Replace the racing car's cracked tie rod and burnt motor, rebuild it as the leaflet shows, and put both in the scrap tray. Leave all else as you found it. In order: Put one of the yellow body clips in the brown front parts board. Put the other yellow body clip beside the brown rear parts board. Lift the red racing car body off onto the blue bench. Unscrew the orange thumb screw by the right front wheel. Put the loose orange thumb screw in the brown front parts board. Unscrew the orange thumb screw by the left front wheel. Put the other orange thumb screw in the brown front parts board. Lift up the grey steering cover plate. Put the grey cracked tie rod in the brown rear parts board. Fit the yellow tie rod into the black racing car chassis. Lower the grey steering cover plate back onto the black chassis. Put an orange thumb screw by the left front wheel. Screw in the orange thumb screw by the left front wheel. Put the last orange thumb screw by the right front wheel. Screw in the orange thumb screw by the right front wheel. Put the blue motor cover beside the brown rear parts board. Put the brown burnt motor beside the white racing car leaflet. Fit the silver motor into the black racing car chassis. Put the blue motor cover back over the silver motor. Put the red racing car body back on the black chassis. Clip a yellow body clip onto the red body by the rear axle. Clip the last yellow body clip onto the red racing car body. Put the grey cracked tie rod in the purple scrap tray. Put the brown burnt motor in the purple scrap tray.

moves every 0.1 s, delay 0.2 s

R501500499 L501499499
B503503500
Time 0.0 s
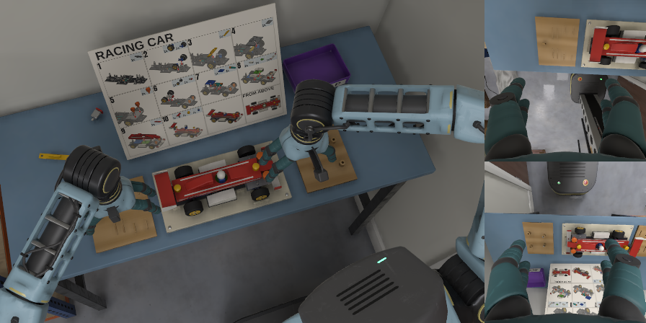C569 R526740342500600500404500471112t519434631i519566631m481566631r481434631e597666321 L439748319500600500595500530112t519566631i519434631m481434631r481566631e412705249

B509512499
B518524498
B526534497
B532541497
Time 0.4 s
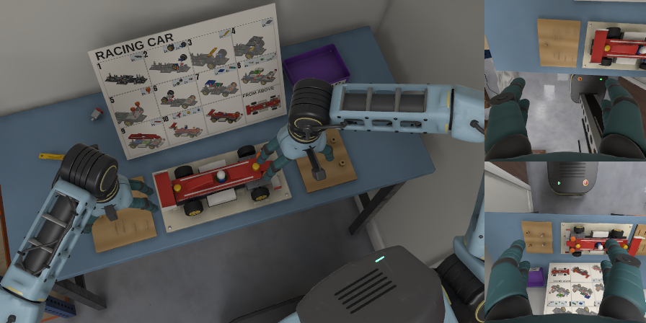C569 R524740343500600500404499471112t519434631i519566631m481566631r481434631e595666322 L437747321500600500595500530112t519566631i519434631m481434631r481566631e410705250

R497500500 B535546496
R501499499 B536547496
B534545496
B530539497
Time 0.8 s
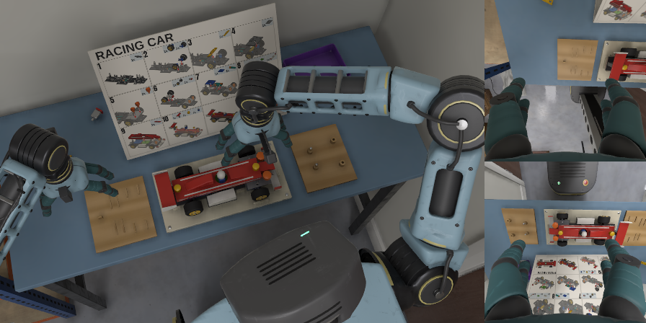C569 R502741352500600499404500472112t519434631i519566631m481566631r481434631e576666329 L414748330501600500596500529112t519566631i519434631m481434631r481566631e390705258

B524531498
L504498499 B515520499
B506508499
hold
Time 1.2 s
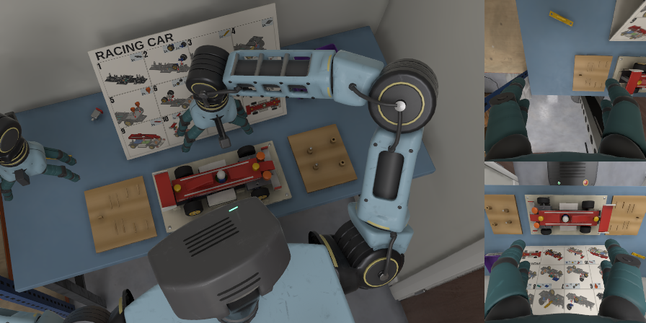C569 R484740359501600499404500473112t519434631i519566631m481566631r481434631e557666336 L396748338501600500596499528112t519566631i519434631m481434631r481566631e370705267

hold
hold
hold
hold
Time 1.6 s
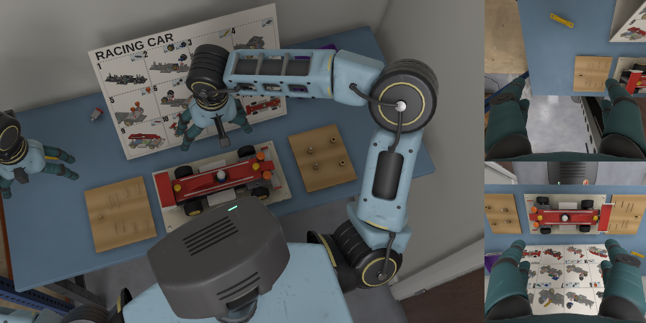C569 R485740359500600500404500473112t519434631i519566631m481566631r481434631e555666336 L397747338500600500596500528112t519566631i519434631m481434631r481566631e368705268

hold
hold
hold
hold
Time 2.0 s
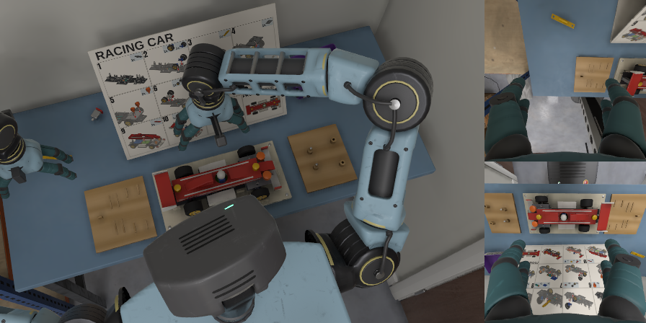C569 R483740359500600499404500473112t519434631i519566631m481566631r481434631e554666337 L396748338501600500596499528112t519566631i519434631m481434631r481566631e368705268

hold
hold
R500500498499499501500
R497500495498497503500
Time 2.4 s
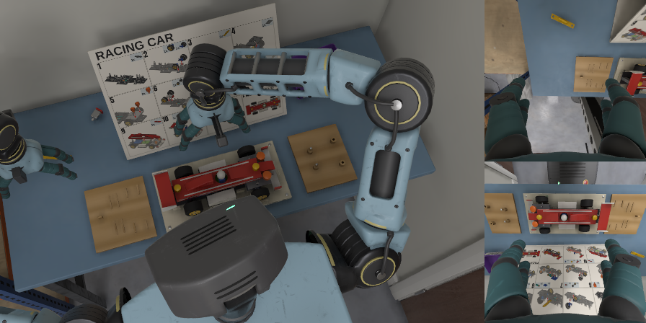C569 R484740359500600499404500473112t519434631i519566631m481566631r481434631e554666337 L396748338500600500596500528112t519566631i519434631m481434631r481566631e368705268

R493501492496493507500e502502502
R487501487494489511500e503502502
R481500483492485515500e505503503
R475497479491481520500e506505504
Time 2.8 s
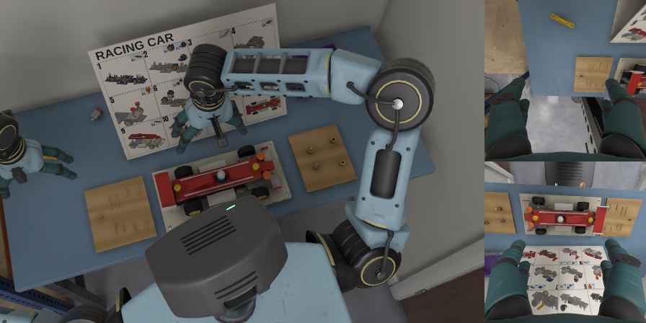C569 R482741358496600496405495468112t519434631i519566631m481566631r481434631e555667337 L396748338500600500596500528112t519566631i519434631m481434631r481566631e368705268

R469494477490478526500e508507505
R465489477491477531500e511508506
R461482479494477536500e513509507
R460475483498479541500e514510508
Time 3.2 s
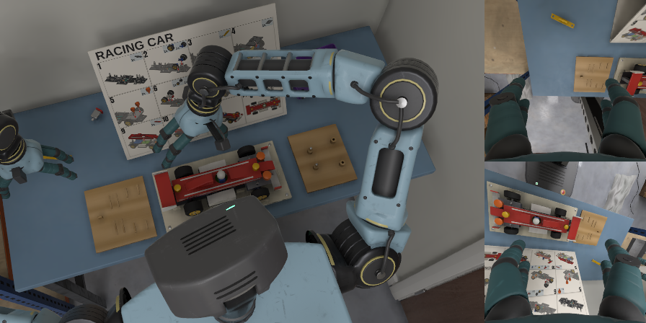C569 R472740351474595483419469450112t519434631i519566631m481566631r481434631e557668338 L396748338500600500596500528112t519566631i519434631m481434631r481566631e368705268

R459469489503483545500e516512508
R461463499508487547500e517513508
R465460511513494547500e518515508
R471458524519501544500e519515507
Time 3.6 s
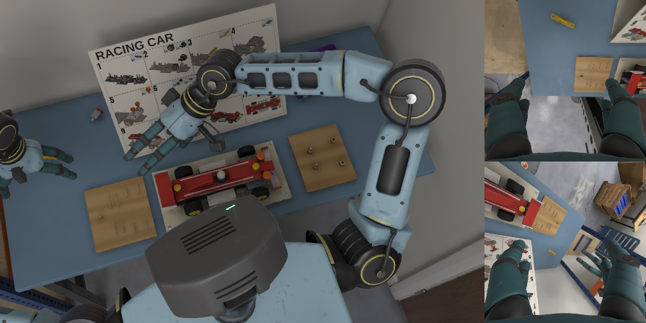C569 R456731345439574472456439434112t519434631i519566631m481566631r481434631e561670340 L396748338500600500596500528112t519566631i519434631m481434631r481566631e368705268

R480462537524509539500e519516507
R491469548529516532500e520517506
R503480558532522522500e520518506
R516494564532526511500e520518505
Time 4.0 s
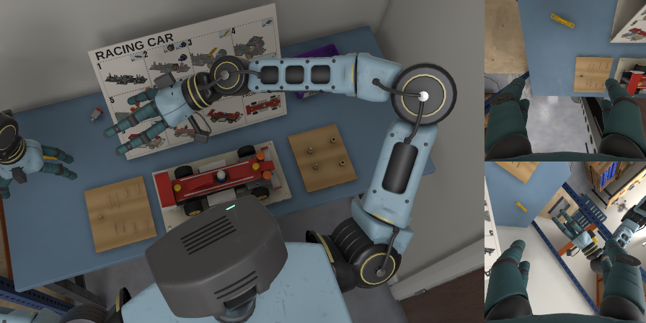C569 R446717355410541487486443419112t519434631i519566631m481566631r481434631e566675342 L396748338500600500596500528112t519566631i519434631m481434631r481566631e368705268

R528508564532528499500e520518505
R540525560529528486500e519518504
R550540551525525474500e519518503
R558552538520519464500e517517501
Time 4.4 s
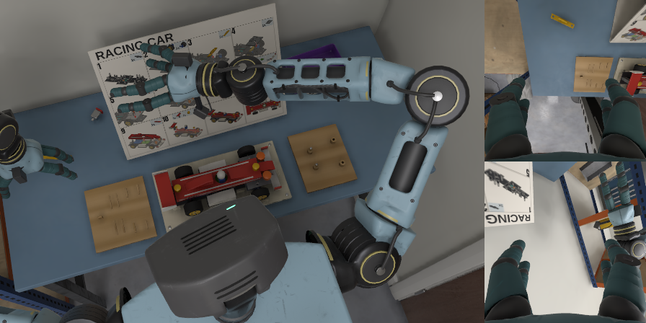C569 R451714377408529527466474410112t519434631i519566631m481566631r481434631e573680343 L396748338500600500596500528112t519566631i519434631m481434631r481566631e368705268

R563559523514512457500e516515500
R566564507507505453500e514513499
R566563492501497451500e513513499
R565560479495490451500e510513500
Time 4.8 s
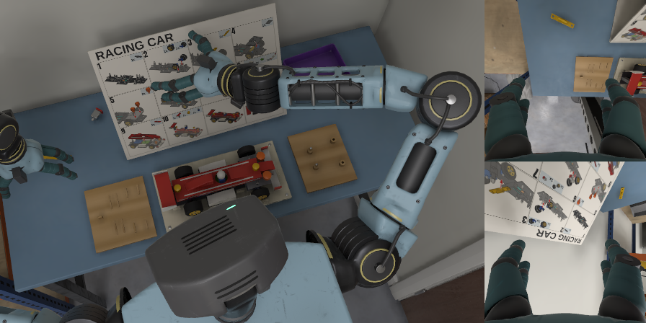C569 R471732390433552553445513417112t519434631i519566631m481566631r481434631e580686343 L396748338500600500596500528112t519566631i519434631m481434631r481566631e368705268

R562553468490483454500e510512499
R558545460486479458500e509510499
R554537456484476463500e507510499
R548529455482475468500
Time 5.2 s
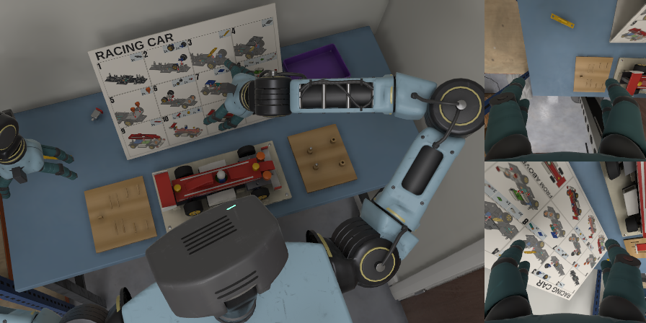C569 R493753382465583542469532411112t519434631i519566631m481566631r481434631e585691342 L396748338500600500596500528112t519566631i519434631m481434631r481566631e368705268

R541521458482476474500
R535515462482478479500
R528510467484481484500
R522506473487484488500
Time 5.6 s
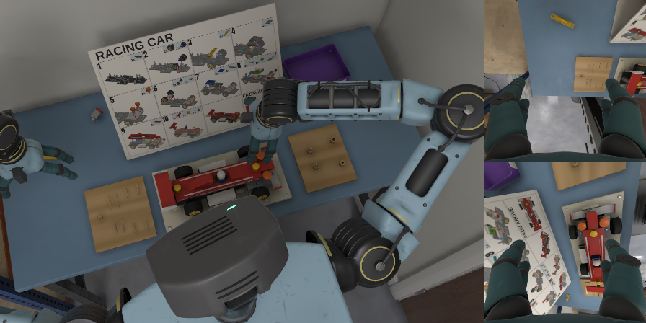C569 R509763367488598517505518402112t519434631i519566631m481566631r481434631e589694341 L396748338500600500596500528112t519566631i519434631m481434631r481566631e368705268

R515503481491489492500
R509501488494493496500
R505501494497497498500
R502500498
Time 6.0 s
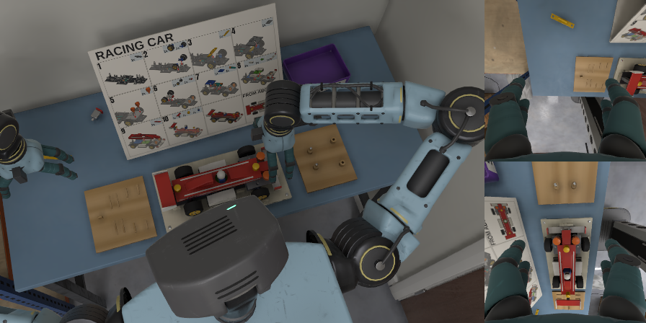C569 R516765358499600502524502403112t519434631i519566631m481566631r481434631e590696341 L396748338500600500596500528112t519566631i519434631m481434631r481566631e368705268

R501500499
hold
hold
hold
hold
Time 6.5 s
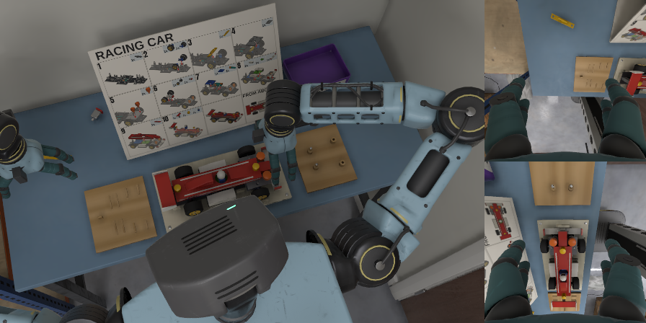C569 R517765357500600500526500403112t519434631i519566631m481566631r481434631e590696341 L396748338500600500596500528112t519566631i519434631m481434631r481566631e368705268

R501499499
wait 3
R494506498499500503500t500511500i500489500m500489500r500511500 L512503500500517500500t500489500i500511500m500511500r500489500
R487513496498500507500t500512500i500488500m500488500r500512500 L523506502500534500500t500488500i500512500m500512500r500488500
R477522495497500512500t500511500i500489500m500489500r500511500 L533509503500549500500t500489500i500511500m500511500r500489500
R473527494496500515500t500511499i500490499m500490499r500510499 L538510504500555500500t500489499i500511499m500511499r500489499
R477522495497500513500t500511500i500489500m500489500r500511500 L540510504500558500500t500489500i500511500m500511500r500489500e505497521
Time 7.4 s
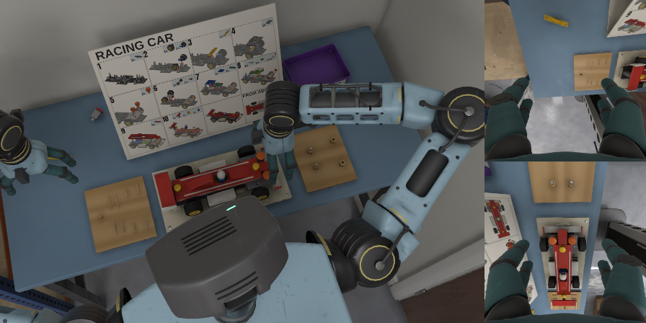C569 R515767357497600499526500403100t519443632i519558632m481558632r481442632e590697341 L399749338500600500599500512100t519557632i519441632m481441632r481559632e368705270

R486513496498500509500t500511500i500489500m500489500r500511500 L540511503500559499500t500489500i500511500m500511500r500489500e507496523
R493506497499500505500t500512500i500488500m500488500r500512500 L540511503500560499500t500489500i500512500m500512500r500488500e507497523
R497503498t500512500i500489500m500489500r500511500 L540511503500560499500t500496500i500506500m500506500r500494500e508499525
R497503499500500502500t500512500i500489500m500489500r500511500 L540511503500560499500t500487499i500520498m500520498r500480498e510499527
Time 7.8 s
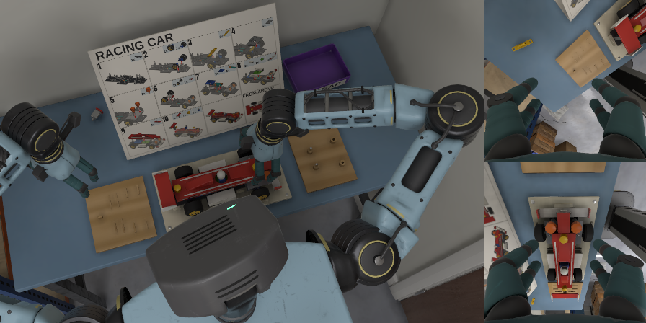C569 R507774356483599495526500403075t519455631i519546631m481546631r481454631e588701344 L412753340500600500585500447074t519545631i519454631m481454631r481546631e370704277

R497503499500500502500t500512500i500488500m500488500r500512500 L540511503500560499500t500497500i500505500m500505500r500495500
R497503498499500502500t500512500i500488500m500488500r500512500 L540511503500560499500t500486498i500520497m500520497r500480497
R497502498499500502500t500511500i500488500m500488500r500512500 L539510504500559499500t500504500i500495500m500495500r500505500
R497502498499500502500t500506500i500488500m500488500r500512500 L539511504500559499500
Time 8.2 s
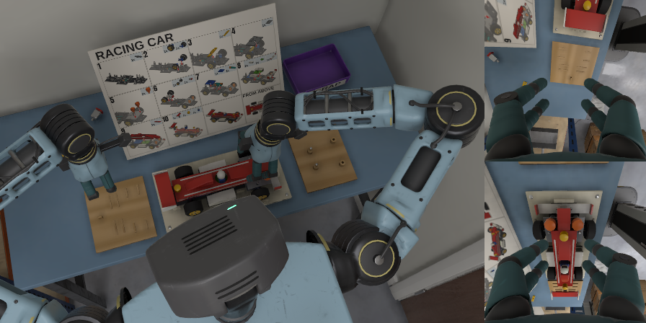C569 R505776355481598495526500403048t519470631i519534631m481534631r481466631e588702344 L426757341500600499529499404049t519533631i519468631m481468631r481532631e374704286

R497502499500500502500t500504500i500494500m500494500r500506500 L539511504500559499500e517504529
R497503499500500502500i500498499m500498499r500502499 L540511503500560499500e519503529
R497502498500500502500t500505499i500494498m500494498r500506498 L540511503501560499500e522503529
R498502498t500501500i500498500m500498500r500502500 L540511503501560499500e523504528
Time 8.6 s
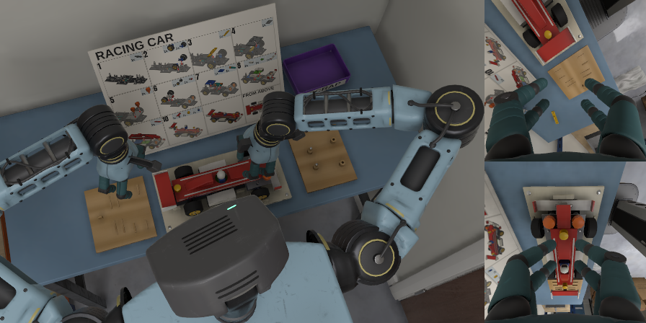C569 R504777355479597494526500403025t519480631i519521631m481521632r481479631e588702344 L440760342500600499460499408054t519536631i519466631m481466631r481534631e379705296

L540511503500560499500
R500500499 L539511503500560500500
Rt500499500 L539511503500560500500
L539511503500559499500e528507524
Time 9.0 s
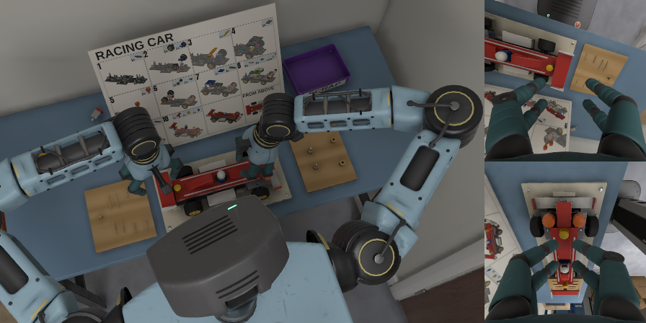C569 R503777355477597494526500403020t519483631i519518631m481518631r481482631e588703345 L454764343500600499409500458057t519537631i519464631m481464631r481536631e387706306

L539511503500559499500e530507523
L539511503501560499500e530508521
L539511503501560499500e532509520
L539511503501560499500e533507518
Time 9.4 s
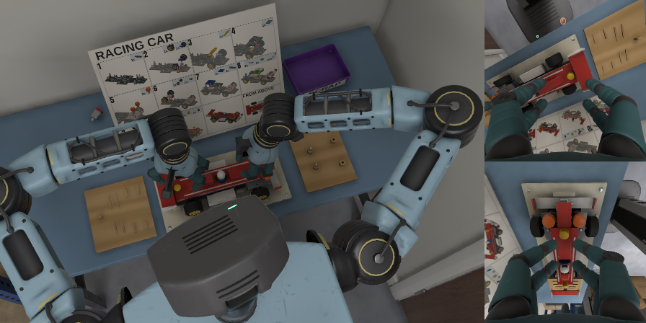C569 R503777355477597494526500403021t519482631i519519631m481519631r481481631e588703345 L467768345500600499404500527057t519537631i519464631m481464631r481536631e397709315

L538511503500558499500
L531514503500548499500
L523516502501535499500
L512513500501520500500
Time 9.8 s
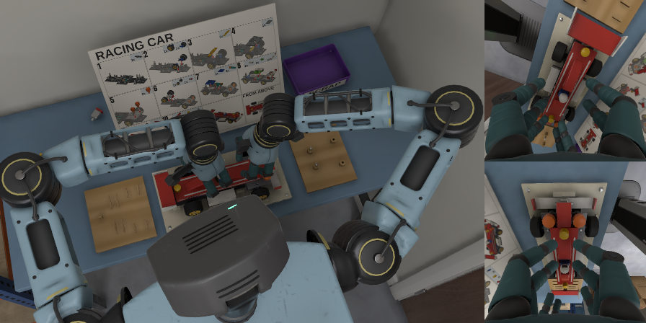C569 R503778355477597494526500403021t519482631i519519631m481519631r481481631e588703345 L481772346500600499445500583057t519537631i519464631m481464631r481536631e409712321

hold
hold
hold
L500500499
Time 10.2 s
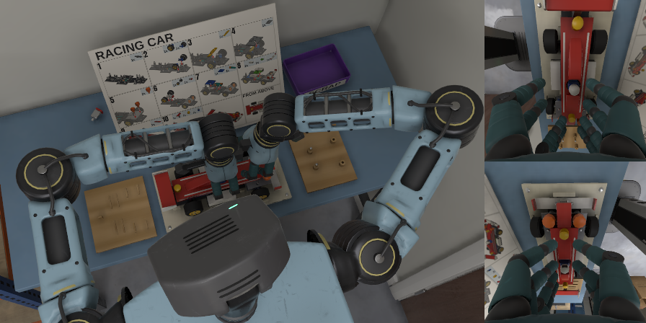C569 R503777355477597494526500403021t519482631i519519631m481519631r481481631e588703345 L487777346499600499474500597057t519537631i519464631m481464631r481536631e415714323

hold
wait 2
R498499499 L499499498
hold
hold
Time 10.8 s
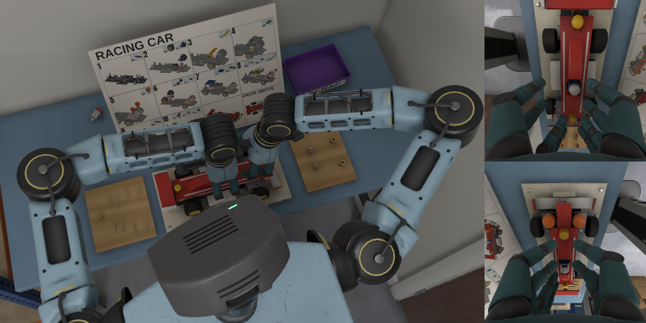C569 R503777355477597494526500403021t519482631i519519631m481519631r481481631e588703345 L487777346499600500474500597057t519537631i519464631m481464631r481536631e415715323

hold
hold
R500507499 L499507499
R501514499 L499514499500500499500
R501519500e496504504 L499519499
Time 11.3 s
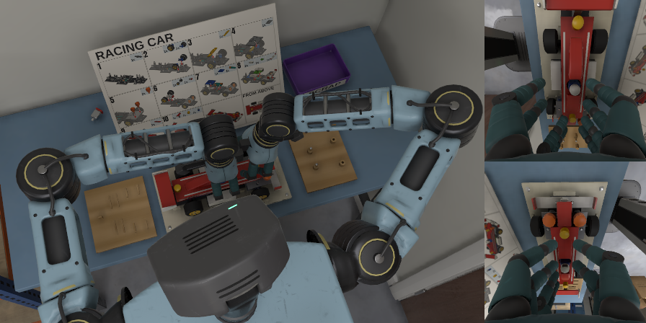C569 R503777355477597494526500403021t519482631i519519631m481519631r481481631e588703345 L487777346500600500474500597057t519537631i519464631m481464631r481536631e415714323

R500518500 L498519500
R499512499 L499513499
L499507499
hold
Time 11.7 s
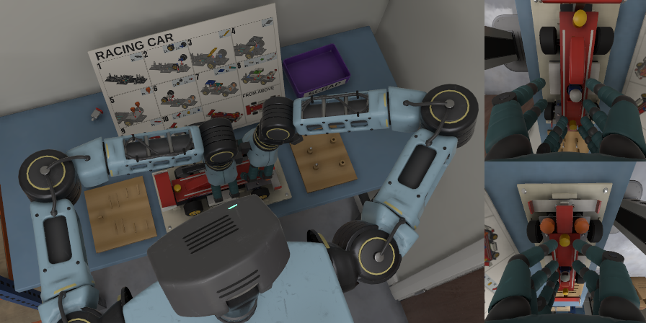C569 R503783355477597494526500403021t519482631i519519631m481519631r481481631e587704346 L487782346500600499474501597057t519537631i519464631m481464631r481536631e414717323

hold
hold
hold
R500502500t500505500i500495500m500494500r500506500 L499506499
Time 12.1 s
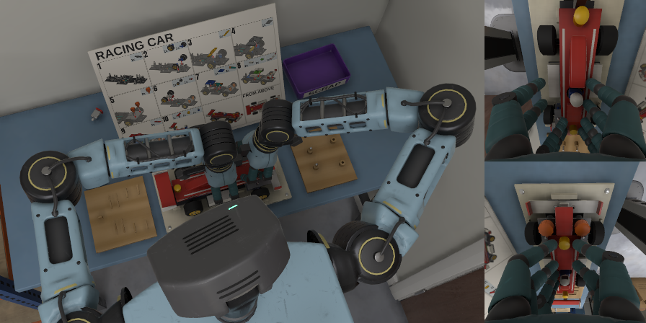C569 R503784355477597494526500403021t519481631i519518631m481519631r481481631e587704346 L487784346500600500474500597057t519537631i519464631m481464631r481536631e414718323

R500503500499501501500 L499511499
Rt500505500m500494500 L500511499
Rt500500499i500495500m500494500r500506500 L500508499
R499503501m500494500r500506500 Lr500501501
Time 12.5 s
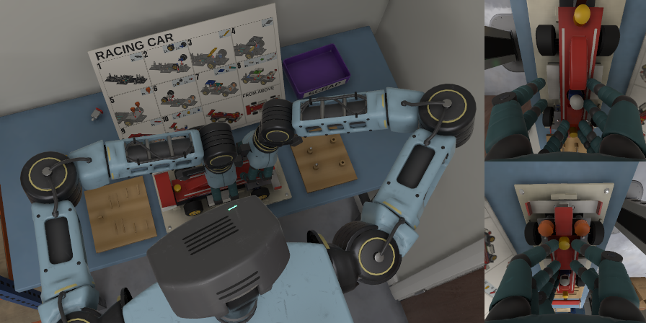C569 R503784355477597494525500403016t519484631i519516631m481514631r481486631e587704346 L487786346500600500474500597057t519537631i519464631m481464631r481536631e415719323

Rm500494500r500506500 Lt500499501
R499503501t500500501i500496501m500494500r500506500
Rt500499501r500505500
Ri500496500
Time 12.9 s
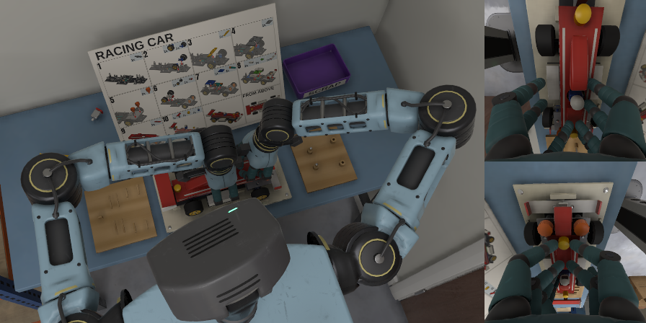C569 R503784355477597493525499403015t519483631i519514631m481508631r481492631e587705346 L487786346500600502474498597057t519537631i519464631m481464631r481537630e415719323

Rt500510496i500487494m500485492r500515492 Lt500499501r500501501
Rt500520490i500473485m500472481r500528481
Rt500527485i500465475m500463470r500536470
Ri500466477m500464471r500535471
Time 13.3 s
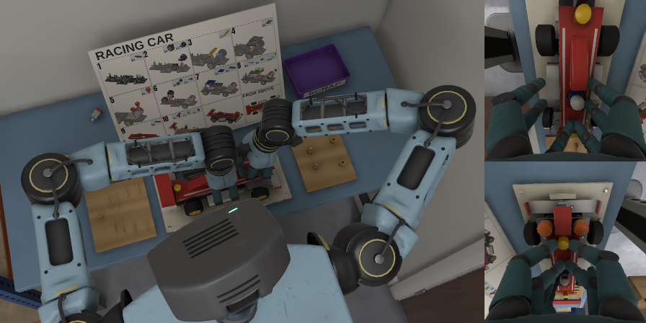C569 R503784355477597493525499403011t519484631i519511630m481506631r481495631e586705346 L487786346500600502474498596057t519537631i519464631m481464631r481537631e415719323

Rt500524488r500535472 Lr500502501
Rt500523488
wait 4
R500499500
R500497500 Lr500503501
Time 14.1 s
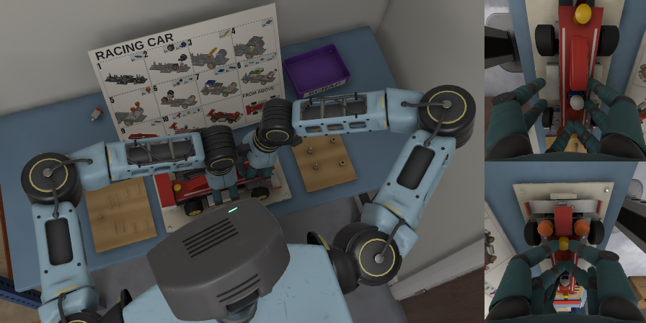C569 R503784355477597493525499403009t519486630i519511629m481505631r481496631e587705346 L487786346500600502474498597057t519537631i519464631m481464631r481536631e415719323

R500495500
R500494500t500518492i500472483m500470479r500529480
Rt500512496i500480490m500478487r500521487
Rt500509497i500484493m500482490r500517490
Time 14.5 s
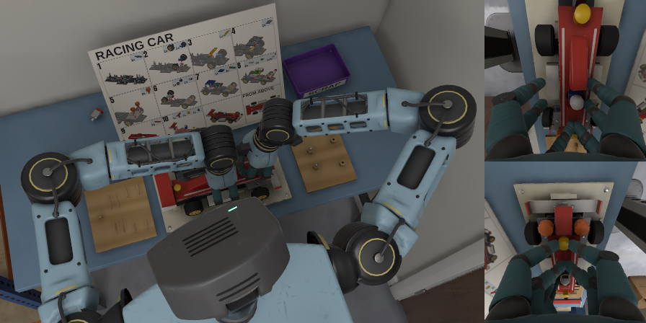C569 R503784355476597493525499403009t519486630i519511630m481505631r481496631e587705346 L487786346500600502474498596057t519537631i519464631m481464631r481536631e415719323

R499499500 Lr500504501
Rt500511496
hold
hold
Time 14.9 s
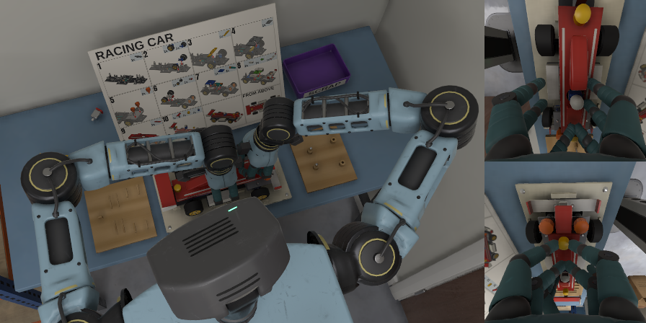C569 R503783355476597493525500403010t519485630i519511630m481505631r481495631e587704346 L487786346500600502474498596057t519537631i519464631m481464631r481536631e415719323

hold
Lt500499500
R500500501 Lr500505501
hold
hold
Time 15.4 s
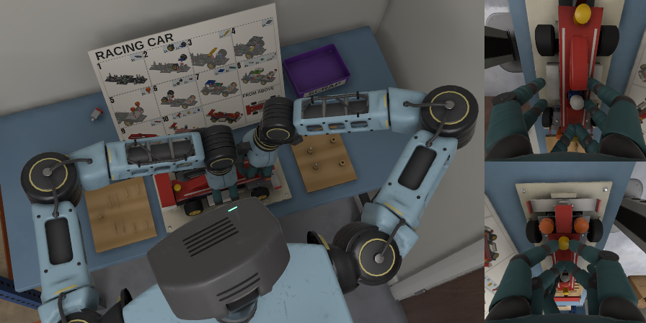C569 R503782355476597493525500403010t519485630i519511630m481505631r481495631e587704346 L487786346500600502474498596057t519537631i519464631m481464631r481536631e415719323

Ri500481490m500480488r500520488
Rt500514494i500477487m500476485r500524485
Rt500516493i500473485m500473482r500527482
Rt500519491i500470482m500470479r500530479
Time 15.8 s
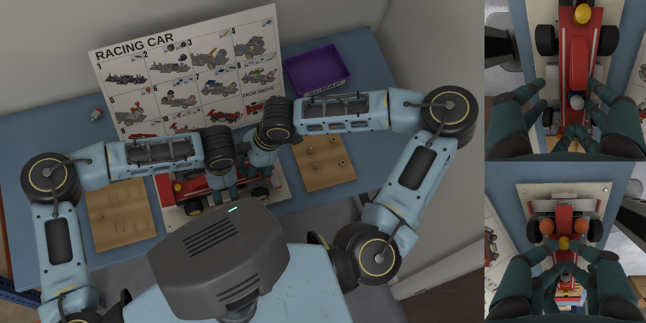C569 R503782355476597493525499403010t519485630i519511630m481505631r481495631e587704346 L487786346500600502474498597057t519537631i519464631m481464631r481536631e415719323

Rt500518492i500472483m500471480r500529480 L499503499r500505500
Rt500515493i500475486m500474483r500526483 L499497499
Rt500512495i500479489m500478487r500522487 L500494499r500505500
Rt500510496i500481491m500480489r500519489 L500494499r500502500
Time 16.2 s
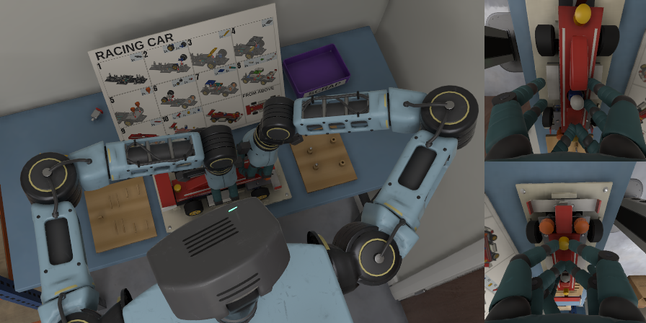C569 R503783355476597493525499403010t519485630i519511630m481505631r481495631e587704346 L487786346500600502474498597057t519537631i519464631m481464631r481537631e415719323

Rt500509497i500483492m500482490r500518490 Lr500498500
R499499500t500508497i500485493m500484491r500516491 L499498499t500501500r500497500
R499498500t500507498m500485492r500515492 Lr500497500
R499497500i500486494
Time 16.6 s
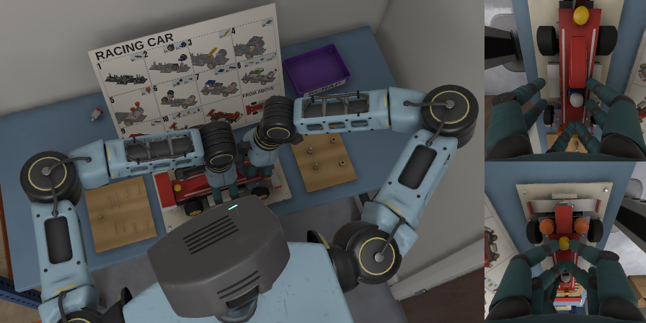C569 R503782355476597493525499403010t519485630i519512630m481505631r481495631e587704346 L487784346500600500474500597056t519536631i519464631m481464631r481540631e414718323

R500495500i500487494m500486493r500514493
R500493499t500507498 Lr500499500
R500491498t500504499i500491497m500490496r500509496
R499491498t500502499i500495498m500494497r500506497
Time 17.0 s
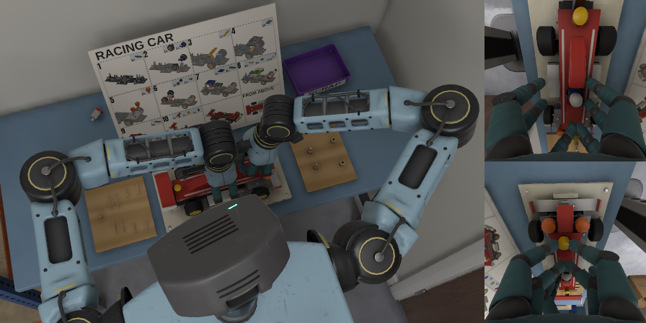C569 R503781356476597493525499403011t519484631i519511630m481505631r481494631e587704346 L487784346500600500474500597057t519537631i519464631m481464631r481538631e414718323

R499492499t500502499
hold
Ri500496498
hold
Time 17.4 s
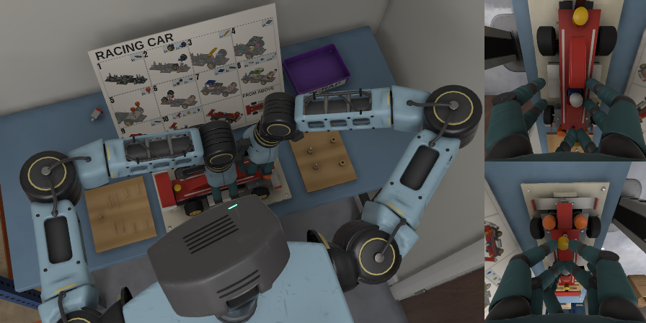C569 R503779356476597493525500403012t519483631i519511630m481506631r481494631e588703345 L487784346500600500474500597057t519537631i519464631m481464631r481538631e414718323

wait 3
R500500497
hold
hold
R499499499
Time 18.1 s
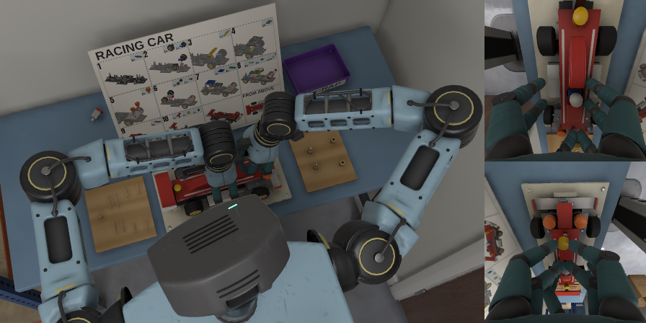C569 R503778356476597493525499403012t519483631i519512630m481506631r481494631e588703345 L487784346500600500474500597057t519537631i519464631m481464631r481538631e414718323

R499499499
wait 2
R512500502 L500488499
R526500506 L500476499
R544499510 L499464498e496480498
R554500512 L496459498501500498500
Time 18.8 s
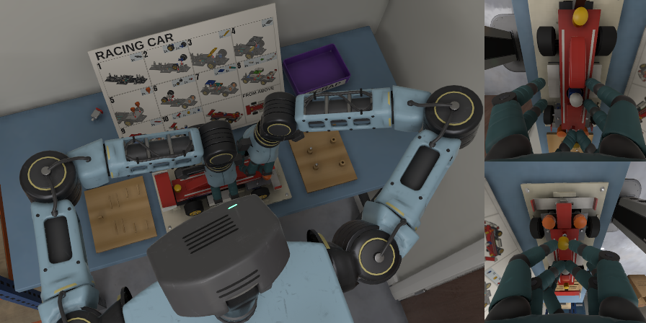C569 R504778356476597493525499403012t519483631i519512630m481506631r481494631e589704344 L487783346500600500474500597057t519537631i519464631m481464631r481538631e414718323

R559505513t500505499i500494498m500492496r500508496 L483461497502500494500
R556512513i500492498m500490496r500509496 L468466497503500489500
R542525510t500506498i500491497m500489495r500511495 L452478496504500484500
R526536506t500507497i500490496m500488494r500512494 L445491495505500481500
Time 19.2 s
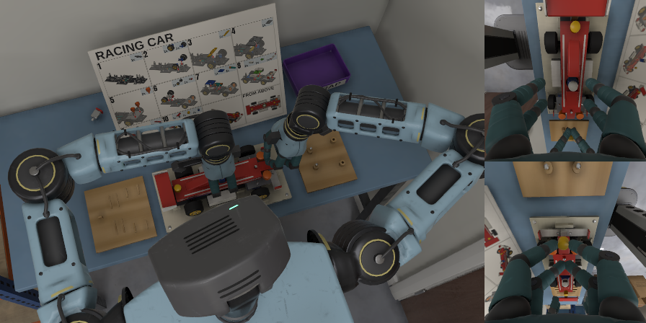C569 R521779360475597493525500403012t519483631i519512630m481506631r481494631e603710332 L485771346503600501474500597057t519537631i519464631m481464631r481538631e411712322

R512541503500500499500t500508497i500489495m500487493r500513494 L453510496504500484500
R505540501 L468525497503500489500
R502531500t500507498 L485532498
R502521499 L494531498e493513492
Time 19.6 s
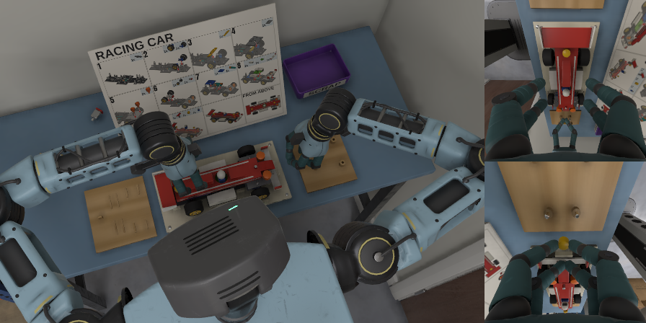C569 R532789362475597493525499403011t519484630i519511630m481505631r481494631e607716325 L469766346523597506474500597057t519537631i519464631m481464631r481538631e388715308

R501511499 L499522498
Rt500506498i500491496m500489495r500511495
Ri500489495m500488494r500512494
Rt500506498m500487494r500513494
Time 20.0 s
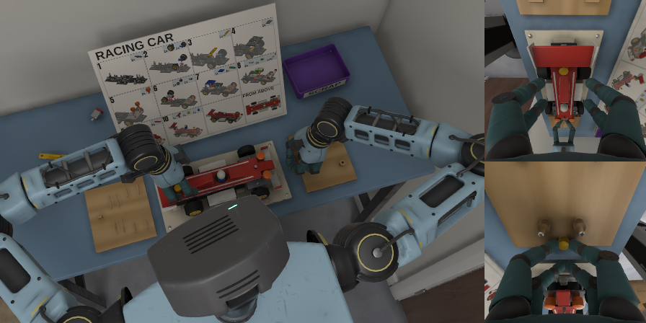C569 R533798363476597493525499403011t518485630i519512630m481505631r481494631e606716327 L466776345527596507474500597057t519537631i519464631m481464631r481538631e384721304

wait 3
Rt500505499i500491497m500490496r500510496
Rt500502500i500497499m500497499r500503499
Rt500499500i500501500m500501500r500499500
Rt500497500i500503500m500503500r500497500
Rt500494500i500505500m500505499r500495499
Rt500480501i500520501m500523500r500478500
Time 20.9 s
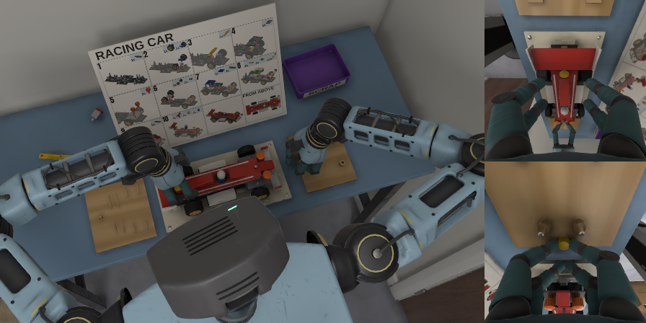C569 R533798363476597494525500403012t518484630i519512630m481506632r481493631e606716328 L466777345527596507474500597057t519537631i519464631m481464631r481538631e384721304

Rt500469501i500531501m500529500r500472500
Rt500466500i500534500
Rt501471498i500530498
Rt501482497i500523498
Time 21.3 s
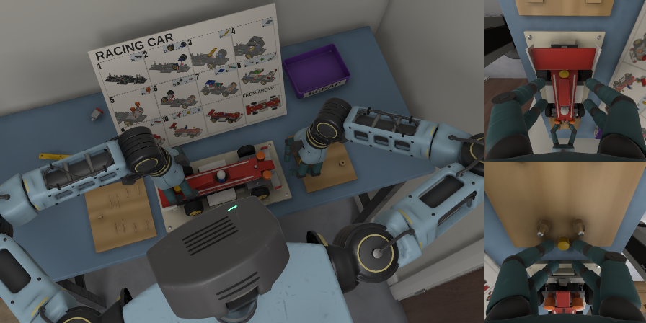C569 R533798362476597494525500403035t518472630i519523630m481523632r481477632e606716328 L466777345527596507474500597057t519537631i519464631m481464631r481538631e384721304

Rt500506501i500518499
Rt500516503
Rt500518503i500505501
Rt500514501i500493502
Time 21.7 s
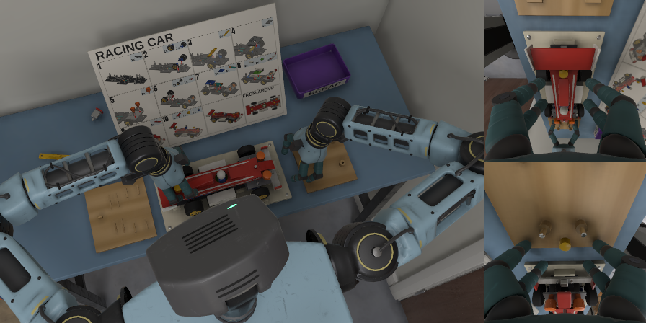C569 R533798363476597493525499403088t519445629i519549629m481537631r481464631e606716328 L466777346527596507474500597057t519537631i519464631m481464631r481538631e384721304

Rt500502500m500497499r500503499
Rt500505500i500485502m500491499r500508499
Rt500509500i500481501m500486498r500513498
Rt500511500i500481500m500487498r500512498
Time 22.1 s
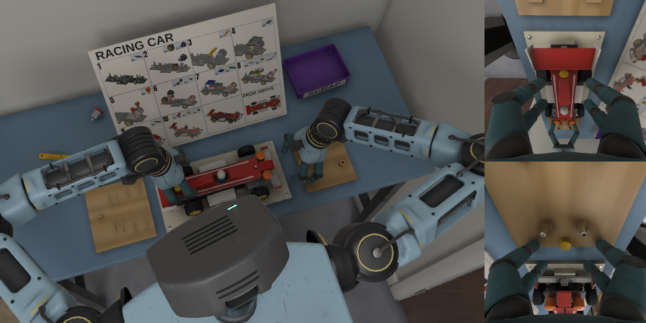C569 R533798363476597494525501403079t519455631i519550630m481537631r481464631e606716327 L466777345527596507474500597057t519537631i519464631m481464631r481538631e384721304

Rt500511500i500481500m500492499r500508499
Rt500510500i500483499m500498500r500503500
R500500499t500508500i500488500m500503501r500497501
R500490499t500506500i500492500m500506501r500494501
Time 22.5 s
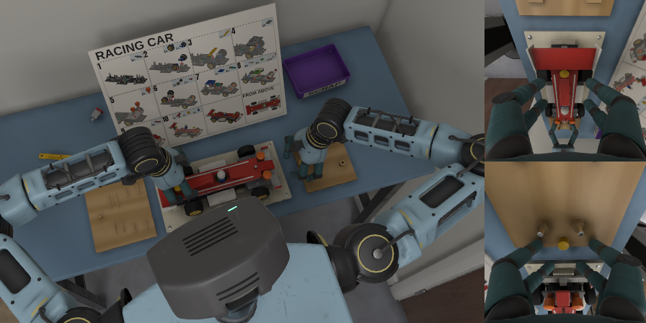C569 R533798362476597494525500403063t518461631i519540631m481524629r481476629e606716328 L466777345527596507474500597057t519537631i519464631m481464631r481538631e384721304

R499477498t500503500i500497500m500508501r500492501
R496463497t500497500i500505500m500511501r500489501
R491456495500500499500t500496500i500506500m500509501r500491501
R476459490501500497500
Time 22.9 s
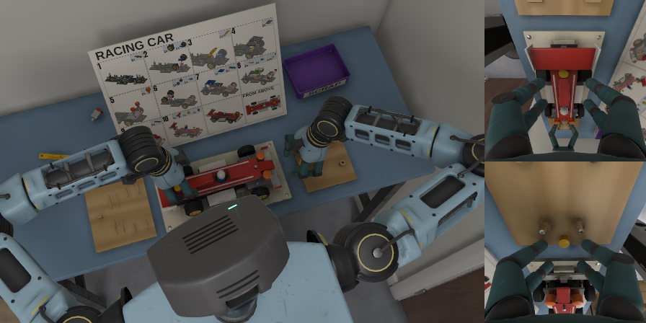C569 R533795363476597493525500403047t518467631i519531631m481528630r481472630e607716327 L466777346527596507474500597057t519537631i519464631m481464631r481538631e384721304

R462467485501499494500t500498500
R448477480502499492500
R441484476503499491500m500501500
R438489474503499491500
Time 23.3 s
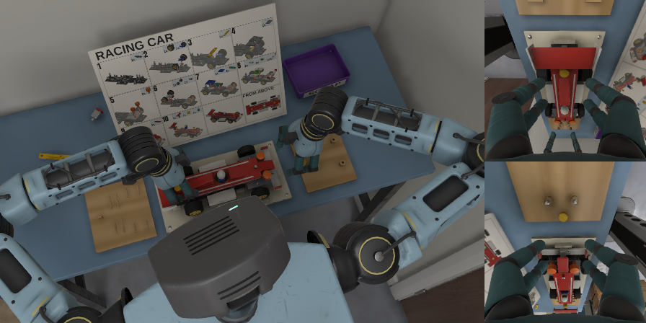C569 R527782360479598494525500403056t518464631i519536631m481536631r481464631e605713329 L466777345527596507474500597057t519537631i519464631m481464631r481538631e384721304

R437490473503499491500e429474546
R437491474503499492500e421475538
R440492475503499492500e420480529
R452499479502499494500
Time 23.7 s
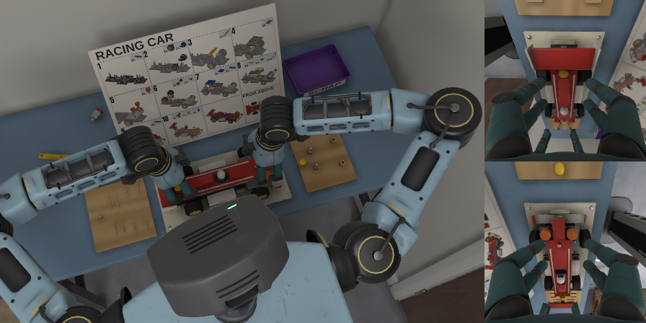C569 R506777353491600497526500403057t518463631i519536631m481537631r481463631e585704347 L466777345527596507474500597057t519537631i519464631m481464631r481538631e384721304

R466506485502500496500
R482507492
R492504496
hold
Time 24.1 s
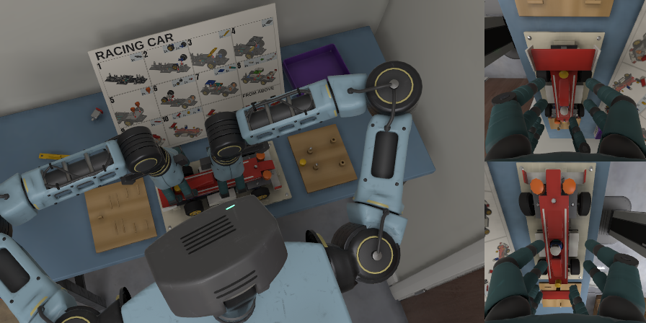C569 R489776346500600500527500404057t518463631i519536631m481537631r481463631e562699356 L465777345527596507474500597057t519537631i519464631m481464631r481538631e384721304

R500500499
hold
hold
hold
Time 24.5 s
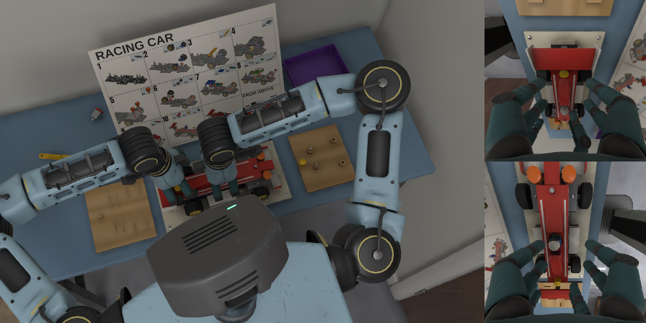C569 R487777346500600501526501404057t518463631i519536631m481537631r481463631e559700356 L466777345527596507474500597057t519537631i519464631m481464631r481538631e384721304

hold
R501500500
hold
hold
R501499499
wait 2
R501506499 L500500499t500488500i500512500m500512500r500488500
R501513499500499500500 L500501499
R501518499 Lt500488500i500512500m500512500r500488500
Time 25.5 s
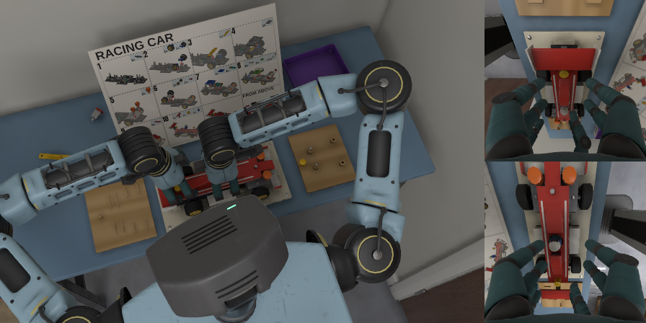C569 R487777346500600501527501404057t518463631i519536631m481537631r481463631e559700356 L466777345527596507474500597057t519537631i519464631m481464631r481538631e384721304

R500518499 L500502499t500495500i500508500m500508500r500491500
R501513499 Lt500495499i500506499m500506499r500494499
R500507499499500500500 L501502499t500495500i500504500m500504500r500495500
L501507499t500498500i500501500m500501500r500497500
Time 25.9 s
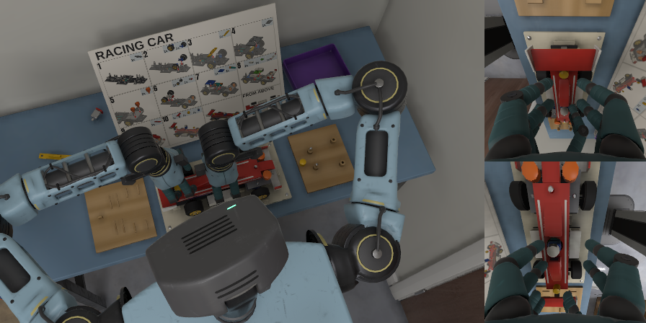C569 R487782346500600500527500404057t518463631i519536631m481537631r481463631e558702357 L466778345527596507474500597032t519524631i519476631m481476631r481525631e384721304

R500500499500500500500 L502512498500499500500t500496499i500506499m500506499r500493498
L501516498t500498499i500501500m500501500r500498499
L501516498t500495499i500506499m500506499r500494498
L501512498t500500501i500501500m500501500r500499500
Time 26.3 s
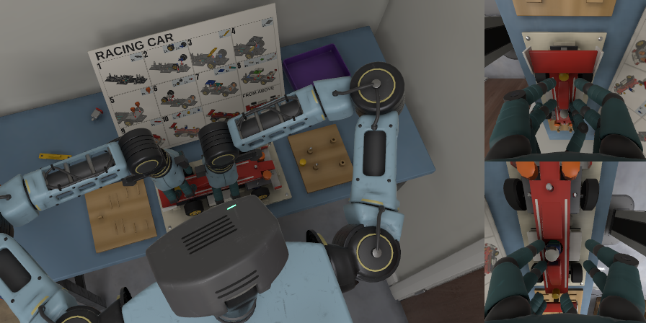C569 R487784346500600500527500404057t518463631i519536631m481537631r481463631e558703357 L466780345527596507474500597024t519520631i519480631m481480631r481520631e384722304

Lt500497500i500505499m500505499r500495499
Lt500502501i500498501m500498501r500502502
Lr500503501
hold
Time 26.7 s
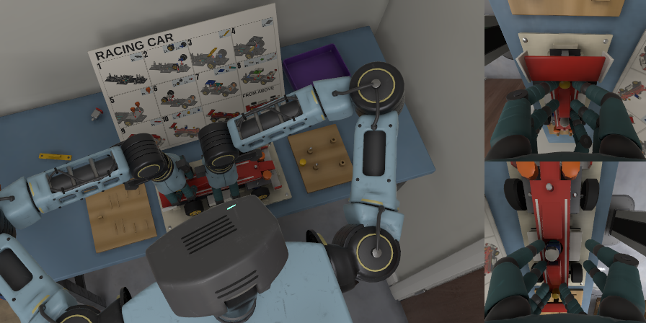C569 R487784346500600500527500404057t518463631i519536631m481537631r481463631e558703357 L466784345527596507473500596017t519517631i519484630m481483630r481516630e385724304

Li500496502
R501503499 L500502499500500500500t500496500i500502501m500504500r500496500
R501509499 L500503499i500503501
R500512499 Lm500505500
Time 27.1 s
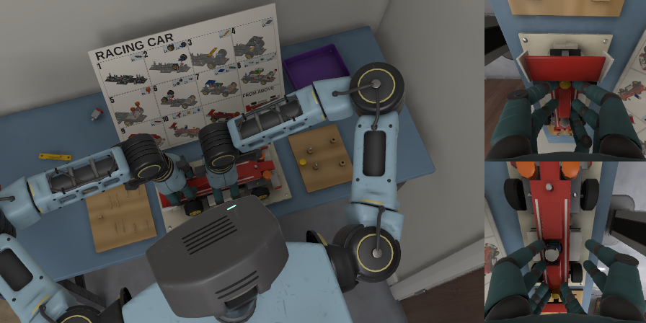C569 R487784346500600500527500404057t518463631i519536631m481537631r481462631e558703357 L466784345527596507473500596017t519517631i519484630m481482631r481518631e385724304

R500509499 Lt500496500i500504500m500505500r500496500
Rr500501500 L500504500500500500500t500501500i500504500m500505500r500496500
Li500499500m500505500r500496500
Lm500505500r500496500
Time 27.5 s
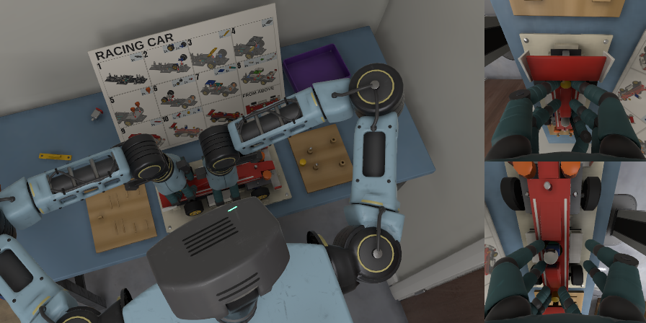C569 R487786346500600501527501404058t518463631i519536631m481537631r481462631e557704358 L466784345526596507473500596013t519515631i519485631m481487631r481514631e385724304

Rr500502501 L500504501m500505500r500496500
Rt500500501 Li500498501m500505500r500496500
Li500497501r500496500
Li500498501m500501500r500499500
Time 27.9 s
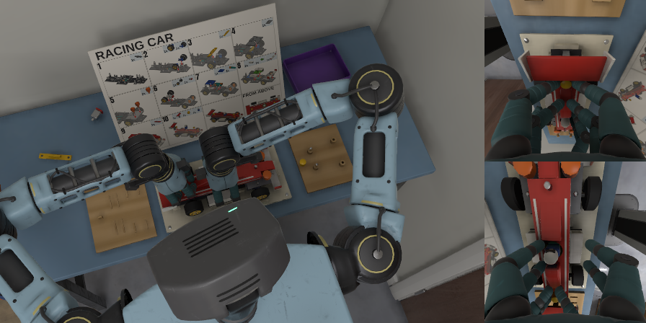C569 R487786346499600502527502404057t518463630i519536631m481537631r481463630e557704358 L466784345526596507473500596015t519516631i519485630m481492631r481509631e385724304

Lt500490496i500513496m500515492r500486493
Lt500480491i500527487m500528481r500472482
Rt501500501 Lt500474486i500535478m500535472r500465473
R501506499 Lt500476487i500533479
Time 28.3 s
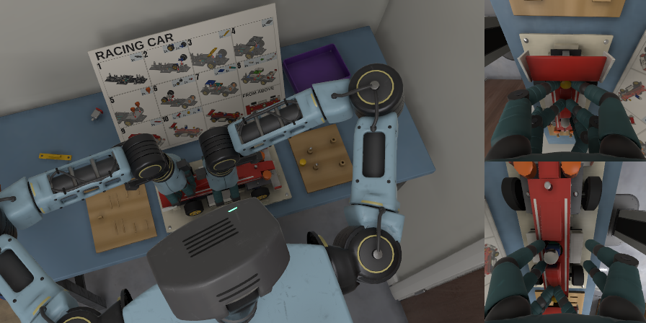C569 R487786346499600502527503404057t518463631i519536631m481537631r481463631e557704357 L466784345526596507473500596011t519514630i519487629m481495631r481507631e385724304

Lt500476487
Rt500499501
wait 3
Rr500502501 L500500500
L500497500
Rt500498501 L500495500
L501494500t500479489i500530482m500531476r500469477
Lt500478488i500532480m500532475r500467476
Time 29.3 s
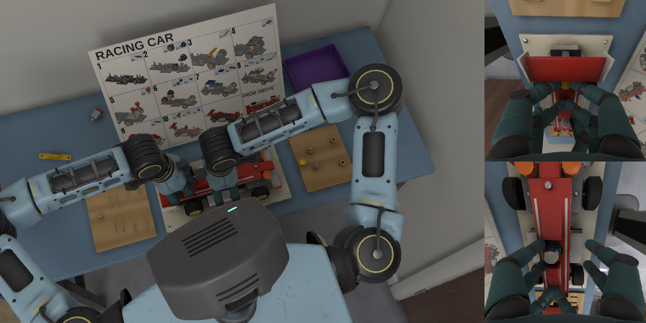C569 R487786346500600503527503404056t519464631i519536631m481537631r481463631e557704357 L466784345526596507473500596009t519513630i519488629m481496630r481506630e385724304

Rt500498500 Lt500483492i500525487m500526482r500474483
Lt500489496i500517493m500518490r500482490
Rr500502500 Lt500491496i500515494m500516491r500484491
hold
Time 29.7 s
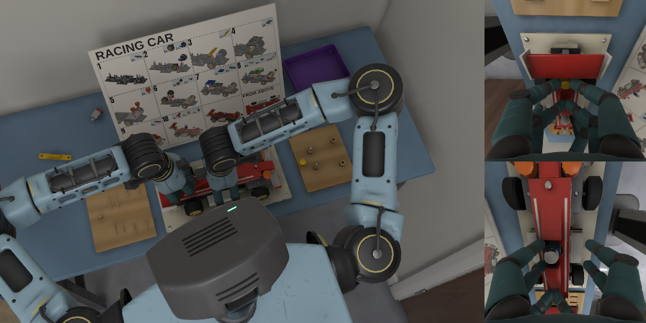C569 R487786346499600502527503404057t519463632i519536631m481537631r481463632e557704357 L466783345526596507473500596009t519513630i519487629m481496630r481506630e385724304

Lt500490496
hold
hold
Rt499498500
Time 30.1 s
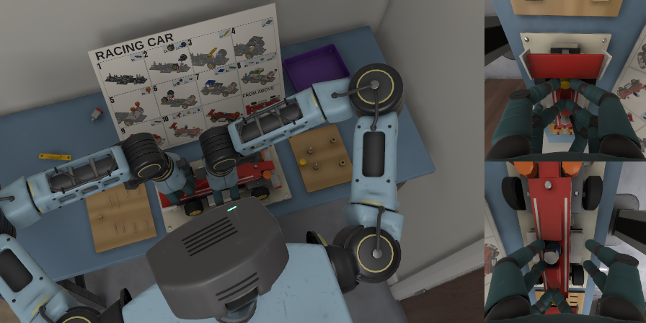C569 R487786346499600502527502404057t519463631i519536631m481537631r481463631e558704357 L466783345526596507473500596010t519513630i519487630m481496630r481506630e385724304

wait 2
R501499499 Lt500493498i500512495m500513493r500487494
R501493499t500499500e500495499 Lt500495499i500510496m500511495r500489495
R501493499 Lt500496499i500508497m500509496r500491496
Rt501501500r500502500 L501499500t500496499i500507498m500508497r500492497
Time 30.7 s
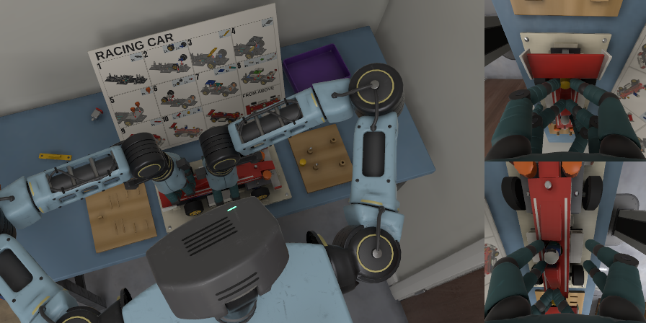C569 R487786346499600502527502404058t518462631i519536631m481537631r481463631e558704357 L466783345526596507473500596010t519513630i519487630m481496630r481506630e385724304

R501497498r500500499 Lt500496499i500506498m500507497r500493497
Rr500500499 L501498499t500497499i500505498r500494497
Rt500501500 L500497499m500506497
L500495499
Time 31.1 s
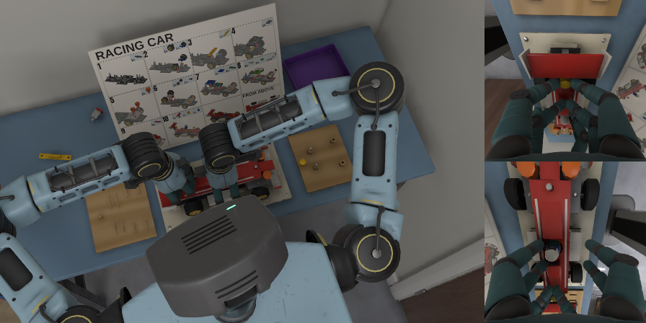C569 R487784346500600500527500404058t519462631i519536631m481537631r481463631e558703357 L466782345526596507473500596012t519514631i519486630m481495631r481507631e385724304

L500494499t500498499i501505498
L501493499i501504499r500495498
L501492499m500505498
L501492499
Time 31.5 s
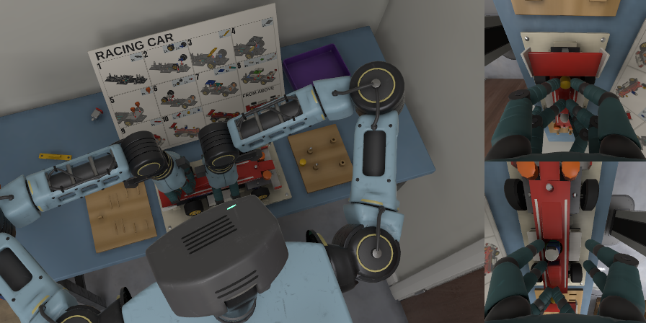C569 R487784346500600500527500404057t519463631i519536631m481537631r481463631e558703357 L466781345526596507473500596012t519514631i519486630m481495631r481507630e385723304

L500494499i501504499
hold
hold
hold
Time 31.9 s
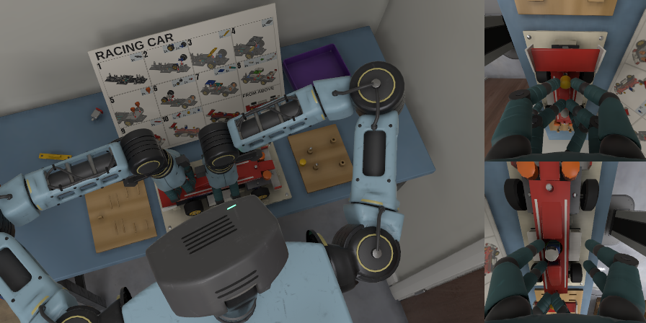C569 R487784346500600500527500404057t519463631i519536631m481537631r481463631e558703357 L466779345526596507473500596012t519515631i519486630m481495631r481507631e385722304

R501496504t500498500i500503500m500502500r500498500 L497488500
R501493508 L490478500
R501490512m500502500 L471479501e485488482
R500490512 L452488503i501505498m500506497
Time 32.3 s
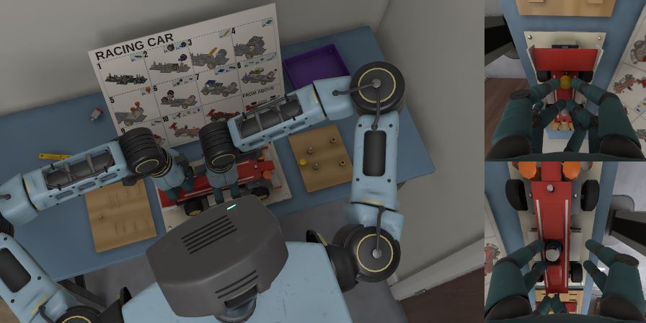C569 R487783347500600500527500404059t519462631i519537631m481537631r481463631e558703357 L466776345527596507473500596012t519515631i519486630m481495631r481507631e385722304

R500493508 L438497508t500496499i501507497m500507496r500493497
L434500513500501500500t500498500i501505498m500505498r500495498
L435501519t500497499i501505498m500506497r500493497
L438502524t500495499i501506498m500508497r500492497
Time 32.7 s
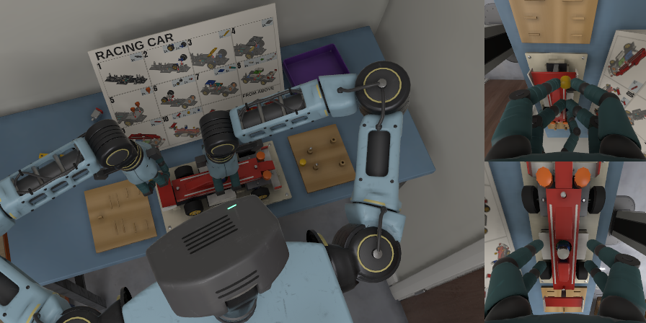C569 R487781350500600500527500404062t519461631i519539631m481538631r481462631e560702357 L450772348527596508473500596012t519515631i519486630m481495630r481507631e378719295

L442506528t500494498i501507497m500509496r500491496
L446512528t500494498i501509497m500510495r500490496
L456522524t500493498i501510496m500511495r500488495e502504504
L466533518t500493497i501511496m500512494r500488494
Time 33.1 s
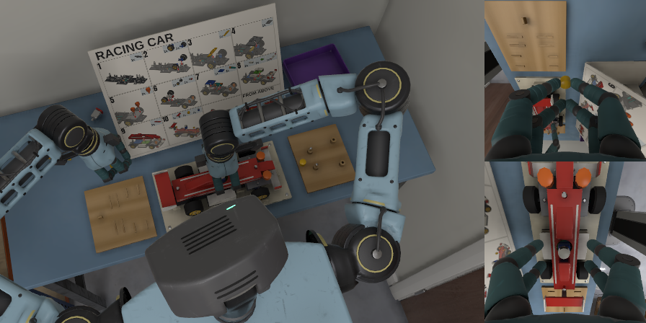C569 R487781351500600500527500404062t519461631i519539631m481539631r481461631e560702357 L428774357527596507474500597011t519514631i519487630m481495631r481507631e373720288

L479540512i501511496r500487494
L489543507t500493497i501512495m500513494
L496543502i501512496
L500541500
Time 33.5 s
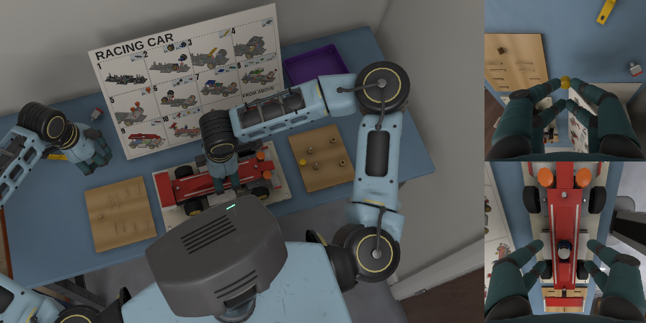C569 R487781351500600500527500404062t519461631i519539631m481539631r481461631e560702357 L417785363527596507474501597011t519514630i519487630m481495631r481507631e374722288

L501532499
L501522500
L501512499i501512495
Lt500496499i501508497m500509496r500491497
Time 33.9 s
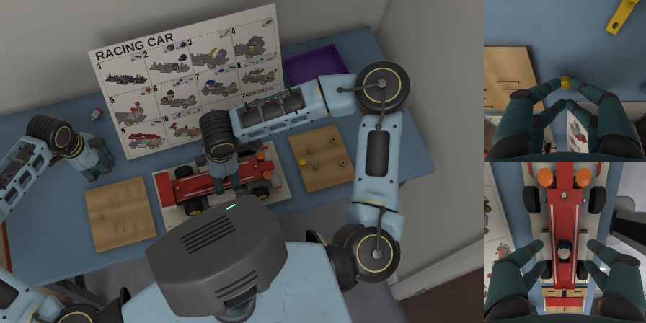C569 R487781351500600500527500404062t519461631i519539631m481539631r481461631e560702357 L416798364527596507474500597011t519514630i519487630m481495631r481507631e375728290

Lt500498500i501504498m500505498r500495498
Lt500497500i501506498m500507497r500493497
R500499500 Lt500496499i501508497m500508496r500492496
Lt500495498i501509496m500510495r500490495
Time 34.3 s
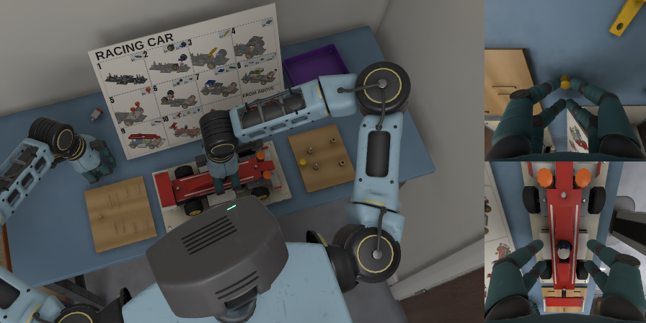C569 R487781350500600500527500404062t519461631i519539631m481539631r481461631e560702357 L416799364526596508474499597011t519514631i519486630m481495631r481507631e375729290

R500504500 Lt500494498i501512495m500512494r500488494
R500512500500501500500 Lt500493498i501513495m500513494r500487494
R500519500 Li501512495
R500521500 Li501512495
R500518499 Li501512495
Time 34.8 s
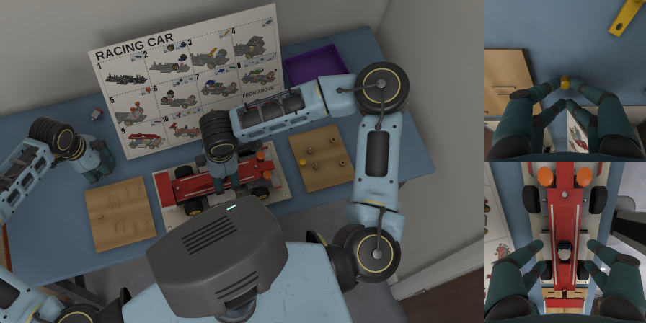C569 R487782351500600500527500404062t519461631i519539631m481539631r481461631e559702357 L416799364526596508474499597011t519514630i519487630m481495631r481507631e375729290

R501511499
hold
hold
hold
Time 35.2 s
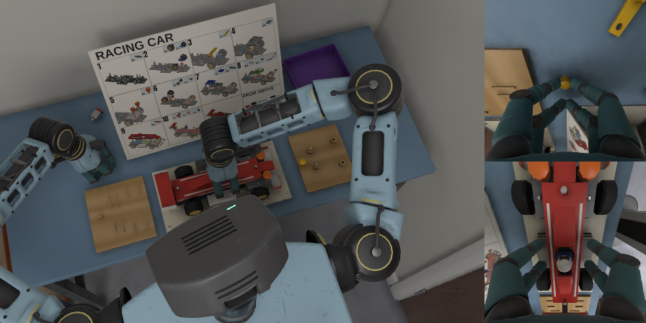C569 R487788351500600500527500404062t519461631i519539631m481539631r481461631e558706358 L416799364526596508474499597010t519513631i519487630m481496631r481507631e375729290

Rt500506500i500494500m500494500r500506500 Lt500495498i501509496m500509495r500490495
R500499500500501501500t500512500i500488500m500488500r500512500 Lt500498500i500503499m500503499r500497499
Rt500512500i500488500m500488500 Lt500501500i500499500m500499500r500501500
Rt500503500i500494500m500494500r500506500 L502499499t500504500i500497500m500497500r500503500
R500500499500500500500t500509498i500484497m500484496r500516497 L501488499t500505500i500496500m500495500r500505500
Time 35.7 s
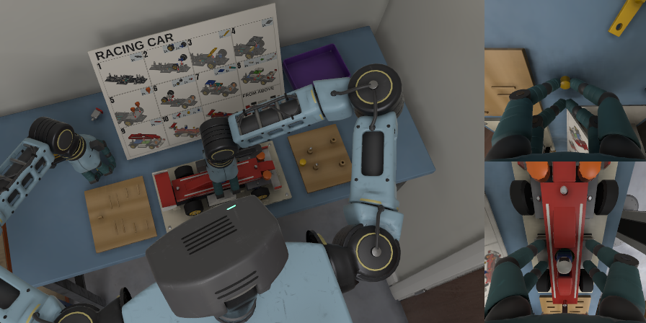C569 R487789351500600500526500404052t519466631i519535631m481534631r481466631e558706358 L416799364526596508474499597011t519513630i519486630m481495631r481507631e375729290

Rt500518494i500472491m500472490r500528491 L501475499
Rt500521493i500468488m500467487r500532488 L501462499500499500500t500501500i500498500m500491500r500507500
R501499499m500468489 L503455497499496501500i500501500m500492500r500506500e496481497
R501496499i500469489r500531489 L507453490498485502500i500501501m500493500
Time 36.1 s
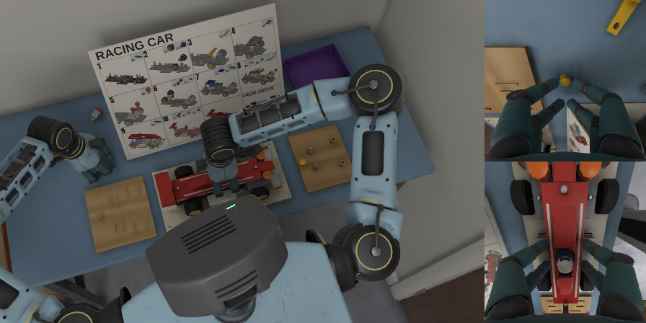C569 R487789351500600500526500403044t519470631i519530631m481530631r481470631e558706358 L416796364526596507474500597019t519518631i519482630m481491631r481511631e375728289

R501492499 L512455483496472504500
R501490499 L517466475494458505500
R501489499 L520479471493449506500
R501485500 L522489468492443506500
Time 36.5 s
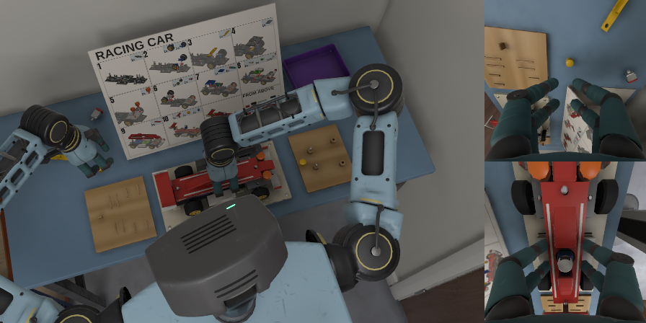C569 R487788351500600500526500403044t519470630i519530631m481530631r481470631e558705358 L418781361523597510460500592019t519518631i519483631m481483631r481517631e373721287

R501481500e501488497 L523494468491441506500e502492505
R501477499e503488497 L523495468490440504500e504492510
R501477499e503488497 L522496468489441503500e505493512
R501483499 L520496470490446502500
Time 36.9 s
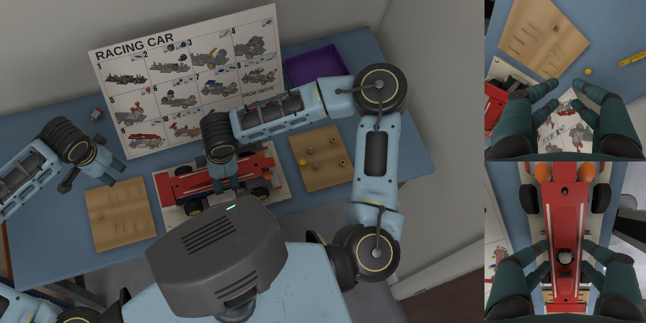C569 R487783351500600500526500403044t519470630i519530631m481530631r481470631e559703357 L424775351509599512413502550019t519518631i519483631m481482631r481517631e372718285

L517497474491454502500
L512498483494470501500
hold
hold
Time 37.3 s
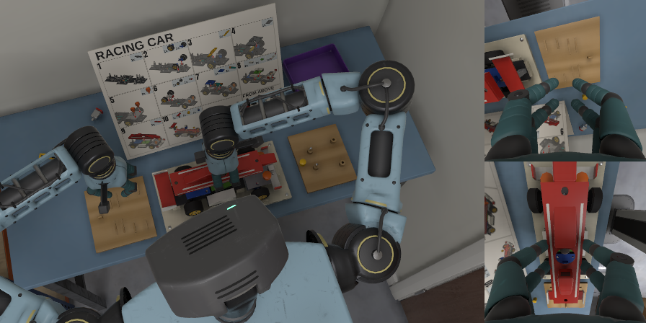C569 R487777351500600500526500403044t519470630i519530631m481530631r481470631e560700356 L430774341500600503401501487019t519518631i519483631m481482631r481517631e373716288

hold
hold
L501499499500500500500
hold
R505497501500501500500
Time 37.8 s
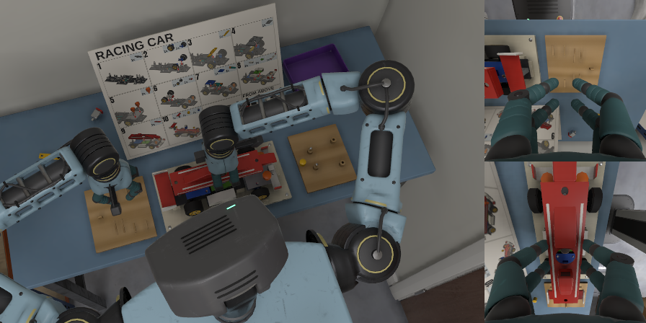C569 R487777351500600500526500403044t519470630i519530631m481530631r481470631e560700356 L432774339500600500403500475019t519518631i519483631m481482631r481517631e374716289

R513493504500504500500
R527493510500509500500
R544499517500514500500
R557505522500518500500
R564509524500520500500e559510476 L501500500
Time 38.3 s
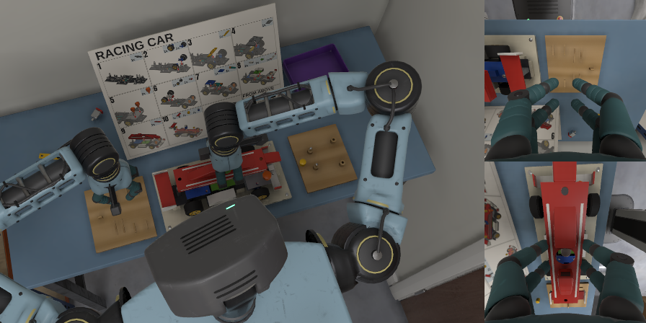C569 R491775352500600500522500402044t519470630i519530631m481530631r481470631e565700355 L432774339500600500403500474019t519518631i519483631m481482631r481517631e374716289

R566510525500521499500e557511472
R566510525500521499500e554515468
R565509525500521499500e548515466
R566510524500522499500
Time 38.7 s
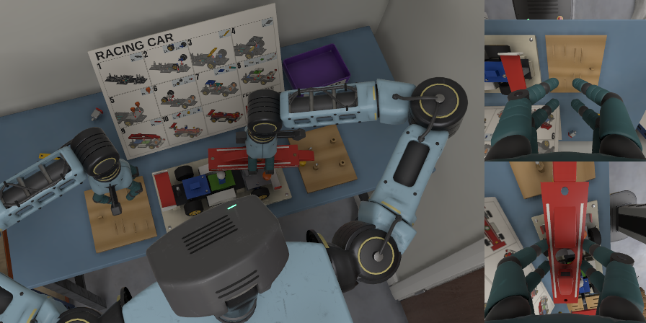C569 R511778360499600500500500400044t519470630i519530631m481530631r481470631e585703347 L432774339500600500403500475019t519518631i519483631m481482631r481517631e374717289

R566510525500522499500
R566510524500522498500
R566510525500521498500
R566510525500521498500
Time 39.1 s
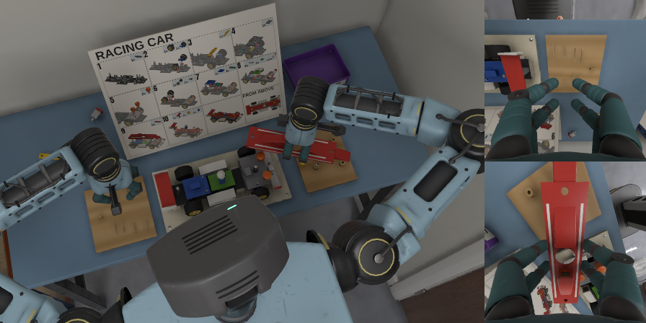C569 R534781368498600500474499403044t519470630i519530631m481530631r481470631e601709334 L432774339500600500403500475019t519518631i519483631m481482631r481517631e374717289

R566510525501521499500
R566510525501521499500
R564513524501521499500
R560517523500519499500
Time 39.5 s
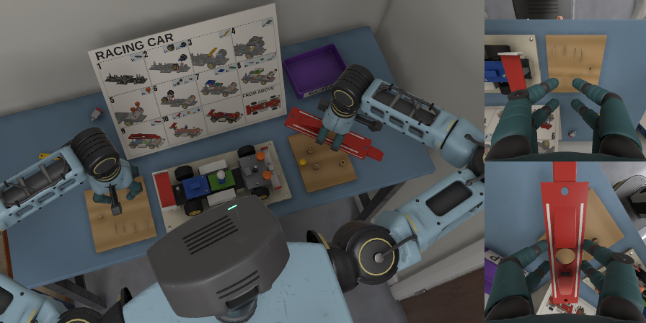C569 R556785377499600499451499413044t519470630i519530631m481530631r481470631e609715323 L432774339500600500403500475019t519518631i519483631m481482631r481517631e374717289

R548524518500516499500t500519495m500469488
R531532512500510498500
R516532506501505498500
R506526502
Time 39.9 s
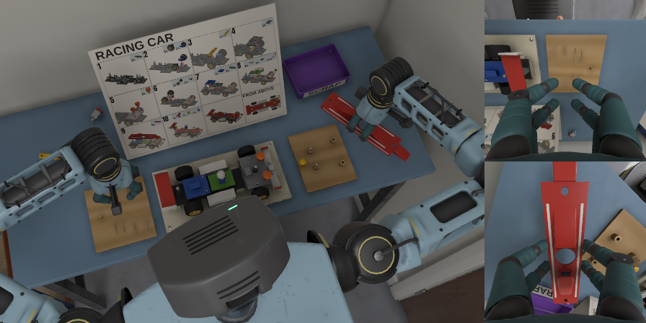C569 R577790384499600499433498426044t519470630i519530631m481530631r481470631e611718318 L432774339500600500403500475019t519518631i519483631m481482631r481517631e374717289

R502516500
R500507499
hold
hold
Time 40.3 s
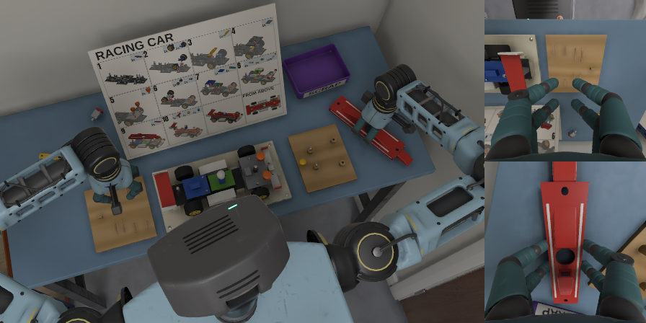C569 R581800386500600499429500429044t519470630i519530631m481530631r481470631e610718320 L432774339500600500403500475019t519518631i519483631m481482631r481517631e374717289

hold
Rt500510498i500484496m500484496r500517496
Rt499500500i500500501m500500501r500499500
Rt500498500i500502500m500502500r500498500
R499501499500500500500t500496500i500504500m500504500r500496500
Rt500494500i500507499m500507499r500494500
Rt500493500i500506500r500493500
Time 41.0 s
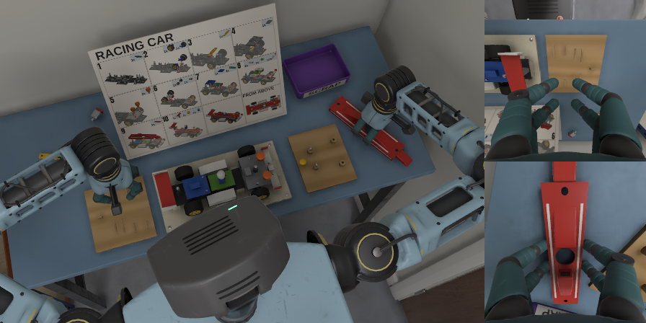C569 R581800386500600500430500429047t518468631i519532631m481532631r481468631e610718320 L432774339500600500403500475019t519518631i519483631m481482631r481517631e374717289

Rt500496500i500504500m500504500r500496500
hold
hold
hold
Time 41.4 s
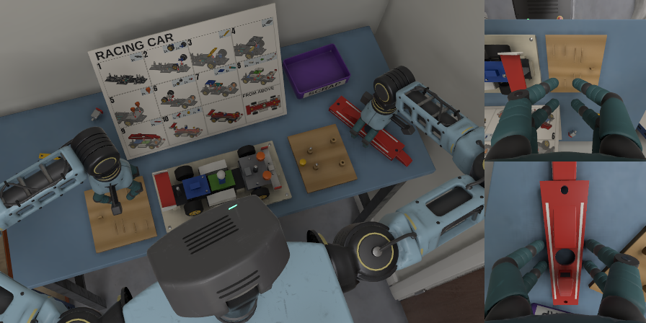C569 R581801386500600500430500429060t519462630i519538631m481538631r481462631e610718321 L432774339500600500403500474019t519518631i519483631m481482631r481517631e374717289

R500492499
R500479499
R497465499500502500500
R493456497500506500500
R480458494500517500500
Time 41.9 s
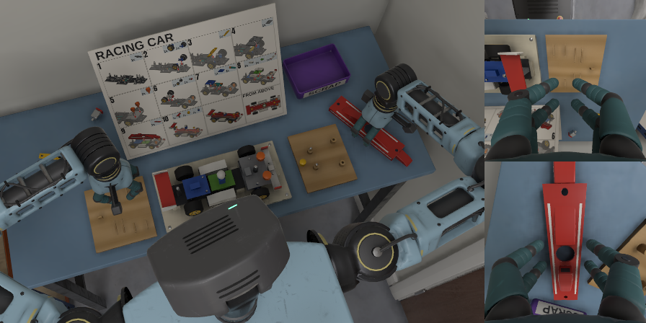C569 R581797386500600500429500429060t519462630i519538631m481538631r481462631e610718320 L432774339500600500403500475019t519518631i519483631m481482631r481517631e374717289

R463467491500532500500
R447479488500545500500
R437488486500553500500
R433493483500557501500
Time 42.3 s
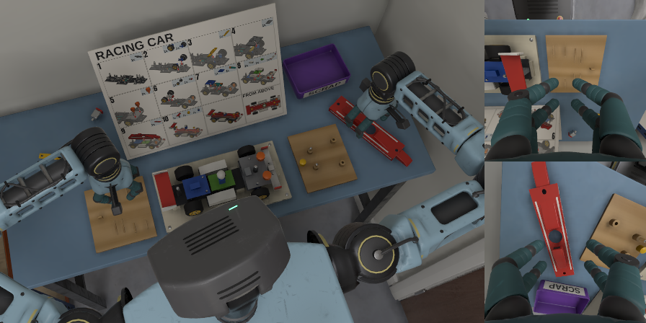C569 R573784384500600500415500448060t519462630i519538631m481538631r481462631e611718318 L432774339500600500403500474019t519518631i519483631m481482631r481517631e374717289

R432496481500559501500
R434497477500560502500e479489530
R435497472500560502500e477488530
R438497466500560502500
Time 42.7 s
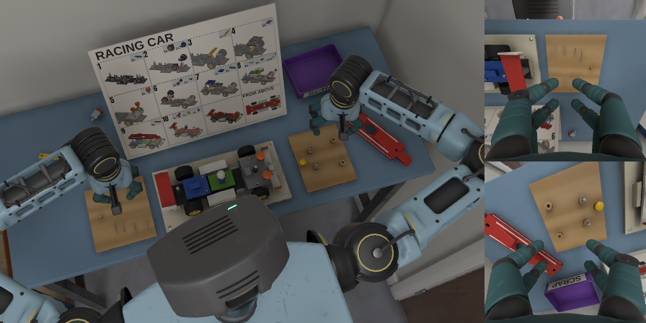C569 R551782380501600501401501512060t519462630i519538631m481538631r481462631e607715327 L432774339500600500403500474019t519518631i519483631m481482631r481517631e374717289

R441497460500560502500
R444498456500560502500
R446498453500560502500e468490527
R450498454499556502500
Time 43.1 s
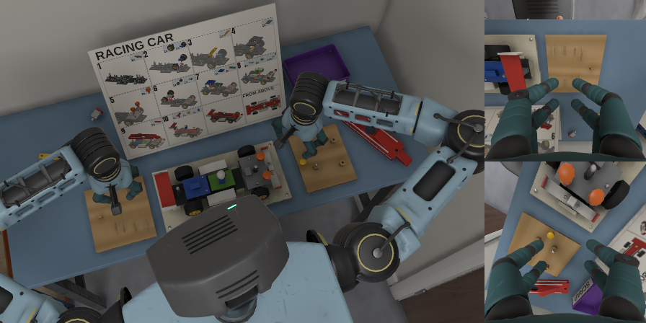C569 R530781369501600501433500574060t519462630i519538631m481538631r481462631e599711337 L432774339500600500403500474019t519518631i519483631m481482631r481517631e374716289

R455498458499551502500
R466498468499539502500
R480499480500523501500
hold
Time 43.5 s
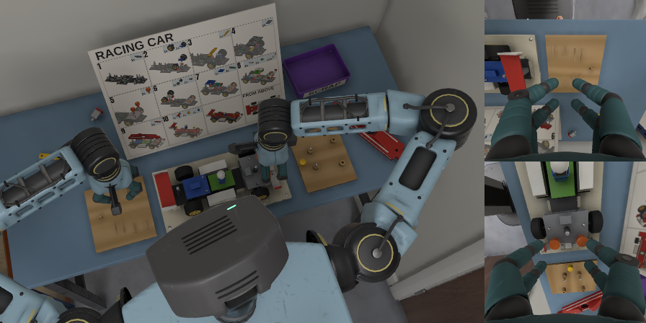C569 R513780355501600501491499600060t519462630i519538631m481538631r481462631e588708346 L432774339500600500403500474019t519518631i519483631m481482631r481517631e374717289

hold
hold
hold
Rt500506500i500494500m500494500r500506500
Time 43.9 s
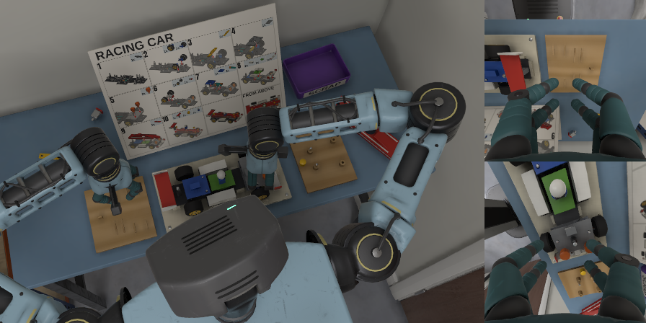C569 R509780352500600501505499600060t519462630i519538631m481538631r481462631e583708349 L432774339500600500403500475019t519518631i519483631m481482631r481517631e374717289

R500501500t500512500i500488500m500488500r500512500
Rt500512500i500488500m500488500r500512500
R500502499t500512500i500488500m500488500r500512500
Rt500501500i500497500m500497500r500503500
R500502499t500508499i500486497m500487497r500513497
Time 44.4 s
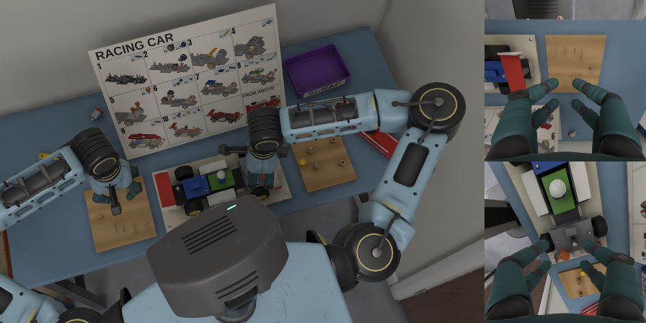C569 R509780352500600500505500600042t519471631i519530631m481530631r481471631e583708349 L432774339500600500403500475019t519518631i519483631m481482631r481517631e374717289

R500506499499500501500t500504500i500495500m500495500r500504500
R499511499r500504500
R500515499t500503499i500495499m500495499r500504499
R500516499t500510497i500483494m500484494r500516495
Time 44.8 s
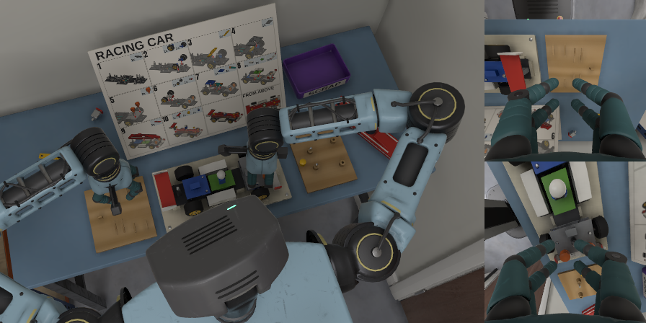C569 R509781352500600500505500600023t519479630i519519630m481519630r481481630e583708349 L432774339500600500403500474019t519518631i519483631m481482631r481517631e374717289

R500511499t500502500i500496499m500496499r500503500
Rt500497502i500505502m500505502r500496502
R500503499m500509503r500492503
Rt500497501m500509503r500491503
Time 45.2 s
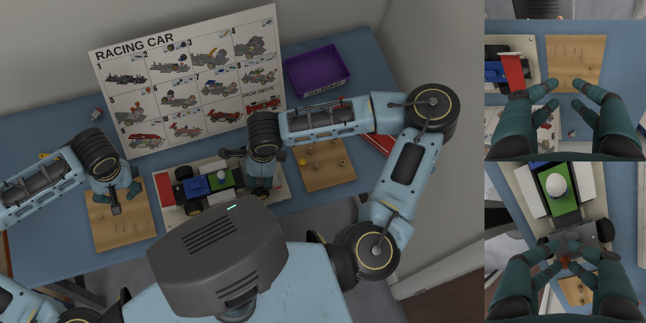C569 R509786352499600499505501600007t519486629i519509628m481512628r481487628e583710350 L432774339500600500403500475019t519518631i519483631m481482631r481517631e374716289

Rm500507502r500493502
Rm500502501r500498501
R501499498500501500500t500505500i500495500m500495500r500506500
hold
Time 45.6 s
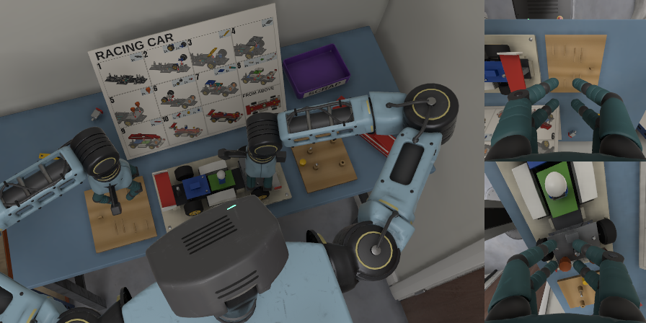C569 R509787352499600499505501600022t519481631i519519631m481521631r481479631e582711350 L432774339500600500403500475019t519518631i519483631m481482631r481517631e374717289

Rt500505500m500494499r500507499
Rt500502500i500497499r500504499
R501499497501487500500t500504498i500492497m500491497r500509497
R502499493501463500500t500507496i500487494m500485494r500514494e498496500
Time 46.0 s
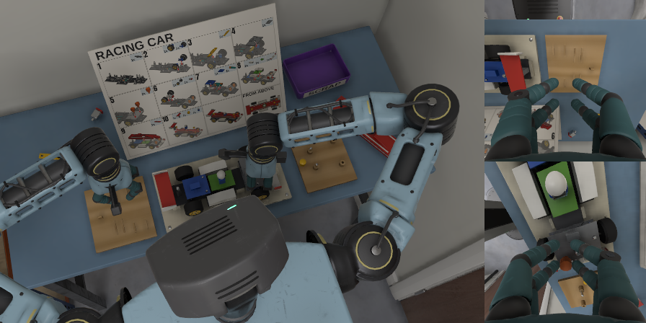C569 R509787352499600499505501600013t519485631i519514631m481518631r481484632e583711350 L432774339500600500403500474019t519518631i519483631m481482631r481517631e374717289

R503499490501442500500t500507497r500514494e500496499
R505499489500430499500i500493497e501496499
R507499490500427499500e505498497
R509499491500426499500t500496501i500505502m500495498r500504498e507498496
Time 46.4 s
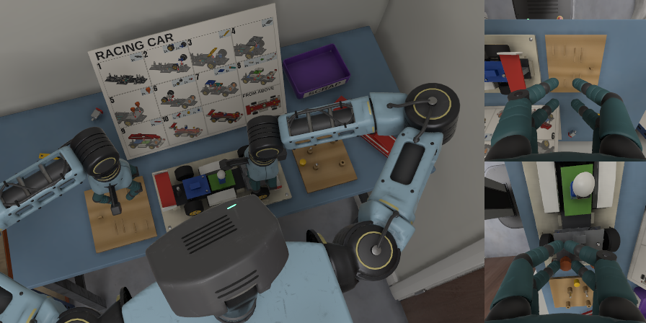C569 R509787350499600500472500596000t519491628i519505627m481516631r481485631e583710350 L432774339500600500403500474019t519518631i519483631m481482631r481517631e374716289

R510499493500425499500t500496502i500506503m500496499e509498495
R511499496500425499500i500505502e509499494
R512499499500425499500t500501500i500499500m500491497r500510497e509497494
R512499501500425499500t500506497i500491496m500485494r500516494
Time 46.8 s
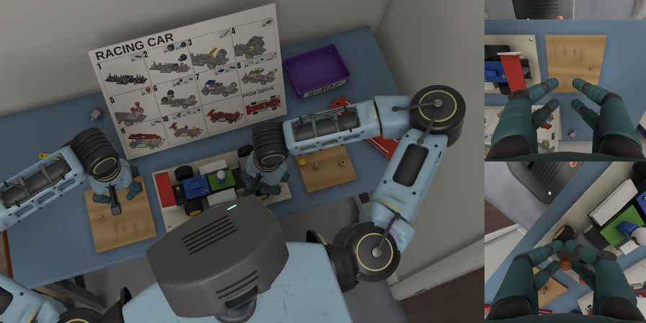C569 R512787347500600500408500540002t519489629i519507628m481516631r481484631e585709348 L432774339500600500403500475019t519518631i519483631m481482631r481517631e374717289

R511499504500425499500
R510499506500425499500i500494497m500487494r500514494
R508499508500425499500t500499501i500501501m500491497r500509497
R505499509500425499500t500496502i500506502m500496499r500504499e502497498
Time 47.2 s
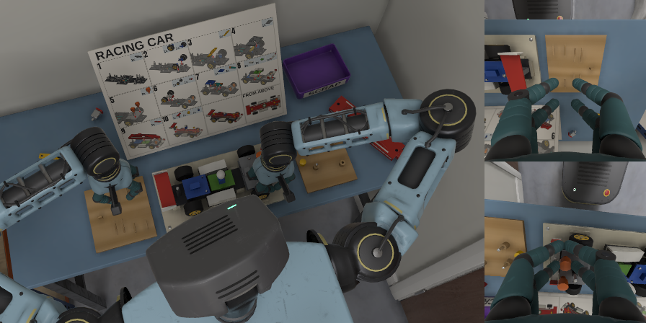C569 R516787348500600500411500454000t519492628i519505627m481516631r481485631e589709345 L432774339500600500403500475019t519518631i519483631m481482631r481517631e374716289

R503499510500425500500t500496502e499496499
R500499510501425500500t500498501i500503501m500494498r500507498e499495500
R498499510501425500500t500503498i500496498m500489496r500512495e496497502
R495499510501425500500t500504498i500494497m500488495r500513495e494498504
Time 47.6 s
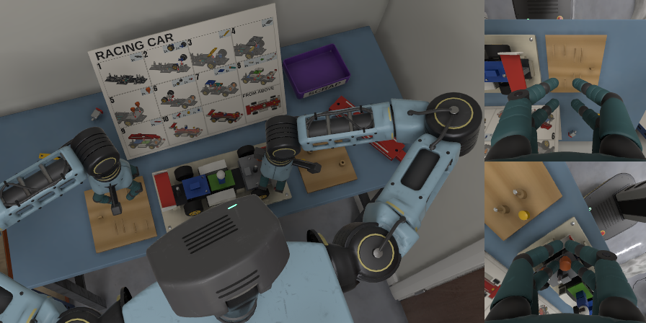C569 R518787351500600499480500402003t519489630i519508629m481516631r481484631e591709344 L432774339500600500403500475019t519518631i519483631m481482631r481517631e374716289

R495499508500439500500e494497504
R496499504500462500500t500503499i500495498m500487495r500514495
Rm500486494r500515494
hold
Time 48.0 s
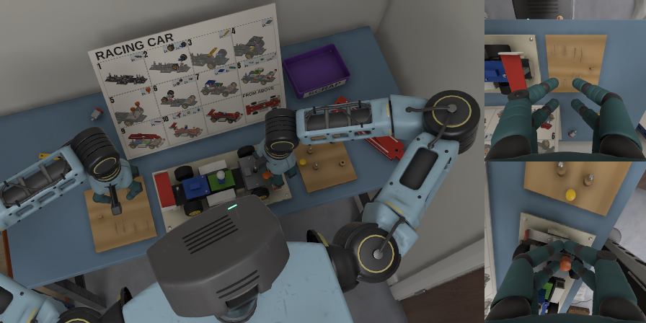C569 R517787355500600500561500421000t519491628i519505627m481516631r481485631e589708345 L432774339500600500403500474019t519518631i519483631m481482631r481517631e374716289

Rt500496501i500505502m500495498r500505498
Rt500496502i500506503m500496499r500504499
Rm500496499
Rt500497501i500505502m500497499r500503499
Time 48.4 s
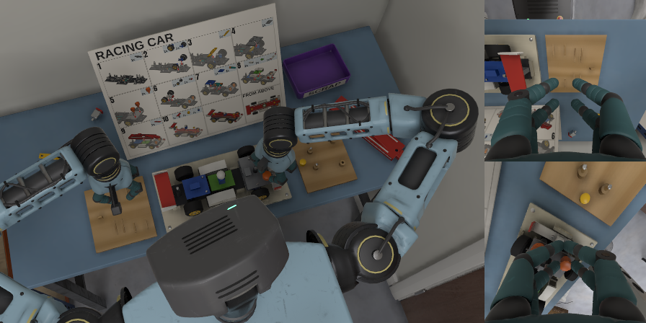C569 R517787355500600500572500430000t519491628i519505627m481516631r481485631e589707345 L432774339500600500403500475019t519518631i519483631m481482631r481517631e374717289

R501498498500504500500t500495501i500507502m500501500r500499500
R503496495500525500500t500493501i500509501m500503500r500497500
R504493492500548500500i500508501r500497500
R505494490500566500500r500497500
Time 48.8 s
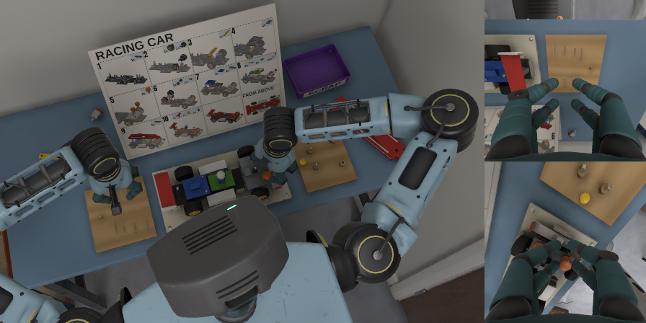C569 R517787355500600500571500430010t519486630i519512630m481517631r481484631e589707345 L432774339500600500403500474019t519518631i519483631m481482631r481517631e374717289

R504497489500572500500r500498500e504500497
R501499488500574500500r500499500e500499500
R498500488500575500500e498499502
R495500488500575500500e496500504
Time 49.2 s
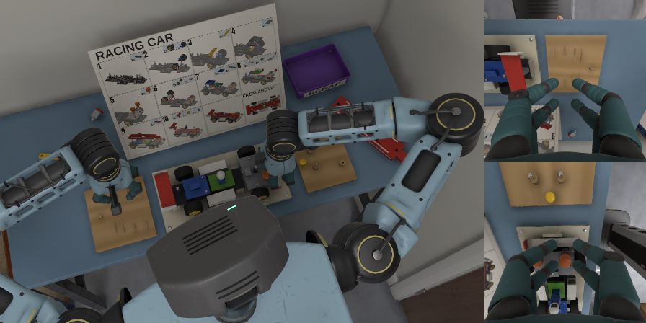C569 R518785352500600500513500401022t519481631i519519631m481520631r481480631e591708343 L432774339500600500403500475019t519518631i519483631m481482631r481517631e374717289

R493500489500575500500e492500506
R492499491500574500500e490500507
R490499493500575501500e489500507
R489500496500575501500e490500507
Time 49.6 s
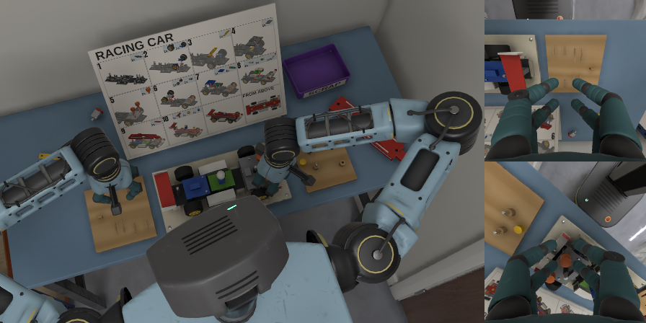C569 R517785348500600500431500427023t519481631i519519631m481520631r481480631e590708344 L432774339500600500403500474019t519518631i519483631m481482631r481517631e374717289

R488500498500575501500e490501507
R489500501500575501500e488501507
R490499503500575501500e490500506
R491499506500574501500e491500505
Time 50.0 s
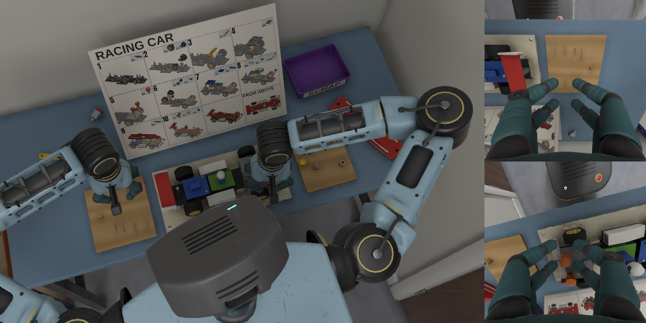C569 R513785347500600500400500507023t519481631i519519631m481520631r481480631e586708347 L432774339500600500403500475019t519518631i519483631m481482631r481517631e374717289

R492500507500574501500e494501504
R494503509500575501500e495503503
R496506509500571501500e495504503
R499505507500550500500e497504502
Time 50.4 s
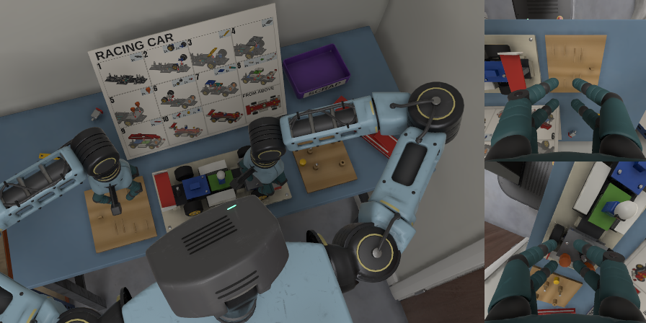C569 R510785349500600500443500582023t519481631i519519631m481520631r481480631e583708349 L432774339500600500403500475019t519518631i519483631m481482631r481517631e374717289

R500503503501526500500
hold
hold
R500499499500500500500
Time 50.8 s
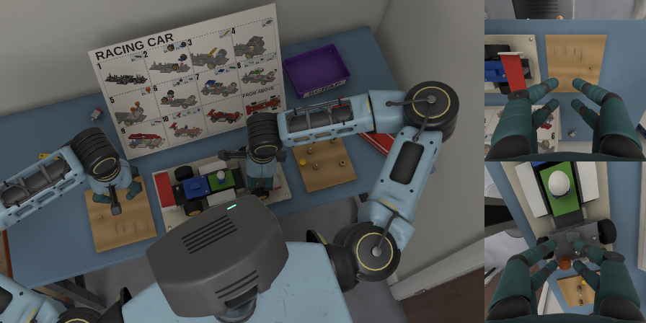C569 R509787352500600499504501600023t519481631i519519631m481520631r481480631e582709350 L432774339500600500403500475019t519518631i519483631m481482631r481517631e374716289

hold
hold
hold
R501500499t500505500i500495500m500495500r500506500
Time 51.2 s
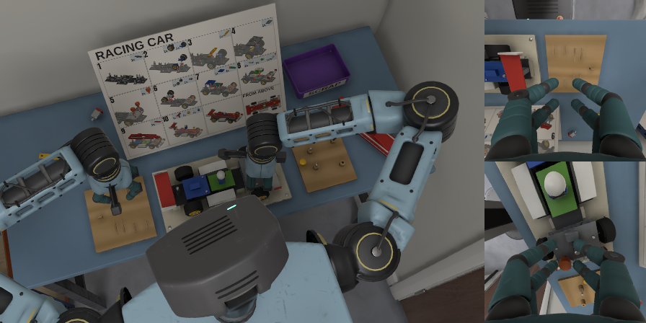C569 R509787352500600500506500600023t519481631i519520631m481520631r481480631e582709350 L432774339500600500403500474019t519518631i519483631m481482631r481517631e374717289

R501500499500499500500
Rt500505500i500495500m500495500
R501500499500495500500t500501499i500497499m500497499r500503498
R501500496500475500500t500504498i500492497m500492497r500509496
R502500492500452500500t500507496i500487494m500486494r500515493
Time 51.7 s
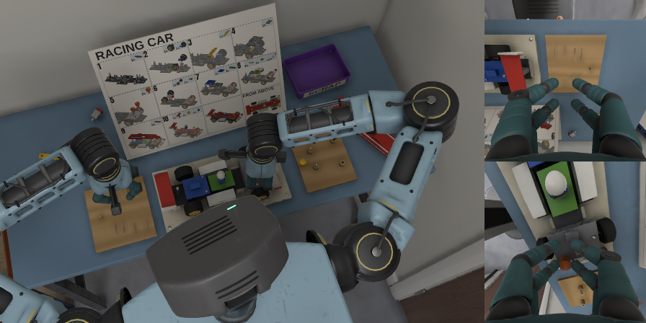C569 R509787352500600500505500600013t519486631i519515631m481517631r481483632e582709350 L432774339500600500403500475019t519518631i519483631m481482631r481517631e374717289

R504499489500435500500t500509497i500486494m500484493r500518493e503498498
R506499489500428500500t500507497i500489494m500483492r500518492e505496497
R508499491500426499500i500493496m500482492r500518492e506496497
R510499492500425499500t500498501i500502501m500491497r500509497e507498496
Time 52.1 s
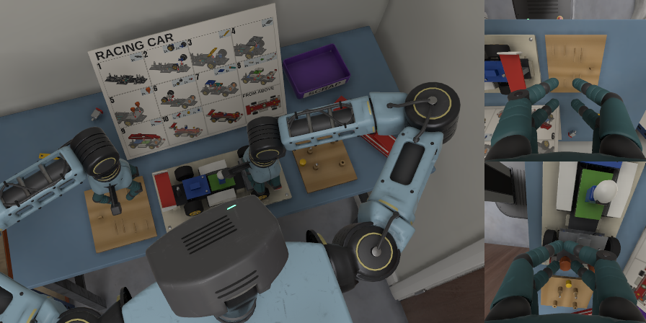C569 R510787349500600500452500587000t519492628i519505627m481515631r481485631e583709350 L432774339500600500403500475019t519518631i519483631m481482631r481517631e374717289

R511499495500425499500t500494502i500508503m500497499r500503499e509498495
R512499497500425499500e509499494
R512499500500425499500t500498501i500504502m500494498r500507498e511499493
R511499502500425499500t500504499i500494498m500487495r500514495e509499494
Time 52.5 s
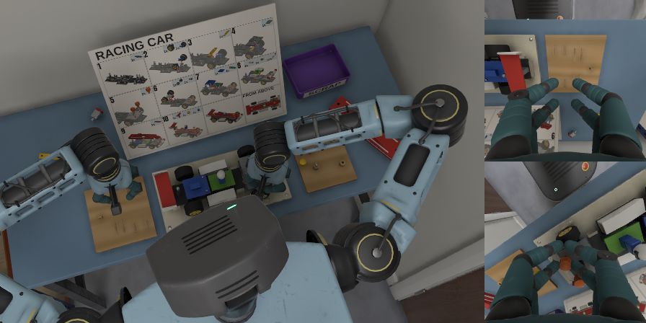C569 R513787347500600500402500518003t519489629i519508628m481516631r481484631e585708348 L432774339500600500403500475019t519518631i519483631m481482631r481517631e374716289

R510499505500425499500t500509496i500487494m500482492r500519492e509499494
R509499507500425499500m500482492r500519492e506499495
R507499509500426499500t500504498i500493496m500483492r500518492e505499496
R505499510500426499500t500497501i500503501m500492497r500509497e502498498
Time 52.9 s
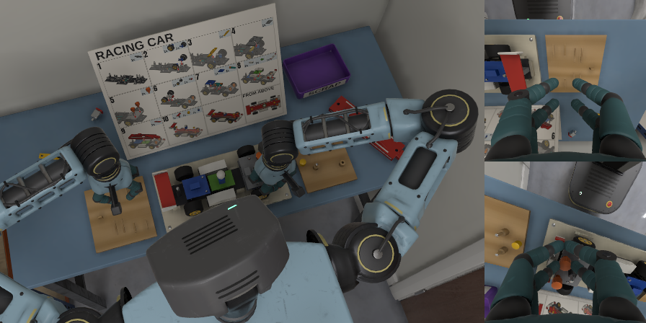C569 R517787348500600500424500435000t519492628i519504627m481515631r481485631e589708345 L432774339500600500403500475019t519518631i519483631m481482631r481517631e374716289

R502499510500425499500t500494503i500508503m500497499r500504499e500498500
R499499510500425500500m500497499e499497501
R497499510500425500500t500498501i500503502m500494498r500507498e495497503
R495499509501429500500t500505498i500493497m500486495r500514494e494497504
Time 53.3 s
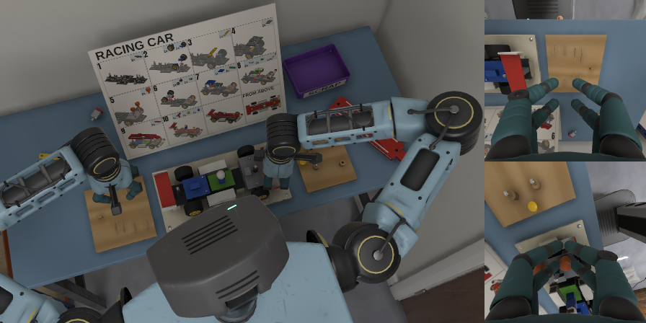C569 R518787352501600500503500400004t519488629i519508628m481516631r481484631e590708344 L432774339500600500403500474019t519518631i519483631m481482631r481517631e374717289

R496499506501450500500t500509496i500487494m500481492r500519492
R497499502501473500500
R499499500t500504498i500494497m500483492r500517492
Rt500498501i500503502m500492497r500509497
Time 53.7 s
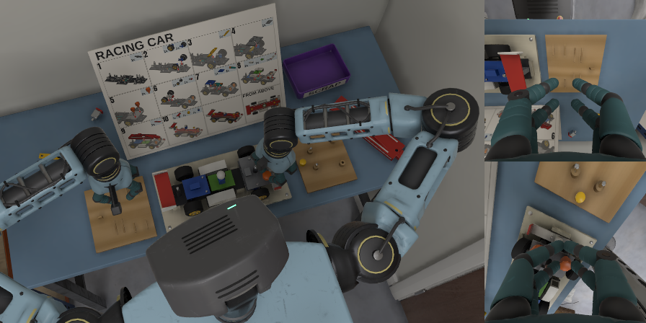C569 R517787355500600500569500428000t519492628i519504626m481516631r481485631e589707345 L432774339500600500403500474019t519518631i519483631m481482631r481517631e374716289

Rt500494502i500508503m500497499r500503499
Ri500508503
Rt500498501i500504501m500494498r500506498
Rt500502499i500498499m500491497r500510496
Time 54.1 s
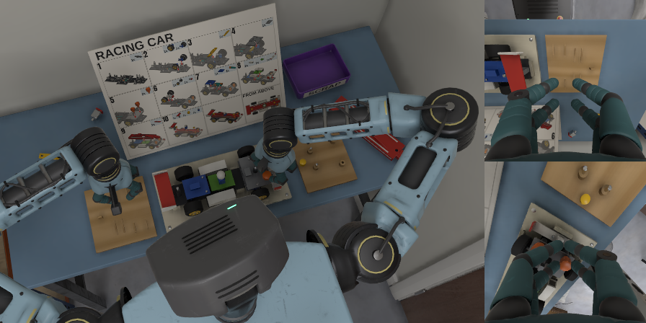C569 R517787355500600501572500431003t519488629i519508628m481516631r481484631e589707345 L432774339500600500403500475019t519518631i519483631m481482631r481517631e374716289

Rt500501500i500499500m500493498r500507498
R501498498500504500500t500496501i500505501m500499499r500501499
R503496496500525500500t500492501i500510502m500503500r500497500
R504494492500549500500t500493501i500509502m500503500r500496500
R504494490500566501500t500496501m500503501e505500496
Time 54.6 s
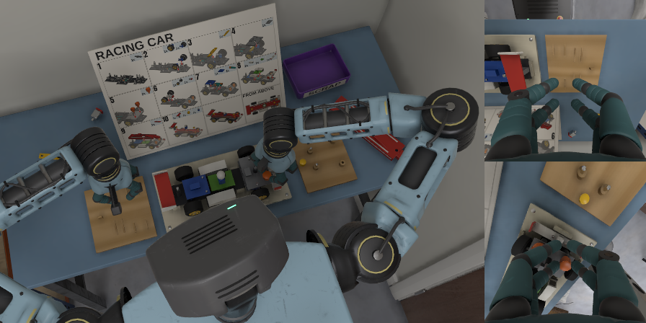C569 R517786355500600501570500429009t519486630i519512629m481517631r481483631e589707345 L432774339500600500403500474019t519518631i519483631m481482631r481517631e374716289

R504497488500572501500i500503501e505499496
R501499488500574501500m500501500e501499499
R499500487500575500500e497500502
R496499488499575500500e495500504
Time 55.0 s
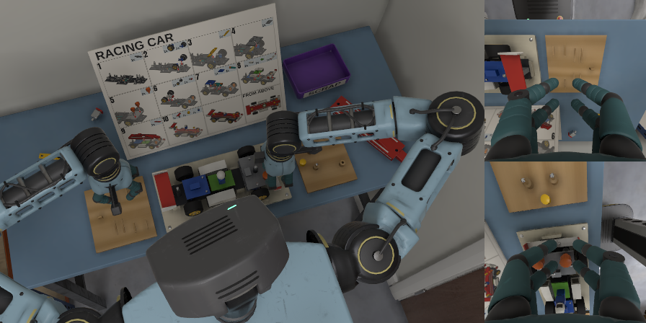C569 R518785352500600501503501400022t519480631i519519631m481520631r481480631e591707344 L432774339500600500403500475019t519518631i519483631m481482631r481517631e374716289

R494500489500575500500e492500506
R491500491500574501500e492500506
R490500493500574501500e489500507
R489499496500575501500e490500507
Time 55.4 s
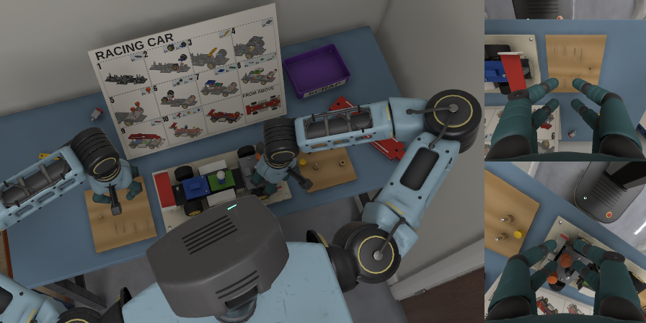C569 R517785348501600500424501435023t519480631i519519631m481520631r481480631e590707345 L432774339500600500403500474019t519518631i519483631m481482631r481517631e374716289

R489499499500575501500e489500507
R489500501500575501500e489501507
R489500503500575501500e489501507
R490499505500575501500e491501506
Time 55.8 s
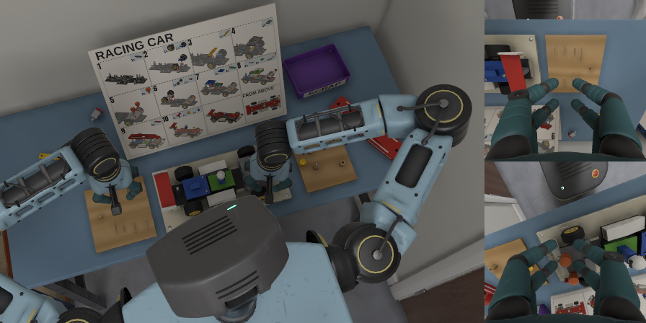C569 R513785347501600500402501518023t519480631i519519631m481520631r481480631e586707347 L432774339500600500403500474019t519518631i519483631m481482631r481517631e374717289

R492500507500574501500e493501504
R495503509501574501500e495503503
R497505510501570501500e496504502
R498505507501550501500
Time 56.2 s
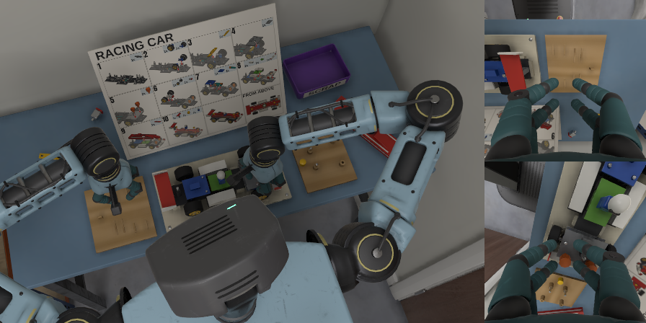C569 R510785349500600499451501587023t519480631i519519631m481520631r481480631e583707349 L432774339500600500403500475019t519518631i519483631m481482631r481517631e374716289

R499503503500527501500
hold
R500500499500502500500
hold
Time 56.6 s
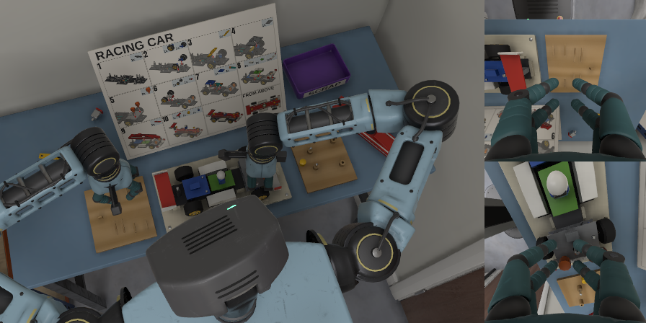C569 R509787352500600500504500600023t519480631i519519631m481520631r481480631e582708350 L432774339500600500403500475019t519518631i519483631m481482631r481517631e374717289

hold
Rt500505500i500495500m500496500r500505500
hold
Rt500505500i500495500m500496500
R501499499500495500500t500501500i500499500m500499500r500501500
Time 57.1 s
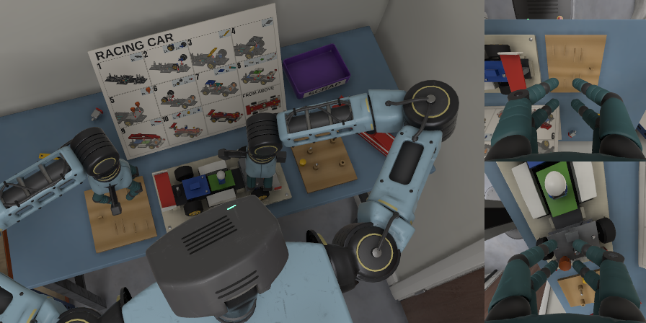C569 R509787352500600500505500600019t519483631i519518631m481518631r481482631e582708350 L432774339500600500403500474019t519518631i519483631m481482631r481517631e374717289

R501499496500475499500t500503498i500495498m500495498r500506498
R502499492500452499500t500507497i500489496m500489496r500512496
R504499489500435499500t500509496i500486494m500485494r500516493e502497499
R506499489500428500500t500508497i500487494m500483493r500518493e504496497
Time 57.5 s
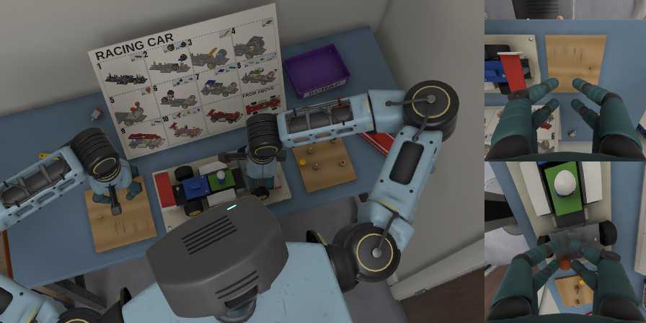C569 R509787351500600500489500599010t519487630i519513630m481516631r481483631e582708350 L432774339500600500403500475019t519518631i519483631m481482631r481517631e374717289

R509499490500426500500t500504498i500493496m500484493r500516493e507496495
R510499492499425499500t500501500i500499500m500489496r500511496e507498496
R511499495500425499500t500495502i500507503m500497499r500503499e508499495
R512499497500425499500e509499494
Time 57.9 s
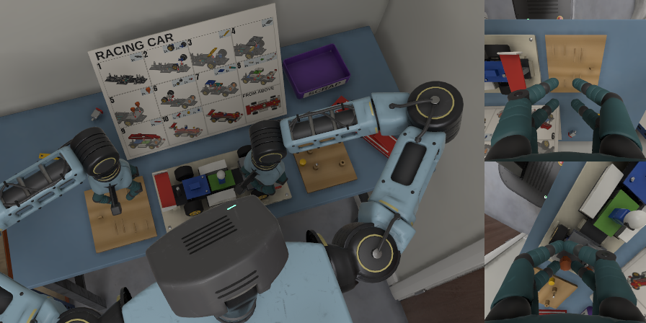C569 R511787348500600500419500558000t519492628i519505627m481516630r481485631e583707349 L432774339500600500403500475019t519518631i519483631m481482631r481517631e374717289

R512499500500425499500t500497501i500503501m500495498r500505498
R511499502500425499500t500503499i500496498m500490496r500511496
R510499505500425499500t500506498i500491496m500486495r500515494
R509499507500425499500t500506497i500491495m500485494r500516493e505499495
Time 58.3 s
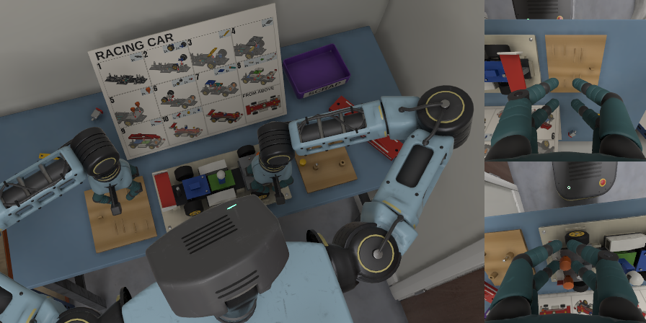C569 R515786347500600500404500473005t519488630i519510629m481516631r481484631e587707347 L432774339500600500403500475019t519518631i519483631m481482631r481517631e374716289

R507499508500425498500i500495498m500486495r500515494e503497497
R505499509500425499500t500499500i500501500m500491497r500510496e500496498
R502499510500426499500t500495502i500507503m500498499r500503499
R500499511500426499500
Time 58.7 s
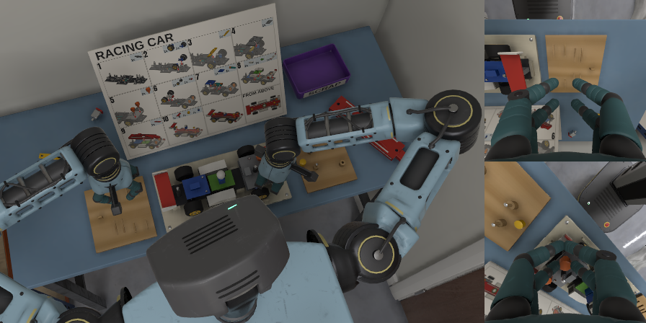C569 R518786350501600500460500408000t519492628i519505627m481515630r481484631e590707344 L432774339500600500403500474019t519518631i519483631m481482631r481517631e374716289

R497499510500425499500t500498501i500503501m500495498r500506498
R495499509500429499500t500504498i500494497m500488495r500513495e492497505
R496499506500450500500t500509496i500487494m500482493r500519492
R497499503500473500500m500482493
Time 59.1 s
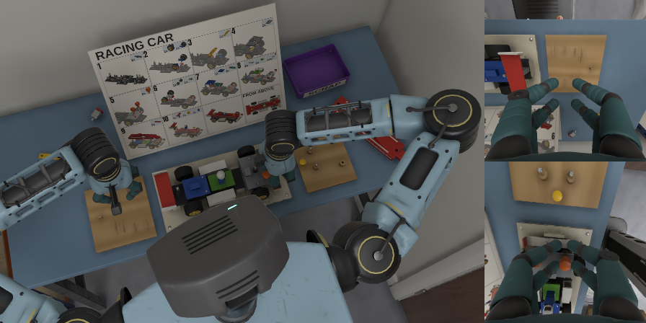C569 R518786354501600500545500411006t519488630i519510629m481516630r481484631e589707345 L432774339500600500403500474019t519518631i519483631m481482631r481517631e374716289

Rt500505498
Rt500499501i500502501m500491497r500509497
Rt500495502i500507503m500497499r500503499
Ri500507503
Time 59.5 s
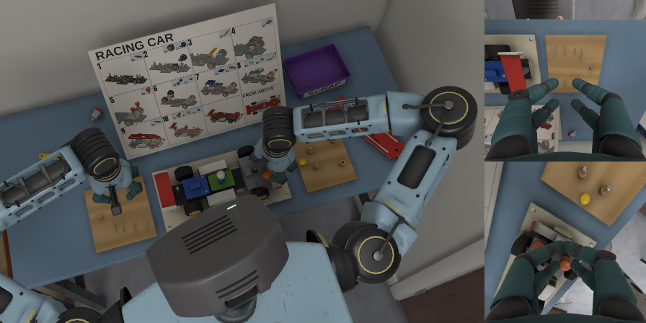C569 R517786355501600500573499431000t519492628i519504627m481515630r481485631e588706346 L432774339500600500403500475019t519518631i519483631m481482631r481517631e374716289

Rt500496501i500506502m500498499r500503499
R501499499t500495502i500506502m500499500r500500499
R502497497501514500500t500494501i500508501m500502500r500498500
R504495494501537501500t500494501i500508501m500503500r500497500
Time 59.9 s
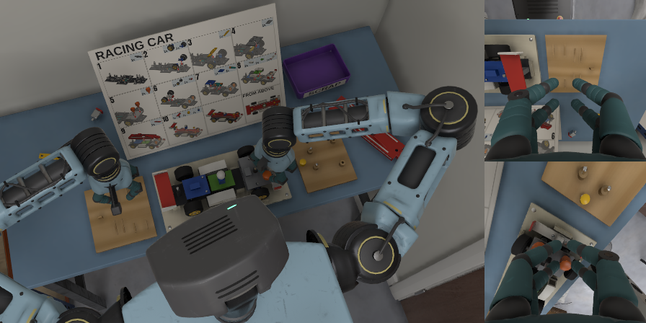C569 R517786355501600500573499431008t519487630i519511629m481517631r481484631e588706346 L432774339500600500403500475019t519518631i519483631m481482631r481517631e374716289

R505494491501558501500e506499495
R504496488500570501500e505499496
R502498487500574500500e502499499
R500499488500575500500e499501501
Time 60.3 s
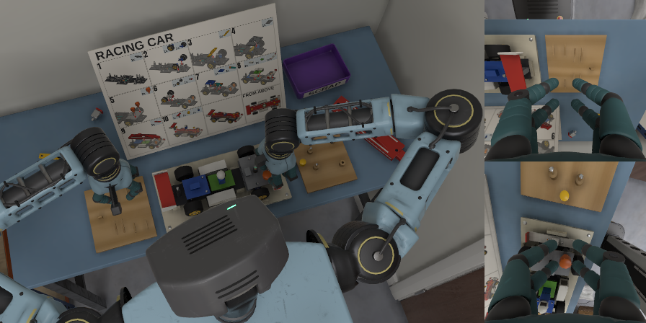C569 R518785353500600501536501407022t519481631i519519631m481519631r481481631e590706344 L432774339500600500403500475019t519518631i519483631m481482631r481517631e374716289

R497499488500574500500e497500503
R495500489500574501500e493500504
R492500490500575501500e491500506
R491500492500575501500e491500506
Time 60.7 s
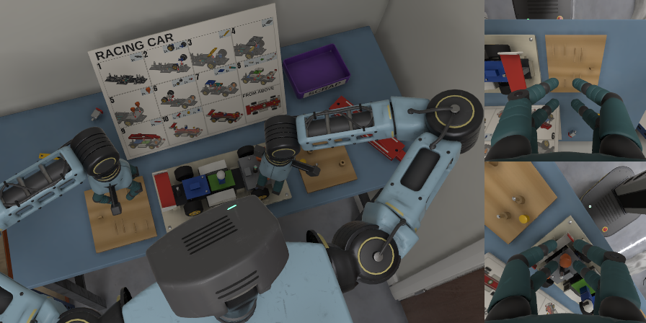C569 R518784349501600500450501413023t519481631i519520631m481520631r481481631e590706344 L432774339500600500403500474019t519518631i519483631m481482631r481517631e374717289

R489499494500575501500e489500507
R489499497500575501500e488500507
R489499499501575501500e489500507
R489500502501575501500e489500507
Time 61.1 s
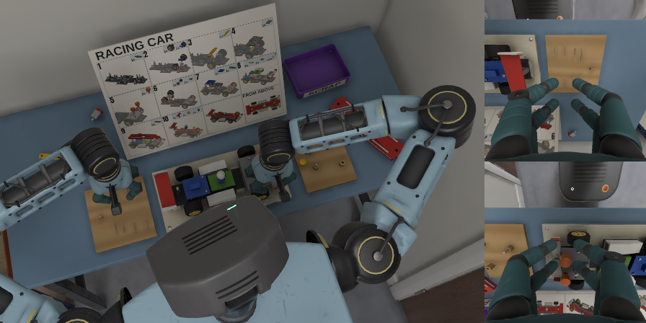C569 R514785347501600500401501484023t519481631i519520631m481520631r481481631e587706346 L432774339500600500403500475019t519518631i519483631m481482631r481517631e374717289

R490500505501574501500e490500506
R491500507500574501500e492500505
R493501508500574501500e493502504
R495504510501575501500e496502503
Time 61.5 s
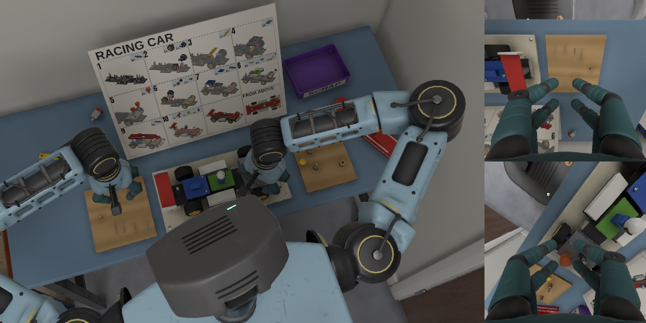C569 R511785348501600500425501566023t519481631i519520631m481520631r481481631e583705349 L432774339500600500403500475019t519518631i519483631m481482631r481517631e374716289

R497506508501562501500
R499504505501538501500
hold
hold
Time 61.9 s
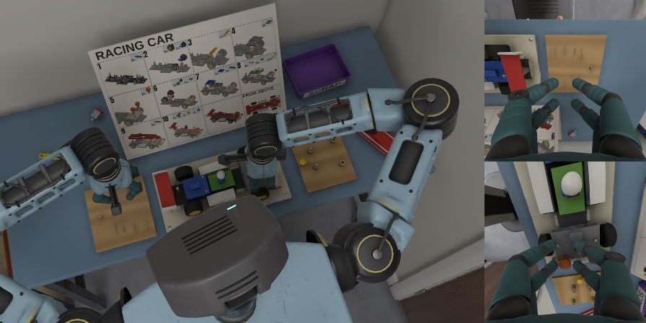C569 R509786352501600500497500600023t519481631i519520631m481520631r481481631e581706350 L432774339500600500403500475019t519518631i519483631m481482631r481517631e374717289

hold
R501500499500500500500
Rt500505500i500496500m500496500r500505500
hold
R500500499t500505500
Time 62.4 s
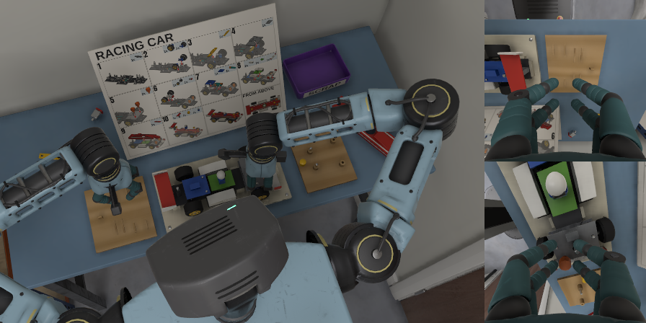C569 R509786352500600500505500600023t519481631i519520631m481520631r481481631e581707350 L432774339500600500403500474019t519518631i519483631m481482631r481517631e374717289

Ri500496500m500496500r500499500
R500500498500496500500t500502499i500496499m500496499r500505498
R501500495500476500500t500506497i500490496m500489496r500512495
R502500491500452500500t500510495i500485493m500483492r500519492
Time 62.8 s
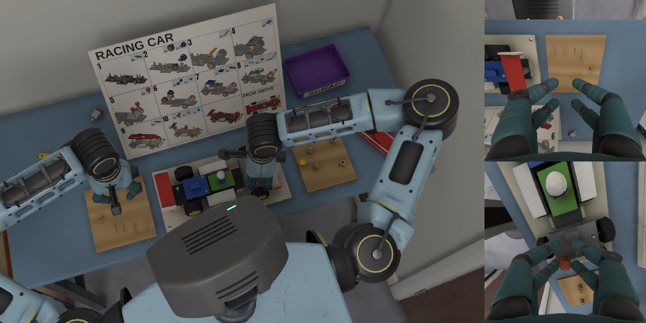C569 R509786352500600500504500600013t519486631i519516631m481517631r481483631e581707350 L432774339500600500403500474019t519518631i519483631m481482631r481517631e374717289

R504500489500434499500m500483493e503498499
R506499489499427499500t500505498e504497498
R508499491499426499500t500500501i500498499m500488495r500513495e505497497
R510499492499426499500t500494503i500508503m500498499r500504499e507499496
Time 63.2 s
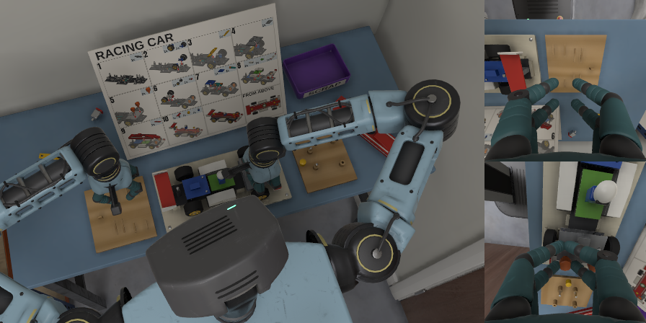C569 R510786349500600500451500587000t519493627i519506627m481515630r481485630e582707350 L432774339500600500403500475019t519518631i519483631m481482631r481517631e374717289

R512499495500426499500e511499494
R512499497500425499500t500497501i500504502m500495498r500506498e509499494
R512500500499425499500t500504498i500495498m500488496r500513495e509500494
R511500502499425499500t500508496i500488495m500483493r500518493e510500494
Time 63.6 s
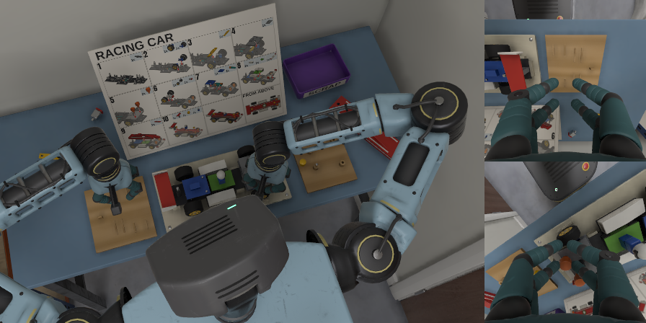C569 R513786347500600500402500518007t519488630i519511629m481517631r481484631e584706348 L432774339500600500403500475019t519518631i519483631m481482631r481517631e374716289

R510499504499425499500t500508496m500482493r500518492e509500494
R509499506500425500500t500504498i500493497m500483493e507499494
R507499508500425499500t500497501i500503501m500492497r500508497
R505499510500425499500t500494502i500508503m500498499r500503499
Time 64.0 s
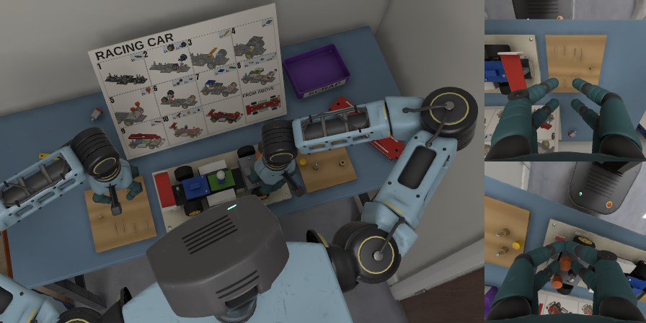C569 R517786348501600500424500435000t519493627i519505627m481515630r481485631e588706345 L432774339500600500403500475019t519518631i519483631m481482631r481517631e374716289

R502499511500425499500t500495502
R499500511500425500500t500499501i500503501m500494498r500507498e498498501
R497500510500425500500t500505498i500493497m500487495r500514494e494496503
R495499509500430500500t500509496i500487494m500482492r500519492e493496504
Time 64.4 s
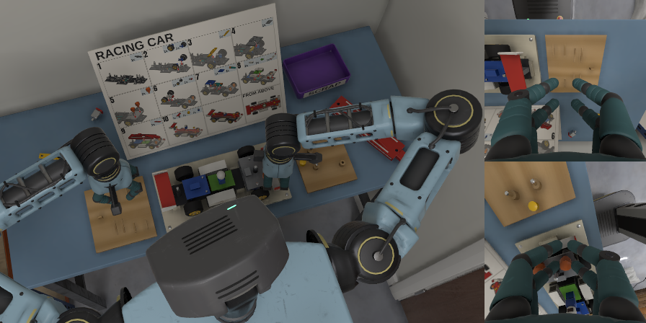C569 R518786352501600500503500400007t519488629i519512629m481517630r481484631e590706344 L432774339500600500403500474019t519518631i519483631m481482631r481517631e374716289

R496499506500450500500m500482493
Rt500504498i500493497
R500499500501491500500t500498501i500502501m500491497r500509497
Rt500494503i500508503m500497499r500503499
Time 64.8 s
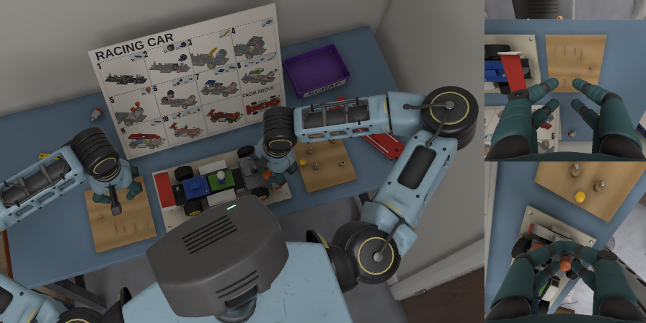C569 R517786355501600500569499428000t519493627i519505626m481516630r481485630e588705345 L432774339500600500403500474019t519518631i519483631m481482631r481517631e374717289

hold
R500500499500500500500t500498501i500503501m500494498r500507498
Ri500501501m500495499r500507498
R500499499t500497500i500503501m500498499r500503499
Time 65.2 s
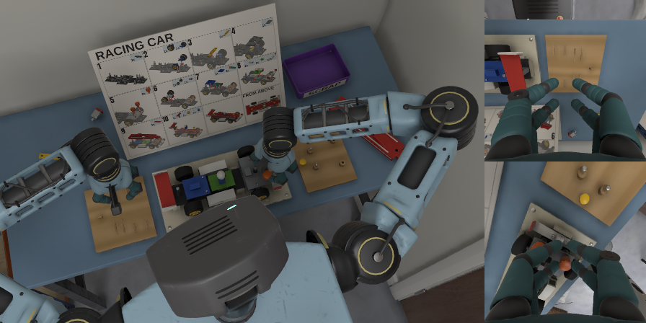C569 R517786355501600500572500431007t519488630i519511629m481516630r481484631e588705345 L432774339500600500403500475019t519518631i519483631m481482631r481517631e374717289

R502497497500513500500t500493501i500507502m500502500r500498500
R504494494500537500500t500492502i500508502m500503501r500496501
R505494491501558500500t500495501e506499496
R504496489501570500500r500498500e505499497
R502498487500573500500m500501500e502499499
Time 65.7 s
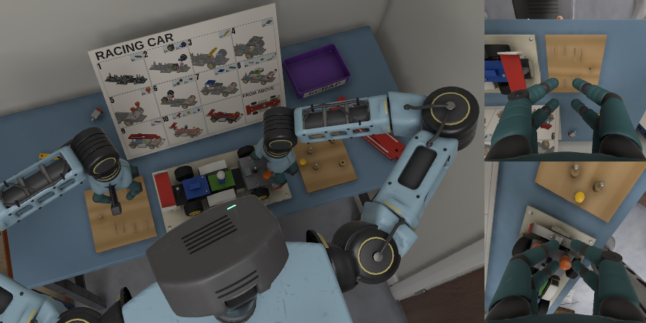C569 R517785354501600500561500421017t519483631i519516630m481518631r481482631e589705345 L432774339500600500403500475019t519518631i519483631m481482631r481517631e374717289

R500499488500575501500
R497500488500575501500
R495500489500575500500e495499504
R493500490500574500500e490497506
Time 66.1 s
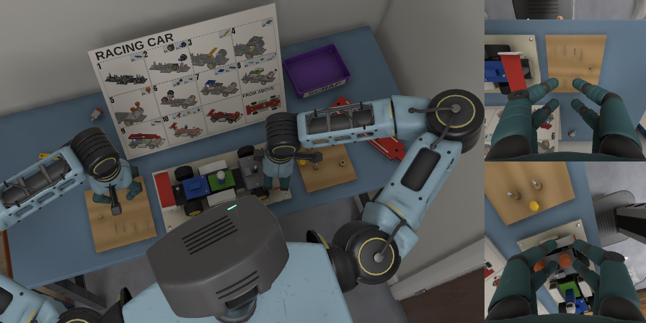C569 R518784351501600500481500402023t519481631i519519631m481519631r481480631e590705344 L432774339500600500403500475019t519518631i519483631m481482631r481517631e374716289

R491499492500574500500e489496507
R489499494501575501500e489498507
R488499497501575501500e487499508
R488500499501575501500e489499507
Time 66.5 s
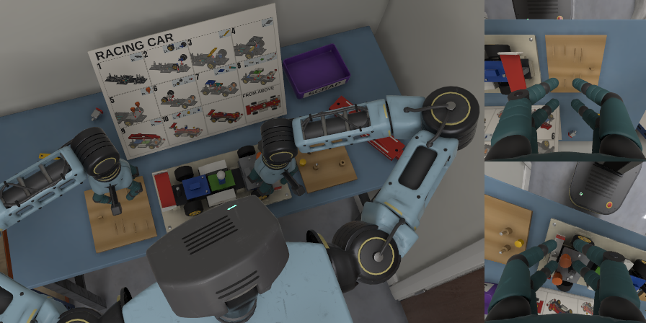C569 R516784347501600500412501452023t519481631i519520631m481519631r481480631e588705346 L432774339500600500403500474019t519518631i519483631m481482631r481517631e374716289

R489500502500575501500e488500507
R490500504500575501500e492500505
R492499507500575501500e492499504
R493501508501574501500
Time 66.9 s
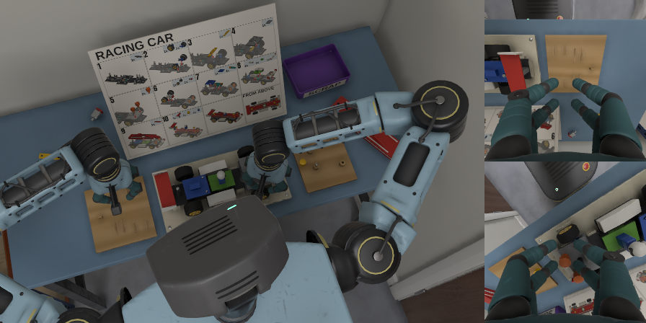C569 R512784347501600500408501539023t519481631i519520631m481520631r481480631e584704348 L432774339500600500403500475019t519518631i519483631m481482631r481517631e374717289

R495504510501574501500
R497506508501561500500
R500505505500538500500
hold
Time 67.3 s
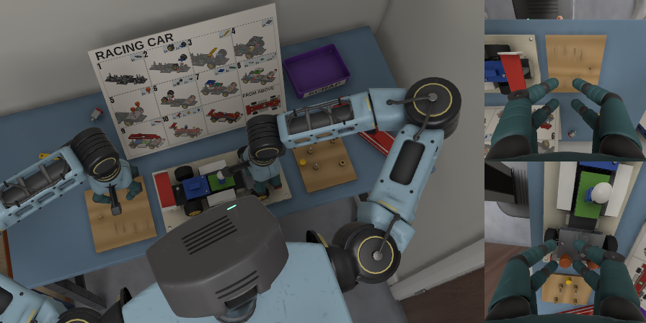C569 R509785350501600500472500596023t519481631i519520631m481520631r481480631e581705350 L432774339500600500403500475019t519518631i519483631m481482631r481517631e374717289

R501500500
hold
hold
R500499499501500501500t500505500i500495500m500495500r500505500
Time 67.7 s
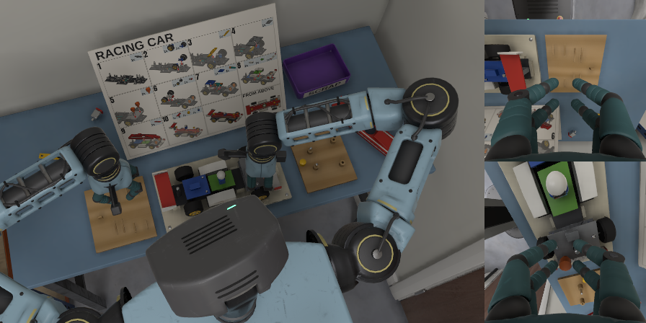C569 R509786352501600499505501600023t519481631i519519631m481520631r481480631e581706350 L432774339500600500403500475019t519518631i519483631m481482631r481517631e374717289

hold
R500499499t500505500i500495500m500495500r500505500
R500499499501496500500t500501499i500497499m500497499r500503499
R501499496501476500500t500504498i500492496m500491496r500509496e499497500
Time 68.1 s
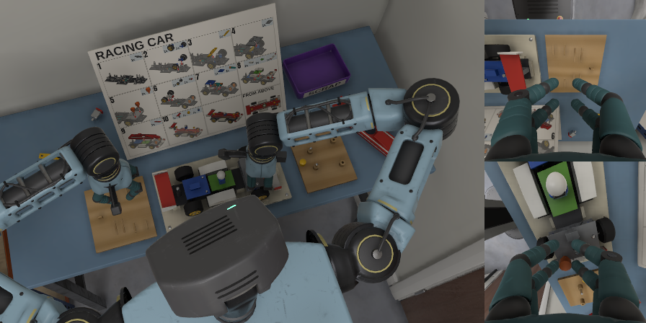C569 R509786352500600500505500600015t519485631i519516631m481517631r481483631e581706350 L432774339500600500403500474019t519518631i519483631m481482631r481517631e374717289

R502499492501452500500t500507497i500487494m500485494r500515494e500497499
R504499489500434499500t500509496i500486493m500483492r500517492e501497499
R506499489500427499500i500489495m500482492r500518492e504498497
R508499490500426499500i500494497r500517492e507499496
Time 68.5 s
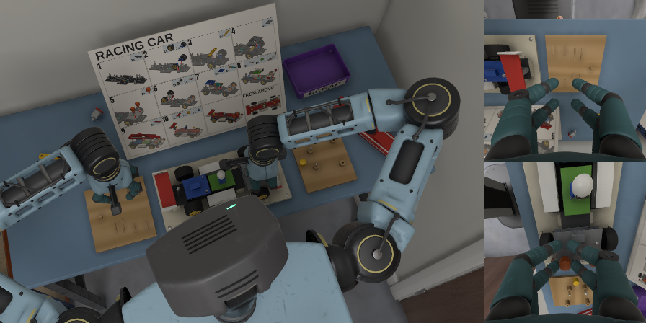C569 R509786350500600501471499596000t519490629i519507627m481516631r481484631e581705350 L432774339500600500403500475019t519518631i519483631m481482631r481517631e374716289

R510499492500426499500t500497501i500503502m500492497r500508497e508500495
R511499495500426499500t500494503i500508504m500497499r500503499e510499494
R511499497500425498500r500503499e508499495
R511499500500425498500t500498501i500503501m500493498r500506498e508500495
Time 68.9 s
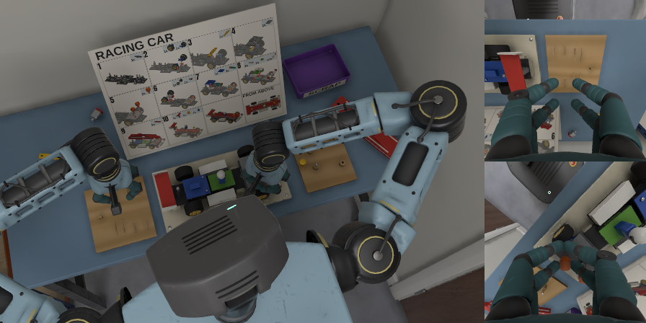C569 R512786347499600501408499539000t519490628i519505627m481516631r481484631e584705348 L432774339500600500403500475019t519518631i519483631m481482631r481517631e374717289

R511499502500425498500t500505497i500493496m500486494r500514494e510500494
R510499505500425499500t500509496i500487494m500482492r500519492e508500494
R509499507500425499500e509500494
R507499509501425499500i500493497e505499496
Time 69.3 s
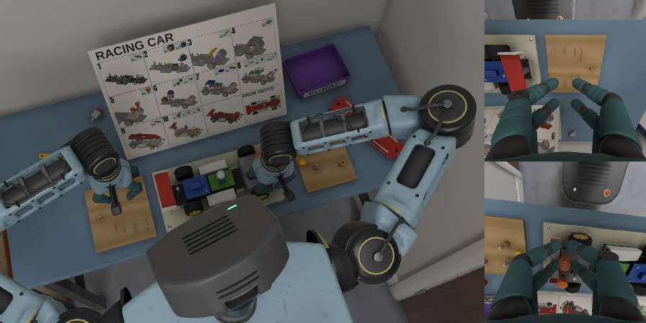C569 R516786347500600500412500453001t519490629i519507628m481515630r481484631e587705346 L432774339500600500403500475019t519518631i519483631m481482631r481517631e374716289

R505499510501425499500t500498501i500503501m500492497r500510497e504499497
R501499511501425499500t500494502i500508503m500498499r500504499e500498500
R499499511501425499500i500508503r500504499e496498502
R496499510501426499500t500498500i500503501m500494498r500507497e493498504
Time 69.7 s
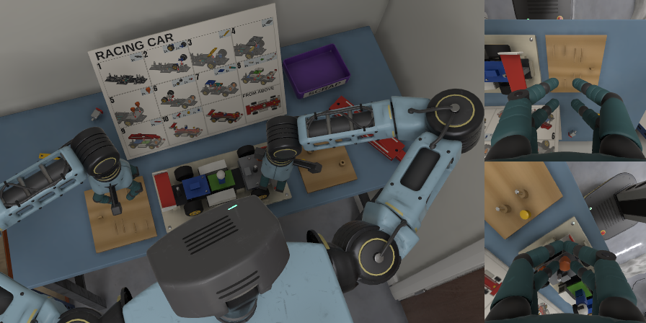C569 R518786351500600501481500402000t519491628i519505627m481515630r481483631e590705344 L432774339500600500403500475019t519518631i519483631m481482631r481517631e374717289

R494499509501430499500t500505498i500493497m500486495r500514494e492498505
R495499506500450499500t500509496i500487494m500481492r500519492e494498504
R497499502500473500500
R499499500t500504499i500493497
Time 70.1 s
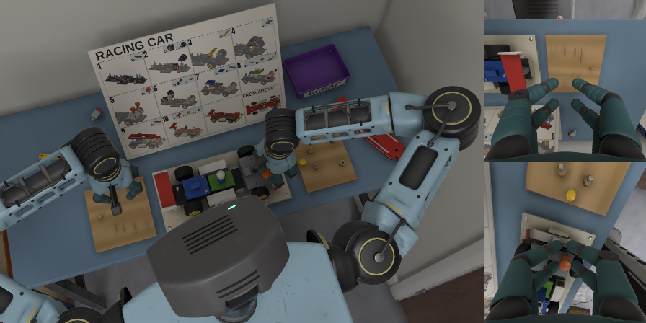C569 R517786355500600501561501421001t519490628i519507628m481516630r481484630e589704345 L432774339500600500403500474019t519518631i519483631m481482631r481517631e374716289

Rt500498501i500503501m500491497r500509497
Rt500494502i500508503m500497499r500503499
Rt500495502i500508503r500503499
Rt500498501i500503501m500493498r500506498
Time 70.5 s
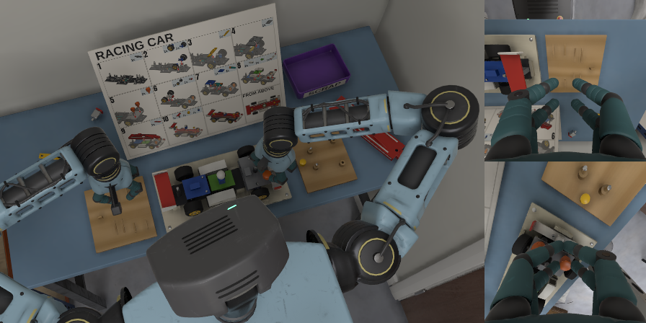C569 R517786355500600501572501431000t519491628i519505627m481516631r481484630e588704345 L432774339500600500403500475019t519518631i519483631m481482631r481517631e374717289

Rt500505498i500493497m500486494r500514494
Rt500509496i500487494m500481492r500518492
R500499499t500506497i500491496m500484493r500516493
R500498499t500497501i500503501m500493497r500507497
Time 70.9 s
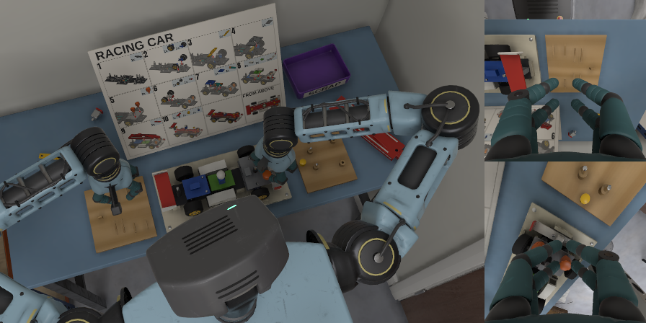C569 R517786355500600501572501431001t519490628i519507627m481516630r481484630e588704345 L432774339500600500403500474019t519518631i519483631m481482631r481517631e374717289

R502496497500515500500t500491503i500513504m500501500r500498500
R504494494500539500500t500489504i500515505m500504501r500496501
R505494490500560501500m500504501r500496501e507499495
R504496488500571501500t500496501e503500497
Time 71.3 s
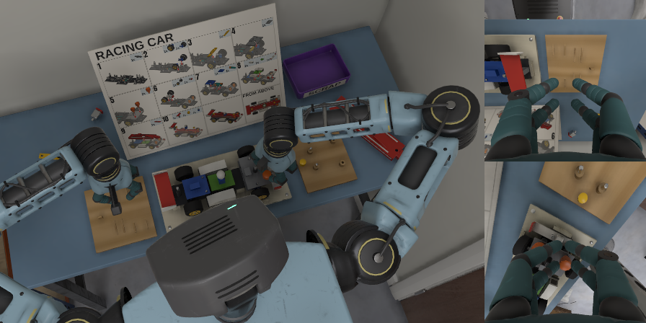C569 R517785355500600501566501425008t519486629i519510628m481517631r481483630e588704345 L432774339500600500403500475019t519518631i519483631m481482631r481517631e374717289

R502498487500574501500r500499500e500499499
R499499488500575500500e498500502
R497500488500575501500e495500503
R495500489500575501500e494500504
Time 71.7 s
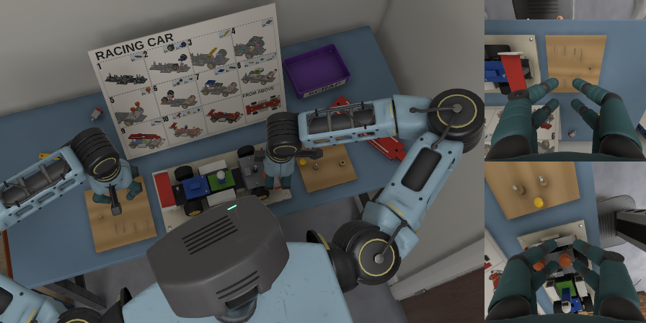C569 R518784351500600501490501401022t519480631i519519631m481520631r481480631e590704343 L432774339500600500403500474019t519518631i519483631m481482631r481517631e374716289

R493500490500575501500e492500506
R491500492499574501500e489499507
R489499495499575501500e490498507
R488499497500575502500e488499507
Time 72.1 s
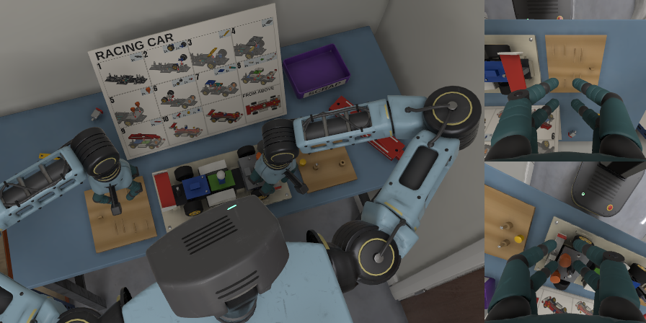C569 R516784348501600501416501445023t519480631i519519631m481520631r481481631e588704345 L432774339500600500403500475019t519518631i519483631m481482631r481517631e374716289

R488499500500575501500e489499507
R489500502500574501500e489499507
R490500505500574501500e490500506
R491500507501575502500e493499504
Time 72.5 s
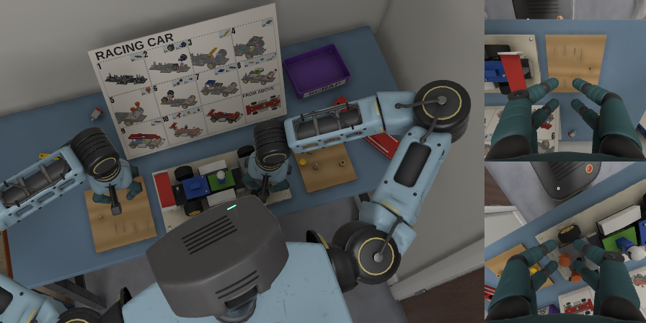C569 R512784347500600500405500531023t519480631i519519631m481520631r481481631e584703347 L432774339500600500403500475019t519518631i519483631m481482631r481517631e374717289

R494502508501575502500
R496505510501575502500
R498505508500559501500
R499503505500535501500
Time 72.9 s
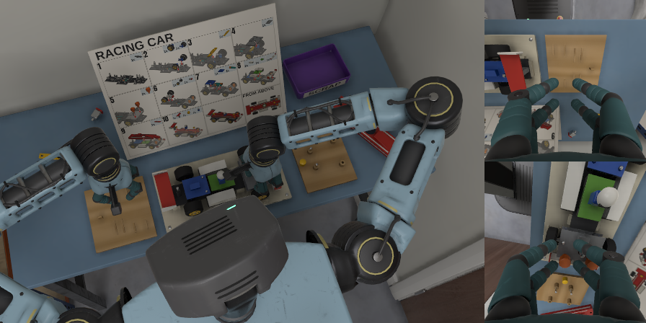C569 R509785350500600501464499593023t519480631i519519631m481520631r481481631e581703349 L432774339500600500403500475019t519518631i519483631m481482631r481517631e374717289

R500501501
hold
hold
R500500499500500500500
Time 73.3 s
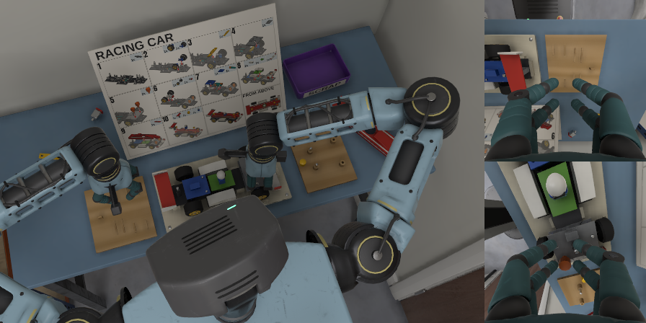C569 R509786352500600501505499600023t519480631i519519631m481520631r481481631e581705350 L432774339500600500403500475019t519518631i519483631m481482631r481517631e374717289

Rt500505500i500494500m500494500r500504500
hold
Rt500505500r500504500
R500499499499499499500t500501500i500498499m500497499r500502500
R501500498499494499500t500504498i500493497m500491496r500508497
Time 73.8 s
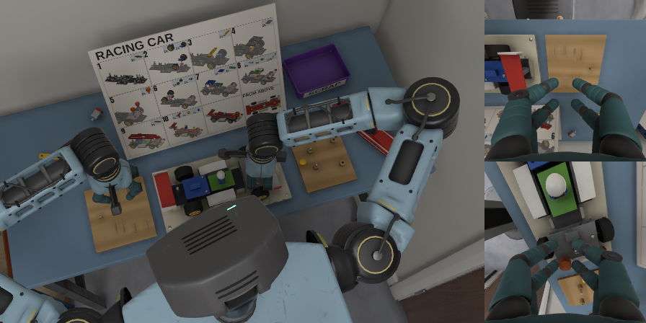C569 R509786352500600501505499600016t519484631i519516631m481517632r481483631e581705350 L432774339500600500403500474019t519518631i519483631m481482631r481517631e374717289

R501500494500473499500t500507496i500488494m500485493r500514494e498497501
R502500491500450500500i500488495r500514494e499496500
R504499489500433500500t500505498i500491496m500485494r500515494e503496498
R507499489500427500500t500504499i500493497m500483493r500517493e504499497
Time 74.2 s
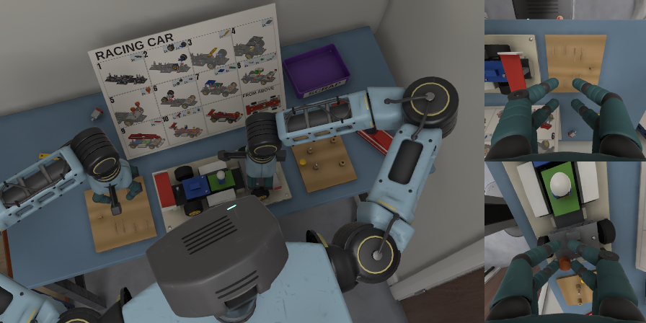C569 R509786351500600500495500600004t519489629i519509629m481515631r481484631e580705350 L432774339500600500403500475019t519518631i519483631m481482631r481517631e374717289

R509499491500426499500t500501500i500498499m500487495r500513495e507500496
R510499493500426499500t500495502i500507503m500496499r500503499e507500496
R511499495500425499500e511500494
R512499497499425499500e510500494
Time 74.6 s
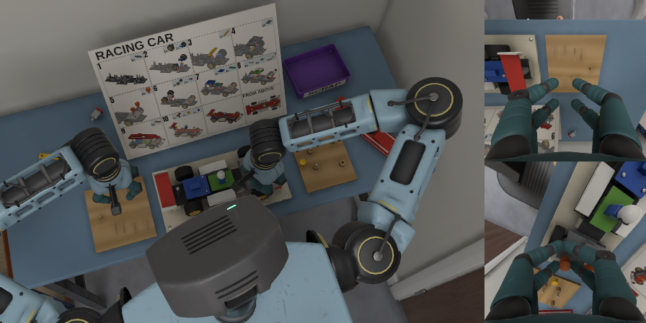C569 R511786348500600500424500565000t519491628i519504627m481515631r481484631e582704349 L432774339500600500403500475019t519518631i519483631m481482631r481517631e374716289

R512499500499425499500t500502499i500497499m500489496r500511496e512501493
R512499503500425499500t500508497i500489495m500483493r500518493e511501493
R510499505500425499500t500509496i500487493m500481491r500519492e510501494
R509499507500425499500i500491495e507500495
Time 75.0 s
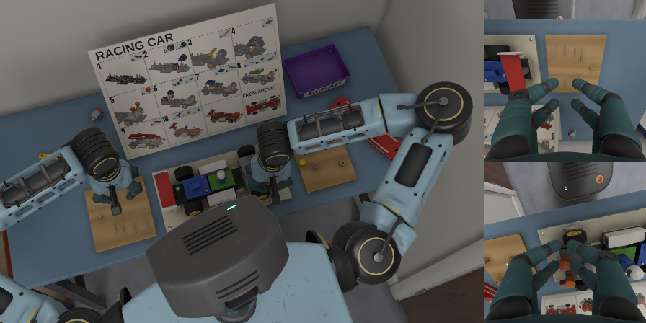C569 R514786347500600500402500482006t519487630i519510629m481515631r481483631e586704347 L432774339500600500403500475019t519518631i519483631m481482631r481517631e374716289

R506499509500426499500t500501500i500498499m500487495r500513495e504499497
R504499510500426499500t500494502i500508503m500497499r500503499e501498499
R501499511500425499500e499498501
R499499511500425500500e496499502
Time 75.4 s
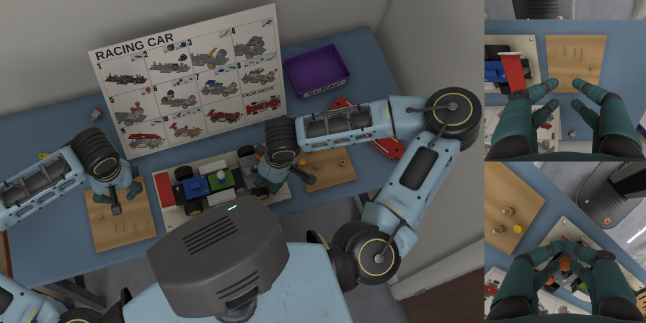C569 R518786349500600500452500412000t519492628i519504627m481514631r481484631e589704344 L432774339500600500403500475019t519518631i519483631m481482631r481517631e374717289

R496499510500425500500t500503499i500497499m500490496r500511496e495498503
R494499509500431500500t500508497i500488495m500483493r500518493e494498504
R495500505501452500500t500509497i500486494m500481492r500519492
R497499502501475500500i500490495
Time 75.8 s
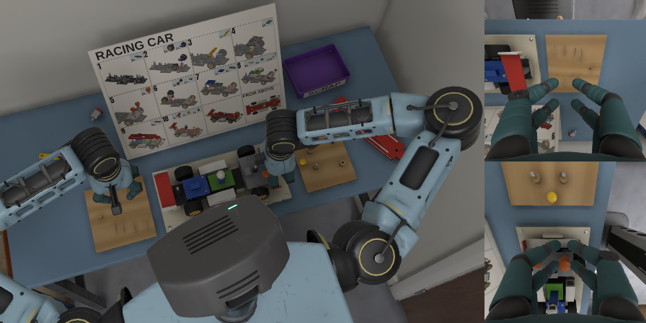C569 R518786353501600500537499407007t519487629i519510629m481515631r481483631e589704345 L432774339500600500403500475019t519518631i519483631m481482631r481517631e374716289

Rt500501500i500498499m500486494r500513495
Rt500494502i500508503m500496499r500503499
hold
Ri500506502r500503499
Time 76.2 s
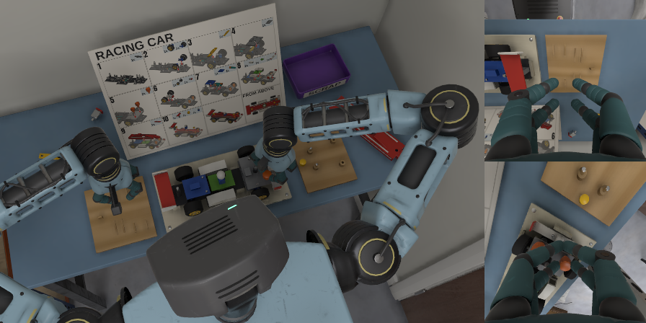C569 R517786355501600500572500431000t519491628i519504627m481515631r481484631e588704345 L432774339500600500403500475019t519518631i519483631m481482631r481517631e374717289

Ri500504501m500496499r500503499
Rt500497501i500505501m500499499r500500499
R501497497500516500500t500495501i500508501m500503499r500498500
R503494494500540500500t500495501i500508502m500503500r500497501
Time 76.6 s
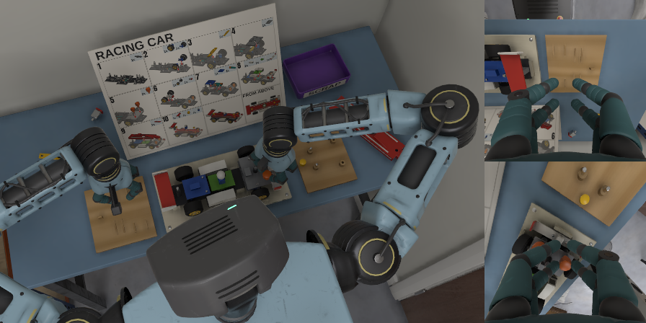C569 R517786355501600500573500431009t519486630i519511629m481516631r481483631e588703345 L432774339500600500403500474019t519518631i519483631m481482631r481517631e374717289

R504494490500560501500m500503500r500498501e505500496
R504496488501570501500e505498496
R503498487500574500500i500501500m500501500e503497498
R500499488500575500500e498500501
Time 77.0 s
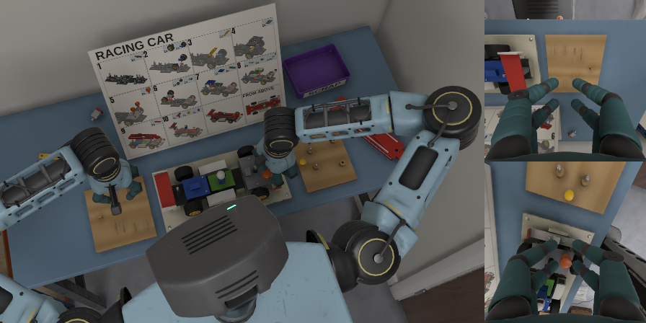C569 R518784354500600500543500410021t519481631i519518631m481519631r481481631e589704344 L432774339500600500403500474019t519518631i519483631m481482631r481517631e374717289

R497500488500575500500e497499503
R494500489500575500500e494499505
R492500490500575501500e493499505
R491499492500575501500e490499506
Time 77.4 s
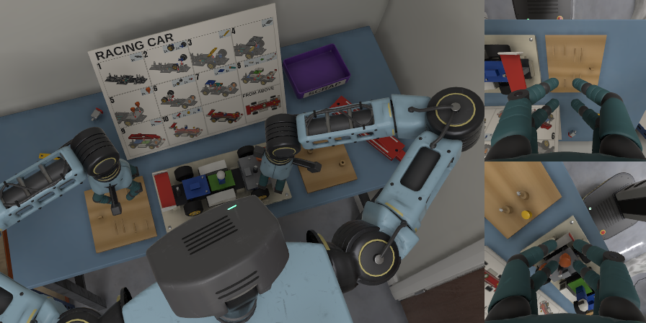C569 R518784350501600500458501409023t519481631i519519631m481520631r481481631e589703344 L432774339500600500403500474019t519518631i519483631m481482631r481517631e374716289

R490500495500574501500e488499507
R489500497500574501500e489498507
R488500500500575501500e488499507
R489499502501575501500e488498506
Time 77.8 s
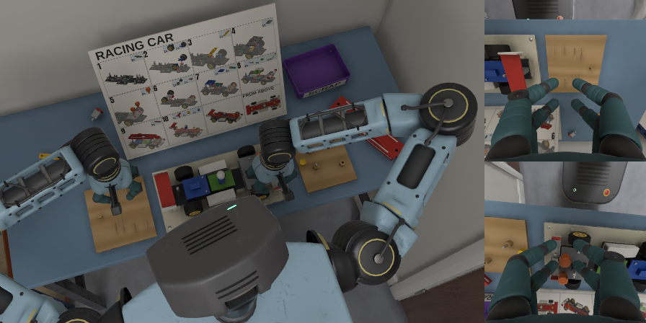C569 R515784347501600500403501475023t519481631i519519631m481520631r481481631e586703346 L432774339500600500403500475019t519518631i519483631m481482631r481517631e374716289

R490499505501575501500e490499506
R492499507501575501500e490501505
R493502508500574501500e493501504
R495505510500574501500e495502503
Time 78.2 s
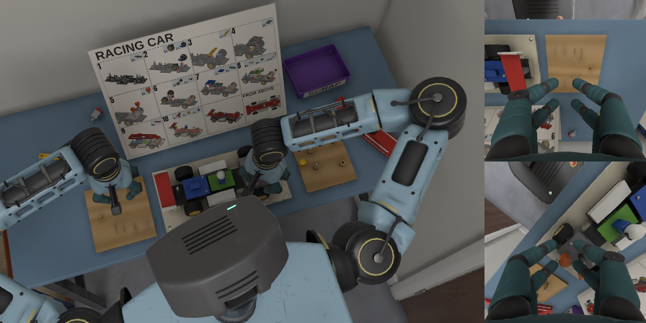C569 R511784348501600500420500560023t519481631i519519631m481520631r481481631e582702348 L432774339500600500403500475019t519518631i519483631m481482631r481517631e374717289

R498506508500559501500
R499504504501536500500
R500501501
hold
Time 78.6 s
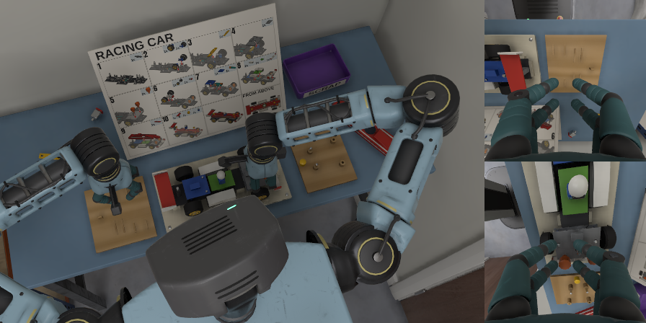C569 R509785351500600500492500600023t519481631i519519631m481520631r481481631e580703350 L432774339500600500403500475019t519518631i519483631m481482631r481517631e374717289

hold
hold
R501500499500499501500t500505500i500495500m500495500r500506500
hold
Rt500505500i500495500m500495500
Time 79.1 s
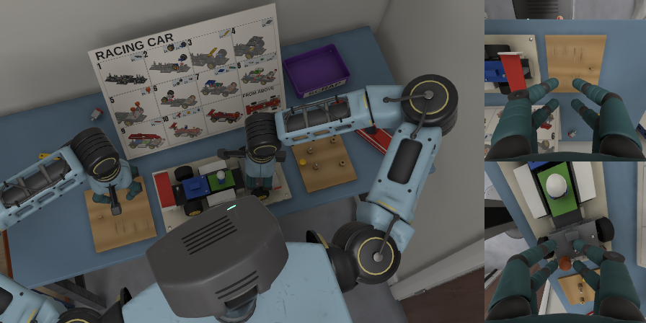C569 R509786352501600500505500600023t519481631i519519631m481520631r481481631e580703350 L432774339500600500403500475019t519518631i519483631m481482631r481517631e374717289

R501499499500496501500t500501499i500498499m500497499r500504498
R501499496500475500500t500504498i500493497m500492497r500510496
R502499492500452500500t500507497i500488495m500486494r500515493
R504499489500434500500t500508496i500487494m500484493r500517492e503499498
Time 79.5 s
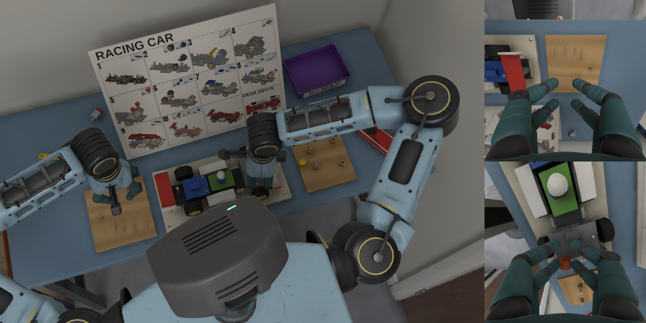C569 R509786352500600500503500600013t519486631i519515631m481517631r481484632e580703350 L432774339500600500403500474019t519518631i519483631m481482631r481517631e374717289

R506498489500428500500t500506497i500489495m500483492r500518492e505498497
R509498490500426499500i500495497m500484493e507497496
R510499492500425499500t500496502i500504502m500493497r500508497e508499496
R511499495500425499500t500494503i500508503m500497499r500504499e509500495
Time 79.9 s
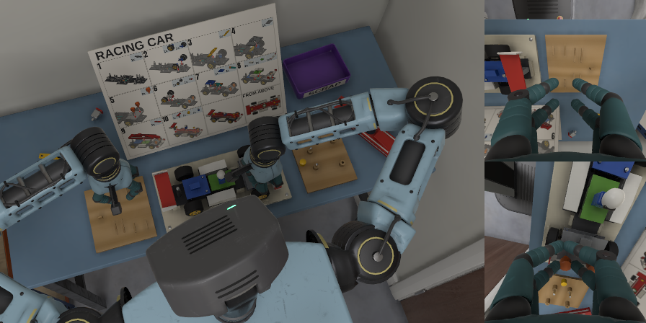C569 R510785349499600500442499581000t519492627i519505627m481516631r481485631e582703349 L432774339500600500403500475019t519518631i519483631m481482631r481517631e374717289

R512499497500425499500e511501494
R512499500500425499500t500501500i500499500m500490497r500511496e510501494
R511499502500425499500t500507496i500490495m500483493r500518492e510501494
R510499505501425499500t500509496i500488494m500482492r500519491e510501494
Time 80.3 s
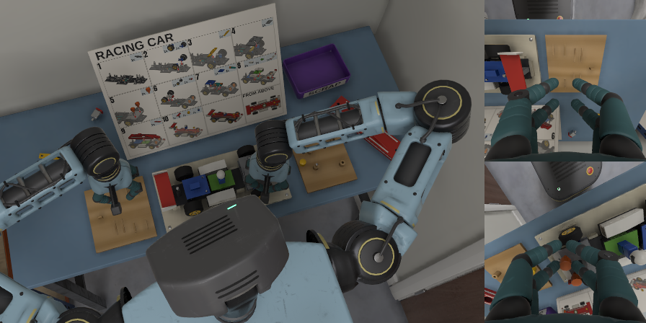C569 R513785347499600500400499506007t519487630i519510629m481517631r481484631e585703347 L432774339500600500403500475019t519518631i519483631m481482631r481517631e374716289

R509499507501426500500t500505498i500492496r500518492e510506494
R507499508501425500500t500500501i500499500m500488495r500514494e509509495
R505499510500425499500t500494503i500508504m500497499r500504499
R502499511500425499500t500494502
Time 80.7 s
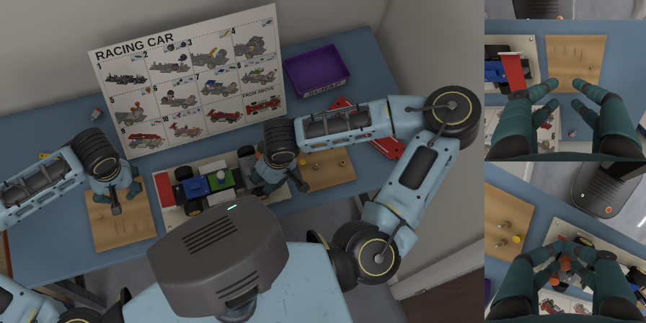C569 R517785349500600500433500426000t519492628i519504626m481515631r481485631e589704344 L432774339500600500403500475019t519518631i519483631m481482631r481517631e374717289

R499499511501426499500t500497501i500505502m500494498r500507498
R496500510501425500500t500504498i500495498m500488496r500513495e494498504
R495500509501429500500t500508496i500489494m500483493r500518492e494495504
R496499506500450500500t500508496i500489494m500482492r500519491e496495503
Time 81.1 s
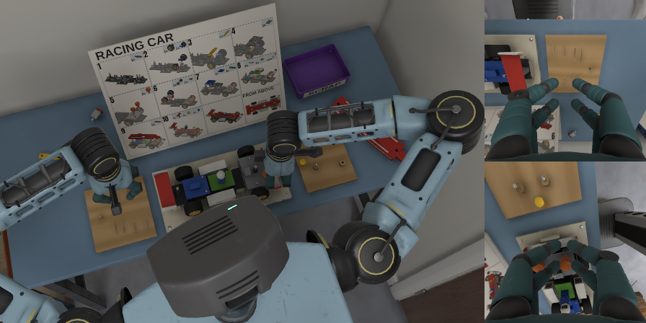C569 R518785352500600500515500401008t519487630i519511629m481517631r481484631e590706344 L432774339500600500403500474019t519518631i519483631m481482631r481517631e374717289

R498498502500474500500t500504498i500493496r500518492e496499502
Rt500500501i500499500m500487495r500513495
Rt500494503i500508504m500497499r500504499
hold
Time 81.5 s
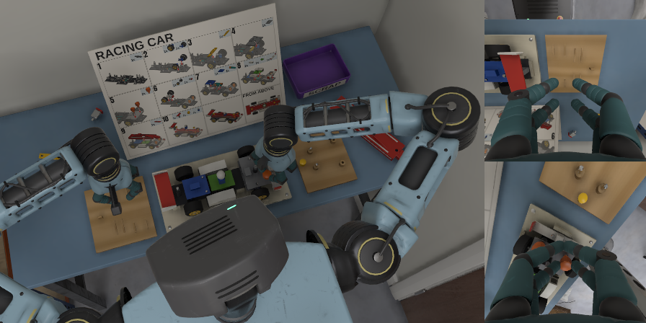C569 R517785355500600500571500430000t519492627i519504626m481516631r481486631e589705345 L432774339500600500403500475019t519518631i519483631m481482631r481517631e374717289

Rt500497501i500504502m500494498r500507498
Rt500504498i500494497m500486495r500514494
Rt500508496i500488494m500482493r500518492
R501493499m500481492
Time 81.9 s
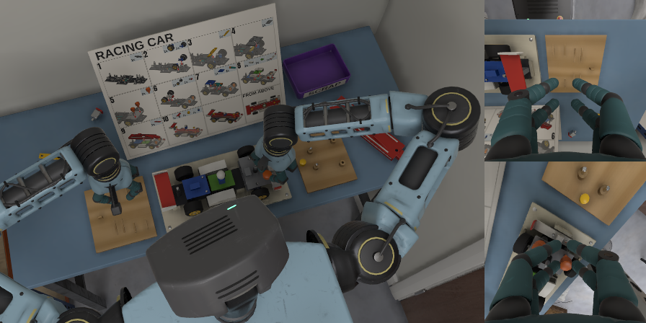C569 R517785355500600500573500431007t519487630i519511629m481517631r481485631e589705345 L432774339500600500403500475019t519518631i519483631m481482631r481517631e374716289

R502482499i500494497m500482492
R513477502500503500500t500498502i500503502m500491497r500509497
R529482505500509500500t500494503i500509504m500497499r500503499
R546494509500514500500i500508503
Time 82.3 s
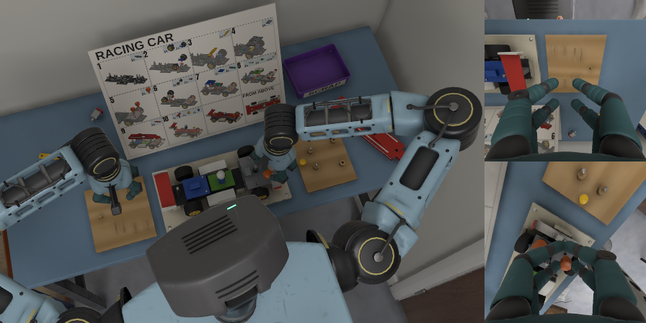C569 R517783355500600500572500431000t519492627i519504626m481516631r481486631e589704344 L432774339500600500403500475019t519518631i519483631m481482631r481517631e374716289

R556505510499518500500t500498500i500503501m500493498r500507497
R561512511499519500500t500505498i500494497m500487495r500514495
R562516511499520500500t500509496i500488494m500482492r500518492
R562517511499520500500i500489494m500481492r500518492
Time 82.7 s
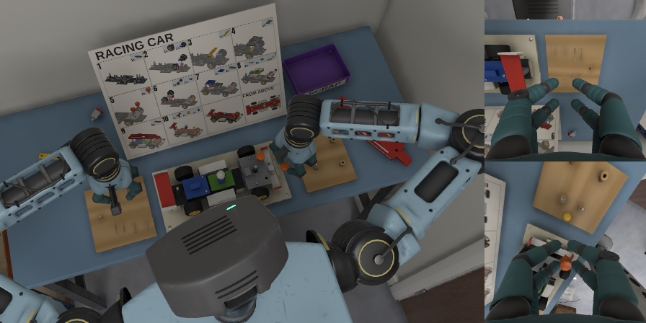C569 R530779358499600500562501422008t519487630i519511629m481517631r481485631e601709333 L432774339500600500403500475019t519518631i519483631m481482631r481517631e374716289

R563517511499520499500t500504498i500493497
R559515511499518499500t500497501i500503501m500491497r500509496
R552513509499516499500t500494502i500508503m500497499r500503498
R538510506500512499500t500494502i500508503r500503499
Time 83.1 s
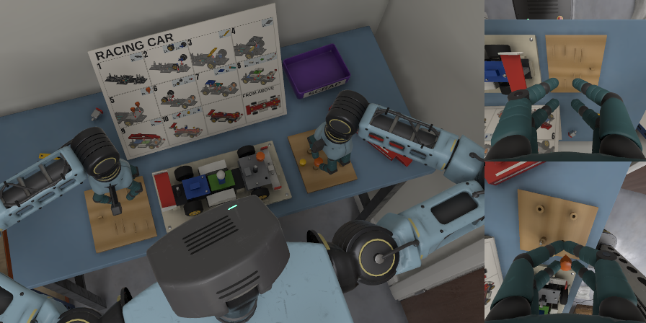C569 R551784361497600499543500410000t519492628i519505626m481516630r481486631e612719315 L432774339500600500403500475019t519518631i519483631m481482631r481517631e374716289

R521506503t500498501i500503502m500493498r500507498
Rt500505499i500493498m500486495r500514495
R502500500t500509496i500487494m500481492r500519491
Rr500519492
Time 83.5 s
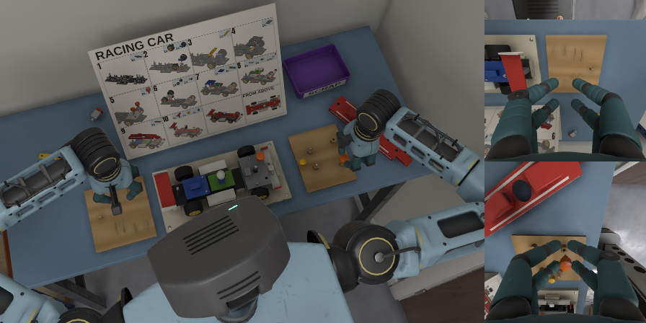C569 R565788363497600498528499404008t519487630i519511629m481517631r481485631e615722306 L432774339500600500403500475019t519518631i519483631m481482631r481517631e374716289

R500499499500500500500t500504498i500494497m500482493r500518492
Rt500497501i500503501m500491497r500509497
Rt500494503i500509503m500497499r500503499
Ri500508503
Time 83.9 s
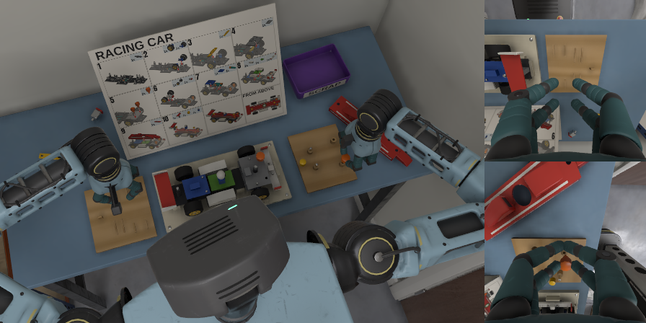C569 R566789364497600498528499404000t519492627i519504626m481516630r481486630e615722306 L432774339500600500403500475019t519518631i519483631m481482631r481517631e374716289

Rt500498501i500503502m500493498r500507498
R499499499t500505497i500493497m500486494r500515494
Rt500509496i500487494m500481492r500519492
hold
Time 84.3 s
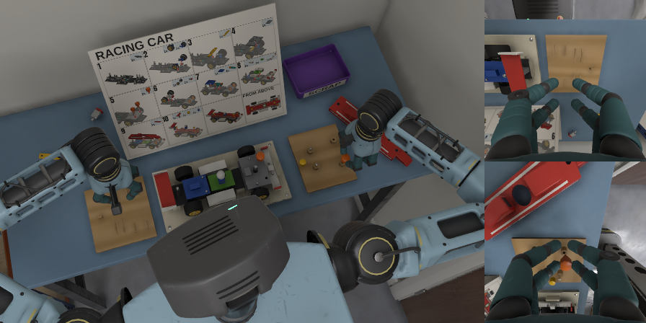C569 R566788364497600498528499404007t519487630i519511629m481517631r481485631e615722306 L432774339500600500403500475019t519518631i519483631m481482631r481517631e374716289

R499499499t500504499i500493497
Rt500497501i500503501m500491497r500510496
Rt500494502i500508503m500497499r500503498
Rt500494502i500508503r500503499
Rt500498501i500502501m500492498r500508497
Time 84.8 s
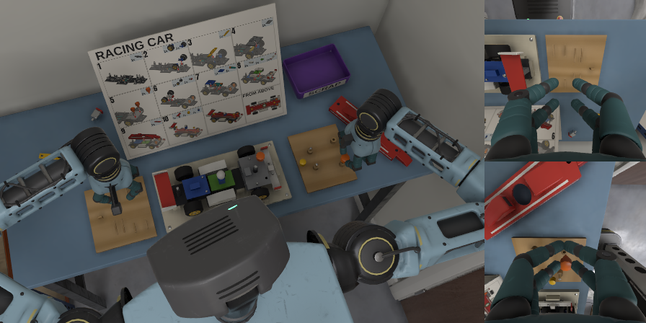C569 R565788364497600498528499404000t519491628i519506627m481516630r481485631e615722306 L432774339500600500403500475019t519518631i519483631m481482631r481517631e374716289

R500501500t500505498i500492497m500485494r500515494
R500503500501500500500t500509496i500487494m500481492r500519492
R500505500
R500505500t500504498i500494497
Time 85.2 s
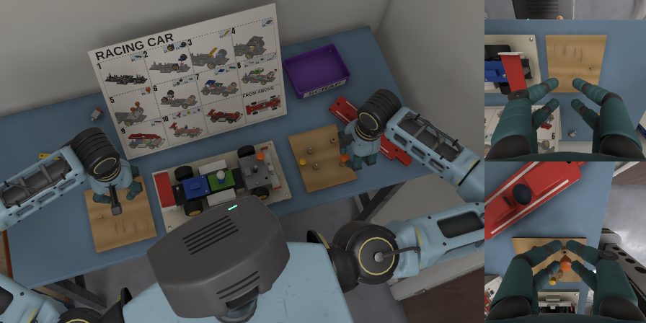C569 R565789364497600498528499404001t519490628i519507628m481516630r481485630e615722306 L432774339500600500403500475019t519518631i519483631m481482631r481517631e374716289

R500505500t500498502i500503502m500491497r500510497
R500505499t500494503i500509503m500497499r500503499
R500506499i500508503
R500507499t500498500i500503501m500493498r500507497
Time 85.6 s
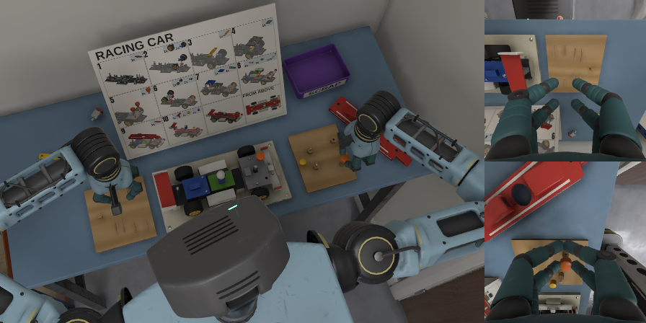C569 R566791364497600499528500404000t519491628i519505627m481516630r481485631e615722306 L432774339500600500403500475019t519518631i519483631m481482631r481517631e374716289

Rt500505498i500493497m500486495r500514494
Rt500509496i500487494m500481492r500519492
hold
Rt500504498i500493497
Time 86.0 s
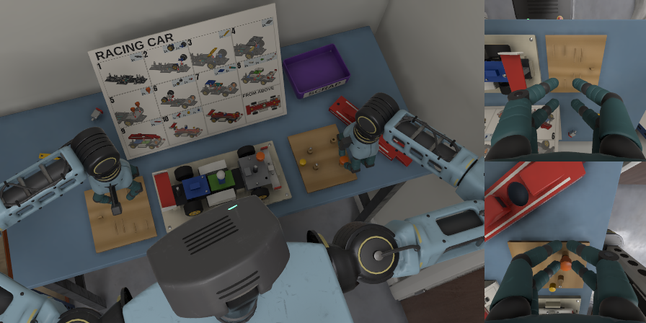C569 R566793364497600499528500404002t519490629i519507628m481516631r481485630e615722307 L432774339500600500403500475019t519518631i519483631m481482631r481517631e374716289

Rt500498501i500503501m500490497r500509497
Rt500494502i500509503m500497499r500503499
Rt500494502i500509503r500503499
Rt500494502i500509503m500499500r500500499
Rt500494502i500508503m500501500r500497500
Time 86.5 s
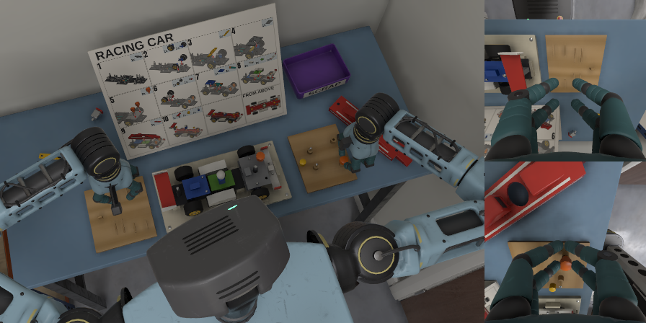C569 R566793364497600499528500404004t519489629i519508628m481517631r481485631e615722307 L432774339500600500403500475019t519518631i519483631m481482631r481517631e374716289

Rt500495501i500507502m500502500r500496500
Rm500503500
Rt500498500m500502500
hold
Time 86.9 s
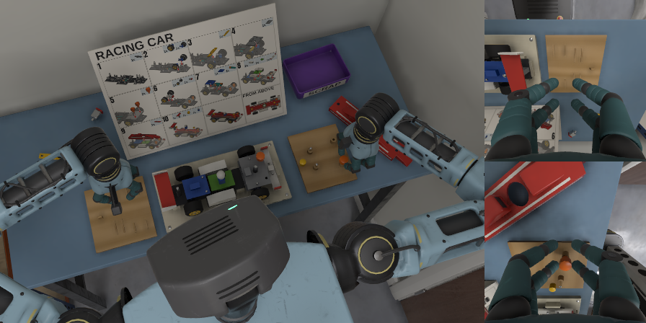C569 R566793364497600499528500404019t519482631i519517631m481518631r481482631e615722307 L432774339500600500403500475019t519518631i519483631m481482631r481517631e374716289

hold
R499492499
R499480499
R497467498501508500500
R492460497500520500500
R486463497500535499500
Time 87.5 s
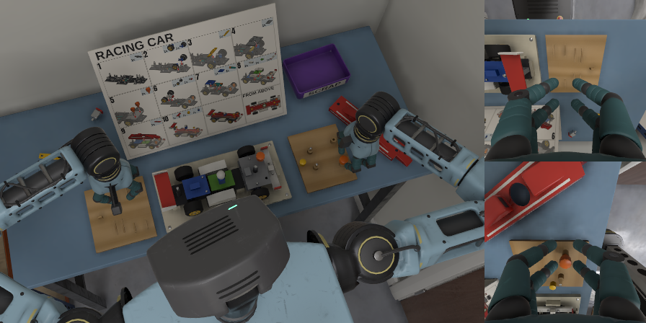C569 R566790364497600499528500404022t519480631i519519631m481520631r481480631e615722306 L432774339500600500403500475019t519518631i519483631m481482631r481517631e374716289

R480473497500548500500
R476485496499557500500
R475493496499561500500
R475497496499563500500
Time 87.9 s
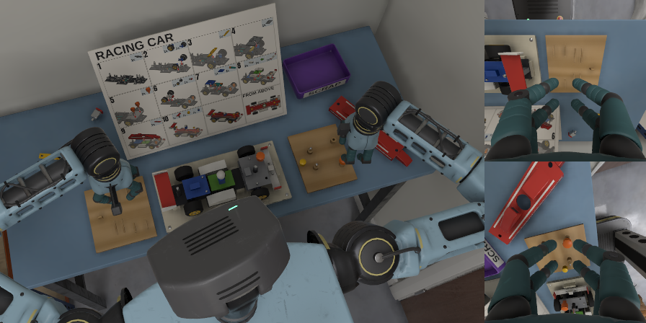C569 R562778364498600501494501400022t519480631i519519631m481520631r481480631e615721307 L432774339500600500403500474019t519518631i519483631m481482631r481517631e374716289

R475500496500563500500
R475501495500563500500
R474501496500562501500
R474501496500562501500
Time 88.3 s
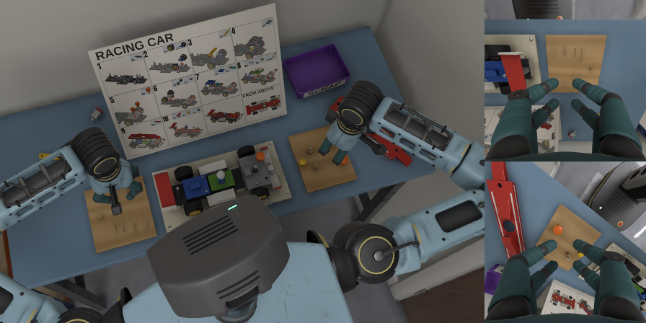C569 R553777363499600501429500430022t519480631i519519631m481520631r481480631e613718314 L432774339500600500403500475019t519518631i519483631m481482631r481517631e374716289

R474501496500563501500
R475502496500563501500
R475502496500563501500e485489522
R475501496500563501500e484488523
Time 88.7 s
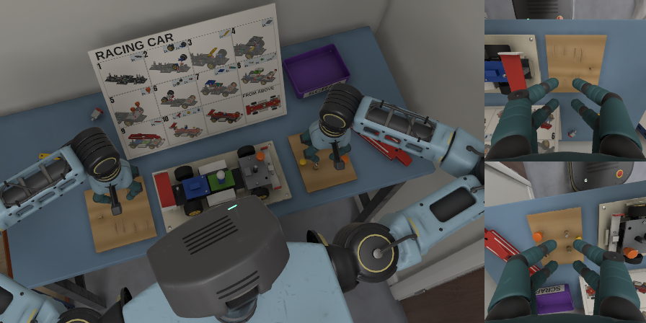C569 R544777362500600501400500497022t519480631i519519631m481520631r481480631e609716322 L432774339500600500403500474019t519518631i519483631m481482631r481517631e374716289

R475501497500563501500e484487522
R475501497500562501500
R475501496500562501500
R475501496500563501500
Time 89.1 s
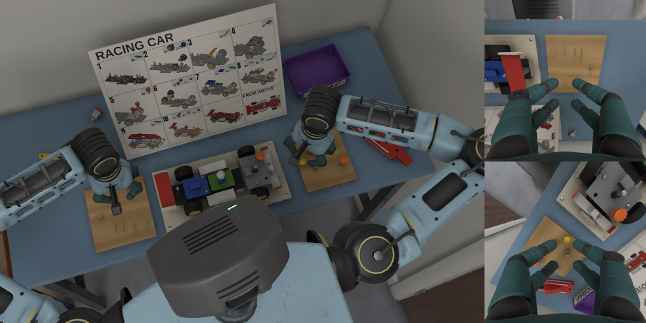C569 R536778362501600501425500566022t519480631i519519631m481520631r481480631e604712330 L432774339500600500403500474019t519518631i519483631m481482631r481517631e374716289

R475501496500563501500
R475501496500563501500e482494518
R475501496500562501500e479493518
R476502496501562501500e481493516
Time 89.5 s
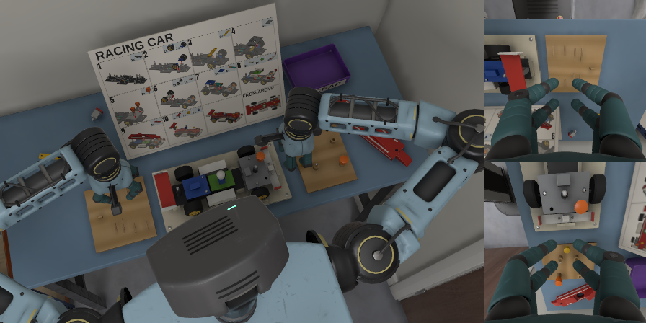C569 R527779361501600500489501599022t519480631i519519631m481520631r481480631e598710338 L432774339500600500403500474019t519518631i519483631m481482631r481517631e374717289

R476502496501562501500e481494515
R477502496501561501500
R478501496500557501500
R482500497500544501500
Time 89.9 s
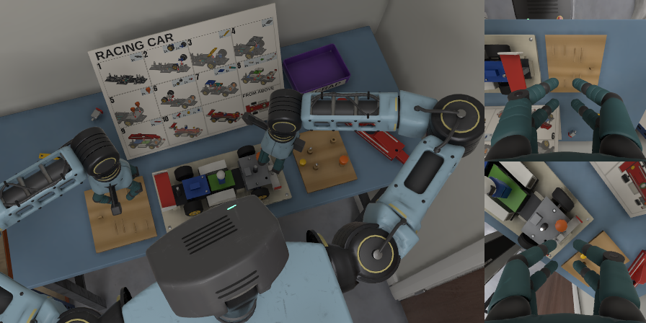C569 R519780360501600499559500581022t519480631i519519631m481520631r481480631e591708344 L432774339500600500403500474019t519518631i519483631m481482631r481517631e374716289

R490500498500526501500
hold
hold
hold
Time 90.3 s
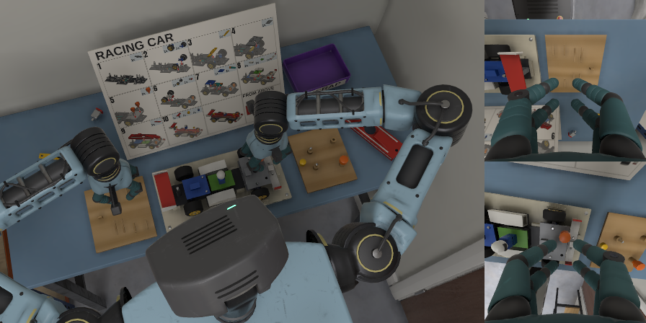C569 R512780360500600499593500538022t519480631i519519631m481520631r481480631e586707347 L432774339500600500403500475019t519518631i519483631m481482631r481517631e374717289

hold
hold
R500507498
R501514498501499499500
R501519498
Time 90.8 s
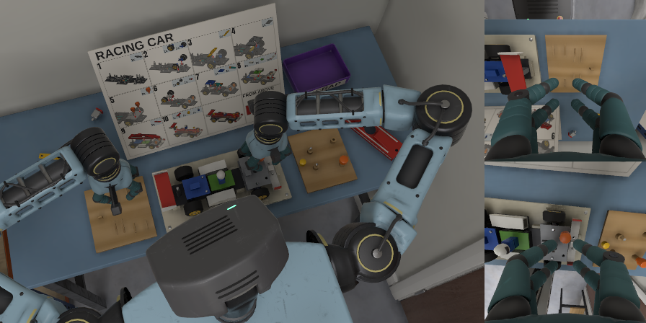C569 R512780359499600499593501536022t519480631i519519631m481520631r481480631e586707347 L432774339500600500403500475019t519518631i519483631m481482631r481517631e374717289

R500518499
R500513499
hold
hold
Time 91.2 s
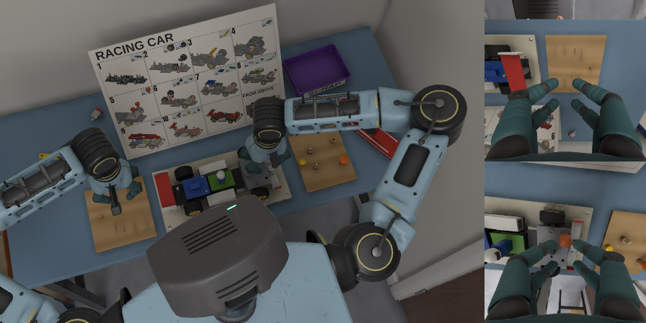C569 R512785359500600500593500536022t519480631i519519631m481520631r481480631e585709348 L432774339500600500403500474019t519518631i519483631m481482631r481517631e374717289

hold
hold
Rt500504500i500495500m500495500r500504500
hold
R500499500500500501500t500504500i500495500r500504500
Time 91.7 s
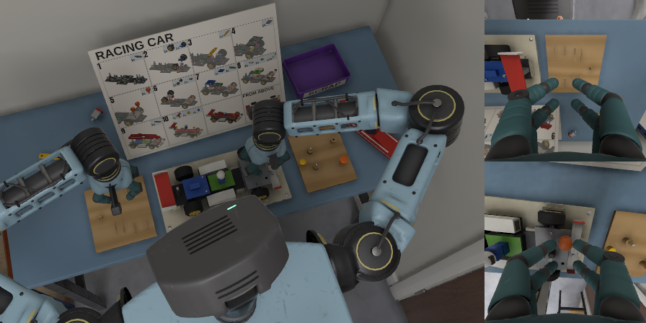C569 R512787359500600500593500536022t519480631i519519631m481520631r481480631e584710349 L432774339500600500403500475019t519518631i519483631m481482631r481517631e374717289

R501499500500496501500t500501500i500498500m500499500r500501500
R504499502500476500500t500505499i500491497m500493498r500506498e503497498
R506499504500453500500t500509496i500484493m500487494r500513494e502496498
R507499506500436500500t500512495i500480491m500483492r500517493e504497497
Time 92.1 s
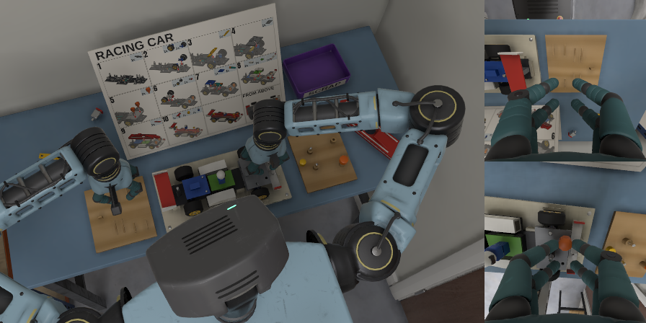C569 R512787359500600500593500537017t519483631i519517632m481515631r481484631e585710348 L432774339500600500403500475019t519518631i519483631m481482631r481517631e374717289

R507499508500429500500e505499497
R505499510501427500500t500513495i500479491m500491496r500509496e501500499
R503499510501426499500e498500501
R500499510500427499500e495499503
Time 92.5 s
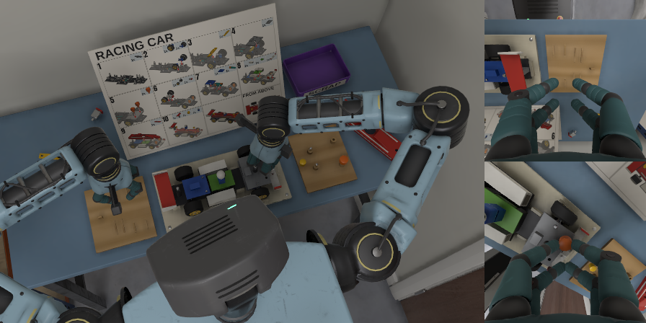C569 R514787361499600500552501585014t519485630i519515631m481506627r481494627e586709347 L432774339500600500403500475019t519518631i519483631m481482631r481517631e374717289

R497499510500427500500t500512495i500480491e495498503
R495499510500427500500
R493499508500426500500
R491499506500426500500
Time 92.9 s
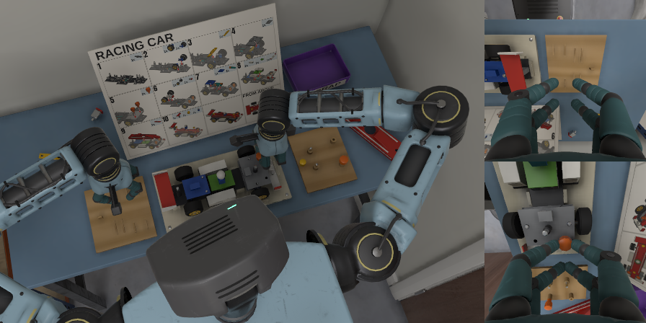C569 R515787365500600500469500595014t519485630i519515631m481506627r481494627e586709348 L432774339500600500403500474019t519518631i519483631m481482631r481517631e374716289

R489499504500427500500e487499507
R489499502501427500500e488497506
R488499499501427500500e488497506
R489499497500427500500e490498505
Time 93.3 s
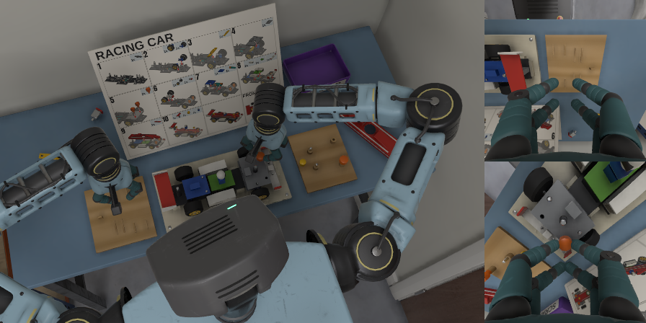C569 R512787368500600499407500537014t519485630i519515631m481506627r481494627e583709349 L432774339500600500403500475019t519518631i519483631m481482631r481517631e374716289

R489499495500427500500
R491499492500427500500
R492499490501427500500
R494499489501427500500e495499502
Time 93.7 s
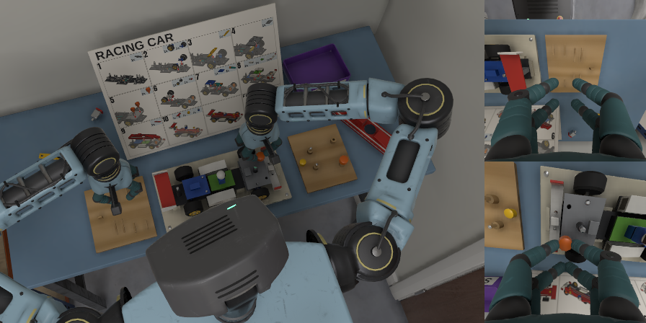C569 R508787368500600500412500453014t519485630i519515631m481506627r481494627e579708351 L432774339500600500403500475019t519518631i519483631m481482631r481517631e374717289

R497499488500427499500e495498502
R499499488500427499500e500496500
R501499488500431499500
R502499491500451500500
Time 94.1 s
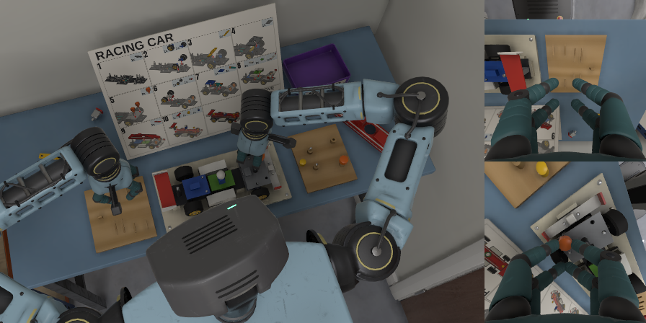C569 R506787365500600500479500402014t519485630i519515631m481506627r481494627e578709352 L432774339500600500403500475019t519518631i519483631m481482631r481517631e374717289

R501499495500474500500
hold
R500499499
hold
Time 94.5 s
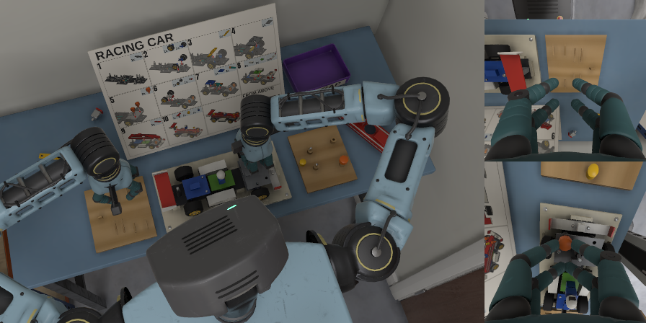C569 R506787362500600500541500409014t519485630i519515631m481506627r481494627e578708352 L432774339500600500403500475019t519518631i519483631m481482631r481517631e374717289

hold
R500498499t500506498i500489496m500496498r500504498
R500497500500504500500t500501500i500501500m500501500r500501500
R499495503500524500500t500498500i500502500m500502500r500498500
R499493507500547500500t500497500i500503500m500503500r500497500e498498501
R499494509500564500500e498497501
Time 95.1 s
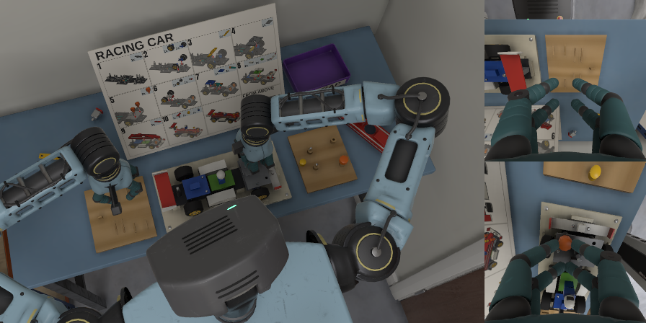C569 R506787362500600500542500409016t519484631i519516631m481506627r481494627e578708352 L432774339500600500403500475019t519518631i519483631m481482631r481517631e374717289

R501497510500571500500t500499500m500504501r500496501e497497501
R504500510501573500500t500499500m500507502r500493502e500499500
R506500509501573500500i500501500m500508503r500492503e502500499
R508499508500573500500m500507503r500493503e505502498
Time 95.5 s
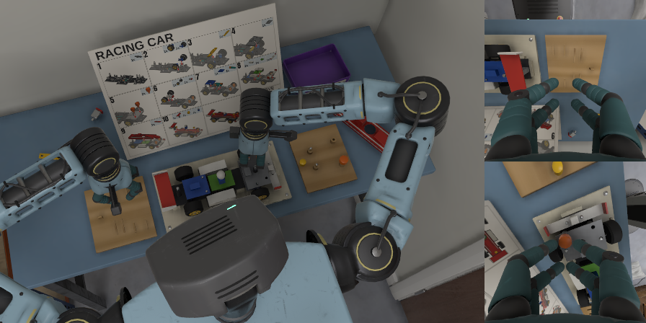C569 R506785365500600500479500402021t519482631i519519631m481509627r481491627e578708352 L432774339500600500403500474019t519518631i519483631m481482631r481517631e374716289

R510499506500573501500m500505502r500495502e506502497
R511499504500573501500e507499496
R512500501500573500500
R512500499500573500500m500502500r500498500
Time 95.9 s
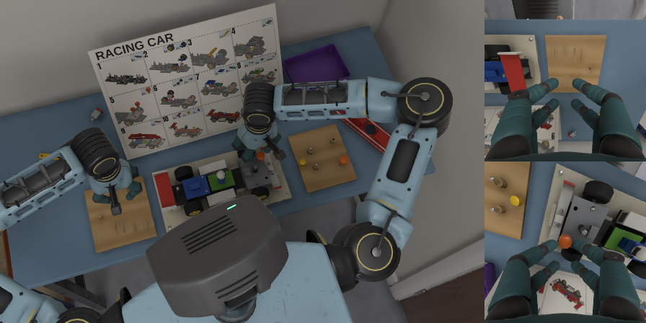C569 R508785368500600500412500453022t519481631i519520631m481517631r481483630e579708351 L432774339500600500403500475019t519518631i519483631m481482631r481517631e374716289

R512500497500573500500
R511500494500573500500m500501500e508499495
R509499492500573500500
R507499490500573500500
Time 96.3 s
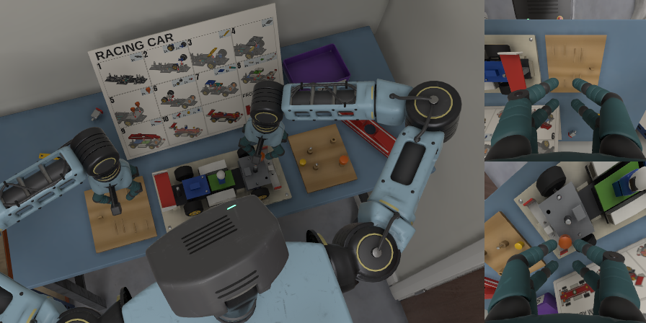C569 R512785368500600500407500537022t519481631i519520631m481519631r481481631e583708349 L432774339500600500403500475019t519518631i519483631m481482631r481517631e374716289

R505499489500573500500
R503500488500573501500e505501497
R501500488500573501500e503499498
R498499488500573500500e498498501
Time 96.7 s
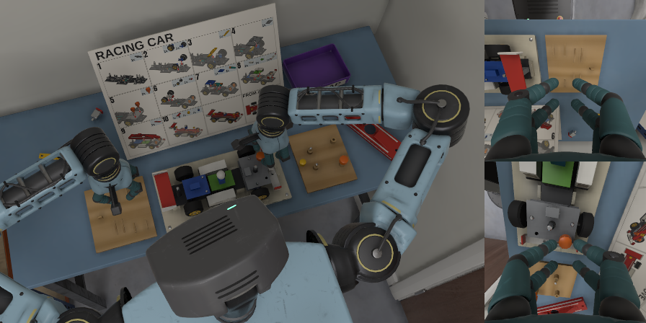C569 R515785365500600500468500595022t519481631i519520631m481520631r481480631e586708347 L432774339500600500403500474019t519518631i519483631m481482631r481517631e374717289

R496500488500573500500e497500502
R493503489500573500500e494501504
R492506491500569500500e493501505
R494505494500549500500
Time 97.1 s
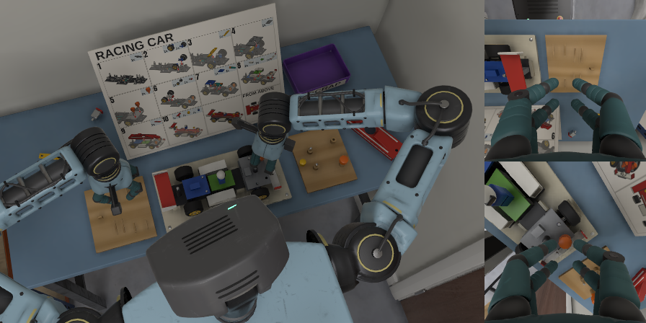C569 R514785361500600500552500586022t519481631i519520631m481520631r481480631e586708347 L432774339500600500403500475019t519518631i519483631m481482631r481517631e374716289

R497503497500526500500
hold
hold
hold
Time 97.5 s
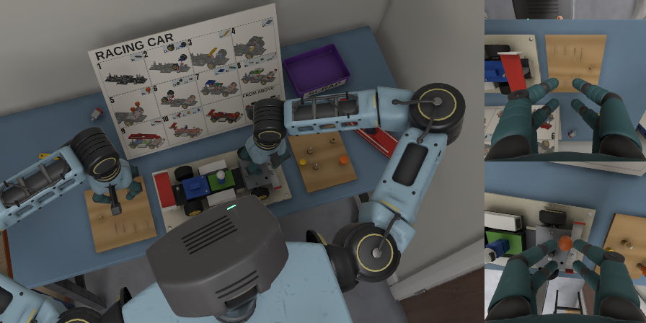C569 R512787359500600500592500538022t519481631i519520631m481520631r481480631e584708349 L432774339500600500403500475019t519518631i519483631m481482631r481517631e374717289

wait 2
Rt500504500i500494499m500496500r500504500
R501499498
Rt500504500i500495500m500496500r500504500
R501499499500496500500t500499500i500499500m500499500
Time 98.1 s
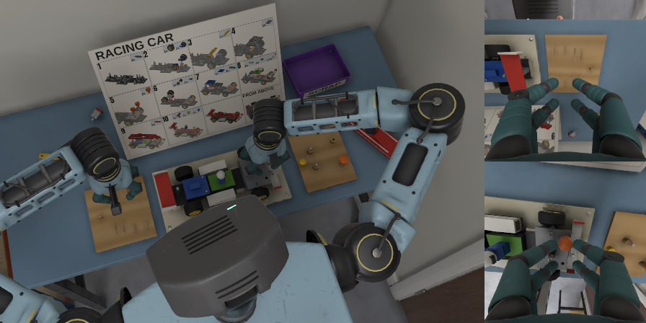C569 R512787359500600500593500537019t519483631i519518631m481518631r481482631e584708349 L432774339500600500403500475019t519518631i519483631m481482631r481517631e374717289

R503499501500476500500t500504498i500492497m500494498r500506498
R506499504500453500500t500509496i500485494m500487495r500513495
R507499507500436500500t500513495i500480491m500482492r500517492e506500497
R507499508501429500500m500487494r500513494e504498497
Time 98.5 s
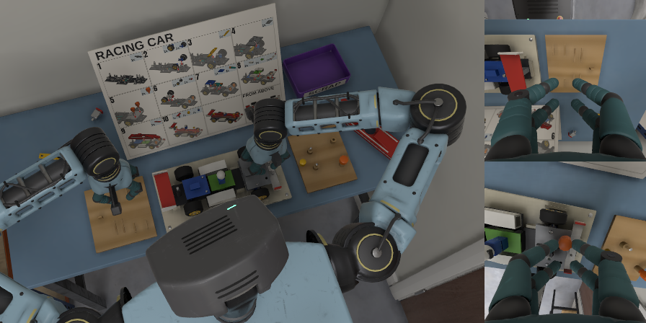C569 R513787360500600500587500550016t519484630i519516631m481514630r481486630e584708348 L432774339500600500403500475019t519518631i519483631m481482631r481517631e374717289

R505499509501427500500t500512496i500480491m500491496e500499499
R503499510500427500500e499498500
R500499511500427499500
R497499511500427499500
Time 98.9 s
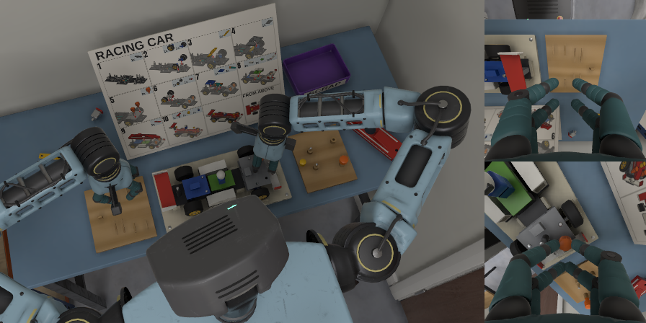C569 R515787363500600500522500598014t519485630i519516631m481506627r481494627e586708347 L432774339500600500403500475019t519518631i519483631m481482631r481517631e374717289

R495499510500426500500
R493499508500426500500e492499505
R491499506500427500500e489498506
R490499504500427500500e489497506
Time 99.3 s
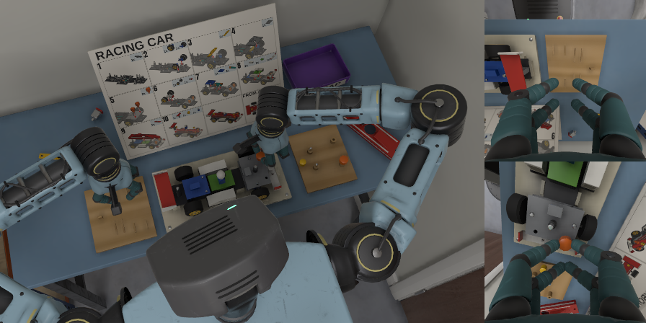C569 R514787367500600499440500580014t519485630i519516631m481506627r481494627e585708348 L432774339500600500403500474019t519518631i519483631m481482631r481517631e374717289

R489499502500427500500e489499506
R488499499500427500500e489500506
R488499497501427500500e488501506
R489499494501427500500e489501505
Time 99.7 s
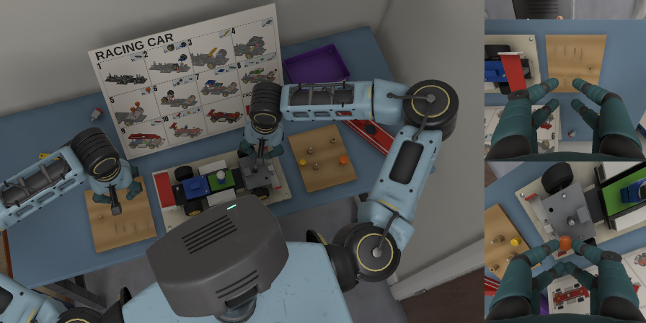C569 R511787368500600499400500505014t519485630i519516631m481506627r481494627e581708350 L432774339500600500403500475019t519518631i519483631m481482631r481517631e374717289

R491499492500427500500e491500504
R492499490500427500500e492499503
R494499489500427500500e495499502
R497499488500427500500e497500501
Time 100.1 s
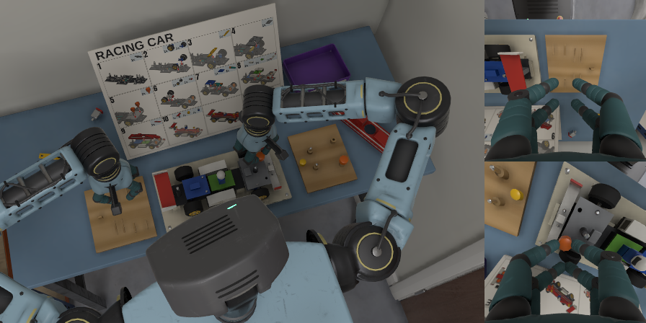C569 R507787367500600500432500427014t519485630i519515631m481506627r481494627e578708352 L432774339500600500403500475019t519518631i519483631m481482631r481517631e374716289

R499499488500427500500
R501499488500431499500
R502499491500451500500
R501499495500474500500
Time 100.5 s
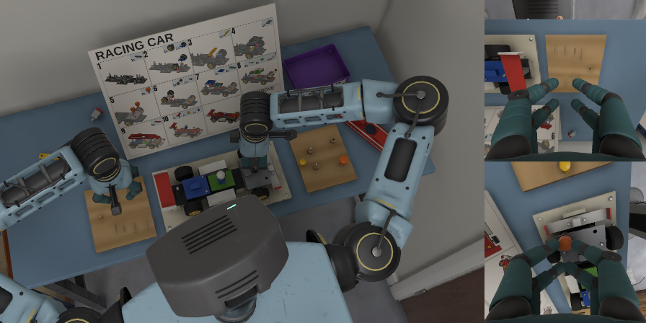C569 R506786363500600500511500401014t519485630i519515631m481506627r481494627e578708352 L432774339500600500403500475019t519518631i519483631m481482631r481517631e374716289

R501499498500491500500
R500499499
hold
hold
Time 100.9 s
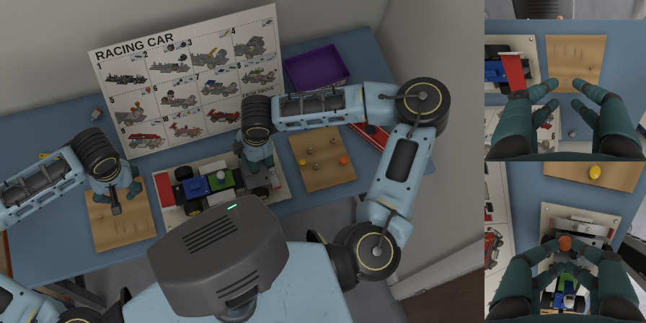C569 R506786362500600500543500410014t519485630i519515631m481506627r481494627e578708352 L432774339500600500403500474019t519518631i519483631m481482631r481517631e374716289

Rt500506498i500490496m500496498r500504498
R500498500500504500500t500499500i500501500m500501500r500501500
R499495503500524500500t500498500i500502500m500502500r500498500e496496501
R498493506500547500500t500497500i500503500m500503500r500497500e496495501
R499494509500564500500e496496501
R501497510500571500500t500499500i500501500m500504501r500496501e500498500
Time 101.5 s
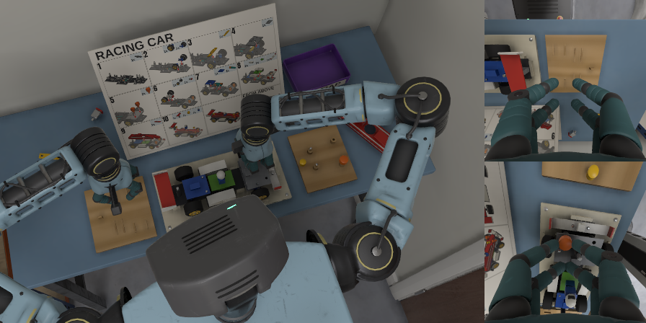C569 R506786362500600500536500407018t519483631i519517631m481507628r481493627e578708352 L432774339500600500403500475019t519518631i519483631m481482631r481517631e374716289

R504499511501573500500t500499500m500507502r500493502e500499500
R506500509501573500500m500508503r500492503e503500499
R508499508500573500500m500507503r500493503e505500498
R510500506500573501500i500501500m500505502r500495502e506502497
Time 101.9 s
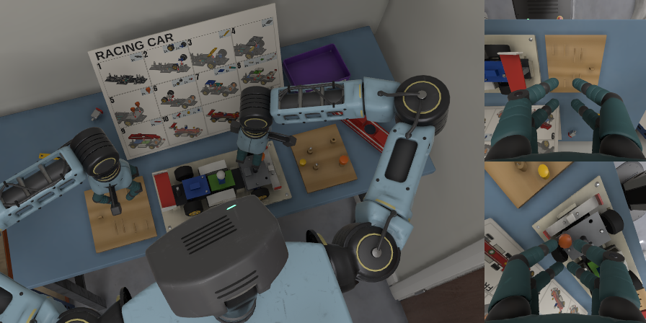C569 R506785366500600500459500409021t519482631i519519631m481511628r481489628e578707352 L432774339500600500403500475019t519518631i519483631m481482631r481517631e374716289

R511499504500573501500e510500495
R512500501500573500500m500502500e510499495
R512499499500573500500e509499495
R511499497500573500500m500501500r500499500e510501495
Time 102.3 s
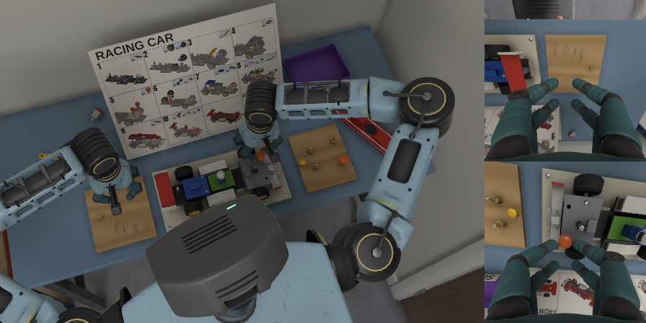C569 R509785368500600500404500473022t519481631i519519631m481518631r481482631e580707351 L432774339500600500403500475019t519518631i519483631m481482631r481517631e374716289

R510500494500573500500e510501495
R510500492500573500500e509501495
R508500490500573500500e509499495
R506499489501573500500e507500496
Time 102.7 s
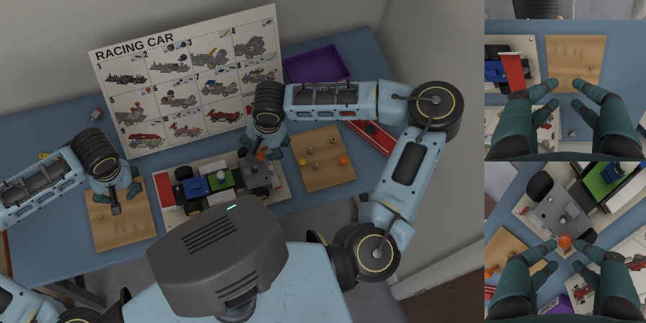C569 R513785368500600500417500556023t519481631i519520631m481519631r481481631e583707349 L432774339500600500403500475019t519518631i519483631m481482631r481517631e374716289

R503499488501573500500e503500498
R500499488500573500500e502500499
R498500488500573501500e500500500
R496500488500573501500e498500501
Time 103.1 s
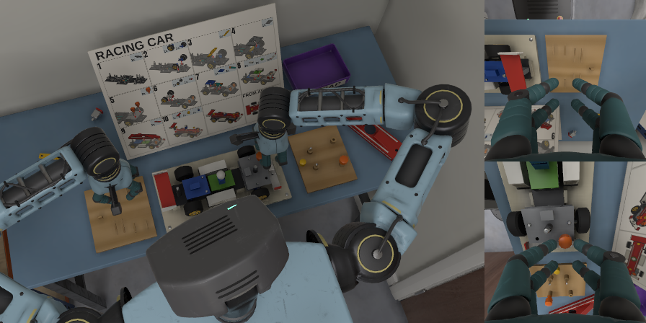C569 R515785364500600500489500599023t519481631i519520631m481519631r481481631e586707347 L432774339500600500403500475019t519518631i519483631m481482631r481517631e374716289

R494503489500573501500e495500503
R492506491500569500500
R494505494500549500500
R496503497500526500500
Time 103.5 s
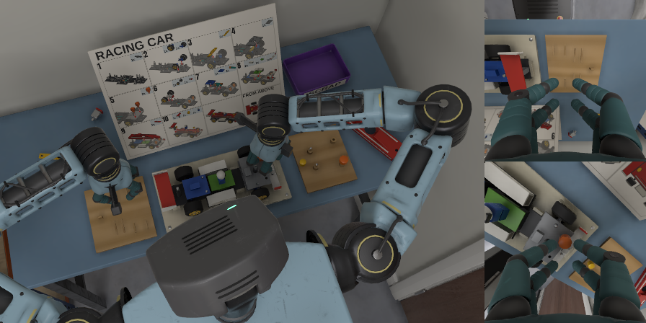C569 R514785361500600500569500573023t519481631i519520631m481519631r481481631e586707347 L432774339500600500403500475019t519518631i519483631m481482631r481517631e374717289

hold
hold
hold
hold
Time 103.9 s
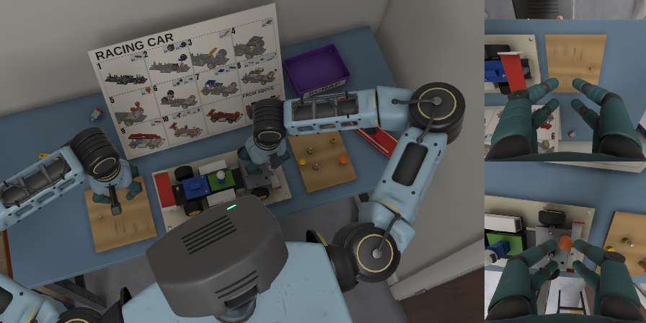C569 R512786359500600500593500537023t519481631i519520631m481519631r481481631e584707349 L432774339500600500403500475019t519518631i519483631m481482631r481517631e374717289

Rt500504500i500495500m500496500r500504500
hold
R501499499i500495500m500495500r500504500
R501499500501496500500t500499500i500498499m500499500r500501500
R504499502501476500500t500504499i500491497m500493498r500507498
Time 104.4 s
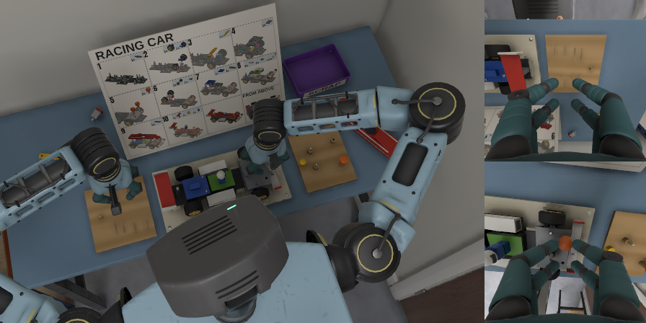C569 R512786359500600500593500537017t519484631i519517631m481516631r481484631e584707349 L432774339500600500403500475019t519518631i519483631m481482631r481517631e374717289

R507499504500453500500t500510496i500484493m500487494r500513494e505500497
R508499506500436500500t500513495i500481492m500483492r500517493e506499496
R507499508500429500500m500488494r500512494e502500498
R505499509500427499500t499513495i500481492m500491496r500509496e502499499
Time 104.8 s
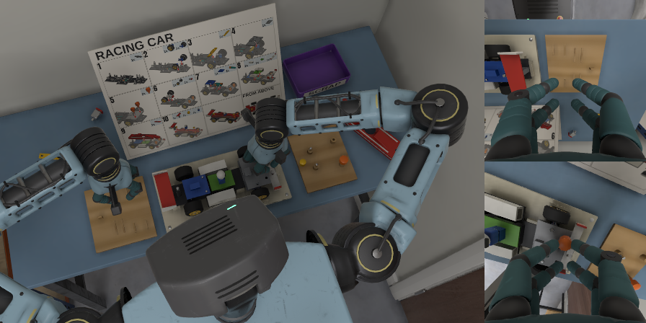C569 R513786360500600500576500565015t519484630i519515631m481507628r481492628e585708348 L432774339500600500403500475019t519518631i519483631m481482631r481517631e374717289

R503499510500427499500e498500501
R500499511500427499500e497499502
R498499511500427500500e495500503
R495499510500427500500e494499504
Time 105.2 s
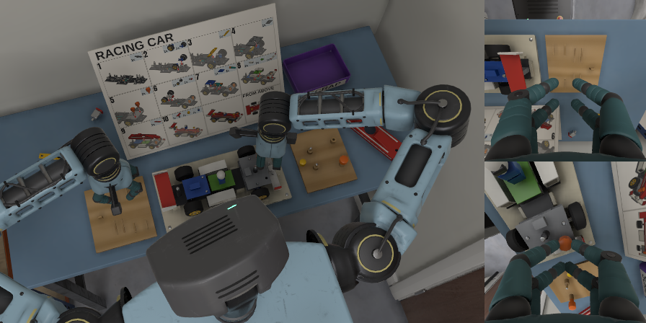C569 R515786364500600500500500600014t518485630i519515631m481506627r481494627e586707347 L432774339500600500403500474019t519518631i519483631m481482631r481517631e374717289

R493499508500427500500e492500505
R491499506500427500500e489500506
R490499504500427500500e489500506
R489499502501427500500e488499506
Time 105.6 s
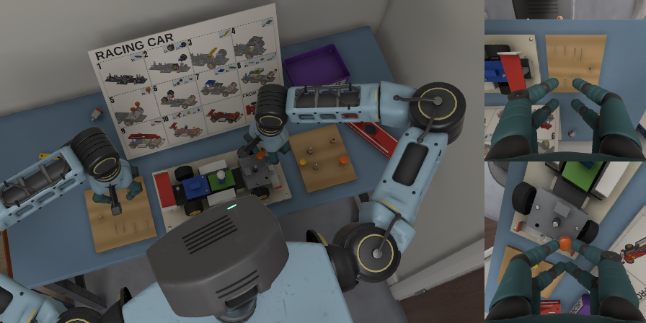C569 R513786367500600500424500565014t518485630i519515631m481505627r481494627e584707348 L432774339500600500403500474019t519518631i519483631m481482631r481517631e374716289

R488499500501427500500e488499506
R489499497501426499500e488501506
R489499495500426499500e491500505
R491499492500427499500e492500504
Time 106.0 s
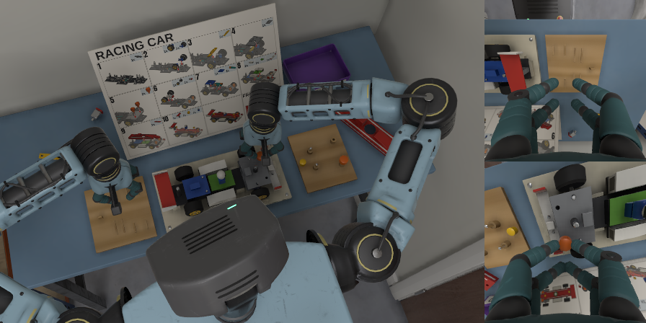C569 R510786368500600500401500484014t518485630i519515631m481505627r481494627e581707350 L432774339500600500403500475019t519518631i519483631m481482631r481517631e374717289

R492499490500427500500e493500503
R495499489500427500500e495501502
R497499488500427500500e497500501
R499499488500427499500
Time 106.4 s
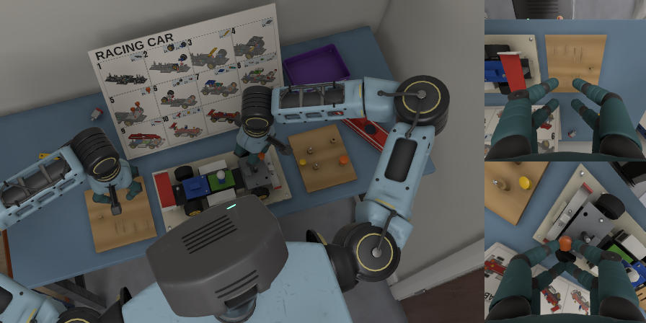C569 R506786366500600500449500414014t518485630i519515631m481505627r481494627e578707352 L432774339500600500403500475019t519518631i519483631m481482631r481517631e374716289

R501499488500431499500
R502499491500451500500
R501499495500474500500
hold
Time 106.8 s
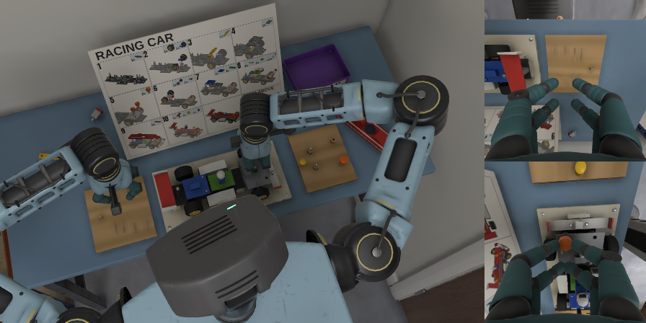C569 R506786362500600500530500405014t518485630i519515631m481505627r481494627e577707352 L432774339500600500403500475019t519518631i519483631m481482631r481517631e374716289

R500499499t501512495i499481492
Ri499481492
Ri499481492
Rt500506498i499490496m500496498r500504498
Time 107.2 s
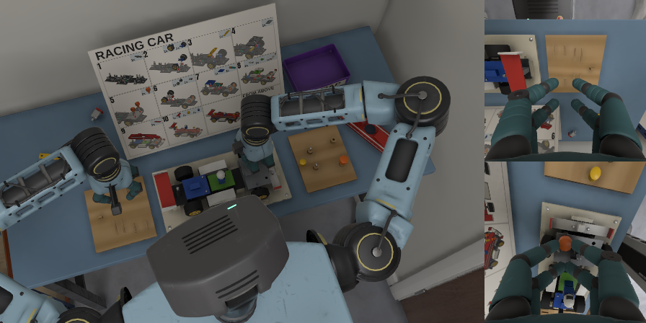C569 R506786362500600500543500410014t519485630i519515631m481505627r481494627e578708352 L432774339500600500403500474019t519518631i519483631m481482631r481517631e374716289

R500498499t499500500i500501500m500499500r500499500
R500497501500513500500t499498500i500502500m500502500r500498500e499495500
R499494505500536500500t500497500i500503500m500503500r500497500
R499494508500557500500
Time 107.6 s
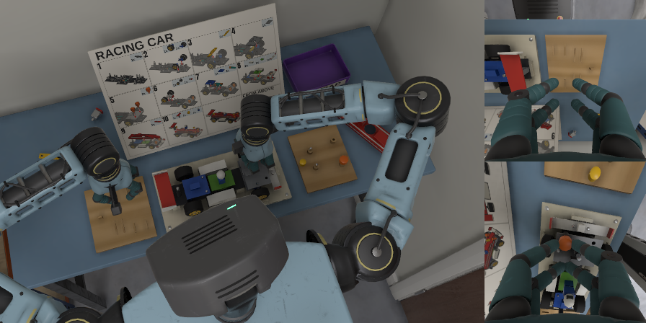C569 R506786362500600500542500409017t519484631i519517631m481506628r481492627e578708352 L432774339500600500403500475019t519518631i519483631m481482631r481517631e374716289

R500495510500568501500t500499500i500501500m500503500r500497500
R502498510500572501500m500507502r500494502e500499500
R505499510500573500500t500499500m500509503r500493503e502497499
R507500508500573500500m500508503r500493503e501498499
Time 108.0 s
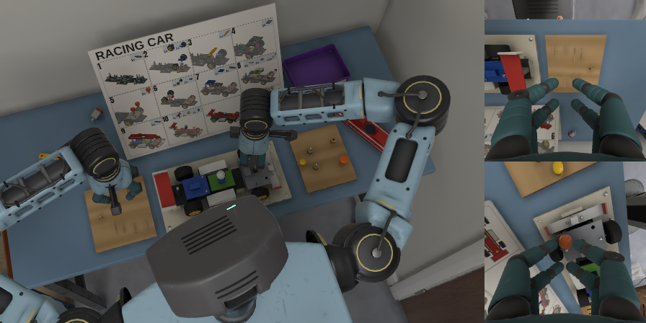C569 R506784365500600500479500402021t519482630i519519631m481509628r481490627e578707352 L432774339500600500403500475019t519518631i519483631m481482631r481517631e374717289

R509500507500573500500i500501500m500506502r500495502e506499497
R510499505501573500500r500496501e506500497
R511499503501573500500e509500496
R512499500500573500500e510499495
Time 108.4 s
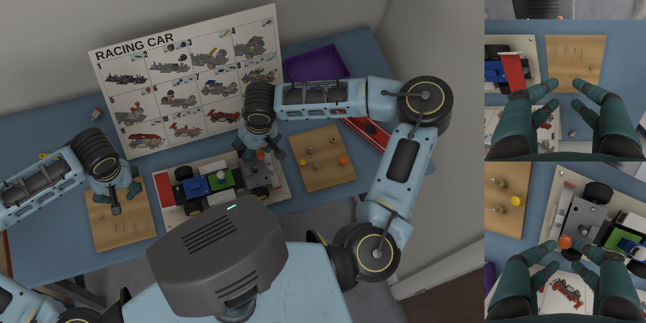C569 R508784368500600500412500453022t519481630i519519631m481518631r481483630e579706351 L432774339500600500403500475019t519518631i519483631m481482631r481517631e374717289

R512500498500573501500e509501495
R511500495500573501500m500501500e511500494
R510499493500573501500e508502495
R508499491500573500500e507500496
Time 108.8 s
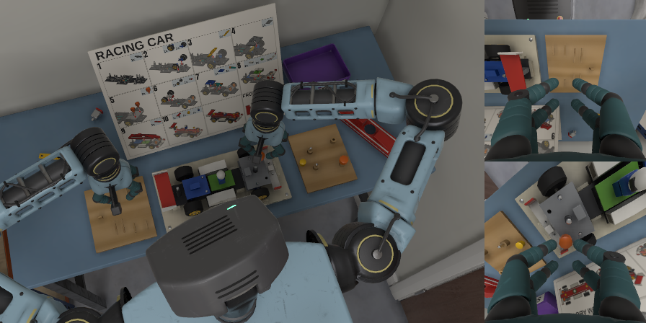C569 R512784368500600500407500537023t519481630i519520631m481519631r481481631e582706349 L432774339500600500403500475019t519518631i519483631m481482631r481517631e374717289

R507499490500573500500e507500496
R504500488500573500500e506500497
R502500488500573501500e502500498
R499500487500573501500e502499499
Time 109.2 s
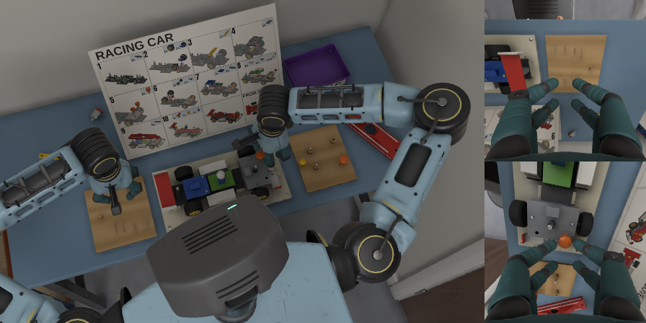C569 R515784365500600500468500595023t519481630i519520631m481520631r481481631e585706347 L432774339500600500403500474019t519518631i519483631m481482631r481517631e374716289

R497500488500574501500e497499501
R495501489500574500500
R493504491500573500500
R493505492500560500500
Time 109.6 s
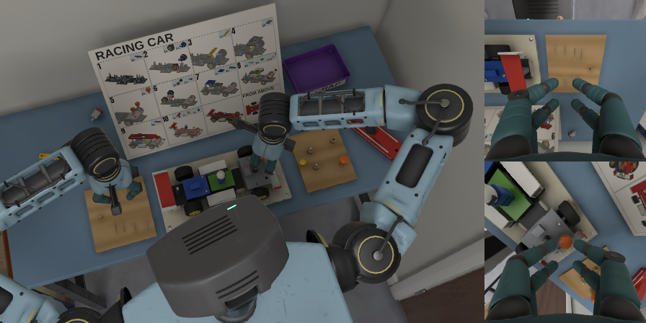C569 R514784361499600500552500585023t519481630i519520631m481520631r481481631e586706347 L432774339500600500403500474019t519518631i519483631m481482631r481517631e374716289

R495504495500537500500
hold
hold
hold
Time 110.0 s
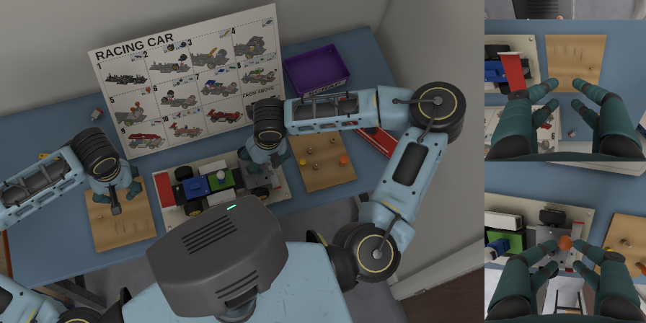C569 R512786359500600500592500538023t519481630i519520631m481520631r481481631e584707348 L432774339500600500403500475019t519518631i519483631m481482631r481517631e374717289

hold
R501500499t500504500i500495500m500495500r500504500
R501501499
Rr500504500
R501500499500496501500t500501500i500498499m500498499
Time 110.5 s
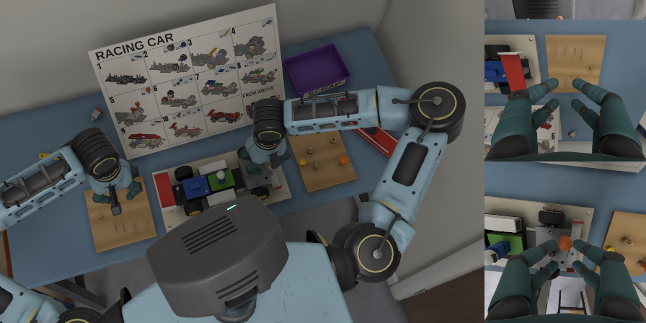C569 R512786359500600500593500537019t519482631i519518631m481518631r481482631e584707348 L432774339500600500403500475019t519518631i519483631m481482631r481517631e374717289

R503500501500476500500t500505498i500490496m500492497r500508497e502499499
R506500504500453500500t500510496i500483493m500485494r500515494
R508500507500436500500t500511496i500481492m500484493r500516493e504498497
R507499508500429500500t500512496i500480492m500488495e504498497
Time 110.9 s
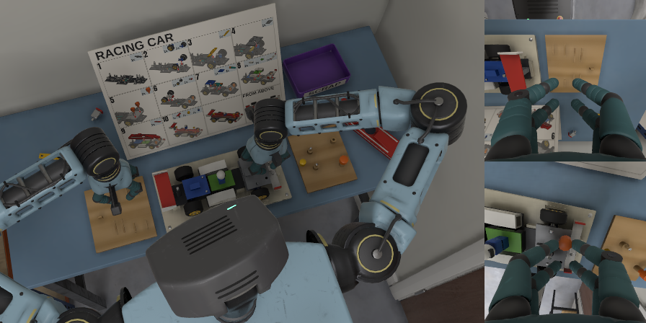C569 R513786360500600500587500550016t519484630i519516631m481512629r481488630e584707348 L432774339500600500403500475019t519518631i519483631m481482631r481517631e374717289

R505499510500427500500r500509496e500498499
R502499511501427499500
R500499511501427499500
R497499510501427499500
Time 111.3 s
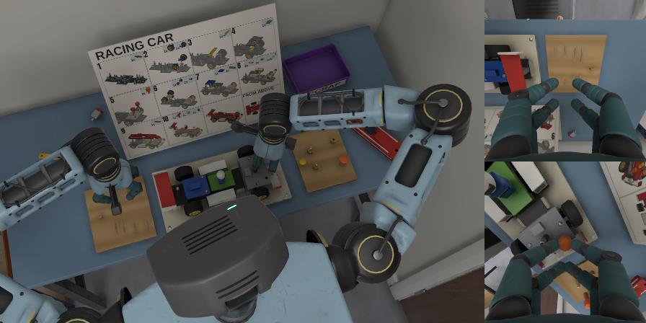C569 R515786363499600500522500598014t519485630i519515631m481506627r481494627e586706347 L432774339500600500403500475019t519518631i519483631m481482631r481517631e374717289

R495499509500427500500e493499504
R493500508500426500500e491497505
R491500506500426500500
R490499504500427499500
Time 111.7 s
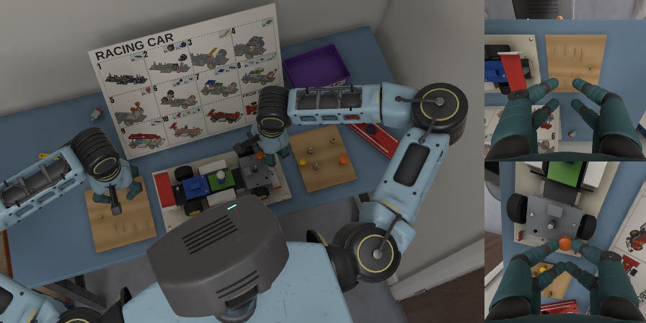C569 R514786367500600500440500580014t519485630i519515631m481506627r481494627e585707348 L432774339500600500403500475019t519518631i519483631m481482631r481517631e374717289

R489499502501427499500
R489500499501427500500e487500506
R489500497500427500500e490498505
R490499495500427500500e489499505
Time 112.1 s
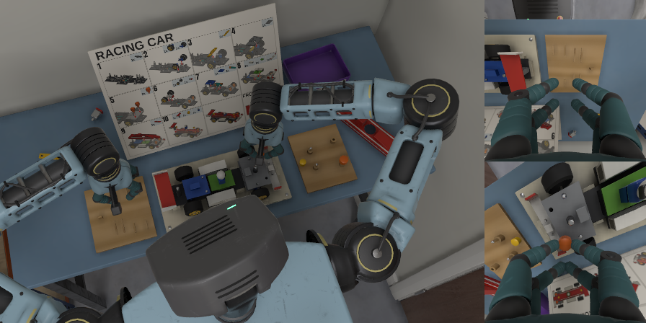C569 R511786368500600500400500505014t519485630i519515631m481506627r481494627e581707350 L432774339500600500403500474019t519518631i519483631m481482631r481517631e374716289

R491499492500427499500e492499504
R492500491501427500500e493500503
R495500489500427500500e495500502
R497499488500427500500e498501501
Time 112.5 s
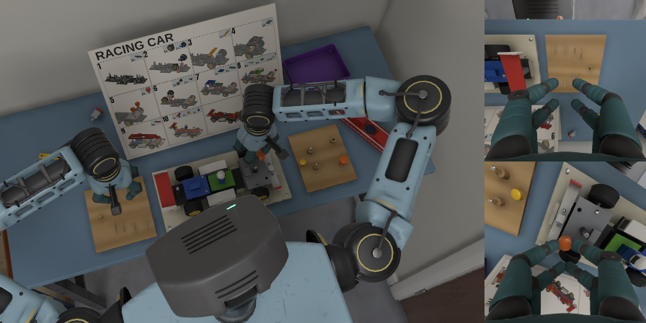C569 R507786367500600500432500427014t519485630i519515631m481506627r481494627e578706352 L432774339500600500403500474019t519518631i519483631m481482631r481517631e374716289

R499500488500427500500e500501500
R501500488500430500500e503500499
R502500492501451500500
R502500495501474500500
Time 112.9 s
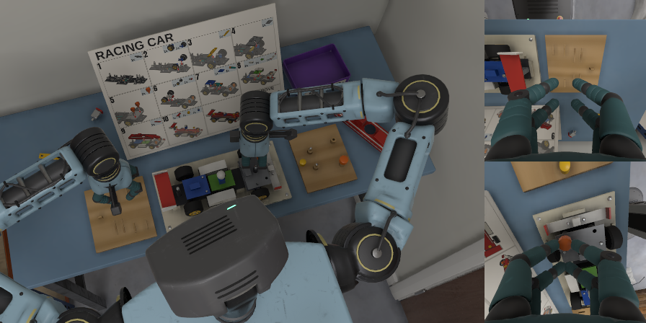C569 R506786363500600500511500401014t519485630i519515631m481506627r481494627e577706352 L432774339500600500403500475019t519518631i519483631m481482631r481517631e374716289

hold
R500500499500498500500
hold
hold
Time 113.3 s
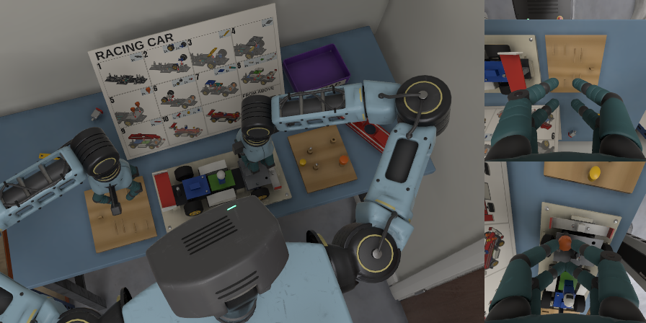C569 R506786362500600501543501410014t519485630i519515631m481506627r481494627e578706352 L432774339500600500403500475019t519518631i519483631m481482631r481517631e374717289

R500499499t500506498i500490496m500496498r500504498
R500498500500504500500t500501500i500501500m500501500r500501500
R499496503500524500500t500498500i500502500m500502500r500498500
R499494507500547500500t500497500i500503500m500503500r500497500
R499494509500564500500r500497500e498498501
R501496510500571501500e499497500
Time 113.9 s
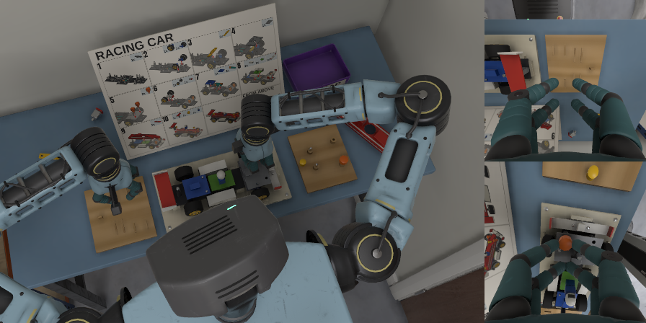C569 R506786362500600500536500407017t519484631i519517631m481508628r481493628e578706352 L432774339500600500403500475019t519518631i519483631m481482631r481517631e374717289

R503498510500573501500m500506502r500494502e499499500
R506499510500573501500m500508502r500492502e501500499
R508500508500573500500m500508502r500492502e505500498
R510500506500573500500t500499500m500506502r500494502e506499497
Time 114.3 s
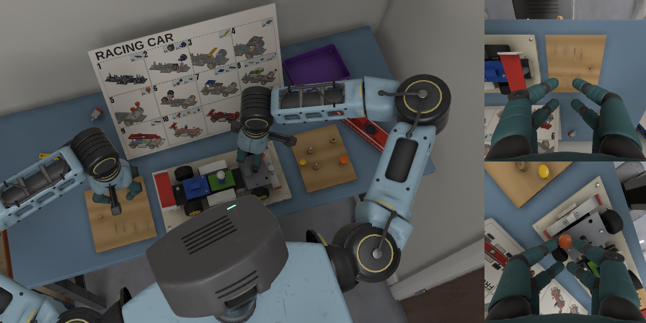C569 R506784366500600500459500409021t519481631i519519631m481510628r481490628e578706352 L432774339500600500403500474019t519518631i519483631m481482631r481517631e374716289

R511500504500573500500e509500496
R512499502500573501500e509500495
R512499499500573501500e509501495
R512499497500573500500m500501500r500499500e509499495
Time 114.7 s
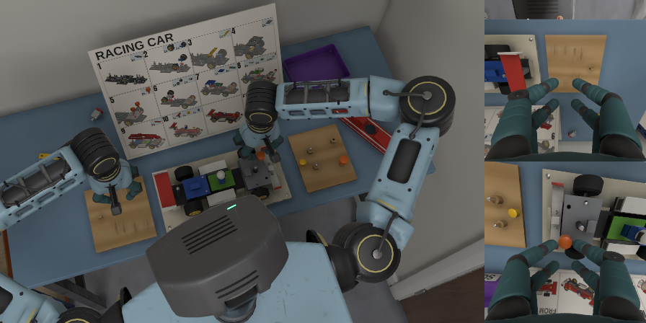C569 R509784368500600500404500473022t519481631i519519631m481518630r481482631e580705351 L432774339500600500403500475019t519518631i519483631m481482631r481517631e374717289

R511500494500573500500e509499495
R509500492500573500500e509499495
R507500490500573501500e506501496
R505499488500573501500e506500496
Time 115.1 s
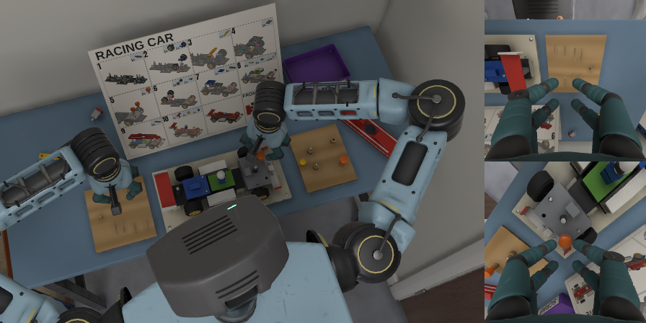C569 R513784368500600500417500556022t519480631i519519631m481519631r481481631e583705348 L432774339500600500403500474019t519518631i519483631m481482631r481517631e374716289

R503499488500573501500e505500497
R501500487500573500500e502500499
R498500488500573500500e499499501
R496501488500573500500e495499503
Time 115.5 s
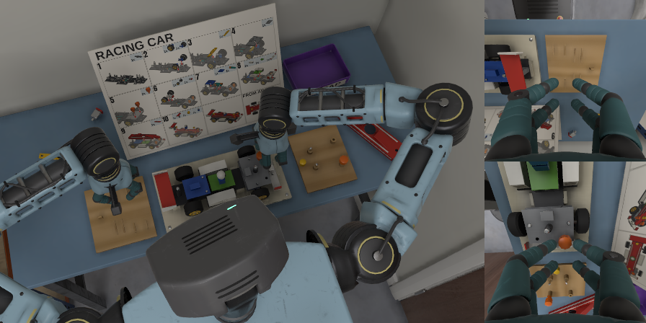C569 R515784364499600500489500599022t519480631i519519631m481519631r481481631e586705347 L432774339500600500403500475019t519518631i519483631m481482631r481517631e374717289

R494503490500573501500e493501504
R493506491500569501500e492501505
R494505494500549501500
R497502497500526501500
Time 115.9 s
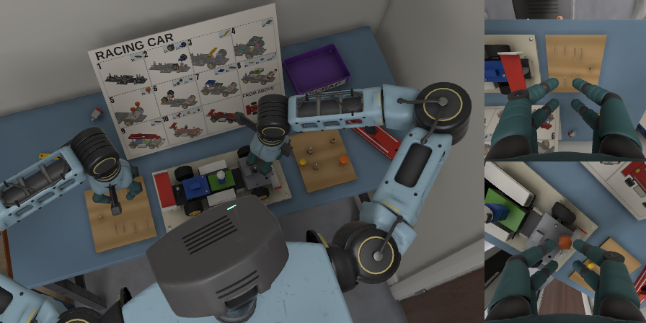C569 R514785361500600501569500573022t519480631i519519631m481519631r481481631e585705347 L432774339500600500403500475019t519518631i519483631m481482631r481517631e374716289

hold
R500500499500502500500
hold
hold
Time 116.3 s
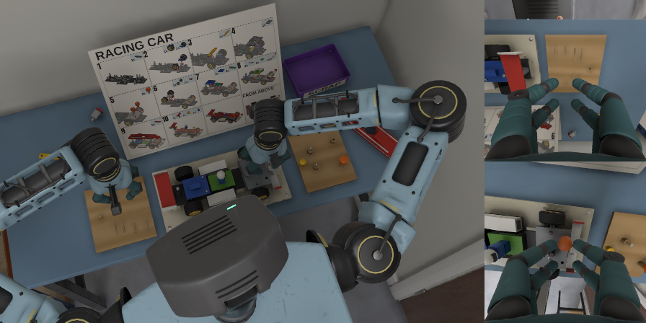C569 R512786359499600501593500537022t519480631i519519631m481519631r481481631e584705348 L432774339500600500403500475019t519518631i519483631m481482631r481517631e374716289

R500499499t500504500i500495500m500496500r500504500
hold
Rm500496500r500504500
R500499499499496499500t500499500i500498499m500499500r500501500
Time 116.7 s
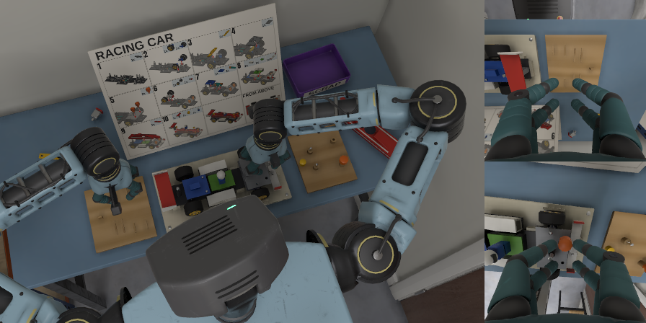C569 R512786359500600500593500537021t519481631i519518631m481519631r481481631e583705348 L432774339500600500403500475019t519518631i519483631m481482631r481517631e374716289

R503499501499476499500t500504498i500491496m500493497r500507497
R506500504500453500500t500509496i500484493m500487494r500514494
R507499506500436500500t500512495i500480491m500483492r500517492e505501497
R507499508500429500500i500481492m500488495e505499497
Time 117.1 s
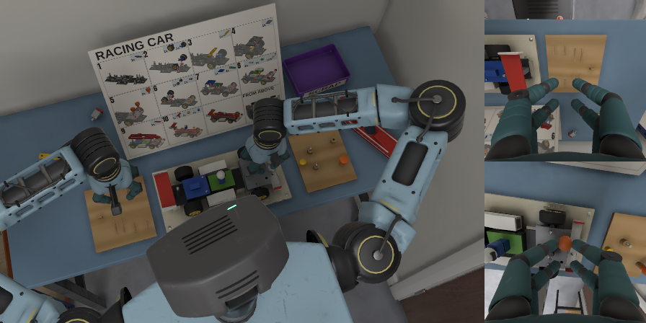C569 R512786360501600500590500544017t519483631i519516631m481515630r481485630e583705349 L432774339500600500403500475019t519518631i519483631m481482631r481517631e374716289

R505499509500427500500i500481492r500508497e500499499
R502499510500427500500e500499500
R500499511500427500500e496499502
R497499510500427500500r500508496
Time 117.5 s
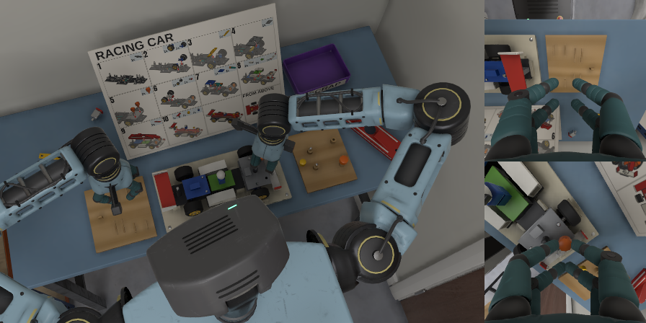C569 R515786362500600500532500595014t519485630i519515630m481506627r481494627e585706347 L432774339500600500403500475019t519518631i519483631m481482631r481517631e374717289

R495499510500427500500
R493499508500427500500
R491499506500427500500e489500506
R490499504500426499500e489498506
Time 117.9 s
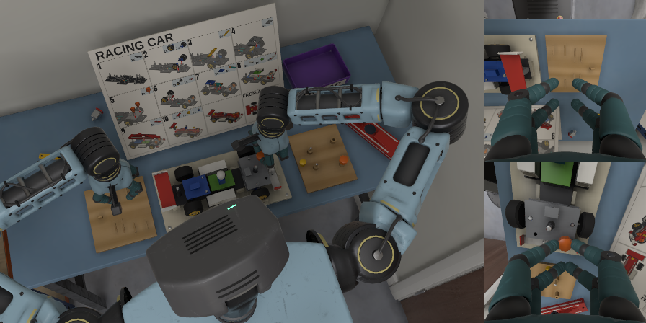C569 R514786366500600500449500586014t519485630i519515630m481506627r481494627e584706348 L432774339500600500403500474019t519518631i519483631m481482631r481517631e374716289

R489499502500426499500e486498507
R488499500500427500500e488500506
R489499497500427500500e490500505
R490499494500427500500e492501504
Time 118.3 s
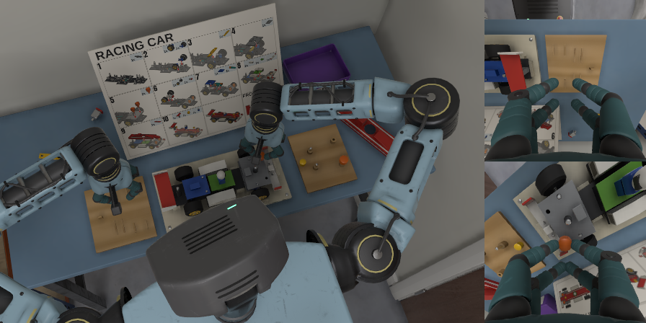C569 R511786368501600500401501516014t519485630i519515630m481506627r481494627e581706350 L432774339500600500403500474019t519518631i519483631m481482631r481517631e374717289

R491499492500427500500e491501504
R492499491500427500500e494501503
R494499489499427500500e496499502
R497499488500427500500
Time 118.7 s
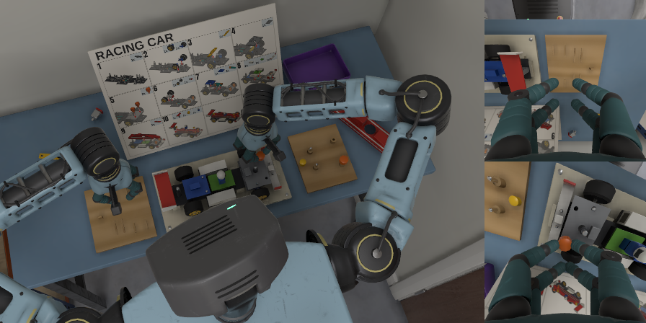C569 R507786367501600500424500435014t519485630i519515630m481506627r481494627e578706352 L432774339500600500403500475019t519518631i519483631m481482631r481517631e374717289

R499499487500427500500
R501499488500431500500
R502499491500451499500
R501499495500474500500
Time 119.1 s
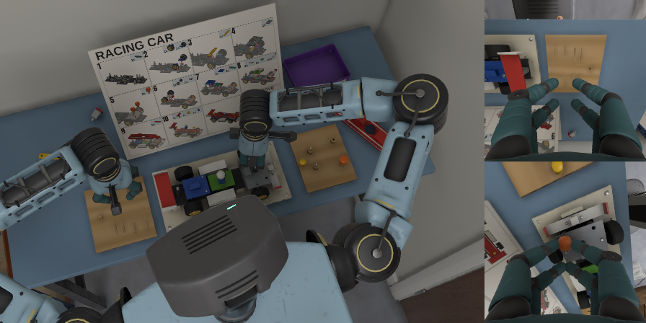C569 R506786364500600500501500400014t519484630i519515630m481506627r481494627e577706352 L432774339500600500403500475019t519518631i519483631m481482631r481517631e374717289

R500499498500491500500
R500499499
hold
hold
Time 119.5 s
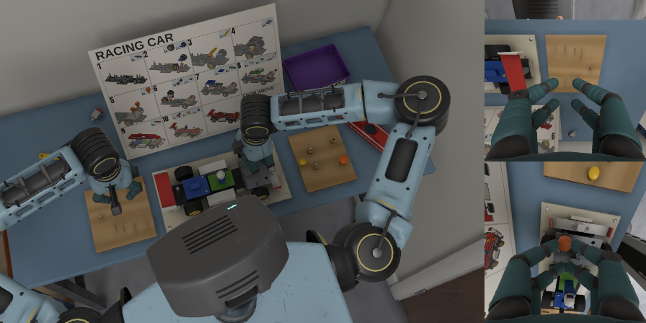C569 R506786362500600500543500410014t519485630i519515630m481506627r481494627e578707352 L432774339500600500403500475019t519518631i519483631m481482631r481517631e374717289

R500498499t500505498i500490496m500496498r500504498
R500497500500504500500t500501500i500501500m500499500r500499500e499495500
R499495503500524501500t500498500i500502500m500502500r500498500e498495500
R499493507500547501500t500498500i500502500m500502500r500498500e501495499
R500494509500564502500m500502500e501498499
R502496510501571502500t500501500e502500499
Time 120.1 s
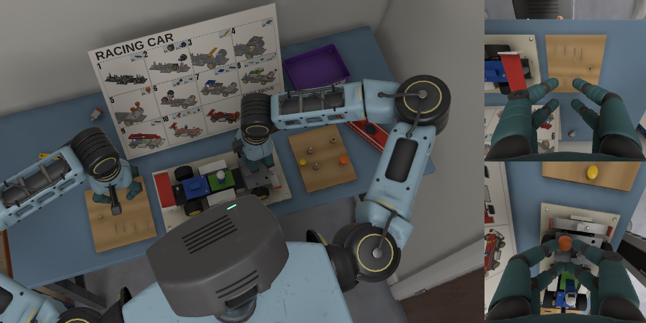C569 R506785362500600500536500407018t519483630i519517631m481507628r481493628e578706352 L432774339500600500403500474019t519518631i519483631m481482631r481517631e374716289

R504498510501573503500t500500501i500501500m500507502r500493502e504500498
R506499509502573503500t500499501i500502500m500509503r500491503e506500497
R508499507502573503500m500509503r500491503e505500497
R509499505503573502500r500494502e505498497
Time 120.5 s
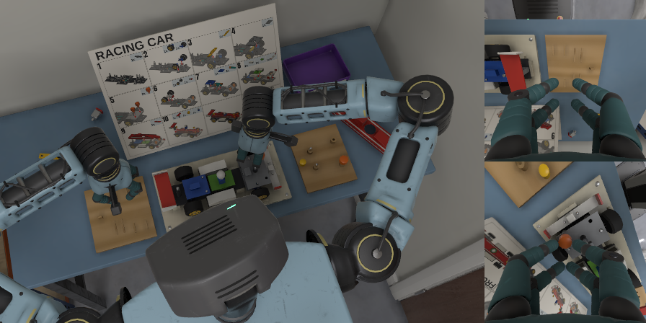C569 R506784366498600501459500409019t519483630i519518631m481510628r481491628e579705351 L432774339500600500403500475019t519518631i519483631m481482631r481517631e374716289

R510499503503573501500t500499500r500496501e503498498
R511499501503573501500m500502500e503499498
R511499499503573500500m500502500e500499500
R511499497503573500500e497499501
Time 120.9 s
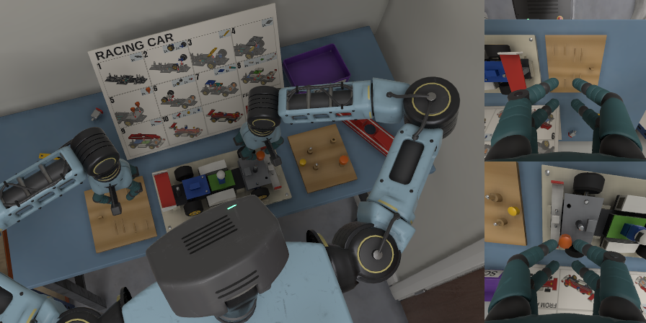C569 R509784368499600506404501473022t519481631i519519631m481518631r481482631e581705350 L432774339500600500403500475019t519518631i519483631m481482631r481517631e374717289

R509500494503573499500e496497502
R508500492503573498500e494499503
R506499491502573498500e494499503
R505499490502573498500e493499503
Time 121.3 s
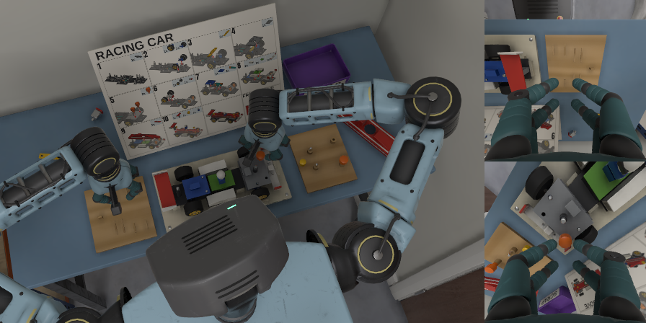C569 R513783367506600507417501556022t519481631i519519631m481520631r481481631e581704350 L432774339500600500403500474019t519518631i519483631m481482631r481517631e374716289

R503499489501573498500e493499503
R501499489500573497500e494500503
R498499489500573497500e495501503
R496500490499573497500e497502502
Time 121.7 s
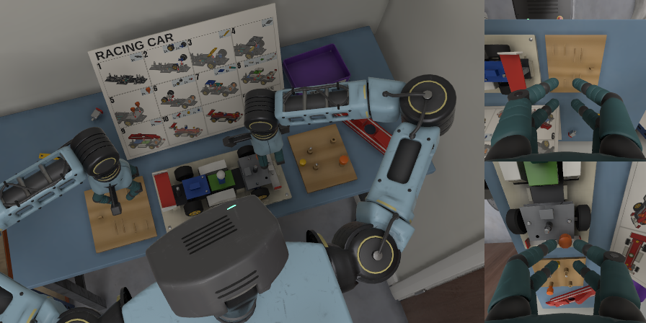C569 R515783364513599501489500599022t519481631i519519631m481520631r481481631e579704351 L432774339500600500403500475019t519518631i519483631m481482631r481517631e374717289

R494503491499573498500e499503501
R493505492499569498500e500504501
R495505495499549499500e502503500
R497502497499526500500
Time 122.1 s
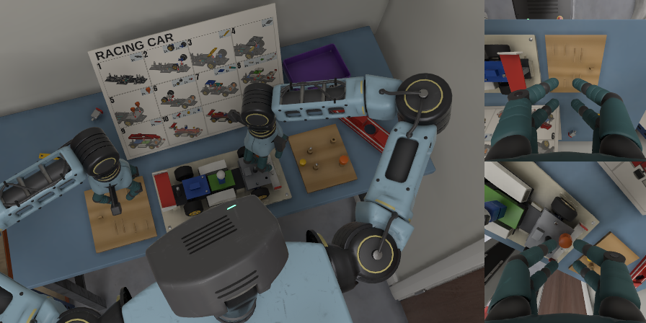C569 R513784361512599489569500572022t519481631i519519631m481520631r481481631e578704351 L432774339500600500403500475019t519518631i519483631m481482631r481517631e374717289

R500501499500509500500
R500500499
hold
R500499499
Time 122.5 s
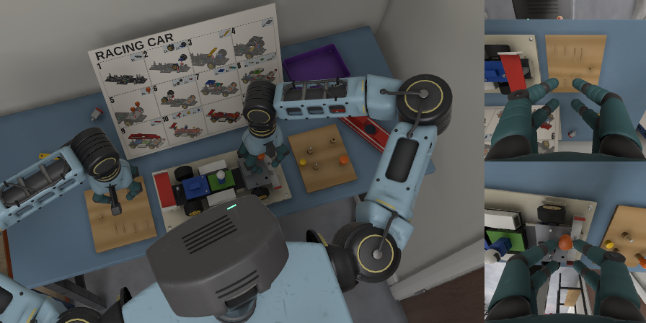C569 R512785360507598483593500536022t519481631i519519631m481520631r481481631e578705351 L432774339500600500403500475019t519518631i519483631m481482631r481517631e374716289

Rt500504500i500496500m500496500r500504500
R501499499
Rt500504500r500504500
Rt500499500i500501500m500496500r500503500
R502499500500487501500t500504498i500494498m500495498r500505498
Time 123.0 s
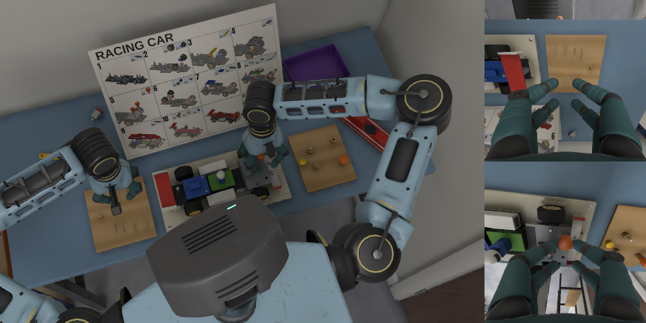C569 R512785360507598484593500536018t519483631i519518631m481518631r481483631e578705351 L432774339500600500403500474019t519518631i519483631m481482631r481517631e374716289

R505498502500464501500t500509497i500486495m500488496r500512495
R506498504500443500500t500513495i500480492m500484493r500517492e493498503
R506498506500431500500e492497503
R504498507500428500500t499513495i500481492m500491496e494496502
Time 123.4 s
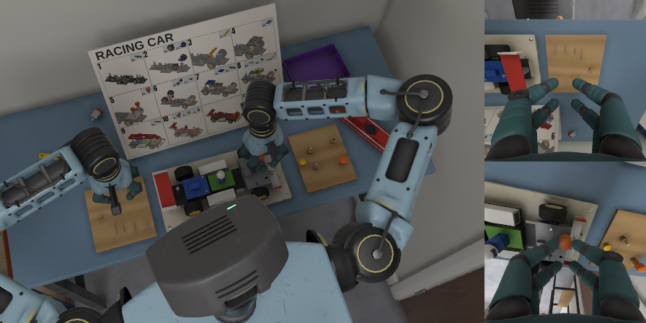C569 R512785360508598485587500550016t519484630i519516631m481512629r481489629e578705351 L432774339500600500403500475019t519518631i519483631m481482631r481517631e374716289

R503499508500427500500e496497501
R501499509501427499500e499496500
R499499509501427499500e502496499
R497498508500427499500e504497498
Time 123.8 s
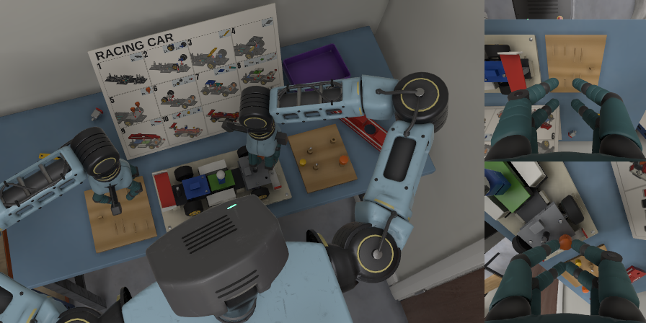C569 R515785363516599496522501598014t519485630i519516631m481506627r481495627e576704352 L432774339500600500403500475019t519518631i519483631m481482631r481517631e374717289

R495498507500427500500e505500497
R493499506500427500500e509500496
R492499504500427500500e510500495
R491499502500427499500e511500495
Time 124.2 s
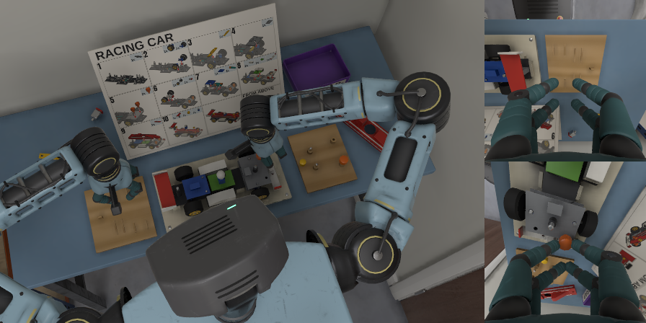C569 R514784366514599510439500580014t518485630i519516631m481506627r481495627e577703351 L432774339500600500403500475019t519518631i519483631m481482631r481517631e374717289

R491499500500427499500e512501494
R491500498500427500500e511503494
R491500496500427500500e512503494
R492499495500427500500e509504495
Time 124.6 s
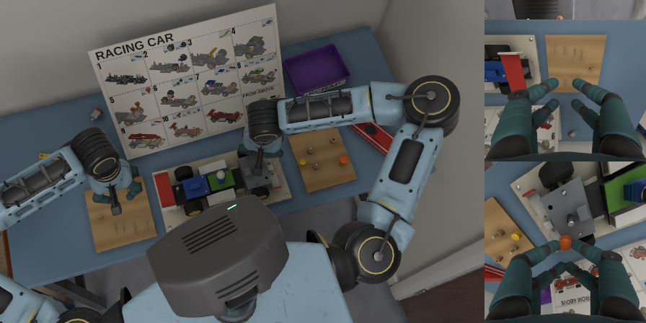C569 R510784368501599517400500505014t518485630i519516631m481506627r481495627e581703349 L432774339500600500403500474019t519518631i519483631m481482631r481517631e374716289

R493499493500427500500e507504496
R494499491500427500500e506503497
R496499490500427500500e505503498
R498499490500427500500e502504500
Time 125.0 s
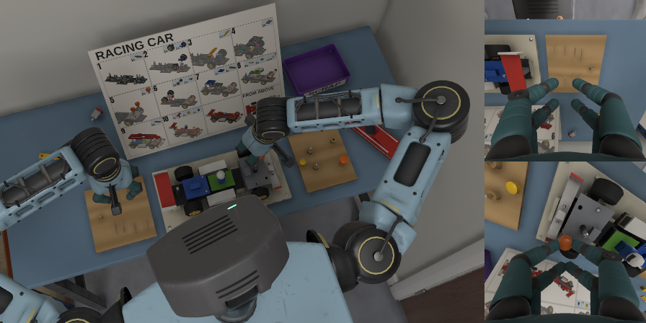C569 R507784367488599511432500427014t518485630i519516631m481506627r481495627e585704347 L432774339500600500403500475019t519518631i519483631m481482631r481517631e374716289

R500500490500427500500t501512496i499480492e498504502
R501499491500440501500i499480492e498504502
R502499494500463501500i499480492e499501501
Ri499481491r500508496e498500501
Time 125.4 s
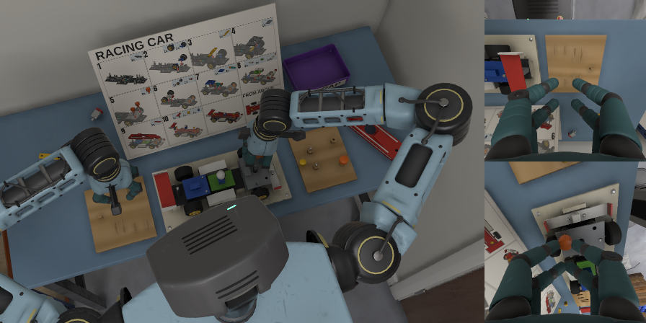C569 R506784363483599498511500401014t518486630i519516631m481506627r481495627e586705347 L432774339500600500403500474019t519518631i519483631m481482631r481517631e374717289

R501499498500495500500t500511496i499481492r500508497
R500499499i499482492m500493497r500507497
Ri499482492
Rt500510496i499483493
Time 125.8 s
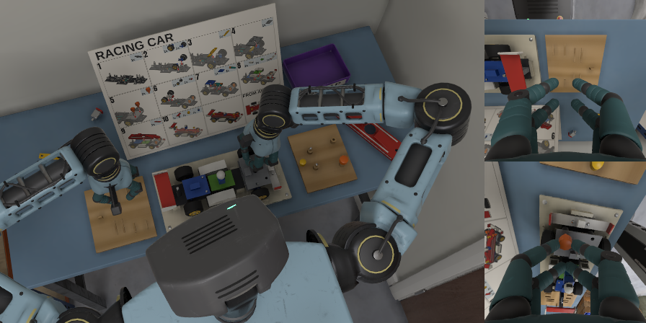C569 R506784362484598492542500409014t519485631i519516631m481506627r481495627e585706347 L432774339500600500403500475019t519518631i519483631m481482631r481517631e374716289

Ri499483493m500494497r500506497
R500498499i499484493
R501488499i499484493
R505477501501501500500i499484493
R518476506501506500500i499484493
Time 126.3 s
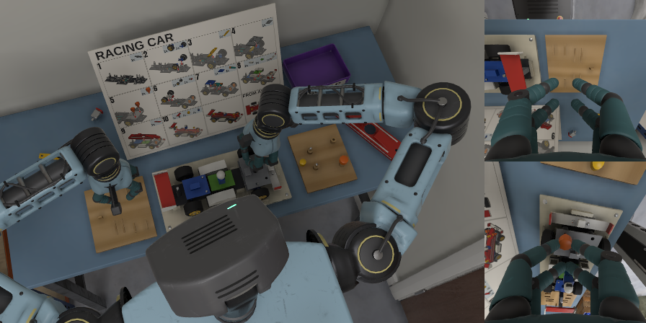C569 R506784362484598492543500410014t519485631i519516631m481507628r481495627e585706347 L432774339500600500403500475019t519518631i519483631m481482631r481517631e374716289

R534483512500511500500i499483493
R548496517499516500500i499483493
R555508520499518500500i499483493
R558515522500519500500i499483493
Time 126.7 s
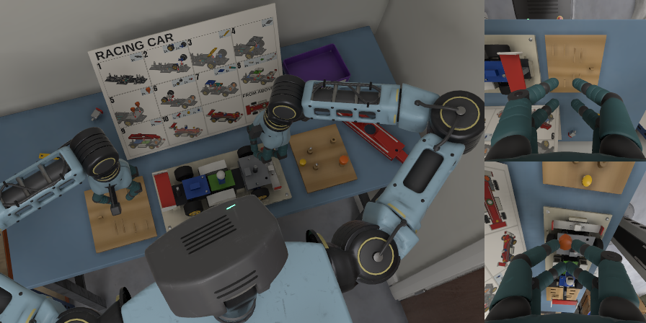C569 R513777364483598494535501406014t519485630i519516631m481507628r481495627e591705343 L432774339500600500403500475019t519518631i519483631m481482631r481517631e374716289

R559519522500520499500i499483493
R559519522500520499500i499483493
R558519521500520499500i499483493
R553516519500518499500i499483493
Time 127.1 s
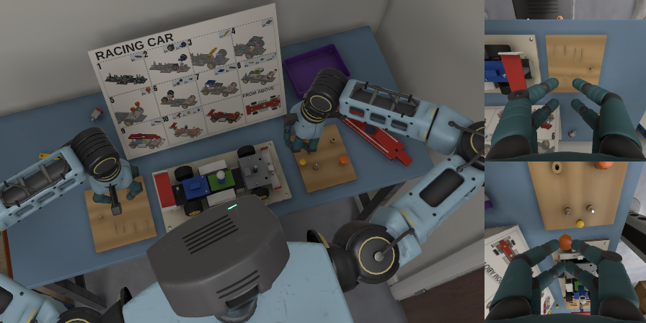C569 R533781372482598497513500401014t519485630i519516631m481507628r481495627e603711331 L432774339500600500403500475019t519518631i519483631m481482631r481517631e374716289

R544514515500515499500i499483493
R528509510i499483493
Ri499483493
Ri499483493
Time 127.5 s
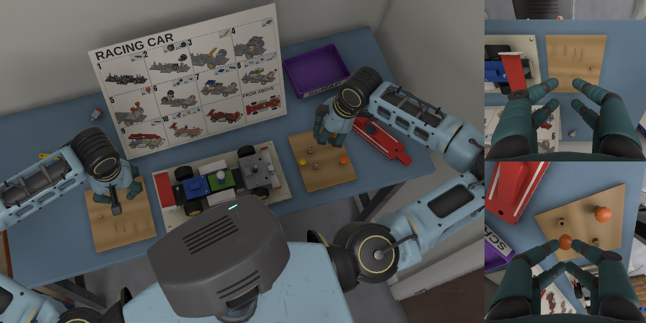C569 R550787378481598501493499400014t519485630i519516631m481507628r481495627e609716322 L432774339500600500403500475019t519518631i519483631m481482631r481517631e374716289

Ri499483493
R500499499i499483493
Ri499483493
R500500499i498483493
R500502499499501499500i498483493
R500504499i498483493
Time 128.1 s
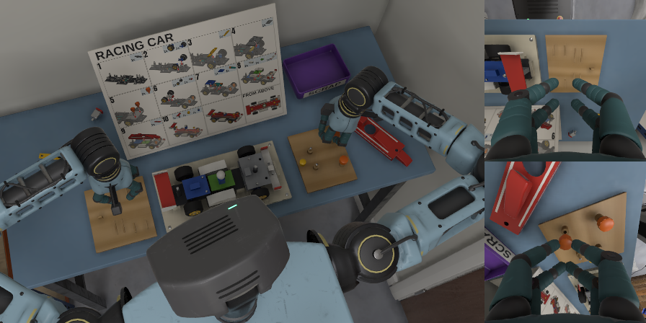C569 R552788379482598501492500400014t519485630i519516631m481507628r481495627e610717321 L432774339500600500403500475019t519518631i519483631m481482631r481517631e374716289

R500506499i498483493
R500507499i498483493
R500508499i498483493
R500507498i498483493
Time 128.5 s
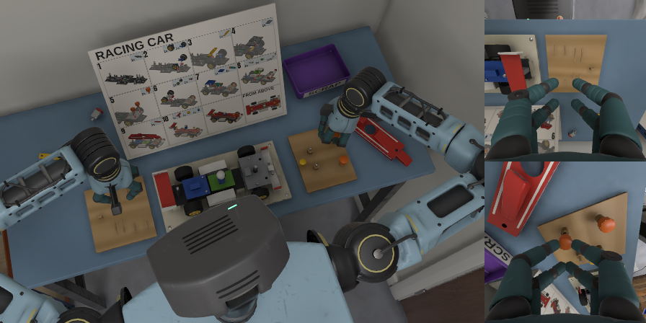C569 R552789379483599500491499400014t519485630i519516631m481507628r481495627e610717321 L432774339500600500403500475019t519518631i519483631m481482631r481517631e374716289

Ri498483493
Rt500509497i498483493
Ri498483493
Ri498483493
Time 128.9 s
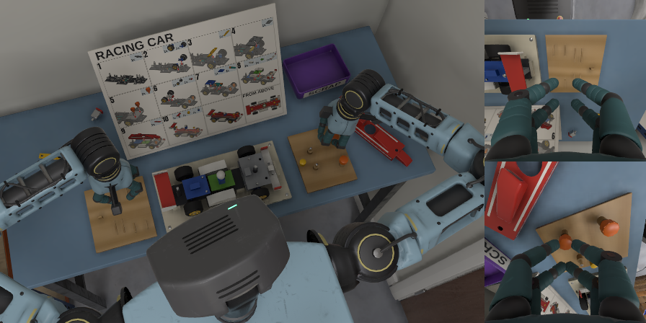C569 R552792379483599500491499400014t519485630i519516631m481507628r481495627e609717322 L432774339500600500403500475019t519518631i519483631m481482631r481517631e374716289

Ri498483493
Rt500507497i499488495m500496498r500504498
Rt500502499i500496498m500499499r500501499
Rt500499500i500501500m500501500r500499500
Rt500497500i500503500m500503500r500497500
Rt500495500i500505500m500505500r500495500
Rt500483500i500517500m500520502r500479503
Rt500475500i500524500m500530503r500469503
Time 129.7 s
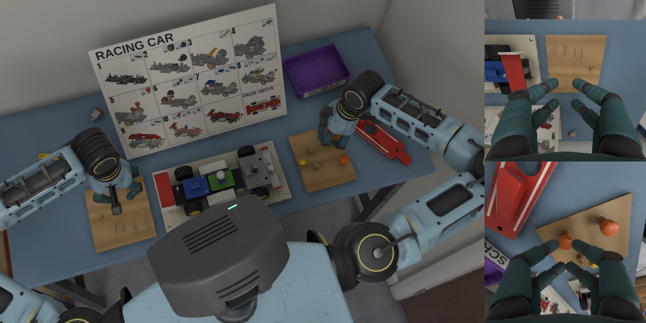C569 R552792379483599500491499400018t519483631i519518631m481508628r481493627e609717322 L432774339500600500403500475019t519518631i519483631m481482631r481517631e374716289

Rt500480500i500520500m500527503r500472503
Rm500518501r500481501
Rm500509500
hold
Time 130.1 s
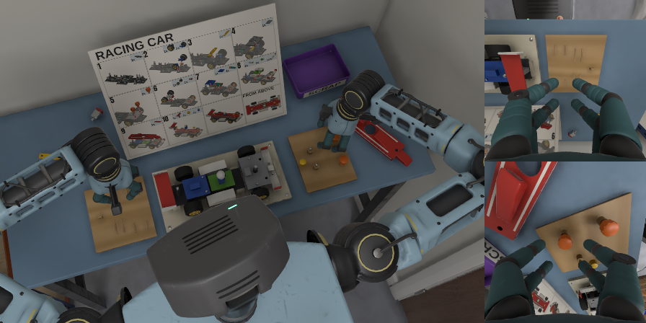C569 R552792379483599500491499400060t519461631i519537631m481533631r481468631e609717322 L432774339500600500403500475019t519518631i519483631m481482631r481517631e374716289

Rr500498500
hold
Rm500501500r500499500
R500497499
R500487499
R499474499
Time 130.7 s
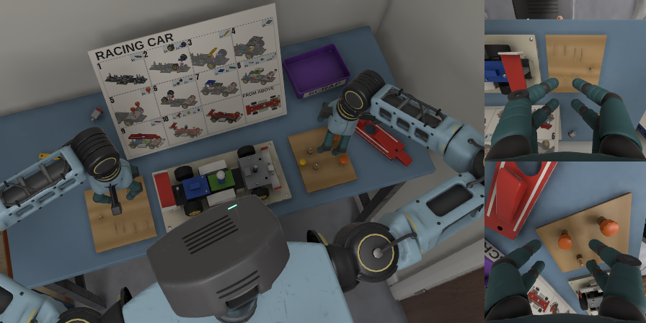C569 R552792379483599500491499400068t519458631i519542631m481541631r481459631e609717322 L432774339500600500403500475019t519518631i519483631m481482631r481517631e374716289

R495462497500504500500
R487458492500510499500
R471466484499522497500
R456480477498533495500
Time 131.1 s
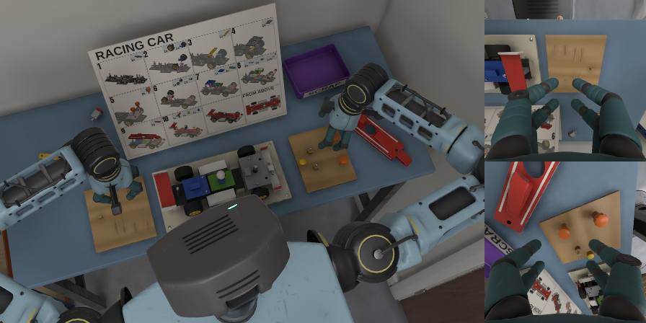C569 R552783378483599501488499401068t519458631i519542631m481542631r481459631e610716320 L432774339500600500403500475019t519518631i519483631m481482631r481517631e374716289

R445493472497541495500
R440500469497545495500e470480541
R439504468496546495500
R439505468496547496500
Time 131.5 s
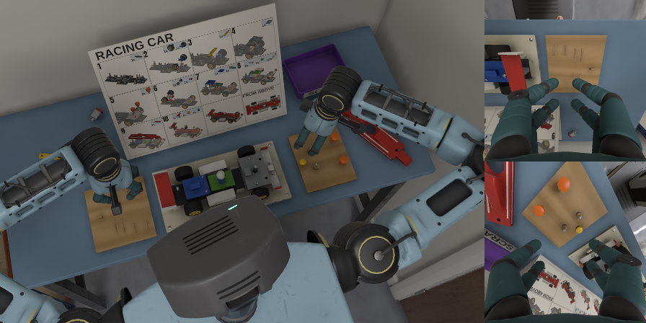C569 R537776371490599504452499412068t519458631i519542631m481542631r481458631e607714326 L432774339500600500403500474019t519518631i519483631m481482631r481517631e374716289

R440506468495547496500
R442508469495545497500e443484541
R456516476496533498500
R473524484497520500500
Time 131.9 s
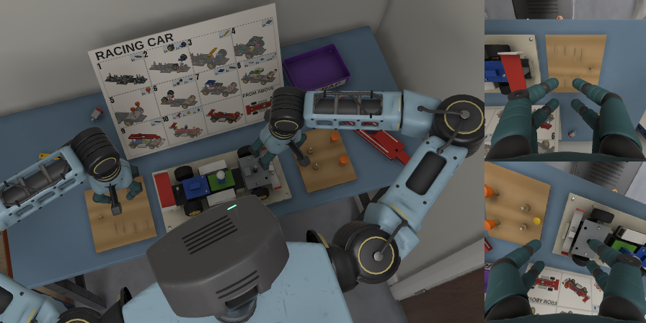C569 R516778361498600503413500451068t519458631i519542631m481542631r481458631e593707342 L432774339500600500403500474019t519518631i519483631m481482631r481517631e374716289

R489520492498509501500
R497512496
R500504499500501501500
R500501499
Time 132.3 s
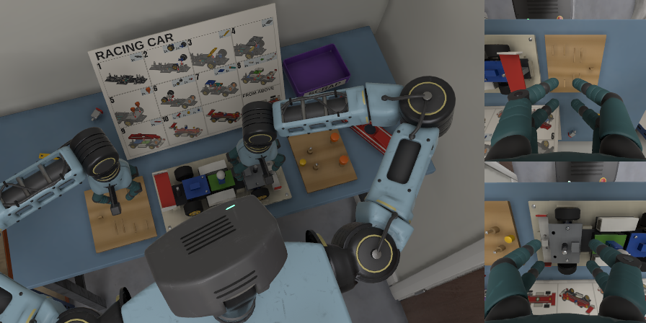C569 R507784357500600500403500474068t519458631i519542631m481542631r481458631e579706351 L432774339500600500403500475019t519518631i519483631m481482631r481517631e374717289

hold
hold
R500506499
R501513498
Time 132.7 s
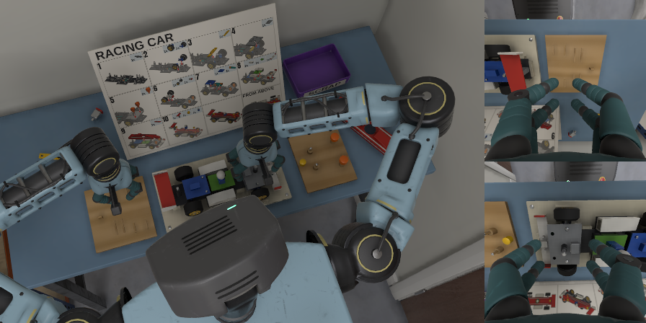C569 R507785357500600500403500475068t519458631i519542631m481542631r481458631e579706351 L432774339500600500403500474019t519518631i519483631m481482631r481517631e374717289

R501519498
R501519499
R500513499
hold
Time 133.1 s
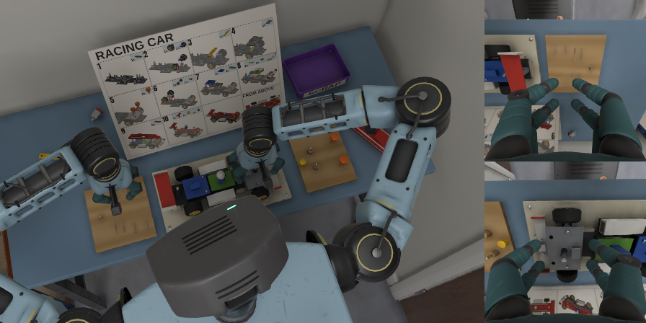C569 R507790356500600499403500474068t519458631i519542631m481542631r481458631e579708351 L432774339500600500403500474019t519518631i519483631m481482631r481517631e374717289

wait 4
R501500499
hold
hold
Rt500512500i500488500m500488500r500511500
R501500499501500499500t500504500i500494500m500494500r500506500
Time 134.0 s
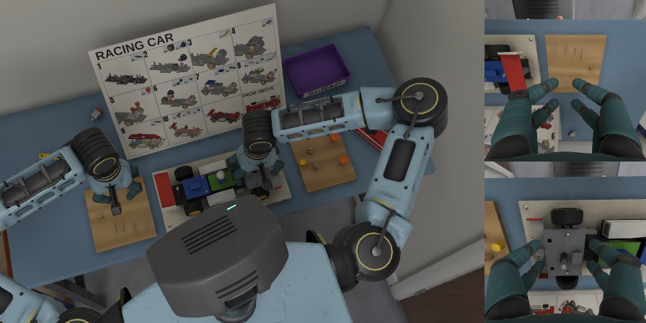C569 R507792356500600500403500474068t519458631i519542631m481542631r481458631e578709352 L432774339500600500403500475019t519518631i519483631m481482631r481517631e374717289

Rt500504500i500496500m500496500r500504500
Rt500501500i500499500m500499500r500501500
Rt500507499i500490499m500490499r500510499
Rt500512498i500482497m500482497r500518497
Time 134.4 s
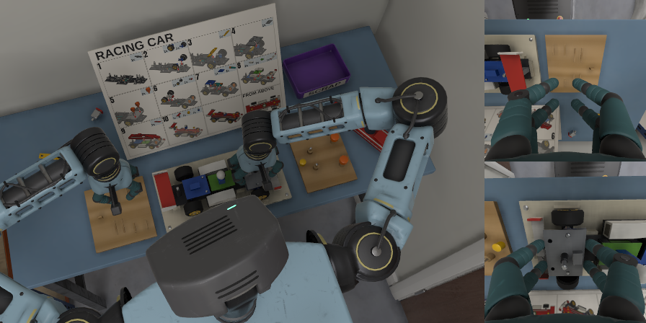C569 R507792356500600500403500474057t519463631i519536631m481536631r481464631e578709352 L432774339500600500403500474019t519518631i519483631m481482631r481517631e374717289

R500496499t500514497i500478495m500478495r500522495
R500493499r500521496
R501491499
R501490499
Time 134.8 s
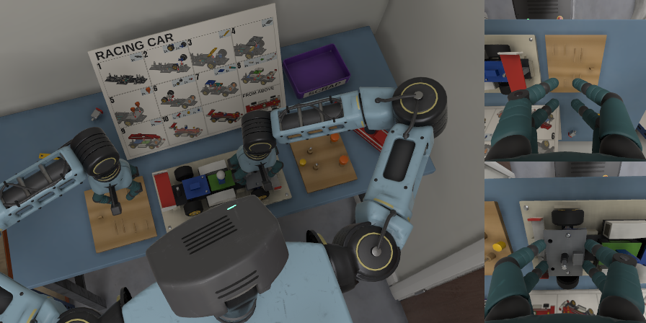C569 R507792356501600500403501474052t519466630i519535631m481534631r481466631e578709352 L432774339500600500403500475019t519518631i519483631m481482631r481517631e374717289

R500490499
R500489499
R500487500
R501484500
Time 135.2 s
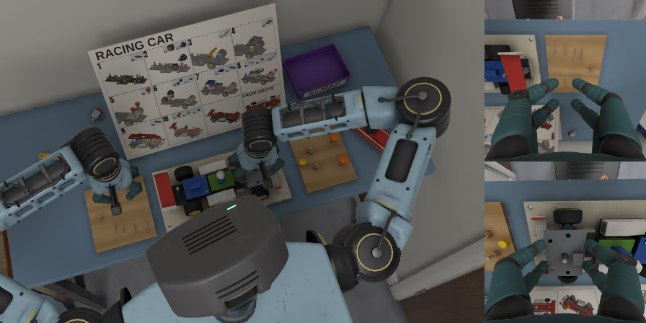C569 R507788356500600500403500474052t519466630i519534631m481534631r481466631e579708351 L432774339500600500403500475019t519518631i519483631m481482631r481517631e374717289

R500487499
hold
hold
hold
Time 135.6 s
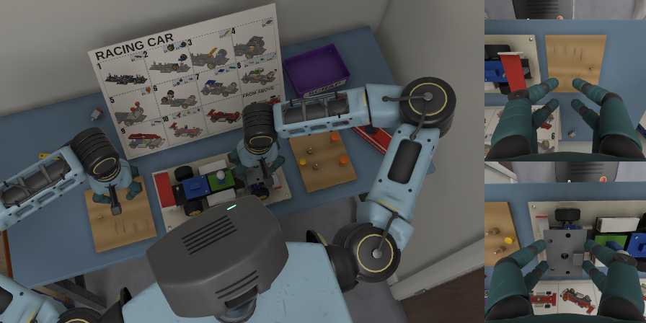C569 R507784356500600501403500474052t519466630i519534631m481534631r481466631e580706351 L432774339500600500403500475019t519518631i519483631m481482631r481517631e374717289

R508492502e506496496 L504488500i500501500m500501500r500499500
R517485505e516495490 L511479501t500497499i500507498m500507498r500493498
R534482511e532498480 L530482506t500498501i500502500m500502500r500498500
R548484517e543503471 L548493511t500496499i500508497m500508497r500492497
R558486521 L562502515t500500501i500498501m500499501r500502501
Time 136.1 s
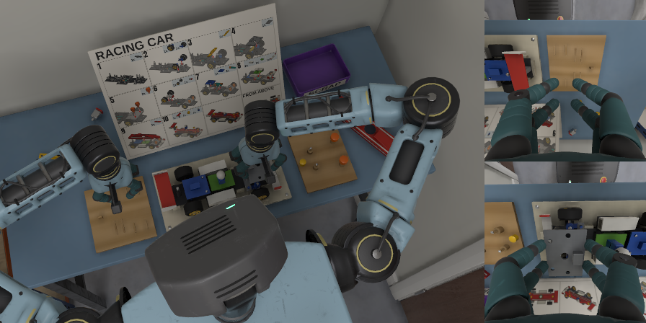C569 R509782357501600500403501475052t519466630i519534631m481534631r481466631e582705349 L433771339500600500403500475017t519517630i519484631m481484631r481516631e374715290

R561487522499500500500 L567506516
R554488518 L567507516e548500548
R543490514e526510472 L566508516
R527494508 L566508515i500499500m500499500
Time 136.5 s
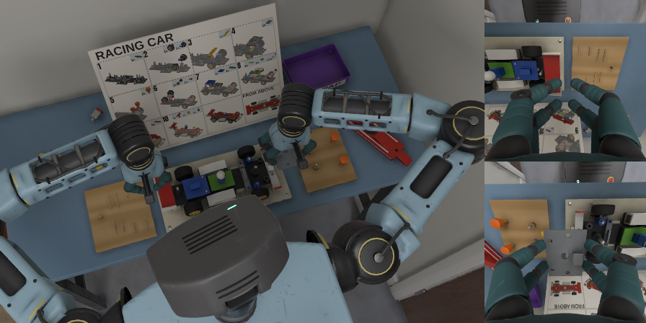C569 R527776363499600500403499474052t519466630i519534631m481534631r481466631e598707337 L451770343499600500403499475013t519515631i519487631m481487631r481513630e385715305

L566508515
L566508515501500498500
L565509516
L561515515
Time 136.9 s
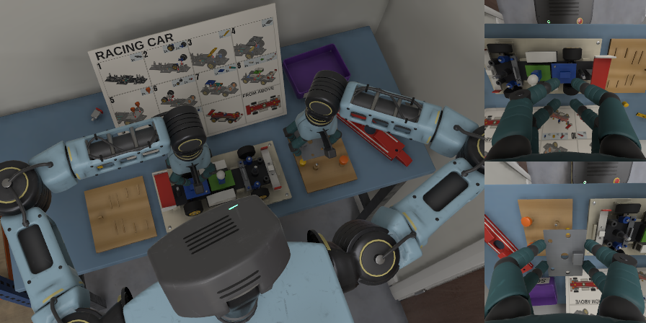C569 R538774367499600500403499474052t519466630i519534631m481534631r481466631e604710329 L474773349499600499403499474015t519516631i519485631m481485631r481515631e404715319

L555524513
L537532508
L519534504
L505526501
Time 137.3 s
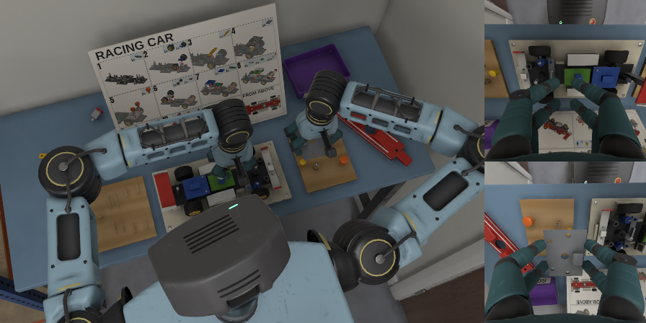C569 R539774367500600500403500474052t519466630i519534631m481534631r481466631e604710330 L496778354500600499403500474015t519516631i519484631m481485631r481515631e425718325

hold
hold
hold
R500499499
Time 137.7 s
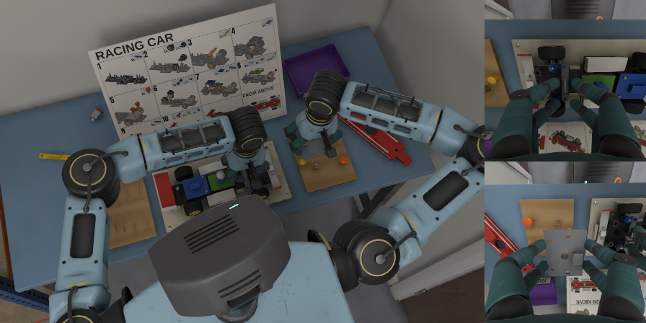C569 R538774367500600500403500474052t519466630i519534631m481534631r481466631e604710330 L501787355500600500403500475015t519516631i519484631m481485631r481515631e430723326

hold
hold
hold
R498499499 L499499498
L498499498
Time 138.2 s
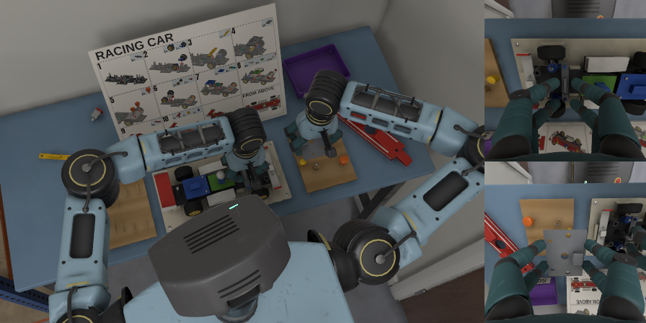C569 R538774367500600500403500474052t519466630i519534631m481534631r481466631e604710330 L501787355501600500403501475015t519516631i519484631m481485631r481515631e430723326

hold
hold
hold
R500499498
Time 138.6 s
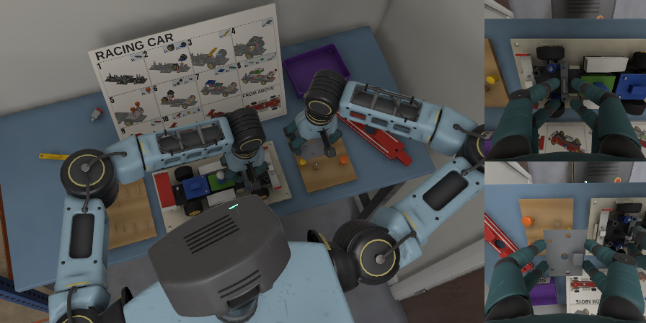C569 R538774367500600500403500474052t519466630i519534631m481534631r481466631e604710330 L500787355501600500403501474015t519516631i519484631m481485631r481515631e429723326

hold
L501503498
L502509498500499501500e505501500
R499499499 L502515498
L501517499
L500515499
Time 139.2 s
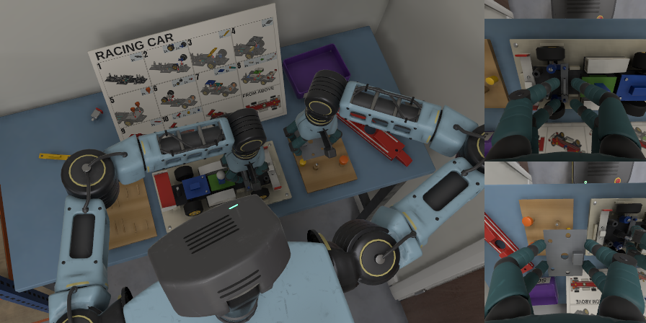C569 R538774367500600500403500474052t519466630i519534631m481534631r481466631e604710330 L501788354500600500403500474015t519516631i519484631m481485631r481515631e430724326

hold
hold
hold
hold
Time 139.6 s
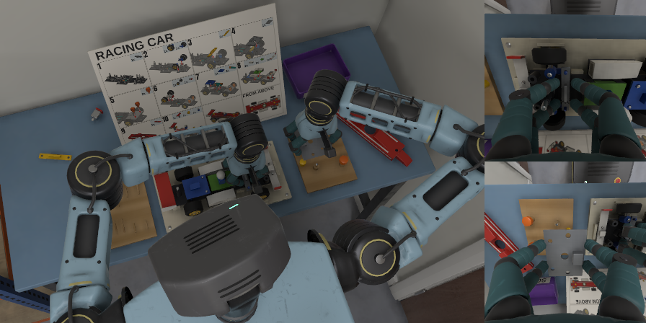C569 R538774367500600500403500474052t519466630i519534631m481534631r481466631e604710330 L501793355500600500404500474015t519516631i519484631m481485631r481515631e431726326

Lt500495500i500505500m500505500r500495500
hold
Lt500495500i500505500m500505500r500495500
Lt500494500i500505500m500505500r500494500
Lt500494500i500503500m500501500r500499500
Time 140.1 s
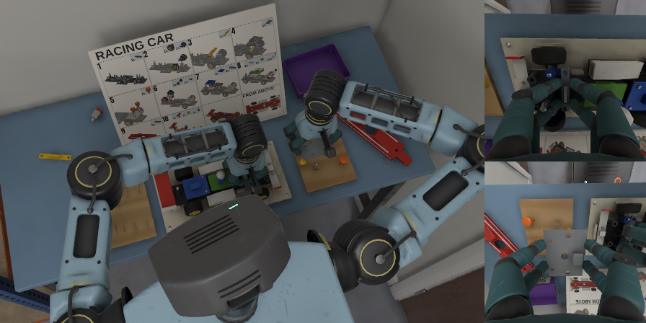C569 R538774367500600500403500474052t519466630i519534631m481534631r481466631e604710330 L501794354500600500404500474008t519512631i519488631m481488631r481512631e431726326

Lt500495497i500508496m500508496r500492496
Lm500508496r500492496
L500501499t500494497i500510496m500511496r500489496
Lt500494498i500509497m500510497
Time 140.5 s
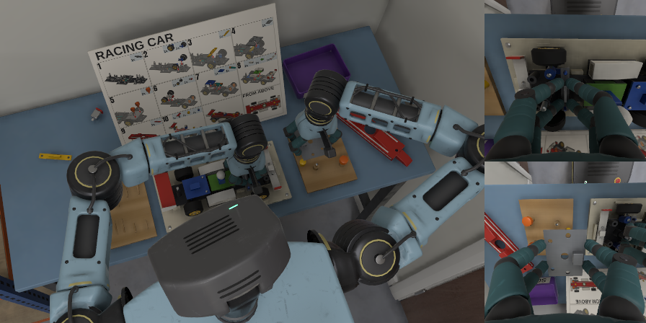C569 R538774367500600500403500474052t519466630i519534631m481534631r481466631e604710330 L501793354500600500404500474000t519507631i519492630m481492630r481508630e431726326

Lt500493498i500509497r500489496
Lt500492497i500510496m500511496r500487495
Li500511495m500512494r500486493
L499498499t500491496i500513494m500513493r500485493
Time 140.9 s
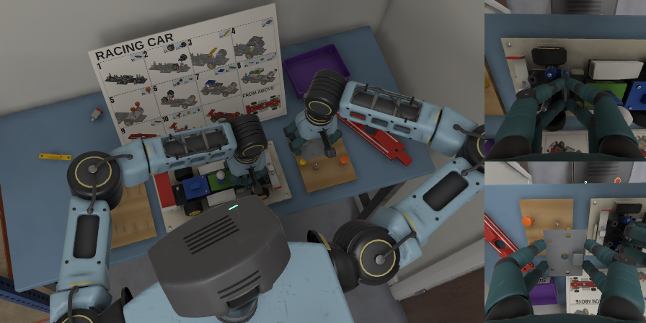C569 R538774367500600500403500474052t519466630i519534631m481534631r481466631e604710330 L501793354500600500404500474000t519507630i519494630m481494630r481507631e431726326

L499495499i500514494m500515493r500484492
L499493499t499490495i500515492m500516492r500483491
L499491498t499489495i500516492m500517492r500482491
L500490498t499488494i500517491m500518490r500481490
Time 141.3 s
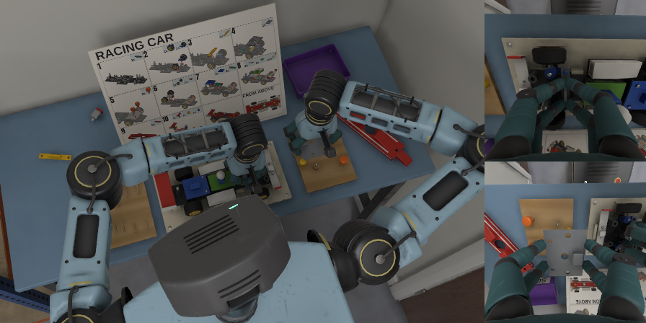C569 R538774367500600500403500474052t519466630i519534631m481534631r481466631e604710330 L501793355500600500404500474000t519506630i519494630m481494630r481506630e431725326

L500490499i500519490m500519489r500480489
Lt500487493i500520489m500521488r500479488
L499497499
hold
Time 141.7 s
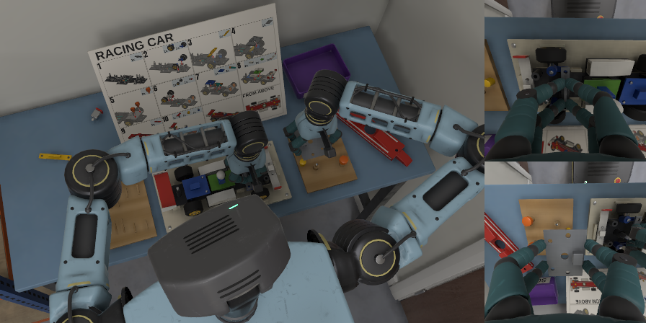C569 R538774367500600500403500474052t519466630i519534631m481534631r481466631e604710330 L501790354500600500404500474000t519506630i519494630m481494631r481506631e431724326

hold
hold
L499486499
L497474499500501500500
L487463497500506500500
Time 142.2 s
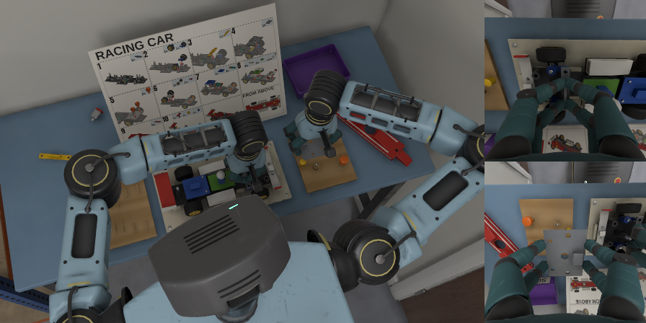C569 R538774367500600500403500474052t519466630i519534631m481534631r481466631e604710330 L501789354500600500404500474000t519506630i519494630m481494631r481506631e431724326

L476463496500512500500
L466471495500517500500e467484495
L460481495500520500500e465487492
L457489494499522500500
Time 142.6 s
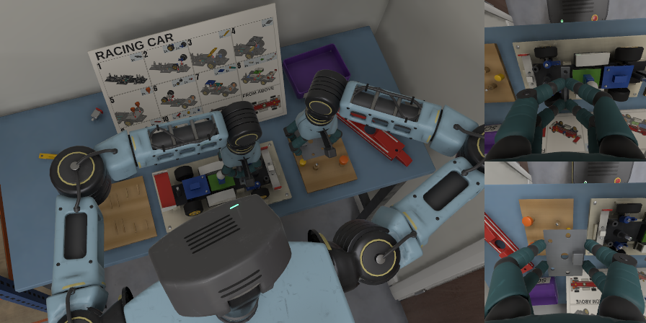C569 R538774367500600500403500474052t519466630i519534631m481534631r481466631e604710330 L496778354500600501402500482000t519506630i519494630m481494631r481506631e426719326

L456493494499523500500
L456494494500523501500
L456495494500523501500
L456495494500523501500
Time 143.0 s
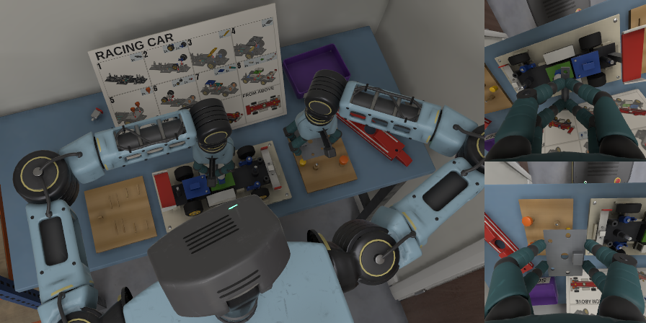C569 R538774367500600500403500474052t519466630i519534631m481534631r481466631e604710330 L482774353501600501400501507000t519506630i519494630m481494631r481506631e413716323

Rt500512499 L456495493499523501500
L457495494500523500500
L457495494500523500500
L456495494500523501500e470495476
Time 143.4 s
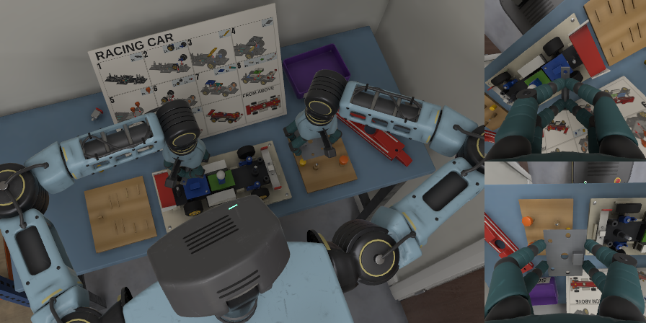C569 R538774367500600500403500474052t519466631i519534631m481534631r481466631e604710330 L467772351501600501406500534000t519506630i519494630m481494631r481506631e400716317

L456495494500523501500
L456495494500522501500
L457495494499522501500
L458495493499522501500
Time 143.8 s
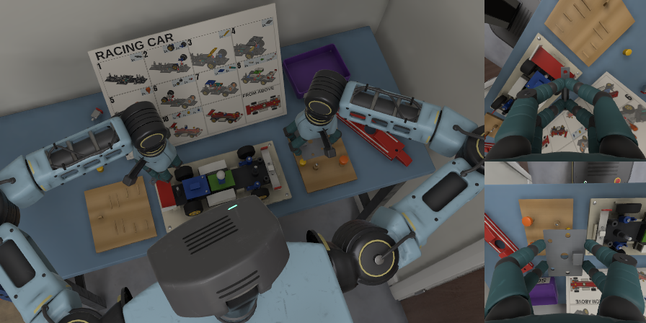C569 R538774367500600500403500474052t519466631i519534631m481534631r481466631e604711330 L452770350501600501419500558000t519506630i519494630m481494631r481506631e389715309

L460495492500523500500
L465495491500523500500
L471495488500523500500
L482495484500522501500
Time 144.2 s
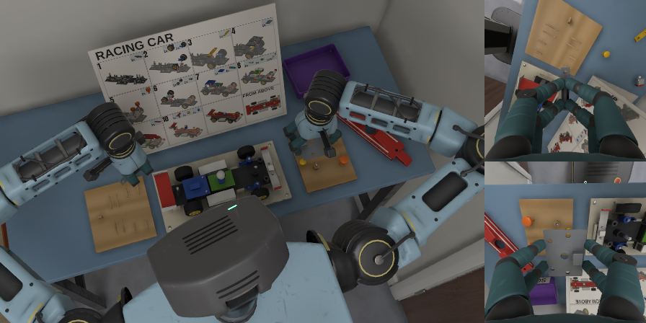C569 R538774367500600500403500474052t519466631i519534631m481534631r481466631e604711330 L438769349501600501437500578000t519506630i519494630m481494631r481506631e380715299

L493498480500522501500e491498485
L505509478500520501500e495502492
L512523477500518500500t499488494i501520489m501521488r501479487e498507495
L513537482500513500500e500513499
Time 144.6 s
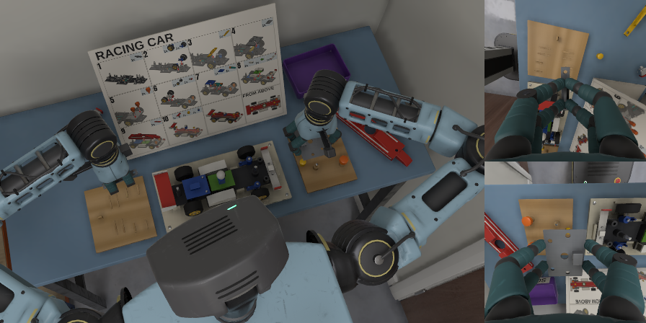C569 R538774367500600500403500474052t519466631i519534631m481534631r481466631e604710330 L432768343501600501460499592000t519506630i519494630m481494631r481506631e375715292

L509544488500508500500
L505546493
L502545496500502500500
L501543497
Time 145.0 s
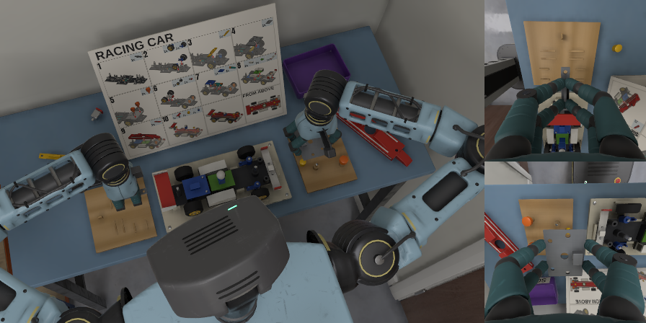C569 R538774367500600500403500474052t519466631i519534631m481534631r481466631e604710330 L436780338501600501474499597000t519506630i519494630m481494631r481506630e375718291

L500540498
L500531499
L500521499
L500511499
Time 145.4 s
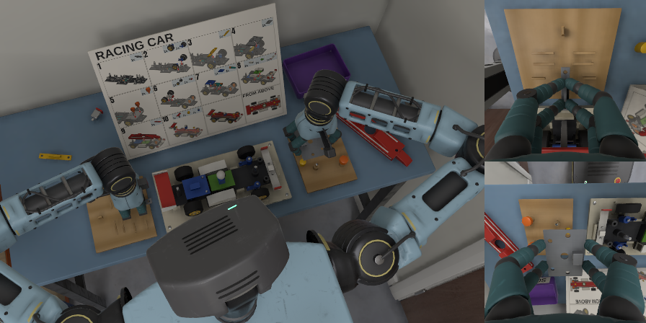C569 R538774367500600500403500474052t519466631i519534631m481534631r481466631e604710330 L437795337501600500475500597000t519506630i519494630m481494631r481506630e376725292

hold
L499503499
hold
hold
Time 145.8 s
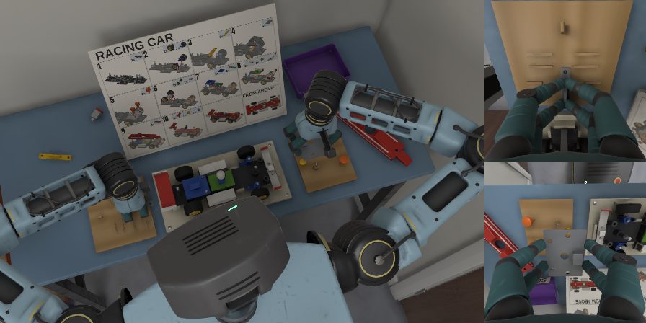C569 R538774367500600500403500474052t519466631i519534631m481534631r481466631e604710330 L437798337501600501475499597000t519506630i519494630m481494630r481506630e376727292

Lt500494497i501510495m501511494r501489494
Lt500501500i500501500m500501500r500501500
Lt500502500i500498500m500498500r500502500
Lt500504500i500495500m500495500r500504500
Lt500510500i500489500m500489500r500510500
Lt500512501i500487501m500487501r500511501
Lt500511501i500486502m500487501r500511501
Li500489501m500489501r500507501
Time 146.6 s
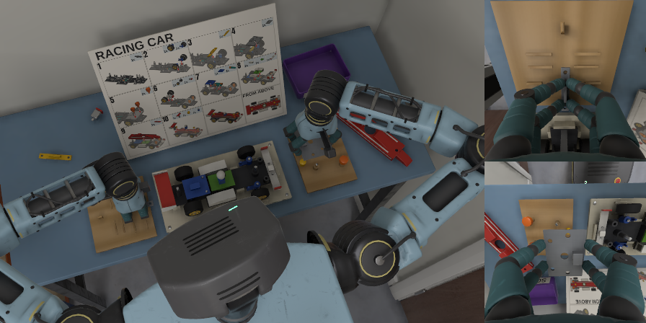C569 R538774367500600500403500474052t519466631i519534631m481534631r481466631e604710330 L436799337501600501475499597003t519511630i519491629m481490630r481510630e376727292

Lr500505501
Li500496501m500497500r500501500
L500494499t500495499i500509498m500509498r500491497
L500481499t500489496i500518494m500519494r500483493
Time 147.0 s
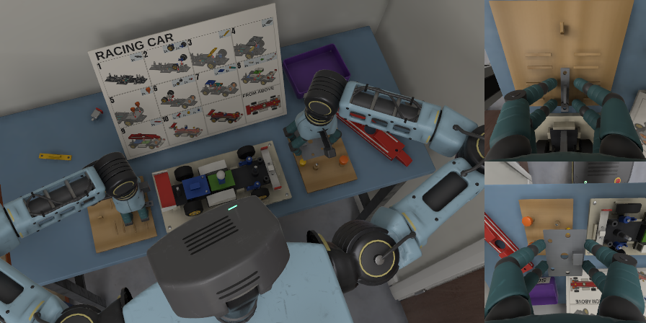C569 R538774367500600500403500474052t519466631i519534631m481534631r481466631e604710330 L436799337501600501475499597024t519520631i519480630m481479630r481519631e376727292

L499467500500498500500t500485495i500523491m500524491r500478491
L497457501500496500500i500517493m500517493r500485493e496481497
L491458505500486500500t500508504i500489505m500489505r500512505e495481495
L480464512500470500500m500488505e495484493
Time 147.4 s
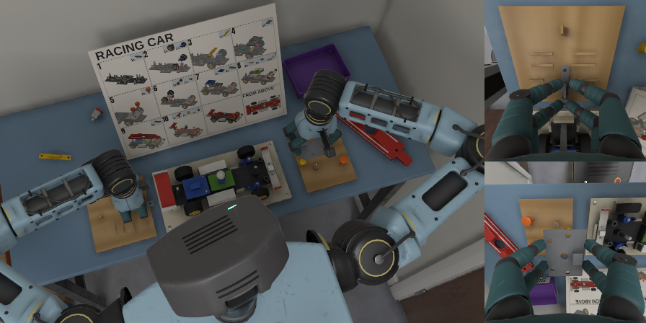C569 R538774367500600500403500474052t519466631i519534631m481534631r481466631e604710330 L436794338501600501475499597001t519510628i519493626m481493627r481506626e376725292

L470477518500455499500e495490491
L464491522499446500500i500493502
L461503523499442500500
L460509524500441500500
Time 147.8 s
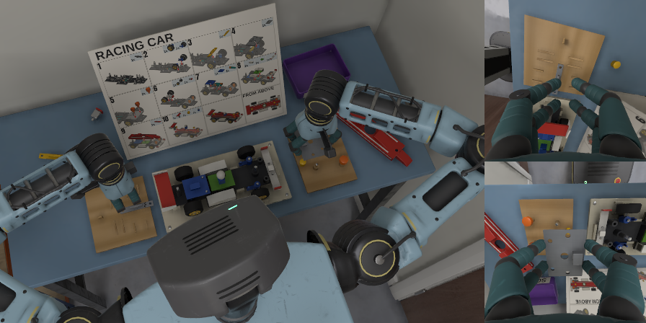C569 R538774367500600500403500474052t519466631i519534631m481534631r481466631e604710330 L431781341501600502448499585016t519517631i519485630m481484631r481515630e374720289

L460512524500440500500
L460513523501440501500
L460513524500440501500e502503504
L461513524500440501500e503501506
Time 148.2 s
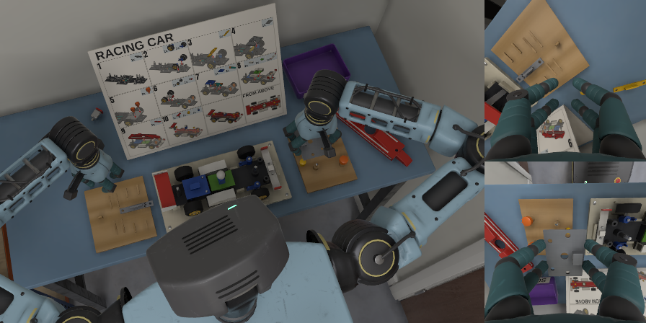C569 R538774367500600500403500474052t519466631i519534631m481534631r481466631e604710330 L418783350501600500405501532020t519518631i519482631m481482631r481517631e373721287

L461512524501440500500
L461513524501440501500
L460513524501440501500
L460513524501440501500
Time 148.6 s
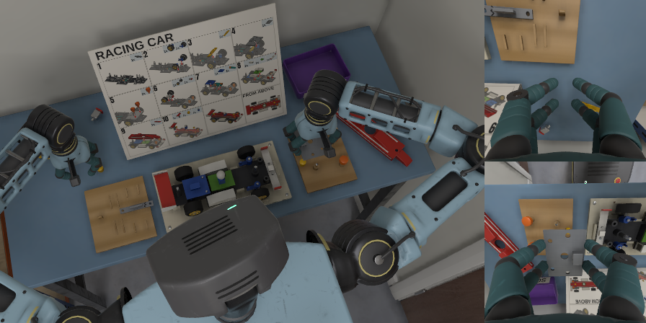C569 R538774367500600500403500474052t519466631i519534631m481534631r481466631e604710330 L404788359500600500408500461020t519518631i519482631m481482631r481518631e374722289

L462512523501443500500
L465511521501448500500
L474508515501460501500e509503514
L485505509501476501500
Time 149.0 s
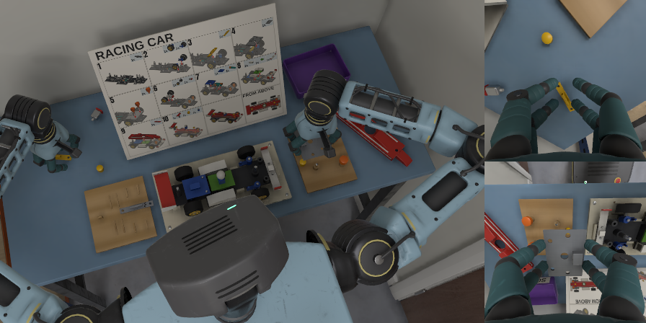C569 R538774367500600500403500474052t519466631i519534631m481534631r481466631e604710330 L391792368500600500456500410020t519518631i519482631m481482631r481518631e377725293

hold
L499500500
hold
hold
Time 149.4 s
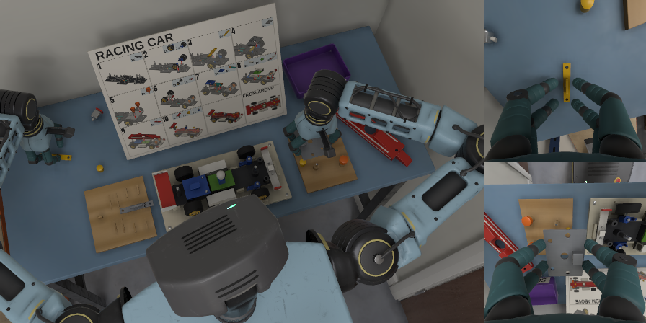C569 R538774367500600500403500474052t519466631i519534631m481534631r481466631e604710330 L384795372500600500490500400020t519518631i519482631m481482631r481518631e379726297

hold
hold
L501499499
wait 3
L501506497
L501512496
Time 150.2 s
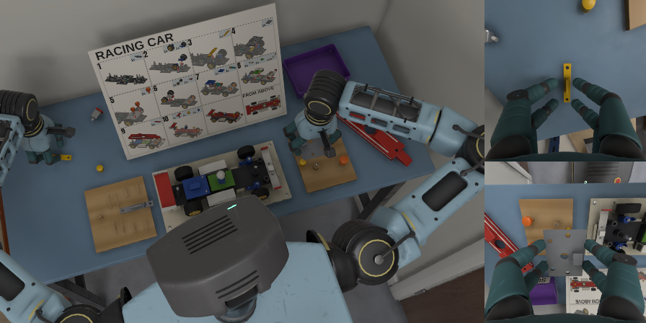C569 R538774367500600500403500474052t519466631i519534631m481534631r481466631e604710330 L384794372500600500490500400020t519518631i519482631m481482631r481518631e379725297

L501516496499499500500
L500516498
L500511499
hold
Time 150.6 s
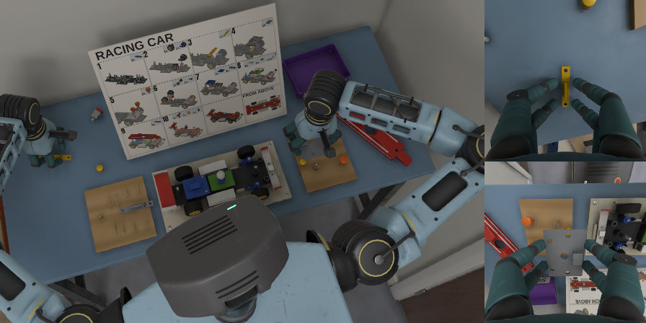C569 R538774367500600500403500474052t519466631i519534631m481534631r481466631e604710330 L384798372500600500491500400020t519518631i519482631m481482631r481518631e379727297

L500501499
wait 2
L500500499501500500500t500494500i500504500m500505500r500495500
hold
L500501499t500494500i500504500m500505500
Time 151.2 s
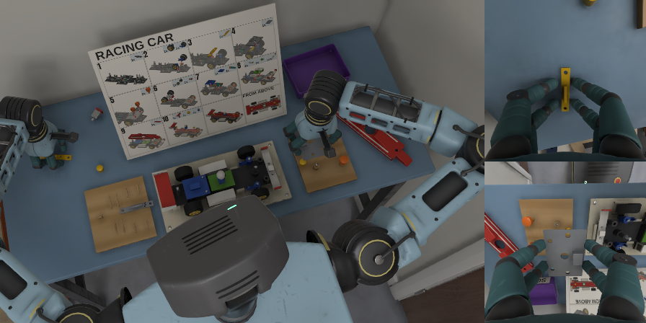C569 R538774367500600500403500474052t519466631i519534631m481534631r481466631e604710330 L384801372500600499491499400020t519518631i519482631m481482631r481518631e380728297

Lt500494500i500505500m500505500r500495500
Lt500494500m500505500r500495500
L500501500t500494499i500504500m500505500r500495500
Lt500499499i500505500m500503500r500495500
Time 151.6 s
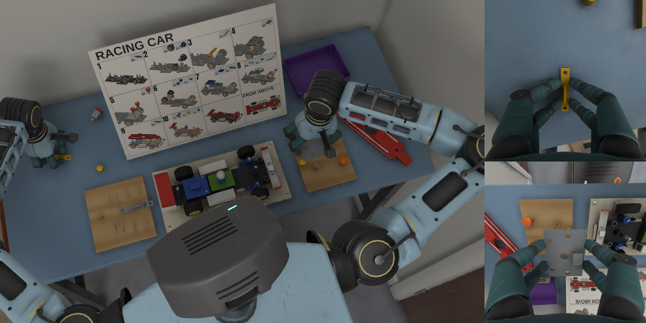C569 R538774367500600500403500474052t519466631i519534631m481534631r481466631e604710330 L384801371500600500491500400009t519512632i519486631m481487631r481513631e380728297

Lt500494497i500508497m500508496r500493497
Li500508496m500508496r500492496
Lt500493498i500508496m500508496r500492496
Lm500508497r500493497
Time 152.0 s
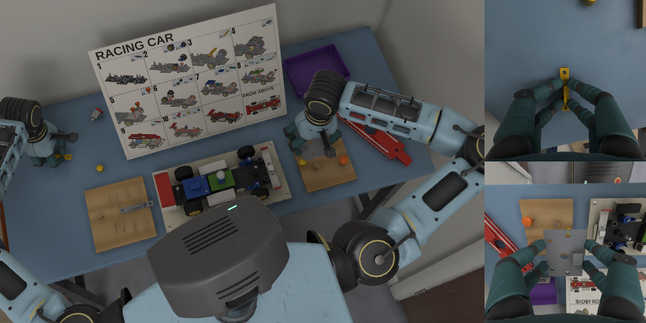C569 R538774367500600500403500474052t519466631i519534631m481534631r481466631e604710330 L384800372500600500491500400003t519509631i519490631m481490631r481510632e380728297

L500501499t500495498i500507497m500509496r500492496
L500498499t500494498i500509497m500510496r500491496
L500493499t499494497i500510496m500511495r500489495
L500486499t499493497i500511495m500512495r500488495
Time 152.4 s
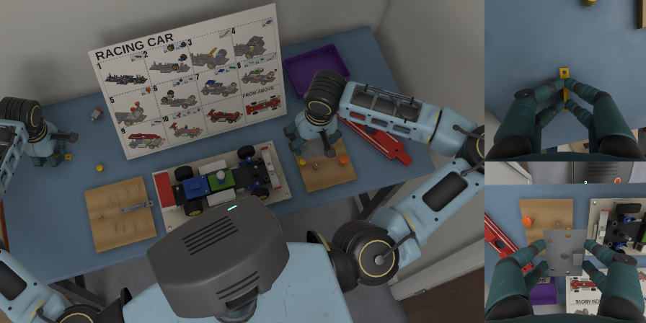C569 R538774367500600500403500474052t519466631i519534631m481534631r481466631e604710330 L384800372500600500491500400000t519505630i519492630m481493630r481507630e380728297

L500481499t499492496i500513494m500513494r500487494
L500485499t500491495i500514493m500514493r500486493
L500491499t500490495i500515492m500515492r500485492
Li500516491m500516491r500484491
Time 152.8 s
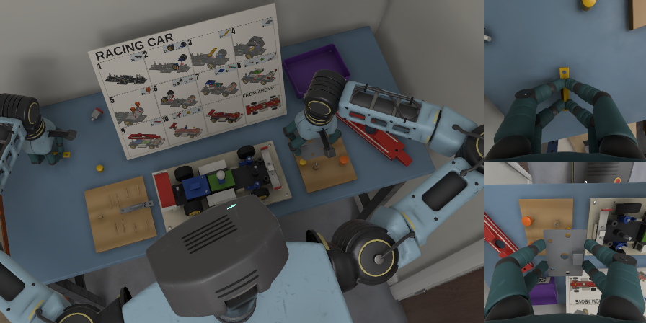C569 R538774367500600500403500474052t519466631i519534631m481534631r481466631e604710330 L384796372500600500491500400000t519505630i519492630m481493630r481507630e379727296

Lt500489494i500517491m500518490r500483491
Lt500488494i500518490m500519490r500482490
hold
L500495499
L500486499
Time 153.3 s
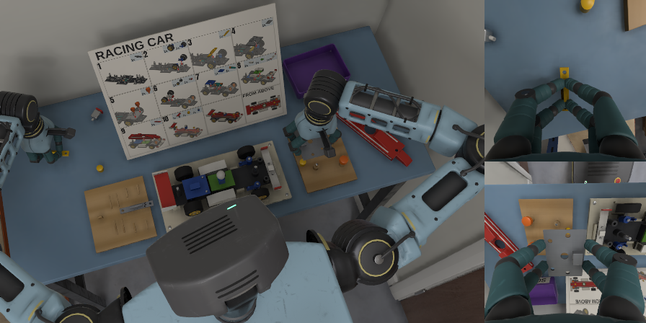C569 R538774367500600500403500474052t519466631i519534631m481534631r481466631e604710330 L384795372500600500491500400000t519505630i519493630m481494630r481506630e379726296

L503475498500501500500
L508467496500502500500
L517465492500505500500e495484494
L529468488500509500500
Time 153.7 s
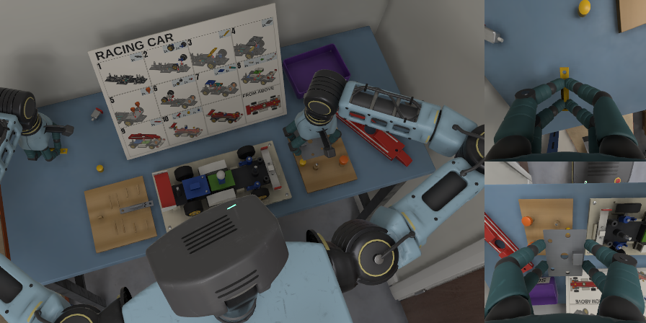C569 R538774367500600500403500474052t519466631i519534631m481534631r481466631e604710330 L385790372500600500491500400000t519505630i519493630m481494630r481506630e378725296

L540473485500512499500
L547477482500514499500
L551480481499515499500
L552482480499516500500
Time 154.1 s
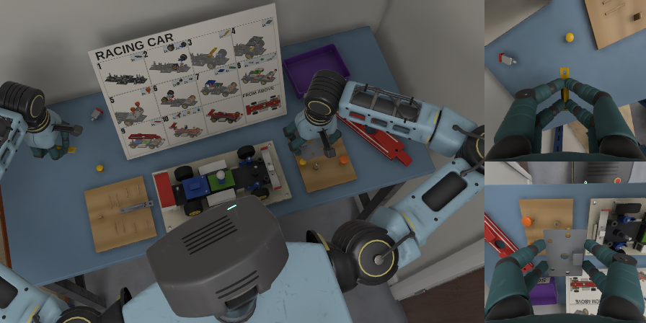C569 R538774367500600500403500474052t519466631i519534631m481534631r481466631e604711330 L395779368500600501480501402000t519505630i519493630m481494630r481506630e376720293

L553484481499517500500
L555486483499517499500t499487493
L557489486499517499500e509495516
L558492489499518499500e513495521
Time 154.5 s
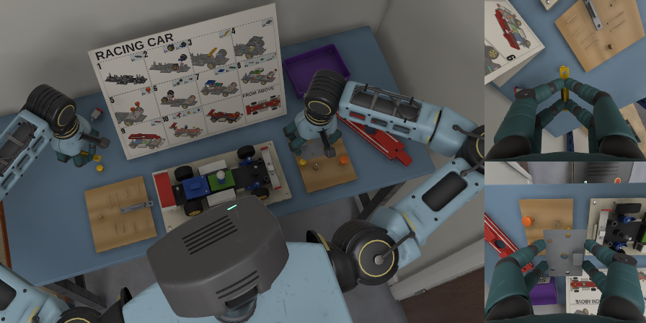C569 R538774367500600500403500474052t519466631i519534631m481534631r481466631e604710330 L412773361499600501462501407000t519505630i519493630m481494630r481506630e376718293

L558495491499519500500e517496524
L558497494500519499500e520500527
L558499495500519499500e524501529
L558500496500519499500e527501530
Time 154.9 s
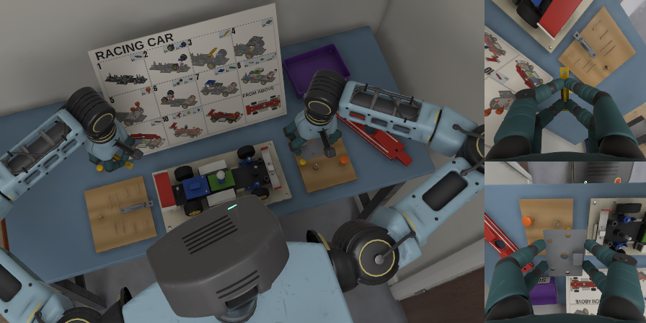C569 R538774367500600500403500474052t519466631i519534631m481534631r481466631e604710330 L432770357500600500443500418000t519505630i519493630m481494630r481506630e380716299

L559501496500519500500e530501530
L559501497500519500500e534500530
L558501498500518499500e538501529
L558500498500518499500e539500527
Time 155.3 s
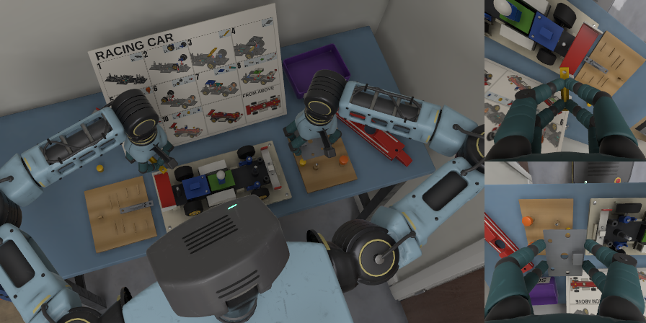C569 R538774367500600500403500474052t519466631i519534631m481534631r481466631e604710330 L452770356499600500426500432000t519505630i519493630m481494630r481506630e389716309

L558501498500517499500e542501525
L558501498500517500500e544501523
L558502499500516500500e547501521
L558501499500516500500
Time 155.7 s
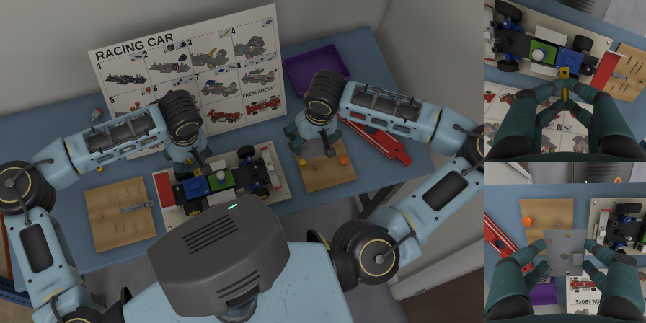C569 R538774367500600500403500474052t519466631i519534631m481534631r481466631e604710330 L472771355499600499414499450000t519505630i519493630m481494630r481506630e403716318

L555504499500516499500
L551509499501515499500
L541516499501512499500
L527524499501508499500
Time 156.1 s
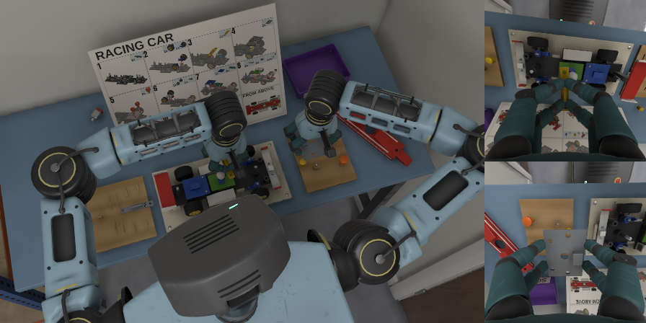C569 R538774367500600500403500474052t519466631i519534631m481534631r481466631e604710330 L492772355499600499406498467000t519505630i519493630m481494630r481506630e420717325

L513529499m500519489r500483491
L504531499
L500529499
L500524499
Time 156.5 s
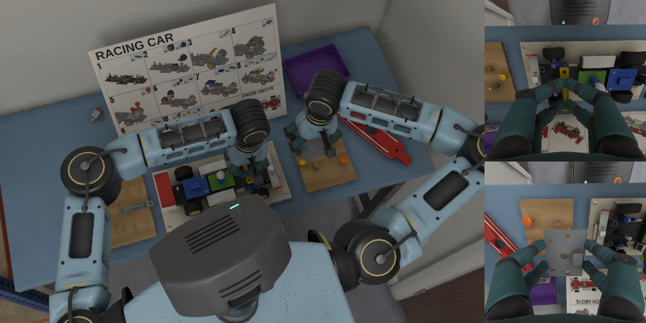C569 R538774367500600500403500474052t519466631i519534631m481534631r481466631e604710330 L501780354499600499403499476000t519505630i519493630m481494630r481506630e431721326

L499517499
L499509499
hold
hold
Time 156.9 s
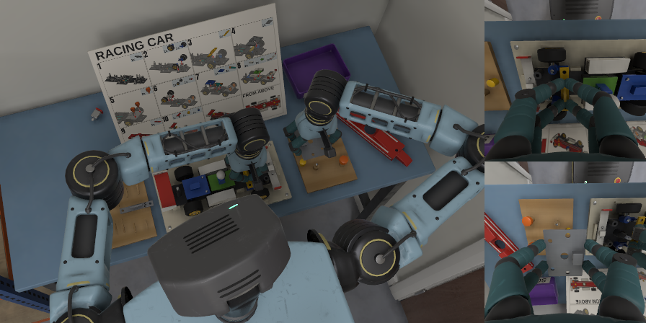C569 R538774367500600500403500474052t519466631i519534631m481534631r481466631e604710330 L501788354499600499403499476000t519505630i519493630m481494630r481506630e431725326

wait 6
L498501498500500501500
L498502498e503498501
L498503498e503499501
L499503499e501500500
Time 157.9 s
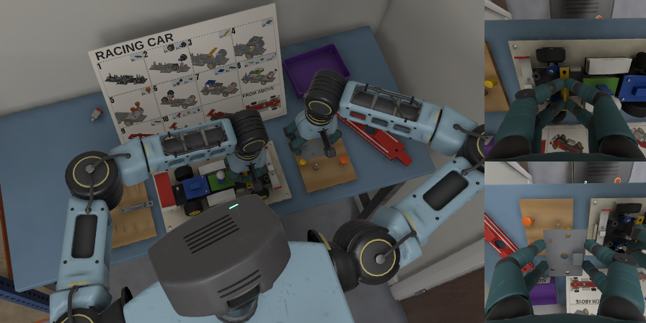C569 R538774367500600500403500474052t519466631i519534631m481534631r481466631e604710330 L501789354499600499403499476000t519505630i519493630m481494630r481506630e431726325

Le501501500
hold
L499501499
L499502499
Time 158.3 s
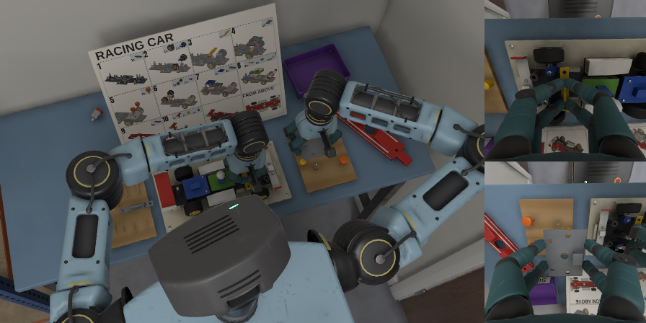C569 R538774367500600500403500474052t519466631i519534631m481534631r481466631e604710330 L501790354499600499403498476000t519505630i519493630m481494630r481506630e431725326

L499503498
L499503498t500486492r500484492
hold
Ri500480496m500480496r500521495 L499502499
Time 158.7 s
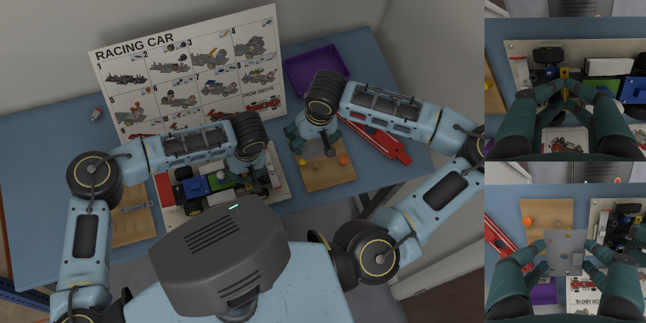C569 R538774367500600500403500474052t519466631i519534631m481534631r481466631e604710330 L501791354499600499403499476000t519505630i519493630m481494630r481506630e431726326

hold
hold
hold
hold
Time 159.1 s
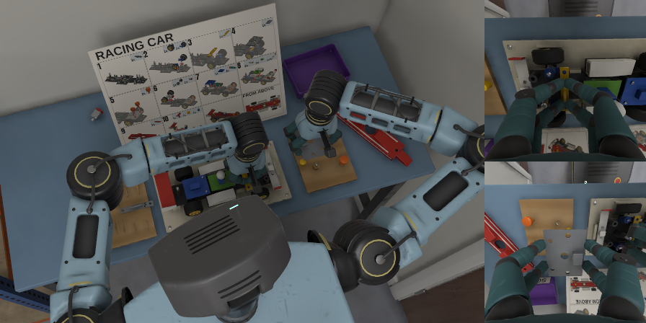C569 R538774367500600500403500474052t519466631i519534631m481534631r481466631e604710330 L501791354499600500403499476000t519505630i519493630m481494630r481506630e431726325

hold
L499503499
L499505499
L499505498
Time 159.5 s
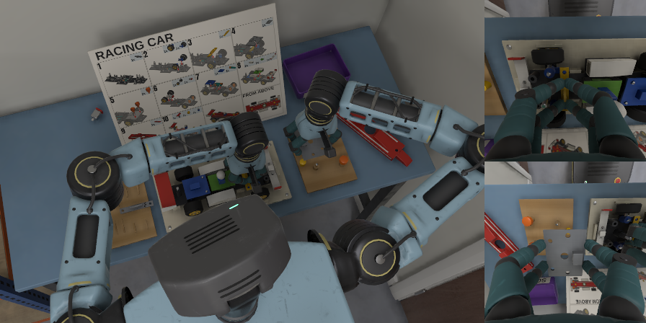C569 R538774367500600500403500474052t519466631i519534631m481534631r481466631e604710330 L501792354499600499403499476000t519505630i519493630m481494630r481506630e431726325

hold
hold
L499500499
hold
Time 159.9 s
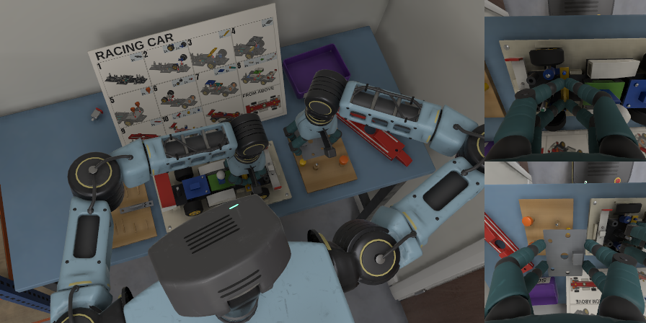C569 R538774367500600500403500474052t519466631i519534631m481534631r481466631e604710330 L501793354499600499403499476000t519505630i519493630m481493630r481506630e431727325

hold
hold
Lt500493496i500509495m500510495r500492496
Lt499500500i500501500m500499500r500499500
Lt500502500i500498500m500498500r500502500
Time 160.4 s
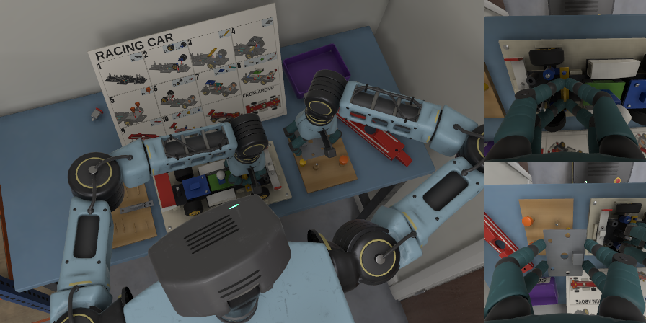C569 R538774367500600500403500474052t519466631i519534631m481534631r481466631e604710330 L501793354499600499403499476000t519505630i519493630m481493630r481506630e431727325

Lt500505500i500496500m500496500r500504500
Li500496500m500496500r500504500
Lt500503500
Li500498500r500502500
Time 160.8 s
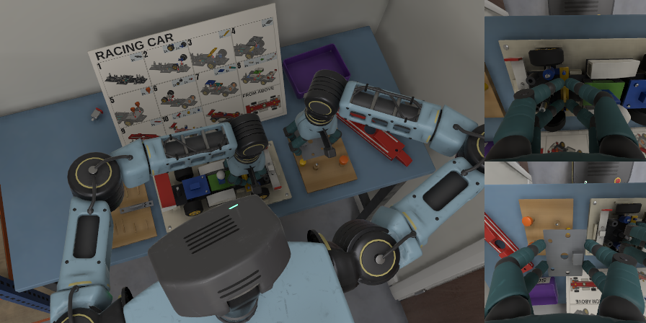C569 R538774367500600500403500474052t519466631i519534631m481534631r481466631e604710330 L501793354499600499403499476001t519508630i519491630m481491630r481508630e431727325

Lt500502500r500502500
Lt500503501i500499501m500499501
Li500499501m500498501r500502501
L500492499t500502501i500499501
L500479499
L499466499500501500500r500501500
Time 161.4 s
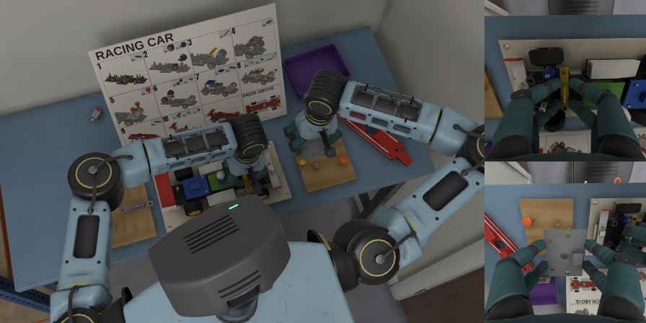C569 R538774367500600500403500474052t519466631i519534631m481534631r481466631e604710330 L501793354499600499403498476009t519513630i519487631m481487631r481512631e431727325

L497457498500502500500
L490454496500506500500e490477501
L479455493500513500500e479476499
R493499497 L464463490500523500500
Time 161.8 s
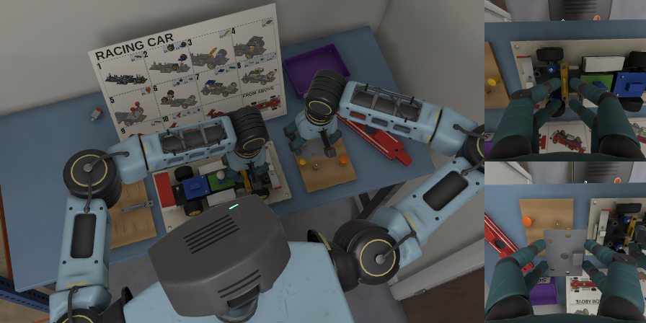C569 R538774367500600500403500474052t519466631i519534631m481534631r481466631e604710330 L501784354499600500403499477011t519513631i519486631m481486631r481514631e430723326

R482499493 L449476486499532500500
R468500487 L438489484499539500500
R454500482500499501500 L433497483499542500500
R446501478e463484533 L432500482499544501500
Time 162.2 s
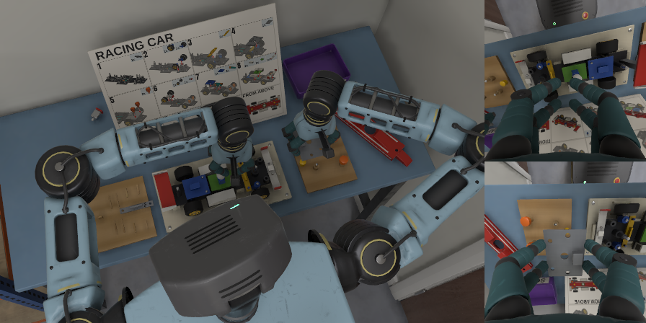C569 R536774366500600500403500474052t519466631i519534631m481534631r481466631e603709331 L491771352499600501400499499011t519513631i519486631m481486631r481514631e419716324

R442502476e455484535 L432501481499544501500
R447509478e455488532 L432501481499544501500
R457519482e461496526 L432501481498544501500
R471528488 L432501481498544501500
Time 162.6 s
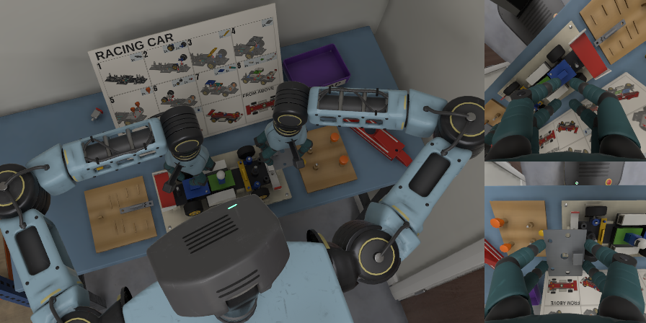C569 R519774360500600500404500474052t519466631i519534631m481534631r481466631e592704342 L468770347500600501412499548011t519513631i519486631m481486631r481514631e398717315

R485532493 L432501481498544500500e457499448
R495527496 L440504483499539500500
R500516498 L454510487499530500500
L471512491499519501500
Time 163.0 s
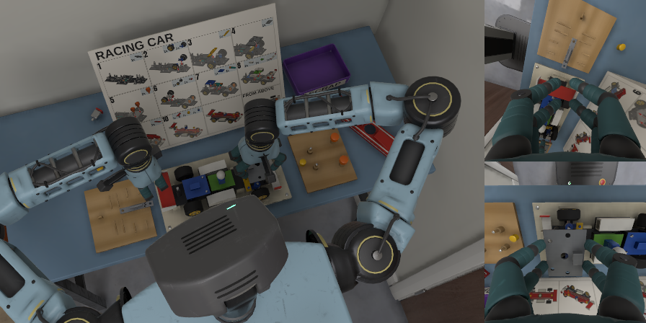C569 R507783356500600499404500474052t519466631i519534631m481534631r481466631e580705350 L445770341500600500448500585011t519513631i519486631m481486631r481514631e380717300

hold
L495504498500504501500
hold
hold
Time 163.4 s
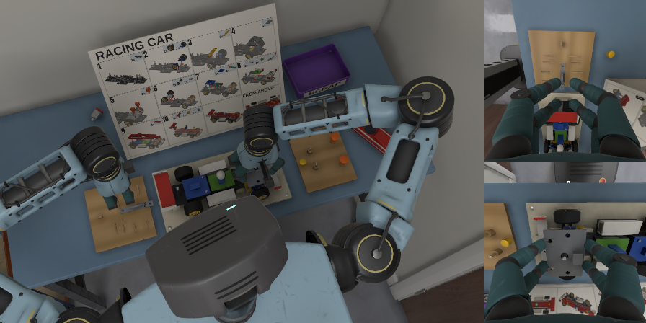C569 R507787356500600499404499474052t519466631i519534631m481534631r481466631e579706351 L432773338500600500473501596011t519513631i519486631m481486631r481514631e374718289

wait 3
L501499499
R501500500 L501499500
hold
hold
L501500499
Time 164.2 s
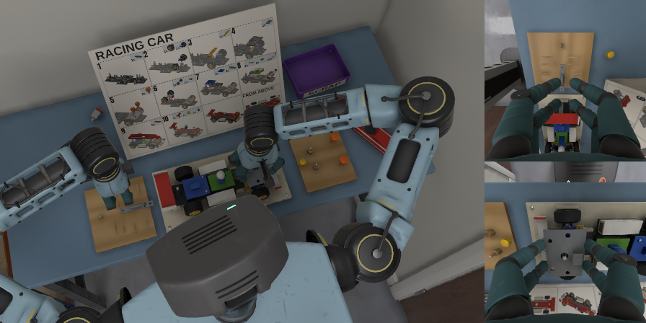C569 R507787356499600500404499474052t519466631i519534631m481534631r481466631e579706351 L432774338500600500474500597011t519513631i519486631m481486631r481514631e374718289

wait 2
R499501499
R498502499
R498502499501500500500
R499501499
R500502499
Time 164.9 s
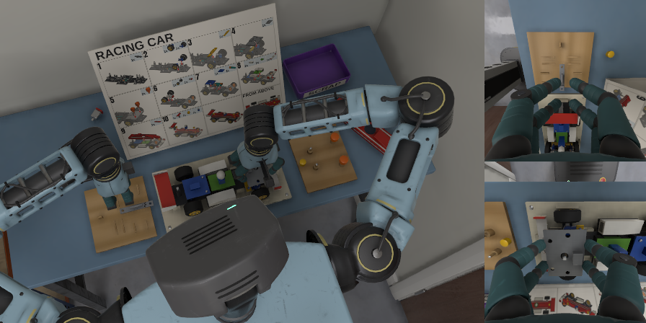C569 R507787356499600500404499474052t519466631i519534631m481534631r481466631e579706351 L432774339500600500474500597011t519513631i519486631m481486631r481514631e374718289

R501503499
R501503499
R501503499
hold
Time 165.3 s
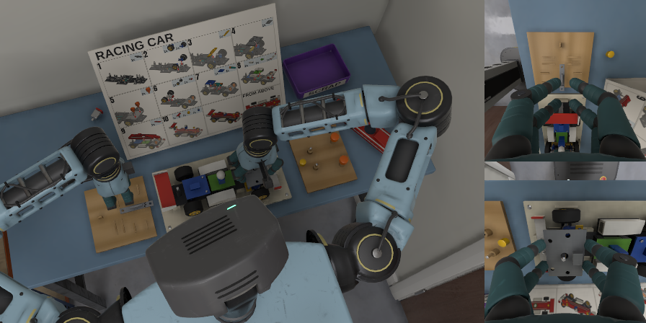C569 R507788356499600500404499474052t519466631i519534631m481534631r481466631e579707351 L432774339500600500474500597011t519513631i519486631m481486631r481514631e374718289

R501503499
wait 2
R501501499
R501499499
R501497499
R501496499
R500496499
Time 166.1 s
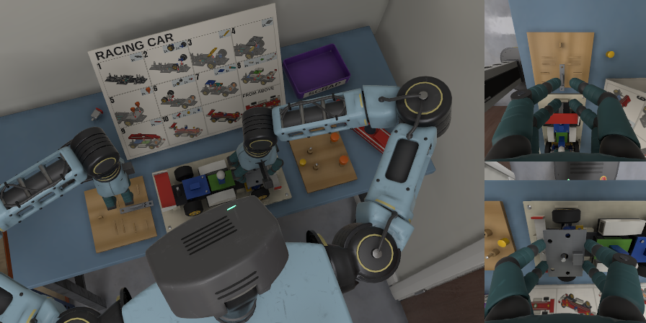C569 R507788356499600500404500474052t519466631i519534631m481534631r481466631e579707351 L432774339500600500474500597011t519513631i519486631m481486631r481514631e374718289

R500497499
hold
hold
hold
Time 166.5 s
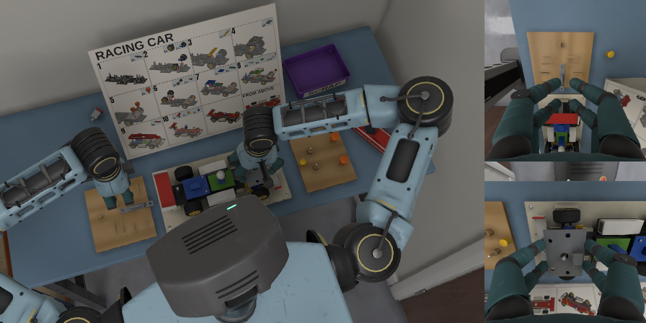C569 R507787356499600500404500474052t519466631i519534631m481534631r481466631e579706351 L432774339500600500474500597011t519513631i519486631m481486631r481514631e374718289

R501501500500501500500
R501502500
hold
R500501499
R500501499
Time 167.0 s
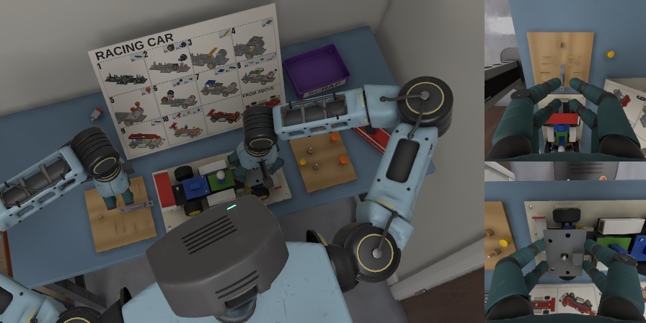C569 R507787356499600500403500474052t519466631i519534631m481534631r481466631e579707351 L432774339500600500474500597011t519513631i519486631m481486631r481514631e374718289

R501502499
R501502500
hold
hold
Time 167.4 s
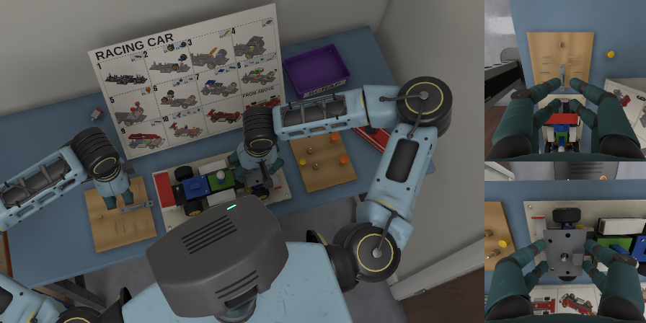C569 R507788356499600500403500474052t519466631i519534631m481534631r481466631e579707351 L432774339500600500474500597011t519513631i519486631m481486631r481514631e374718289

R499500499
hold
R499500498
R500500498
hold
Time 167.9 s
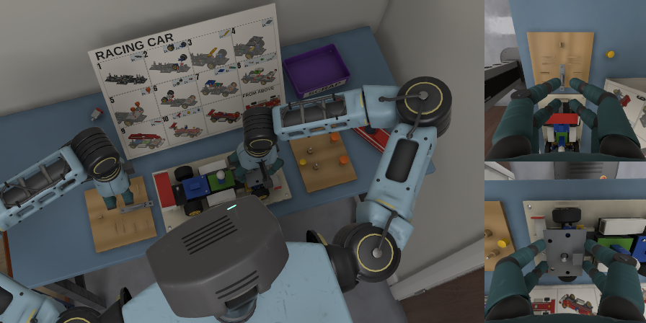C569 R507788356500600500403500474052t519466631i519534631m481534631r481466631e579707351 L432774339500600500474500597011t519513631i519486631m481486631r481514631e374718289

R501500498
R501500499
hold
R501500500
hold
R500500500
hold
R499500499
hold
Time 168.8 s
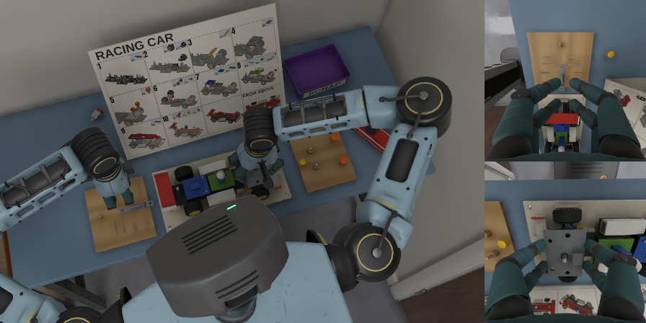C569 R507789356499600500403500474052t519466631i519534631m481534631r481466631e579707351 L432774339500600500474500597011t519513631i519486631m481486631r481514631e374718289

hold
R500500498
hold
R501500498
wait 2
R500500500
hold
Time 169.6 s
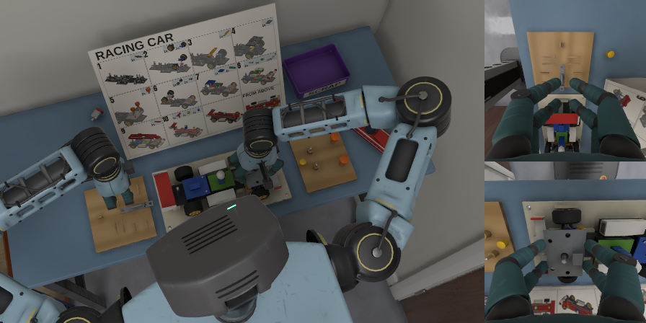C569 R507789356499600500403500474052t519466631i519534631m481534631r481466631e579707351 L432774339500600500474500597011t519513631i519486631m481486631r481514631e374718289

hold
hold
R500503499
R500506499
R500509499
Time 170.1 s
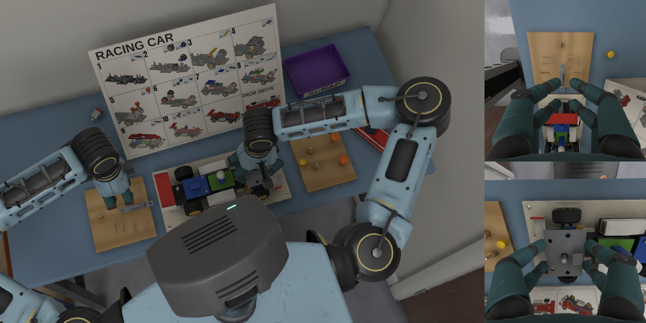C569 R507789356499600500403500474052t519466631i519534631m481534631r481466631e579707351 L432774339500600500474500597011t519513631i519486631m481486631r481514631e374718289

R500509499
hold
R500503499500500501500
hold
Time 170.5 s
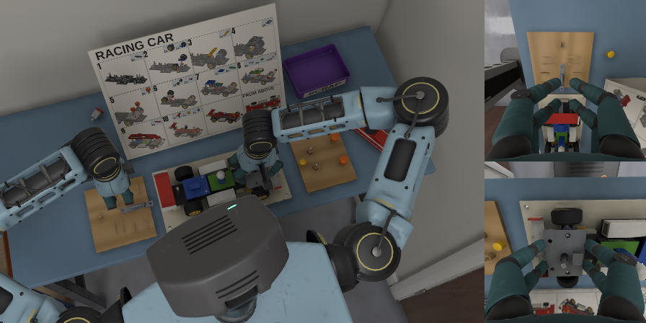C569 R507792356500600500403500474052t519466631i519534631m481534631r481466631e578709352 L432774339500600500474500597011t519513631i519486631m481486631r481514631e374718289

hold
hold
Rt500507499i500490499m500490499r500511498
Rt500501500i500501500m500501500r500501500
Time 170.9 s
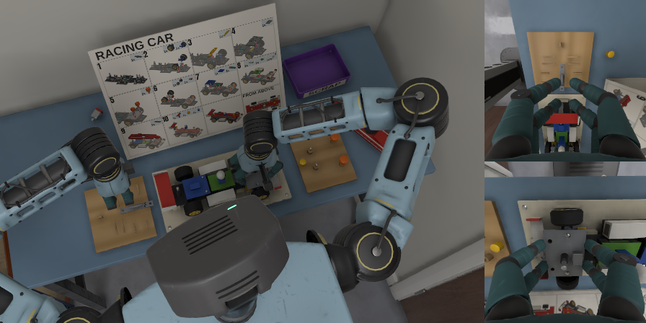C569 R507792356499600500403499474053t519465631i519534631m481534631r481465631e578709352 L432774339500600500474500597011t519513631i519486631m481486631r481514631e374718289

Rt500498500i500502500m500502500r500498500
Rt500496500i500504500m500504500r500496500
Rt500494500i500506500m500506500r500494500
hold
Ri500503500m500503500r500497500
R501499499
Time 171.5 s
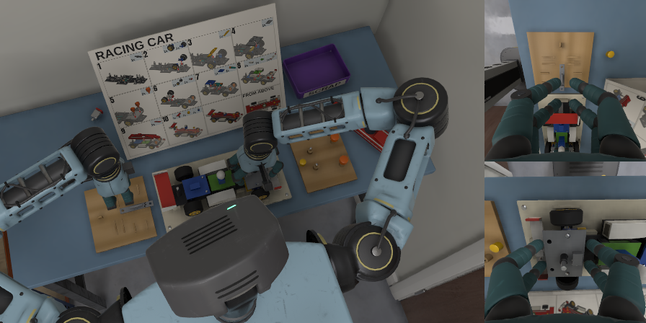C569 R507793356499600500403499474063t519460631i519539631m481539631r481461631e578709352 L432774339500600500474500597011t519513631i519486631m481486631r481514631e374718289

Rt499500500
hold
R500492499
R500480499
R504467501500496500500
R510458504501489500500e518482488
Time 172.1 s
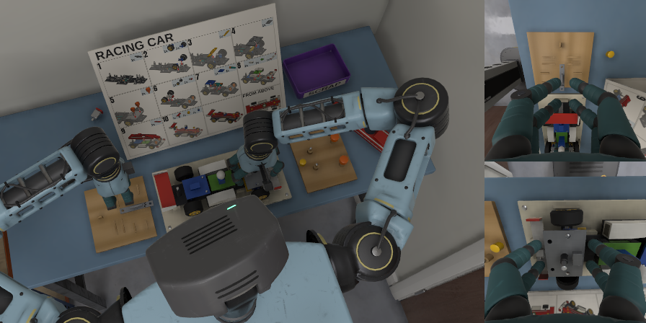C569 R507792356499600500403499474066t518458631i519541631m481541631r481459631e579709352 L432774339500600500474500597011t519513631i519486631m481486631r481514631e374718289

R523463509502476501500
R538476516503460502500
R549491521504447503500
R556501524504441503500
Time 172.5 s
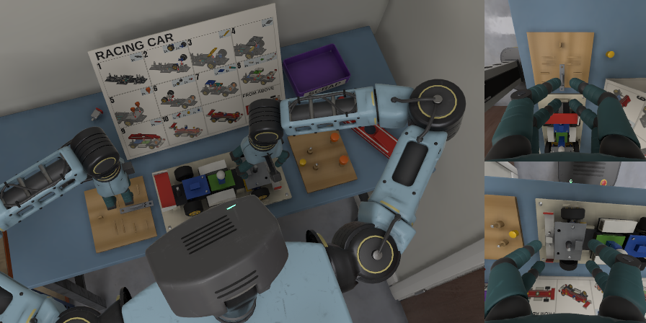C569 R510780358498600501407498463066t518458631i519541631m481541631r481459631e584704348 L432774339500600500474500597011t519513631i519486631m481486631r481514631e374718289

R558506525504439504500
R558508525504438504500
R558508525503438504500
R558508526502438505500
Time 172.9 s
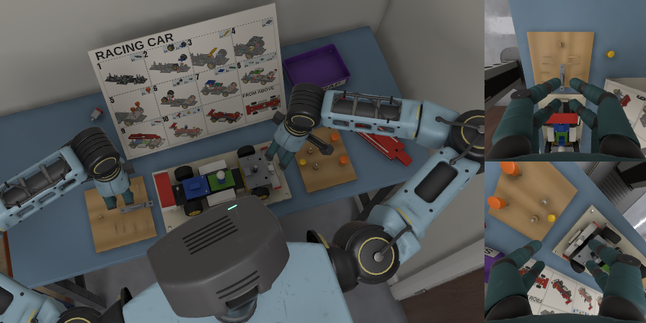C569 R527778365491600502448497414066t518458631i519541631m481541631r481459631e601710334 L432774339500600500474500597011t519513631i519486631m481486631r481514631e374718289

R552510523501444504500
R540514518501456504500
R526514511501472502500
R513510505501486501500
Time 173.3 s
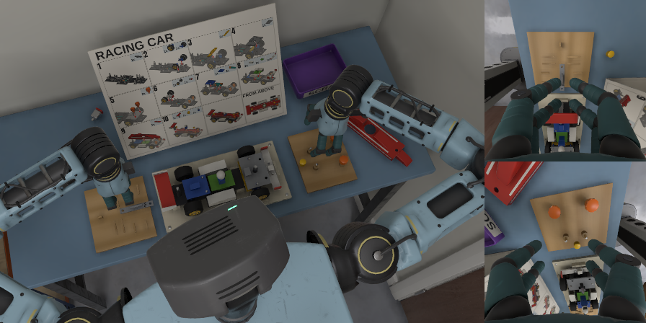C569 R546781373485599496518499402066t518458631i519541631m481541631r481459631e609716323 L432774339500600500474500597011t519513631i519486631m481486631r481514631e374718289

hold
hold
hold
hold
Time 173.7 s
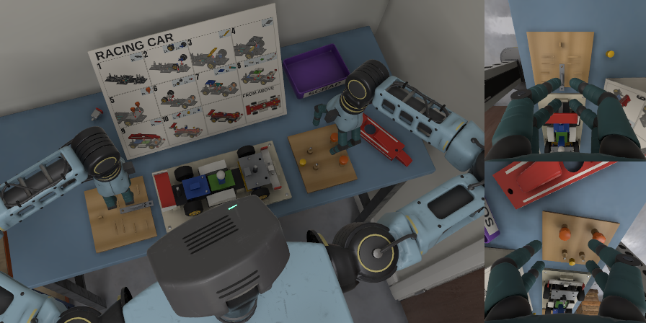C569 R553785376484598493542500409066t518458631i519541631m481541631r481459631e609717322 L432774339500600500474500597011t519513631i519486631m481486631r481514631e374718289

Rt500512500i500488500m500488500r500512500
R500500499
R500501499t500512500i500488500m500488500r500512500
Rt500512500i500488500m500488500r500512500
R500501499t500502500i500497500m500497500r500502500
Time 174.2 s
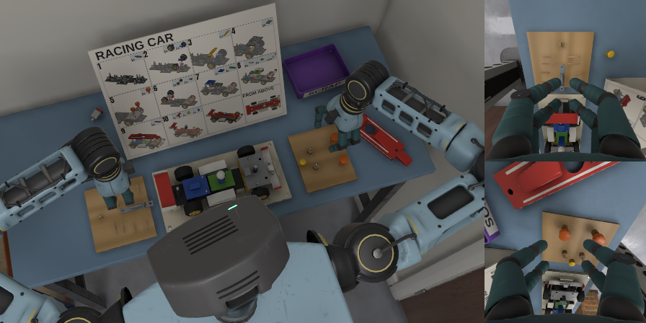C569 R553785376484598493542500409047t518469631i519532631m481532631r481468631e609717322 L432774339500600500474500597011t519513631i519486631m481486631r481514631e374718289

R499502499t500506499i500490498m500490498r500509498
R499506499500499499500t500504500i500495500m500495500r500505500
R499511499r500504500
R499515499t501500500i500499500m500499500r500500501
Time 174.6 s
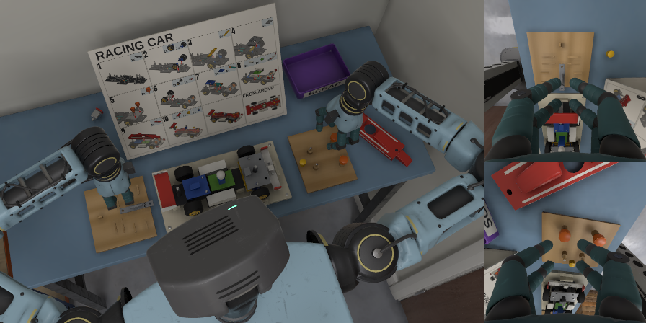C569 R553786376484598493542500409031t518476631i519523631m481523631r481476630e609717322 L432774339500600500474500597011t519513631i519486631m481486631r481514631e374718289

R499515499t500506498i500491497m500491497r500508498
R500511499t500501500i500500501m500499500r500501500
Ri500501501m500501501
Rt500498501r500498501
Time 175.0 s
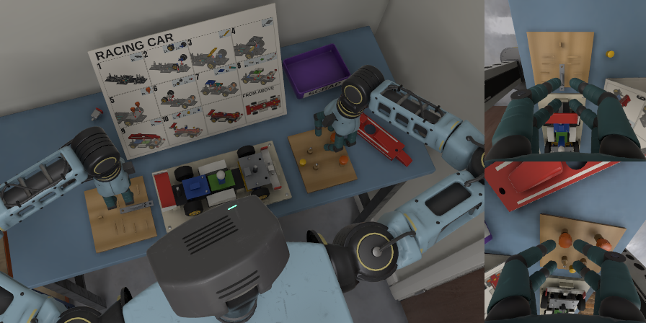C569 R553791376485599492543500410020t518481630i519517630m481517630r481481630e609717323 L432774339500600500474500597011t519513631i519486631m481486631r481514631e374718289

hold
hold
R499499499t500504500i500495500m500495500r500504500
hold
Rt500504500i500494500m500495500r500504500
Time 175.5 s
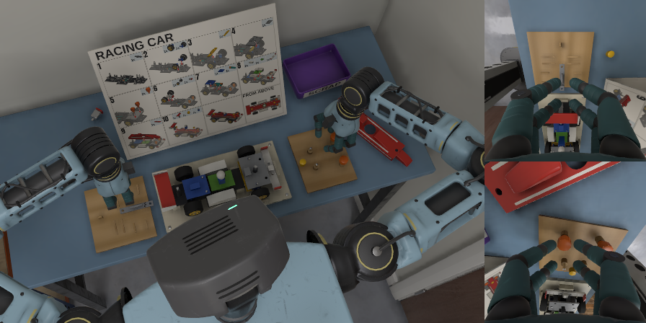C569 R553792376485599493542500409024t518480631i519520631m481520631r481480631e609717323 L432774339500600500474500597011t519513631i519486631m481486631r481514631e374718289

Ri500499500m500497500r500504500
Rt500504498i500493497m500494497r500505498
Rt500509497i500486494m500487495r500512496
R500495499t500512495i500479491m500482492r500516493
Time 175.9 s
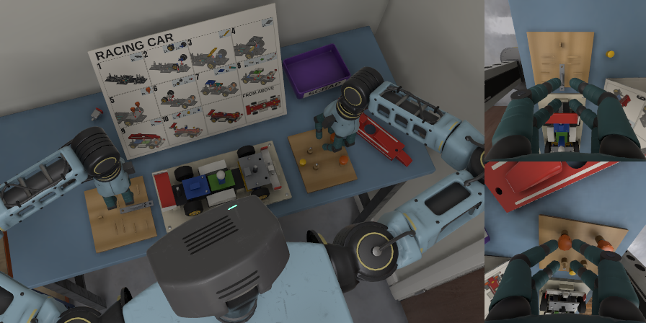C569 R553792376485599493542500409017t518483631i519517632m481515631r481484631e608717323 L432774339500600500474500597011t519513631i519486631m481486631r481514631e374718289

R500490499i500481492m500486494
R500484499t500513495i500480491r500510495
R500482498
R499486499
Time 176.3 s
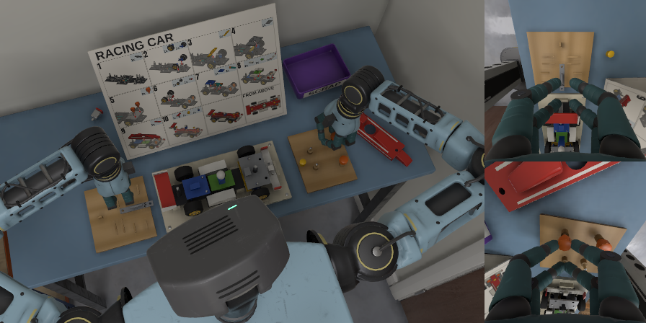C569 R553790376485599493542500409014t518484630i519515631m481505627r481493628e609717323 L432774339500600500474500597011t519513631i519486631m481486631r481514631e374718289

R499492499
hold
hold
hold
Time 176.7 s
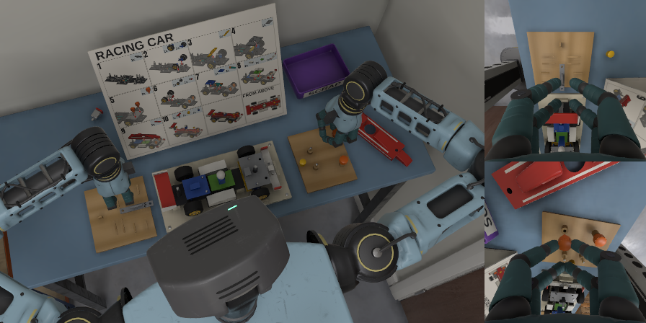C569 R553786376485599493542500409014t518485630i519515631m481505627r481493628e609717322 L432774339500600500474500597011t519513631i519486631m481486631r481514631e374718289

R488497495e497496504
R475494490e494493510
R460491485e489490517
R451489482500501500500e484488523
R445487480e479487528
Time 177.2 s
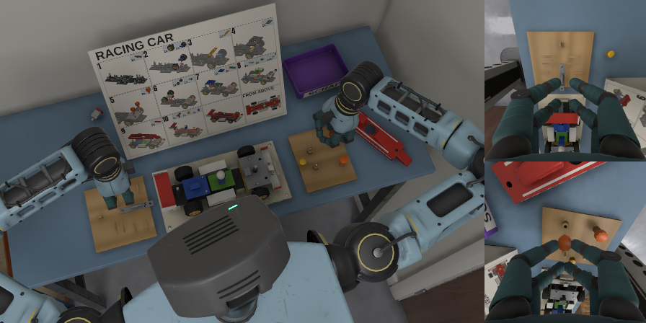C569 R550785375485599493542500409014t518485630i519515631m481505627r481493628e608716324 L432774339500600500474500597011t519513631i519486631m481486631r481514631e374718289

R443487480e474484531
R442488480499500501500
R443489480
R444492480499501501500
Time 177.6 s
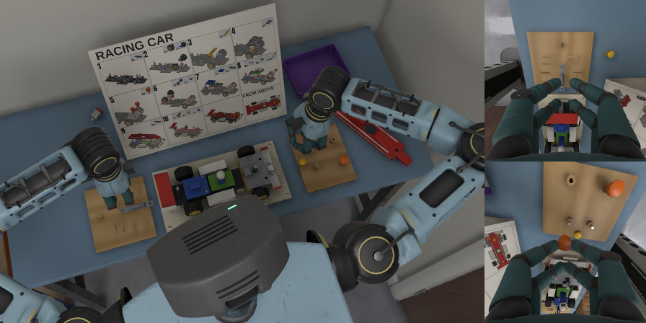C569 R532781370485599493542500409014t518485630i519515631m481505627r481493628e602711332 L432774339500600500474500597011t519513631i519486631m481486631r481514631e374718289

R448497481
R461508485
R476516491499500501500e479500515
R490515495
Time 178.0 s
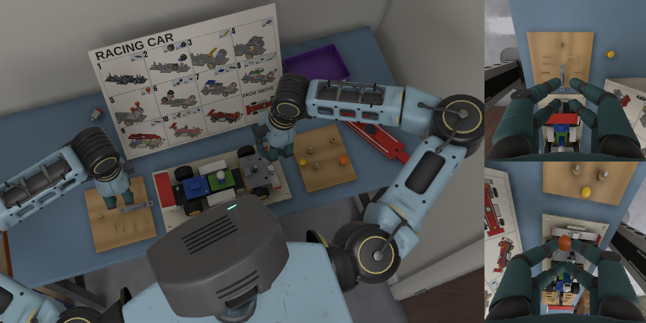C569 R513779364486599492541499409014t518485630i519515631m481505627r481493628e591707344 L432774339500600500474500597011t519513631i519486631m481486631r481514631e374718289

R497509498
hold
hold
hold
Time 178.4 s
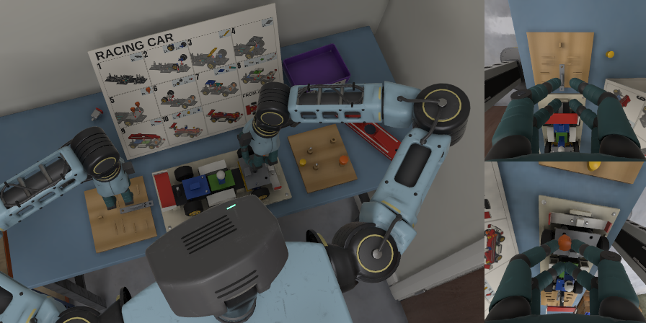C569 R506783362485598491541498409014t518485630i519515631m481505627r481493628e585707348 L432774339500600500474500597011t519513631i519486631m481486631r481514631e374718289

R500500500
R500502500499499500500
R501504500
R501505499
hold
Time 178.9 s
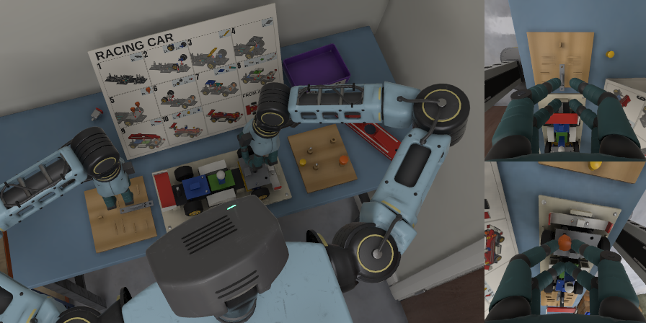C569 R506784362485598491541498409014t518485630i519515631m481505627r481493628e585707348 L432774339500600500474500597011t519513631i519486631m481486631r481514631e374718289

R500501499
hold
hold
R499500502500524500500
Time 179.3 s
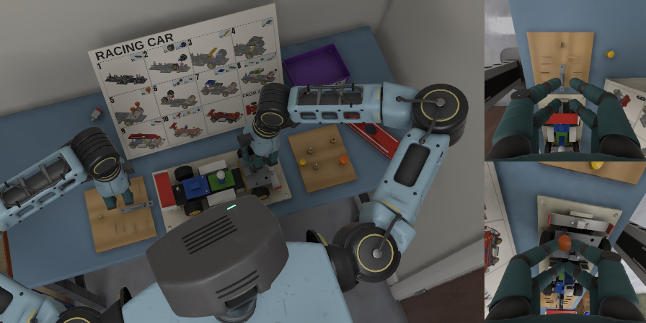C569 R506785362485598490542497409014t518485630i519515631m481505627r481493628e585708348 L432774339500600500474500597011t519513631i519486631m481486631r481514631e374718289

R499500506500548500500e504496497
R499500508500566500500
R501500509500572500500
R503500508500573500500
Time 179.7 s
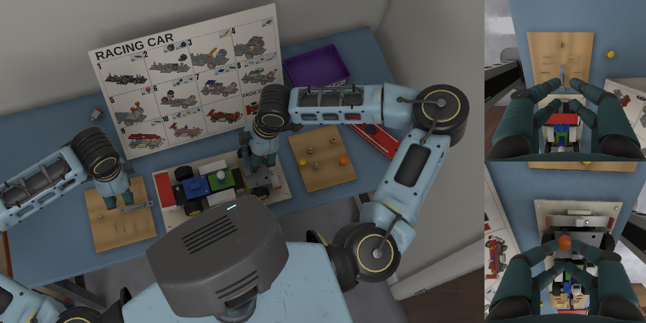C569 R506785363483598494520497402014t518485630i519515631m481505627r481493628e586707347 L432774339500600500474500597011t519513631i519486631m481486631r481514631e374718289

R505500508501574501500e497497501
R506500506501573501500e494496503
R508500505500573500500e491496505
R509500503500573500500e490497506
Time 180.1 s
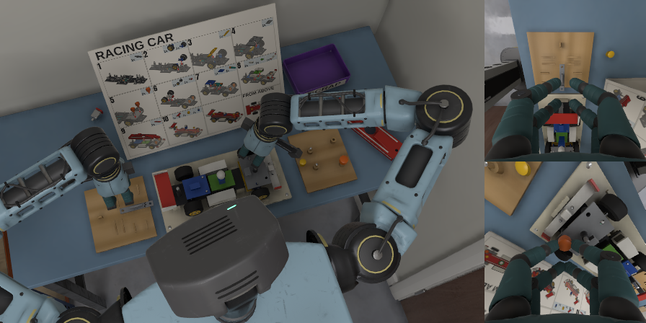C569 R507785366485599508439497420014t518485630i519515631m481505627r481493628e586707347 L432774339500600500474500597011t519513631i519486631m481486631r481514631e374718289

R509500501500574500500e488498507
R509500499501574500500e485499508
R509500497501574501500e487500507 L500499499
R509500495500573501500e486502507
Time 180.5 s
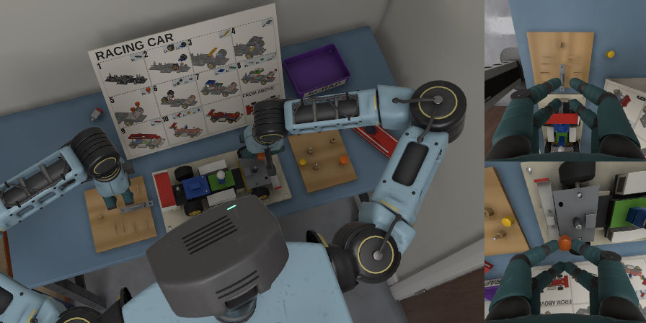C569 R510785368497599517400498495014t518485630i519515631m481505627r481493628e583705349 L432774339500600500474500597011t519513631i519486631m481486631r481514631e374718289

R508500494500573500500e487502507
R506500492500573500500e488502506
R505500491500573500500e489503505
R503500490501573500500e494502503
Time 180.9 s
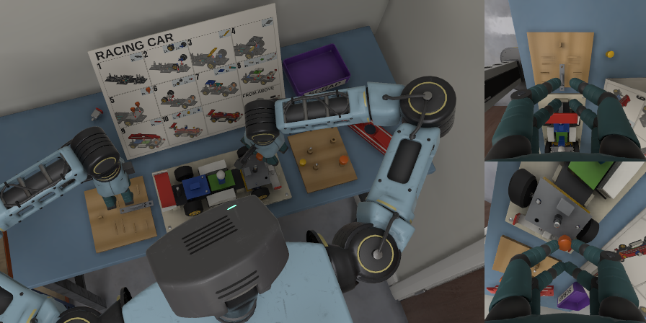C569 R513785367511599513432498573014t518485630i519515631m481505627r481493628e579705351 L432774339500600500474500597011t519513631i519486631m481486631r481514631e374718289

R501500489500573500500e494504503
R499500489500573500500e499504501
R497500490500573500500e502503500
R495500491500573500500e504504499
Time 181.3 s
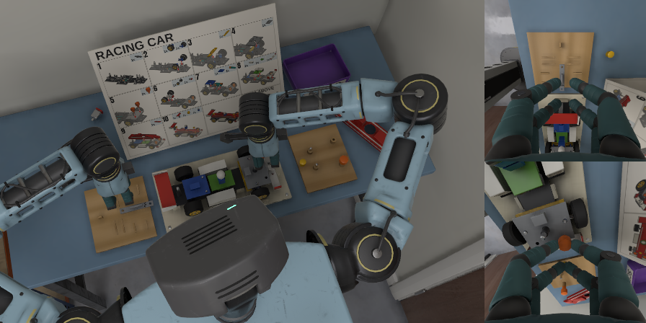C569 R515785363517598500512498599014t518485630i519515631m481505627r481493628e577706352 L432774339500600500474500597011t519513631i519486631m481486631r481514631e374718289

R494500493500569500500e506503498
R495500495500549500500
R497500497500526500500
hold
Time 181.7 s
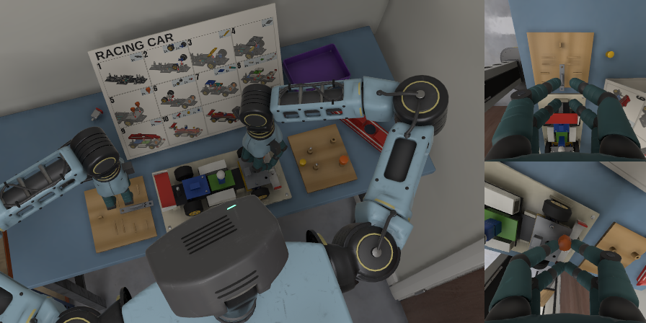C569 R513785360512598487583498556014t518485630i519515631m481505627r481493628e578707352 L432774339500600500474500597011t519513631i519486631m481486631r481514631e374718289

hold
hold
hold
Rt500506498i500489496m500496498r500505498
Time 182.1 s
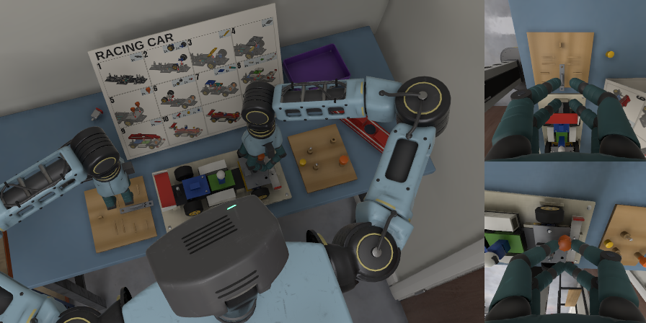C569 R512785360508598484593498536014t518485630i519515631m481505627r481493628e578708352 L432774339500600500474500597011t519513631i519486631m481486631r481514631e374718289

R501498500500496500500t499500500i500501500m500501500r500501500
R503495501500476502500t500498500i500502500m500502500r500498500
R506492503500453503500t500497500i500503500m500503500r500497500
R507493505501436504500e501498499
R507496506501429503500m500503500r500496500e501496499
R505499508501427502500i500501500m500508502r500494502e502496499
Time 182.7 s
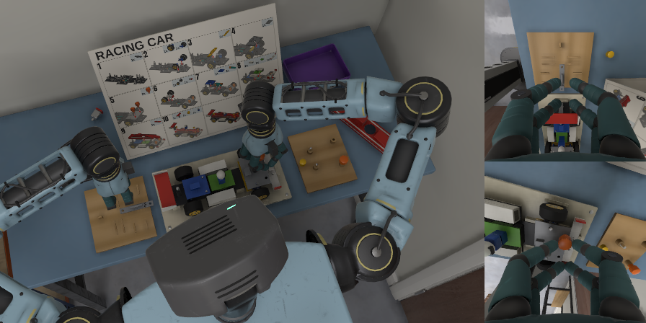C569 R513784360510599486582499557019t518482631i519517631m481507628r481491628e579708351 L432774339500600500474500597011t519513631i519486631m481486631r481514631e374718289

R503500509501427502500i500501500m500509503r500493502e501500499
R500500510500427502500m500508503r500494503e505500498
R498500509499427502500m500506502r500495502e504500498
R496500508499427502500e506499497
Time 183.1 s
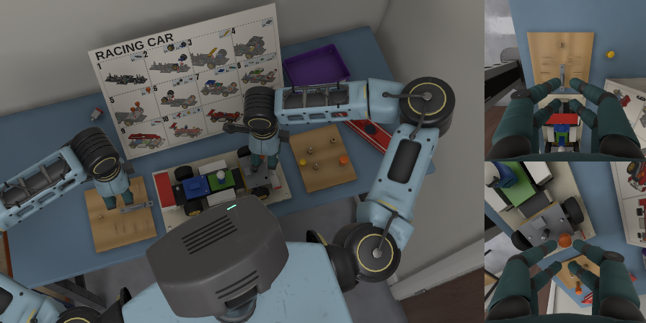C569 R515783363513599498512500599021t518481630i519519631m481513629r481486629e580707351 L432774339500600500474500597011t519513631i519486631m481486631r481514631e374718289

R494500508499427502500t501499501e504500498
R493500506498427502500e504501498
R491500504498427501500r500499500e503501499
R490500502497427501500e500502500
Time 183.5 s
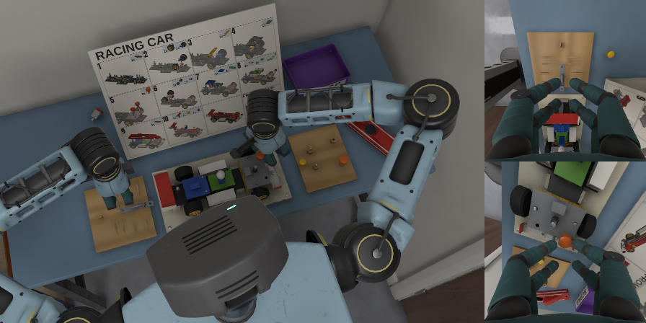C569 R514784367508600506432500573022t518481631i519519631m481519631r481481631e581707350 L432774339500600500474500597011t519513631i519486631m481486631r481514631e374718289

R490499500498427500500e498502501
R490499498498427499500e496501502
R490500496498427499500e495501503
R491500493498427498500e492501504
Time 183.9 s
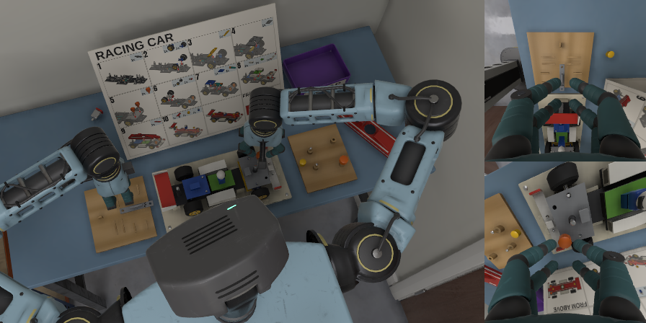C569 R510784368500600506400500495023t519480631i519519631m481519631r481481631e582707350 L432774339500600500474500597011t519513631i519486631m481486631r481514631e374718289

R492500491498427498500e492500504
R494500489499427498500
R496501488499427498500
R499503488500427497500
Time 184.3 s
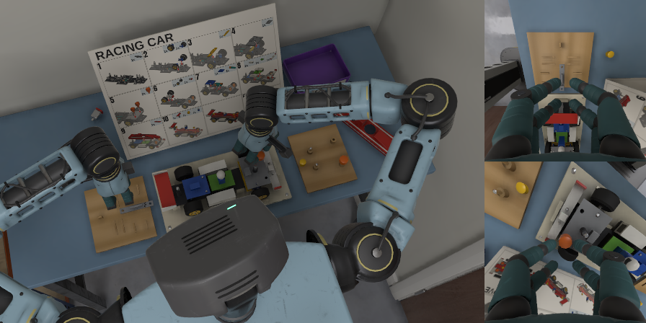C569 R507784367497600502439500421023t519480631i519519631m481519631r481481631e580707351 L432774339500600500474500597011t519513631i519486631m481486631r481514631e374718289

R501506489500431497500e494501503
R502505492500451498500
R501503495500474499500
hold
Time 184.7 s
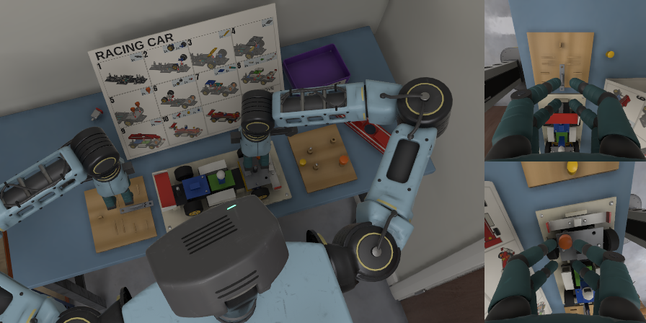C569 R506785363499600500520500402023t519480631i519519631m481519631r481481631e579708352 L432774339500600500474500597011t519513631i519486631m481486631r481514631e374718289

hold
hold
R501500499t500506500i500495500m500496500r500505500
hold
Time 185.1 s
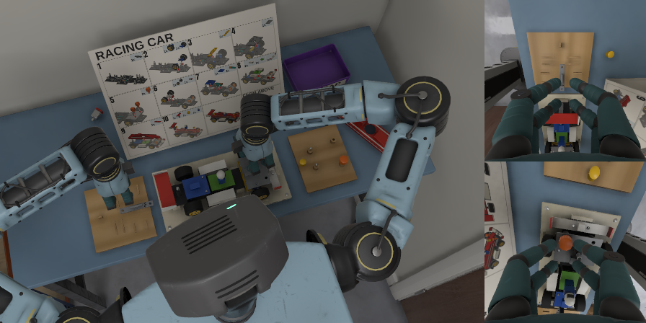C569 R506786362500600500542500409023t519480631i519519631m481519631r481481631e578708352 L432774339500600500474500597011t519513631i519486631m481486631r481514631e374718289

Ri500495500m500496500r500505500
R501500499500504500500t500503499i500496499m500497499r500503499
R500500503500524500500t500507496i500489495m500491496r500509496
R499500507500548500500t500511495i500483493m500486494r500514494
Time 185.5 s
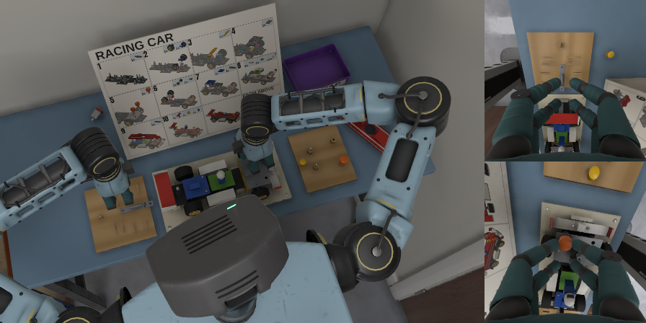C569 R506786362500600500542500409017t519484632i519517632m481515631r481485631e578708352 L432774339500600500474500597011t519513631i519486631m481486631r481514631e374718289

R500500510501565500500i500485494m500489495r500511495e498500501
R502499510501571500500t500511496i500483493m500491496r500509496e500498500
R504499510501572500500t500511495i500482492e502497499
R506499509500573501500e504500498
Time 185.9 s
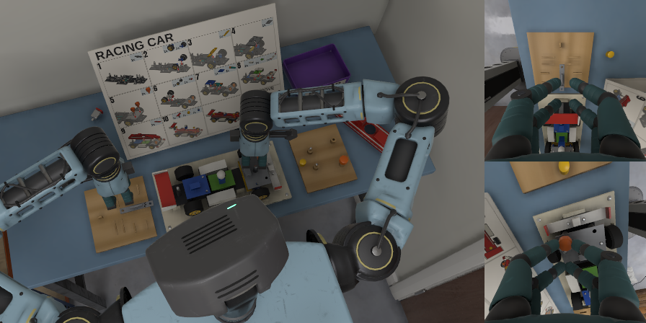C569 R506786364500600500488500401015t519485631i519516631m481506627r481494627e578708352 L432774339500600500474500597011t519513631i519486631m481486631r481514631e374718289

R508499508500573501500e504501498
R510499506500573500500e507500497
R511499504500573500500m500493497e506501497
R511499501500573500500e507499496
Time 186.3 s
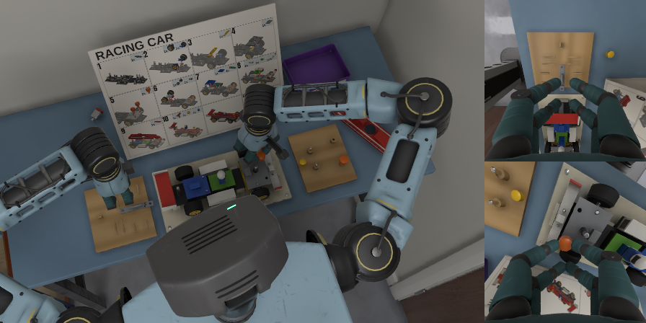C569 R508786368500600500417500445014t519485630i519515631m481506627r481494627e579708351 L432774339500600500474500597011t519513631i519486631m481486631r481514631e374718289

R512499499500573500500
R511499496500573500500
R510499494500573500500
R509499492500573500500e509500495
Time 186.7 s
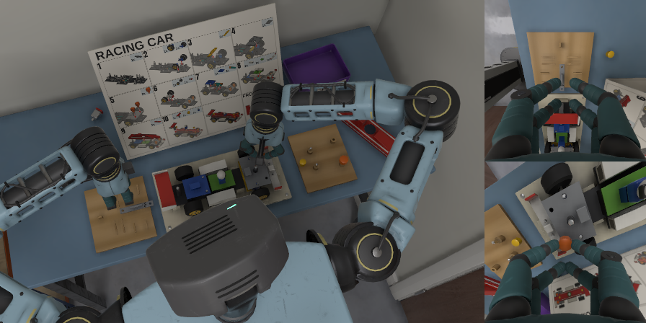C569 R512786368500600500404500528014t519485630i519515631m481506627r481494627e582708350 L432774339500600500474500597011t519513631i519486631m481486631r481514631e374718289

R508499490500574500500e509499495
R506499489500574500500e507500496
R503499488500573500500e503500498
R501500487500573501500e503500498
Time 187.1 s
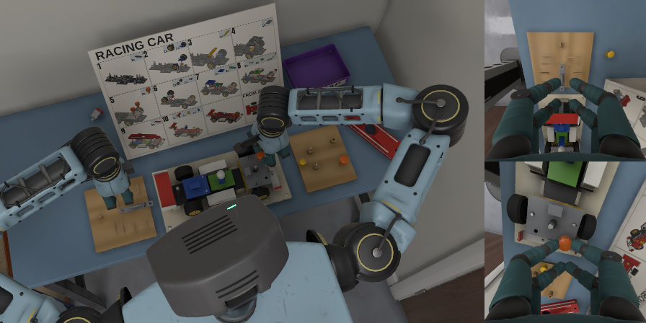C569 R515786366500600500459500591014t519485630i519515631m481506627r481494627e585708348 L432774339500600500474500597011t519513631i519486631m481486631r481514631e374718289

R498499488500573501500
R496499488500573501500
R493499490500573500500e494499504
R492499491500569500500e492498505
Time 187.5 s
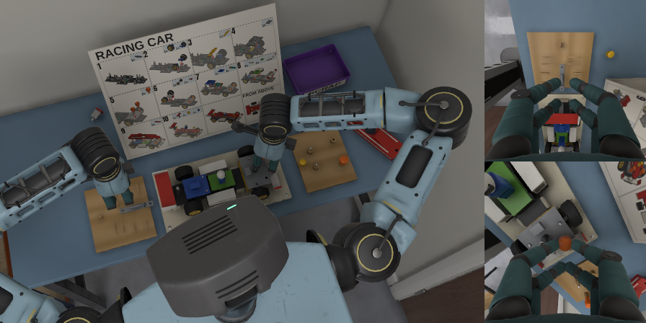C569 R515786362500600500543500590014t519485630i519515631m481506627r481494627e587709347 L432774339500600500474500597011t519513631i519486631m481486631r481514631e374718289

R494499494500549500500
R497499496500526501500
R499499498
hold
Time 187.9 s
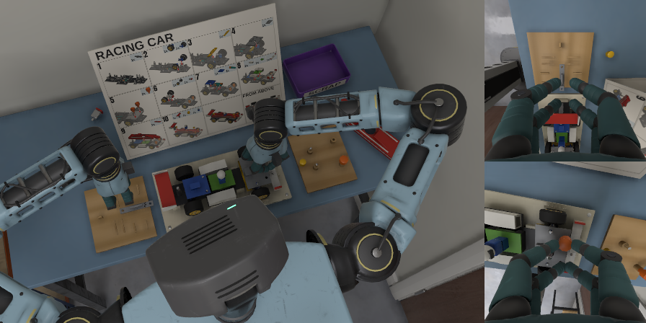C569 R512786359500600500592500539014t519485630i519515631m481506627r481494627e585708348 L432774339500600500474500597011t519513631i519486631m481486631r481514631e374718289

hold
R500499499500500500500
Rt500506498i500490496m500496498r500504498
R500498499t500499500i500499500m500499500r500499500
R502496500500487500500t500498500i500502500m500502500r500498500
R505494503500464500500t500497500i500503500m500503500r500497500
R507494505500443500500e506498496
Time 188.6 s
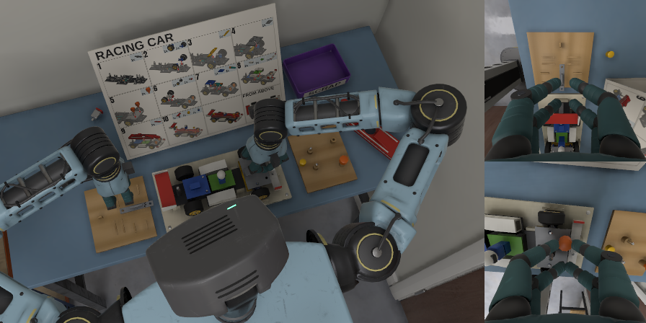C569 R512786359500600500594500535016t519484630i519516631m481506627r481493627e585708348 L432774339500600500474500597011t519513631i519486631m481486631r481514631e374718289

R508496507500432500500t500499500e506498496
R506498509500428500500m500507502r500494502e503498498
R504499510501427500500m500508503r500492503
R501499511501427499500t500499500m500508503r500492503
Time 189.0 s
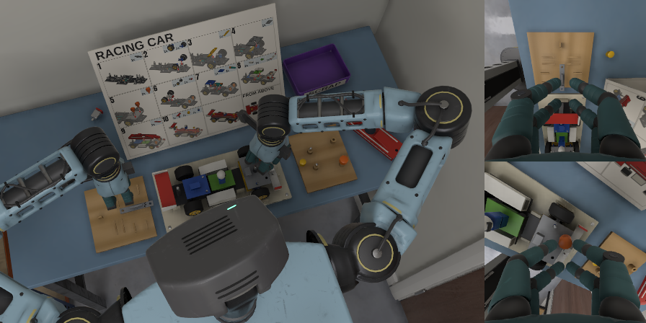C569 R514785361499600500562501579021t519481630i519519631m481509627r481491627e587708347 L432774338500600500474500597011t519513631i519486631m481486631r481514631e374718289

R499499511501427499500m500506502r500494502
R497499510500427499500e494499504
R495500509500427500500t500500501e490497505
R492500507500427500500i500501500
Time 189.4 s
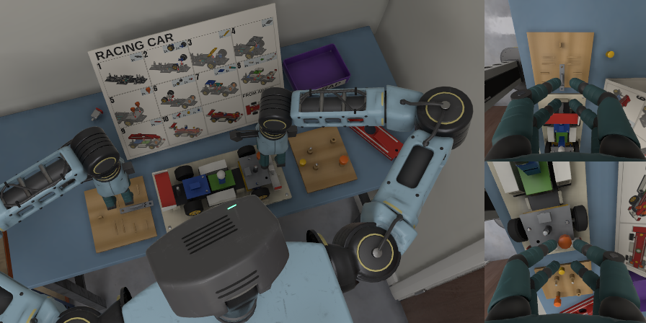C569 R515784365500600500480500598022t519481630i519519631m481517630r481483630e587708347 L432774339500600500474500597011t519513631i519486631m481486631r481514631e374718289

R490500506500427500500r500499500
R489499503500426500500
R489499501500427500500e489499506
R489499498501427500500e487498506
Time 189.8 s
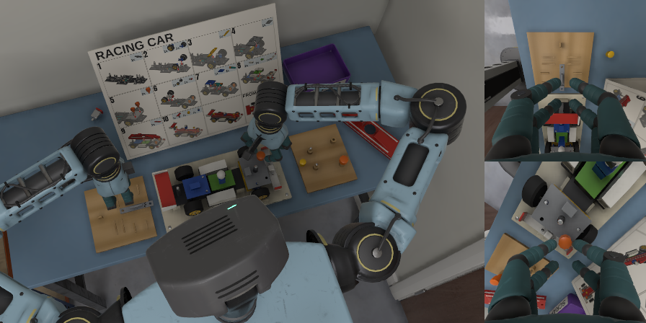C569 R513784368500600500412500548023t519481631i519519631m481519631r481481631e584708349 L432774339500600500474500597011t519513631i519486631m481486631r481514631e374718289

R489499496501427500500e490498505
R490500493501427500500e492500504
R492500492500427499500e492500504
R494500490500427499500e494500503
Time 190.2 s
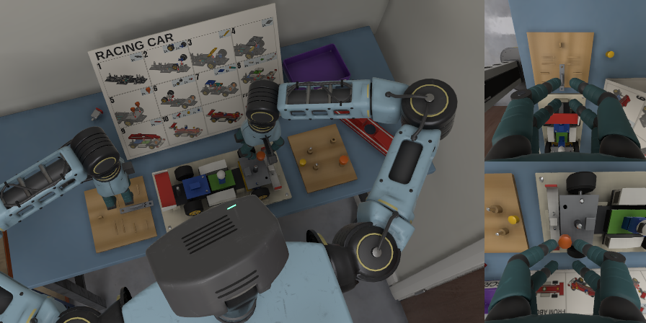C569 R509784368500600500407500464023t519481631i519520631m481519631r481481631e580708351 L432774339500600500474500597011t519513631i519486631m481486631r481514631e374718289

R496499489500427499500e496500502
R498501488500427500500e498502501
R500504487500427500500e501502500
R501506489500440500500e501502500
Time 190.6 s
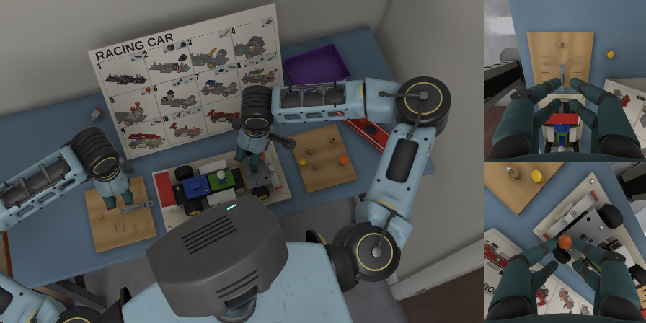C569 R506784365500600500467500405023t519481631i519520631m481519631r481481631e578708352 L432774339500600500474500597011t519513631i519486631m481486631r481514631e374718289

R502504493500463500500
hold
R501500499
hold
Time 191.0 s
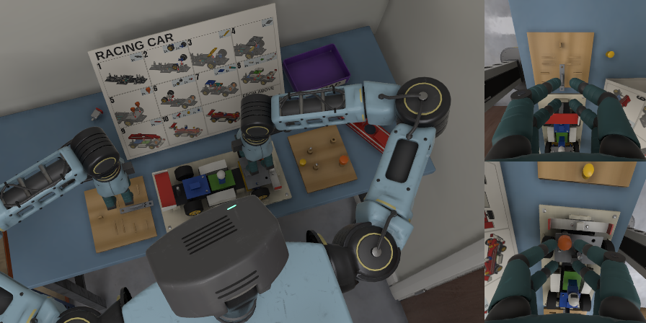C569 R506786362500600500538500408023t519481631i519520631m481519631r481481631e578708352 L432774339500600500474500597011t519513631i519486631m481486631r481514631e374718289

hold
R500500499500500500500t500506499i500496500m500496500r500504500
hold
Ri500496500r500504500
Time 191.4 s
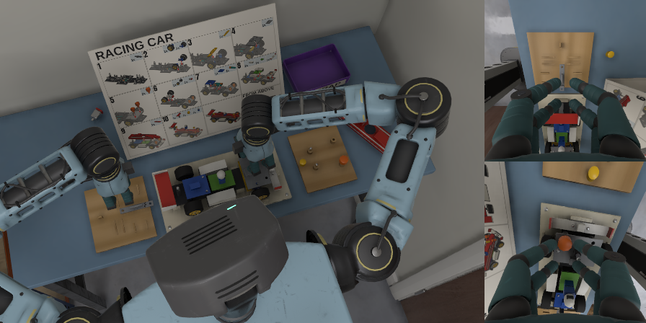C569 R506786362500600500542500409023t519481631i519520631m481519631r481481631e579708352 L432774339500600500474500597011t519513631i519486631m481486631r481514631e374718289

R500499500500504500500t500501500i500499500m500501500r500500501
R499499503500524500500t500505498i500492497m500494498r500506498
R499500507500547500500t500510496i500485494m500487495r500513495
R500500510500564500500t500513495i500480492m500482493r500518492e496501502
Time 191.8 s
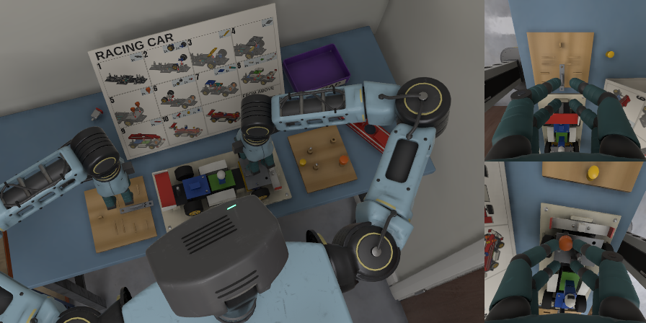C569 R506786362500600500539500408017t519484631i519518631m481516631r481484631e578708352 L432774339500600500474500597011t519513631i519486631m481486631r481514631e374718289

R501500511500571500500i500481492m500487494r500513494e498499501
R504499510500573500500t500513495i500480492m500491496r500509496e499499500
R506499509500573500500t500512495i500481492m500492496r500508496e502501499
R508499508501573500500m500493497e504500498
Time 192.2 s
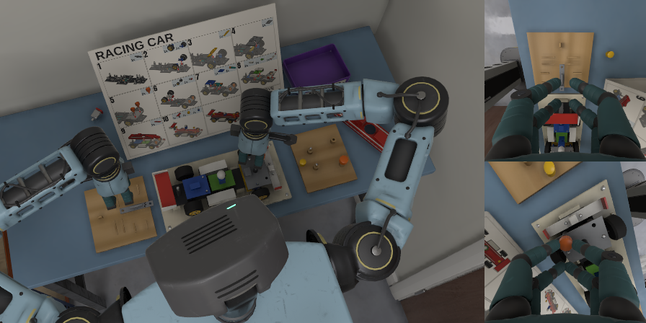C569 R506786365500600500468500405014t519486630i519516631m481506627r481494627e578709352 L432774339500600500474500597011t519513631i519486631m481486631r481514631e374718289

R509499506501573500500t500511496i500482493r500507497e506500497
R511499503501573500500e508500496
R511499501500573500500e508501496
R512500499500573500500i500483493m500494497r500506497e510500495
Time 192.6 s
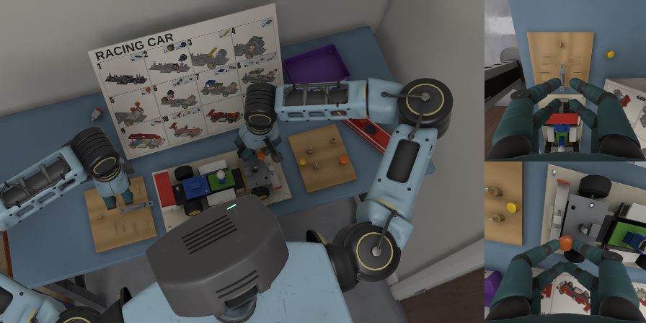C569 R509786368500600500407500464014t519486631i519516631m481506627r481494627e579709351 L432774339500600500474500597011t519513631i519486631m481486631r481514631e374718289

R511500496500573500500t500511496e510502495
R510499494500573500500i500484494m500495498e509501495
R509499492500573500500t500510496r500505498e509501495
R507500490500573500500i500485494e509499495
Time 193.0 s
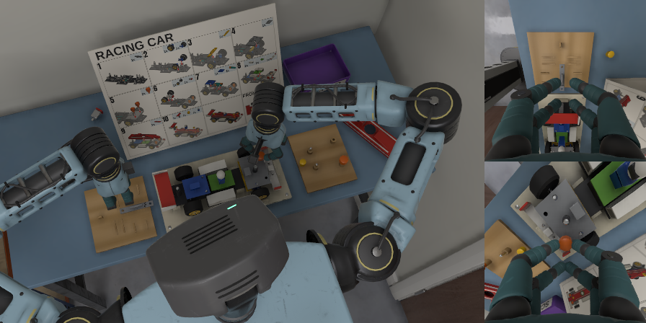C569 R513786368500600500412500548014t519486631i519516631m481506627r481494628e583709349 L432774339500600500474500597011t519513631i519486631m481486631r481514631e374718289

R505500489500573500500m500496498e507500496
R503499488500573500500e505500497
R501499488500574500500e504501498
R498500488500574500500e501500500
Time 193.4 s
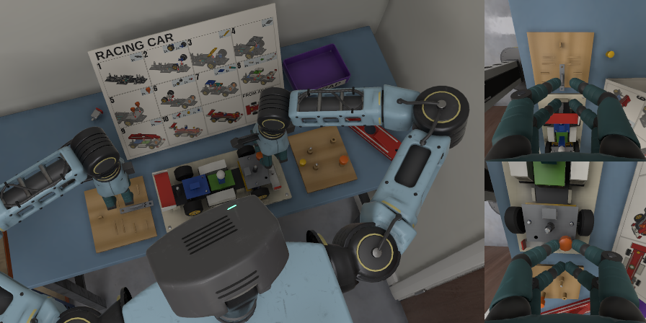C569 R515786365500600499479501598014t519486631i519516631m481506628r481494628e586709348 L432774338500600500474500597011t519513631i519486631m481486631r481514631e374718289

R496500489500573500500e497500502
R493500490500573500500e494500504
R492499492500569500500e495500504
R494499494500549500500
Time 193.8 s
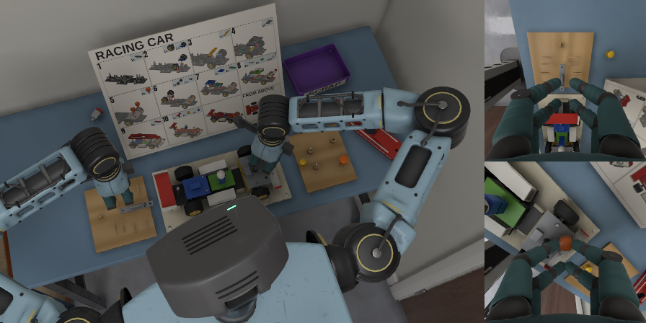C569 R514787361500600500561500579014t519486631i519516631m481506628r481494628e586709347 L432774338500600500474500597011t519513631i519486631m481486631r481514631e374718289

R497499497500526500500
hold
hold
hold
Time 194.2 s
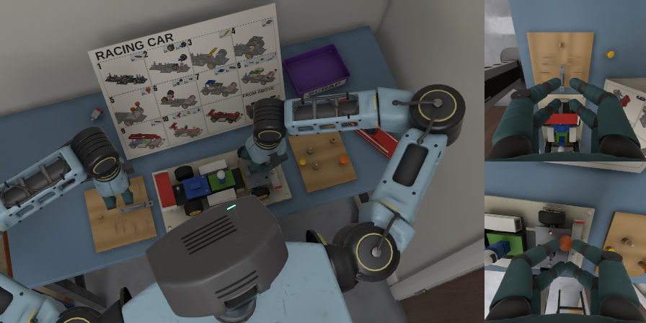C569 R512787359500600499593500536014t519486631i519516631m481506628r481494628e584709348 L432774339500600500474500597011t519513631i519486631m481486631r481514631e374718289

hold
Rt500505498i500492497m500498499r500502499
R501498499501496500500t500500501i500501500m500499500r500499500
R504496501501476500500t500498500i500502500m500502500r500498500
R507494504500453500500t500496500i500504500m500504500r500496500
R508494506500436500500t500497499e506499496
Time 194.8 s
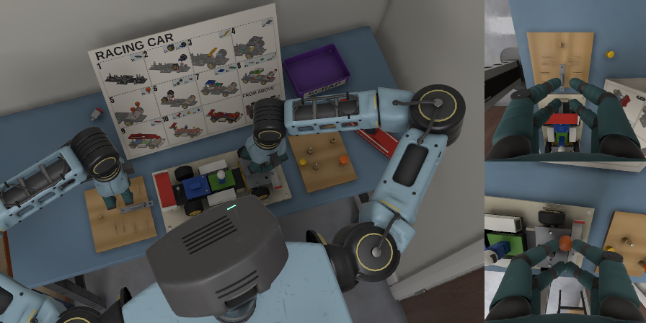C569 R512786359500600500592500539017t519484631i519517631m481507628r481493628e584709348 L432774339500600500474500597011t519513631i519486631m481486631r481514631e374718289

R507496508500430500500i500501500m500504501r500496501e504497497
R505498510500428500500m500506502r500494502e501499499
R503500511500427500500m500507502r500493502e500499500
R500500511500426500500m500507502r500494502e497500502
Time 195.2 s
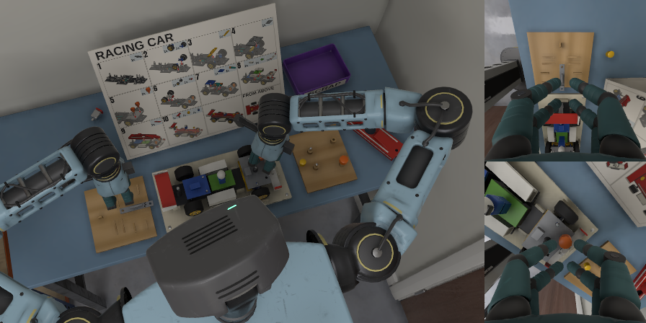C569 R515785362500600500544500590023t519481631i519520631m481511628r481489628e587709347 L432774339500600500474500597011t519513631i519486631m481486631r481514631e374718289

R498500510500426500500r500495501e495498503
R495499509500427500500m500503501r500497501
R493499508500427500500t500500501m500502501
R491499507500427500500
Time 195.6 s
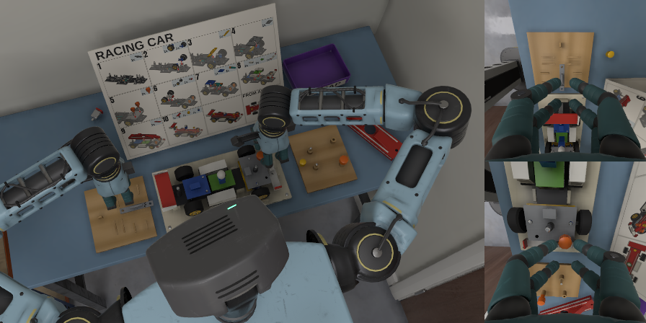C569 R515785366500600499459500591022t519481630i519520631m481518630r481482630e586708347 L432774339500600500474500597011t519513631i519486631m481486631r481514631e374718289

R490500504501427500500e487500507
R489500502501427500500e487499507
R489500500501427500500r500499500e488497506
R489499497500427500500
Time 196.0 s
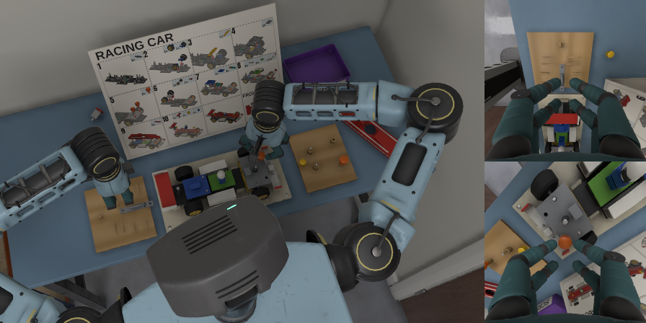C569 R512785368500600499404500528023t519481631i519520631m481519631r481481631e583709349 L432774339500600500474500597011t519513631i519486631m481486631r481514631e374718289

R490499495500427500500
R491499492500427500500
R493500491500427500500e494499503
R494500489500427500500e496497502
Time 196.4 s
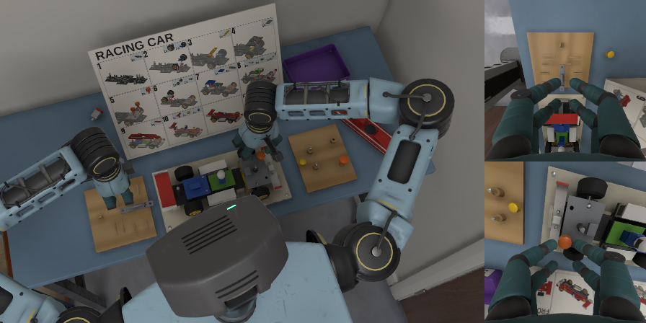C569 R508785368500600500417500445023t519481631i519520631m481519631r481480631e580708351 L432774339500600500474500597011t519513631i519486631m481486631r481514631e374718289

R496500488501427500500e498497501
R499503487500427500500e498502501
R502505488500431500500e501503500
R502505492500451500500
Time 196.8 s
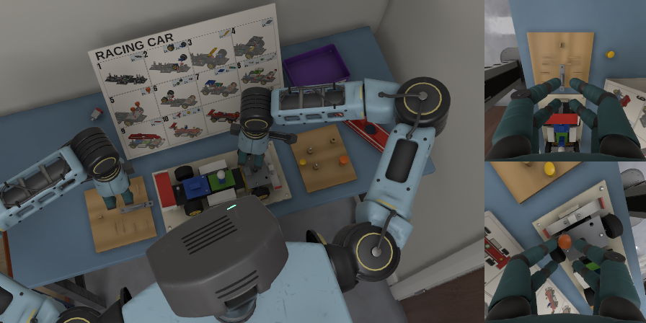C569 R506785364500600500489500401023t519481631i519520631m481519631r481480631e578708352 L432774339500600500474500597011t519513631i519486631m481486631r481514631e374718289

R502503495500474500500
hold
hold
hold
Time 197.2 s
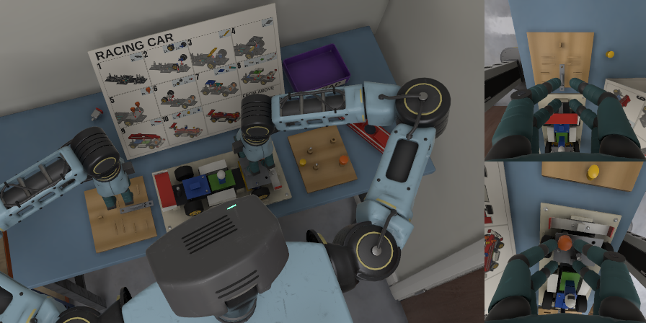C569 R506787362500600500541500409023t519481631i519520631m481519631r481480631e579709352 L432774339500600500474500597011t519513631i519486631m481486631r481514631e374718289

hold
R500499500t500506500i500495500m500495500r500504500
hold
R500499500501500500500m500495500r500504500
R500499500501504500500t500502499i500499500m500499500r500501500
R500499503501524500500t500506497i500491497m500493497r500506498
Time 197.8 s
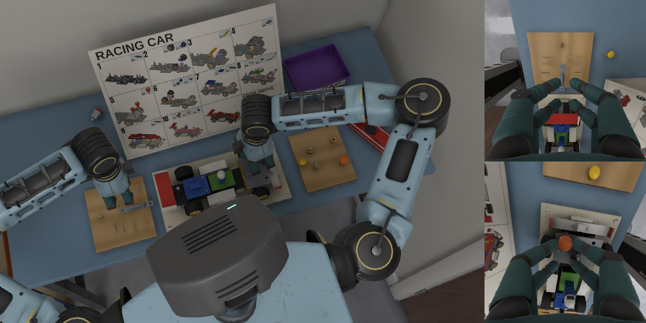C569 R506786362500600500542500409017t519484632i519517631m481516631r481483631e579709352 L432774339500600500474500597011t519513631i519486631m481486631r481514631e374718289

R499499506500547501500t500510495i500485494m500488494r500512495
R500499509500564501500t500511496i500484494m500487495r500513495e497500501
R501499510500571501500i500484493m500491496e497500501
R503499510500573500500i500483493e500498500
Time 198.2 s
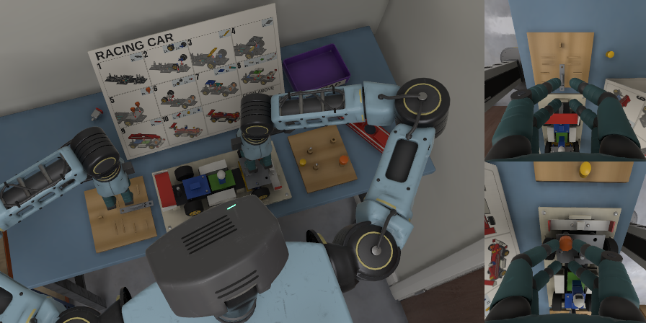C569 R506786363500600500520500402015t519485631i519517631m481510629r481488629e578709352 L432774339500600500474500597011t519513631i519486631m481486631r481514631e374718289

R505499509500573500500i500484494m500496498e503501499
R508499508500573500500t500509497i500486495m500497499r500503499e504500498
R510499506500573500500i500487495m500498499e506500497
R511499504500573500500t500508497r500502499e508499496
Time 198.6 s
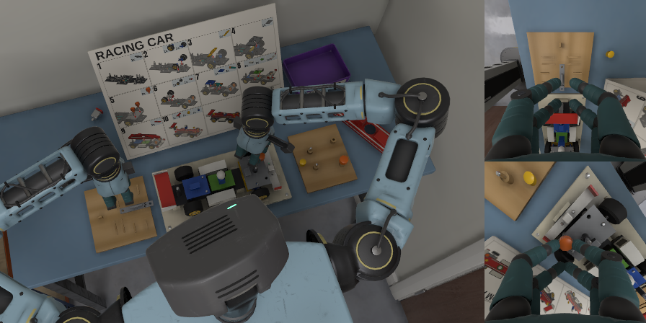C569 R507787367500600500439500421014t519486631i519516631m481505627r481493628e579709352 L432774339500600500474500597011t519513631i519486631m481486631r481514631e374718289

R511499501500573500500i500488496m500499500r500501500e508500496
R512499499500573500500t500507498e510501495
R511499496500573500500i500489496m500499500e509500495
R510499494500574501500m500499500r500501500e511502494
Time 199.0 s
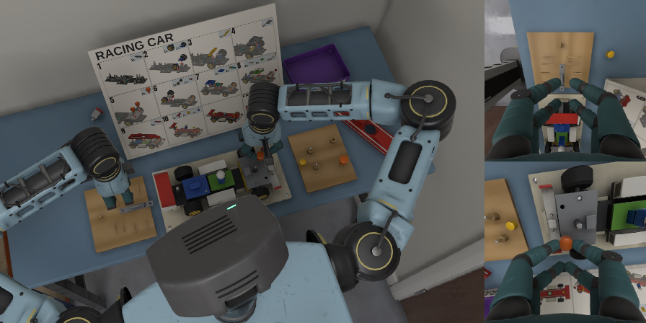C569 R510787369500600500400500495015t519486631i519517631m481506627r481492628e581709350 L432774339500600500474500597011t519513631i519486631m481486631r481514631e374718289

R509499492500574501500t500506498i500490497m500501500r500499500e510501494
R507499491500573501500i500491497e508501495
R505500489500573500500t500505498i500492497m500502500r500498500e505500497
R503500488500573500500i500493497m500502501
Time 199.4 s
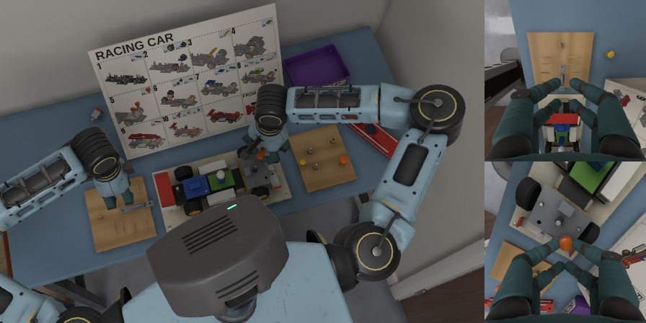C569 R514787367500600500432500573015t518485631i519517631m481506628r481492628e585710348 L432774339500600500474500597011t519513631i519486631m481486631r481514631e374718289

R501499488500574500500i500492497
R498499488500573500500t500507497i500490496m500498499r500502499
R496499489500573501500t500509496i500487495m500496498r500504498e498500501
R493499490500573501500t500510497m500495498r500505498e495498503
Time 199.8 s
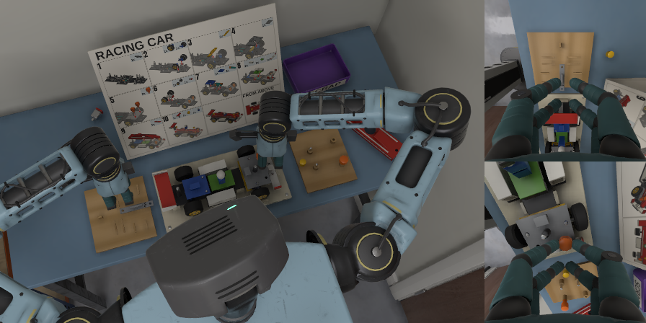C569 R515787363500600500512500599016t518485631i519517631m481508629r481490628e587710347 L432774339500600500474500597011t519513631i519486631m481486631r481514631e374718289

R492499492500570501500t500510496i500485494m500495498r500505498e493498504
R494499495500550500500t500511496i500484494m500494498r500506498
Rm500495498r500505498
Rt501510496i499485494m500496498r500504498
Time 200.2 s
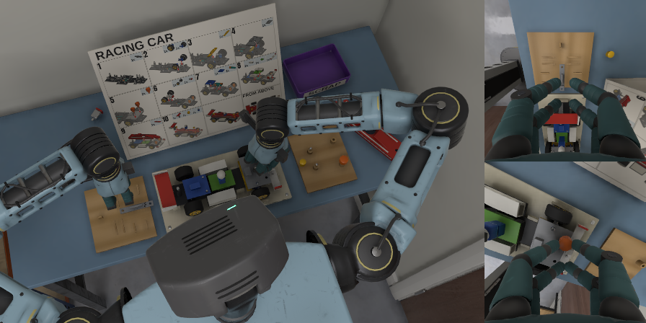C569 R513787360500600500583500556015t518485631i519516631m481506627r481492627e586710348 L432774339500600500474500597011t519513631i519486631m481486631r481514631e374718289

Rt501509497i499486495m500497499r500503499
R501499499i499487495m500498499r500502499
Ri499488495
Rt500504499i500494498m500499500r500501500
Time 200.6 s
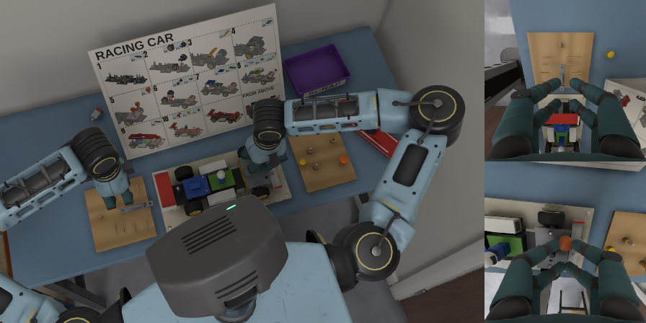C569 R512787360500600500594500535014t519485631i519516631m481505628r481493627e585710348 L432774339500600500474500597011t519513631i519486631m481486631r481514631e374718289

R501498499t499500500i500499500m500499500r500501500
R502496500500487500500t500498500i500502500m500502500r500498500
R505494503500464500500t500496500i500504500m500504500r500496500
R507494505500443500500
R508496507500432500500m500506501r500497501e506498496
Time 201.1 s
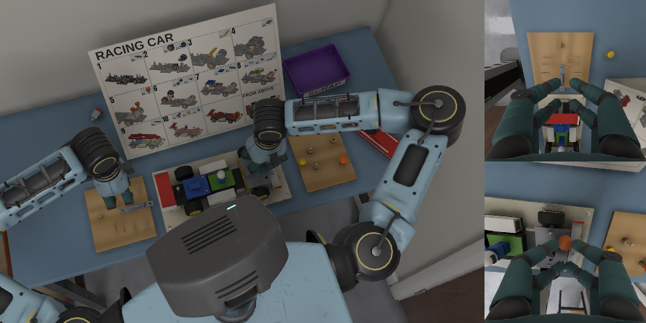C569 R512786360500600500592500539018t518483632i519517631m481506628r481492628e585710348 L432774339500600500474500597011t519513631i519486631m481486631r481514631e374718289

R507498509500428500500i500500499m500507502r500495502e502499498
R504499510500427500500i500499500m500508502r500494502e499498500
R502500511500427500500r500494502e498499501
R499500510500427500500m500505501r500495501e494498503
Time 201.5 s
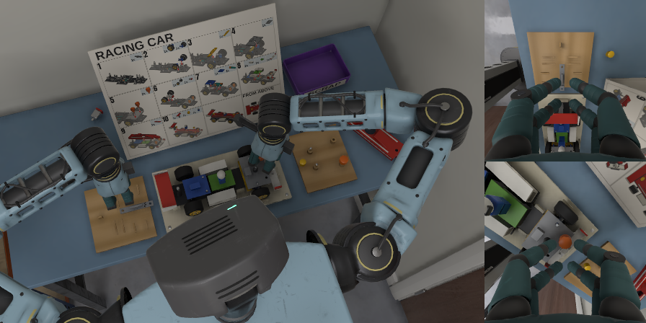C569 R515785362500600500543500590023t519480632i519520631m481512629r481488629e587710347 L432774339500600500474500597011t519513631i519486631m481486631r481514631e374718289

R497499510501427500500m500503501r500497501
R494499509501427500500
R492499507501427500500
R490499506500427499500e489498507
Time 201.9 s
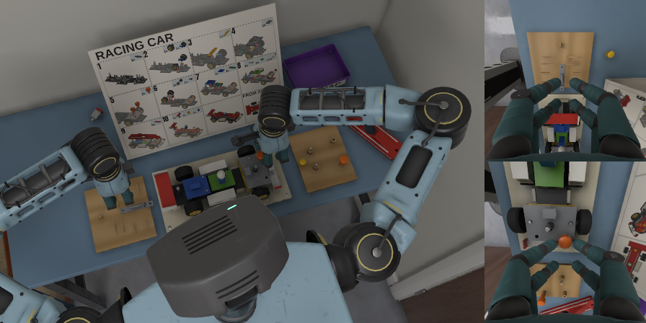C569 R515785366500600499459500591023t519480632i519519631m481518630r481482630e586709347 L432774339500600500474500597011t519513631i519486631m481486631r481514631e374718289

R490500503500427499500e488499507
R489500501500427499500e487498507
R489500498500427500500e488499506
R489499496500427500500e491500505
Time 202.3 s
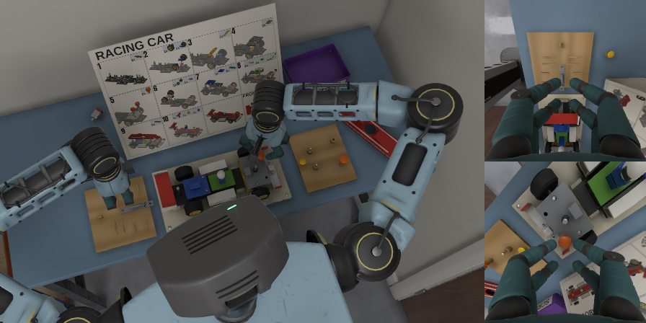C569 R512785368500600500404500528023t519480632i519519631m481519631r481481631e583709349 L432774339500600500474500597011t519513631i519486631m481486631r481514631e374718289

R490499494501427500500e492499504
R491499492501427500500e494499503
R493499490500427500500e494499503
R495500488500427500500e495500502
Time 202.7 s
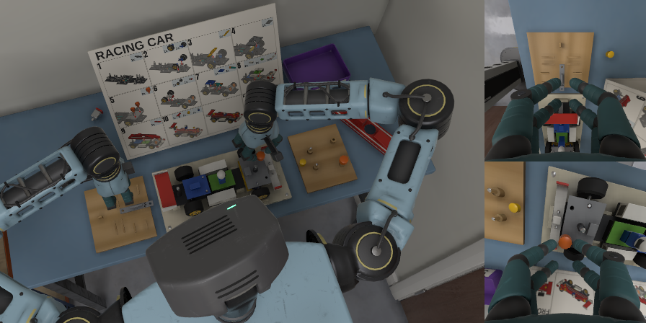C569 R508785368500600500417500445023t519480632i519519631m481519631r481481631e580709351 L432774339500600500474500597011t519513631i519486631m481486631r481514631e374718289

R498502488500427500500e498502501
R501505487500427500500e500504500
R502505489500440500500e500504500
R502504493500463500500e500501500
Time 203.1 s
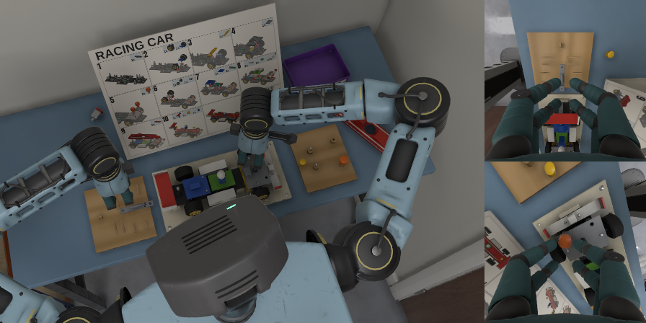C569 R506785364500600500489500401023t519480632i519519631m481519631r481481631e578709352 L432774339500600500474500597011t519513631i519486631m481486631r481514631e374718289

hold
hold
R500499499500499500500
hold
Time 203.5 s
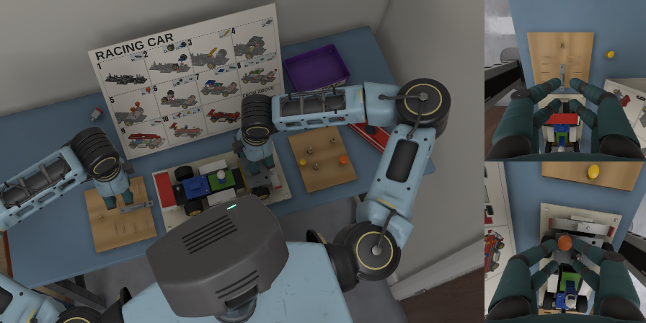C569 R506787362500600500541500409023t519480632i519519631m481519631r481481631e579709352 L432774339500600500474500597011t519513631i519486631m481486631r481514631e374718289

hold
R501500500t500506499i500495500m500495500r500504500
hold
Ri500495500r500504500
R501500499501504500500i500496498m500497499r500503499
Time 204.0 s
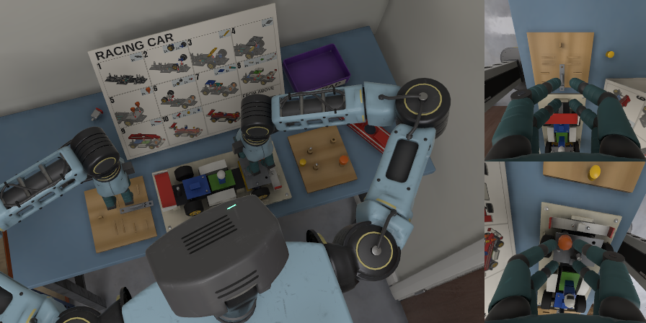C569 R506787362500600500542500409021t519481631i519518631m481519631r481482631e579709352 L432774339500600500474500597011t519513631i519486631m481486631r481514631e374718289

R500500503501524500500t500507497i500488495m500491496r500509496
R499500506500547500500t500512495i500481492m500485493r500516493
R500500510500564500500i500481492m500485493r500515493e496502502
R502500510500571500500t500513495i500480491m500489495r500511495e498500501
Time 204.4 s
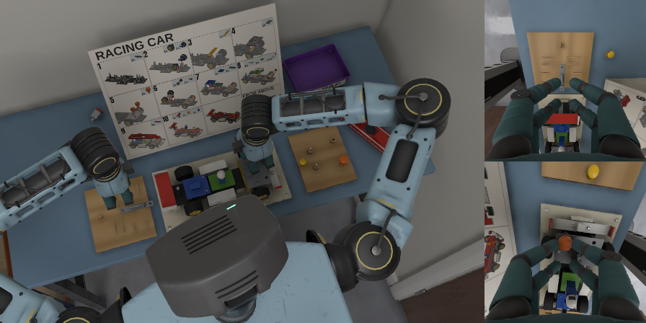C569 R506787362500600501535501406016t518484631i519516631m481513630r481487630e579709352 L432774339500600500474500597011t519513631i519486631m481486631r481514631e374718289

R504499510500573500500e499498500
R506499509500573501500r500508497
R508499508501573501500i500481492m500492497
R510499506501573500500
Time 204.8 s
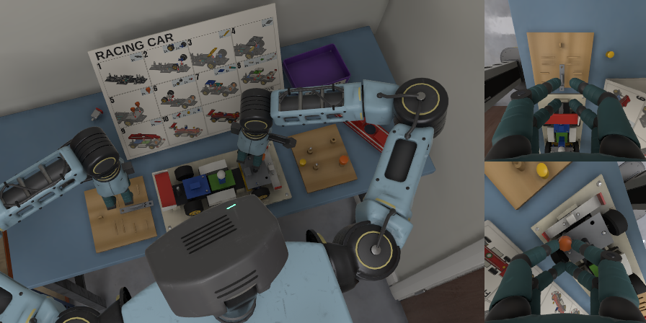C569 R506787366501600500458500409014t518485631i519515631m481506627r481494627e578710352 L432774339500600500474500597011t519513631i519486631m481486631r481514631e374718289

R511500504500573500500e508499496
R512500502500573500500t500511496i500482493m500493497r500507497
R512499499500573501500i500483493m500494497r500506497
R512499497500573500500t500510496
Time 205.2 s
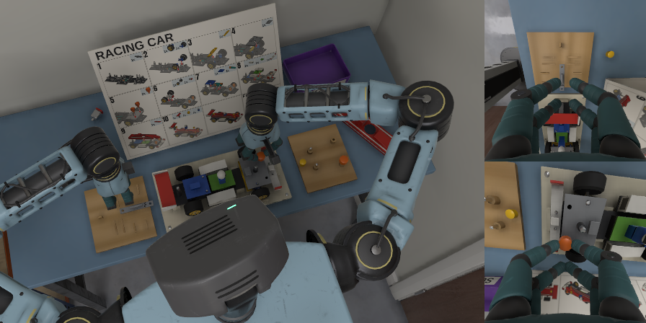C569 R509787368500600500403500474014t518485630i519516631m481506628r481494628e581710351 L432774339500600500474500597011t519513631i519486631m481486631r481514631e374718289

R511500494500573500500i500484494m500495498r500505498e509501495
R509500492500573500500t500510497e509498495
R507499490501573500500
R505499489500573500500t500509497m500496498r500504498
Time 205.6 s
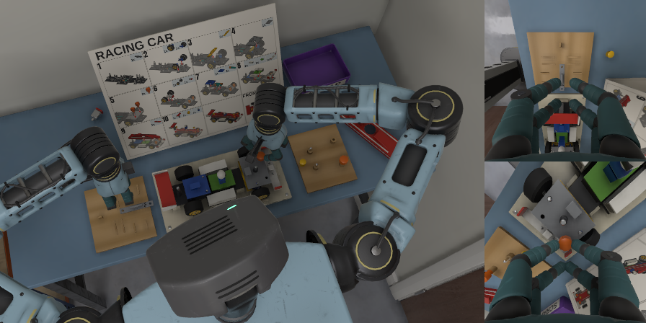C569 R513787368500600500418500557014t518485631i519516631m481506628r481494628e584711349 L432774339500600500474500597011t519513631i519486631m481486631r481514631e374718289

R503500488500573501500i500485494
R501500488500574501500t501508497i500486495m500497499r500503499e503501498
R498500488500574500500i499487495m500498499r500502499e498499501
R496500489500573500500i499488495e497499502
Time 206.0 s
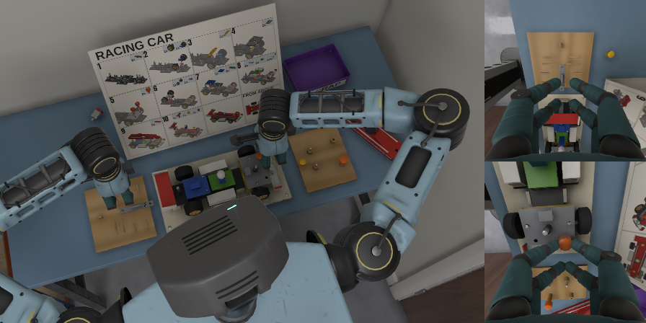C569 R515787364500600500490500599014t518485631i519516631m481506628r481494628e587711347 L432774339500600500474500597011t519513631i519486631m481486631r481514631e374718289

R493500490500573500500t500508497m500498499r500502499e495500504
R492500492500569501500e494501504
R494500495500549500500
R497500497500526500500
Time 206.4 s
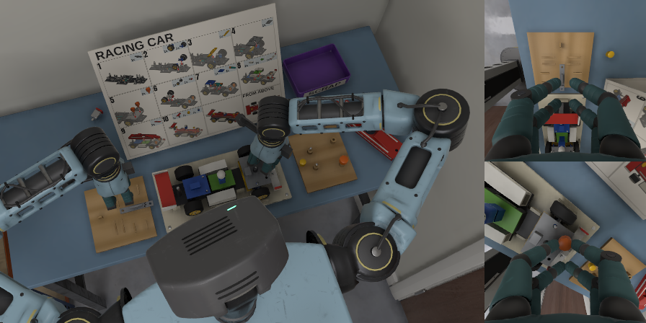C569 R514787361500600500570500572015t519485631i519515631m481507628r481493628e586711347 L432774338500600500474500597011t519513631i519486631m481486631r481514631e374718289

hold
Rt500509497i499487495m500497498r500503498
hold
hold
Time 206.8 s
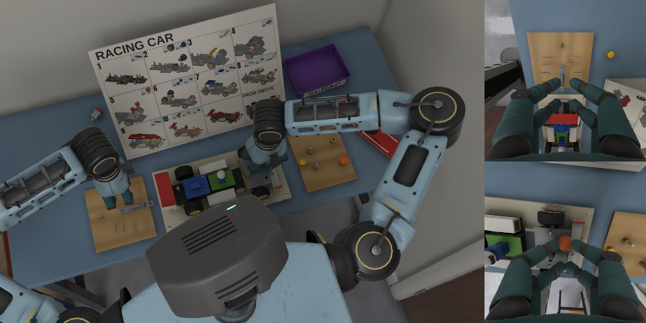C569 R512787360500600500593500536015t519485631i519516631m481507628r481493628e585711348 L432774339500600500474500597011t519513631i519486631m481486631r481514631e374718289

R501499499t500504499i500493498m500498500r500502500
R501498500500497500500t501500500i500501500m500500501r500500501
R504495501500477500500t500498500i500502500m500502501r500498501
R506493504500454500500t500496500i500504500m500504500r500496500
R508493506500438500500
R507496508500431500500t500499500i500501500m500506500r500495500e504497497
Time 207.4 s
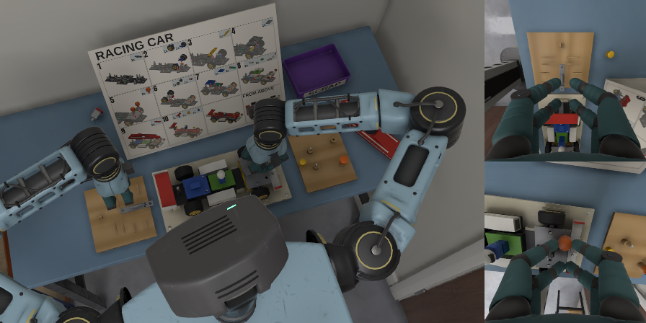C569 R513787360500600500591500542018t519483631i519517631m481507629r481492629e585711348 L432774339500600500474500597011t519513631i519486631m481486631r481514631e374718289

R505498509500430500500m500507502r500493502e500497499
R503499510500429499500m500507502r500493502e498497501
R501499510500429499500m500506502r500494502e497499502
R499499510500429500500t500499500e494498503
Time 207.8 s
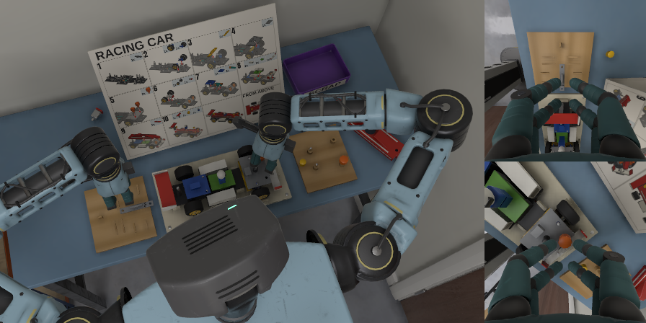C569 R515785362500600500536500593022t519481631i519519631m481513629r481487629e587710347 L432774339500600500474500597011t519513631i519486631m481486631r481514631e374718289

R496499510500429500500
R494499509500429500500i500501500r500498501
R492499507500429500500
R491499505500429500500m500501500e489498506
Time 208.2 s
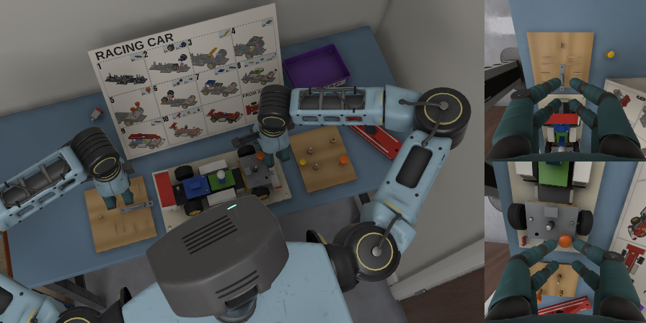C569 R515785366500600500454500589022t519480631i519519631m481518631r481482631e586710347 L432774339500600500474500597011t519513631i519486631m481486631r481514631e374718289

R489498502501429500500
R489498500501429500500
R489498498500429500500
R490499496500429499500e488500506
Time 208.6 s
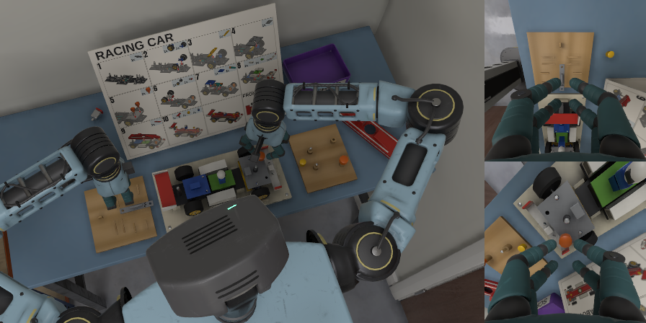C569 R512785369500600500403500525024t519480631i519520631m481519631r481481631e583710349 L432774339500600500474500597011t519513631i519486631m481486631r481514631e374718289

R491502494500429499500e491500505
R491505492500433500500e490501505
R494505493500453500500e494501503
R497503496500475500500
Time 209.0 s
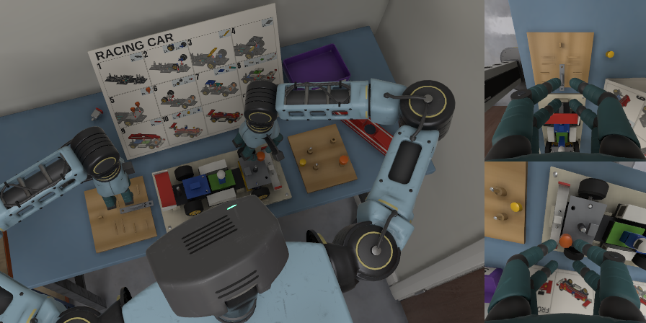C569 R508784368501600500417500444024t519480631i519520631m481519631r481480631e580710351 L432774339500600500474500597011t519513631i519486631m481486631r481514631e374718289

hold
hold
hold
hold
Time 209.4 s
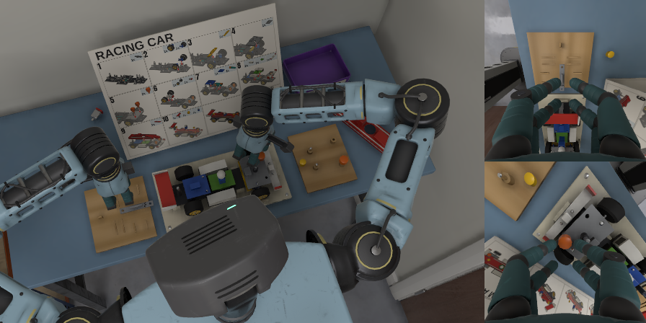C569 R506786366500600500448500415024t519480631i519520631m481519631r481480631e578710352 L432774339500600500474500597011t519513631i519486631m481486631r481514631e374718289

Rt500505500i500495500m500496500r500506500
R501499499
Rt500505500i500495500r500506500
Rt500505500i500495500m500496501r500506500
Rt500501500i500499500m500496501r500506500
Rm500495500r500506499
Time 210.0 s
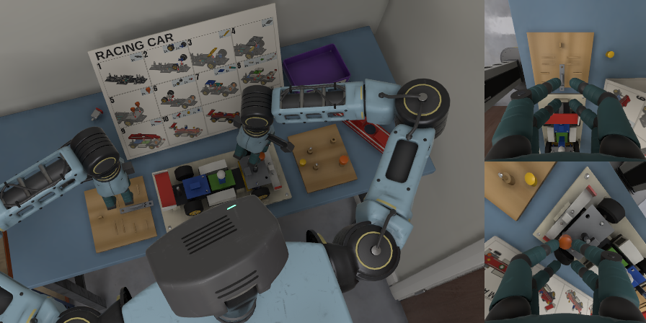C569 R507786366500600500447500415016t519484631i519517631m481516631r481486631e579710352 L432774339500600500474500597011t519513631i519486631m481486631r481514631e374718289

Ri500500499m500494499r500506499
Rm500494499r500505499
Rm500495500r500504500
Rm500496500
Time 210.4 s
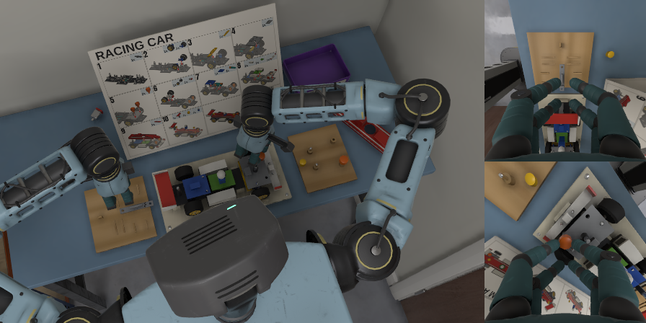C569 R507786366500600500447500415016t519485632i519517632m481511631r481492631e579710352 L432774339500600500474500597011t519513631i519486631m481486631r481514631e374718289

Rt500502500i500498500m500499500r500501500
R501500499500504501500t500507497i500491497m500492496r500508496
R503500501500524501500
R506500504500546501500t500507497i500491497m500492496r500508496
R508500505500563500500t500506498e504500498
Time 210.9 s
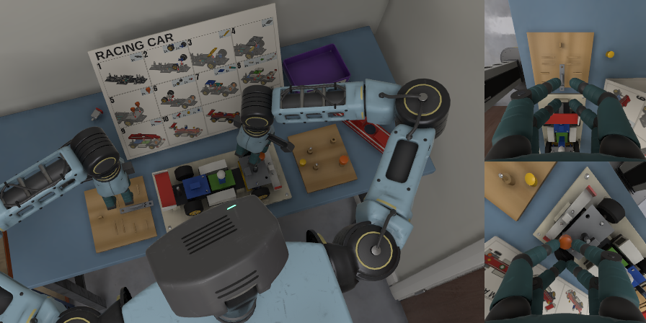C569 R507786367500600500447500415014t519486631i519516631m481508631r481494631e579710352 L432774339500600500474500597011t519513631i519486631m481486631r481514631e374718289

R510500505500569500500t500505499e506499497
R511500503500571500500e508500496
R511500501500571500500e508501496
R511501498500571500500e510502495
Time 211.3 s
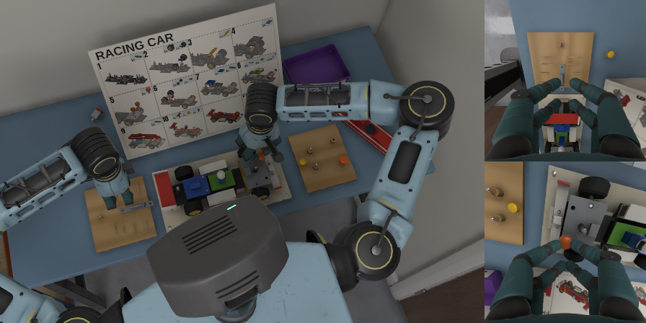C569 R509786368500600500407500463010t519488630i519514631m481507631r481495631e581710351 L432774339500600500474500597011t519513631i519486631m481486631r481514631e374718289

R511501496500571500500e509501495
R510501493500571500500e511500494
R509500492501571500500
R507500490501571500500
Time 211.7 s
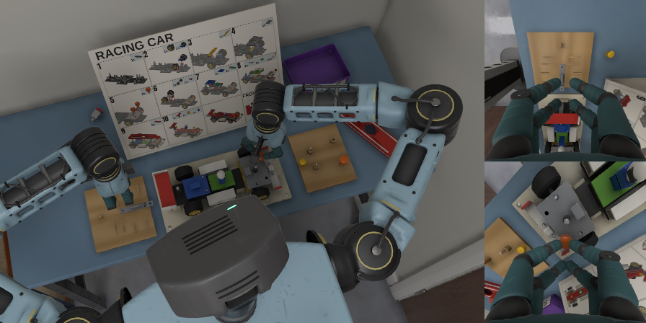C569 R513786368500600499411500545009t518488631i519513630m481507631r481495631e584710349 L432774338500600500474500597011t519513631i519486631m481486631r481514631e374718289

R505500489501571500500
R502501489500571501500e503501498
R500501488500571501500e501500499
R497502489500571501500t500504499i500495499m500490496r500510496e498500501
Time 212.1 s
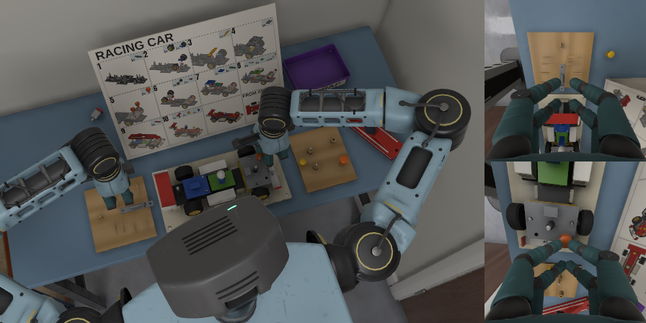C569 R515785365500600500474500597005t518489630i519510629m481507631r481495631e587711347 L432774338500600500474500597011t519513631i519486631m481486631r481514631e374718289

R495502489500571500500t500504498i500494498m500489495r500511495e495501503
R493502491500571500500t501505498i500492497m500488494r500512494e495501504
R492502493500567500500t501506497i500491496m500486493r500513493e493501505
R494502496500547500500t501507498i500490496m500485493r500514493
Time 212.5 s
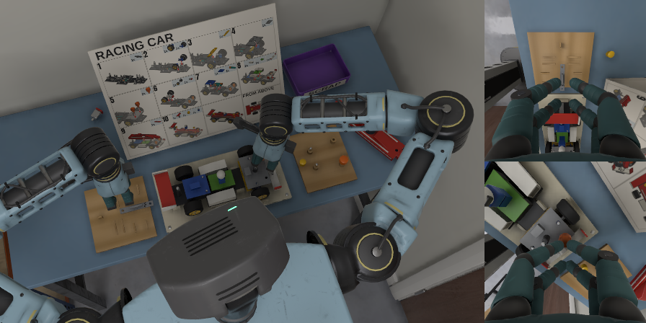C569 R515785361499600500555500584003t518491630i519510629m481507631r481495631e587711347 L432774338500600500474500597011t519513631i519486631m481486631r481514631e374718289

R497502498500525500500t501508497i500489495m500484492r500516492
R499502499t501509496i500488494m500483491r500517491
Ri500486493m500482490r500518490
Rt501510496i500485493m500481490r500519490
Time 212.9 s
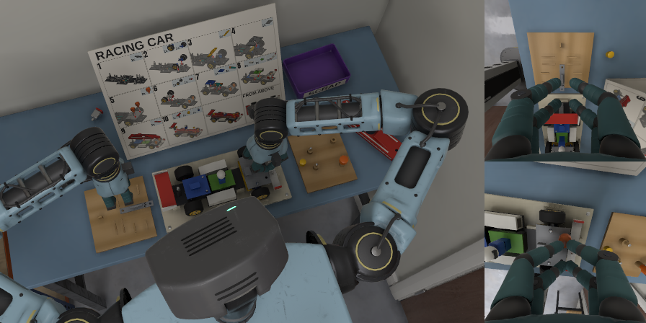C569 R512785359500600501593500537003t518490630i519510629m481507631r481496631e586711348 L432774338500600500474500597011t519513631i519486631m481486631r481514631e374718289

Rt501511495i500484492m500480489r500520488
Rt501509496i500486493m500483490r500517490
R501501500t501502499i500495498m500494496r500504496
Rt501493501i500506501m500508500r500490500
R501500500t501490502i500510502m500513501r500485501
R502500501500488500500t501489502i500512502
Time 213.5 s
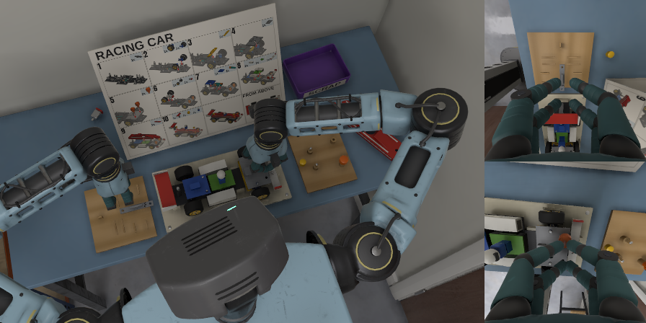C569 R512785359500600501594500535003t518490629i519510629m481507630r481496630e586711348 L432774338500600500474500597011t519513631i519486631m481486631r481514631e374718289

R504499502500467500500t500492502i500508502
R506498504500448500500t500498500i500503500
R507498506500437500500e504498497
R506499508500434499500e501497499
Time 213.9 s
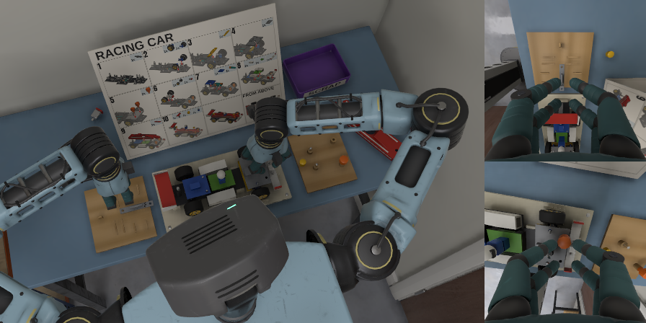C569 R513785360500600500588500547023t519480631i519519631m481518631r481482631e586711347 L432774339500600500474500597011t519513631i519486631m481486631r481514631e374718289

R505499509500433499500t500501500e499497500
R502500510500433499500e499499501
R500499510500433500500e496498502
R498499509500433500500
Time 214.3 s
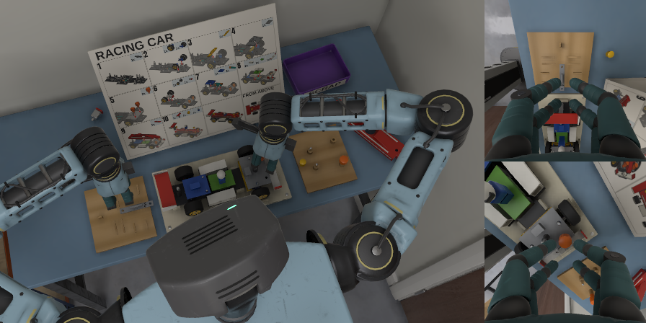C569 R515785362500600500531500595023t519480631i519520631m481520631r481481631e587711347 L432774339500600500474500597011t519513631i519486631m481486631r481514631e374718289

R496499509500433500500
R495500508501433500500
R493500507501433500500e492499505
R491500505501433500500e490498506
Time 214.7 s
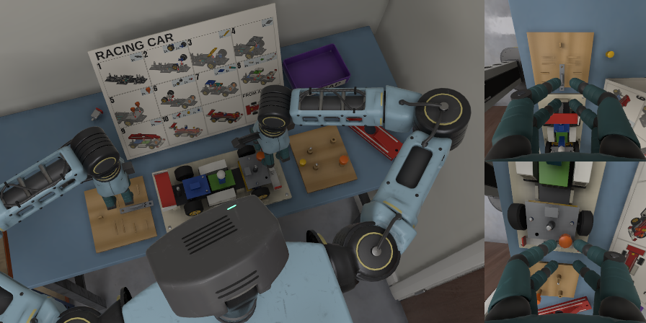C569 R515785366500600499454500589023t519481631i519520631m481520631r481481631e586710347 L432774339500600500474500597011t519513631i519486631m481486631r481514631e374718289

R490499503500433499500e488498507
R489499501500433499500e487499507
R490499498500433499500e488498506
R490501496500433500500
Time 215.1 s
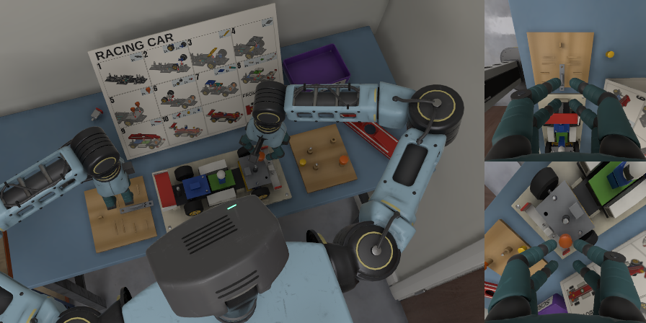C569 R512785368500600500404500529023t519481631i519520631m481520631r481481631e583710349 L432774339500600500474500597011t519513631i519486631m481486631r481514631e374718289

R491502495500434500500
R493502495500445500500
R496501496500466500500
hold
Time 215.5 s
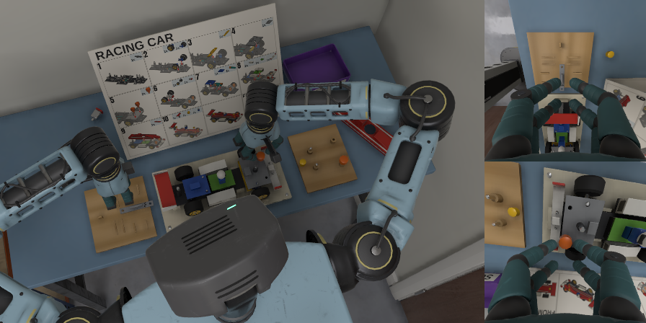C569 R508785368500600500412500452023t519481631i519520631m481520631r481481631e580710351 L432774339500600500474500597011t519513631i519486631m481486631r481514631e374718289

hold
hold
hold
R500500499t500505500i500496501m500494500r500506500
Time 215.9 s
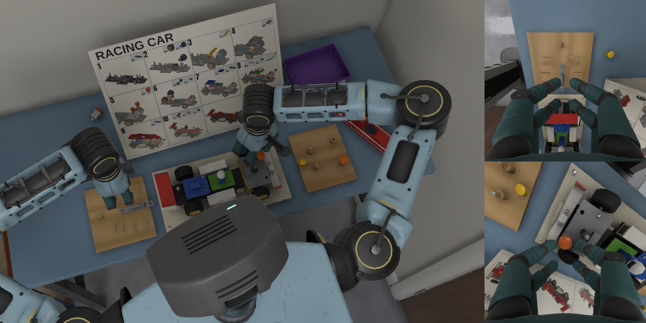C569 R507786367500600500430500428023t519481631i519520631m481520631r481481631e579711352 L432774339500600500474500597011t519513631i519486631m481486631r481514631e374718289

R500500499501500500500
Rt500505500i500496500r500506500
R500500499t500503500i500494500m500494500r500506500
Rt500500499i500499500m500494500r500506500
Rm500494500r500506500
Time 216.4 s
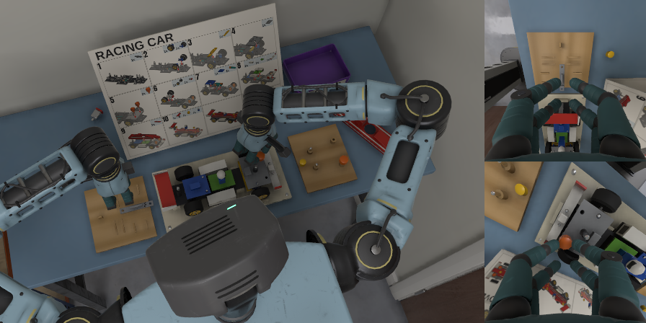C569 R507786367500600500430500428016t519484631i519517631m481515631r481486631e579711352 L432774339500600500474500597011t519513631i519486631m481486631r481514631e374718289

Rm500494500r500506500
Rm500494499r500505499
Rt500505498i500489496m500492496r500508496
hold
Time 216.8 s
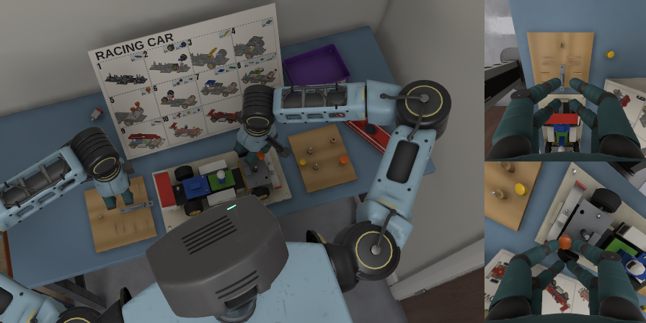C569 R507786367500600501430501428016t519484631i519516632m481508631r481492631e579711352 L432774339500600500474500597011t519513631i519486631m481486631r481514631e374718289

Rr500507496
R501500500500504500500t500504499
R503500502500522501500i500492497e502498499
R506500504500543501500
R509500504500559501500
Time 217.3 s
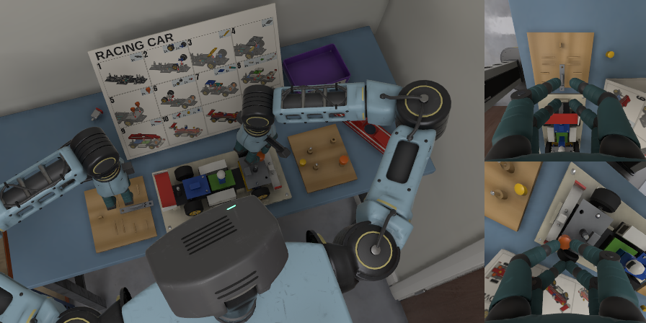C569 R507786367500600500430501429012t519486630i519514631m481507630r481494630e579711352 L432774338500600500474500597011t519513631i519486631m481486631r481514631e374718289

R511501503500565501500e507500496
R512501501500567501500
R512501499500567500500
R511501496500567500500t500503500i500495499m500492497r500507497
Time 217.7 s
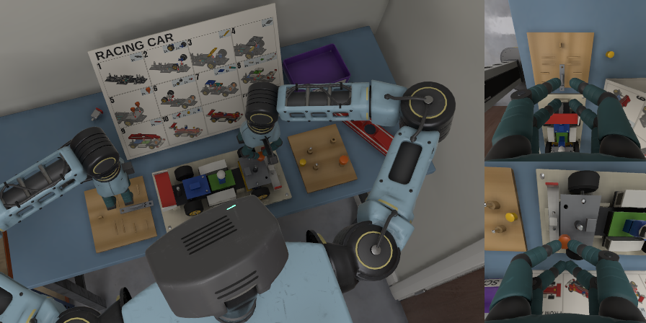C569 R509786368500600500402500480007t518487629i519511630m481507630r481494630e581710350 L432774338500600500474500597011t519513631i519486631m481486631r481514631e374718289

R511502494500567500500t500503499i500494498m500491496r500509496e510501495
R510502492500567501500t500503499i500493497m500490495r500510495e508501495
R508502491500568501500t501504499i500492497m500489495r500511495e509501495
R506502489499568501500i500490496m500488494r500512494e506502496
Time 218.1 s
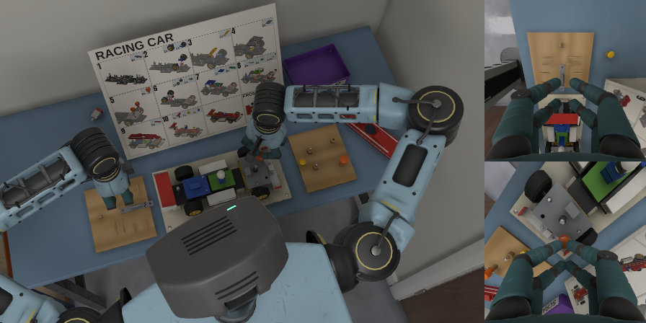C569 R513785368500600501417500555003t518489629i519509629m481506630r481494630e585711349 L432774338500600500474500597011t519513631i519486631m481486631r481514631e374718289

R504502489499567501500t501505498i500489495m500487493r500514493e505502497
R502502488499567500500t500506497i500488494m500485492r500515492e502501499
R500502488500567500500e501501500
R498502488500567500500t500508497i500486493m500483491r500517491e499501501
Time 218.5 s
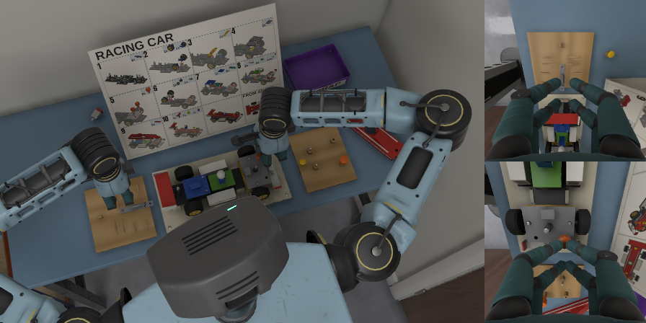C569 R515785365499600500482499598003t518489629i519509629m481506630r481495630e587711347 L432774338500600500474500597011t519513631i519486631m481486631r481514631e374718289

R496502489500567500500i500485492m500482490r500518490e496503503
R494502490499568501500t501509496i500483491m500481489r500519489e493502504
R493502491499564501500t501510496i500482491m500480489r500520488e492501505
R494502494499546501500t501511495i500481490m500479487r500521487
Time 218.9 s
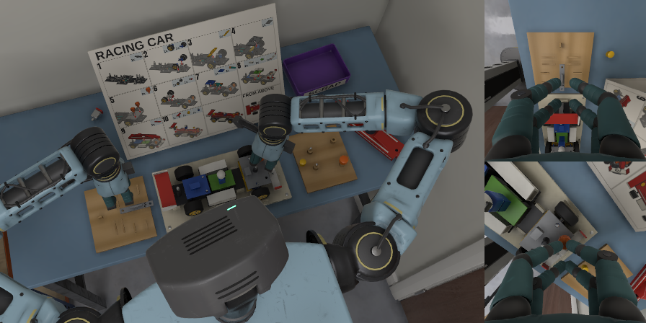C569 R514785362499600501557499582003t517489629i519509629m481506630r481495630e587711347 L432774338500600500474500597011t519513631i519486631m481486631r481514631e374718289

hold
R499502497t501512494i500479488m500477486r500523486
Rt501513494i500478488m500476485r500524485
Rt501514493i500477487m500475484r500525484
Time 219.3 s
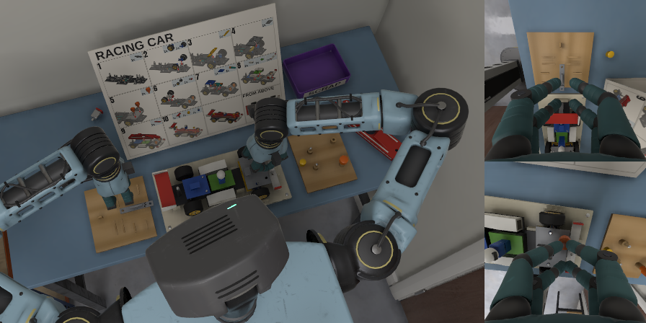C569 R512785360499600501593501537003t518489629i519509629m481506630r481495630e586711348 L432774339500600500474500597011t519513631i519486631m481486631r481514631e374718289

Rt501515493i500476486m500474483r500526483
Rt501513494i500479488m500477486r500523485
Rt501504498i500491495m500491494r500508494
Rt501494501i500506501m500509500r500491500
Rt501490502i500512502m500515501r500484501
Rt501488503i500514503m500514502
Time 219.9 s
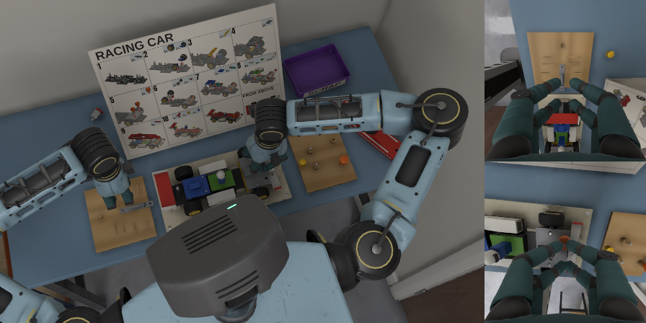C569 R512785360499600501593501536003t518489629i519509629m481506629r481495630e586711348 L432774339500600500474500597011t519513631i519486631m481486631r481514631e374718289

Rt500492502i500514503
Rt500498501i500506501
Ri500501500
Rt500501500i500498500
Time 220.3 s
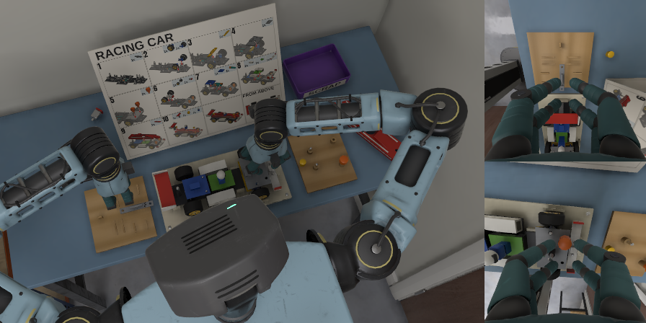C569 R512786359499600501593501536028t519478631i519522631m481519631r481480631e586711348 L432774339500600500474500597011t519513631i519486631m481486631r481514631e374718289

hold
R500493499
R501481499500498500500
R505473500500487499500
R512473501500469499500
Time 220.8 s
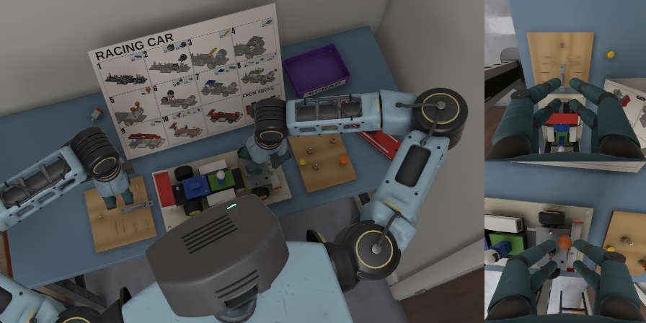C569 R512785359499600501593501536026t519479631i519521631m481520631r481479631e586711348 L432774339500600500474500597011t519513631i519486631m481486631r481514631e374718289

R518480501500453499500
R522490502500444499500
R523497502500441499500e517502486
R523502502500440499500e518501485
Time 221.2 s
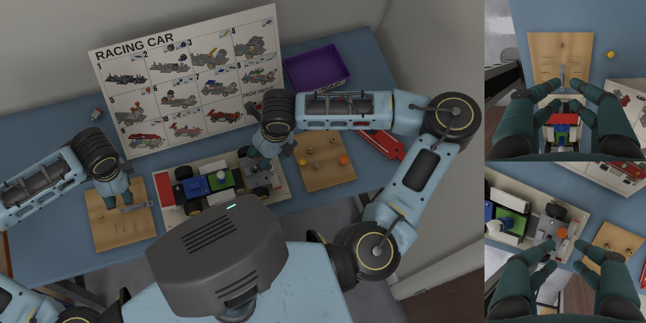C569 R516777360499600501574500568026t519479631i519521631m481520631r481479631e590709345 L432774339500600500474500597011t519513631i519486631m481486631r481514631e374718289

R522503502500439499500
R523503502500439499500
R523503502500439499500
R523503502500439499500
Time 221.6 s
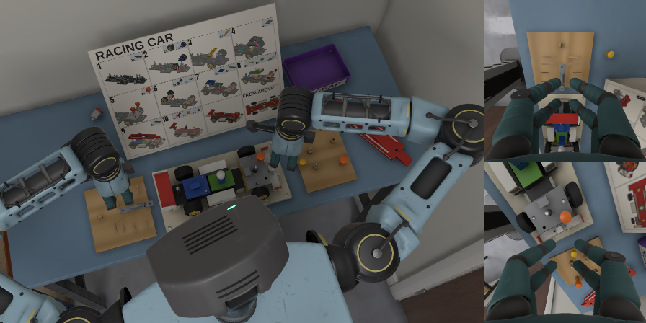C569 R524777361499600500511500599025t519479631i519521631m481520631r481479631e596710339 L432774339500600500474500597011t519513631i519486631m481486631r481514631e374718289

R523503502500439499500
R523503502500438499500
R523503502500438499500
R523502502500439499500
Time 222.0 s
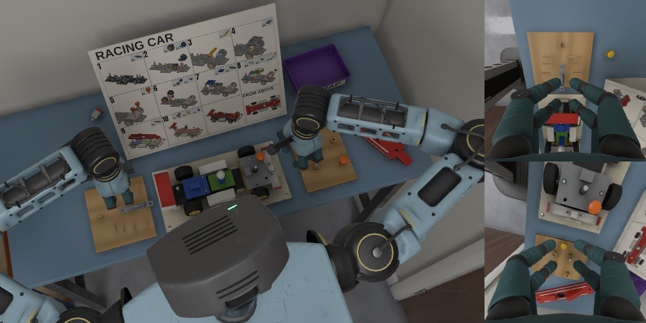C569 R532778362499600500443500582025t519479631i519521631m481520631r481479631e602713333 L432774339500600500474500597011t519513631i519486631m481486631r481514631e374718289

R523503502500439499500
R523503502500439499500
R522503502500439499500
R522503502500439499500
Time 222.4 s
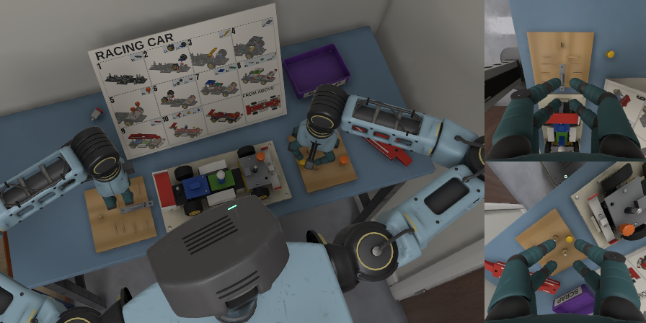C569 R540779362499600500403499523025t519479631i519521631m481520631r481479631e607715327 L432774339500600500474500597011t519513631i519486631m481486631r481514631e374718289

R522503502500439499500
R523502502500439499500
R523502502500439499500
R523503502500439499500
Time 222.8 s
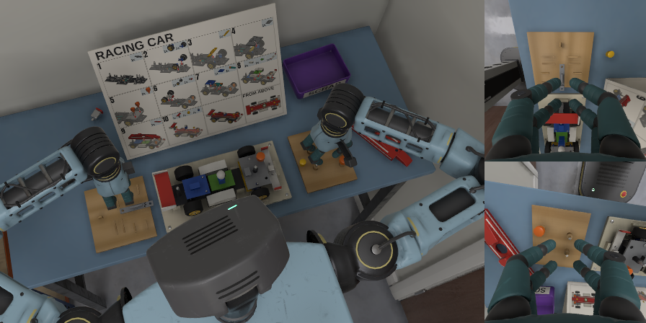C569 R548781363500600500412499452025t519479631i519521631m481520631r481479631e610717321 L432774339500600500474500597011t519513631i519486631m481486631r481514631e374718289

R523503502500438499500
R522503502500439499500
R522502502500439500500
R522502502500439500500
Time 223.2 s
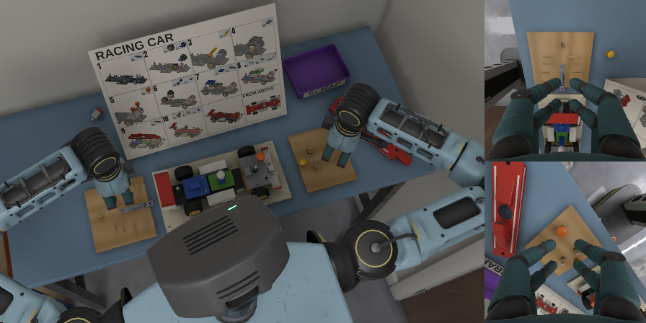C569 R556782364500600499466500406025t519479631i519521631m481520631r481479631e612718315 L432774339500600500474500597011t519513631i519486631m481486631r481514631e374718289

R520506501500445500500
R516511501501456500500
R511512500501471500500
R506507500501484499500
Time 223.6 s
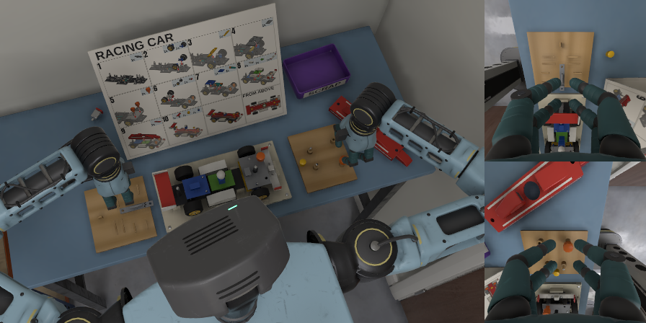C569 R563783365500600500534500406025t519479631i519521631m481520631r481479631e614718309 L432774339500600500474500597011t519513631i519486631m481486631r481514631e374718289

R502503499
R500500499
R499499499500500500500
hold
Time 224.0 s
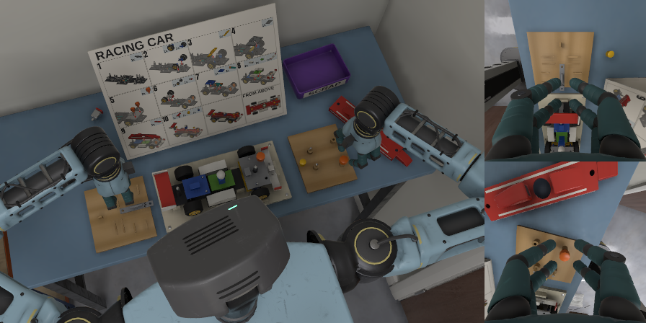C569 R565786365500600500552500414025t519479631i519521631m481520631r481479631e615718308 L432774339500600500474500597011t519513631i519486631m481486631r481514631e374718289

hold
R500506500
R499513500500501501500
R499518500
R500518499
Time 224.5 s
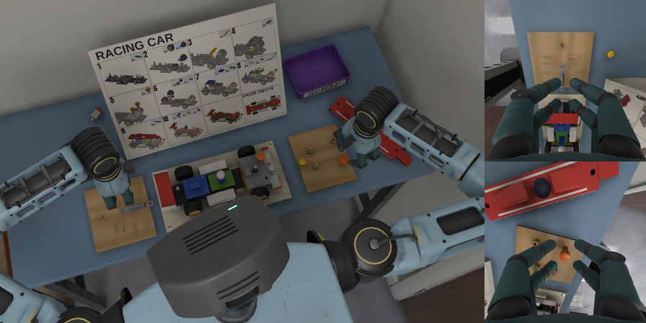C569 R565787365500600500552500414025t519479631i519521631m481520631r481479631e615718308 L432774339500600500474500597011t519513631i519486631m481486631r481514631e374718289

R500512499500500500500
hold
hold
hold
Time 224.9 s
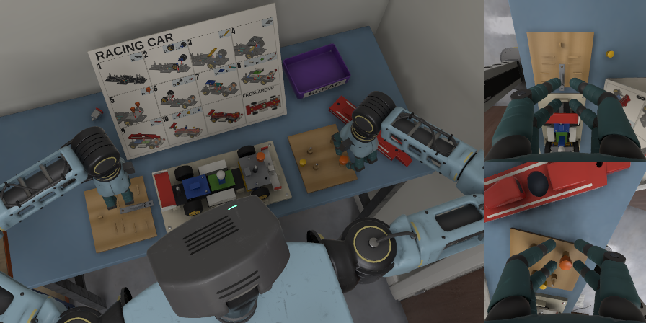C569 R565793365500600500551500414025t519479631i519521631m481520631r481479631e614719309 L432774339500600500474500597011t519513631i519486631m481486631r481514631e374718289

R500500499t500506500i500494500m500495500r500504500
R500500498501499499500
Rt500506500i500494500m500495500r500504500
Rm500496500r500504500
R499499499500500500500t500502499i500497499m500498499r500501500
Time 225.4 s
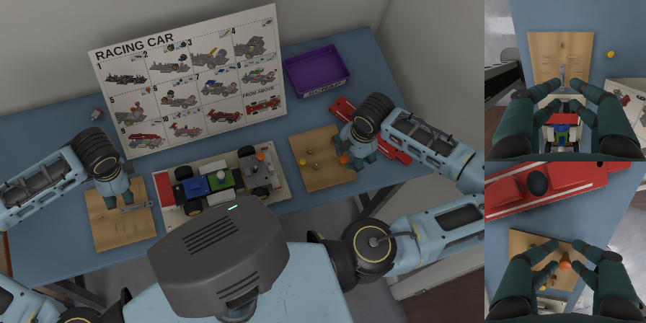C569 R565793365500600500551500414016t519484631i519516631m481517631r481482631e614719310 L432774339500600500474500597011t519513631i519486631m481486631r481514631e374718289

Rt500504498i500493497m500493497r500506498
R500495499t500501500i500499500m500497500r500505500
R500490499m500497500
R500484499t500498501r500506500
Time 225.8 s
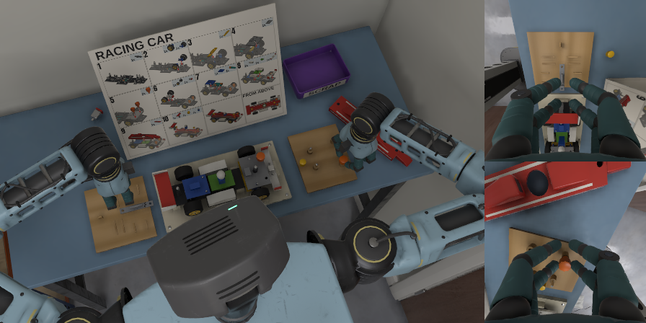C569 R565793365500600500552500414007t519488630i519511630m481515631r481483631e614719310 L432774339500600500474500597011t519513631i519486631m481486631r481514631e374718289

R500482499m500496499r500506499
R500486499i500501500m500495499r500506499
Rm500494499r500507498
Rm500494498
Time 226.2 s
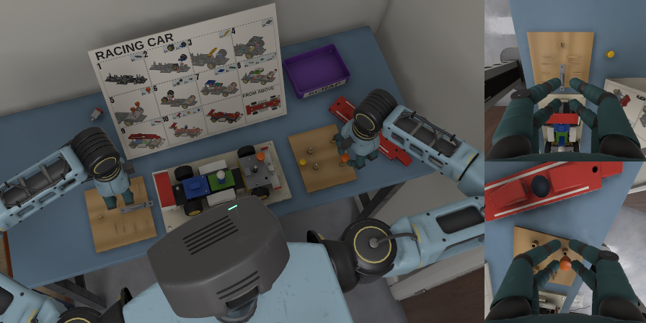C569 R565788365500600500552500414010t519486631i519513631m481517632r481484632e614718308 L432774339500600500474500597011t519513631i519486631m481486631r481514631e374718289

Rm500493498
Rm500492497r500507497
Rr500508497
R492498497500499500500m500491497
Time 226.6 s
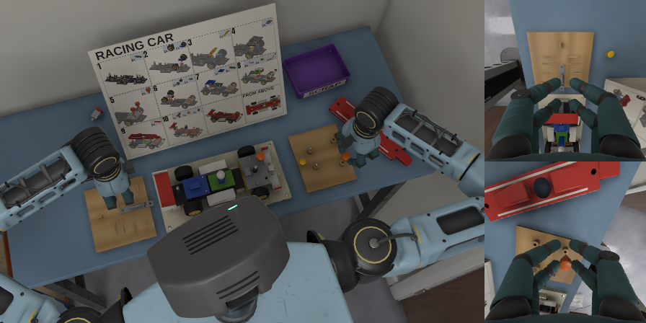C569 R565787365500600500552500414011t519486631i519513631m481516632r481484632e615718308 L432774339500600500474500597011t519513631i519486631m481486631r481514631e374718289

R480495494500497500500
R465491491500495500500m500491497r500509497
R451488488501493500500m500490496r500509496
R443485486501491501500r500510496
R440485484501490501500m500489496
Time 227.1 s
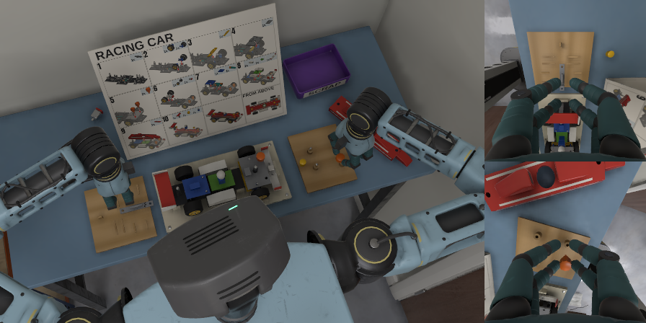C569 R560786364500600500554500416011t519486631i519513631m481516632r481484632e614718311 L432774339500600500474500597011t519513631i519486631m481486631r481514631e374718289

R439484484501490501500
R439485484501490501500m500489496r500511496e468493548 Le499500500
R440488484501491501500m500488496
R443493485501491501500r500511495
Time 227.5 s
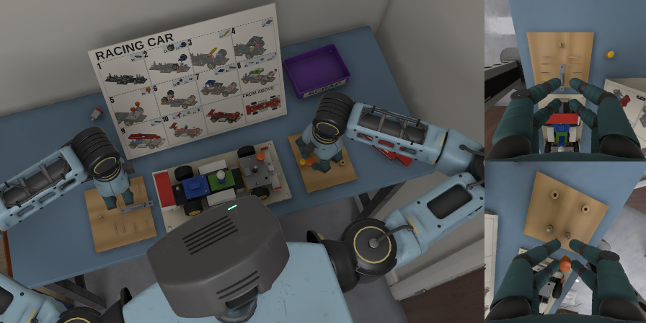C569 R540781360500600501563501422011t519486631i519513631m481516632r481484632e608718325 L432774339500600500474500597011t519513631i519486631m481486631r481514631e374718289

R454504487500493501500m500488495r500512495
R471516492m500487495
R486520496500498501500
R496514498r500513495
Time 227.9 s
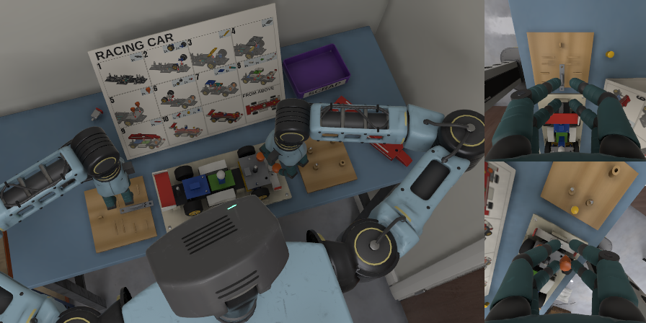C569 R520778356500600503571502429011t519486631i519513631m481516632r481485631e595716341 L432774339500600500474500597011t519513631i519486631m481486631r481514631e374718289

Rm500486495
hold
Rm500486494r500514495
Rm500485494
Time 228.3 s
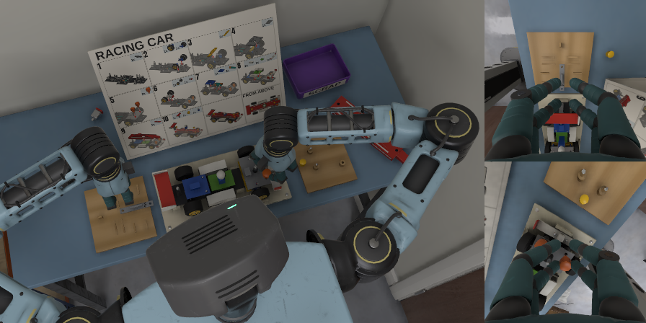C569 R517783355500600502572502430011t519486631i519513631m481516632r481485631e592718344 L432774339500600500474500597011t519513631i519486631m481486631r481514631e374718289

R501500499
R501502499499501501500m500485494r500515494
R501504498498502501500
R501504499m500484494r500516494
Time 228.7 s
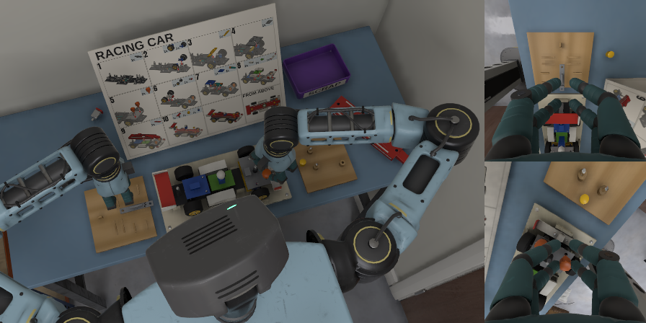C569 R517783355499600503572502430011t519486631i519513631m481515631r481484631e592718343 L432774339500600500474500597011t519513631i519486631m481486631r481514631e374718289

R501504499
R500504499
R500504499m500483493r500517494
hold
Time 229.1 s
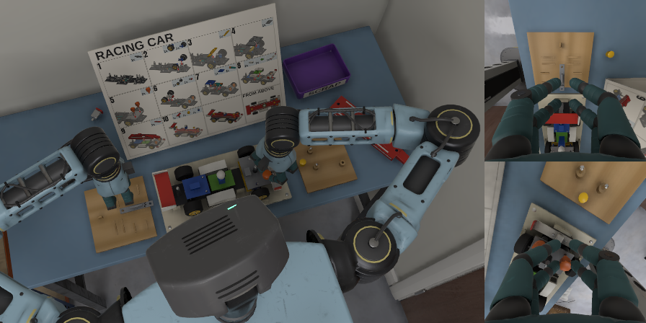C569 R517785355498600501571502429011t519486631i519513631m481515631r481485631e593718343 L432774339500600500474500597011t519513631i519486631m481486631r481514631e374718289

R500501499r500517493
Rm500482493
Rr500518493
hold
hold
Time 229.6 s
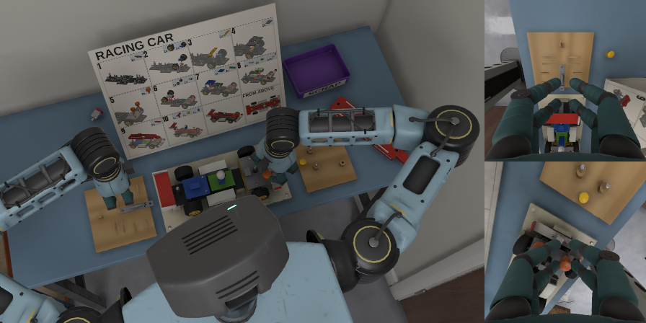C569 R517786355498600501571502429011t519486631i519513631m481515632r481485632e593719343 L432774339500600500474500597011t519513631i519486631m481486631r481514631e374718289

R502501496500525500500m500481492
R504501492500550500500r500519492e503500498
R504501489500568500500e503500498
R502501488500573500500m500480492
R500501488499575500500
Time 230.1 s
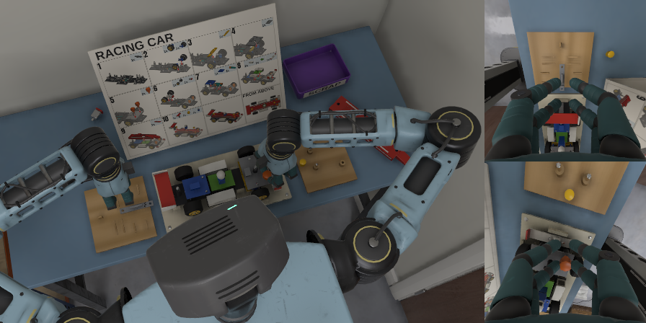C569 R518786353499600501543502410011t519486631i519513631m481515631r481485632e593719342 L432774339500600500474500597011t519513631i519486631m481486631r481514631e374718289

R497501488499576500500m500480491r500520492
R495501489499576500500m500479491
R493501490499575500500r500520491e491501507
R491501492499575500500
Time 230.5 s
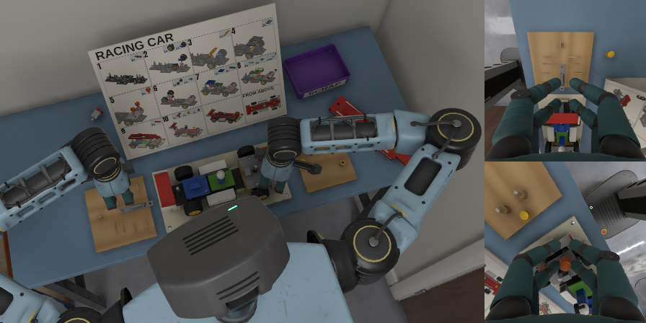C569 R518786350500600501458501409011t519486631i519513631m481515631r481485632e593720342 L432774338500600500474500597011t519513631i519486631m481486631r481514631e374718289

R490501494499575500500r500521491
R489501496499576500500m500478491
R489501498499576500500
R489501501499575500500m500478490e490505507
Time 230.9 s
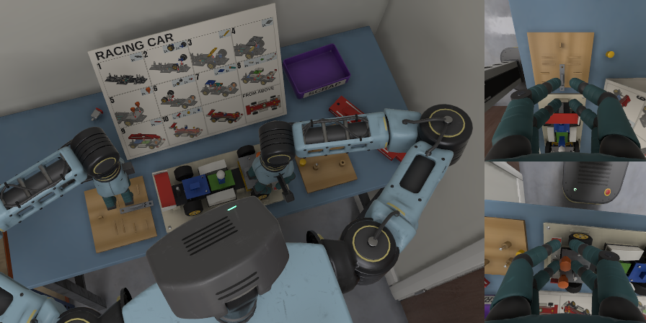C569 R515786347501600500403501475011t519486631i519513631m481515631r481485631e590721345 L432774338500600500474500597011t519513631i519486631m481486631r481514631e374718289

R490501504499575501500e492503505
R491501506500575501500m500477490r500522490e493504504
R493501508500576500500e494502504
R495501509500576500500m500477489
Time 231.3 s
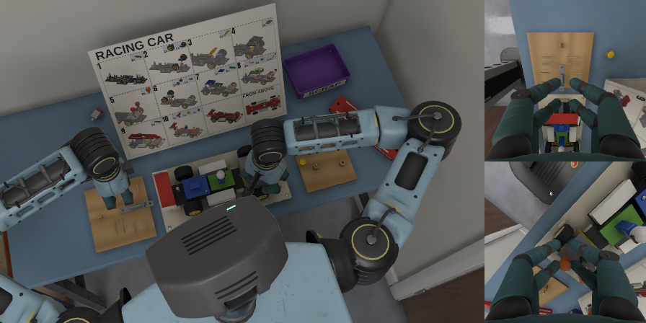C569 R511786348501600499420502559011t519486631i519513631m481515632r481485631e587722347 L432774339500600500474500597011t519513631i519486631m481486631r481514631e374718289

R498501509500572500500m500476489
R500501506500551501500
R501501503500527501500r500523490
hold
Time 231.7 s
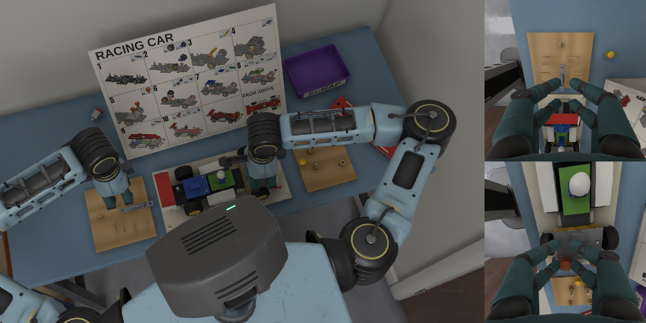C569 R509786351500600498493502600011t519486631i519513631m481515632r481485631e585723348 L432774339500600500474500597011t519513631i519486631m481486631r481514631e374718289

Rm500475488r500523489
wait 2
R501500499t500494500i500507500m500481490r500517491
Ri500509500m500482490r500516491
R501499499i500509500m500483490
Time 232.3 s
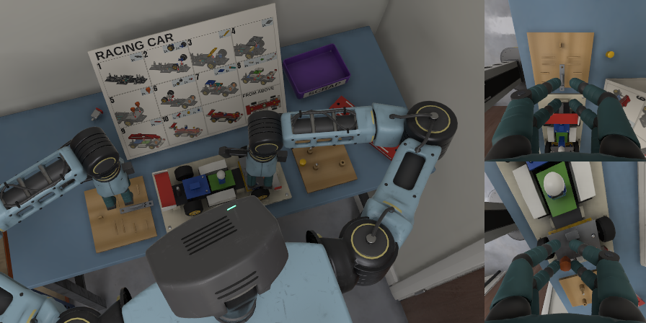C569 R509786352499600498507502600011t519486631i519513631m481515632r481485631e585724348 L432774338500600500474500597011t519513631i519486631m481486631r481514631e374718289

R501498498500496500500i500507500m500484491r500515492
R501495495501476500500r500515492
R501492491502453500500i500499500m500485492r500514493
R503492489502435500500i500497500m500486493r500513494e501493500
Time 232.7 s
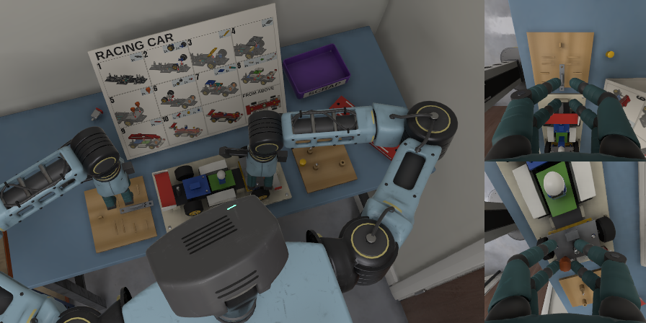C569 R509786352499600498506502600025t519480631i519522631m481515630r481485630e586724348 L432774339500600500474500597011t519513631i519486631m481486631r481514631e374718289

R506495489501428500500m500487494r500512494e504493498
R508498491500426500500i500498500r500512495e507495496
R510499492500425500500m500488495r500511496e509496494
R511499494500425500500i500499500r500510496e508496494
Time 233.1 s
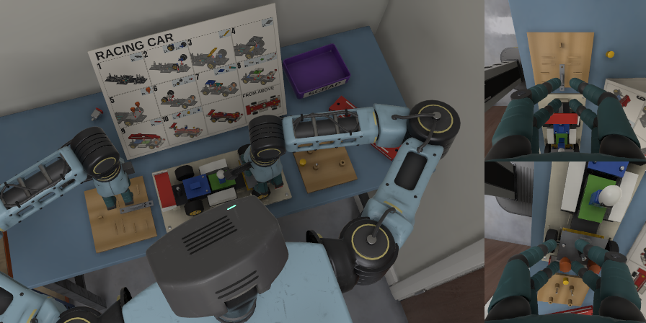C569 R510784349499600500445500583025t519480631i519521631m481516629r481485629e586722347 L432774338500600500474500597011t519513631i519486631m481486631r481514631e374719289

R512499496501425499500m500489496r500509497e509496494
R512499500501426499500m500490496e509496494
R511499502501426499500r500508498
R510499505500425500500m500491497r500507498
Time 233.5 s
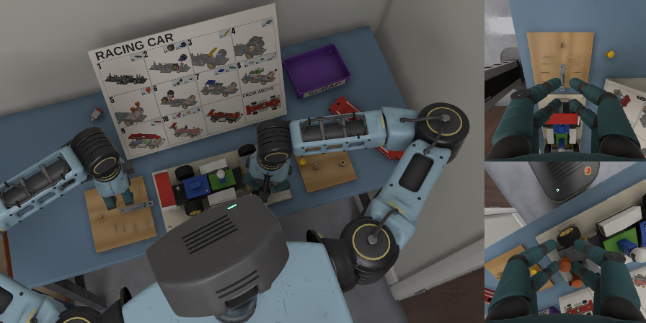C569 R513784347499600499400499510023t519480631i519520631m481516630r481485629e590721345 L432774339500600500474500597011t519513631i519486631m481486631r481514631e374718289

R509499506500425500500m500492497r500507498
R507499508501425500500m500493498r500506499
R505499509501425500500e503495498
R502499510501425500500m500494498r500506499
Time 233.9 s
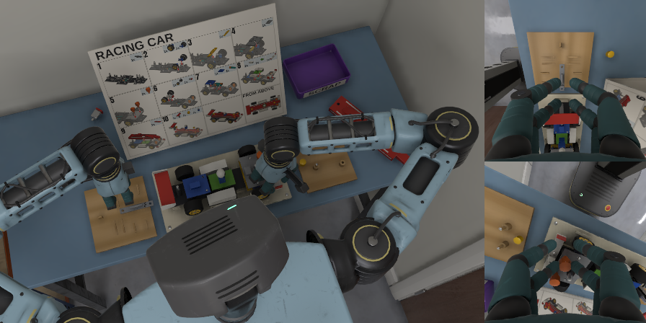C569 R517784348499600499430499429023t519480631i519520631m481516630r481484630e593720343 L432774339500600500474500597011t519513631i519486631m481486631r481514631e374718289

R500499511501425499500m500495499r500505499
R497502511501425500500m500496499
R496505509501429500500r500504499
R496505506501450500500m500497499
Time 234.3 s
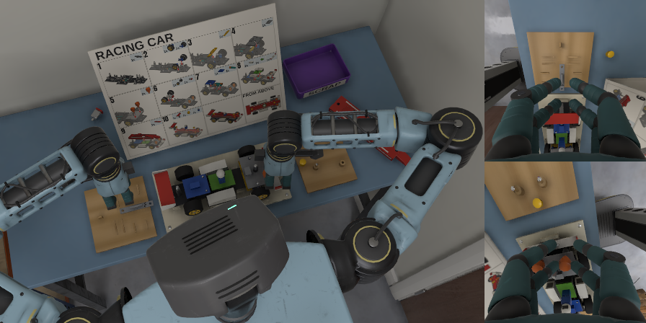C569 R518784352500600499511499401023t519480631i519520631m481516630r481483631e594719342 L432774339500600500474500597011t519513631i519486631m481486631r481514631e374718289

R498502502501474500500m500498499r500503499
hold
R500501499m500499500r500502499
Rm500499500
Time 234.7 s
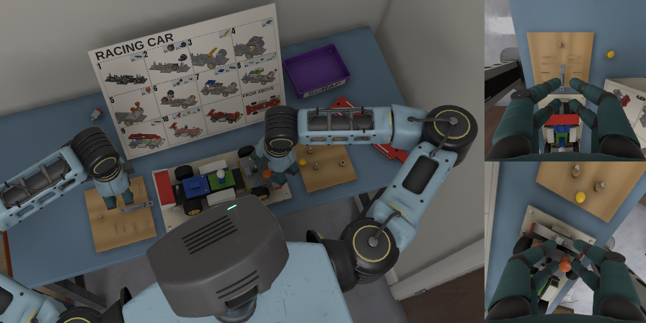C569 R517786355500600500569500427023t519480631i519520631m481516630r481483631e592720343 L432774339500600500474500597011t519513631i519486631m481486631r481514631e374718289

Rm500501500r500501499
R501500499500500500500t500506500i500496500m500501501r500501500
R501499499m500502501r500499501
R501498499i500496500
Rt500501500i500499500m500499500r500501500
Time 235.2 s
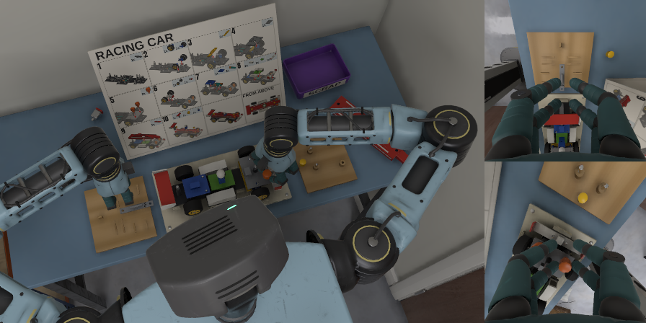C569 R517786355500600500570500429019t519483631i519518631m481517631r481483631e592720343 L432774339500600500474500597011t519513631i519486631m481486631r481514631e374718289

R502499497500513500500t500504498i500494498m500492497r500508497e500496500
R504499494500536500500t500508496i500487495m500485495r500515494
R505499491500558500500t500510495i500484493m500483493r500519492
R504499489500570500500m500484493
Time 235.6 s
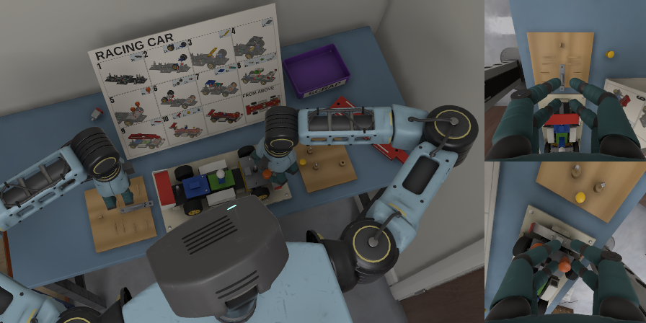C569 R517785355500600500564500423010t519488630i519514630m481515630r481483631e592719343 L432774339500600500474500597011t519513631i519486631m481486631r481514631e374718289

R502500488500574500500i500494497r500517493
R499500487500575500500t500497501i500503501m500493497r500508497
R497499488500575500500t500494502i500508503m500498499r500503499e496501503
R495499489499574500500e493499505
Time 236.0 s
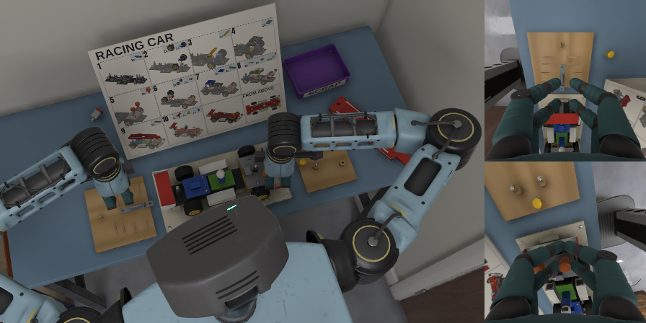C569 R518785351500600500489500401000t519493628i519505627m481515630r481484630e594720342 L432774339500600500474500597011t519513631i519486631m481486631r481514631e374718289

R493499490499574500500t500499501i500503501m500494498r500506498
R491500492500575500500t500505498i500493497m500487495r500513495
R489500494500575500500t500509496i500487494m500482492r500518492
R489500497500575501500
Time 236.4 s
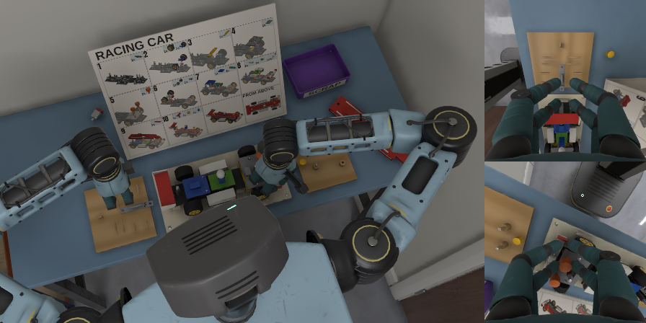C569 R516785348501600500416500445007t519488629i519511629m481516630r481484630e592720343 L432774339500600500474500597011t519513631i519486631m481486631r481514631e374718289

R489499500500575501500t500504499i500493497m500482493r500517493e490505506
R489499503500575501500t500498501i500502501m500491497r500508497e491503506
R490499505500575501500t500494503i500508503m500497499r500501500e490501506
R492500507501575501500
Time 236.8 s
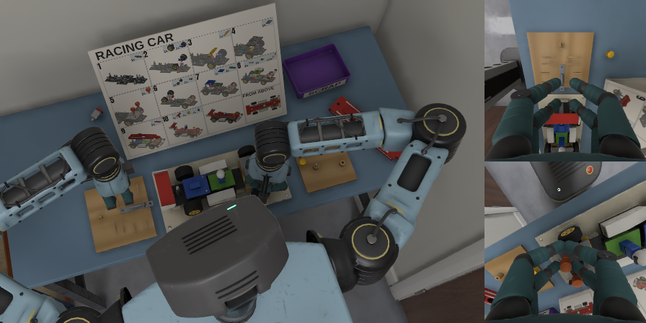C569 R512786347501600499405501531000t519493628i519505627m481516630r481485630e589723346 L432774339500600500474500597011t519513631i519486631m481486631r481514631e374718289

R494500509501575500500t500498501i500503501m500493498r500505498
R496500510500575500500t500505498i500493497m500486495r500513495
R498500508500561501500t500509496i500487494m500481492r500517493
R500499505500538501500
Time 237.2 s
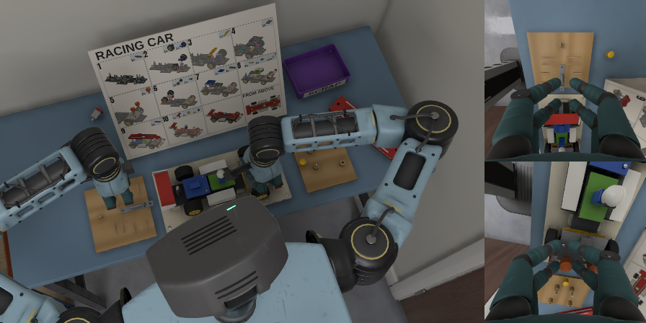C569 R509786350500600499464501593007t519488630i519511629m481517631r481485630e586723348 L432774339500600500474500597011t519513631i519486631m481486631r481514631e374719289

Ri500493497
Rt500498501i500503502m500491497r500507498
Rt500494502i500508503m500497499r500501499
Rt500495502r500502500
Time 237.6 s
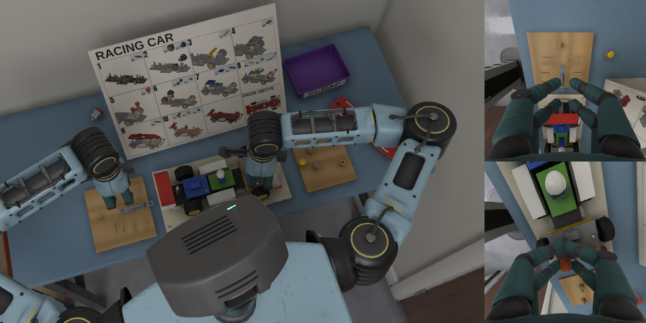C569 R509786352500600499507501600000t519493628i519505626m481516630r481485630e585725348 L432774339500600500474500597011t519513631i519486631m481486631r481514631e374719289

Ri500506502
Rt500497501i500504501m500497499r500501500
R501498498501496500500t500495501i500506502m500501500r500498500
R501496495501476500500t500493501i500507502m500502500r500497500e500496500
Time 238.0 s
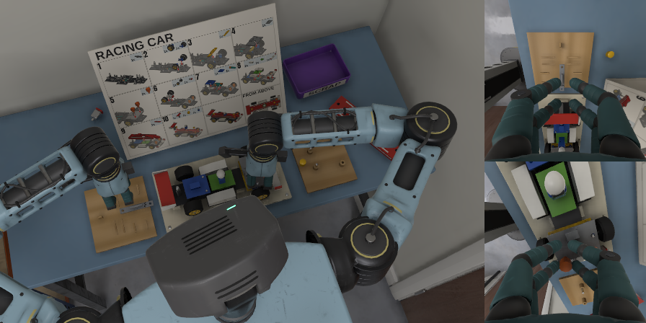C569 R509785352499600499507501600008t519488630i519512629m481517631r481484631e585725348 L432774339500600500474500597011t519513631i519486631m481486631r481514631e374719289

R502494492500452500500i500507502m500502500r500497500e502493500
R504495489500434500500i500505501e502493499
R506497489500427499500e505496498
R508499490500426499500i500501500e506496497
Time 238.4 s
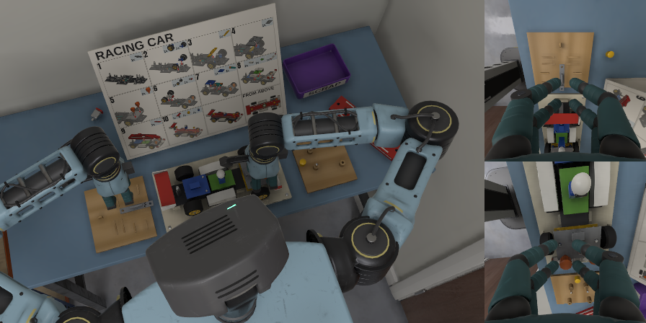C569 R509784350499600500474500596021t519481631i519518631m481519631r481481631e586724348 L432774339500600500474500597011t519513631i519486631m481486631r481514631e374718289

R509499492500426499500e508496496
R511500495500426500500e508496494
R512499497500425500500e509495493
R512500500500425499500
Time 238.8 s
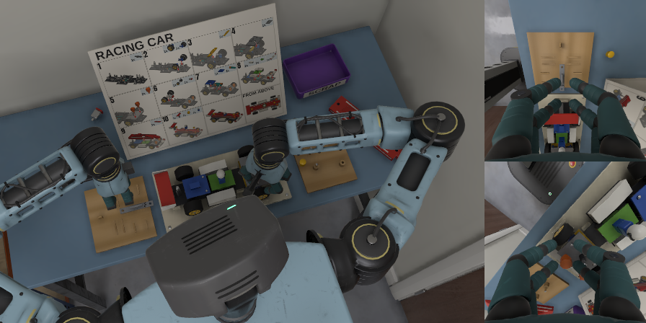C569 R512784347500600500409500541023t519481631i519520631m481520631r481481631e588722346 L432774339500600500474500597011t519513631i519486631m481486631r481514631e374718289

R511499501500425499500
R511500504500425499500
R509500506500425499500
R507500509500426500500
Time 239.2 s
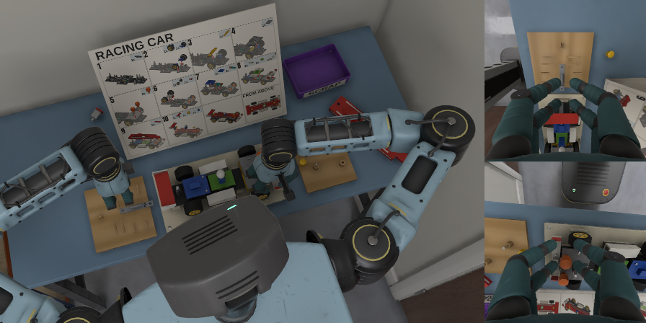C569 R516784347500600500411500455023t519481631i519520631m481520631r481481631e591721344 L432774339500600500474500597011t519513631i519486631m481486631r481514631e374718289

R505499510500426500500e502496498
R503499511500425500500e500494500
R500500511501425500500
R498503510501425500500
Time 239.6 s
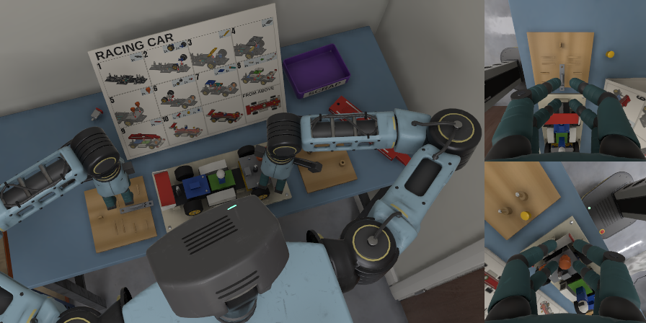C569 R518784350500600499478499402023t519481631i519520631m481520631r481481631e594720342 L432774339500600500474500597011t519513631i519486631m481486631r481514631e374718289

R496505509501429500500
R496505506501450500500
R498503502501474500500
hold
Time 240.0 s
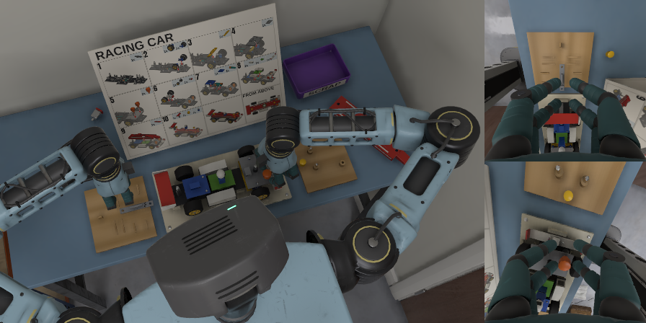C569 R518785354500600500560500420023t519481631i519520631m481520631r481481631e593719343 L432774339500600500474500597011t519513631i519486631m481486631r481514631e374718289

R500499499500498500500
hold
hold
hold
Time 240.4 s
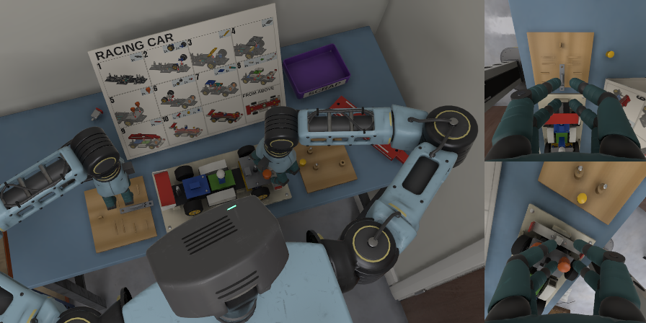C569 R517786355500600500570500429023t519481631i519520631m481520631r481480631e592720343 L432774339500600500474500597011t519513631i519486631m481486631r481514631e374718289

R500500500t500505500i500495500m500496500r500504500
hold
Ri500495500m500496500r500504500
R500499499501504500500t500501500i500499500m500499500r500501500
R502499496501525500500t500503499i500495498m500494498r500506498
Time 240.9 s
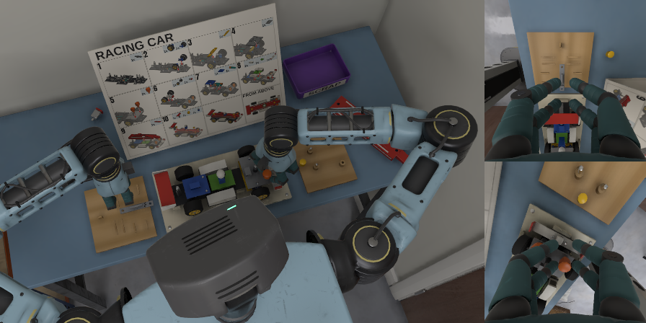C569 R517786355500600500570500429017t519484631i519517631m481517631r481482631e592720343 L432774339500600500474500597011t519513631i519486631m481486631r481514631e374718289

R504500492500549500500t500507497i500489495m500488495r500513495e502499498
R505500489500566500500t500511495i500483492m500481492r500519492
R503500487500572500500
R501499487500574500500t500504498i500492496m500483493
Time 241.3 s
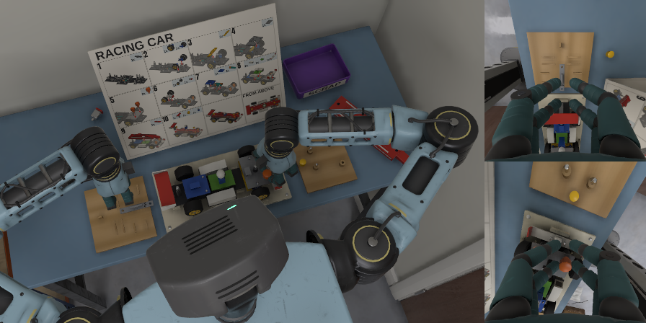C569 R518786354500600500551500414007t519488630i519511629m481516631r481484631e593720343 L432774339500600500474500597011t519513631i519486631m481486631r481514631e374718289

R498499488500575501500t500498501i500502501m500492497r500508497
R496500489500575501500t500494502i500508503m500498499r500502499e495501503
R493500490500575501500
R491499491499575501500t500498501i500503501m500494498r500506498
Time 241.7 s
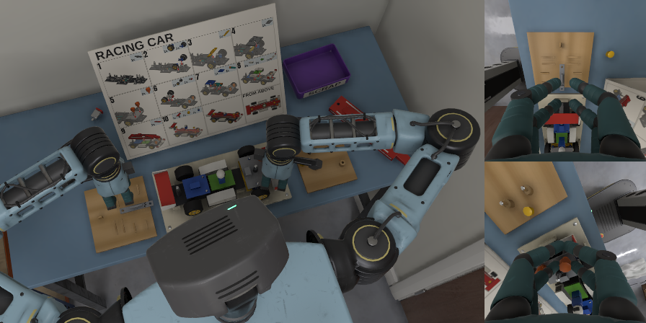C569 R518786350500600500467501405000t519492628i519505627m481515630r481484630e593721342 L432774339500600500474500597011t519513631i519486631m481486631r481514631e374718289

R490499493499575501500t500505498i500493497m500487495r500513495
R489500496499575501500t500509496i500487494m500482492r500518492
R488500498500574500500
R489499501500575500500i500493497r500517493e488502508
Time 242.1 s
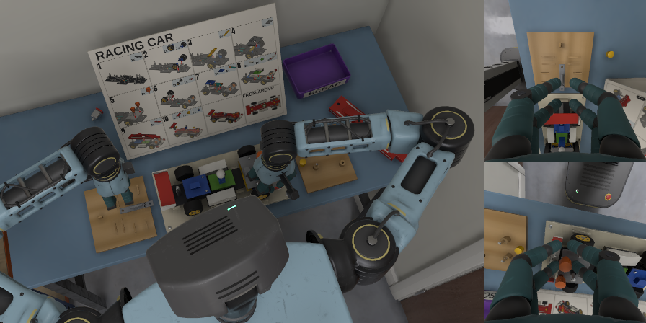C569 R515786347500600500406500466004t519489629i519509628m481516631r481484630e591722344 L432774339500600500474500597011t519513631i519486631m481486631r481514631e374718289

R489499503500575501500t500498501i500502501m500491497r500508497
R491499506500575501500t500494503i500508504m500497500r500502500
R493499508500575501500i500507503m500497499
R495500510501575501500t500498501i500503501m500493498r500505499
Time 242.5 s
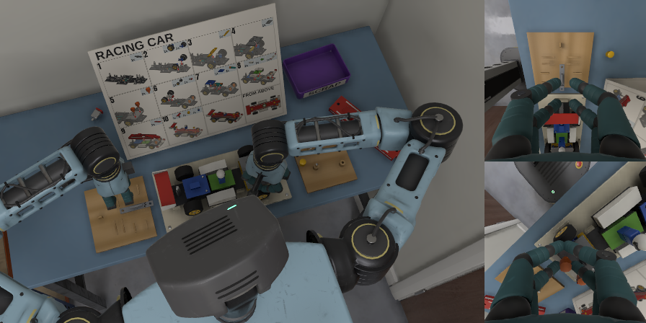C569 R511786348501600499414501551000t519492628i519505627m481516630r481485630e587723347 L432774339500600500474500597011t519513631i519486631m481486631r481514631e374718289

R497500510501570501500t500505498i500493497m500486494r500513495e498502501
R499500507501550500500t500509496i500487494m500481492r500517493
R500500503500526500500
Rt500504498i500493497m500483493
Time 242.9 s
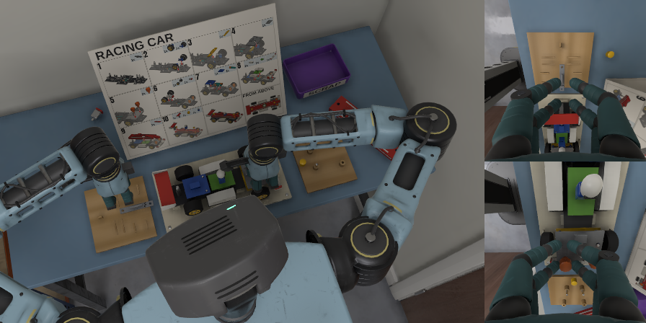C569 R509786351500600500485500599004t519489629i519509629m481516631r481484631e585725348 L432774339500600500474500597011t519513631i519486631m481486631r481514631e374718289

Rt500498501i500503501m500492497r500507497
Rt500494502i500508503m500497499r500502499
hold
R500499499i500506502m500497499r500502499
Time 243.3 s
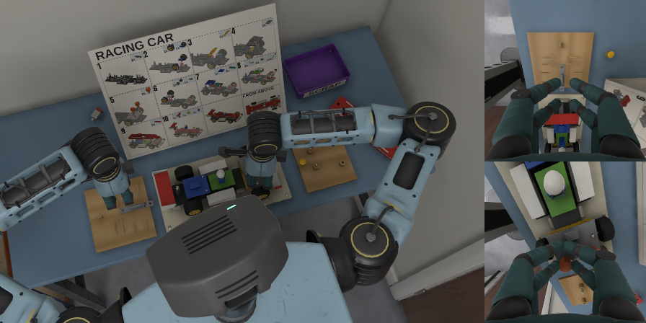C569 R509786352500600499508501600000t519492628i519505627m481516631r481485630e585725348 L432774339500600500474500597011t519513631i519486631m481486631r481514631e374718289

R500498499t500496501i500506502m500499500r500499500
R501497497500487500500t500495501i500508502m500502500r500497501
R502494493500464500500t500495501i500508502m500503500
R503494490500442500500t500496501i500507501r500498501
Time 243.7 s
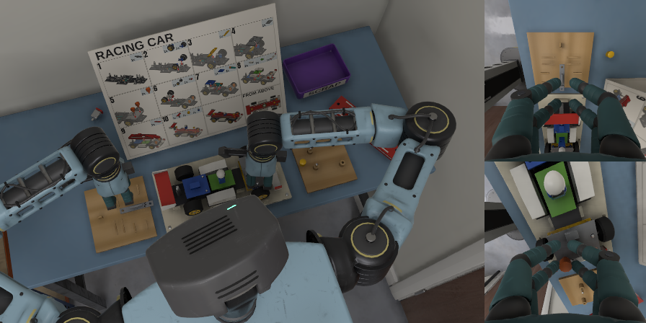C569 R509786352500600499508501600009t519486630i519511629m481517631r481483630e585725348 L432774339500600500474500597011t519513631i519486631m481486631r481514631e374718289

R505496489500430500500i500503500
R507498490500426500500r500499500e506494497
R509499491500426500500e506493496
R510499493500426500500
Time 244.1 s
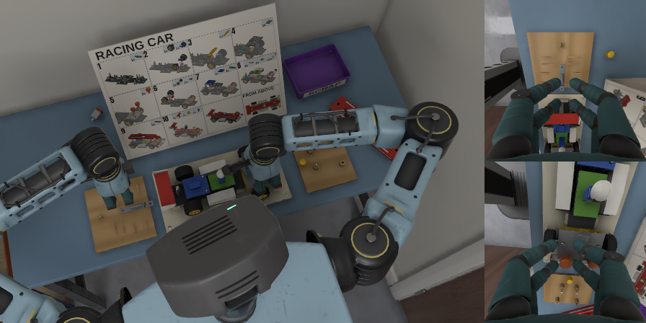C569 R510784349500600500454500589022t519481631i519519631m481519631r481481631e586724347 L432774339500600500474500597011t519513631i519486631m481486631r481514631e374718289

R511500495500426499500
R512500498500425499500
R512500501500425499500
R511500503500425499500e509495494
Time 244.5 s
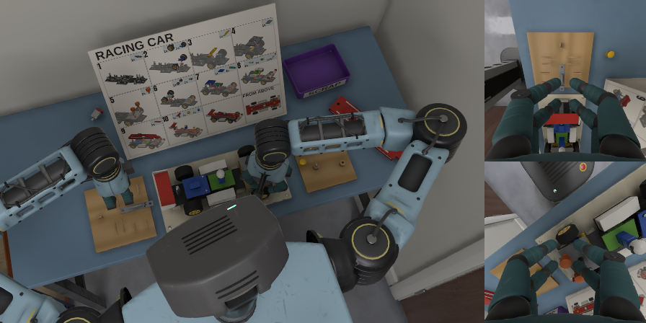C569 R513784347500600500402500521023t519480631i519519631m481520631r481481631e589722345 L432774339500600500474500597011t519513631i519486631m481486631r481514631e374718289

R510500505500425499500e508493495
R508499507500425500500
R506499509500425500500
R504499510500425500500
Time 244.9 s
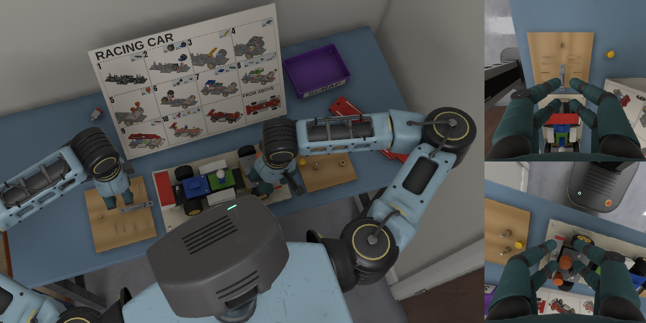C569 R517784348500600500422500437023t519480631i519519631m481520631r481481631e592721343 L432774339500600500474500597011t519513631i519486631m481486631r481514631e374718289

R501499511501426499500
R499501511501426499500
R496505510501425500500e494497505
R496506508500438500500e493498505
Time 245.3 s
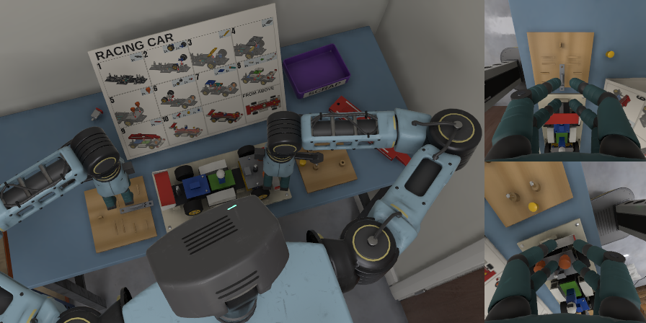C569 R518784352500600500500500400023t519480631i519519631m481520631r481481631e594720342 L432774339500600500474500597011t519513631i519486631m481486631r481514631e374718289

R497504504500462500500
hold
hold
hold
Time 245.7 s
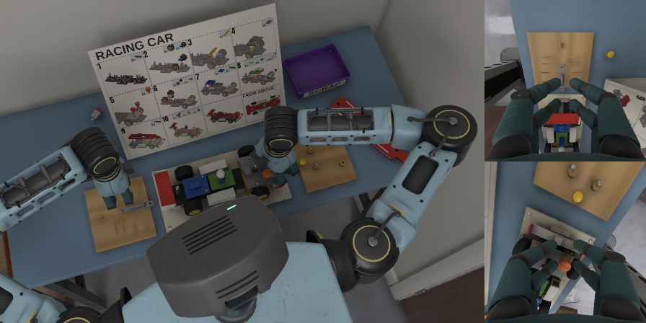C569 R517786355500600500567499426023t519480631i519519631m481520631r481481631e592720343 L432774339500600500474500597011t519513631i519486631m481486631r481514631e374718289

hold
R499499500501499500500t500505500i500496500m500495500r500505500
R499499500501497500500
R499499500t500505500i500496500r500505500
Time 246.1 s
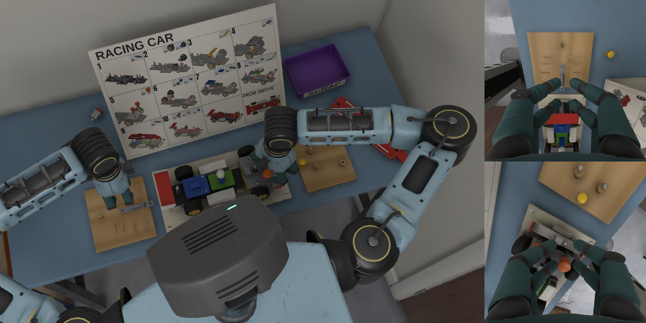C569 R517786355500600500570500429023t519480631i519519631m481520631r481481631e592720344 L432774339500600500474500597011t519513631i519486631m481486631r481514631e374718289

Rt500501500i500499500m500499500r500502499
Rt500504498i500494498m500493497r500508497
Rt500508496i500488495m500486494r500515494
Rt500509496i500486494m500484493r500517493
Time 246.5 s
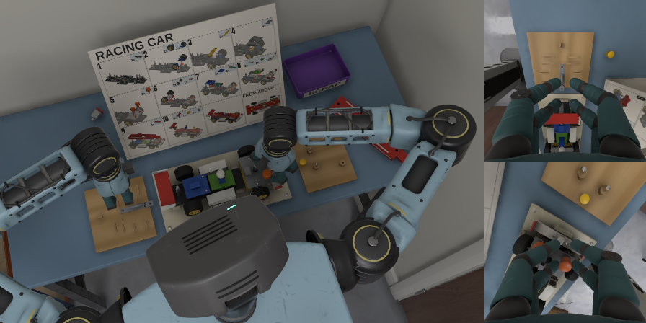C569 R517786355500600501572500430014t519485631i519516631m481517631r481483631e592720344 L432774339500600500474500597011t519513631i519486631m481486631r481514631e374718289

R500499500t500507497i500488495m500483493r500518492
Ri500494497
R499499501t500497501i500504501m500493497r500508497
R499500500t500494502i500508503m500497499r500503499
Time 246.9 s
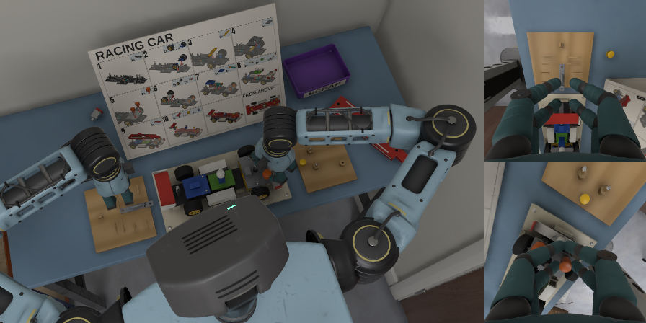C569 R517786355500600501572500430000t519493628i519505627m481516630r481485631e592720344 L432774339500600500474500597011t519513631i519486631m481486631r481514631e374718289

hold
R500501499t500500501i500500501m500490497r500509496
R500501498t500507497i500491496m500483493r500516493
R500501498t500509496i500487494m500481492r500518492
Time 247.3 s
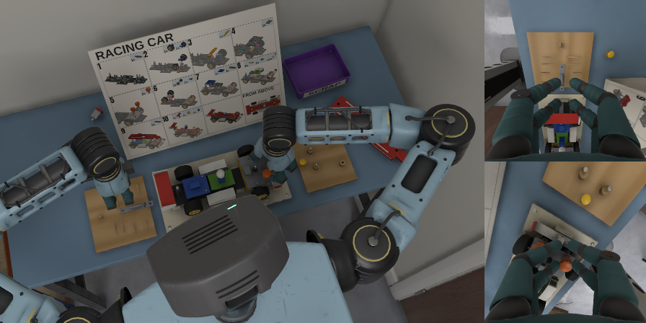C569 R517786356500600501572500430008t519488630i519511629m481517631r481485631e591720344 L432774339500600500474500597011t519513631i519486631m481486631r481514631e374718289

R501501498t500506497i500490495
R501500498t500501500i500498499m500486495r500513495
R501499498t500494503i500508503m500496499r500503499
hold
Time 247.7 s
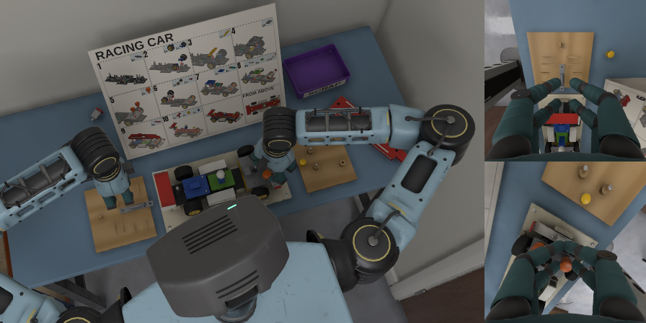C569 R517787355500600501572500430000t519493627i519505627m481516631r481485630e591720344 L432774339500600500474500597011t519513631i519486631m481486631r481514631e374718289

hold
Rt500502499i500498499m500490496r500509496
Rt500507497i500490496m500484494r500516494
Rt500508496i500488495m500482493r500517493
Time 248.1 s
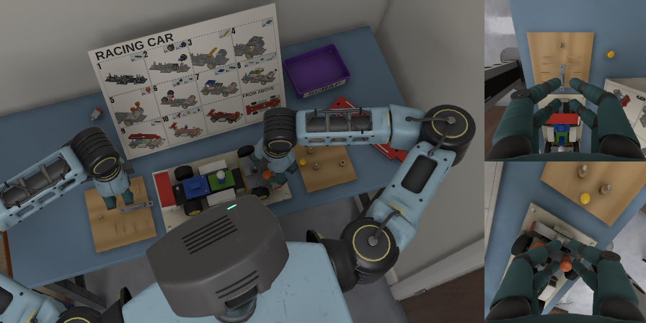C569 R517787355500600501572500430008t519487630i519512629m481517631r481484631e592720344 L432774339500600500474500597011t519513631i519486631m481486631r481514631e374718289

Rr500517493
R501499497500513501500t500500499i500499500m500488495r500512495
R504499494500537501500t500494502i500508503m500497499r500503499
R505499491500558501500
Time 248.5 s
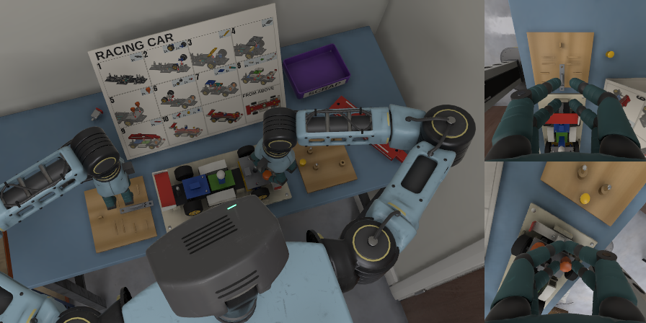C569 R517787355500600501571500430000t519493628i519505627m481516631r481485630e592720344 L432774339500600500474500597011t519513631i519486631m481486631r481514631e374718289

R504500489500570500500t500498502i500504502m500493498r500506498
R502500488499574500500t500505499i500494498m500486495r500514495e502501499
R499500488499575501500t500509496i500487494m500481492r500519492e500501500
R496499488500575501500e498502502
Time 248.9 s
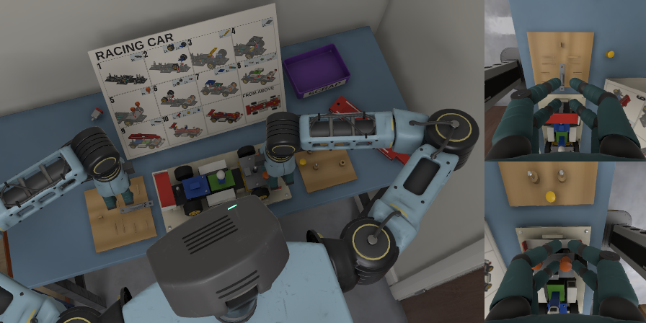C569 R518787352500600501514501401007t519488630i519511629m481517631r481484631e593721342 L432774339500600500474500597011t519513631i519486631m481486631r481514631e374718289

R494499488500574501500t500503498i500495497m500484493r500516493e494502504
R492499490500575500500t500496502i500505502m500493498r500507498
R490499492499575501500t500494503i500508503m500497499r500503499
R489499495499575501500
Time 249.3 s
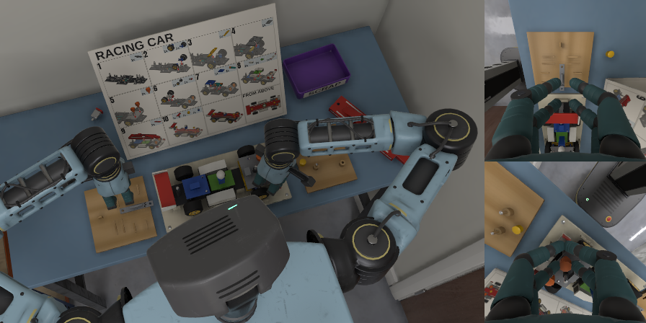C569 R517787349500600501432501427000t519493627i519505627m481516631r481485631e593722343 L432774339500600500474500597011t519513631i519486631m481486631r481514631e374718289

R488499497500574501500t500501500i500500499m500491497r500509497
R488499500500574501500t500506497i500492496m500485494r500516493e490505507
R488500502500575501500t500507497i500490496m500484494r500517493e489504507
R489500504500575501500t500504498i500493497m500485494e491503506
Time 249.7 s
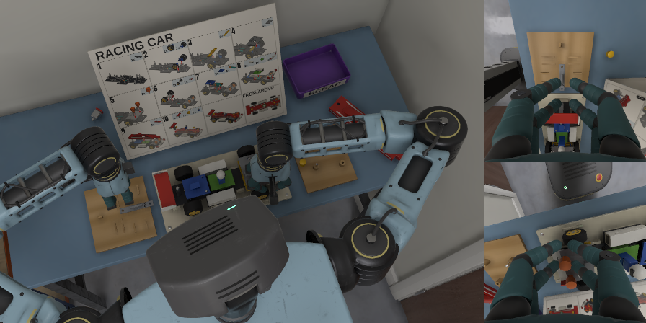C569 R513787347500600500400500507005t519489630i519510628m481516631r481484631e589724345 L432774339500600500474500597011t519513631i519486631m481486631r481514631e374718289

R491499506500575501500i500497499m500486494r500516493e491503505
R493499508500575501500t500496502i500506503m500496498r500507498
R495499509500575501500t500494502i500508503m500498499r500504498
R497500508500561501500t500495502
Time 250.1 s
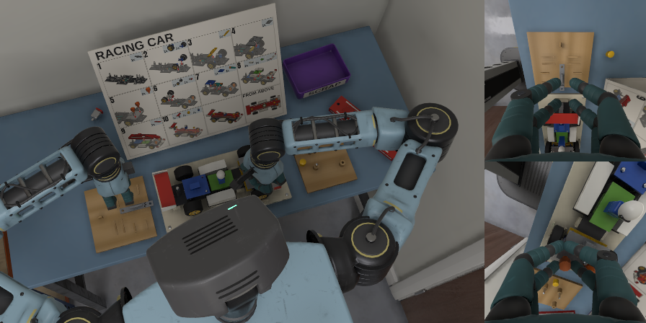C569 R510787349500600500443500582000t519492628i519506627m481515631r481484631e586725347 L432774339500600500474500597011t519513631i519486631m481486631r481514631e374718289

R498500505501538500500t500500499i500499500m500492497r500509497
R499499502501516500500t500506497i500491496m500486494r500515494
Rt500509496i500487494m500482492r500519492
Ri500490495
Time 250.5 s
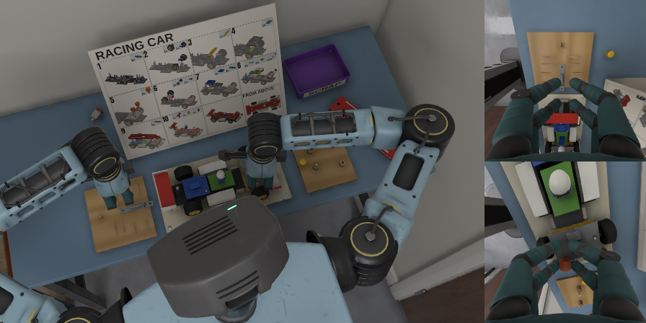C569 R509787352500600500504500600006t519488629i519511629m481516631r481484631e585727348 L432774339500600500474500597011t519513631i519486631m481486631r481514631e374719289

Rt500504499i500494497
Rt500501500i500498499m500486495r500514494
Rt500498501i500502501m500490496r500510496
R500498499500495500500t500492502i500509503m500498499r500502499
R501495495500475500500t500489503i500513504m500503500r500496500
R502492491500452500500t500490503i500512504m500504501r500496501
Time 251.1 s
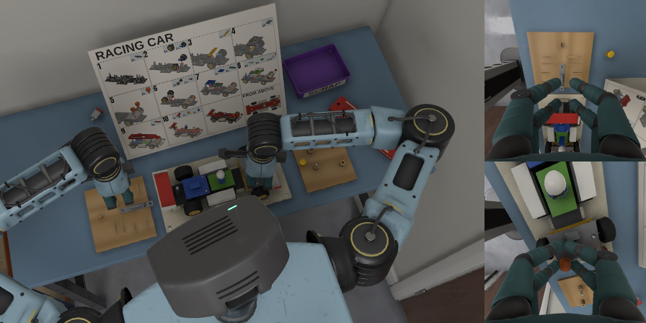C569 R509787352500600500505500600000t519491628i519506627m481516630r481484631e585727348 L432774339500600500474500597011t519513631i519486631m481486631r481514631e374719289

R504493489500434499500m500504501e502492500
R506496489500427499500m500502500e504491499
R508499491500426499500m500501500
R510500492500425499500
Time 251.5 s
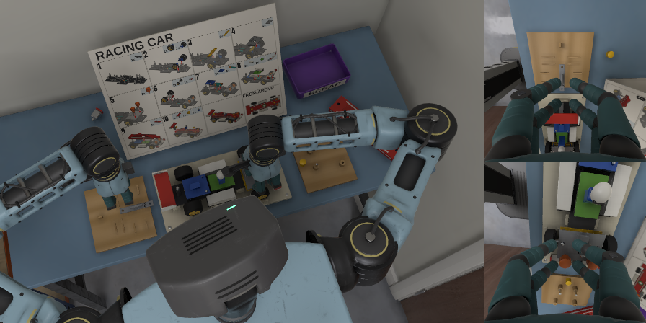C569 R509785350500600500452500588021t519481631i519518631m481519631r481481631e586726347 L432774339500600500474500597011t519513631i519486631m481486631r481514631e374719289

R511500495500425499500
R512500497500425499500
R512500500500426499500
R512500502500426499500e510495493
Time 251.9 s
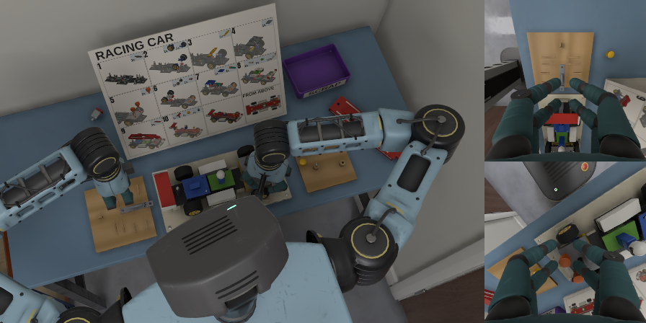C569 R513785347500600500402500518023t519480631i519519631m481520631r481480631e588724346 L432774339500600500474500597011t519513631i519486631m481486631r481514631e374718289

R510499504500425499500e510494494
R509499506500425499500e508493495
R507499509500425499500e504495497
R505500510500425499500e504496498
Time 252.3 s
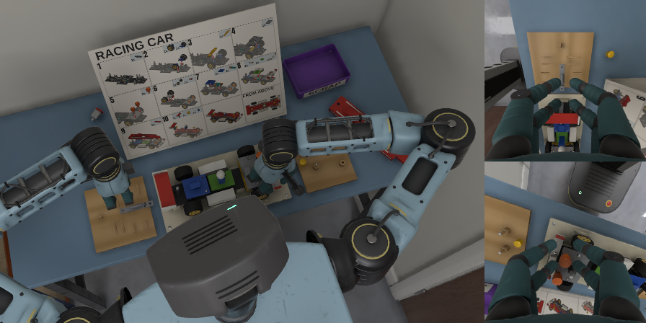C569 R517785348500600500424500435023t519480631i519519631m481520631r481480631e592722343 L432774339500600500474500597011t519513631i519486631m481486631r481514631e374718289

R502500511500425500500e500497500
R500500511501426500500e498498501
R497503510501426500500e497499503
R496505509501429499500e494501505
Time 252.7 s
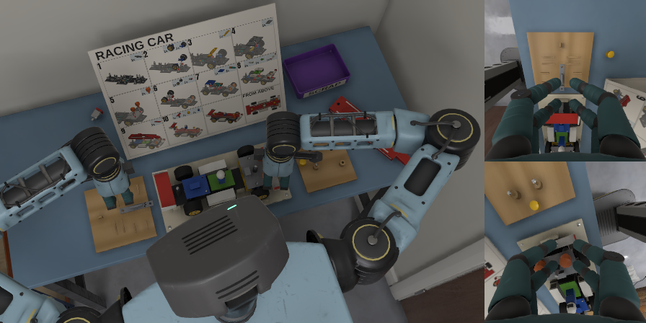C569 R518785352500600500503500400023t519480631i519519631m481520631r481480631e593721342 L432774339500600500474500597011t519513631i519486631m481486631r481514631e374718289

R496505506501450499500e494500505
R498502503500473500500
hold
R500500499r500499500
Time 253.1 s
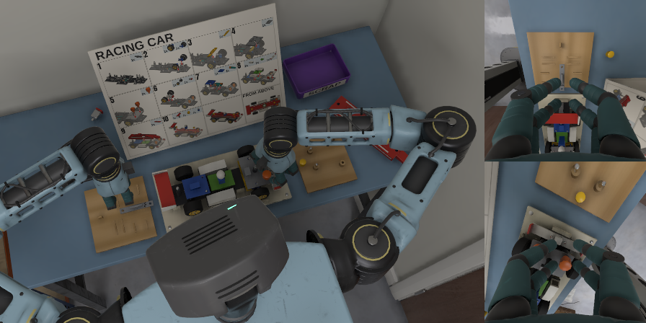C569 R517786355500600500569500428023t519480631i519519631m481520631r481481631e592721343 L432774339500600500474500597011t519513631i519486631m481486631r481514631e374718289

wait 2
R499500498501501500500t500506500i500494500m500495500r500505500
R499500498501501499500
Ri500495500
R500500498500504500500t500502499i500497499m500498499r500503499
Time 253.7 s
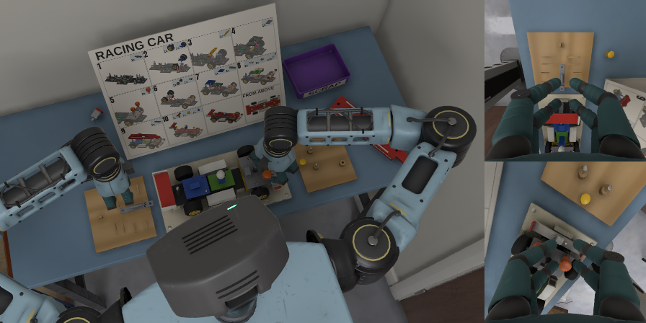C569 R517786355500600500572500431021t519481632i519518631m481519631r481482631e592721343 L432774339500600500474500597011t519513631i519486631m481486631r481514631e374718289

R503500495500525500500t500501500i500499500m500496500r500503500
R505500492500548500500
R505500489500566500500m500495500r500504499
R503500488500572501500m500495499r500505499
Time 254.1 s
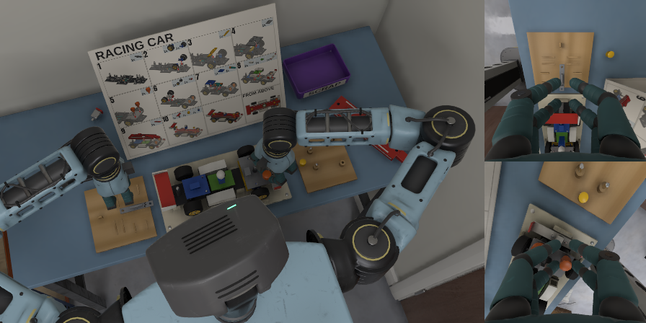C569 R517787355500600501566500425011t519486631i519513631m481517631r481484631e592721344 L432774339500600500474500597011t519513631i519486631m481486631r481514631e374718289

R501500488500574501500m500495499e501501499
R498500488500575500500m500494499r500506498
R496500488500575500500r500507498
R494500489500575500500m500494498
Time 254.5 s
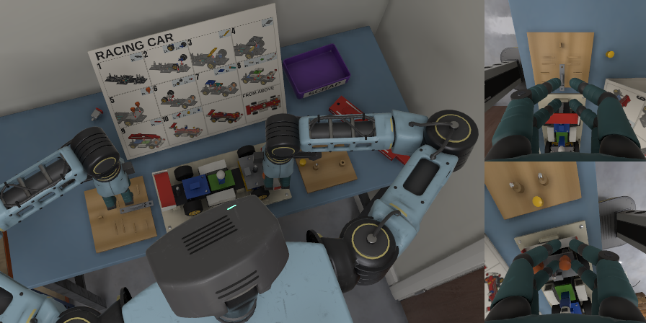C569 R518787351500600501491501400010t519487631i519513631m481516632r481483632e593722342 L432774339500600500474500597011t519513631i519486631m481486631r481514631e374718289

R492500491500575501500m500493498r500508498
R490500493500575501500m500493497r500509497e490503507
R489500496500575501500
R488500498500575501500
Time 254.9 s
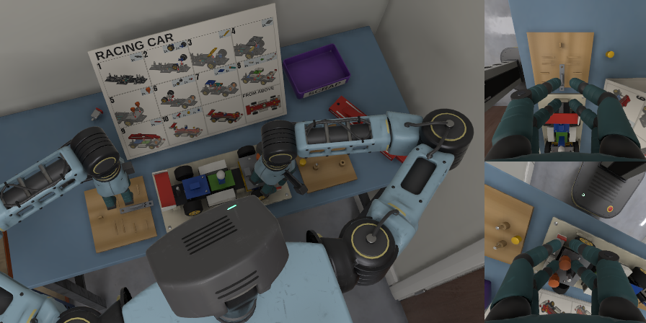C569 R516786348501600501417501444010t519487631i519513631m481515632r481483632e591724344 L432774339500600500474500597011t519513631i519486631m481486631r481514631e374718289

R488500501500574501500m500492497r500510496
R489500503500574501500
R490500505500575501500m500492497r500511496e491504505
R491500507501575501500r500512496e494504504
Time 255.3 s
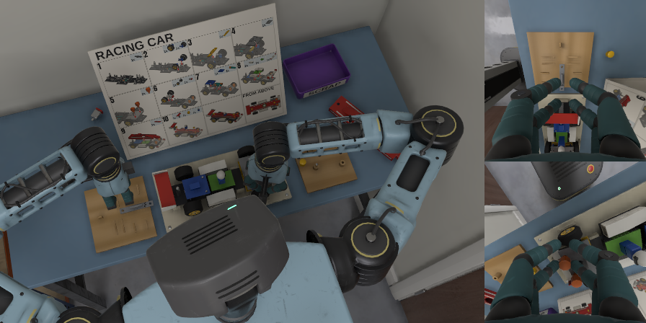C569 R512787347501600500404501529010t519487631i519513631m481515632r481483632e588725346 L432774339500600500474500597011t519513631i519486631m481486631r481514631e374718289

R493500509501575501500m500491497e495503503
R495500509501570501500m500491496r500513495e498505501
R497499507501550501500e498501501
Rm500490496r500513495e500502500
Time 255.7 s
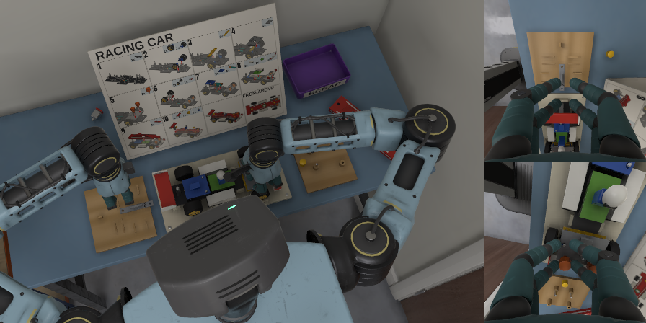C569 R509787350501600500463501593010t519487631i519513631m481515632r481484632e585727348 L432774339500600500474500597011t519513631i519486631m481486631r481514631e374718289

R499499500500509501500r500513495
R499499499m500488496
Ri500501500r500513495
Rm500487495r500513495
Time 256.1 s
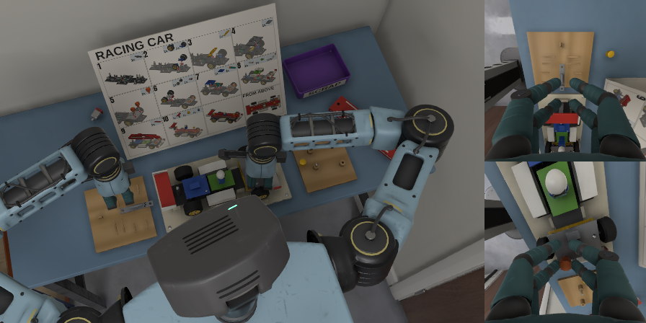C569 R509787352500600500506500600010t519487631i519513631m481516632r481485631e585727348 L432774339500600500474500597011t519513631i519486631m481486631r481514631e374718289

Rt500494500i500508500m500493496r500507496
Ri500509500m500494496r500506496
R499498499i500510500m500494496r500505496
Ri500508500m500494497r500504497
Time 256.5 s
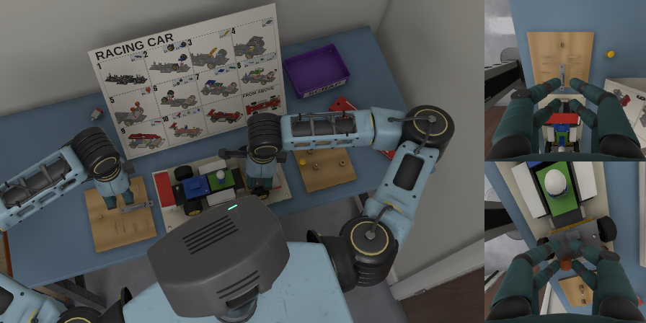C569 R509787352500600500506500600015t519484631i519515631m481517631r481485631e585728348 L432774339500600500474500597011t519513631i519486631m481486631r481514631e374718289

R500496497501486500500m500495497r500503498
R500494493501463499500r500502499
R502494490500441499500i500498500r500502499
R504495489500430499500i500496500m500496498r500501499e504494499
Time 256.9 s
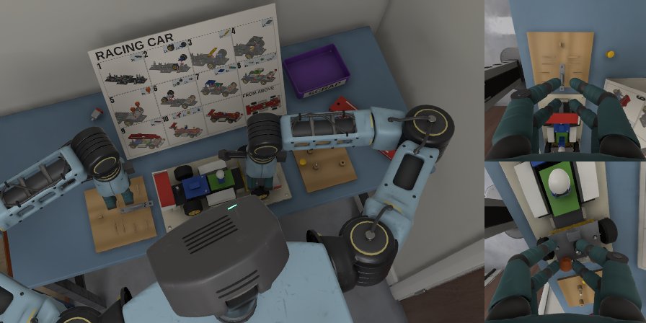C569 R509786351500600500498500600027t519481631i519524631m481517630r481484629e585727348 L432774339500600500474500597011t519513631i519486631m481486631r481514631e374718289

R507497490500426499500m500497499e506491498
R509499491500426499500i500497500m500498500r500501500
R511500493499425499500m500502502r500498501
R512500496499425499500m500504502r500496502
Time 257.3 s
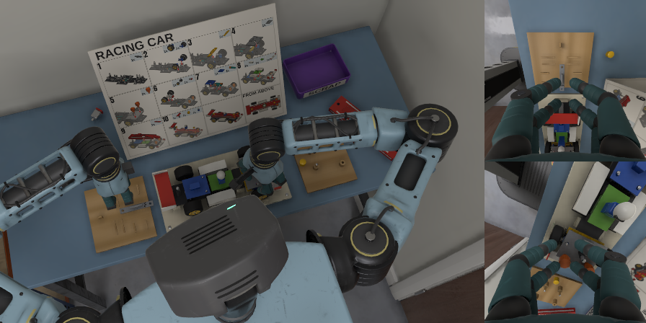C569 R510785348500600500426500567024t519481631i519521631m481515628r481484629e586726347 L432774339500600500474500597011t519513631i519486631m481486631r481514631e374718289

R512499499499425499500m500504502
R512499501500426499500m500503501
R511500503500426499500e510494494
R510500506500425499500e507494495
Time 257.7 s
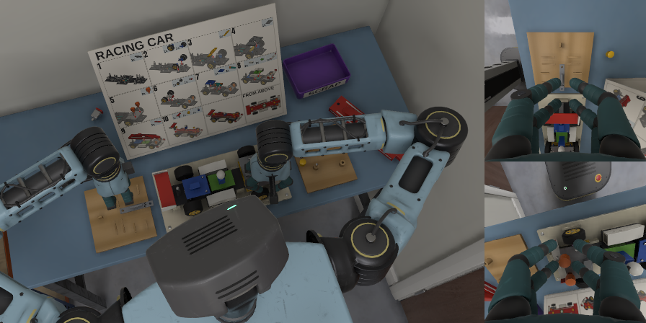C569 R514785347500600500401500485023t519481631i519520631m481518630r481481631e590724345 L432774339500600500474500597011t519513631i519486631m481486631r481514631e374718289

R508500508500425499500e506495496
R506499509500425499500e505496497
R504499510500425499500e502496499
R501500511500425499500e498496502
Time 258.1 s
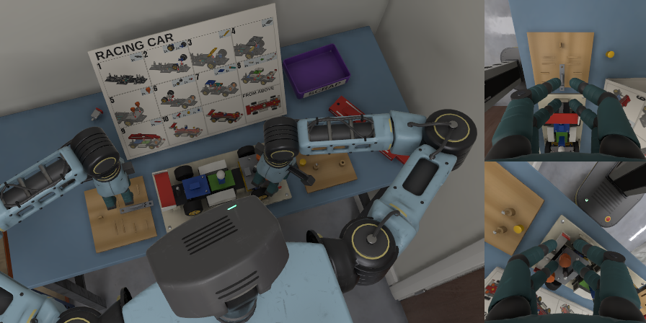C569 R517785349500600500449500414022t519481631i519519631m481519631r481481631e593722343 L432774339500600500474500597011t519513631i519486631m481486631r481514631e374718289

R498502511500426499500e496497504
R496504510500425500500
R496505507500439500500
R497504504501462500500
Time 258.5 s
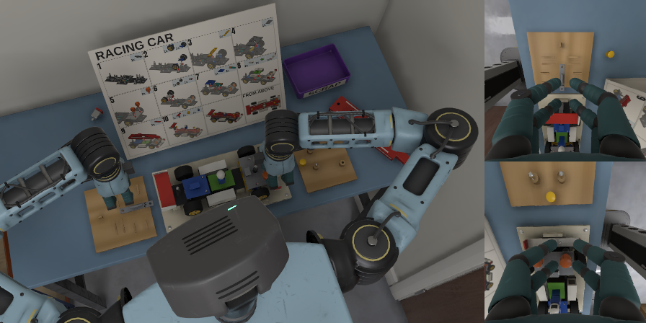C569 R518785353501600500534500406022t519481631i519519631m481519631r481481631e593721343 L432774339500600500474500597011t519513631i519486631m481486631r481514631e374719289

hold
hold
R500500499500499500500
Rr500497501
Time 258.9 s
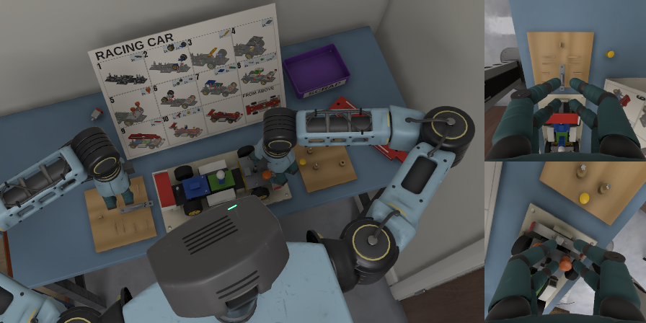C569 R517787355500600501571500430022t519481631i519519631m481519631r481482630e592721344 L432774339500600500474500597011t519513631i519486631m481486631r481514631e374718289

hold
Rt500506500i500496500m500496500r500503501
hold
Ri500496500m500496500r500504500
Rt500502499i500498499m500498499r500502499
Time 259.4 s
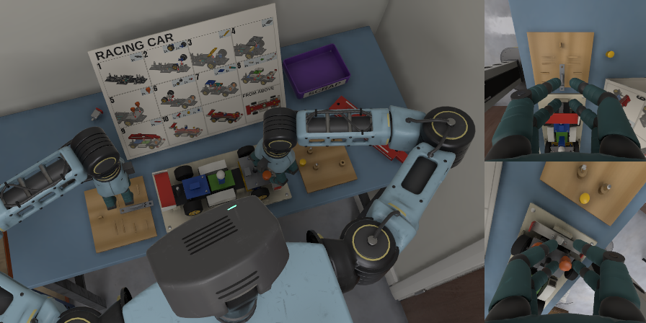C569 R517787355500600500572500430018t519483632i519518631m481518631r481483631e592721344 L432774339500600500474500597011t519513631i519486631m481486631r481514631e374718289

R500500499500504500500t500504498i500494498m500493498r500507497
R502500496500524501500t500500499i500498501m500496500r500503500
R504500493500548501500t500499500i500499501m500495500r500504500
R505500489500566500500t500498501
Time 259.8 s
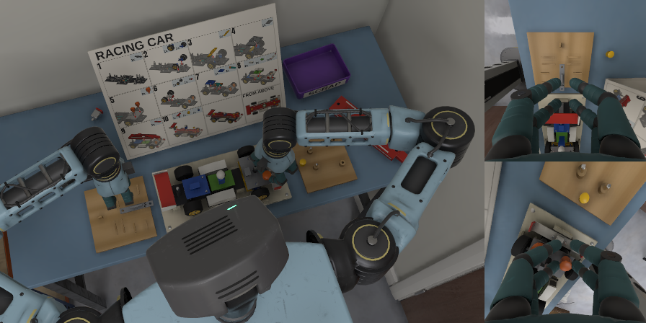C569 R517787355500600500569500428009t519488630i519513630m481517631r481484631e592721344 L432774339500600500474500597011t519513631i519486631m481486631r481514631e374718289

R503500488500573500500m500494499e502502498
R500500487499574500500m500493499r500505499
R498500488499575500500
R495500488500575500500m500493498r500506498e496502504
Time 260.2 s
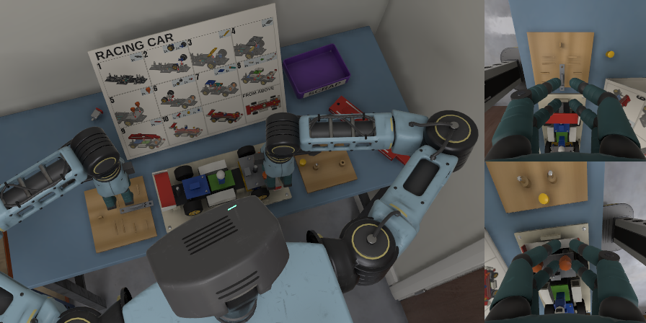C569 R518787352500600500502500400011t519486631i519514631m481516632r481484632e593722342 L432774339500600500474500597011t519513631i519486631m481486631r481514631e374718289

R493501490500575500500r500507498e495503505
R491500491500575500500m500493497e493504506
R490500493500575501500m500493497r500508497e491505506
R489500496500574501500m500492497r500509497e489504507
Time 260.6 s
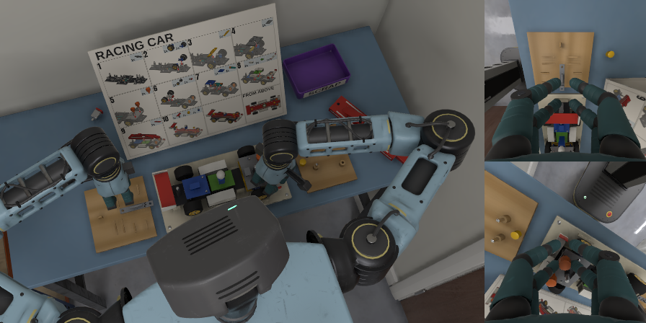C569 R516787348500600500424500435011t519486631i519514631m481515632r481483632e592723343 L432774339500600500474500597011t519513631i519486631m481486631r481514631e374718289

R488500498500574501500
R488500501499575501500m500492497r500510497
R489500503499575501500r500511496
R490500505500575501500m500491497
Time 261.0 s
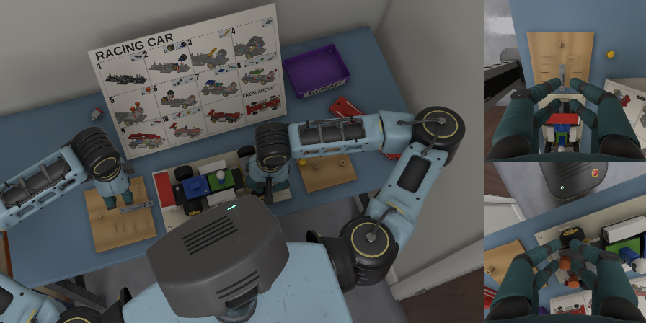C569 R513787347500600500402500518011t519486631i519514631m481515632r481483632e589725345 L432774339500600500474500597011t519513631i519486631m481486631r481514631e374718289

R492500507500575500500r500512496e493505504
R493500509500574500500r500512496e495504503
R495500509500570501500m500490496e496501502
R497500507501550501500r500513495e498501501
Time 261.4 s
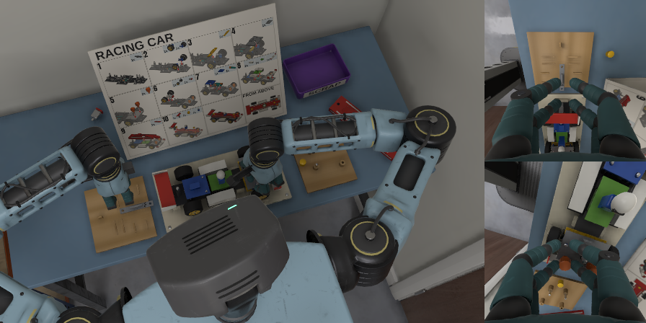C569 R510787349500600499452501588011t519486631i519514631m481515632r481484632e586727347 L432774339500600500474500597011t519513631i519486631m481486631r481514631e374718289

hold
R499500501501509500500m500489496r500513495
Rr500513495
Rm500488495
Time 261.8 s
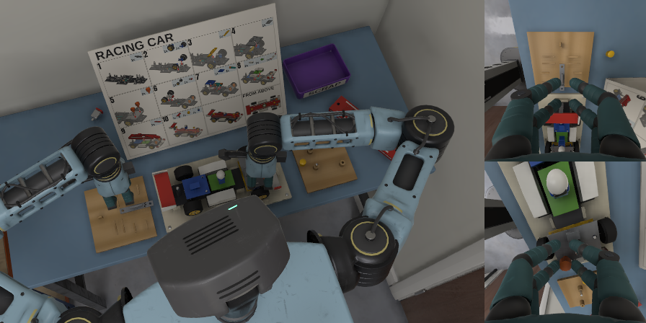C569 R509787352500600499505501600011t519486631i519513631m481516632r481485631e585728348 L432774339500600500474500597011t519513631i519486631m481486631r481514631e374718289

Rr500514495
R499499499t500494500i500508500m500494496r500507496
Ri500509500m500495496
R499498499i500509500m500495496r500506496
Ri500507500m500495497r500505497
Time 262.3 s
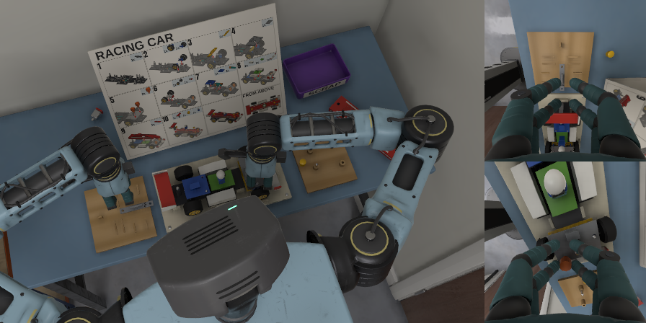C569 R509787352500600500506500600016t519484631i519515631m481517631r481485631e585728348 L432774339500600500474500597011t519513631i519486631m481486631r481514631e374718289

R500496497500486500500i500502500r500504497
R501494493500463500500m500495498r500503498
R502493490500442500500i500498500m500496498r500502499
R504494489500430500500i500497500r500502499
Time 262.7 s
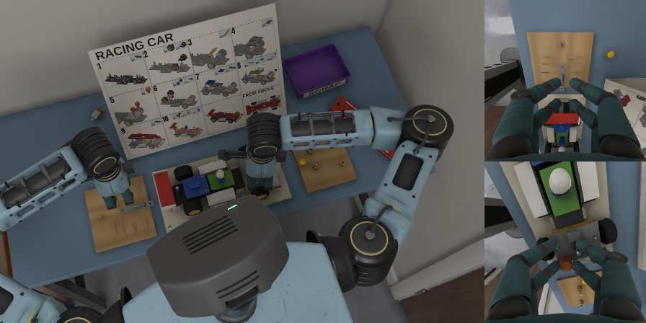C569 R509786351500600499498501600026t519481631i519523631m481517630r481485629e585728348 L432774339500600500474500597011t519513631i519486631m481486631r481514631e374718289

R507496490500426500500m500497499r500501500
R509498491500425500500r500501500e508492496
R511499493500425500500m500502501r500498501
R512499496500425499500m500504502r500496502
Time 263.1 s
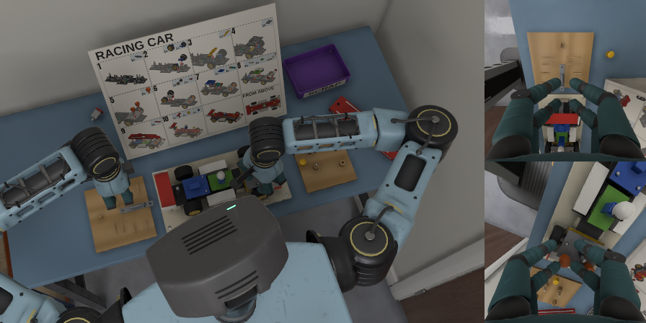C569 R510785348500600500426500567023t519480631i519520631m481515629r481485629e586726347 L432774338500600500474500597011t519513631i519486631m481486631r481514631e374718289

R512499498500426499500
R512499501500426499500m500503502r500497501
R511499503500425499500m500502501
R510499506500425499500e508494495
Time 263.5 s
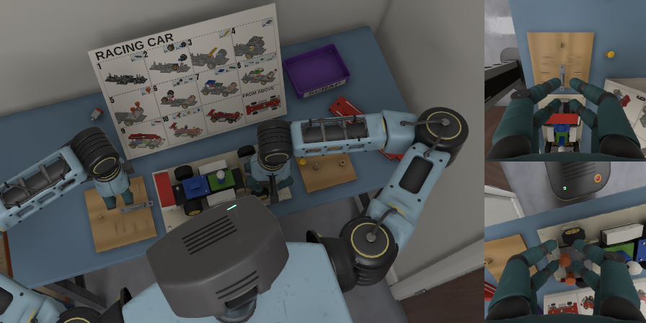C569 R514784347500600500401500485023t519480631i519520631m481518630r481482631e590724345 L432774339500600500474500597011t519513631i519486631m481486631r481514631e374718289

R508499508500425500500e506492496
R506499510500426500500
R504499510501425500500
R501499511501425500500
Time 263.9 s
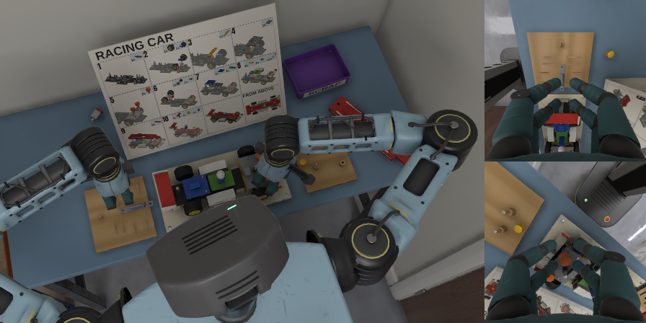C569 R517784349500600499449499414023t519480631i519520631m481519631r481481631e593722342 L432774339500600500474500597011t519513631i519486631m481486631r481514631e374718289

R499501510501425500500
R496504510501426499500
R496505508501439499500
R497503504500462500500
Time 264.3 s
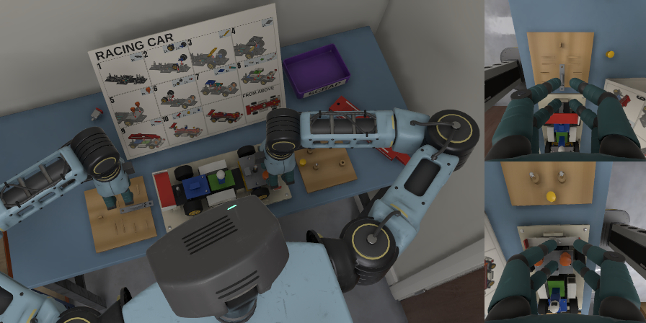C569 R518784353500600500535500406023t519480631i519520631m481519631r481481631e593722342 L432774339500600500474500597011t519513631i519486631m481486631r481514631e374718289

hold
hold
R500500499
hold
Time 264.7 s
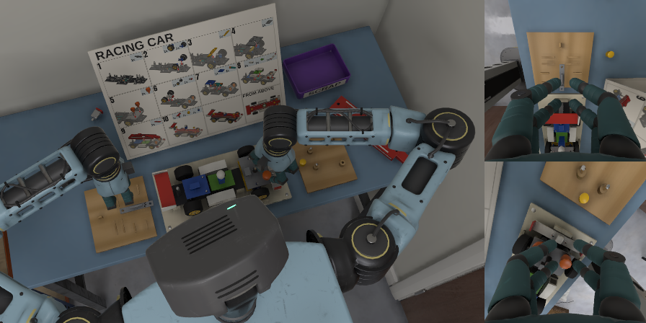C569 R517786355500600500572500430023t519480631i519520631m481519631r481481631e592722343 L432774339500600500474500597011t519513631i519486631m481486631r481514631e374718289

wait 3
R500499499501500500500t500505500i500495500m500495500r500504500
hold
Rt500505500m500495500r500505500
Rt500505500i500495500m500499500r500505500
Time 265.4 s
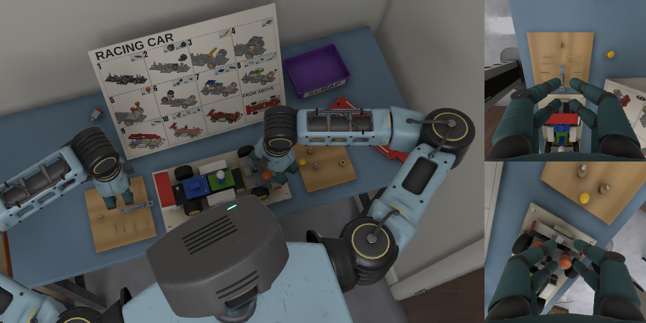C569 R517786355500600500572500430021t519481631i519519631m481519631r481481631e592722343 L432774339500600500474500597011t519513631i519486631m481486631r481514631e374718289

Rt500505500i500495500r500499500
Rt500505500m500500499r500499500
Rt500505500i500495500
Rt500505500i500495500
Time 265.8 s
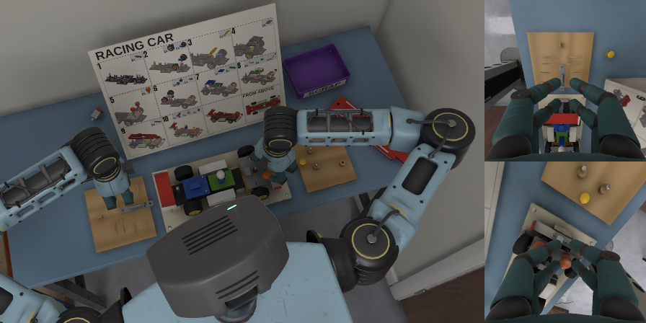C569 R517786355500600500572500430009t519488631i519513631m481517632r481484631e592722343 L432774339500600500474500597011t519513631i519486631m481486631r481514631e374718289

Rt500505500i500495500
Ri500495500
Rt500503498i500496498m500495498r500506498
R501499499500504500500t500503498i500495497m500494498r500507498
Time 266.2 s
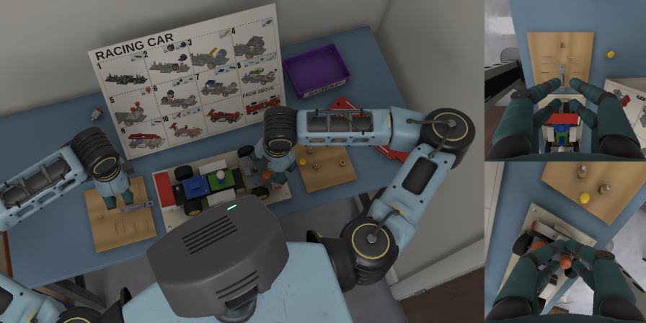C569 R517786355500600500572500430000t519494631i519508631m481517631r481483631e592722343 L432774339500600500474500597011t519513631i519486631m481486631r481514631e374718289

R503499496500524500500t500502498i500496497r500505498e501498499
R505500493500548500500t500503499i500495498r500506499e502497498
R505500490500565500500m500495499
R503500488500572500500r500505499
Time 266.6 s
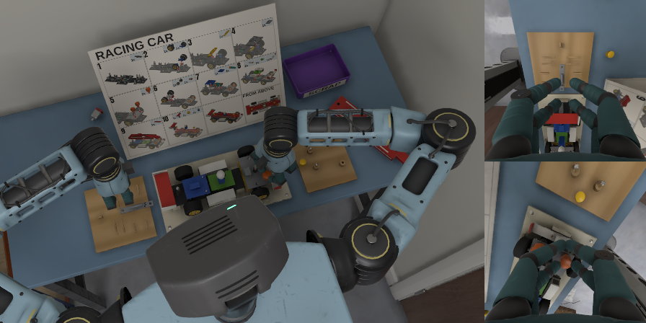C569 R517786355500600500560500420000t519494631i519507631m481516630r481485631e592722343 L432774339500600500474500597011t519513631i519486631m481486631r481514631e374718289

R501500487500574500500
R498501487500575500500
R496501488500575501500
R493500489500575501500e493502505
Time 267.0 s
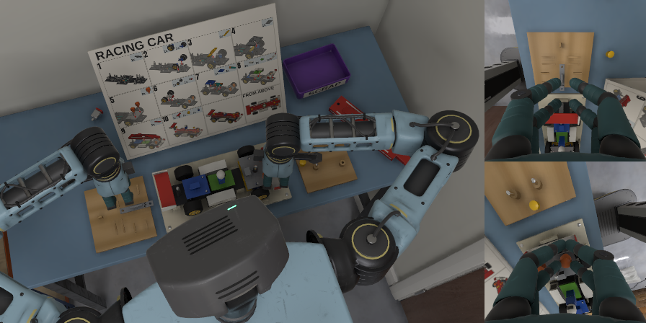C569 R518785351500600501481501402000t519494631i519507631m481515630r481486631e593722342 L432774339500600500474500597011t519513631i519486631m481486631r481514631e374718289

R491500491500575501500
R489500493499574501500
R489501495499575501500i500496498
R488501498499575501500
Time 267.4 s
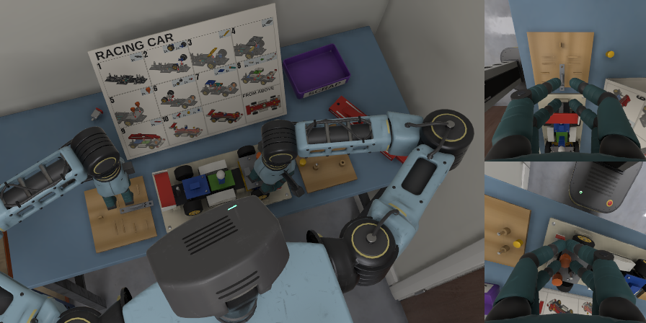C569 R516786348500600501411501453000t519494631i519507631m481514630r481485631e592724343 L432774339500600500474500597011t519513631i519486631m481486631r481514631e374718289

R488501501500575501500
R488500503500574501500t500502499e489504507
R490500505500574501500e491504505
R491500507500575501500e493504504
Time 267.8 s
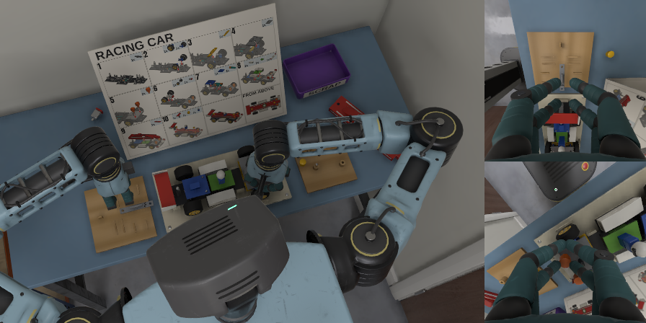C569 R512786348500600500408500539000t519495631i519507631m481514630r481485631e588726346 L432774339500600500474500597011t519513631i519486631m481486631r481514631e374718289

R493501509500575501500e495504503
R495501510500571501500
R498500507500550501500
R499500504
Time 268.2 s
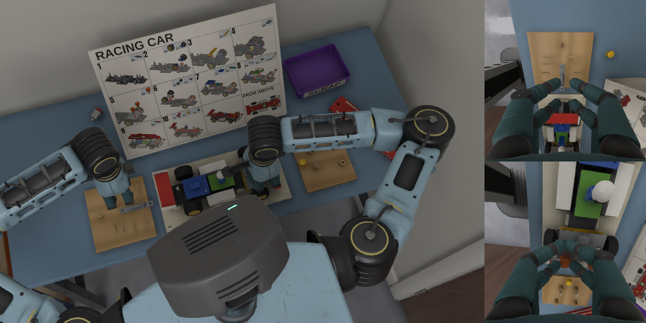C569 R509786350500600500472500596000t519494631i519507631m481514630r481485631e585727347 L432774339500600500474500597011t519513631i519486631m481486631r481514631e374718289

R499500501501509500500
hold
hold
Ri500497498
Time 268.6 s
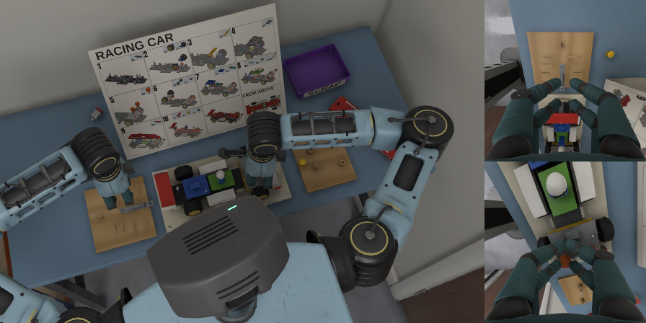C569 R509786352500600500506500600000t519494631i519507631m481514630r481486631e585728348 L432774339500600500474500597011t519513631i519486631m481486631r481514631e374718289

R500500499500499501500t500500499i500498498m500498499r500504498
Rt500494500i500504500m500501500r500500499
Rt500487501i500511501m500504501r500496500
R500499500t500486501i500513501m500505501r500495501
R500499498500488500500t500491500m500505501r500494501
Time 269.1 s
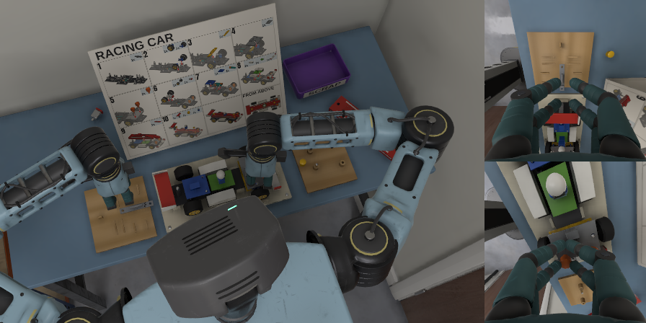C569 R509786352500600500506500600000t519493631i519508630m481515630r481486631e585728348 L432774339500600500474500597011t519513631i519486631m481486631r481514631e374718289

R501498494500466500500i500505500r500497500
R503498491500447500500m500501500
R505498489500436499500i500499500
R506499490500433499500i500499500e504493499
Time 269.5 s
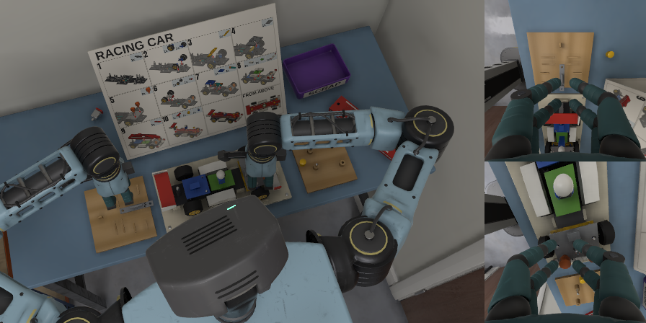C569 R509785351500600500491500600024t519480631i519520631m481519631r481481631e585728347 L432774339500600500474500597011t519513631i519486631m481486631r481514631e374718289

R508500491500432499500t500501500
R509500493500432500500
R510500495500432500500
R511499497500432500500
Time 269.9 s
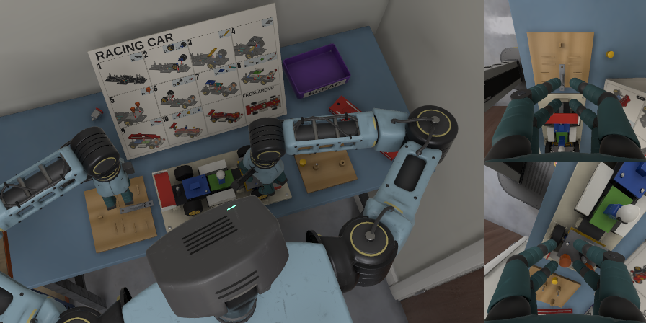C569 R510785348500600500424500565023t519480631i519519631m481520631r481481631e587726347 L432774339500600500474500597011t519513631i519486631m481486631r481514631e374718289

R511499499500432499500
R511500501500432499500e507493495
R510502503500432499500
R508503504500444499500
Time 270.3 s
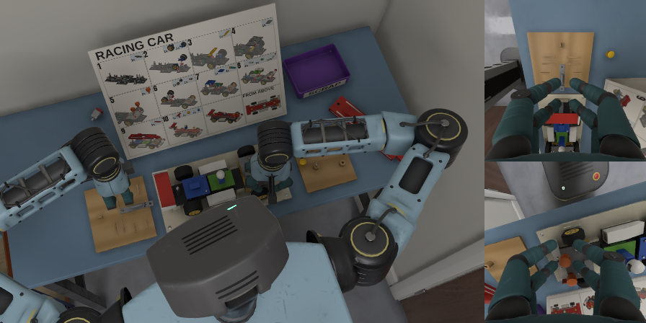C569 R514785347500600500400500490022t519481631i519519631m481520631r481481631e590725344 L432774339500600500474500597011t519513631i519486631m481486631r481514631e374718289

R504502502500466499500
hold
hold
hold
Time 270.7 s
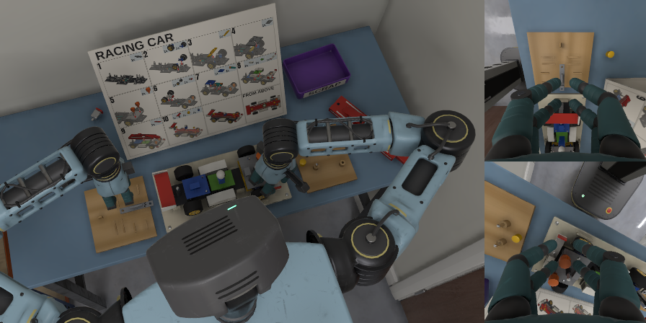C569 R517786348500600500428500430022t519481631i519519631m481520631r481481631e592724343 L432774339500600500474500597011t519513631i519486631m481486631r481514631e374718289

hold
R501499500500500501500t500505500i500495500m500495500r500504500
hold
Rt500505500i500495500m500495500r500504500
Rt500505500i500495500m500495500r500504500
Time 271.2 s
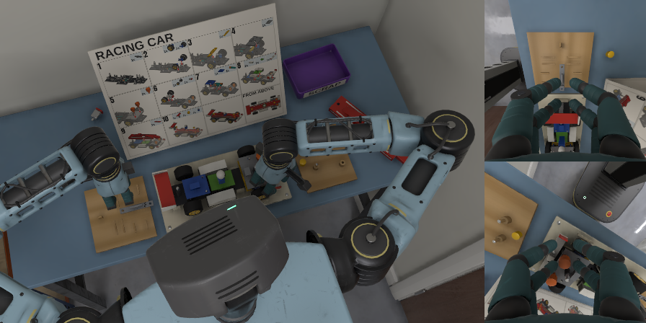C569 R517786348501600500430500428021t519482631i519519631m481519631r481481631e592724343 L432774339500600500474500597011t519513631i519486631m481486631r481514631e374718289

Rt500505500i500495500m500500499r500502500
Rt500505500i500495500m500500499r500499500
Rt500505500i500495500
Rt500505500i500495500
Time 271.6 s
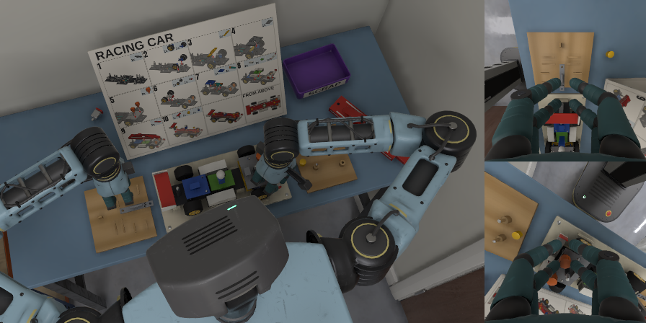C569 R517786348500600500431500428008t519489631i519512631m481516632r481484631e593723342 L432774339500600500474500597011t519513631i519486631m481486631r481514631e374718289

Rt500505500i500495500
Rt500502499i500497499m500496499r500504499
Rt500505497i500491495m500489496r500511496
R500499499501504501500t500501498i500496497m500495498r500506498
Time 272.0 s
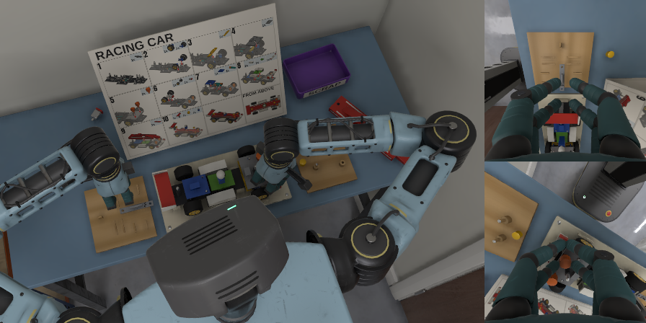C569 R517786348500600500430500428000t519494631i519508632m481517631r481483631e593724342 L432774339500600500474500597011t519513631i519486631m481486631r481514631e374718289

R498499497501522501500t500503499i500495498m500495499r500506499
R495500495500544501500m500495499r500505499
R492500495499560500500
R490500496499566500500e489504508
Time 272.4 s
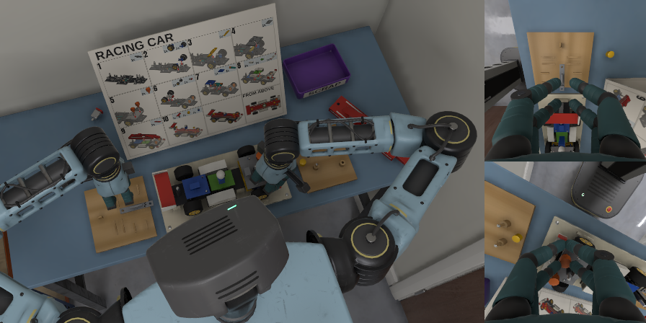C569 R517786348499600501421500438000t519494631i519507631m481514630r481486630e593724342 L432774339500600500474500597011t519513631i519486631m481486631r481514631e374718289

R489500498499568501500e489504507
R489500500500568501500e490503507
R490501502500568501500e490505506
R491501504499568501500t500502499i500496498e491505505
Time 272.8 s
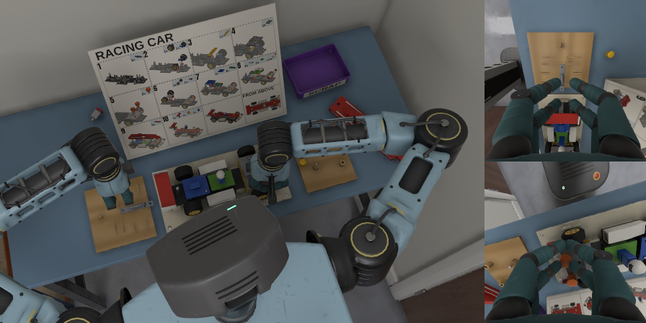C569 R513785347500600500401500511000t519494631i519507631m481513630r481487631e590725345 L432774339500600500474500597011t519513631i519486631m481486631r481514631e374718289

R492500506499568501500e492505504
R493500507499568501500e494505503
R495500509500568501500e496505502
R497500509500564501500e497504501
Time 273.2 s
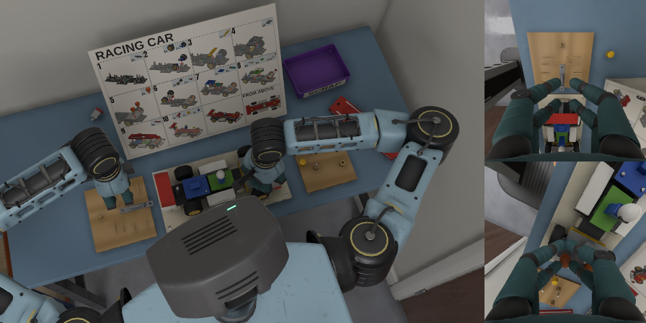C569 R510786349500600500439500579000t519494631i519507631m481513630r481487631e587727347 L432774339500600500474500597011t519513631i519486631m481486631r481514631e374718289

R499501506500546501500
hold
hold
hold
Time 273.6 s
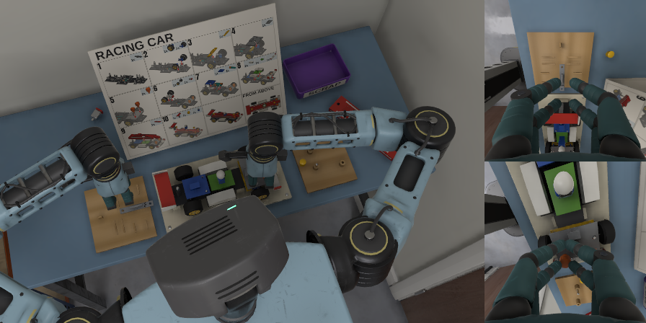C569 R509786352499600500502500600000t519494631i519507631m481513630r481487630e586728347 L432774339500600500474500597011t519513631i519486631m481486631r481514631e374718289

hold
R500500499t500502499m500497499
R500499499t500498499i500501499m500499499r500501499
Rt500491500i500508500m500504500r500497500
R500499499500496500500t500486501i500513501m500506501r500494501
R501499496500476500500t500488501i500512501m500506501r500493501
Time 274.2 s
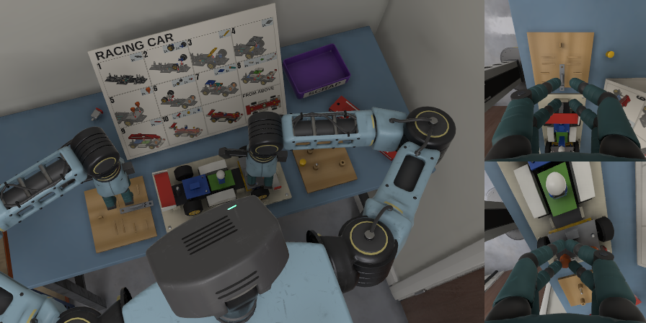C569 R509785352499600500506500600000t519493631i519507631m481513630r481487630e586728347 L432774339500600500474500597011t519513631i519486631m481486631r481514631e374718289

R502498492501453500500r500495501
R504498489501435500500t500498500i500503500
R506499489501429499500e503493499
R508499490501427499500t500501500
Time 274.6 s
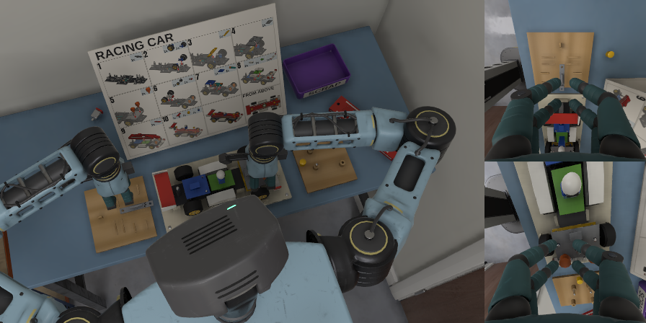C569 R509785351499600500482500598023t519480631i519519631m481519631r481481631e586728347 L432774339500600500474500597011t519513631i519486631m481486631r481514631e374718289

R509500492500427499500
R510500495500427499500
R511500497500427499500
R512499500501426499500
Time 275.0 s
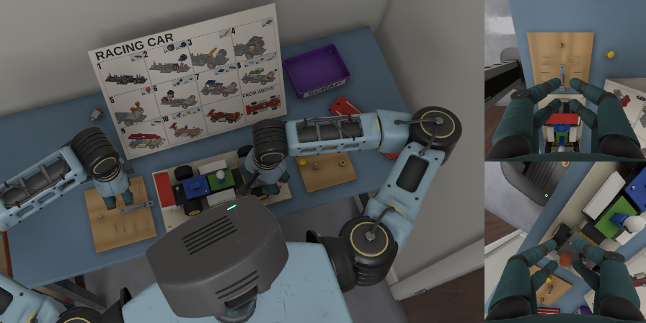C569 R511785348499600500414499551023t519480631i519520631m481519631r481480631e588726346 L432774339500600500474500597011t519513631i519486631m481486631r481514631e374718289

R512499502501426499500e511494493
R511500504501426499500e509493494
R509500506501427499500e508493495
R507501508501427499500
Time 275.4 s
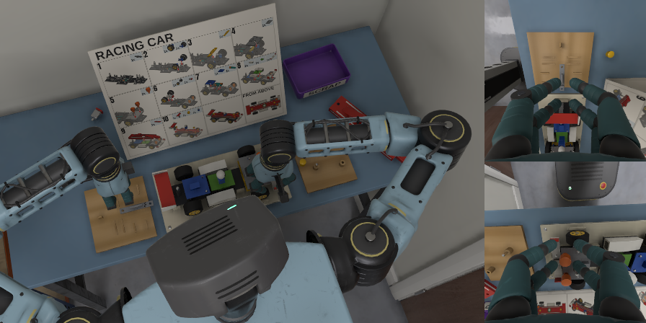C569 R515785347499600500406499467023t519481631i519520631m481519631r481480631e592725343 L432774339500600500474500597011t519513631i519486631m481486631r481514631e374718289

R505502509501431499500
R503502506500451499500
R502501503500474499500
hold
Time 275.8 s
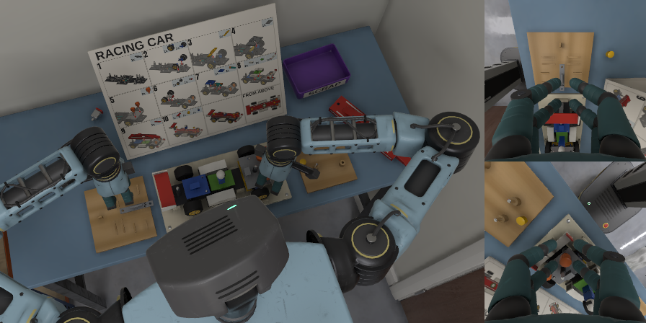C569 R518785350499600501464500407023t519481631i519520631m481519631r481480631e594723341 L432774339500600500474500597011t519513631i519486631m481486631r481514631e374718289

hold
hold
hold
Rt500506500i500494500m500495500r500505500
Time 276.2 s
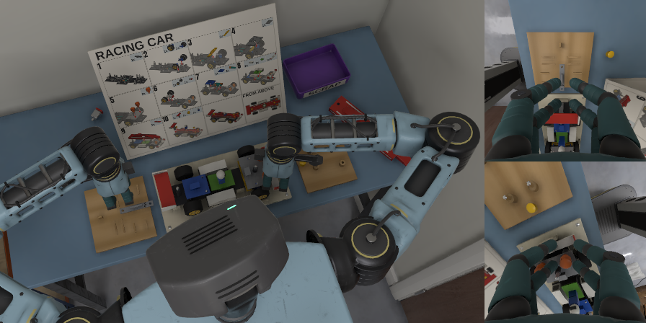C569 R518786351500600500486500401023t519481631i519520631m481519631r481480631e594723341 L432774339500600500474500597011t519513631i519486631m481486631r481514631e374718289

R499500498
Rt500506500i500494500m500495500r500505500
Rt500506500i500494500m500495500r500505500
Rt500506500i500494500m500500499r500501500
Rt500506500i500494500m500501500
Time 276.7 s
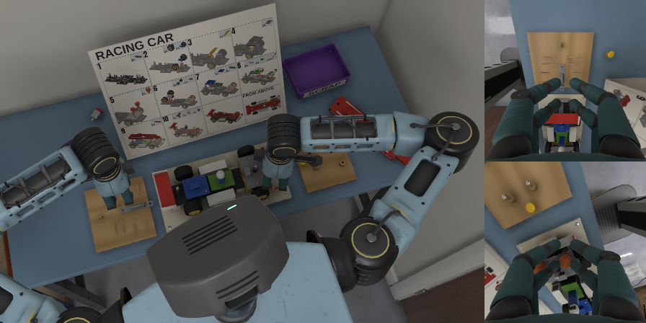C569 R518786351500600500486500401011t519487631i519514631m481515631r481484632e594723342 L432774339500600500474500597011t519513631i519486631m481486631r481514631e374718289

Rt500506500i500494500
Ri500494500
Rt500504497i500493496m500492497r500510496
Rt500502498i500496497m500494498r500507498
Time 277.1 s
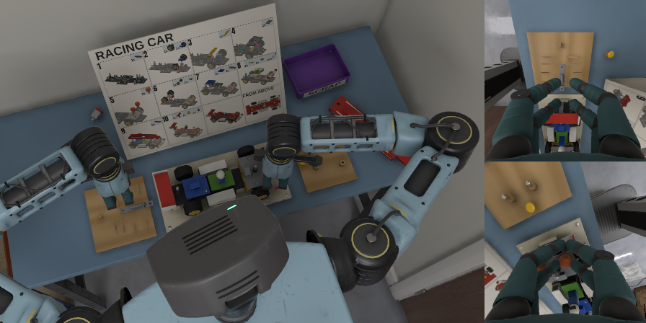C569 R518786351500600500486500401000t519494632i519508632m481516631r481484632e594723342 L432774339500600500474500597011t519513631i519486631m481486631r481514631e374718289

Rt500504498i500494497m500493498r500509498
R500500498500504500500i500495498
R499500495500524500500
R497500492500547500500
R495500490500564500500e496503504
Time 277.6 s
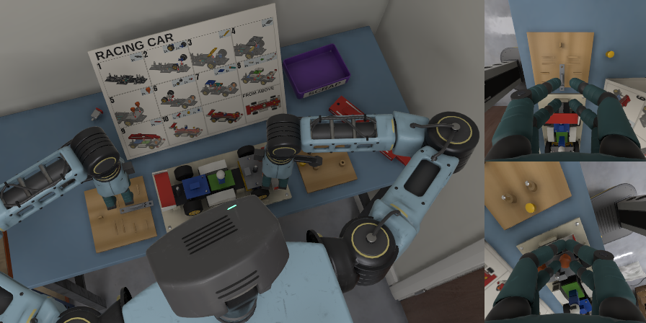C569 R518786351500600500483500402000t519495631i519507631m481514631r481485632e594723342 L432774339500600500474500597011t519513631i519486631m481486631r481514631e374718289

R493500490499571501500e492502505
R491500491499573501500t500503499i500495498
R490501493499573501500
R489501496499574500500
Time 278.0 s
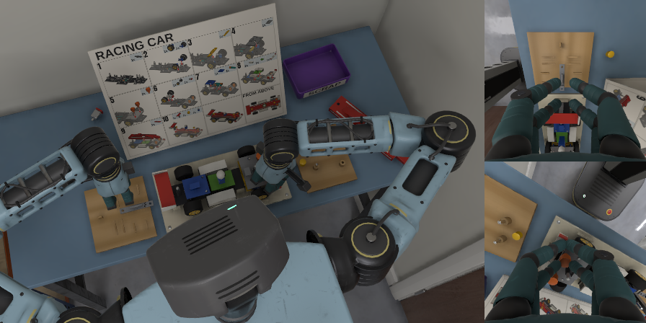C569 R516786348500600500421500438000t519495631i519507631m481513630r481486632e593724343 L432774339500600500474500597011t519513631i519486631m481486631r481514631e374718289

R488500498499574500500
R488500501500574501500t500502498e490504507
R489501503500573501500i500496498e490504506
R490501506500573501500e491505505
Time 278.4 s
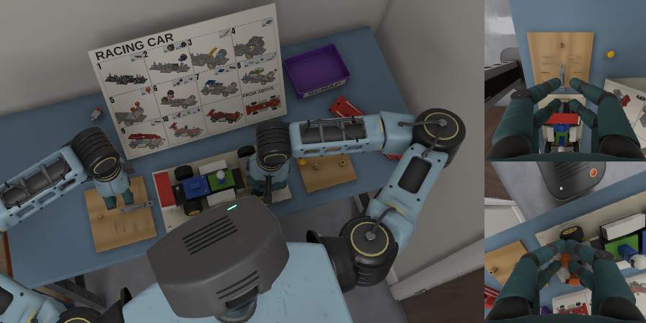C569 R513785347500600500402500521000t519495631i519507631m481512630r481487632e589726345 L432774339500600500474500597011t519513631i519486631m481486631r481514631e374718289

R491501507499573501500e492506504
R493501509500574501500e495505503
R496502510500570501500e497504501
R498502508500549501500
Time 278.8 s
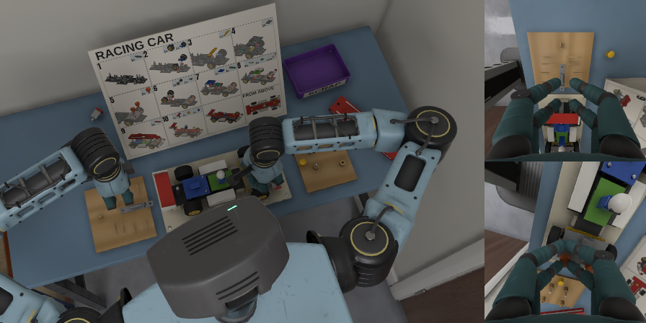C569 R510785349500600500453500588000t519494630i519507631m481510629r481489631e586727347 L432774338500600500474500597011t519513631i519486631m481486631r481514631e374718289

R499502504500526501500
Rm500498500
hold
hold
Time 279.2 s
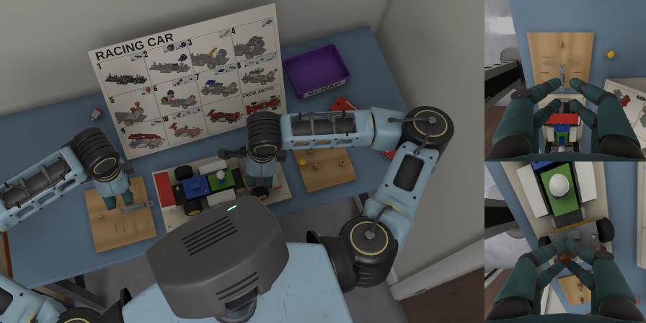C569 R509785352500600499505501600000t519494630i519507631m481510630r481491630e585728347 L432774338500600500474500597011t519513631i519486631m481486631r481514631e374718289

hold
Rt500499500i500500499m500501500r500499500 Lt500506500i500495500m500495500r500505500
Rt500486502i500513501m500511502r500488502
Rt500474502i500528501m500523502r500476502 Li500495500
Rt500470500i500530500m500527501r500472501
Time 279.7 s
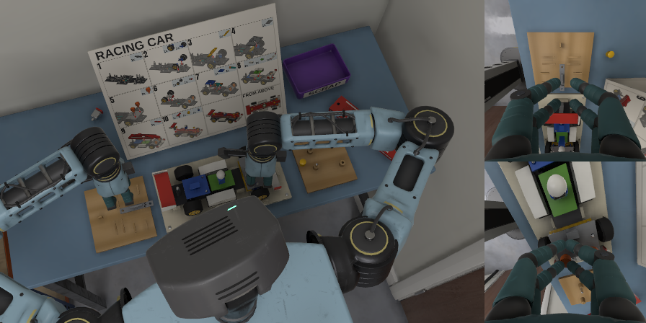C569 R509785352500600500506500600000t519493630i519508630m481510630r481491630e585728348 L432774338500600500474500597015t519516631i519485631m481484631r481516631e374718289

Ri500522500m500521500r500478500 Lm500499500
Ri500511499m500511499r500488499
Rr500495500
hold
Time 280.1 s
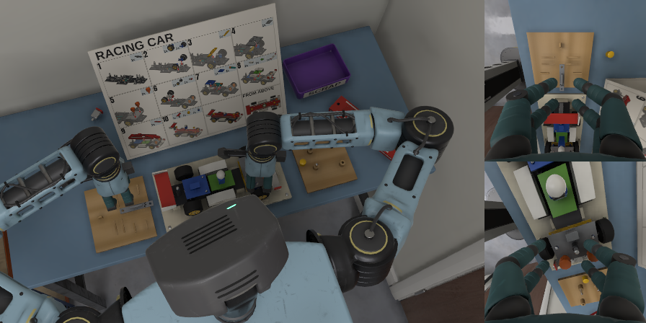C569 R509786352499600500505500600057t519463631i519536631m481536631r481465631e585728347 L432774339500600500474500597022t519519631i519481631m481481631r481519631e374718289

Rm500501500
Rt500501500i500499500
R501493499 L504497500
R501481499 L510491501
R499470499501493499500 L523488505
R497464499502481498500 L540491509
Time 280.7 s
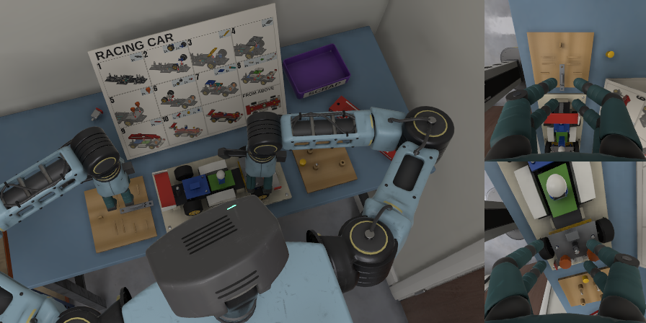C569 R509785352499600500505500600061t519462631i519538631m481538631r481461631e585728347 L432774339500600500474500597022t519519631i519481631m481481631r481519631e374718289

R494468499503466497500 L553495512
R492478499504453496500 L561498514
R491489499505445495500 L563499514e541498546
R491495498505442495500e487495507 L564499514501500499500
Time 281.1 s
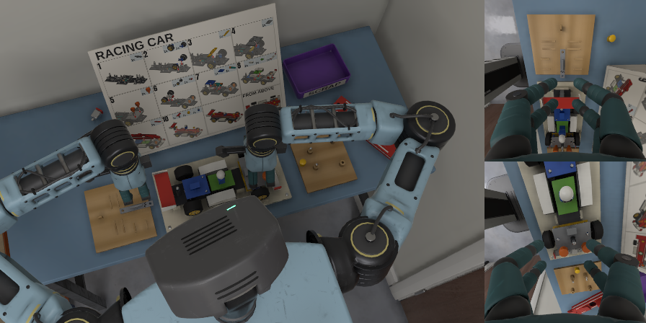C569 R508775352501600502487498599060t519462631i519538631m481538631r481461631e584724349 L443771341500600499474500597022t519519631i519481631m481481631r481519631e380717299

R491499498505442495500e490494506 L561504513
R490501498505441496500 L556512512
R490502499506441497500 L544523509
R490502499506441498500 L526530505
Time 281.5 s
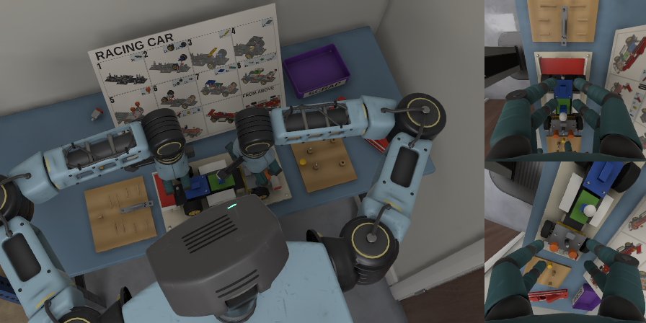C569 R505772352503600509428496569060t519462631i519538631m481538631r481461631e579722352 L465771346499600499474501597022t519519631i519481631m481481631r481519631e396717314

R490503499506441499500 L511528501
R491503498506441500500 L502518499
R491503498506441501500e511497494
R491503499506441502500
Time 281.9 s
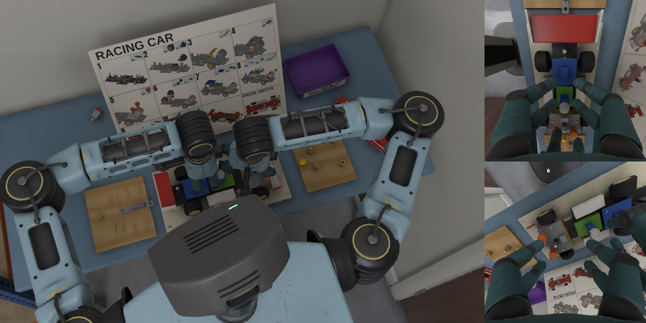C569 R501773352497599516400496506060t519462631i519538631m481538631r481461631e579722352 L477779348500600499474501597022t519519631i519481631m481481631r481519631e406721320

R491502500506441503500
R491503500505441504500
R491504500504441505500
R491505500504441506500
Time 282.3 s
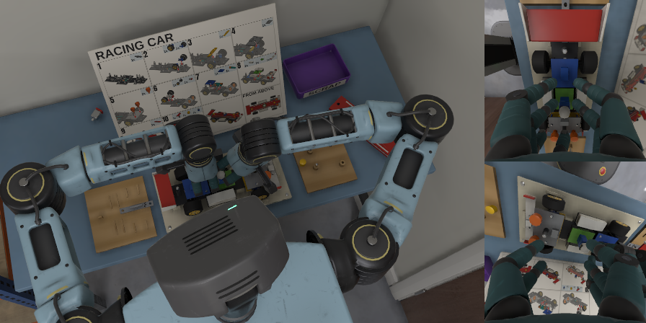C569 R498774352483597515420496440060t519462631i519538631m481538631r481461631e583722350 L477781348500600500474500597022t519519631i519481631m481481631r481519631e406722319

R491509500504441506500
R491515500504441506500e502506498
R492523500504450505500e497507501
R494530500503467504500
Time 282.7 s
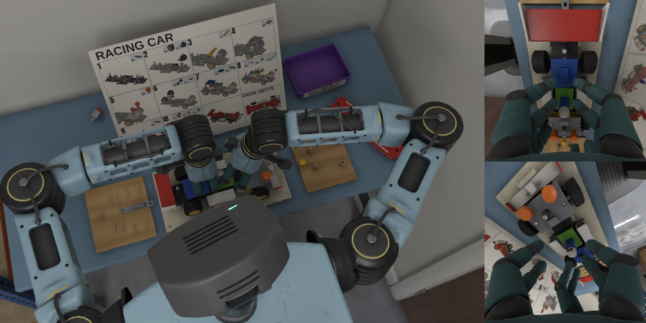C569 R495776352470595503479496402060t519462631i519538631m481538631r481461631e587723347 L477781348500600500474500597022t519519631i519481631m481481631r481519631e406722319

R497529499502484502500
hold
R500507498
hold
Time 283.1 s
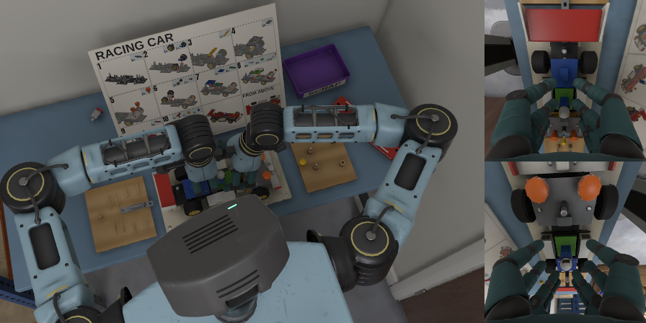C569 R492785353467594491524499403060t519462631i519538631m481538631r481461631e586726347 L477781348500600500474500597022t519519631i519481631m481481631r481519631e406722319

R500500499500500500500
hold
hold
hold
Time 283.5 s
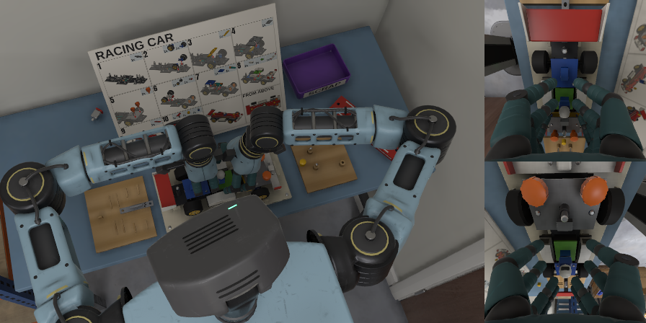C569 R492787352467594491525500403060t519462631i519538631m481538631r481461631e586727347 L477781348500600500474500597022t519519631i519481631m481481631r481519631e406722319

hold
hold
L499500498
hold
hold
L499499499
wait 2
R500507498 L500505499
R500514497501499500500 L501511498
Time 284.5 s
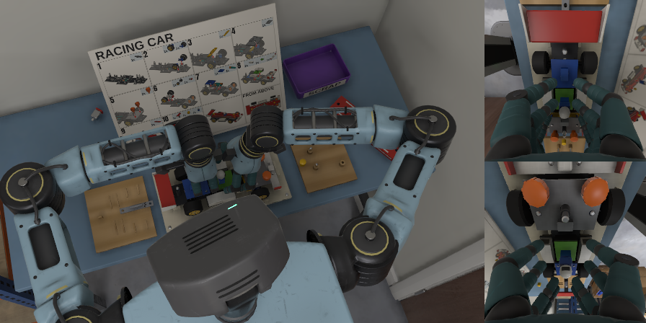C569 R492787353467594491525500403060t519462631i519538631m481538631r481461631e586727347 L476781348500600500474500597022t519519631i519481631m481481631r481519631e405722319

R500518497 L501516498
R500515498 L500515498
R499509499 L500511499
R500506499
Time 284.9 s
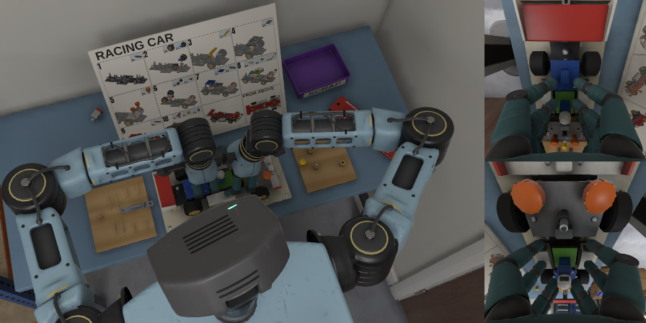C569 R493791352467594491526500403060t519462631i519538631m481538631r481461631e586729347 L477785348500600500474500597022t519519631i519481631m481481631r481519631e406724319

Rm500500501r500501500
L499500500
hold
hold
Rm500500502
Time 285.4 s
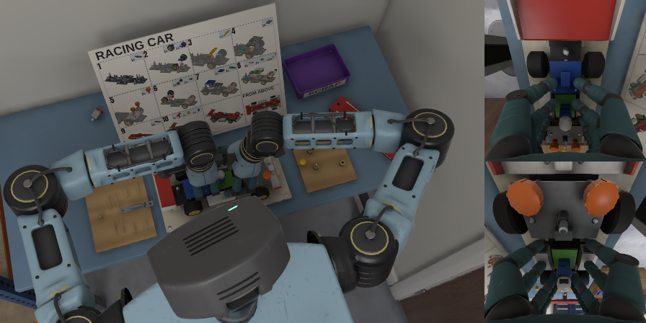C569 R492792352466594491526500404060t519462631i519538631m481538630r481461631e586729347 L477787348500600500474500597022t519519631i519481631m481481631r481519631e406725319

Rr500502500 Lt500495500i500505500m500505500r500495500
L500500499500499501500
Li500505500m500505500r500495500
Lt500495500i500505500m500505500r500495500
Lt500495500i500505500m500505500r500495500
Lt500495500i500505500m500505500r500495500
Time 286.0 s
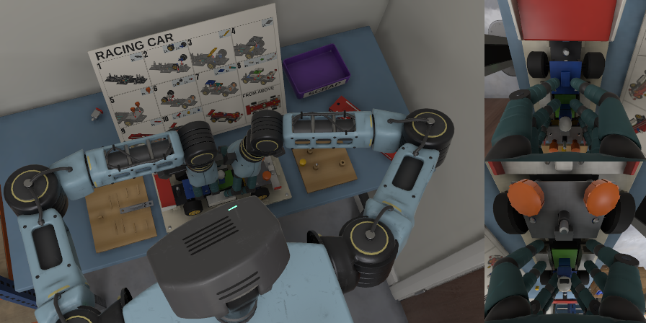C569 R492792352466594490526500404060t519462631i519538631m481538631r481461631e586729347 L477787348500600500474500596014t519515631i519485631m481485631r481515631e406725319

Lt500495500i500505500m500505500r500495500
Lt500495500i500505500m500505500r500495500
Lt500495500i500505500m500505500r500495500
Lt500497499i500506498m500506498r500494498
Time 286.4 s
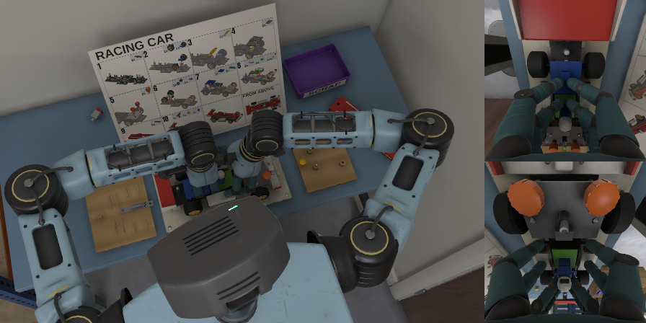C569 R492792352466594490526500404060t519462631i519538631m481538631r481462631e586729347 L477787348499600500473500596002t519509631i519490631m481491631r481509631e406725319

Rr500502500 Lt500489494i500518490m500518490r500482490
Lt500480487i500530479m500531479r500470479
Lt500475483i500536472m500536472r500465472
Rr500503501
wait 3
Rr500502500
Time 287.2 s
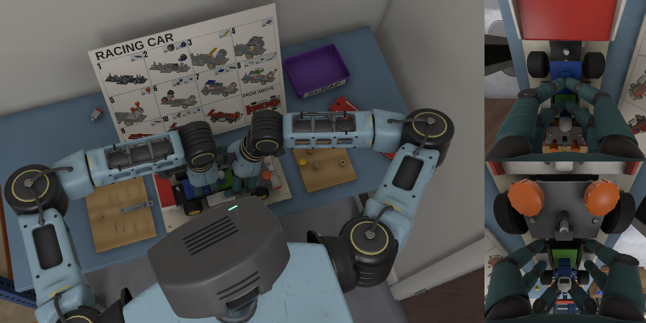C569 R492791352466594491526500404060t519462631i519538631m481538631r481462631e586729347 L477787348499600500474500596000t519507631i519494631m481495630r481505630e406725319

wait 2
L499497500
L499495500
L499493500
L500493499
L500491499
L500489499
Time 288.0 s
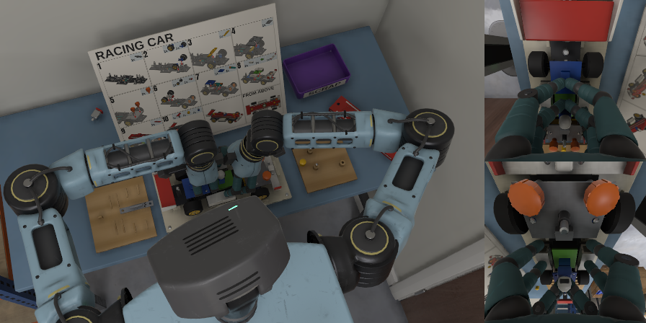C569 R492791352466594491526500404060t519462631i519538631m481538631r481462631e586729347 L477786348499600500474500596000t519506630i519493631m481495630r481505630e406724319

Rr500501500 L499485499
L499483500
L499487500
L500493499
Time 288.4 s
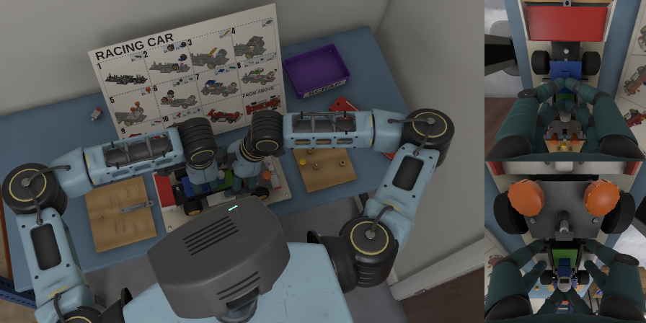C569 R492791352466594490526500404060t519462631i519538631m481538631r481462631e586729347 L477782348499600500473500596000t519506630i519493631m481495630r481505630e406723320

hold
hold
hold
L499486500
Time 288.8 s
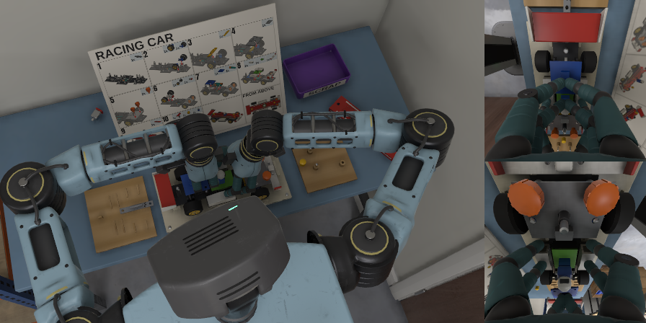C569 R492791352466594490526500404060t519462631i519538631m481538631r481462631e586729347 L477779348499600500473500596000t519506630i519493631m481495630r481505630e406722320

L499471500e500484501
L498458499e497478499
L494454498
L481458494
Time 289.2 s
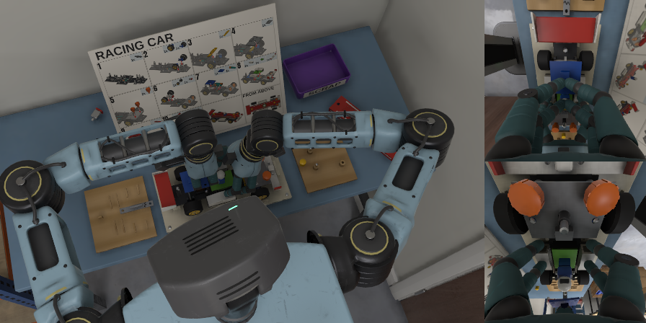C569 R492791352466594490526500404060t519462631i519538631m481538631r481462631e586729347 L477773348499600500473500596000t519506630i519493631m481495630r481505630e406720320

L466469490499500500500
L451489486
R499504499 L441508484498500501500
R500495499 L436522482
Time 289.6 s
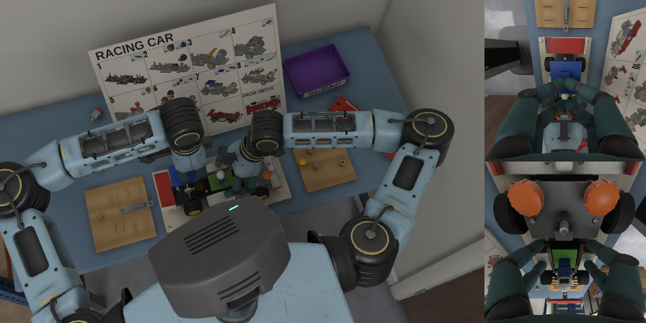C569 R492791352466593490526500404060t519462631i519538631m481538631r481462631e586729347 L469760346500600500473500596000t519506630i519493631m481495630r481505630e401713317

R499483499501500497500 L435527482498500501500e454512455
R492471497504500491500 L435529481498500501500e460510452
R484466494506500481500m500500499r500499500 L436529480498500501500
R472479490510500467500 L436529480498500501500
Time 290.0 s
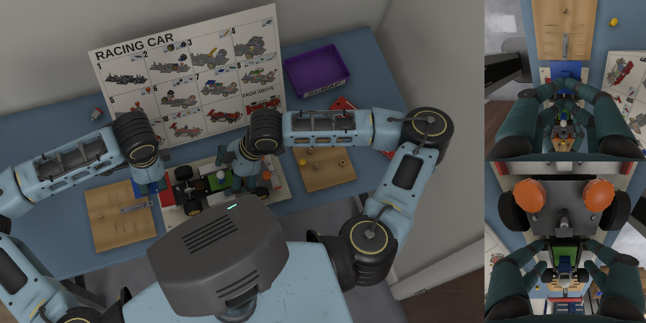C569 R492789352468594491526499403060t519462631i519538631m481538632r481463631e586729347 L448767341499600499473501596000t519506630i519493632m481495630r481505630e385716305

R464495489513501457500e379482531 L435529480498500501500
R463505489514500456500e374486516 L435529481498500501500
R468506490513500462500e393489500 L436529481
R481503492509500476500 L439529481498500502500e488504453
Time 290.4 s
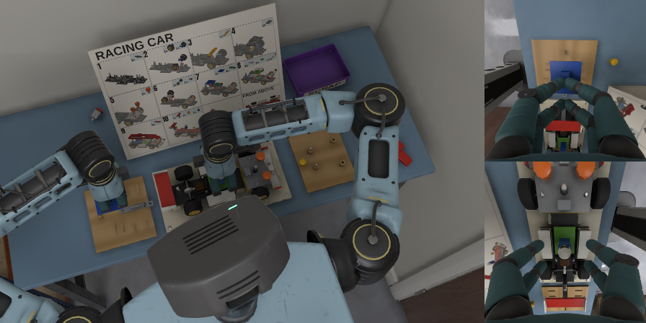C569 R484783350505600500526498403060t519462631i519538631m481538631r481462631e562723358 L426777335499600497473503596000t519506630i519493632m481495630r481505630e372720286

R492501495505500488500 L443529482e492502458
L457533486e496501472
L472537491e499507485
L486532495e500508494
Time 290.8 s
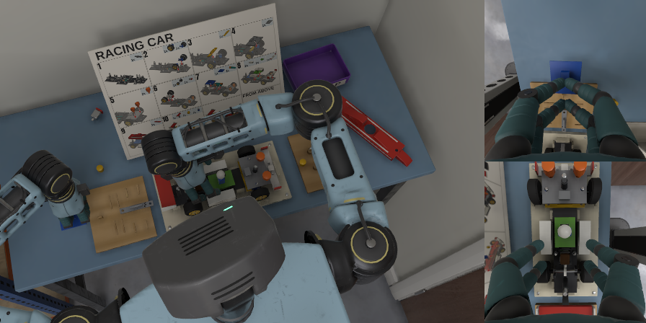C569 R478784348533594508526500403060t519462631i519538631m481538631r481462631e534720358 L404787330498600495473504596000t519506630i519493632m481495630r481505630e367721269

L494523498e501507501
L499511499e500502501
hold
hold
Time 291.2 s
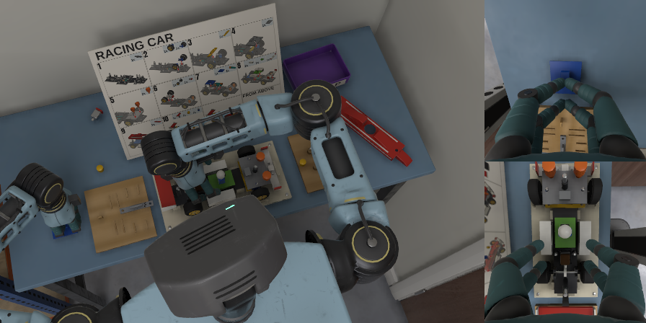C569 R478784348533594509526500403060t519462631i519538631m481538631r481462631e534720358 L399797328498600495474505596000t519506630i519493632m481495630r481505630e367723265

hold
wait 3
R502500499
hold
hold
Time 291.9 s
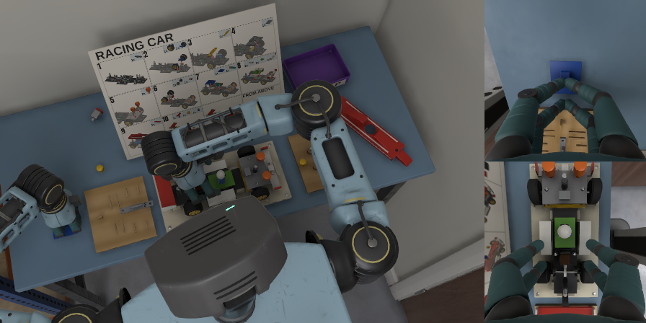C569 R478784348533594509526500403060t519462631i519538631m481538631r481462631e534720358 L399798328497600495473504596000t519506630i519493631m481495630r481505630e367723265

hold
Rt500506500i500494500m500494500r500506500
R501501499t500512500i500488500m500488500r500512500
Rt500512500i500488500m500488500r500512500
R501502500t500512500i500488500m500488500r500512500
Rt500503499i500494499m500495499r500506499
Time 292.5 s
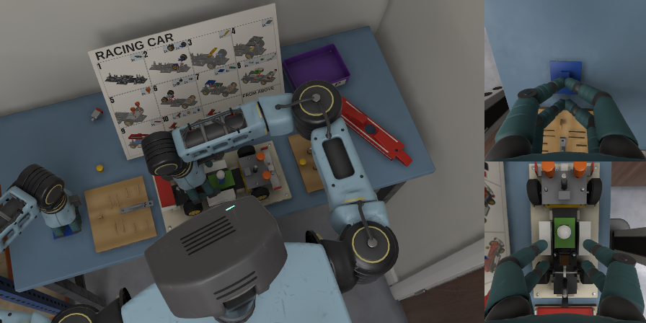C569 R478785348533594509526500403045t519470631i519531631m481531631r481469631e534720358 L399798328497600495473504596000t519506630i519493631m481495630r481505630e367723265

R501502500t500510498i500484496m500484496r500516496
R501506499t500503500i500495499m500495499r500505499
R501511499t500510498i500486496m500486496r500514496
R501515500t500498501i500504502m500504502r500496502
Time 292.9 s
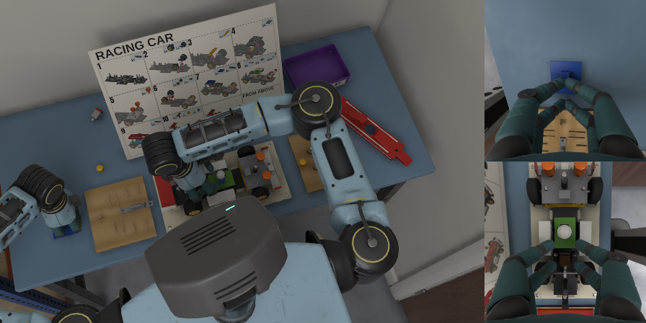C569 R478785348533594509526500403023t519480630i519518630m481519630r481481630e534720358 L399798328497600495473504596000t519506630i519493631m481495630r481505630e367723265

R501515500
R501510500
R501505499
hold
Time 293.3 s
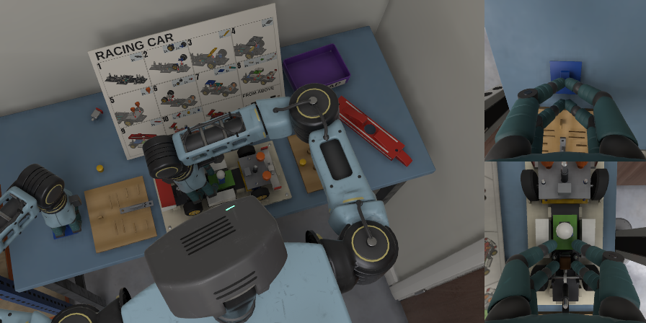C569 R478790348533594509526500403022t519480631i519518631m481519630r481482631e533723357 L399798328497600495473504596000t519506630i519493631m481495630r481505630e367723265

hold
hold
R501500500500501500500t500510500i500495500m500490500r500505500
hold
Rt500505500i500495500m500495500r500505500
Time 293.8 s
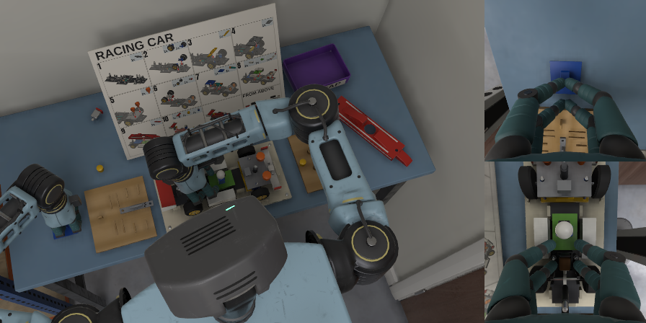C569 R478791348533594509526500403025t519479631i519520631m481521631r481479631e533723357 L399798328497600495473504596000t519506630i519493631m481495630r481505630e367723265

Rt500503500i500495500m500500499r500501500
Rt500502500i500495500m500500499
Rt500502499i500497499m500494498r500505498
R501497499t500504498i500494497m500488496r500510496 L501500499
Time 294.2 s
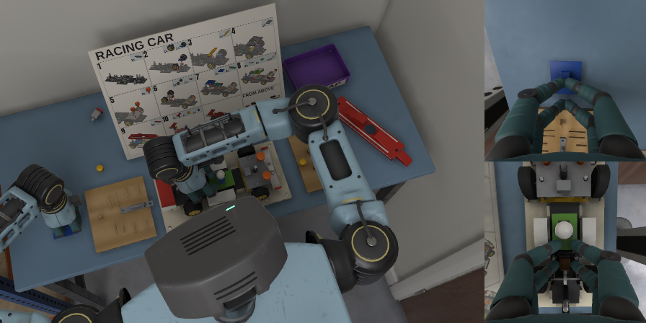C569 R478791348533594508525500403010t519488631i519514631m481517632r481482632e533723357 L399798328497600495473504596000t519506630i519493631m481495630r481505630e367723265

R500495499t500507497i500489495m500483494r500515494
R500492499t500508496i500488494m500481492r500518493
R499490499
R499489499t500501499i500497498m500486494r500513495
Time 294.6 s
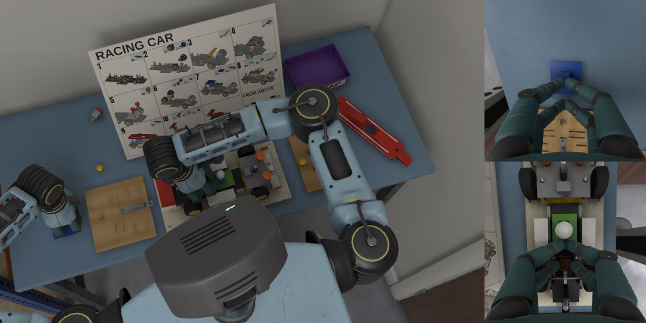C569 R478790348533594508525500403000t519493629i519507628m481515631r481484631e533723357 L399798328497600495473504596000t519506630i519493631m481495630r481505630e367723265

R499489499t500496502i500505502m500494498r500505498
hold
hold
Rt500503499i500497499m500488496r500512496
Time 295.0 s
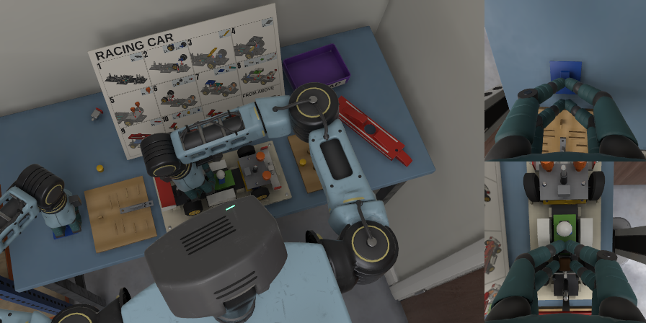C569 R477787348533594508525500403000t519492629i519508628m481515631r481483631e533722357 L399798328497600495473504596000t519506630i519493631m481495630r481505630e367723265

R501499499t500507497i500490495m500482493r500518493
Ri500489495
Rr500518493
R501492500t500497501i500503502m500493498r500508498 Lt499479486i500533475m500531476r500470477
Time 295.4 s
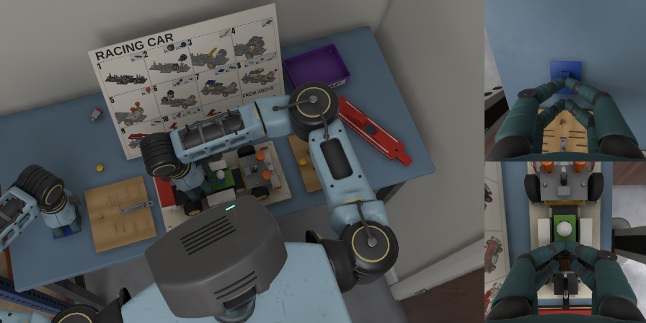C569 R477786348533594508525500403000t519494629i519506628m481514631r481483631e533721357 L399798328497600495473504596000t519506630i519493631m481495630r481505630e367723265

R501479500t500496501i500505502m500495498r500506498e500483501 Lt499492494i500516488m500514489r500486490
R503466501501501500500t500497501m500494498e503472501 Lt500509500i500494498m500492499r500508499
R506456503501502500500t500500501i500501500m500491497r500509497e505461500 Lt500514501i500486500m500484501r500516501
R516459510500508500500t500505498i500493497m500485494r500515495e517463501 Lt500516502i500483502
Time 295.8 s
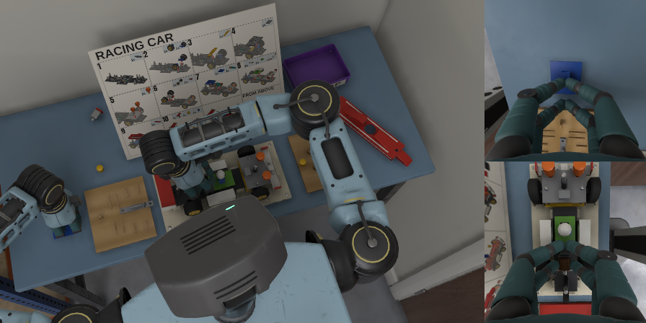C569 R477782348533594508525500403001t519491629i519509629m481515631r481482631e533720358 L399798328497600495473504596000t519507629i519494630m481495630r481505630e367723265

R531471520500515500500t500507497i500489495m500482492r500518493e532474503 Lt500509501i500488502
R544488529499522500500i500491496r500518493e546491505 L501493500
R553505536499526500500t500502499i500497499m500486494r500514495e552502504 L501481501i500499500
R556516538500527500500t500497501i500505502m500494498r500506498e554507501 L501473509501497499500t500499500
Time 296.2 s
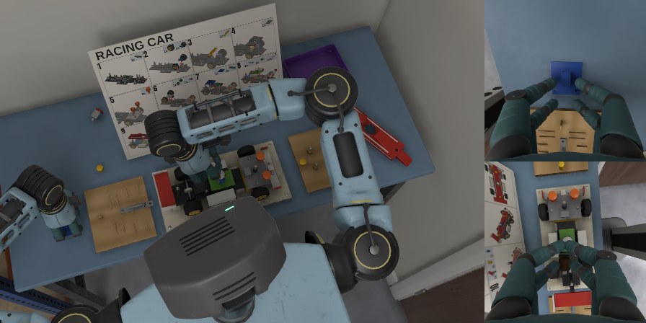C569 R483770352533594506514501401000t519494628i519506628m481514631r481483631e538708358 L399798328498600495473504596026t519522631i519479631m481481631r481520631e367723265

R557521538500528500500t500496501 L500471524503492497500
R557521538500528500500t500497501 L498479540505486495500
R557522539500528500500t500502499i500497498m500488495r500512496 L497489554506482493500
R558522539501528499500t500507497i500490495m500482492r500518493 L497497561507479493500
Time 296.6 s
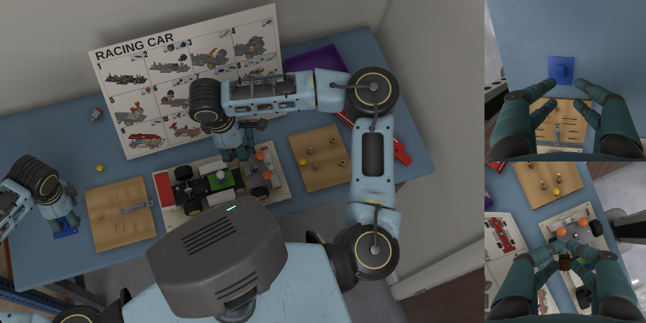C569 R502775365533594494482500402002t519491629i519509629m481515631r481483631e557709358 L399790333500600497468503595026t519521631i519479631m481480631r481521631e367722266

R558522538501527499500i500490495e536509490 L498501564508478492500e510504538
R557522537501527499500r500518493e530508490 L498501565509478492500e513504540
R556523537501527500500t500498501i500502501m500492497r500509497e525510491 L497502565510478492500
R548527531501523500500t500496502i500505502m500494498r500506498e517512494 L497502565510478493500
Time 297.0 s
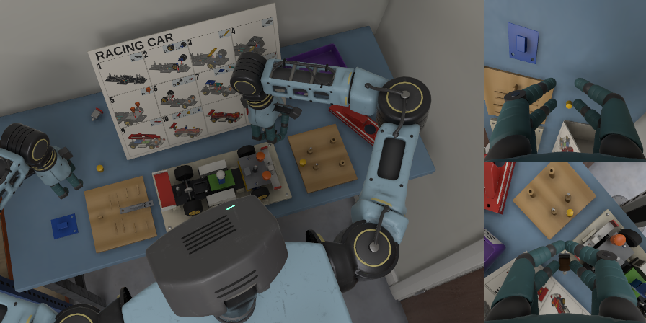C569 R522783378529594483451500413000t519494628i519506627m481514631r481483631e572714355 L398789354509599505447501585025t519521631i519479631m481479631r481521631e369723277

R535533523501517500500t500497502e507518496 L497502565510478493500
R520533513501510499500t500500501i500501500m500491497r500509497 L499503563509479493500
R509527505t500505498i500493497m500485494r500515494 L503503560508481494500
R503517501501501500500t500507497i500490496m500482493r500518493 L510503553507484495500
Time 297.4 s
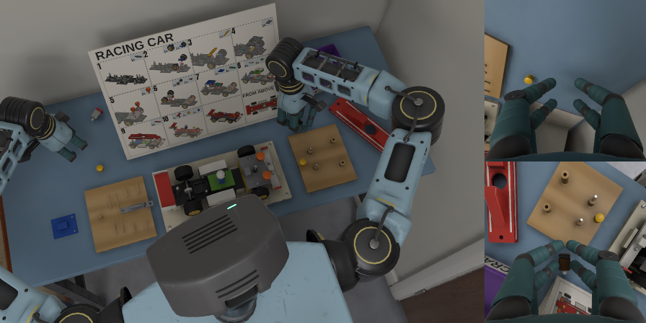C569 R537793387524594476430500428003t519490630i519510629m481515631r481483631e579717352 L398789377516597517427500568025t519521631i519479631m481479631r481521631e375725291

Rm500482492 L518503546506487497500
Rt500502499i500497499m500486494r500514495 L524503538505491498500
Rt500497501i500505502m500494498r500506498 L527503530504494499500
Rt500496501 L523502520
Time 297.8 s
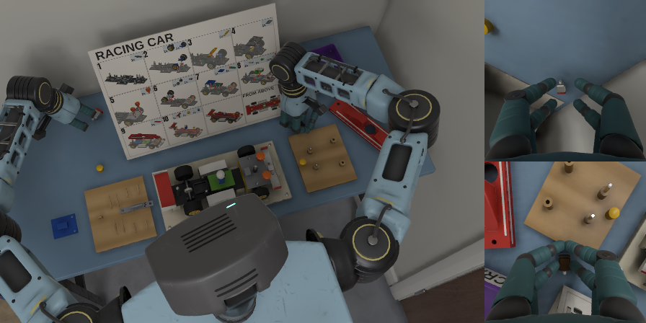C569 R538798388524594476428500430000t519493629i519506627m481514631r481483631e579721352 L402790396518595526416501554025t519521631i519479631m481479631r481521631e385728304

Rt500497501 L514501510
Rt500502499i500497499m500488496r500512496
Rt500507497i500490496m500482493r500518493
Rt500507497m500482492
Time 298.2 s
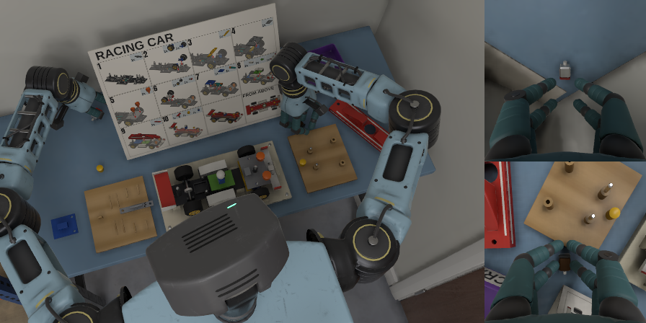C569 R539798388523594477429500430003t519490630i519510629m481515631r481483631e579721352 L409791402518594529414501551025t519521631i519479631m481479631r481521631e392729310

L500500499
Rt500498501i500502501m500492497r500509497 L500501499
Rt500497502i500505502m500494499r500506499 L500507499
Rm500494498r500506498 L501513499
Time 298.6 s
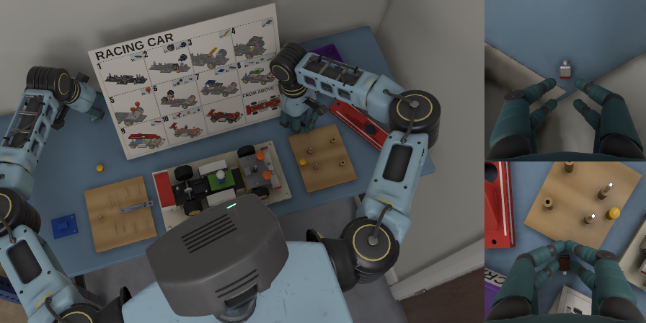C569 R538798388523594477429500430000t519493628i519506628m481514631r481483631e579721352 L409791402518594530414500551025t519521631i519479631m481479631r481521631e393729310

Rt500499500i500501500m500491497r500509497 L501518499500501500500
Rt500505498i500493497m500485494r500515495 L501517499
Rt500507496i500489495m500482492r500518493 L500512498
Rt500506497i500491496 L500506498
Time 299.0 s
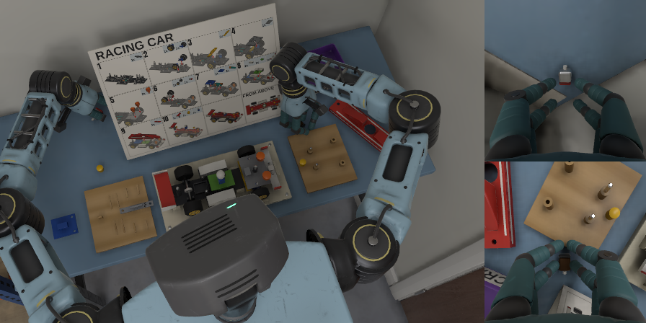C569 R538798388524594477429501430002t519491630i519509629m481515631r481483631e579721352 L409796403518594529414500551025t519521631i519479631m481479631r481521631e394731310

Rt500502499i500497499m500486495r500514495
Rt500496502i500505502m500494498r500506498
L500499499
hold
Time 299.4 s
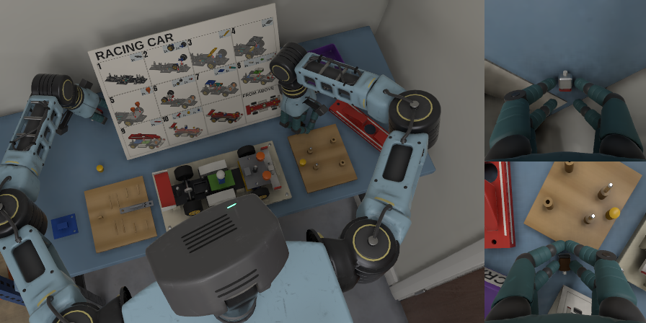C569 R538798388524594477429501430000t519493628i519506628m481514631r481483631e579721352 L409798402518594529414500551025t519521631i519479631m481479631r481521631e394733311

Rt500503498i500496498m500488495r500513495 Lt500490500i500510500m500510500r500490500
Rt500507496i500489495m500482492r500518493 Lt500497500i500505499m500505499r500495499
Rt500507497 L500498499500500501500t500497500i500504500m500504500r500496500
Li500500499m500505500r500495500
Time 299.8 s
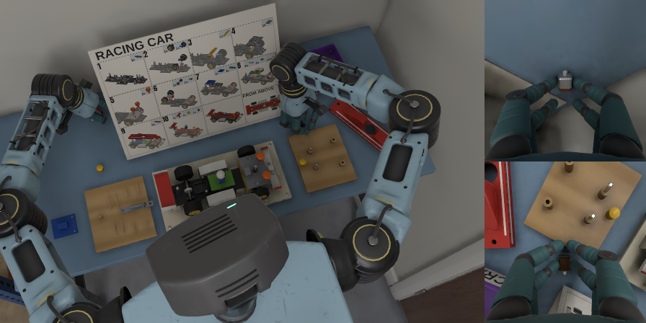C569 R538798388524594477429500430000t519492629i519508629m481514631r481483631e579721352 L409798402518594529414500551018t519517631i519482631m481483631r481517631e394733311

Rt500498501i500502501m500492497r500509497 Lt500499500r500496501
Rt500496502i500506502m500494499r500506499 Lr500496500
Rm500494498 L501497498t500496498i500507498m500503498r500497498
Rt500500501i500501500m500491497r500509497 L500494498t500492497i500513496m500508496r500492496
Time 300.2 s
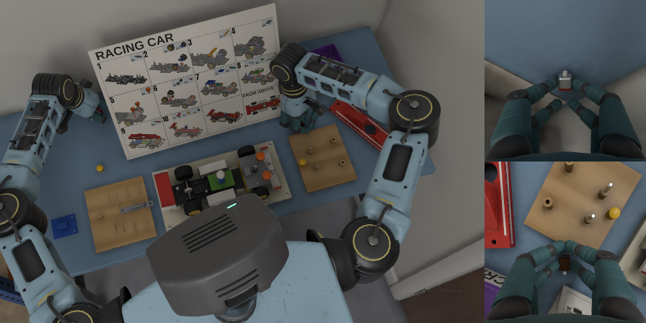C569 R538798388524594477429500430000t519492629i519507628m481514631r481483631e579721352 L409798403517594529414500551018t519517631i519482631m481488631r481512631e394732311

Rt500505498i500493497m500485494r500515494 L500488498t500489495i500518493m500513493r500487493
Rt500507496i500489495m500482492r500518492 L500482499i500516494r500489495
Rt500506497r500518493 L501482499t500490496i500516494m500508496
Rt500501499i500497499m500486495r500514495 Lt500490497
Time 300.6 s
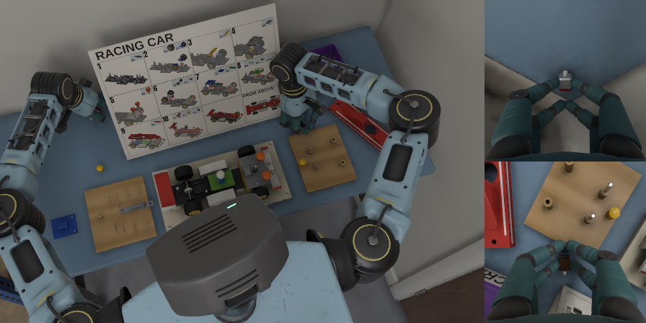C569 R538798388524594477429500430000t519493629i519507628m481514631r481483631e579721352 L409795402517594529414499551015t519515630i519484630m481494628r481506628e394732310

Rt500496501i500505502m500494498r500506498
L500498499
Rt500498501
Rt500503500i500497499m500488496r500512496
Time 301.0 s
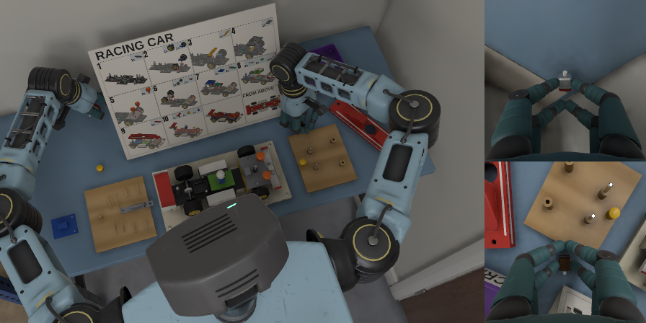C569 R538798388524594477429500430000t519492629i519508628m481514631r481483631e579721352 L409792402517594529414500551015t519515630i519484631m481494628r481506628e393730310

Rt500507497i500490495m500482492r500518493
hold
Rr500518493
Rt500502499i500496498m500485494r500516494 L494498494e496498499
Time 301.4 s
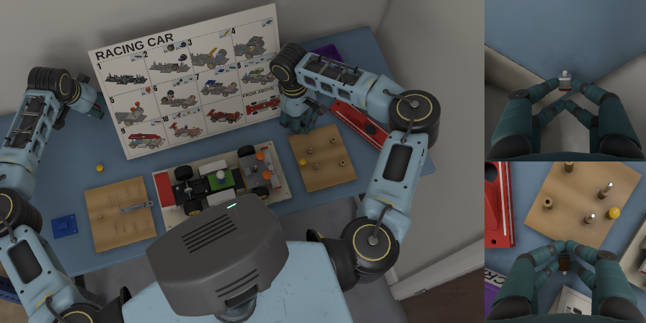C569 R538798388524594477429500430000t519494628i519506627m481514631r481483631e579721352 L409792402517594529414500551015t519515630i519484631m481494628r481506628e393730310

Rt500495501i500504501m500494497r500507497 L485497487e487495490
Rt500487503i500513504m500504500r500499500 L476494478
Rt500487503i500514504m500506500r500496500 L472492469500502499500
R500493499m500507500 L479487459500507499500
R500481499m500505500r500497500 L491482450500512499500
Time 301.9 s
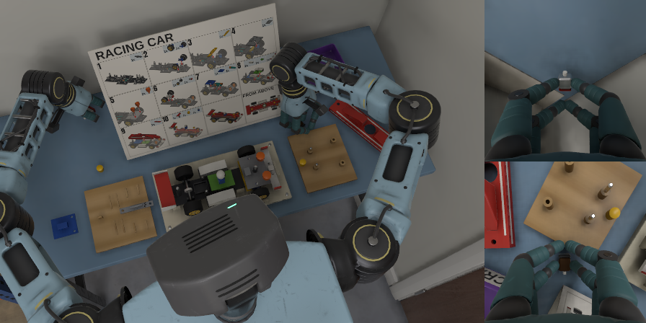C569 R538798388523594477429500430004t519489629i519509628m481515631r481482631e579721352 L405791399517594530414499551014t519515630i519484631m481494628r481506628e389729307

R504469498m500502500r500499500 L506478445500516500500
R510461498502500501500 L517476442499519500500
R524465498504500504500 L526476443499520500500
R540474497506500506500e539488474 L532476445498521499500e485489467
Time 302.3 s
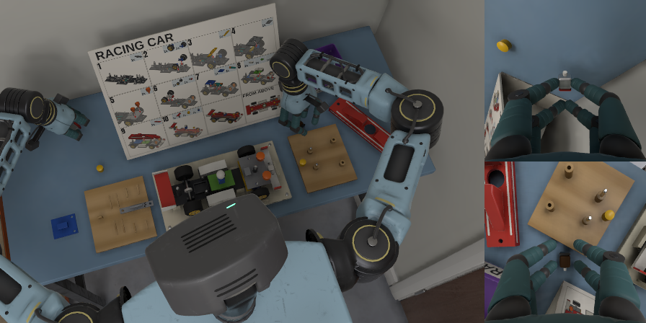C569 R539793388523594477429500430024t519480631i519520631m481521631r481479631e580720351 L400786384520594528420499560014t519515630i519484631m481494628r481506628e377727293

R553485497507500508500e548493464 L538477449499520499500
R560494496508500509500e549499457 L545478454498520499500
R563499496509500510500e546504452 L551481461499519499500
R564501496509500510500e542505449 L556484467499518499500
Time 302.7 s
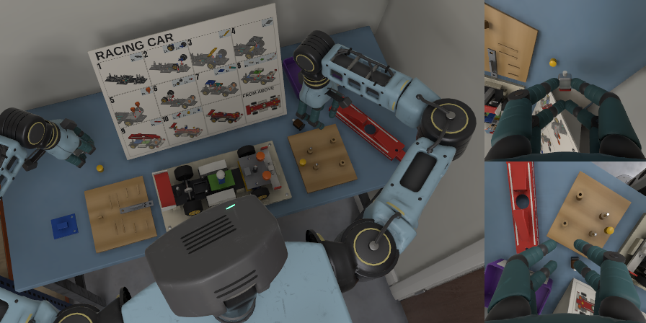C569 R550784388518597483429501430024t519480631i519520631m481521631r481479631e593716343 L410778365526594523436499577014t519515630i519484631m481494628r481506628e370723280

R560504496509500509500 L560486473499516499500
R554510496508500508500 L563488478499515500500
R541518496506499506500 L565490483499514500500
R525524498504500503500 L566492488500512499500
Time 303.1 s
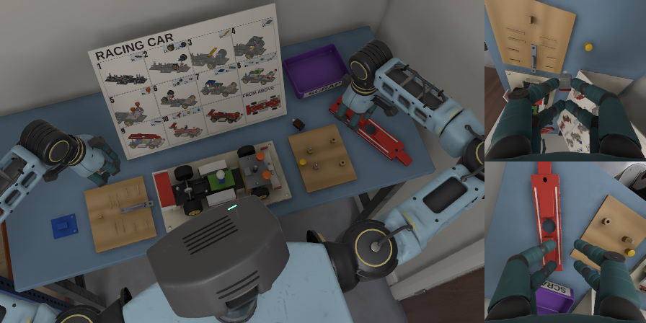C569 R571784386506600494429500430024t519480631i519520631m481521631r481479631e607717325 L428772353530594517453499588014t519515630i519484631m481494628r481506628e370721279

R511522499502500501500 L567494493500510498500
R503513499 L567497498500508498500e527500546
L566500501500507498500e532500547
L564504502501507498500e533501543
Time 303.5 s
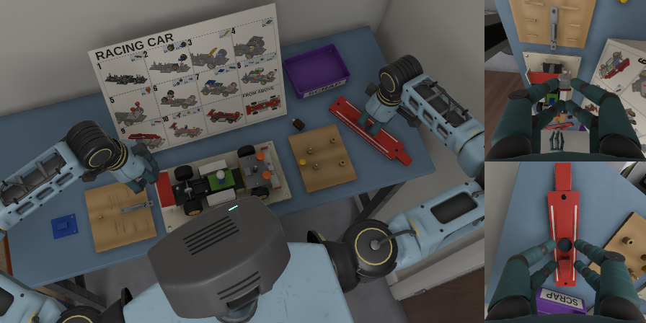C569 R582791386500600499429500430024t519480631i519520631m481521631r481479631e611718318 L450769348532594512466499594014t519515630i519484631m481494628r481506628e375722291

L552512501501505498500
R499499499 L535525500501503498500
L517534500
L506538499
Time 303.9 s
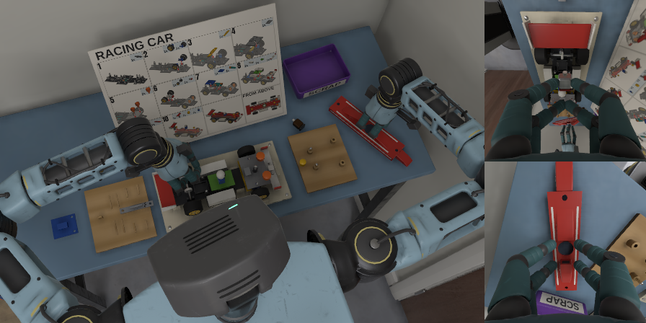C569 R582793385500600500429500430024t519480631i519520631m481521631r481479631e611719317 L472770348534594509474500597014t519515630i519484631m481494628r481506628e386722306

L501534499
L499529499
L499520499
hold
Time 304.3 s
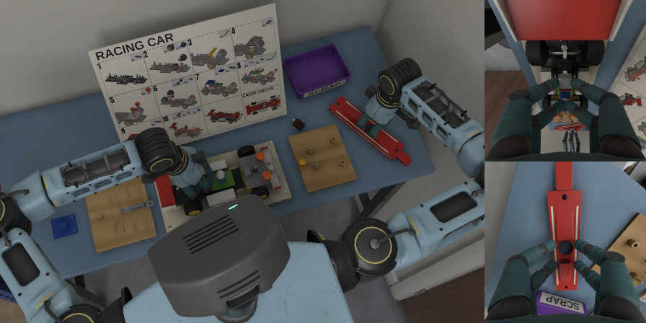C569 R582792386500600500429500430024t519480631i519520631m481521631r481479631e611719317 L477782348535593509475500597014t519515630i519484631m481494628r481506628e389728308

hold
hold
hold
hold
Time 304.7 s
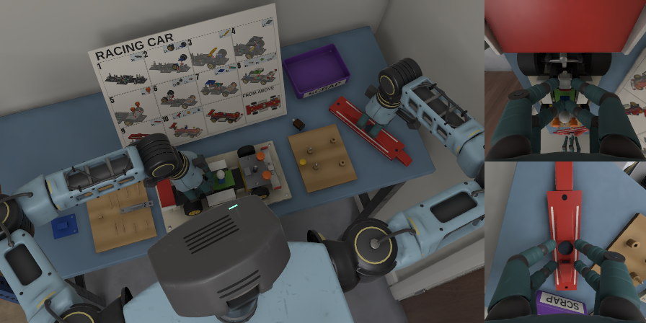C569 R582792385500600500429500430024t519480631i519520631m481521631r481479631e611719317 L477787348535593509475500597014t519515630i519484631m481494628r481506628e390731307

hold
R498498499
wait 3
L500500499
L501501499t500491497i500517493
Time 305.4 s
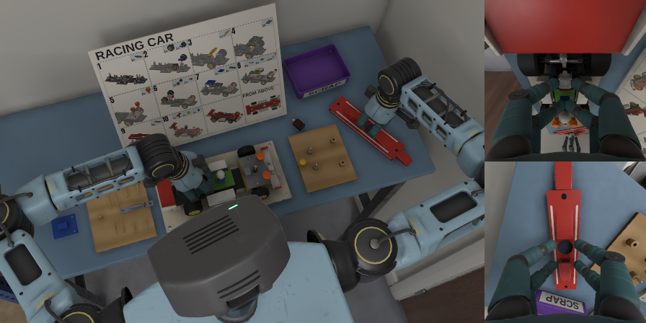C569 R581792386500600500429500430024t519480631i519520631m481521631r481479631e611719318 L477787348535593509475500597014t519515630i519484631m481494628r481506628e390731307

L501502499500501500500
L501503498
L501503498
R499499498 L501503498500500499500
hold
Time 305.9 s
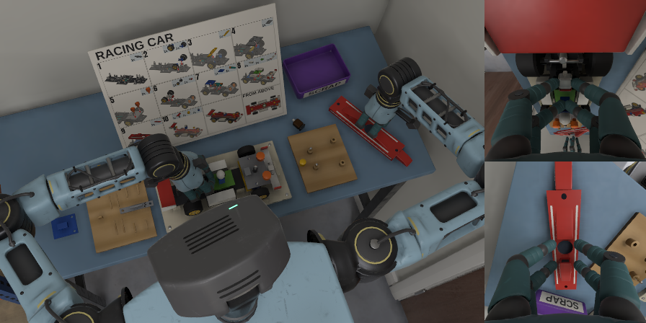C569 R581792386500600500429500430024t519480631i519520631m481521631r481479631e611719318 L477788348535593509476500597014t519515631i519484631m481494628r481506628e390731308

L500502499
L500502499
L500502499
L500501499
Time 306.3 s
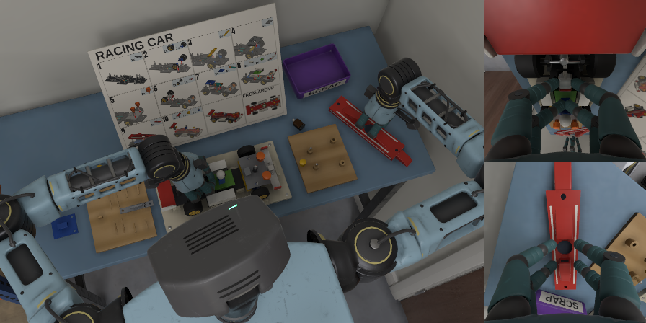C569 R581792385500600500429500430024t519480631i519520631m481521631r481479631e611719317 L477789348536593509476500597014t519515631i519484631m481494628r481506628e390732307

L501501499
hold
L501501499
hold
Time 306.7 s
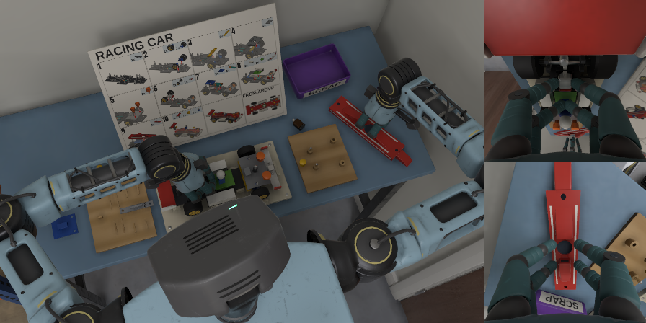C569 R581792385500600500429500430024t519480631i519520631m481521631r481479631e611719317 L478790348536593509476500597014t519515631i519484631m481494628r481506628e390732308

L500502499
L500502499
L499503499
hold
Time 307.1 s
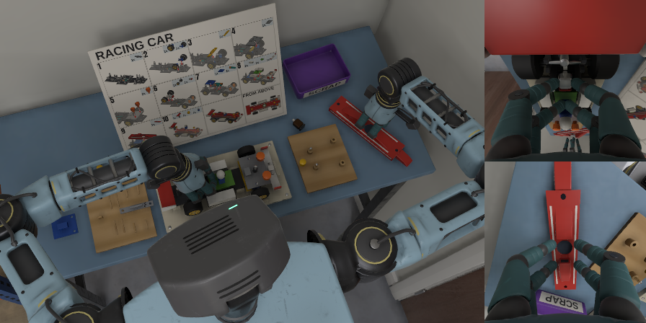C569 R581792385500600500429500430024t519480631i519520631m481521631r481479631e611719317 L478790348536593509476500597014t519515631i519484631m481494628r481506628e391732308

hold
hold
Rt500494500i500506500m500505500r500495500 Lt500493497i500513495m500506497r500494497
Rt500482500i500518500m500517500r500483500 Lt500498499i500504498m500502499r500498499
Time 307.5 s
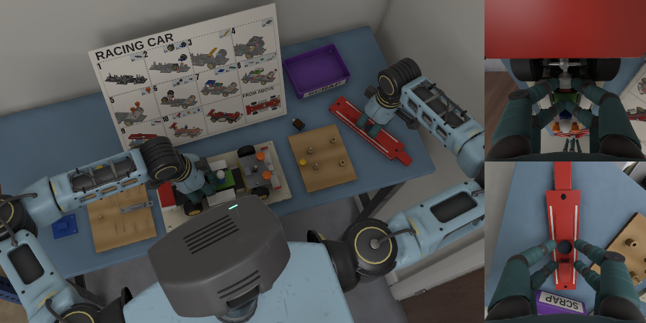C569 R581792385500600500429500430024t519480631i519520631m481521631r481479631e611719317 L478791348536593509476500597014t519515631i519484631m481494628r481506628e391733308

Rt500482500i500518500m500517500r500482500 Lt500501500i500499500m500499500r500501500
Lt500503500i500497500m500497500r500503500
Lt500504500i500496500m500495500r500505500
Lm500496500r500504500
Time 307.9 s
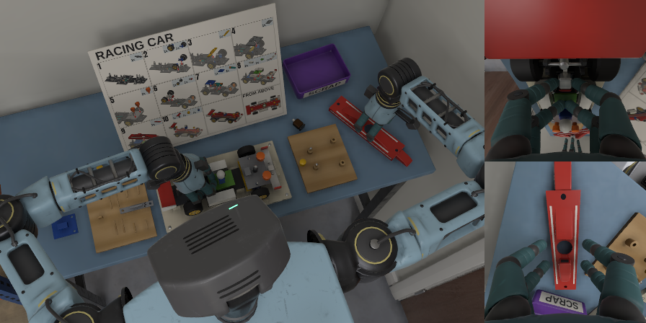C569 R581792385500600500429500430055t519464631i519535632m481535631r481465631e611719317 L478791348536593509476500597017t519517631i519483631m481493628r481507628e391733308

Rr500499500 Li500498500m500493501r500506501
Lm500492502r500507502
Lm500492502r500507502
Lm500494502r500506502
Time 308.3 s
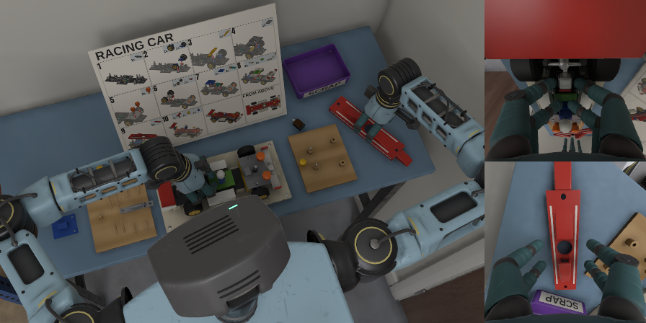C569 R581792385500600500429500430061t519461631i519539631m481538631r481461631e611719317 L478791348536593509476500597024t519520631i519480631m481487629r481513629e391733308

L499498499r500504501
L499487499m500498501r500503501
L500474499
L500462499
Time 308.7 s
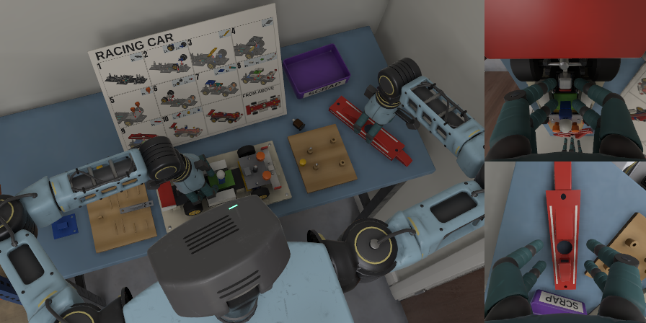C569 R581792385500600500429500430062t519461631i519539631m481538631r481461631e611719317 L478791348536593509476500597024t519520631i519480631m481481631r481519631e391733308

L498456498m500499500
L491454496499500501500e494477499
L482456494499500503500e489475494
R499499499 L466468490498500505500
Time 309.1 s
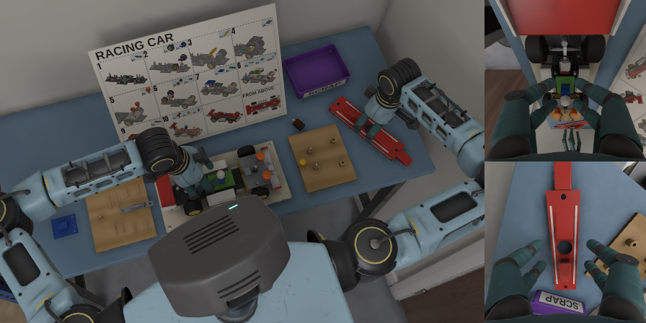C569 R581792385500600500429500430062t519461631i519539631m481538631r481461631e611719317 L478778348536593509475500597024t519520631i519480631m481480631r481520631e390728308

L452484486498500506500
L442498483497500508500
L438507481497500508500
L437511480497500509500
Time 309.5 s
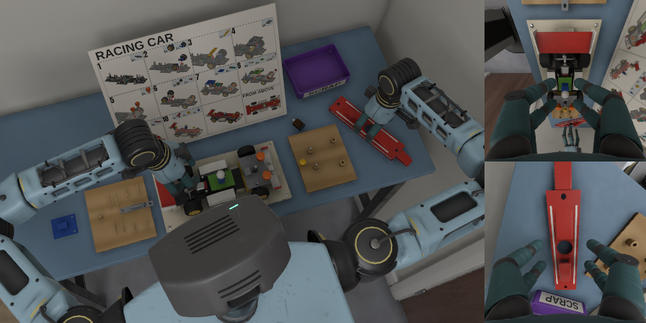C569 R581792385500600500429500430062t519461631i519539631m481538631r481461631e611719318 L466769345531595508475500597024t519520631i519480631m481479631r481520631e384721303

L436513480497500509500
L436513481497500510500e479496457
L435513481497500510500e483494458
L436512481497500509500
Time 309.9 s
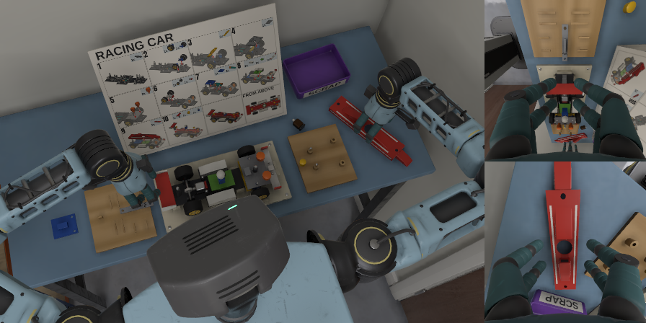C569 R581792385500600500429500430062t519461631i519539631m481538631r481461631e611719318 L444772340522597506475500597024t519520631i519480631m481479631r481520631e374721289

L436513480497500509500
L436513480497500509500
L436515481497500510500
L440521482497500509500
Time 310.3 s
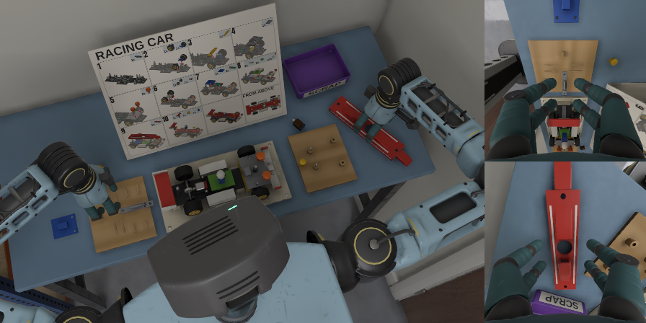C569 R581792385500600500429500430062t519461631i519539631m481538631r481461631e611719318 L422776334512599503475500597024t519520631i519480631m481479631r481520631e368720274

L448528484497500508500
L464535488498500506500
L481536493
L493527497
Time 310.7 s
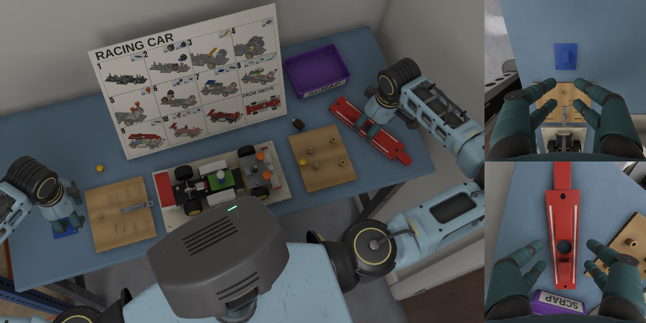C569 R581792385500600500429500430062t519461631i519539631m481538631r481461631e611719318 L402784329503600500475500597024t519520631i519480631m481479631r481520631e366720262

L498514498
hold
hold
hold
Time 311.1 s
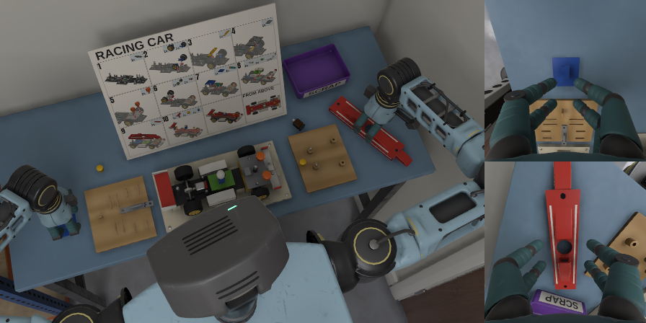C569 R581792385500600500429500430062t519461631i519539631m481538631r481461631e611719318 L399792328500600500475501597024t519520631i519480631m481479631r481520631e366722261

hold
L499506500501499500500t500499500i500503499m500503499r500496499
L498512500t500495499i500508498m500509498r500491498
L498516500t500499500i500503500m500503499r500496499
L499515499t500495499i500508498m500508498r500492498
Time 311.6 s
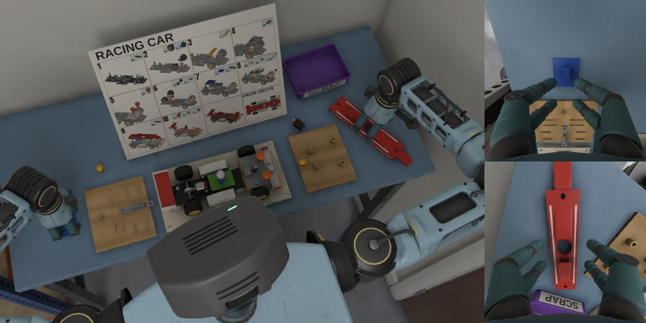C569 R581792385500600500429500430062t519461631i519539631m481538631r481461631e611719318 L399793328500600500475500597024t519520631i519480631m481480631r481520631e366722261

L499510499t500502501i500497501m500496501r500504501
L500505499
hold
Li500497501
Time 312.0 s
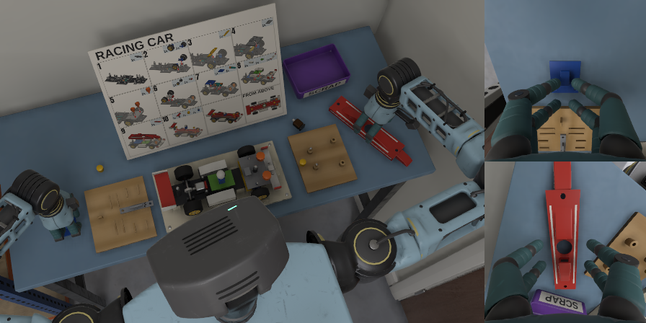C569 R581792385500600500429500430062t519461631i519539631m481538631r481461631e611719318 L399798328500600500474500597014t519516630i519486629m481486629r481513630e366724261

hold
hold
Lt500495500i500504500m500504500r500496500
L501500499
Lt500495500i500505500r500496500
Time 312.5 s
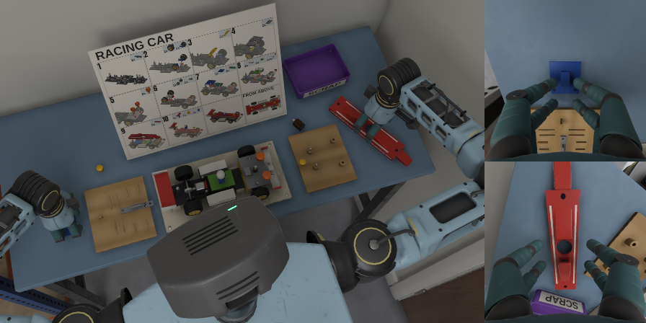C569 R581792385500600500429500430062t519461631i519539631m481538631r481461631e611719318 L399798328500600500474500597021t519519631i519481631m481481631r481518631e366724261

Lt500495500i500504500m500504500r500496500
Lt500495500i500504500m500504500r500496500
Lt500495500i500504500m500504500r500496500
Lt500495500i500504500m500504500r500496500
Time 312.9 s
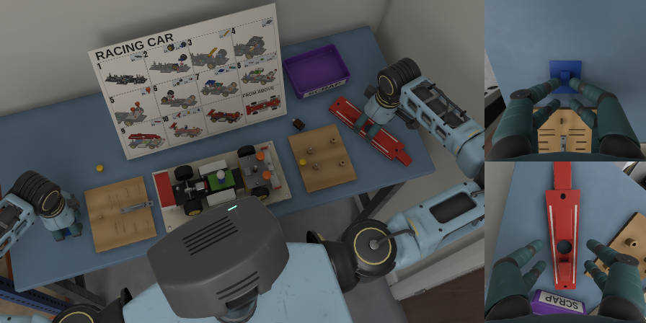C569 R581792385500600500429500430062t519461631i519539631m481538631r481461631e611719318 L399798328500600500474500597009t519512631i519487631m481486631r481514631e366724261

Lt500495500i500504500m500504500r500496500
Lt500495500i500504500m500504500r500496500
Li500505500m500504500r500496500
Li500505500m500504500r500496500
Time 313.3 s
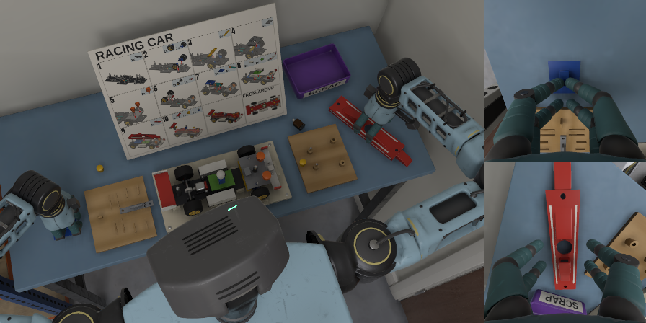C569 R581792385500600500429500430062t519461631i519539631m481538631r481461631e611719318 L399798328500600501474500597000t519507631i519491631m481490631r481509631e366724261

Lm500504500
L499501499499500500500t500489495i500515493m500513494r500487494
Lt500480488i500528482m500526483r500474483
Lt500473481i500537470m500535472r500465471
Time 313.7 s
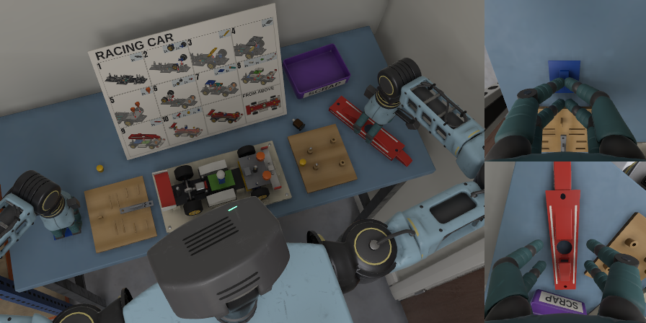C569 R581792385500600500429500430062t519461631i519539631m481538631r481461631e611719318 L399798328500600500474500597000t519505632i519492632m481493631r481507631e366724261

L500500499i500537471m500533474r500466473
L500497499
L500492499501500500500
L500486499
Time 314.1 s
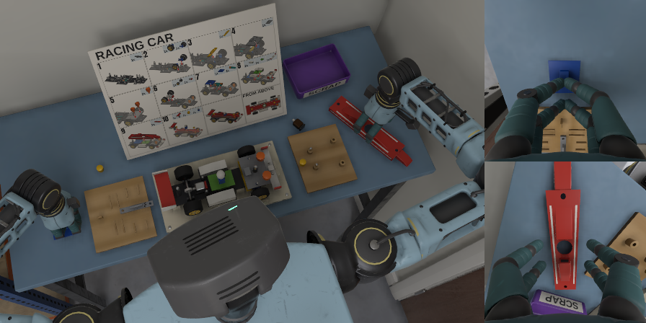C569 R581792385500600500429500430062t519461631i519539631m481538631r481461631e611719318 L399798328500600499474501597000t519505631i519492632m481495630r481504630e367724262

L500482499
L500485499
hold
hold
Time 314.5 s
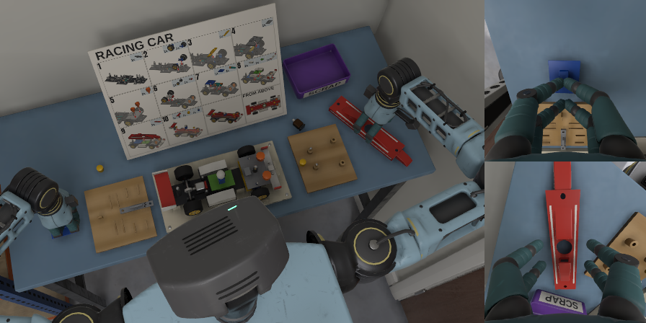C569 R581792385500600500429500430062t519461631i519539631m481538631r481461631e611719318 L399793328500600500474500597000t519504631i519491632m481495630r481504630e366723261

hold
hold
L503488500
L508477501e500493505
L524471506e501492518
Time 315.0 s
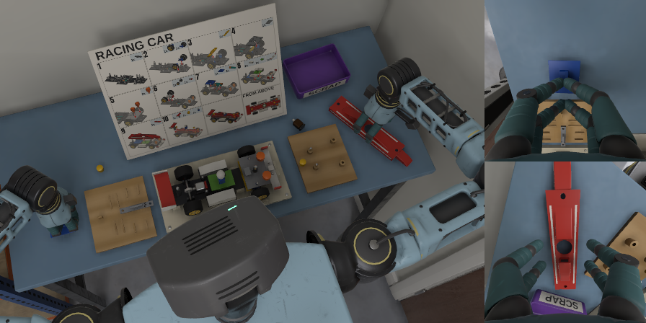C569 R581792385500600500429500430062t519461631i519539631m481538631r481461631e611719318 L399792328500600500474500597000t519504631i519491632m481495630r481504630e366722260

L542472511
L555476515
L560477517
L561478517
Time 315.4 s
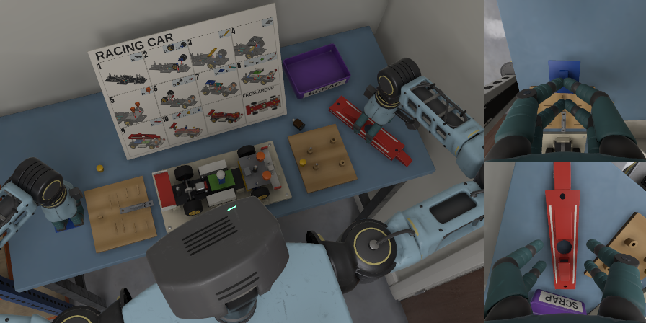C569 R581792385500600500429500430062t519461631i519539631m481538631r481461631e611719318 L406784330500600500474500597000t519504631i519491632m481495630r481504630e367720265

L562478517499499499500
L562479516
L562479516e530493557
L561479517e533490554
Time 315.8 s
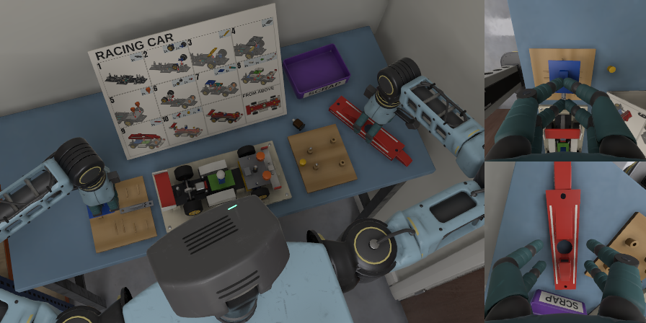C569 R581792385500600500429500430062t519461631i519539631m481538631r481461631e611719318 L427776336499600500474500597000t519504631i519491632m481495630r481504630e371720283

L562478517
L561479517
L561480516
L560490516501500498500
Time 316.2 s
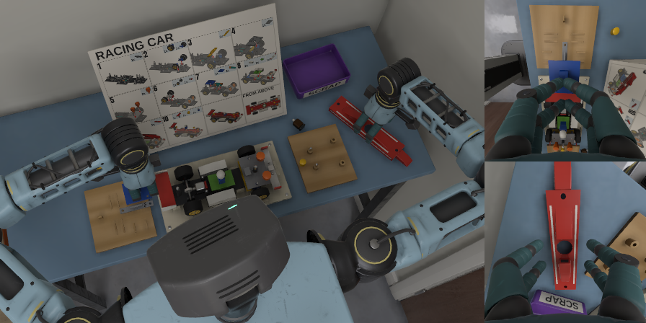C569 R581792385500600500429500430062t519461631i519539631m481538631r481461631e611719318 L448769341499600499473501596000t519504631i519491632m481495630r481504630e383717303

L557503515
L543526511
L527545507e524519513
L512552503e511521505
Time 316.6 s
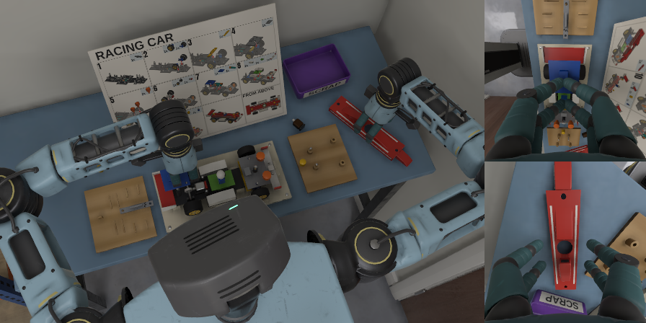C569 R581792385500600500429500430062t519461631i519539631m481538631r481461631e611719317 L469765347500600498473501596000t519504631i519491632m481495630r481504630e399716316

L503548500
L499532499
hold
hold
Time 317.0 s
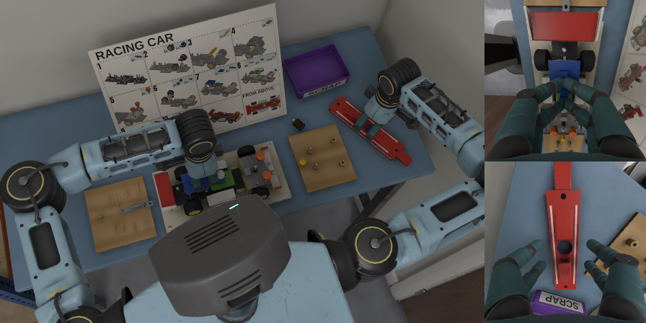C569 R581792385500600500429500430062t519461631i519539631m481538631r481461631e611719318 L477780349500600499473502596000t519504631i519491632m481495630r481504630e406722320

hold
hold
L499500499
hold
L500501499
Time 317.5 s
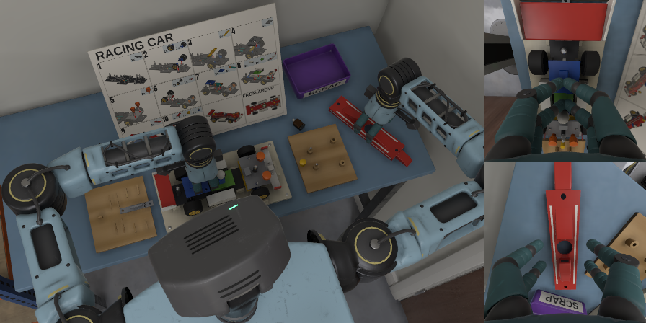C569 R581792385500600500429500430062t519461631i519539631m481538631r481461631e611719317 L477784349501600499473501596000t519504631i519491632m481495630r481504630e406724319

L500502499499500501500
L501503498
L500504498
L500504498
L499504499
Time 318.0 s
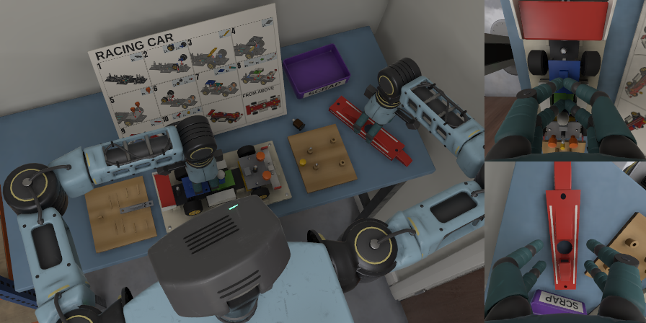C569 R581792385500600500429500430062t519461631i519539631m481538631r481461631e611719318 L477785349500600498473502596000t519504631i519491632m481495630r481504630e406724320

hold
hold
L500500499
hold
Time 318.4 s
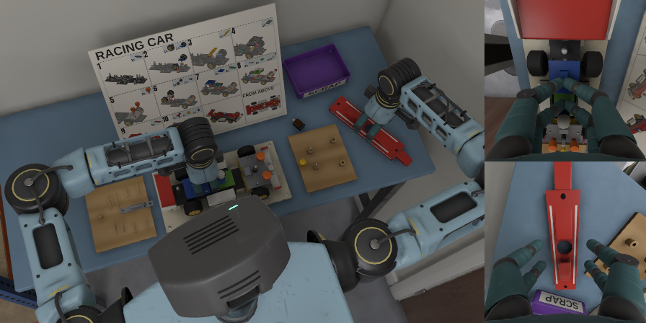C569 R581792385500600500429500430062t519461631i519539631m481538631r481461631e611719317 L477787349500600498473502596000t519504631i519491632m481495630r481504630e406725320

hold
L500502499
L500505499
L499507499
L499508499
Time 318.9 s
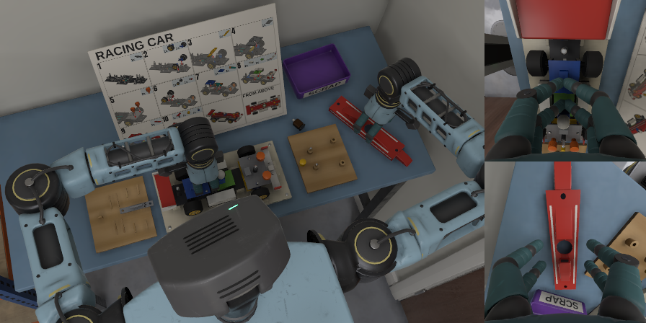C569 R581792385500600500429500430062t519461631i519539631m481538631r481461631e611719318 L477787349500600498473502596000t519504631i519491632m481495630r481504630e407725320

L499509499
L499510499
hold
L499508499
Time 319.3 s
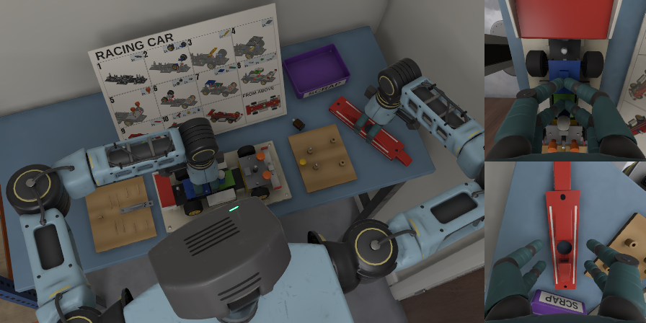C569 R581792385500600500429500430062t519461631i519539631m481538631r481461631e611719318 L477787348499600498473502596000t519505631i519492632m481495630r481504630e407725320

L499504499
L499500499
L499499499
hold
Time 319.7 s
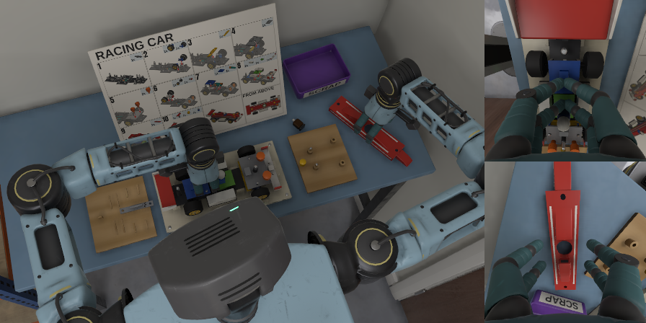C569 R581792385500600500429500430062t519461631i519539631m481538631r481461631e611719318 L477787349499600498473502596000t519504631i519492631m481495630r481504630e407725320

hold
R499507499 Lt499475483i500537472r500467474
R499516499501499500500 Lt500483489i500528481m500523483r500476483
R499522500 Lt500501497i500507494m500503496r500497496
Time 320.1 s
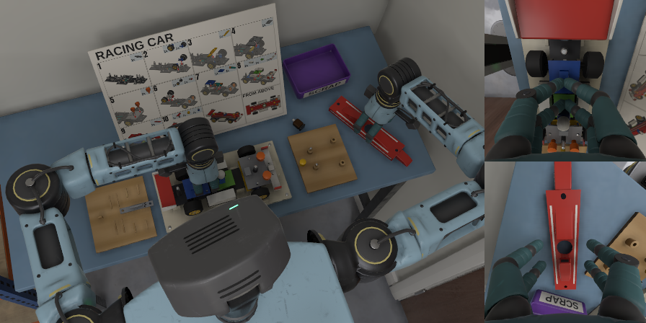C569 R581792385500600500429500430062t519461631i519539631m481538631r481461631e611719318 L477787349500600498473502596000t519504631i519492631m481495630r481504630e407725320

R500521499 Lt500513500i500491500m500487501r500513501
R499514499 Lt500515501i500487501m500486502r500515502
L500497499i500486501r500513502
R500502499500500500500 L500487499i500493501
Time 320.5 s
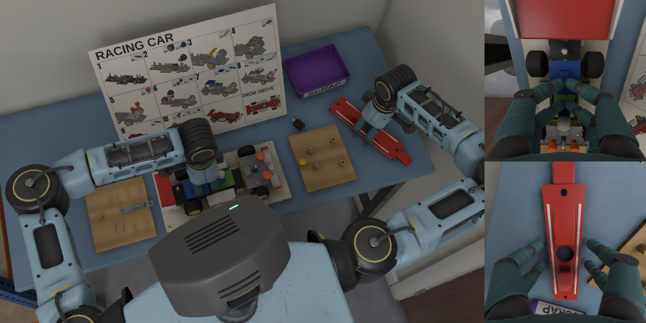C569 R581799386500600500429500429062t519461631i519539631m481538631r481461631e611719319 L477787349500600498473502596005t519511630i519490630m481490629r481509630e406725319

R500499499 L499473499t500501500i500498500
L494461500500498500500
L487456502501494499500
R499499499 L472462506502487497500
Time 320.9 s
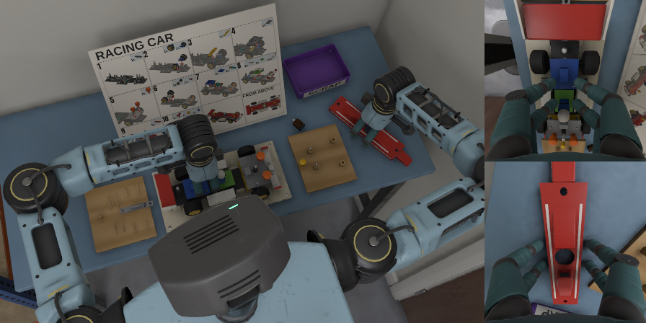C569 R581801386500600500429500429062t519461631i519539631m481538631r481461631e610720320 L477782349500600499473501596023t519520631i519480631m481481631r481519631e406724320

L456473510503480496500e465488479
L442488513503474495500e457495470
L435499515504470495500e455500464
L433505515504469495500
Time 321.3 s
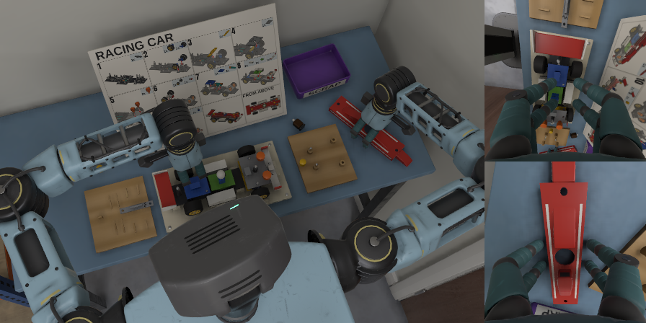C569 R581800386500600500429500429062t519461631i519539631m481538631r481461631e610720320 L467770352504600501458500591023t519519631i519480631m481481631r481520631e399719316

L433507515505469495500
L433507515506469496500
L432508515507468496500
L432510515507468497500
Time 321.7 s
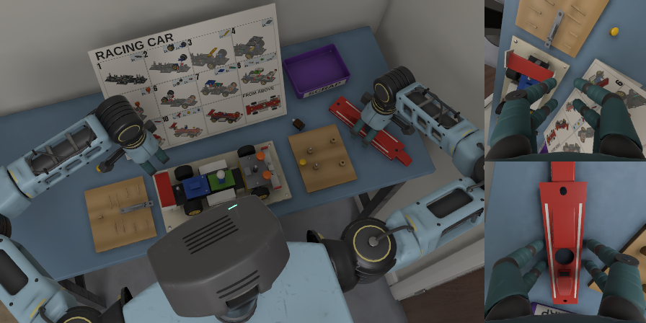C569 R581800386500600500429500429062t519461631i519539631m481538631r481461631e610720320 L444771358509599509428501569023t519519631i519480631m481481631r481520631e384719304

L435513515507470498500
L445527512505475498500e488508476
L458540509504481499500e493510484
L475548504503488500500
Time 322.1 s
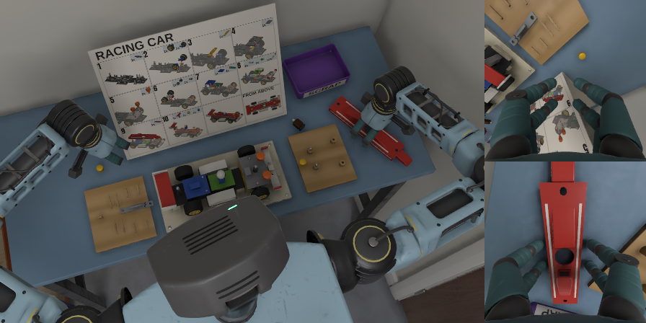C569 R581800386500600500429500429062t519461631i519539631m481538631r481461631e610720320 L422775364508598520408500539023t519519631i519480631m481481631r481520631e375722291

L489545501
L497530499
L501515499
hold
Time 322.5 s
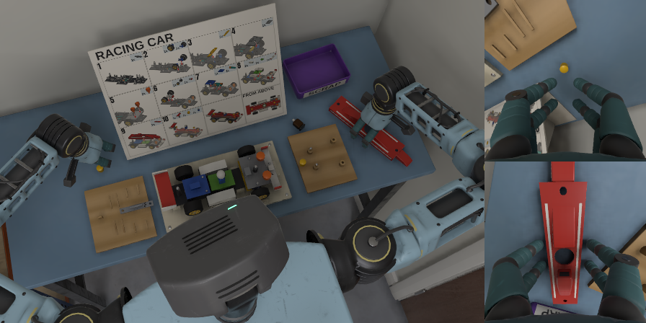C569 R581800386500600500429500429062t519461631i519539631m481538631r481461631e610720320 L413790367506597523403500525023t519519631i519480631m481481631r481520631e373726287

hold
L500500499
hold
Rt500512500i500488500m500488500r500512500
R500499499
R501499499500500501500t500511500i500489500m500489500r500511500
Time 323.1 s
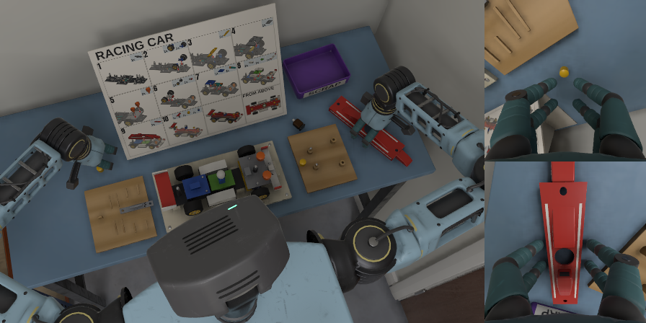C569 R581800386500600500429500429062t519461631i519539631m481538631r481461631e610720320 L413792367506597524403500526023t519519631i519480631m481481631r481520631e374727287

Rt500505499i500491498m500491498r500509498
Rt500513496i500478494m500479494r500521494
Rt500521493i500467488m500467488r500532489
R499497499i500467488r500532488
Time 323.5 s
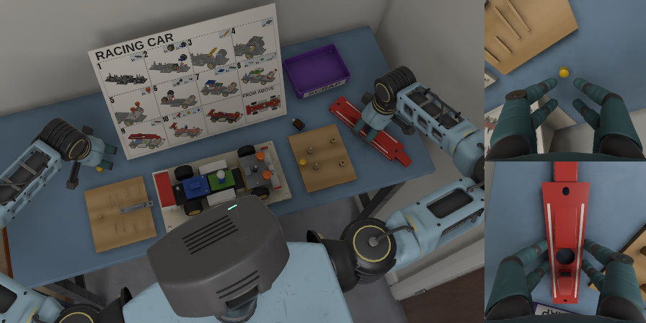C569 R581800386500600500429500429046t519469632i519532632m481531632r481469632e610720319 L413792367506597524403500526023t519519631i519480631m481481631r481520631e374727287

R499494499
R500488499m500468488
R500482499r500531489
R500482499
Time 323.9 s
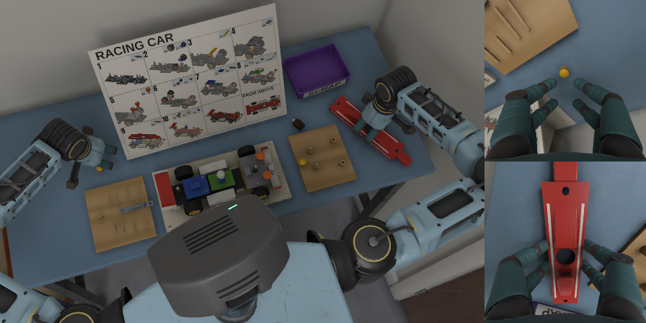C569 R581800386499600500429500429044t519471631i519531631m481530631r481470631e611719319 L413792367506597524403499526023t519519631i519480631m481481631r481520631e374727287

R499488499
hold
hold
hold
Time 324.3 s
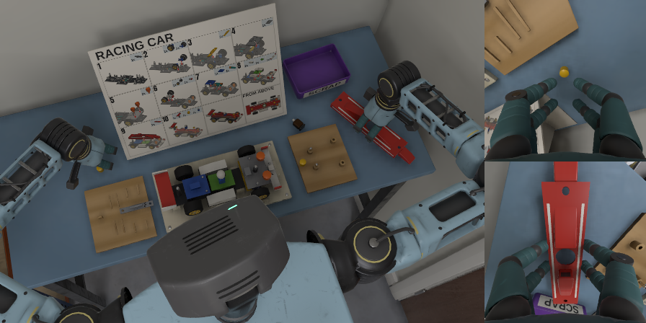C569 R581795386499600500429500429044t519471631i519531631m481530631r481470631e611719318 L413792367506597524403499526023t519519631i519480631m481481631r481520631e374727287

R485495493500495500500
R468491486500490500500
R452487480500485500500
R444485477500482500500
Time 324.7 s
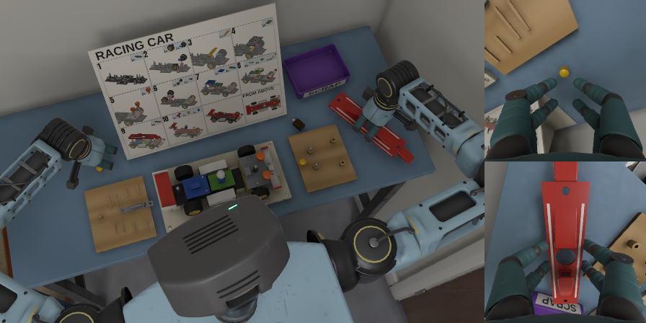C569 R579794385499600500431500427044t519471631i519531631m481530631r481470631e611719318 L414792367506597524403499526023t519519631i519480631m481481631r481520631e374727287

R440484476500480500500
R439484475500480500500e489495521 Le500499501
R439484474499480500500
R440483474499480500500
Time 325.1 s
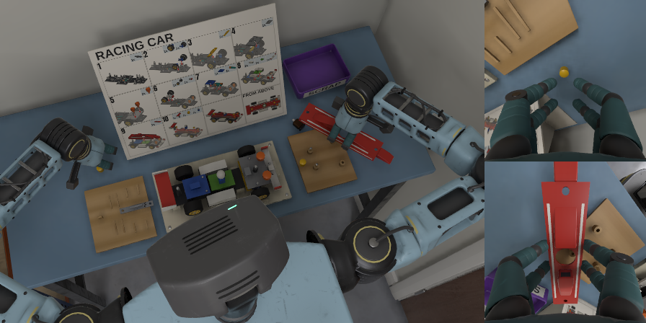C569 R560789378500600500448500414044t519471631i519531631m481530631r481470631e610719321 L413792367506597524403499526023t519519631i519480631m481481631r481520631e374727287

R439484474499480500500
R439484474500480501500
R438484474500480501500
R439484474500480501500e464490536
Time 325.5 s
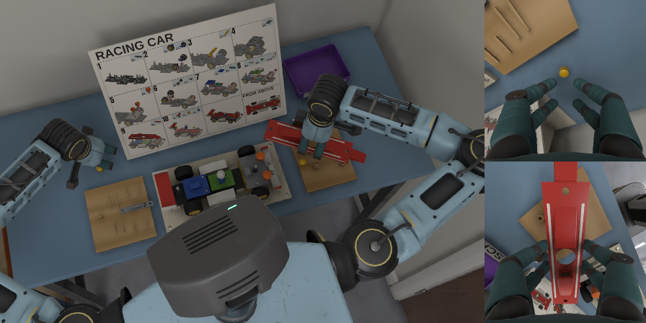C569 R539784370501600500470500405044t519471631i519531631m481530631r481470631e605717330 L413792367506597524403499526023t519519631i519480631m481481631r481520631e374727287

R439484474499480500500
R439484475499480500500
R439484475499481500500
R438484475500481501500
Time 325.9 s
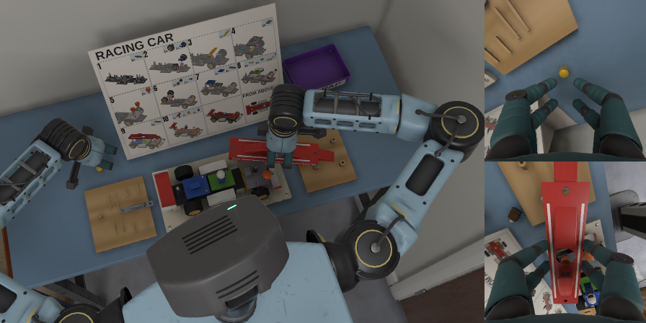C569 R518778362501600500493500400044t519471631i519531631m481530631r481470631e593714343 L413792367506597524403499526023t519519631i519480631m481481631r481520631e374727287

R439484474500480501500e442490525
R442487475500481501500e443492520
R456500481500485501500e454497513
R472514488499491501500
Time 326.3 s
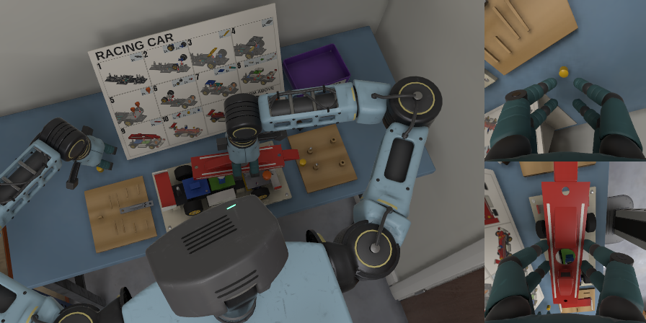C569 R497773354501600500516500401044t519471631i519531631m481530631r481470631e575711354 L413792367506597524403499526023t519519631i519480631m481481631r481520631e374727287

R487516494
hold
hold
R501500499
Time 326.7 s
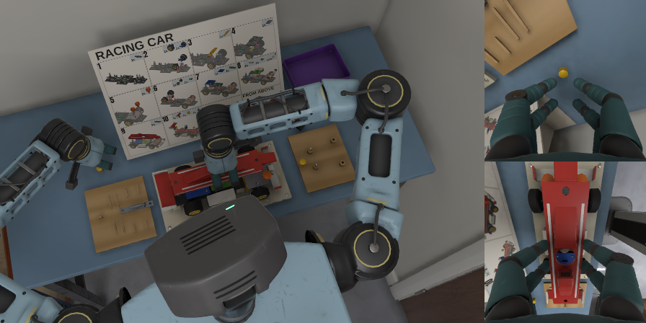C569 R487776351501600499527499404044t519471630i519531631m481530631r481470631e562711358 L413793367506597524403500526023t519519631i519480631m481481631r481520631e374727287

hold
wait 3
R502500500
hold
hold
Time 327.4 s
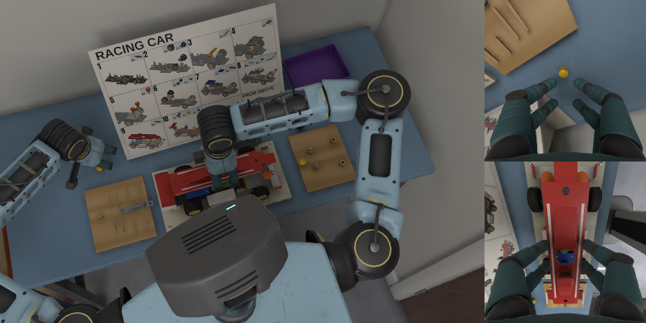C569 R487777351501600499527499404044t519471630i519531631m481530631r481470631e562711358 L413792367506597524403500526023t519519631i519480631m481481631r481520631e374727287

hold
hold
R501504499501499501500
R501509499
R501513499
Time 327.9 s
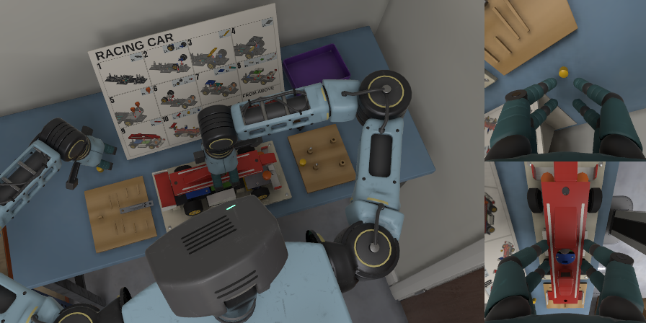C569 R487777351501600499527499404044t519471631i519531631m481530631r481470631e562711358 L413792367506597524403500526023t519519631i519480631m481481631r481520631e374727287

R501515499
R500515499
R500515499
R501510499
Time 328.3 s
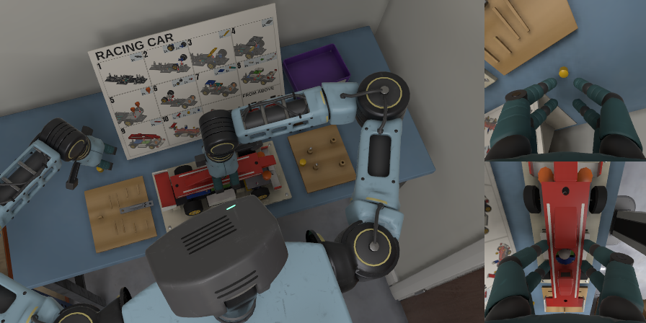C569 R487782351500600500528500404044t519471630i519531631m481530631r481470631e562713358 L413792367506597524403500526023t519519631i519480631m481481631r481520631e374727287

hold
hold
hold
R500501500500500501500
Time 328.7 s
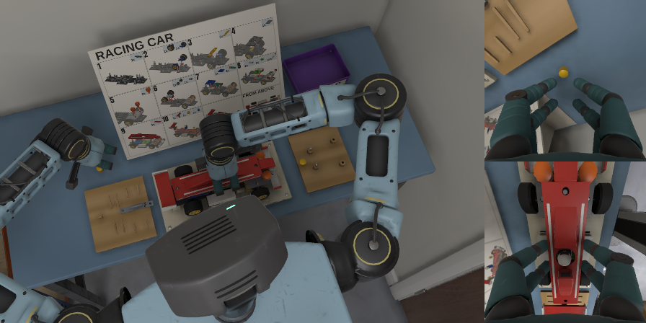C569 R487785351500600500528500404044t519471630i519531631m481530631r481470631e562715358 L413792367506597524403500526023t519519631i519480631m481481631r481520631e374727287

R500503500
R500504500
R500505499
R500507499
R500509499
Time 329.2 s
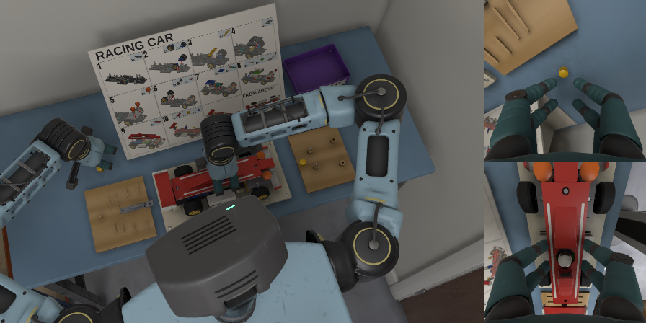C569 R487786351499600500527500404044t519471630i519531631m481530631r481470631e562716358 L413792367506597524403500526023t519519631i519480631m481481631r481520631e374727287

R501508499
hold
hold
hold
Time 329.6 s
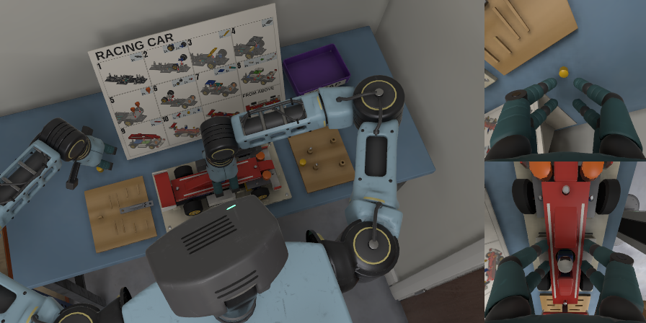C569 R487789351499600500527500404044t519471630i519531631m481530631r481470631e562717358 L413792367506597524403500526023t519519631i519480631m481481631r481520631e374727287

Rt500514497i500475492m500475492r500524493 L500499499500493500500
Rt500505499i500491498m500491498r500508498 L499499499500486499500
Rt500499500i500501500m500501500r500499500 L499499499500481499500
R500498499t500497500i500503500m500503500r500497500 L499499500500480500500
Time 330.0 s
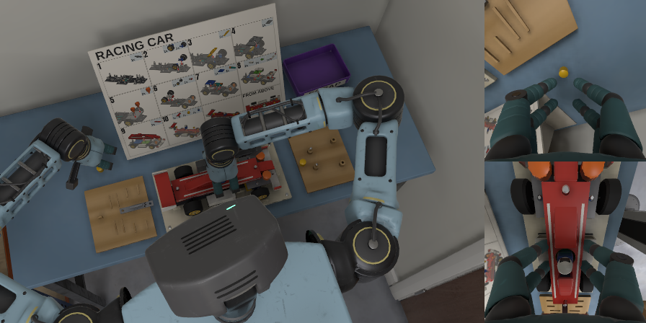C569 R487789351499600500527500404044t519471631i519531631m481530631r481470631e562717358 L413792367505597524403500524023t519519631i519480631m481481631r481520631e374727287

R501488500t500495500i500505500m500505500r500495500 L499499500500485500500
R503477500t500493500i500507500m500507500r500493500
R513470503499502502500i500505500
R525470507499504504500m500503500r500497500e536486490
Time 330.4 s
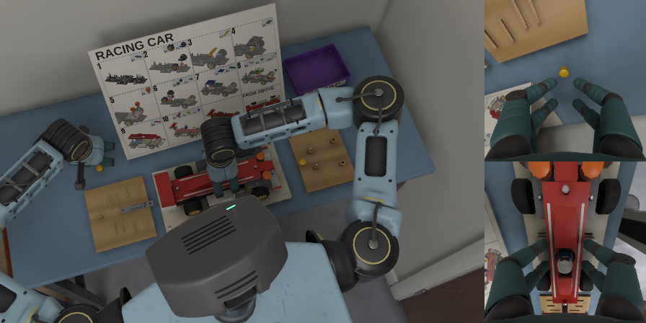C569 R487788351499600500527500404050t519467631i519534631m481533631r481467631e562717358 L412792367501597524400500502023t519519631i519480631m481481631r481520631e374727288

R542480512498507506500e553493482
R553491516498509507500e566499473
R560498517498510508500
R563502518498511508500
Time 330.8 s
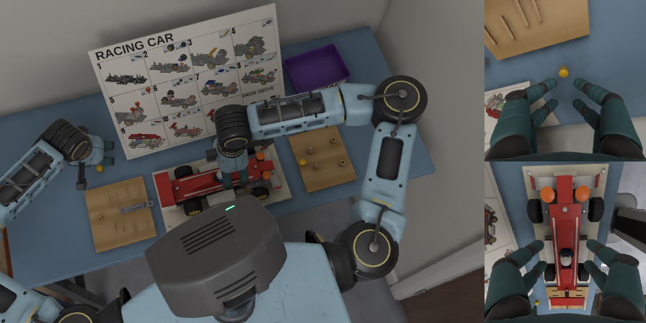C569 R494778353495600499524501403060t519462631i519538631m481538631r481462631e572713355 L412792367501597524400501500023t519519631i519480631m481481631r481520631e374728288

R563502517499511508500
R561504517499511508500
R557512516499510508500
R549522514499509506500
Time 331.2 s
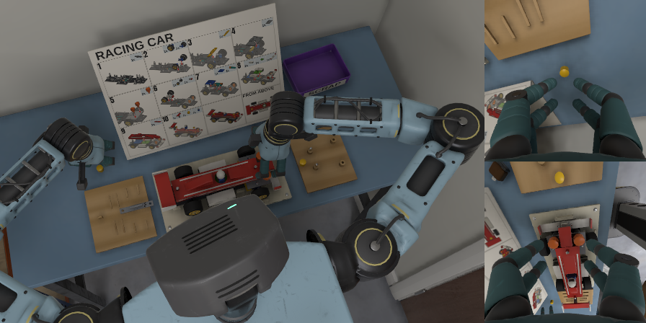C569 R514778359484599499511500401060t519462631i519538631m481538631r481462631e596715340 L412792367501597524400501500023t519519631i519480631m481481631r481520631e374727288

R533529509500506504500
R517531504
R506523501
R501512499
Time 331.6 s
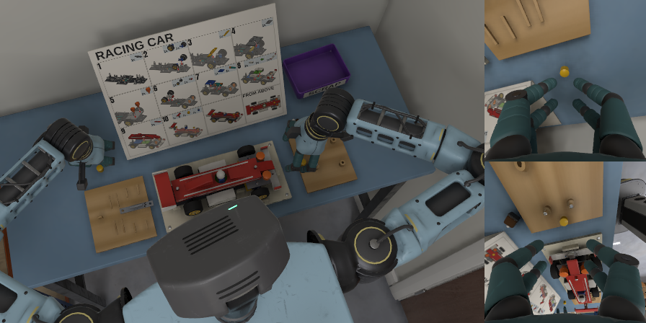C569 R532784364476597500500500400060t519462631i519538631m481538631r481462631e609718323 L412792367500597524400500500023t519519631i519480631m481481631r481520631e374727288

hold
hold
hold
hold
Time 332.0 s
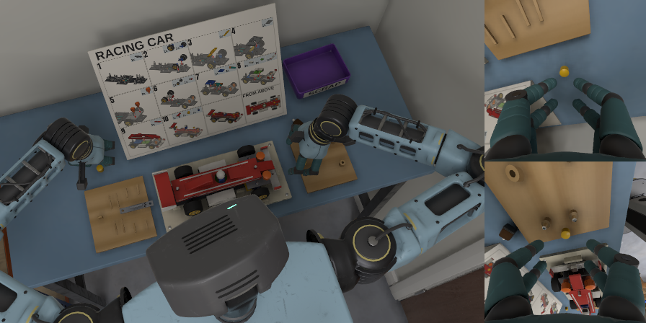C569 R533790364475597500500500400060t519462631i519538631m481538631r481462631e609719323 L412792367501597524400500500023t519519631i519480631m481481631r481520631e374727288

hold
hold
R499499499
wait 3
L501507499
L502514499
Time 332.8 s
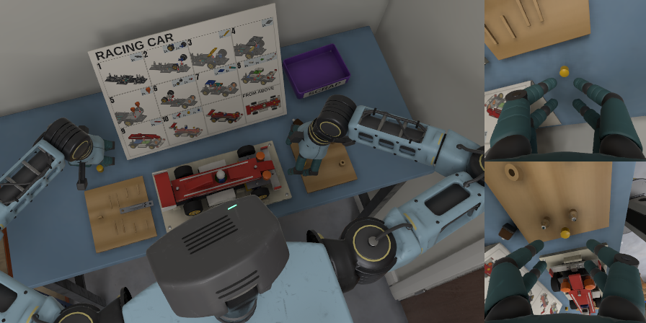C569 R533790364476597501500500400060t519462631i519538631m481538631r481462631e609719323 L412792367500597524400500500023t519519631i519480631m481481631r481520631e374727288

L502519499
L501518499
L500513499
hold
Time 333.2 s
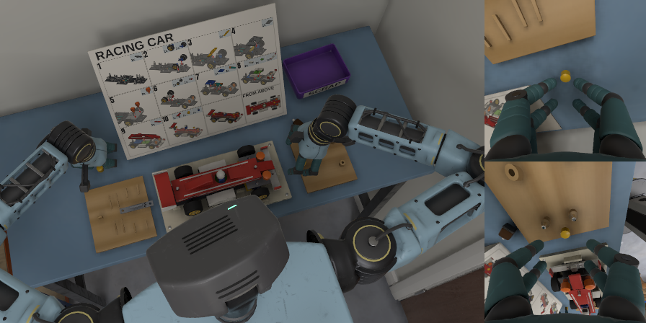C569 R533790364476597501500500400060t519462631i519538631m481538631r481462631e609719323 L413797367501597524400500500023t519519631i519480631m481481631r481520631e375729289

hold
hold
L500500498500500501500t500495500i500505500m500506500r500494500
hold
Lt500495500i500505500
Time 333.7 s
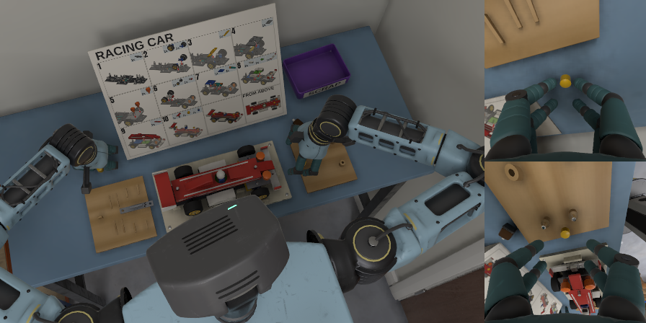C569 R533790364476597501500500400060t519462631i519538631m481538631r481462631e609719323 L413799367500597524400500500023t519519631i519480631m481481631r481520631e375730289

Lt500495500i500505500m500506500r500494500
Lt500495500i500505500m500506500r500494500
Lt499500500i500501500m500506500r500494500
L499497499m500506500r500494500
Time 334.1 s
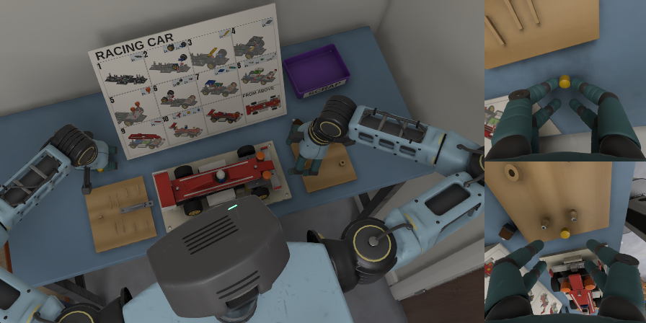C569 R533790364475597501500500400060t519462631i519538631m481538631r481462631e609719323 L413799367500597524400500500014t519514631i519484631m481487631r481514631e375730289

L499492499m500506499r500494499
L500485499t500493498i500509497m500506497r500494497
L500481499t501488496i500516494m500511494r500488494
R500499499 L500485499t501490497i500513495m500509495r500491495
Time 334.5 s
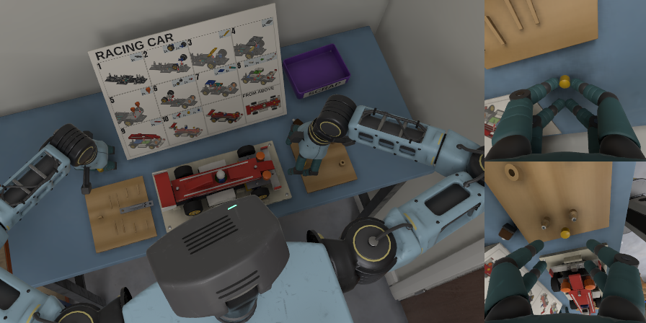C569 R533790364476597500500500400060t519462631i519538631m481538631r481462631e609719323 L413798367500597524400500500014t518514631i519484632m481493631r481507631e375730289

Lt500494498i500511496m500506497r500494497
hold
hold
L503487498500502500500
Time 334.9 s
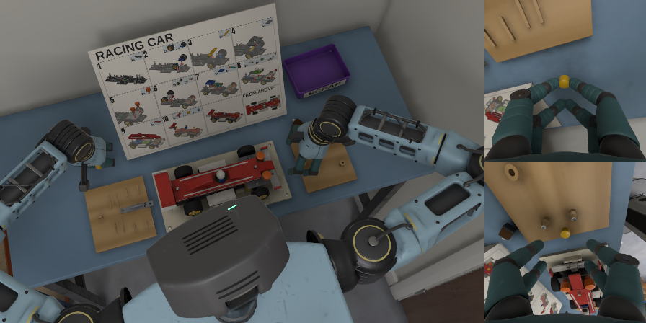C569 R533790364476597501500500400060t519462631i519538631m481538631r481462631e609719323 L413794367500597524400500500011t519512631i519485632m481494630r481506630e374728288

L508475495500506500500
L522467486500517500500
L537468476500528500500t500492497i500513495m500508496r500492496
L548470469499536499500t500491496i500515494m500510495r500490495
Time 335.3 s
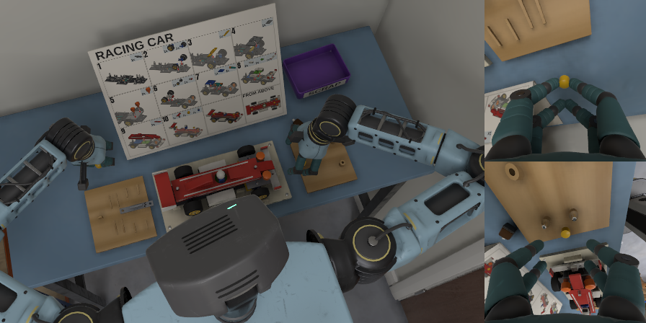C569 R533790364476597500500500400060t519462631i519538631m481538631r481462631e609719323 L414790366500597524400500503011t518512631i519485632m481494630r481506630e374727288

L553471467499540499500t500490496i500517493m500512494r500488494e501489504
L555472468498542499500t500489495i500519492m500514493r500486493
L557472470498542500500t500488495i499521491m500515492r500485492
L559472475498542500500t500487494i499521490m500516491r500484491
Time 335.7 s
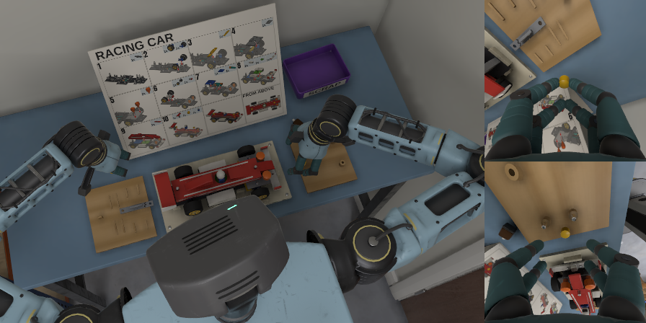C569 R533790364476597500500500400060t519462631i519538631m481538631r481462631e609719323 L428779357509597522408500538010t518512631i519485631m481494630r481506630e373724287

L561473481498542500500
L561479487498542499500i499521490
L558490492498539499500e528496539
L545508495499530499500
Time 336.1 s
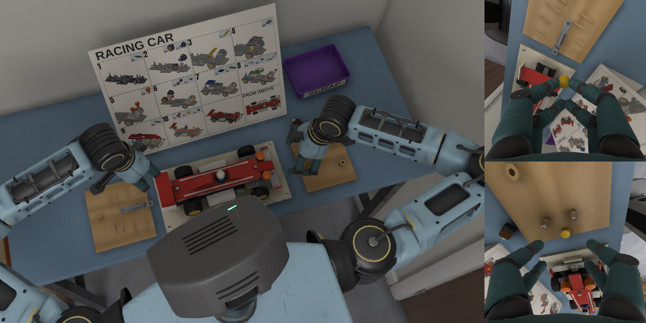C569 R533790364476597501500500400060t519462631i519538631m481538631r481462631e609719323 L448770348517597514437500577010t518511631i519485631m481495630r481505630e377720294

L530525497500519499500
L514535497500510499500
L505535498
L501525498
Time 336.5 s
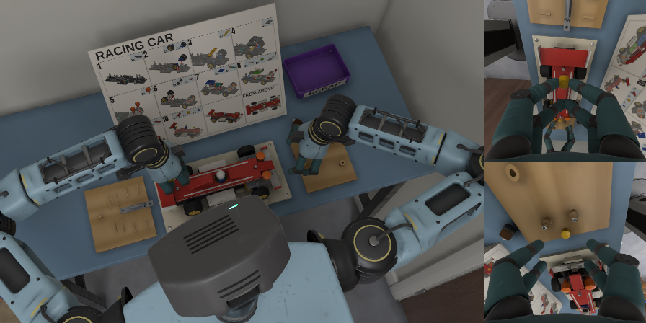C569 R533790364476597500500500400060t519462631i519538631m481538631r481462631e609719323 L464771346521598505470502595010t518511631i519485631m481495630r481505630e386721305

L500513499
Lt500490496i499518492m500513493r500487493
Lt500494498i499513495m500507496r500493496
Lt500495498i499511496m500506497r500494497
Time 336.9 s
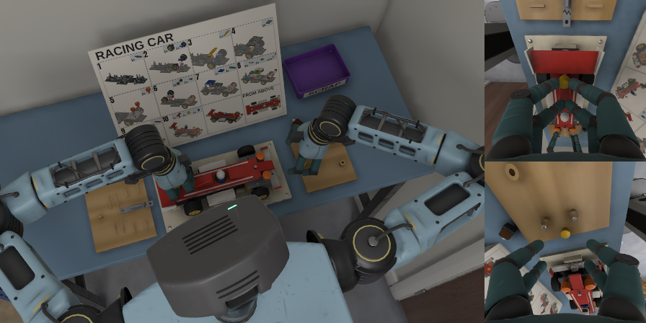C569 R533790364476597501500500400060t519462631i519538631m481538631r481462631e609719323 L466780345522597504474502597010t518511631i519485631m481495630r481505630e387725306

Li499511496
L500501498i499511496
L500502498i499511496
L500504498499500501500i499511496
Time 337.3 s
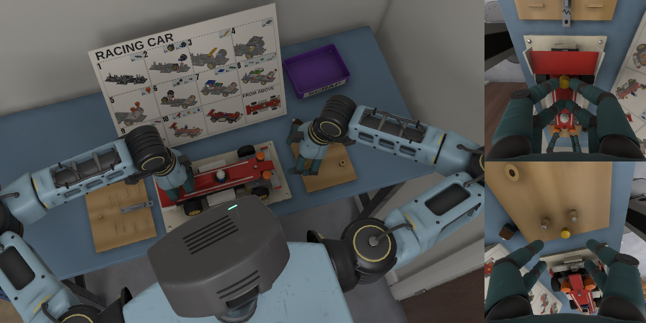C569 R533790364475597501500500400060t519462631i519538631m481538631r481462631e609719323 L466780345522597504474502596011t518512631i519485631m481494630r481506630e387725306

L500505499i499511496
L500506499i499511496
L499506499i499511496
L499505499i498511496
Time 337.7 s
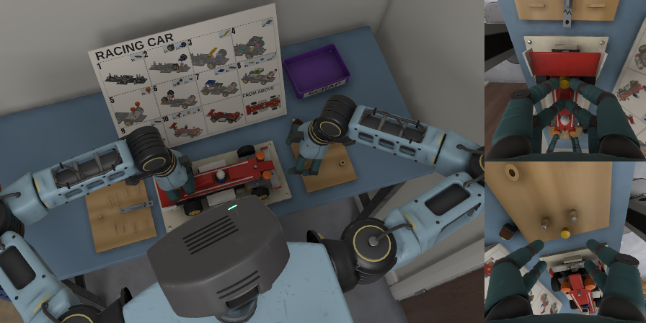C569 R533790364476597501500500400060t519462631i519538631m481538631r481462631e609719323 L466782345521598503474502596011t518512631i519485631m481494630r481506630e387726306

Li498511496
Li498511496
Li498511496
Li498511496
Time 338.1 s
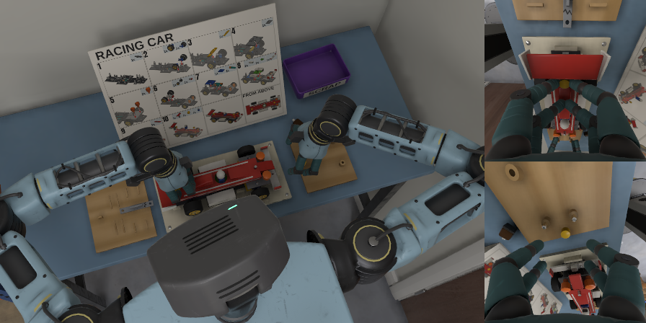C569 R533790364475597501500500400060t519462631i519538631m481538631r481462631e609719323 L466783345521598503474503596011t518512631i519485631m481494630r481506630e387727306

Li498511496
Lt500495498i499508497m500505498r500495498
Lt500498499i500503499m500502499r500498499
Lt500501500i500499500m500499500r500501500
Lt500503500i500497500m500497500r500503500
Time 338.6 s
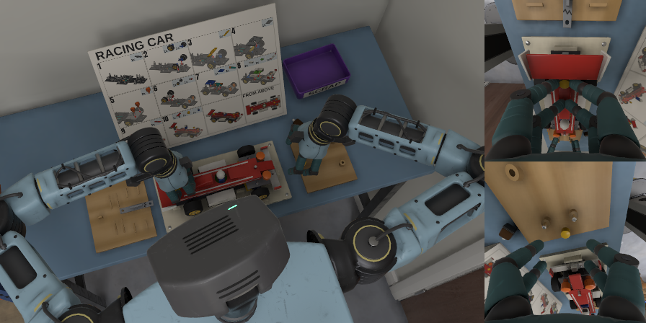C569 R533790364475597501500500400060t519462631i519538631m481538631r481462631e609719323 L466783345521598503474502596011t518513631i519485631m481494630r481506630e387727306

Lt500505500i500495500m500495500r500505500
Lr500504500
Lt500501500i500499500m500493500r500506500
Li500502500r500506501
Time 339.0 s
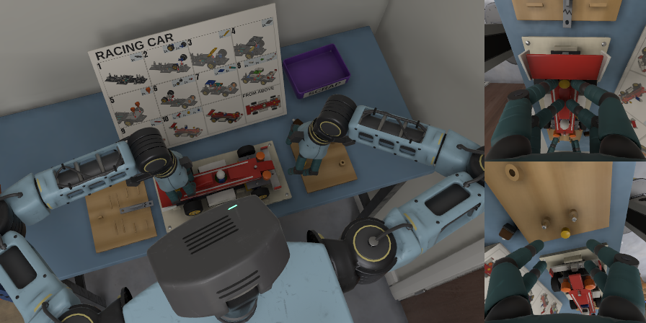C569 R533790364475597501500500400060t519462631i519538631m481538631r481462631e609719323 L466783345521598503474502596019t518516631i519481632m481490630r481510630e387727306

Lm500495501
L500496498502500498500
L500492498503500497500r500502500
L500490497503500496500
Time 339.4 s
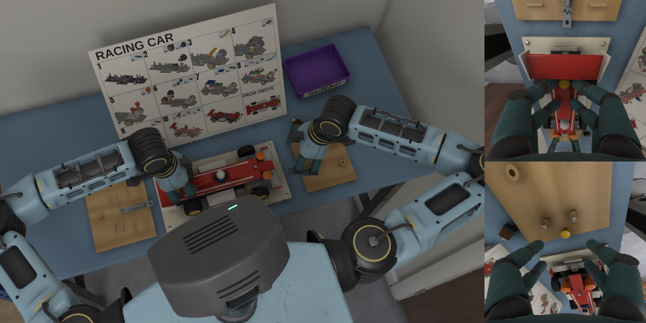C569 R533790364475597501500500400060t519462631i519538631m481538631r481462631e609719323 L466783345521598503474502596018t518517631i519482632m481485631r481516631e387727306

L500489497503500496500m500499500
hold
hold
hold
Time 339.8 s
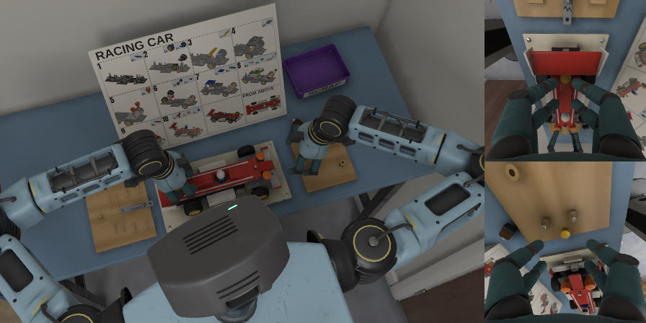C569 R533790364475597501500500400060t519462631i519538631m481538631r481462631e609719323 L466780345525596507474500596018t518517631i519482632m481483631r481517631e385726304

hold
L499499499t500495500i500506499m500505500r500496500
L499499500500499499500
Lt500495500i500506500m500505500r500496500
Lt500495500i500505500m500505500r500496500
Lt500495500i500505500m500505500r500496500
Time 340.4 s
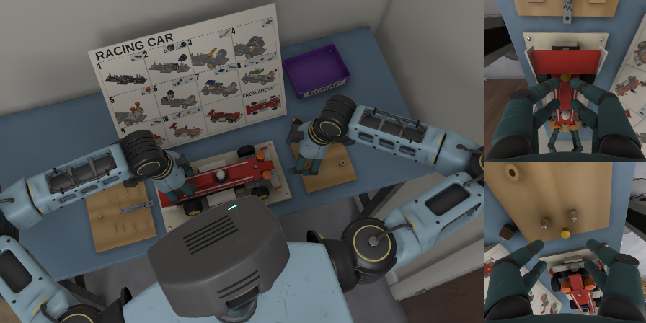C569 R533790364475597501500500400060t519462631i519538631m481538631r481462631e609719323 L466780345526596507473500596011t518513631i519486631m481486631r481515631e385726303

Lt500495500i500505500m500505500r500496500
L499502499t500495500i500505500m500505500r500496500
L499505498i500504500m500505500r500496500
L499507498i500504500r500496500
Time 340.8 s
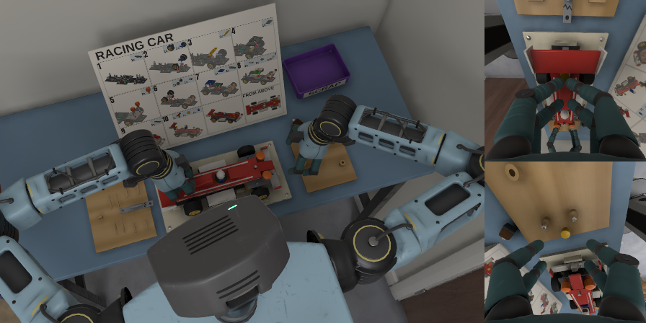C569 R533790364475597501500500400060t519462631i519538631m481538631r481462631e609719323 L466780345527596507473500596000t518507631i519491631m481491631r481510631e385726303

L500508498i500503499m500502499r500499500
L500511499t500493497i500510495m500508496r500492496
L500512499
Lm500508496
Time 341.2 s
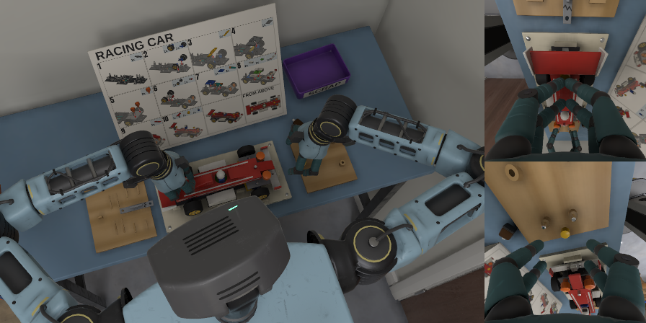C569 R533790364475597501500501400060t519462631i519538631m481538631r481462631e609719323 L466780345526596508473500596000t518506632i519492632m481494632r481508631e384727303

Lt501492497i500512495m500509496r500492496
L500505498t501491496i500514494m500510495r500490495
L500501498i500515494m500511494r500489495
L500500498t501490495i500516492m500513493r500488494
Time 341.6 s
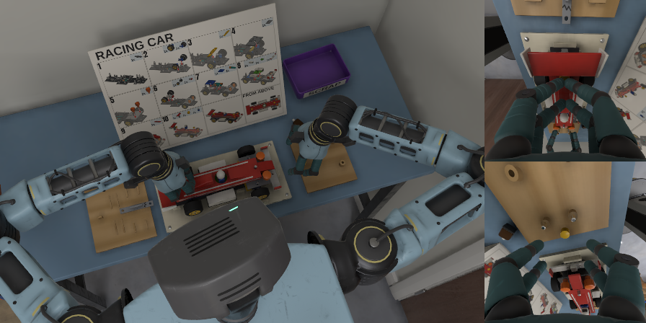C569 R533790364475597501500501400060t519462631i519538631m481538631r481462631e609719323 L466781345526596508473499596000t518506631i519492631m481495631r481507630e385727303

Lt501489495i500518492m500514493r500487494
Lt500488494i500519491m500515492r500486493
Lt500487494i500520490m500516491r500484492
Lt500486493i500521489m500517490r500483491
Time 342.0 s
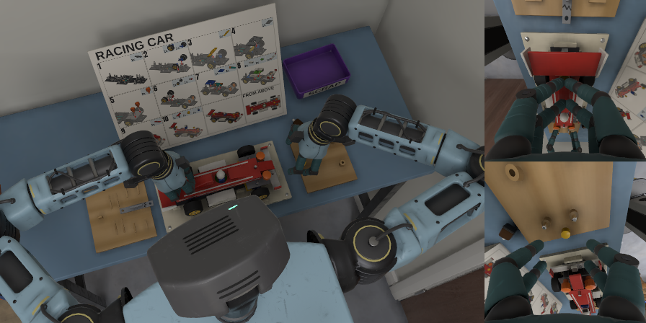C569 R533790364475597500500500400060t519462631i519538631m481538631r481462631e609719323 L466781345526596507473500596000t518506631i519492632m481496630r481507630e385727303

Li500522488m500518489r500482490
Lt500488494i500520490m500515492r500485492
Lt500497497i500508495m500504497r500495497
Lt500508499i500495499m500491500r500507500
Lt500512500i500490500m500486501r500511501
Lt500513501i500488501m500488501
Lt500507501
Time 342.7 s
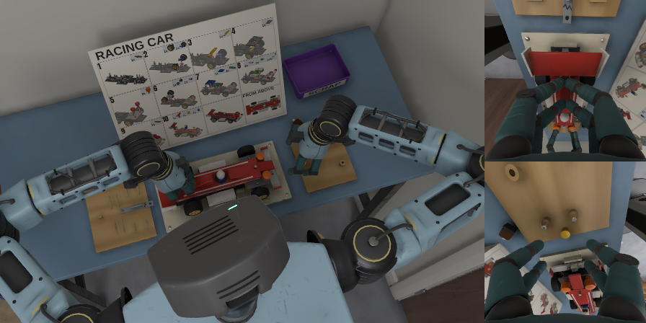C569 R533790364475597501500500400060t519462631i519538631m481538631r481462631e609719323 L466781345527596507473500596000t518507630i519492630m481494630r481508630e385727303

Lt500502500i500497500
hold
L500496499t500499500
L500489499
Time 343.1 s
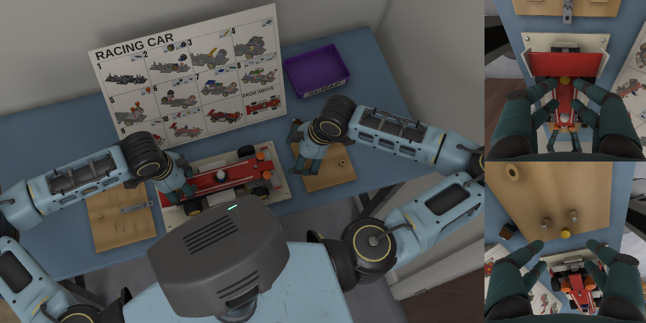C569 R533790364476597500500500400060t519462631i519538631m481538631r481462631e609719323 L466781345527596507473500596021t518519631i519481631m481483631r481517631e385727303

L499486499
L499489499
hold
hold
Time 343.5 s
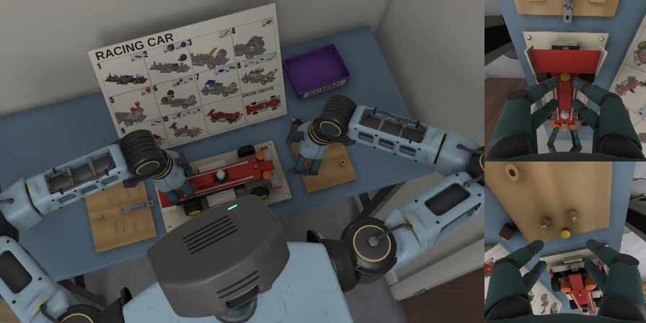C569 R533790364475597500500500400060t519462631i519538631m481538631r481462631e609719323 L466779345527596507473500596020t518518631i519482631m481482631r481518631e384726303

hold
R499500499t500506500i500494500m500494500r500506500 L498489498
R499501499t500512500i500488500m500488500r500512500 L492480497500500501500
Rt500512500i500488500m500488500r500512500 L475479494500498503500e487487486
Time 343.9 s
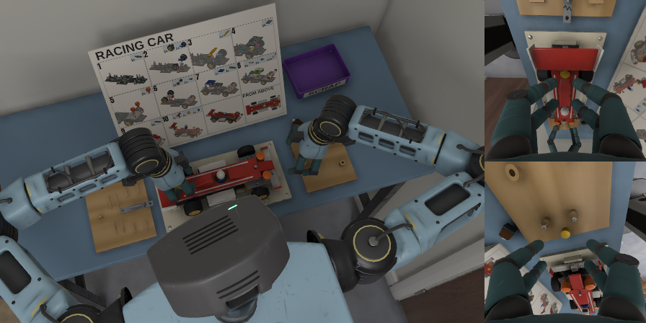C569 R533790364475597500500500400060t519462631i519538631m481538631r481462631e609719323 L466777345527596507473500596020t518518631i519482631m481482631r481518631e384726303

R500501499t500512500i500488500m500488500r500512500 L457487490499496504500e480488474
R500501499t500502500i500497499m500497499r500503499 L444494488498494505500e475491464
R499502499t500508498i500486496m500486496r500514496 L439498486497494506500e475493460
R499507499t500504500i500495500m500495500r500505500 L437499486497494507500e478493459
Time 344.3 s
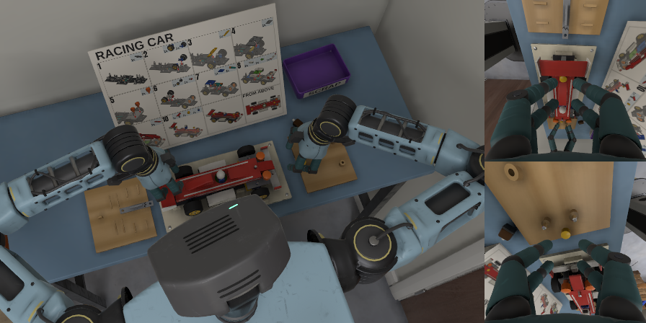C569 R533791364475597500500500400033t519476631i519526631m481525631r481475631e608719323 L457772343523597508470499595020t518518631i519482631m481482631r481518631e380722299

R500512499m500497501r500503501 L437500486496494507500
R501515499t500502500i500496500m500497500r500503500 L437500486496494507500
R500515498t500511496i500483494m500484494r500516494 L437500486496494507500
R500511498t500503500i500495499m500495499r500505499 L437500486496494508500
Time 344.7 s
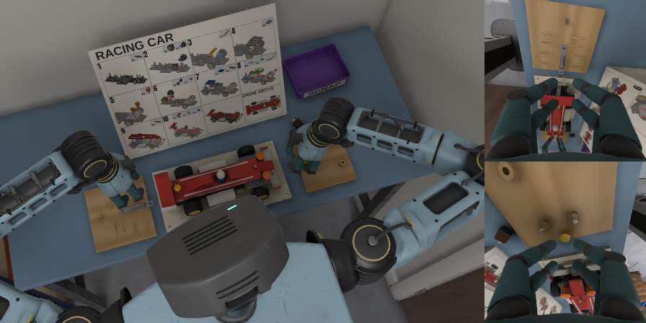C569 R533794364476597500500500400023t519480631i519520631m481519631r481481630e608720324 L435771339516598506463500593020t518518631i519482631m481482631r481518631e372720285

Rt500498502i500505502m500504502r500496502 L437500486496493508500
Rt500494503i500510504 L437500486496493507500
R500502500499500500500t500495502i500509503 L438500487496494507500
R500500500t500498501i500503501 L443500488497495506500
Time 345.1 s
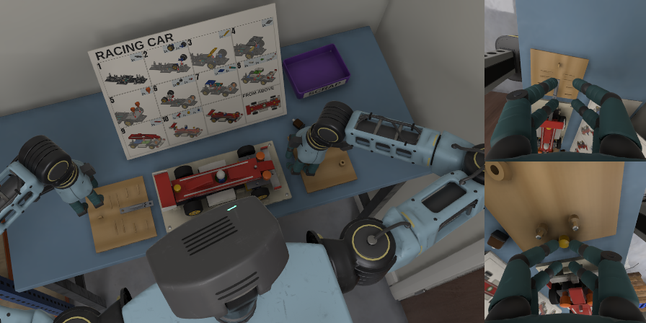C569 R533797364476597501500500400016t519483631i519515630m481515630r481485630e608720324 L413771336508600503456500590020t518518631i519482631m481482631r481518631e367719271

Rt500500499i500501500 L452500489497496506500
L468500492498497504500
hold
hold
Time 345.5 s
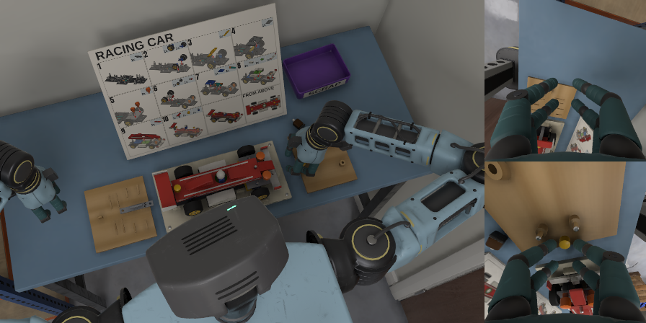C569 R533797364476597500500500400023t519480631i519520632m481519631r481481631e608721325 L395771332502600500451501587020t518518631i519482631m481482631r481518631e366718261

hold
Rt500500501
hold
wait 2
L501500500
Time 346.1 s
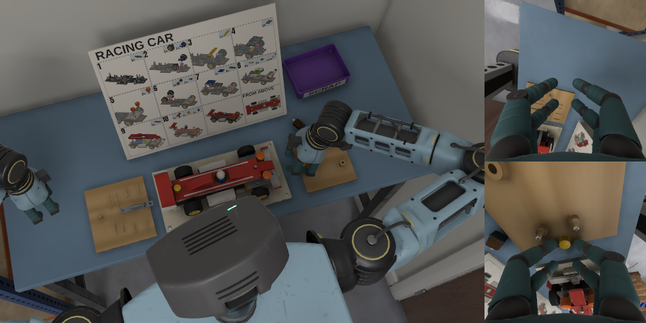C569 R533797364476597500500500400023t519480631i519520631m481519631r481481631e608721325 L392771332500600499450501587020t518518631i519482631m481482631r481518631e366718260

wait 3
Rt500506500i500494500m500495500r500505500
R501500499501500500500
Rt500506500i500494500m500494500r500505500
Rt500506500i500494500m500494500r500505500
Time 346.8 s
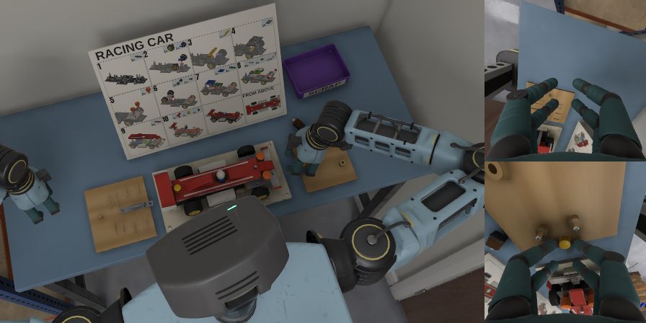C569 R533797364476597500500500400021t519482632i519519631m481518631r481482631e608721325 L392771332500600499450501587020t518518631i519482631m481482631r481518631e366718260

Rt500501500i500499500m500495500r500505500
R501499499i500499499m500494500r500505500
R501496499t500500499m500494500r500505500
R501492499m500494500r500505500
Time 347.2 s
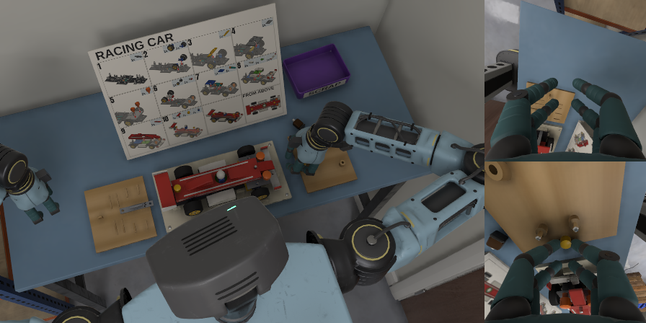C569 R533797364476597500500500400013t519486632i519515632m481512631r481488631e608721325 L392771332500600500450501587020t518518631i519482631m481482631r481518631e366718260

R500485499r500505500
R500482499t500507498i500491497m500494497r500506497
R500485499t500512496i500484494m500487493r500513493
Rt500513495i500481492m500484491r500515491
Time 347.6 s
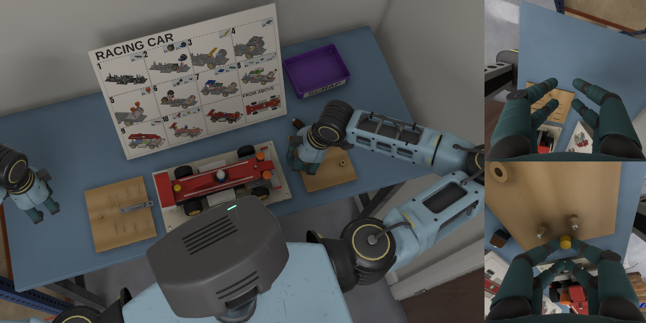C569 R533795364476597500500500400014t519486632i519516631m481506632r481492632e608720324 L392771332500600499450501587020t518518631i519482631m481482631r481518631e366718260

Rt500512495i500481492m500484491r500516492
Rt500512495i500480492r500516492
Ri500480491m500484491
Rr500516491
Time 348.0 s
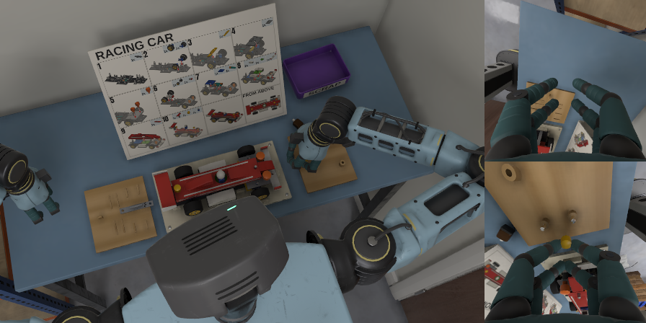C569 R533791364476597500500500400010t519488631i519514631m481505631r481494630e609720323 L392771332500600499450501587020t518518631i519482631m481482631r481518631e366718260

R500493499t500513495i500479491m500483491r500517491
R500483499t500513494i500479490m500483490
R494473498500498499500
R482467494500495499500
R467471490500491499500e484492526 Le499500501
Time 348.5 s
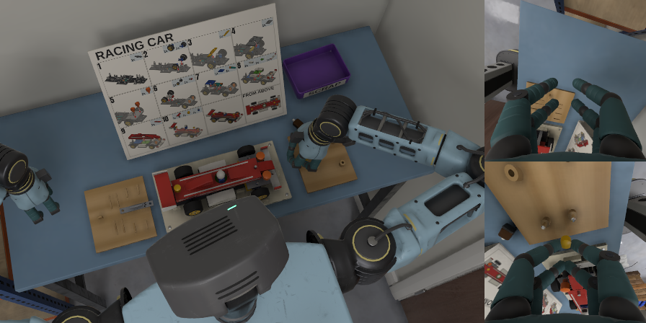C569 R533789364476597501500501400010t519488631i519514631m481505631r481494630e609719323 L392771332500600499450501587020t518518631i519482631m481482631r481518631e366718260

R454480486500487499500e474492537
R445488483500485499500e463490545
R441492482500484499500e457493547
R448497483500486500500e457497540
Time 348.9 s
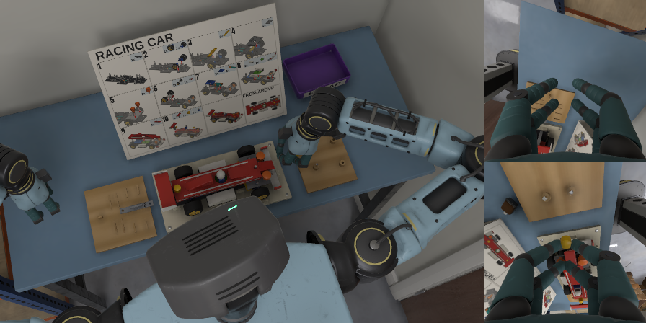C569 R524780361477597499508501400010t519489631i519514631m481505630r481494630e605717330 L392771332500600499450501587020t518518631i519482631m481482631r481518631e366718260

R461504487500490500500e465501529
R476508491500494501500e477503517
R489507495500497501500e489503508
R497503498e498502502
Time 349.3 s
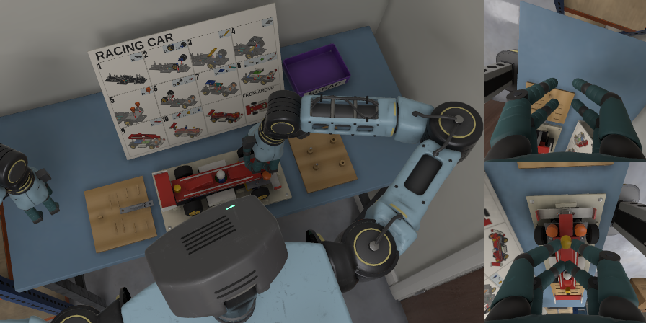C569 R505778357479598495525500403010t519489631i519514631m481505630r481494630e591715344 L392771332500600499450501587020t518518631i519482631m481482631r481518631e366718260

hold
hold
hold
hold
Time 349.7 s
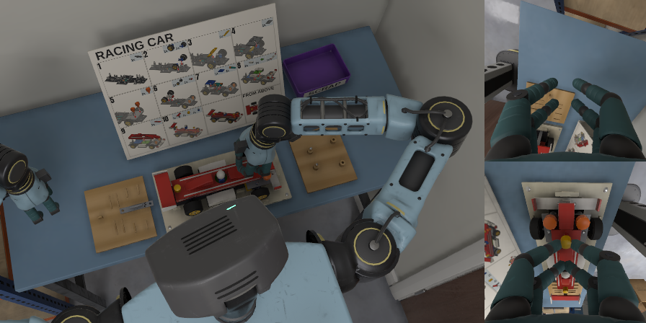C569 R502780356479598494528500404010t519489631i519514631m481505630r481494630e589716346 L392771332500600500450501587020t518518631i519482631m481482631r481518631e366718260

hold
R502500499
hold
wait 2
R500501499499501500500
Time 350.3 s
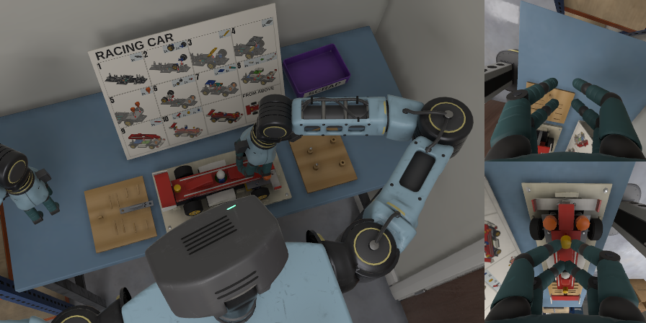C569 R503780356479598494528500404010t519489631i519514631m481505630r481494630e589716346 L392771332500600499450501587020t518518631i519482631m481482631r481518631e366718260

R500504500
R500505500498501500500
R501506499499501500500
R501506499
R501506499
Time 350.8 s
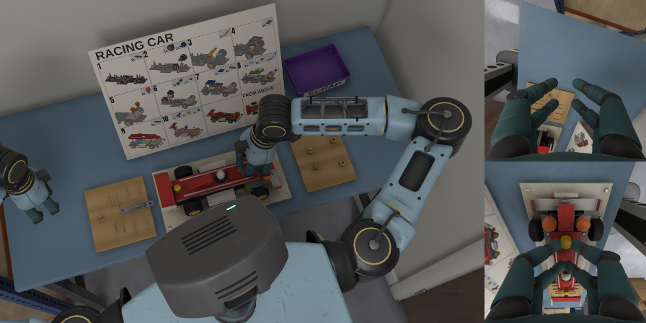C569 R503782356479597493527499404010t519489631i519514631m481505630r481494630e589717346 L392771332500600499450501587020t518518631i519482631m481482631r481518631e366718260

hold
hold
hold
hold
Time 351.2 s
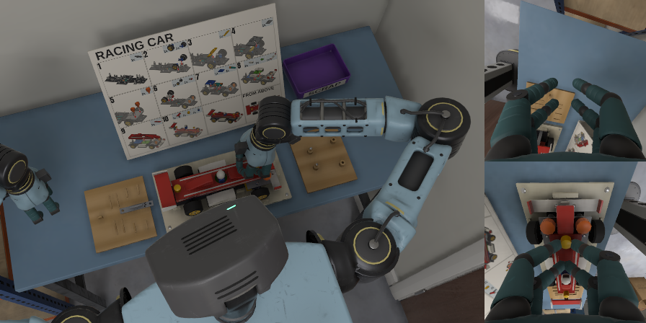C569 R503783356479597493526498403010t519489631i519514631m481505630r481494630e589717346 L392771332500600499450501587020t518518631i519482631m481482631r481518631e366718260

hold
Rt500506498i500489496m500491496r500509496
Rt500501500i500499500m500499500r500499500
Rt500498500i500502500m500502500r500498500
Rt500496500i500504500m500504500r500496500
Rt500494500i500505500m500510500r500492500
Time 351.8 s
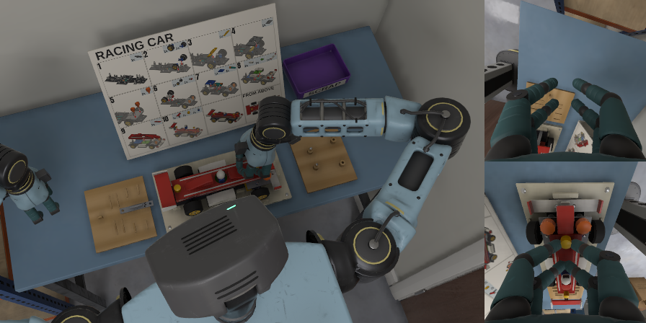C569 R503784356479597493526498403011t519488631i519515632m481505631r481493631e589717346 L392771332500600499450501587020t518518631i519482631m481482631r481518631e366718260

Rt500495500i500504499m500510500
Rt500499500i500500499r500494500
Ri500497500
R501498499i500497500r500498500
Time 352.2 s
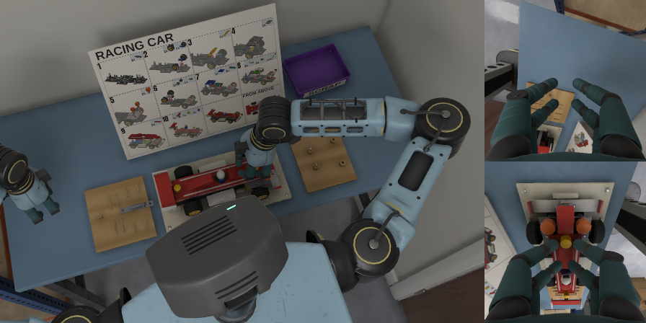C569 R503784356479597493526498403022t519482631i519520632m481513631r481486631e589717346 L392771332500600499450501587020t518518631i519482631m481482631r481518631e366718260

R501495499500500501500
R502491499
R502490498501500502500
R502491498
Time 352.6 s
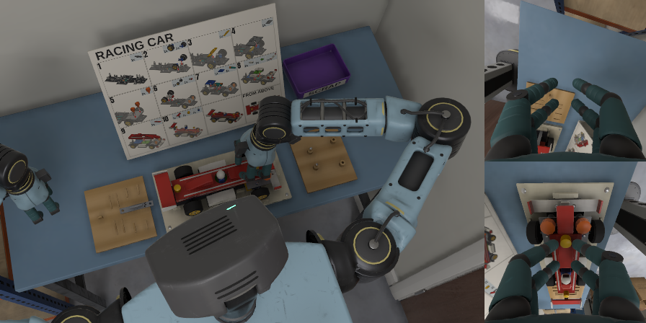C569 R503783356479597493526499403018t519483631i519518631m481517631r481483631e589717346 L392771332500600499450501587020t518518631i519482631m481482631r481518631e366718260

hold
hold
hold
hold
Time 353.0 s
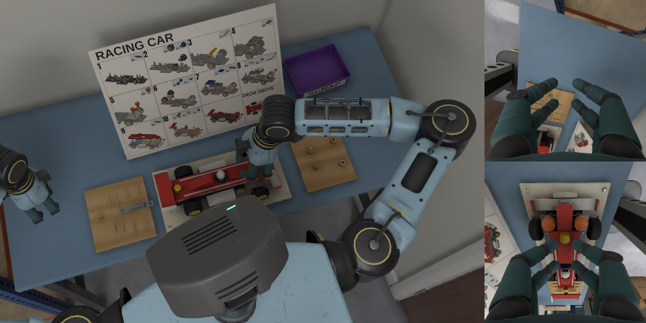C569 R503780355477597494526500403018t519483631i519517631m481517631r481483631e590717345 L392771332500600499450501587020t518518631i519482631m481482631r481518631e366718260

Rt500505500i500495500m500495500r500505500
R501500499500500501500
Rt500505500i500495500r500505500
Rt500505500i500495500m500495500r500505500
R501499500t500505500i500495500m500495500r500505500
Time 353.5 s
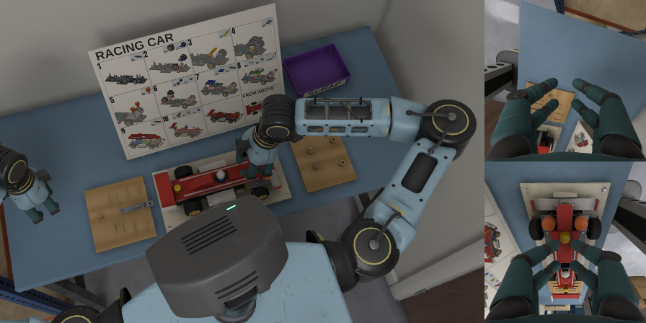C569 R503780355477597494526500403012t519486631i519514631m481514631r481486631e591717345 L392771332500600499450501587020t518518631i519482631m481482631r481518631e366718260

Rt500505500i500495500m500495500r500505500
R501502500t500505500i500495500m500495500r500505500
R501505499t500501500i500499500m500499500r500501500
R501507499t500508496i500489495m500489495r500511495
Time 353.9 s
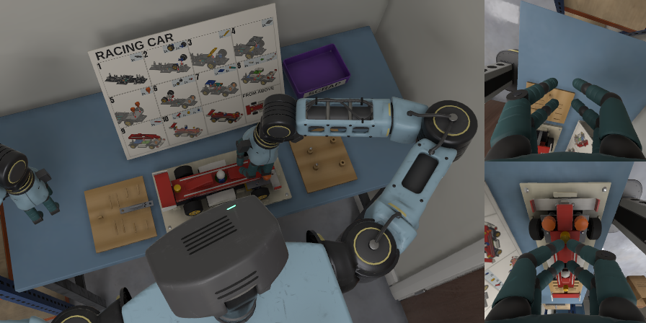C569 R503780355476597494526500403001t519492631i519509631m481509631r481491631e591717344 L392771332500600499450501587020t518518631i519482631m481482631r481518631e366718260

R500508499t500513493i500481490m500482490r500519490
R500509499t500513494i500482491m500483491r500517491
R500510499t500513494i500480490m500483491r500517491
R501510499t500514493i500479489m500482490r500518490
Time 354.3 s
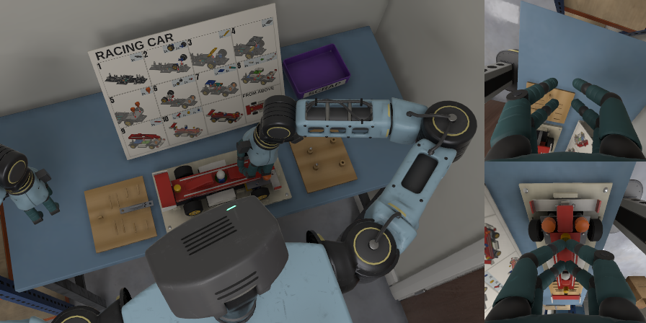C569 R503781355476597494526500403000t518494631i519508631m481506630r481494630e591717345 L392771332500600500450500587020t518518631i519482631m481482631r481518631e366718260

R501509499t500515493i500478489m500481490r500519490
R501505499t500516492i500477488m500480489r500520489
R501501499i500476487m500479488r500521488
R501500499t500517491i500475486m500478487r500522487
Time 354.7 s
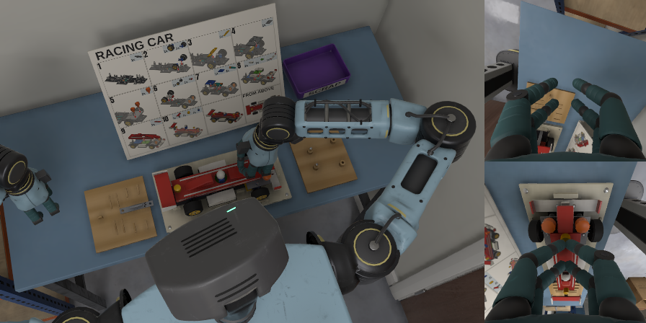C569 R503782355477597494526501403000t518493631i519508631m481505630r481495630e590717345 L392771332500600500450500587020t518518631i519482631m481482631r481518631e366718260

Rt500518491i500474485m500477486r500523486
Rt500519490i500473484m500476485r500524485
Ri500472483m500475484r500525484
Rt500520489i500471482m500474483r500526483
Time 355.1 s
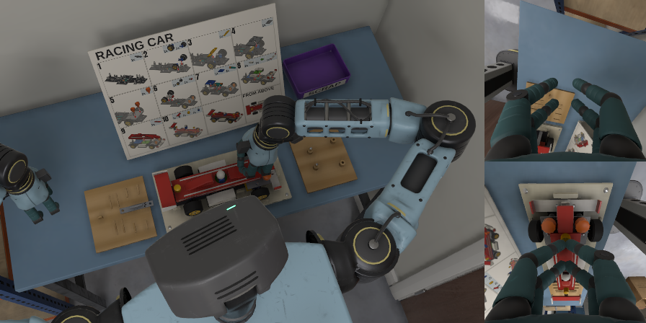C569 R503782356477597494526500403000t518493631i519508631m481505630r481495630e591717345 L392772332500600499450501587020t518518631i519482631m481482631r481518631e366718260

Rt500521488i500470481m500473482r500527482
Rt500518490i500473484m500476485r500524485
Rt500507495i500486492m500490493r500510493
Rt500494499i500504498m500506499r500493499
Rt500489500i500510500m500513501r500487501
Rt500488501i500512501
Rt500492501
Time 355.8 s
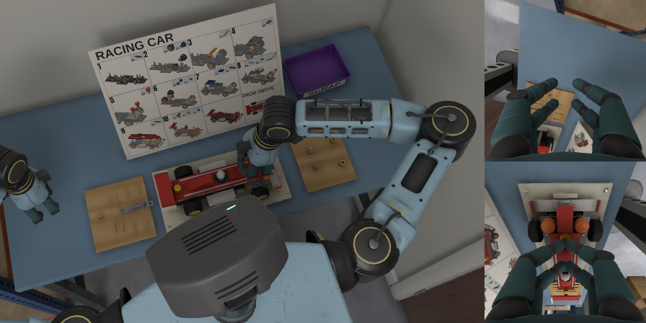C569 R503782355476597494526500403000t518492630i519508630m481506629r481494630e591717344 L392771332500600499450501587020t518518631i519482631m481482631r481518631e366718260

Ri500504501
Rt501500500i500501500
R500496499t500501500
R500489499
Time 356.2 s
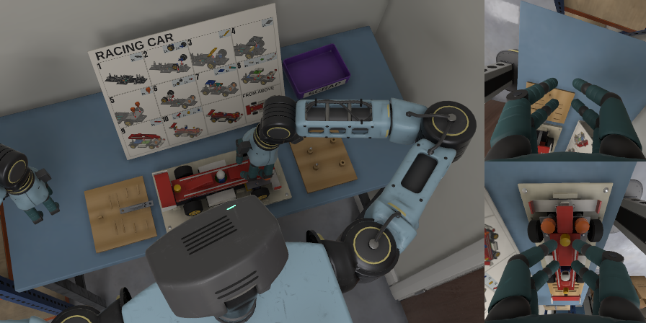C569 R503782355476597494526500403021t518481631i519518631m481517631r481483631e591717344 L392771332500600499450501587020t518518631i519482631m481482631r481518631e366718260

R500486499
hold
hold
hold
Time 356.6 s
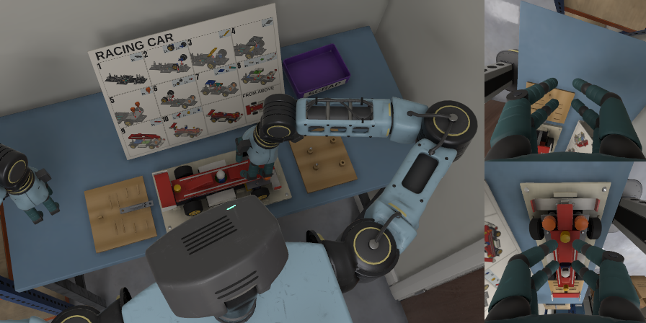C569 R503779355476597494526500403020t518482631i519518631m481518631r481482631e591717344 L392771332500600499450501587020t518518631i519482631m481482631r481518631e366718260

hold
R485497497501500498500e483493512
R467494494501500497500
R450491491502500495500
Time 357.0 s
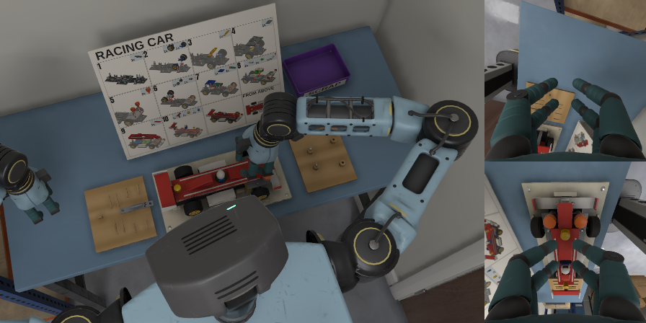C569 R503778355476597494526500403020t518482631i519518631m481518631r481482631e591716344 L392771332500600499450501587020t518518631i519482631m481482631r481518631e366718260

R442491489502500495500
R438490488502500495500
R438490488502500495500e426490518
R437489488502500495500e425490511
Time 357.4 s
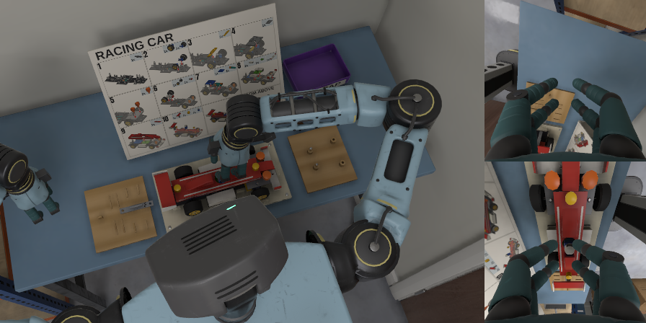C569 R486776353482598495526500403020t518482631i519518631m481518631r481482631e575713354 L392772332500600499450501587020t518518631i519482631m481482631r481518631e366718260

R438489488502500495500e424490503
R437490487502501495500e426493496
R438490486503500495500e427495489
R440489482503500495500e427494482
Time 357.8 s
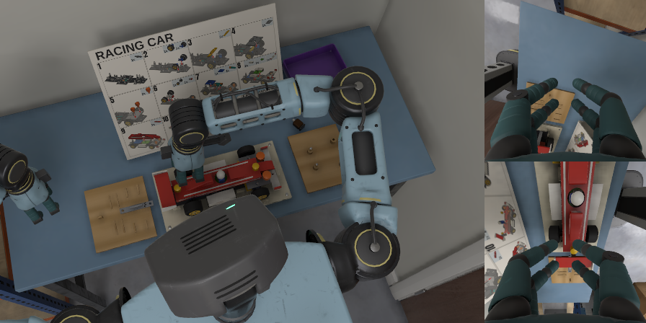C569 R465772350490599496526499403020t518482631i519518631m481518631r481482631e549710359 L392772332500600499450501587020t518518631i519482631m481482631r481518631e366718260

R444491477503500495500
R454504471502500496500
R466520470502500497500
R480539477
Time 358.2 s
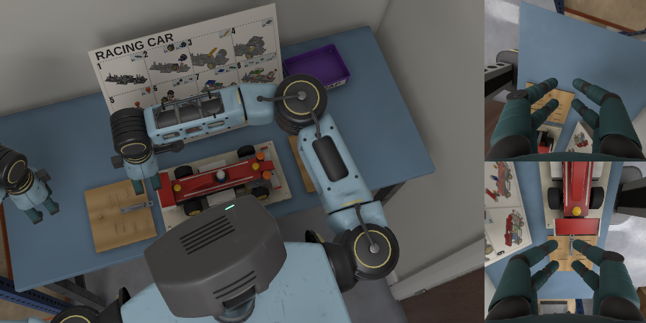C569 R444769344498600499526500403020t518482631i519518631m481518631r481482631e524708354 L392772332500600499450501587020t518518631i519482631m481482631r481518631e366718260

R491551487
R497552495e490524495
R501545498500500500500
R502529500
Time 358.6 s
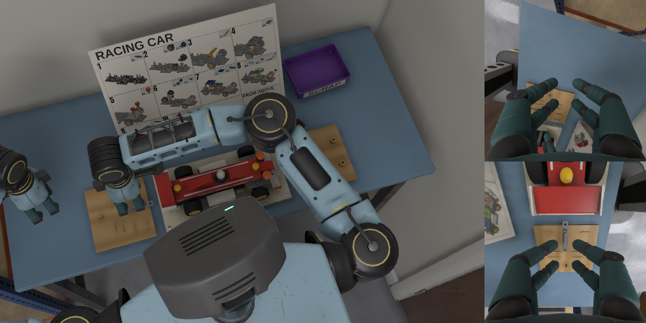C569 R436782337500600500526500403020t518482631i519518631m481518631r481482631e512714349 L392772332500600500450501587020t518518631i519482631m481482631r481518631e366718260

R502514499
hold
hold
hold
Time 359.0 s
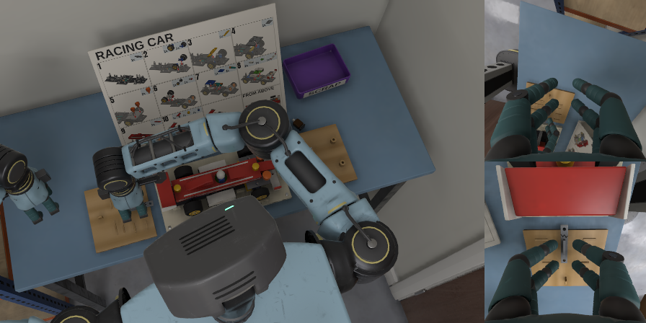C569 R436792337501600500526500403020t518482631i519518631m481518631r481482631e510719348 L392772332500600500450501587020t518518631i519482631m481482631r481518631e366718260

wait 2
R500506501500501501500
R500513501
R500518501500501501500
R501518500
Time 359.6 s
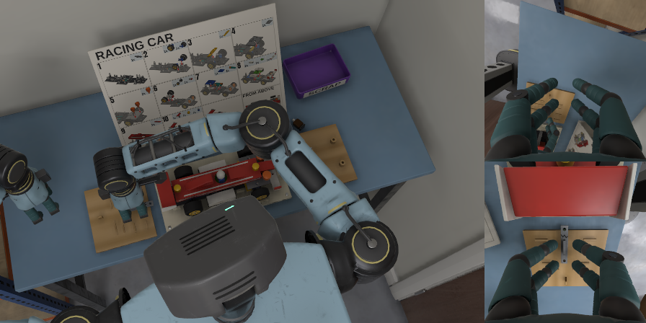C569 R436793337500600500526500403020t518482631i519518631m481518631r481482631e510719348 L392772332500600500450501587020t518518631i519482631m481482631r481518631e366718260

R501512499
hold
R501501499
hold
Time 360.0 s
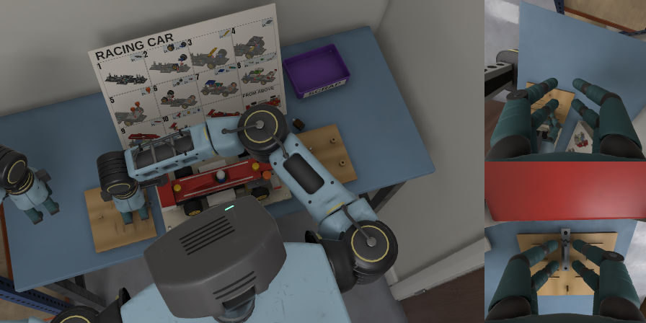C569 R436798338500600500525500403020t518482631i519518631m481518631r481482631e510723347 L392772332500600499450501587020t518518631i519482631m481482631r481518631e366718260

hold
R502500499t500505500i500495500m500495500r500505500
hold
Rt500505500m500495500r500506500
Rt500505500i500495500m500495500r500506500
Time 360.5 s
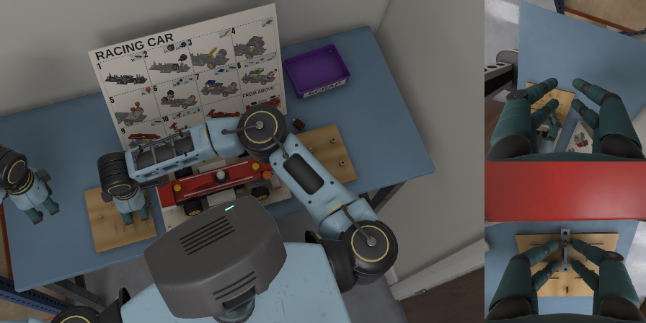C569 R436799338500600500525500403016t518484631i519516631m481517631r481483631e510723347 L392772332500600500450501587020t518518631i519482631m481482631r481518631e366718260

Rt500505500i500495500m500495500r500506499
Rt500505500i500495500m500495500r500507499
Rt500501500i500495500m500495500r500507499
Rt500501499i500499499m500499499r500502499
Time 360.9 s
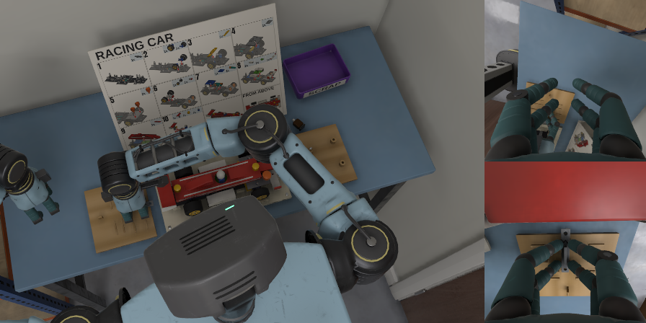C569 R436799338499600500525500403005t518490631i519511631m481511631r481487632e510723347 L392772332500600499450501587020t518518631i519482631m481482631r481518631e366718260

Rt500506497i500492496m500492496r500509496
hold
Ri500492497m500492497
R502500499t500505498i500493497m500493497r500507497
R502497499t500506498i500492497m500493497r500507497
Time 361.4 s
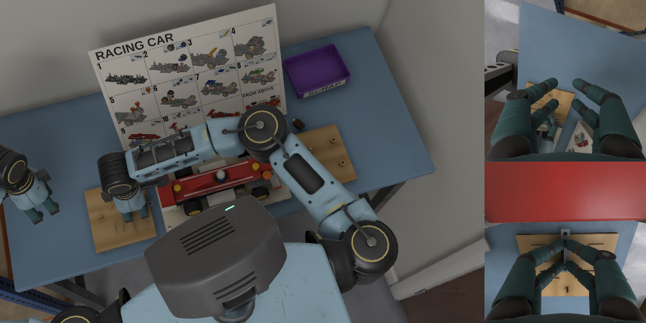C569 R436799338500600500525500403000t518492630i519508630m481507630r481492630e510723347 L392772332500600499450501587020t518518631i519482631m481482631r481518631e366718260

R501492499t500507497i500491496m500492496r500509496
R501485499t500507497i500490496m500490496r500510496
R501481499t500508497i500488495m500489495r500511495
R502485500t500508496i500487494m500488494r500512494
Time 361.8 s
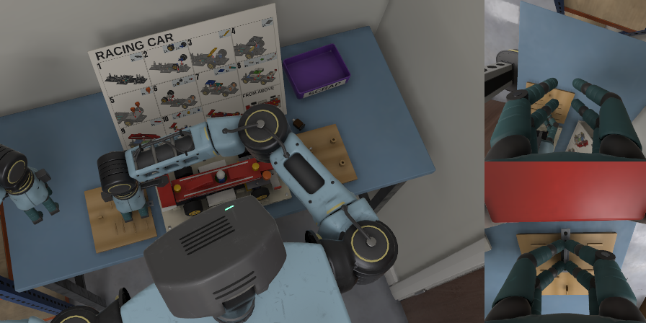C569 R436797337500600500525500403000t519493630i519507630m481506630r481493630e510722348 L392772332500600499450501587020t518518631i519482631m481482631r481518631e366718260

R501492500t500509496i500486493m500487493r500513493
Rt500510495i500485492m500486492r500514492
Ri500484492m500484492r500516492
Rt500511494i500483490m500483490r500517491
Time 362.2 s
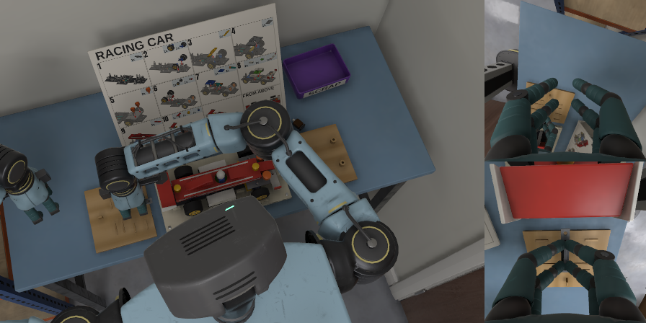C569 R436793338500600500525500403000t519494630i519507630m481506630r481493630e511720348 L392772332500600500450501587020t518518631i519482631m481482631r481518631e366718260

Rt500512494i500482490m500482490
R501493499
R500480500500501500500e498487500
R498467500501502500500
R497458500501502500500
R499454501500503500500
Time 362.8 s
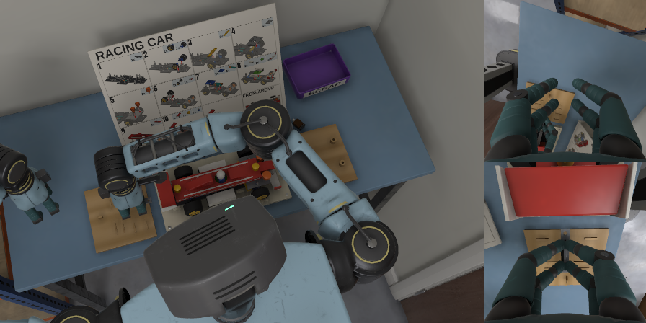C569 R436791337500600500525500403000t519494630i519506630m481506630r481493630e511719348 L392772332500600499450501587020t518518631i519482631m481482631r481518631e366718260

R503453504500504500500
R514459509500507500500
R529470517500510500500
R542483524500513500500e539487519
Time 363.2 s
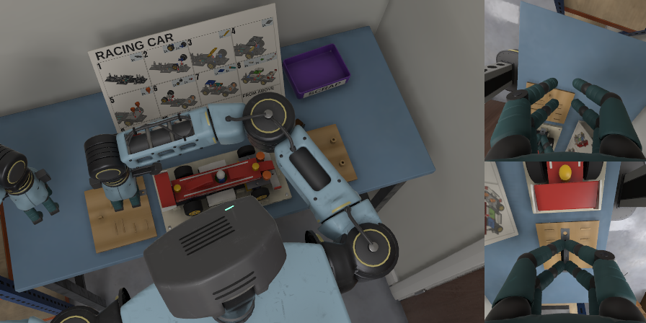C569 R435776338499600500521501402000t519494630i519506630m481506630r481493630e511711348 L392772332500600499450501587020t518518631i519482631m481482631r481518631e366718260

R551494528499514499500e546492520
R554501529499515499500e549495518
R555505529499515499500
R555506529500515499500
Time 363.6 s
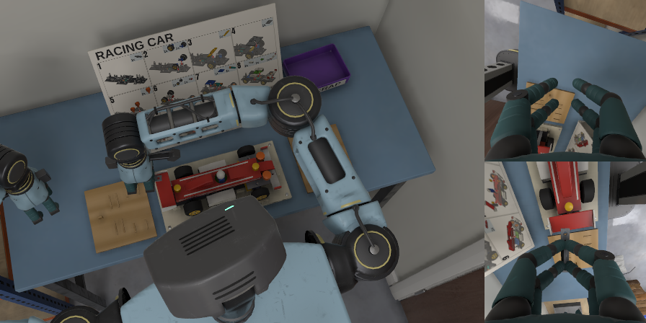C569 R447768345499600501508501400000t519494630i519506630m481506630r481493630e524707354 L392772332500600500450501587020t518518631i519482631m481482631r481518631e366718260

R556507529500515499500
R557507529500515499500
R557507528500516499500e554502501
R557506527500516499500e553501497
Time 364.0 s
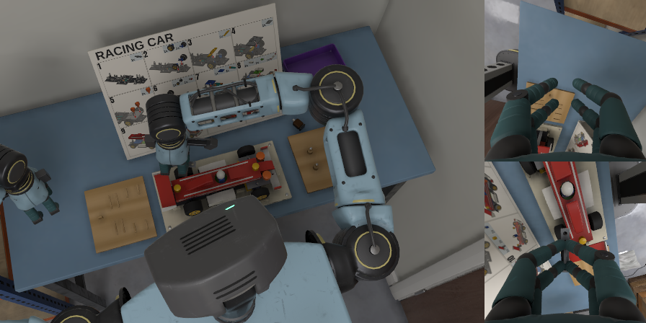C569 R466770355499600501490501400000t519494630i519506630m481506630r481493630e542707358 L392772332500600500450501587020t518518631i519482631m481482631r481518631e366718260

R557506526500516499500e551502494
R558506525499516499500e552502490
R558506524499516499500 Le499498501
R559506523500516499500
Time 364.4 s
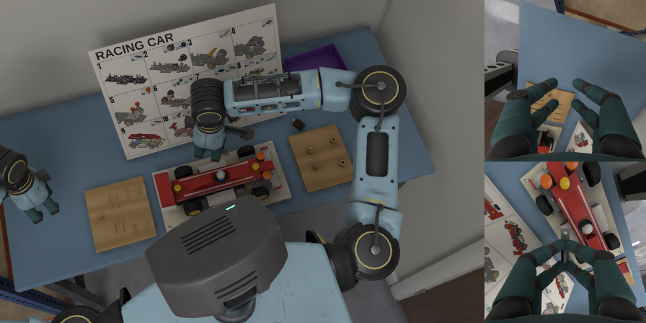C569 R485772364499600501472501404000t519494630i519506630m481506630r481493630e561707357 L392772332500600500450501587020t518518631i519482631m481482631r481518631e366718260

R559506522500517499500
R559506522500517499500
R559506522500517499500
R558506522500516499500
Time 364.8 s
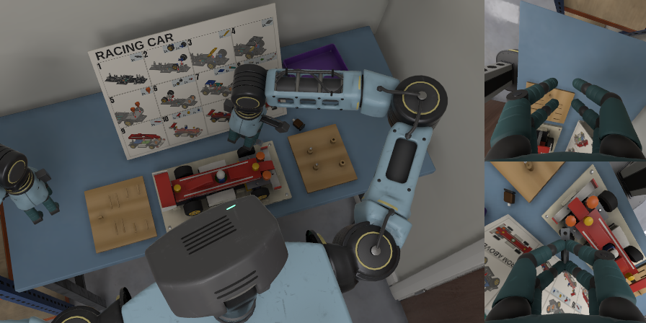C569 R504774372500600500454500411000t519494630i519506630m481506630r481493630e578709352 L392771332500600500450501587020t518518631i519482631m481482631r481518631e366718260

R558506522500517499500
R558506522500517499500
R558506522500517499500e526504477
R556506524500517499500t499512494i501482490m501482490r501517491e521503480
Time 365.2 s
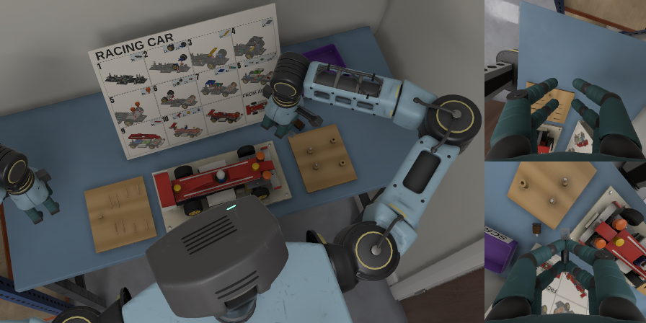C569 R524776379500600500438500422000t519494630i519506630m481506630r481493630e592712343 L392771332500600500450501587020t518518631i519482631m481482631r481518631e366718260

R552507528500517499500e514503486
R543508535500517499500e503503497
R532510543500517499500e491500509
R518511549501516499500i501482490m501482490r501517491e479500521
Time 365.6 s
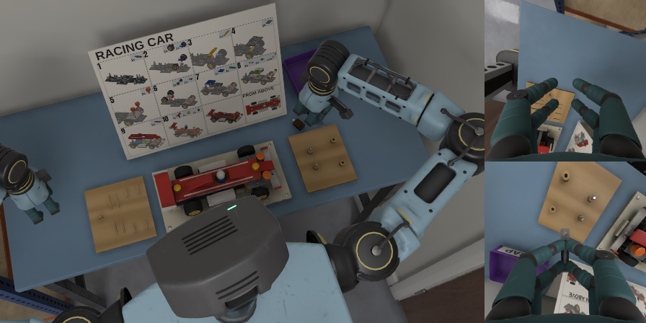C569 R544778387500600500423500436000t519494630i519506630m481506630r481493630e600713336 L392771332500600500450501587020t518518631i519482631m481482631r481518631e366718260

R503512553501514499500i501482490m501482490r501517491
R492512553501512500500i501481490m501482490r501517491
R485512552501511500500i501481489m501482489r501517491
R482511548502510500500i501482489m501482489r501517491
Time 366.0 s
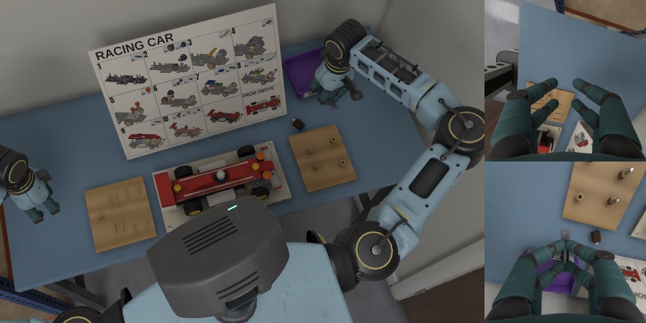C569 R552782403500600499412500452000t519494630i519506630m481506630r481493630e595714341 L392771332500600500450500587020t518518631i519482631m481482631r481518631e366718260

R482510544502509499500i501482489m501482489r501517491
R486507533502507500500i501482489m501482489r501517491
R491504519i501482490m501482490r501517492
Ri501482490m501482490r501517492
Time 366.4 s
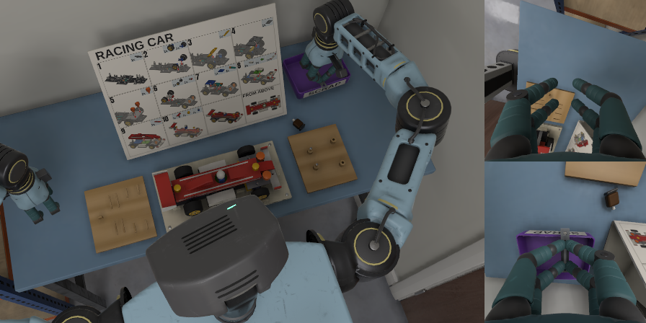C569 R548786420500600498407500463000t519494630i519506630m481506630r481493630e579716352 L392771332500600499450500587020t518518631i519482631m481482631r481518631e366718260

Ri501482490m501482490r501517492
Ri501482490m501481490r501517491
Ri501482490m501481490r501517491
Ri501482490m501481490r501516491
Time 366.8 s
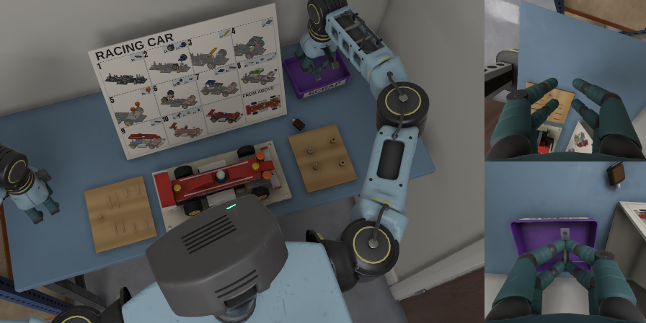C569 R546787425500600499406500466000t519494630i519506630m481506630r481493630e573718355 L392771332500600500450501587020t518518631i519482631m481482631r481518631e366718260

Ri501482490m501481489r501517491
Ri501482490m501481489r501517491
R500499498i501482490m501481489r501517491
Ri501482490m501481489r501517491
R500499499i501482490m501481489r501517491
R500499499i501482490m501481489r501517491
Ri501482490m501481489r501517491
Ri501482490m501481489r502517491
R500500499i501482490m501481489r502517491
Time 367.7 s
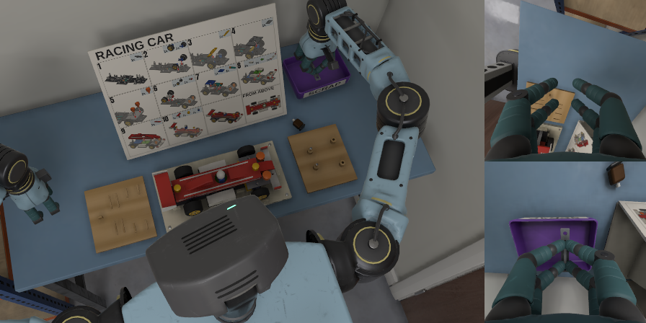C569 R546787425500600500406500466000t519494630i519506630m481506630r481493630e573718355 L392771332500600499450501587020t518518631i519482631m481482631r481518631e366718260

R499506501501499500500i501482490m501481489r502517491
R498512502i502482490m502481489r502517491
R499518502i502482490m502481489r502517491
R500520500501500500500i502482490m502481489r502517491
R500521499i502482490m502481489r502517491
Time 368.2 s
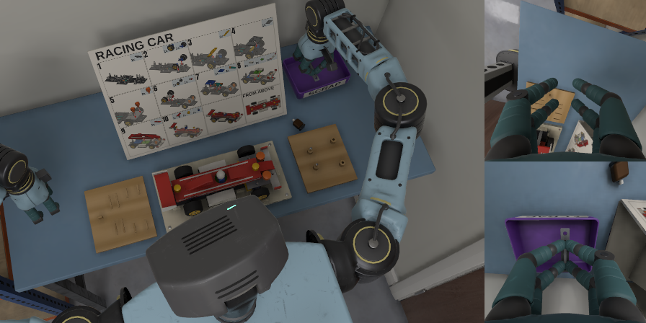C569 R545789426500600500406500465000t519494630i519506630m481506630r481493630e572719355 L392771332500600499450501587020t518518631i519482631m481482631r481518631e366718260

R500520499i502482490m502481489r502517491
R500517499i502482490m502481489r502517491e493505501
R500513499i502482490m502481489r502517491
Ri502482490m502481489r502517491
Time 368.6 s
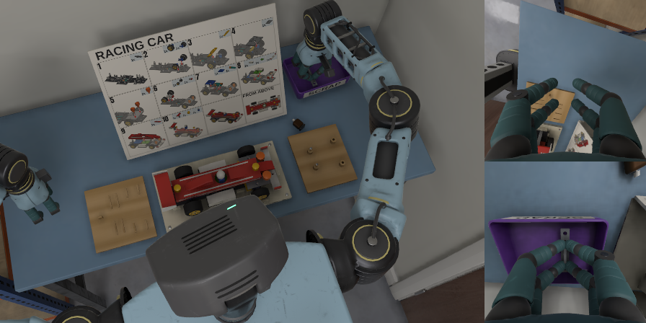C569 R545797426500600501406501466000t519494630i519506630m481506630r481493630e570722355 L392771332500600500450501587020t518518631i519482631m481482631r481518631e366718260

Ri502482490m502481489r502517491
Ri502482490m502481489r502517491
Ri502482490m502481489r502517491
Rt499512494i502482490m502481489r502517491
Ri502482490m502481489r502517491
Rt499506497i501490495m501490495r501509496
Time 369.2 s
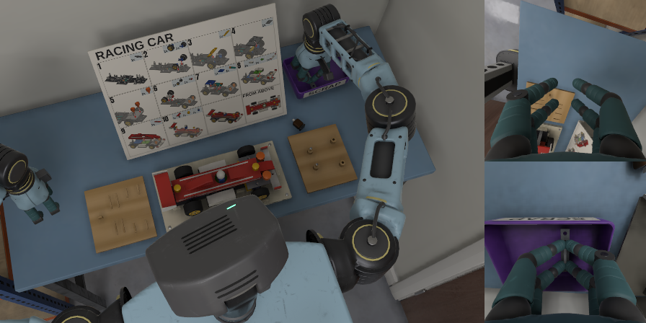C569 R545799426500600501406501466000t519494630i519506630m481506630r481493630e569723356 L392771332500600499450501587020t518518631i519482631m481482631r481518631e366718260

Rt501500500i500501500m500499500r500499500
Rt500498500i500502500m500502500r500498500
Rt500496500i500504500m500505500r500496500
Rt500492500i500507500m500509500r500492500
Rt500491501i500509501m500509501r500491501
Rt500494501i500506501r500494501
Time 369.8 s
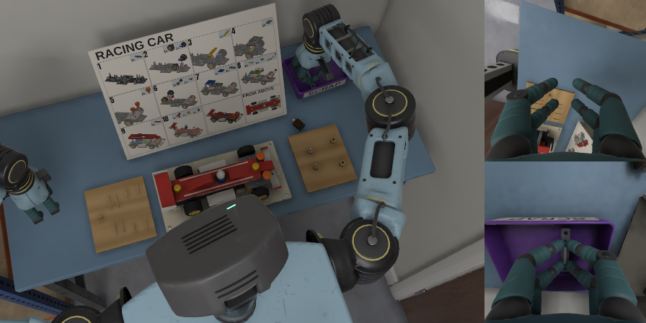C569 R545799426500600501406501466001t519491630i519509630m481508630r481491630e569723356 L392771332500600499450501587020t518518631i519482631m481482631r481518631e366718260

hold
Rr500499500
hold
R501493499i500501500
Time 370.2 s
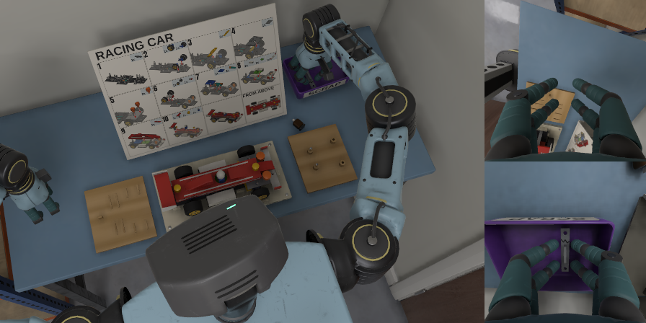C569 R545799426500600501406501466017t519483631i519516631m481516631r481483631e569723356 L392771332500600499450501587020t518518631i519482631m481482631r481518631e366718260

R502482499
R504470498
R506462497500499500500
R508464487498497499500
R511475470494493497500
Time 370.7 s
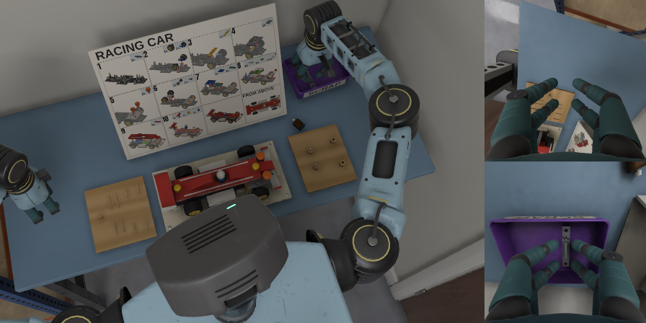C569 R545795426500600501406501466017t519483631i519517631m481517631r481483631e571721355 L392771332500600499450501587020t518518631i519482631m481482631r481518631e366718260

R514488454491489494500
R516497444490486493500e532492484
R512502442489485493500e527494485
R505506442487484493500e518497489
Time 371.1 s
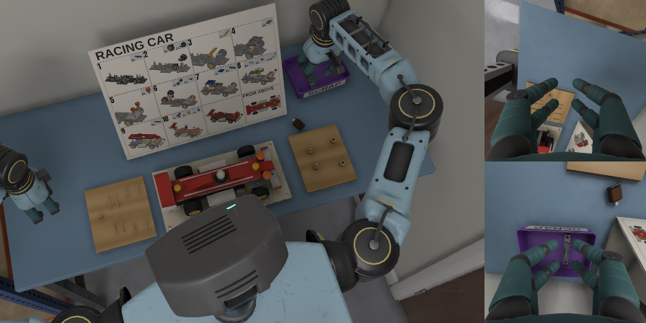C569 R548785418503600497409502459018t519483631i519517631m481517631r481483631e579716352 L392771332500600499450501587020t518518631i519482631m481482631r481518631e366718260

R492509447486484492500e503500498
R478511455487484492500e489502507
R469512466488486493500e478503513
R466512475490488494500
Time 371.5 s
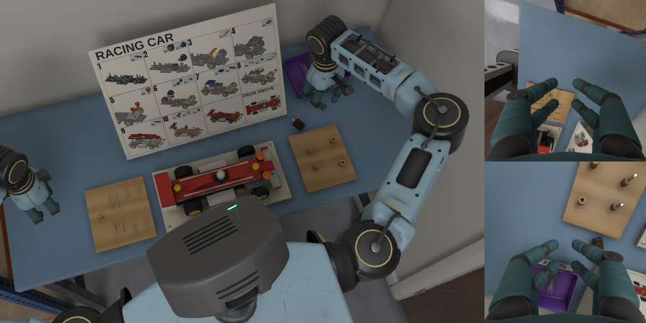C569 R550787399513598486418503443018t519483631i519517631m481517631r481483631e587714347 L392771332500600499450501587020t518518631i519482631m481482631r481518631e366718260

R472509483492491496500
hold
hold
R499500498
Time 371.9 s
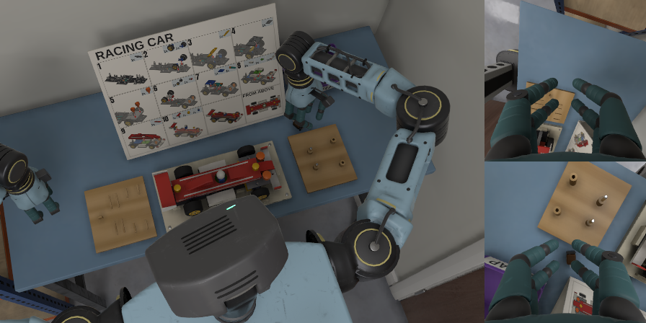C569 R540790389523594477428501431018t519483631i519517631m481517631r481483631e580715352 L392772332500600499450501587020t518518631i519482631m481482631r481518631e366718260

R500500499500500500500
hold
R501501499t500496500i500504500m500505500r500496500
R502507499
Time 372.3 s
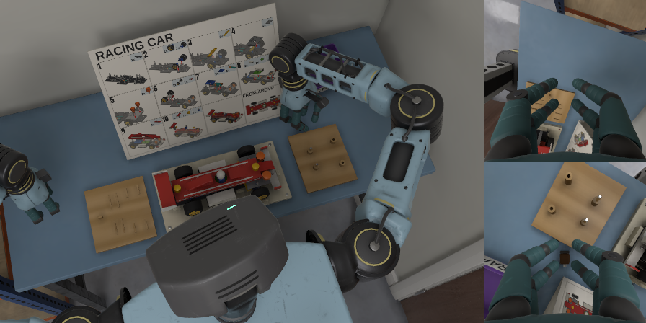C569 R538791389524594475429500430018t519483631i519517631m481517631r481483631e578716352 L392771332500600500450501587020t518518631i519482631m481482631r481518631e366718260

R502514499m500504500
R502519499
R501518500501499500500
R501513499
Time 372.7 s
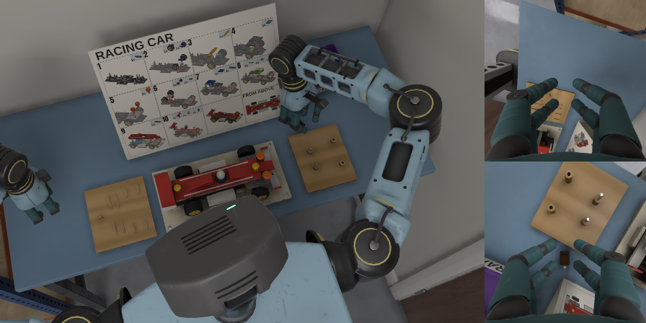C569 R538793389524594475429500430024t519480631i519520631m481521631r481480631e578717352 L392771332500600500450501587020t518518631i519482631m481482631r481518631e366718260

R500506499
hold
hold
R501499499500500501500t500506500i500495500m500494500r500506500
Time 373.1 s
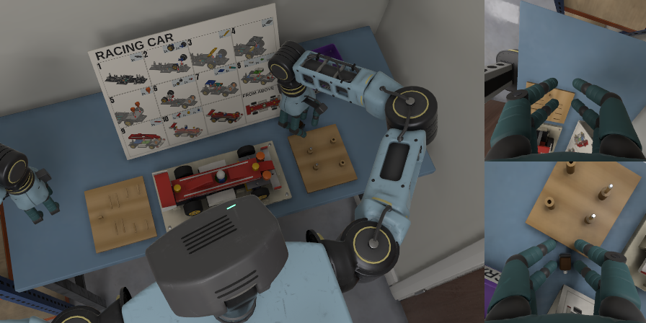C569 R538798389525594476429501429025t519479631i519521631m481521631r481479631e577719353 L392771332500600499450501587020t518518631i519482631m481482631r481518631e366718260

Rt500502500i500499500m500498500r500502500
Rt500504499i500493498m500492498r500508498
Rt500505500i500496500m500495500r500505500
Rt500504500
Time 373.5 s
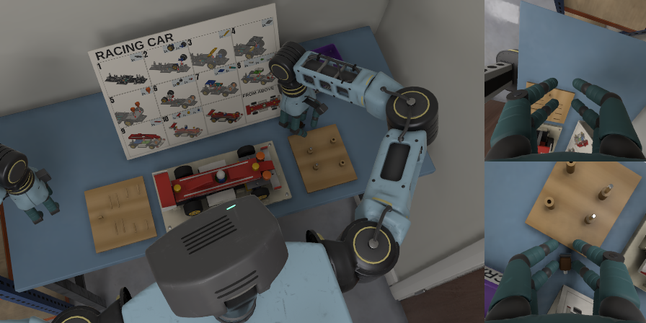C569 R539798389524594476429500429020t519483631i519519631m481518631r481482631e578719353 L392771332500600499450501587020t518518631i519482631m481482631r481518631e366718260

Rt500504500i500497501m500501500r500499500
R500496499t500503501i500497501
R501492499t500503500i500496500
R501485499t500502499i500496498m500491498r500509498
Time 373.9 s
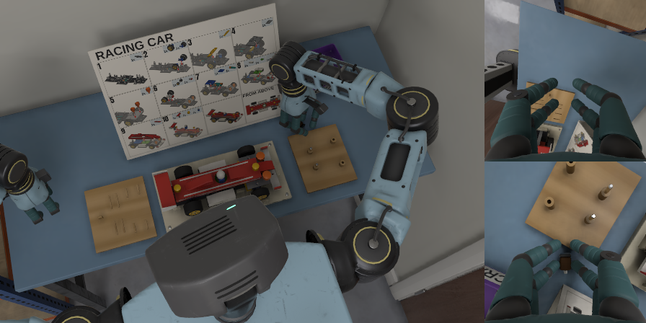C569 R538798389524594476429500429011t519487631i519514631m481517632r481483632e578719353 L392771332500600499450501587020t518518631i519482631m481482631r481518631e366718260

R501481499t500506496i500489495m500484495r500516495
R500485499t500509496i500486493m500480493r500519493
Rt500499501i500501501m500499501r500501501
Rt500498501i500502501m500502501r500498501
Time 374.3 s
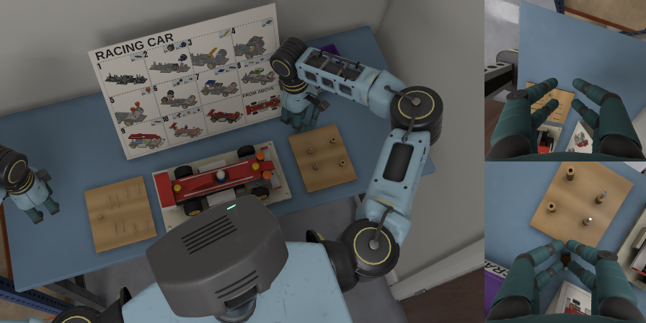C569 R539793389524594476429500429000t519492629i519507628m481508629r481492629e579717352 L392771332500600499450501587020t518518631i519482631m481482631r481518631e366718260

Rt500496502i500506503m500505503r500495503
Rt500501500i500499500m500498500r500502500
Rt500505498i500493497m500492497r500507497
Rt500504498i500494497m500493497r500506497
R501501500t500496500i500503500m500503500r500497500
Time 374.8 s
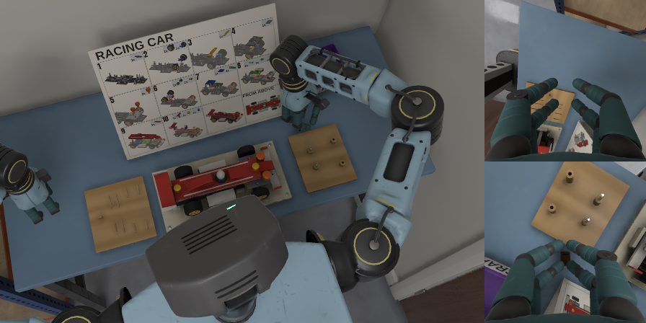C569 R538792389524594476429500429002t519491630i519509630m481508630r481492630e579717352 L392771332500600499450501587020t518518631i519482631m481482631r481518631e366718260

R501502500t500488502i500513503m500512502r500488502
R501503499t500486502i500515503m500515502r500486502
R500504499t500490501i500512502
R500505499
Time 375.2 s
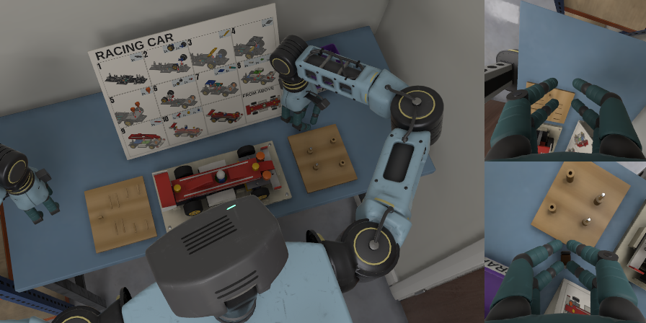C569 R539793389524594476429500429011t519486630i519512630m481512630r481488630e579717352 L392771332500600499450501587020t518518631i519482631m481482631r481518631e366718260

R500506499
R501509499500499500500
R501511499e496500502
R501512499e495502502
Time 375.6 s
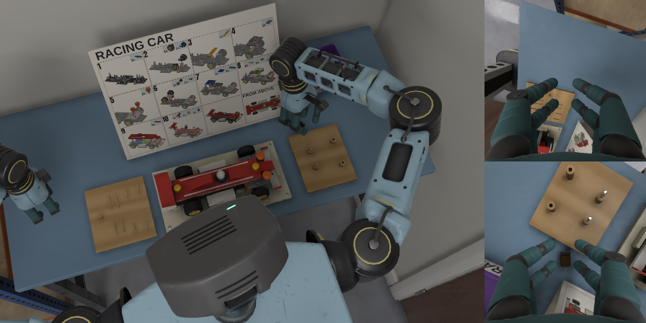C569 R538794389524594476430500429027t519478631i519521631m481521631r481479631e578718352 L392771332500600499450501587020t518518631i519482631m481482631r481518631e366718260

R500509500
hold
hold
hold
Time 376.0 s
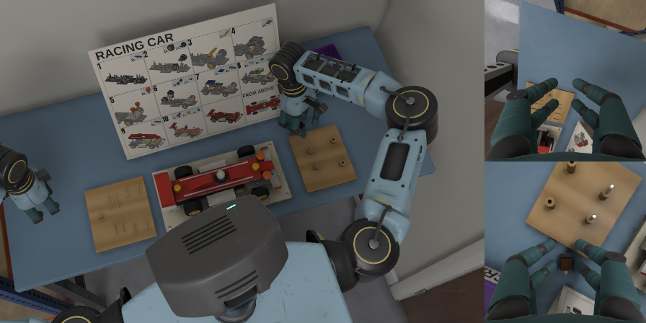C569 R538798389524594476430500429027t519478631i519521631m481522631r481479631e577718353 L392771332500600500450501587020t518518631i519482631m481482631r481518631e366718260

hold
Rt500511500i500489500m500489500r500511500
Rt500503500i500495499m500495499r500505499
Rt500503500i500496500m500496500r500504500
Rt500503500i500497500m500498500r500502500
Rt500506499i500493498m500491498r500508498
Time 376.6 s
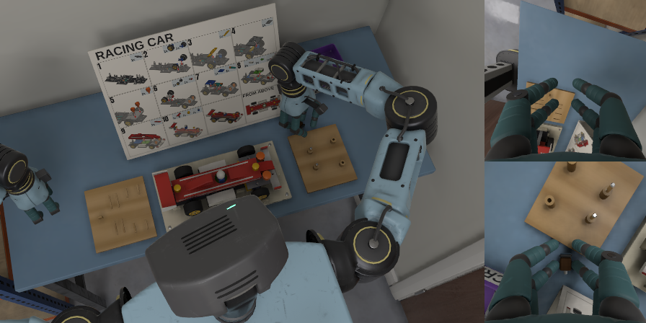C569 R538799389524594476430500428015t519484631i519516631m481517632r481483631e577719353 L392771332500600499450501587020t518518631i519482631m481482631r481518631e366718260

Rt500509497i500487495m500485495r500514495
Rt500509496i500485493m500482492r500518492
hold
Ri500494497
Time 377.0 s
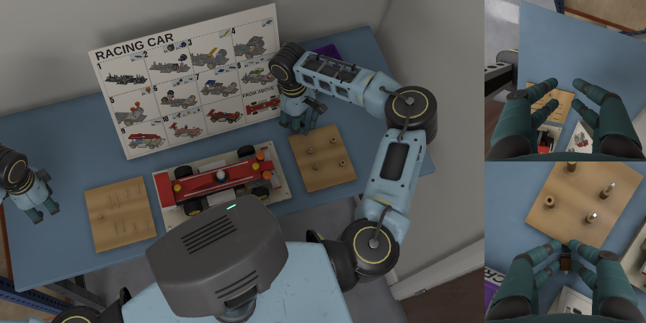C569 R538799389524594476430500428005t519489630i519510630m481516632r481484632e577719353 L392771332500600499450501587020t518518631i519482631m481482631r481518631e366718260

Rt500497501i500503501m500492497r500508497
Rt500496501i500506502m500495498r500505498
Ri500505502
Rt500501500i500498500m500489496r500511496
Rt500506498i500491496m500483493r500518493
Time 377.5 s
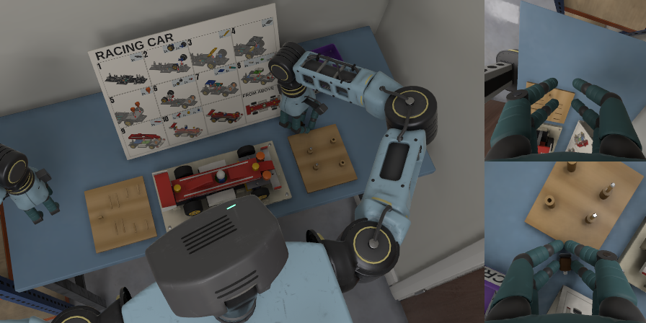C569 R538799389524594476430500428002t519489629i519508628m481516631r481484631e577719353 L392771332500600499450501587020t518518631i519482631m481482631r481518631e366718260

Ri500490496
Ri500493497m500483493
Rt500501499i500498499m500487495r500513495
Rt500496501i500506502m500495498r500505498
hold
Ri500505502m500494498
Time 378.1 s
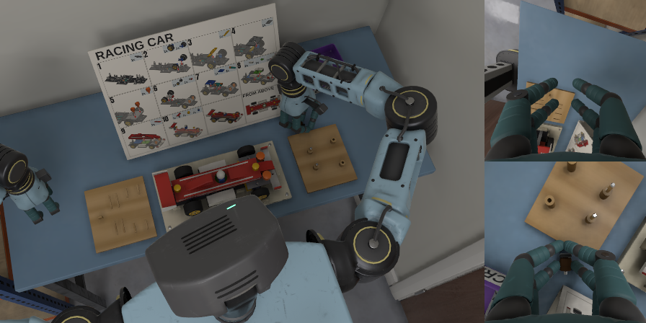C569 R538799389524594476430500428000t519492628i519504627m481516631r481485631e577719353 L392771332500600499450501587020t518518631i519482631m481482631r481518631e366718260

Rt500502500i500497499m500488496r500511496
Rt500507498i500490496m500482493r500517493
hold
Rr500517493
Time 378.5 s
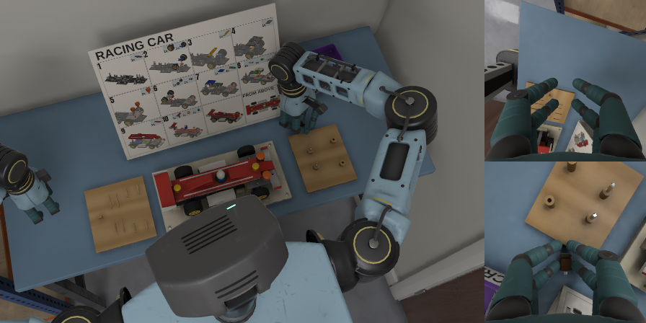C569 R538799389524594476430500428004t519489629i519509629m481516631r481484631e577719353 L392771332500600499450501587020t518518631i519482631m481482631r481518631e366718260

Rt500498501i500503501m500492497r500508497
Rt500496501i500506502m500495498r500506498
hold
Rt500499500i500501500m500492497r500508497
Rt500504498i500493497m500485494r500514494
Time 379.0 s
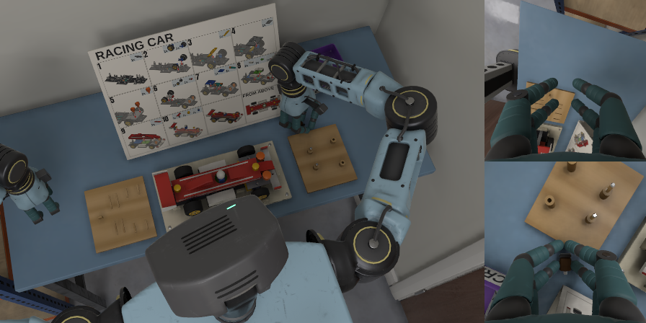C569 R538799389524594476430500428002t519489629i519508628m481516631r481484631e577719353 L392771332500600499450501587020t518518631i519482631m481482631r481518631e366718260

Rt500507497i500490495m500482493r500518493
Ri500491496r500517493
Ri500495498m500483493
Rt500498502i500503502m500492498r500508498
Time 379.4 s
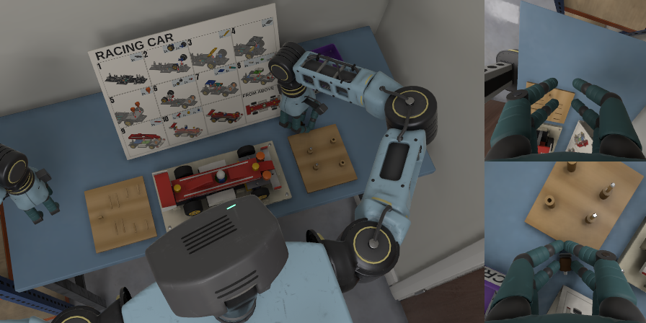C569 R538799389524594476430500428000t519492628i519504627m481516631r481485631e577719353 L392771332500600499450501587020t518518631i519482631m481482631r481518631e366718260

Rt500496502i500506503m500495499r500505499
hold
Rt500501499i500498499m500489496r500511496
Rt500506497i500491495m500482493r500517493
Ri500490495r500518493
Rm500483493r500517493
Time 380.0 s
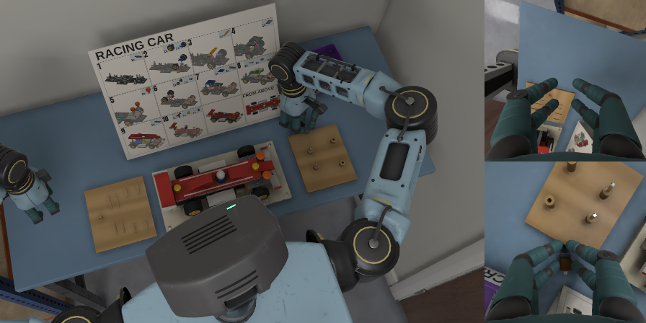C569 R538799389524594476430500428002t519490629i519508629m481516631r481484631e577719353 L392771332500600499450501587020t518518631i519482631m481482631r481518631e366718260

Rt500498501i500503501m500492497r500508497
Rt500496502i500506503m500495498r500505498
hold
Rt500499500i500501501m500492497r500508497
Rt500505498i500493497m500486494r500515494
Rt500507497i500490495m500482493r500518493
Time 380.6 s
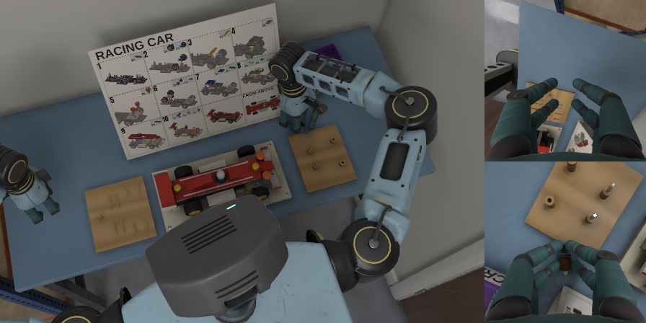C569 R538799389524594476430500428003t519489630i519508629m481516631r481484631e577719353 L392771332500600499450501587020t518518631i519482631m481482631r481518631e366718260

Rm500483493
Rt500501500i500498499m500487495r500513495
Rt500496501i500506502m500495498r500505498
Rt500496501
Rt500497501
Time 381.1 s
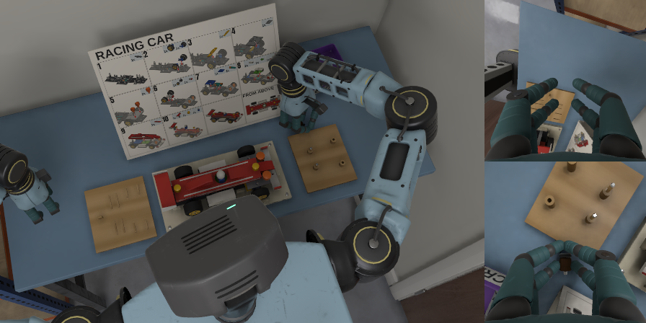C569 R538799389524594476430500428000t519492628i519505627m481516631r481485631e577719353 L392771332500600499450501587020t518518631i519482631m481482631r481518631e366718260

Rt500502500i500497499m500489496r500511496
Rt500507497i500490495m500483493r500517493
Rm500482493r500518493
Rt500504498i500493497m500483493r500517493
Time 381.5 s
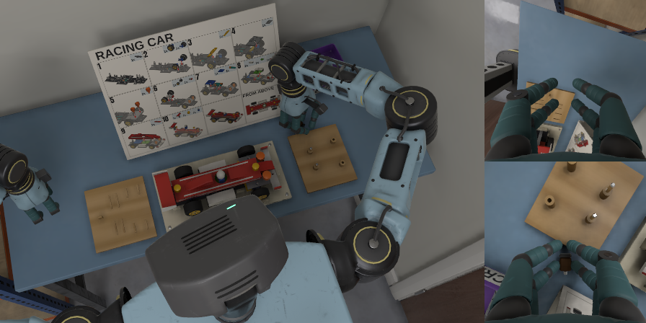C569 R538799389524594476430500428004t519489629i519509629m481516631r481484631e577719353 L392771332500600499450501587020t518518631i519482631m481482631r481518631e366718260

Rt500497502i500503502m500492498r500508498
Rt500495502i500506503m500495499r500505499
hold
Rt500501499i500498499m500489496r500511496
R501498499t500507498i500490496m500482493r500517493
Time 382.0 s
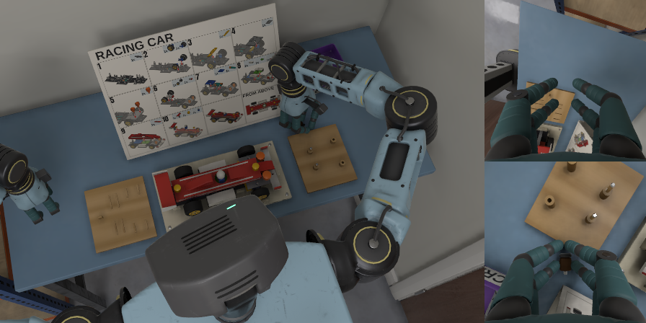C569 R538799389524594476430500428003t519489630i519508629m481516631r481484631e577719353 L392771332500600499450501587020t518518631i519482631m481482631r481518631e366718260

R501494499t500507497i500490495r500518492
R500488499m500483493r500517493
R500482499t500501500i500498499m500487495r500513495
R500483499t500496502i500506502m500495498r500505498
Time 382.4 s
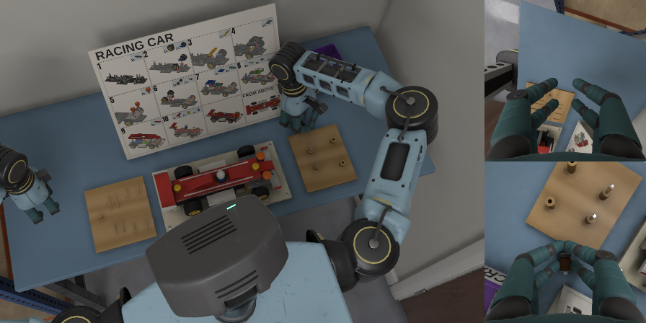C569 R539798389524594476430500428000t519492628i519504627m481515631r481485631e577718353 L392771332500600499450501587020t518518631i519482631m481482631r481518631e366718260

R501489499
R501495499i500505502
Rt500502499i500497499m500489496r500512496
Rt500507497i500490496m500483493r500517493
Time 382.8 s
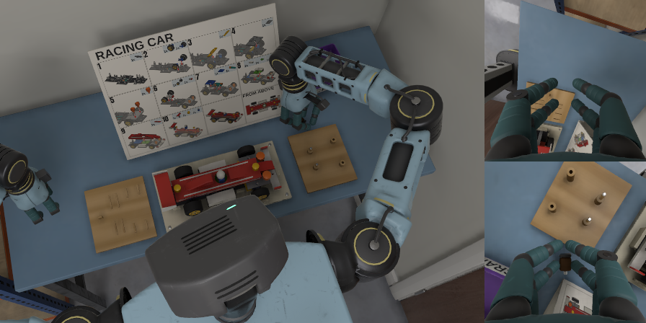C569 R538793389524594476430500428004t519489630i519509629m481516631r481484631e579717352 L392771332500600499450501587020t518518631i519482631m481482631r481518631e366718260

Rm500482493r500518493
Rr500517493
Rt499500500i500499500m500488496r500512496
Rt500496501i500506502m500495498r500505498
hold
Rt500497501
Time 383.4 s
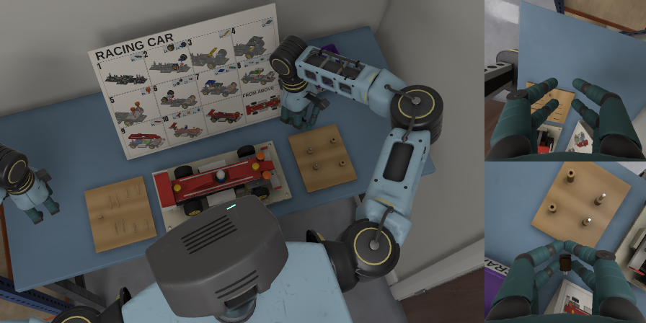C569 R538793389524594476430500428000t518492629i519505628m481516631r481484631e579717352 L392771332500600499450501587020t518518631i519482631m481482631r481518631e366718260

Rt500502500i500496499m500488496r500512496
Rt500507497i500489495m500482493r500518493
hold
Rt500504498i500493497r500517493
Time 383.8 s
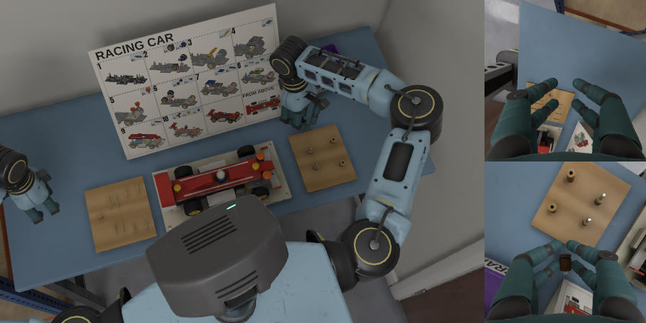C569 R538793389524594476430500428002t519490629i519508629m481516631r481484631e579717352 L392771332500600499450501587020t518518631i519482631m481482631r481518631e366718260

Rt500500501i500499500m500488496r500512496
Rt500496502i500506503m500495499r500505499
Ri500506502m500495498
Rm500494498
Rt500503498i500496498m500488495r500512495
Rt500507497i500489495m500482493r500518492
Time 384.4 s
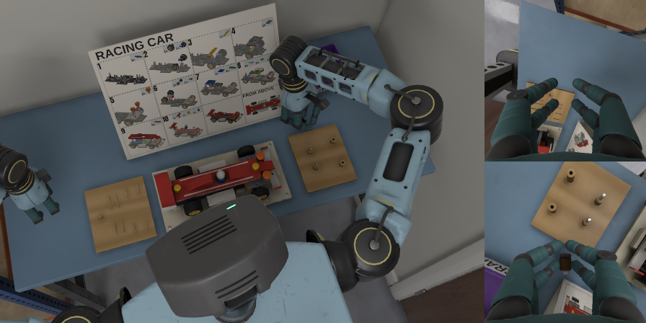C569 R538793389524594476430500428004t519489630i519509629m481516631r481484632e579717352 L392771332500600499450501587020t518518631i519482631m481482631r481518631e366718260

hold
Ri500493497m500483493r500517493
Rt500497502i500504502m500493498r500507498
Rt500496501i500506502m500495498r500505498
Rt500496501
Rt500499500i500501500m500491497r500509497
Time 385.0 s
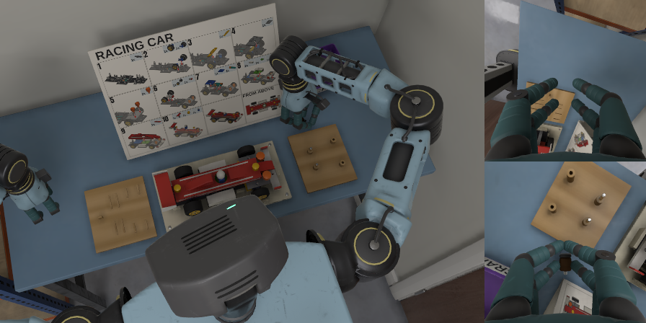C569 R538793389524594476430500428000t519492629i519505628m481516631r481485631e579717352 L392771332500600499450501587020t518518631i519482631m481482631r481518631e366718260

Rt500505498i500493497m500485494r500515494
Rt500507497i500489495m500482493r500518493
Ri500491496
Rm500483493r500517493
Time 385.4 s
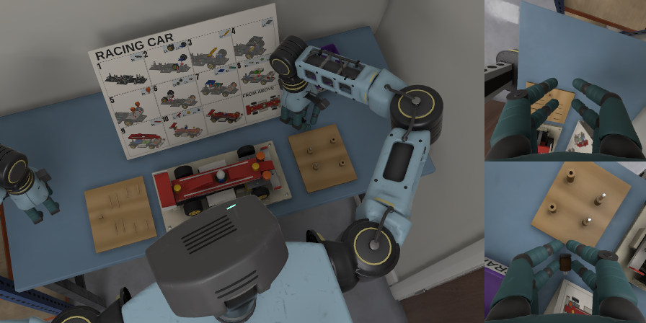C569 R538793389524594476430500428002t519490629i519508629m481516631r481484631e579717352 L392771332500600499450501587020t518518631i519482631m481482631r481518631e366718260

Rt500497502i500504502m500493498r500507498
R501498499t500496502i500506502m500495498r500505498
R504492501501501501500
R510485503502503502500t500501499i500499499m500489496r500511496
R523482509504508503500t500506497i500491496m500483493r500517493
R537483516507513505500i500490496m500482493r500518493
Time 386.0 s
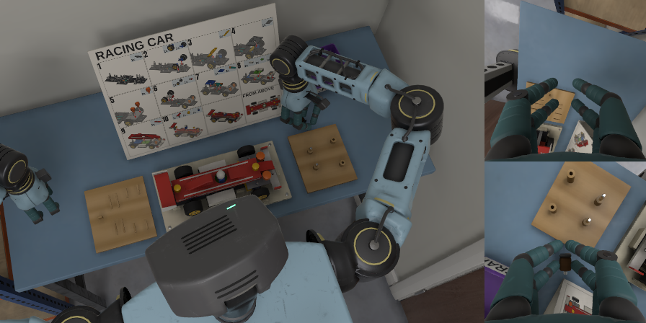C569 R539792389524594476430500429004t519489630i519509629m481516631r481484631e579716352 L392771332500600499450501587020t518518631i519482631m481482631r481518631e366718260

R542487526509516506500m500483493r500517493
R539489534510517507500t500498501i500502501m500491497r500509497
R528493542510517506500t500496502i500506502m500495498r500505498e502497498
R516496548510516505500
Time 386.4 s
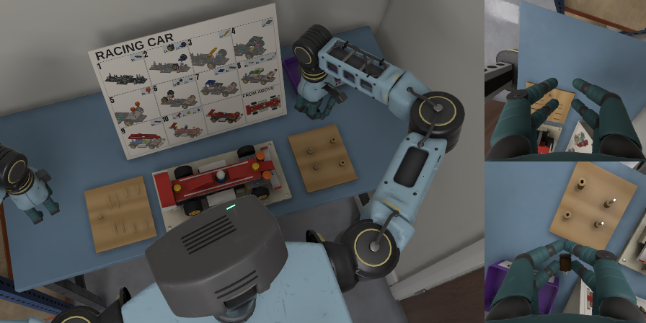C569 R549786394516597481421501438000t519492628i519504627m481516631r481485631e587715347 L392771332500600500450501587020t518518631i519482631m481482631r481518631e366718260

R506498552509514504500t500501500i500499500m500489496r500511496
R500499552509512504500t500506497i500492496m500483493r500517493
R497500548508511504500t500507497i500490496m500482493r500518493
R497501541507509503500i500493497m500483493r500517493
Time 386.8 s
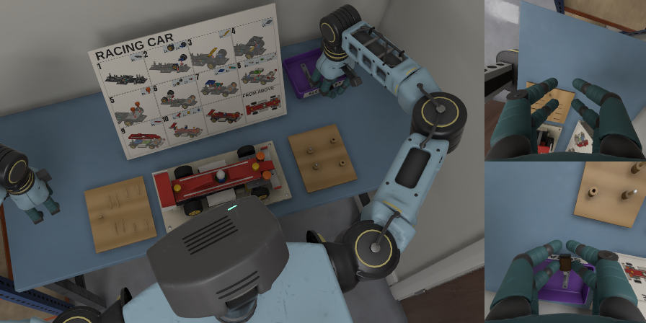C569 R556785410507599489411501454004t519489630i519509629m481516631r481484631e585715348 L392771332500600500450500587020t518518631i519482631m481482631r481518631e366718260

R497500527505506502500t500498501i500502501m500491497r500509497
R498500514t500496502i500506503m500495499r500505499
hold
Rt500501500i500499500m500489496r500511496
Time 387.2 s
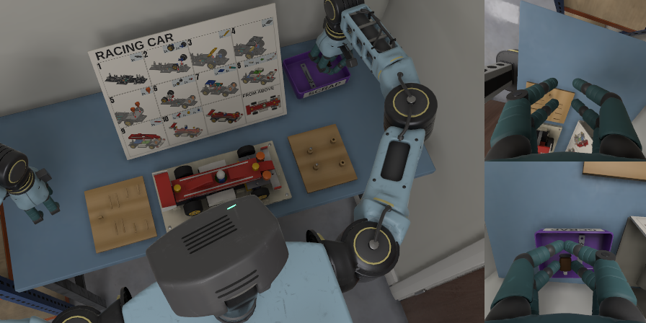C569 R556785424502600495406500465000t519492628i519505627m481516631r481485631e575717354 L392771332500600499450501587020t518518631i519482631m481482631r481518631e366718260

Rt500506497i500491496m500483493r500517493
Ri500490495m500482493r500518493
Rr500517493
Rt500501500i500498499m500487495r500513495
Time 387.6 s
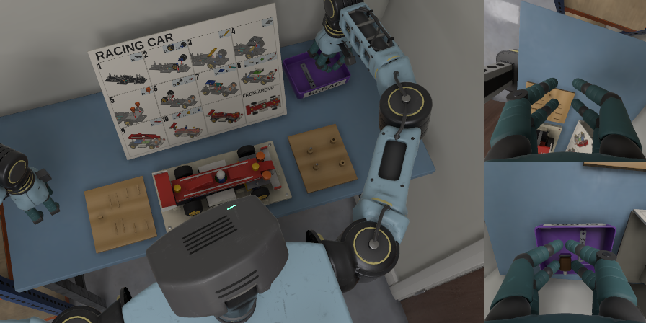C569 R555785426502600497406501466000t519491629i519506628m481516631r481484631e574718354 L392771332500600500450501587020t518518631i519482631m481482631r481518631e366718260

Rt500496502i500506502m500495498r500505498
Rt500495502
Rt500497501
Rt500502499i500497499m500488496r500511496
Rt500507497i500490496m500483493r500517493
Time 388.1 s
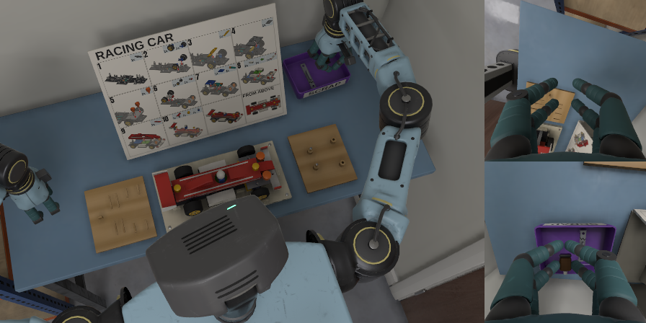C569 R555785426502600497406501466003t519489630i519508629m481516631r481484631e574718354 L392771332500600499450501587020t518518631i519482631m481482631r481518631e366718260

Rt500507497i500490495m500482493r500518493
Rm500483493
Rt500501500i500498499m500487495r500513495
Rt500496501i500506502m500495498r500505498
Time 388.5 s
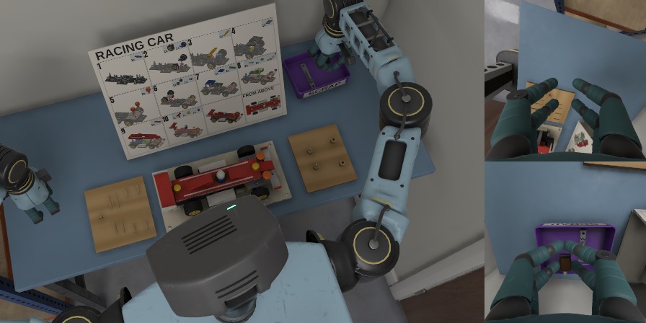C569 R555785426502600497406501466000t519492628i519504627m481515631r481485631e574718354 L392771332500600499450501587020t518518631i519482631m481482631r481518631e366718260

Rt500496501
Rt500497501i500505502
Rt500502500i500497499m500489496r500512496
Rt500507498i500490496m500483493r500517493
Rm500482493r500518493
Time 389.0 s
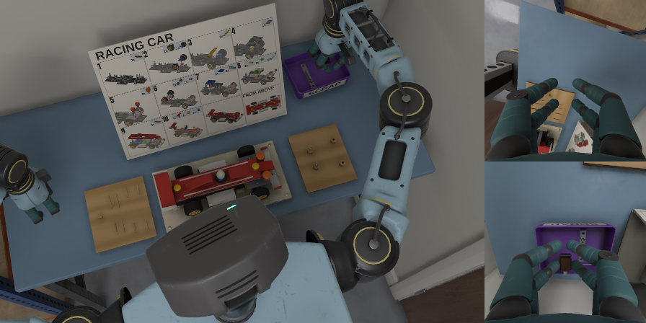C569 R555785426502600497406501466005t519488629i519509629m481516631r481484631e574718354 L392771332500600499450501587020t518518631i519482631m481482631r481518631e366718260

Rr500517493
Rt500499500i500501500m500489496r500511496
Rt500496501i500506502m500495498r500505498
R500502498
R500509499t500498501i500502501m500492498r500507498
R500516499499500501500t500504499i500494498m500486495r500514495
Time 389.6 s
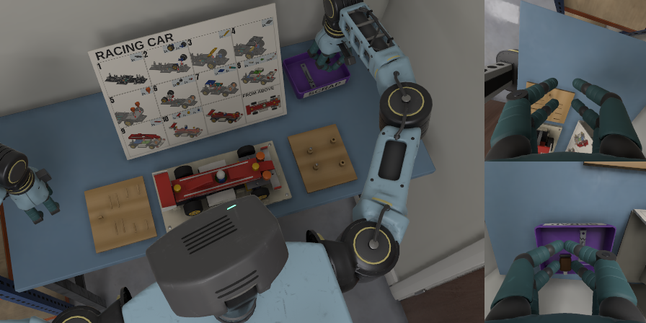C569 R555785426502600497406501466000t519491629i519506628m481516631r481484631e574718354 L392771332500600499450501587020t518518631i519482631m481482631r481518631e366718260

R500520499t500507497i500490496m500482493r500518493
R500521499i500491496
R500521499m500483493r500517493
R500519498t500498501i500502501m500491497r500509497
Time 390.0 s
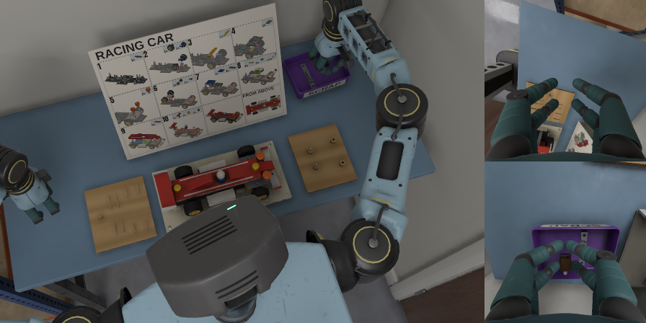C569 R555790426501600496406500466000t519492629i519505628m481516631r481485631e572720355 L392771332500600499450501587020t518518631i519482631m481482631r481518631e366718260

R500515498t500495502i500506502m500495498r500505498
R500510499
Rt500499501i500502501m500492498r500508498
Rt500504498i500494498m500486495r500514495
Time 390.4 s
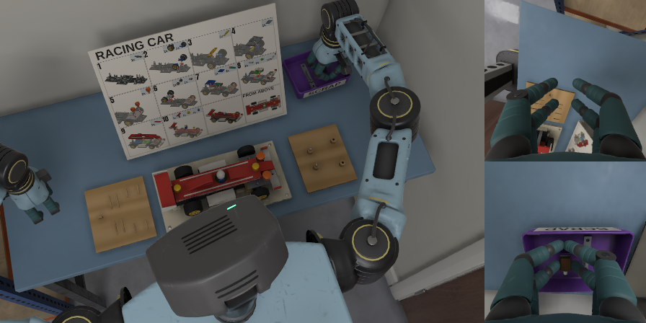C569 R555797426501600496406500466000t519490629i519506628m481516631r481484631e571723355 L392771332500600499450501587020t518518631i519482631m481482631r481518631e366718260

Rt500507497i500490496m500482493r500518493
Rt500506497i500491496
Rr500517493
Rt500498501i500502501m500491497r500509497
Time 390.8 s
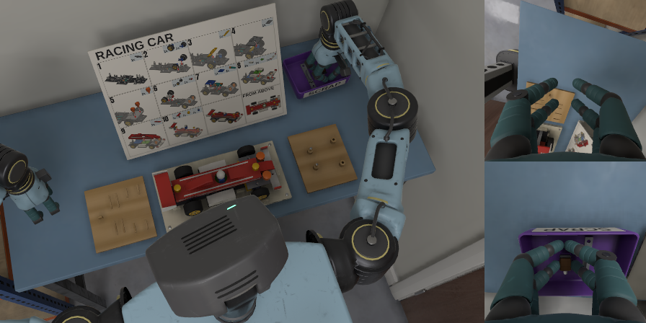C569 R555798426501600496406500466000t519491629i519505628m481516631r481485631e570724355 L392771332500600499450501587020t518518631i519482631m481482631r481518631e366718260

Rt500496502i500506502m500495498r500505498
hold
Rt500499500i500502500m500492497r500508497
Rt500505498i500494497m500485494r500514494
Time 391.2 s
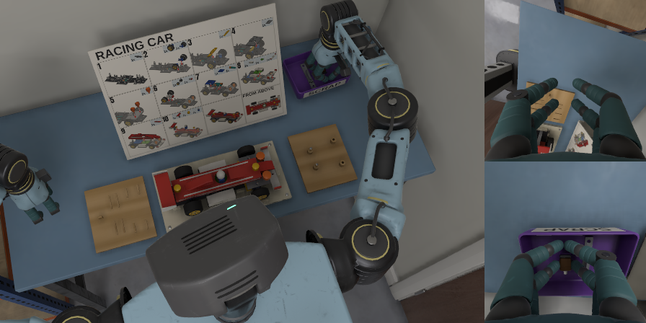C569 R555798426501600496406500466002t519489630i519507629m481516631r481484631e570724355 L392771332500600499450501587020t518518631i519482631m481482631r481518631e366718260

Rt500507497i500490495m500482493r500518493
Ri500491496r500517493
Rt500503499i500495498m500484494r500516494
Rt500498501i500502501m500491497r500509497
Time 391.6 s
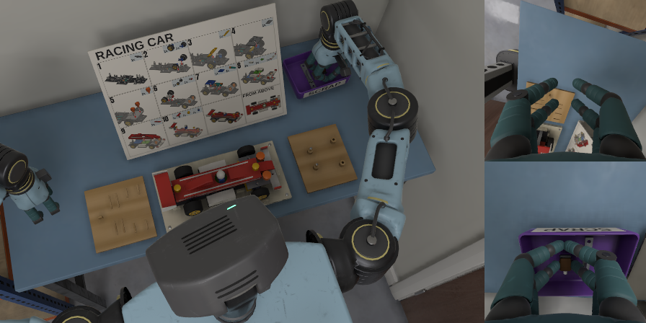C569 R555798426501600496406500466000t519492628i519505627m481516631r481485631e570724355 L392771332500600499450501587020t518518631i519482631m481482631r481518631e366718260

Rt500491502i500511503m500500499r500500499
Rt500488502i500515504m500504500r500495500
Rt500490502m500505500r500495500
Rr500496500
Rm500502500r500498500
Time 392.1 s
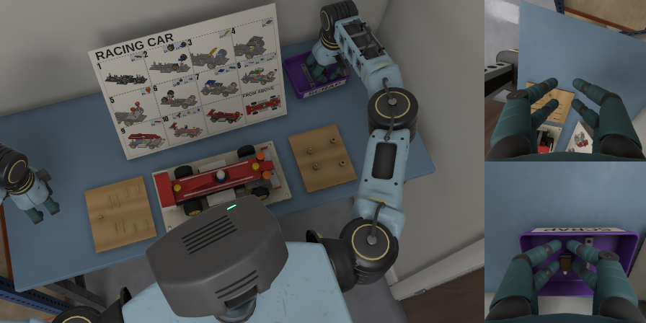C569 R555798426501600496406500466011t519485630i519512629m481517631r481483631e570724355 L392771332500600499450501587020t518518631i519482631m481482631r481518631e366718260

Ri500502500
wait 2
R501497498
R501492498
R500484498e502490500
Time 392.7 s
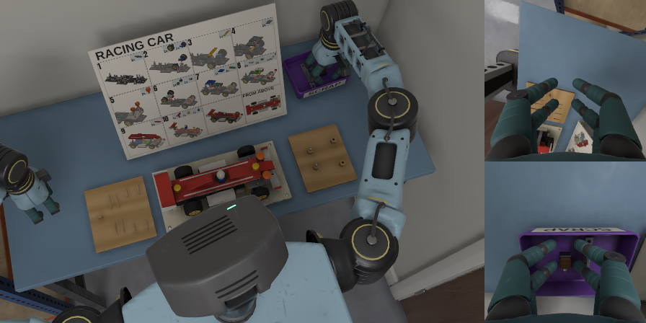C569 R555798426501600496406500466024t519480631i519520631m481521631r481479631e570724355 L392771332500600499450501587020t518518631i519482631m481482631r481518631e366718260

R500474499
R501464497
R503455493
R506450487
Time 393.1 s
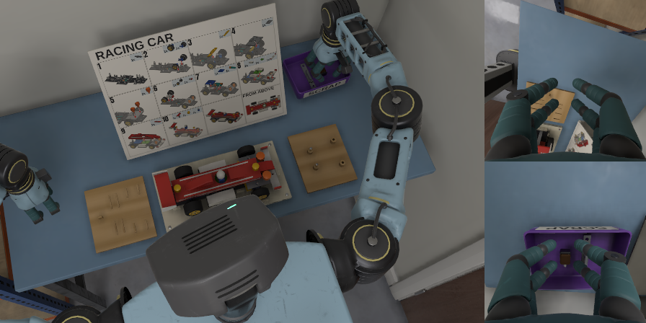C569 R555794426501600496406500466024t519480631i519520631m481521631r481479631e572721355 L392771332500600499450501587020t518518631i519482631m481482631r481518631e366718260

R511449476
R515452468e539477477
R517458465
R514467470
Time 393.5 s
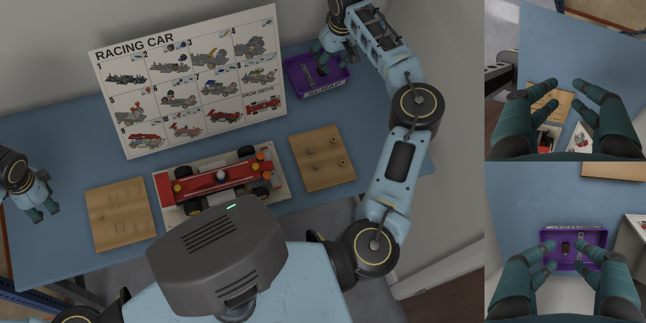C569 R557778422501600496406500466024t519480631i519520631m481521631r481479631e580714352 L392772332500600499450501587020t518518631i519482631m481482631r481518631e366718260

R509481481
R504491491
hold
hold
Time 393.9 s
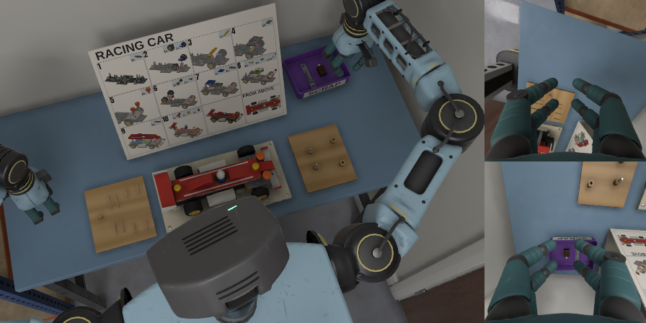C569 R561766412501600497406500466024t519480631i519520631m481521631r481479631e591709344 L392771332500600499450501587020t518518631i519482631m481482631r481518631e366718260

hold
hold
hold
hold
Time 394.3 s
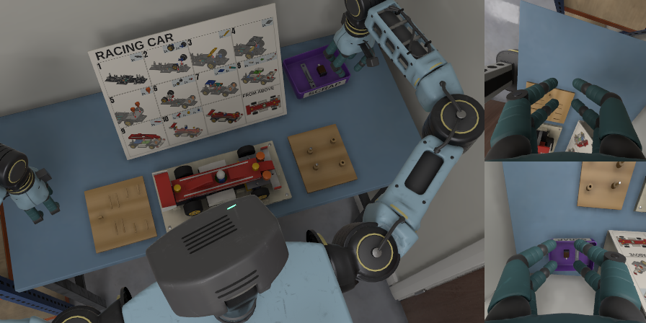C569 R561765412501600496406500466024t519480631i519520631m481521631r481479631e591709344 L392771332500600499450501587020t518518631i519482631m481482631r481518631e366718260

hold
hold
hold
hold
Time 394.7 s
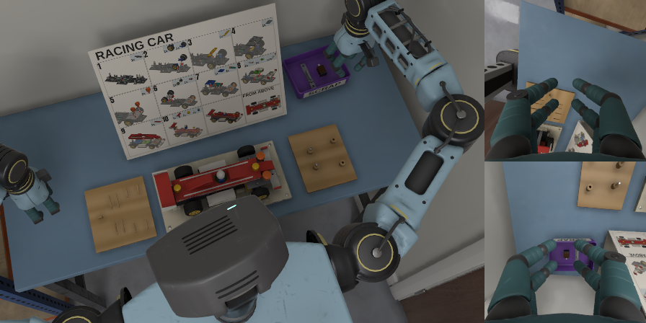C569 R561765412501600496406499466024t519480631i519520631m481521631r481479631e591709344 L392771332500600499450501587020t518518631i519482631m481482631r481518631e366718260

hold
hold
hold
hold
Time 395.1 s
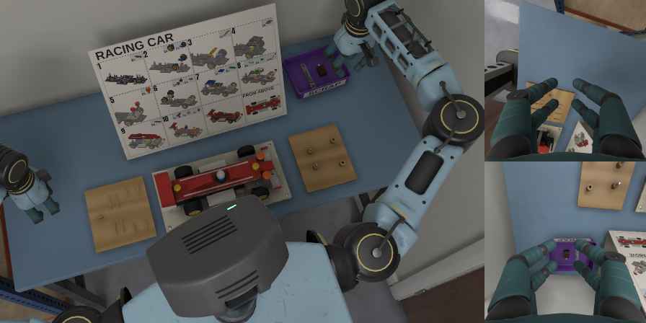C569 R561765412501600496406500466024t519480631i519520631m481521631r481479631e591709344 L392771332500600499450501587020t518518631i519482631m481482631r481518631e366718260

done
